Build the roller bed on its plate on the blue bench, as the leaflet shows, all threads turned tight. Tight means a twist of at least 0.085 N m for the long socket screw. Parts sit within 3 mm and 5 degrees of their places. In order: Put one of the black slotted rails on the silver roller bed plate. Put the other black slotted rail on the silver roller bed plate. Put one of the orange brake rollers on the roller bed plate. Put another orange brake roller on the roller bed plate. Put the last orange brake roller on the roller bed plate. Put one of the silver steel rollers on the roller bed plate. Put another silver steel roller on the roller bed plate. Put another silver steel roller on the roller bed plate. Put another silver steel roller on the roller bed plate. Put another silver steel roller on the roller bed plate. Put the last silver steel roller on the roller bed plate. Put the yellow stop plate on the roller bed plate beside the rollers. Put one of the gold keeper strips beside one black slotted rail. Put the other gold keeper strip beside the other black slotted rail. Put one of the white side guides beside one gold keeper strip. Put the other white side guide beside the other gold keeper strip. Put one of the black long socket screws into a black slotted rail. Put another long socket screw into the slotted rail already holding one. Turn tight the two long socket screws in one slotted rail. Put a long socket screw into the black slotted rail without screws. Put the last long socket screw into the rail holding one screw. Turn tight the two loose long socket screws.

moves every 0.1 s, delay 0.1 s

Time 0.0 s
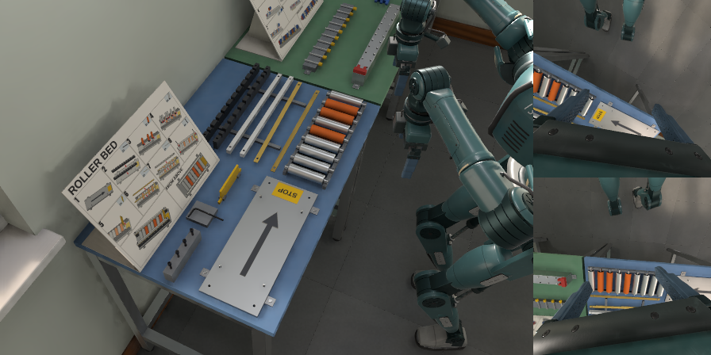C552 R592726506501600500486500401110e630681569 L584719432501600500487500401110e606676362

hold
B501501500
B504504500
B508508500
B513512500
B517516500
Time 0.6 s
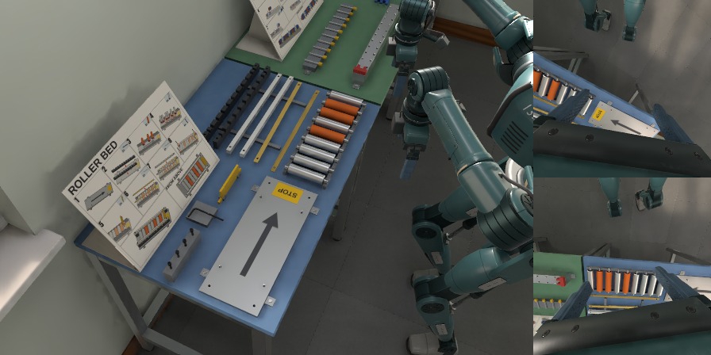C552 R591725505500600500486500401110e629681568 L582719431501600500487500401110e604676361

B521519500
B525522500
B528526500
B531529500
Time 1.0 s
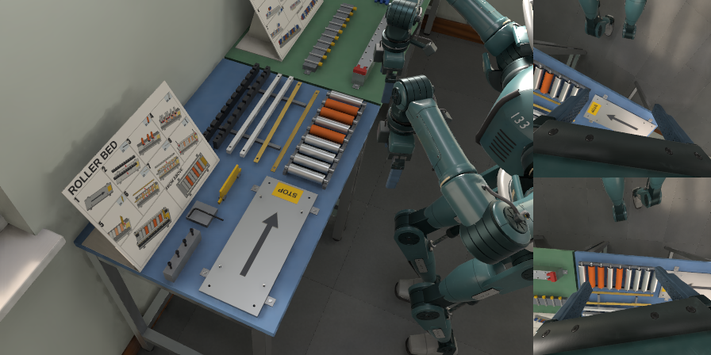C552 R579725497500600500486500401110e615681559 L571719423501600500487500401110e591676351

B534531500
B537533500
B538535500
B539537500
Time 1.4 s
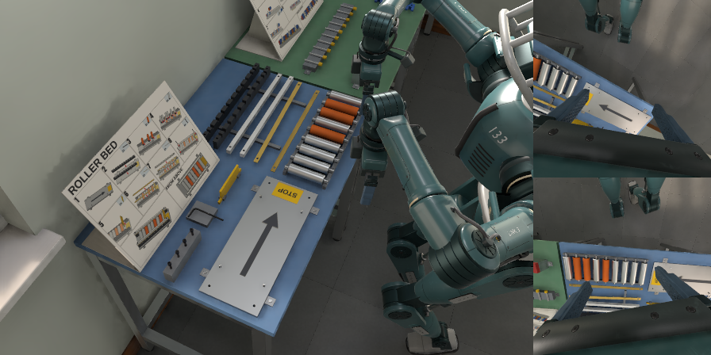C552 R565725487500600500486500401110e603681550 L556719413501600500487500401110e578676343

B541538500
B542538500
B542538500
B542539499
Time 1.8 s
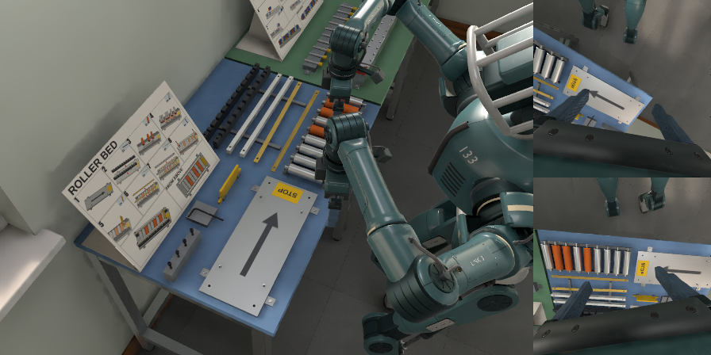C552 R545726473501600500487500401110e583681536 L537719399501600500487500401110e559676329

B542538499
B541538500
B539536500
B537534500
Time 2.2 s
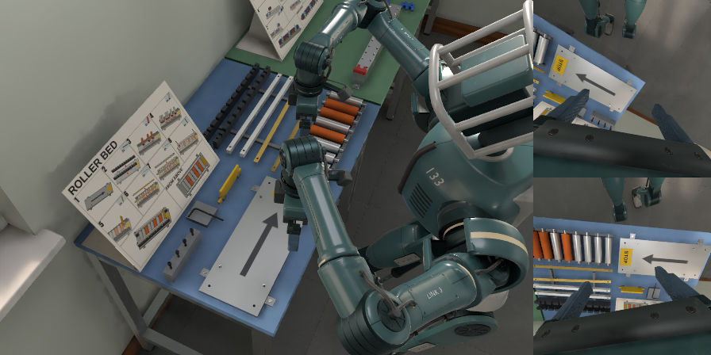C552 R525726459501600500486500401110e564681522 L517719385501600500487500401110e539676315

B535532500
B532530500
B530527500
B526524500
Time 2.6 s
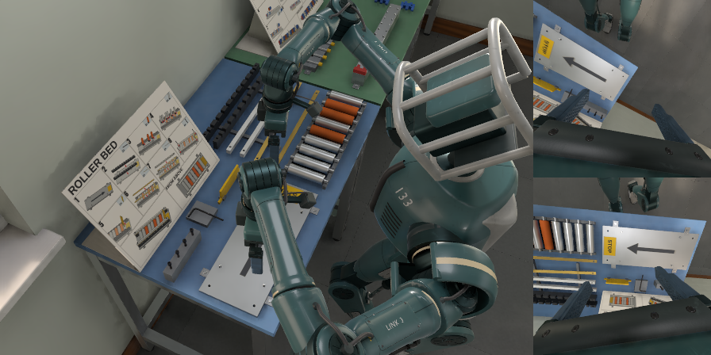C552 R508726447501600500486500401110e547681510 L500719373501600500487500401110e522676303

B523521500
B519517500
B515514500
B510510500
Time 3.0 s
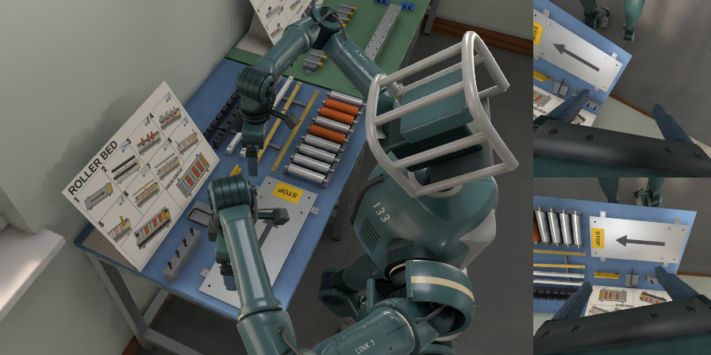C552 R497726439501600500486501401110e535681502 L488719365501600500487500401110e511676295

B506506500
hold
hold
R500500501500500500460 L500500500500500500460
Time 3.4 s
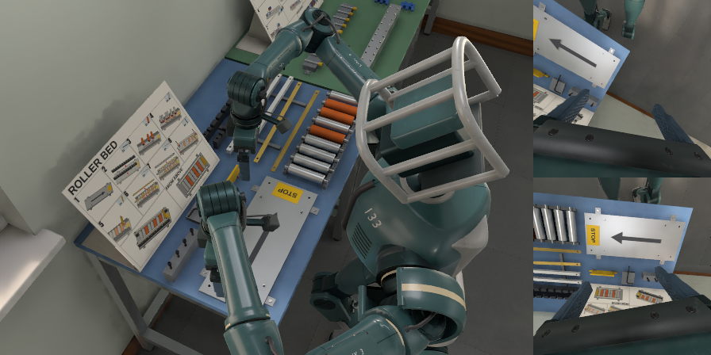C552 R494726437501600500486501401110e532681500 L485719362501600500487500401110e507676293

R499502504500502500460 L500501499500498499460
R498504508500505500460 L499503497501496498460
R497508516500510500460 L498506494502492497460
R495512523500514500460 L497508492503488495460
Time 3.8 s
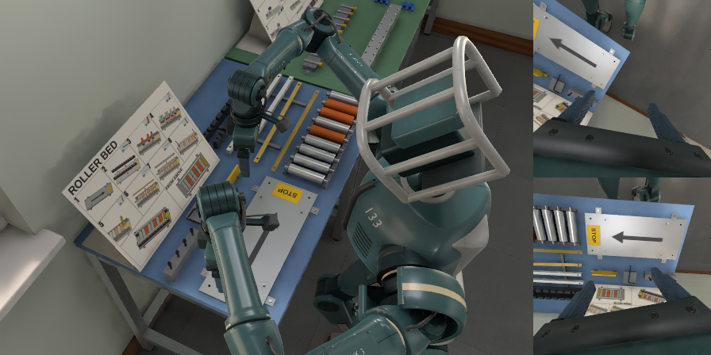C552 R493727439501600500481500402088e534683502 L485720362503600501491501400083e508677291

R494515528500517500460 L497510490504486494460
R494516531500519500460 L497512489504485494467
R494515532500519500467 L497512489504484494500
R494515532500519500500 L496511489504484493500
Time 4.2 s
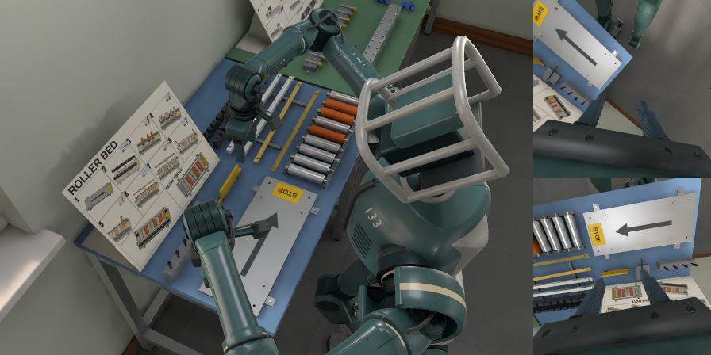C552 R491733451501600500457500410052e540688509 L484724357510599507513506401047e509682286

R493516531501519500500 L496511489505484493500
R493516531501519500500e514506510 L496511489505484493500
R493516531500519500500 L496511489504484493500
R493515531500518501500 L496511489504484494500e508508489
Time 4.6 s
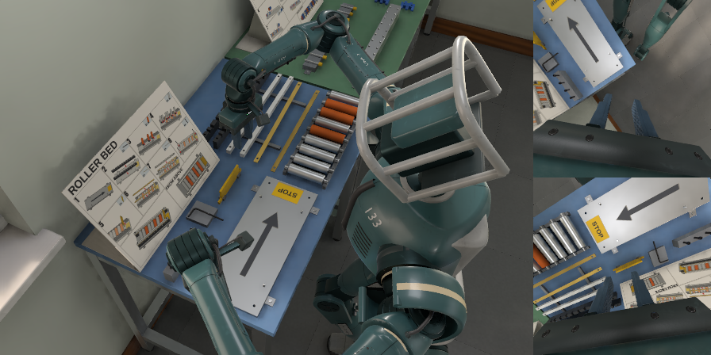C552 R489739463501600500436501423033e544691512 L482729353517597516534510406036e511686281

R494516531500518500500 L496511489504484494500e510507488
R494515531501519500500 L495510489504484494500
R494515531501519500500 L495511489504484493500
R493516531500519500500 L495511490504484493500
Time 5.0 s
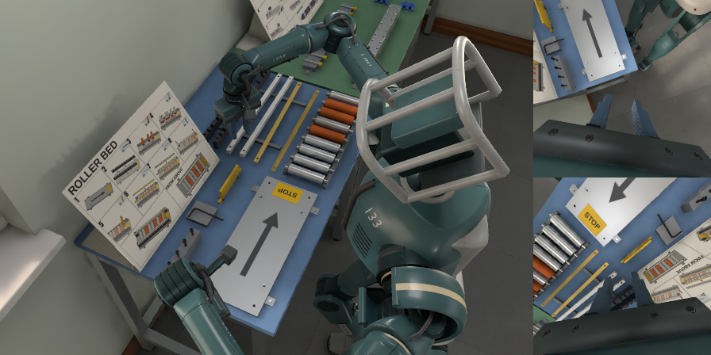C552 R486746477501600500417501444033e549695515 L480733349521594527556511418036e515690276

R493516531500519500500 L495511489504484493500
R494515531501519501500 L495511489504484494500
R494515531501518501500 L496511489504484494500
R493516532500519500500 L496511489504484494500
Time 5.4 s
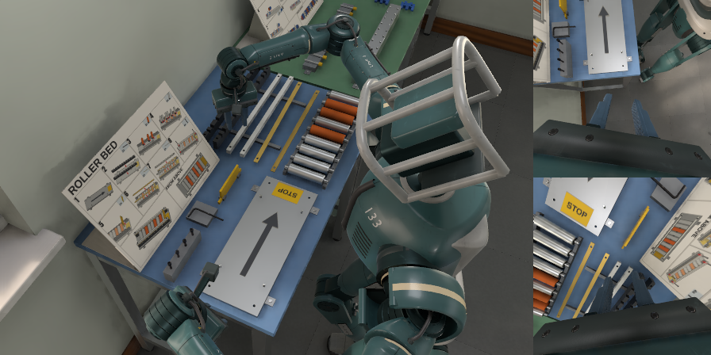C552 R484753490501600501405501470033e553698517 L478738344523590538575508435036e519694272

R493516531500519500500 L495511490505484494500
R494516531500519500500e502502501 L494511490505484493500
R494515531500518500500 L495510489504485494500
R493515531501519501500 L495508491503487495500
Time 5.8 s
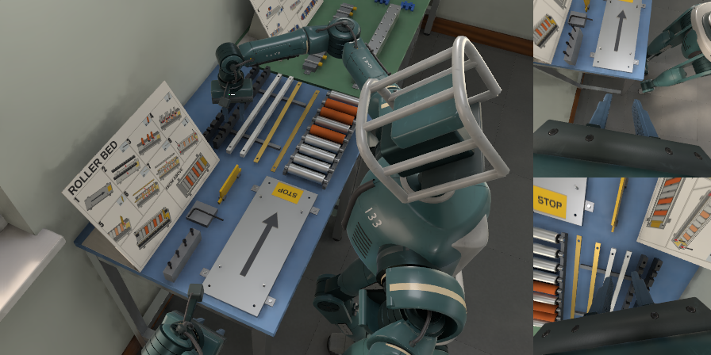C552 R481760505501600500400501501033e553700518 L476743339521584550591503458036e525699267

R494516531501519500500 L497506494502491496500
R493516531500518500500 L498504496501495497500
R494515529500517500500 L499502498501497499500
R495513526501516501500
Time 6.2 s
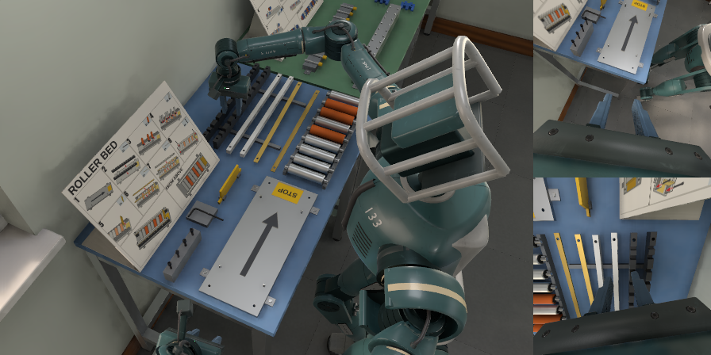C552 R478767519502600500404502528033e551703517 L474745337519582555595499469036e526701266

R496509519501512501500
R497506511500507500500
R498503505500503500500
hold
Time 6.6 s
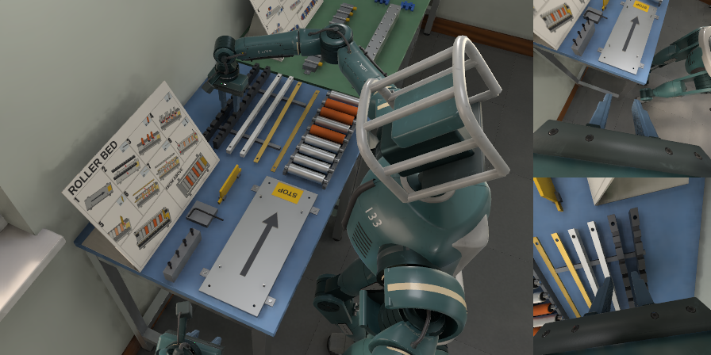C552 R477771526501600500410501543033e550704517 L474745337518581555595499470036e527701266

hold
hold
R503502506
R506505513
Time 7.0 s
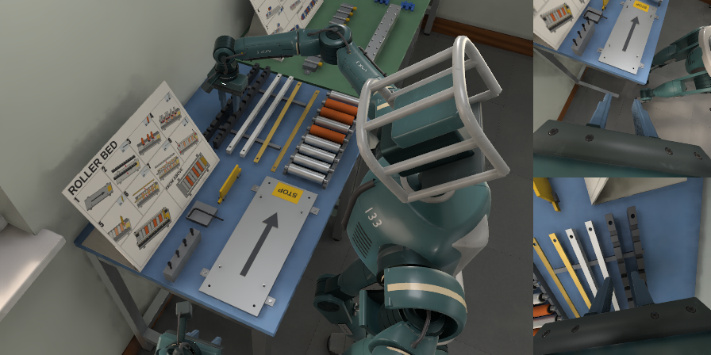C552 R477771526501600501410501543033e549704517 L474745337518581555595499469036e527701266

R512509525
R516513535
R518516538
R516517533
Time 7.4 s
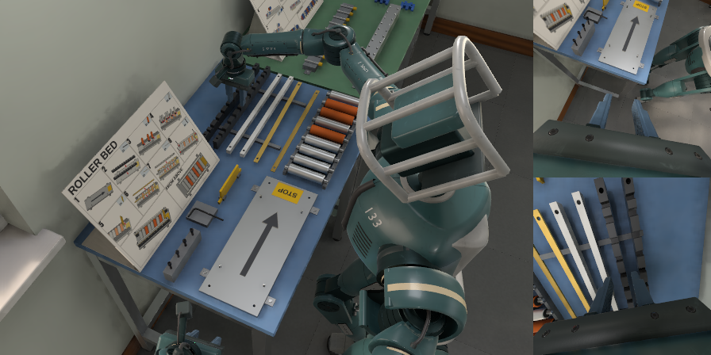C552 R482775538501600500410501543033e552706518 L474745337518581555595499469036e526701266

R510521522
R504524510
R501522503
R500517500
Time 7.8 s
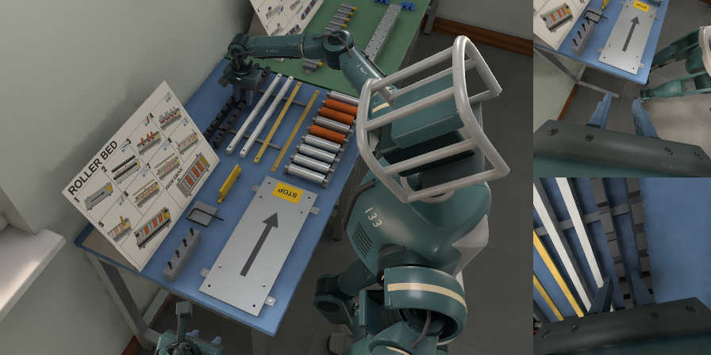C552 R486785546501600500410501543033e553710518 L474745337518581555595499469036e527701266

R500509500
R500503500
hold
R500500499500500500468
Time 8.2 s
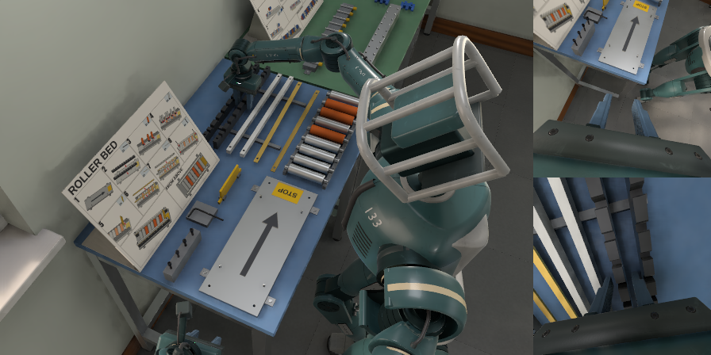C552 R486788546501600501410501543033e552712518 L474745337518581555595499469036e527701266

hold
hold
hold
hold
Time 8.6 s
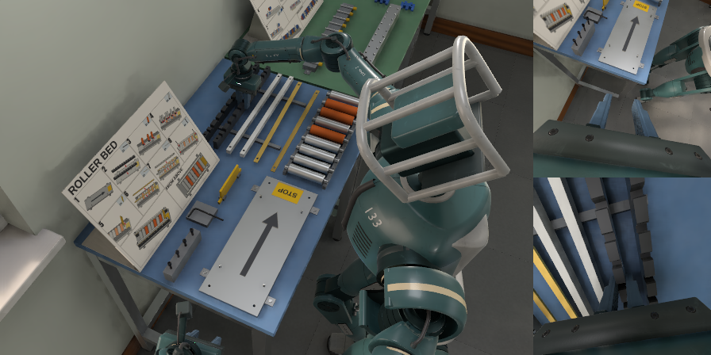C552 R486788546501600501410501543014e552712518 L474745337518581555595499469036e527701266

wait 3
R500494501
R500486500e502491502
R500472500 Le499497501
R500461497
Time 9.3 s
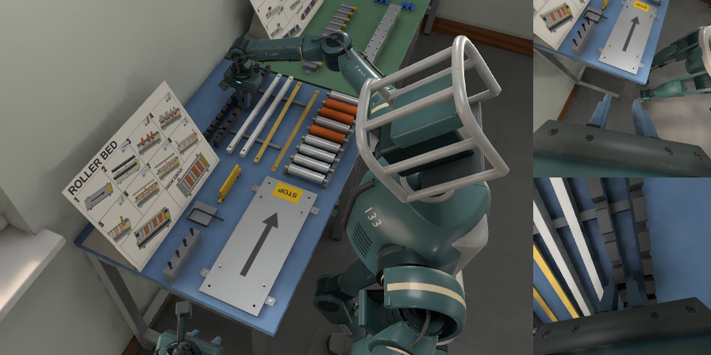C552 R486786546501600501410501543014e552710518 L474745337518581555595499469036e526701266

R500462490
R500472481
R500484468
R501493456
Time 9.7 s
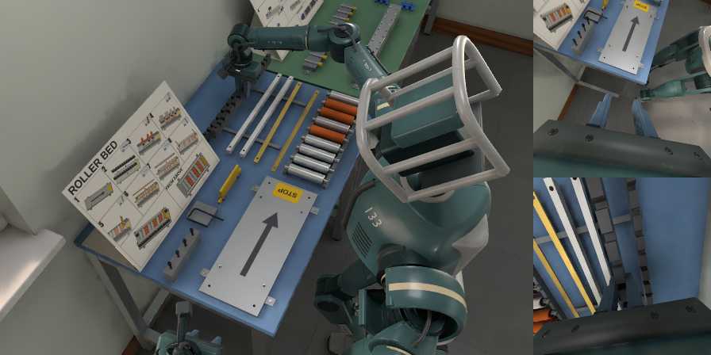C552 R486772542501600501410501543014e556705519 L474745337518581555595499469036e527700266

R501497449
R501498448
R501499446
R501499446
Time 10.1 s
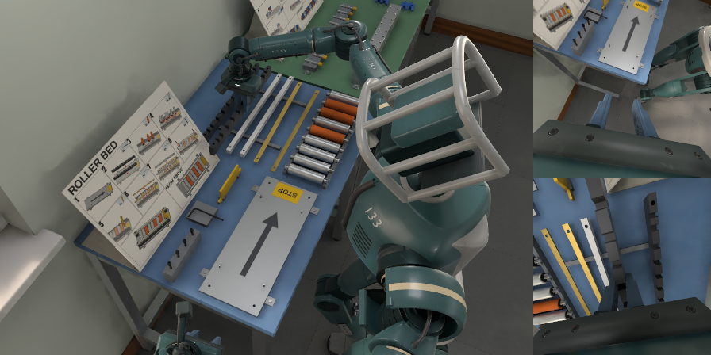C552 R487771519501600501410501543014e560704520 L474745337518581555595499469036e527700266

R501499446
R501499447e489494496
R500499446
R500498446
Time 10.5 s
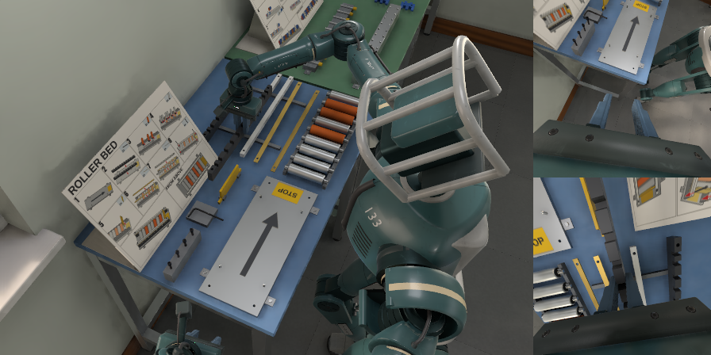C552 R487771499501600501410500543014e557703519 L474745337518581555595499469036e527700266

R501499446
R501499447
R501499447
R501499447
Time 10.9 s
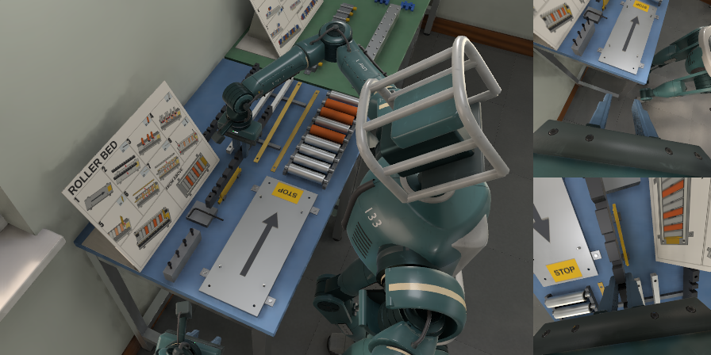C552 R487771476501600501410500543014e548702516 L474745337518581555595499469036e527700266

R501499446e470493481
R501498447
R501498446
R502500448
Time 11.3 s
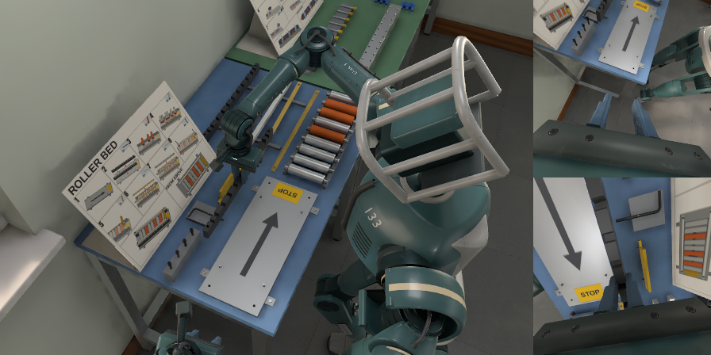C552 R487771450501600501410500543014e531700505 L474745337518581555595499469036e527700266

R501503452
R501509458
R501519471
R500527484e488511486
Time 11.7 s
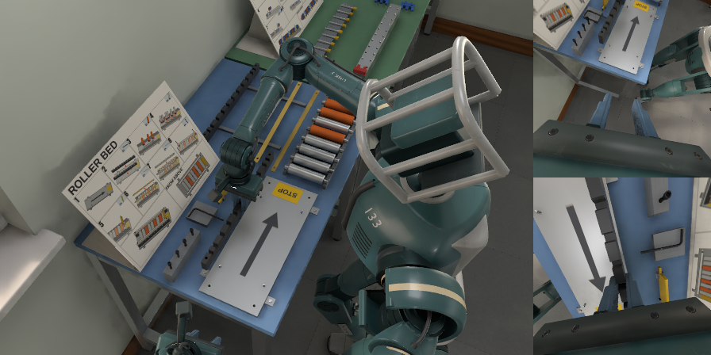C552 R487774431501600501410500543014e520702494 L474745337518581555595499469036e527700266

R500525494e493510492
R500516498e497508497
R501507500e500503500
hold
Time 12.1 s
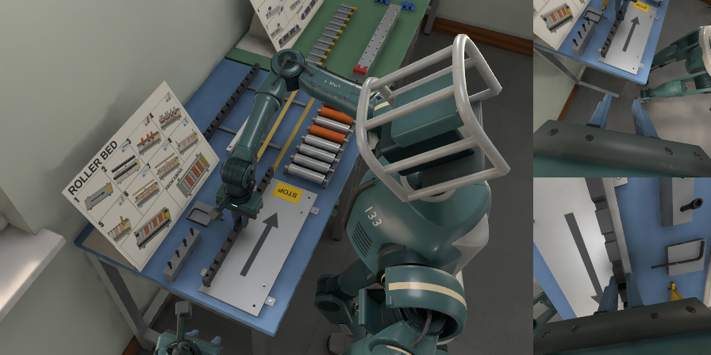C552 R487783428501600501410500543014e518705491 L474745337518581555595499469036e527700266

hold
hold
R500499500
R499501500
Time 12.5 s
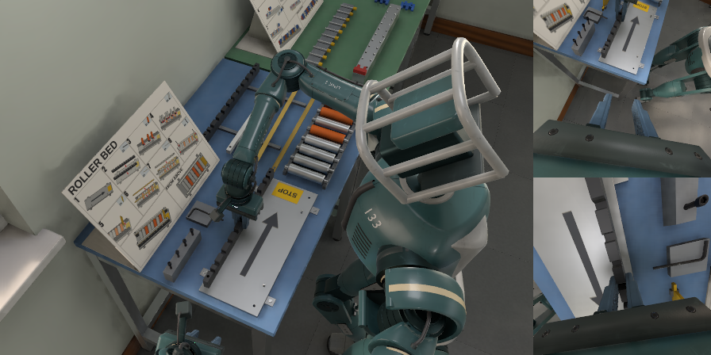C552 R487783428501600501410500543014e518705492 L474745337518581555595499469036e527700266

R499502500
R499503500
R500504500
R500504500
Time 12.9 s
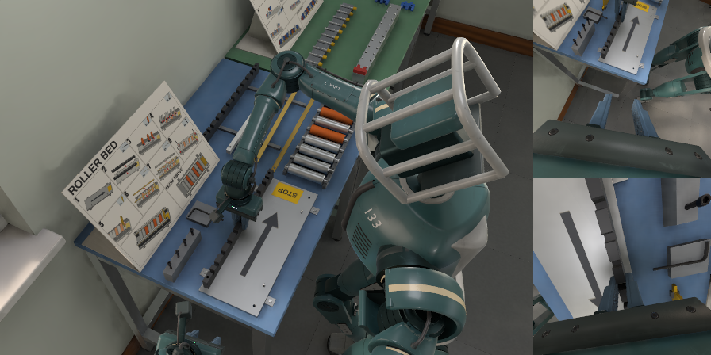C552 R487785428501600501410500543014e518706491 L474745337518581555595499469036e527700266

R500504500
R500504500
R500504500
R500502500
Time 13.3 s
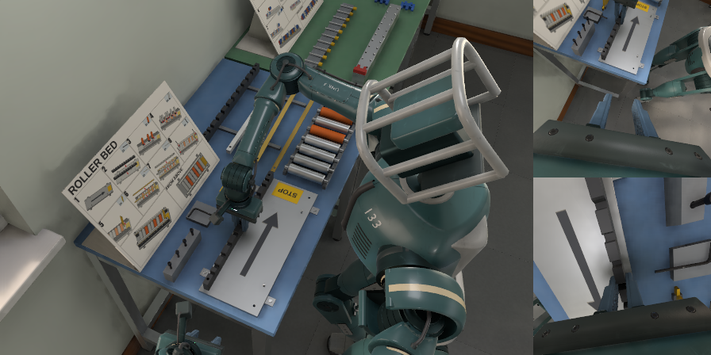C552 R487788428501600501410500543014e517708491 L474745337518581555595499469036e527700266

R500502500500500501514
hold
R501502500500500500500
hold
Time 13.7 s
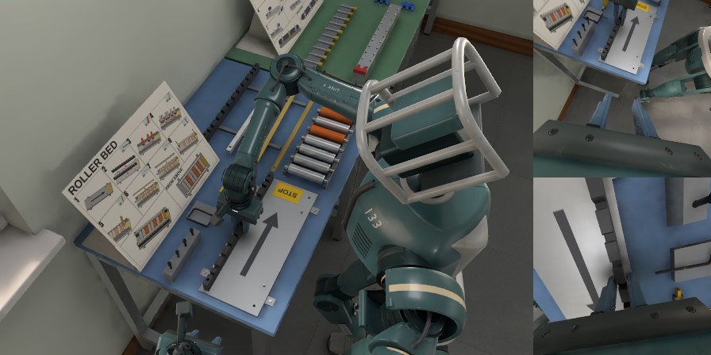C552 R487788428500600501410499543028e517708491 L474745337518581555595499469036e527700266

hold
hold
R500493500
R500486501
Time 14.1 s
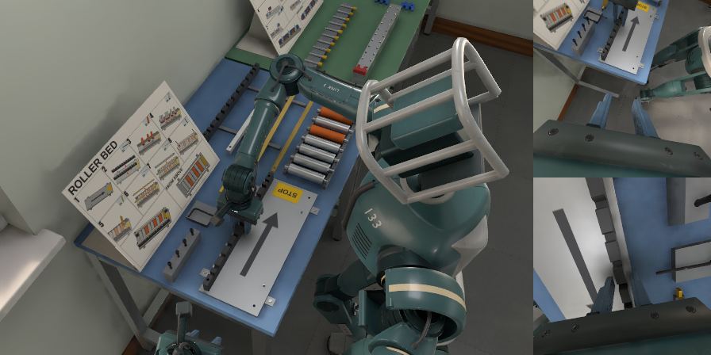C552 R487788428500600501410500543028e517708491 L474745337518581555595499469036e527700266

R499475503
R498469508500500500504
R496473519
R494483532
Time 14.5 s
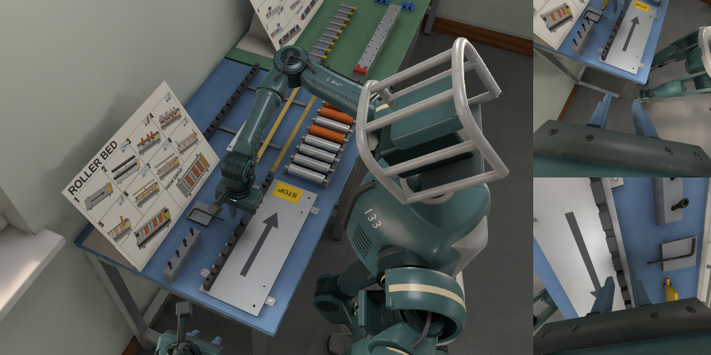C552 R486776432500600501410500543032e521702495 L474745337518581555595499469036e527700266

R491491543e522495524
R489496550e524496524
R489498553
R489498553
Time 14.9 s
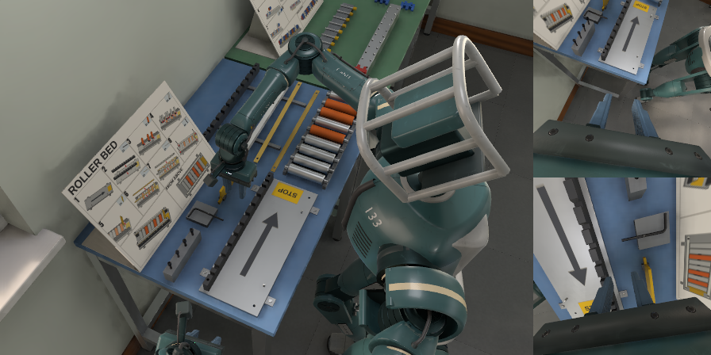C552 R482774452500600501410500543032e531701505 L474745337518581555595499469036e527700266

R489498553
R489498553
R489498553
R489498552
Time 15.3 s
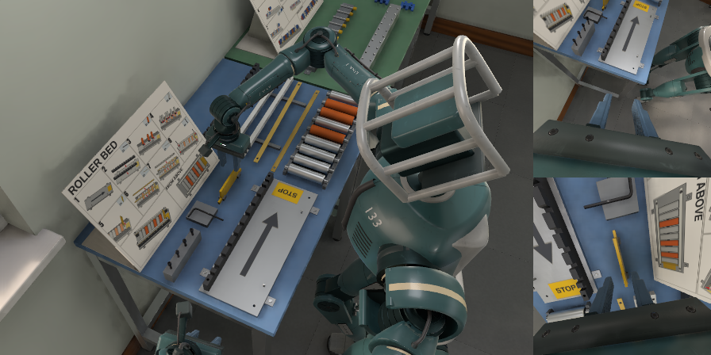C552 R478773472500600501410500543032e539702511 L474745337518581555595499469036e527700266

R489498552
R489497553e509500505
R489497553e504497502
R489497553e501501501
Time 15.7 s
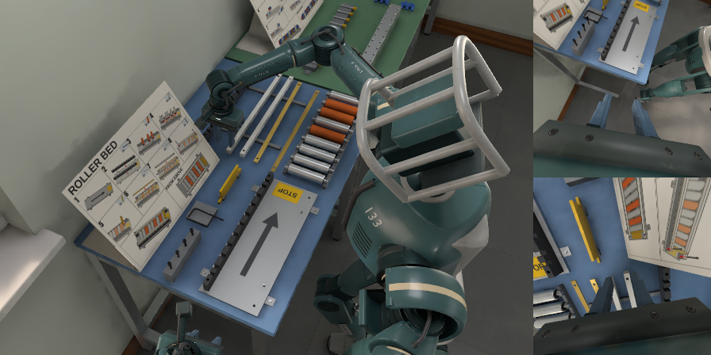C552 R474772495501600500410500543032e544703514 L474745337518581555595499469036e527700266

R489498552e497503499
R489499552
R489498548
R491498543
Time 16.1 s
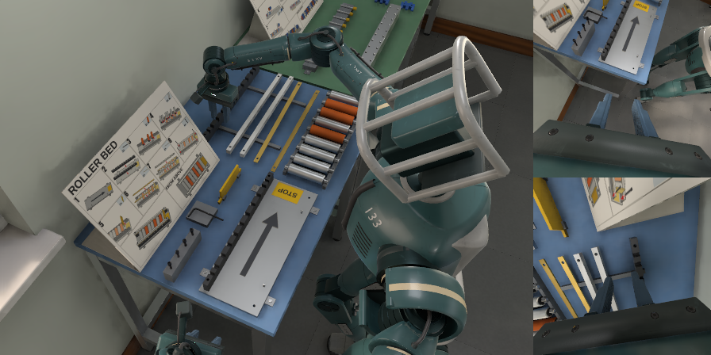C552 R469771520501600500410501543032e542704513 L474745337518581555595499469036e527700266

R494499531
R496499519
R497500509
hold
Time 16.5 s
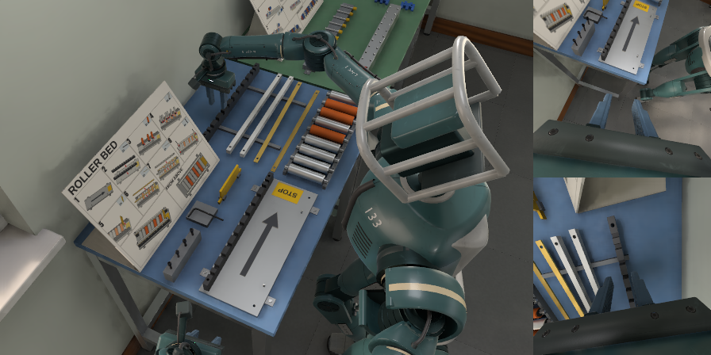C552 R467771530501600500410501543032e539705511 L474745337518581555595499469036e527700266

hold
hold
R503502506
R506505514
R512509526
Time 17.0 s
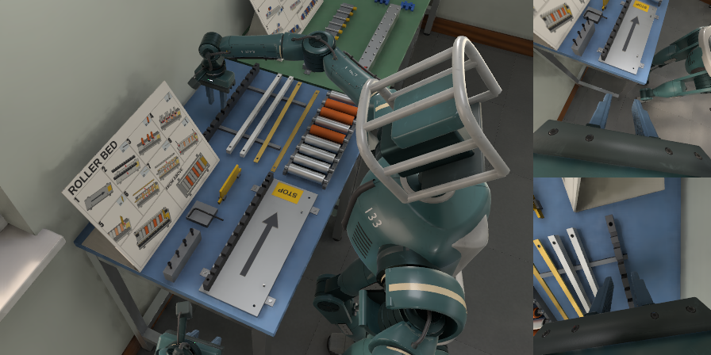C552 R467771530501600501410500543032e539706511 L474745337518581555595499469036e527700266

R516513535
R518516538
R516518534
R510522522
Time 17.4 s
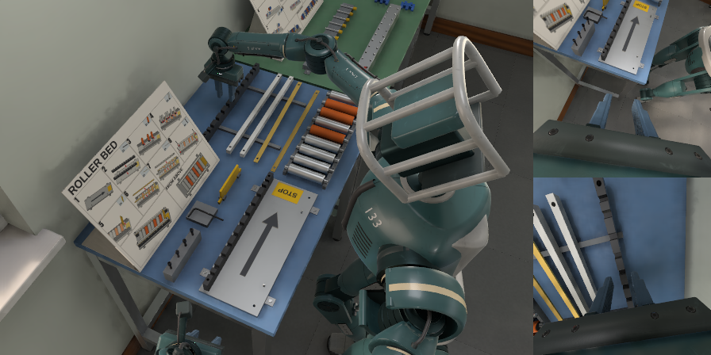C552 R474776544501600500410500543032e540709512 L474745337518581555595499469036e527700266

R504525510
R501522503
R500517501
R500509500
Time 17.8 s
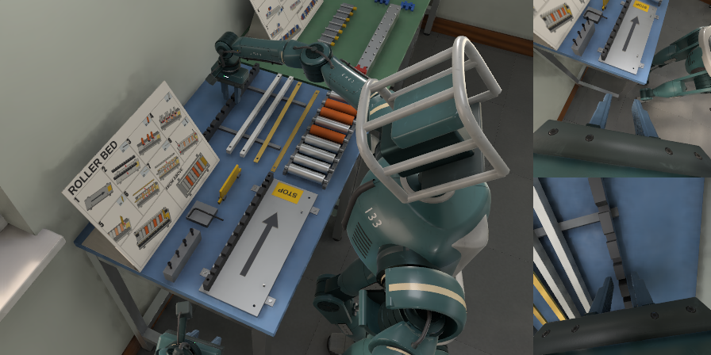C552 R476786550501600501410500543032e538715510 L474745337518581555595499469036e527700266

hold
R500500500
R500500500500500500468
hold
hold
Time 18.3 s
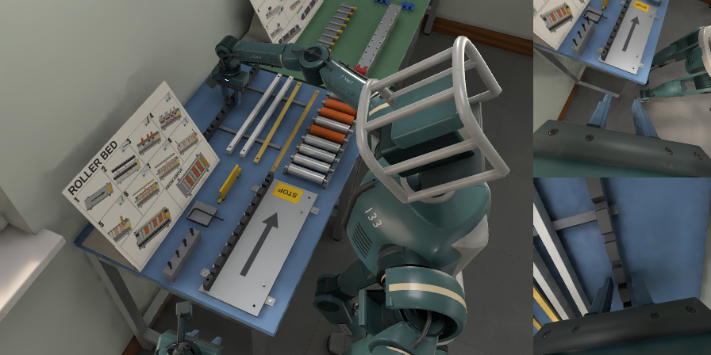C552 R476788550501600501410500543032e537716510 L474745337518581555595499469036e527700266

hold
hold
hold
hold
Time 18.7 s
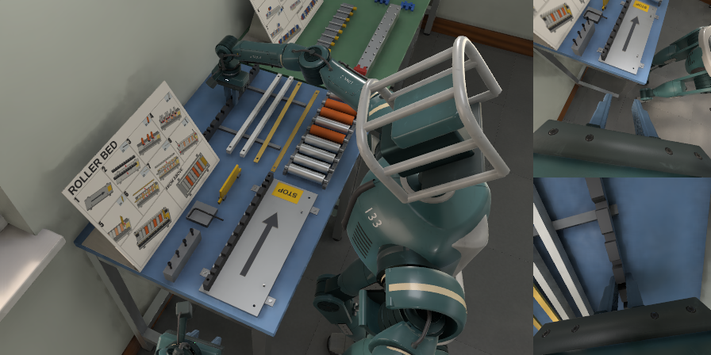C552 R476788550501600501410501543014e537716510 L474745337518581555595499469036e527700266

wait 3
R499500499
hold
hold
R500493500
R500485500
R501471500
R502460498
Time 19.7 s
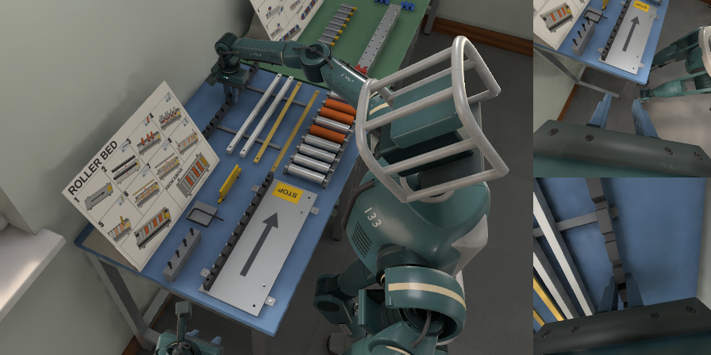C552 R476784550501600501410501543014e538714510 L474745337518581555595499469036e527700266

R508462493
R517473486
R528486478e544487520
R535494471
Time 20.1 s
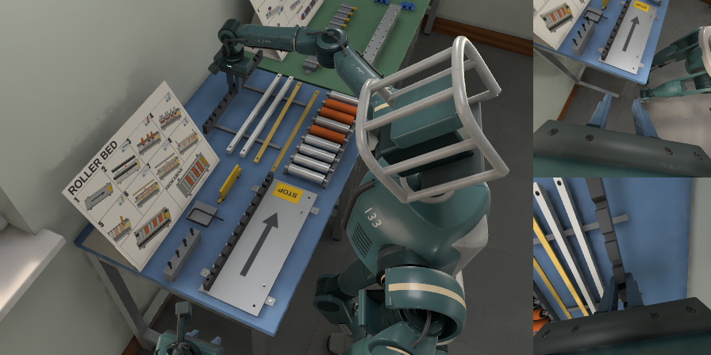C552 R483771544501600501410500543014e553705518 L474745337518581555595499469036e527700266

R539498465
R540499462
R537499459
R533499455
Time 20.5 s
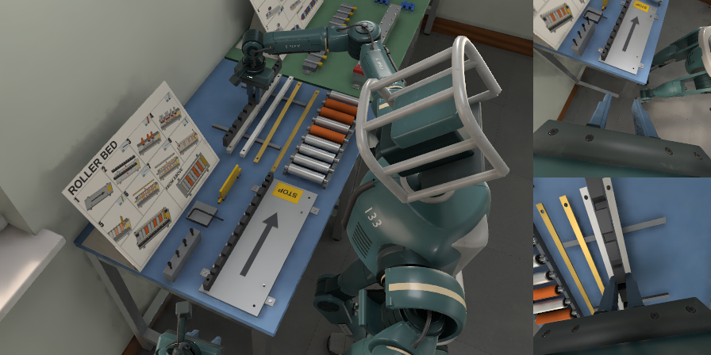C552 R499771528500600501410500543014e573706523 L474745337518581555595499469036e527700266

R526499452
R521499449
R515499446
R510499445
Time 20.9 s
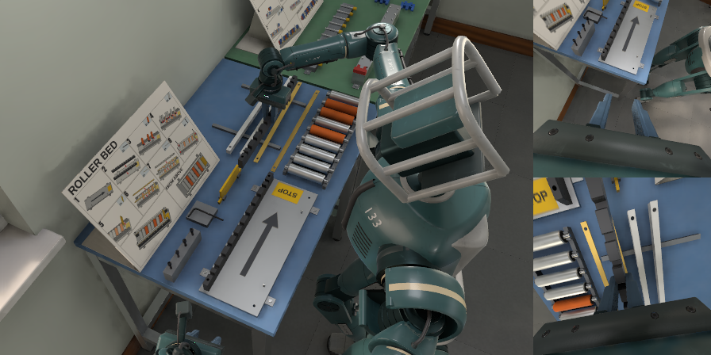C552 R508770510500600501410500543014e581708523 L474745337518581555595499469036e527700266

R506499444
R504499444
R503499444e473493497
R504499444e467492495
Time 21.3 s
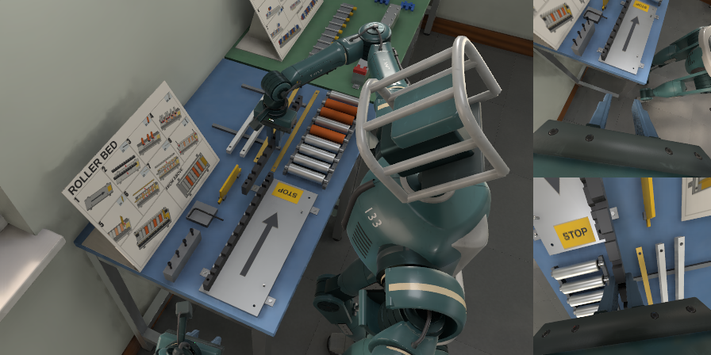C552 R510770486500600501410500544014e576707523 L474745337518581555595499469036e527700266

R504499444e464491494
R504499443e458492490
R504498445e454492485
R504499445e452493482
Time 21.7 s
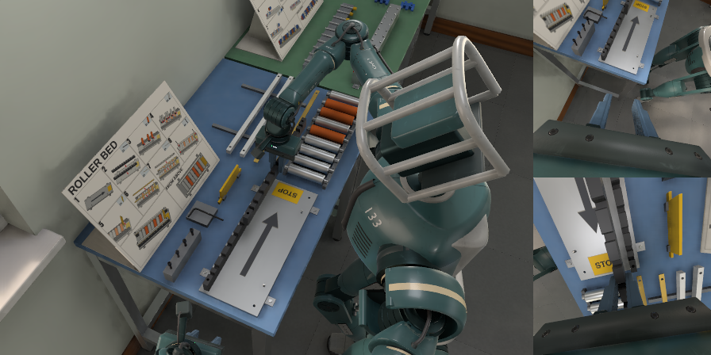C552 R512770460500600501410500544014e555703519 L474745337518581555595499469036e527700266

R504499444e449493476
R505499444e448493470
R504498444e449495465
R504499444e451497459
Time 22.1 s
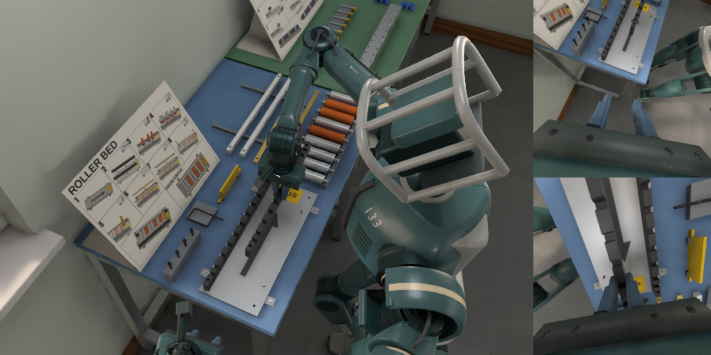C552 R514770439500600501410500543014e538701510 L474745337518581555595499469036e527700266

R504503447e456500458
R504507453e464504460
R502517467e475510469
R501527480e484516478
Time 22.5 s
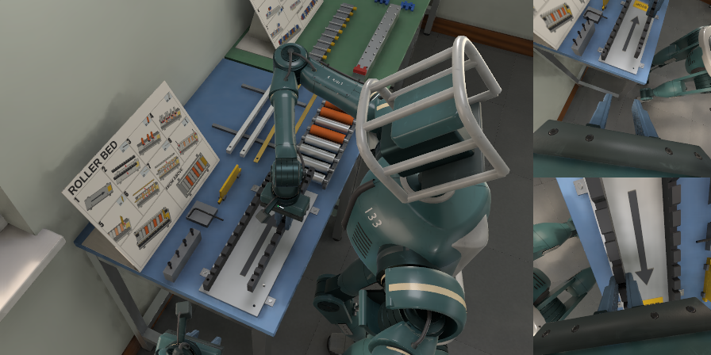C552 R515773418500600501410500543014e519701492 L474745337518581555595499469036e527700266

R501526491
R501519497 L500500500
R500509499
R500502500
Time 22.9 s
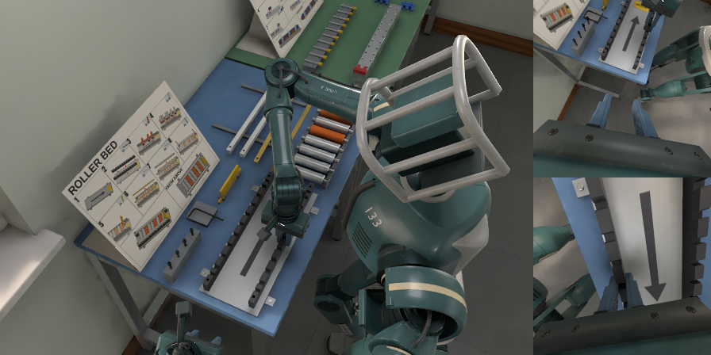C552 R515783414500600501410500543014e514707486 L474745337518581555595499469036e527700266

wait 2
R500499500
R500501500
R500503500
R500504501
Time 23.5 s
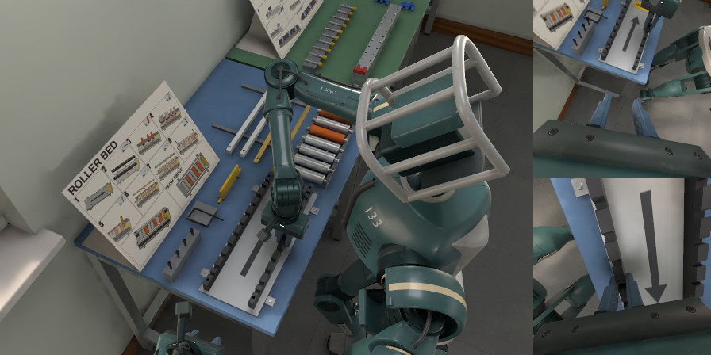C552 R515784414500600501410500543014e514708486 L474745337518581555595499469036e527700266

R500504500
R500504500
R500504500
R500504500
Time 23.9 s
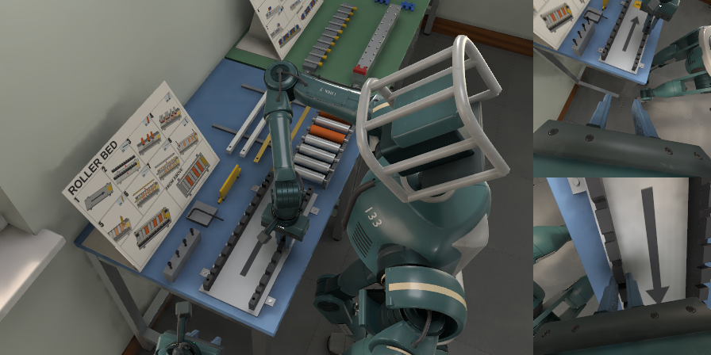C552 R515786414500600501410500543014e514709486 L474745337518581555595499469036e527700266

R500503500
R500502500
R500502500500500500514
hold
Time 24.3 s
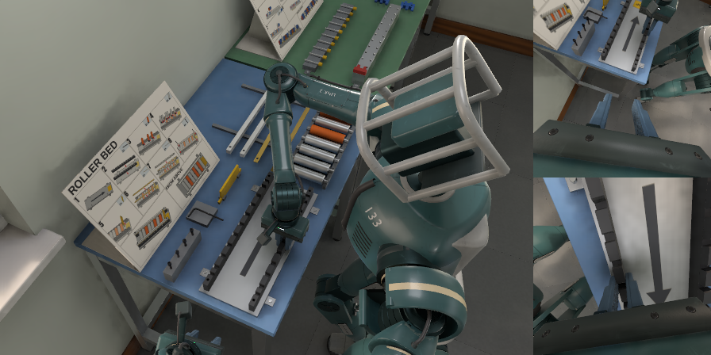C552 R515788414500600501410500543014e514711486 L474745337518581555595499469036e527700266

hold
hold
hold
hold
R500496500
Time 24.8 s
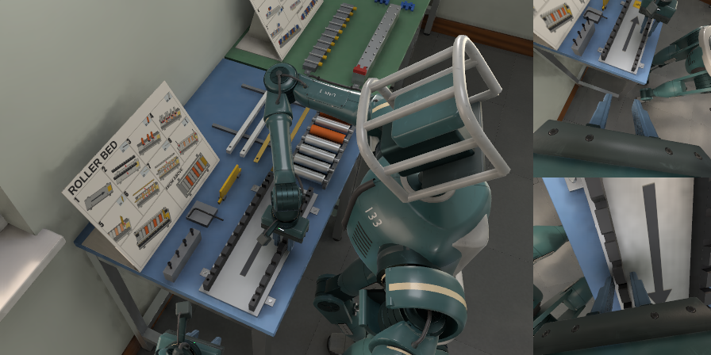C552 R515788414500600501410500543028e514711485 L474745337518581555595499469036e527700266

R500491500
R500483500
R500476500
R500472500
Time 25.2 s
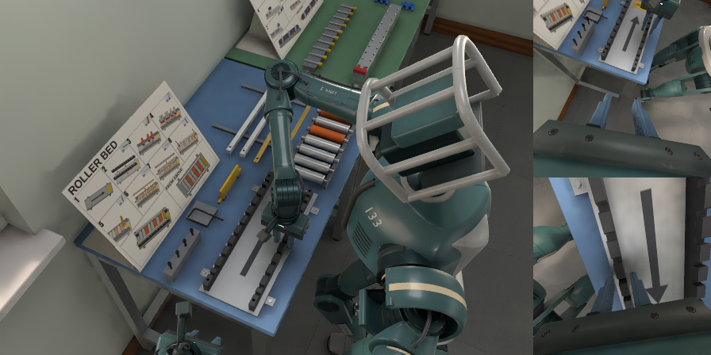C552 R515781414500600501410500543028e514707486 L474745337518581555595499469036e527700266

R500473500
R500480500
R500488500
R500494500
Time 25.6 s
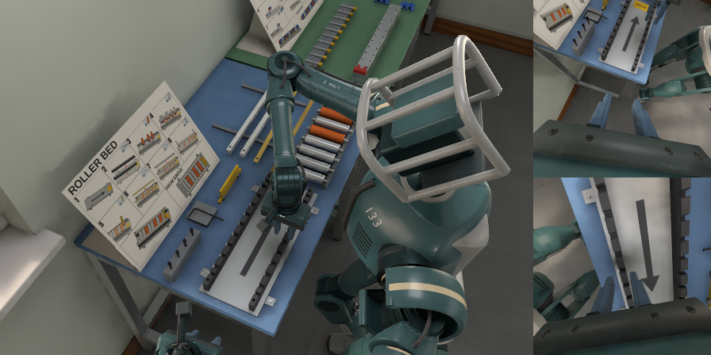C552 R515772414500600501410500543028e515702487 L474745337518581555595499469036e527700266

R500498500
hold
hold
B500502495
B500505482
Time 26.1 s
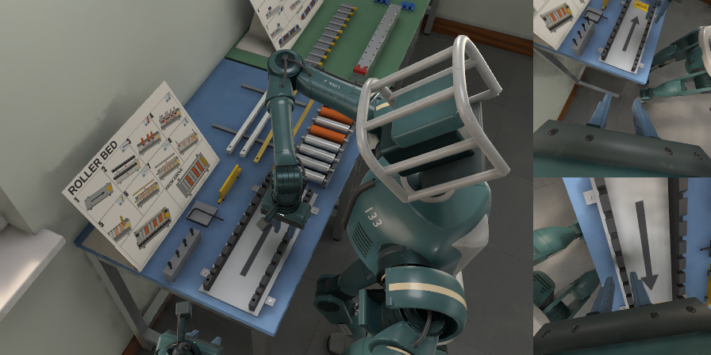C552 R515772414500600501410500543028e515702487 L474745337518581555595499469036e527700266

B499509464
B499513449
B499516441
B499516440
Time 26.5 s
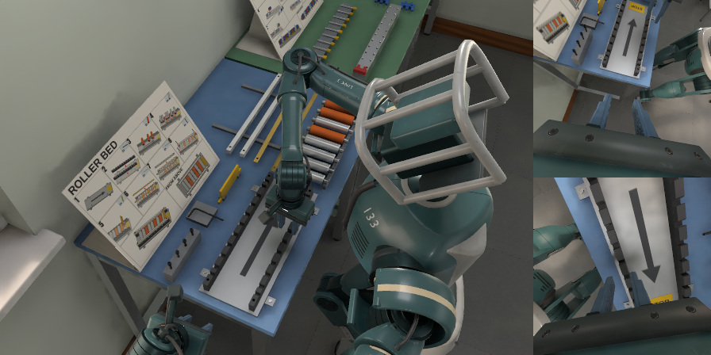C552 R519772419500600501417500555028e529702491 L468745348526581552590499456036e509700270

B499514447
B500511460
B500506479
hold
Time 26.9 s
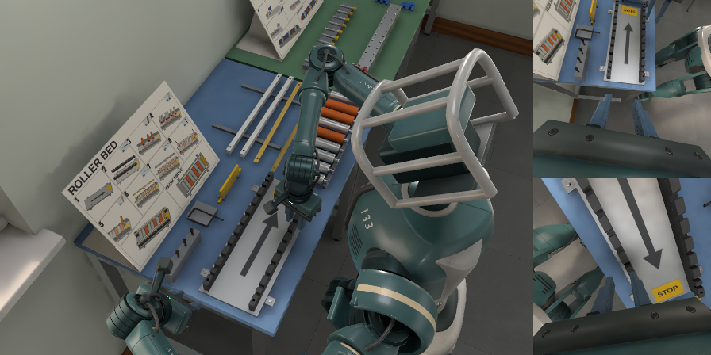C552 R523772422500600501424500565028e542702492 L463745358532581548584499446036e495700275

hold
hold
hold
R500500501500500500506
R502500505500502500500
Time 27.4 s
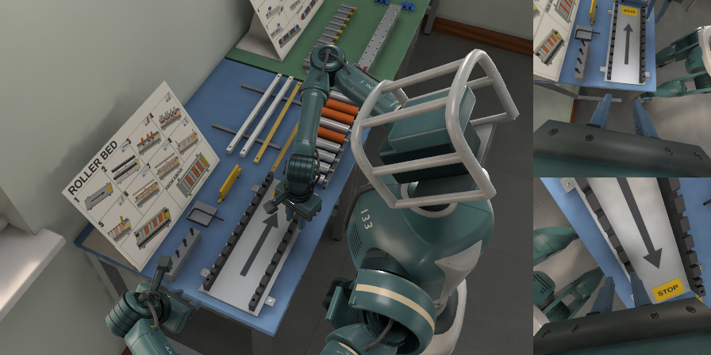C552 R523772422500600501424500565028e542702492 L464745358532581549584499446036e496700275

R504500511500505500500
R507501522500509500500
R509501533500513500500
R512501540500516500500
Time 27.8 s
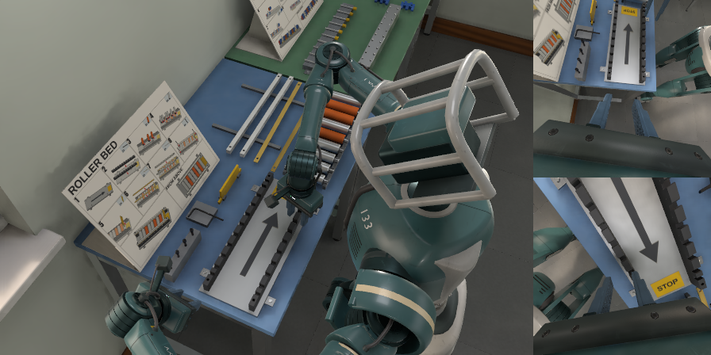C552 R525772429500600501431500572034e551702499 L463745357532581549584499446036e496700275

R514501544500518500500
R514502545500518500500
R514502545500518500500e554501519
R513501544501518500500e553501515
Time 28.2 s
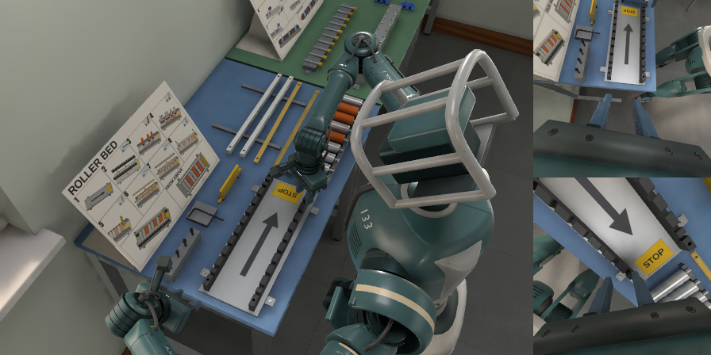C552 R530773445500600500449500586034e568704508 L464745358532581549584499446036e496700275

R514501544501518499500e553504511
R514501545500518499500e554504507
R514501545500518500500
R514502545501518500500
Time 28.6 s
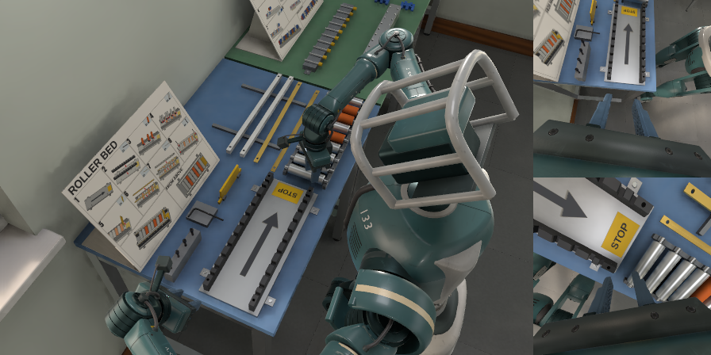C552 R537773466501600500477500597034e597705513 L463745358532581549584499446036e496699275

R514502545501518499500
R513501545500518500500
R514501545500518500500
R514501544501518500500
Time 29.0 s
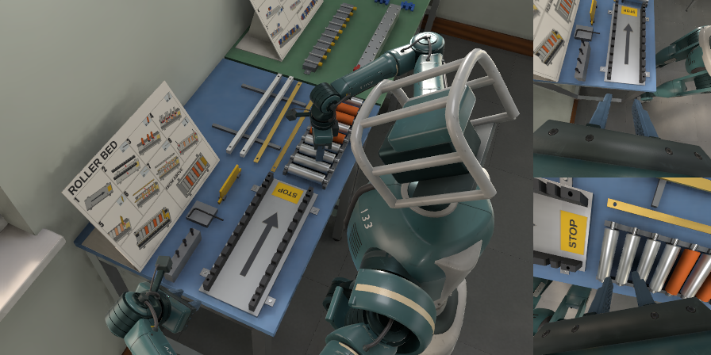C552 R543774483501600500501500600034e611707511 L463745358532581549584499446036e496699275

R514501545501518500500
R514501544500518500500
R513502542500517500500
R510506535501514500500
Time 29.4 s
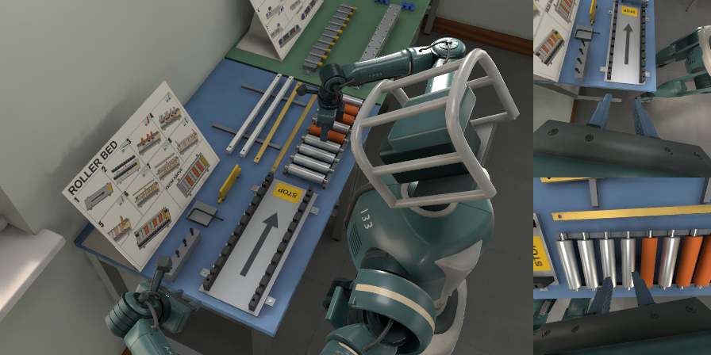C552 R550774504501600499531500595034e624709507 L464745358532581549584499446036e496699275

R508511525501510499500
R505514514500506499500
R502513506
R500508502
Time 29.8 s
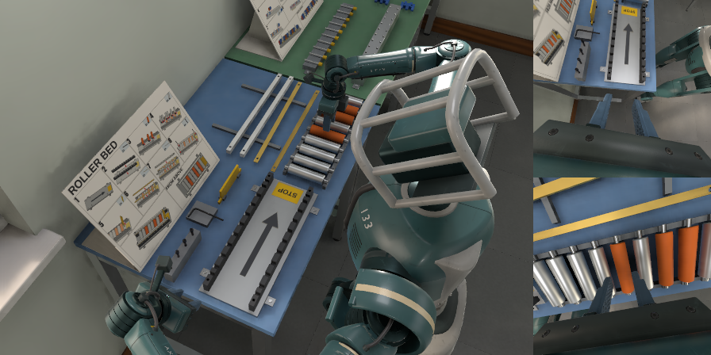C552 R553779514502600499543500590034e625709507 L464745358532581549584499446036e496699275

hold
hold
hold
R500504499
R500509499
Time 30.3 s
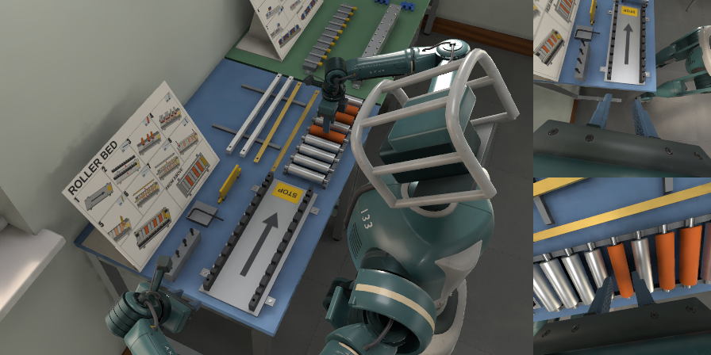C552 R553781514502600500543500590034e624709507 L464745358532581549584499446036e496699275

R500515500
R500517500
R500516500
R500512500501501501500
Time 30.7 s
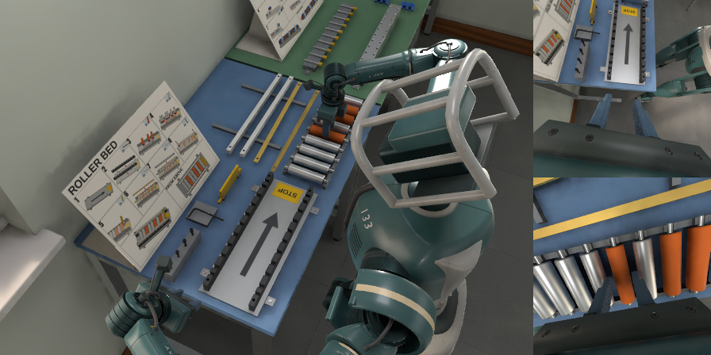C552 R553786514502600500543500590034e623709507 L464745358532581549584499446036e496699275

hold
R500501500500500500500
hold
R500500500500500500466
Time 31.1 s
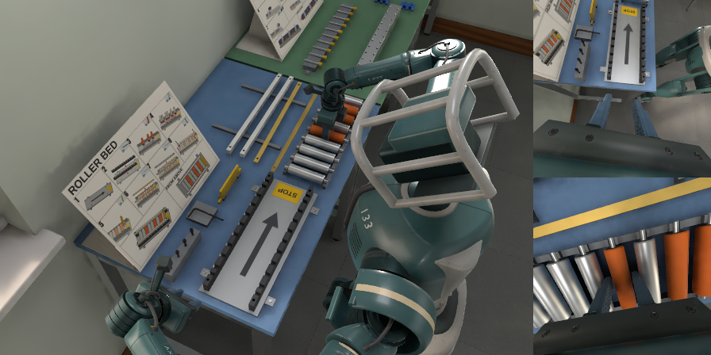C552 R553789514501600500543499590034e623709507 L464745358532581549584499446036e496699275

hold
R500500500
hold
hold
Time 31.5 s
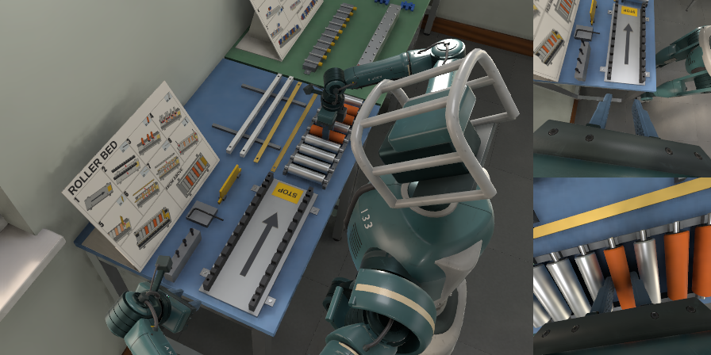C552 R553789514501600500543499590029e623709507 L464745358532581549584499446036e496699275

hold
R500493500
R500485500
R499474499e507502496
R498467495e506502496
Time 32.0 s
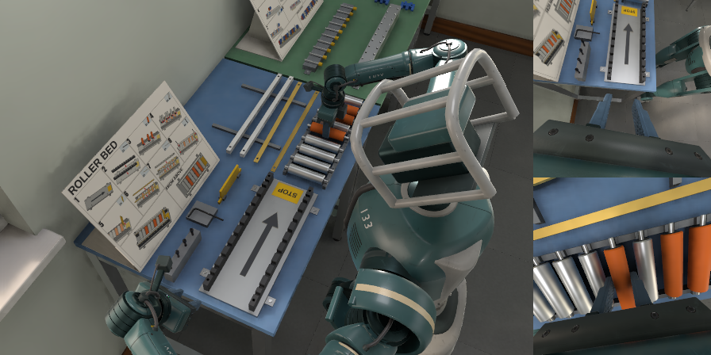C552 R553783514501600500543499590029e624710507 L464745358532581549584499446036e496700275

R493473486e499500499
R487485476e490498504
R480494464
R476498456
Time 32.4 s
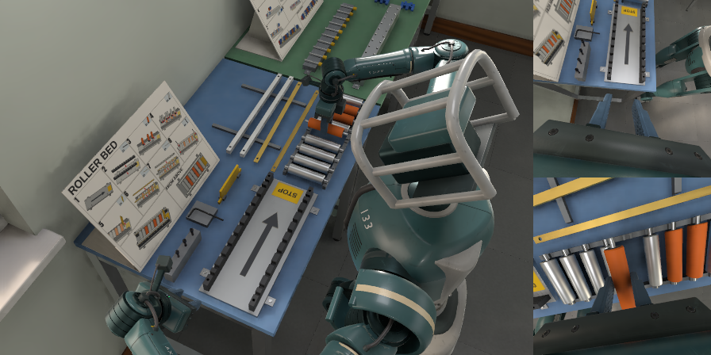C552 R549776506501600500544499590029e623709507 L464745358532581549584499446036e496700275

R474500451
R474500450e458493508
R474499451e454491507
R474500451e449492504
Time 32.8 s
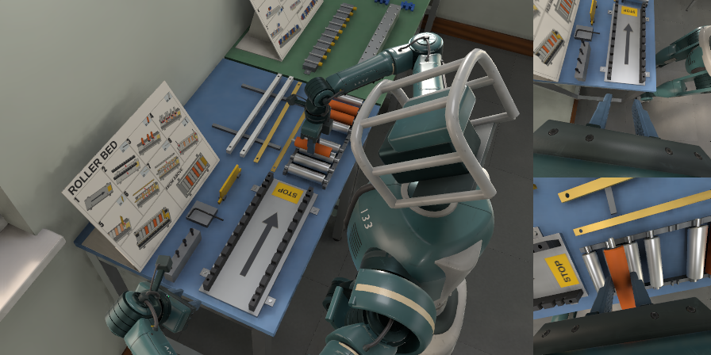C552 R536775483501600501543499590029e603706512 L464745358532581549584499446036e495699275

R474500451e445495500
R474499450e443495496
R474499450e441494491
R474500451
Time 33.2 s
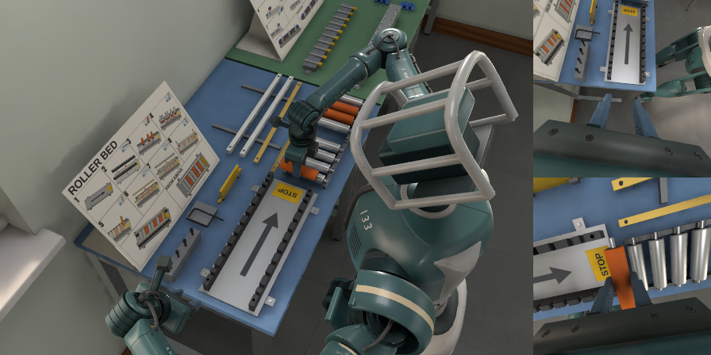C552 R526775465501600501543499590029e584705512 L463745358532581549584499446036e496700275

R474500451
R474500451
R474499451
R474499451e450499467
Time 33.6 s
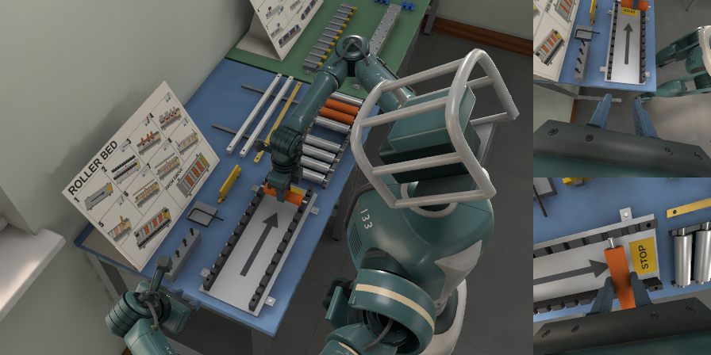C552 R513776441501600501543499590029e553704501 L463745358532581549584499446036e495700275

R474499451e453499463
R473499451e458500462
R474499451
R475499452
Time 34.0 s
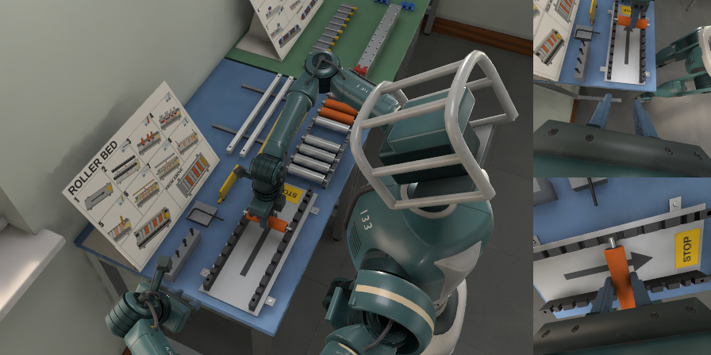C552 R503775423501600501543499590029e538704489 L463745358532581549584499446036e496700275

R479501459
R482502467
R489506480
R495510491
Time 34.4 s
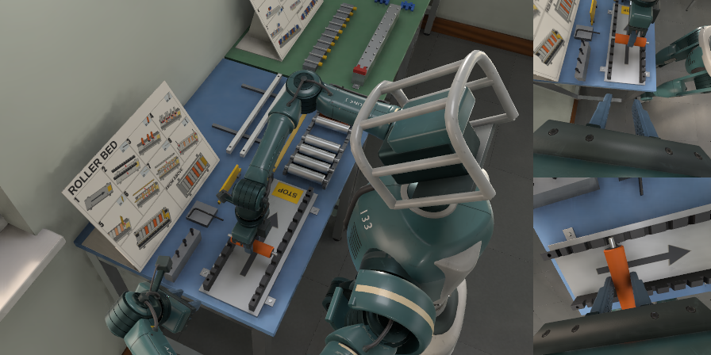C552 R494777406501600501543499590029e525707471 L463745357532581549584499446036e496700275

R499507498
R500502500
hold
hold
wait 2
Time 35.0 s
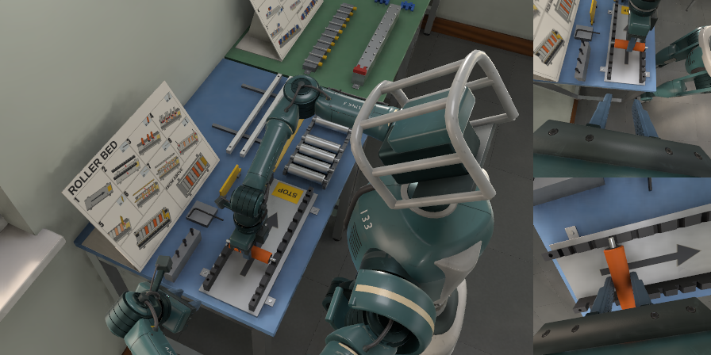C552 R493779405501600501543499590029e525708470 L464745358532581549584499446036e496700275

R500499501
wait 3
R500501500
R500502500
R500503500
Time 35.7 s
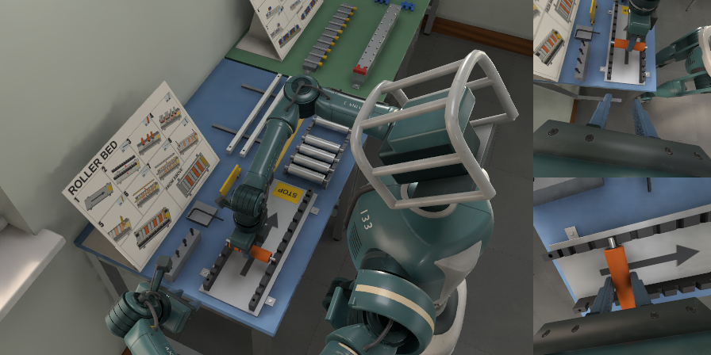C552 R493779405501600501543499590029e525708471 L464745358532581549584499446036e496700275

R500504500
R500505500500500501500
R500505500
R500505500
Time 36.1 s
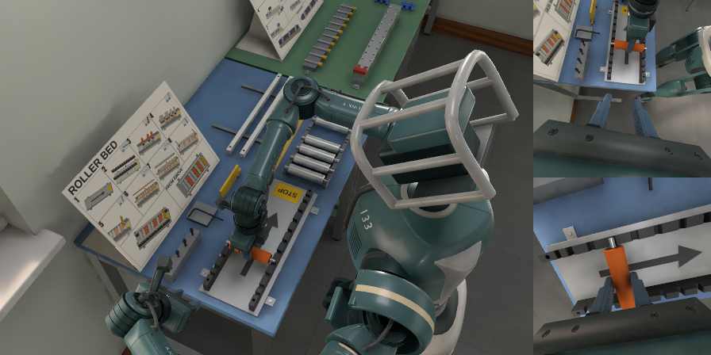C552 R493781405500600501543499590029e525709471 L464745358532581549584499446036e496700275

R500505500
R501505500
R500505500
R500505500
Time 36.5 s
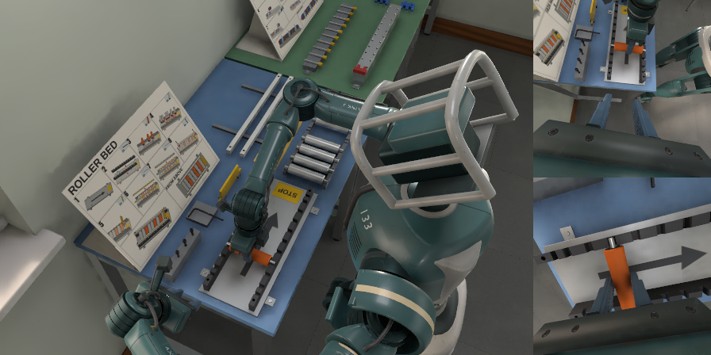C552 R494783405500600501543499590029e525710470 L463745358532581549584499446036e496700275

R500504500
R500504500
R500503500
R500502500500500500510
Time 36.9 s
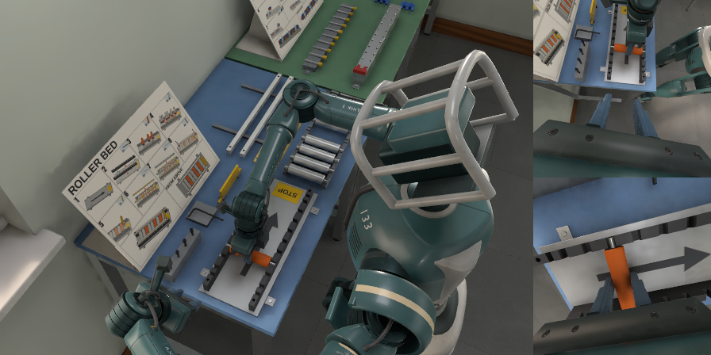C552 R493785405500600501543499590029e525711470 L464745358532581549584499446036e496700275

R500501500500500500504
R500501500
hold
hold
hold
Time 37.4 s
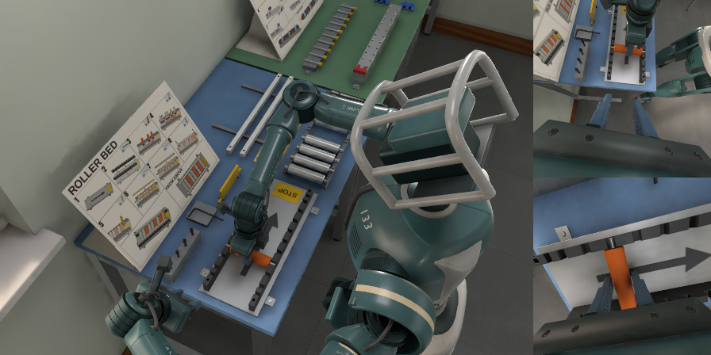C552 R493786405500600501543499590033e525711470 L464745358532581549584499446036e496700275

R500494500
R500486501
R501478503
R504474508
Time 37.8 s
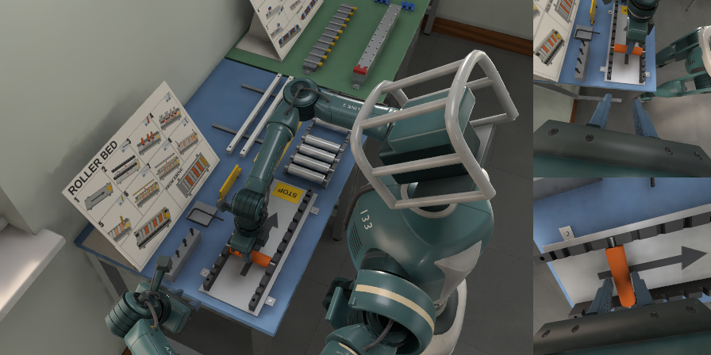C552 R494782405500600501543499590033e525710471 L464745358532581549584499446036e496700275

R510481518
R515490530
R521497541
R524500546
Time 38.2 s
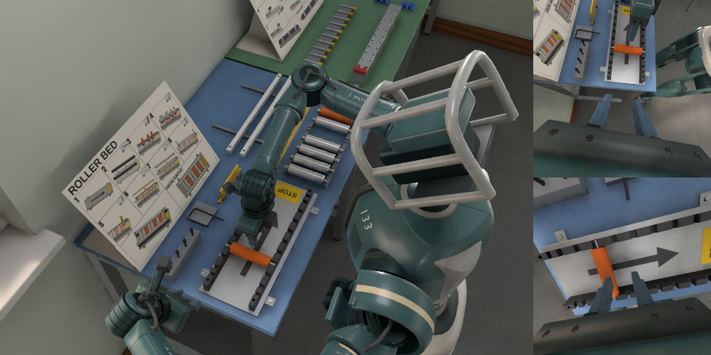C552 R500775418500600500543500590033e533705483 L463745358532581549584499446036e496700275

R525501548e537494540
R525500548
R525500548
R525500549
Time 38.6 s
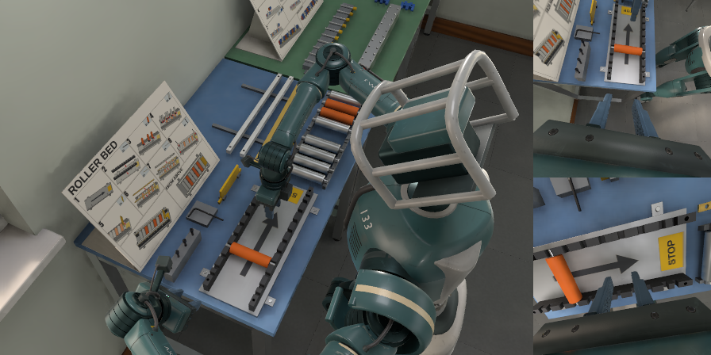C552 R511775438500600500543500590033e551704499 L464745357532581549584499446036e496700275

R525500549
R525500548
R525500548e554498519
R525500548
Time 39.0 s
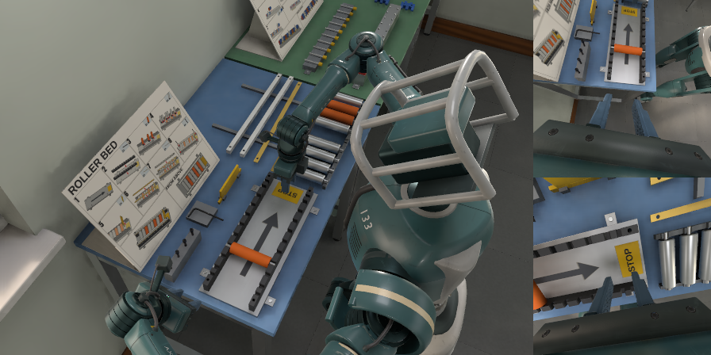C552 R522775459500600500543500590033e574704510 L464745358532581549584499446036e496700275

R525500549
R525501548
R525501548
R525500549
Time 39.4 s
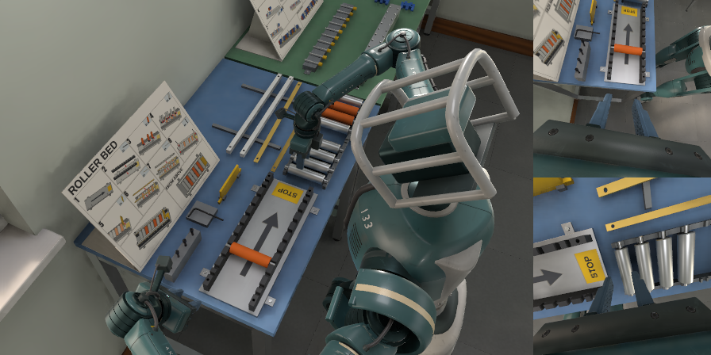C552 R532775477500600500543500590033e593705513 L464745358532581549584499446036e496700275

R525500549
R525500548
R525500548
R525500548
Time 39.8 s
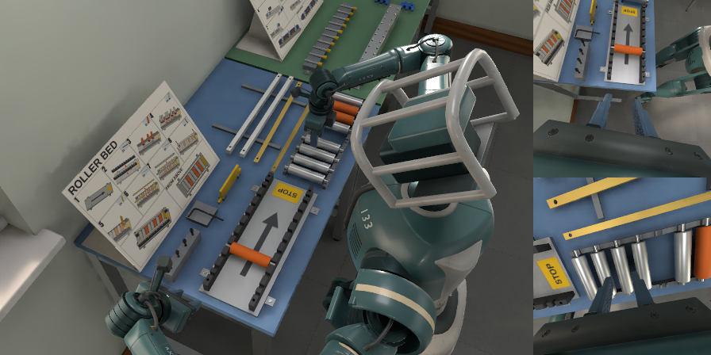C552 R543775497500600500543500590033e614708510 L464745358532581549584499446036e496700275

R525500548
R525500548
R525500548e517505491
R524501546e513506493
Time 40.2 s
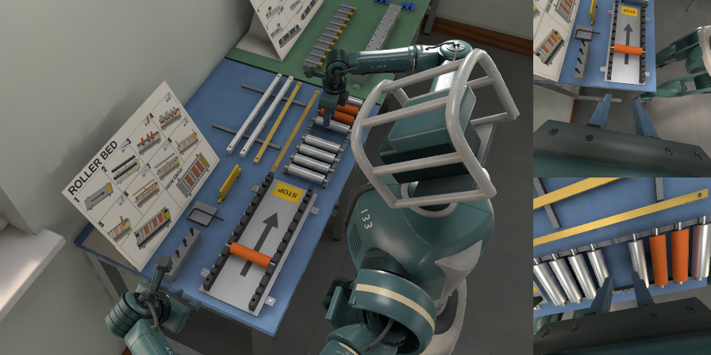C552 R555775521501600500543500590033e628710505 L464745357532581549584499446036e496700275

R520504538e507504496
R515509529e502501499
R508513517
R503514507
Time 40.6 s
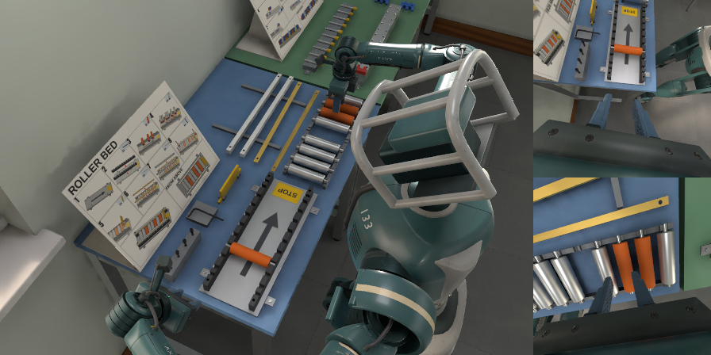C552 R562778533501600499543500590033e630711504 L464745358532581549584499446036e496700275

R500508501
R500503500
hold
hold
R500504500
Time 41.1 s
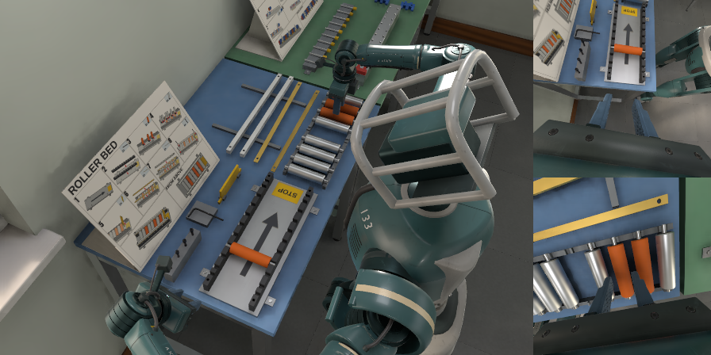C552 R562781534501600500543500590033e629711504 L464745358532581549584499446036e496700275

R500509500
R500514500
R500517500
R500516500500500499500
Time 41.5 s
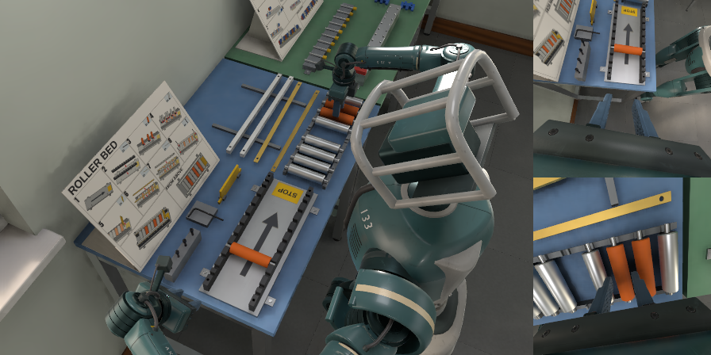C552 R562784534501600500543500590033e628711505 L464745358532581549584499446036e496700275

R500512500
R500506500
hold
hold
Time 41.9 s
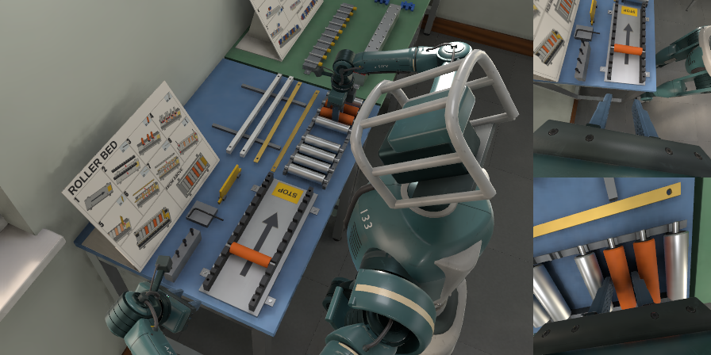C552 R562789534502600500543499590033e627710506 L464745358532581549584499446036e496700275

R500500500500500500467
hold
hold
hold
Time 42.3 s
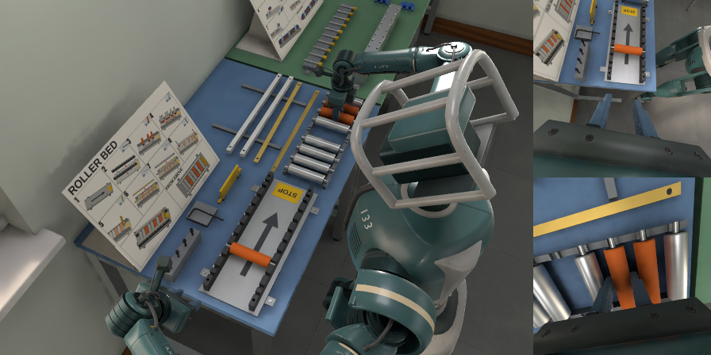C552 R562789534502600500543499590029e627710506 L464745358532581549584499446036e496700275

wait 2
R500493500
R500485500
R499475499
R498468496
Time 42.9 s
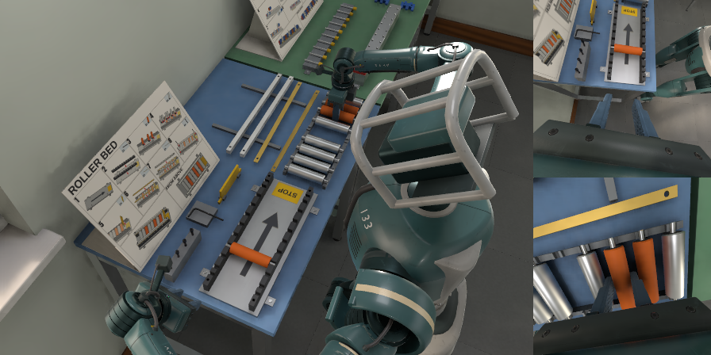C552 R562786534502600500543499590029e627710505 L464745358532581549584499446036e496700275

R494473488
R489483479
R482493467
R477497457
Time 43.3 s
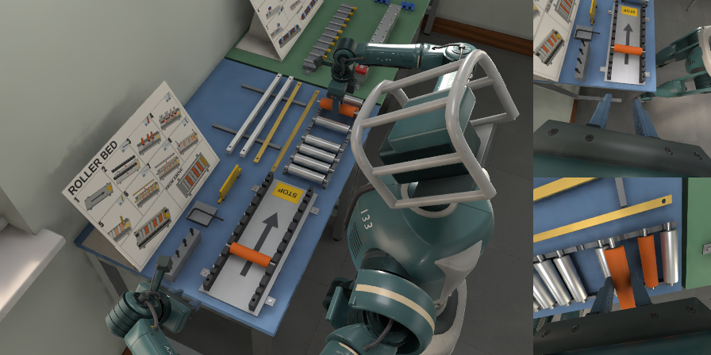C552 R560776529502600500543499590029e629710505 L464745358532581549584499446036e496700275

R475499453
R474500453
R474500453
R475500452
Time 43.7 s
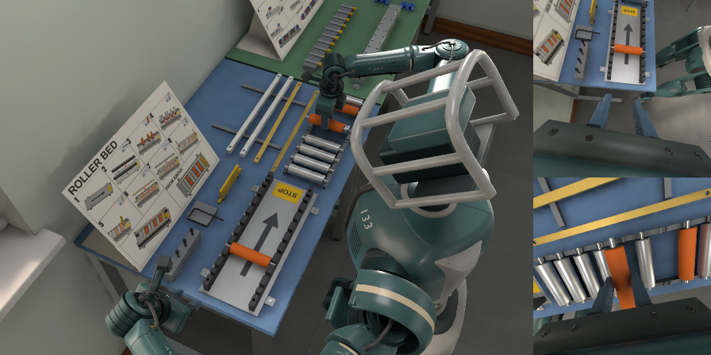C552 R549775510502600500543499590029e622709508 L464745358532581549584499446036e496700275

R474500451e465494509 Le501500500
R474500451e459492509
R474498453e455490506
R475500452e452493504
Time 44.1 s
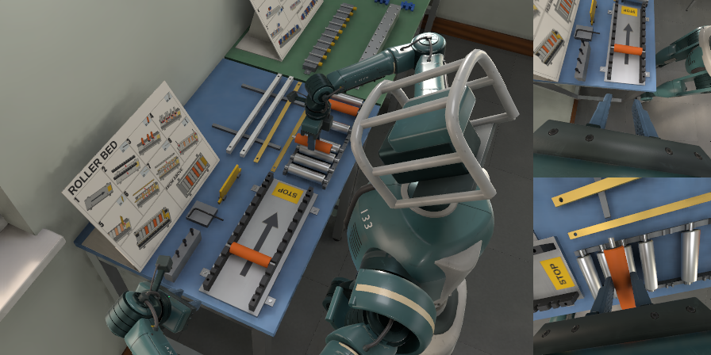C552 R536775487502600500543499590029e602706512 L464745358532581549584499446036e496700275

R474500452
R474500451
R475499452
R475499452
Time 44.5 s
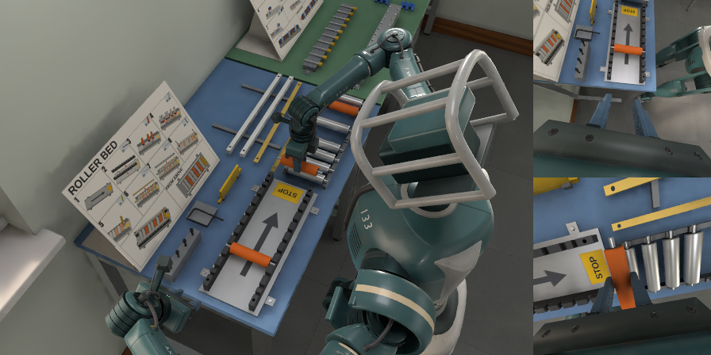C552 R525776466502600501543499590029e578704511 L464745358532581549584499446036e496700275

R475500452e445497482
R474499452e447496479
R475499453e450498475
R475499453e452500470
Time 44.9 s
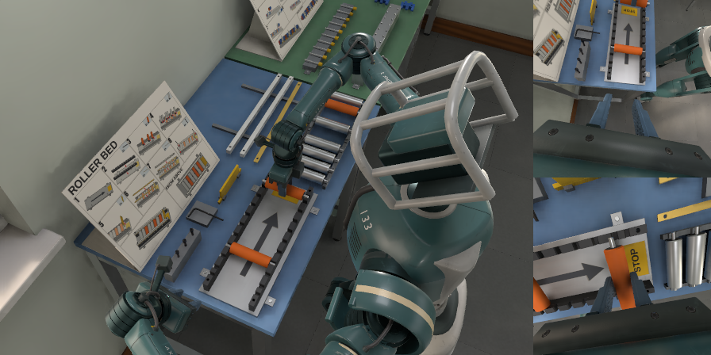C552 R514775446502600501543499590029e555703502 L463745358532581549584499446036e495699275

R479501460e462502473
R483501468e472502478
R490506481e482504484
R495510491
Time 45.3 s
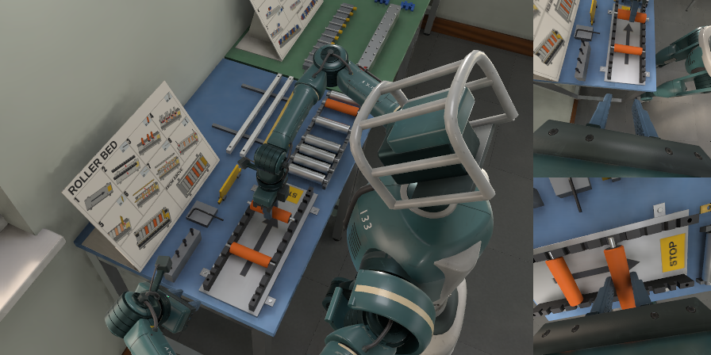C552 R506776431502600501543499590029e543704493 L463745357532581549584499446036e496700275

R499507498
R500502500
hold
hold
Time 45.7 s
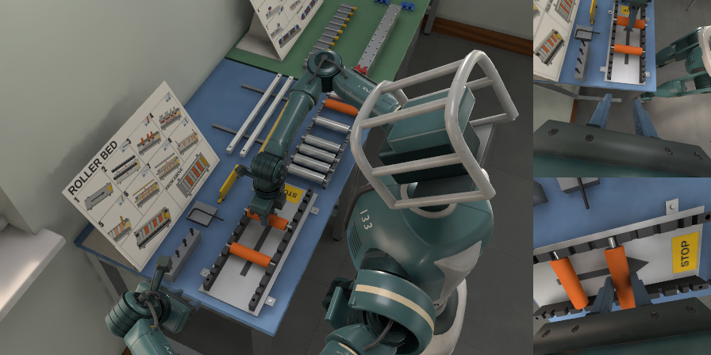C552 R505779429501600500543499590029e541706491 L463745358532581549584499446036e496700275

hold
R500501500
R500502500
R500504500
R500505500500500501500
R500505500
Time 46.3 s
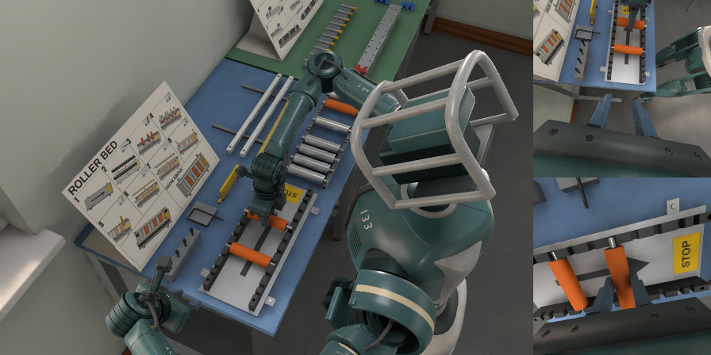C552 R505780429501600500543499590029e541706491 L464745358532581549584499446036e496700275

R500504500
R500504500
R500505500
R500505500
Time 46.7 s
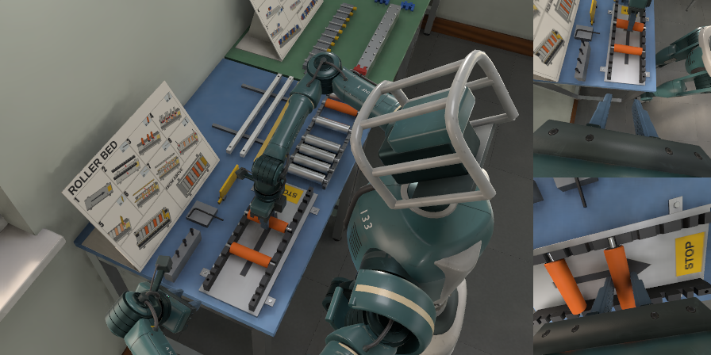C552 R505782429501600500543499590029e541707491 L464745358532581549584499446036e496700275

R500505500
R500505500
R500504500
R500503500
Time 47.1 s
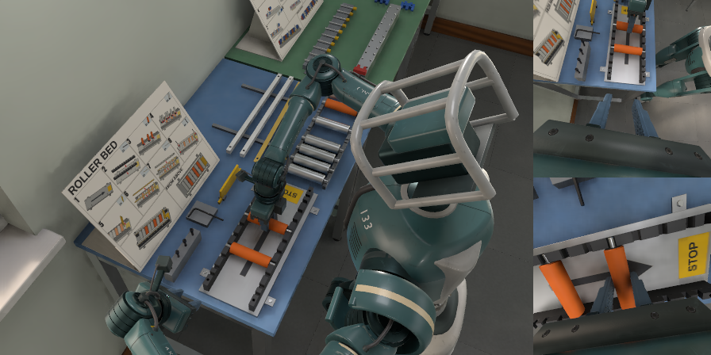C552 R505785429501600500543499590029e540709491 L464745358532581549584499446036e496700275

R500503500500500500510
R500502500500500500504
hold
hold
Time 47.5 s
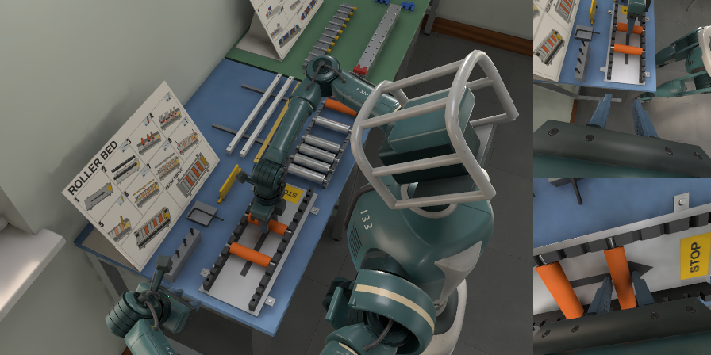C552 R505786429501600500543499590035e540709491 L464745358532581549584499446036e496700275

hold
hold
R500494500
R500486500
R501478503
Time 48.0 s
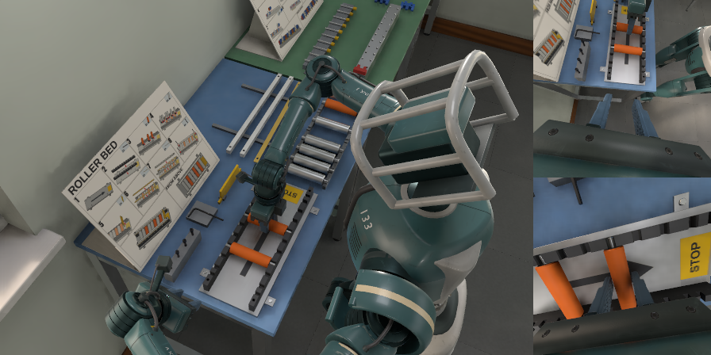C552 R505785429501600500543499590033e540709491 L464745358532581549584499446036e496700275

R504474507
R509481517
R515490529
R520497539e538495528
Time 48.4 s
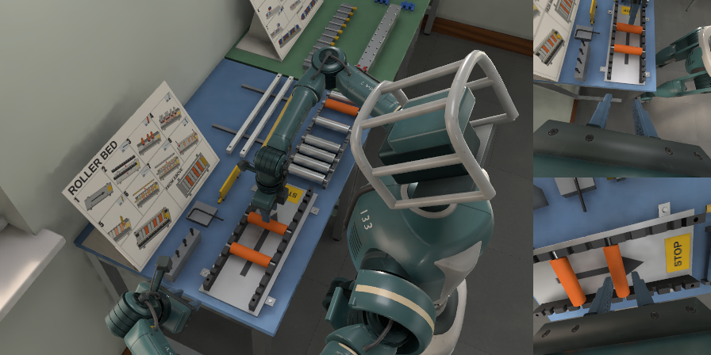C552 R507776432500600501543499590033e544704495 L463745357532581549584499446036e496700275

R523499545e545496528
R525500547e550498526
R525501547e553501523
R524500547e553503518
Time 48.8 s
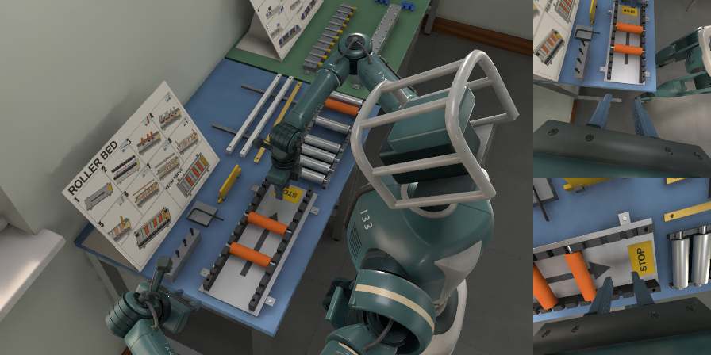C552 R517775450500600500543500590033e563703506 L464745358532581549584499446036e496700275

R525500547e553503513
R525500547
R525500547
R525500548
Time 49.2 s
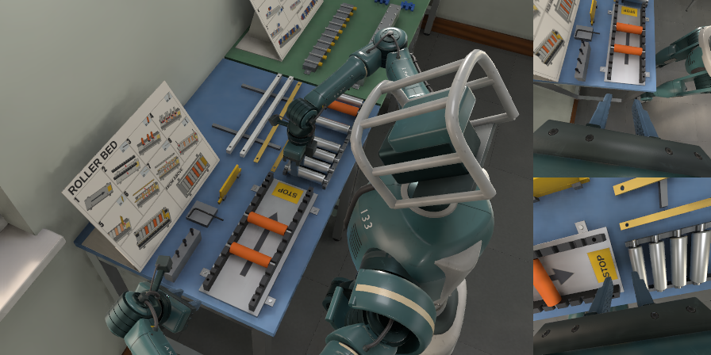C552 R529775473500600500543500590033e593705513 L464745358532581549584499446036e496700275

R525500548
R524500548
R524500547
R525500547
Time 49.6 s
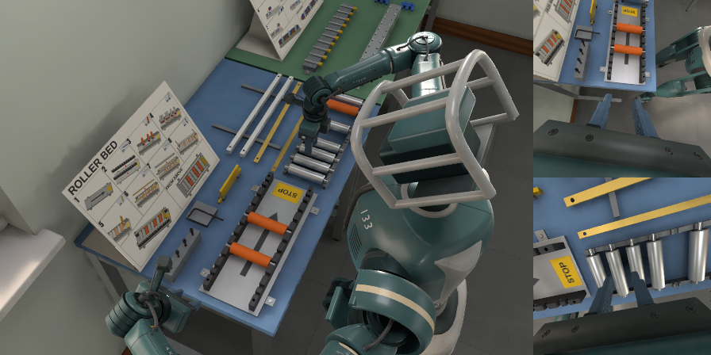C552 R540775493501600500543500590033e613708510 L464745358532581549584499446036e496700275

R525500547
R525500547
R525500547
R525500547
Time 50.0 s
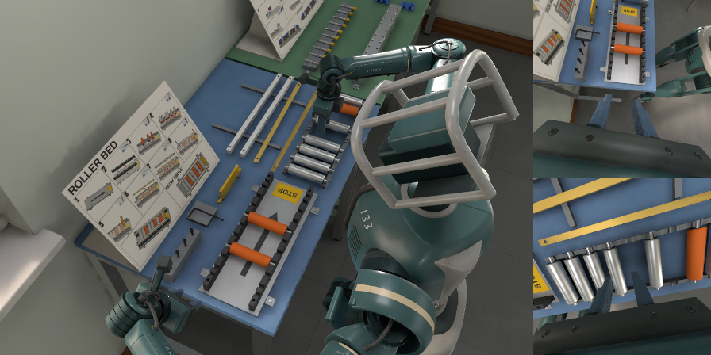C552 R551775513501600500543500590033e625710506 L464745358532581549584499446036e496700275

R525500547
R524500546e509504495
R523501544e504505496
R519505537
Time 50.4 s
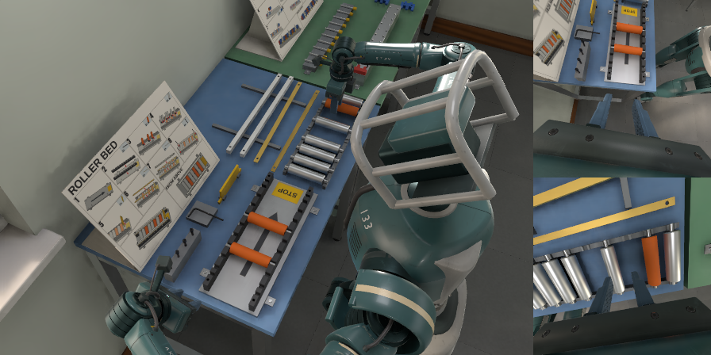C552 R560775531501600499543500590033e629710505 L464745358532581549584499446036e496700275

R514510527
R508514515
R503513506
R501508502
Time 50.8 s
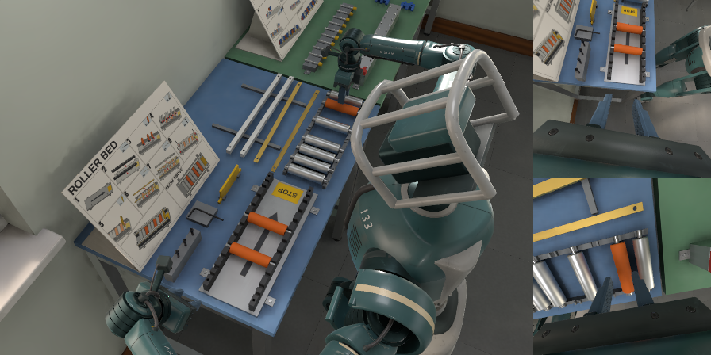C552 R567779543501600499543500590033e629711505 L464745358532581549584499446036e496700275

hold
hold
hold
hold
R500505500
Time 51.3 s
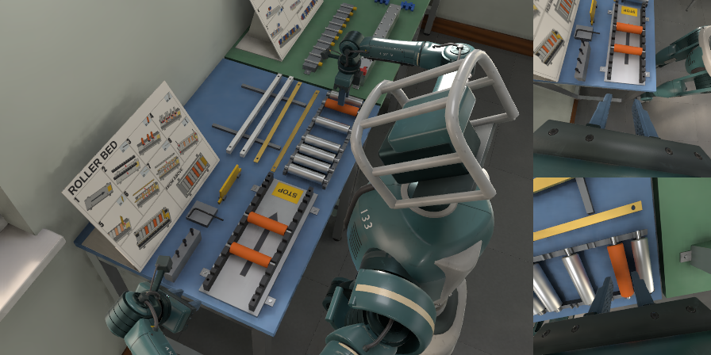C552 R567781544501600500543500590033e629711505 L464745358532581549584499446036e496700275

R500510500
R500515500
R499517500
R499516500500499500500
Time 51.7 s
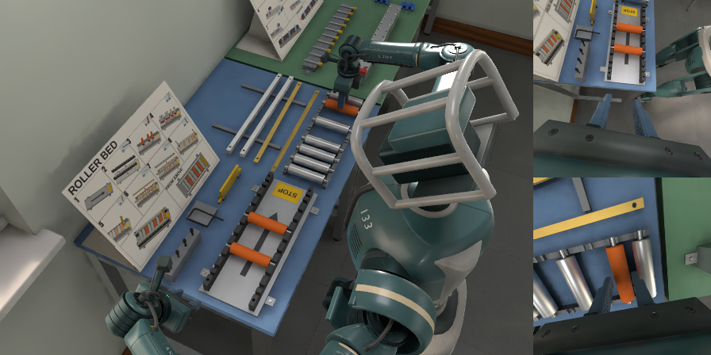C552 R567785544501600500543500590033e628711505 L464745358532581549584499446036e496700275

R500511500
R501506499
hold
R500500500
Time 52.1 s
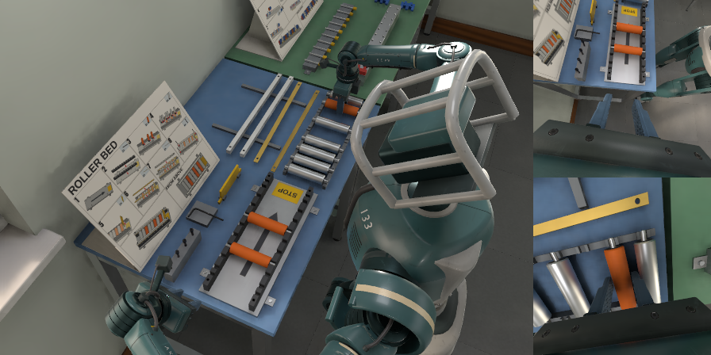C552 R567789543501600500543500590033e626710506 L464745358532581549584499446036e496700275

R500500500500500500467
hold
hold
hold
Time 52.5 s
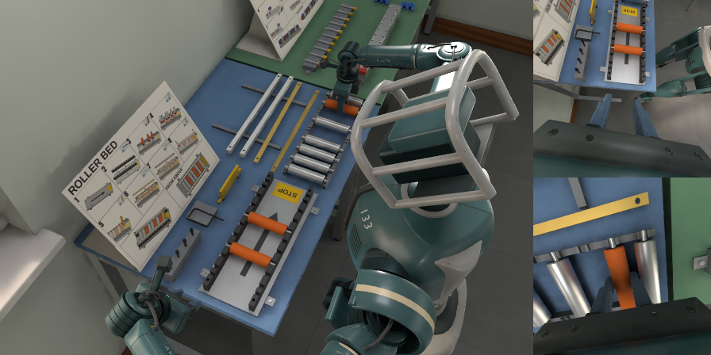C552 R567789543501600500543500590029e626710506 L464745358532581549584499446036e496700275

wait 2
R500494500
R500486500
R499475500
R498469497
R495473490
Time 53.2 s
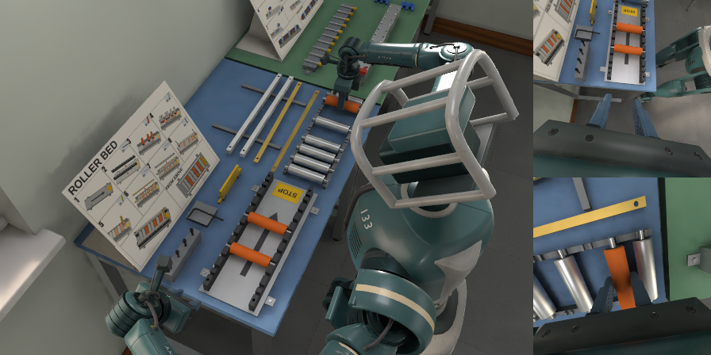C552 R567784543501600500543500590029e628710505 L464745358532581549584499446036e496700275

R490482481
R483491470
R478497461
R476499456
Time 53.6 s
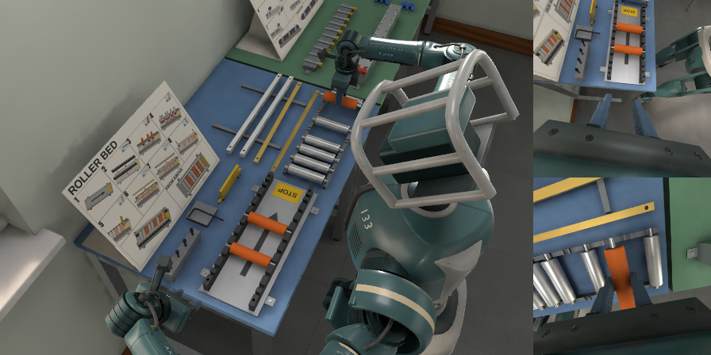C552 R563776536501600500543500590029e629710504 L464745358532581549584499446036e496700275

R476500454
R476500454
R475500454
R475500454
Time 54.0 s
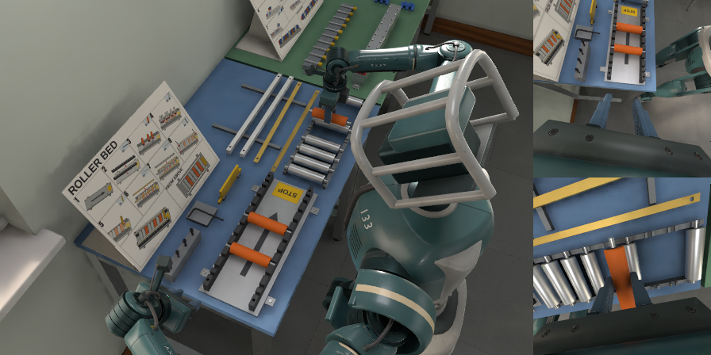C552 R552776517501600500543499590029e625709507 L464745358532581549584499446036e496700275

R475499454
R475499454e468494509 Le501500500
R475500454e463493508
R475499455e461492507
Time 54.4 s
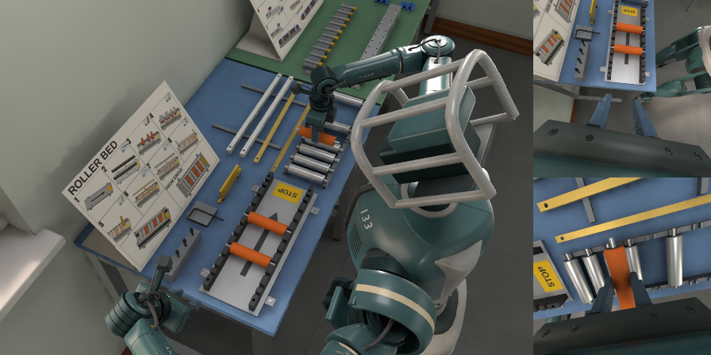C552 R540775494501600500543499590029e609707511 L464745358532581549584499446036e496700275

R476500454e456494505
R476499453e452493502
R476500454e449495498
R475499454e448495495
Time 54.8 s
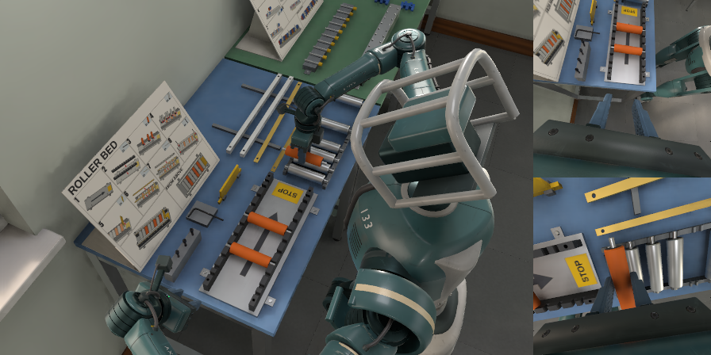C552 R529775475501600500543499590029e588704513 L464745358532581549584499446036e495700275

R475499454e446496490
R475499454e448496487
R477500456e450497483
R480501462
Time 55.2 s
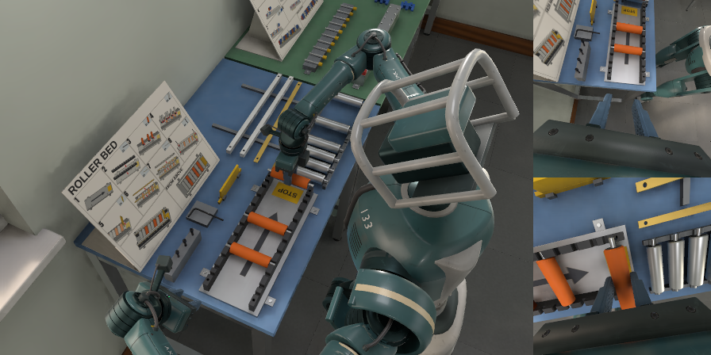C552 R520776458501600500543499590029e570703509 L464745358532581548584499446036e495700275

R485503471
R491506483
R496508492
R499506498
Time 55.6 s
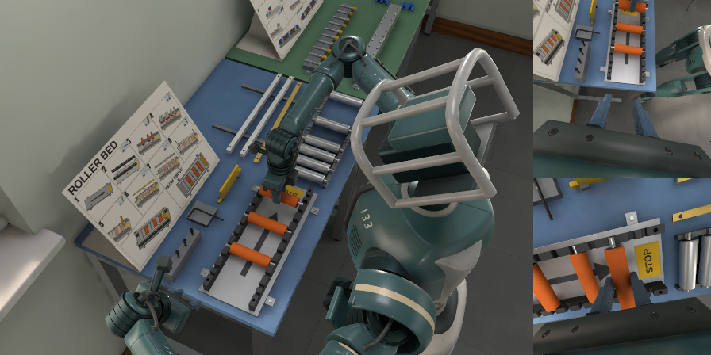C552 R512777445501600500543499590029e555704502 L463745358532581549584499446036e495700275

hold
R500500500
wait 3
R500500500
R500502500
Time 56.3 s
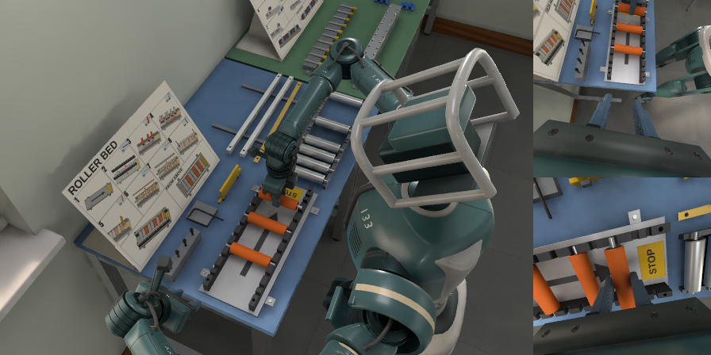C552 R512779444501600500543499590029e555705502 L464745358532581549584499446036e495700275

R500503500
R500504500
R500505500
R500505500
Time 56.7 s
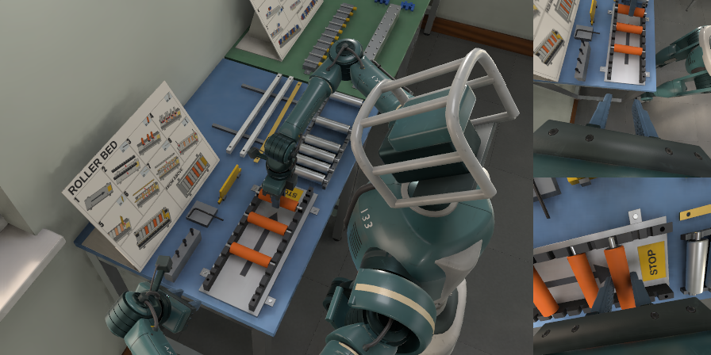C552 R512781444501600500543499590029e555706502 L464745358532581549584499446036e495700275

R500504501
R500505501
R500505500
R500505499
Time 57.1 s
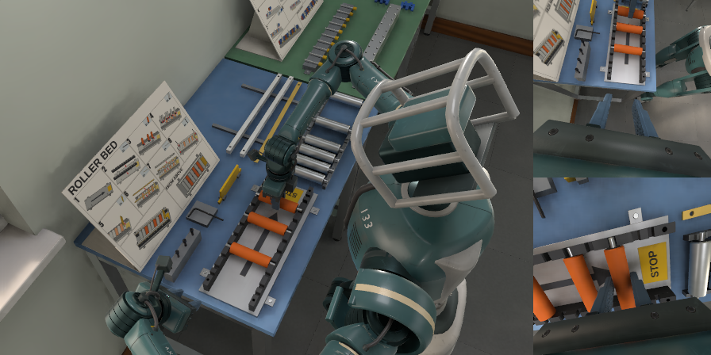C552 R512783445501600500543499590029e555707502 L464745358532581549584499446036e495700275

R500505500
R500505500
R500504500
R500502500
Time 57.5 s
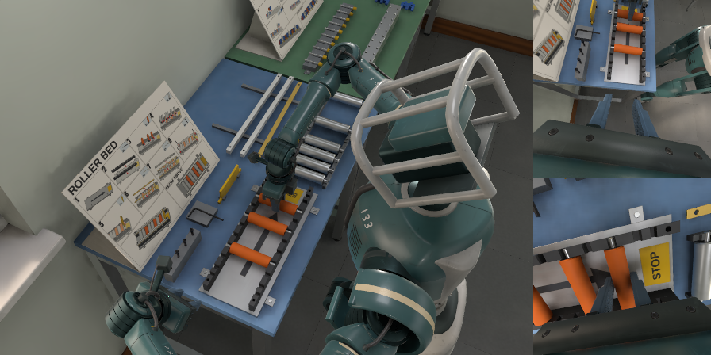C552 R512785444501600500543499590029e554708502 L464745358532581549584499446036e495700275

R500502500500501500510
R500501500500500500504
hold
hold
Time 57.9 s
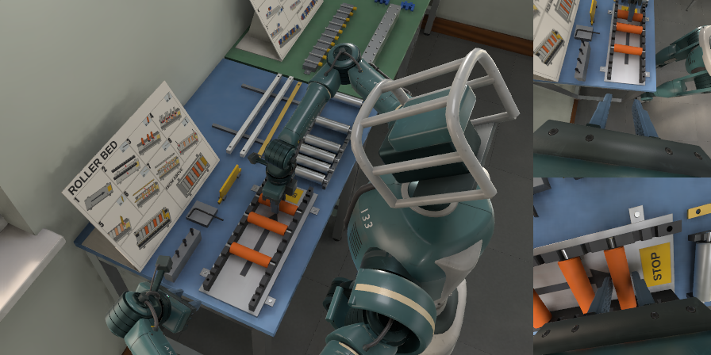C552 R512786444501600500543499590033e554708502 L464745358532581549584499446036e495700275

hold
hold
R500494500
R500487500
R501479502
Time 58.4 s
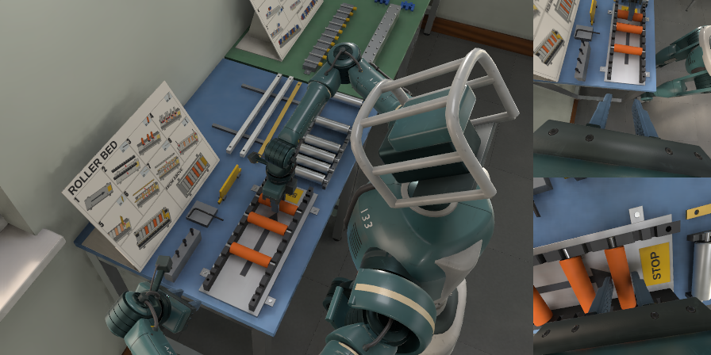C552 R512784444501600500543499590033e555708502 L463745358532581549584499446036e495700275

R504475506
R510480515
R517489524e530492514
R523496534e543496518
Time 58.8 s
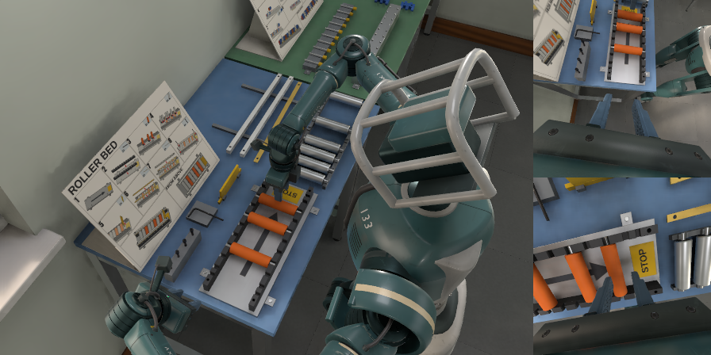C552 R516775450500600500543500590033e563703506 L464745357532581549584499446036e495700275

R528499540e552501518
R530500542e556503515
R528501540e553503510
R523506533
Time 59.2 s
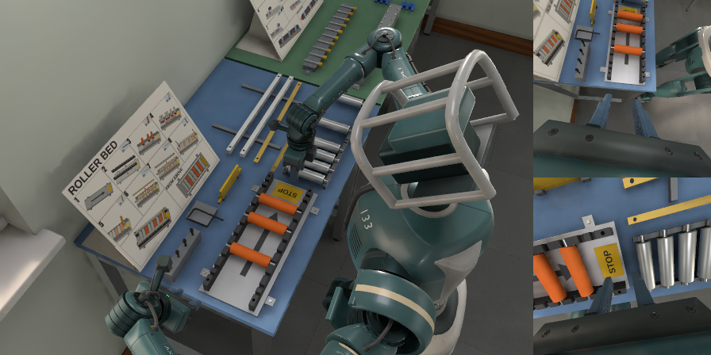C552 R527775465500600500543500590033e581703511 L464745358532581549584499446036e496700275

R517511524
R510514513
R504513506
R501508502
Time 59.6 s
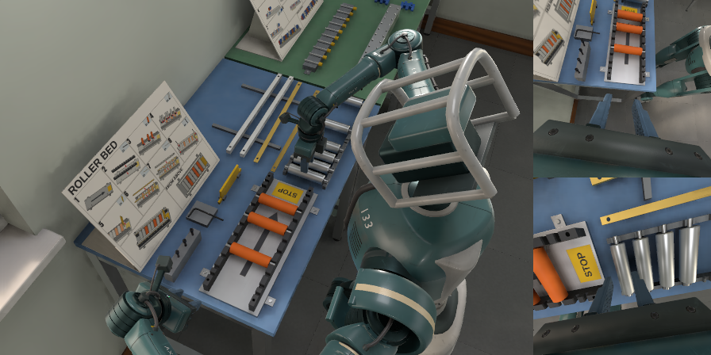C552 R534780474501600500543500591033e595706513 L464745358532581549584499446036e495700275

R500502501500501500500
R500500500
hold
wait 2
R499500499
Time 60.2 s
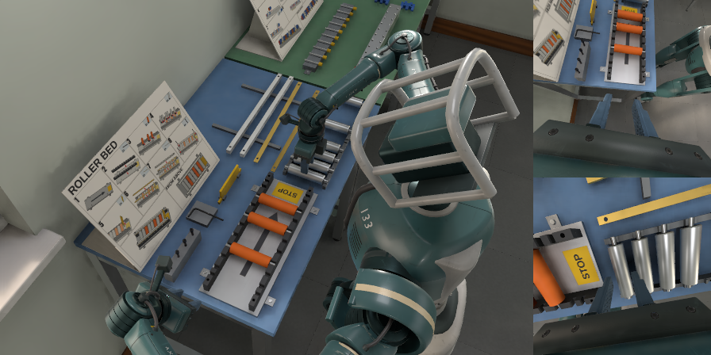C552 R534780474501600500543500590033e595706513 L464745358532581549584499446036e495700275

hold
hold
hold
R500504500
R500509500
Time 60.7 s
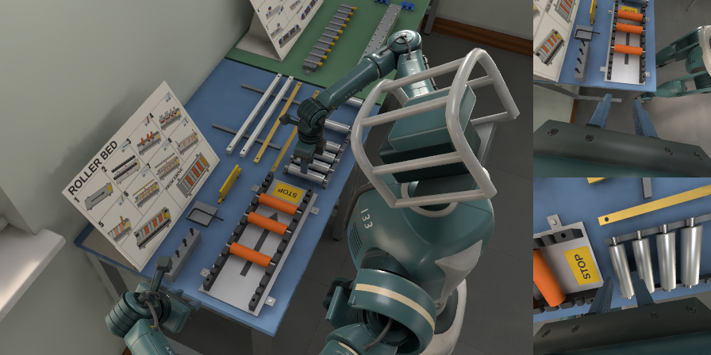C552 R534780474501600500543500590033e594706513 L464745358532581549584499446036e495700275

R500515500
R500518500
R501516500
R500511500
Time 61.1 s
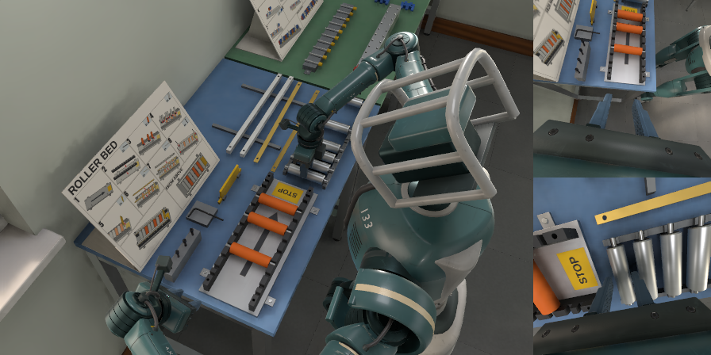C552 R534786474501600500543500590033e593708513 L464745358532581549584499446036e495700275

R500506500
hold
hold
R500500500500500500467
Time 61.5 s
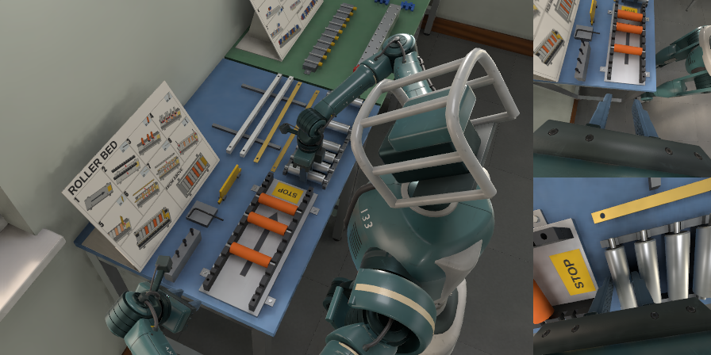C552 R534789474501600500543500590033e592709513 L464745358532581549584499446036e495700275

hold
hold
hold
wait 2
R500493500
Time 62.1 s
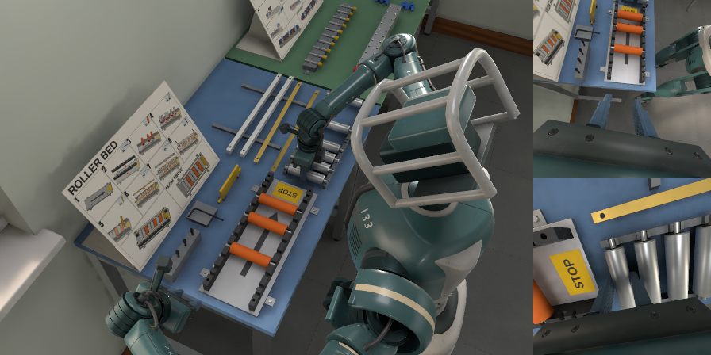C552 R534789474501600500543500590029e592709513 L464745358532581549584499446036e495700275

R500485500
R499475499
R497468496
R493473487e489489499
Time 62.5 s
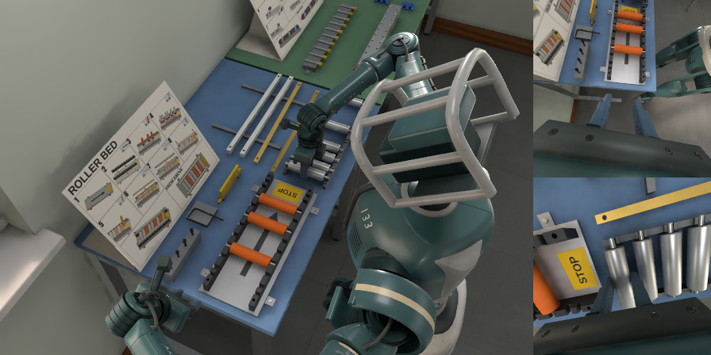C552 R534783474501600500543500590029e594708513 L464745358532581549584499446036e495700275

R488484477e472490497
R481493465
R476497457
R474499453
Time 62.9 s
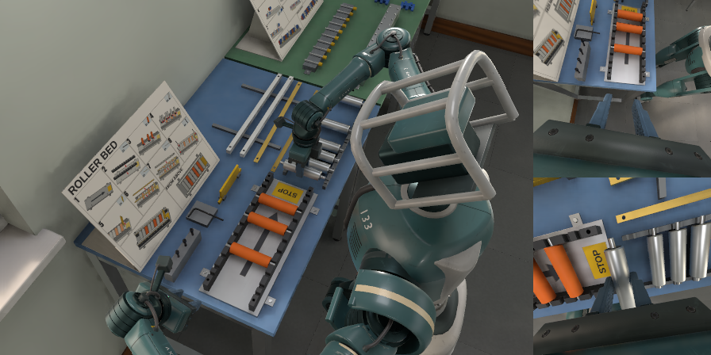C552 R527775463501600500543499590029e577704511 L464745358532581549584499446036e496700275

R474500452
R474500451e444497476
R473500451e445497469
R473499452
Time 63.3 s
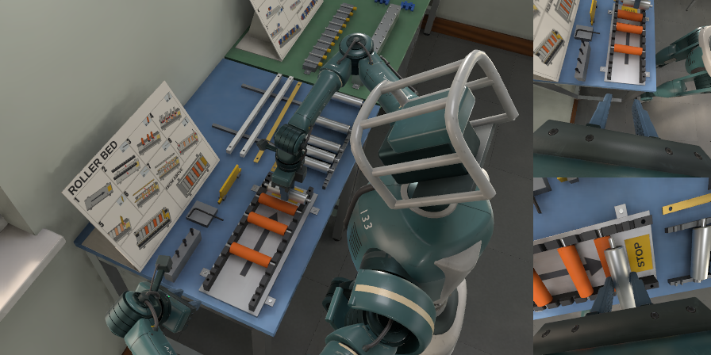C552 R517776445501600500543499590029e559703504 L463745358532581549584499446036e495700275

R474499452
R474498452
R474500452
R474500452
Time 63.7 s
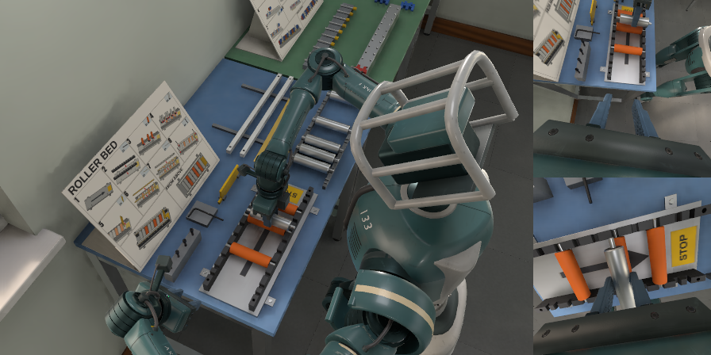C552 R504775422501600501543499590029e534704484 L464745358532581549584499446036e496700275

R474500452
R474499453
R474499454
R478501460
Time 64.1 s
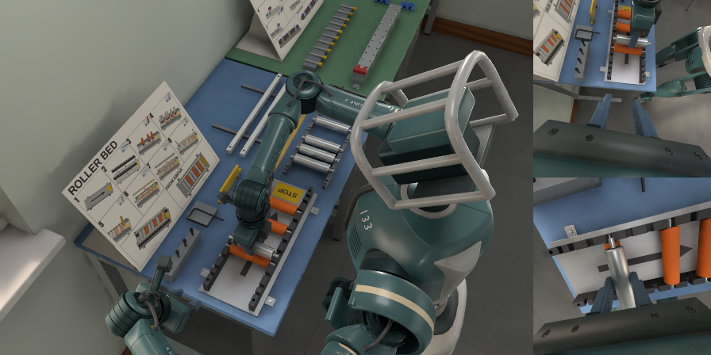C552 R494776404501600500543499590029e525706470 L464745358532581549584499446036e496700275

R482503468
R489506481500500501500
R494509492
hold
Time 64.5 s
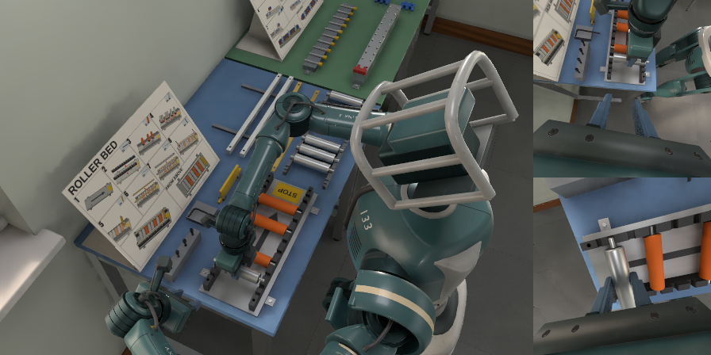C552 R486778389501600501543499590029e519709454 L463745357532581549584499446036e496700275

R499502501
R500500501
hold
hold
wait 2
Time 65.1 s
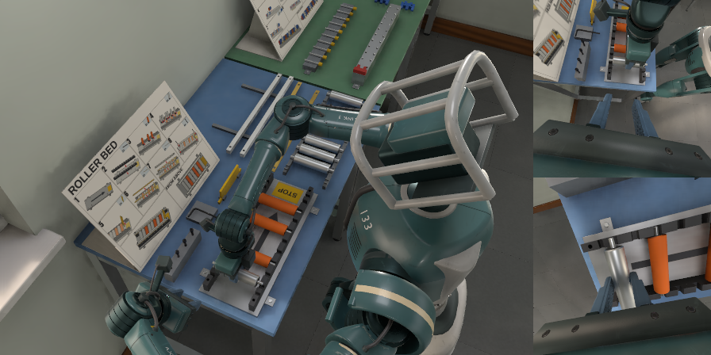C552 R486779389500600501543499590029e519709454 L464745358532581549584499446036e496700275

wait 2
R501500501
R501502501
R500504500
R500504500
R500504500
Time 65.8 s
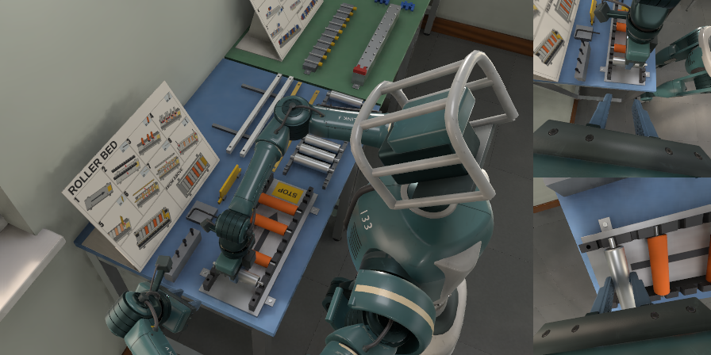C552 R486780389500600501543499590029e519710455 L464745358532581549584499446036e496700275

R500505500
R500505500
R500504500
R500504500
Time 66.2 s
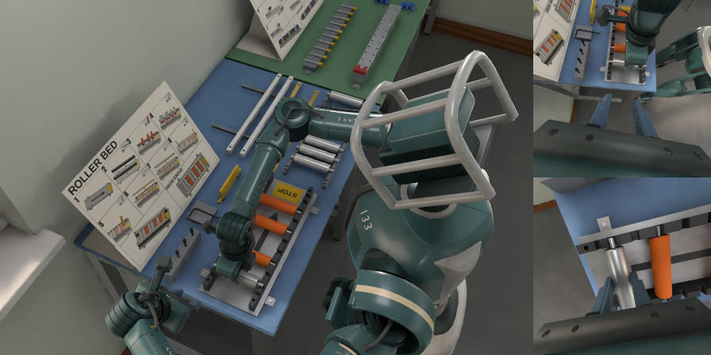C552 R486782390500600501543499590029e519711454 L463745358532581549584499446036e496700275

R500505500
R500505500
R500505500
R500504500
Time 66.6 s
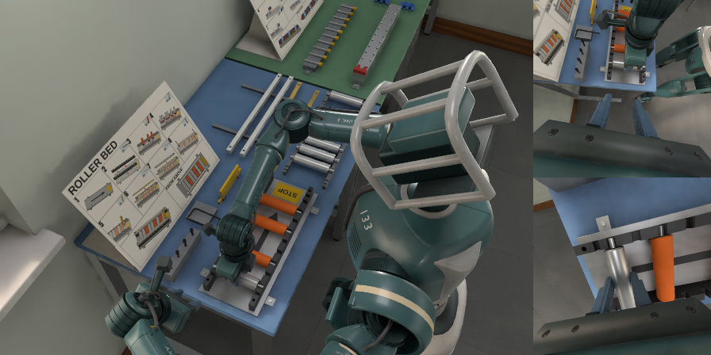C552 R486784390500600501543499590029e519712454 L463745358532581549584499446036e496700275

R500503500
R500502500500500500510
R500501500500500500504
hold
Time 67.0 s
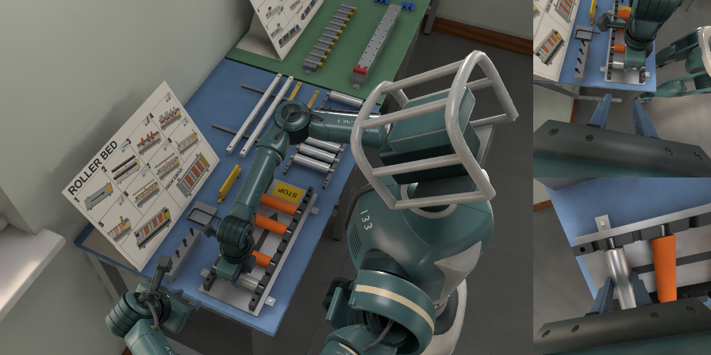C552 R486786390500600501543499590035e519713454 L464745358532581549584499446036e496700275

hold
hold
hold
R500494500
R500486501
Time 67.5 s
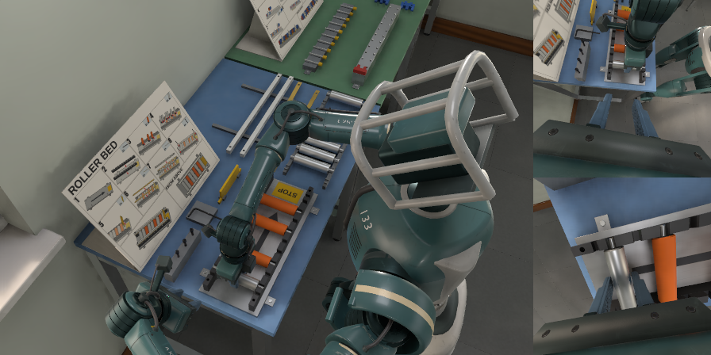C552 R486786390500600501543499590033e519713454 L464745358532581549584499446036e496700275

R501478503
R504475507
R510481517
R516490528
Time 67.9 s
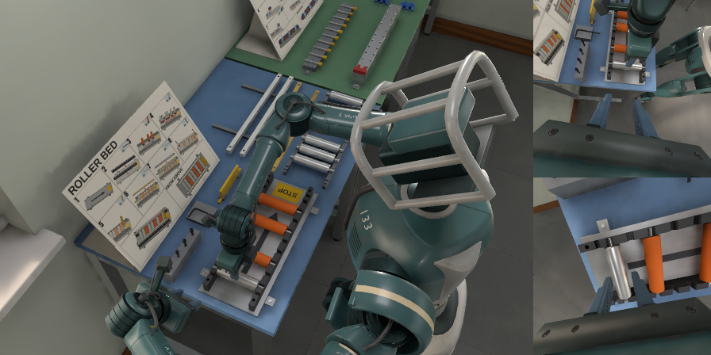C552 R487776392500600501543499590033e519708456 L464745357532581549584499446036e496700275

R520496538e515491538
R524499545
R525500547
R525501547
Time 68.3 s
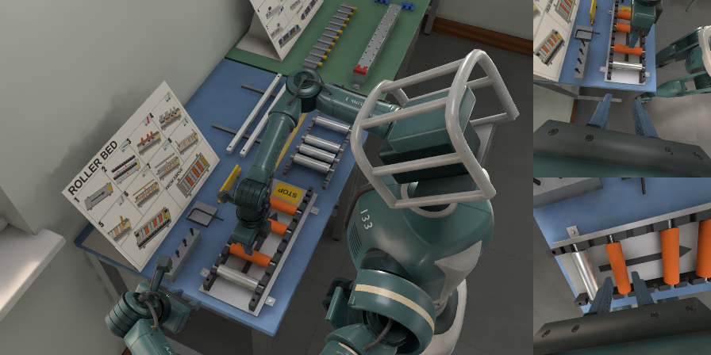C552 R498775411500600500543500590033e529704477 L464745358532581549584499446036e496700275

R525500547
R526500547
R526501547
R525501547e542496534
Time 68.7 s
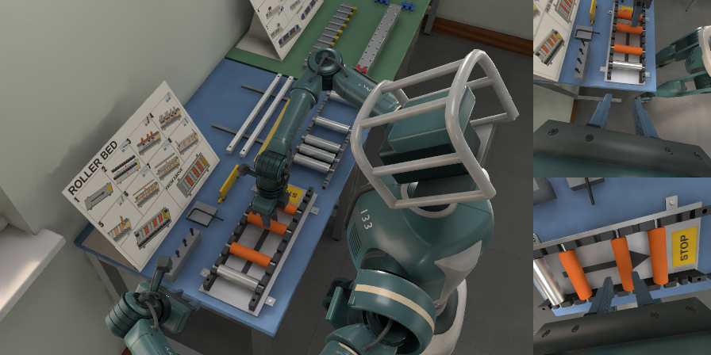C552 R509775431500600500543500590033e545704495 L464745358532581549584499446036e496700275

R525500547e547496533
R525500547e549498528
R525500547e551500524
R526500547
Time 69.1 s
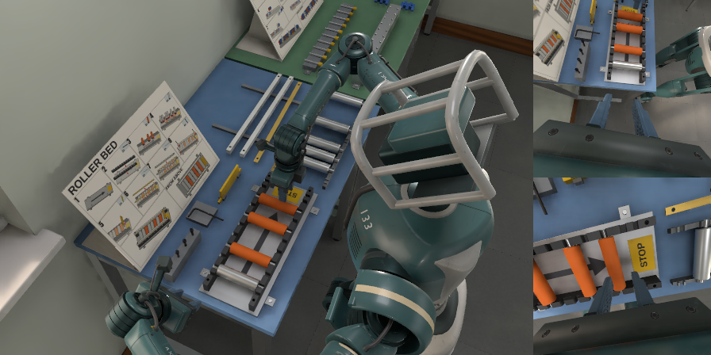C552 R520775451500600500543500590033e566703507 L464745358532581549584499446036e496700275

R526500547
R526501547
R524500547
R524500545
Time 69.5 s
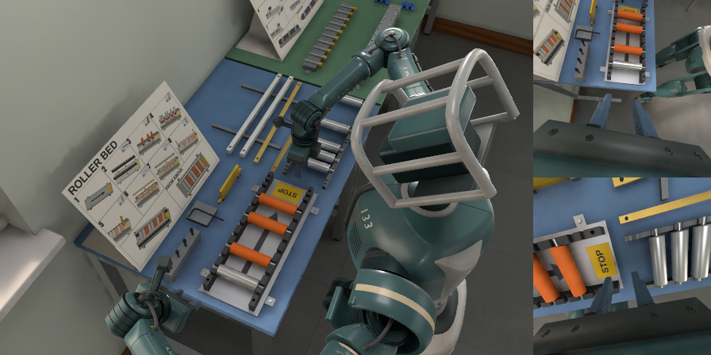C552 R530775469500600500543500590033e586704512 L464745358532581549584499446036e496700275

R521503538
R515507528
R508511516
R503512507
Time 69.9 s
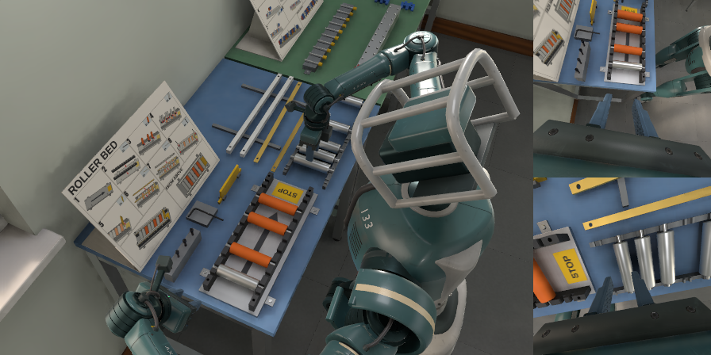C552 R538777483501600500543500590033e605707512 L464745358532581549584499446036e496700275

R501508502
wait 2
R500500500
R500501500
R500505500
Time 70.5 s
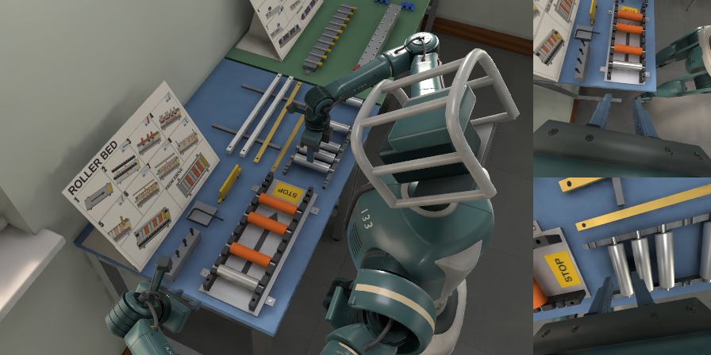C552 R539780484501600500543500590033e606708512 L464745358532581549584499446036e495700275

R500509500
R500514500
R500517500
R500516500
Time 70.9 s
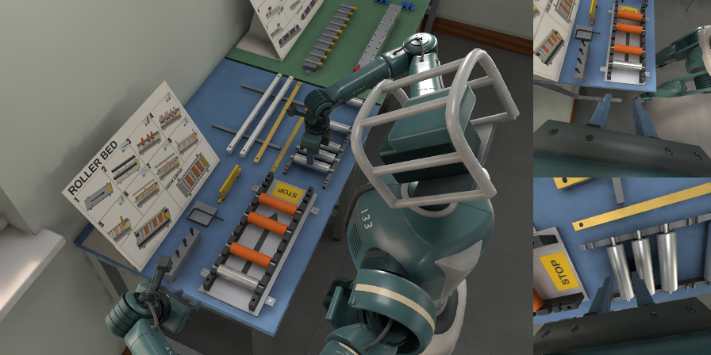C552 R539784484501600500543500590033e604709512 L464745358532581549584499446036e496700275

R500512500
R500506500
hold
hold
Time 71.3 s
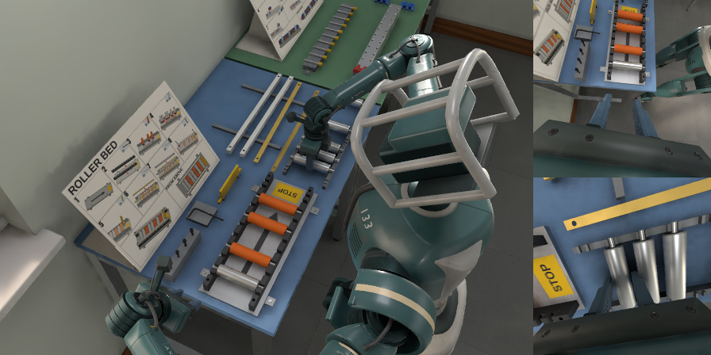C552 R539788484501600500543500590033e603709512 L464745358532581549584499446036e496700275

R500500500500500500467
hold
hold
hold
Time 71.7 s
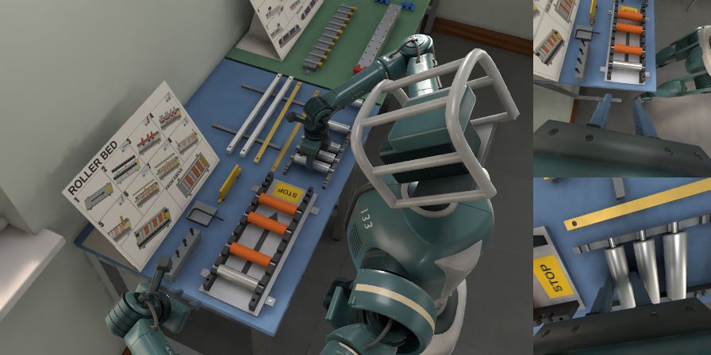C552 R539788484501600500543500590029e603709512 L464745358532581549584499446036e496700275

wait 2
R500493500
R500485500
R499474499
R497467496
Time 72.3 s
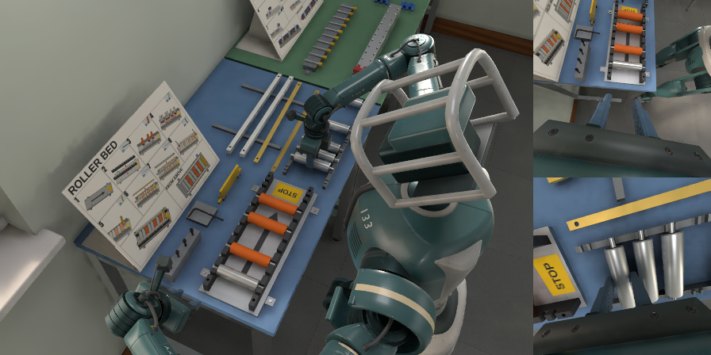C552 R539784484501600500543500590029e605708512 L464745358532581549584499446036e496700275

R493473487e489490501 Le500500501
R487484476
R480493464
R476498456
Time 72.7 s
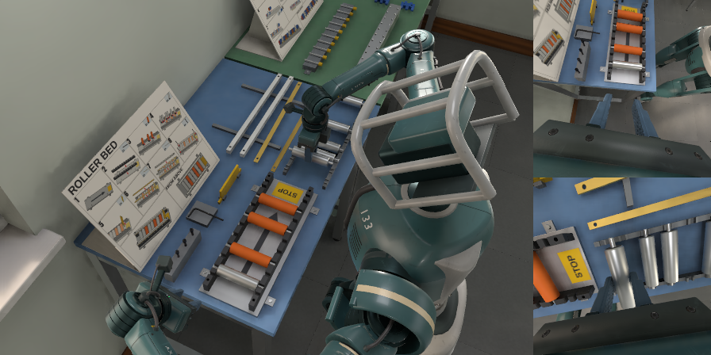C552 R534775477501600500543499590029e595705513 L464745358532581549584499446036e496700275

R474500452
R473500451
R473500451
R473499450e440496477
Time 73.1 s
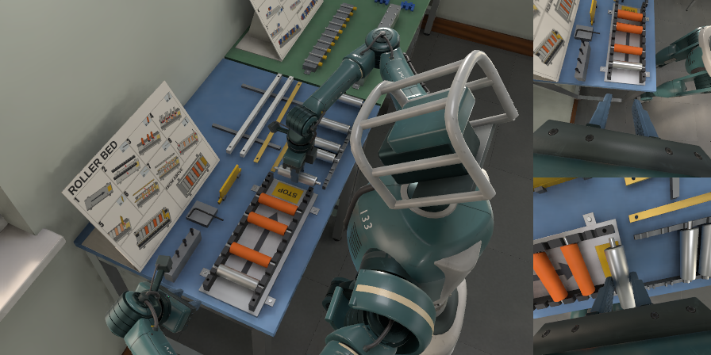C552 R524775459501600501543499590029e576703510 L464745358532581549584499446036e496700275

R473499450e444496474
R473499451e448499470
R474500452e452502466
R474500452e455502462
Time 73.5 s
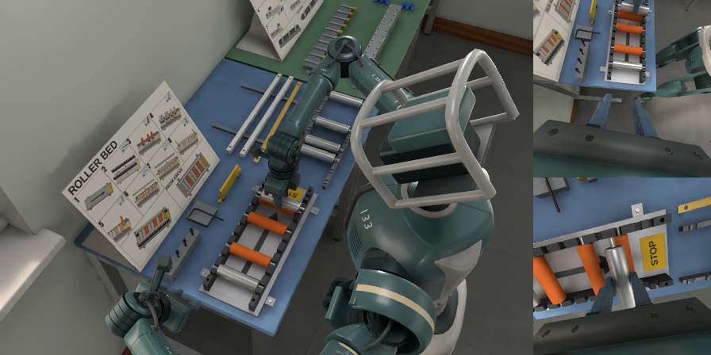C552 R512775438501600501543499590029e551702499 L463745358532581549584499446036e496699275

R474499452
R473499451
R473499451
R474500452
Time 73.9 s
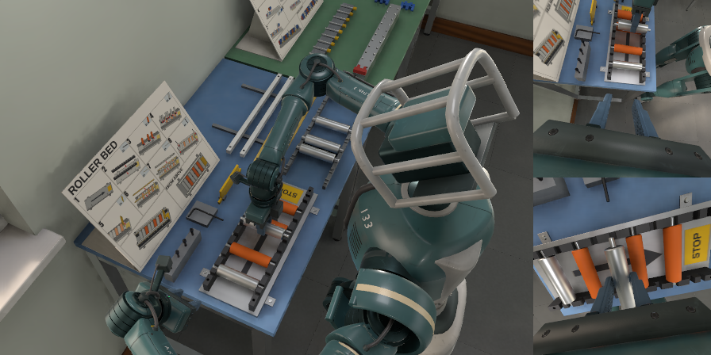C552 R501775418501600501543499590029e533703483 L464745358532581549584499446036e496699275

R478501459
R482502468
R488506481
R494509492
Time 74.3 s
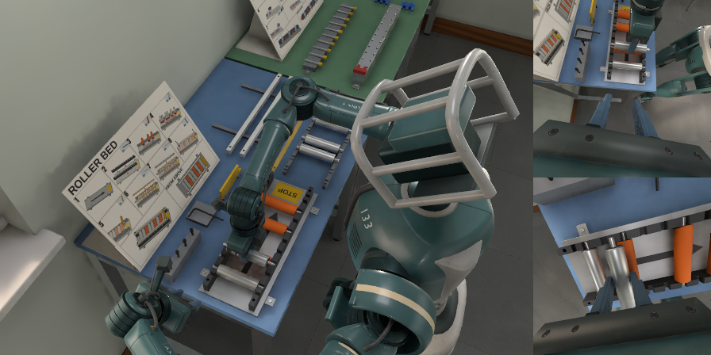C552 R491775400501600501543499590029e523706465 L463745357532581549584499446036e496699275

R498507498
hold
hold
hold
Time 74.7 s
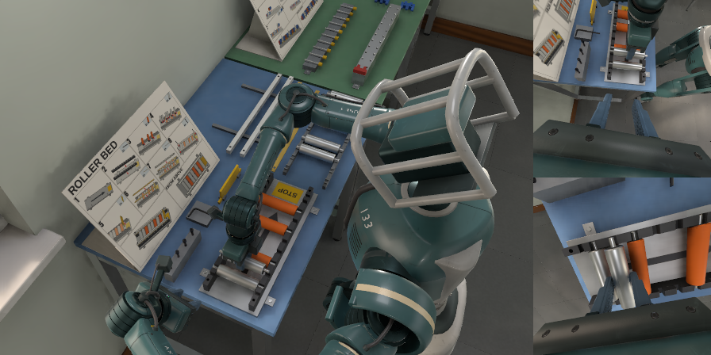C552 R490778397500600501543499590029e522707463 L464745358532581549584499446036e496699275

R500500501
R500502501
R500503500
R500504500
R500505500
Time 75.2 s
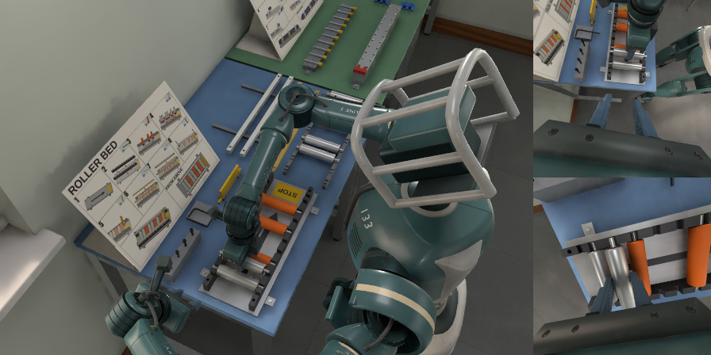C552 R489779397500600501543499590029e522708463 L464745358532581549584499446036e496699275

R500505500
R500504499
R500503500
R500502500500500500510
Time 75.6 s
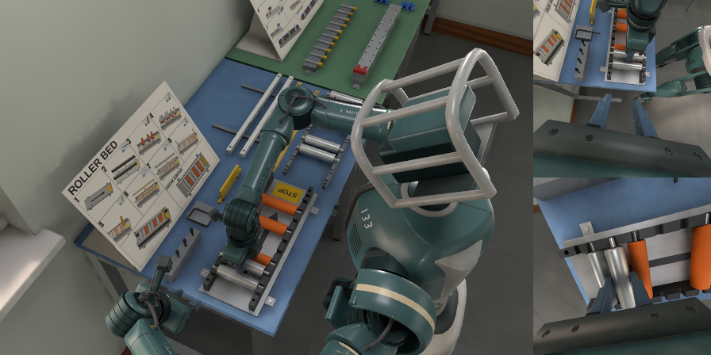C552 R490781397501600501543499590029e522709463 L464745358532581549584499446036e496699275

R500500500500500500504
hold
hold
hold
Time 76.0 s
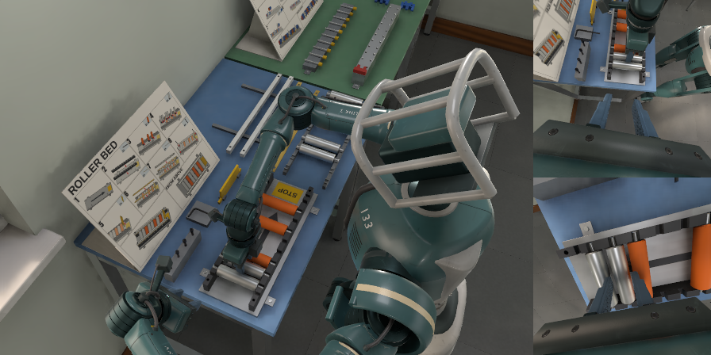C552 R490781397501600500543499590033e522709463 L464745358532581549584499446036e496699275

hold
R500494500
R500487501
R501484502
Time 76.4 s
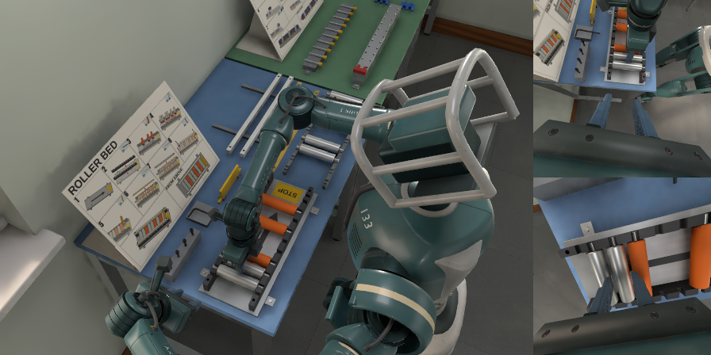C552 R489780397500600501543499590033e522709463 L464745358532581549584499446036e496699275

R504486506
R509492516
R514497527
R520500538
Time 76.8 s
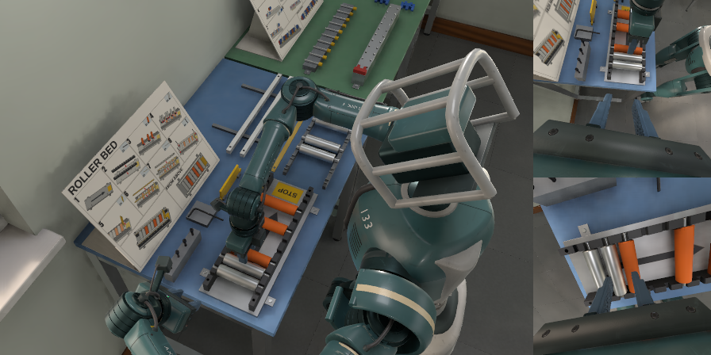C552 R493775404500600500543499590033e525705470 L463745357532581549584499446036e496699275

R524500546e525493541
R526500548
R526500548
R526500549
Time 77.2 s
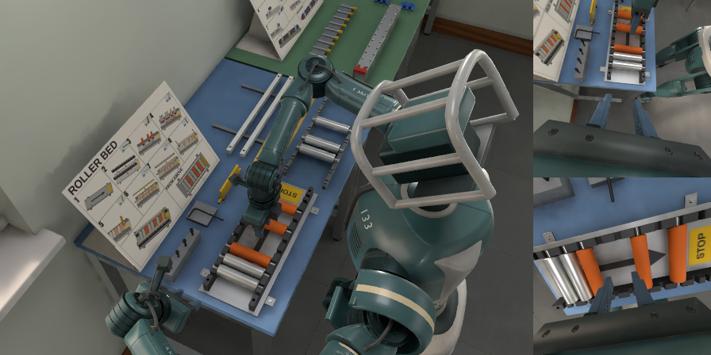C552 R503775421500600500543500590033e534703484 L464745357532581549584499446036e496699275

R526500549
R526500548
R526501548
R526501548e552498527
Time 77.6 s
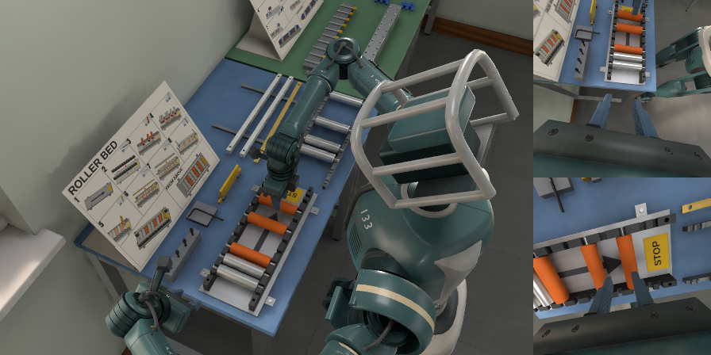C552 R516775444500600500543500590033e558703504 L464745358532581549584499446036e496699275

R526500549e554498522
R526500549e557501518
R526500549e558505513
R526500548e557504508
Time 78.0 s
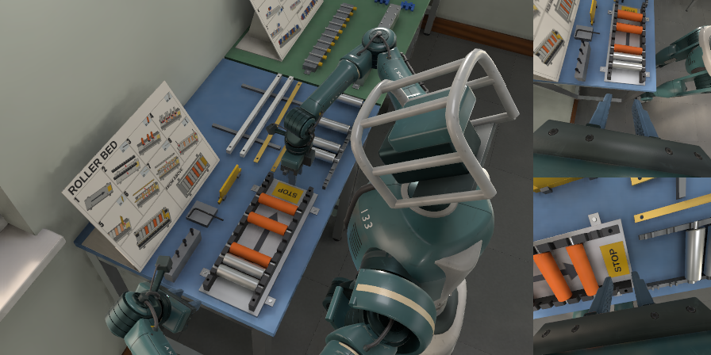C552 R527775465501600500543500590033e583704512 L464745358532581549584499446036e496700275

R526500548e558505504
R526500549
R525501547
R521504539
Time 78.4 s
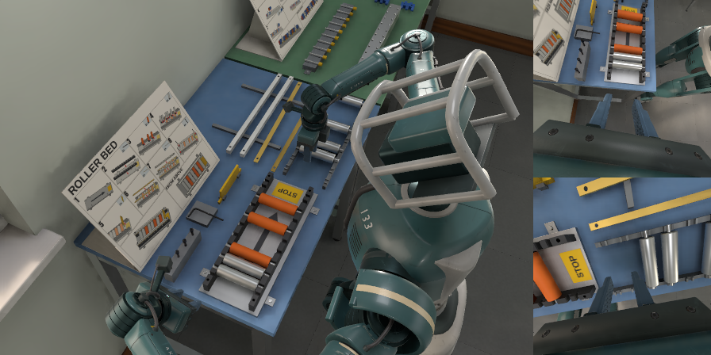C552 R538775485501600500543500590033e607707512 L464745358532581549584499446036e496699275

R516508530
R509512518
R504513507
R501509502
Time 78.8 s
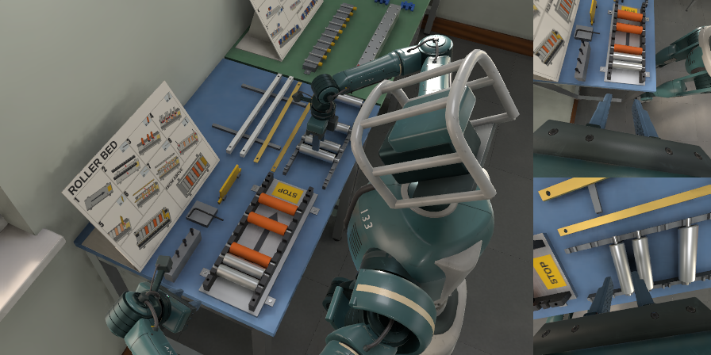C552 R543779494501600500543500590033e614708510 L464745358532581549584499446036e496699275

hold
hold
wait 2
R500504499
R500509499
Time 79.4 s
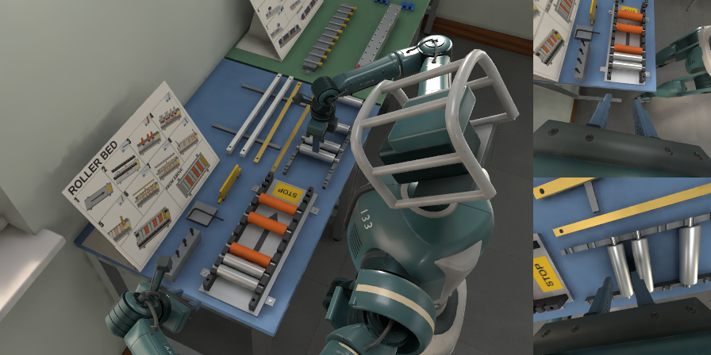C552 R543780494501600500543500590033e614709510 L464745358532581549584499446036e496699275

R500514500
R500517501
R500516500
R499511500
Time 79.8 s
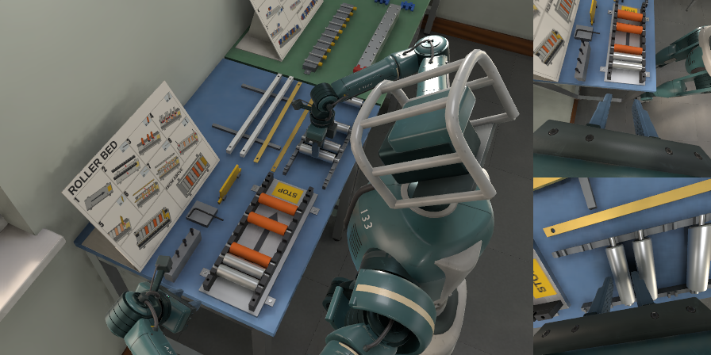C552 R543787494501600500543500590033e613709511 L464745358532581549584499446036e496699275

R500506500
hold
hold
R500500500500500500467
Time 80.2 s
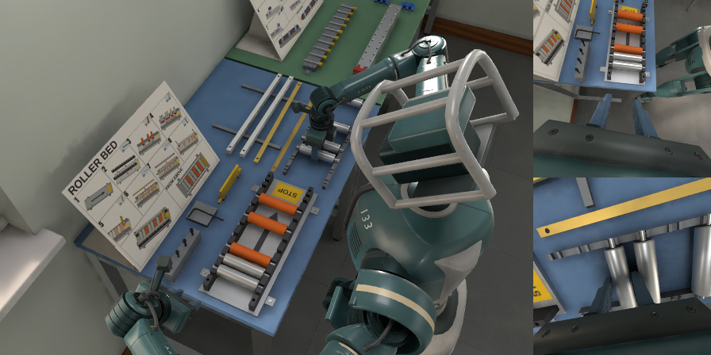C552 R543789494501600500543500590033e612709511 L464745358532581549584499446036e496699275

hold
hold
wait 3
R500494500
R500486500
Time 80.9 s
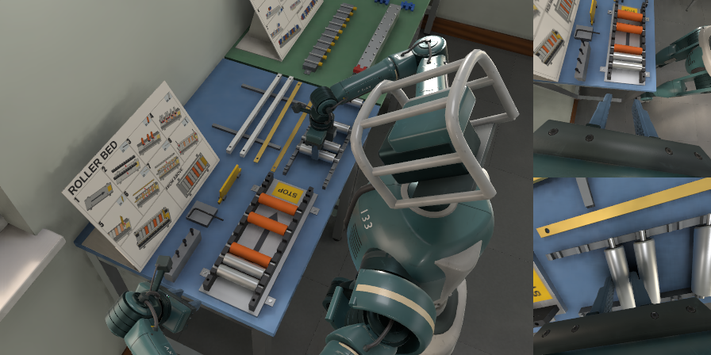C552 R543789494501600500543500590029e612709511 L464745358532581549584499446036e496699275

R499476499
R498469497
R495472490499500500500
R490481481497500501500
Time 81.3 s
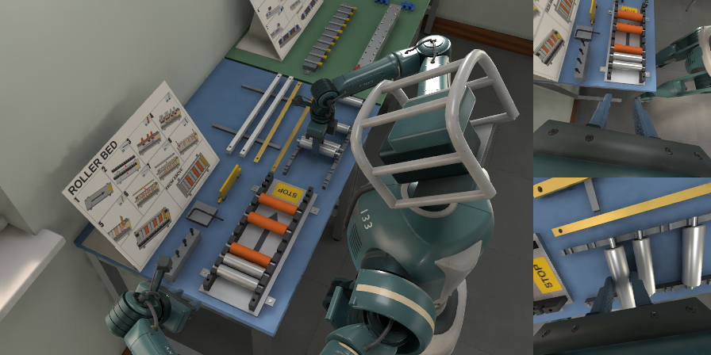C552 R543778493501600500543500590029e613708510 L464745358532581549584499446036e496699275

R483491470495500502500
R477498460494500503500e471493505
R475500454493500504500e465492505 Le500502500
R474500454492500504500
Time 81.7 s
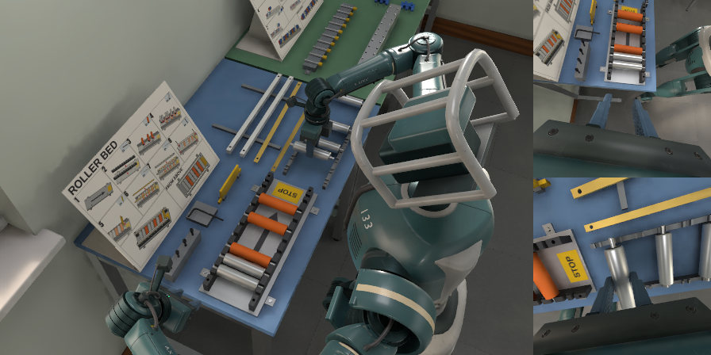C552 R535775479498600493543508590029e602706512 L463745358532581549584499446036e495699275

R474500453492500504500
R474500452492500503500
R474500452492500504500e457499495
R473499452492500504500e457498493
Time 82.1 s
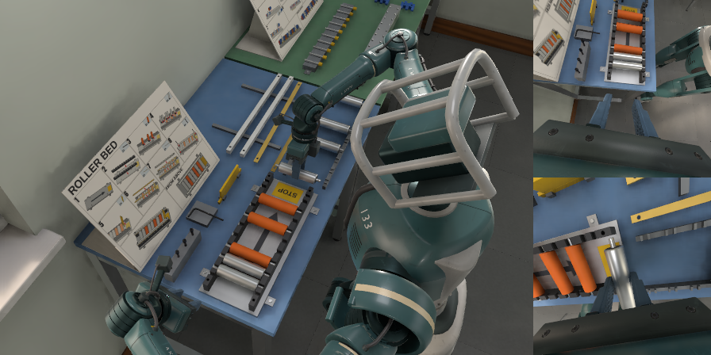C552 R523775459493598482543520588029e584705512 L464745358532581549584499446036e496700275

R474499453493500504500e458501491
R474499453492500504500e458501488
R474500453492500504500e461505487
R473499453492500504500e461506484 Le500500500
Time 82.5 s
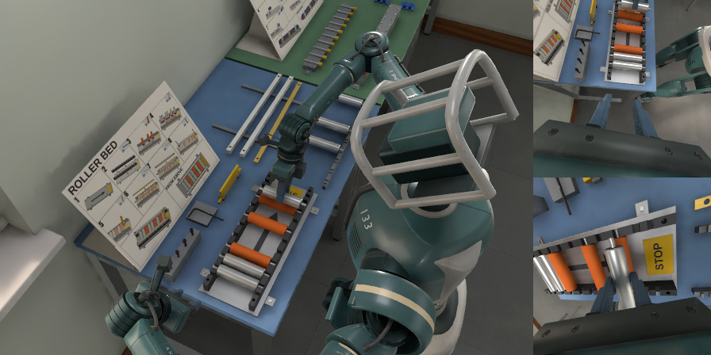C552 R513775441488595473541530586029e570705509 L463745358532581549584499446036e495700275

R474499453492500504500
R474498455493500504500
R479501462494500503500
R483502471495500503500
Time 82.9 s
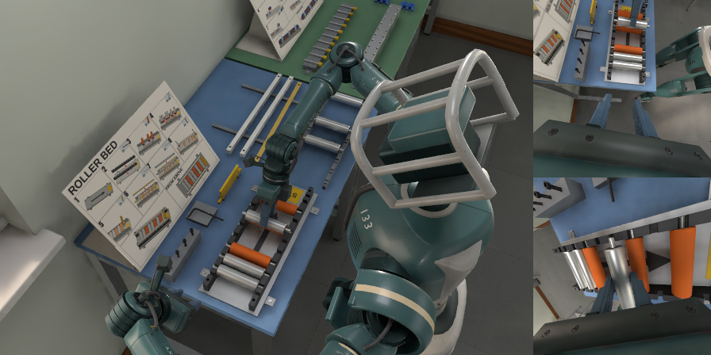C552 R502775421483591462540541582029e554708502 L464745358532581549584499446036e495700275

R490506483
R495509492
hold
R500502500
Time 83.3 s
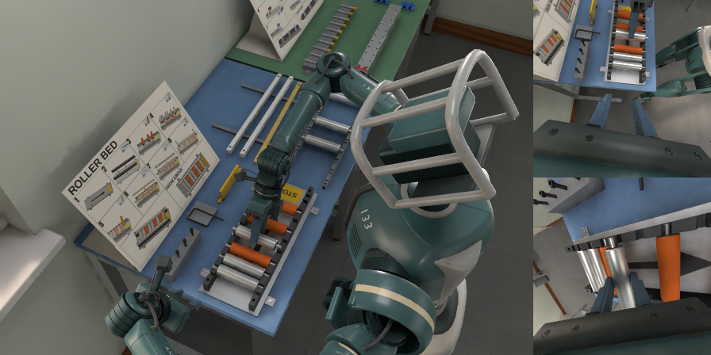C552 R497778413481589458538546580029e547712497 L464745358532581549584499446036e496700275

hold
hold
R500500500499500500500
R500501500
R500503500
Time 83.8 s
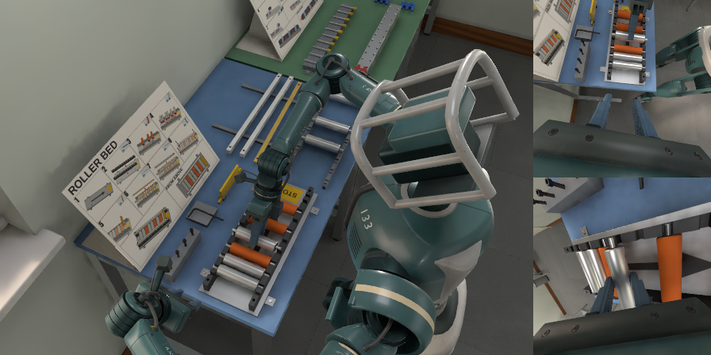C552 R497778413481589458538546580029e547712497 L463745358532581549584499446036e496700275

R500504500
R500505500
R500505500
R500504500
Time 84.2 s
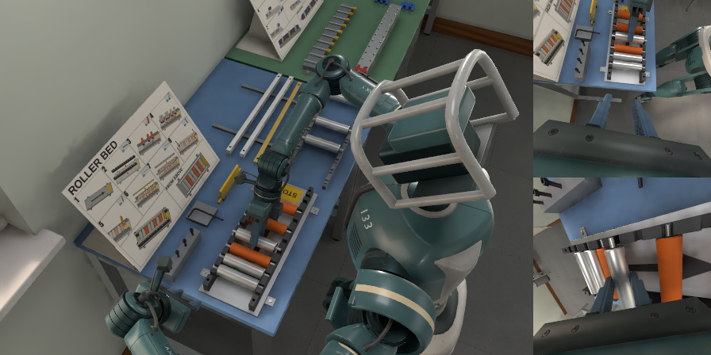C552 R497780413481589458538546580029e547714497 L463745358532581549584499446036e496700275

R500504500
R500505500e498499498
R500505500
R500504500
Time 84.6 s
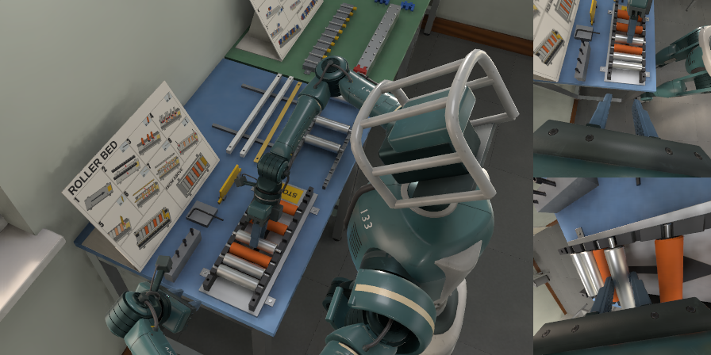C552 R497782413481589458538546580029e547714497 L464745358532581549584499446036e496700275

R500505500
R500505500
R500503500
R500502500500501500510
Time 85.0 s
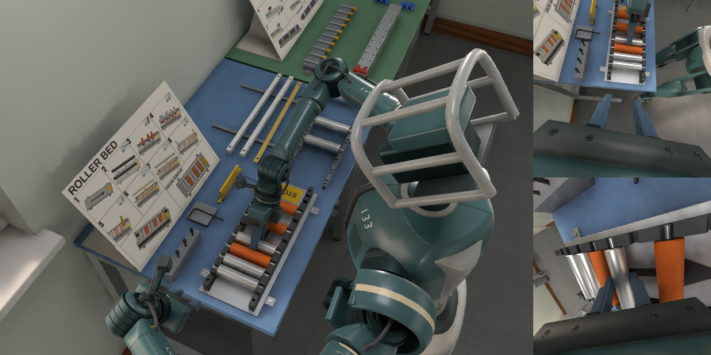C552 R497785413481589458538546580029e547715496 L464745358532581549584499446036e495700275

R500502500500501500504
R501501500500500500500
hold
hold
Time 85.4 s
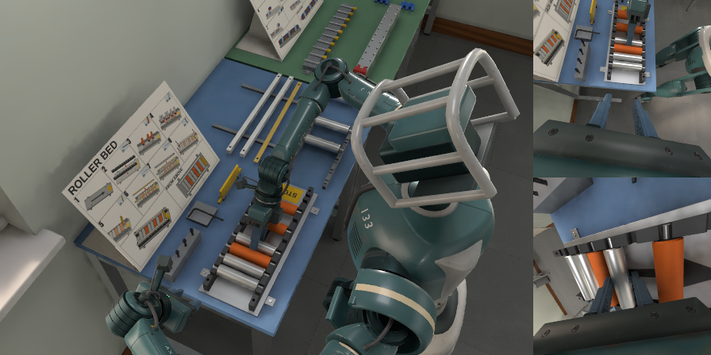C552 R497785413480589458539546580033e547715496 L464745358532581549584499446036e496700275

hold
R501495502
R503489506
R505480513
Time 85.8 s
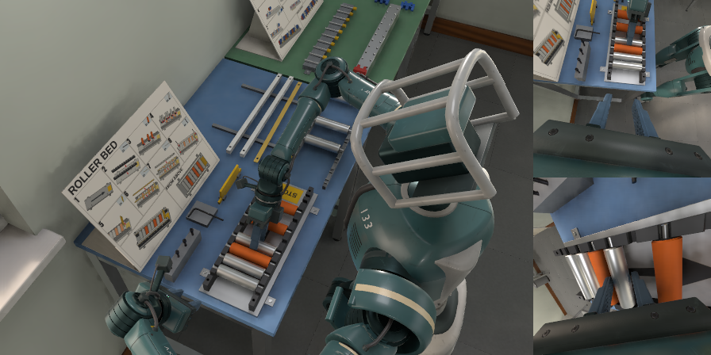C552 R498784413481589458539546580033e547715497 L463745357532581549584499446036e495700275

R509475519501500500500
R515481529503500499500
R520490537505500497500
R523497543506500497500e535490518
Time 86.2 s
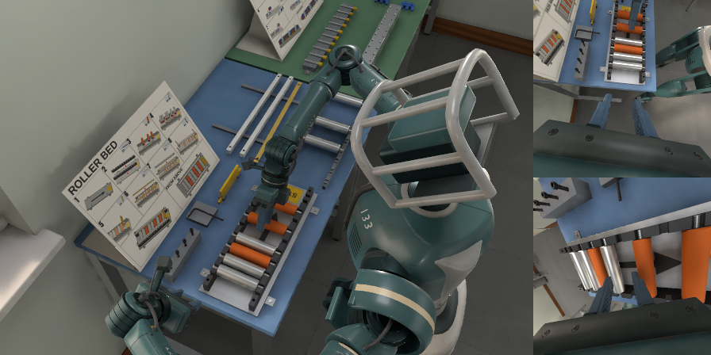C552 R504775426482591462540543581033e559709504 L464745358532581549584499446036e495700275

R525500546507500497500e539491517 Le500499500
R526501547507500496500e541494515
R526501547507500496500e541496512
R526500548507499496500e541496509
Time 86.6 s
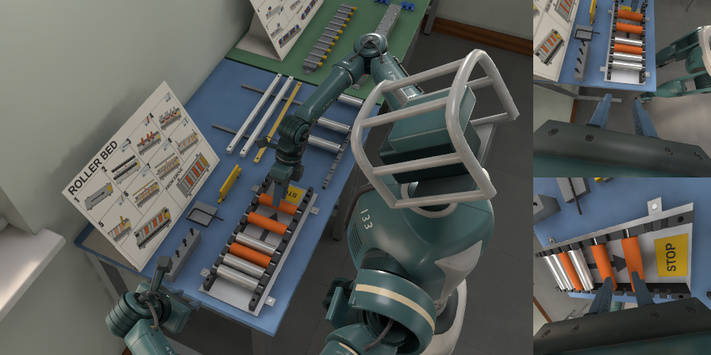C552 R514775443486594469541534585033e572706510 L464745357532581549584499446036e496700275

R526500548507499496500
R526501548507500496500
R526501548508500496500
R526500548508500496500
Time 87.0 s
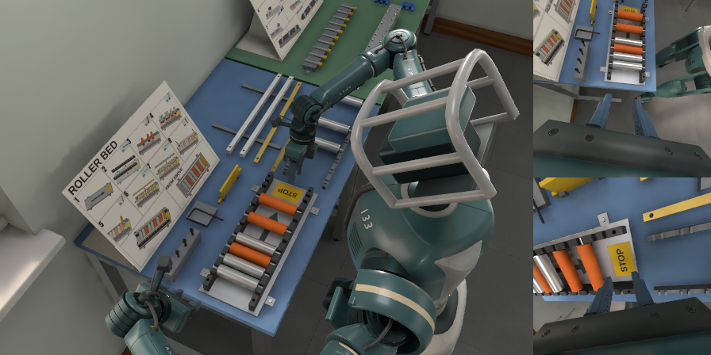C552 R525775463491597479542523588033e591706513 L464745358532581549584499446036e496700275

R526500548508500497500
R525500548507500497500
R526500548507500496500
R526500547507500496500
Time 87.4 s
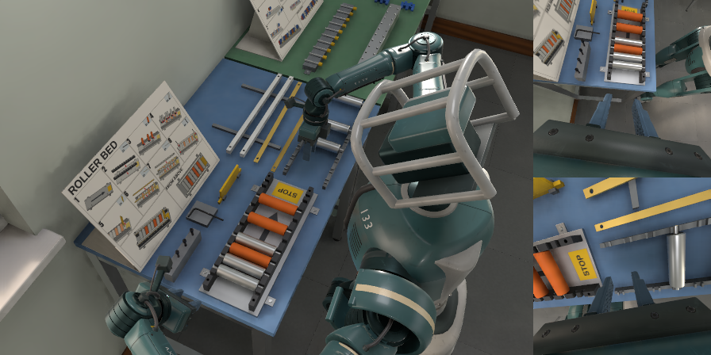C552 R538775486496599490543511590033e611708511 L464745358532581549584499446036e496700275

R524501545507500497500
R520504538506500497500
R515507528505500497500
R509510516
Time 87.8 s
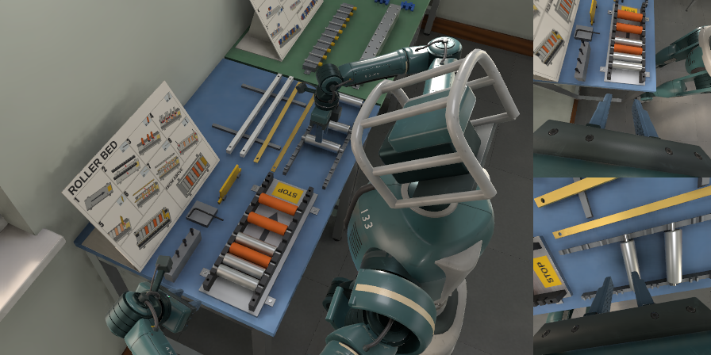C552 R547776502501600498543501590033e620709508 L464745358532581549584499446036e496700275

R504512507
R501508502501500500500
hold
R500500500
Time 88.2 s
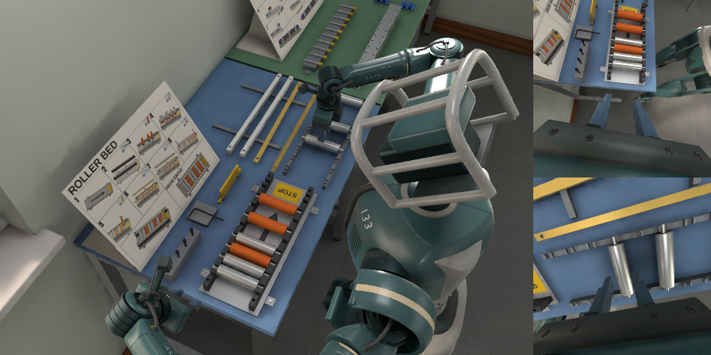C552 R548780504501600500543500590033e621709508 L464745358532581549584499446036e496700275

hold
R500501500
R500504500
R500509500
R500514500
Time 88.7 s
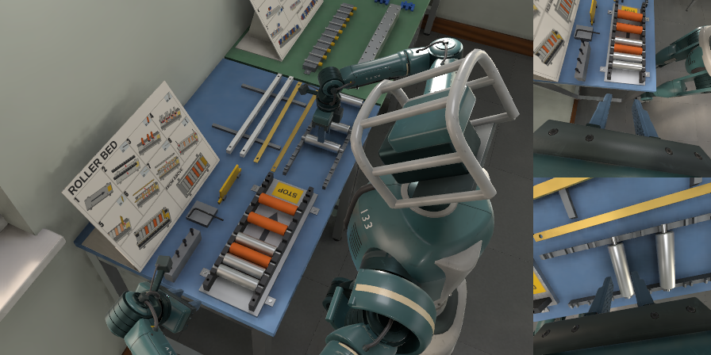C552 R548781504501600500543500590033e620709508 L464745358532581549584499446036e496700275

R500517500
R500516500
R500512500
R499506500
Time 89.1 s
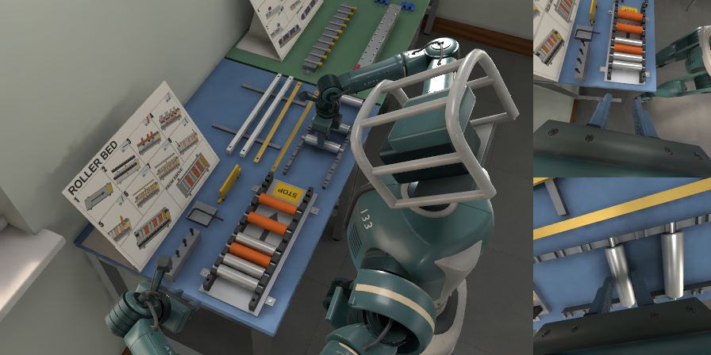C552 R548787504501600500543500590033e619709509 L464745358532581549584499446036e496700275

hold
hold
R500500500500500500467
hold
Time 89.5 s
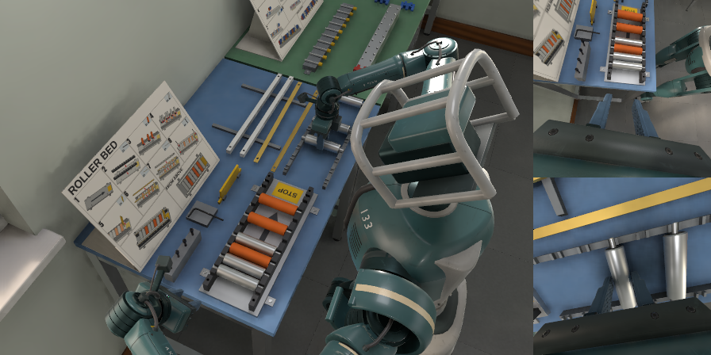C552 R548788504501600500543500590031e618710509 L464745358532581549584499446036e496700275

hold
hold
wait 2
R500493500
R500485500
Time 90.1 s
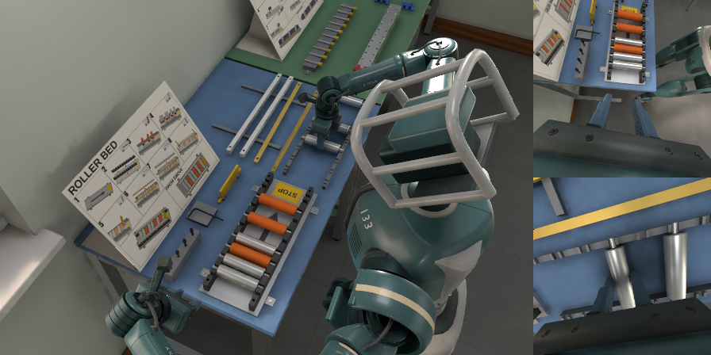C552 R548788504501600500543500590029e618710509 L464745358532581549584499446036e496700275

R499475499
R498468497
R493472489
R488483479
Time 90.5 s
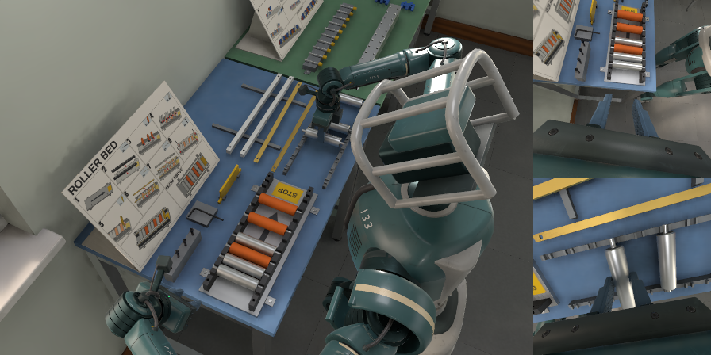C552 R547777503501600500543500590029e620709509 L464745358532581549584499446036e496700275

R481493467
R477498458e464493509 Le501500500
R475500454
R474499453
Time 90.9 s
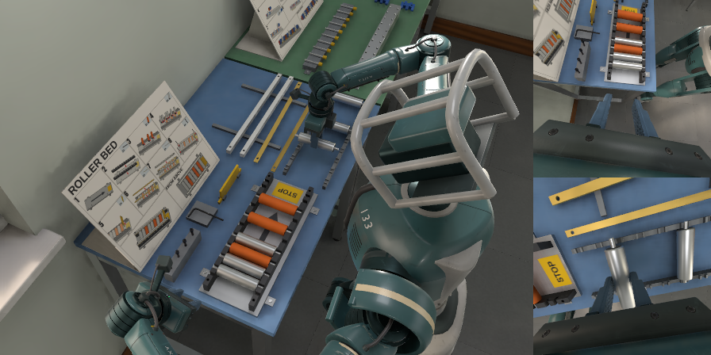C552 R539775488501600500543499590029e605706512 L464745358532581549584499446036e496700275

R474500451
R474500453e445494498
R474499452e445492495
R474499452e444493490
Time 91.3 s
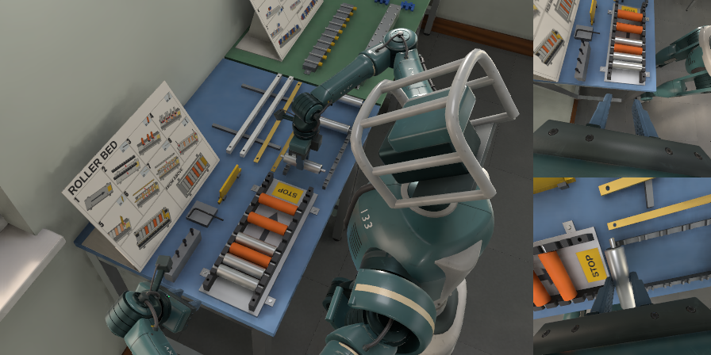C552 R529775470501600500543499590029e588705513 L464745358532581549584499446036e495700275

R474499453e443496484
R474500453e445498480
R474500452e448499477
R474499452e450500472
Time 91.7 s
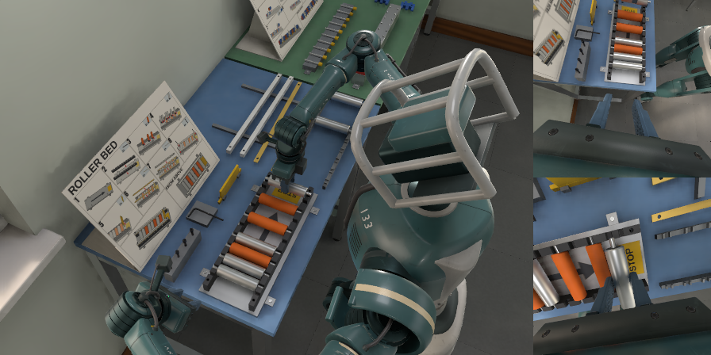C552 R517775450501600501543499590029e563702506 L463745358532581549584499446036e495700275

R474499453e453500468
R475499454
R479500461
R483502469
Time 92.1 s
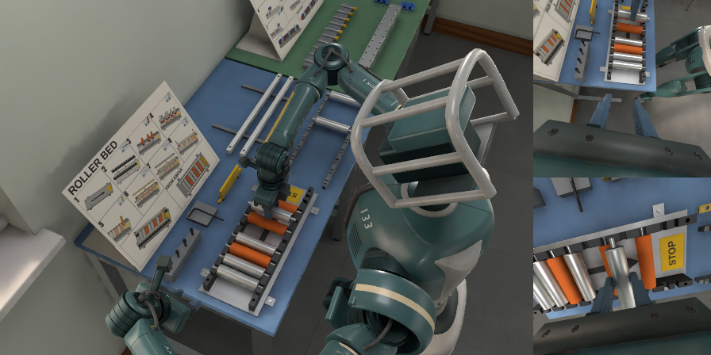C552 R506775430501600501543499590029e542703493 L463745358532581549584499446036e495700275

R489506481
R495509492
R499507498
hold
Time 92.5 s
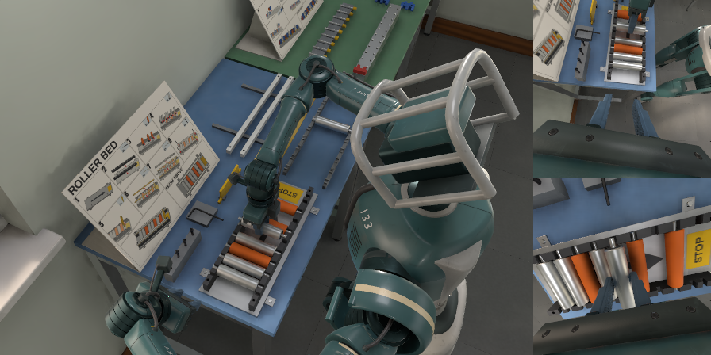C552 R501778421501600500543499590029e535705485 L463745358532581549584499446036e495700275

hold
hold
R500500501
R500502500
R500504500
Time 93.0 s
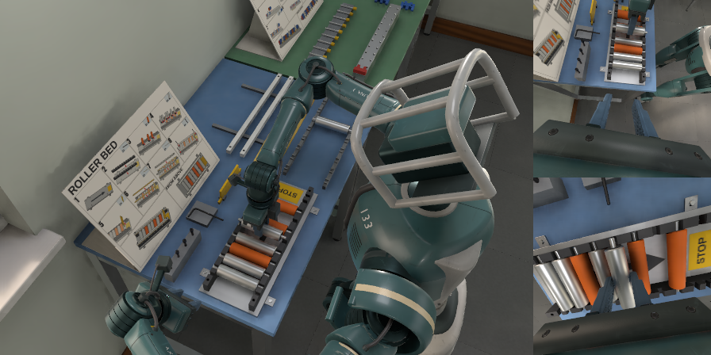C552 R501778421501600500543499590029e535706485 L464745358532581549584499446036e496700275

R500504500
R500504500
R500505500
R500505500
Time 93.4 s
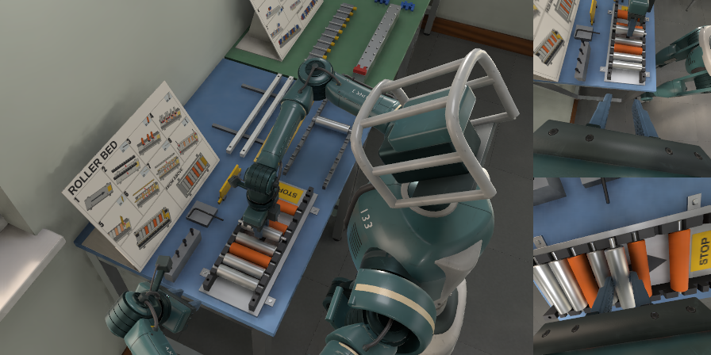C552 R501780421501600500543499590029e535706485 L464745358532581549584499446036e496700275

R500504500
R500502500500500500510
R500500500500500500504
hold
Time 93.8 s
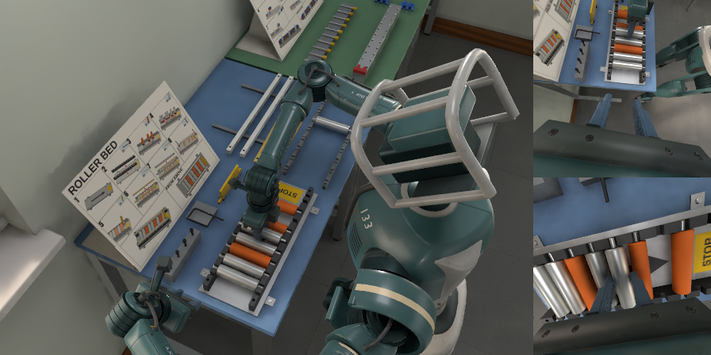C552 R501781421501600500543499590033e534708485 L464745358532581549584499446036e496700275

hold
hold
hold
R500494500
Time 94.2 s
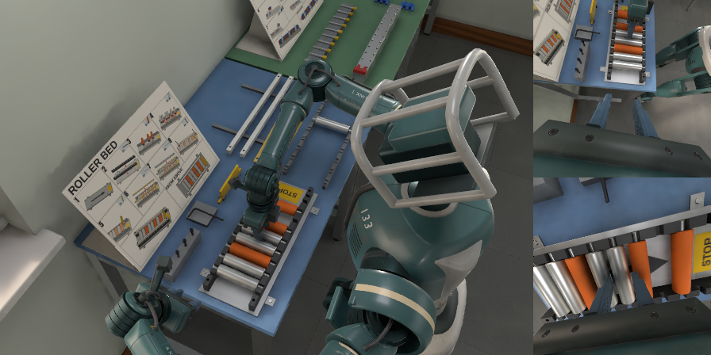C552 R501781421501600500543499590033e534707485 L464745358532581549584499446036e496700275

R500488500
R501484502
R503485506
R507491515
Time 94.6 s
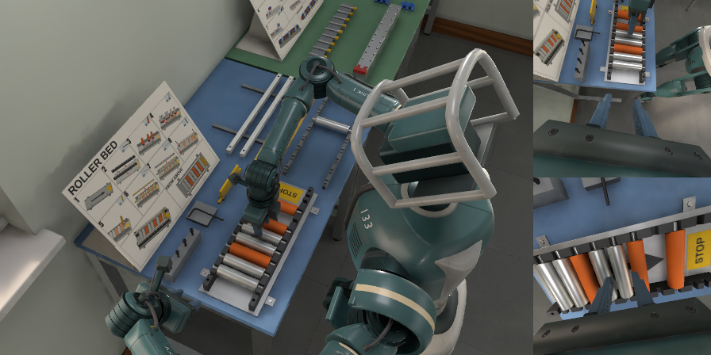C552 R501776422501600500543499590033e535705485 L464745357532581549584499446036e496700275

R513498524
R519500535e530496529
R523500543e539495533
R525500547e546497534
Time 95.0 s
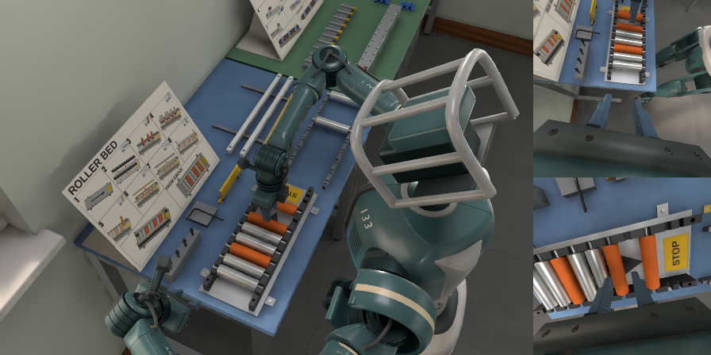C552 R507775434501600500543500590033e543703494 L463745358532581549584499446036e496700275

R525501547e548499530
R524500546
R525500547
R525500547
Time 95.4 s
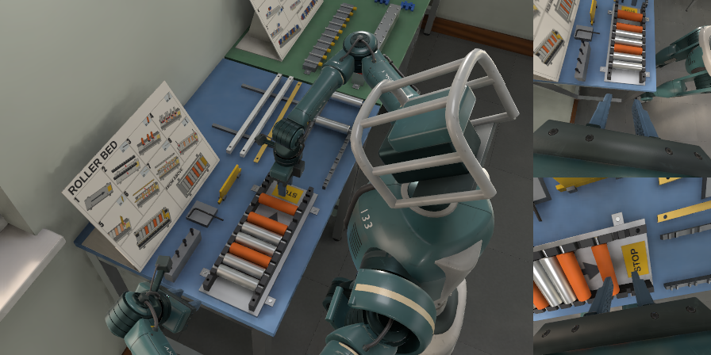C552 R518775454501600500543500590033e564703507 L463745358532581549584499446036e496700275

R525500547
R525500547
R525500547
R526500547
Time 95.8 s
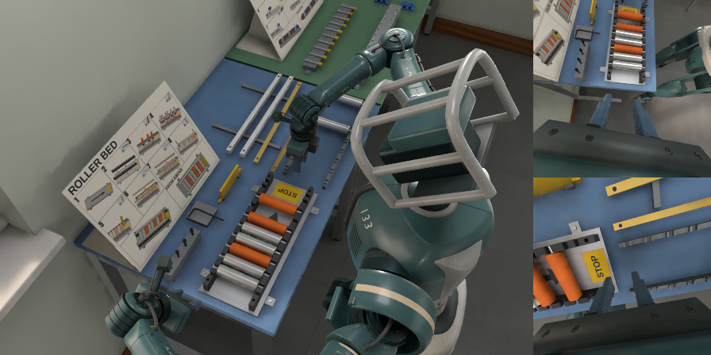C552 R530775473501600500543500590033e588705513 L464745358532581549584499446036e496700275

R525500547
R525500547
R525500547
R525500547
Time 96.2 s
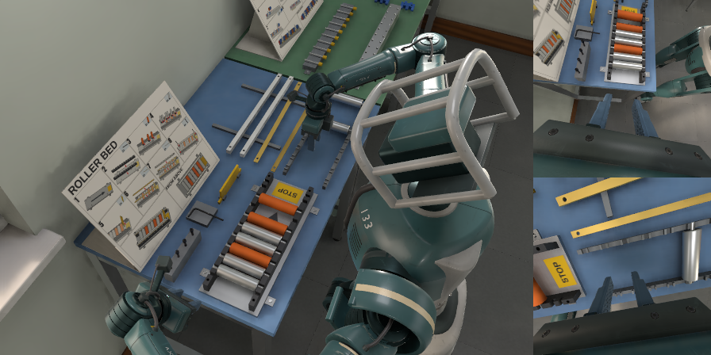C552 R541775493501600500543500590033e610707511 L464745358532581549584499446036e496700275

R525500547
R525500546
R524501544e521505490
R520504537e514506492
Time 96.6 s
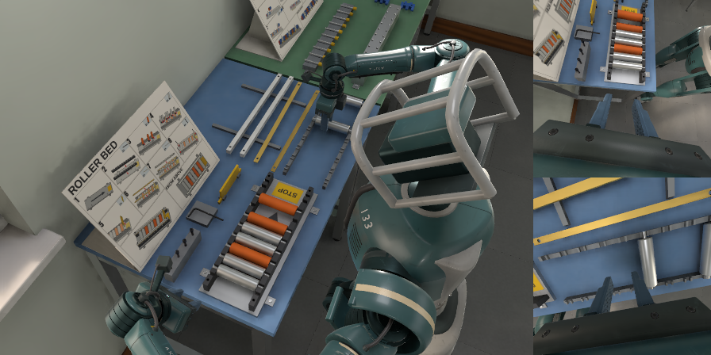C552 R553775516501600499543500590033e626710506 L464745357532581549584499446036e496700275

R515507528
R508510516
R504512507
R501508502
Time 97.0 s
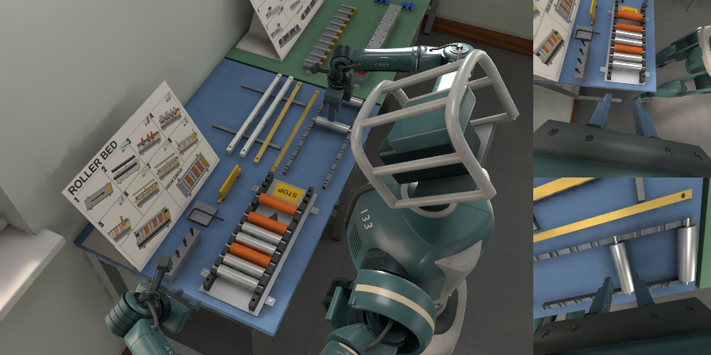C552 R557778523501600499543500590033e628711505 L464745358532581549584499446036e496700275

R500503500
hold
hold
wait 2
R500504500
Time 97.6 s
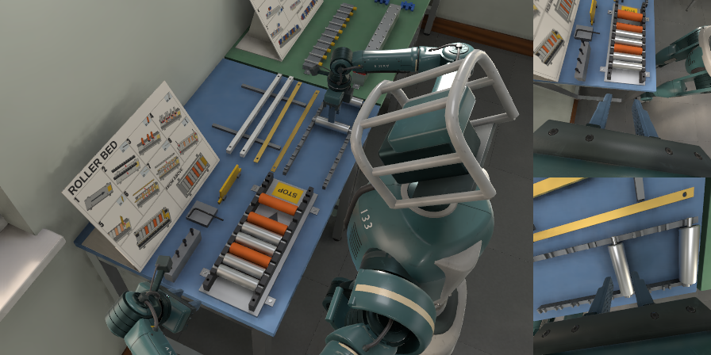C552 R557780524501600500543500590033e628711505 L464745358532581549584499446036e496700275

R500509500
R500515500
R500518500
R500516500
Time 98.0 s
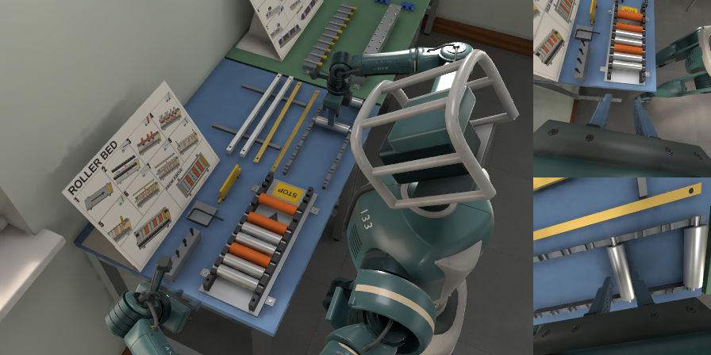C552 R557785524501600500543500590033e627710506 L464745358532581549584499446036e496700275

R500511500
R499506500
R500502500
hold
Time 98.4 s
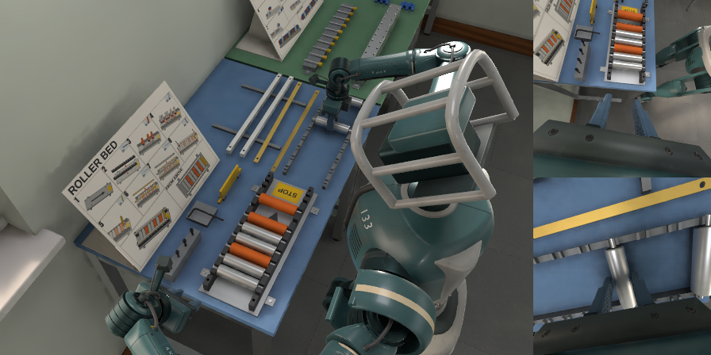C552 R557789524501600500543500590033e626710506 L464745358532581549584499446036e496700275

R500500500500500500467
hold
R500500500
hold
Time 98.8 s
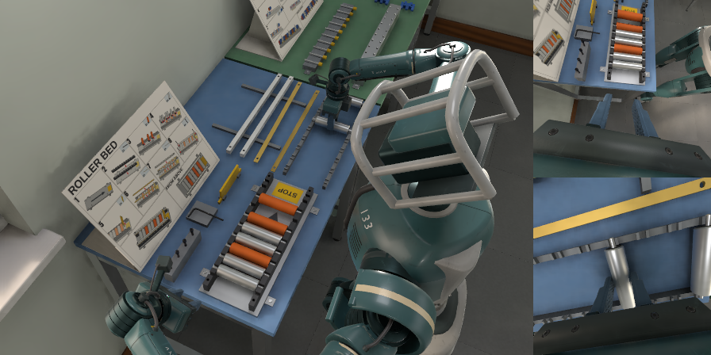C552 R557788524501600500543500590029e626710506 L464745358532581549584499446036e496700275

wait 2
R500493500
R500485500
R499474499
R497467496
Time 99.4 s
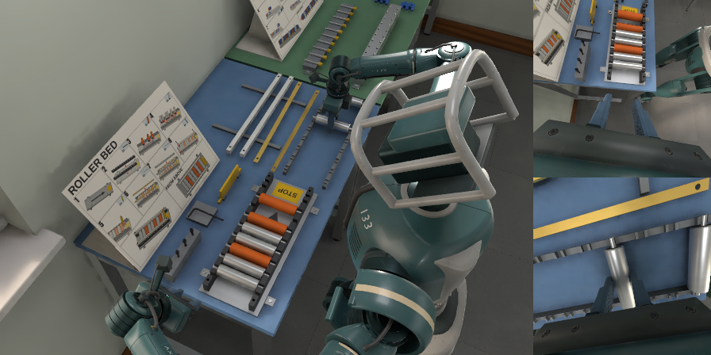C552 R557784524501600500543500590029e627710505 L464745358532581549584499446036e496700275

R492472487
R487484476
R480493465
R476498456
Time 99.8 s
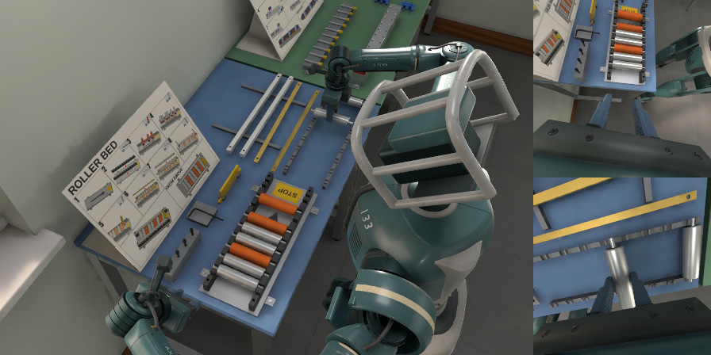C552 R554775518501600500543499590029e627710506 L464745358532581549584499446036e496700275

R473500451
R473500451
R473500452e463493510 Le500500501
R474500451e458492509
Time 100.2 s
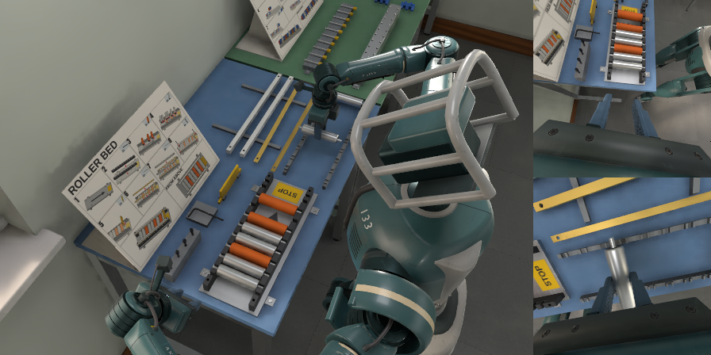C552 R543774499501600500543499590029e615708510 L464745358532581549584499446036e496700275

R473499451e455490507
R474500450e448492503
R473499451e445492499
R473499451e444494495
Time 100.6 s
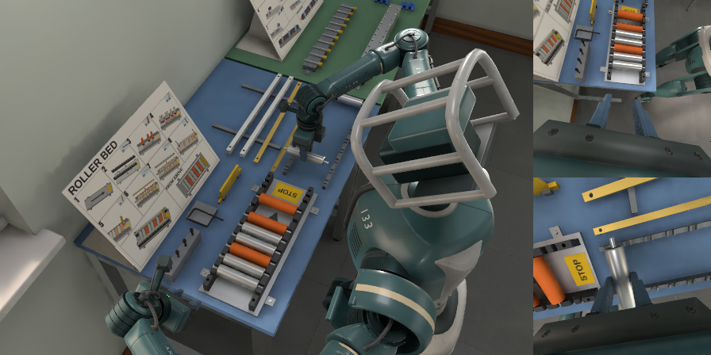C552 R530775475501600500543499590029e589704513 L464745358532581549584499446036e496700275

R474499452e445495491
R474499451e443497485
R473499451e444497480
R473500452e447498477
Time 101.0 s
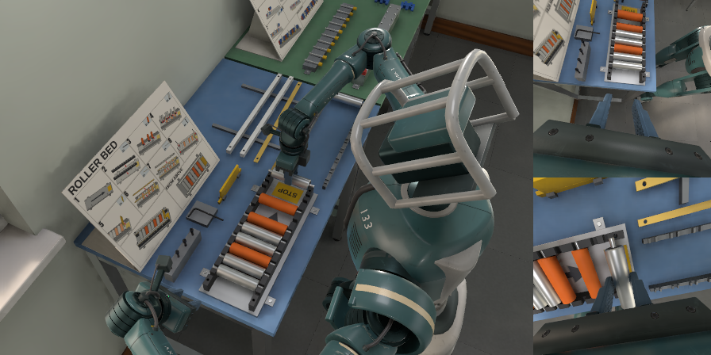C552 R520774457501600500543499590029e570703509 L464745358532581549584499446036e495700275

R477500458e456500477
R482502466e465501478
R490507480
R495509491
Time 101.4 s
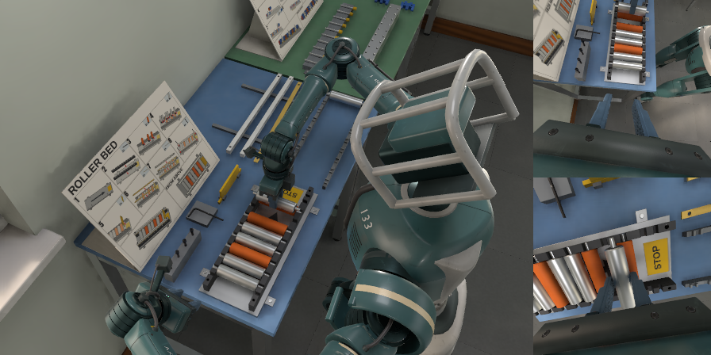C552 R510775439501600501543499590029e550702499 L464745357532581548584499446036e495700275

R499507498
hold
hold
R500499500
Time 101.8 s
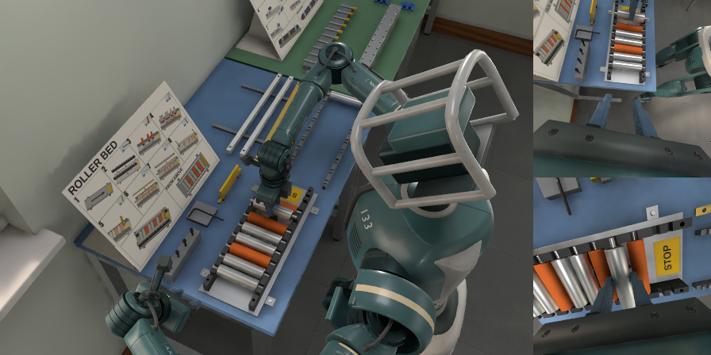C552 R508778437501600500543499590029e548704497 L464745358532581549584499446036e496700275

hold
R500501500
R500503500
R500504500
R500504500
R500505500
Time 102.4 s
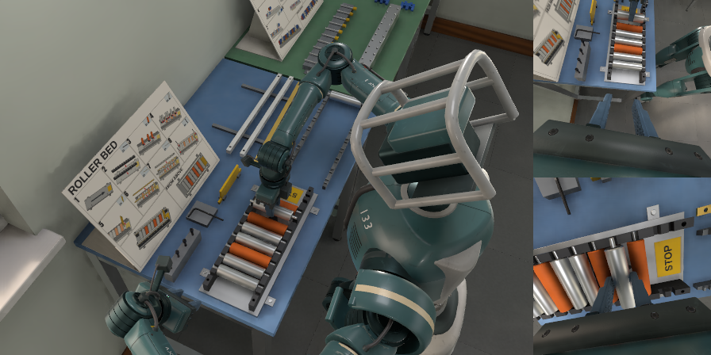C552 R508779437501600500543499590029e547705497 L464745358532581549584499446036e496700275

R500505500
R500504500
R500503500500501501510
R500501500500501501504
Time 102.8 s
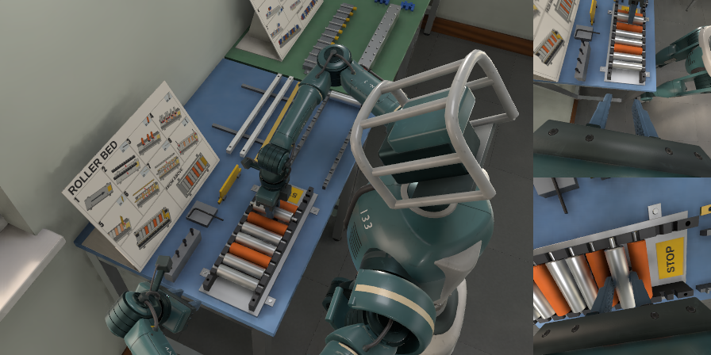C552 R508781437501600500543499590029e547706497 L464745358532581549584499446036e496700275

R500499500500500500500
hold
hold
hold
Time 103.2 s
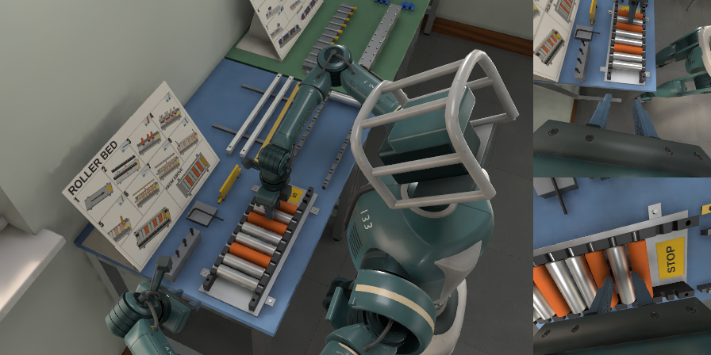C552 R508781437500600500544500590033e547706497 L464745358532581549584499446036e496700275

hold
R500494500
R500487501
R501485502
R503486506
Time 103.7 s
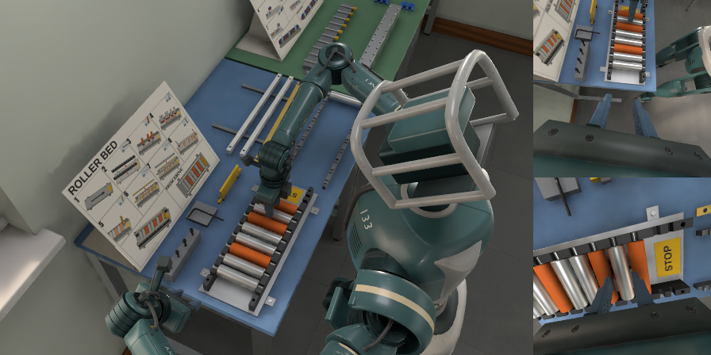C552 R509777437500600500543500590033e548704498 L464745358532581549584499446036e496700275

R508491516
R514497527
R520501538
R523500545e548497523
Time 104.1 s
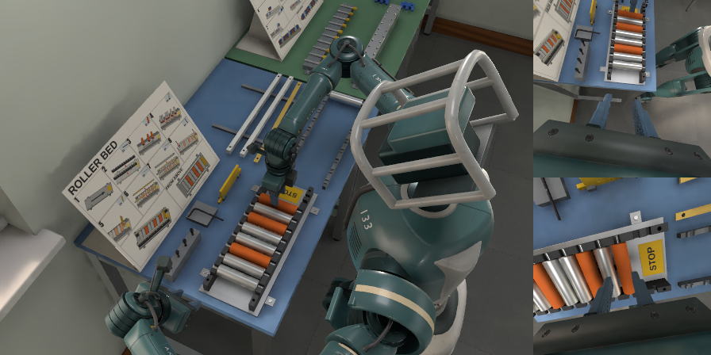C552 R513775445500600500544500590033e555703502 L464745358532581549584499446036e496700275

R525500548
R526500548
R526501548
R525500549
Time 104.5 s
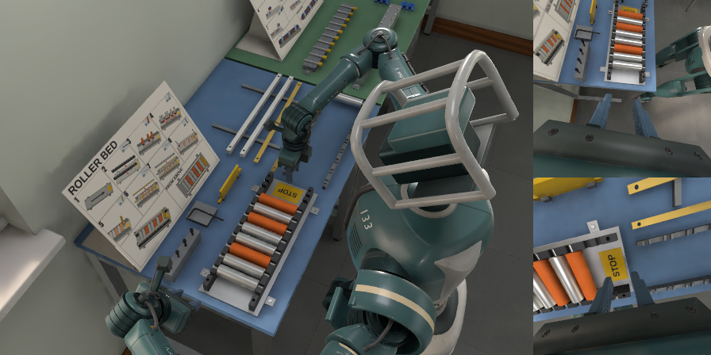C552 R525775468500600500544500590033e584704512 L464745358532581549584499446036e496700275

R525500548
R525500549
R525500548
R525500548
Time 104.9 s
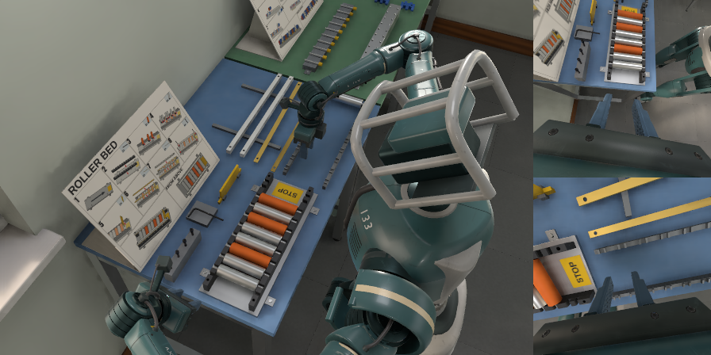C552 R535775486500600500543500590033e601706512 L464745358532581549584499446036e496700275

R526500548
R526500548
R525500548
R525500548
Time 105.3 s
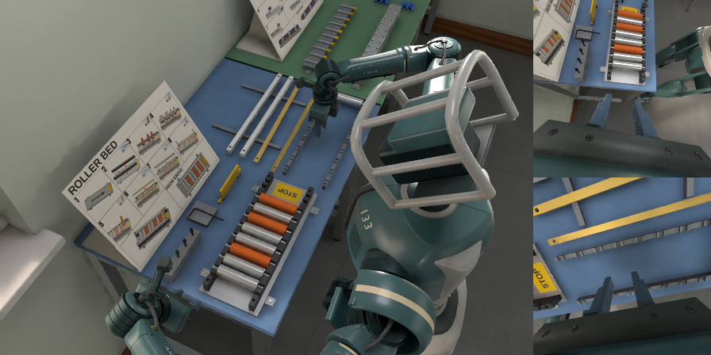C552 R546775507501600499544500590033e619709509 L464745358532581549584499446036e496700275

R525500548
R525500548
R526500548
R526500549e507504496
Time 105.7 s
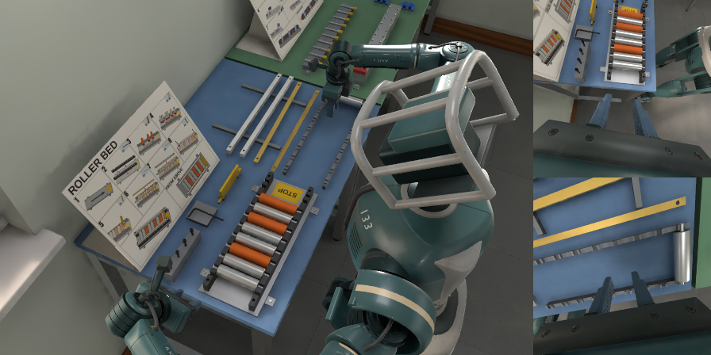C552 R557775527501600499544500590033e627710506 L464745358532581549584499446036e496700275

R525500548e502504498
R523501546e499501499
R520504539e496499502
R515509529
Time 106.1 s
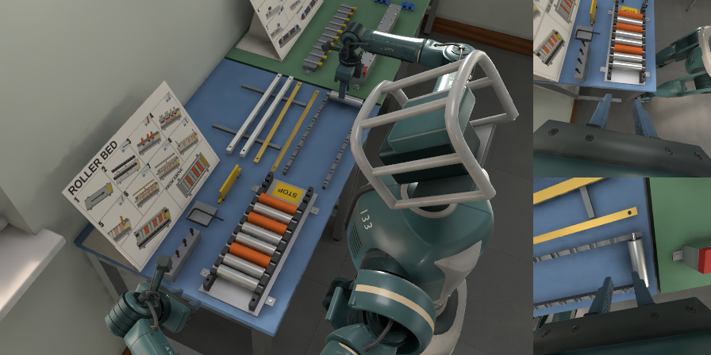C552 R568775547501600499544501590033e629711505 L463745358532581549584499446036e496700275

R509512517
R503512507
R501509502
hold
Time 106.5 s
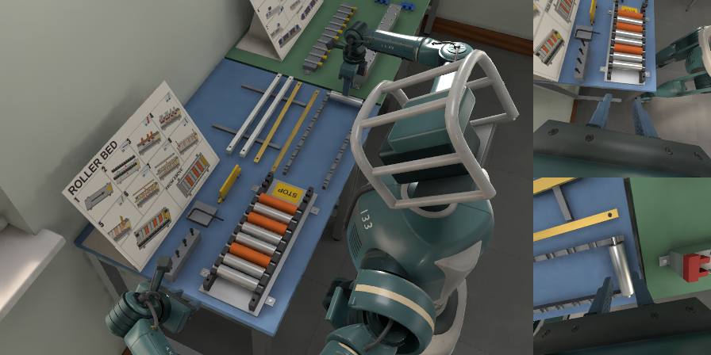C552 R572780553501600499543500590033e627710506 L464745358532581549584499446036e496700275

hold
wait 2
R499504500
R500509500
R500514500
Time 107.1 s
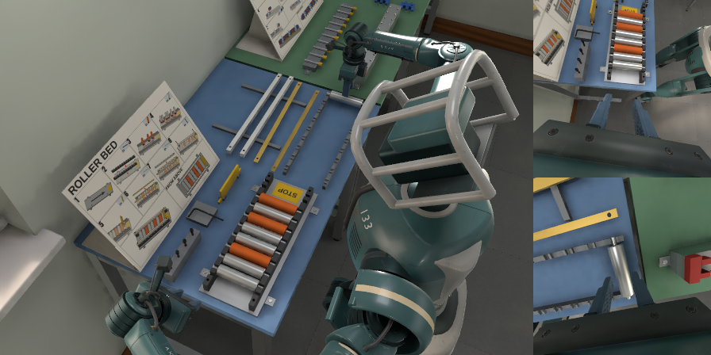C552 R572781553501600500544500590033e627710506 L464745358532581549584499446036e496700275

R500517500
R500516499
R500512499
R500506500
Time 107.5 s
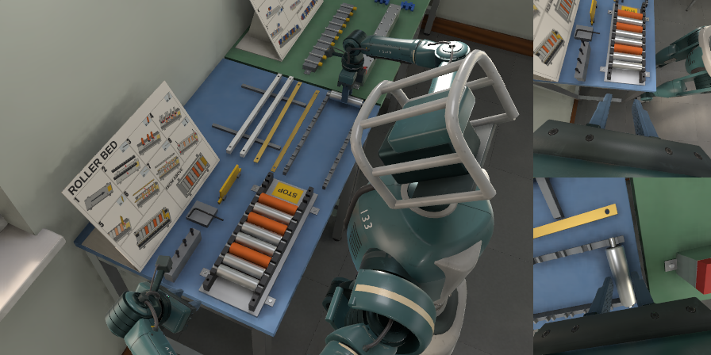C552 R572787553501600500543500590033e625710506 L464745358532581549584499446036e496700275

hold
hold
R500500500500500500467
hold
hold
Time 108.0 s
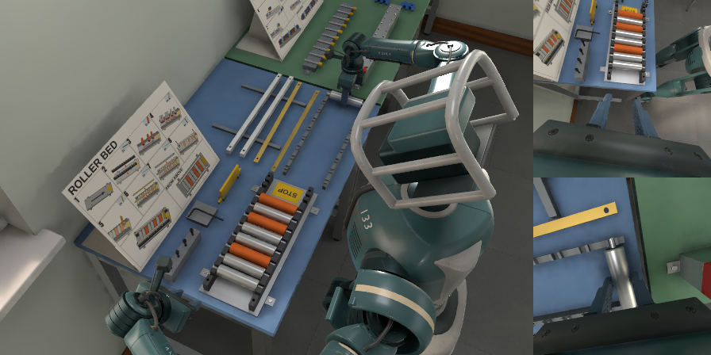C552 R572789553501600500544500590033e625710507 L464745358532581549584499446036e496700275

hold
hold
hold
R500493500
R500485500
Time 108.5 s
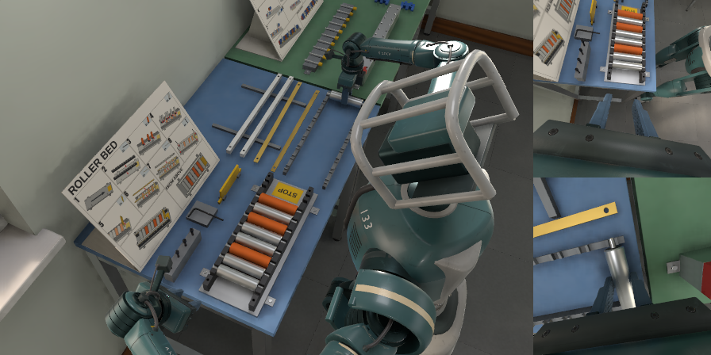C552 R572788553501600500543500590029e625710507 L464745358532581549584499446036e496700275

R499474499
R497467496
R492472486498500501500
R487484475496500502500
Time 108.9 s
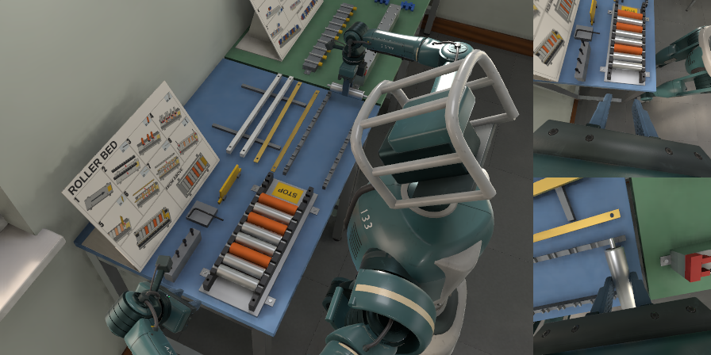C552 R571778552501600500544500590029e627710506 L464745358532581549584499446036e496700275

R480493463495500502500
R475498454494500502500
R473500450494500503500e500503500 Le500500499
R473500449493500503500e498503501
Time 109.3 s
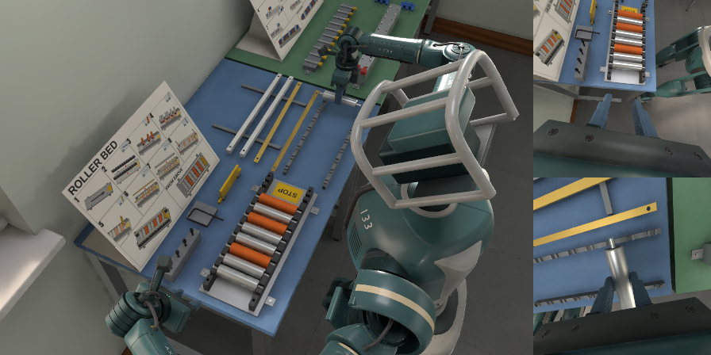C552 R562775535497600492544508590029e629710505 L464745358532581549584499446036e496700275

R473499450493500504500
R473500449493500503500
R472500449493500503500
R472500449493500503500
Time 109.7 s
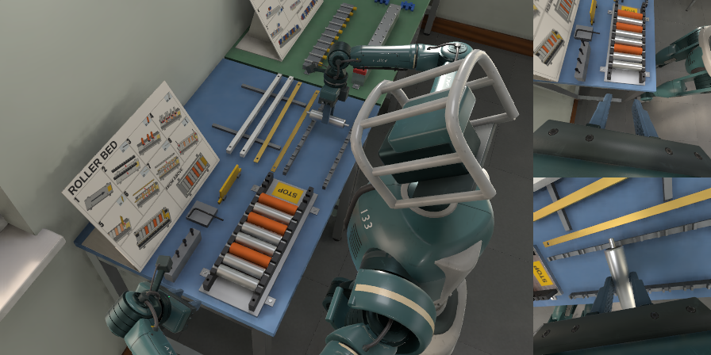C552 R550775514493598483543518588029e627710506 L464745358532581549584499446036e495700275

R472500448493500503500
R473499449494500504500
R473499449494500504500
R473499450493500503500
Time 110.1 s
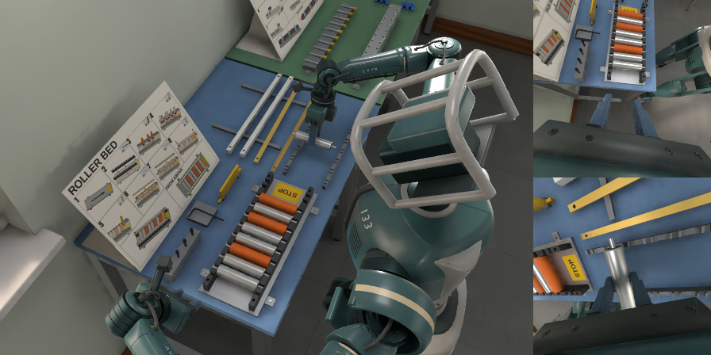C552 R536775489487596473542529586029e617709509 L464745358532581549584499446036e495700275

R472499449493500503500e468493508 Le500500501
R472499449493500504500
R473499450494500504500
R474500450494500503500
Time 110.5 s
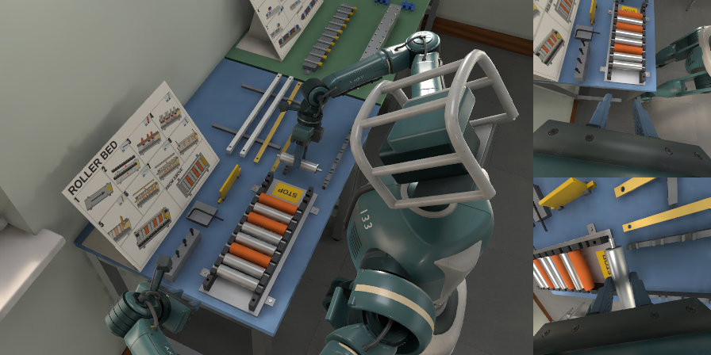C552 R525775467483592464540539583029e602706512 L464745358532581549584499446036e495700275

R476500457494500503500
R480501466495500503500
R487505479497500502500
R494509490
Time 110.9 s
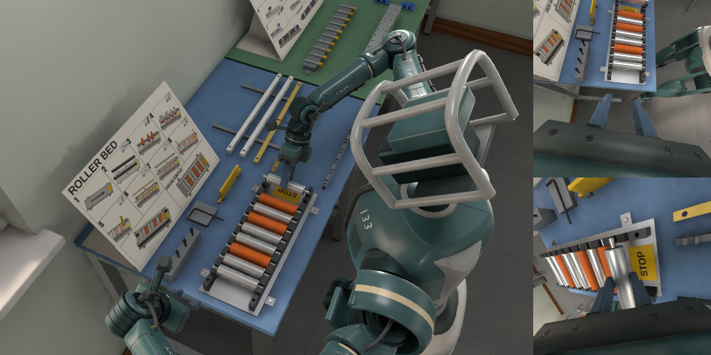C552 R517776453481589459539546580029e591706513 L463745358532581549584499446036e495700275

R498507497
hold
R500500501
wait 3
R500500500
R500502500
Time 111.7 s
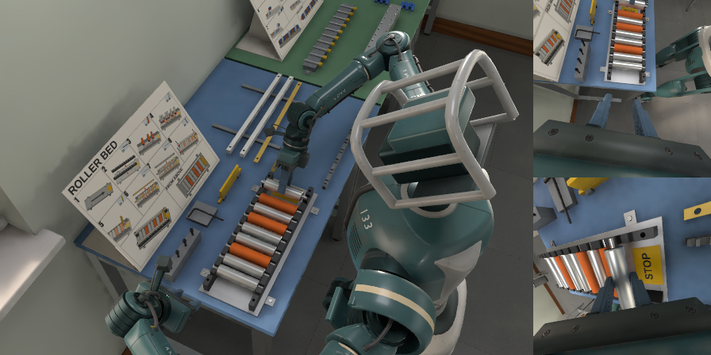C552 R516778452480589458539546580029e588707513 L464745358532581549584499446036e496700275

R500503500
R500504500499500500500
R500505500
R500505500
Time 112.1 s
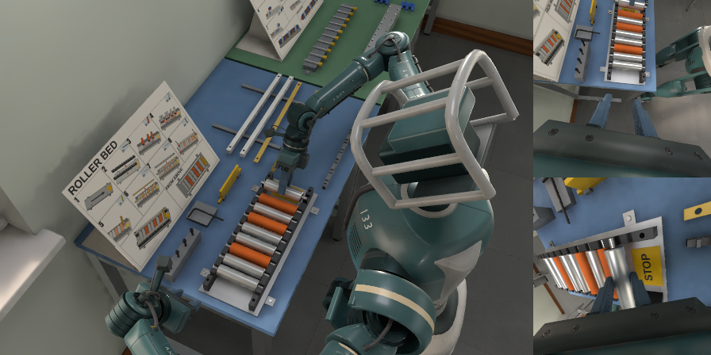C552 R516779452480589458539547580029e587708513 L464745358532581549584499446036e496700275

R500505500
R500505500e497499501
R500505500e497499500
R500504500e498500500
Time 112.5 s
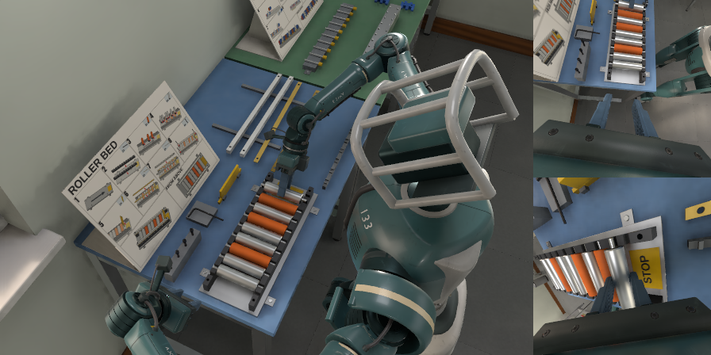C552 R516782452480588457539547579029e586708512 L463745358532581549584499446036e496700275

R500504500e499501500
R500504500
R500504500
R500503500
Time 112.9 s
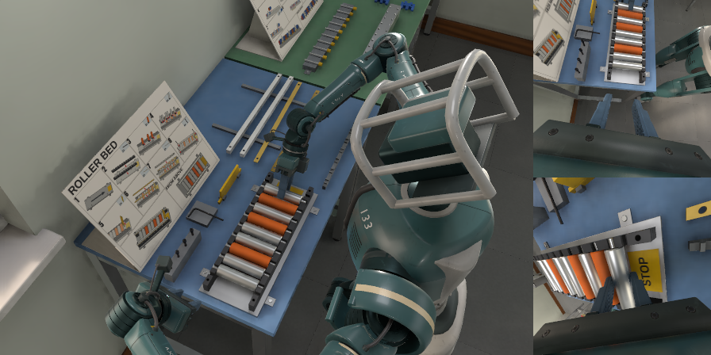C552 R516784452480588457539547579029e586708512 L464745358532581549584499446036e496700275

R500502500500500500510
R501501500500500500504
hold
hold
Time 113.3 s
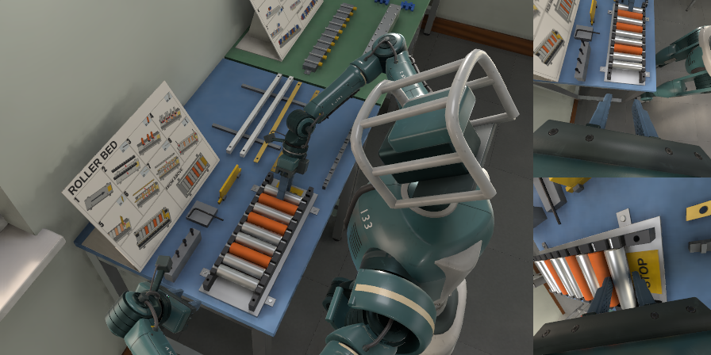C552 R516785452480588458539547579033e586709512 L464745358532581549584499446036e496700275

hold
hold
hold
R501495503
R502488506500500500493
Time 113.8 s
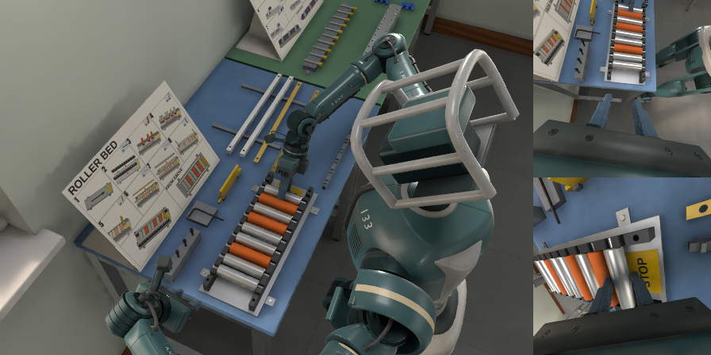C552 R516784452480588457539547579033e586708512 L463745358532581549584499446036e496700275

R503480510500499500500
R503476512501497501500
R499481509502494501500
R494490506503491501500
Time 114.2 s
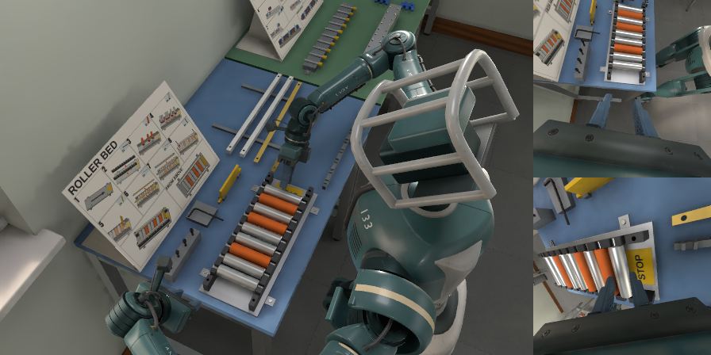C552 R517776456481589458536546581026e591707513 L464745358532581549584499446036e496700275

R489497504504487501500
R486500503505484501500
R485500503506483502500
R484500503506483502500
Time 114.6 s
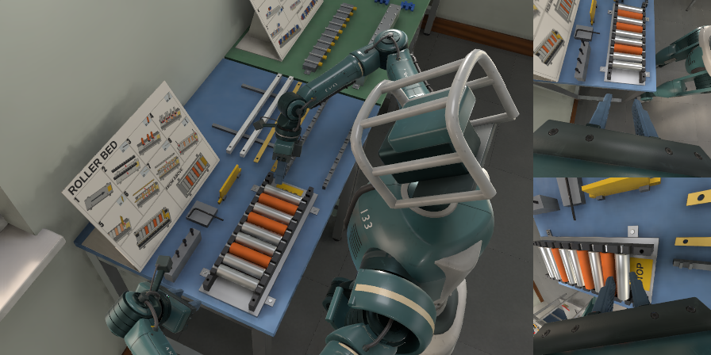C552 R512775458489591461515540590026e583705512 L464745358532581549584499446036e496700275

R485501503506483502500e476494495
R485501503506482502500
R484501504506482502500
R484501504505483502500
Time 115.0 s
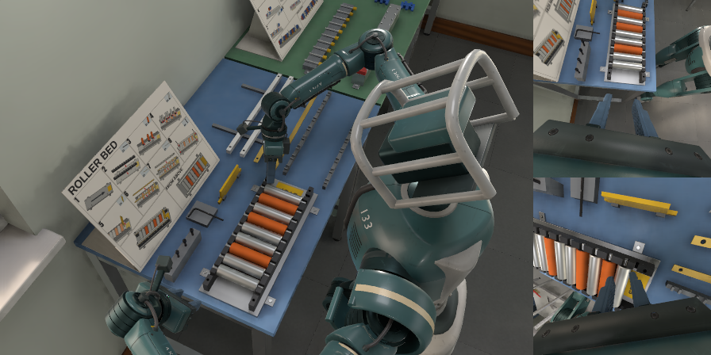C552 R506775460495594466492534594026e575704510 L464745358532581549584499446036e496700275

R485501504505483502500
R485500503506483503500
R483500503506483503500
R483500504506483502500
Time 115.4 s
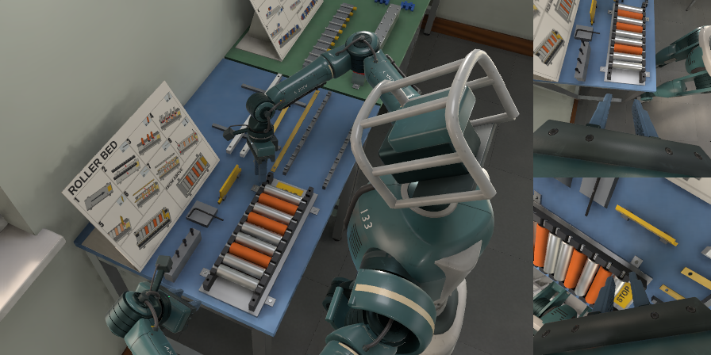C552 R498776462500597474464524590026e564703506 L464745358532581549584499446036e496700275

R484501504506483502500
R484501504506483503500
R484501504506483502500
R484500504506483502500
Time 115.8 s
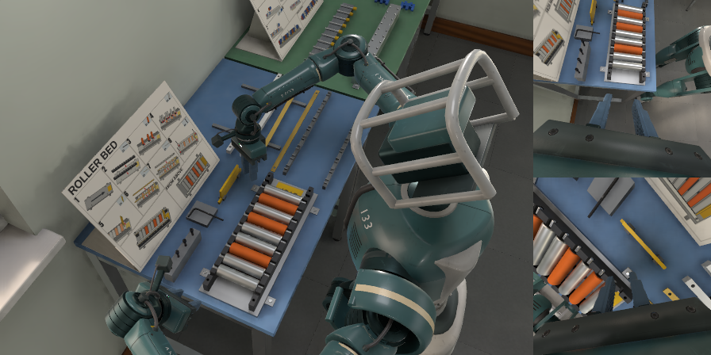C552 R492776463502598482444517581026e558703504 L464745358532581549584499446036e496700275

R483500504506482502500
R483500504506482503500e484495489
R484501504506483503500
R484500504506483502500
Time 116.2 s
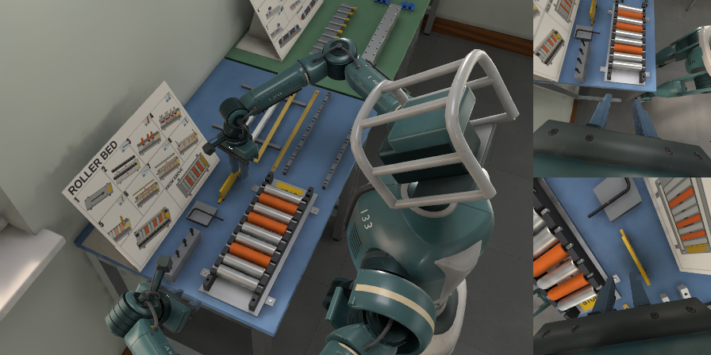C552 R484776465503600492422507562026e549702498 L464745358532581549584499446036e496700275

R484500504506484502500
R485500503505486502500
R490501503503490501500
R494500502502494501500
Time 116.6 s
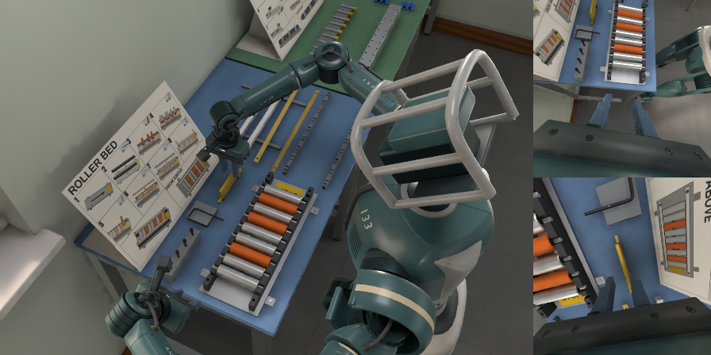C552 R478776467502600499411502546026e545702495 L464745358532581549584499446036e496700275

R497500500501497501500
hold
R500500500
hold
R500501500
R500505500
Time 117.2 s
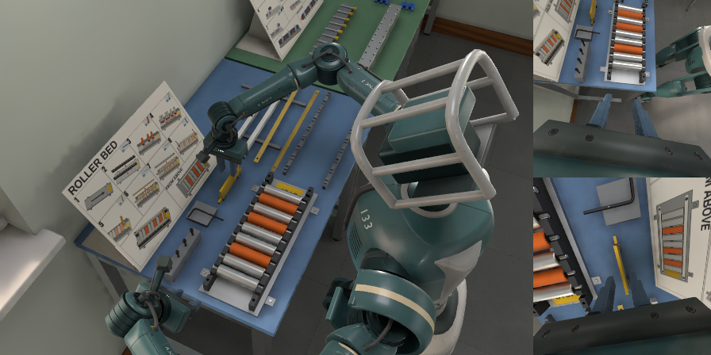C552 R477776467501600500410501543026e544702494 L464745358532581549584499446036e496700275

R500510500
R500516500
R500520500
R501518500
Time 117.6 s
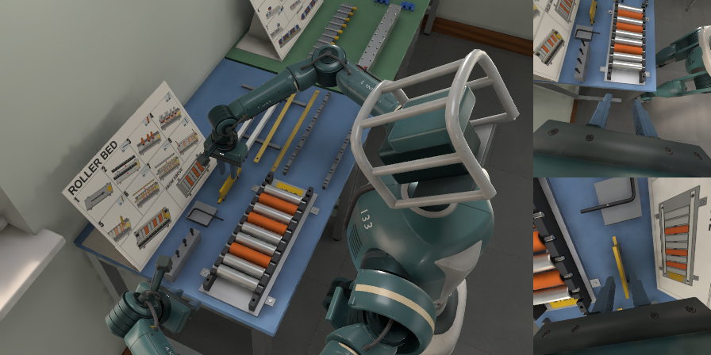C552 R477780467501600500410501543026e543704494 L464745358532581549584499446036e496700275

R501514500
R500507500
hold
hold
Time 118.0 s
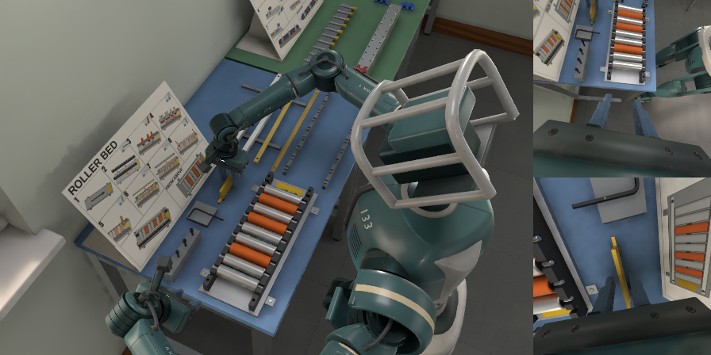C552 R477786467501600500410501543026e543707493 L464745358532581549584499446036e496700275

R500500500500500500474
hold
hold
hold
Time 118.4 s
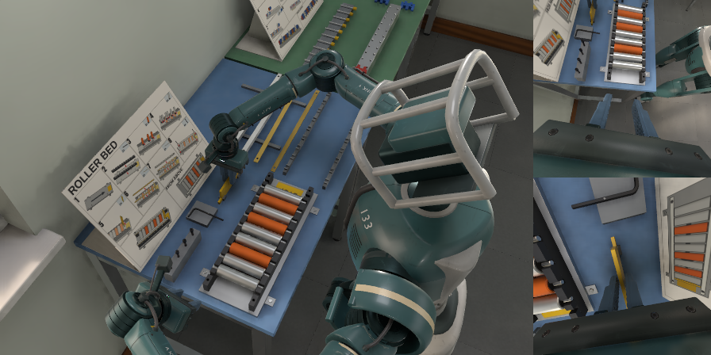C552 R477786467501600500410501543008e543707493 L464745358532581549584499446036e496700275

hold
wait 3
R500494500
R500486500
R500474500
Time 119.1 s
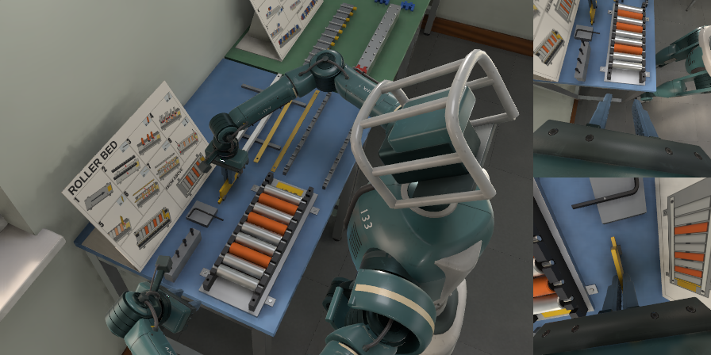C552 R477785467501600500410501543005e543706493 L463745358532581549584499446036e496700275

R500466500
R501468500500502500500
R503476499500504500500
R507487498500508499500
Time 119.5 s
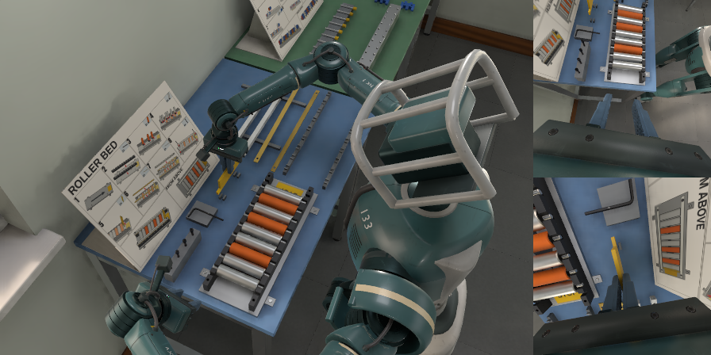C552 R477773467501600500410500544005e545701494 L464745358532581549584499446036e496700275

R511495498500512499500
R514500497500515500500
R516500497500517500500e510495507
R516500496500518500500e510492506
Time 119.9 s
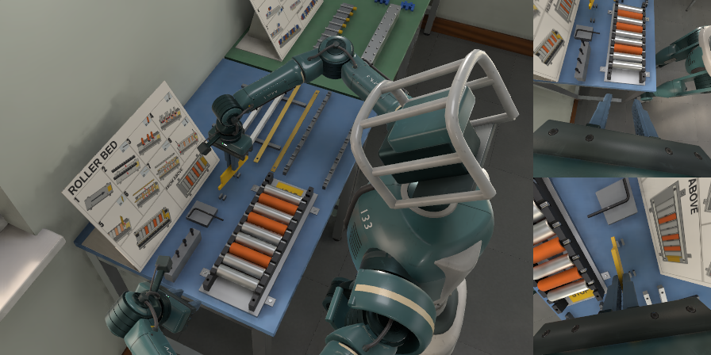C552 R483770466501600500421501561005e549698497 L464745358532581549584499446036e496700275

R516500496500518500500
R517500496500518500500
R517499496499518500500
R517500497500518500500
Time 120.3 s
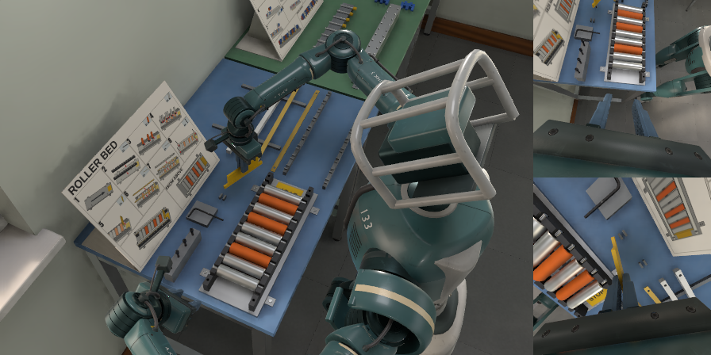C552 R490770464501600500440500580005e553696500 L464745358532581549584499446036e496700275

R516500497500518499500
R516500496500518499500
R517500496500518500500
R517500497500518500500
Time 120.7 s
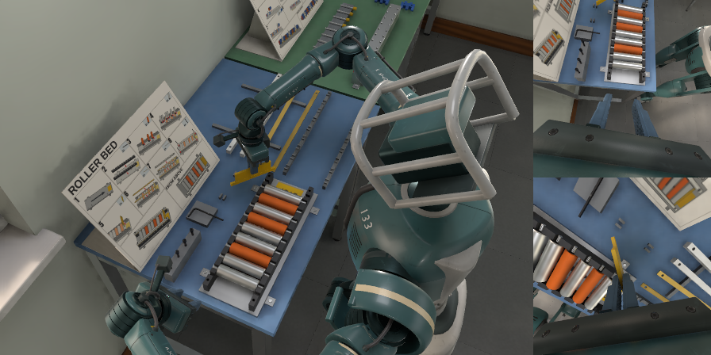C552 R497770462501600500463500593005e557695502 L463745358532581549584499446036e496700275

R516500497500518500500
R516500496500518500500
R516500496500518500500
R517500496500518500500
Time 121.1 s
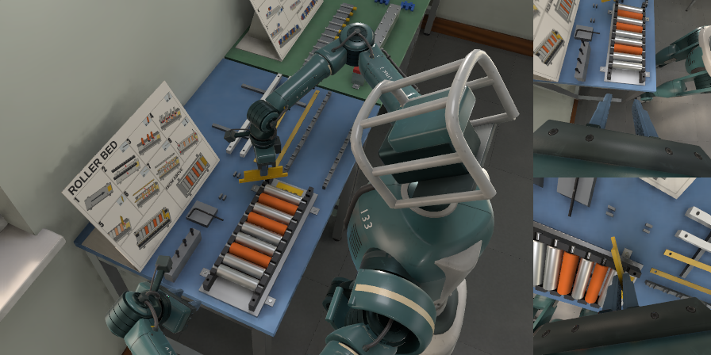C552 R504770461501600500490500599005e562695504 L463745358532581549584499446036e496700275

R517500496500518499500e508497503
R516500496500518499500e508496503
R516500496500518500500e510497504
R516500497500518500500
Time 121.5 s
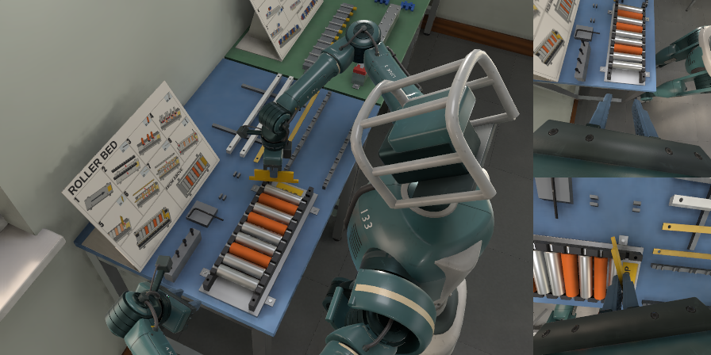C552 R510770459501600500513500599005e565694506 L464745358532581549584499446036e496700275

R516500497500517500500
R513502497500514500500
R510504498500511500500
R506508499500507499500
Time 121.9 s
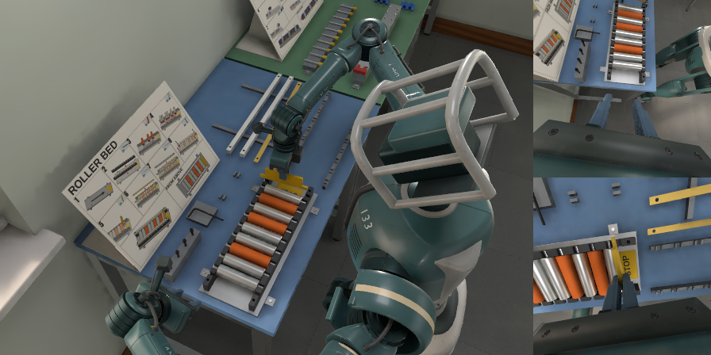C552 R517770458500600500537500593005e569694507 L464745358532581549584499446036e496700275

R503511499
R501508500500501500500
hold
R500500500
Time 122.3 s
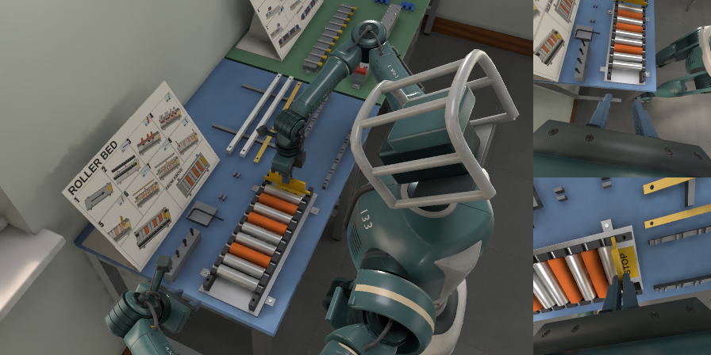C552 R518773457501600500544499590005e569696507 L463745358532581549584499446036e496700275

hold
hold
R500502500
R500503500
R500504500
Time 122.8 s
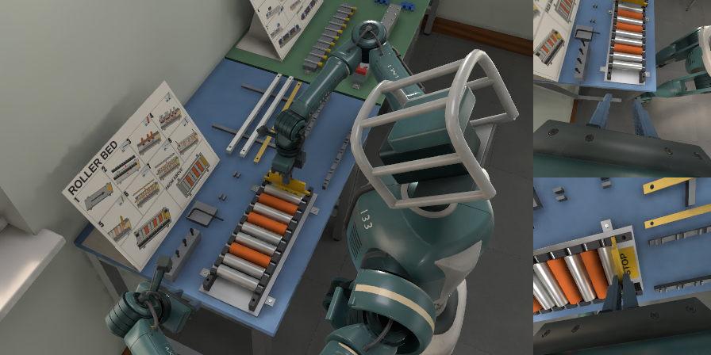C552 R518774457501600500543500590005e569696507 L464745358532581549584499446036e496700275

R500505499
R500506499
R500505500
R500505500
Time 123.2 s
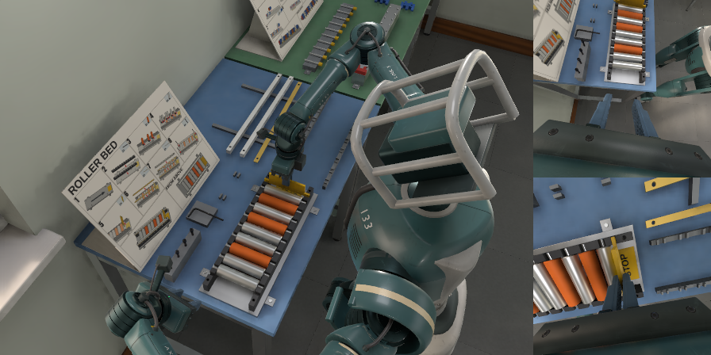C552 R518776457501600500543499590005e568697507 L464745358532581549584499446036e496700275

R500505500
R500504500
R499503500500500500515
hold
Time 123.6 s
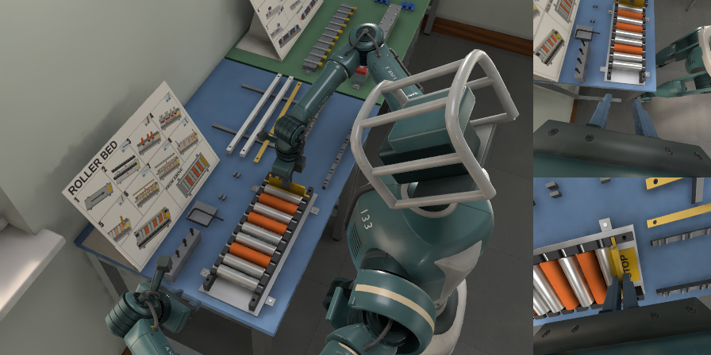C552 R518778457501600500543499590006e567698507 L464745358532581549584499446036e496700275

R500501500
hold
hold
hold
R500493500
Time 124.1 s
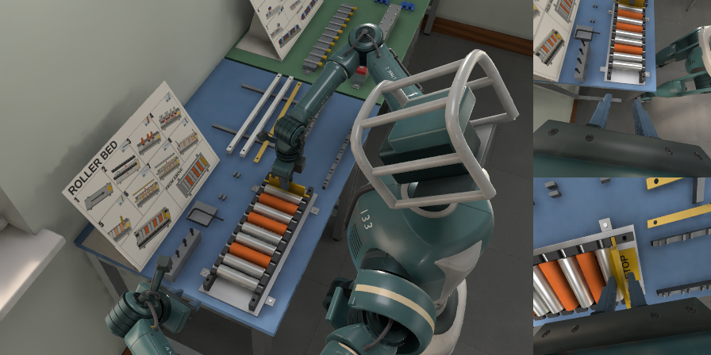C552 R518778457501600500543499590020e567698507 L464745358532581549584499446036e496700275

R500486500500500500510
R500479502500499501500e508487501
R500477504500496501500e509488501
R500483509499492501500
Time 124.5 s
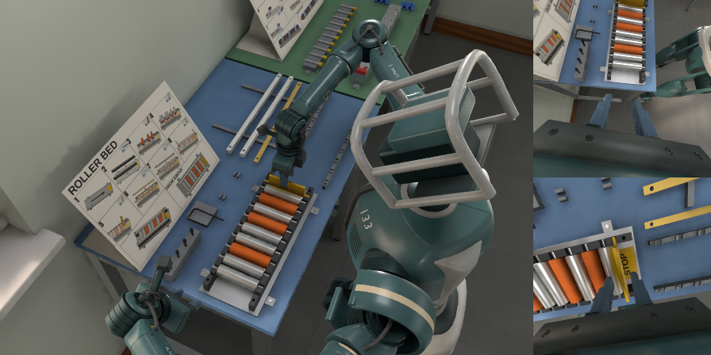C552 R518770458500600500541500591030e570694508 L464745358532581549584499446036e496700275

R501493514499489502500
R501498519499486504500
R501500522498483505500
R501500523498481505500
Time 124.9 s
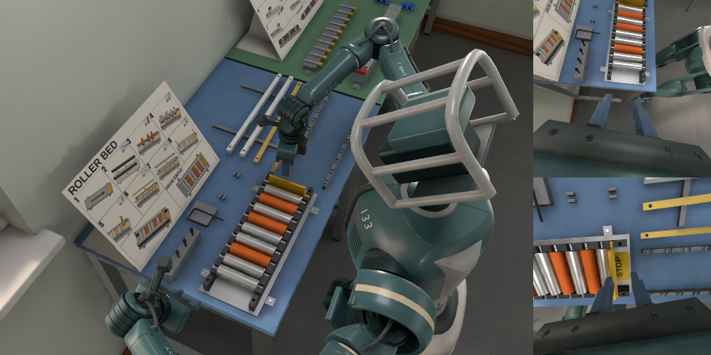C552 R519768464496600498525503597030e577695510 L463745358532581549584499446036e496700275

R501501523498481505500
R501500523499482504500
R502500523499482504500
R502500523498482505500
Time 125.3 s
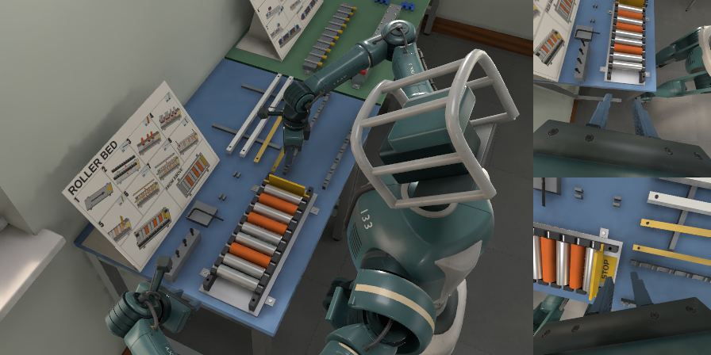C552 R519769475490599492494507600030e591699512 L464745358532581549584499446036e496700275

R502501523498482505500
R502501523499481505500
R502500522499481504500
R502499523498482504500
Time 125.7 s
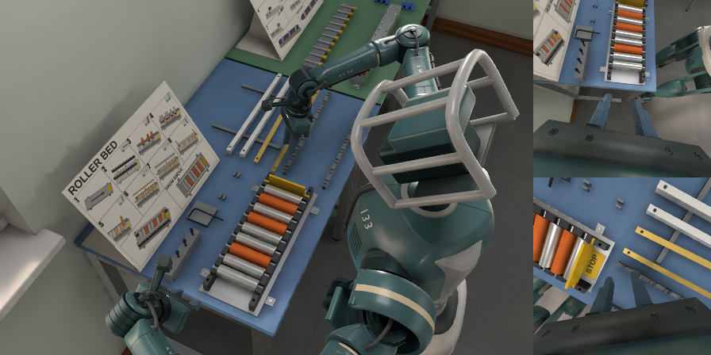C552 R520769485486598486466508594030e599702512 L464745358532581549584499446036e496700275

R501500523498482505500
R502500523498481505500
R502500522499481505500
R502500522499481505500
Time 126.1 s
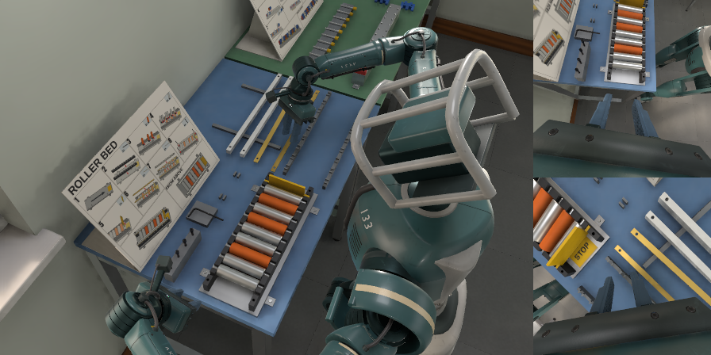C552 R521769495484596479442508581030e604704512 L464745358532581549584499446036e496700275

R502500522498482505500
R503500523498482504500
R503501522499482504500
R502500522499482505500e496498500
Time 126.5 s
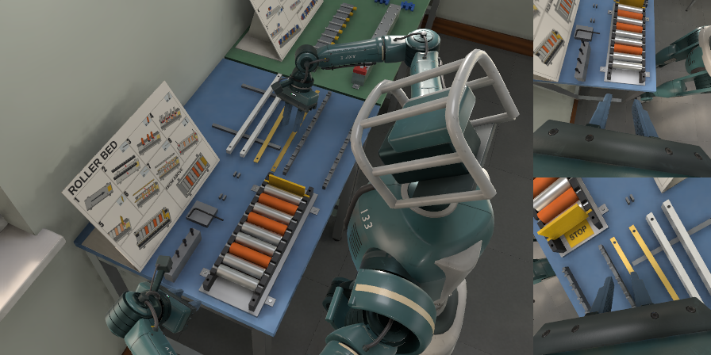C552 R522769503484595472424506565030e605705512 L464745358532581549584499446036e496700275

R502501521499482505500e496496500
R502505517499485504500
R502511513499489502500
R501514508500494501500
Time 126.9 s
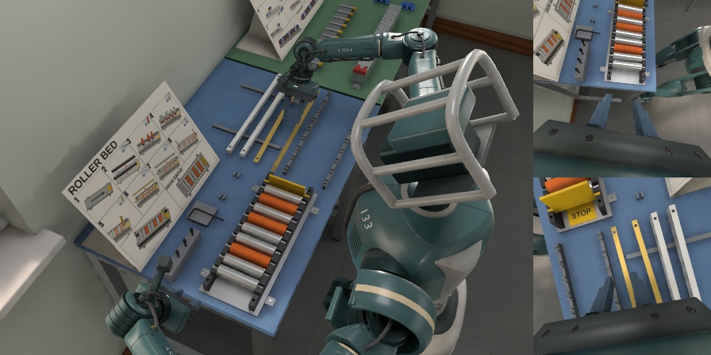C552 R523770511485593467411502545030e603704512 L464745358532581549584499446036e496700275

R500515503500498501500
R500509501
R501503500500500500500
hold
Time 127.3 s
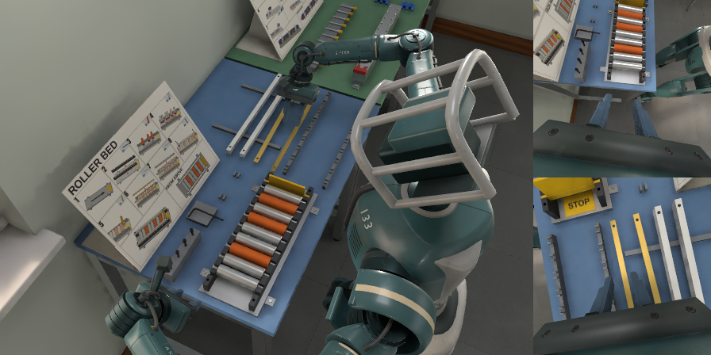C552 R524775513486593466409501541030e602705512 L464745358532581549584499446036e496700275

R500500500
R500501500
R501504503
R503509506
R506518512
R508526516
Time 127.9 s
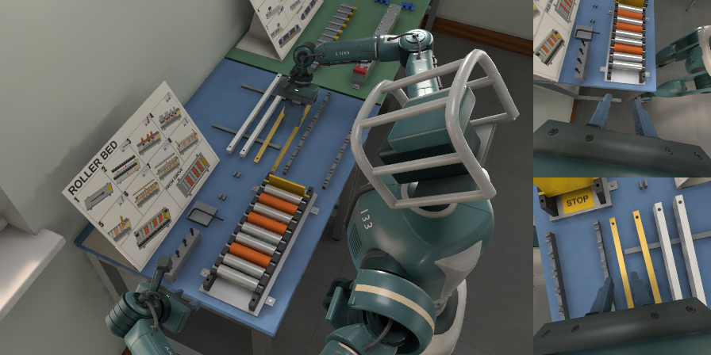C552 R524777514485593466409501542030e602706512 L464745358532581549584499446036e496700275

R506529513
R503528507
R501522503
R500515501
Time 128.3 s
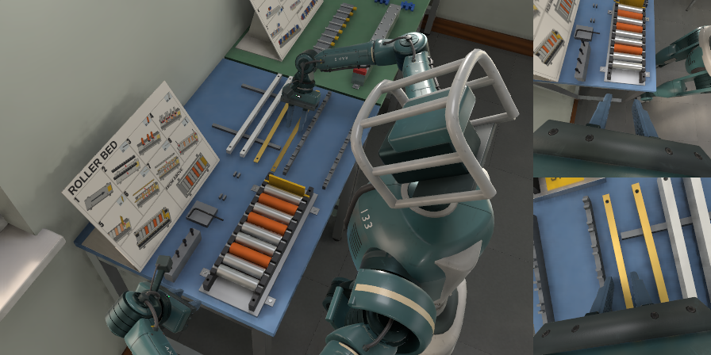C552 R527789519486593465409501541030e599709513 L464745358532581549584499446036e496700275

R500507501
hold
R500500500
R500500500500500500470
hold
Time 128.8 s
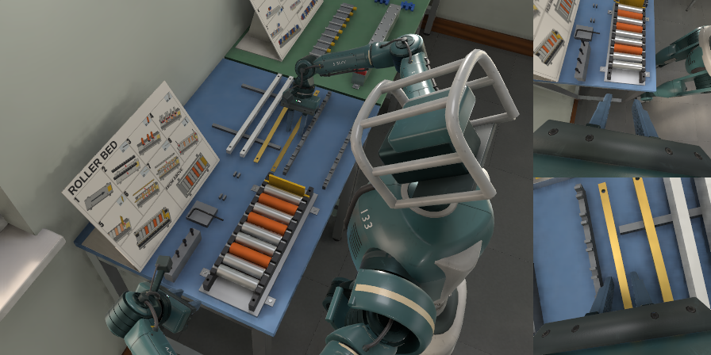C552 R527792519486593466409501541030e598710513 L464745358532581549584499446036e496700275

hold
hold
hold
hold
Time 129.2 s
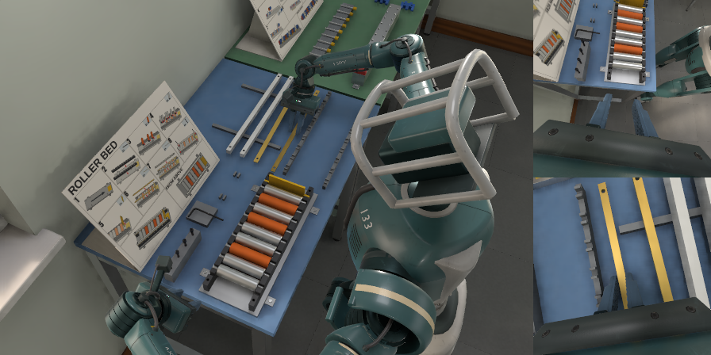C552 R527792519486593466409501541014e598710513 L464745358532581549584499446036e496700275

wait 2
R500493500
R500485500
R499470500
R499459498
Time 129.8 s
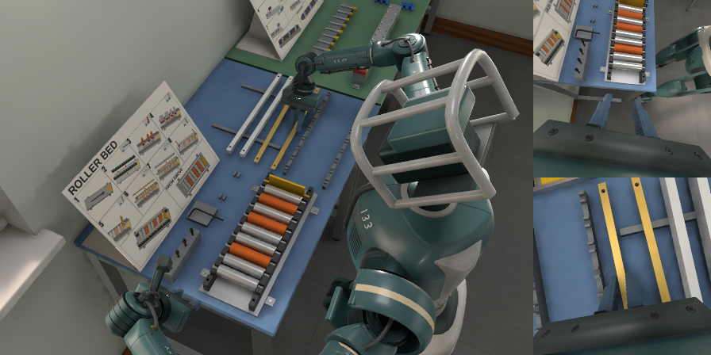C552 R527786519486593466409501541014e600708513 L463745358532581549584499446036e496700275

R496458492
R492463483
R486476470e498491499
R482488458
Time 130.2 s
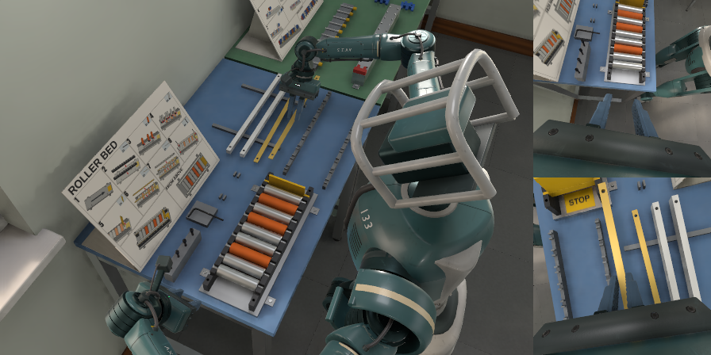C552 R524772514485593466409501542014e603706512 L464745358532581549584499446036e496700275

R479495452
R479498450
R478499450
R478500450
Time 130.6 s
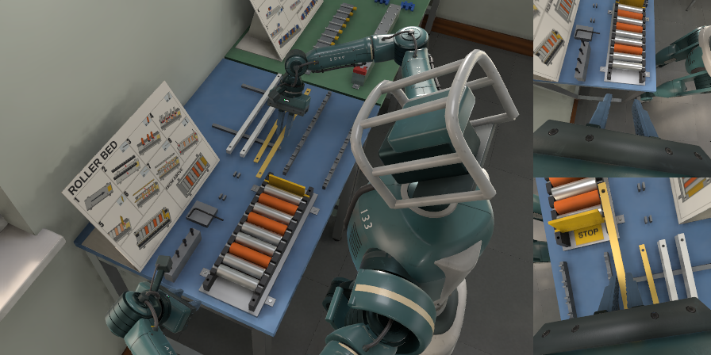C552 R514770491486593466409501542013e595703513 L464745358532581549584499446036e495700275

R478500450e470492498
R479499449500501500500
R479498449
R479499450
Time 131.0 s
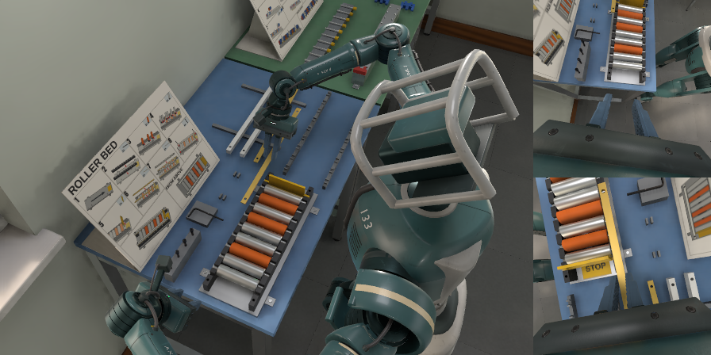C552 R506770472486593467409501543013e585701512 L463745358532581549584499446036e495700275

R478499450
R478500450e460492487
R479500450e458492483
R478499450e457493479
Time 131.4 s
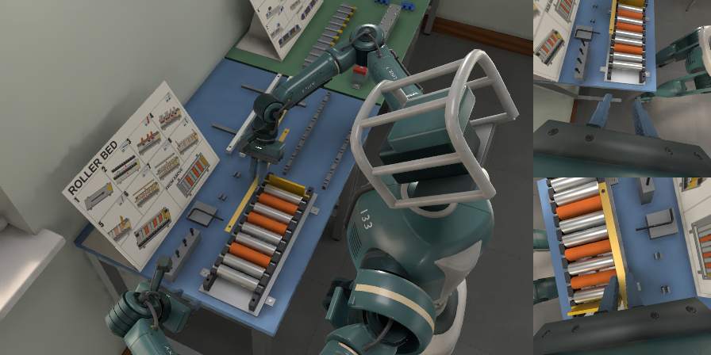C552 R495770448485593467410501543013e563697506 L463745358532581549584499446036e495700275

R479499450e459496477
R479499452499501501500e462496475
R482500459
R487502469
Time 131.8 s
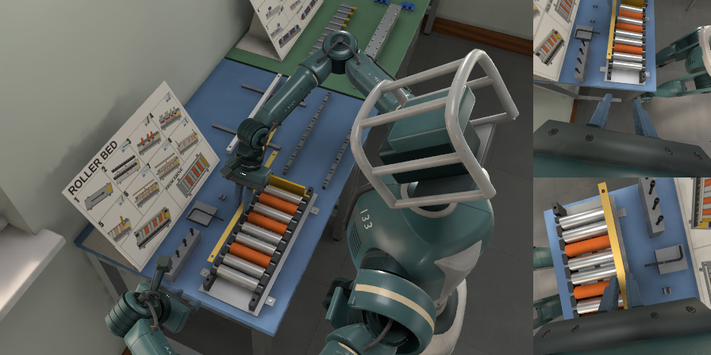C552 R487770430485593466410501543013e550696498 L463745358532581549584499446036e495700275

R493511482
R497520492
R500521498
R500516500
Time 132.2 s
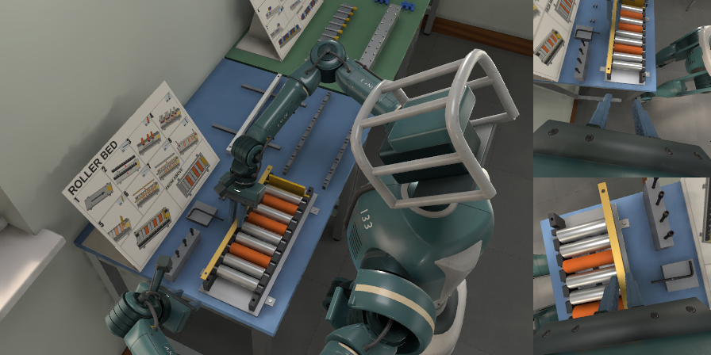C552 R484776423484593466410501543013e542698492 L463745358532581549584499446036e496700275

R500509501
hold
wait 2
R501500500
R501501500
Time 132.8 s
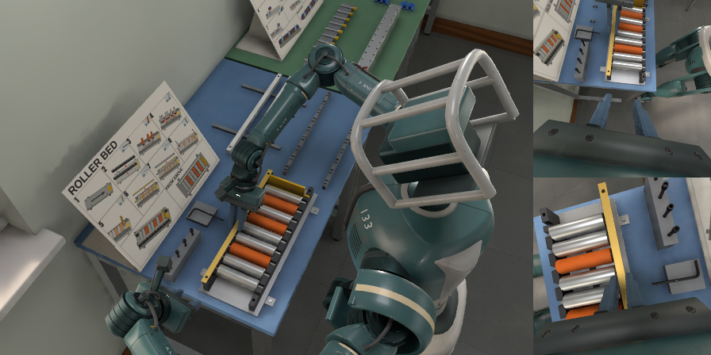C552 R484780423484593466410501543013e541701491 L464745358532581549584499446036e496700275

R501502500501500500500
R501504500
R501504499
R501503499
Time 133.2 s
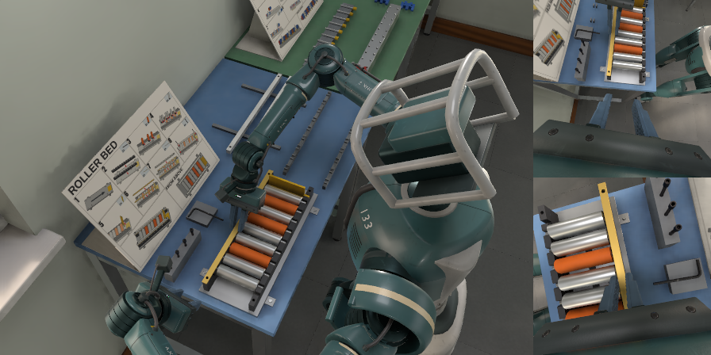C552 R484781423484593467410500543013e541701491 L463745358532581549584499446036e496700275

R500502500500500500510
R500501500500500500506
hold
hold
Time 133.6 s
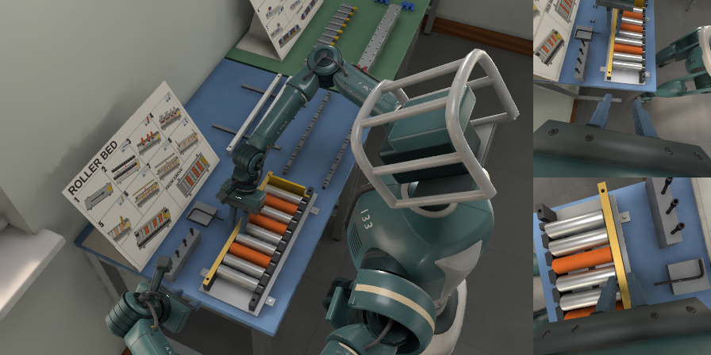C552 R484782423484593467410500543019e541702491 L464745358532581549584499446036e496700275

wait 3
R501495502
R502488505
R504477511
R507471518500500500511
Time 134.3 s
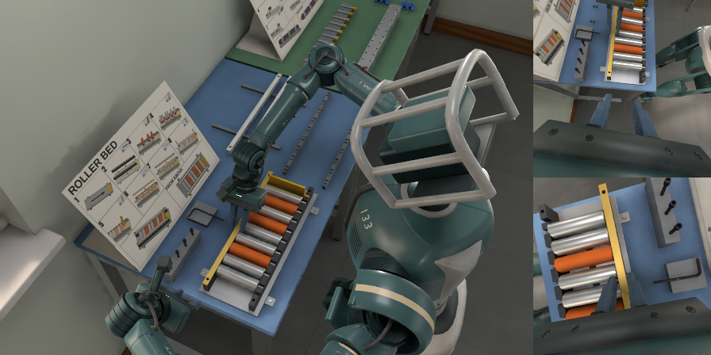C552 R485779424484593467410500543019e542700492 L463745358532581549584499446036e496700275

R509475528e524487517
R511484538e530491520
R512493546500499499500
R512498549
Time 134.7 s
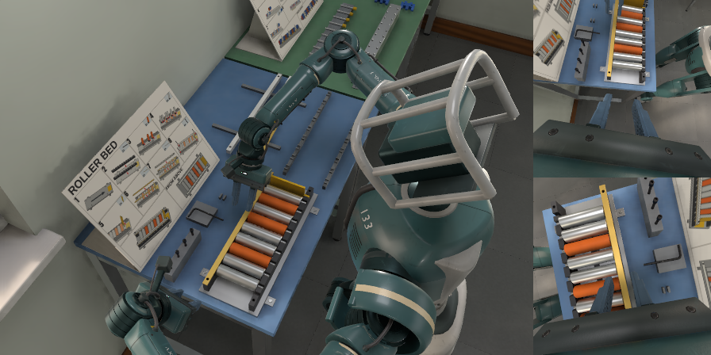C552 R488769435484593467410500543030e552695499 L464745357532581549584499446036e496700275

R512500551500499500500
R512501551
R512500552
R512500551500499499500e529504510
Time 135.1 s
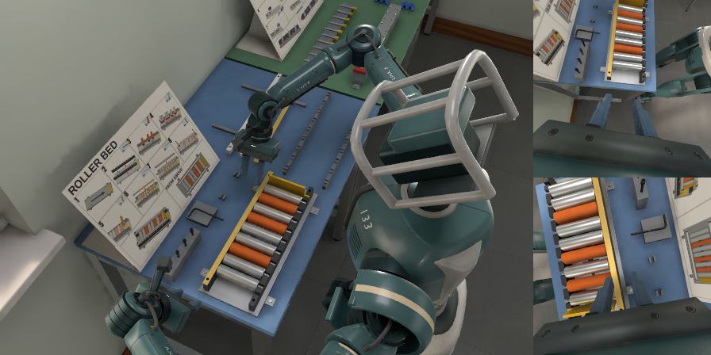C552 R494769456485593466409500542030e567698507 L464745358532581549584499446036e496700275

R512500550e524502507
R512500551
R513501551501499500500
R513501551
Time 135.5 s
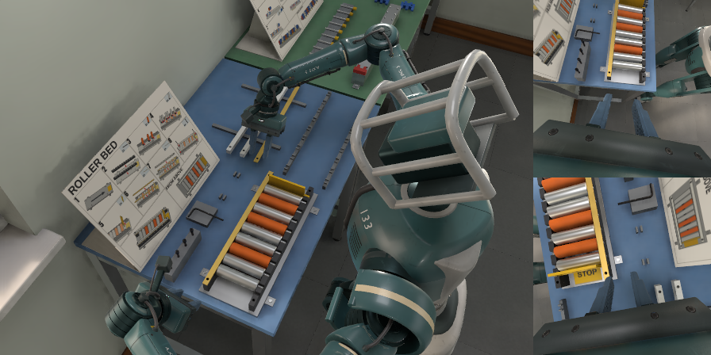C552 R500769481486593466409501541030e581701511 L464745358532581549584499446036e496700275

R512500551
R512500550
R512500550500499500500
R511501549e503500500
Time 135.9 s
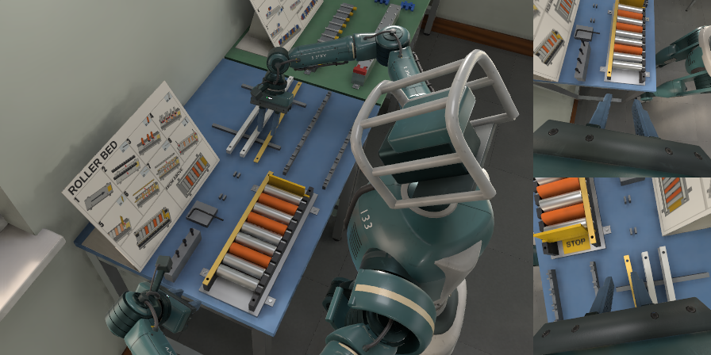C552 R506769503486593466408501540030e587703512 L464745358532581549584499446036e496700275

R510502542
R507504531
R505509518
R502511509
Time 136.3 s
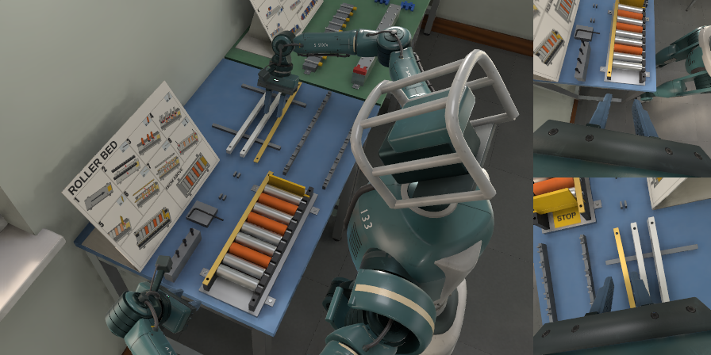C552 R510770519486593465408501539030e586704512 L464745358532581549584499446036e496700275

hold
R499502500
hold
hold
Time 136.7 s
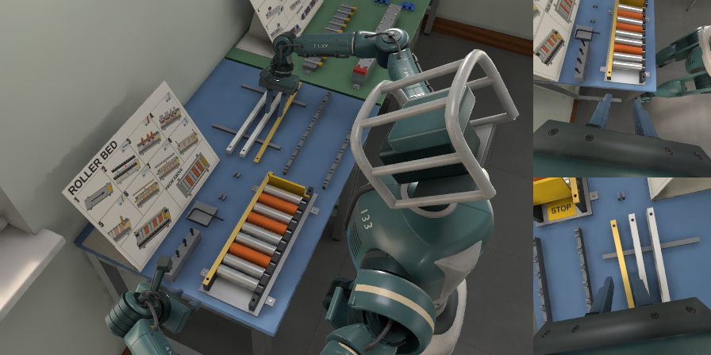C552 R510773520486593466408501539030e586705512 L464745358532581549584499446036e496700275

hold
hold
R502504503
R503510507
R505519513
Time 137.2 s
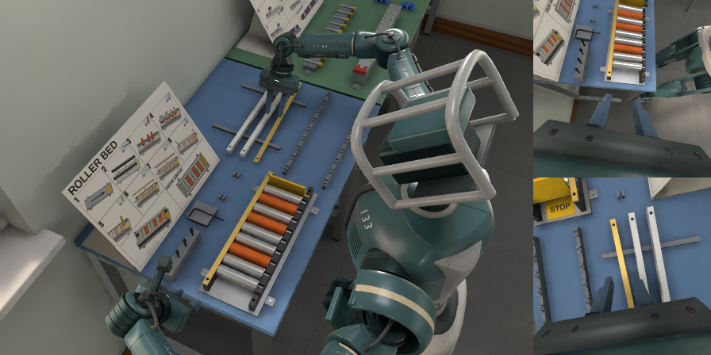C552 R511775521486593466408501539030e586706512 L464745357532581549584499446036e496700275

R506525516
R506529514
R504528508
R501522503
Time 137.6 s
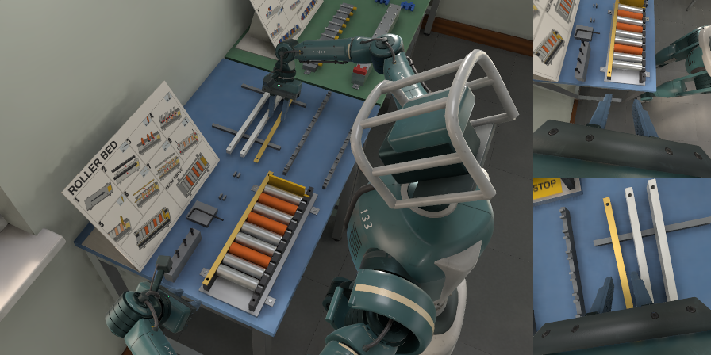C552 R513785527486593465408501539030e584709512 L464745358532581549584499446036e496700275

R500515501
R500507500
R500502500
hold
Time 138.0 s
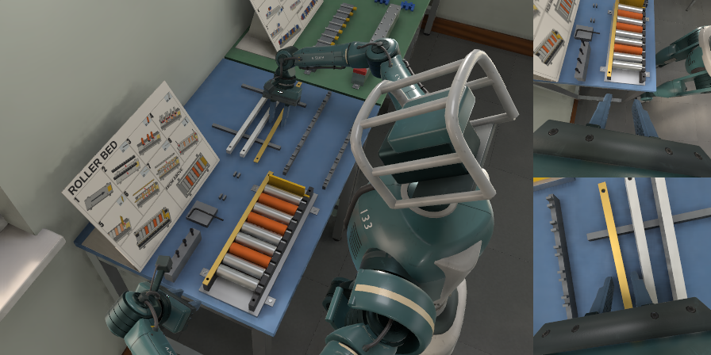C552 R513790527486593466408501539030e582712512 L464745358532581549584499446036e496700275

R500500500500500499470
hold
hold
hold
hold
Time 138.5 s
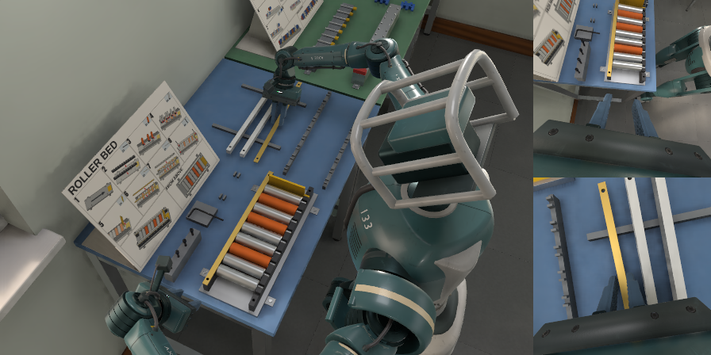C552 R513790527487593466408502539014e581712512 L464745358532581549584499446036e496700275

hold
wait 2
R500493500
R500485500
R500471499
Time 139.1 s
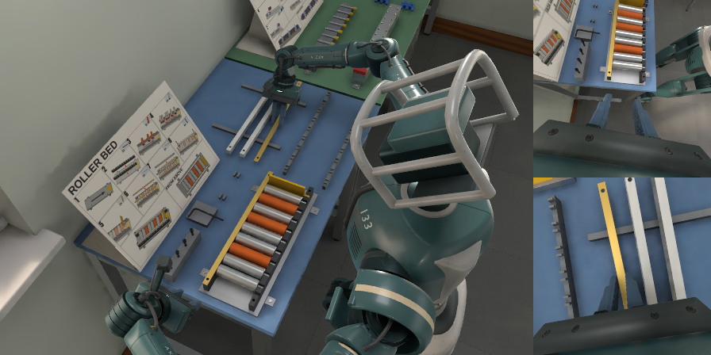C552 R513788527487593466408502539014e582712512 L463745358532581549584499446036e496700275

R500461496e510483502 Le500501500
R500461487e513481501
R500469476e515486501
R500481463
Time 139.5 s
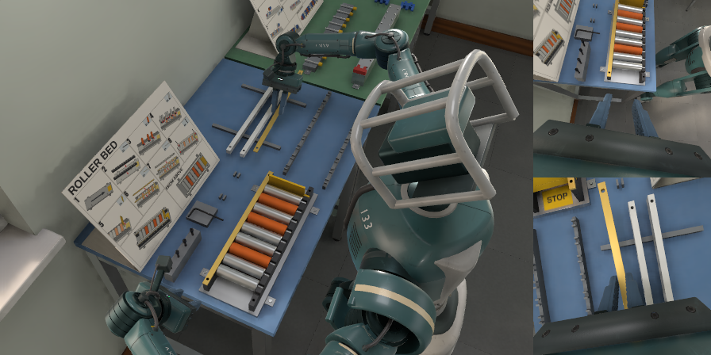C552 R513774523487593466408501539014e586705512 L464745358532581549584499446036e495700275

R501491453
R501497448
R501498446500501500500
R501499446
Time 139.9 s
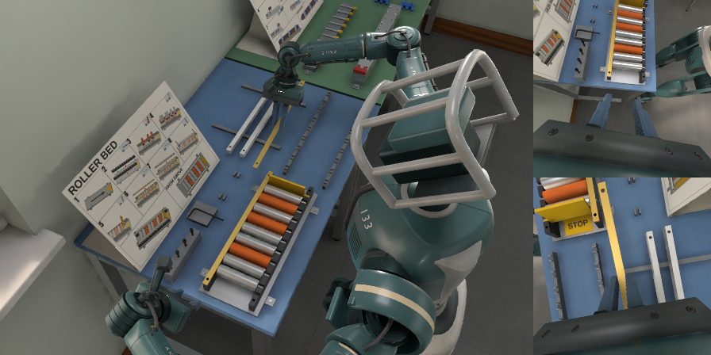C552 R513770500487593467408501540014e594703513 L463745358532581549584499446036e495700275

R500499445
R500500446499500500500
R501500446e489494499
R501499445
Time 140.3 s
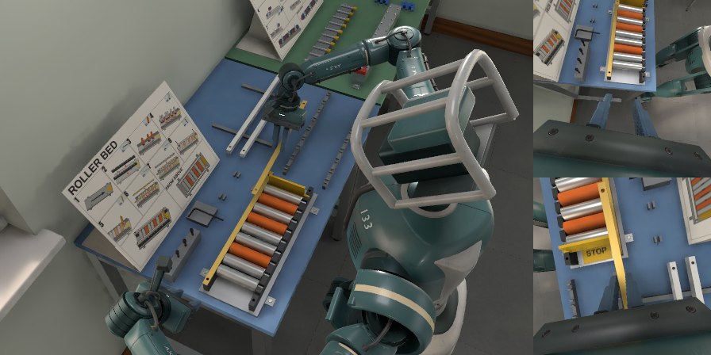C552 R513770480486593466409501541014e593703513 L463745358532581549584499446036e495700275

R501499445
R501500446500501500500
R501499446
R501499446e467492493
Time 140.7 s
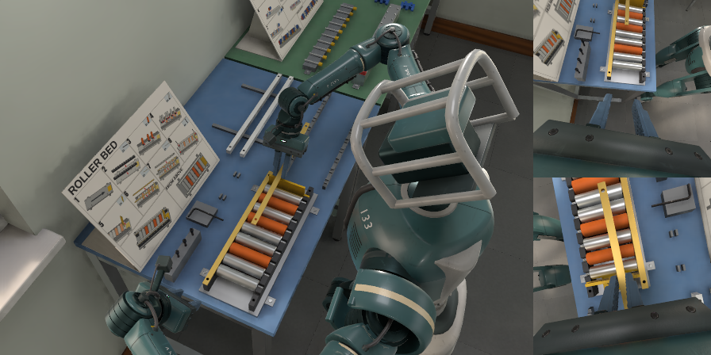C552 R513770453486593467409501542014e582700511 L464745358532581549584499446036e495700275

R501499446e463490490
R500499445e458490486
R500499446499501500500
R501499446
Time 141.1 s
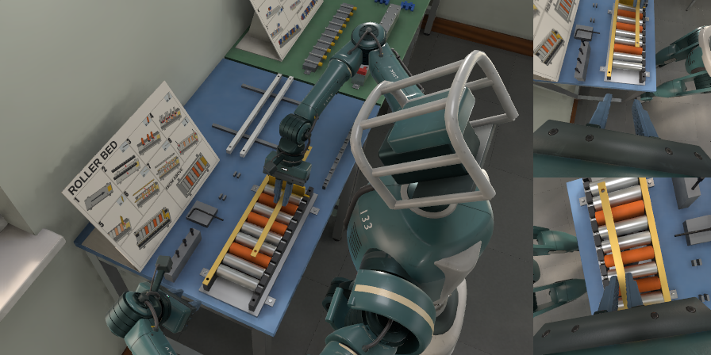C552 R513770433486593467409501542014e569697508 L464745358532581549584499446036e495701275

R502500448
R501501456
R500503466
R500511480
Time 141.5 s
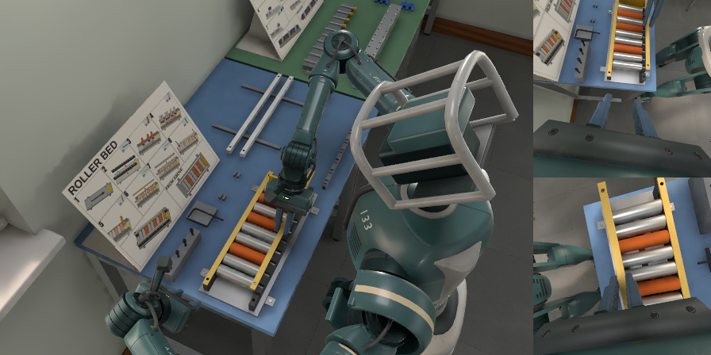C552 R513771411485593467409501543014e547696496 L463745357532581549584499446036e495700275

R500519492
R500521499e494510497
R500517501
R500509501
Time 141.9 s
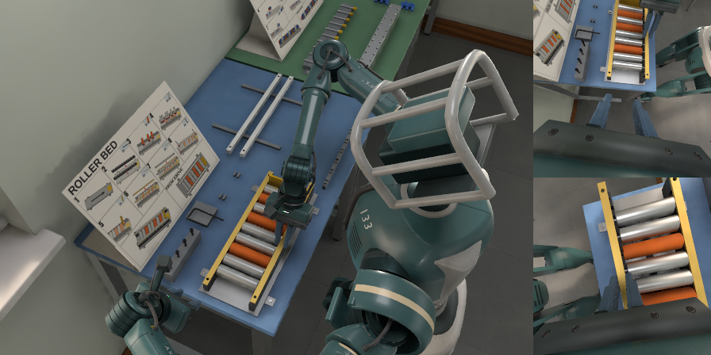C552 R513779409485593466409501543014e544700494 L463745358532581549584499446036e495700275

hold
hold
R500499500
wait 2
R500500500
R499501500501501500500
R499503501
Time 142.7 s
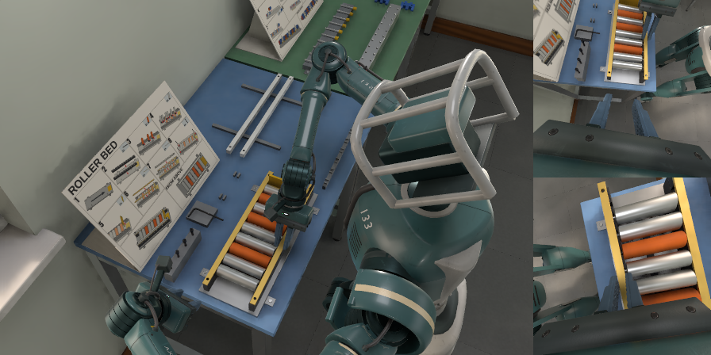C552 R513779409485593466409501543014e543701493 L464745358532581549584499446036e495700275

R499504501
R499504501
R499503500
R500502500500500501510
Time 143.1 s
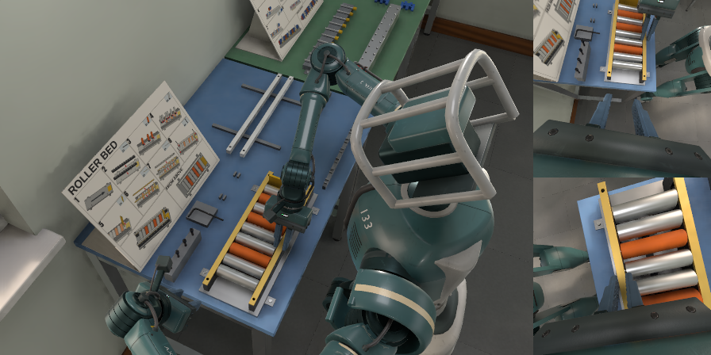C552 R513781409485593467410501543014e543702493 L464745358532581549584499446036e495700275

R500501500500500501506
R500501500500500500500
hold
hold
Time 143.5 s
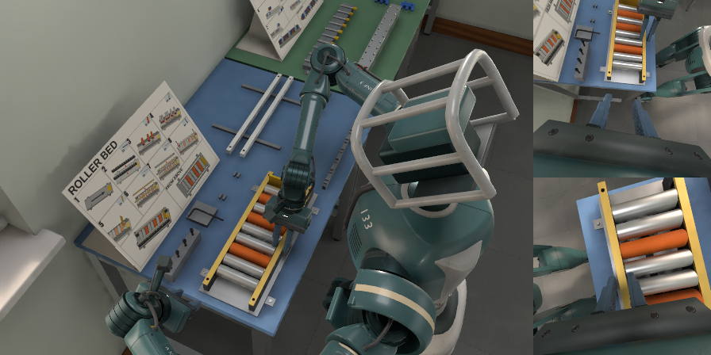C552 R513782409484593467410500543020e543702493 L464745358532581549584499446036e495700275

hold
hold
hold
R501494502
R502487505500500500511
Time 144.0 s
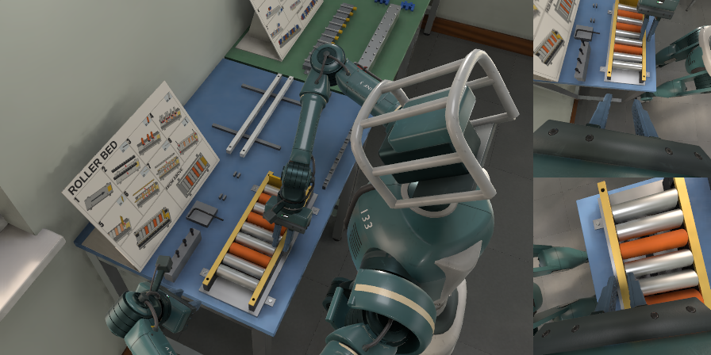C552 R513781409484593467410500543020e543702493 L464745358532581549584499446036e495700275

R503477512
R504470519501500499500
R500475531503500499500e527482516
R496485542504500498500e532488519
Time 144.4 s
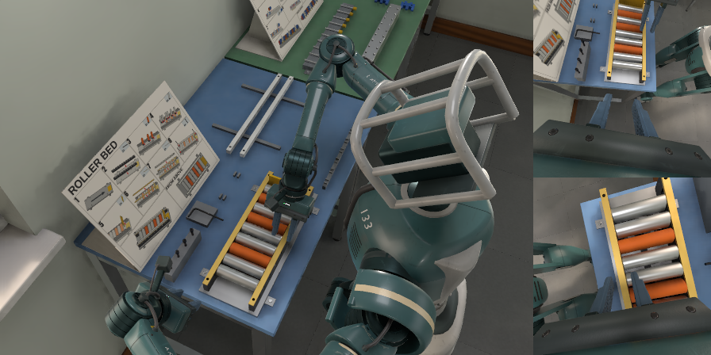C552 R514771415485594468410500543031e552695499 L464745358532581549584499446036e495700275

R492494550504500498500e533496518
R490499553505500497500e529500515
R489500555506500497500e526500512
R489500555506500497500
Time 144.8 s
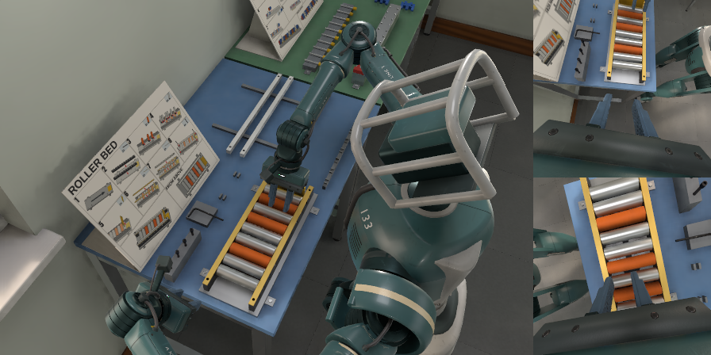C552 R511769434487596473410500543031e563694505 L464745358532581549584499446036e495700275

R490500555506500498500
R490501555506499498500
R490501555506500497500
R489500555506500497500
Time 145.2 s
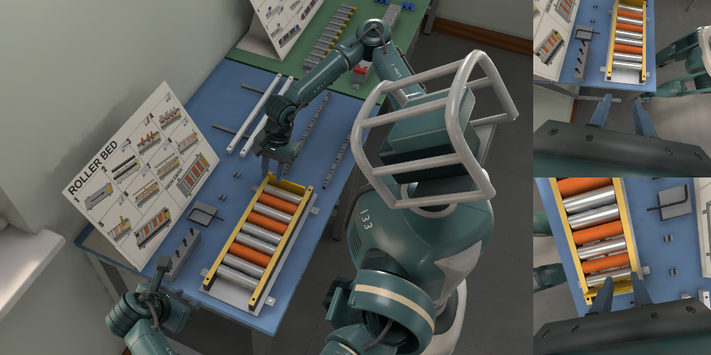C552 R507769458491598481410500543031e572695508 L464745358532581549584499446036e496700275

R489500554505500498500e505498501
R490500554505500498500
R490500554506500498500
R490500555506500497500
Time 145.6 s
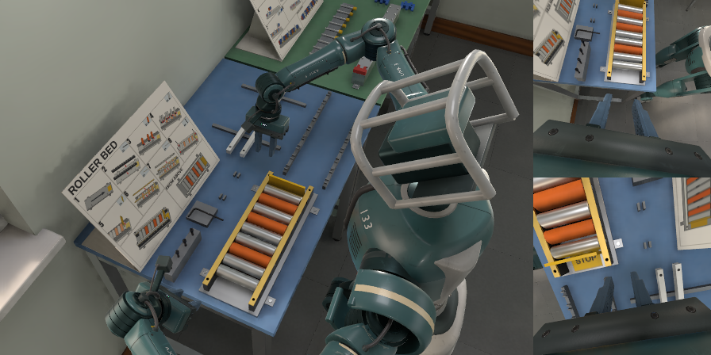C552 R503769481495599488410501543031e575695509 L464745358532581549584499446036e496700275

R489500554506500497500
R489500553506500498500
R491501546506500498500
R493502538505500498500
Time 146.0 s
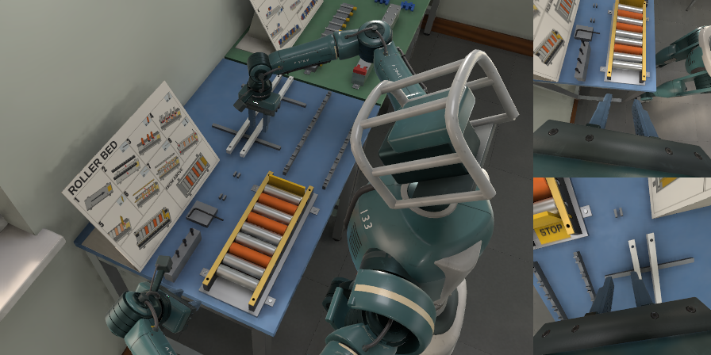C552 R498769507500600497410501543031e571697508 L464745358532581549584499446036e495700275

R495505524
R497508511
R499506503
hold
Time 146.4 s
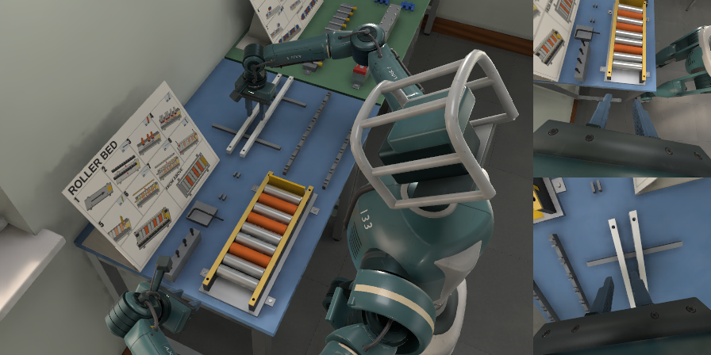C552 R497771516501600500410501543031e568699508 L464745358532581549584499446036e495700275

hold
R500500500
hold
R501501503
R503504507
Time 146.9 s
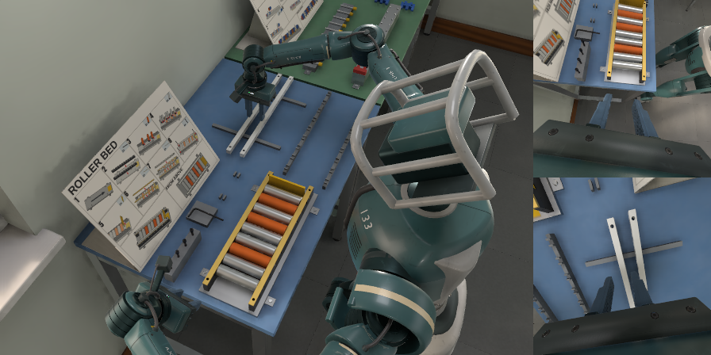C552 R497771517501600500410501543031e568699508 L464745358532581549584499446036e495700275

R507508514e503500501
R511513524
R514516532
R516520535
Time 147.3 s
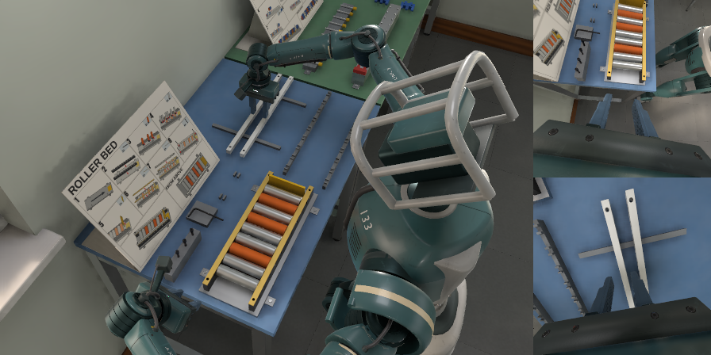C552 R500776524501600500410501543031e570699508 L464745357532581549584499446036e495701275

R515521532
R511523523
R506522514
R502517505501499500500
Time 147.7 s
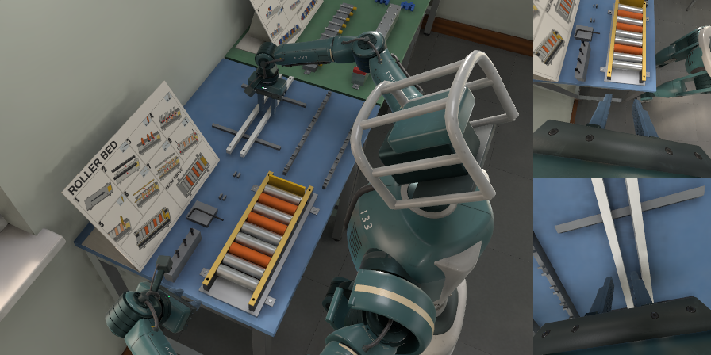C552 R506786536501600500410501543031e571706509 L464745358532581549584499446036e496701275

R500511501
hold
hold
R500500500500500500470
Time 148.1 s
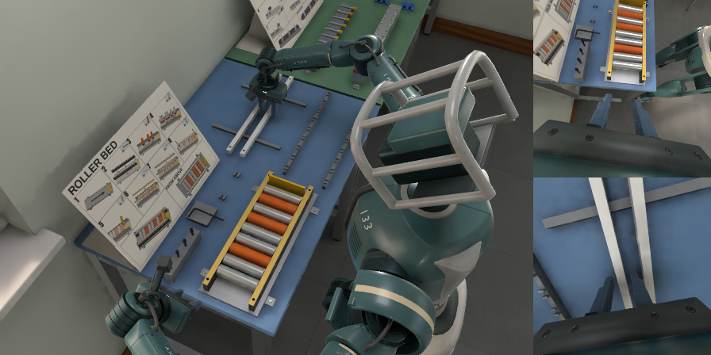C552 R506789537501600501409501542031e570707509 L464745358532581549584499446036e495701275

hold
hold
hold
hold
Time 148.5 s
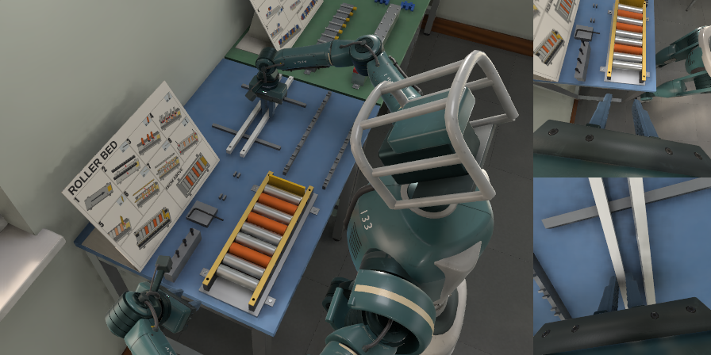C552 R506789537501600501409501542014e570707509 L464745358532581549584499446036e495701275

hold
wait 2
R500493500
R500485500
R500471499
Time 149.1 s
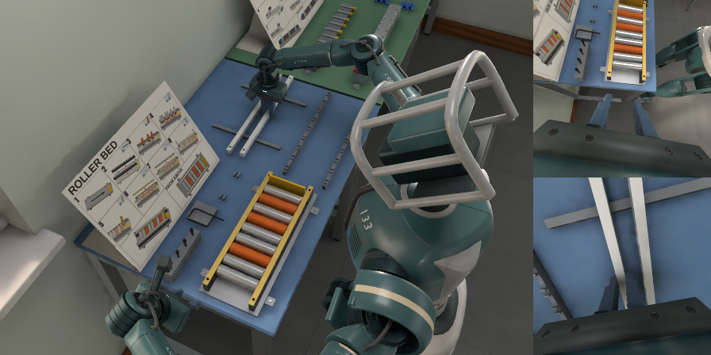C552 R506787537501600501409501542013e571707509 L463745358532581549584499446036e495701275

R499461496
R497461486
R495469475
R493482462e504485499
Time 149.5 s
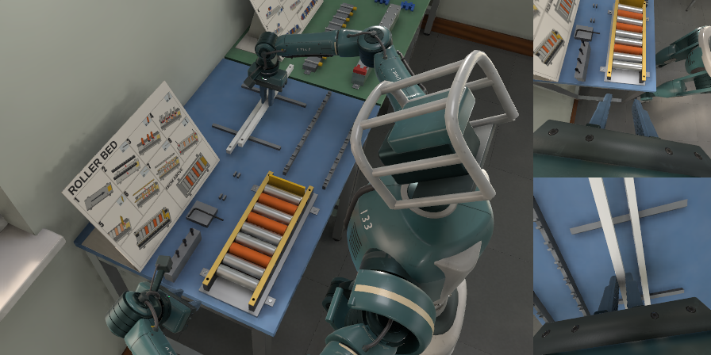C552 R505772533501600501409501542013e574701510 L464745358532581549584499446036e495701275

R491492452
R491498447
R490499445
R490499446
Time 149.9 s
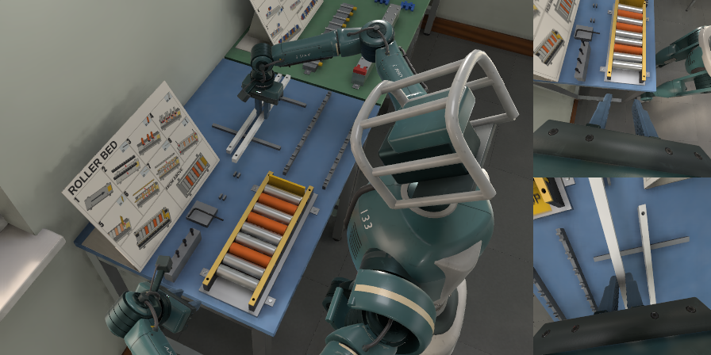C552 R501769509501600501409501542013e573696509 L464745358532581549584499446036e495700275

R490500446
R491500445e481493492
R491500445e478492490
R491500446e475493488
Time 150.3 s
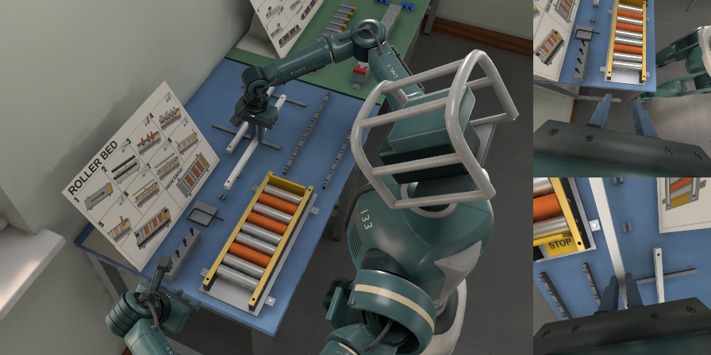C552 R497769486501600501409500542013e565693506 L464745358532581549584499446036e495700275

R490500446
R490500446500501500500
R491500445
R491499446
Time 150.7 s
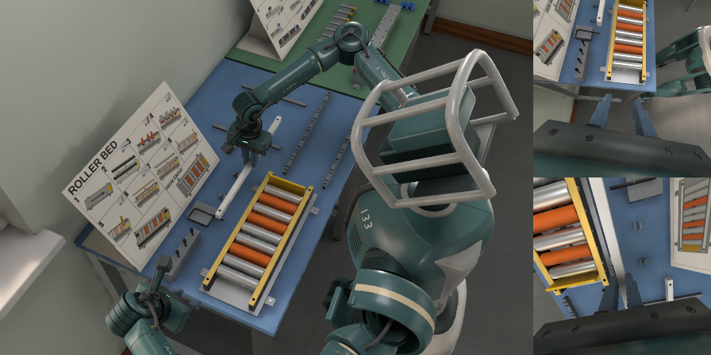C552 R493769466501600502410500543013e556692501 L464745358532581549584499446036e495700275

R491499446e469495475
R491500446e469495472
R490500447e471497471
R492500453
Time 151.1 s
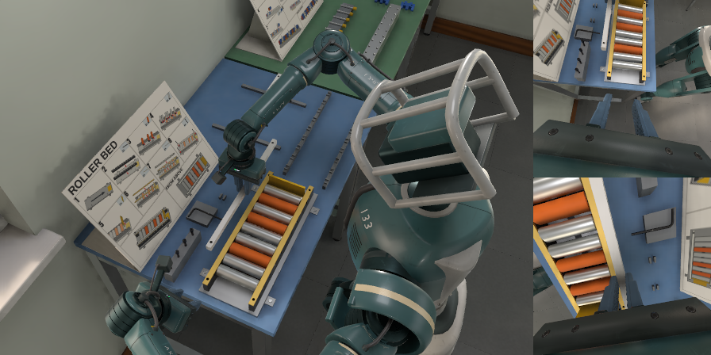C552 R488769442501600502410500543013e542690490 L464745358532581549584499446036e495700275

R494502462
R496510475
R498517488
R500519496
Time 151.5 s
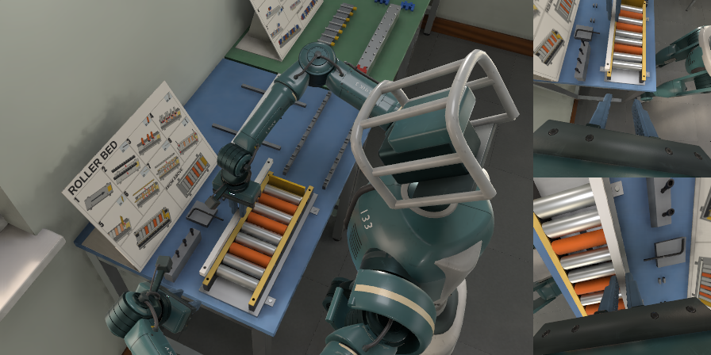C552 R486772428501600502410500543013e533691480 L464745357532581549584499446036e495700275

R500516499
R500510500
hold
hold
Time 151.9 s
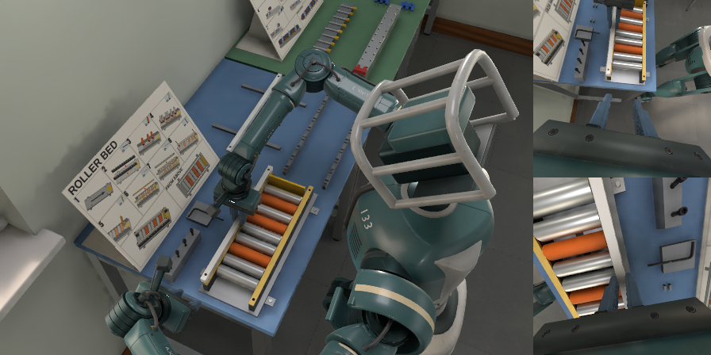C552 R486777428501600501410500543013e532695479 L463745358532581549584499446036e495700275

hold
R501500500
R501501500
R501502500499500500500
R502503499
R502504499
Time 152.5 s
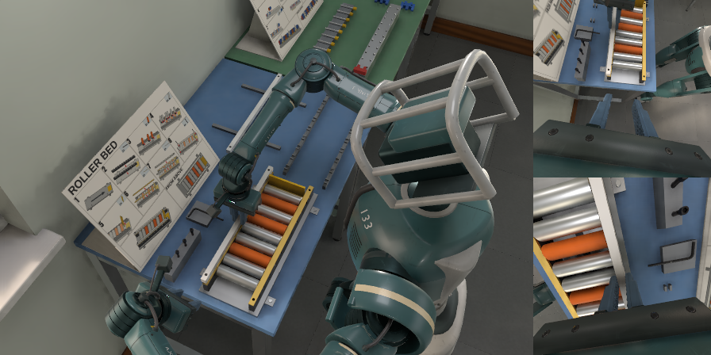C552 R486778428501600501410500543013e532695480 L464745358532581549584499446036e495700275

R501504500
R500503500500500500510
R500502500500500500506
hold
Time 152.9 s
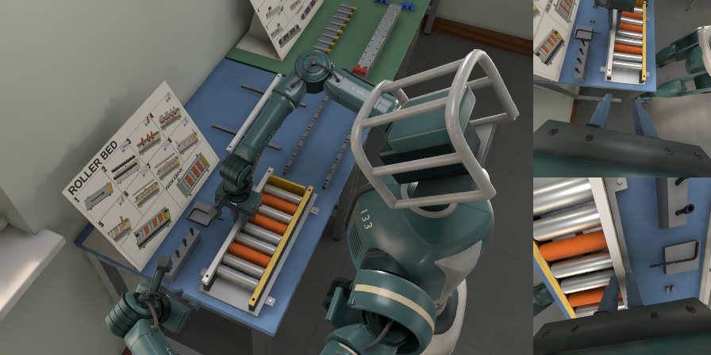C552 R487780427501600501410500543023e531696479 L464745358532581549584499446036e495700275

hold
hold
hold
R500493500
R500485501500500500511
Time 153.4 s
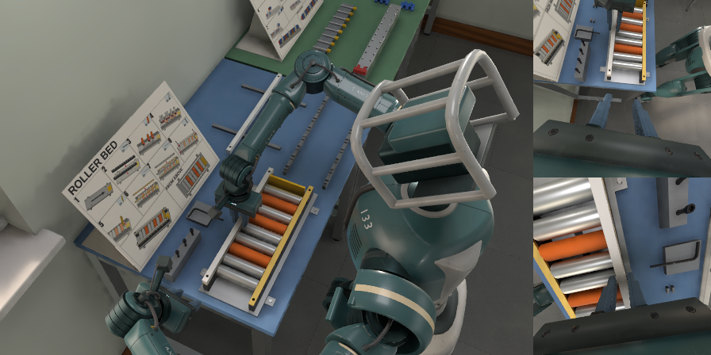C552 R487780427501600501410500543019e531696479 L464745358532581549584499446036e495700275

R500477504
R500474510
R499481523
R499491536e518495520
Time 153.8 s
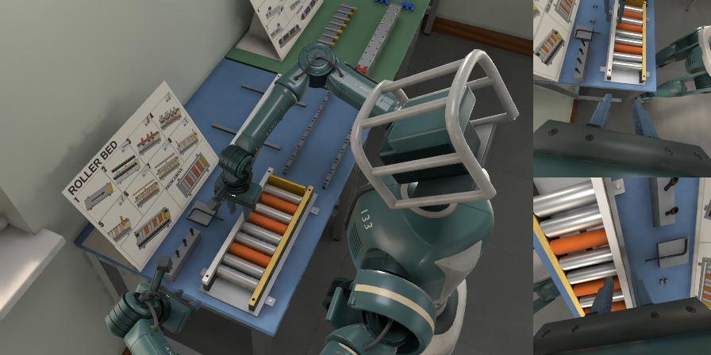C552 R487770430501600501410500543030e536691483 L464745357532581549584499446036e495700275

R499497548e522498524
R499499553e524502525
R499500556e524503523
R499501556
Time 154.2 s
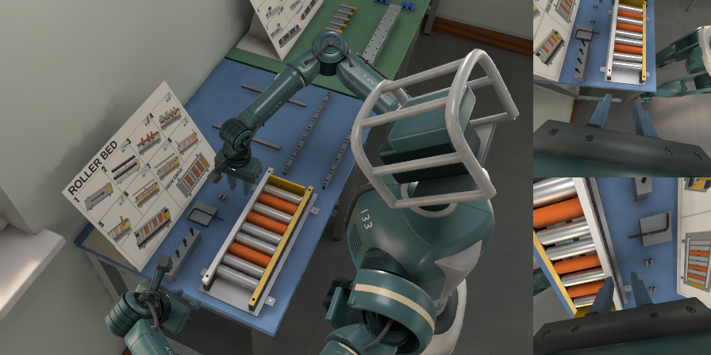C552 R486769451501600501410501543030e546691493 L464745358532581549584499446036e495700275

R499500556
R500500556
R500500556
R499500556
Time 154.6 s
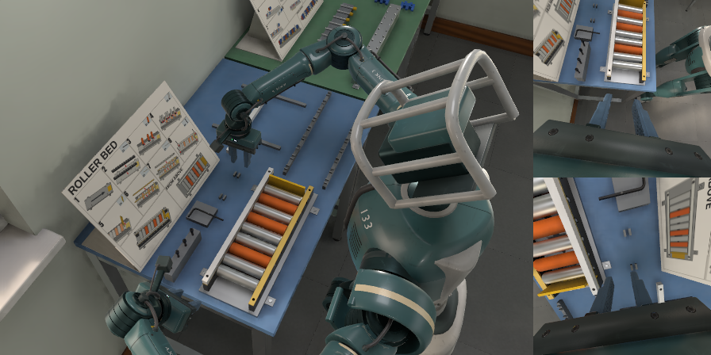C552 R486769472501600500410501543030e553693499 L464745358532581549584499446036e496700275

R499501556
R499500556e510505506
R499500556e506502503
R499500555
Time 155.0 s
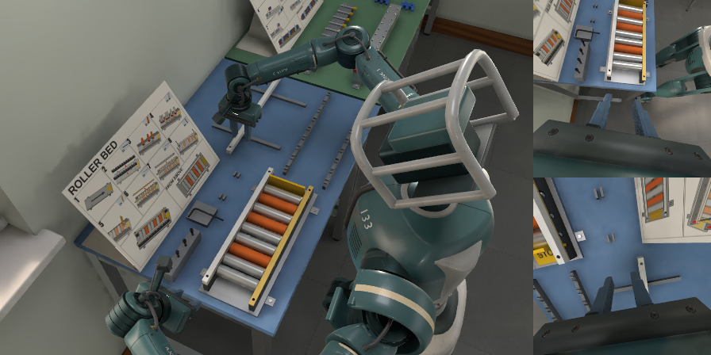C552 R486769499501600500410501543030e559697503 L464745358532581549584499446036e496700275

R499500547
R500502538
R499505524
R499508512
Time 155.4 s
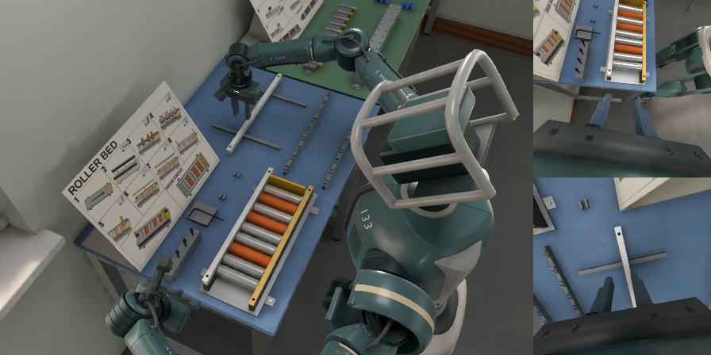C552 R486769517501600500410501543030e558699503 L464745358532581549584499446036e496700275

R500506504
R500503501
hold
hold
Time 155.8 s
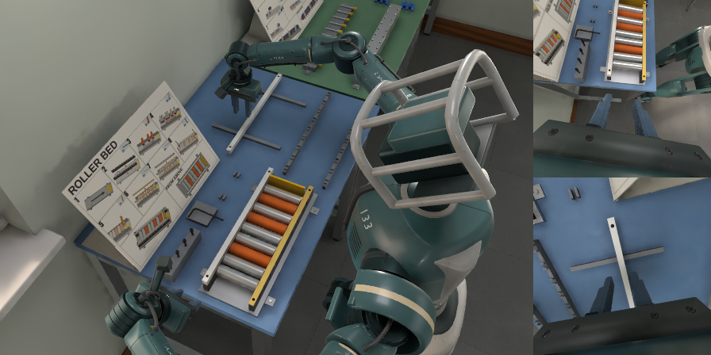C552 R486771520501600501410501543030e557701503 L464745358532581549584499446036e495700275

R502502504
R505505510
R509511520
R513515528
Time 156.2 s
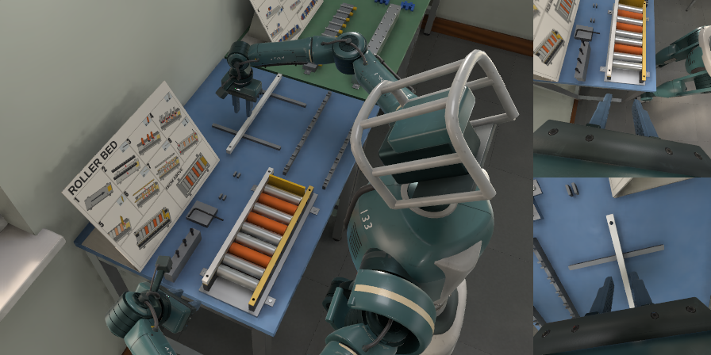C552 R487772522501600501410501543030e557701503 L464745357532581549584499446036e495700275

R516518534
R516520535
R513523528
R508523518
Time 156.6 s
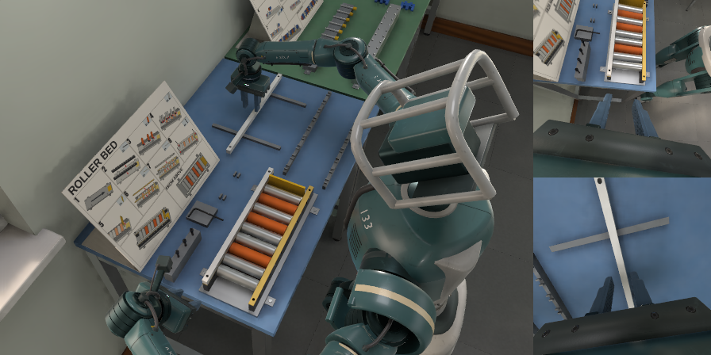C552 R494780535502600500410501543030e559707504 L464745358532581549584499446036e495700275

R504520509
R501514503
R500507500
hold
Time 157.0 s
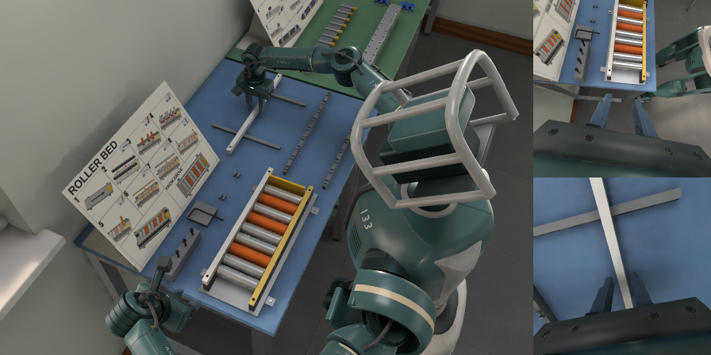C552 R496789540502600500410501543030e557712503 L464745358532581549584499446036e495700275

R500500500
R500500500500501501470
hold
R500500500500500500500
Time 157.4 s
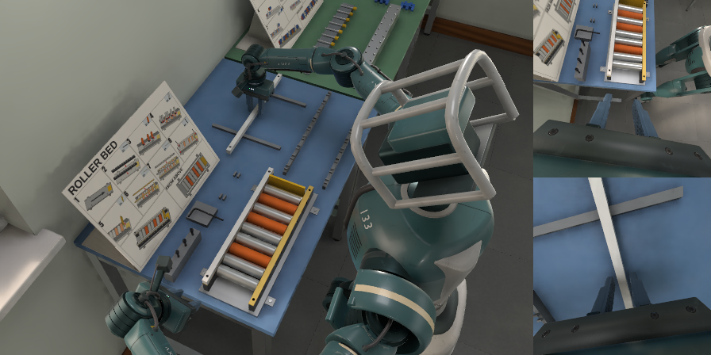C552 R496789540501600500410500543023e558712504 L463745358532581549584499446036e495700275

hold
hold
R500500500
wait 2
R500494500
R500485500
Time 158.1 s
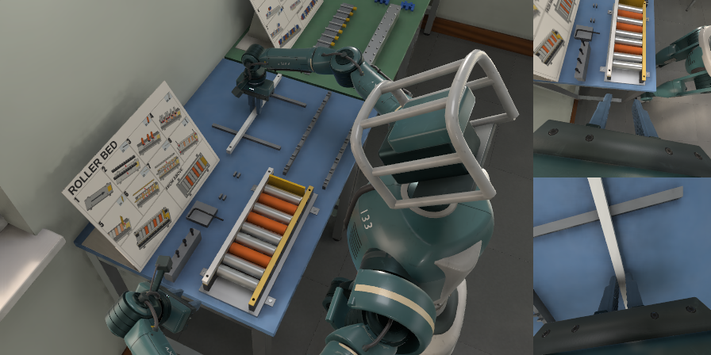C552 R496789540501600500410501543013e558712504 L464745358532581549584499446036e495700275

R500472499
R501463497
R502462489
R504468478e518477507
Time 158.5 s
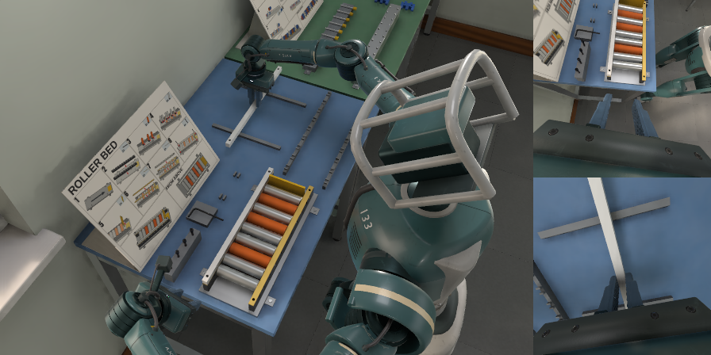C552 R496778540501600501410501543013e560707505 L463745358532581549584499446036e495700275

R506480465e521479507
R507491455
R508497449
R509499447
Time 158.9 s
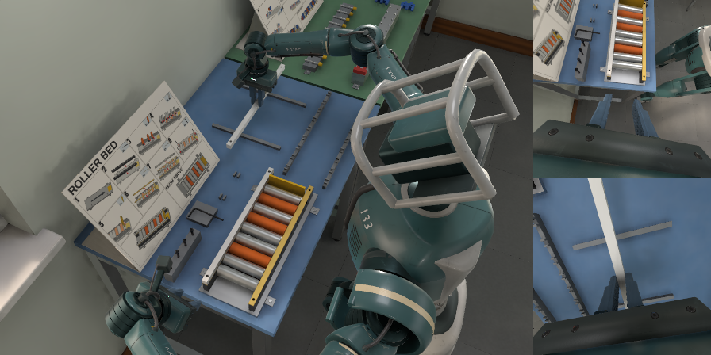C552 R498769523501600501410500543013e571698509 L464745358532581549584499446036e495700275

R509500447
R509500447
R508500447499500500500
R508501447
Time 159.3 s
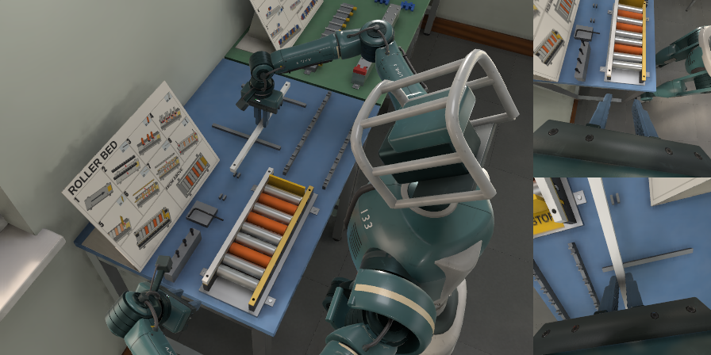C552 R502769500501600501410500543013e574696509 L464745358532581549584499446036e495700275

R508500447e494493497
R508500447e489492495
R509500446e486493494
R509500446e483494493
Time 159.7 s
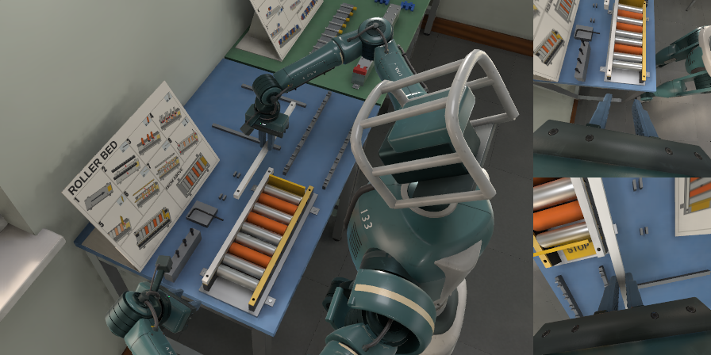C552 R506769478500600501410500543013e570693507 L464745358532581549584499446036e495700275

R508499447e479494491
R509500447e475495488
R509500448e474493486
R508500448
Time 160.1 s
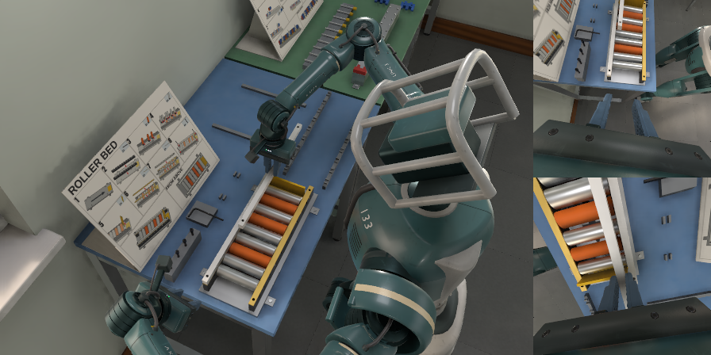C552 R509769458500600501410500543013e562691504 L464745358532581549584499446036e495700275

R508499447
R509500447
R509500447
R509500450
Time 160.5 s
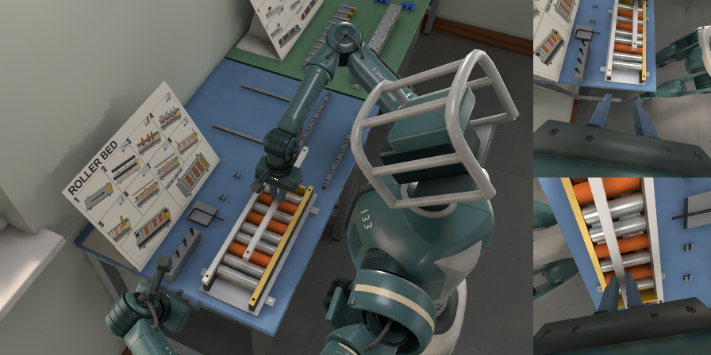C552 R513769432500600501410500543013e545689492 L464745358532581549584499446036e495700275

R508500456e472497470
R506502465e478497474
R503510478
R501518490
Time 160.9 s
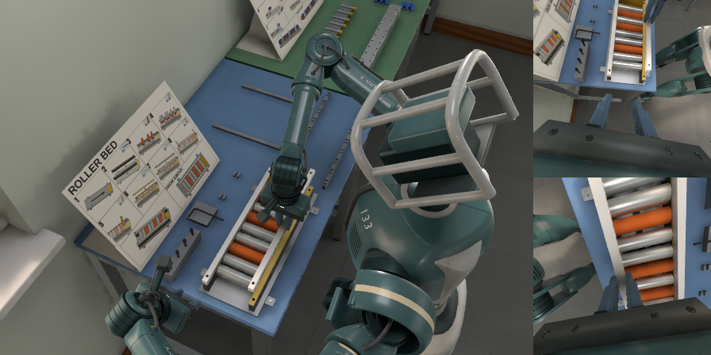C552 R515769416500600501410500543013e536688483 L464745357532581549584499446036e495700275

R500520497
R499516500
R500509501
R500502500
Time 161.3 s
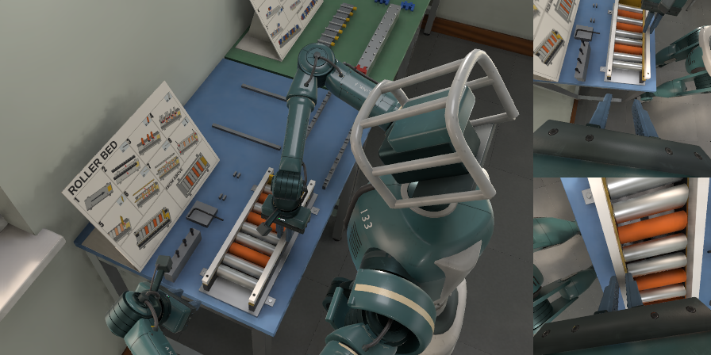C552 R515777413500600501410500543013e533693480 L464745358532581549584499446036e495700275

hold
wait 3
R499501501
R499502501
R499503501
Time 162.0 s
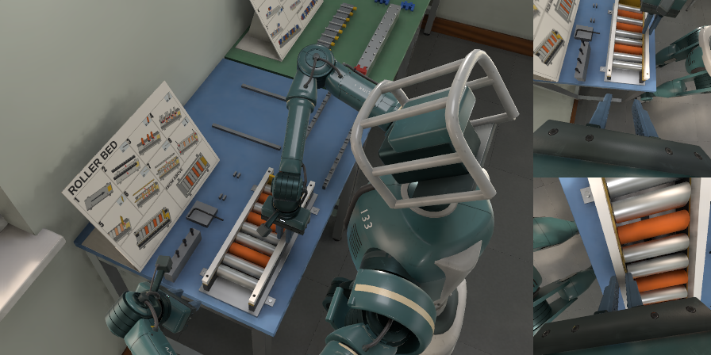C552 R515777414500600501410500543013e533693480 L464745358532581549584499446036e495700275

R499504500
R500504500
R500504500500500500510
R500502500500500500506
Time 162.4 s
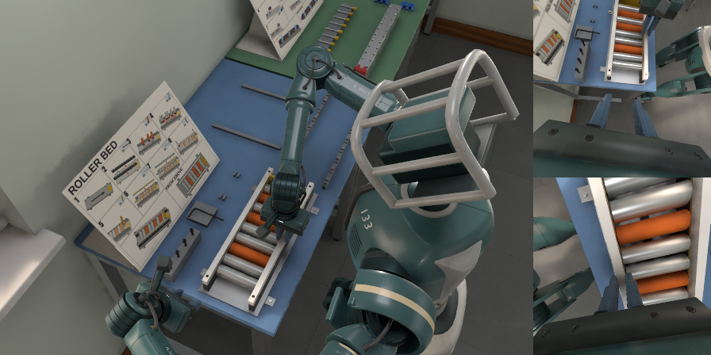C552 R515779414500600501410500543013e532694480 L464745358532581549584499446036e495700275

hold
hold
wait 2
R500494500
R500487500500500500503
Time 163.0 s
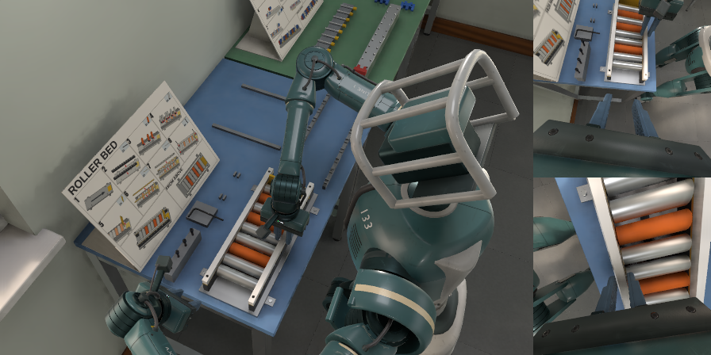C552 R515779414500600501410500543019e532693480 L464745358532581549584499446036e495700275

R498479500
R493475501
R481480502
R470489503500499500500
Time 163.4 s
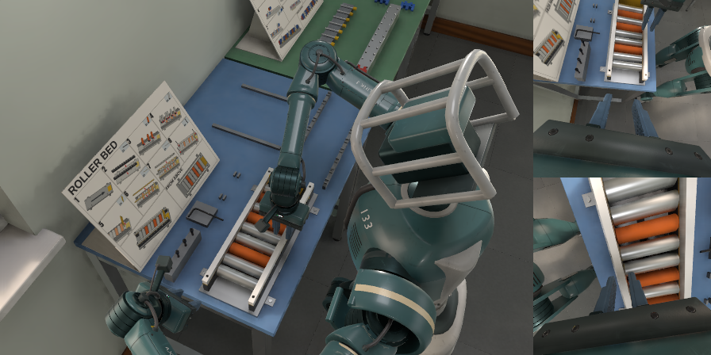C552 R512770414500600500410500543022e534689481 L464745358532581549584499446036e495700275

R459496504e494502493
R452499505500499500500e490504487
R449500505500498500500
R448501505
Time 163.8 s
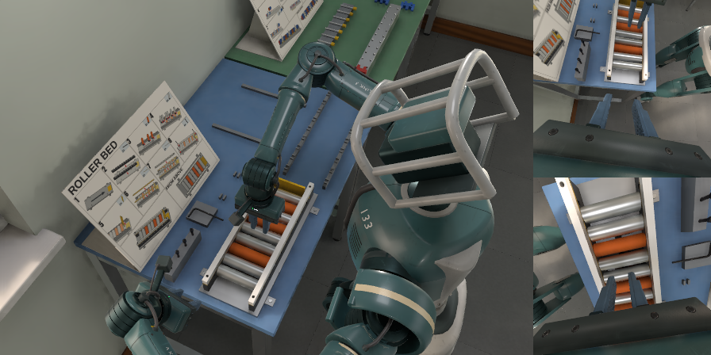C552 R497768416500600501409500542022e532690478 L464745358532581549584499446036e495700275

R448501505500499500500
R448500505500498501500
R448500505500498501500
R451501505
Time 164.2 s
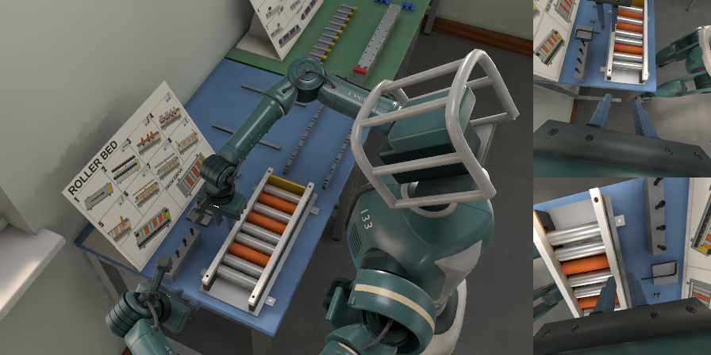C552 R475768418501600500408501540022e526695469 L464745358532581549584499446036e495700275

R458502504
R468504503500499501500
R481508502
R492510500
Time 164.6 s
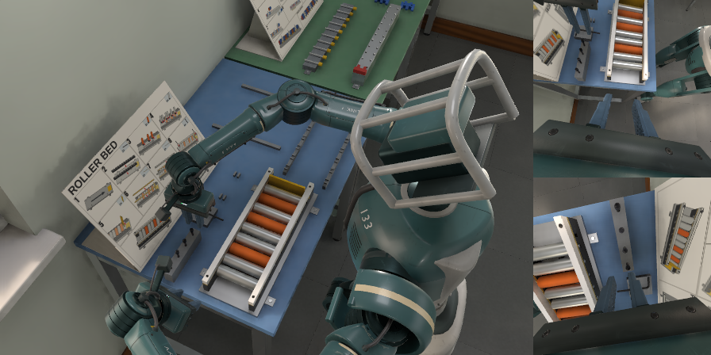C552 R457769420501600500408501538022e520701457 L463745357532581549584499446036e495700275

R498507500
hold
hold
R500506500
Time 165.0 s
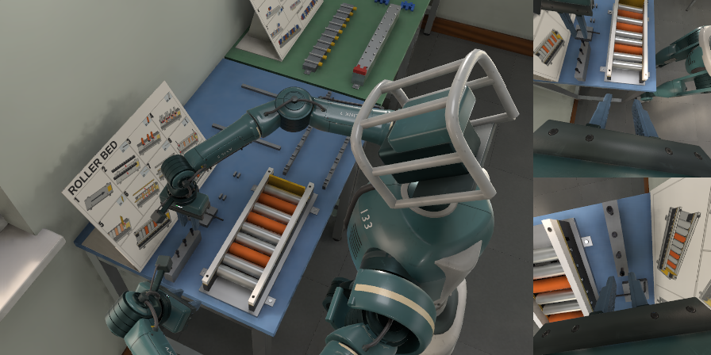C552 R455772420501600500408501538022e519704455 L464745358532581549584499446036e495700275

R500512500501500500500
R500515500
R500513500
R500508500
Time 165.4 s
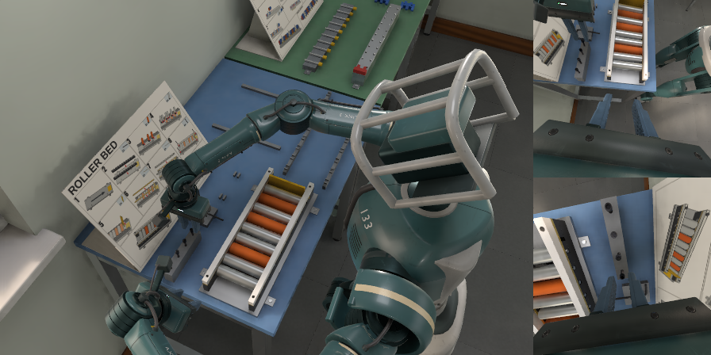C552 R455777420501600501408500538022e519706455 L463745358532581549584499446036e495700275

R500503500
hold
R500500500500500500478
hold
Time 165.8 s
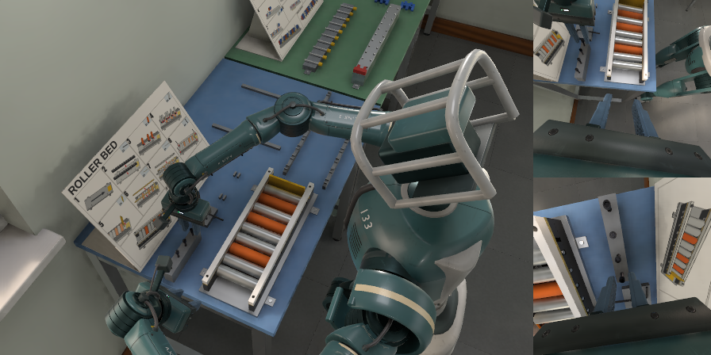C552 R455778420501600501408500538022e519707454 L464745358532581549584499446036e495700275

hold
hold
hold
hold
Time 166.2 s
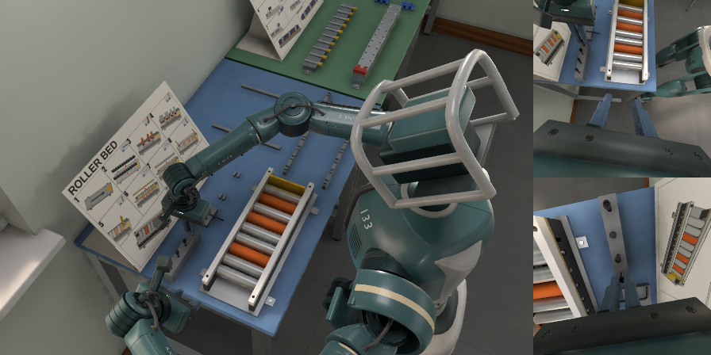C552 R455778420501600501408500538009e519707454 L464745358532581549584499446036e495700275

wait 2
R500493500
R500484500
R500470500
R501460500 L500500500500500500486
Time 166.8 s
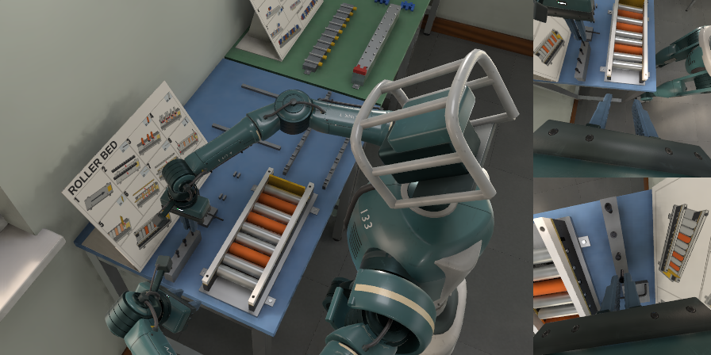C552 R455774420501600501408500538009e519705455 L464745358532581549584499446036e495700275

R504457502 L499502503499498500500
R510462504 L497504506497496500500
R523474511 L494507512494493501500
R535487516500499500500e519479538 L491510517492490501500
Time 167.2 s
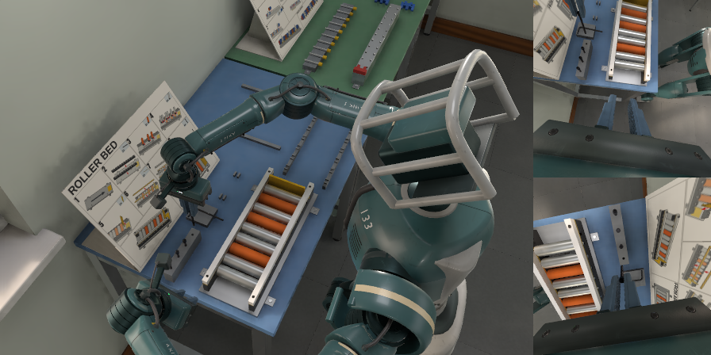C552 R460756422500600501408500538009e523694462 L462747360529584547587497451022e494699277

R544495520 L489512522491488502500
R549499522500499499500 L487513523490486502500e484490522
R551501523 L487513523489485502500e483488526
R552501523500499499500 L487513522489485502500e484489527
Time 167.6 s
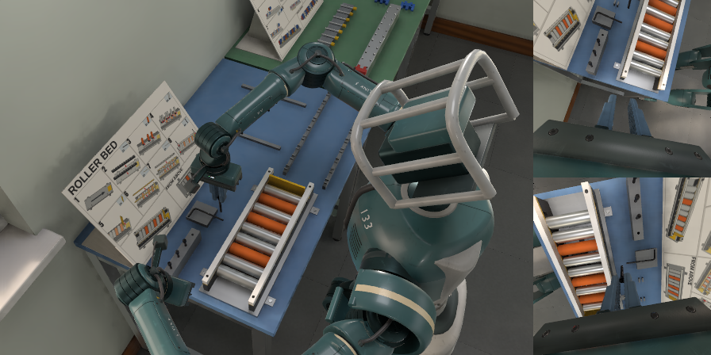C552 R477754430499600501407499537009e531688476 L458752368520590539594493467022e489697284

R552501523 L488514522490486502500e485490528
R552500523500499499500 L488514523490486502500
R552500523 L488513523489485501500
R551501523500499498500 L488513523489485501500
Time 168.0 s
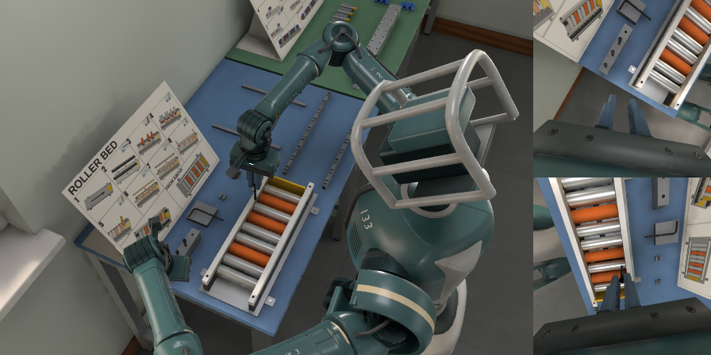C552 R499754439499600501407499535009e546685492 L452758378511596527599492489022e482692296

R551501523500498499500 L489513522490486502500
R551501523 L489513522490486502500
R549501522500499499500 L489513522490486502500
R544502520 L489513521490486502500
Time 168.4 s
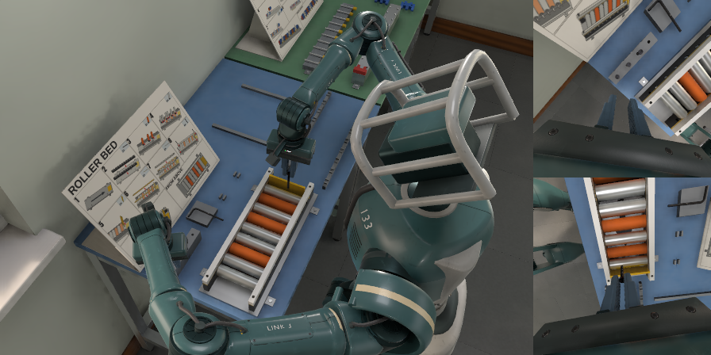C552 R524754450500600501406499534009e571688507 L447764389504599511599495515022e476690318

R534505515 L491511518491488502500
R522509509500499499500 L494511513493491501500
R510513505e510505503 L496512507
R503514502 L498512503499498500500
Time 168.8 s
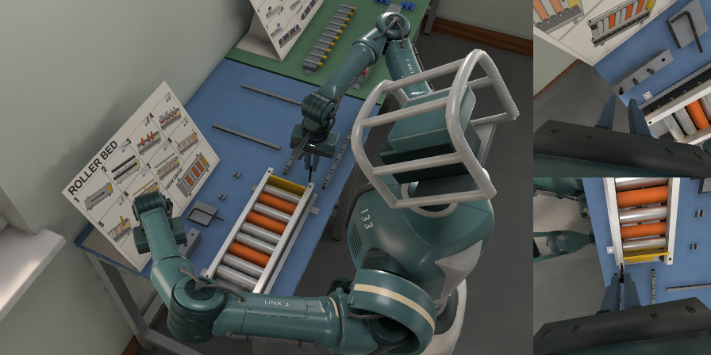C552 R534758454501600501405500532009e582692510 L444769395501600501596498528022e475692330

R500509500 L499508501
hold
hold
R500500500
hold
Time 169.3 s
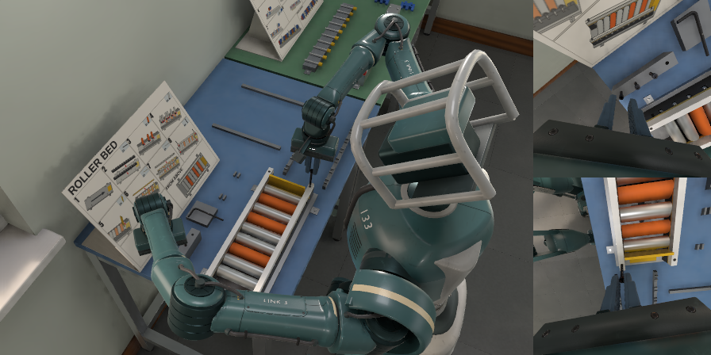C552 R534760454501600501405500532009e582692510 L444771395501600501596498529022e474693331

R500502500
R500504500
R500505500
R500505500
R500505500
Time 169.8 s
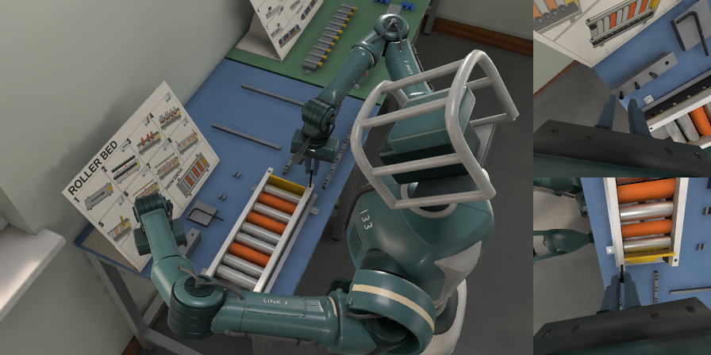C552 R534761454501600501405501533009e581693510 L444771395501600501596498529022e474693331

R500506500
R500506500
R500505500
R500505500
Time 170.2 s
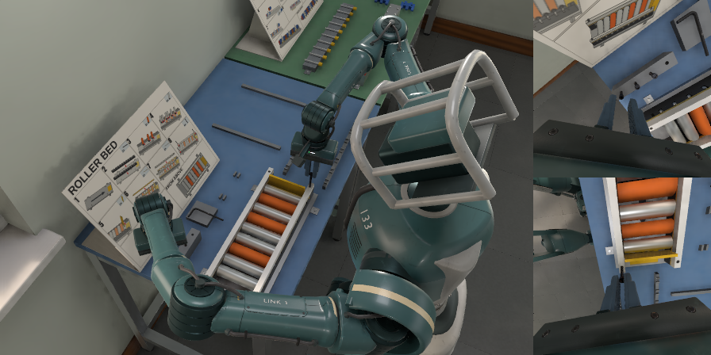C552 R534764454501600501405500532009e581694510 L444771395501600501596498529022e474693331

R500506500
R500506500
R501505500
R501505500
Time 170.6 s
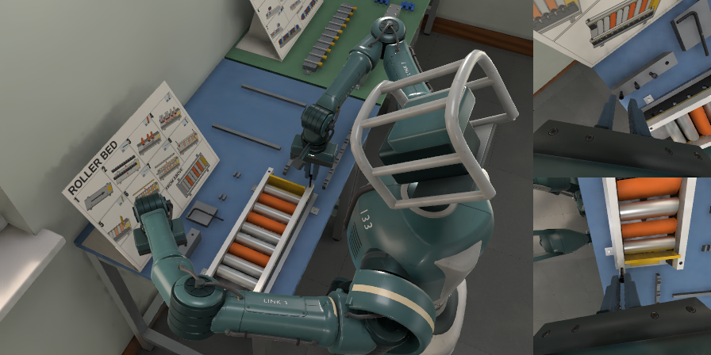C552 R534766454501600501405501532009e580695510 L444771395501600501596498529022e474693331

R500505500
R500505500
R500506500
R500506500
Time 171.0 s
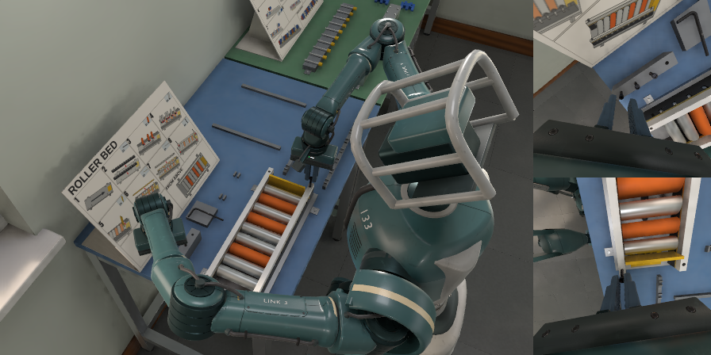C552 R534769454501600501405501532009e580696511 L444771395501600501596498529022e474693331

R500506500
R500505500
R500505500
R500505500
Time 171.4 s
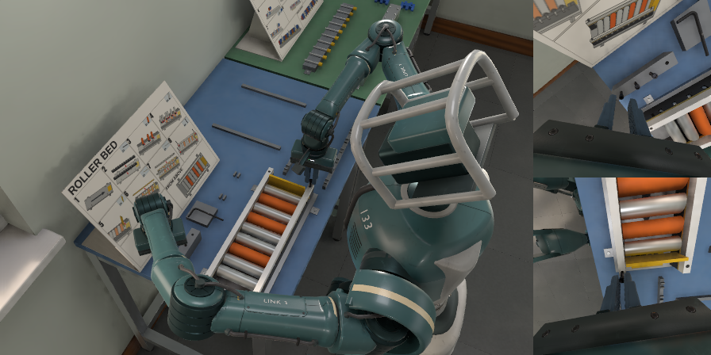C552 R535771454501600501405501532009e579698511 L444771395501600501596498529022e474693331

R500505500
R500505500
R500506500
R500506500
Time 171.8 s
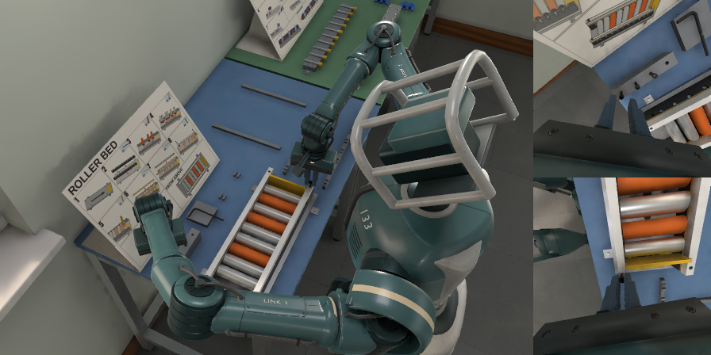C552 R535773454501600501405501532009e579698511 L444771395501600501596498529022e474693331

R500505500
R500504500
R500503500
R500502500
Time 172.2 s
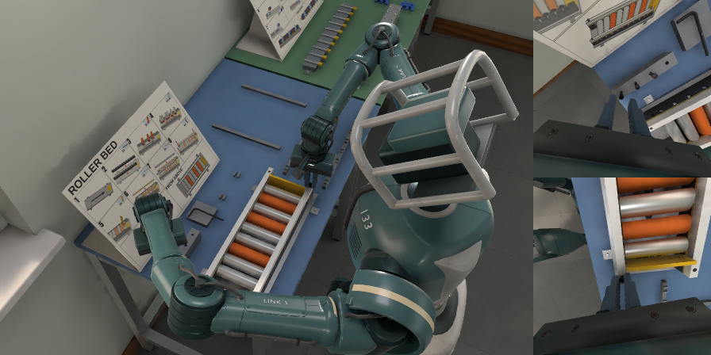C552 R535776454501600501405501532009e578699511 L444771395501600501596498529022e474693331

hold
hold
L500506499
L500511499
L500514499
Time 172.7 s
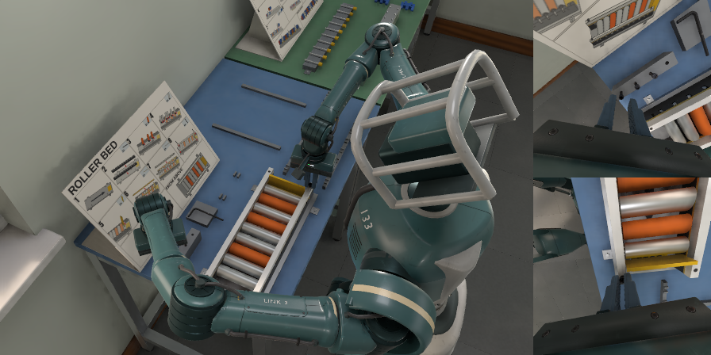C552 R535776454501600501405501532009e578699511 L444772395501600501596498529022e474693331

L500513499499500501500
L500509499
hold
hold
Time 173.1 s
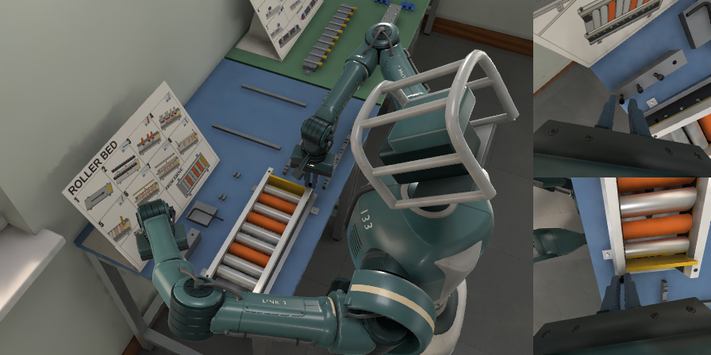C552 R535776454501600501405501532009e578699511 L444777394501600500596499529022e474696332

L500499500501500500478
hold
L499500500500500500500
hold
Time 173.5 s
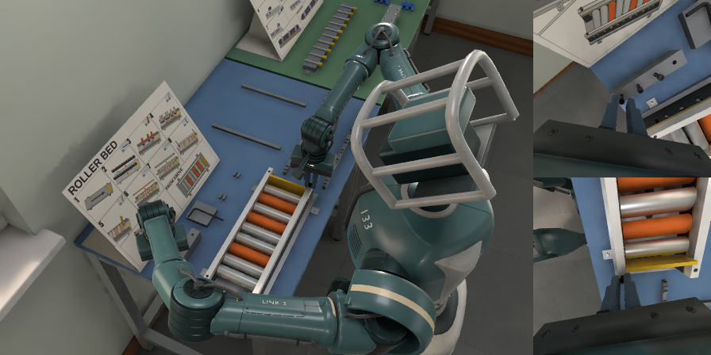C552 R535776454501600501405501532009e578699511 L444777394501600501596499529009e474696331

hold
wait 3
L500494500
L500485500
L500470500e503482497
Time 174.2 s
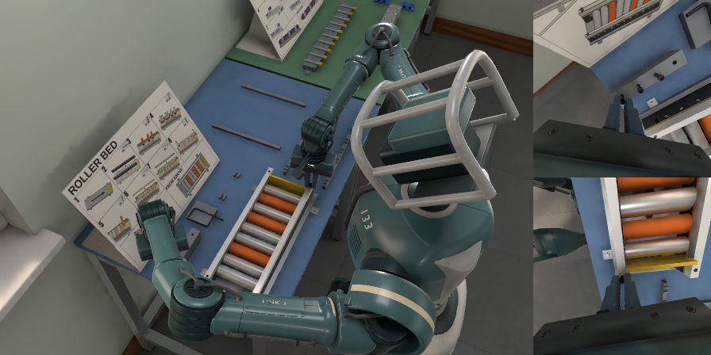C552 R535776454501600501405501532009e578699511 L444775394500600501596499529009e474694331

L501460499
L506460497500497500500
L513469494500493500500
L523481490500489500500
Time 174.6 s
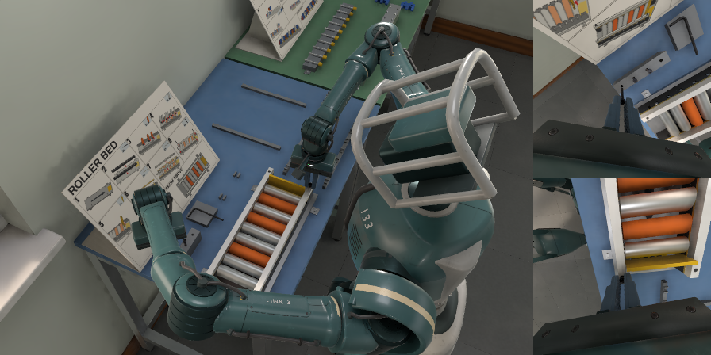C552 R535776454501600501405501532009e578699511 L446760393500600501595500532009e476685327

L532492487500485499500
L537499485500482499500
L540500484500481500500e509485480
L541500483500481500500e510484482
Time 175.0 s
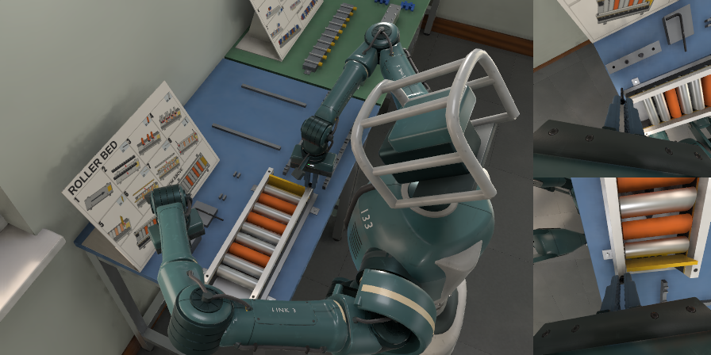C552 R535776454501600501405501532009e578699511 L460757388500600501585500553009e479679318

L540500483500481499500e510487483
L540500483500481499500
L541500484500481499500
L540500484500481499500
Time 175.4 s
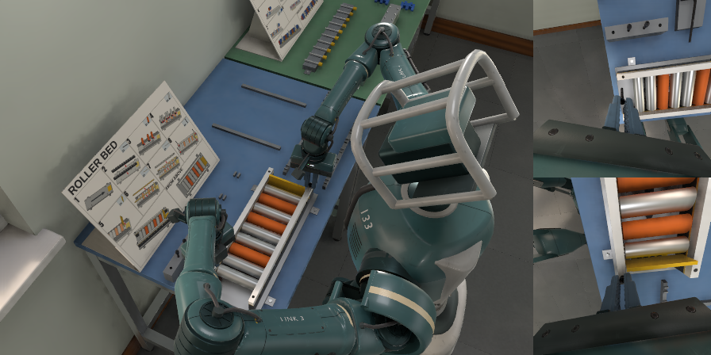C552 R535776454501600501405501532009e578699511 L477757380499600501567500575009e484674310

L539501483499481499500
L534501486499483499500e503501488
L527502489500487499500
L517506493500492499500
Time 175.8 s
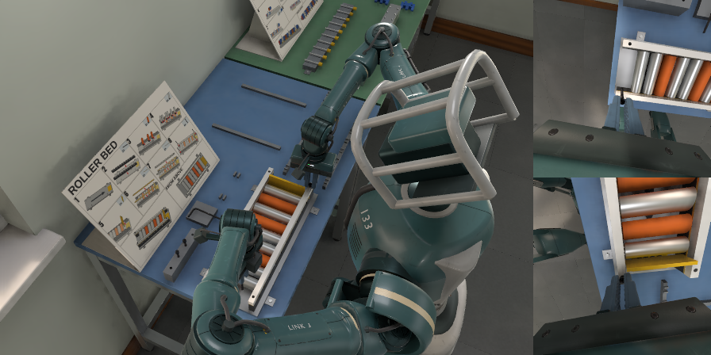C552 R535776454501600501405501532009e578699511 L492757374500600500547500588009e486672306

L509508497500496500500
L503506499
L500503500
hold
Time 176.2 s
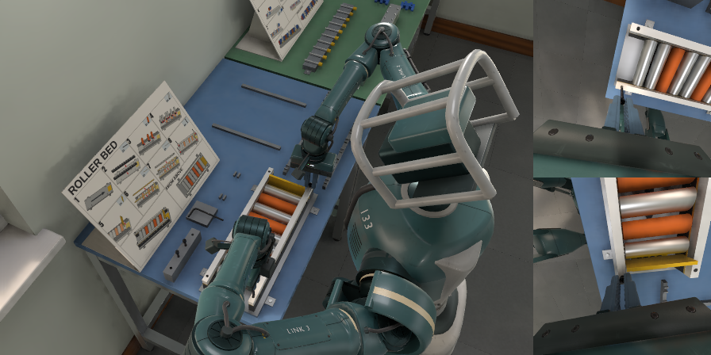C552 R535776454501600501405501532009e578699511 L497759372500600500540500592009e485673305

hold
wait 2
L500501500
L500502500
L500504500
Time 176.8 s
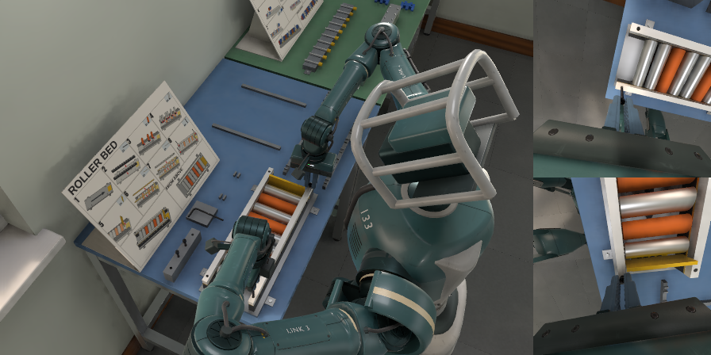C552 R535776454501600501405501532009e578699511 L497760372500600500540500592009e485673305

L500505500
L500506500
L500506500
L499506500
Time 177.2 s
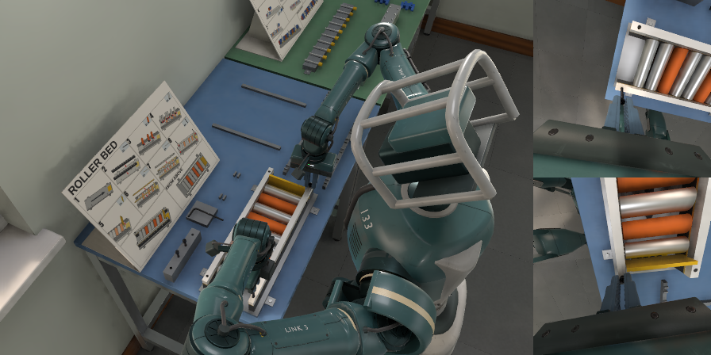C552 R535776454501600501405501532009e578699511 L497762372500600500540500592009e485674306

L499505500
L500505500
L500506500e497507500
L500506500e496510499
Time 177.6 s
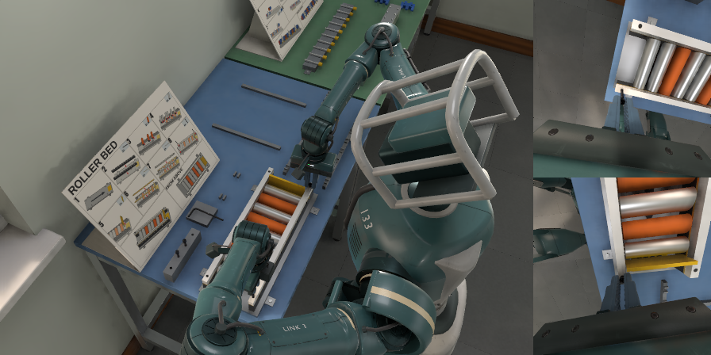C552 R535776454501600501405501532009e578699511 L496764372500600500540500592009e484675307

L500506500e495512498
L500505501
L500505500
L500506500
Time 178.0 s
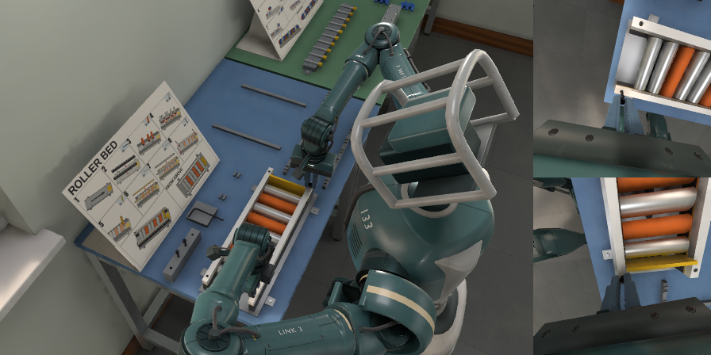C552 R535776454501600501405501532009e578699511 L496767372500600500540500591009e482679306

L500506500
L500506500
L500505500
L500505500
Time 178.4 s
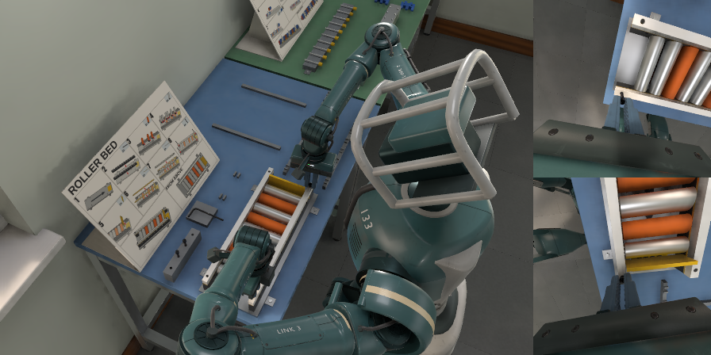C552 R535776454501600501405501532009e578699511 L497769372500600500540500592009e481681307

L499506500
L499506500
L500505500
L500505500
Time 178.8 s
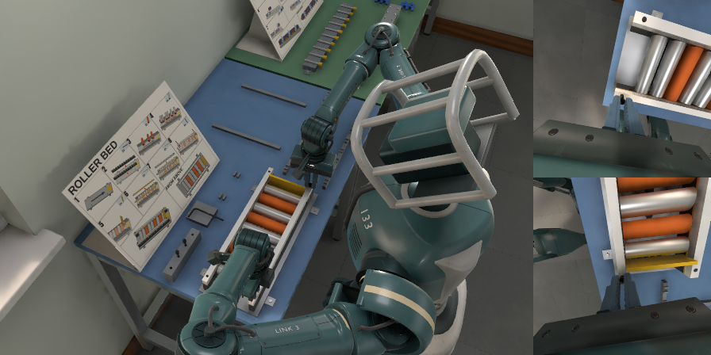C552 R535776454501600501405501532009e578699511 L496771372500600500540500592009e481682308

L500506500e498507500
L500506501e497509499
L500505501e497511498
L500505500e497509497
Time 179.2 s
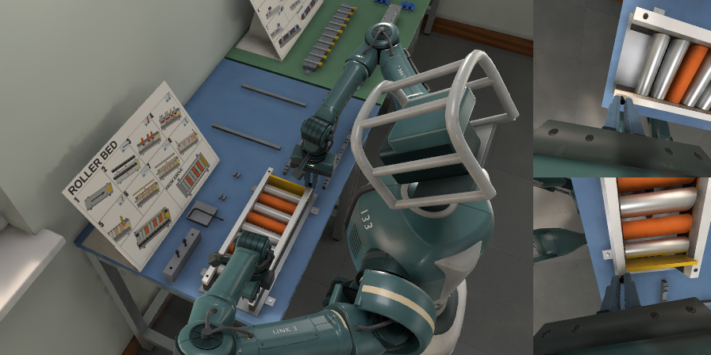C552 R535776454501600501405501532009e578699511 L497774372500600500540500592009e479686308

L500504499
L499502500
hold
hold
R500501500500508501500 L500501500500507500500
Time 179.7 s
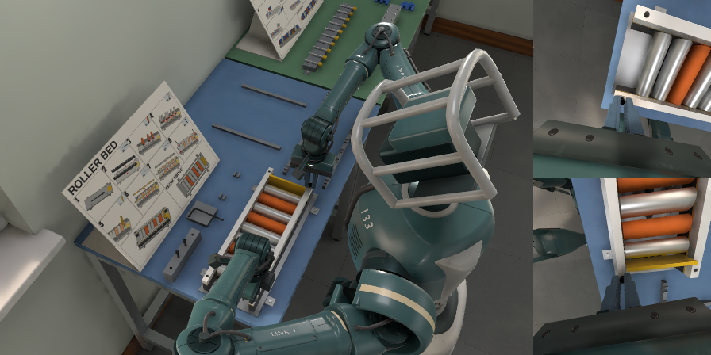C552 R535776454501600501405501532009e578699511 L497775372500600500540500592009e479687307

R500501500500516501500 L500501500500515500500
R500501500500520500500e501498501 L500501500500522500500
R500501500500524500500 L500501500500527500500
R500501500500533500500 L500501500500538500500e500500501
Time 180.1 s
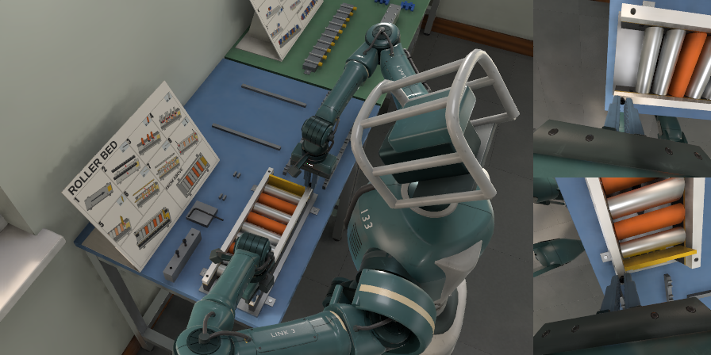C552 R535776454500600501415500553009e578699511 L496775372500600500561500579009e479688307

R500501500499542500500 L500501501499549500500
R500501500500546500500 L500501501499553500500
R500501500500546500500 L500501501500553500500e500499501
R500501500500547500500 L500501501501554500500
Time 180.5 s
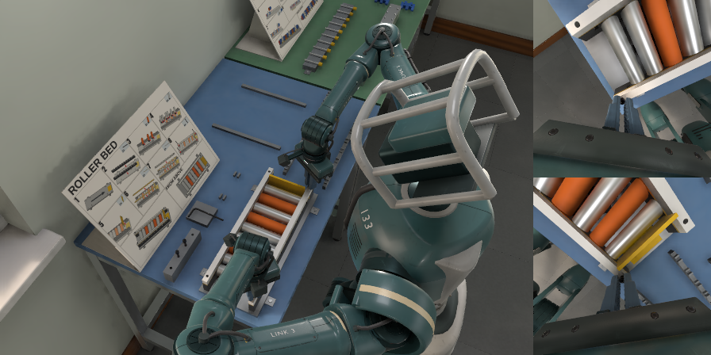C552 R535776454501600501461499592009e579700511 L496775372500600499598500521009e479687307

R500501500500546500500e501500501 L501501501500555500500
R500501500500537500500 L501501501500555500500e500499501
R500501500500527500510 L501501501500554500500
R500501500500515500505 L501501501500554500500
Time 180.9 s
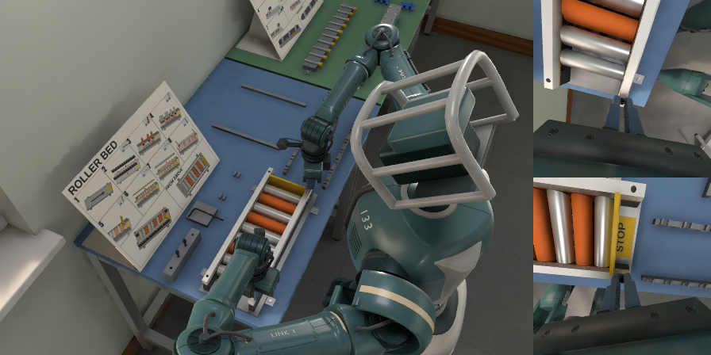C552 R535776454501600501520499598009e578700511 L496775372500600500583500444009e479687307

R500500500500503500500 L501501501500554500500e500500501
R500501500500493500500 L502501501500554500500
R501502500500485500500 L502501500499554500500
R501502500499479500500 L502501500499554499500e500499502
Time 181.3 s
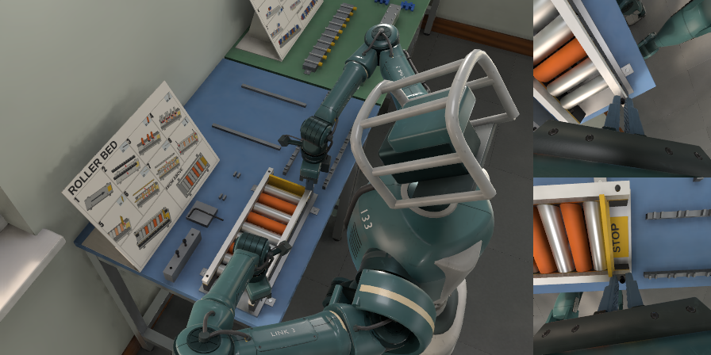C552 R535776454501600501524499597014e578701511 L496775372500600500527500404009e479687307

R500500500499474500500 L502501500499552499500
R500500500500464500500 L502501500500543500500
R500500500500455500500e498495499 L502501500500532500510
R500500500500451500500 L502501499500517499505
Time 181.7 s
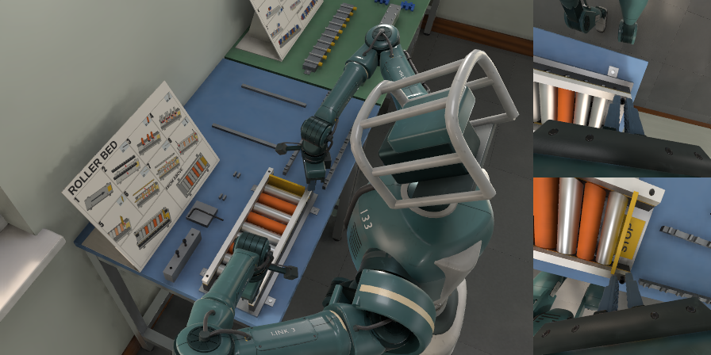C552 R535777454501600500475500597014e578700511 L496775372499600500451500413009e479687308

R500500500500449500500 L501501499500505499500
R500500500500449500500 L499502500499493500500
R500500500499451500500e500497499 L499503500499485500500
R500500500499460500500 L500502500500479500500
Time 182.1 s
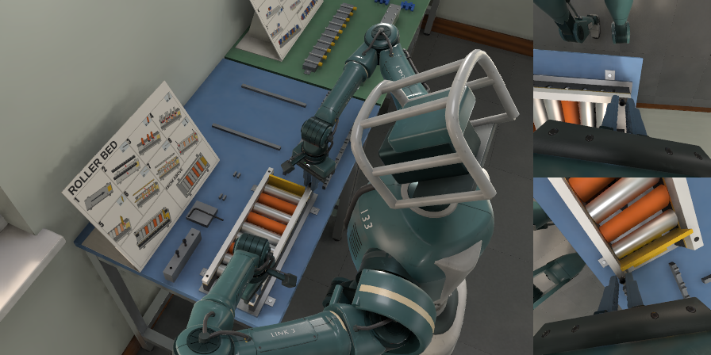C552 R535777454501600501416500554014e578699511 L496776372500600499449500414014e479687308

R500500500500473500486 L500500500500473500500
R500500500500496500500 L500500500500462500500e500498501
R500500500500518500500 L500500500501453500500
R500500500500537500500 L500500500501448500500
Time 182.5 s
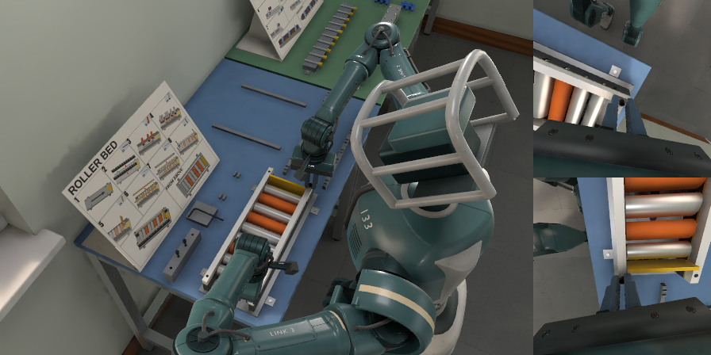C552 R535777454501600500404501528009e578699511 L496776372500600499485499401014e479687308

R500500500500549500500e500501500 L500500500500447500500e500499500
R500500500500555500500 L500500500500446500500
R500500500500555500500 L500500500500447500500e500499500
R500500500500555500500 L500500500501447500500
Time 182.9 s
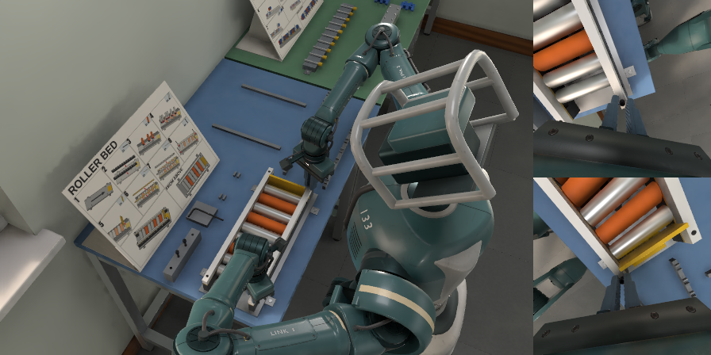C552 R535777454501600500451500587009e579700511 L496776372500600499567499426014e479688308

R500500500501553500500 L500500500501447500500e500500500
R500500500501544500500 L501500500500446500500
R500500500500530500510 L500500500500447500500
R500500500500506500505 L500500500500447500500e500500500
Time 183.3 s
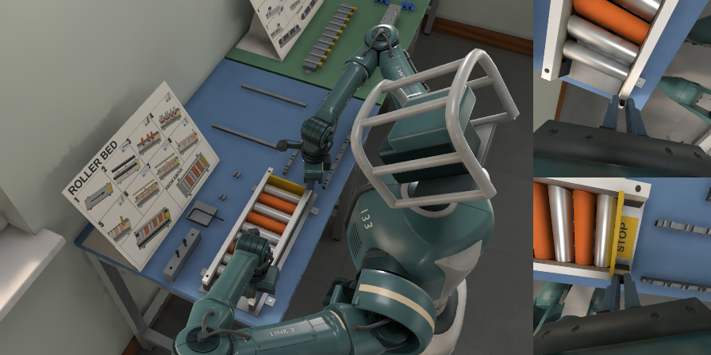C552 R535777454501600501513499599009e579701511 L496776372500600499599500485014e479688308

R500500500500482500500e499497499 L500500500501447500500
R501500500500463500500 L500500500501446500500
R500500500500451500500 L500500500500447500500e500499501
R500500500500445500500 L500500500500447500500
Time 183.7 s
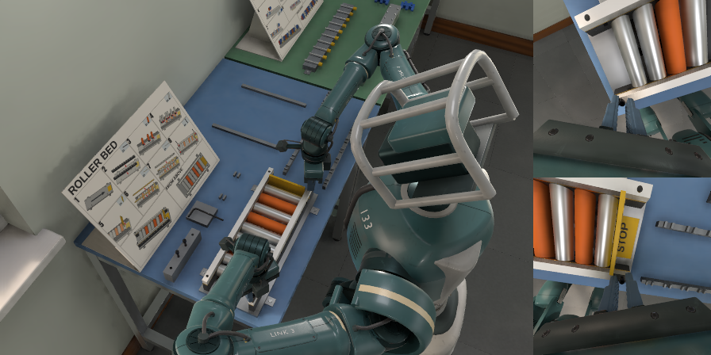C552 R535777454501600501486500599014e579701511 L496776372500600500573500568014e479688308

R500500500500445500500e500496500 L500500501500449500500
R500500500500445500500 L500500500500457500500
R500500500500446500500 L500500500500471500486
R500500500500456499500e499497501 L500500500500495500500e500498501
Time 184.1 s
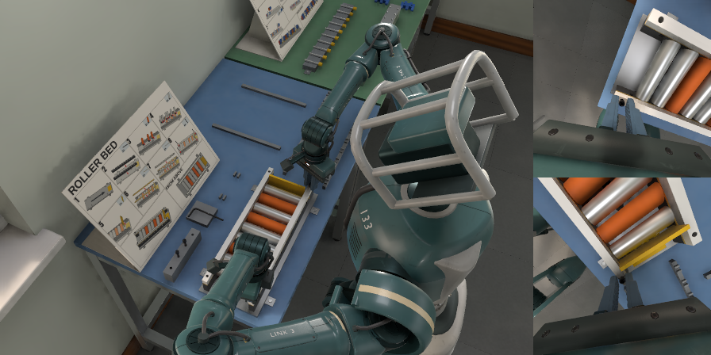C552 R535777454500600501425500566014e579700511 L496776372500600499520501598014e479688308

R500500500500470500486 L500500500500518500500e500497501
R500500500500494500500 L500500500500538500500
R500500500500518500500 L500500500500550500500
R500500500500538500500 L500500500500555500500e500499499
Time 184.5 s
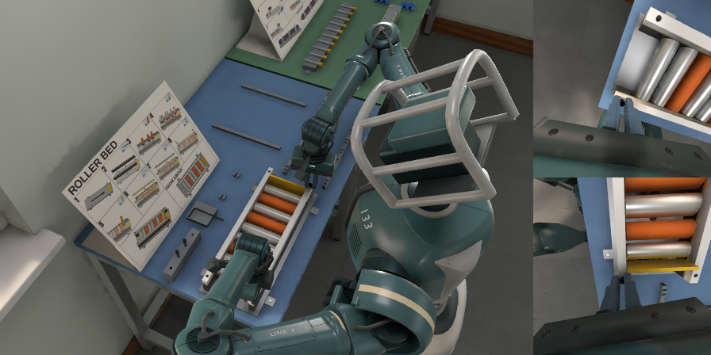C552 R535777454501600500405500532009e578699511 L496776372500600500547500588009e479688308

R500500500500549500500 L500500500500555500500
R500500500500554500500e500501500 L500500500500556500500
R500500500500555500500 L500500500500556500500e501498501
R500500500500555500500 L500500500500556500500
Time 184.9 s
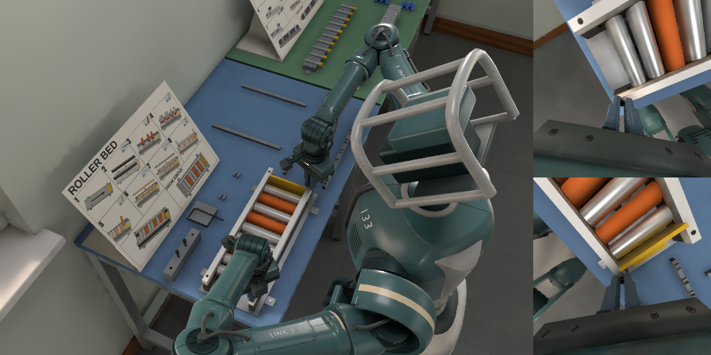C552 R535777454501600501450500587009e578700511 L496776372501600500597499525009e479688308

R500500500500553500500 L500500500499556500500
R500500500500544500500e500501500 L500500500500556500500e500499501
R500500500500530500510 L500500500500556500500
R500500500500506500505 L500500500500556500500
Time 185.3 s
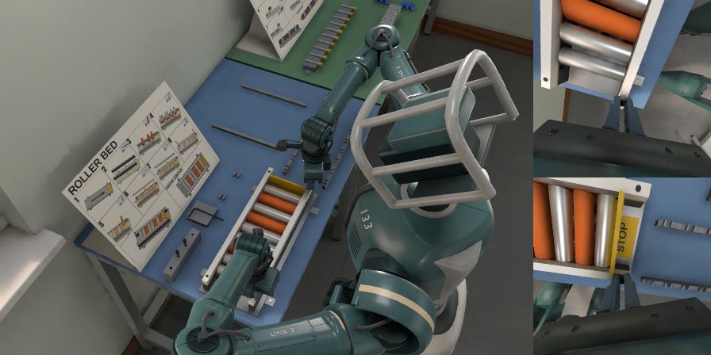C552 R535777454501600500513500599009e579701511 L496776372501600500589499455009e479688308

R500500500500483500500 L500500500500556500500e500500500
R500500500500463500500 L500500500500556500500
R500500500500450500500 L500500500500554501500
R500500500500445500500e499496499 L500500500500544501500e500498501
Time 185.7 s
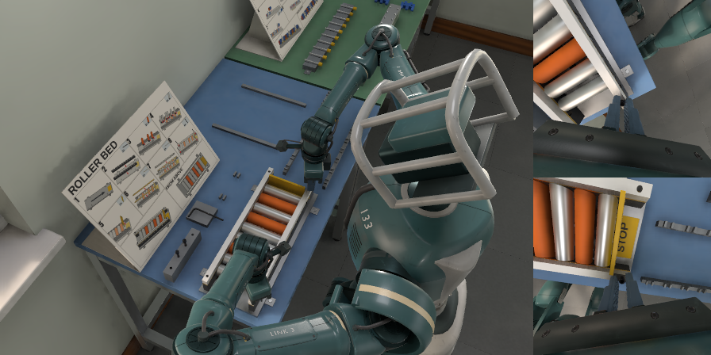C552 R535777454501600500496500600014e579701511 L496776372501600500528499404009e479688308

R500500500500445500500 L500500500500530500510
R500500500500445500500 L500500500500506500505
R500500500500447500500e499497499 L500500500500482500500
R500500500499456500500 L500500500500462500500
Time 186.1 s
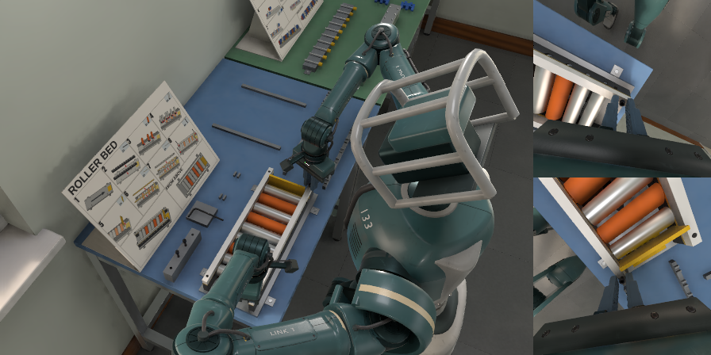C552 R535777454501600501418500557014e578699511 L496776372500600500489500401014e479687308

R500500500499468500500 L500500500500450500500e500499501
R500500500500483500500 L500500500500446500500
L500499500500444500500e500499500
R500500500 L500500499500444500500
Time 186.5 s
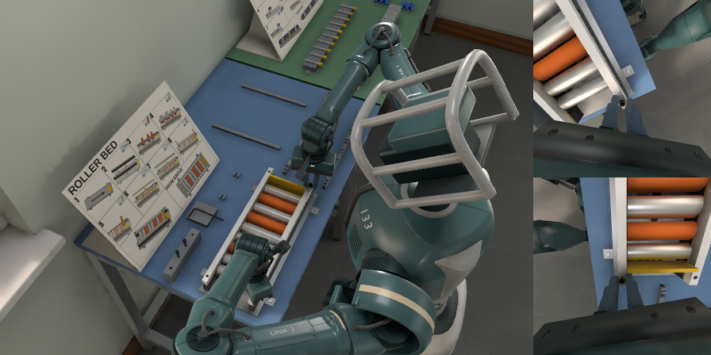C552 R535777454500600500402500521014e578699511 L496776372500600499558499418014e479688308

L500500500501444500500e501499501
L500500500501444500500
L500500500500444500500
L500500500500444500500e499500499
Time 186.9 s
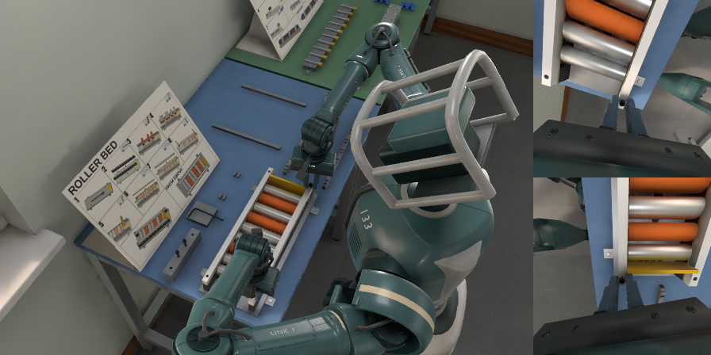C552 R535777454500600500402500521014e579699511 L496776372500600500598500478014e479687308

L500500500501444500500
L500500500501444500500e501499501
L500500500500445500500
L500500501500444500500
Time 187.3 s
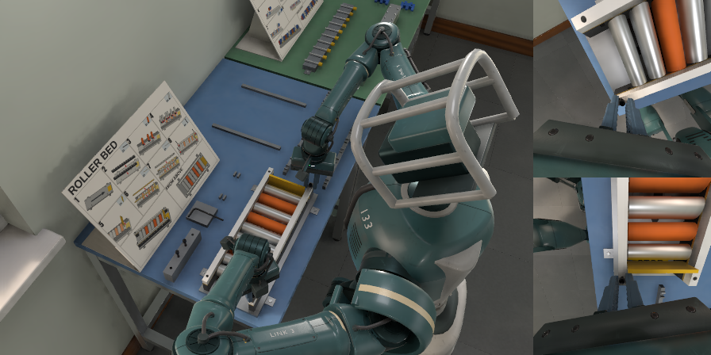C552 R535777454500600500402500521014e579699511 L496776372500600500576500565014e479688308

L500500500500446500500e499501499
L500500500500456500500
L500500500500468500500
L500500500500482500500
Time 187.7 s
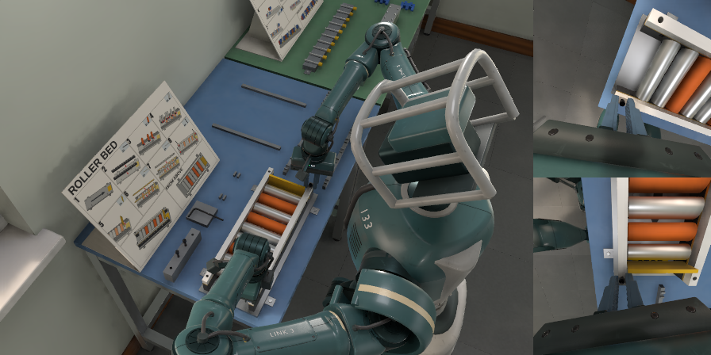C552 R535777454500600500402500521014e578699511 L496776372500600499515501599014e478689308

hold
hold
hold
R500500500500507500486 L500500500500508500486e501496502
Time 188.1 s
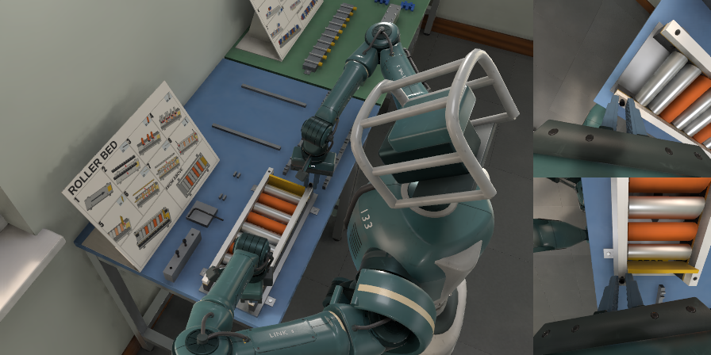C552 R535777454500600500402500521014e578699511 L496776372500600499505501600014e478689307

R500500500500516500500 L500500500500516500500
R500500500500521500500 L500500500500521500500
R500499500500525500500 L500500500500526500500
R500499500500536500500e500498500 L500500500500537500500
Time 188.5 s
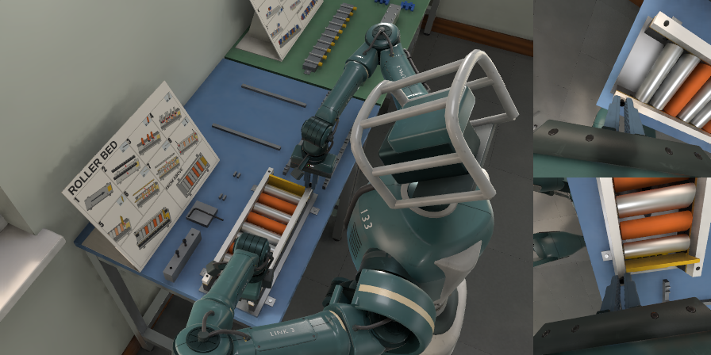C552 R535777454501600500408500540009e579700511 L496776372500600499524500597009e479688308

R500499500500545500500 L500500500500548500500
R500499500500549500500 L500500500500552500500
R500499500500551500500 L500500500499553500500e500497502
R500499500500551500500 L500500500499553500500
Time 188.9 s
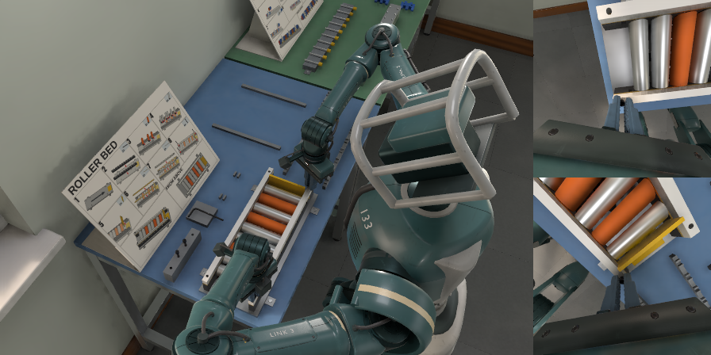C552 R535777454501600500456500590009e579701511 L496776372500600500584500555009e479688308

R500499500500549500500e500499500 L500500499500554500500
R500499500500540499500 L500500499500554500500
R500499500500527499510 L500500499499553500500
R500499500500504500505 L500500499499553500500e500498502
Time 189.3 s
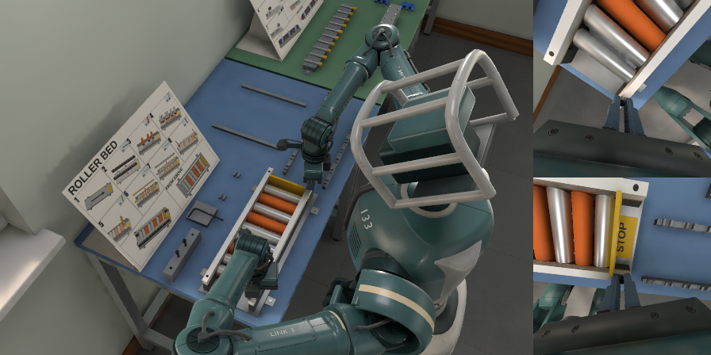C552 R535777454501600500514500599009e579701511 L496776372500600500599500488009e479688308

R500499500500482500500 L500500500500554500500
R500500500500462500500 L500500500500554500500
R500501500500450500500e499497499 L500500500499553500500e499498500
R501500500500446500500 L500499500499553500500
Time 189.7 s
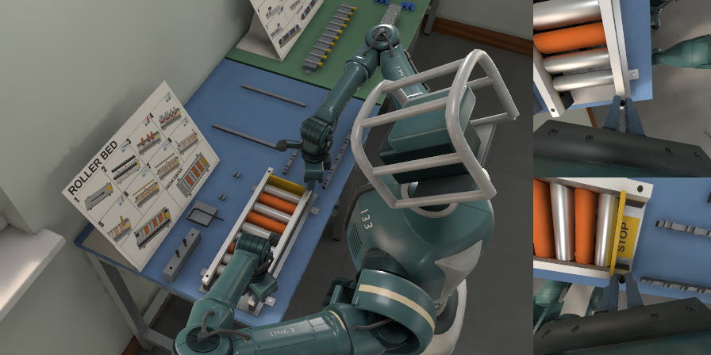C552 R535776454501600500495500600014e579701511 L496776372500600500561499421009e479688308

R500500500500445500500 L500499500499553500500
R500500500500445500500e499497499 L500499500500553500500e501498500
R500500500500447500500 L500499500500552500500
R500500499500456500500 L500499500500543500500
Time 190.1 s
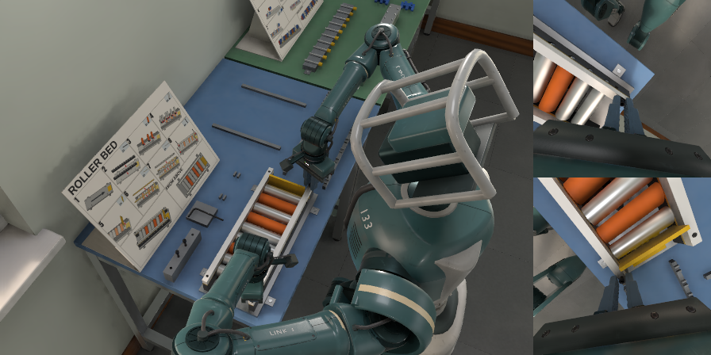C552 R535777455501600501418500558014e578699511 L496776372500600499478500402009e479687308

R500500500499470500486 L500499500500529500510
R500500500499494500500 L500499500500506500505
R500500500500517500500e500498500 L500500500500482500500e500498502
R500500500501537500500 L500501500500462500500
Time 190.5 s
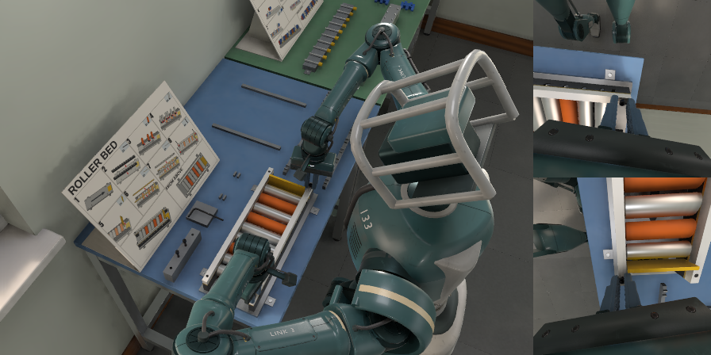C552 R535777454501600500404501529010e579700511 L496776372500600500449500414014e479688308

R500500500500549500500 L500500500500451500500
R500500500500555500500e501502500 L500500500500445500500e500499501
R500500500500555500500 L500500500500445500500
R500500500500556500500 L500500500500444500500
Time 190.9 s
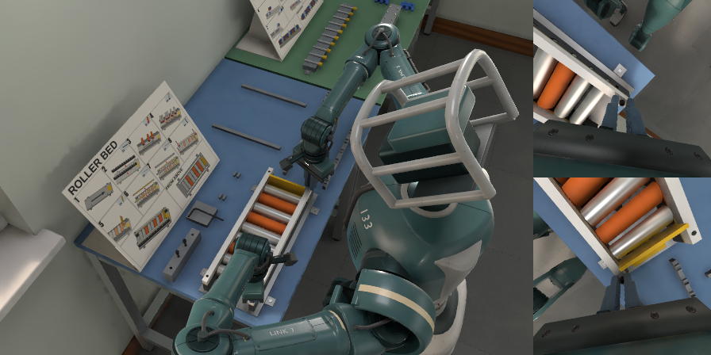C552 R535777454501600500450500587009e579700511 L496776372500600499522499403014e479687308

R501500500500554500500e500501500 L500500500501444500500e500500498
R501500500500544500500 L500500500501445500500
R501500500500530500510 L500500500500445500500e500499500
R500500500500506500505 L500500500500444500500
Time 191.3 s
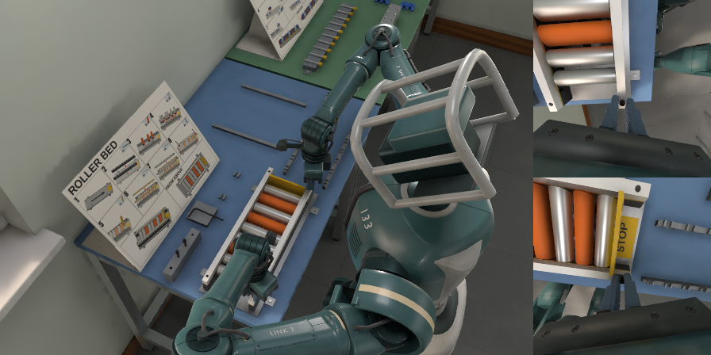C552 R535777454501600500518500598010e579701511 L496776372501600499587499450014e479688308

R500500500500482500500 L500500500500445500500
R500500500500462500500 L500500500500445500500e500499500
R500500500500451500500 L500500500500445500500
R500499500500446500500e497495498 L500500500500444501500
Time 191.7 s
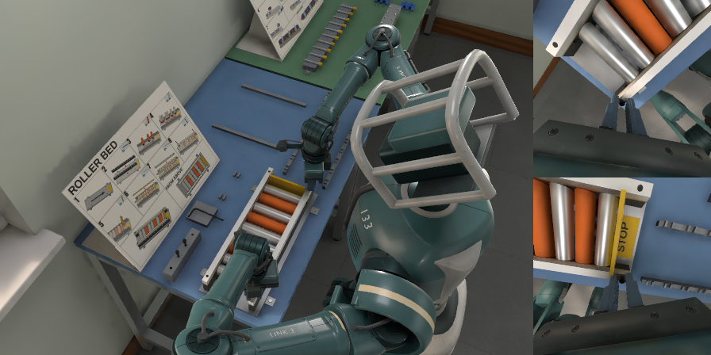C552 R535777454501600500495500600014e579701511 L496776372501600499598499519014e479688308

R500500500500445500500 L500500500501444501500
R500500500500444500500 L500500500501445500500e501499501
R500500500500446500500 L500500500500447500500
R500500500500456500500e498496499 L500500500500456500500
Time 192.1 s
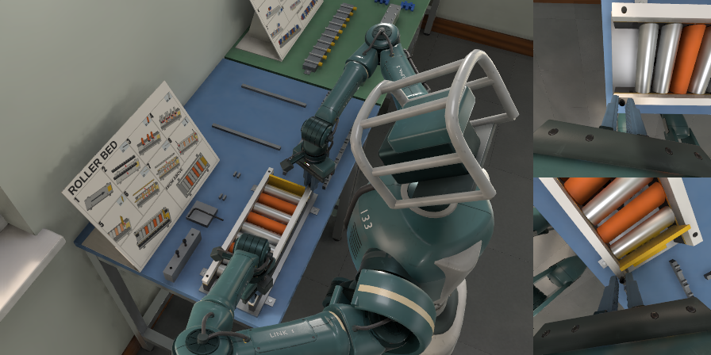C552 R535777454501600500424501565014e579700511 L496776372500600500552500585014e479688308

R500500500500471500486 L500500500500470500486
R499500500500494500500 L500500500500494500500
R500500500500518500500 L500500500500518500500
R500500500500537500500 L500500500500538500500
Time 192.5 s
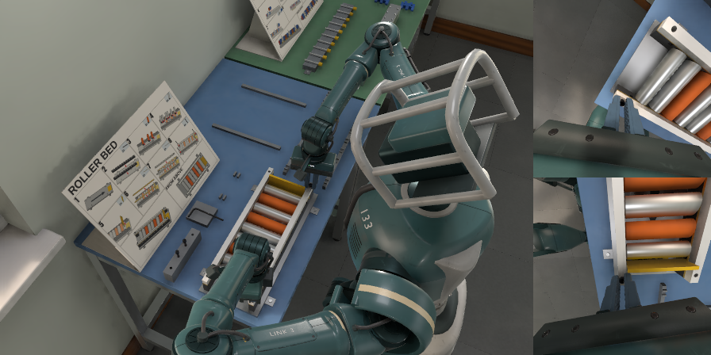C552 R535777454501600500404501528009e578699511 L496776372500600499513501599009e478688308

R500500500500549500500e501501500 L500500500500550500500e500498500
R500500500500554500500 L500500500500555500500
R500500500500555500500 L500500500499555500500
R500500500500555500500e501502500 L500500500499555500500e500498501
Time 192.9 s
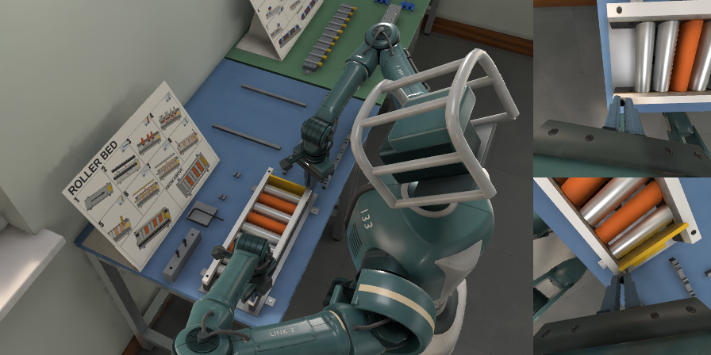C552 R535777454501600500442500581009e578700511 L496776372500600500572500570008e479688308

R500500500500554500500 L500500500500556500500
R500500500500544500500 L500500500500556500500
R500500500500530500510 L500500500500556500500e500498501
R500500500500506500505 L500500500500556500500
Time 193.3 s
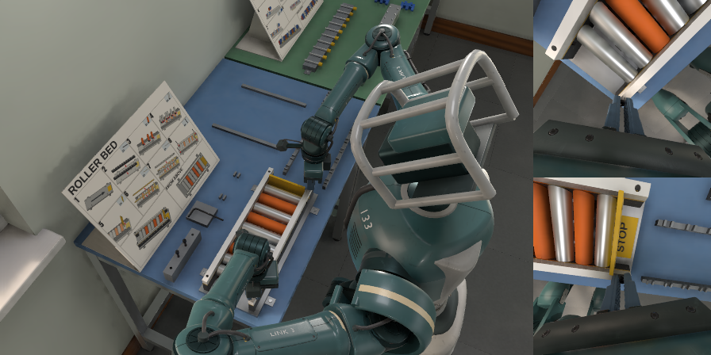C552 R535777454501600500513500599009e579701511 L496776372500600499600500495008e479688308

R500500500500482500500 L500500500499556500500
R500500500500462500500e499498499 L500499500499556500500
R500500500500451500500 L500499500500555500500e501498500
R500500500500446500500 L500499500500556500500
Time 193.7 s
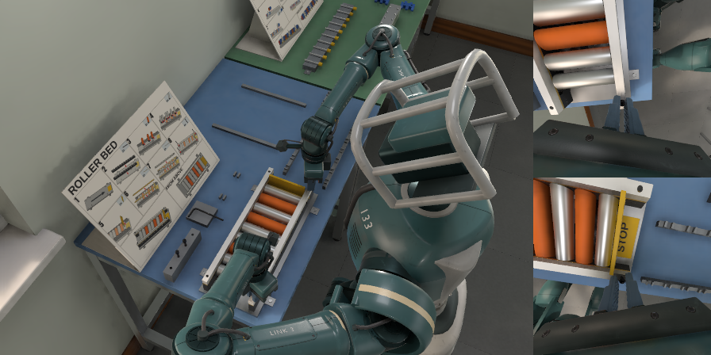C552 R535777455501600500495500600014e579701511 L496776372500600499564499423008e479688308

R500500500500445500500 L500499500500554500500
R500500500500445500500e498495499 L500499500499544500500
R500500500500446500500 L500499500499530500510
R500500500500456500500 L500499500500506500505
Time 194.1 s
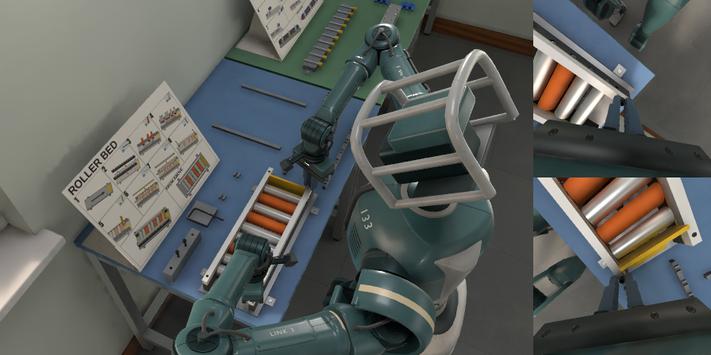C552 R535776454501600501418500558014e578699511 L496776372500600499488499401008e478688308

R501500500500470500486 L500499500500483500500e501498499
R500500500500494500500 L500500500500463500500
R500500500500518500500 L500500500500450500500e500499500
R500500500500538500500 L500500500501445500500
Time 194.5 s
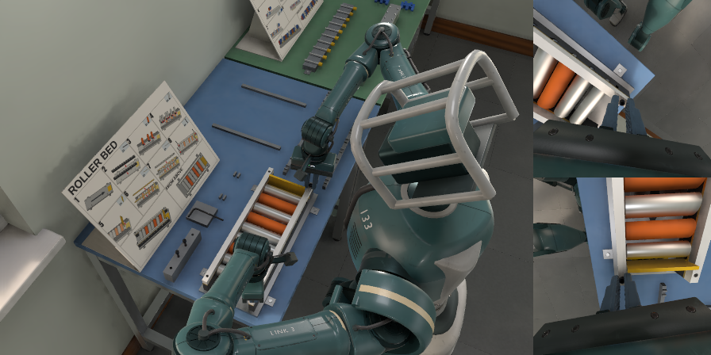C552 R535777454500600501404500528009e578699511 L496776372500600499511499401013e479687308

R500500500500550500500e500500500 L500501500501444500500e500500500
R500500500500555500500 L500501499500444500500
R500500500500554500500 L500500500500444500500
R500500500500544500500e501501500 L500500500500445500500e500500500
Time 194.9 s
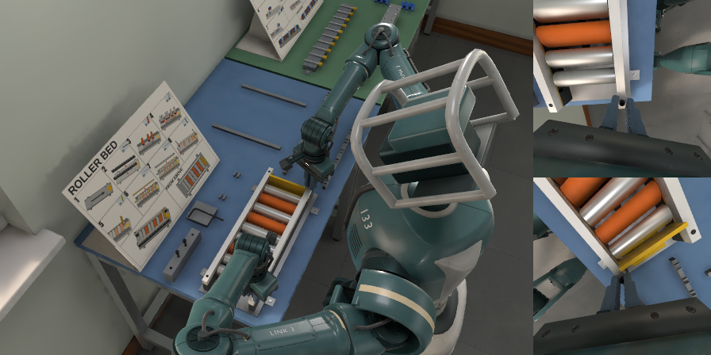C552 R535777454501600501443500582009e578700511 L496776372500600499581499441013e479687308

R500500500500530500510 L500500500500445500500
R500500500500506500505 L500500500500444500500
R500500500500482500500 L500500500501444500500e501499501
R500500500500462500500 L500500500501444501500
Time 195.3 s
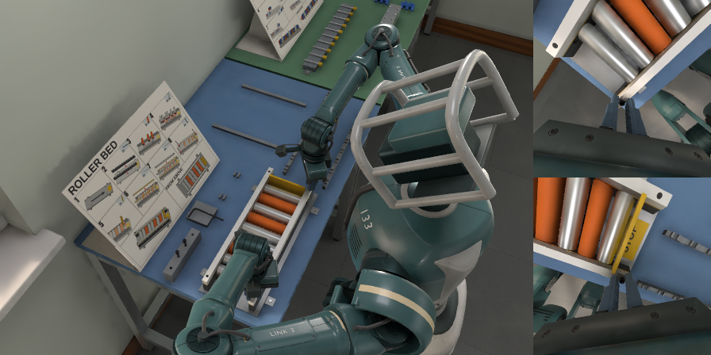C552 R535777454501600500477500597014e579700511 L496776372501600499596499528013e479688308

R500500500500450500500e498496499 L500499500500444500500
R500500500500445500500 L500500500500444500500
R500500500500446500500 L500500500500446500500
R500500500500455500500 L501500500500456500500e500501499
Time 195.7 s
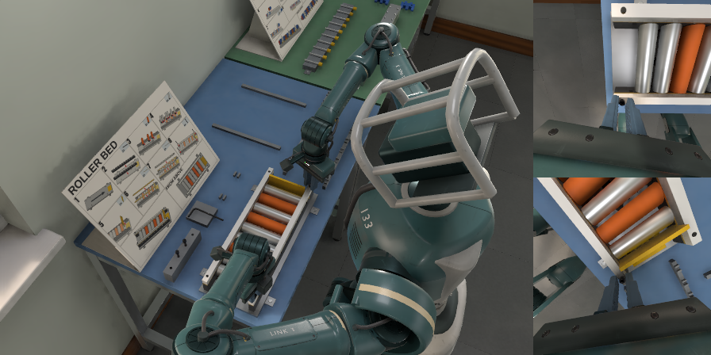C552 R535777454501600501418500557014e578700511 L496776372500600499543500590013e478688308

R500500500500468500500 L500500500500468500500
R500500500500483500500 L500500500500483500500
L500500500500494500500
L500500500
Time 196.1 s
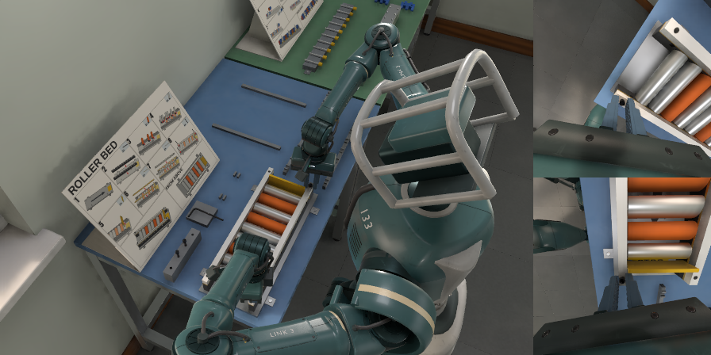C552 R535777454501600501402500522014e578700511 L496776372500600499506501600013e479688308

hold
R500500500500501500486 L500500500500502500486
R500500500499507499500e499497499 L500500500500508500500
R500500500499515499500 L500500500500515500500
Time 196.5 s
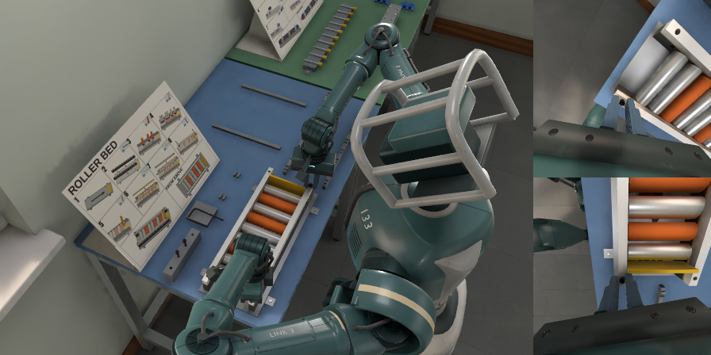C552 R535777454500600501402500522010e578700511 L496776372500600499506501600010e478688308

R500499500500521500500 L500500500500521500500
R500499500501525500500 L500500500500526500500e501496502
R500499500500535500500 L500500500500537500500
R500499500500545500500e501500500 L500500500500548500500
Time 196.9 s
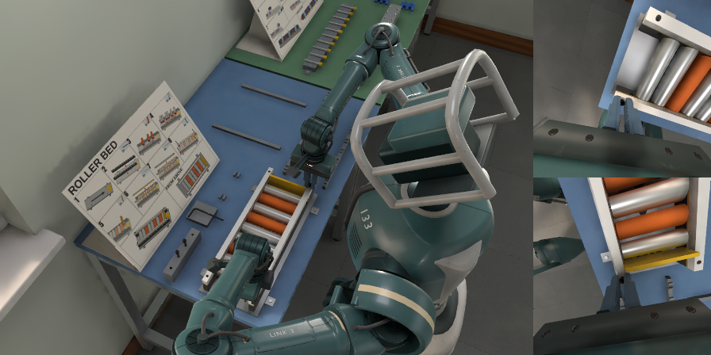C552 R535777454501600500413501549009e578699511 L496776372500600499535500594009e479688308

R500499500500550500500 L500500500500553500500
R500499500501550500500 L500500500500553500500
R500499500501550500500 L500500500500553500500e500498501
R500499500500549500500 L500500500500553500500
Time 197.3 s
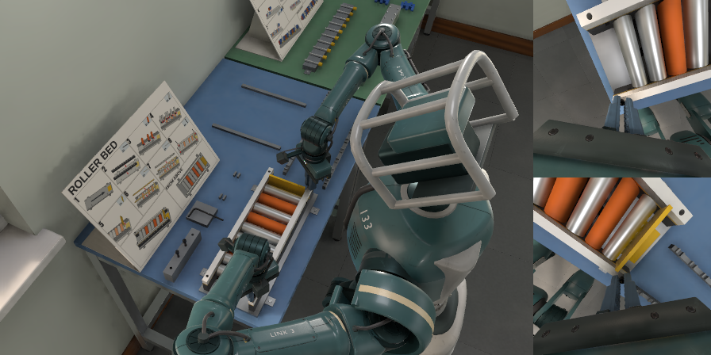C552 R535777454501600500465501594009e579700511 L496776372501600500589500546009e479688307

R500499500500541500500 L500500500499553500500
R500499500500527500510 L500500500499553500500
R500499500500504500505e499497500 L500500500500554500500e501498502
R501500500500482500500e499496499 L500500500500554500500
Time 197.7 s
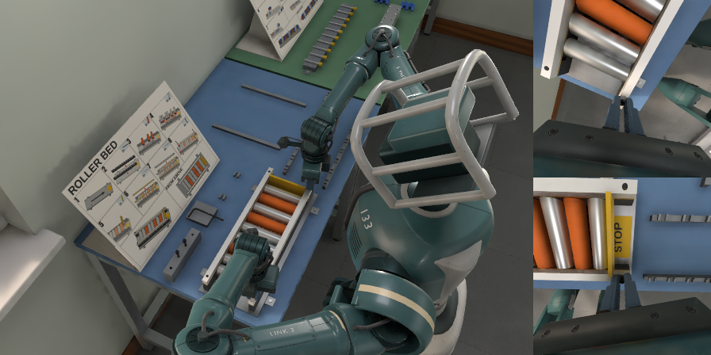C552 R535777454501600500522500597014e579702511 L496776372501600499595499469009e479688308

R500500500500463500500 L500500500500553500500
R500500500500451500500 L500500500500553500500
R500500500500446500500e498496499 L500500500500553500500
R500500500500445500500 L500500500499553500500
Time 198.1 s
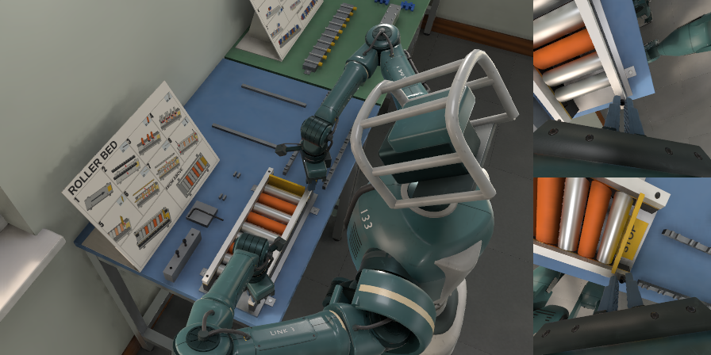C552 R535776454501600500466500594014e579700511 L496776372500600500535499406009e479688308

R500500500500445500500 L500500500499553500500
R500501500500446500500 L500499500500552500500e501498501
R500500500500456500500 L500499500500543500500
R500500500500470500486 L500499500500529500510
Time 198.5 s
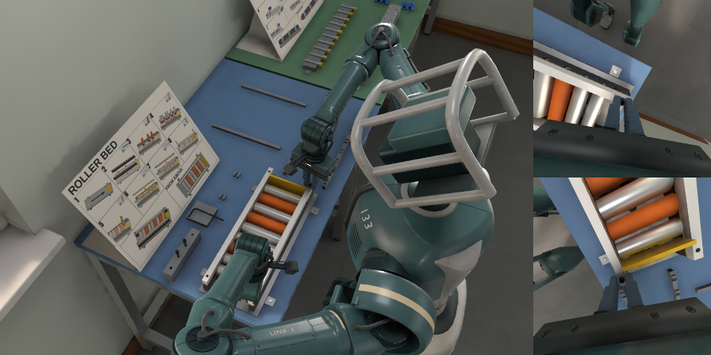C552 R535777454501600500409501542014e578700511 L496776372500600500461500408009e479687308

R500500500500494500500e500497500 L500499500500505500505
R500500500500518500500 L500500500500482500500
R500500500500538500500 L500500500500462500500e500499501
R500500500500549500500 L500500500500450500500
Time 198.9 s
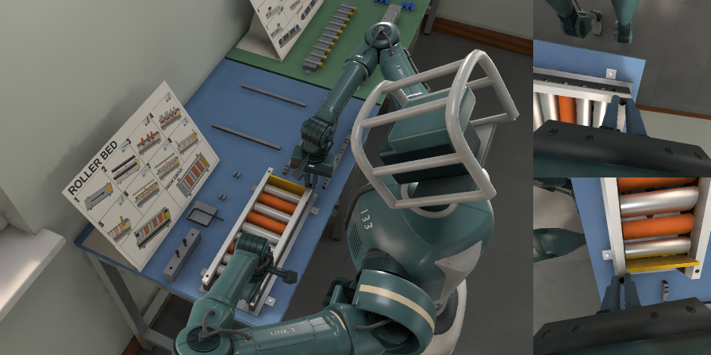C552 R535777454501600500410501544009e578699511 L496776372500600500464500407014e479687308

R500500500500554500500 L500500500500446500500
R500500500500555500500e501501500 L500500500500445500500e500499501
R500500500500555500500 L500500500500445500500
R500500500500553500500 L500500500501445500500
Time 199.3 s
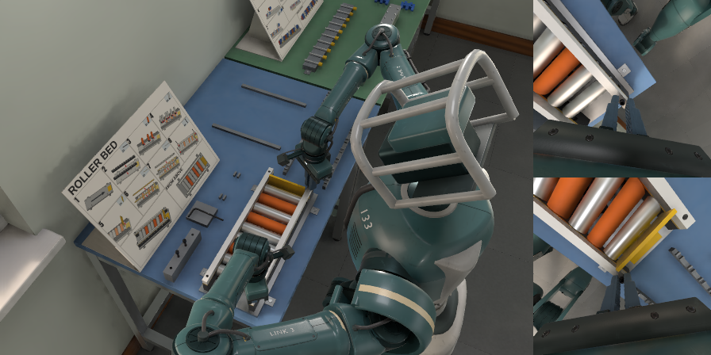C552 R535777454501600500469500595009e579700511 L496776372500600499542499409014e479687308

R500500500500544500500 L500500500501445500500e500501498
R500500500500530500510 L500500500500444500500
R500500500500506500505 L500500500500445500500e500498501
R500500500500482500500 L500501500500445500500
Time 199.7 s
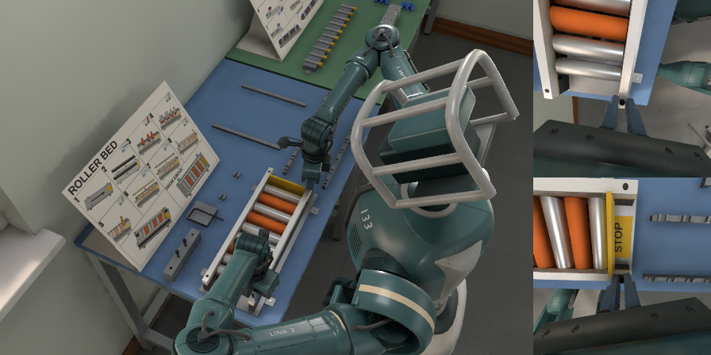C552 R535777454501600500523500597016e579701511 L496776372501600499595499469014e479688308

R500500500500462500500e498495499 L500500500500444500500
R500500500500450500500 L500500500500444500500
R500499500500446500500 L500500500501445501500e501499500
R500500500500445500500 L500500500501445501500
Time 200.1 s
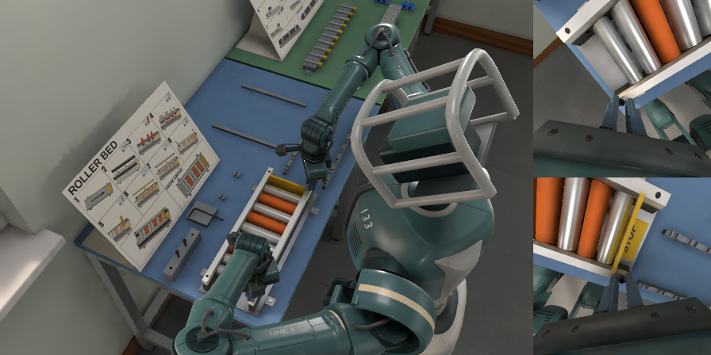C552 R535777454501600500466500594014e579700511 L496776372501600499588500548014e479688308

R500500500500444500500e498496499 L500499500500444500500
R500500500500447500500 L500500500500446499500
R500500500500457500500 L500500500500456500500e500499501
R500500500499470500486 L500500500500470500486
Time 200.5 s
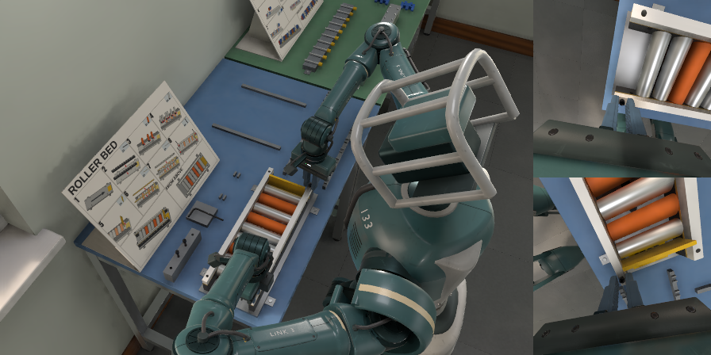C552 R535776454501600500413500550014e578699511 L496776372501600500535500594014e478688308

R500500500500494500500 L500500500500495500500
R500500500500517500500 L500500500500518500500
R500500500500537500500e499499499 L500500500500537500500
R500500500500550500500 L500500500500550500500
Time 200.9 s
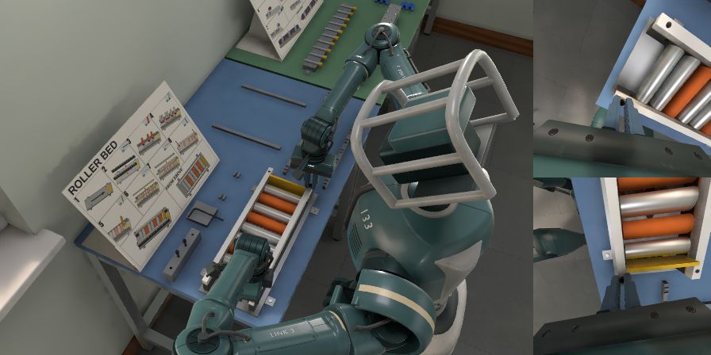C552 R535777454501600500407501537009e578700511 L496776372500600499523500597009e479688308

R500500500500555500500 L500500500500555500500e500498500
R500500500500556500500 L500500500500556500500
R500500500500555500500 L500500500500556500500
R500500500500553500500e500501500 L500500500499556500500e500498501
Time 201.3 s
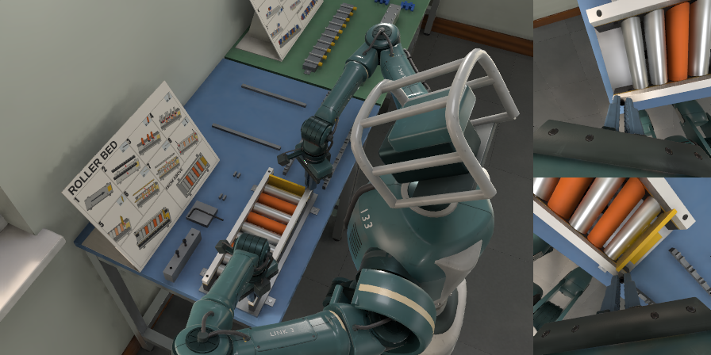C552 R535777454501600500469500595009e579701511 L496776372501600500589500545009e479688307

R500500500500544500500 L500500500499556500500
R500500500500530500510 L500500500500556500500
R500500500500506500505 L500500500500556500500e500498500
R500500500500482500500 L500500500500556500500
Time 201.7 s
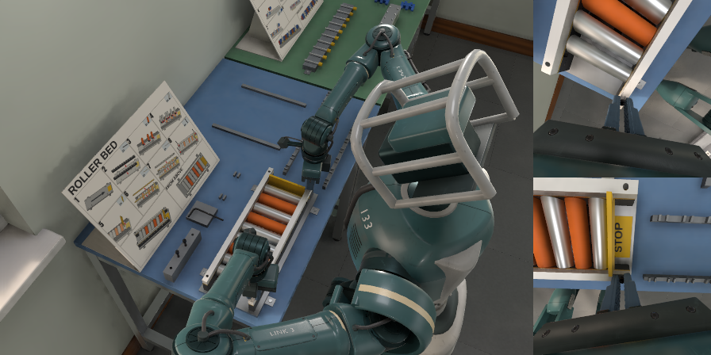C552 R535777454501600500522500598013e579701511 L496776372501600499597499474009e479688308

R500500500500463500500 L500500500500556500500
R500500500500451500500e498496499 L500500500500555500500e501499502
R500500500500446500500 L500500500499555500500
R500499500500445500500 L500500500499554500500
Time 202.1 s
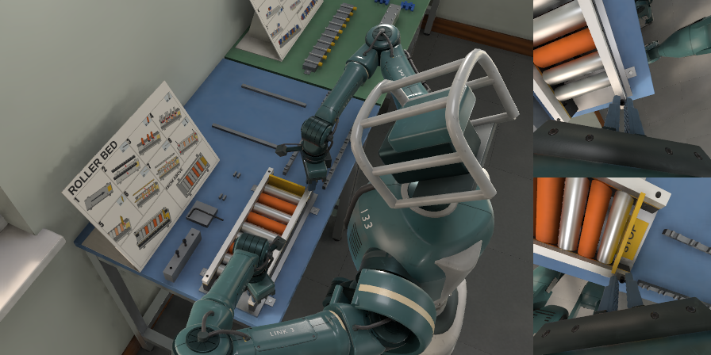C552 R535777454501600500466500594014e579700511 L496776372501600500537499407009e479687308

R500500500500445500500 L500500500500544500500
R500500500500446500500e498495499 L500500500500531500510
R500500500500456500500 L500500500500506500505
R500500500500470500486 L500500500500482500500e500497500
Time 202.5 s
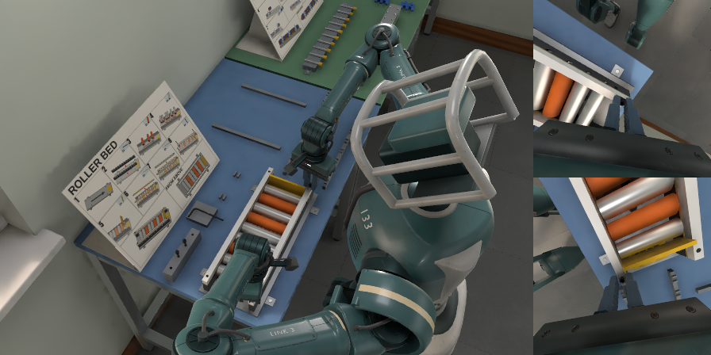C552 R535777454501600500413501549014e578699511 L496776372500600499484499401012e479688308

R500501500500494500500 L500500500500462500500
R500500500500518500500 L500500500500450500500
R500500500500538500500 L500500500500445500500e500500499
R500500500500550500500 L500500500501444500500
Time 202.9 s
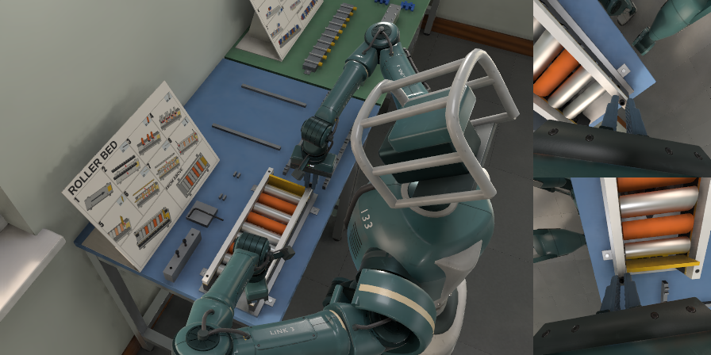C552 R535777454501600500407501538009e578699511 L496776372501600499531499405014e478688308

R500500500500555500500e501501500 L500499500501444500500e501498500
R500500500500554500500 L500500500500444500500
R500500500500544500500 L500500500500445500500
R500500500500530500510 L500500500500445500500e500501500
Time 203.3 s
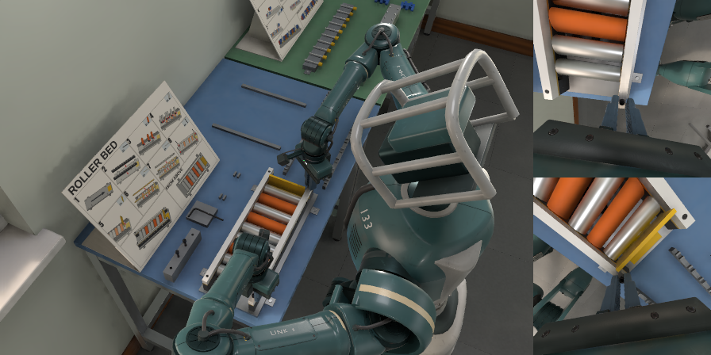C552 R535777454501600500460500592009e579700511 L496776372501600499591499458014e479687308

R500500500500506500505 L500500500500444500500
R500500500500482500500 L500500500500444501500e500499500
R500500500500462500500e498495499 L500500500500444501500
R500499500500450500500 L500500500501444500500
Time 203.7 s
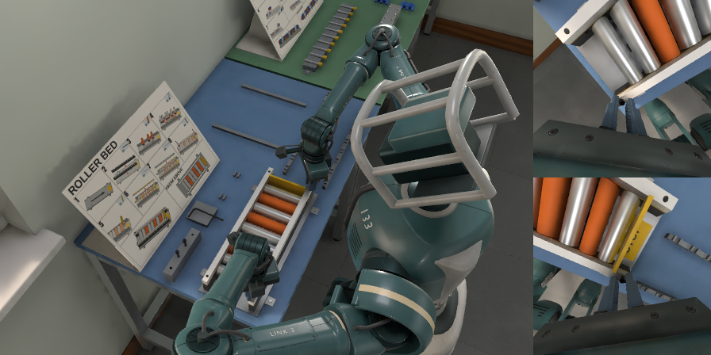C552 R535777454501600500472500596014e579701511 L496776372500600499592500539014e479688308

R500500500500446500500 L500500500501444500500e500502498
R500500500500446500500 L500500500500446500500
R500500500500456500500 L500500500500456500500e500499500
R500500500500468500500 L500500500500468500500
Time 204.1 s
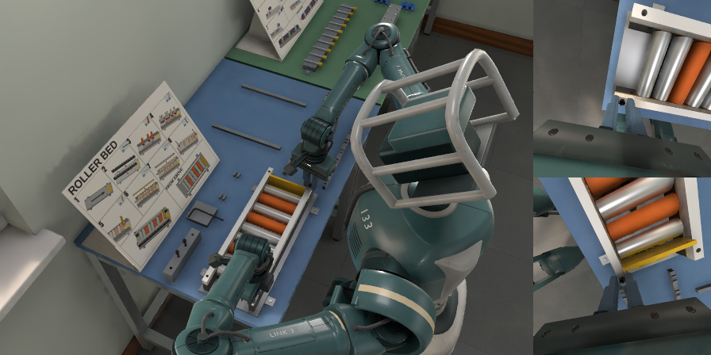C552 R535776454501600500409501542014e578699511 L496776372500600499527500596014e479688308

R500500500500482500500 L500500500500483500500
L500500500500494500500
hold
hold
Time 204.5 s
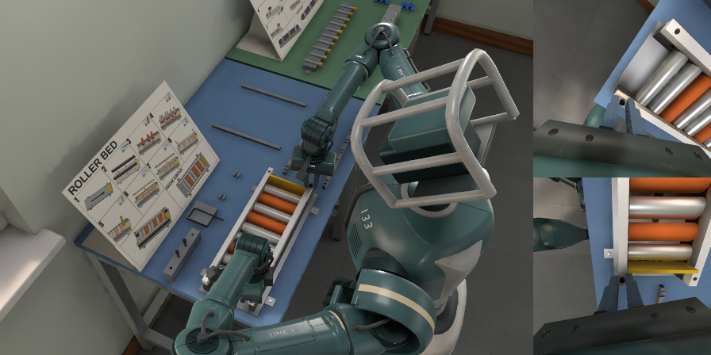C552 R535777454501600500402501521014e578699511 L496776372500600499505501600014e478688308

R500500500500508500486 L500500500500508500486
R500500500500516500500e500498500 L500500500500516500500
R500500500500521500500 L500500500500522500500
R500500500500525500500 L500500500500527500500
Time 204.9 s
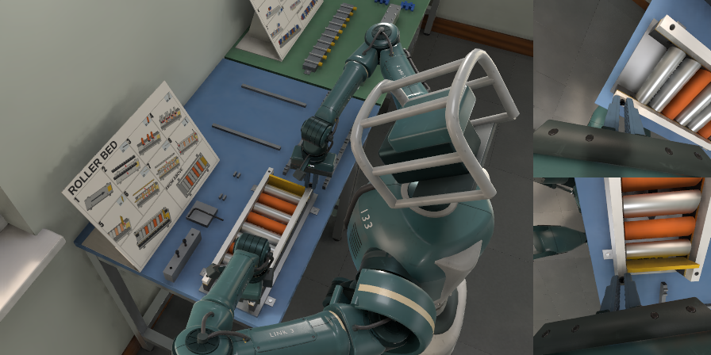C552 R535777454501600500405501532009e578699511 L496776372500600500516500599010e479688308

R500500500500535500500 L500500500500537500500e501497503
R500500500500545500500 L500500500499547500500
R500500500500550500500e500500500 L500500500499552500500
R500500500500551500500 L500500500500554500500
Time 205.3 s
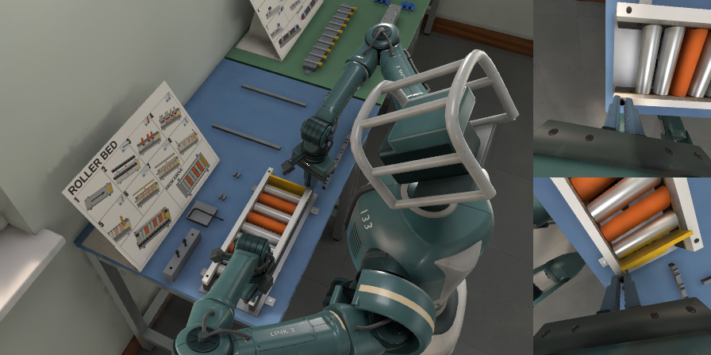C552 R535777454501600500433501574009e579700511 L496776372500600499564500577009e479688308

R500500500500550500500 L500500500500553500500
R500500500500549500500 L500500500500553500500e500500499
R500500500500540500500 L500500500500553500500
R500500500500528500510 L500500500500554500500e501498501
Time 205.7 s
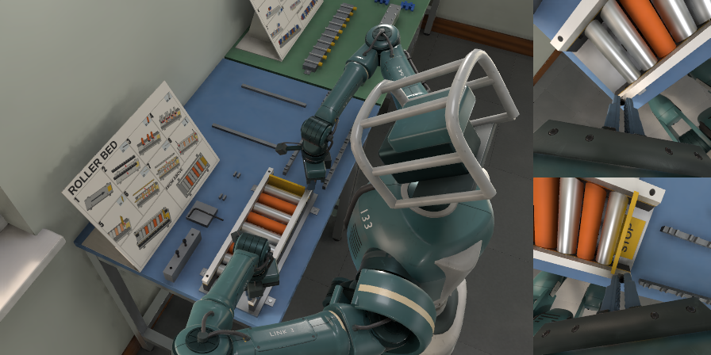C552 R535777454501600500509500600009e579701511 L496776372500600500600500498009e479688308

R500500500500505500505e500497500 L500500500500554500500
R500500500500482500500 L500500500499554500500
R500500500500462500500 L500500500499553500500
R500500500500450500500 L500500500499553500500
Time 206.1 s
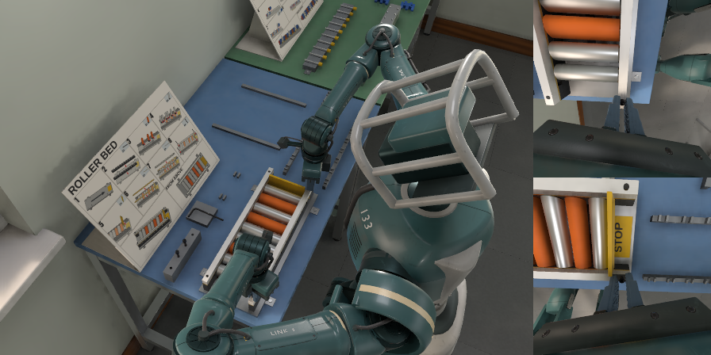C552 R535776454501600500512500599014e579701511 L496776372500600500575499434009e479687308

R500500500500446500500e499497499 L500500500500553500500e500498500
R500500500500445500500 L500499500500554500500
R500500500500444500500 L500499500499554500500
R500500500500446500500e500498500 L500499500499552500500
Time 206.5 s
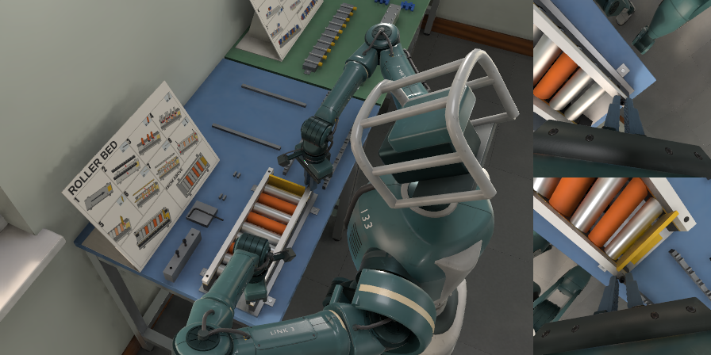C552 R535777454501600500431500573014e579700511 L496776372500600500496500400009e479687308

R500500500499457500500 L500499500499542500500
R500500500500471500486 L500499500500528500510
R500500500500494500500 L500499500500505500505e500498500
R500500500500517500500 L500500500500482500500e500497502
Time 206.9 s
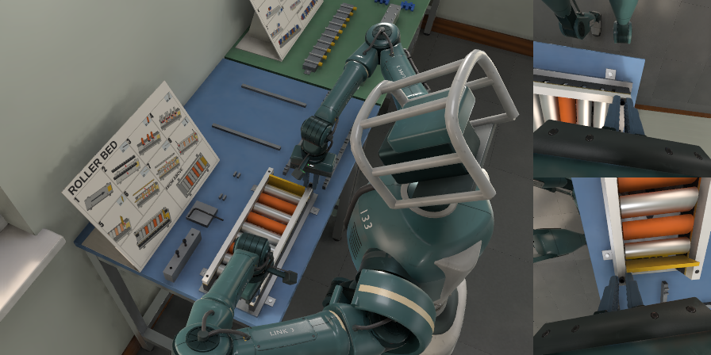C552 R535777455501600500404501528011e579700511 L496776372500600499447500415013e479688308

R500500500500537500500 L500501500500463500500
R500500500500549500500e500499500 L500500500500451500500
R500500500500555500500 L500500500500445500500
R500500500500556500500 L500500500500444500500e500499499
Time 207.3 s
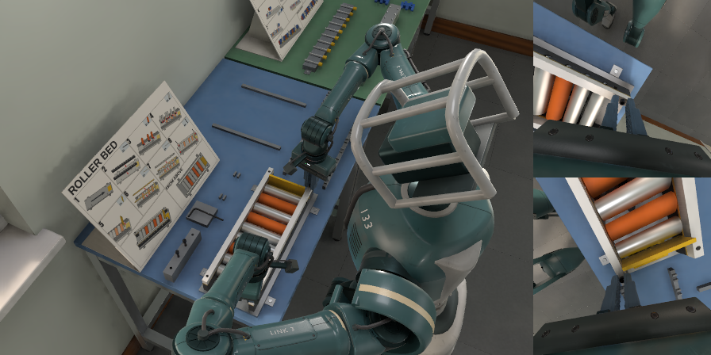C552 R535777454501600500426501567009e579700511 L496776372500600499491499400014e479687308

R500500500500555500500 L500500500501445500500
R500500500500554500500e500501500 L500500500501445500500e501499499
R500500500500544500500 L500500500500444500500
R500500500500530500510 L500500500500444500500
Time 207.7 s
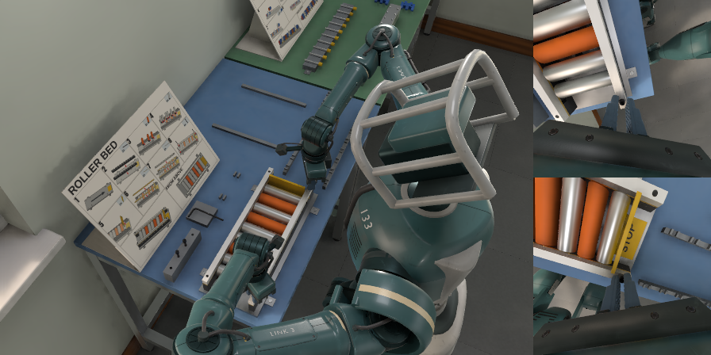C552 R535777454501600500499500600009e579701511 L496776372501600499567499426014e479688308

R500500500500506500506 L500500500500445500500e500500500
R500499500500482500500 L500500500501445500500
R500499500500462500500 L500500500501445501500e500500499
R500500500500450500500 L500500500500444500500
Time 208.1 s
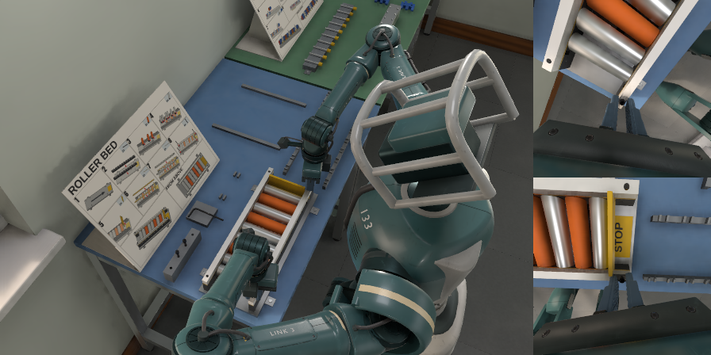C552 R535776455501600500504500600015e579701511 L496776372500600500600500509014e479688308

R499501500500446500500e498496499 L500500500500445500500e500498502
R500500500500446500500 L500500500500445500500
R500500500500445500500 L500500500500444500500
R500500500500446500500e499497500 L500500500500446500500e500500500
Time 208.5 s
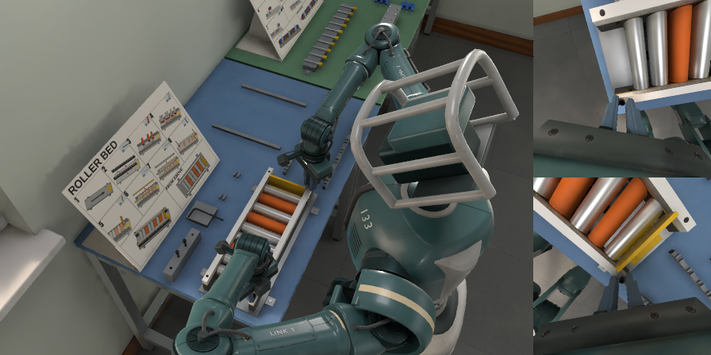C552 R535776454501600500432501573015e579700511 L496776372500600499561500579014e479688308

R500500500500456500500 L500500500500456500500
R500499500500470500486 L500500500500470500486
R500500500500494500500 L500500500500494500500
R500500500500517500500 L500500500500518500500
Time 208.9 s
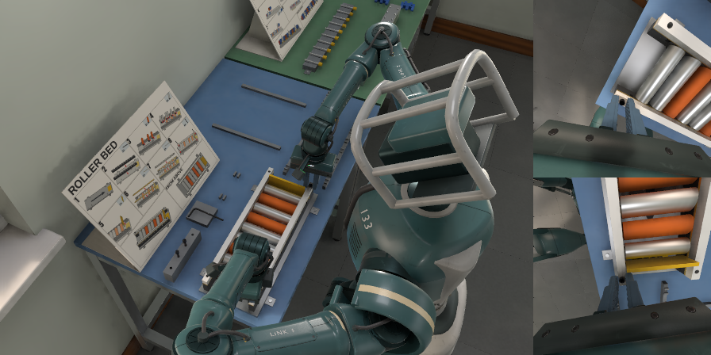C552 R535776454501600500404501526010e578699511 L496776372501600499511501599009e479688308

R500501500500538500500 L500500500500538500500e500498500
R500501500500550500500 L500500500500550500500
R500500500500555500500e500499500 L500500500500555500500
R500500500500555500500 L500500500500556500500e501497502
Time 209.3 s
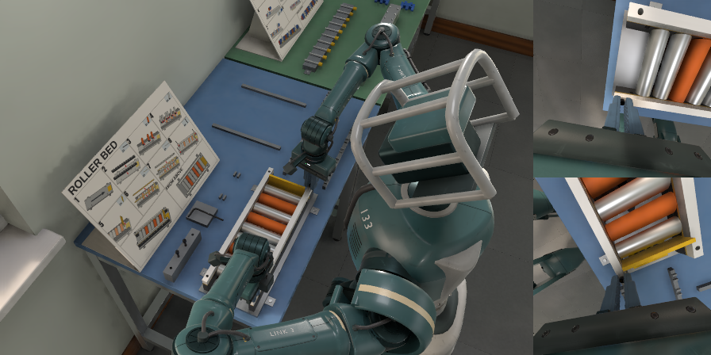C552 R535776454501600500434500575009e579700511 L496776372501600499564500577008e479688308

R500500500500555500500 L500500500500555500500
R500500500500553500500 L500500500500555500500
R500500500500544500500 L500500500500556500500
R500500500500530500510 L500500500500557500500e500498501
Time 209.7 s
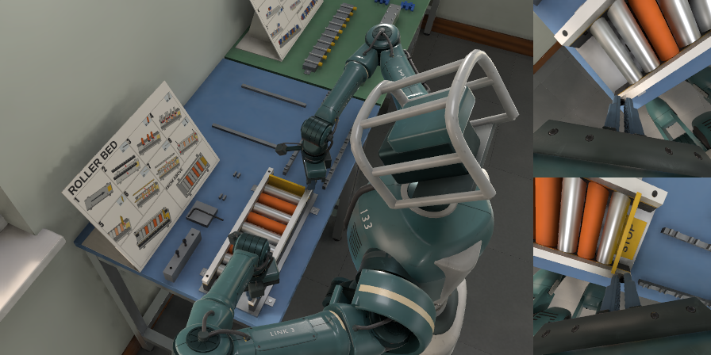C552 R535776454501600500507500600009e579701511 L496776372501600500600499505008e479688308

R500500500500506500505 L500500500500556500500
R500500500500482500500 L500500500500556500500
R500500500500463500500e500496500 L500500500499556500500
R500500500500451500500 L500500500499556500500e500498502
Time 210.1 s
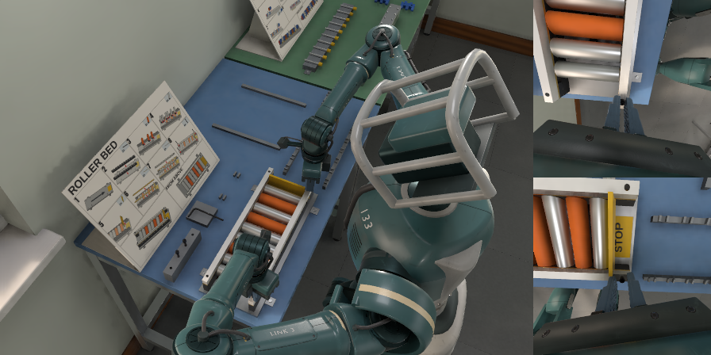C552 R535776454501600500511500599019e579701511 L496776372501600500578499437008e479688308

R500500500500446500500 L500499500500555500500
R500500500500444500500 L500499500500554500500
R500500500500444500500e499497500 L500499500500545500500e500498500
R500500500500446500500 L500499500500531500510
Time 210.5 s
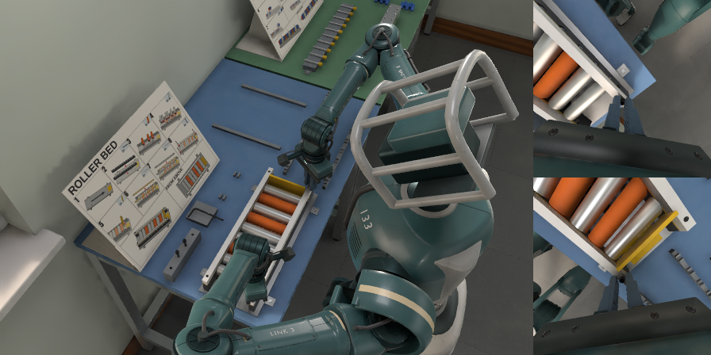C552 R535776454501600500439500580014e579700511 L496776372501600499508499400008e479688308

R500500500500456500500 L500499500500506500506
R500500500500470500486 L500500500500482500500
R500500500500494500500 L500501500500462500500e500500501
R500500500500518500500e500499500 L500500500500450500500
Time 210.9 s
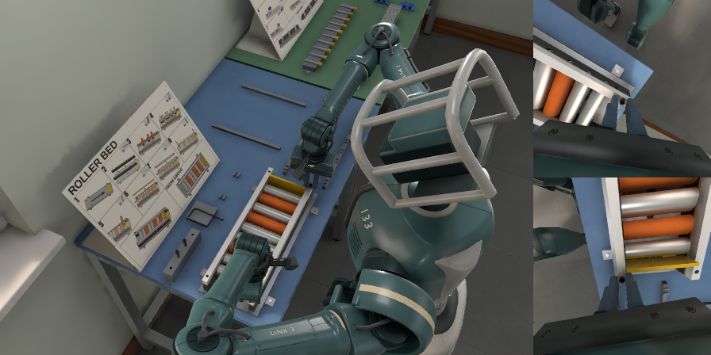C552 R535776454501600500403501526010e578699511 L496776372500600499501499400014e479687308

R500500500500538500500 L500500500500445500500
R500500500500550500500 L500500500500444500500e500500500
R500500500500556500500 L500500500500444500500
R500500500500554500500e500500500 L500500500501444500500
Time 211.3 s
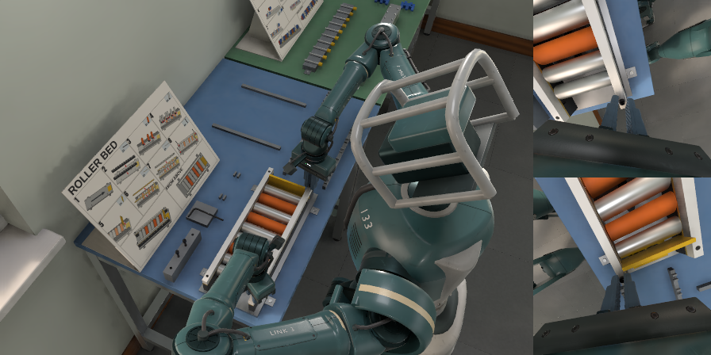C552 R535776454501600500427501568008e579700511 L496776372501600499566499425014e479687308

R500500500500545500500 L500500500501444500500
R500500500500530500510 L500500500500444500500e500499501
R500500500500506500506 L500500500500444500500
R500500500500482500500 L500500500500444500500e500500500
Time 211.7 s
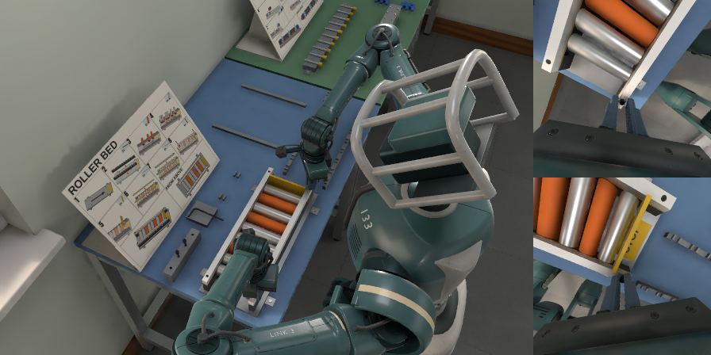C552 R535776454501600500483500598013e579700511 L496776372501600499600499497014e479688308

R500500500500462500500 L500500500500444500500
R500500500500450500500e499497499 L500500500500444500500e500499501
R500500500500445500500 L500500500500444501500
R500500500500446500500 L500500500500446501500
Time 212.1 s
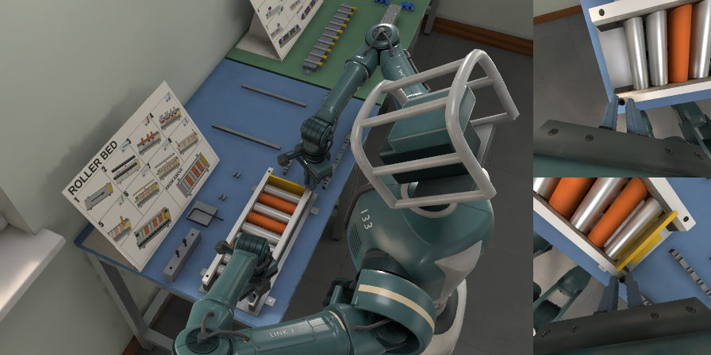C552 R535777455501600500440500580014e579700511 L496776372501600499569500572014e479688308

R500500500500456500500e500497500 L500500500500456500500e500500500
R500500500500468500500 L500500500501468500500
R500500500500482500500 L500500500500482500500
hold
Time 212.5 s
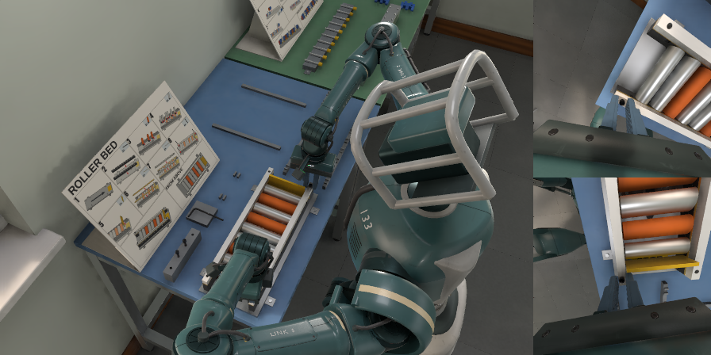C552 R535777454501600500403501523014e578699511 L496776372500600500508500600014e479688308

hold
hold
R500500500500508500486 L500500500500508500486
R500500500500515500500 L500500500500516500500
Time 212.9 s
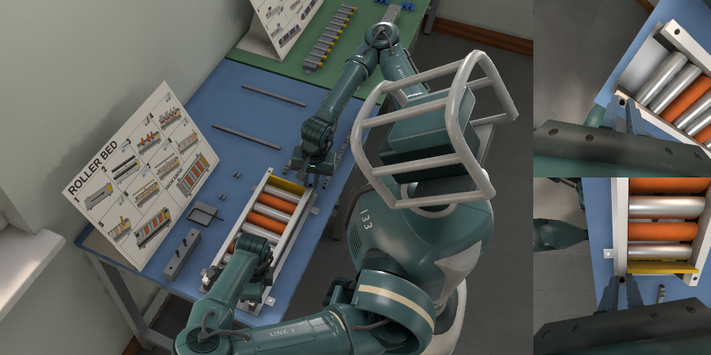C552 R535777454501600500402501521014e578699511 L496776372500600499506501600014e479688308

R500500500500521500500 L500500500500521500500
R500500500500526500500 L500500500500527500500e500497500
R500500500500535500500 L500500500500537500500
R500500500500545500500e500500500 L500500500500547500500
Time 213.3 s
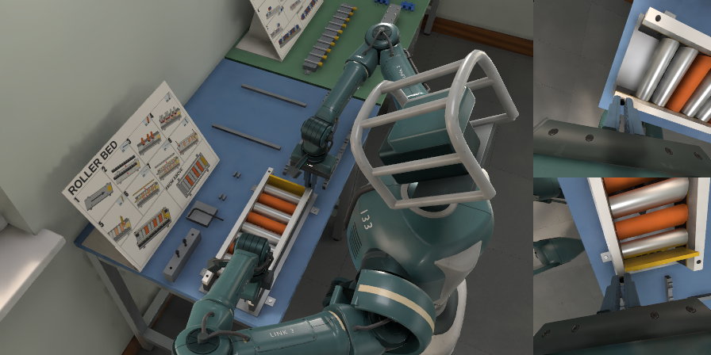C552 R535777454501600500416501555008e579700511 L496776372500600499542501591008e479688308

R500500500500550500500 L500500500500552500500
R500500500500551500500 L500500500500554500500
R500500500500551500500e501501500 L500500500500554500500e501498502
R500500500500548500500 L500500500499553500500
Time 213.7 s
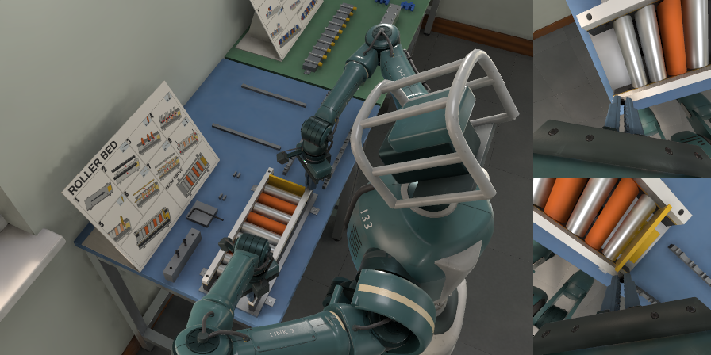C552 R535777454501600500465500594008e579701511 L496776372500600500589500545008e479688308

R500500500500540500500 L500500500499553500500
R500500500500527500510 L500499500500553500500
R500500500500505500506 L500499500500553500500e500499499
R500500500500482500500 L500499500500554500500
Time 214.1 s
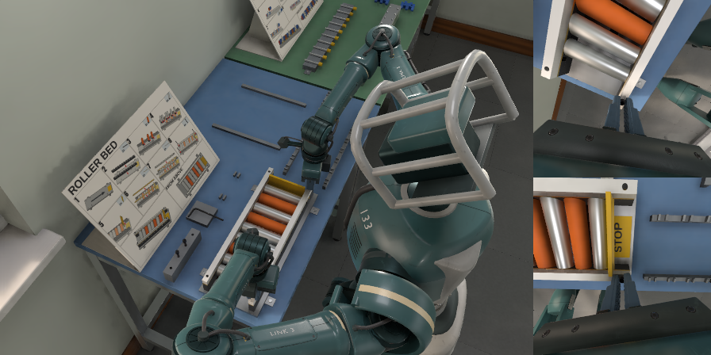C552 R535777454501600500522500597009e579701511 L496776372500600499595500469008e479688308

R500500500500462500500 L500499500499553500500e500497502
R500500500500451500500e498495499 L500499500499553500500
R500500500500446500500 L500499500499553500500
R500500500500444500500 L500499500500553500500
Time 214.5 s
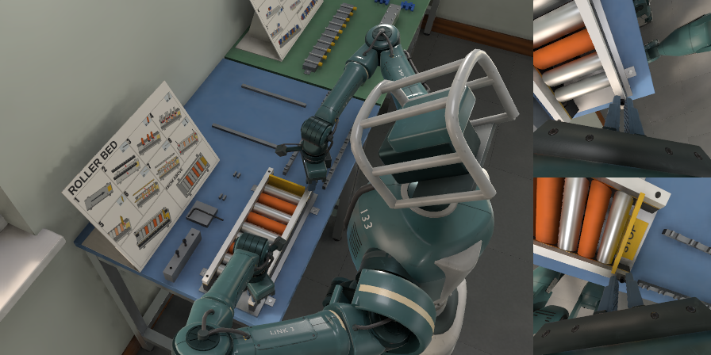C552 R535777454501600500476500597014e579700511 L496776372500600499545499410008e479687308

R500500500500445500500 L500499500500553500500
R500500500500447500500e500496499 L500499500499552500500e500498501
R500500500500457500500 L500499500499542500500
R500499500500470500486 L500499500500529500510
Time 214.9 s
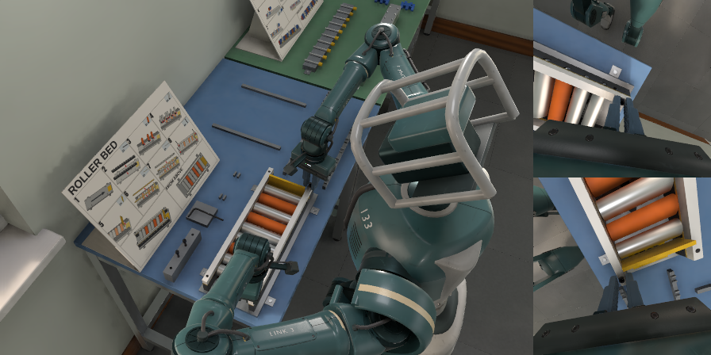C552 R535777454501600500413501550014e578699511 L496776372500600499468499405008e479688308

R501500500500494500500 L500499500500505500506
R501500500500518500500 L500500500500482500500e500498501
R500500501500537500500 L500501500500463500500
R500500501500549500500e500501500 L500500500500450500500e500499501
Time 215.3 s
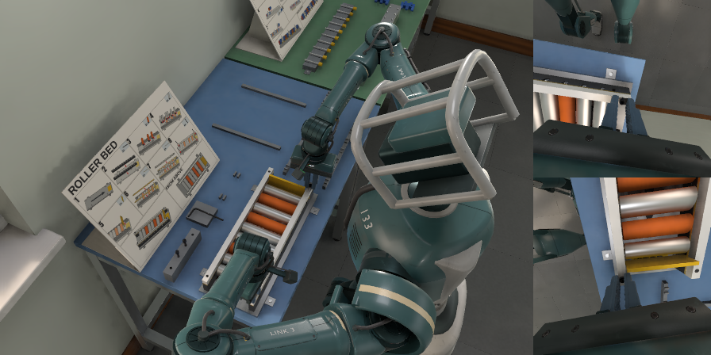C552 R535776454501600500410500545009e579700511 L496776372500600499464499407014e479687308

R500500500500554500500 L500500500500446500500
R500500500500555500500 L500500500500445500500e500500500
R500500500500556500500 L500500500501444500500
R500500500500554500500e501501500 L500500500501444500500e501499500
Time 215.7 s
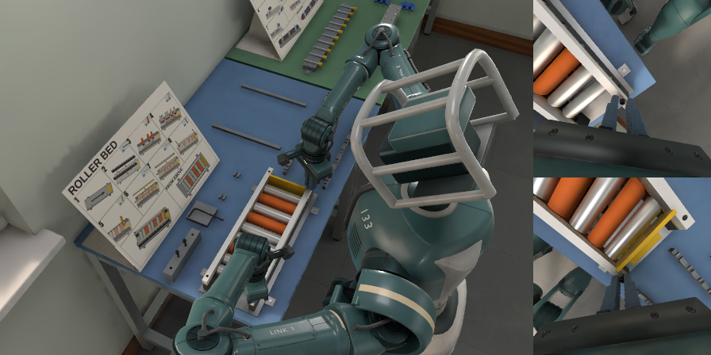C552 R535776454501600500469500595009e579701511 L496776372501600499542499409014e479688308

R500500500500544500500 L500500500500444500500
R500500500500530500510 L500500500500445500500
R500500500500506500505 L500500500500445500500e500500500
R500500500500482500500 L500500500501445500500
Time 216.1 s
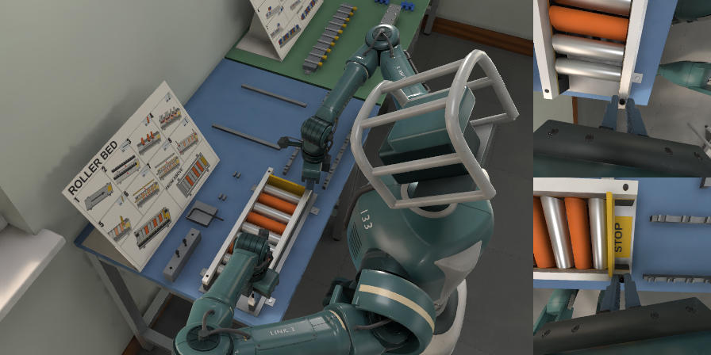C552 R535777454501600500524500597018e579701511 L496776372501600499595499468014e479688308

R500500500500463500500e498496499 L500500500501444501500
R500500500500451500500 L500500500500444500500
R500500500500445500500 L500500500500444500500e500500501
R500501500499444500500 L500500500500444500500
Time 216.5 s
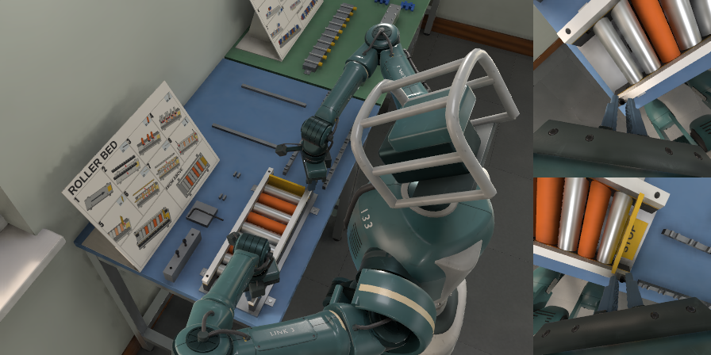C552 R535776454501600500466500594014e579700511 L496776372501600500587500549014e479688308

R500500500499445500500e499496499 L501500500500445500500e500499500
R500499500500447500500 L500500500500447500500
R500499500500457500500 L500500500500457500500
R500500500500470500486 L500500500500470500486
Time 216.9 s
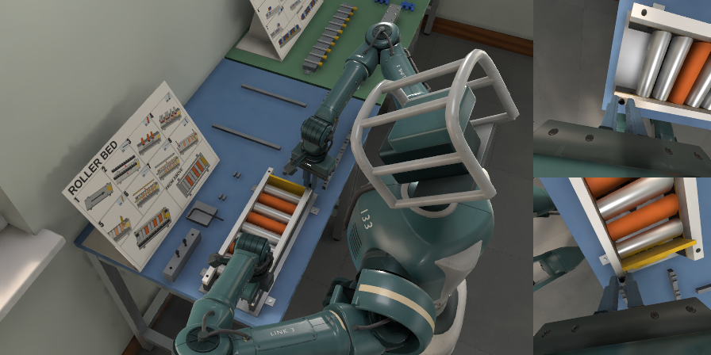C552 R535776454501600500409501542014e579699511 L496776372500600499527501596014e479688308

R500501501500494500500 L500500500500494500500
R500500500500517500500 L500500500500518500500e501496502
R500500500500538500500e499498499 L500500500500538500500
R500501500500550500500 L500500500500550500500
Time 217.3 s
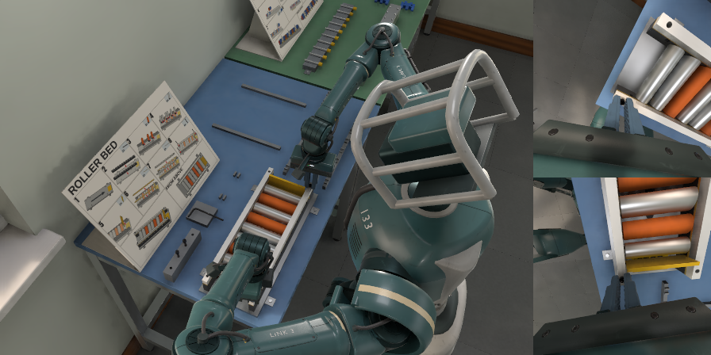C552 R535776454501600500407501537008e579700511 L496776372500600499522501597009e479688308

R500501500500554500500 L500500500500555500500
R500501500500555500500 L500500500500555500500
R500501500500555500500e499502500 L500500500500555500500e501499501
R500501500500554500500 L500500500500556500500
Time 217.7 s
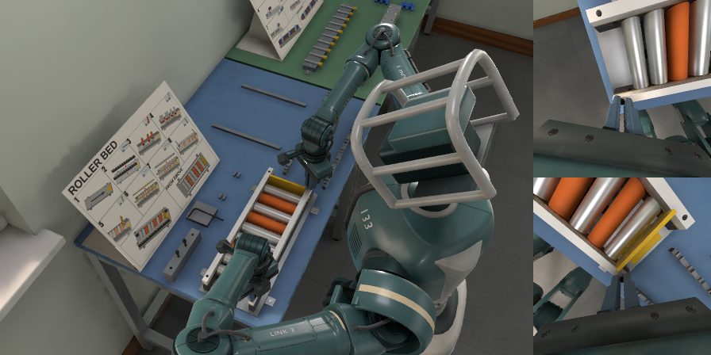C552 R535776454501600500459501591008e579700511 L496776372500600500584500554008e479688308

R500501500500544500500 L500500500500556500500
R500501500500530500510 L500500500499556500500
R500501500500506500506 L500500500499556500500e500497503
R500501500500485500500 L500500500500554500500
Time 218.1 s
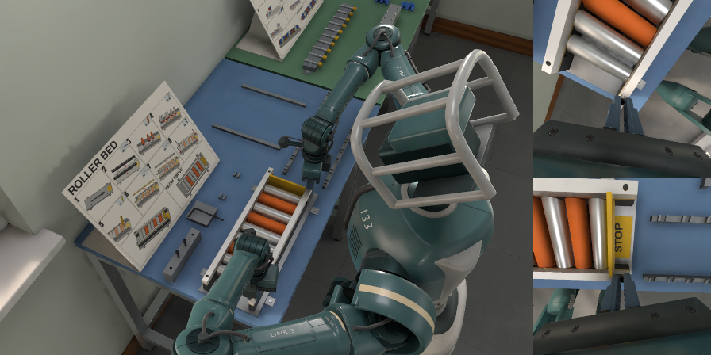C552 R535776454500600500522500597008e579701511 L496776372500600499597499475008e479688308

R500500500500502500500 L500500500500493500500
hold
hold
hold
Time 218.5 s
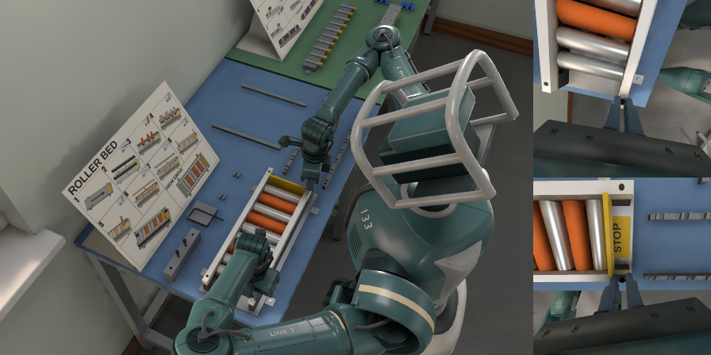C552 R535777454500600500523500597014e579702511 L496776372501600499592499460008e479688308

hold
R500500500500505500486 L500500500500511500500
R500500500500509500500 L500500500500525500500
R500500500500499500504 L500500500500540500500
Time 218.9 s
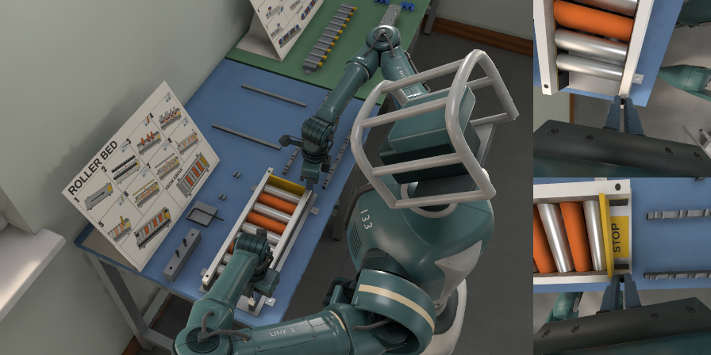C552 R535777454500600500528500596009e579702511 L496776372501600499587499451008e479688308

R500500500500483500500 L500500500500550500500e500498500
R500500500500469500500 L500500500500555500500
R500500500500460500500e497496498 L500500500500556500500
R500500500500456500500 L500500500499556500500
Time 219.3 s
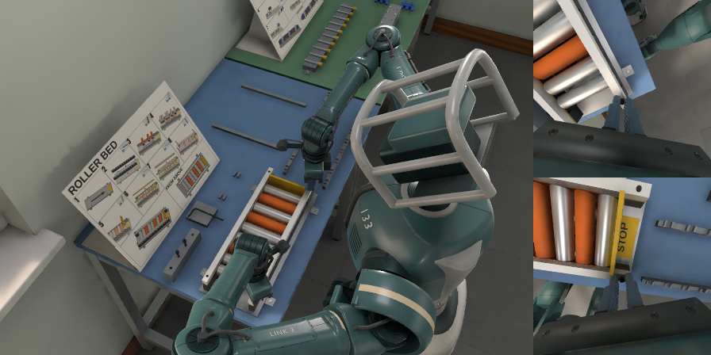C552 R535777454501600500498500600014e579702511 L496776372500600499532499405009e479688308

R500499500500454500500 L500500500499553500500
R500500500500454500500 L500500500500544499500e501498501
R500500500500454500500e500497500 L500500500500533499510
R500500500500455500500 L500500500500518500505
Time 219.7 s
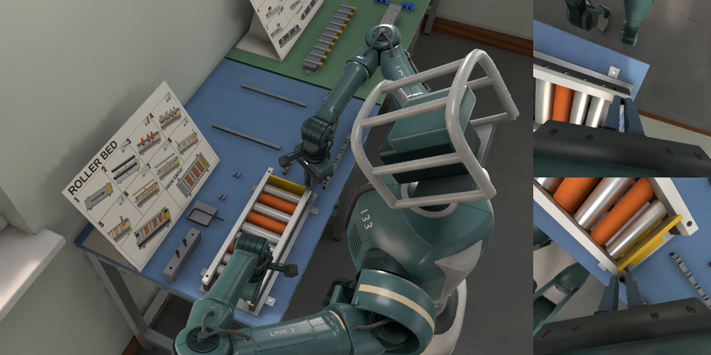C552 R535777455501600500429500571014e579700511 L496776372501600499459500409013e479688308

R500500500500456500500
R500500500500464500500 L500496500500501500500
R500500500500474500500e498496499 L500492500
R500500500500486500500 L500486500
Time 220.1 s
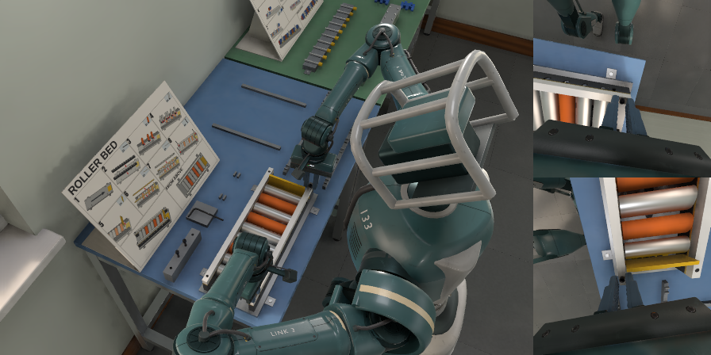C552 R535776454501600500404501529014e579700511 L496775372501600499453500411014e479687308

L500482500
L500485500
L500490500
L500495500
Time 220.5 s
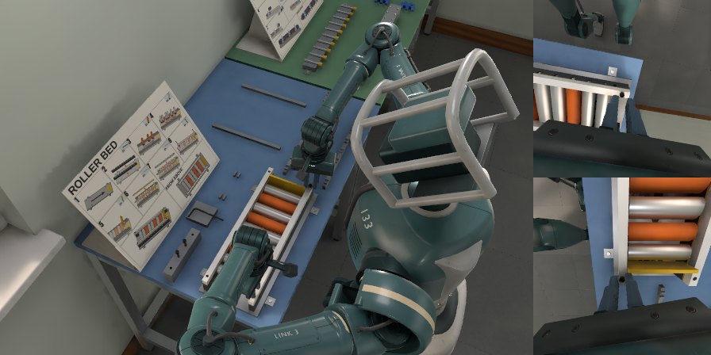C552 R535776454501600500402501521014e579699511 L496768372501600499454500411014e480684306

hold
hold
hold
R500500500500507500486
R500500500500515500500
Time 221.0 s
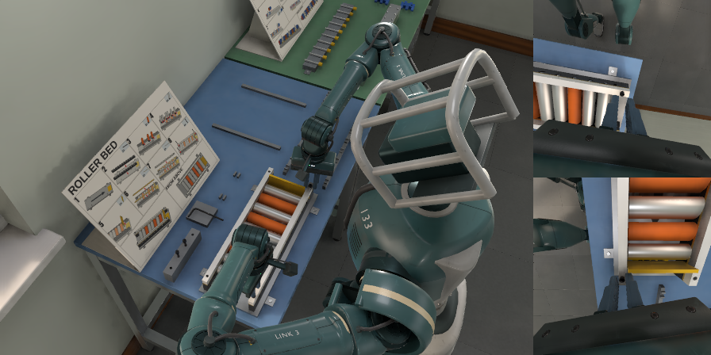C552 R535776454501600500403501522012e579699511 L496768372501600499454500411014e481684305

R500500500500521500500
R500500500500526500500
R500500500500536500500
R500500500500545500500e499500499
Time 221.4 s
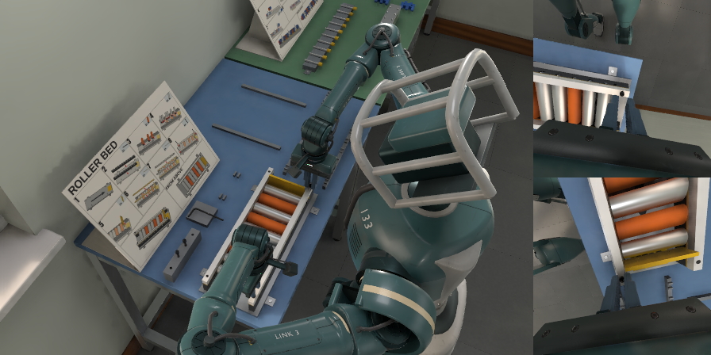C552 R535776454501600500416500555009e579700511 L496768372501600499454500411014e481684306

R500500500500549500500
R499500500500550500500
R500500500500551500500
R500500500500549500500e499499499
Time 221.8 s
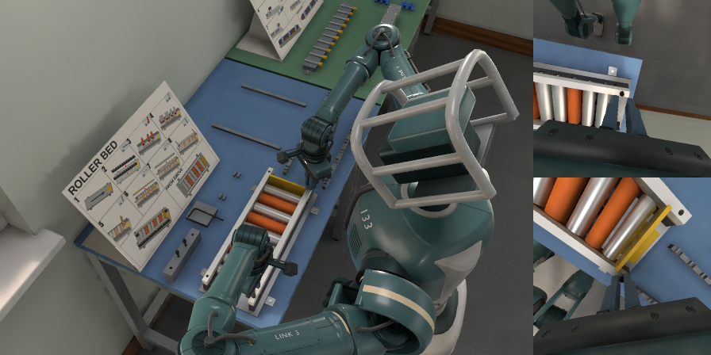C552 R535776454501600500465500594009e579701511 L496768372501600499454500411014e481684305

R500500500501540500500
R500500500501527500510
R499500500500505500505
R500500500500482500500
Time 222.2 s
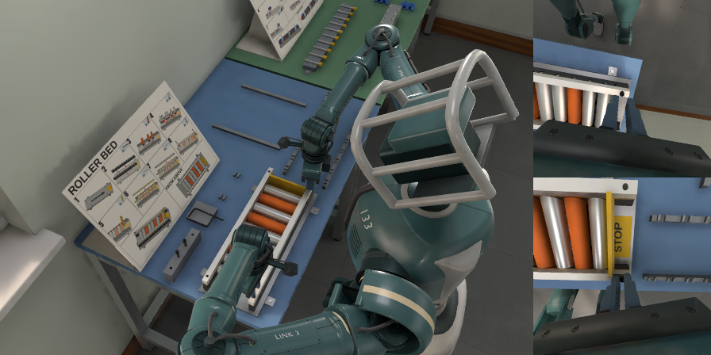C552 R535776454501600501522499598012e579701511 L496768372501600499454500411014e481684305

R500500500500462500500
R500500500500451500500
R500500500500446500500e500496500
R500500500500445500500
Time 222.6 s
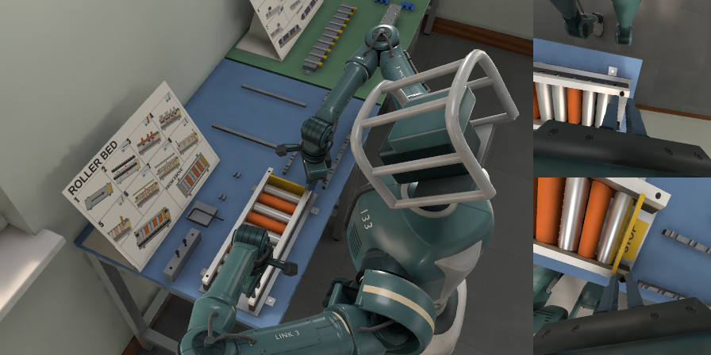C552 R535776454501600500466500594014e579701511 L496768372501600499454500411014e481684305

R500500500500444500500
R500500500500446499500e500497501
R500500500500456499500
R500500500500470500486
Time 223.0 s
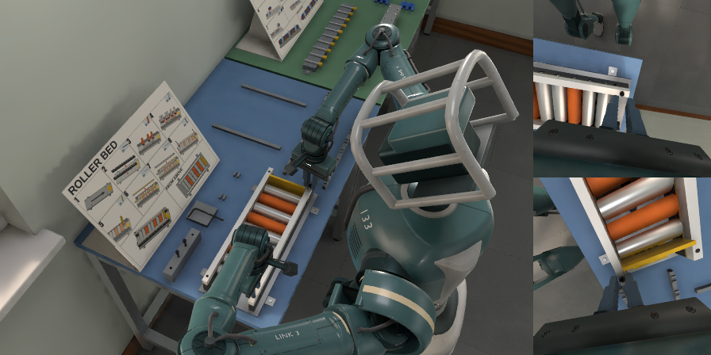C552 R535776454501600501409501541014e578700511 L496768372501600499454500411014e481684305

R500500500500495500500
R500500500500518500500
R500500500500538500500e501499501
R500500500500549500500
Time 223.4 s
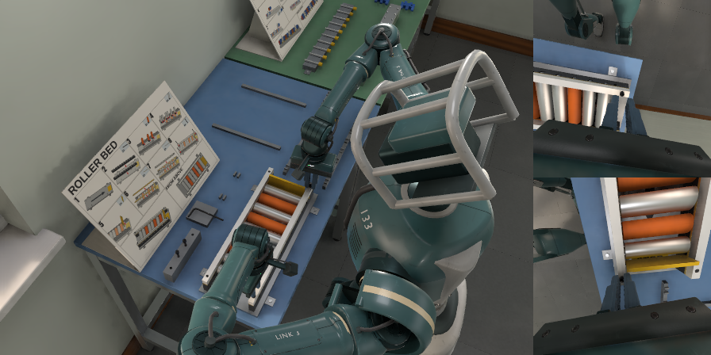C552 R535776454501600501410501544008e578700511 L496768372501600499454500411014e481684305

R500500500500554500500
R500500500500555500500e500501500
R500500500500556500500
R500500500500554500500
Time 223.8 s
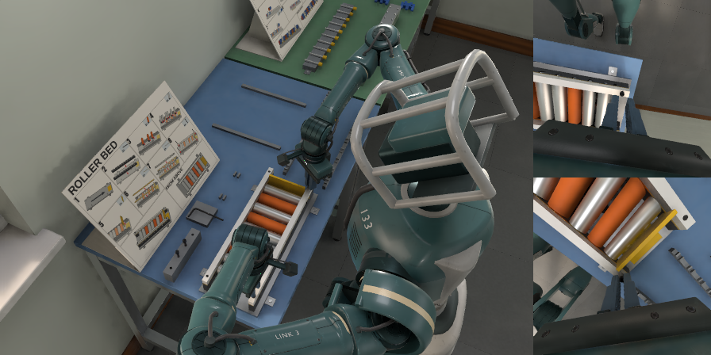C552 R535776454501600500459500591008e579701511 L496768372501600499454500411014e481684305

R500500500500544500500
R500500500501529500510
R500500500501506500506
R500500500500482500500e500496500
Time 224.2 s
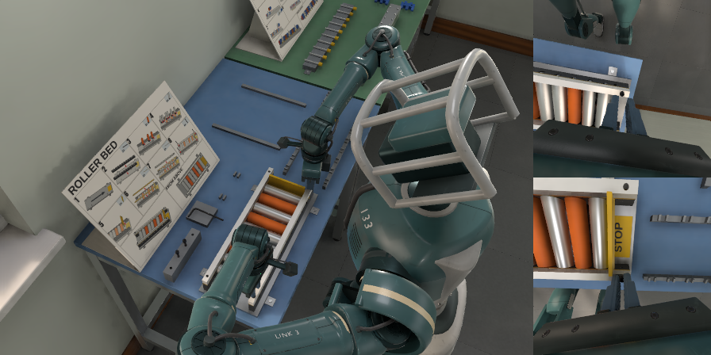C552 R535776454501600501523499597015e579702511 L496768372501600499454500411014e481684306

R500500500499463500500
R500500500500451500500
R500500500500445500500e498496499
R500500500500444500500
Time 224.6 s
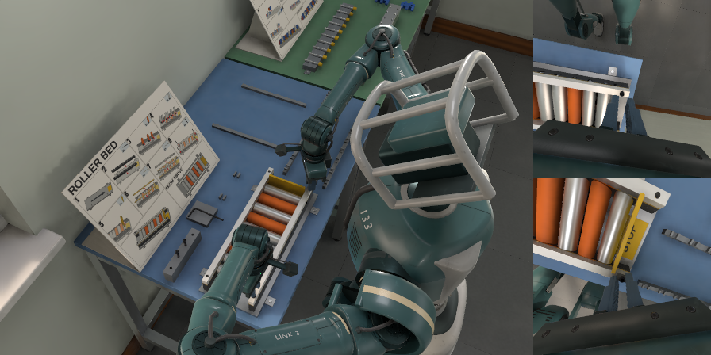C552 R535776455501600500476500597014e579701511 L496768372501600499454500411014e481684305

R499500500500444500500
R500500500499447500500
R500500500499457500500e500496499
R500500500500470500486
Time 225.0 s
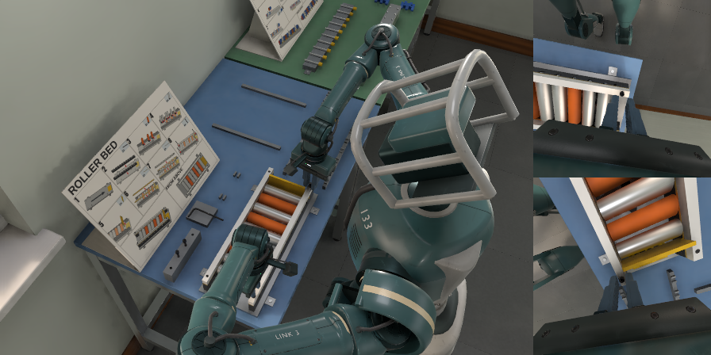C552 R535776454501600500413500549014e579700511 L496768372501600499454500411014e481684305

R500500500500494500500
R500500500500518500500
R500500500500538500500
R500500500500549500500
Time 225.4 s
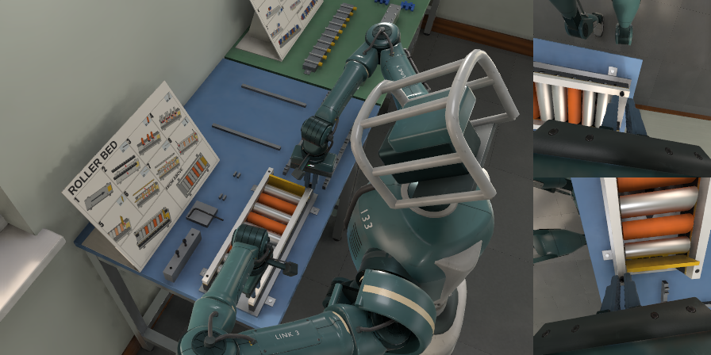C552 R535776454501600500410501544009e579700511 L496768372501600499454500411014e481684305

R500500500500554500500e499500499
R500500500500555500500
R500500500500555500500
R500500500500553500500
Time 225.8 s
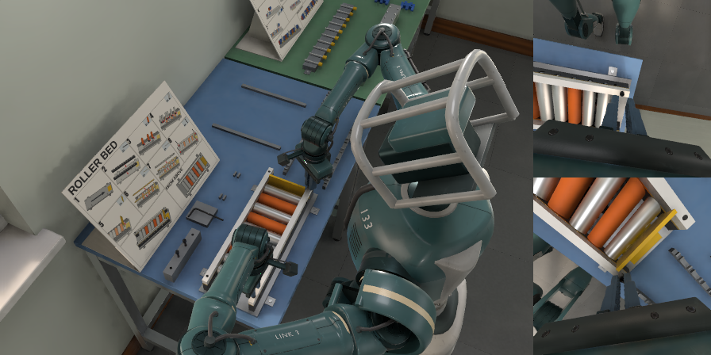C552 R535776454501600500459500591009e579700511 L496768372501600499454500411014e481684305

R500500500500544500500
R500500500500530500510e499499499
R500500500500506500505
R500500500500482500500
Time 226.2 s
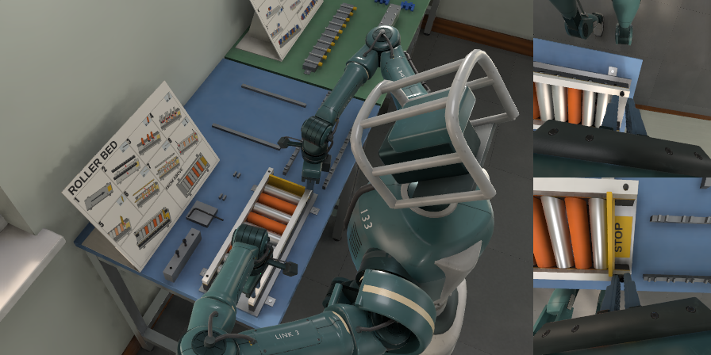C552 R535777454501600500523500597013e579701511 L496768372501600499454500411014e481684305

R500500500500462499500
R500500500500451500500e497497498
R500500500500446500500
R500500500500444500500
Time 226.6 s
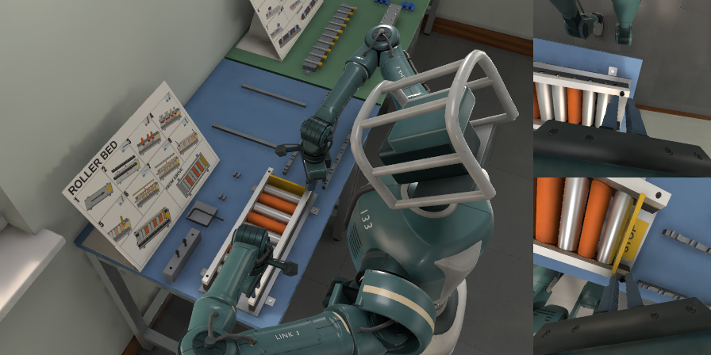C552 R535777454501600500476500597014e579701511 L496768372501600499454500411014e481684305

R500500500500445500500
R500500500500447500500e500497500
R500500500500456500500
R500500500500470500486
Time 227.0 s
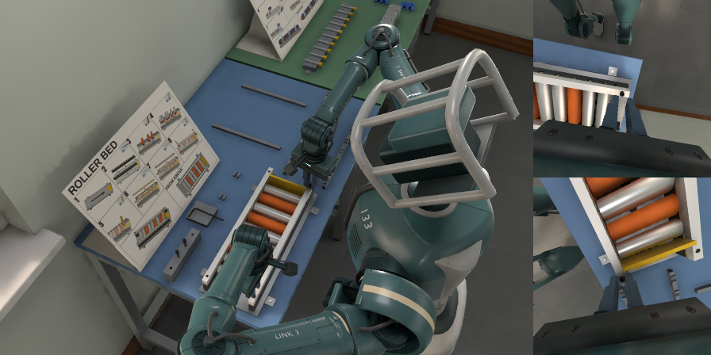C552 R535777454501600501409500542014e578700511 L496768372501600499454500411014e481684305

R500499500500494500500
R500500500500518500500
R500500500500538500500e500500500
R500500500500550500500
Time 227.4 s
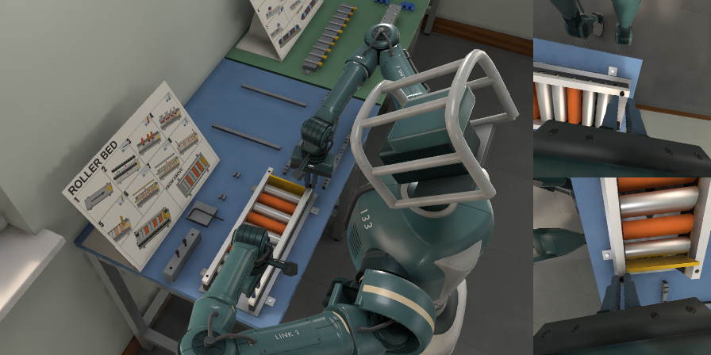C552 R535777454501600501407501537008e578700511 L496768372501600499454500411014e481684305

R500500500500555500500e500500500
R500500500500554500500
R500500500500544500500
R500500500500531500510
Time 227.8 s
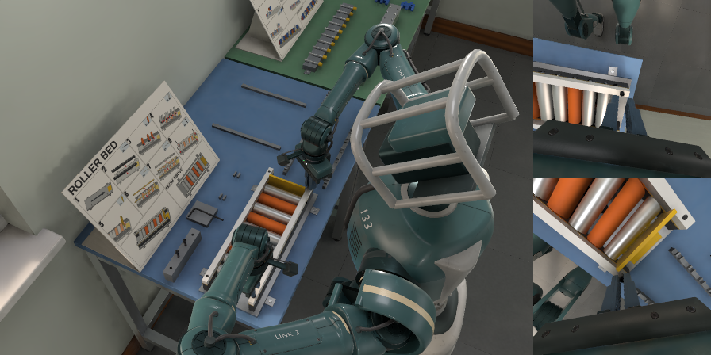C552 R535777454501600500459500591008e579700511 L496768372501600499454500411014e481684305

R500500500500507500506
R500500500500493500500
hold
hold
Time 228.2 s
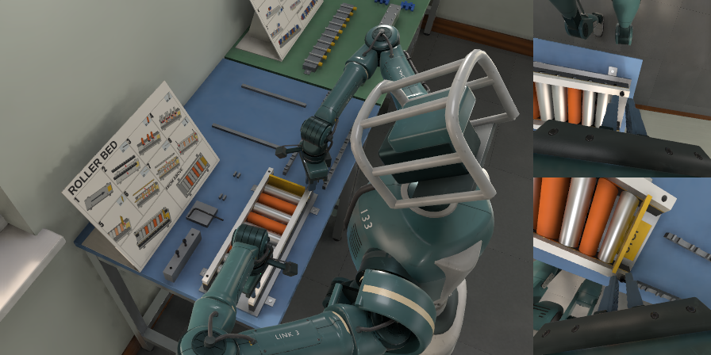C552 R535777454501600500476500597014e579701511 L496768372501600499454500411014e481684305

hold
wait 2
R500500500500498500500
R500500500500490500500
R500500500500479500500
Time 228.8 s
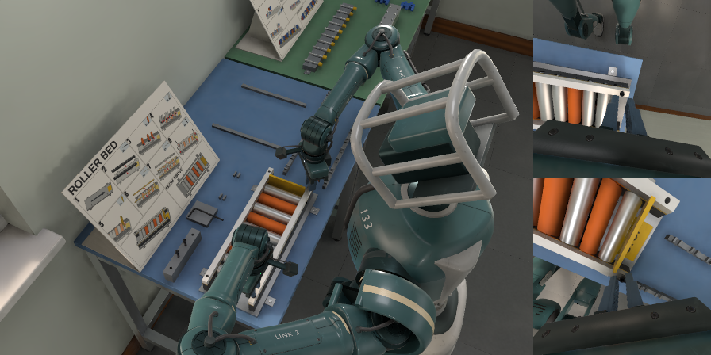C552 R535777454501600500473500596014e579701511 L496768372501600499454500411014e481684305

R500500500500465500500
R500500500500455500500e498495499
R500500500500451500500
R500500500500452500500
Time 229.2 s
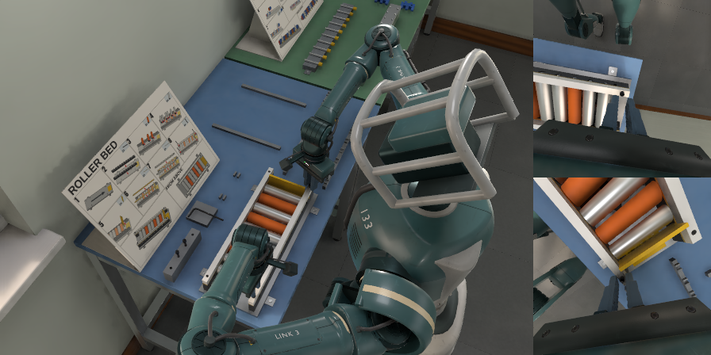C552 R535777454501600501427500568014e579701511 L496768372501600499454500411014e481684305

R500500500499460500500
R500500500499473500486
R500500500500496500500
R500500500500518500500
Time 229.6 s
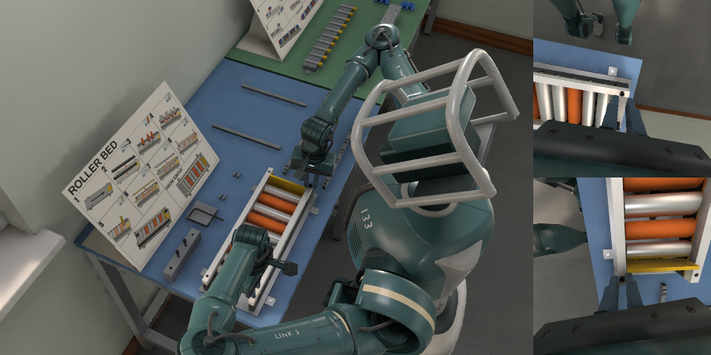C552 R535777454501600500403501526009e579700511 L496768372501600499454500411014e481684306

R500500500500537500500e499498499
R500500500500550500500
R500500500500555500500
R500500500500556500500
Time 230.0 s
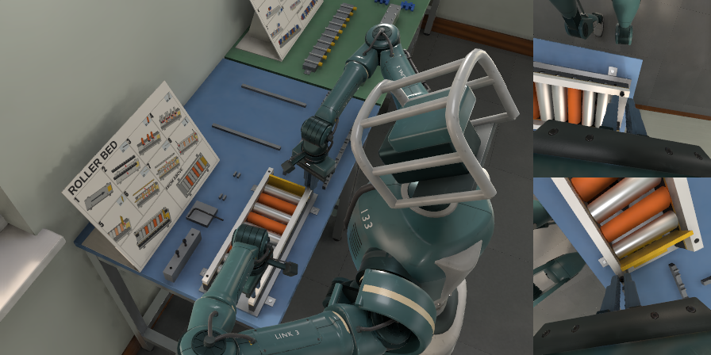C552 R535777454501600500434501575009e579700511 L496768372501600499454500411014e481684306

R500500500501555500500e500501501
R500500500501553499500
R500500500500544499500
R500500500500533500510
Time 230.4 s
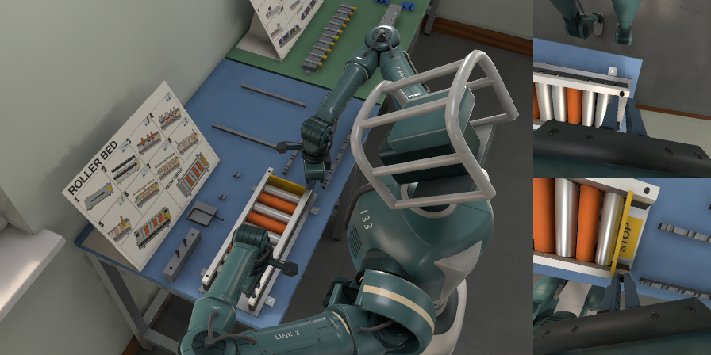C552 R535777454501600500505500600009e579702511 L496768372501600499454500411014e481684305

R500500500500518500505
R500500500500506500500
hold
hold
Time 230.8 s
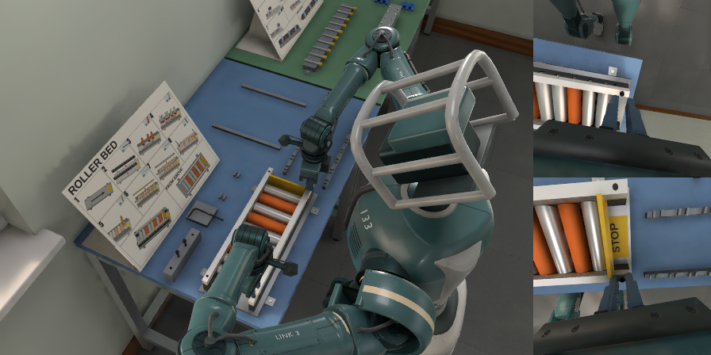C552 R535777454501600500528500596014e579703511 L496768372501600499454500411014e481684305

R500497500e500494500
R500492500
R500486499
R500482500
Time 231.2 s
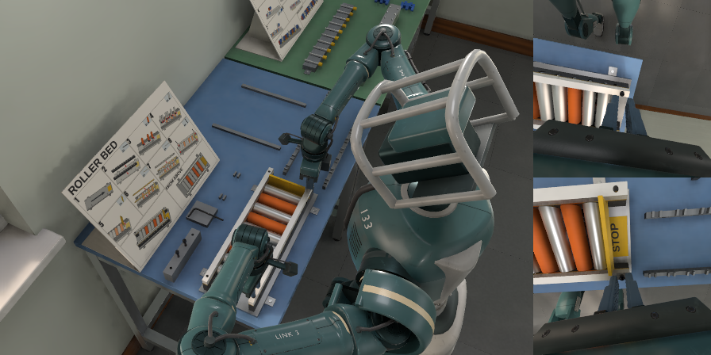C552 R535774454501600500528500596014e579701511 L496768372501600499454500411014e481684305

R500484500
R500490500
R500495500
hold
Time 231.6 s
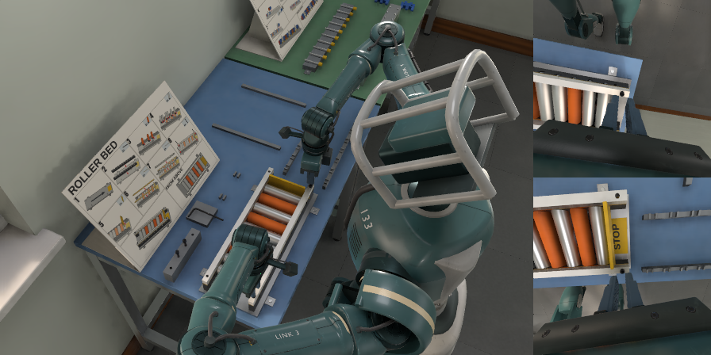C552 R535769454501600500528500596014e581699511 L496768372501600499454500411014e481684305

hold
hold
R495500498500498500508
R489500494500495500500
R480500489500491500500
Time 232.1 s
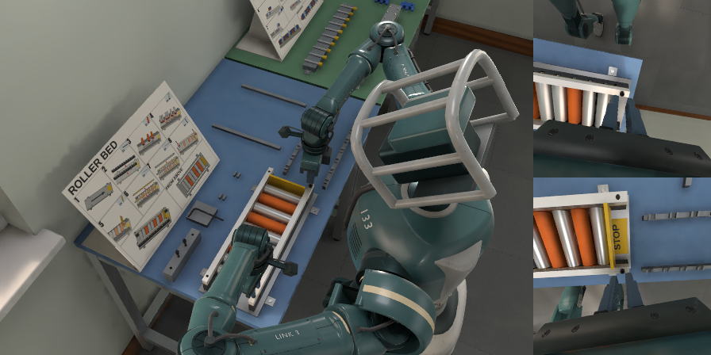C552 R534768454501600500526500596016e580698511 L496768372501600499454500411014e481684305

R471501485500487500500
R465501481500484500500
R461500479500482500500
R460499479500481501500e460495479
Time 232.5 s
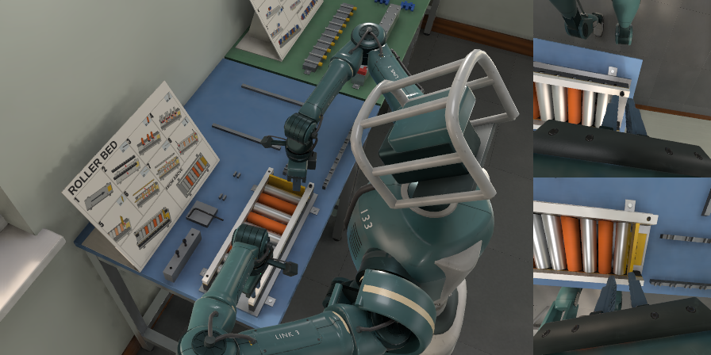C552 R523769448502600500509499600022e566697507 L496768372501600499454500411014e481684305

R460500479500481501500
R460500479500482501500
R461500479499482500500
R461500480499481500500
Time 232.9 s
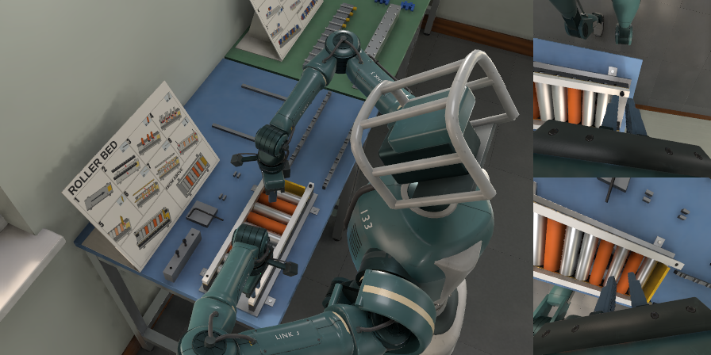C552 R505769439501600501481499598022e549696497 L496768372501600499454500411014e481684305

R460500480500481501500
R460500479500482501500
R461500479500482501500
R460500480500481501500
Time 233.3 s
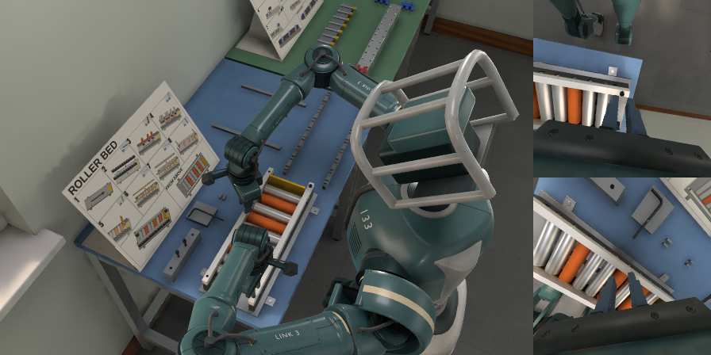C552 R486769430502600501452500588022e533699482 L496768372501600499454500411014e481684305

R460500480500481501500
R460500480500482500500
R460500480500482501500
R461500480500482501500
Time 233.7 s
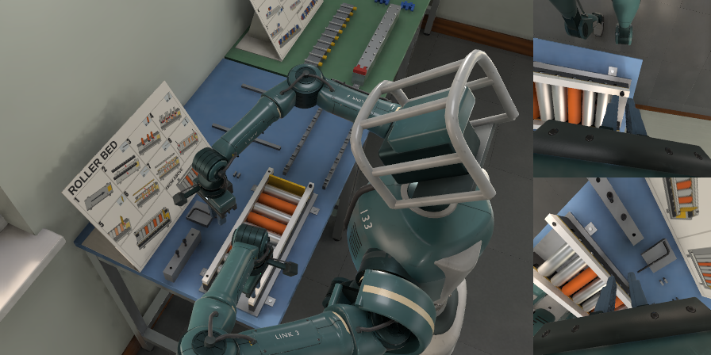C552 R471769422502600501432500573022e525702471 L496768372501600499454500411014e481684305

R462500481500482501500
R468501484500485501500
R475504488500489501500
R485507494500494501500
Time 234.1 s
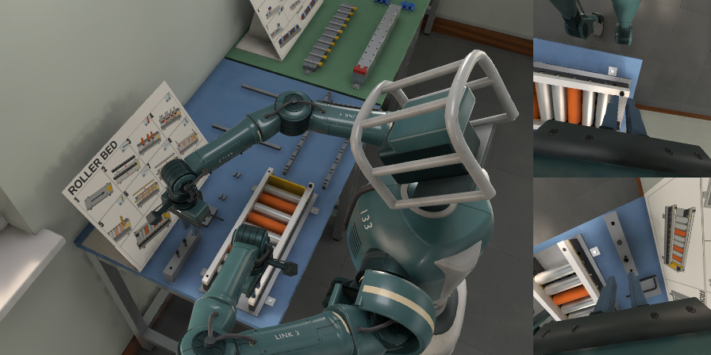C552 R454769413501600501415501552022e518707448 L496768372501600499454500411014e481684305

R494510498500497501500
R498508500
hold
hold
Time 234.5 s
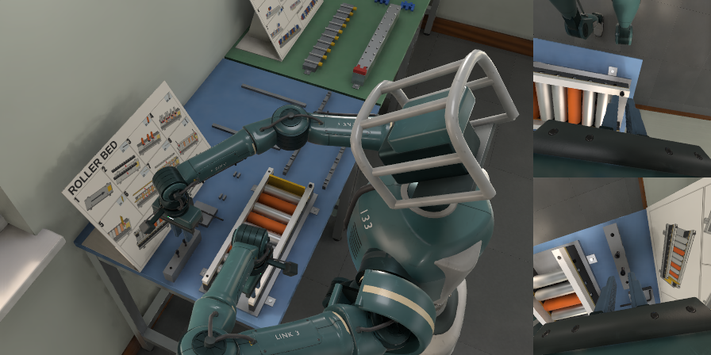C552 R451772412501600501412500548022e517709445 L496768372501600499454500411014e481684305

hold
R499505501
R499511501
R500515500
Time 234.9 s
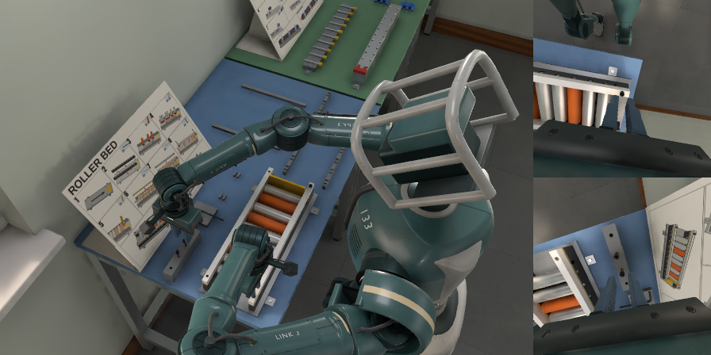C552 R451775412500600501412500548022e517710445 L496768372501600499454500411014e481684305

R500513500
R500508500
hold
hold
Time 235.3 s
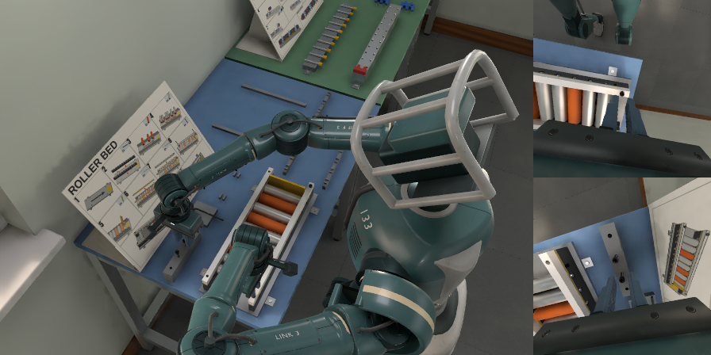C552 R451778412500600501412500548022e517712445 L496768372501600499454500411014e481684305

R500500500500500500478
hold
hold
hold
hold
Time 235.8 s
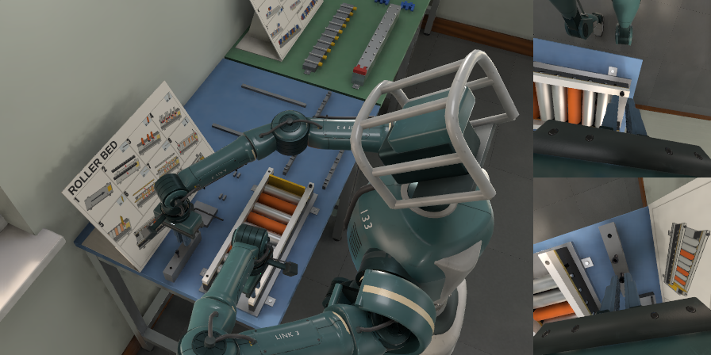C552 R451778412500600501412500548010e517712445 L496768372501600499454500411014e481684305

hold
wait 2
R500493500
R500485500
R500473500
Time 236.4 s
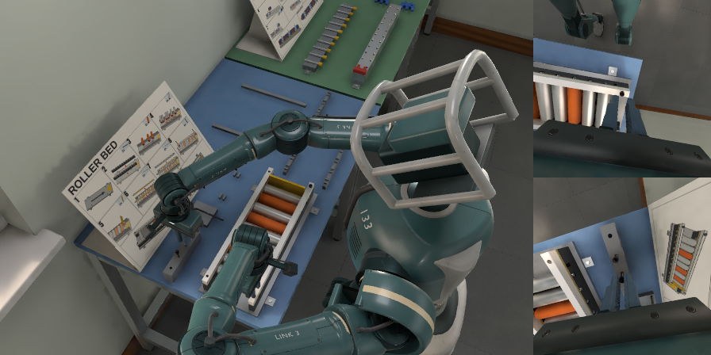C552 R451776412500600501412500548009e517711445 L496768372501600499454500411014e481684305

R501464501
R503461504500498500500
R507466508500495500500 L499500501500500500508
R513479514500490499500 L497500502500498500500
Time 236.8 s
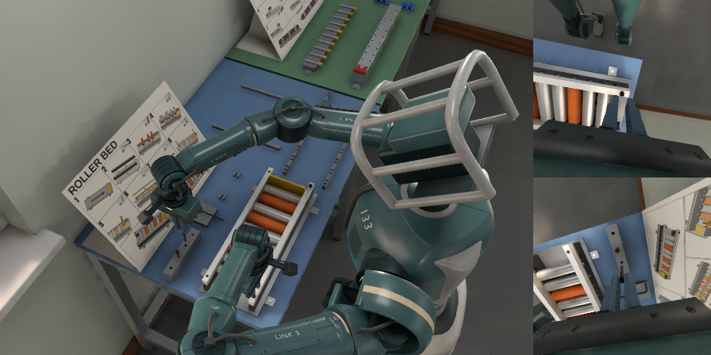C552 R452762413500600501411500546009e518704447 L496768372501600499454500411014e481684305

R519490519500486499500 L495500503500495500500
R523498524500484500500 L491500506500491500500
R525500526500483500500 L486500509500487500500
R526500527500482499500e517495538 L483500511500484500500
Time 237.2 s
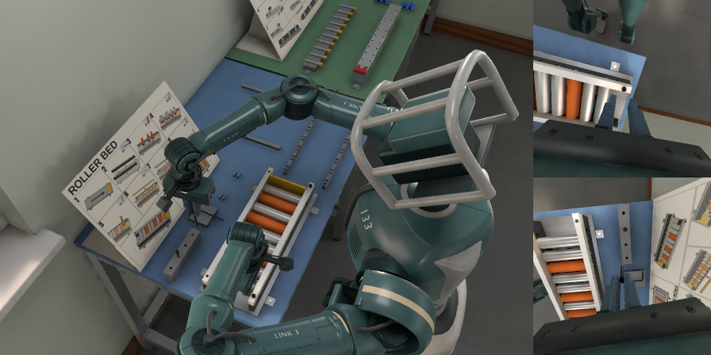C552 R460758422500600501404499527009e522699461 L493768374501600499463500407022e480684306

R526500527500482499500e518494535 L481500512501482500500
R526500527500482499500 L481500512501482500500
R525500527500482499500 L481500512500482500500
R525500527500481499500 L480500512500481500500
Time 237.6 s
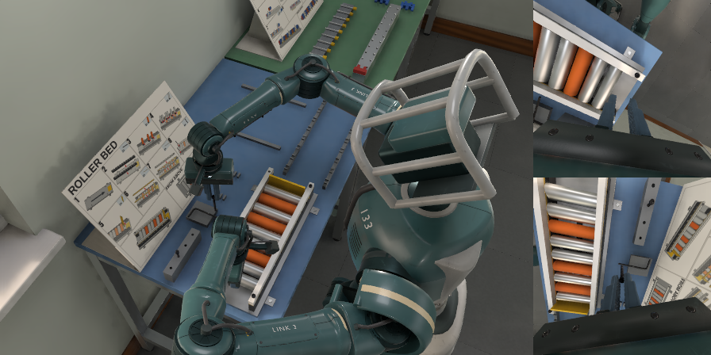C552 R472758433500600501400500500009e530697477 L485768379501600500488500401022e479684310

R526501527500482500500 L480500512500481500500
R526500527500482500500 L480500512500482500500e498498512
R526500527500482499500 L481500512500482500500
R526500526500482499500 L481500511500482500500
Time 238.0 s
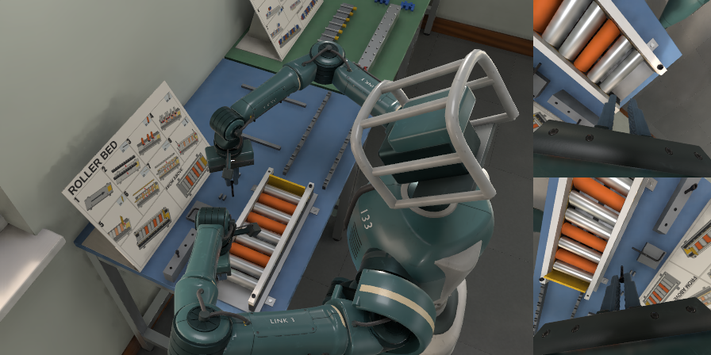C552 R484758446500600500405500470009e543698492 L476768385502600500519500402022e478684316

R526500526500482499500 L481500511500482500500
R526500527500482500500 L481500512501482501500
R526501527500482500500 L481500513501482501500
R525501527500482499500 L481500512500482500500
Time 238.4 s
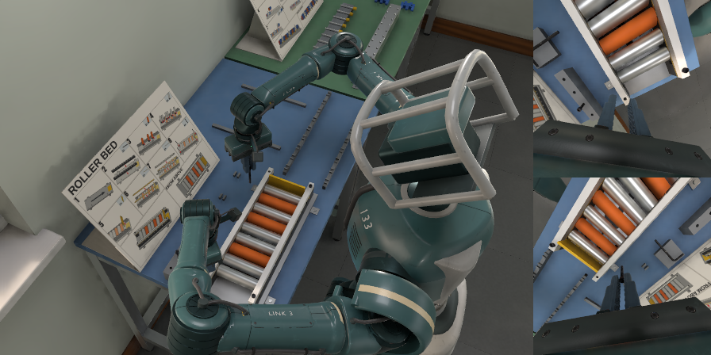C552 R494758456500600500415500448009e552698500 L468768390501600501542500409022e477685320

R524500526500482499500e531499516 L480500512500482500500
R521500522500485500500 L480500512500482500500
R517502517501489500500 L481500512500482500500
R510506511501493499500 L481500511500482501500
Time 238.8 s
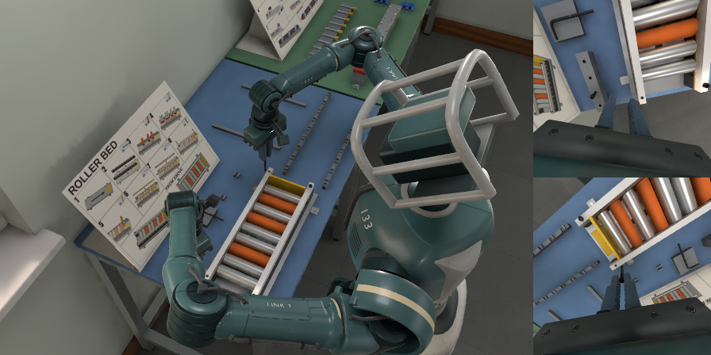C552 R504758466500600500430500429009e565699507 L460768395502600500565499424022e476687326

R504509505500496499500 L481500511500482501500e500500516
R501506501 L481500511500482500500
L482500512501482500500
L485502510501486500500
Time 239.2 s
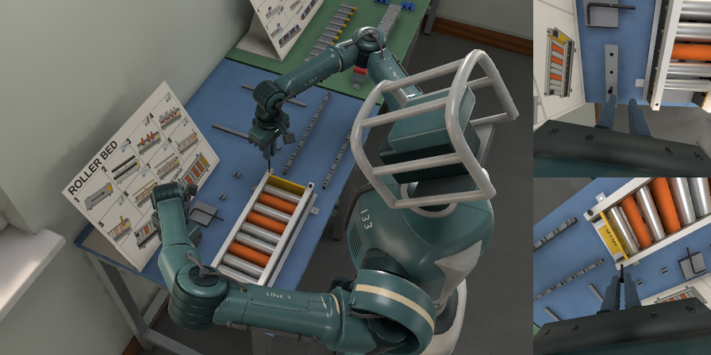C552 R506760468501600500433501425009e569700508 L452768400501600500583499444022e476688333

R500500500 L488503507500490500500
L493507504500494501500
L497510502500497501500
L499507500
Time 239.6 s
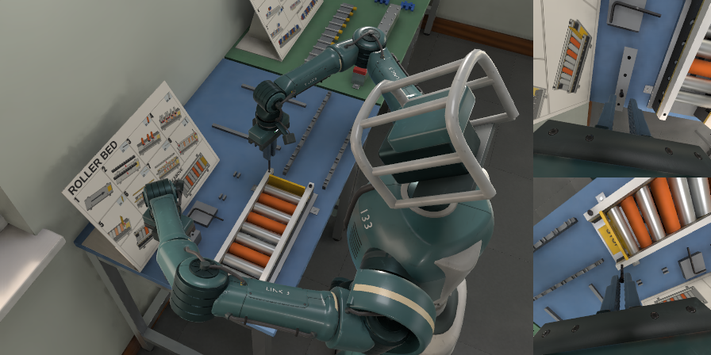C552 R506760468501600500433501425009e569700508 L448770403501600501590500456022e475690338

hold
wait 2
L500500500
R500502500
R500503500
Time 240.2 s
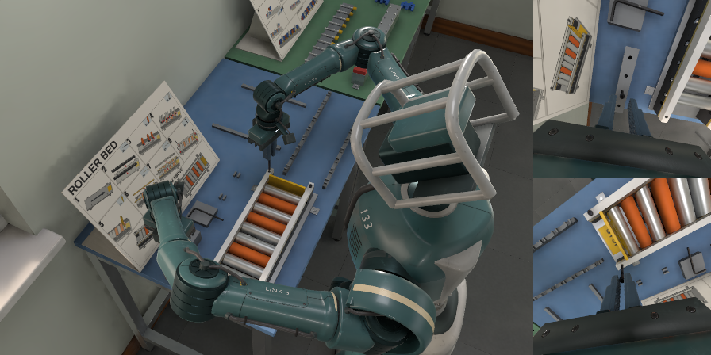C552 R506760468501600500433501426009e569700508 L447771403501600501590500457022e475691338

R500505500500500501500
R500505500
R500505500
R500505500
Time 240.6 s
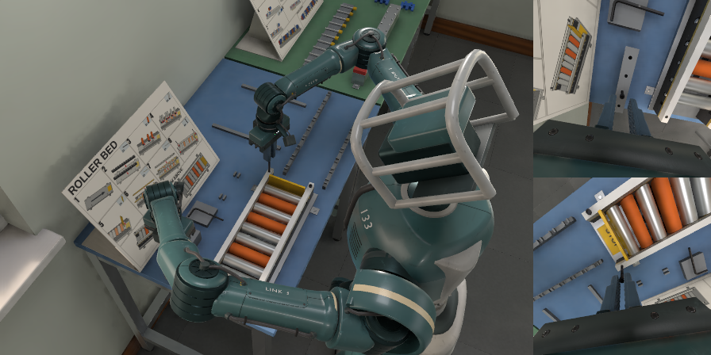C552 R506762468500600500433500426009e569701508 L447771403501600501590500456022e475691338

R500506500
R500506500
R500506500
R500505500
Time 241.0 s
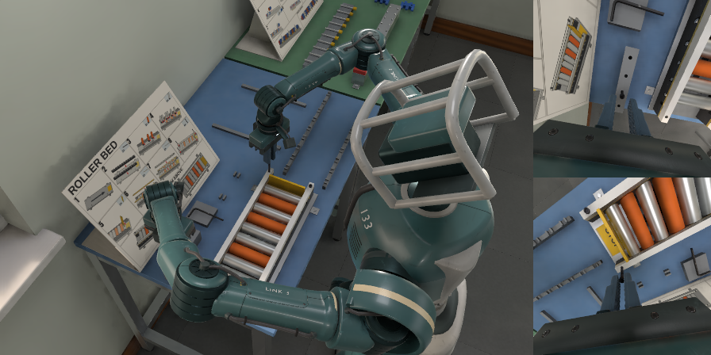C552 R506765468500600500433500426009e569702508 L447771403501600501590500456022e475691338

R500505500
R500505500
R500506499
R500506499
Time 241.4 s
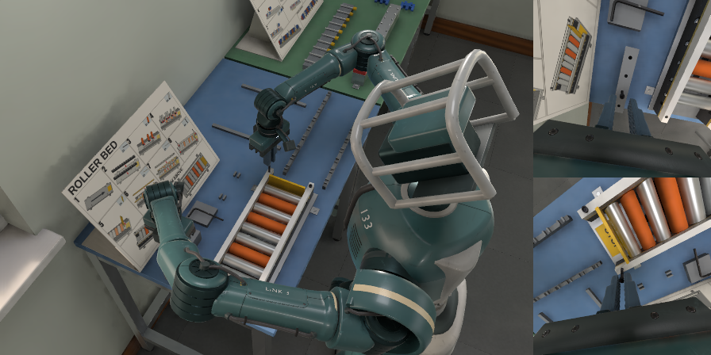C552 R506767468500600500433500426009e569704508 L447771403501600501590500456022e475691338

R500505500
R500505501
R500506501
R500506500
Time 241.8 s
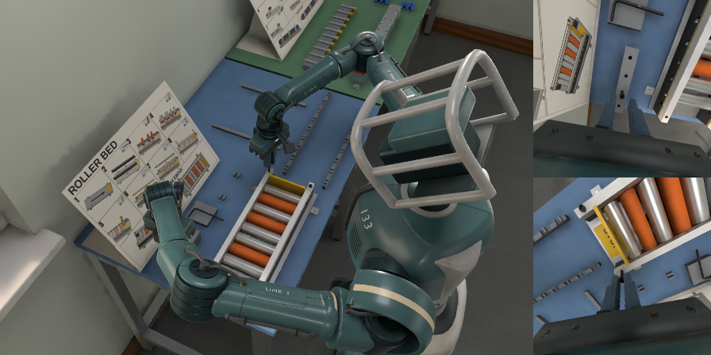C552 R506770468500600500433500425009e568705508 L447771403501600501590500456022e475691338

R500505500
R500505500
R500505500
R500506500
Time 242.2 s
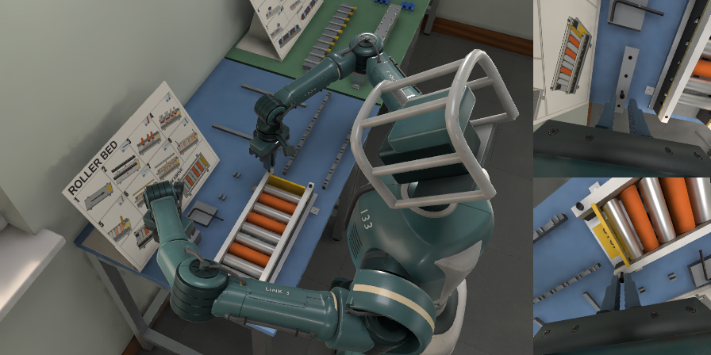C552 R506772468500600500433500426009e568705508 L447771403501600501590500456022e475691338

R500506500
R500505500
R500505500
R500505500
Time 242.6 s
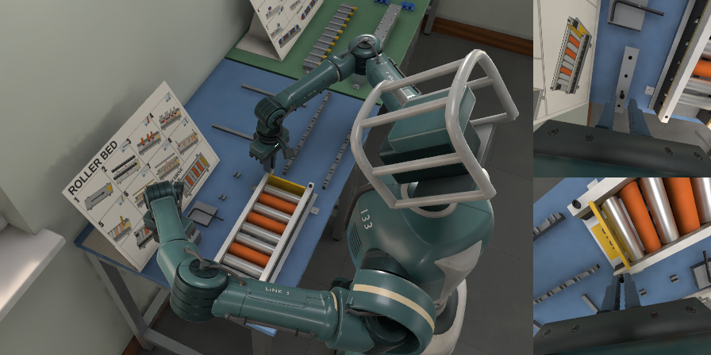C552 R506774468500600500433500425009e568707508 L447771403501600501590500456022e475691338

R500504500
R500503500
hold
R500501500
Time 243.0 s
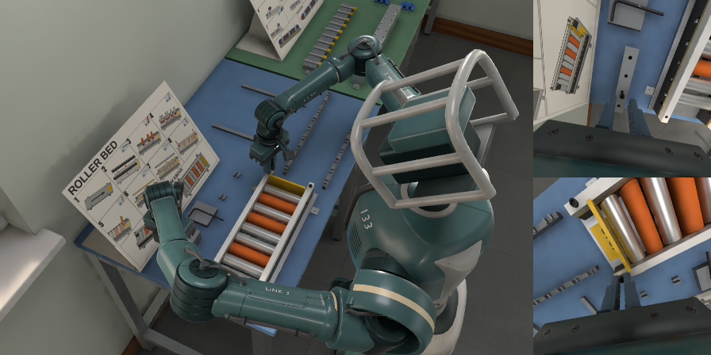C552 R506776468500600500433500426009e568707508 L448771403501600501590500456022e475691338

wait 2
L500506500
L500512500
L500515500
L499513500
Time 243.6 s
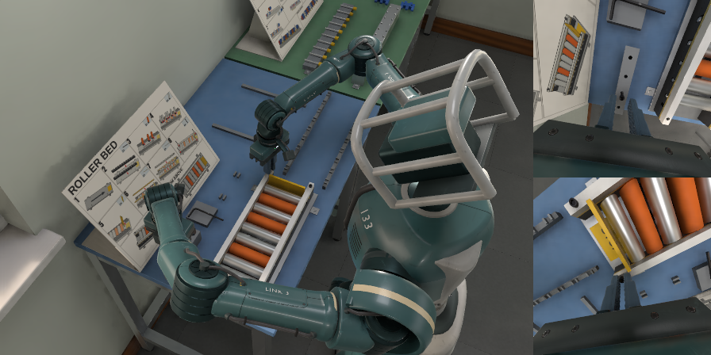C552 R506776468500600500433500426009e568707508 L448774403501600501590500457022e475693339

L499508500
L500503500
hold
L500500500500500500478
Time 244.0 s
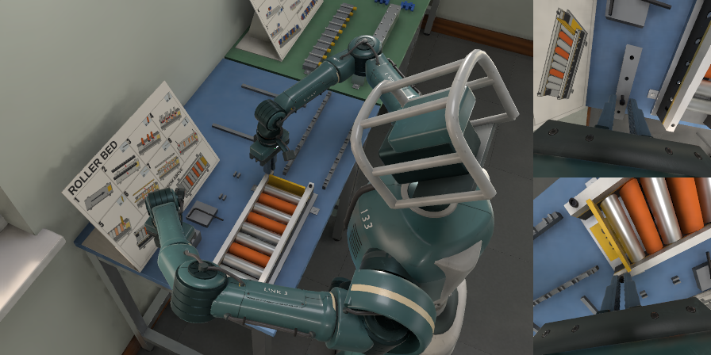C552 R506776468500600500433500426009e568707508 L447777403501600501590500457022e475695339

hold
hold
hold
hold
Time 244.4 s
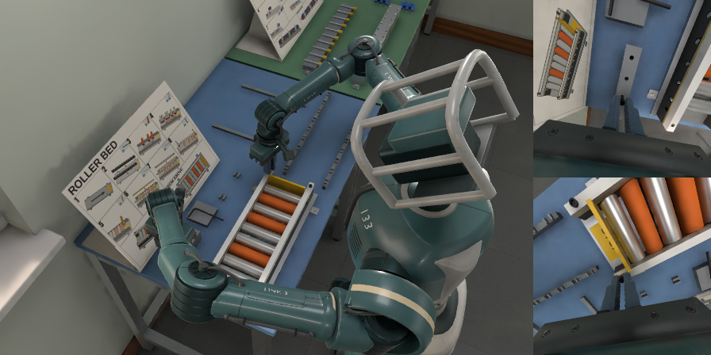C552 R506776468500600500433500426009e568707508 L447777403501600501590500457009e475695339

hold
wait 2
L500494500
L500486500
L500473500
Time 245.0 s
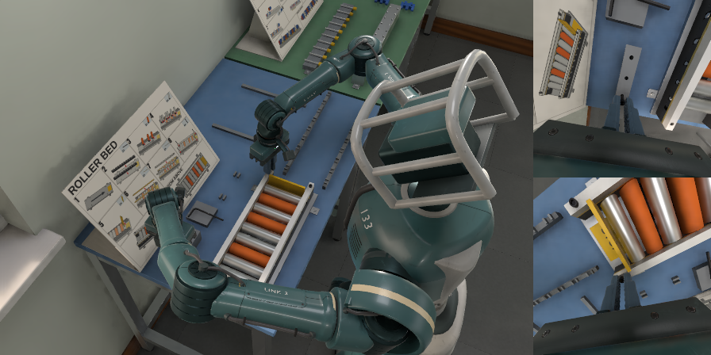C552 R506776468500600500433500426009e568707508 L447775403501600501590500457009e475694339

L500463500
L501461500500498500500e505479495
L502468499500495500500e505481496
L504480497500491500500e504486495
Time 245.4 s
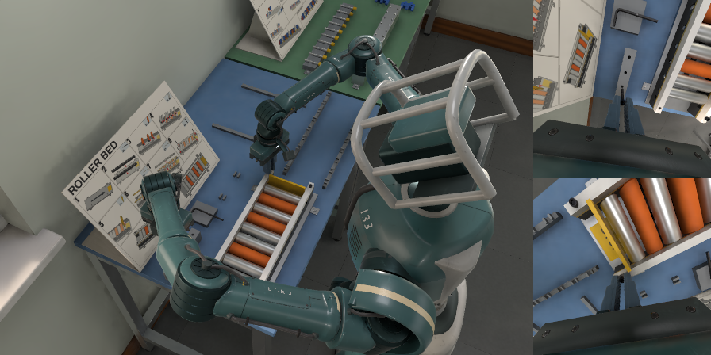C552 R506776468500600500433500426009e568707508 L448761403500600501591500458009e476687336

L505490495500488500500e503490494
L506497494500485499500e502493494
L507499494500483499500
L508500494500482500500
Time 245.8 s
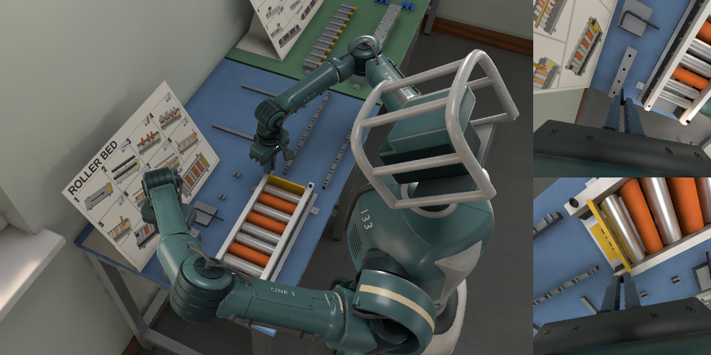C552 R506776468500600500433500426009e568707508 L450757400501600501597500477009e477682334

L508500494500481500500
L508500494500481500500
L508500493500482500500
L508500493500482500500
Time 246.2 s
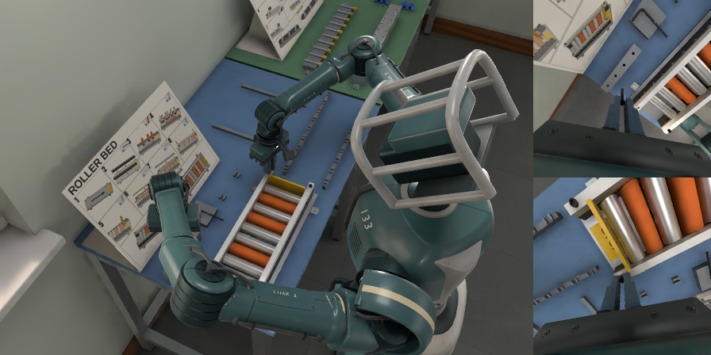C552 R506776468500600500433500426009e568707508 L454757397500600501600500508009e479679330

L508500493500482500500
L508500494500482500500
L508500494500482499500
L508500494500482499500e500500492
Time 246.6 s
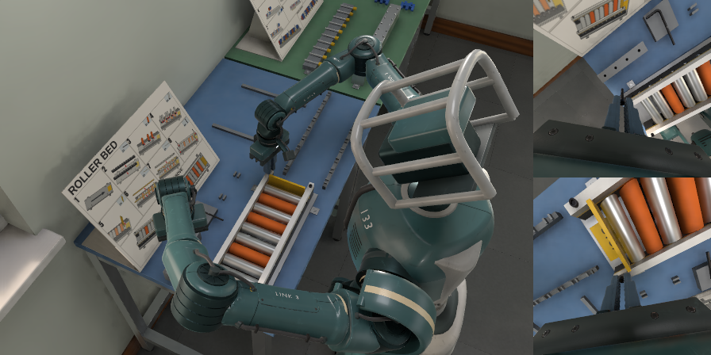C552 R506776468500600500433500426009e568707508 L458757394500600501594500534009e480676328

L508500494500482500500e500500491
L508500493500482500500
L507500493500481500500
L508500493500481500500e502498493
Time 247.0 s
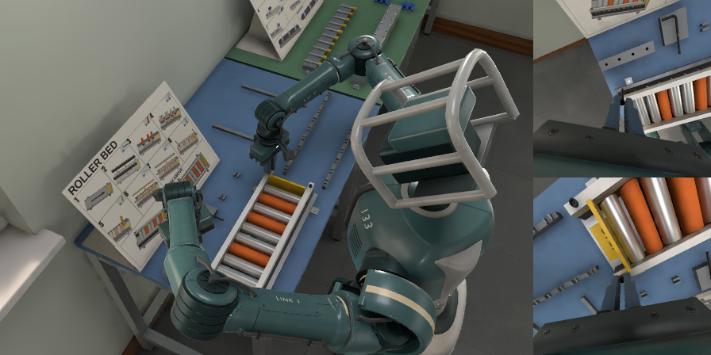C552 R506776468500600500433500426009e568707508 L461757391500600501581500559009e480675324

L508500494500482499500e500503491
L508500494500482499500e500502492
L508500494500482500500
L508500494500482500500
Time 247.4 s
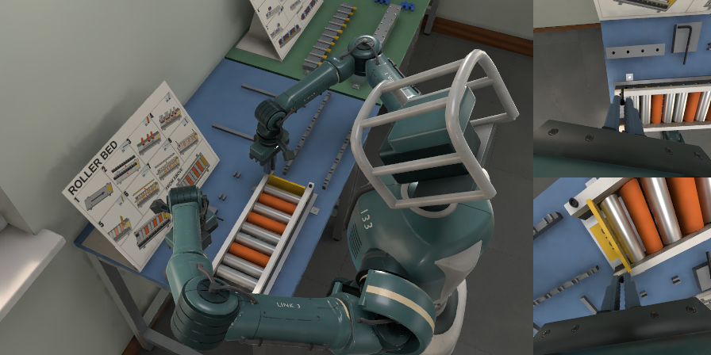C552 R506776468500600500433500426009e568707508 L465757389500600500562500578009e481675321

L508500494499482500500e501500493
L507501494499485500500e499506492
L505502496500489500500
L503506498500493499500
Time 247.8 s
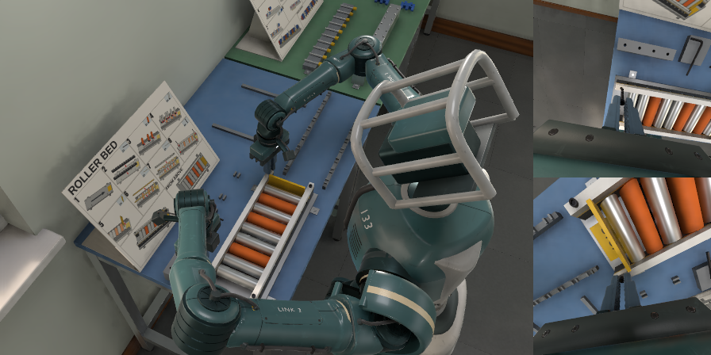C552 R506776468500600500433500426009e568707508 L468757386500600500543500590009e481676318

L501508499500496500500
L500507499
hold
L500500500
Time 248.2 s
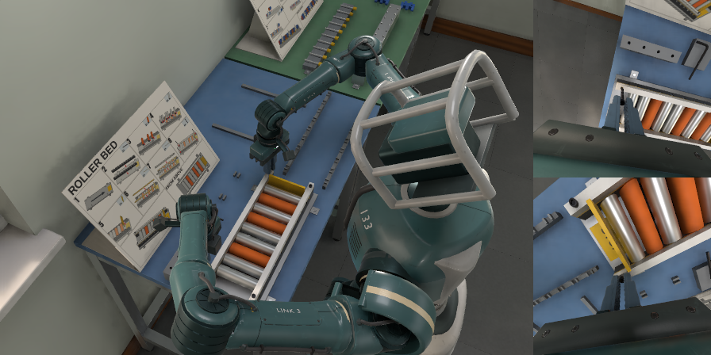C552 R506776468500600500433500426009e568707508 L468760386500600500540500592009e480677318

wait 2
L500502500
L500504500
L500505500
L500505500
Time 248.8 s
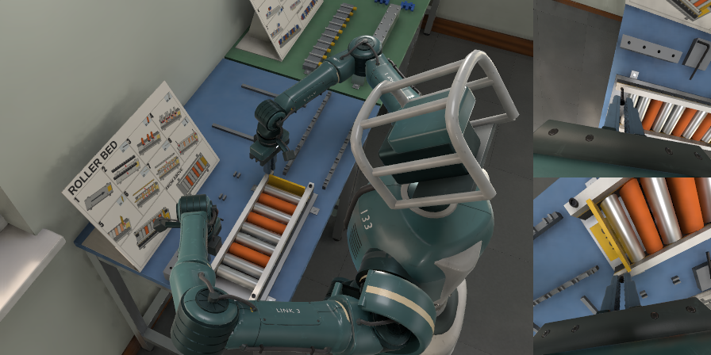C552 R506776468500600500433500426009e568707508 L468761386500600500540500592009e480677318

L500506500
L500506500
L500505500
L499505500
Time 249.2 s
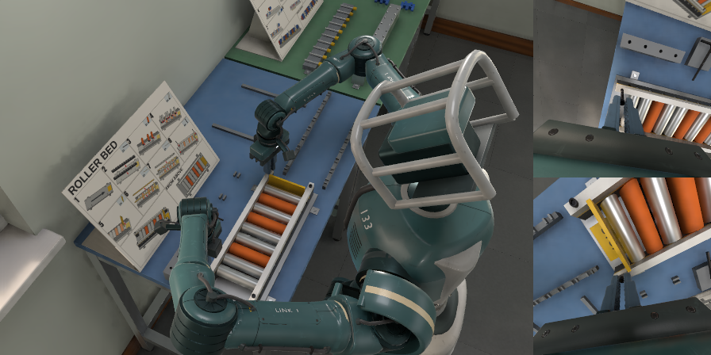C552 R506776468500600500433500426009e568707508 L468763386500600500540500592009e480678319

L499506500
L500506500
L500505500
L500505500
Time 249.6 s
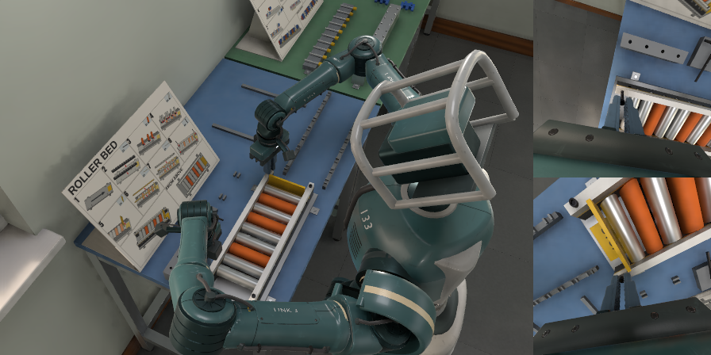C552 R506776468500600500433500426009e568707508 L468765386500600500540500592009e479679319

L500506500
L500506500
L500505500
L500505500e497507499
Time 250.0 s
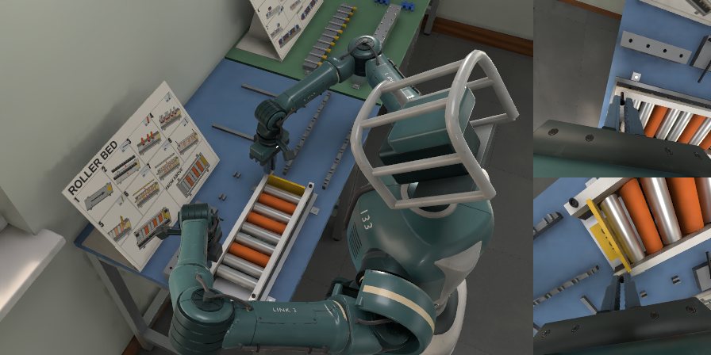C552 R506776468500600500433500426009e568707508 L468768386500600500540500592009e479680320

L500506500e496511498
L500506500e497510498
L500506500
L500505500
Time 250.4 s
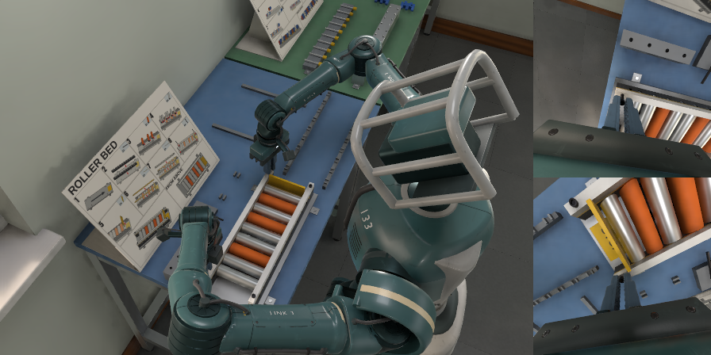C552 R506776468500600500433500426009e568707508 L468770386500600500540501592009e477684319

L500505500
L500505501
L500506501
L500506500
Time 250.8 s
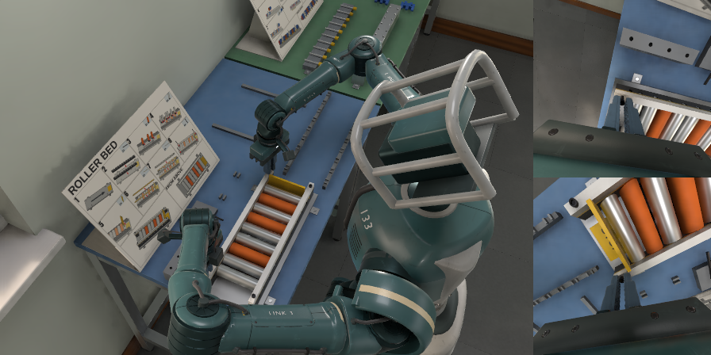C552 R506776468500600500433500426009e568707508 L468773386500600500540500592009e477685320

L500506500
L500505500
L499504500
L499503500
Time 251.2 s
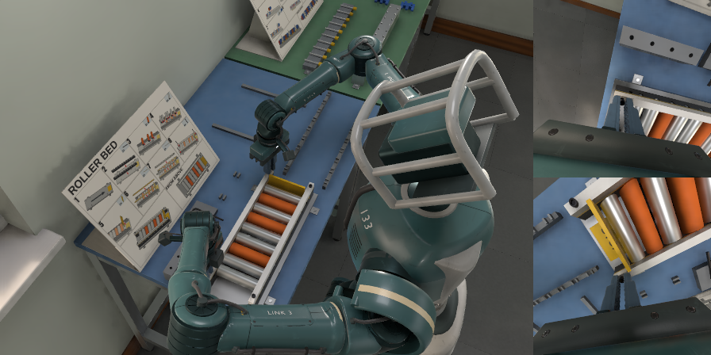C552 R506776468500600500433500426009e568707508 L468775386500600499540501592009e477686320

hold
hold
R500501500500508500500 L500501500500507499500
R500501500500515500500 L500501500500515499500
R500501500500520500500e500499500 L500501500500522500500
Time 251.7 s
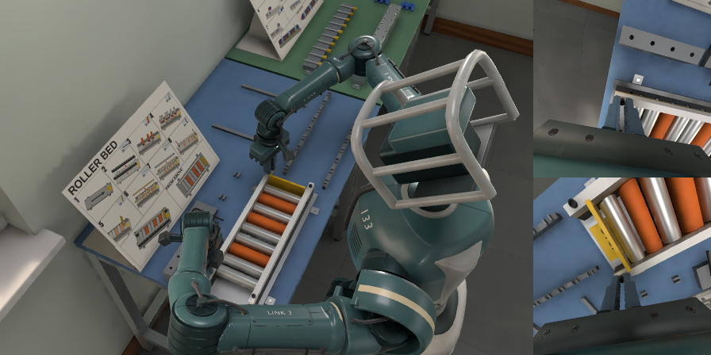C552 R506776468500600500428500431009e568707508 L468775386500600499546500589009e476687320

R500501500500524500500 L500501500500527500500
R500501500500533500500 L500501500500538500500
R500501500500542500500 L500501500500548500500
R500501500500546500500e499499500 L500501500500553500500e499506497
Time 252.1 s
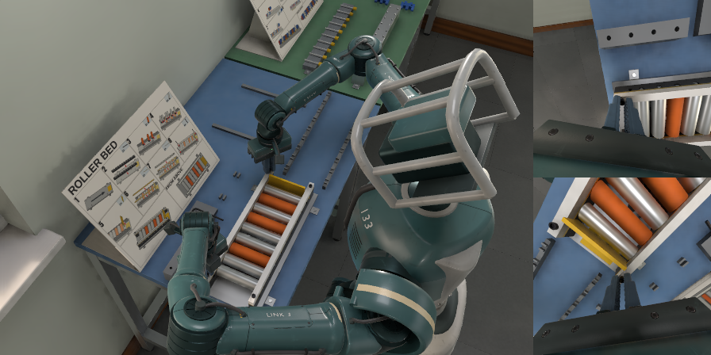C552 R506776468500600501409500459009e568707508 L468775386500600500577500564009e476688319

R500501500500547500500 L500501500500555500500
R500501500500546500500 L500501500499554500500
R500501500500545500500 L500501500499554500500
R500501500500537500500 L500501500500554500500e500503500
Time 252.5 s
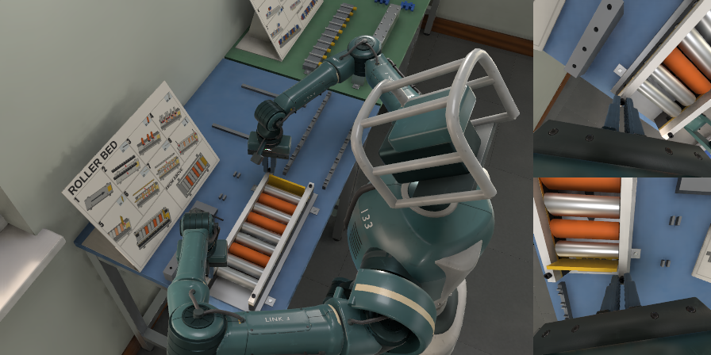C552 R506776468500600501403500526009e568707508 L468775386500600500600500490009e475691318

R500501500500527500510e500498500 L500501500500555500500e500500500
R500501500500515500505 L500501500499555500500
R499500500500504500500 L500501500499554500500
R500501500500493500500 L500501500500554500500
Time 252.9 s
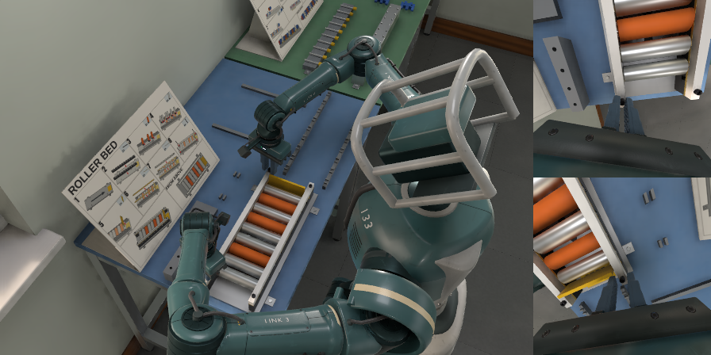C552 R506776468501600501422500563014e567707508 L468775386500600500554500416009e475693317

R500501500500485500500 L500501500500552499500
R500501500500479500500 L500501500499543500500
R499501500500475500500 L500501500499531500510
R499500500500465500500 L500501500500517500505
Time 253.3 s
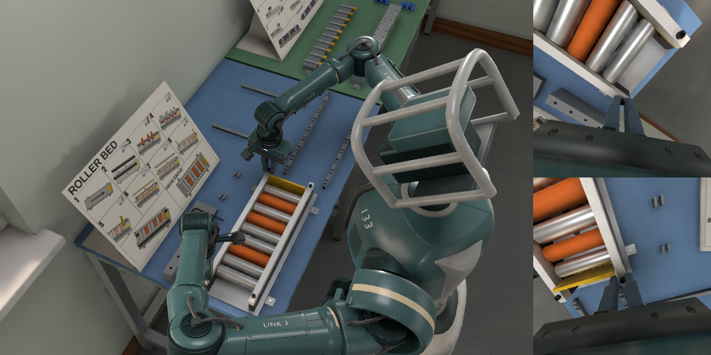C552 R506777468501600501410500543014e567707508 L468775386500600500488500401009e475695316

R500500500500456500500 L500501501500504500500
R500500500500451500500 L500501500500493500500
R500500500500450500500e500497499 L500502500500485500500
R500500500500450499500 L500501500500479500500
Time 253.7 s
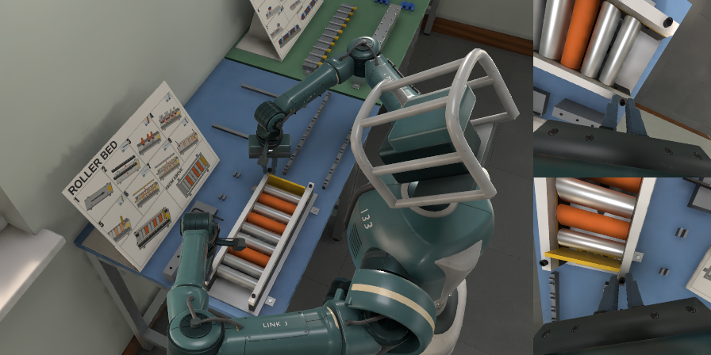C552 R506777468500600501402500479014e567707508 L468776386500600500485500401014e475695317

R500500500500451499500 L500500500500473500500e501495501
R500500500500460500500 L500500500501463500500
R500500500500473500486 L500500500501453500500
R500500500500496500500e501496499 L500500500500448500500e500496503
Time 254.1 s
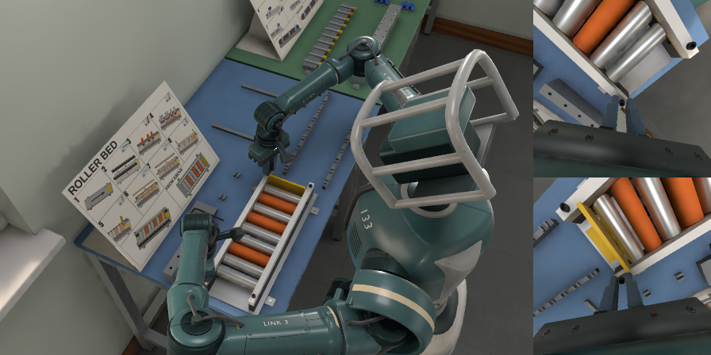C552 R506777468501600501431501428014e567707508 L468776386500600500524500403014e475694317

R500500500500518500500 L500500500500447500500
R500500500500537500500 L500500501500447500500
R500500500500549500500 L500500500501446500500e501495502
R500500500500554500500 L500500500501447500500
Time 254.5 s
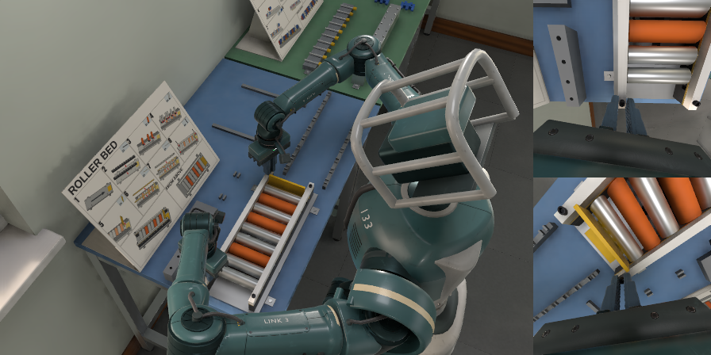C552 R506777468501600501418501443009e567707508 L468776386500600500585499448014e475693318

R500500500500555500500 L500499500500446500500
R500500500500555501500e500499500 L500500500500446500500e501494503
R500500500500552501500 L500500500500447500500
R500500500500544500500 L500500500501447500500
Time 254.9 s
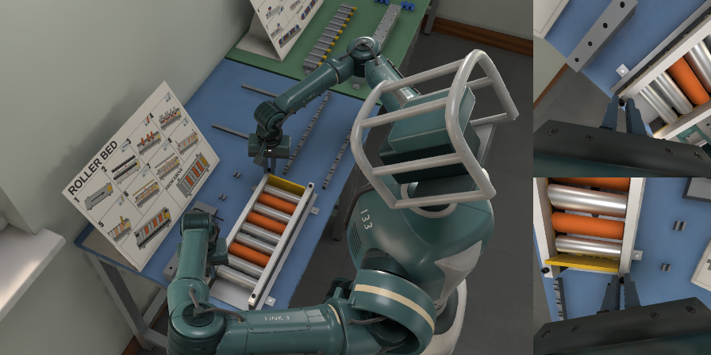C552 R506777468501600501402501519009e567707508 L468776386500600500597500524014e476690319

R500500500500530500510 L500500500501446500500e501494502
R500500500500506500505 L500500500500446500500
R500500500500482500500 L500500500500447500500
R500500500500463500500 L500500500500447500500
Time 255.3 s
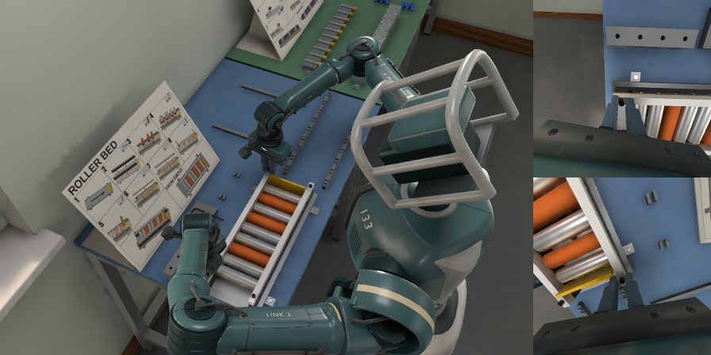C552 R506777468501600501418500557013e567708508 L468776386500600500551500586014e476688320

R500500500500451500500 L500500500500448500500e500501499
R500500500500446500500e500498500 L500500500500457500500
R500500500500446500500 L500500499500472500486
R500499500500446500500 L500500500500495500500
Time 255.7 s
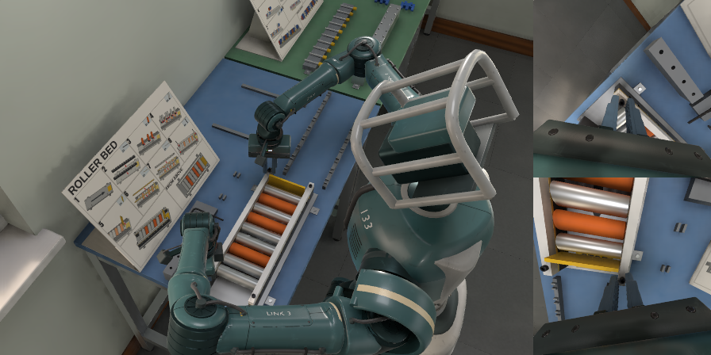C552 R506777468501600501400501495014e568707508 L468776386500600499481501598014e476688320

R500500500500448500500 L500501500500518500500
R500500500500457500500e499497500 L500501500500538500500e499504499
R500501500500470499486 L500501500500550500500
R500500500500494499500 L500501500500555500500
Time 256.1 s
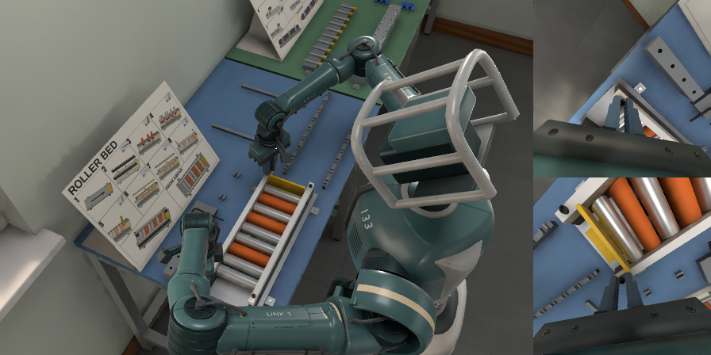C552 R506777468500600500429500429014e568707508 L468776386500600500500500600009e476688320

R500501500500517500500 L500501500500556500500
R500501500500537500500 L500501500500556500500
R500501500500549500500 L500501500499556500500
R500500500500554500500e500499500 L500501500499556500500e499505500
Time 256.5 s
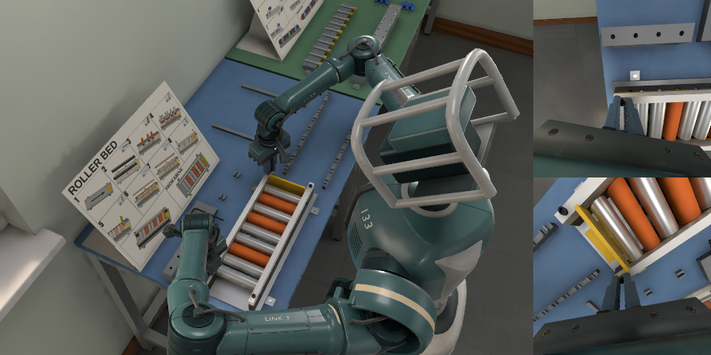C552 R506777468501600500413501451009e567707508 L468776386500600500580500560009e475692318

R500500500500554500500 L500501500500555500500
R500500500500554500500 L500501500500555500500
R500500500500553500500 L500500500500556500500
R500500500500544500500 L500500500500556500500
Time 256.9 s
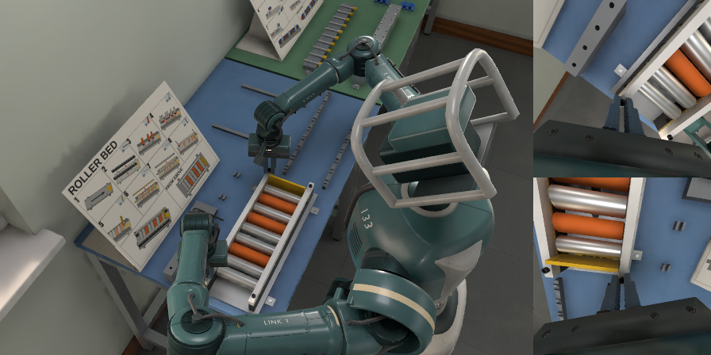C552 R506777468501600500404501528009e567708508 L468776386500600500598500482009e475694317

R500500500500530500510 L500500500499556500500e500501501
R500500500500506500505e499497500 L500500500499556500500
R500500500500482500500 L500500500500554500500
R499500500500463500500 L500500500500544500500
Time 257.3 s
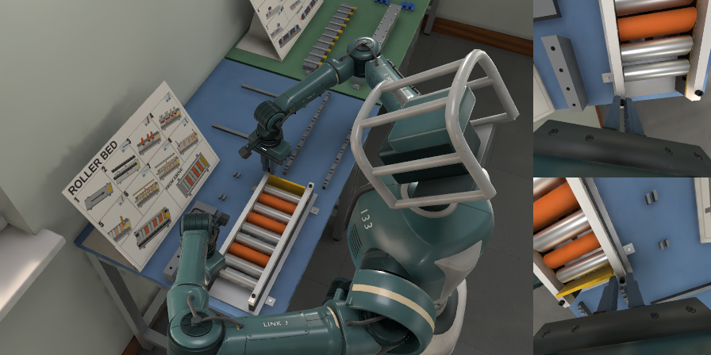C552 R506777468501600500416501554014e567707508 L468776386500600500554500416009e475694317

R500501500500451500500 L501500500500530500510
R500500500500446500500 L501500500500506500505
R500500500500446500500 L500500500500483500500
R500500500500445500500e500496500 L499500500500463500500e500501501
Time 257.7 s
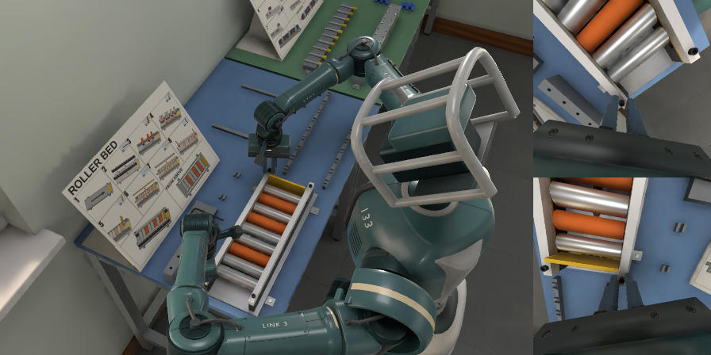C552 R506777468501600501400501496014e567708508 L468776386501600500524500403014e475695316

R500500500500447500500 L500500501500450500500e501496501
R500500500500456500500 L500500501500445500500
R501500500500468500500 L500500500500444500500
R500500500500483500500 L500500500500443500500e501494500
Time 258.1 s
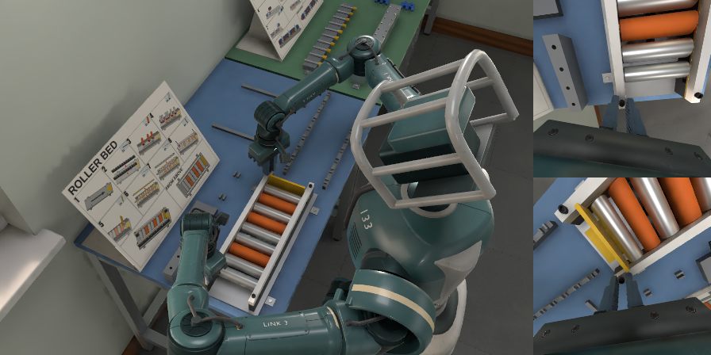C552 R506777468500600500434501425014e568707508 L468776386501600500585499447014e475694317

L500500500501444500500
L500500500501445500500
L500500500500444500500
L500500500500444500500e501493502
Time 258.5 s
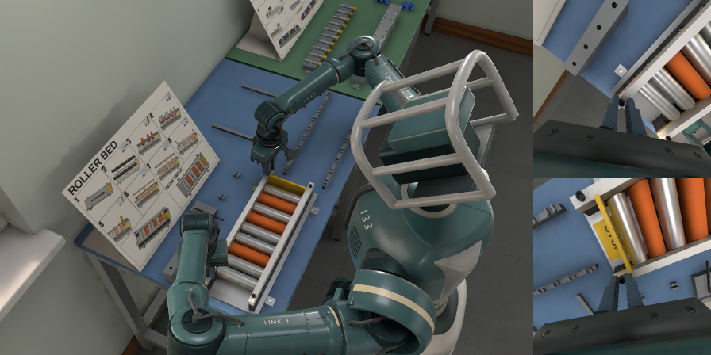C552 R506777468500600500441501419014e567707508 L468776386501600500599499516014e475693317

L500500500500444500500
L500500500500444500500
L500500500500444500500
L500500500501445500500e501493503
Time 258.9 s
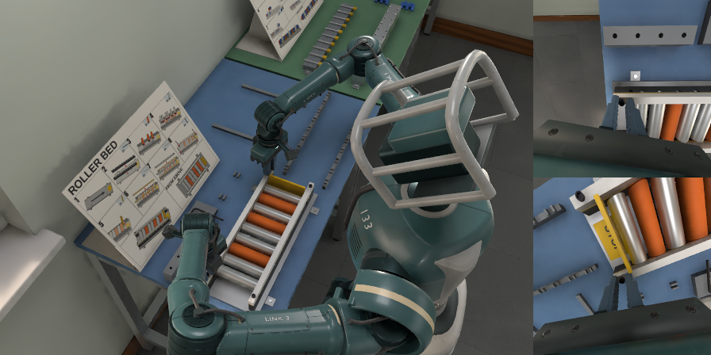C552 R506777468500600500441501419014e567707508 L468776386500600500545500589014e476691319

L500500500501446500500
L500500500500455500500
L500500500500468500500
L500500500500483500500
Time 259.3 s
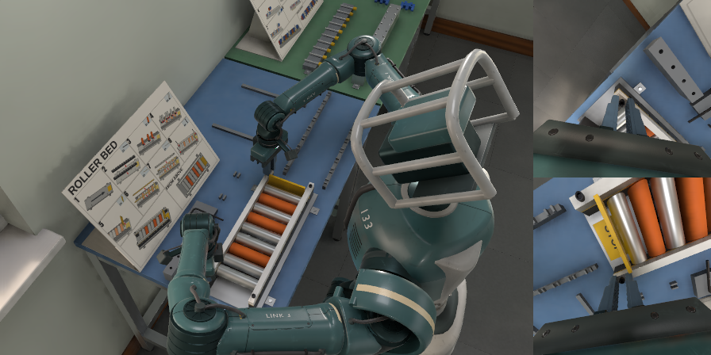C552 R506777468500600500441501419014e567707508 L468776386500600500482500598014e476689319

hold
hold
R500499500500507500486 L499500500499507500486
R500499500500515500500 L499500500499515500500
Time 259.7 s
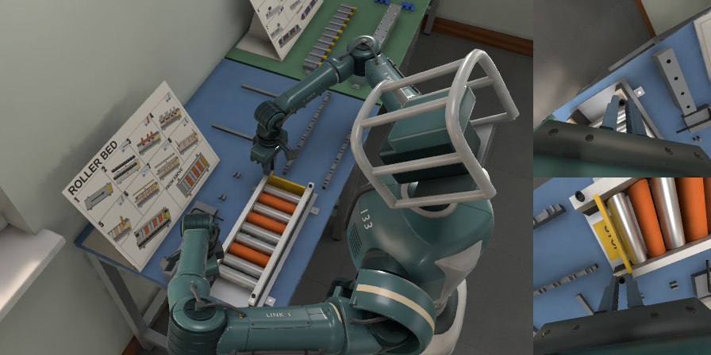C552 R506777468500600500440501420014e567707508 L468776386500600500468500595014e476688320

R500500500500521500500 L500500500500522500500
R500500500500525500500 L500500500500527500500
R500500500500535500500e499498499 L500500500500537500500
R500500500500544500500 L500500500500548500500
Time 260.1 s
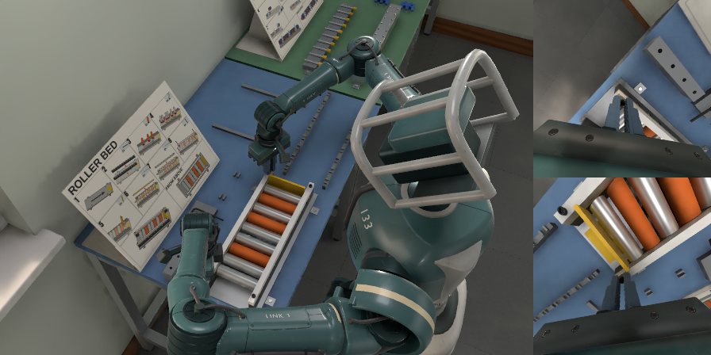C552 R506777468501600501420501440009e567707508 L468776386500600499497501600009e476689319

R500500500500549500500 L500500500500553500500
R500500500500550500500 L500500500500553499500e500503499
R500500500500550500500 L500500500499553500500
R500500500500548500500e500498500 L500500500499554500500e500501500
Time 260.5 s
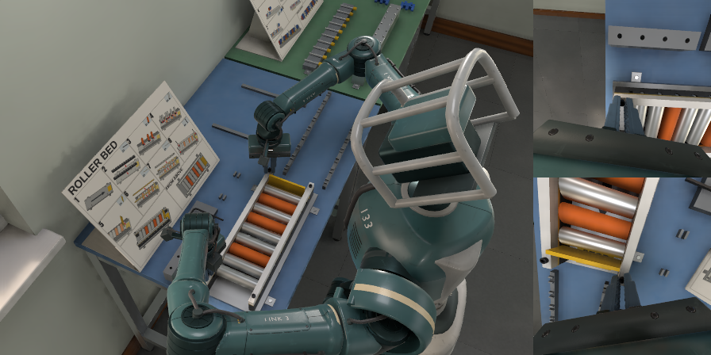C552 R506777468501600501401501514009e567708508 L468776386501600499572500569009e475691318

R500500500500539500500 L500500500500553500500
R500500500500527500510 L500500500500553500500
R500500500500505500505 L500500500500554499500
R500500500500482500500 L500499500500553499500
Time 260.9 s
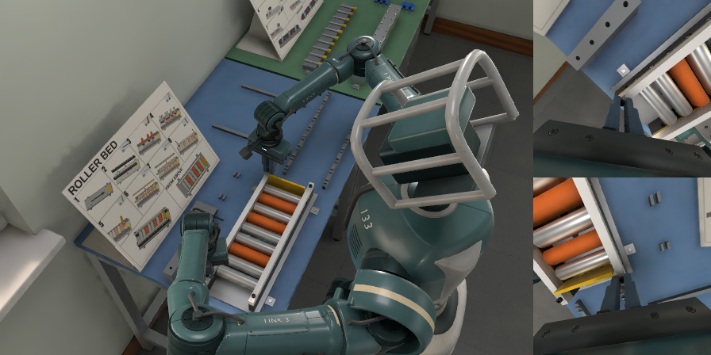C552 R506777468501600500419501559014e567707508 L468776386500600499600500497009e475693317

R500500500500463500500 L500499500500554500500
R500500500500451500500 L500499500500554500500
R500500500500446500500e500497500 L500499500500553500500e500501500
R500500500500446500500 L500499500500553500500
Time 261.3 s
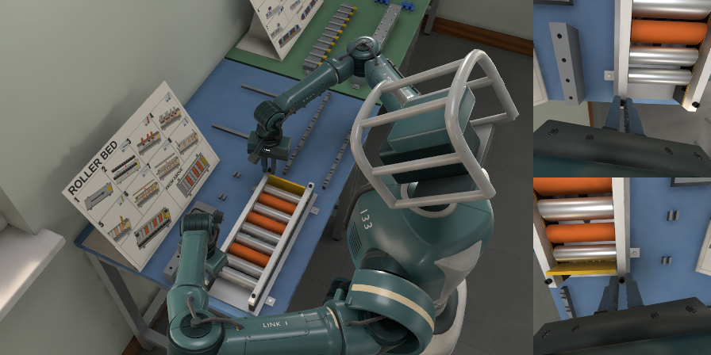C552 R506777468501600501401501515014e567708508 L468776386501600500575499433009e475695316

R500499499500445500500 L500499500499554500500
R500500499500447500500 L500499500499551500500
R500500500500457500500 L500499500500542500500
R500500501500471500486 L500499500500529500510
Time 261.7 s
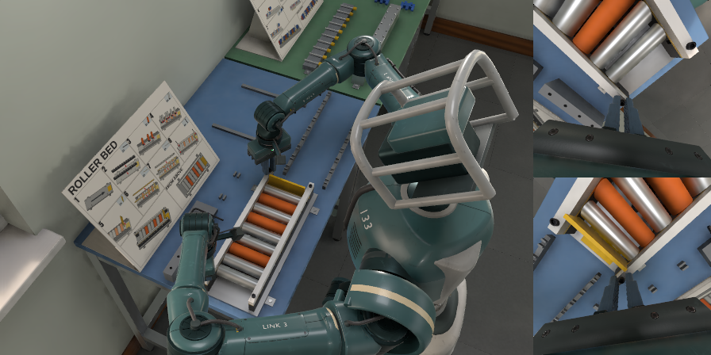C552 R506777468501600501420501440014e567707508 L468776386501600499506499400009e475696316

R500500500500494500500 L500499500500505500505e500498501
R500500500500517500500 L500499500500482500500e500496503
R500500500500537500500 L500500500500463500500
R500500500500549500500e500499500 L500501500500451500500
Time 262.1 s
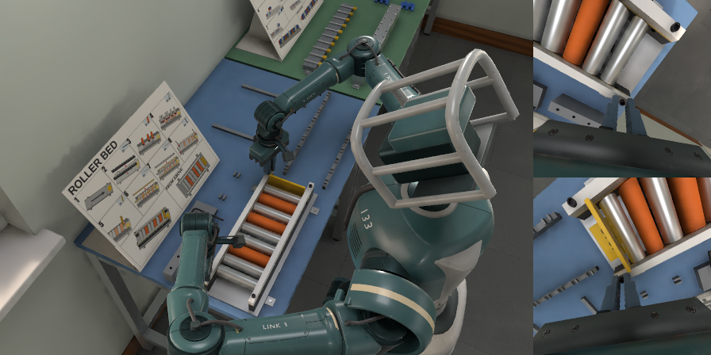C552 R506777468501600501429501430009e567707508 L468776386501600500495500400014e475696316

R500500500500554500500 L500501500500445500500
R500500500500555500500 L500500500500444500500e501494501
R500500500500555500500e500499500 L500500500500444500500
R500500500500553500500 L500500500500445501500
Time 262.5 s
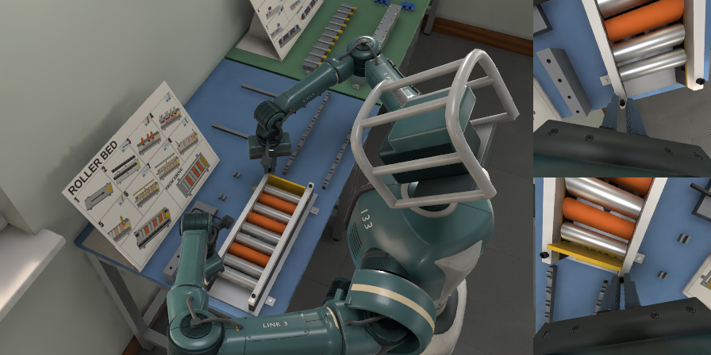C552 R506777468501600501400501499009e567707508 L468776386501600499566499424014e475695317

R500500500500543500500 L500500500500445501500
R500500500500529501510 L500500500501445500500
R500500500500506500505 L500500500501444500500e501495501
R500500500500483500500 L500500500500444500500
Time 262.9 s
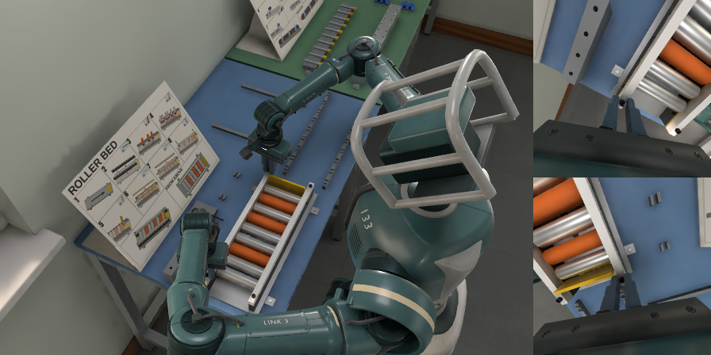C552 R506777468501600501419500559018e568708508 L468776386501600500600499507014e475693318

R499500500500463500500 L501500500500445500500
R500500500500451500500e500497500 L500500500500445501500
R500500500500446500500 L500500500500445501500
R500500500500445500500 L500500500500444500500e501493503
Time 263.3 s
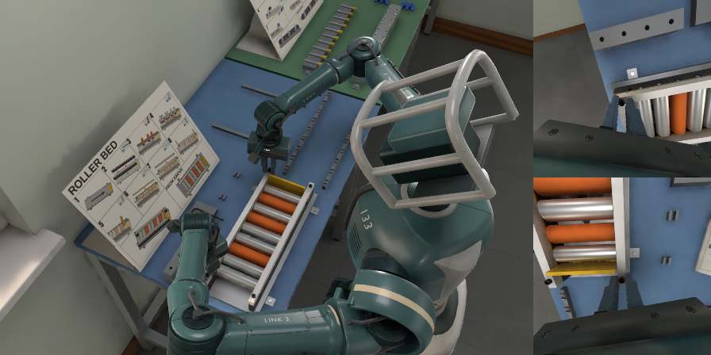C552 R506777468501600501401501516014e567707508 L468776386500600499571500571014e475692318

R500500500500445500500 L500500500501444500500
R500500500500448500500 L500499500500447500500
R500500500500457500500 L500500500500457500500
R500500500500471500486 L500500500500470500486
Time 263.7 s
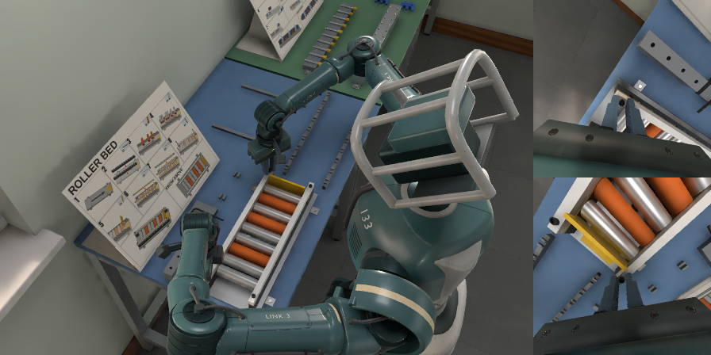C552 R506777468500600500425501434014e568707508 L468776386501600499489501599014e476689319

R500500500500494500500e499496499 L500500500500494500500
R500500500500517500500 L500500500500518500500e500499501
R500500500500537500500 L500500500500538500500
R500500500500549500500 L500500500500550500500
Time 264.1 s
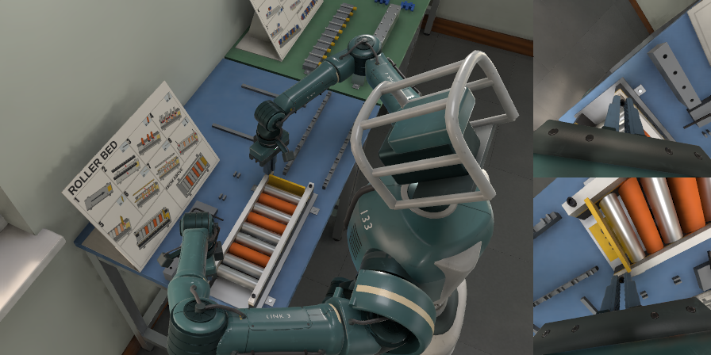C552 R506777468500600500429501430009e567706508 L468776386501600499484501599009e476689319

R500500500500554500500 L500500500500555500500
R500500500500555500500 L500500500500556500500
R500500500500555500500 L500500500500556500500e500502498
R500500500500552500500 L500500500500555500500
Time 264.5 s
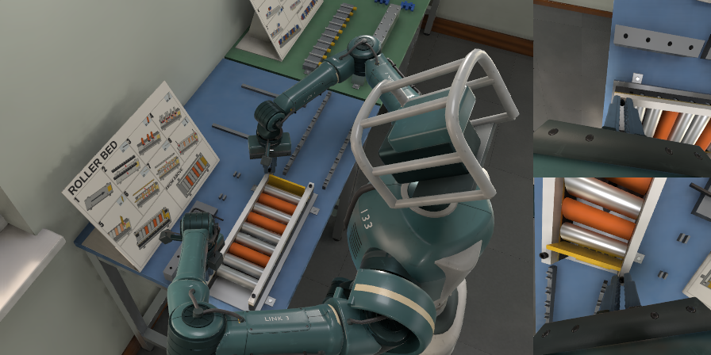C552 R506777468501600501400501509009e568707508 L468776386500600500566500575009e475691318

R500500500500543500500 L500500500499556500500
R500500500500530500510 L500500500499556500500
R500500500500506500505 L500500500500556499500
R500500500500483500500e499496500 L500500500500556499500e500503497
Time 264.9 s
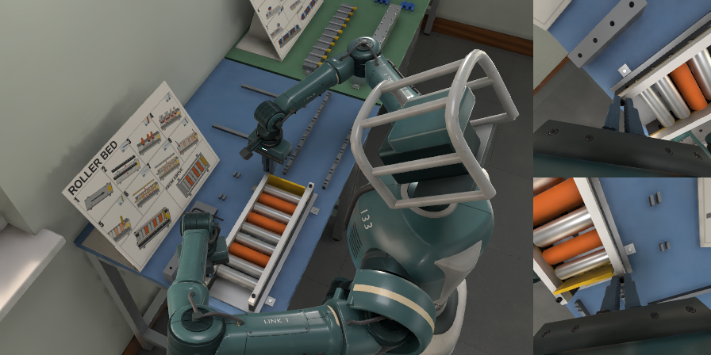C552 R506777468501600501419500559015e568708508 L468776386500600499600500502009e475694317

R500500500500463500500 L500500500500556500500
R500500499500451500500 L500500500500556500500
R500500499500446500500 L500500500500556500500
R500500500500445500500 L500500500500554500500e500500499
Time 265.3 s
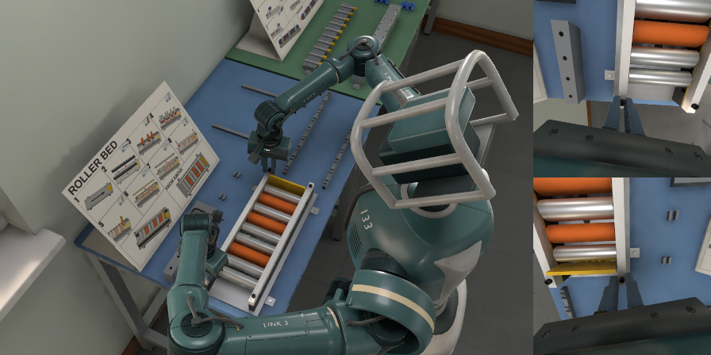C552 R506777468501600501401501516014e567707508 L468776386501600500576499435009e475695317

R500500501500445500500 L500500500499544500500
R500500500500447500500 L500500500499530500510
R500500500500457500500e500497500 L500500500500506500505
R500500500500470499486 L500500500500483500500
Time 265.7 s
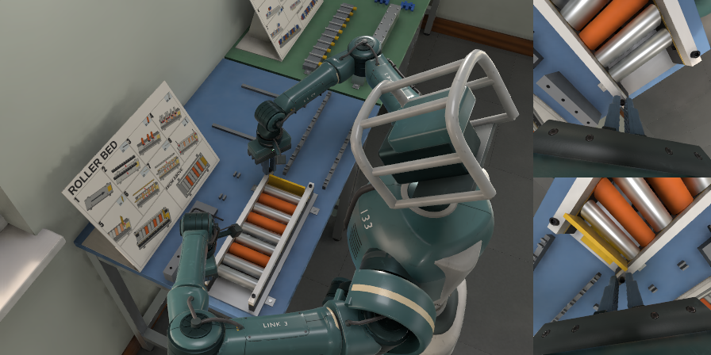C552 R506777468500600500420500440014e568707508 L468776386501600499522499403011e475695317

R500500500500495500500 L500500500500462500500
R500501500500518500500 L500500500500450500500
R500501500500537500500 L500500500500445500500
R500501500500550500500 L500500500500444500500e501495502
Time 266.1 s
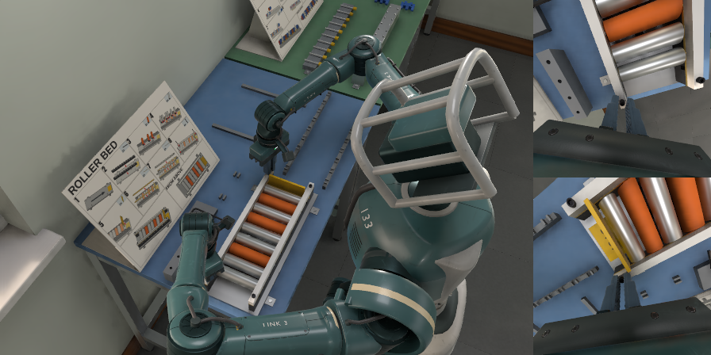C552 R506777468501600500424501435009e567707508 L468776386501600499572499430014e475695317

R500501500500556500500e500499500 L500500500501444501500
R500500500500555500500 L500500500500444501500
R500500500500545500500 L500500500500444500500
R500500500500530500510 L500500500500444500500
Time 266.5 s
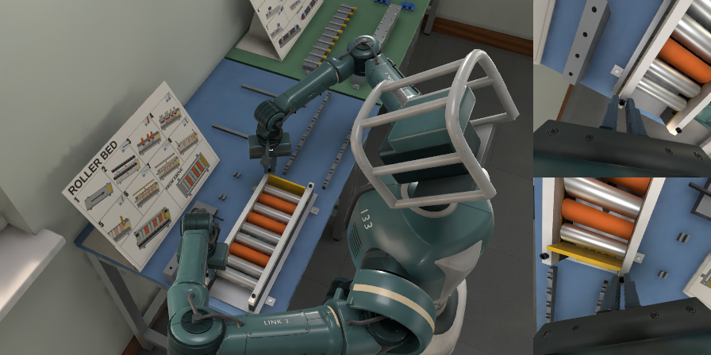C552 R506777468501600501400501508009e567707508 L468776386500600499600500506014e475693318

R500500500500506500505 L500500500501444500500e501494502
R500500500500482500500 L500500500501445500500
R500500500500462500500 L500499500500444500500
R500500500500450500500e500498500 L500500500500444500500
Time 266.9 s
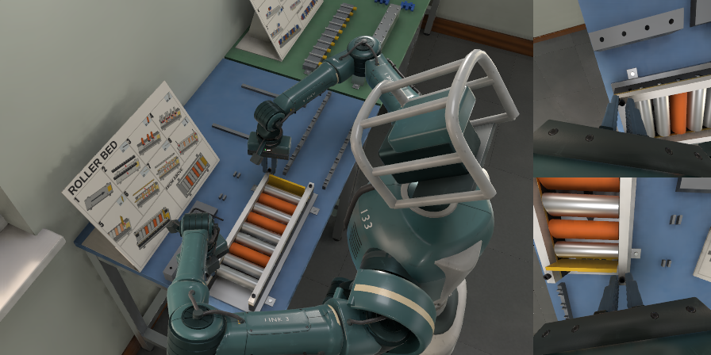C552 R506777468501600501400501505014e568707508 L468776386501600500563500577014e475691318

R500500500500446500500 L500500500500445501500
R499500499500446500500 L500500500500446501500e501493504
R500500500500455500500 L500500500500456500500
R500500500500468500500 L500500500500468500500
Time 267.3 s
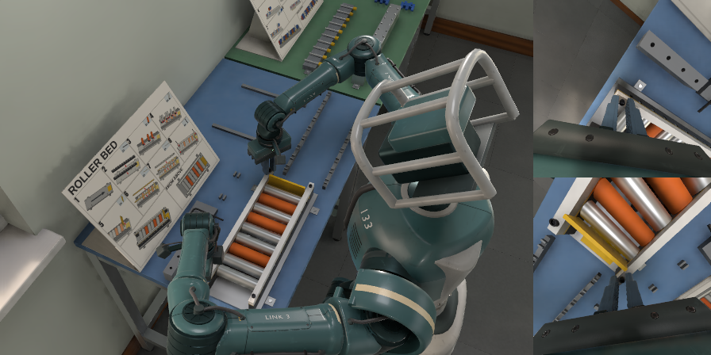C552 R506777468500600501420501440014e567707508 L468776386500600499497501600014e476689319

R500500500500483500500 L500500500500482500500
hold
R500500500500499499500
hold
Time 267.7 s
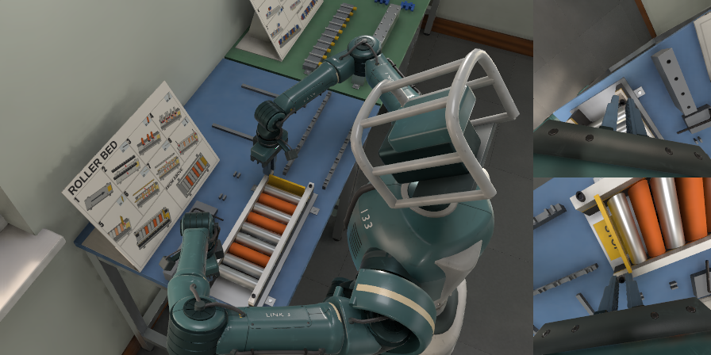C552 R506777468500600500441501419014e567707508 L468776386500600499467501594014e476689320

R500500500500500500500
R500500500500502501486 L500500500500501500486
R500500500500508500500 L500500500500507500500
R500500500500515500500 L500500500500515500500
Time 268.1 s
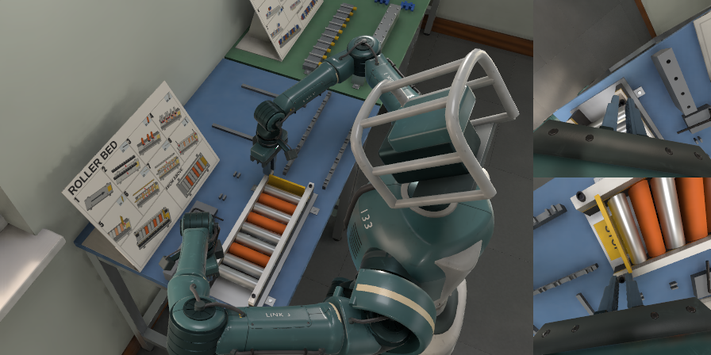C552 R506777468501600500441501420013e567707508 L468776386500600499468501595010e476689320

R500500500500520500500 L500500500500521500500
R500500500500525500500e500498499 L500500500500527500500
R500500500500535500500 L500500500500538500500e500502499
R500500500500545500500 L500500500500547499500
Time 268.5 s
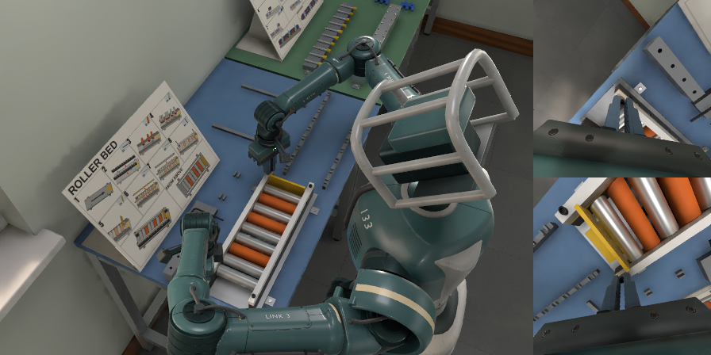C552 R506777468501600500420501439009e567707508 L468776386500600499497501600009e476690319

R500500500500549500500 L500500500499552499500
R500500500500550500500 L500500500500554500500
R500500500500550500500 L500500500500554500500e500502497
R500500500501549500500 L500500500500553500500
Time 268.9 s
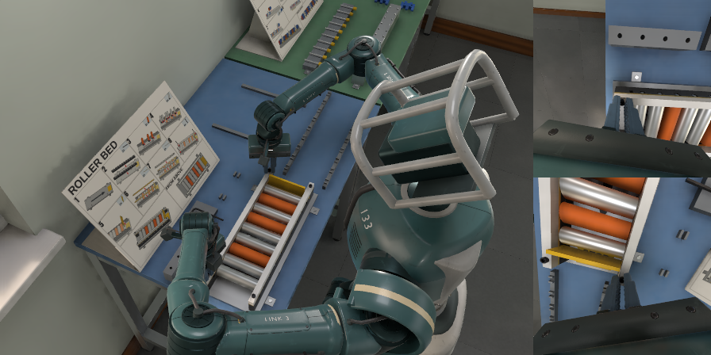C552 R506777468501600500401501514009e567707508 L468776386501600499573500569009e475692318

R500500500501540500500 L500500500500553500500
R500500500500527500510 L500500500500554500500
R500500500500504500505e500497500 L500500500500553500500e499504498
R500500500500482500500e500497501 L500500500499553500500
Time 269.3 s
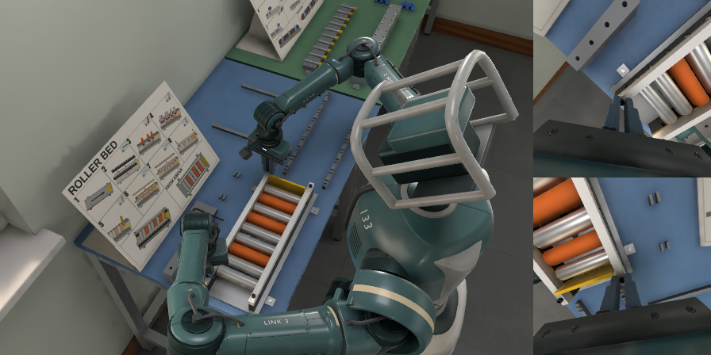C552 R506777468501600501419501559018e567708508 L468776386500600500600500497009e475694317

R500500500500463500500 L500500500499553500500
R500501500500451500500 L500500500500554500500
R500500500500446500500 L500500500500554499500
R500500500500445500500e500497500 L500500500499553499500e500503499
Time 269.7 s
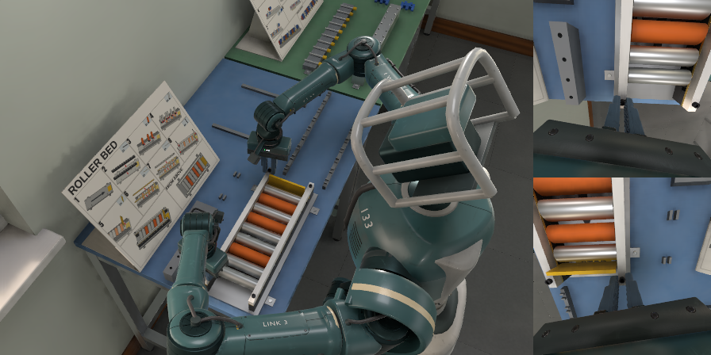C552 R506777468501600501401501516014e567708508 L468776386500600499575500434009e475695317

R500500500500446500500 L500500500500553500500
R500500500499447500500 L500500500500552500500
R500500500500456500500 L500500500500543500500e500500501
R500500500500471500486 L500500500500529500510
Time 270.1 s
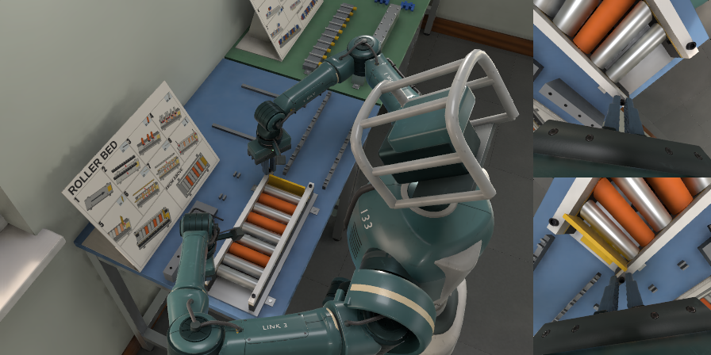C552 R506777468500600500425501434014e568707508 L468776386501600500498500400009e475697316

R500500500500494500500 L500500500500505500505
R500500500500517500500 L500500500500482500500
R500500500500537500500e500497500 L500500500500462500500
R500500500500549500500 L500500500500450500500
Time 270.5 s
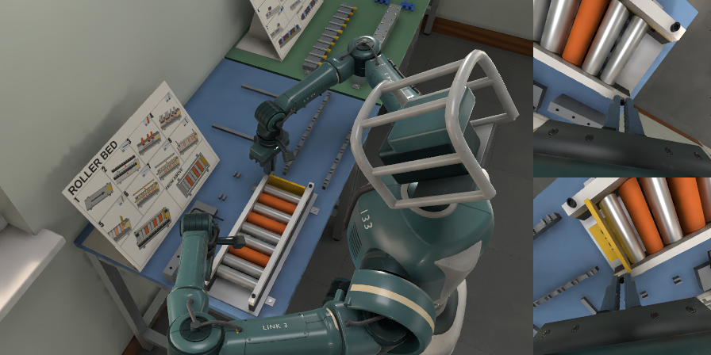C552 R506777468500600500428501430009e568707508 L468776386501600500494500400009e475696316

R500500500500554500500 L500500500500445500500e500496504
R500500500500555500500 L500500500500445500500
R500500500500555500500 L500500500500444500500
R500500500500553500500 L500500500500445500500e500497502
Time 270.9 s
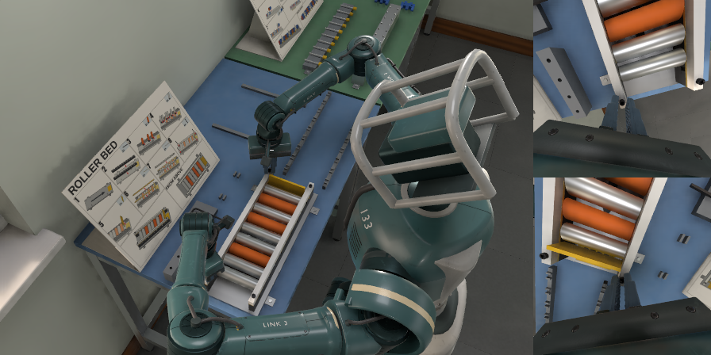C552 R506777468501600501400501499009e567707508 L468776386501600499566499425014e475695317

R500500500500543500500 L500500500500445500500
R500500500500529500510 L500500500500445501500e501494502
R500500500500506500505 L500500500500445501500
R500500500500483500500 L500499501501445500500
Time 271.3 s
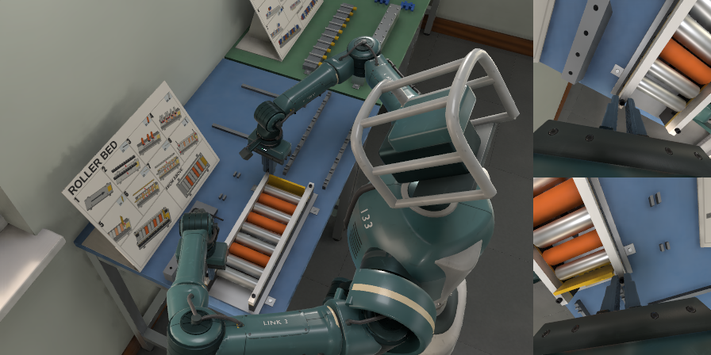C552 R506777468501600501419500558009e567708508 L468776386501600499600499497014e475693318

R500500500500463500500e499496500 L500500500501444500500e501495501
R500500500500451500500 L500500499500444500500
R500499500500446500500 L500500500500445500500
R500500500500445500500 L500500500500445500500
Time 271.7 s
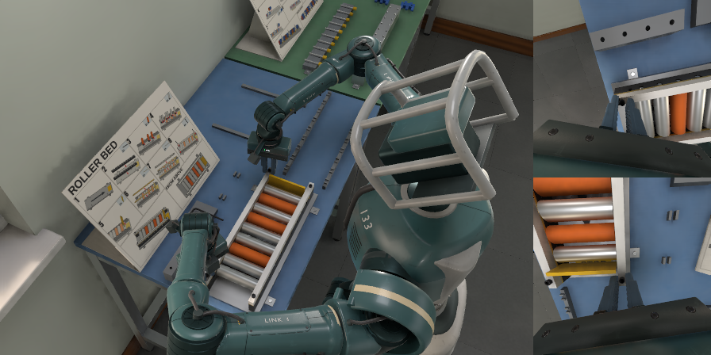C552 R506777468501600501401500516014e567707508 L468776386501600500570500571014e475692318

R500500500500445500500e500498500 L500500500500445501500e501493504
R500500500500447500500 L500500500500446501500
R500500500500457500500 L500500500500456500500
R500500500500471499486 L500500500500470500486
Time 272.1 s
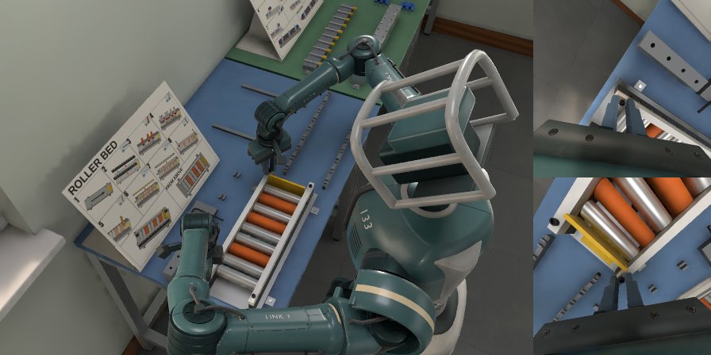C552 R506777468500600500425500434014e568707508 L468776386500600499489501599014e476689319

R500500501500494499500 L500500500500494500500
R500500500500517500500 L500500500500518500500
R500500500500537500500 L500500500500538500500e500501499
R500500500500549500500e499498499 L500500500500550500500
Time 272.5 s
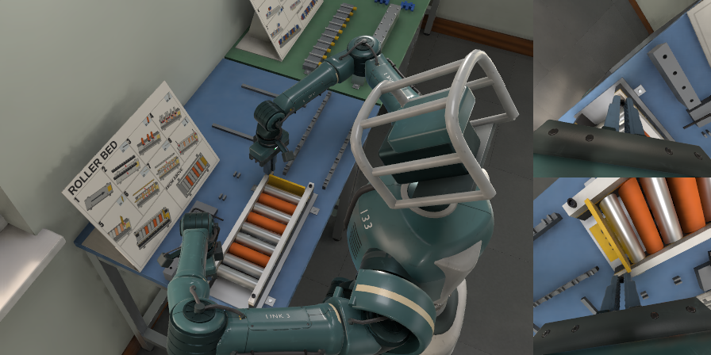C552 R506777468501600500428501430009e567707508 L468776386500600499484501599009e476690319

R500500500500554500500 L500500500499555500500
R500500500501555501500 L500500500499556500500
R500500500501554500500 L500500500500556499500
R500500500500552500500 L500500500500556499500
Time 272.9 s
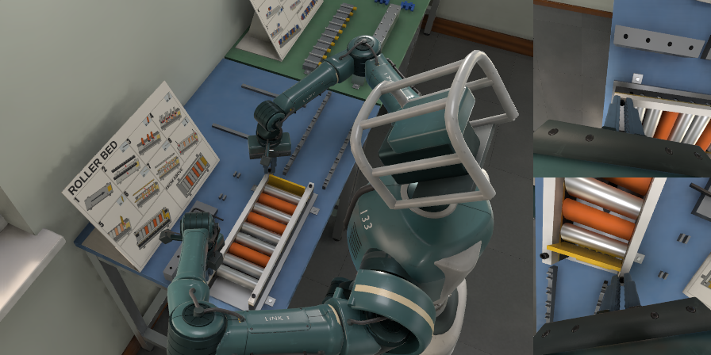C552 R506777468501600501400501509009e567707508 L468776386500600499566500575009e475692318

R500500500500543500500 L500500500500555500500e499503500
R500500500500530500510 L500500500500555500500
R500500500500506500505 L500500500500556500500
R500500500500483500500 L500500500500556500500
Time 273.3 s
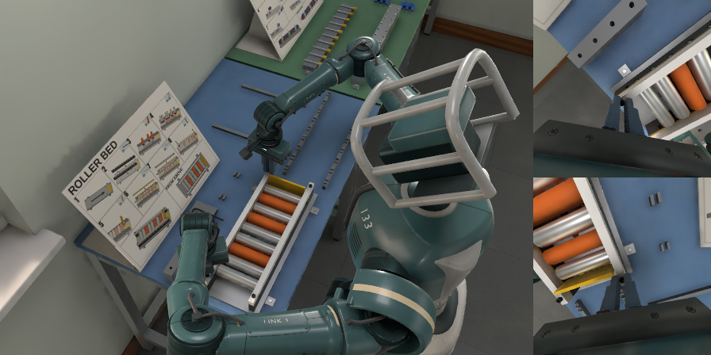C552 R506777468501600501419501558014e567708508 L468776386501600499599499513009e475693318

R500500500500463500500 L500500500500555500500e500502499
R500500500500451500500e500496500 L500500500499555500500e500500500
R500500500500446500500 L500500500499556500500
R500500500500445500500 L500500500500554500500
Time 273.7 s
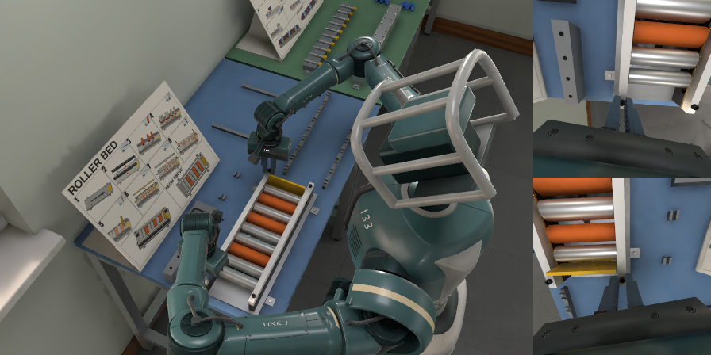C552 R506777468501600501400501506014e567707508 L468776386500600499570499428009e475695317

R500500500500445500500 L499500500500545499500
R500500500500447500500 L499500500500531500510
R500500500500457500500 L499500500500506500505
R500500500500470500486e498497501 L500500500500482500500e501495501
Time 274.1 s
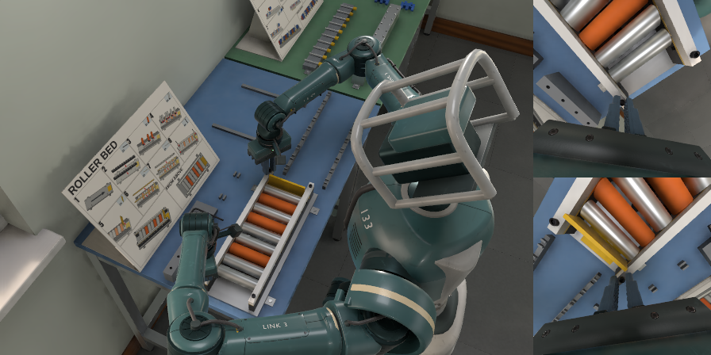C552 R506777468500600501425501434014e568707508 L468776386500600500521500402017e475697316

R500500500500495500500 L500500500500462500500
R500500500500518500500 L501499500500450500500
R500500500500538500500 L500500500500445500500
R500500500500550500500 L500500500500445500500
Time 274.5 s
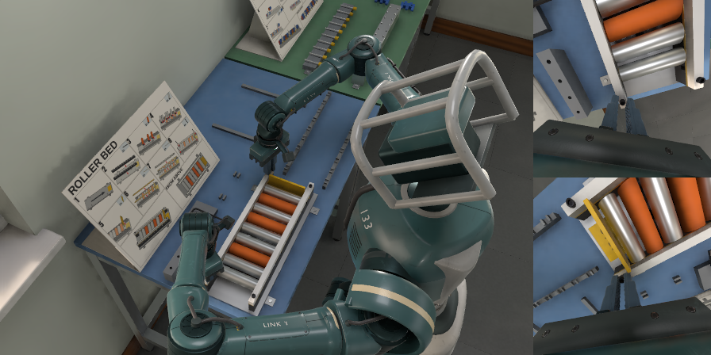C552 R506777468500600501428501431009e567707508 L468776386501600499564499424014e475695317

R500500500500555500500e499499500 L500500500500444500500e501493501
R500500500500554500500 L500500500500444501500
R500500500500544500500 L500500500500444501500
R500500500500530500510 L501500500500444500500
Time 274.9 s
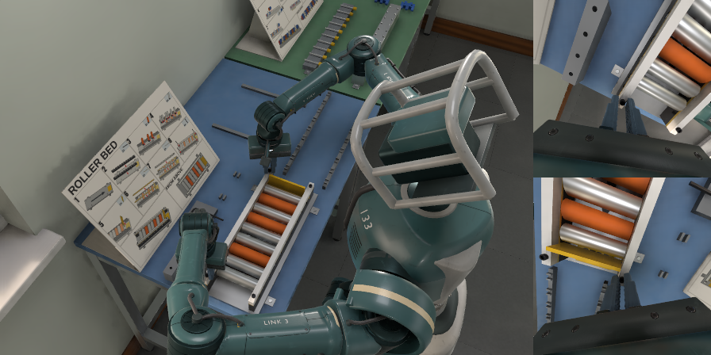C552 R506777468501600501400501500009e567707508 L468776386501600499600499495014e475693318

R500500500500506500505 L500500500501444500500e501494501
R500500500500483500500 L500500500500444501500
R500500500500462500500 L500500500500445500500
R500500500500450500500 L500500500500444500500
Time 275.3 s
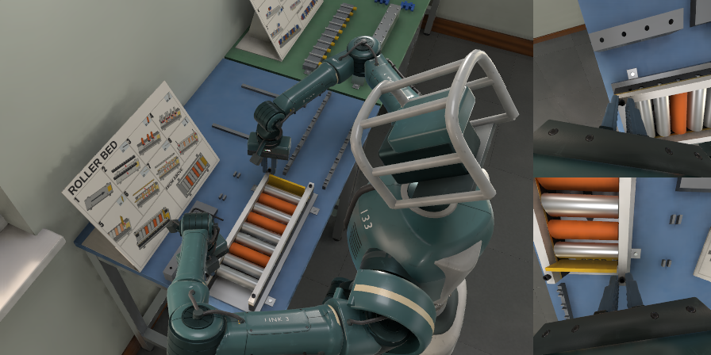C552 R506777468501600501401501514014e567707508 L468776386500600499571500570014e475691318

R500500500500445500500e500498500 L499500500500444500500
R500500500499446500500 L500500500500446500500
R500500500499456500500 L500500500500456501500
R500500500500468500500 L500500500500468501500e501496502
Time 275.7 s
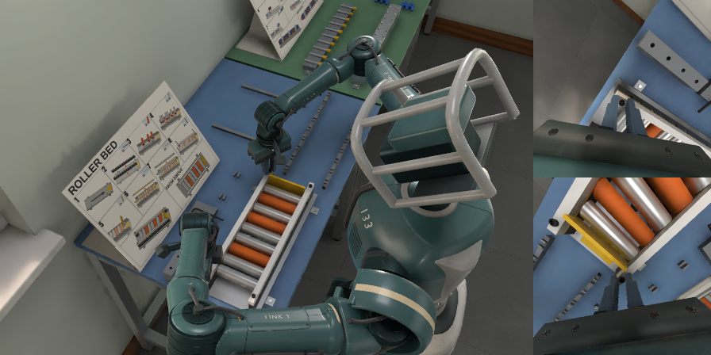C552 R506777468500600500420500441014e568707508 L468776386501600499497501600014e475690319

R500500500501482500500 L500499500500482500500
hold
L500500500
hold
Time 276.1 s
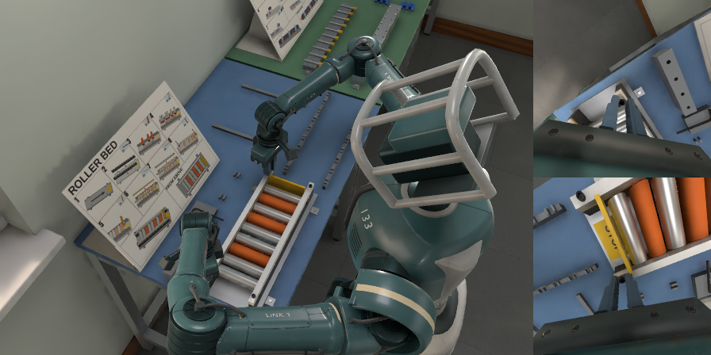C552 R506777468500600501441501419014e568707508 L468776386501600499467501594014e476689320

R500500500500502500486 L500501500500502500486
R500499500499508500500 L500501500500508500500
R500499500499514500500e499497500 L501500500500515500500e500501501
R500499500500520500500 L501500500500521500500
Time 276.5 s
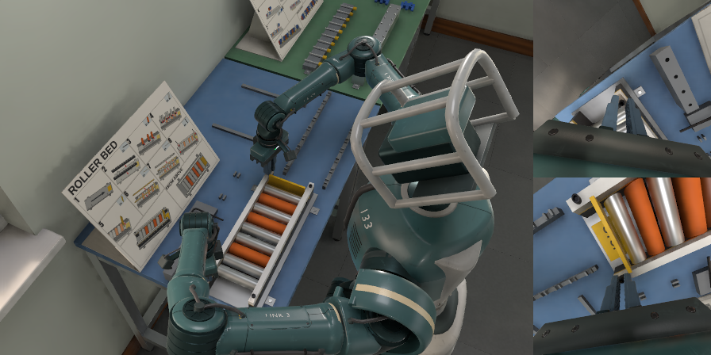C552 R506777468500600500435500424009e568707508 L468776386501600499475501597014e476689320

R500499500500525500500 L500500500501526500500
R500499500500535500500 L500500500501537500500
R500499500500544500500 L500500500500547500500
R500499500500549500500 L500500500500552500500e500501498
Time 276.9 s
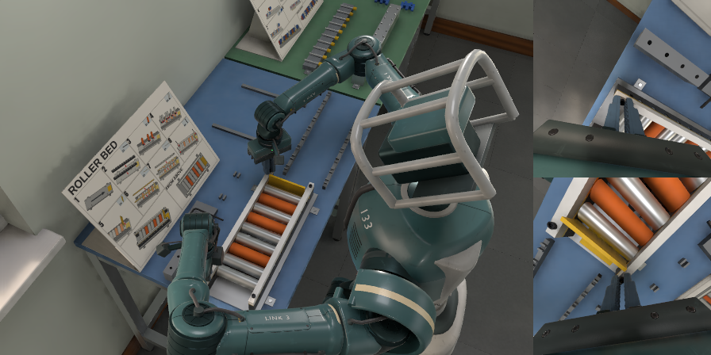C552 R506777468501600500408501460009e568707508 L468776386501600500522500598009e476690318

R500499500500550500500 L500500500500553500500
R500499500500550500500e499498500 L500500500500553500500e500501499
R500499500500549500500 L500500500500553500500
R500499500500540500500 L500500500500553500500
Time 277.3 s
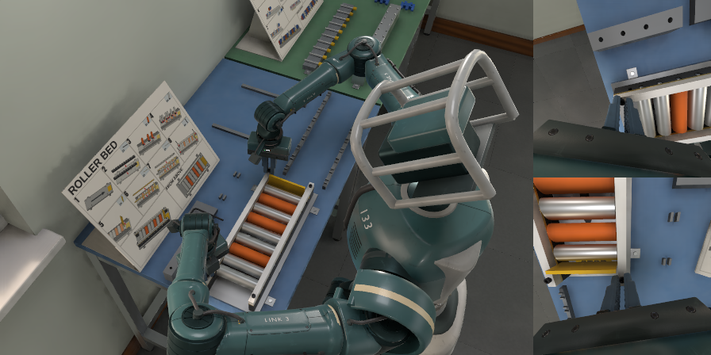C552 R506777468501600500405500532009e568707508 L468776386501600500584500554009e475691318

R500499500500527500510 L500500500500554500500
R500499500500504500505 L500500500499554500500
R500500500500482500500 L500500500499553500500
R500501500500463500500 L500500500500553500500
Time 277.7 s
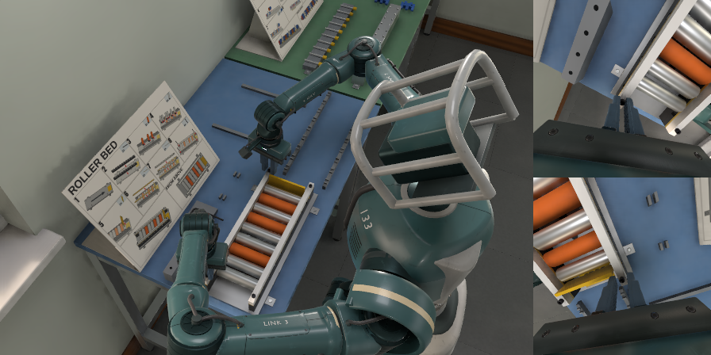C552 R506777468500600500413500549014e568708508 L468776386500600499595499468009e475694317

R500500500500451500500e499497500 L500500500500553499500e500503497
R500500500500446500500 L501500500500554499500
R500500500500446500500 L501500500499553500500
R501500500500445499500 L501500500499553500500e500500499
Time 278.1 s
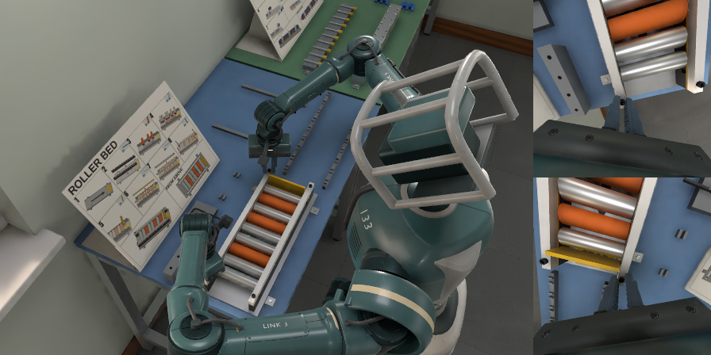C552 R506777468500600500403500476014e568707508 L468776386500600499544499410009e475696316

R501500500500447500500 L501500500500551499500
R500500500500457500500 L501500500500542499500
R500500500500471500486e500497500 L501500500500529500510
R500500500500494500500 L501500500500505500505
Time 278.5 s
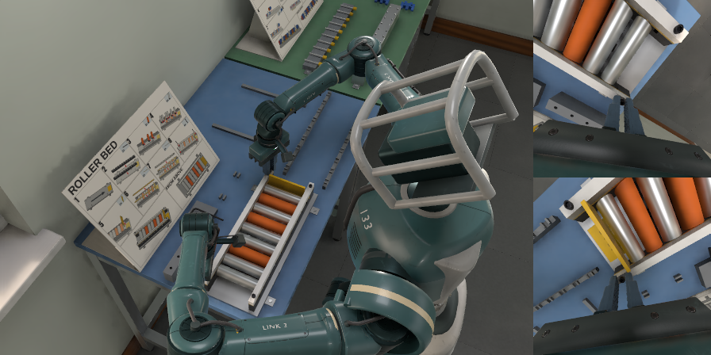C552 R506777468501600500433501426014e568707508 L468776386501600500488500401010e475697316

R500500500500517500500 L500500500500482500500
R500500500500537500500 L499500500500463500500
R500500500500549500500 L499500500500451500500e500497503
R500500500500554500500 L500499500500446500500
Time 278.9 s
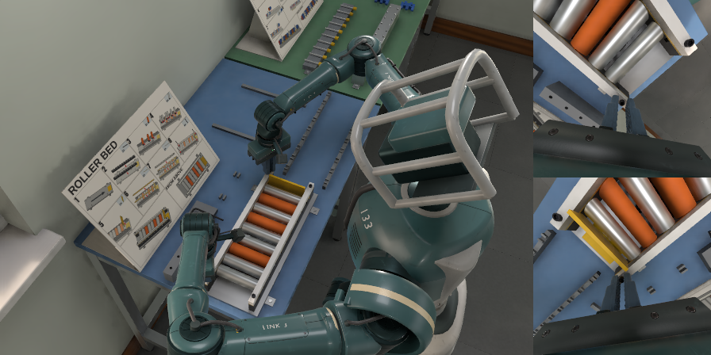C552 R506777468501600500413501451009e567707508 L468776386501600499520499402014e475697316

R500500500500555500500 L500499500500444500500
R500500500500555500500e499498500 L500500500500444500500e501494500
R500500500500552500500 L500500500500445500500
R500500500500543500500 L500500500500445500500
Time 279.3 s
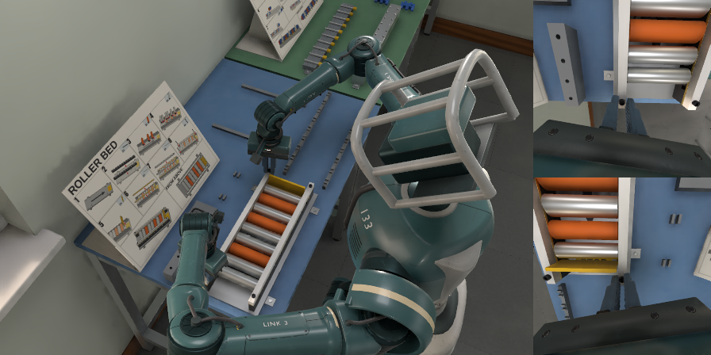C552 R506777468501600500404501529009e568707508 L468776386501600499585499448014e475695317

R499500500500530500510 L500500500500444501500
R499500500500506500505 L500500500501444501500e501495501
R500500499500482500500 L500500500501445500500
R500500499500463500500 L500500500500445500500
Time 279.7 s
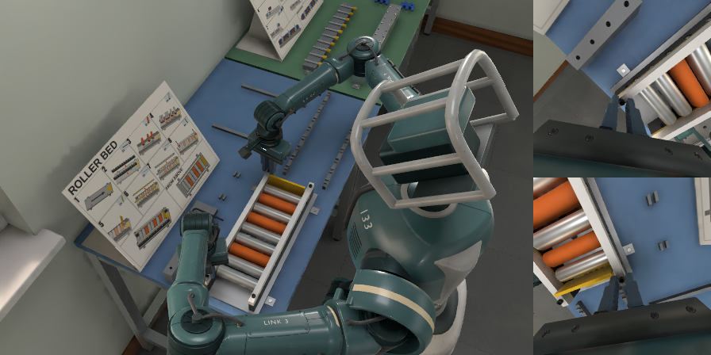C552 R506777468501600500416500554014e567707508 L468776386501600500596500528014e475693317

R500500500500452500500e500497500 L500500500500445500500e501493503
R500500501500447500500 L500500500500445500500
R500499500500445500500 L500500500500444500500
R500500500500445500500 L500500500500445501500
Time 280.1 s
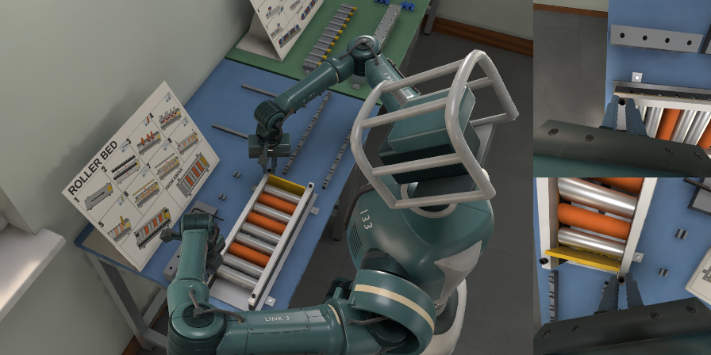C552 R506777468501600500403501476014e567707508 L468776386501600499536500593014e476691318

R500500500500447500500 L500500500500447501500
R501500500500457500500e500498500 L500500500500456500500
R500500500500471500486 L500500500500470500486
R500500500500494500500 L500500500500494500500
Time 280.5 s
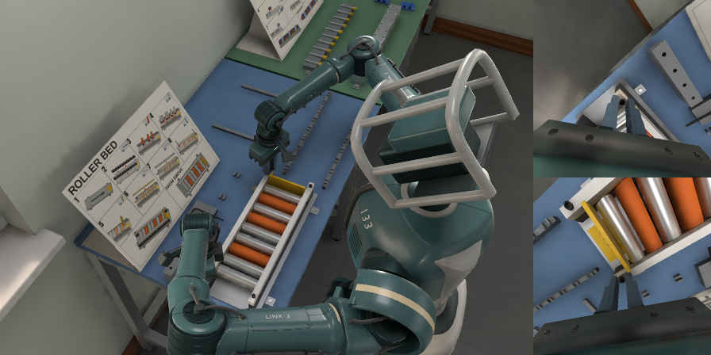C552 R506776468500600500436500423014e568707508 L468776386500600499473501596012e476689319

R500501500500517499500 L500500500500518500500
R500500500500537500500 L500500500500538500500
R500500500500549500500e500499500 L500500500500550500500e500503499
R500500500500554500500 L500500500500555500500
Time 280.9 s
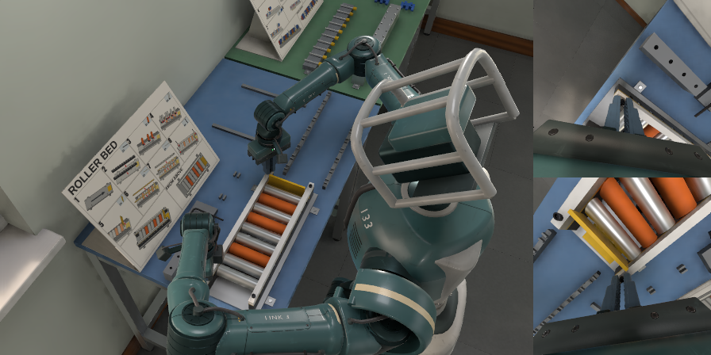C552 R506777468501600500408501460008e567707508 L468776386500600500520500598008e476690319

R500500499500554500500 L500500500500556500500
R500500499500555500500 L500500500499556499500
R500500499500553500500 L500500500499556500500
R499500500500543500500e499498500 L500500500500555500500e500501498
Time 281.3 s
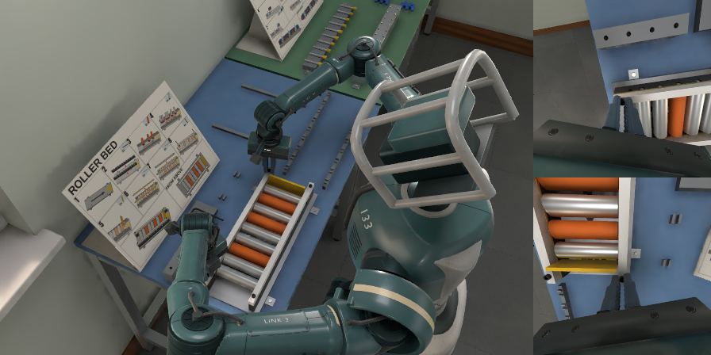C552 R506777468501600500404501528008e567707508 L468776386501600499580500561008e475692318

R499500500500530500510 L500500500500556500500
R499500500500506501506 L500500500500556499500
R500500500500483500500 L500500500500556499500
R500500500500463500500 L500500500500556500500
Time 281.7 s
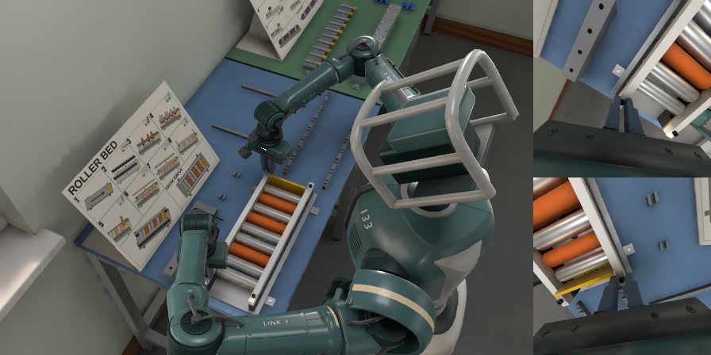C552 R506777468501600500416500554014e567707508 L468776386501600500598499483008e475694317

R500500500500451500500 L500500500500556500500e500501500
R500500500500446500500 L500500500500556500500
R500500500500446500500e499497499 L500500500499554500500
R500500500500445500500 L500500500499544500500
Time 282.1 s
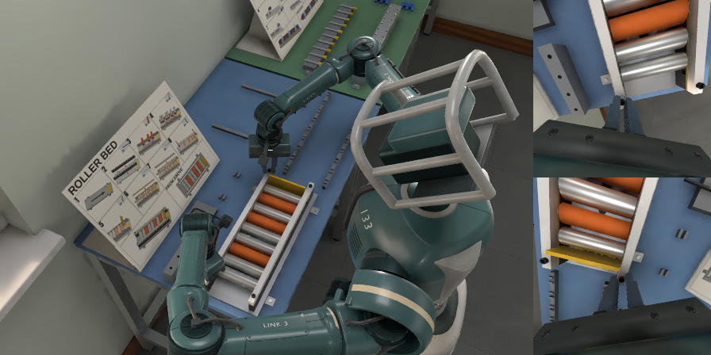C552 R506777468501600500403501476014e567707508 L468776386501600499545499411008e475696317

R500500500500447500500 L500500500500530500510
R501501500500457500500 L500500500500506500506
R500500500500471500486 L500500500500482500500
R500500500500494500500 L500500500500462500500
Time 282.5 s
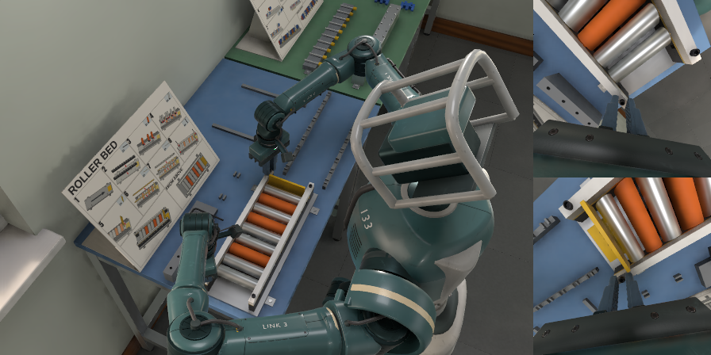C552 R506777468500600500436500423010e568707508 L468776386501600499533499406014e475696316

R500500500500518500500 L500500500500450500500e501494500
R500500500500538500500e500497500 L500500500500446500500
R500500500500550500500 L500499500500445500500
R500500500500554500500 L500500500500444500500
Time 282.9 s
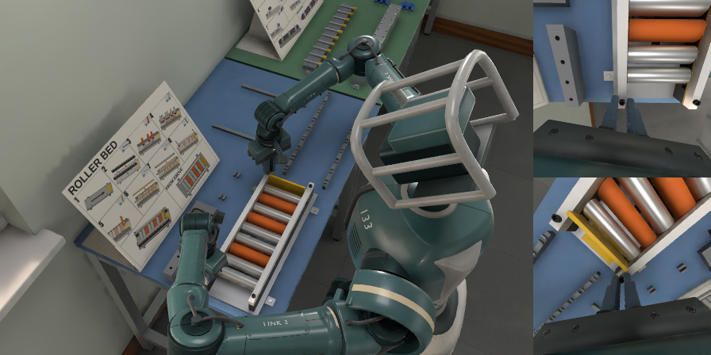C552 R506777468500600500412501452009e568707508 L468776386501600499585499447014e475695317

R500500500500553500500 L500500500501444500500
R500500500500544500500 L500500500501445501500
R500500500500531500510 L500500500500444501500e501493501
R500500500500506500505 L500500500500444500500
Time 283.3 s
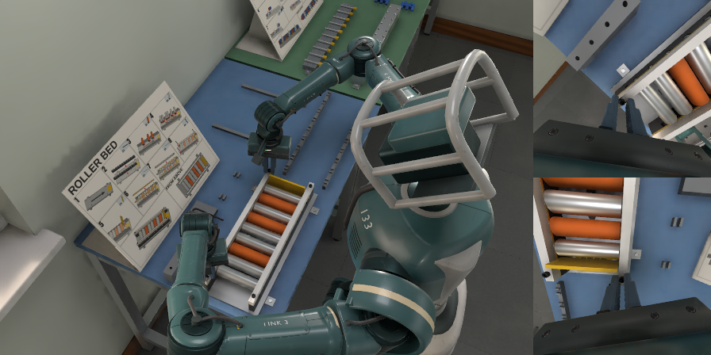C552 R506777468501600501402500520009e568708508 L468776386500600500596500527014e475694317

R500500500500482500500 L500500500500445500500
R500500500500462500500e499496500 L500500500500445500500e501494502
R500500500500450500500 L500500500500444500500
R500499500500445500500 L500500500500444500500
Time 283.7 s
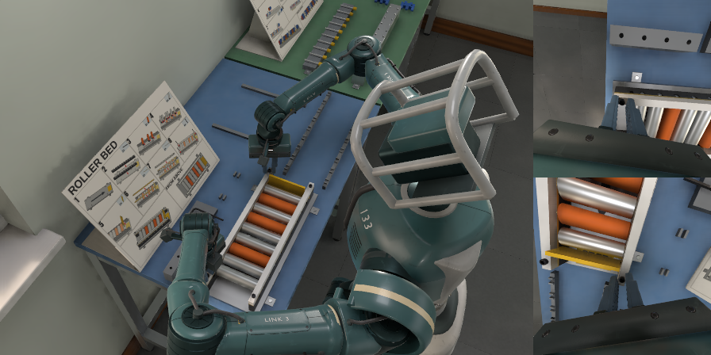C552 R506777468500600500403500477014e568707508 L468776386501600499536500593014e476691318

R500500500500446499500 L500500500500446500500
R500500500500455499500 L500500500500455501500
R500500500500468500500 L500500500500468501500e501494503
R500500500500483500500 L500500500500483500500
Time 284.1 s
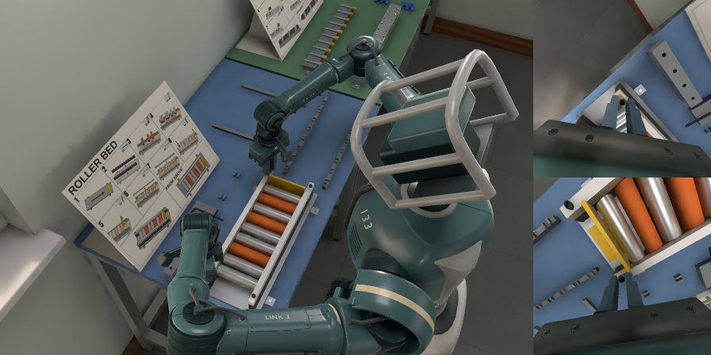C552 R506777468501600500437501423014e567707508 L468776386500600499472501596014e476689319

hold
L500500500
hold
R500500499500501500486 L500500500500501500486
R500500499500507500500 L500500500500507500500
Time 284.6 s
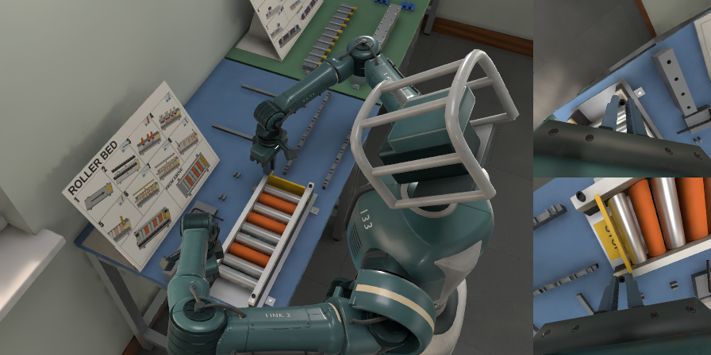C552 R506777468501600500441501420014e567707508 L468776386500600499467501594014e476689319

R500500500500515500500 L500500500500515500500
R499500500500521501500e499497499 L500500500500522500500
R499500500500525501500 L500500500500527500500
R499500500500535500500 L500500500500537500500
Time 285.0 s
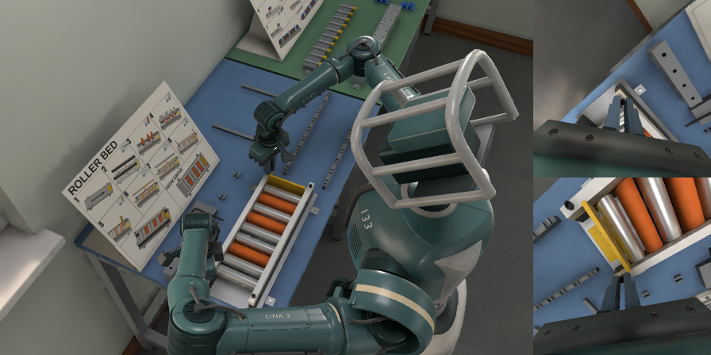C552 R506777468501600501426501432009e567707508 L468776386500600499486501599008e476690319

R500500500500545500500 L500500500500547500500
R499500500500549501500 L500500500500552499500
R499500500500550501500 L500500500500554499500e500501498
R499500500500550501500 L500500500500554500500
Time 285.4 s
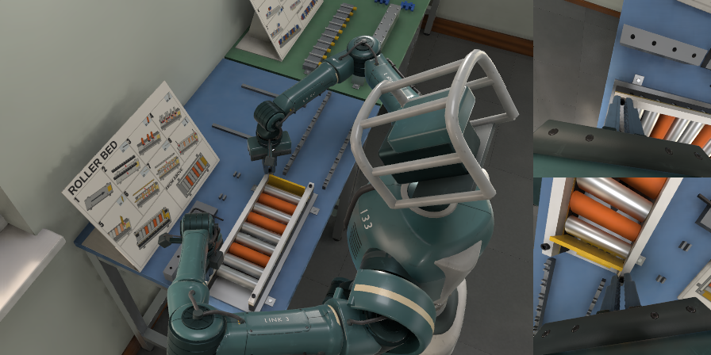C552 R506777468501600501401501486009e567707508 L468776386501600500548500587008e475692318

R499500500500548501500e500498500 L500500500500554500500e500500499
R499500500500539501500 L500500500500553500500
R499500500500527500510 L500500500500553500500
R499500500500505500505 L500500500499553500500
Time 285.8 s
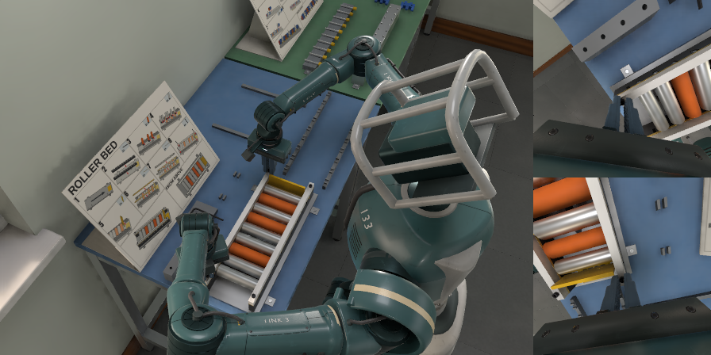C552 R506777468501600501414500551009e567707508 L468776386501600500596499526008e475692318

R500500500500482500500 L500500500499553500500
R501500500500463501500 L500500500500554500500
R501500500500451500500 L500500500500553499500
R500500500500446500500e500497499 L500499500500553499500
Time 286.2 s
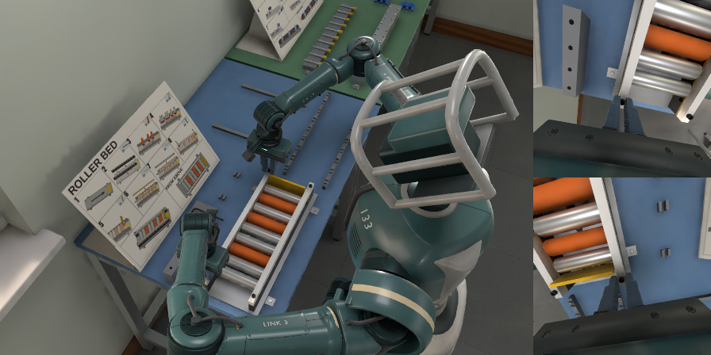C552 R506777468501600501406500535014e567707508 L468776386501600499587499450008e475695317

R500500500500445500500 L501499500500554500500
R500500500500446500500 L500499500500554500500e500500500
R500500500500447500500 L500499500500552500500
R500500500500457500500 L501499500500542500500
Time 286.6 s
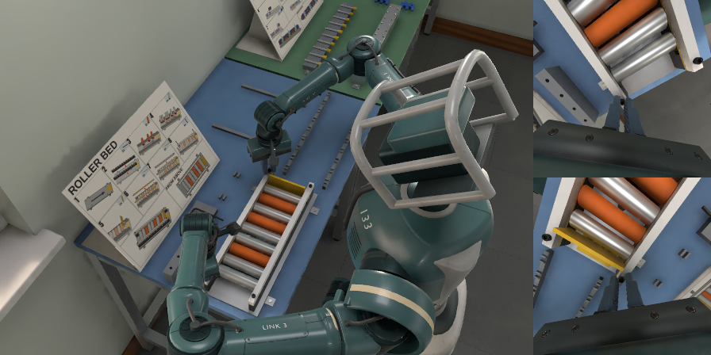C552 R506777468500600500415501448014e567707508 L468776386501600499515499401008e475696316

R500500500500471500486 L501499500499528500510
R501500500500494500500 L501499500499505500506
R501500500500517500500 L500500500500482500500
R500500499500537500500e499498499 L499501500501462500500e500498502
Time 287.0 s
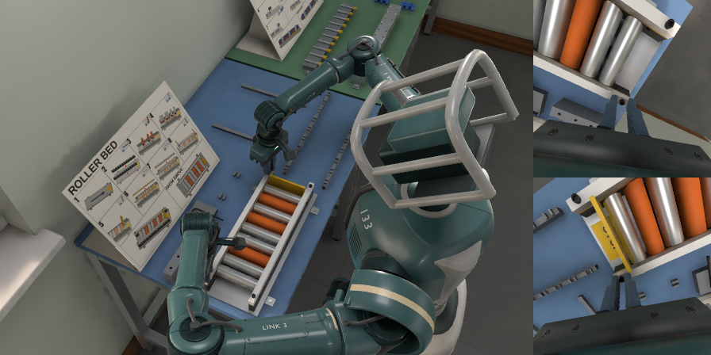C552 R506777468500600500432500426009e568707508 L468776386500600499489499401014e475697316

R500500499500549500500 L500500500501450500500
R500500499500554500500 L500500500500446500500
R500500499500555500500 L500500499500445500500e501495501
R500500499500555500500e498500499 L500500499500444500500
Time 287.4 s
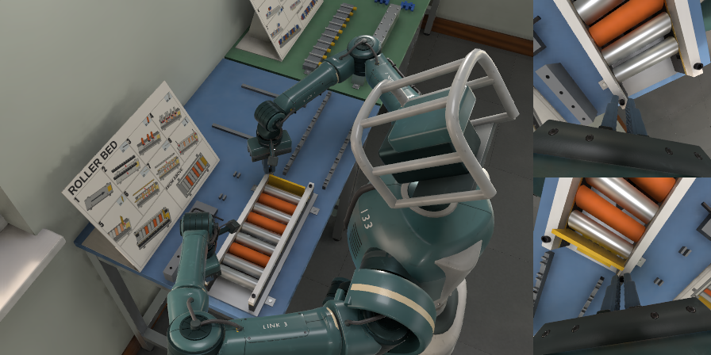C552 R506777468500600501402501478008e567707508 L468776386501600499549499413014e475696316

R500500499500553500500 L500499500500445500500
R499500499500543501500 L500500500500445500500
R499500499500530501510 L500501500500444501500
R499500499499506500506 L500500500500445501500e501494501
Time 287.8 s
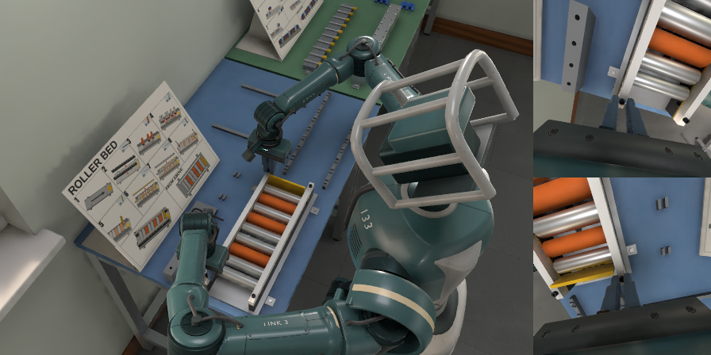C552 R506777468501600501414500551008e567707508 L468776386501600499597499476014e475694317

R499500499499482500500 L500500500501445500500
R500500500500463500500e500497500 L500500500501445500500
R500500500500451500500 L500500500500444500500
R500500500500446500500 L500499501500445500500
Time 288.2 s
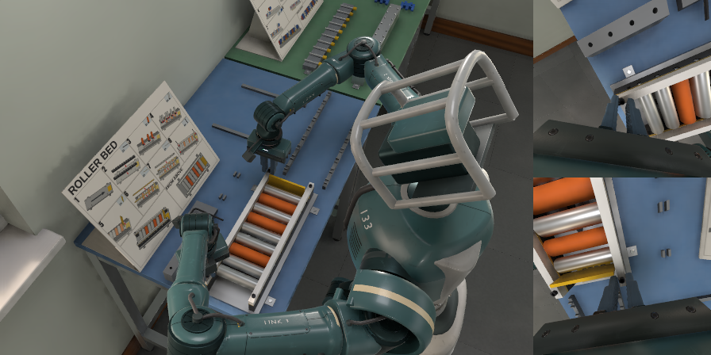C552 R506777468501600501406501535014e567707508 L468776386501600500583499555014e475693317

R500500500500445500500 L500500500500444500500e501494503
R500500500500446500500 L500500500500445500500
R500500500500448500500e500497500 L500500500500447500500
R500500501500456500500 L499500500500455501500
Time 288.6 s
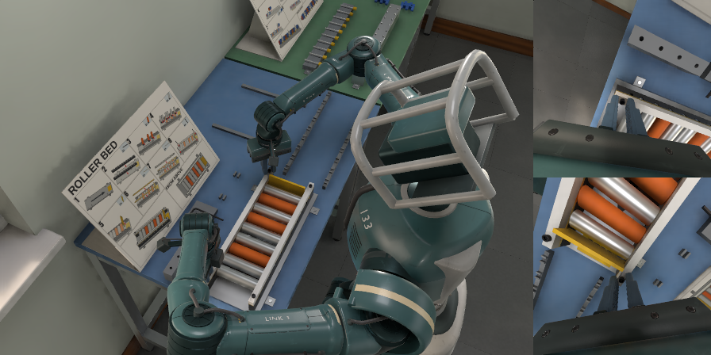C552 R506777468501600501410501457014e567707508 L468776386501600500517500599014e476691318

R500500500500470500486 L500500500500470501486
R500500500500495500500 L500500500500495500500
R500500500500518500500 L500500500500518499500
R500500500500537500500 L500500500500537500500
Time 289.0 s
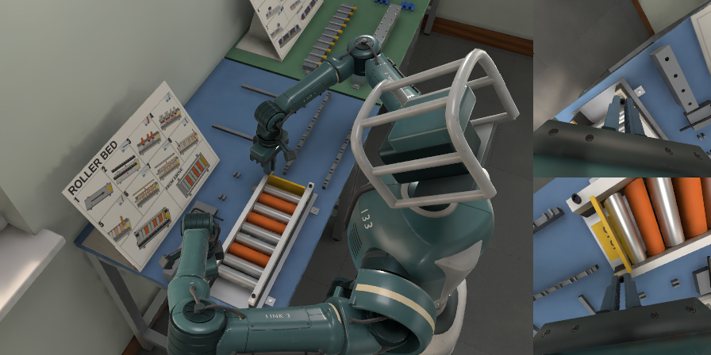C552 R506777468500600501435501424009e567707508 L468776386500600499475501597009e476689319

R500500500500549500500 L500500500500550500500
R500500500500554500500e499498500 L500500500500555500500e500502498
R499500500500554500500 L500500500500555500500
R499500500500555500500 L500500500499556500500
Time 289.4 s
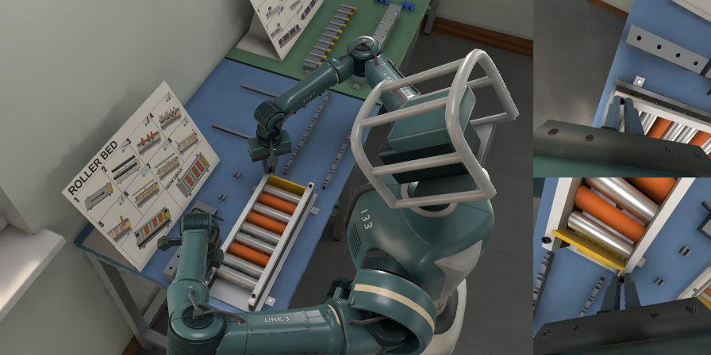C552 R506777468501600501401501489009e567707508 L468776386501600500549500587009e475691318

R499500500500552501500 L500500500499556500500
R499500500500543501500 L500500500500556499500
R499500500500530501510 L500500500500556499500e500502497
R499500500500506500505 L500500500500556500500
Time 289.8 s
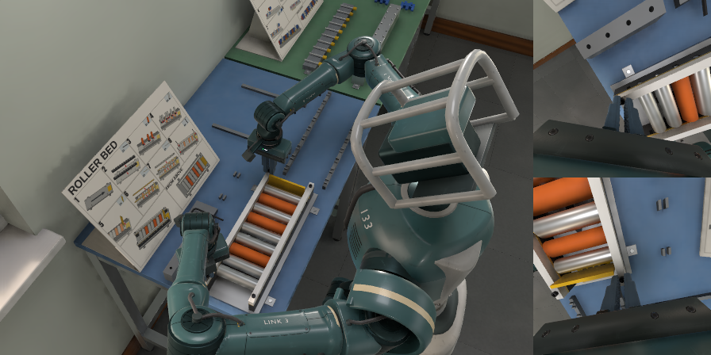C552 R506777468501600501414501550009e567708508 L468776386501600499594500533009e475694317

R499500500500482500500e499496500 L500500500500556500500e500501499
R500500500500463500500 L500500500500555500500
R500499499500454500500 L501500500500553500500
R501500500500462500500 L501500500499541500500
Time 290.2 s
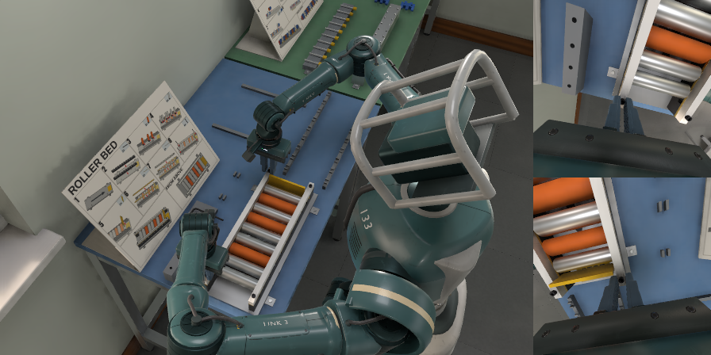C552 R506777468501600501406501534014e567707508 L468776386501600500588499453008e475694317

R500500500500504500500 L500500500500496500500
hold
hold
hold
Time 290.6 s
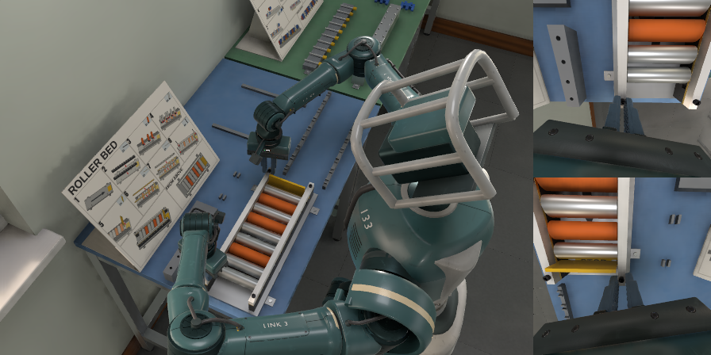C552 R506777468501600501402501521014e567707508 L468776386500600500579499439008e475695316

hold
R501500500500507500486 L500500500500499500510
R501500500500515500500 L500500500500498500506
R501500500500520500500 L500500500500493500500
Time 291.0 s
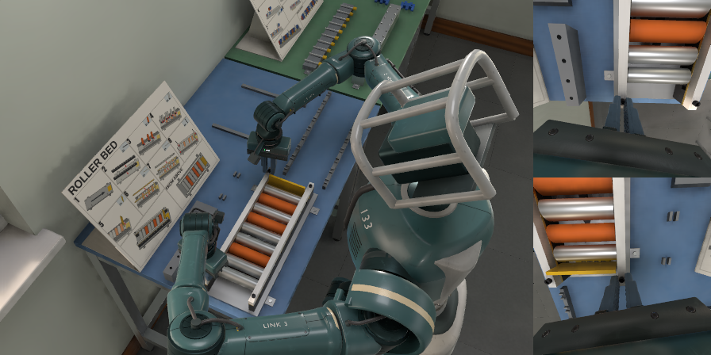C552 R506777468501600501405501531009e567708508 L468776386500600500581499441014e475695316

R500500500500522500500 L500500500500486500500
R500500500500523500500 L500500500500478500500e500497502
R500500500500519500505 L500500500500472500500
R500500500500502500500 L500500500500475500500
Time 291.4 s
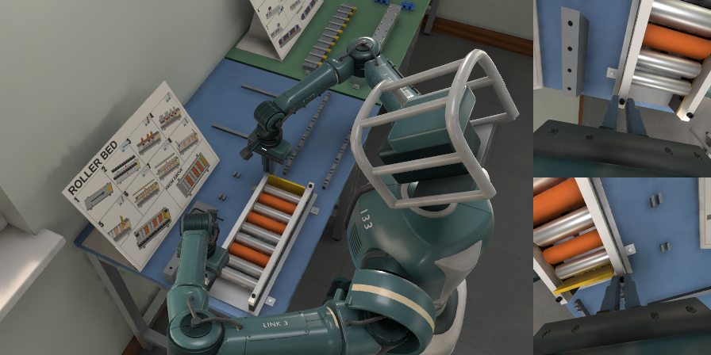C552 R506777468501600501418501557010e567708508 L468776386501600499592499462014e475695317

R500500500500481500500 L500500500500483500486
R500500500500463500500e500497500 L500500500500501500500e500501500
R500500500500451500500 L500500500500520500500e500500500
R500500500500446500500 L500500500500538500500
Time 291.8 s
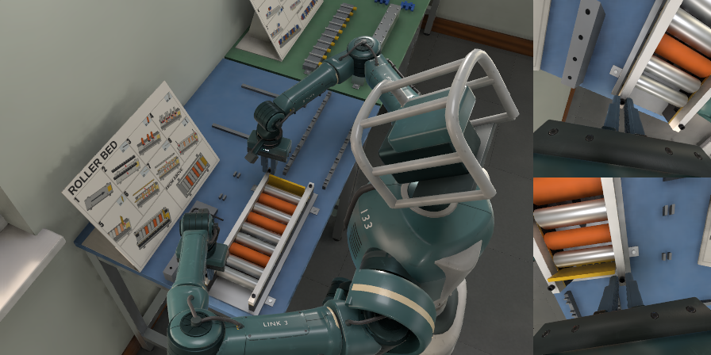C552 R506777468501600501401501515014e567707508 L468776386501600499595499468009e475695317

R500500500500446500500 L500500500500550500500
R500500500499446500500 L500500500500555500500
R500500500499447500500 L500500500500556500500e500502500
R500500500500456500500e499498499 L500500500500557500500
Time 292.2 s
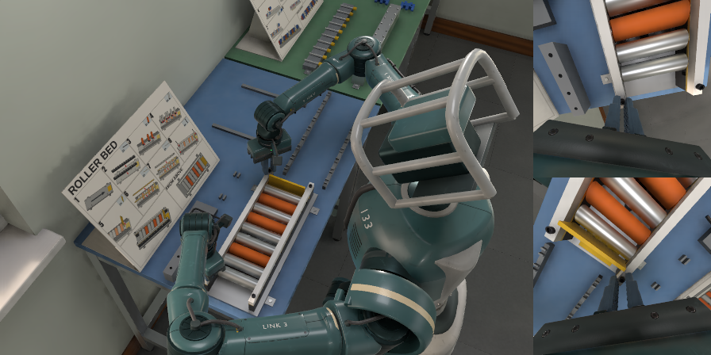C552 R506777468501600500420500440014e568708508 L468776386501600500546499411009e475696316

R500500500500468500500 L500500500500554500500
R500500500500483500500 L500500499500545500500
L500500500499532500510
L500500500499517500506
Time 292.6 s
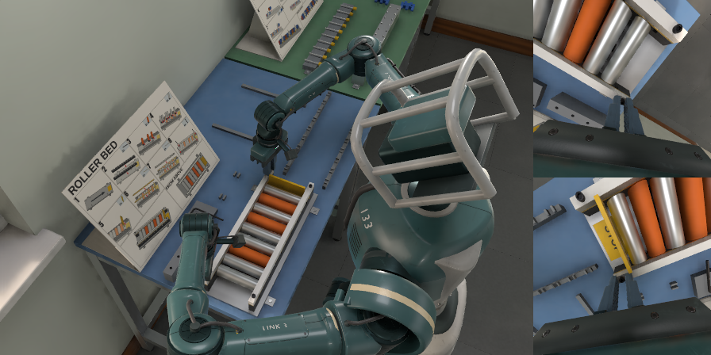C552 R506777468501600500441500419014e568707508 L468776386501600499482499402014e475697316

L500499500500506500500
L500497500
L500492500
L500486500
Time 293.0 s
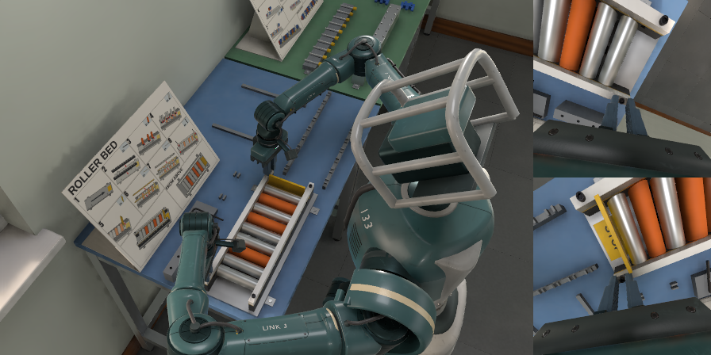C552 R506777468501600500441500419014e568707508 L468775386501600499476500403014e475697316

L500482500
L500485500
L500490500
L500495500
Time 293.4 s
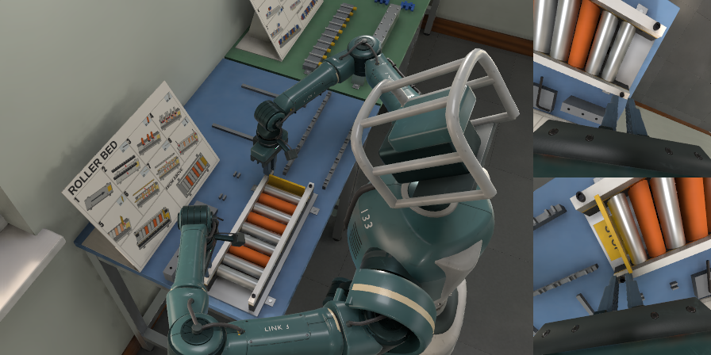C552 R506777468501600500441500419014e568707508 L468769386500600499477500403014e475694315

L500498500
hold
hold
R500500500500507500486
R500500500500515500500
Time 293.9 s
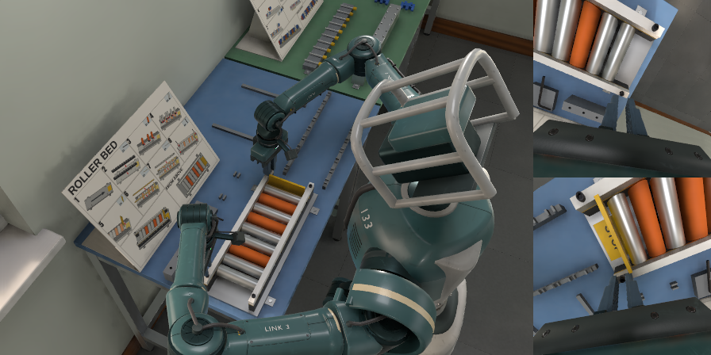C552 R506777468501600500438500422011e568707508 L468768386501600499477500403014e476693314

R500500500500521500500
R500500500500525500500
R500499500500535500500
R500499500500545500500e499497500 Le500501500
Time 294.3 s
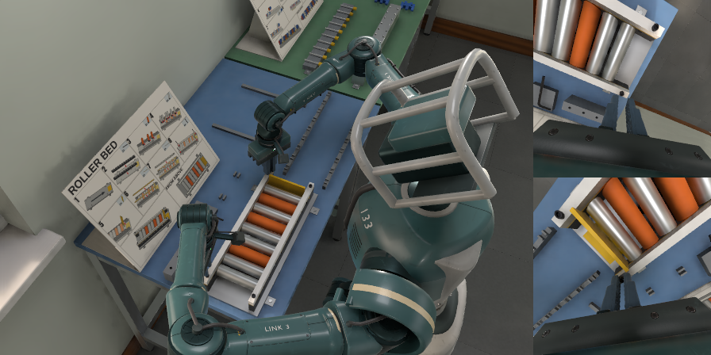C552 R506777468501600500416501445009e568707508 L468768386501600499477500403014e476694314

R500499500501549500500
R500499500501549500500
R500499500500550500500
R500499500500549500500
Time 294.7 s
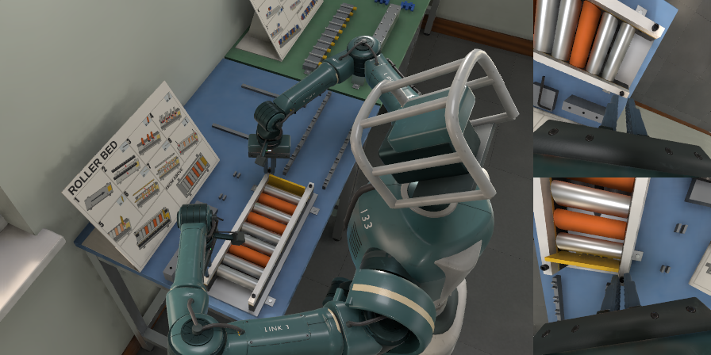C552 R506777468501600501401501514009e567707508 L468768386501600499477500403014e476694314

R500499500500539500500
R500499500500527500510
R500499500500504500506e500497500 Le500501500
R500499500500482500500e500496500 Le501495500
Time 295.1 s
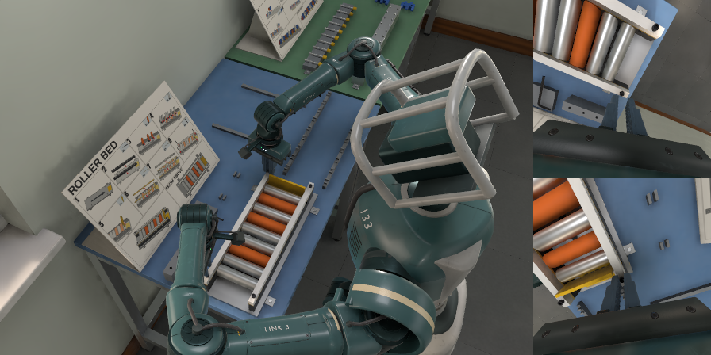C552 R506777468501600501419501559009e567708508 L468768386501600499477500403014e476694314

R500499500500463500500
R500499500500451500500
R500500500500447500500
R500501500500446500500e499498499
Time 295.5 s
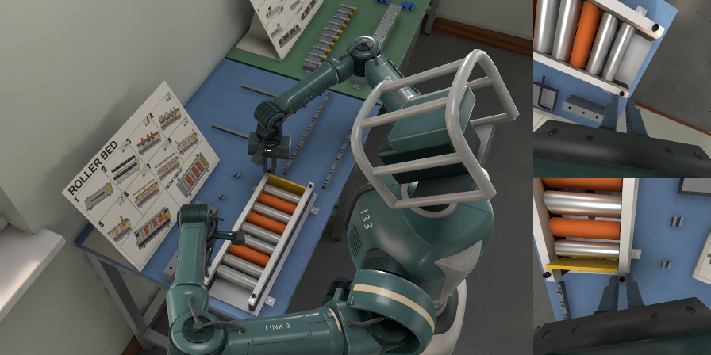C552 R506777468501600501400501506015e567707508 L468768386501600499477500403014e476693315

R500500500500445500500
R500500499500447500500
R501500500500457499500
R500500500500470499486
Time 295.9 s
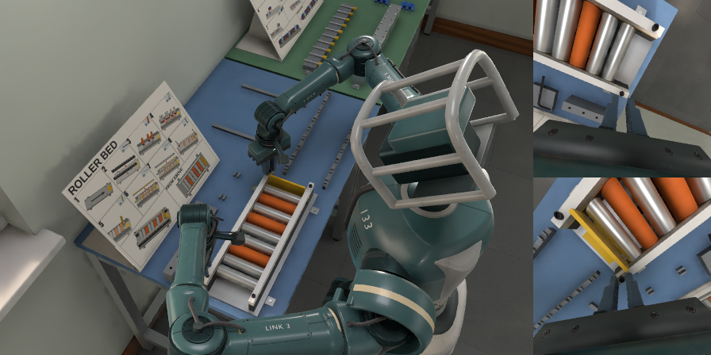C552 R506777468501600501430501429015e567707508 L468768386501600499477500403014e476693315

R500500500500494500500
R500500500500517500500
R500500500500537500500e500499500
R500500500500549500500
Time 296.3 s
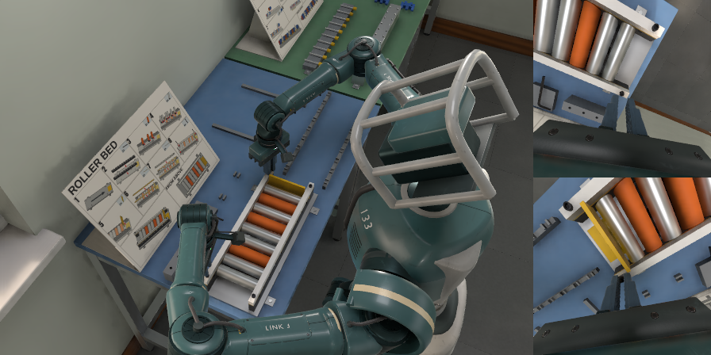C552 R506777468501600501418501442009e567707508 L468768386501600499477500403014e476693315

R500500500500554501500
R500500500500554501500e500499499
R500500500500555500500
R500500500500553500500
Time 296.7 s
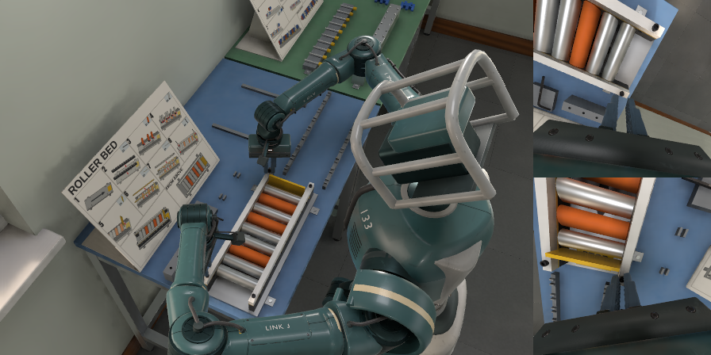C552 R506777468501600501402501519009e567707508 L468768386501600499477499403014e476693315

R500500500500544500500
R500500500500529500510
R500500500500506500505
R500500500500483500500
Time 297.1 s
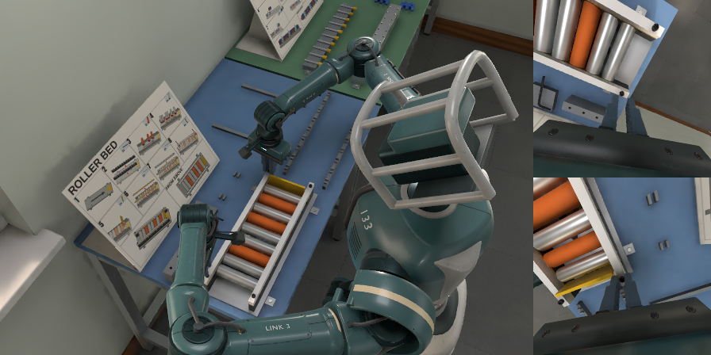C552 R506777468501600501419500559015e567708508 L468768386501600499477500403014e476693315

R500500500500463500500e500497500
R500500500500451500500
R500500500500446500500
R500501500500445500500
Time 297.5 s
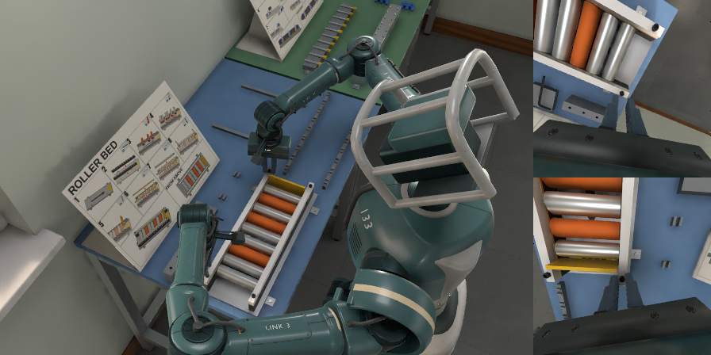C552 R506777468501600501400501496014e567707508 L468768386501600499477500403014e476692315

R500500500500445500500e499498499
R500500500500447500500
R500499500500456500500
R500500500500470499486
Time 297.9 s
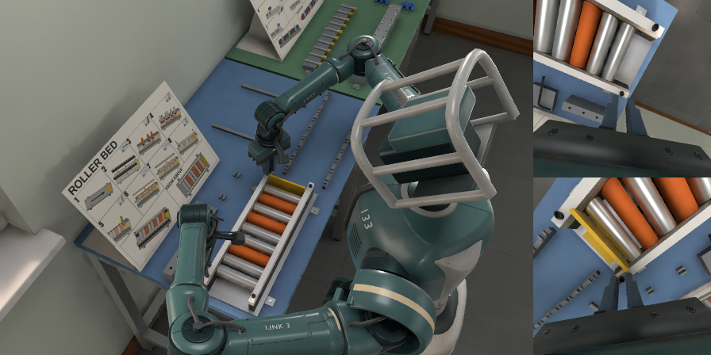C552 R506777468500600501425501434014e567707508 L468768386501600499477500403014e476692315

R500500500500495499500
R500500500500518500500
R500500500500537501500
R500500500500549500500e501499500
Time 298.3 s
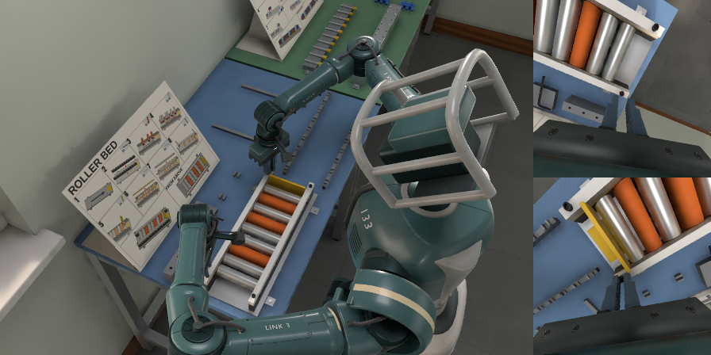C552 R506777468501600501423501436008e567707508 L468768386501600499477500403014e476692315

R500500500500553500500
R500500500500554500500
R500500500500554500500e501498500
R500500500500552500500
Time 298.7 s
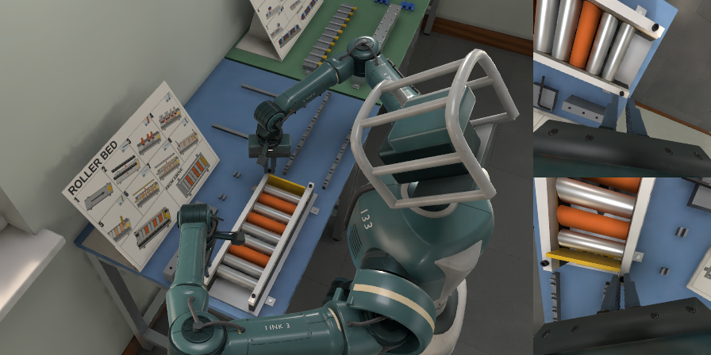C552 R506777468501600500400501509008e567708508 L468768386501600499477500403014e476692315

R500500500500544500500
R500500500500530500510
R500500500500506500506
R500500500500483500500
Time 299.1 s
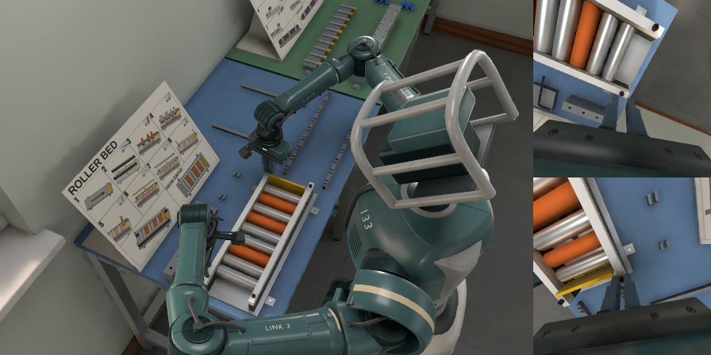C552 R506777468501600500418501557014e567707508 L468768386501600499477500403014e476693315

R500500500500463500500
R500500500500451500500
R500500500500446500500e500498500
R500500500500446500500
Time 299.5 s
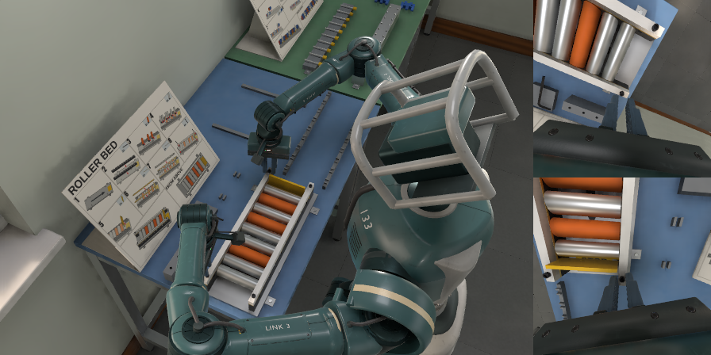C552 R506777468501600500400501506014e567708508 L468768386501600499477500403014e476693315

R500500500500445500500
R500501500500447500500
R500500500500457500500e500498499
R500500500500471500486
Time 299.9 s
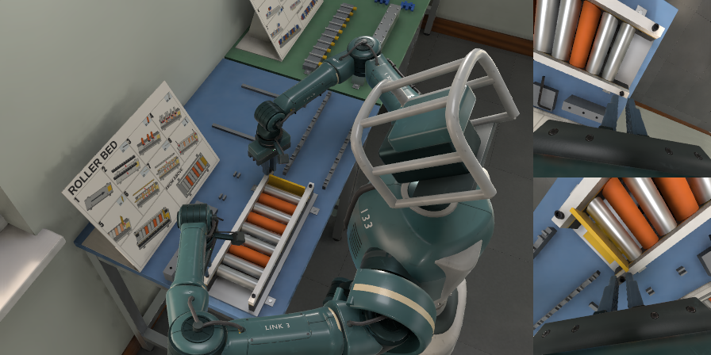C552 R506777468501600500429501429014e567707508 L468768386501600499477500403014e476693315

R500499500500494500500
R500499500500518500500
R500499500500538500500
R500499500500550500500
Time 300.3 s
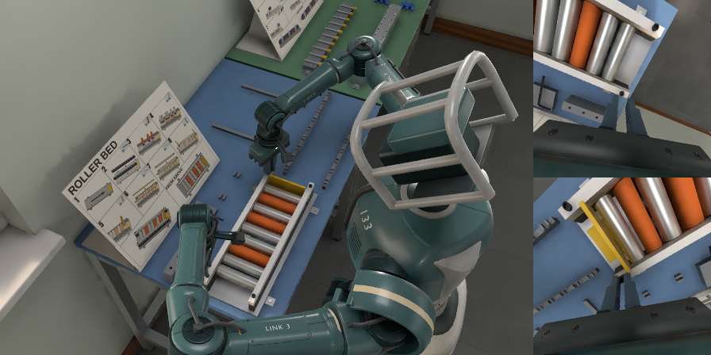C552 R506777468501600500418501443009e567707508 L468768386501600499477499403014e476693315

R500499500500555500500e500497500
R500499500500554500500
R500499500500544500500
R500499500500530500510
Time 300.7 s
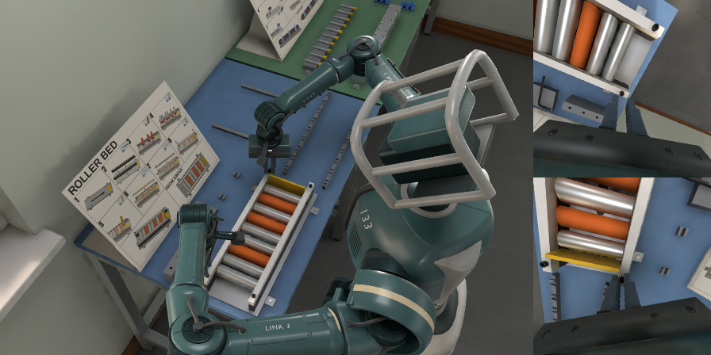C552 R506777468501600500401501514009e567707508 L468768386501600499477500403014e476693315

R500499500500506500505
R500500500500482500500
R500501500500463500500
R500500500500451500500
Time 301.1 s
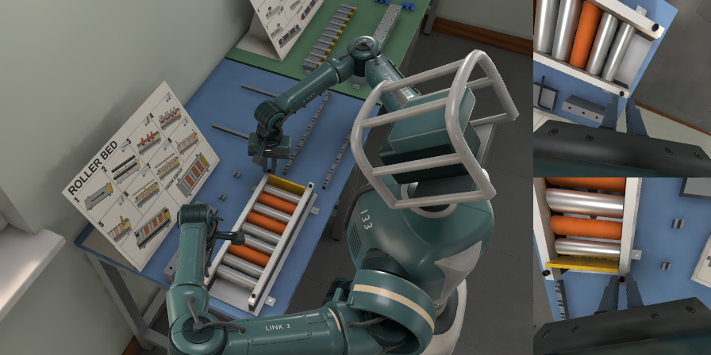C552 R506777468501600500400501497014e567708508 L468768386501600499477500403014e476693315

R500500500500445500500e499496499
R500500500500446500500
R500500500500456500500
R501500500500468499500
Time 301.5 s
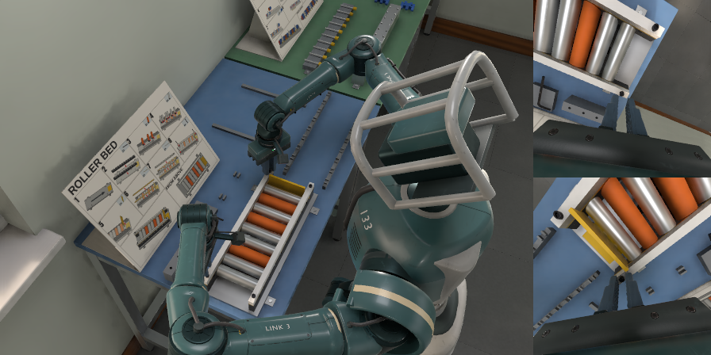C552 R506777468500600500425500434014e567707508 L468768386501600499477500403014e476693315

R501500500500483499500
R500500499500494500500
hold
R500500500
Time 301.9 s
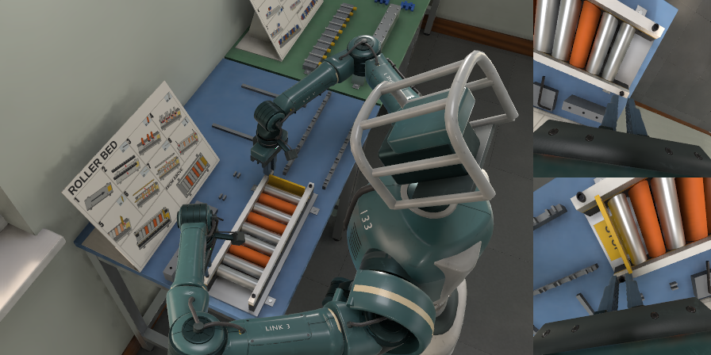C552 R506777468501600500441501419014e567707508 L468768386501600499477500403014e476693315

R500500501500502500486
R500500501500508500500
R499500500500515500500
R500500500500520500500
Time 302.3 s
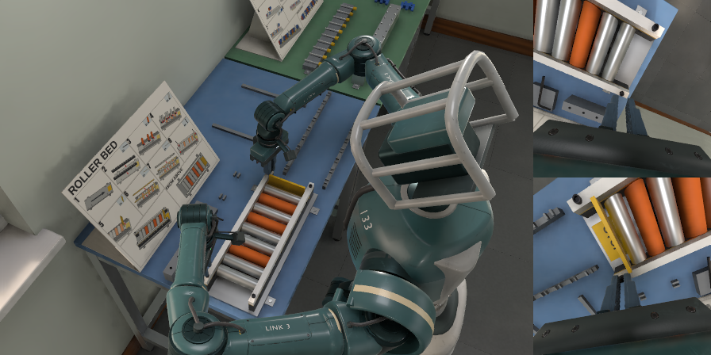C552 R506777468501600500435501424008e567707508 L468768386501600499477500403014e476693315

R500500500500525500500
R500500500500535500500
R500500500500544500500e500498500
R500500500500549500500
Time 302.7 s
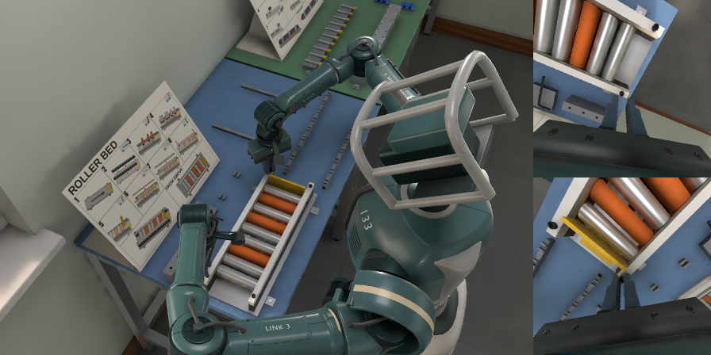C552 R506777468501600500405501468008e567707508 L468768386501600499477500403014e476693315

R500500500500550500500
R500500500500550500500
R500500500500492500500
hold
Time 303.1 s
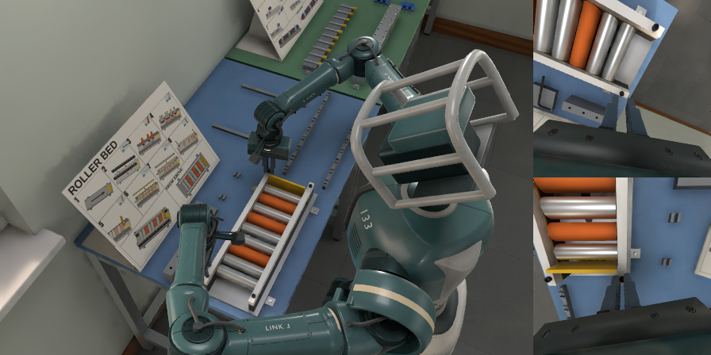C552 R506777468501600500403501523008e568708508 L468768386501600499477500403014e476693315

hold
hold
hold
R500500500500500500510
R500500500500500500506
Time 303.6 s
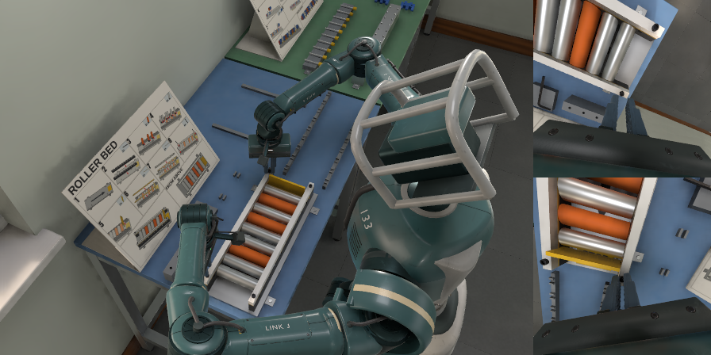C552 R506777468501600500400501497008e568708508 L468768386501600499477500403014e476693315

hold
hold
R500500500500498500500
R500500500500491500500
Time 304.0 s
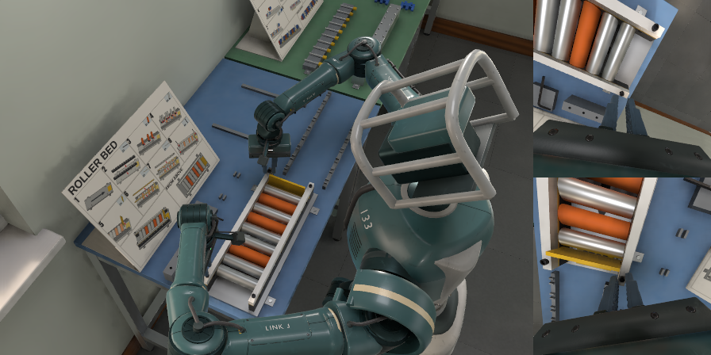C552 R506777468501600500400501497014e568708508 L468768386501600499477500403014e476693315

R500500500500483500500
R500500500500472500500e499498499
R500500500500464500500
R500500500500460500500
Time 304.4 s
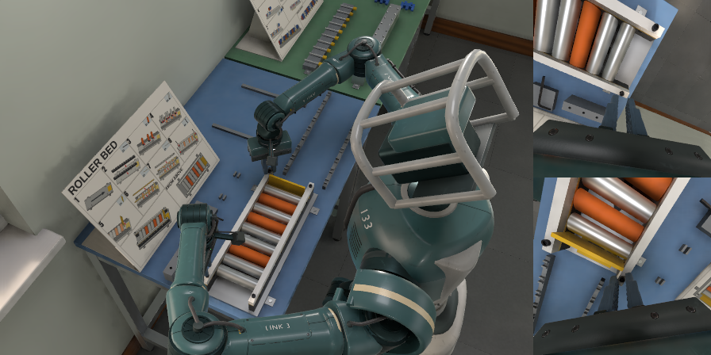C552 R506777468501600500406501465014e568708508 L468768386501600499477500403014e476693315

R500500500500460500500
R500500500500467500500
R500500500500479500486
R500500500500499500500e499497499
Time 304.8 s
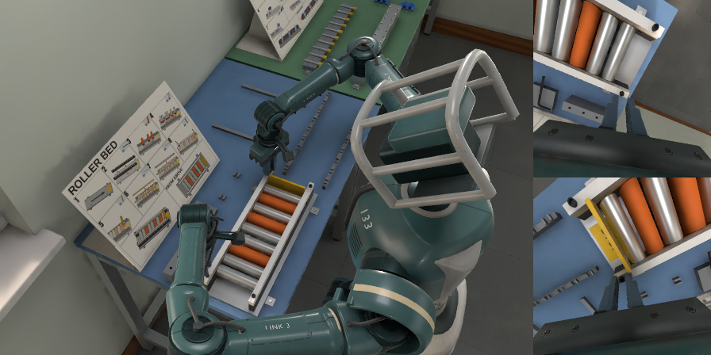C552 R506777468501600500437501422012e568708508 L468768386501600499477500403014e476693315

R500500500500519500500e500496500
R500500500500537500500
R500500500500549500500
R500500500500554500500
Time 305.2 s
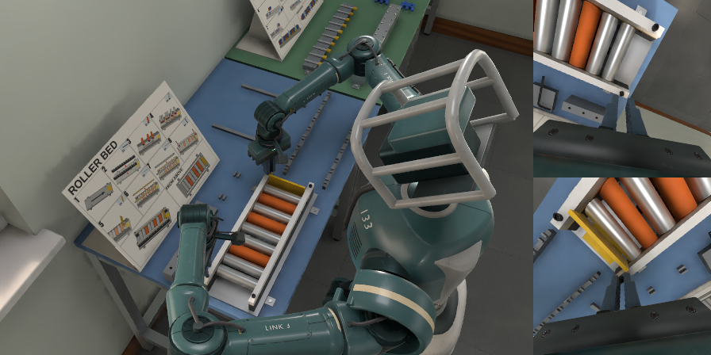C552 R506777468501600500413501450009e567707508 L468768386501600499477500403014e476693315

R500500500500554500500
R500500500500555500500e500500500
R500500500500553500500
R500500500500544500500
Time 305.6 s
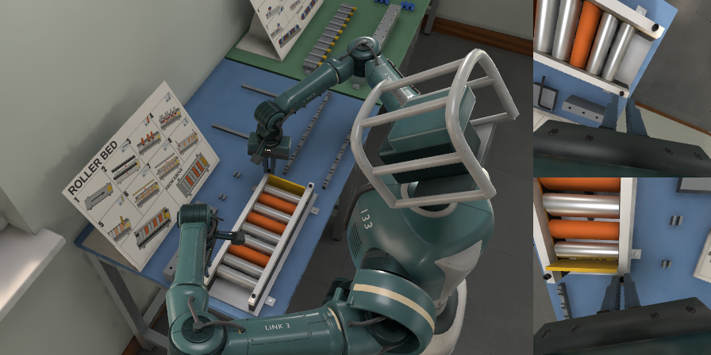C552 R506777468501600500407501536009e568708508 L468768386501600499477500403014e476692315

R500500500500532500510
R500500500500517500505
R500500500500506500500
hold
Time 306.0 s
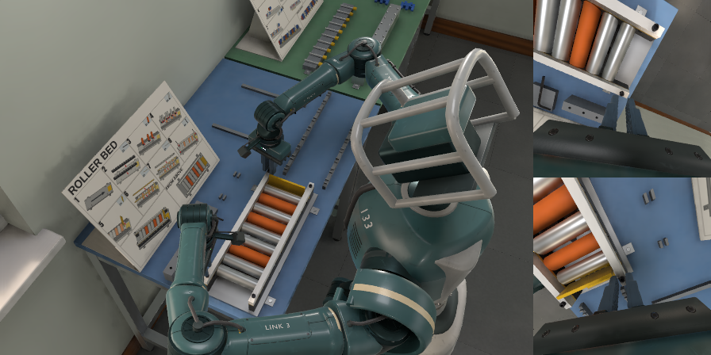C552 R506777468501600500422500562014e568708508 L468768386501600499477500403014e476692315

hold
R500497500
R500492500
R500486500
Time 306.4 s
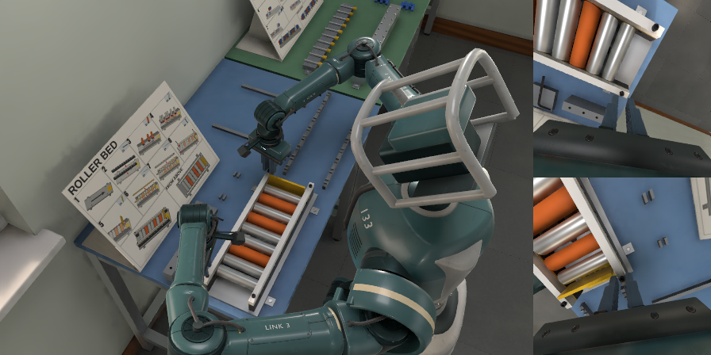C552 R506776468501600500422501563014e568708508 L468768386501600499477500403014e476692315

R500482500e501490500
R500484500
R500489500
R500495500
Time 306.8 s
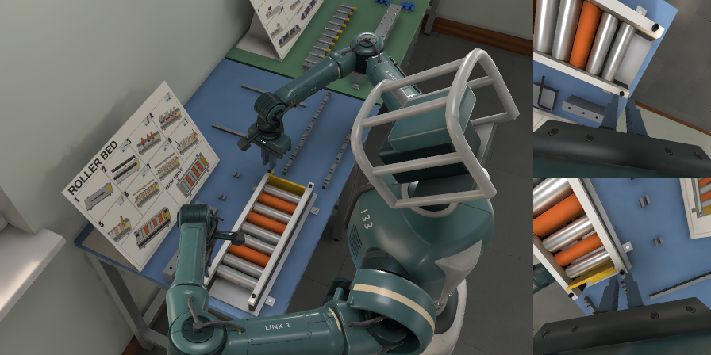C552 R506769468501600500422500562014e568705508 L468768386501600499477500403014e476692315

hold
hold
R502495503500500500540 L499494497500500500540
R505487506500500500540 L499487493500500500540
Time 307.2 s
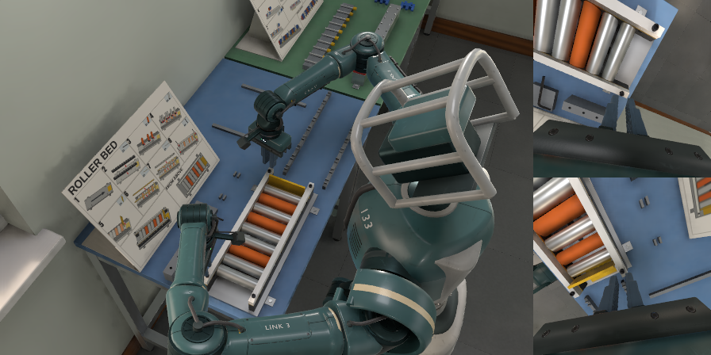C552 R506768468501600500422501562014e568704508 L468768386501600499477499403015e476692315

R509475510500500500540 L498476487500500500540
R513466514500500500532 L497466481
R515459517 L496458477
R516455519 L496455475
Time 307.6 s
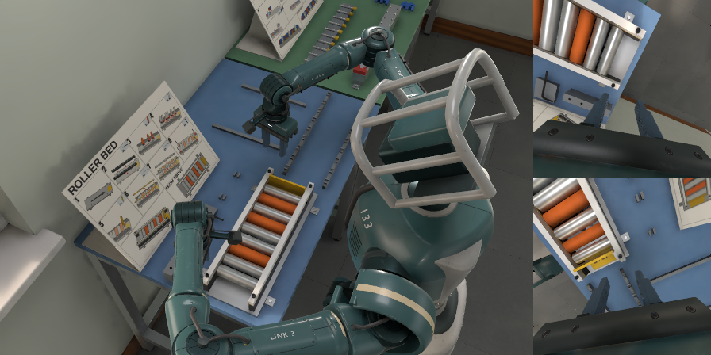C552 R511754474500600500422500563055e577700510 L466753378500600500476500403055e479687306

R516456518 L496456476
R514462516 L497462479
R510473512 L497473485e509490489
R506483508e508493500 L498483490
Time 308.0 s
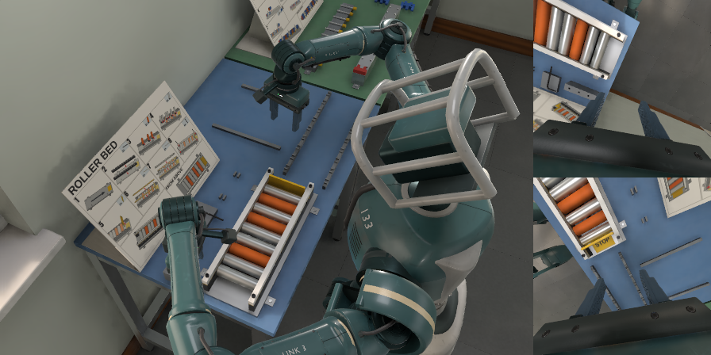C552 R517738481500600500422500563060e584697511 L465737369500600500476500403059e484683297

R503492504 L499492495
hold
hold
hold
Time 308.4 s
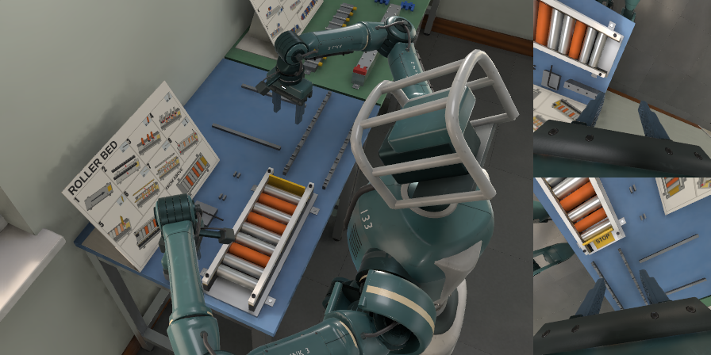C552 R518736482501600500422500563060e585695511 L465735368501600500476500403059e485682296

hold
hold
hold
hold
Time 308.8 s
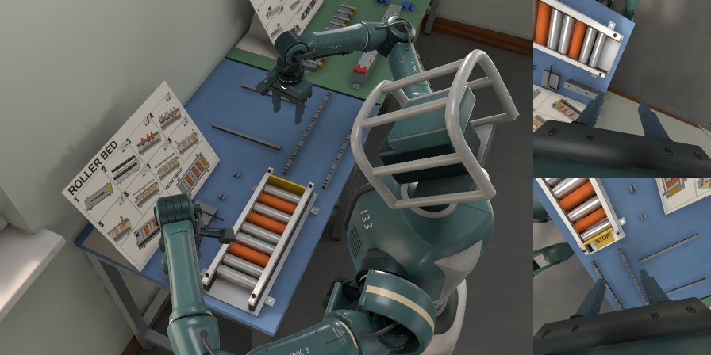C552 R518736482501600500422501563060e585695511 L465735368501600499476500403059e485682297

hold
hold
hold
hold
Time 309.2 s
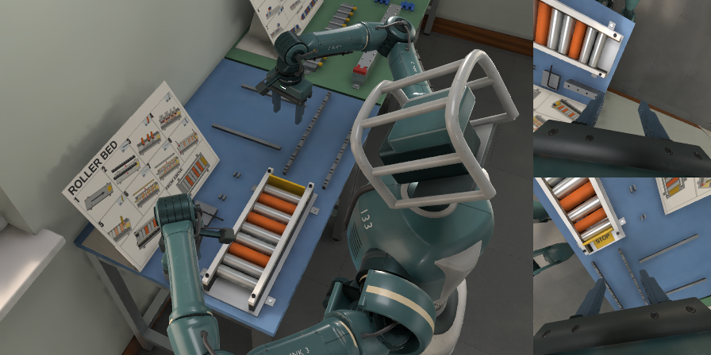C552 R518736482501600500422501563060e585695511 L465735368501600499476500403059e485682297

done
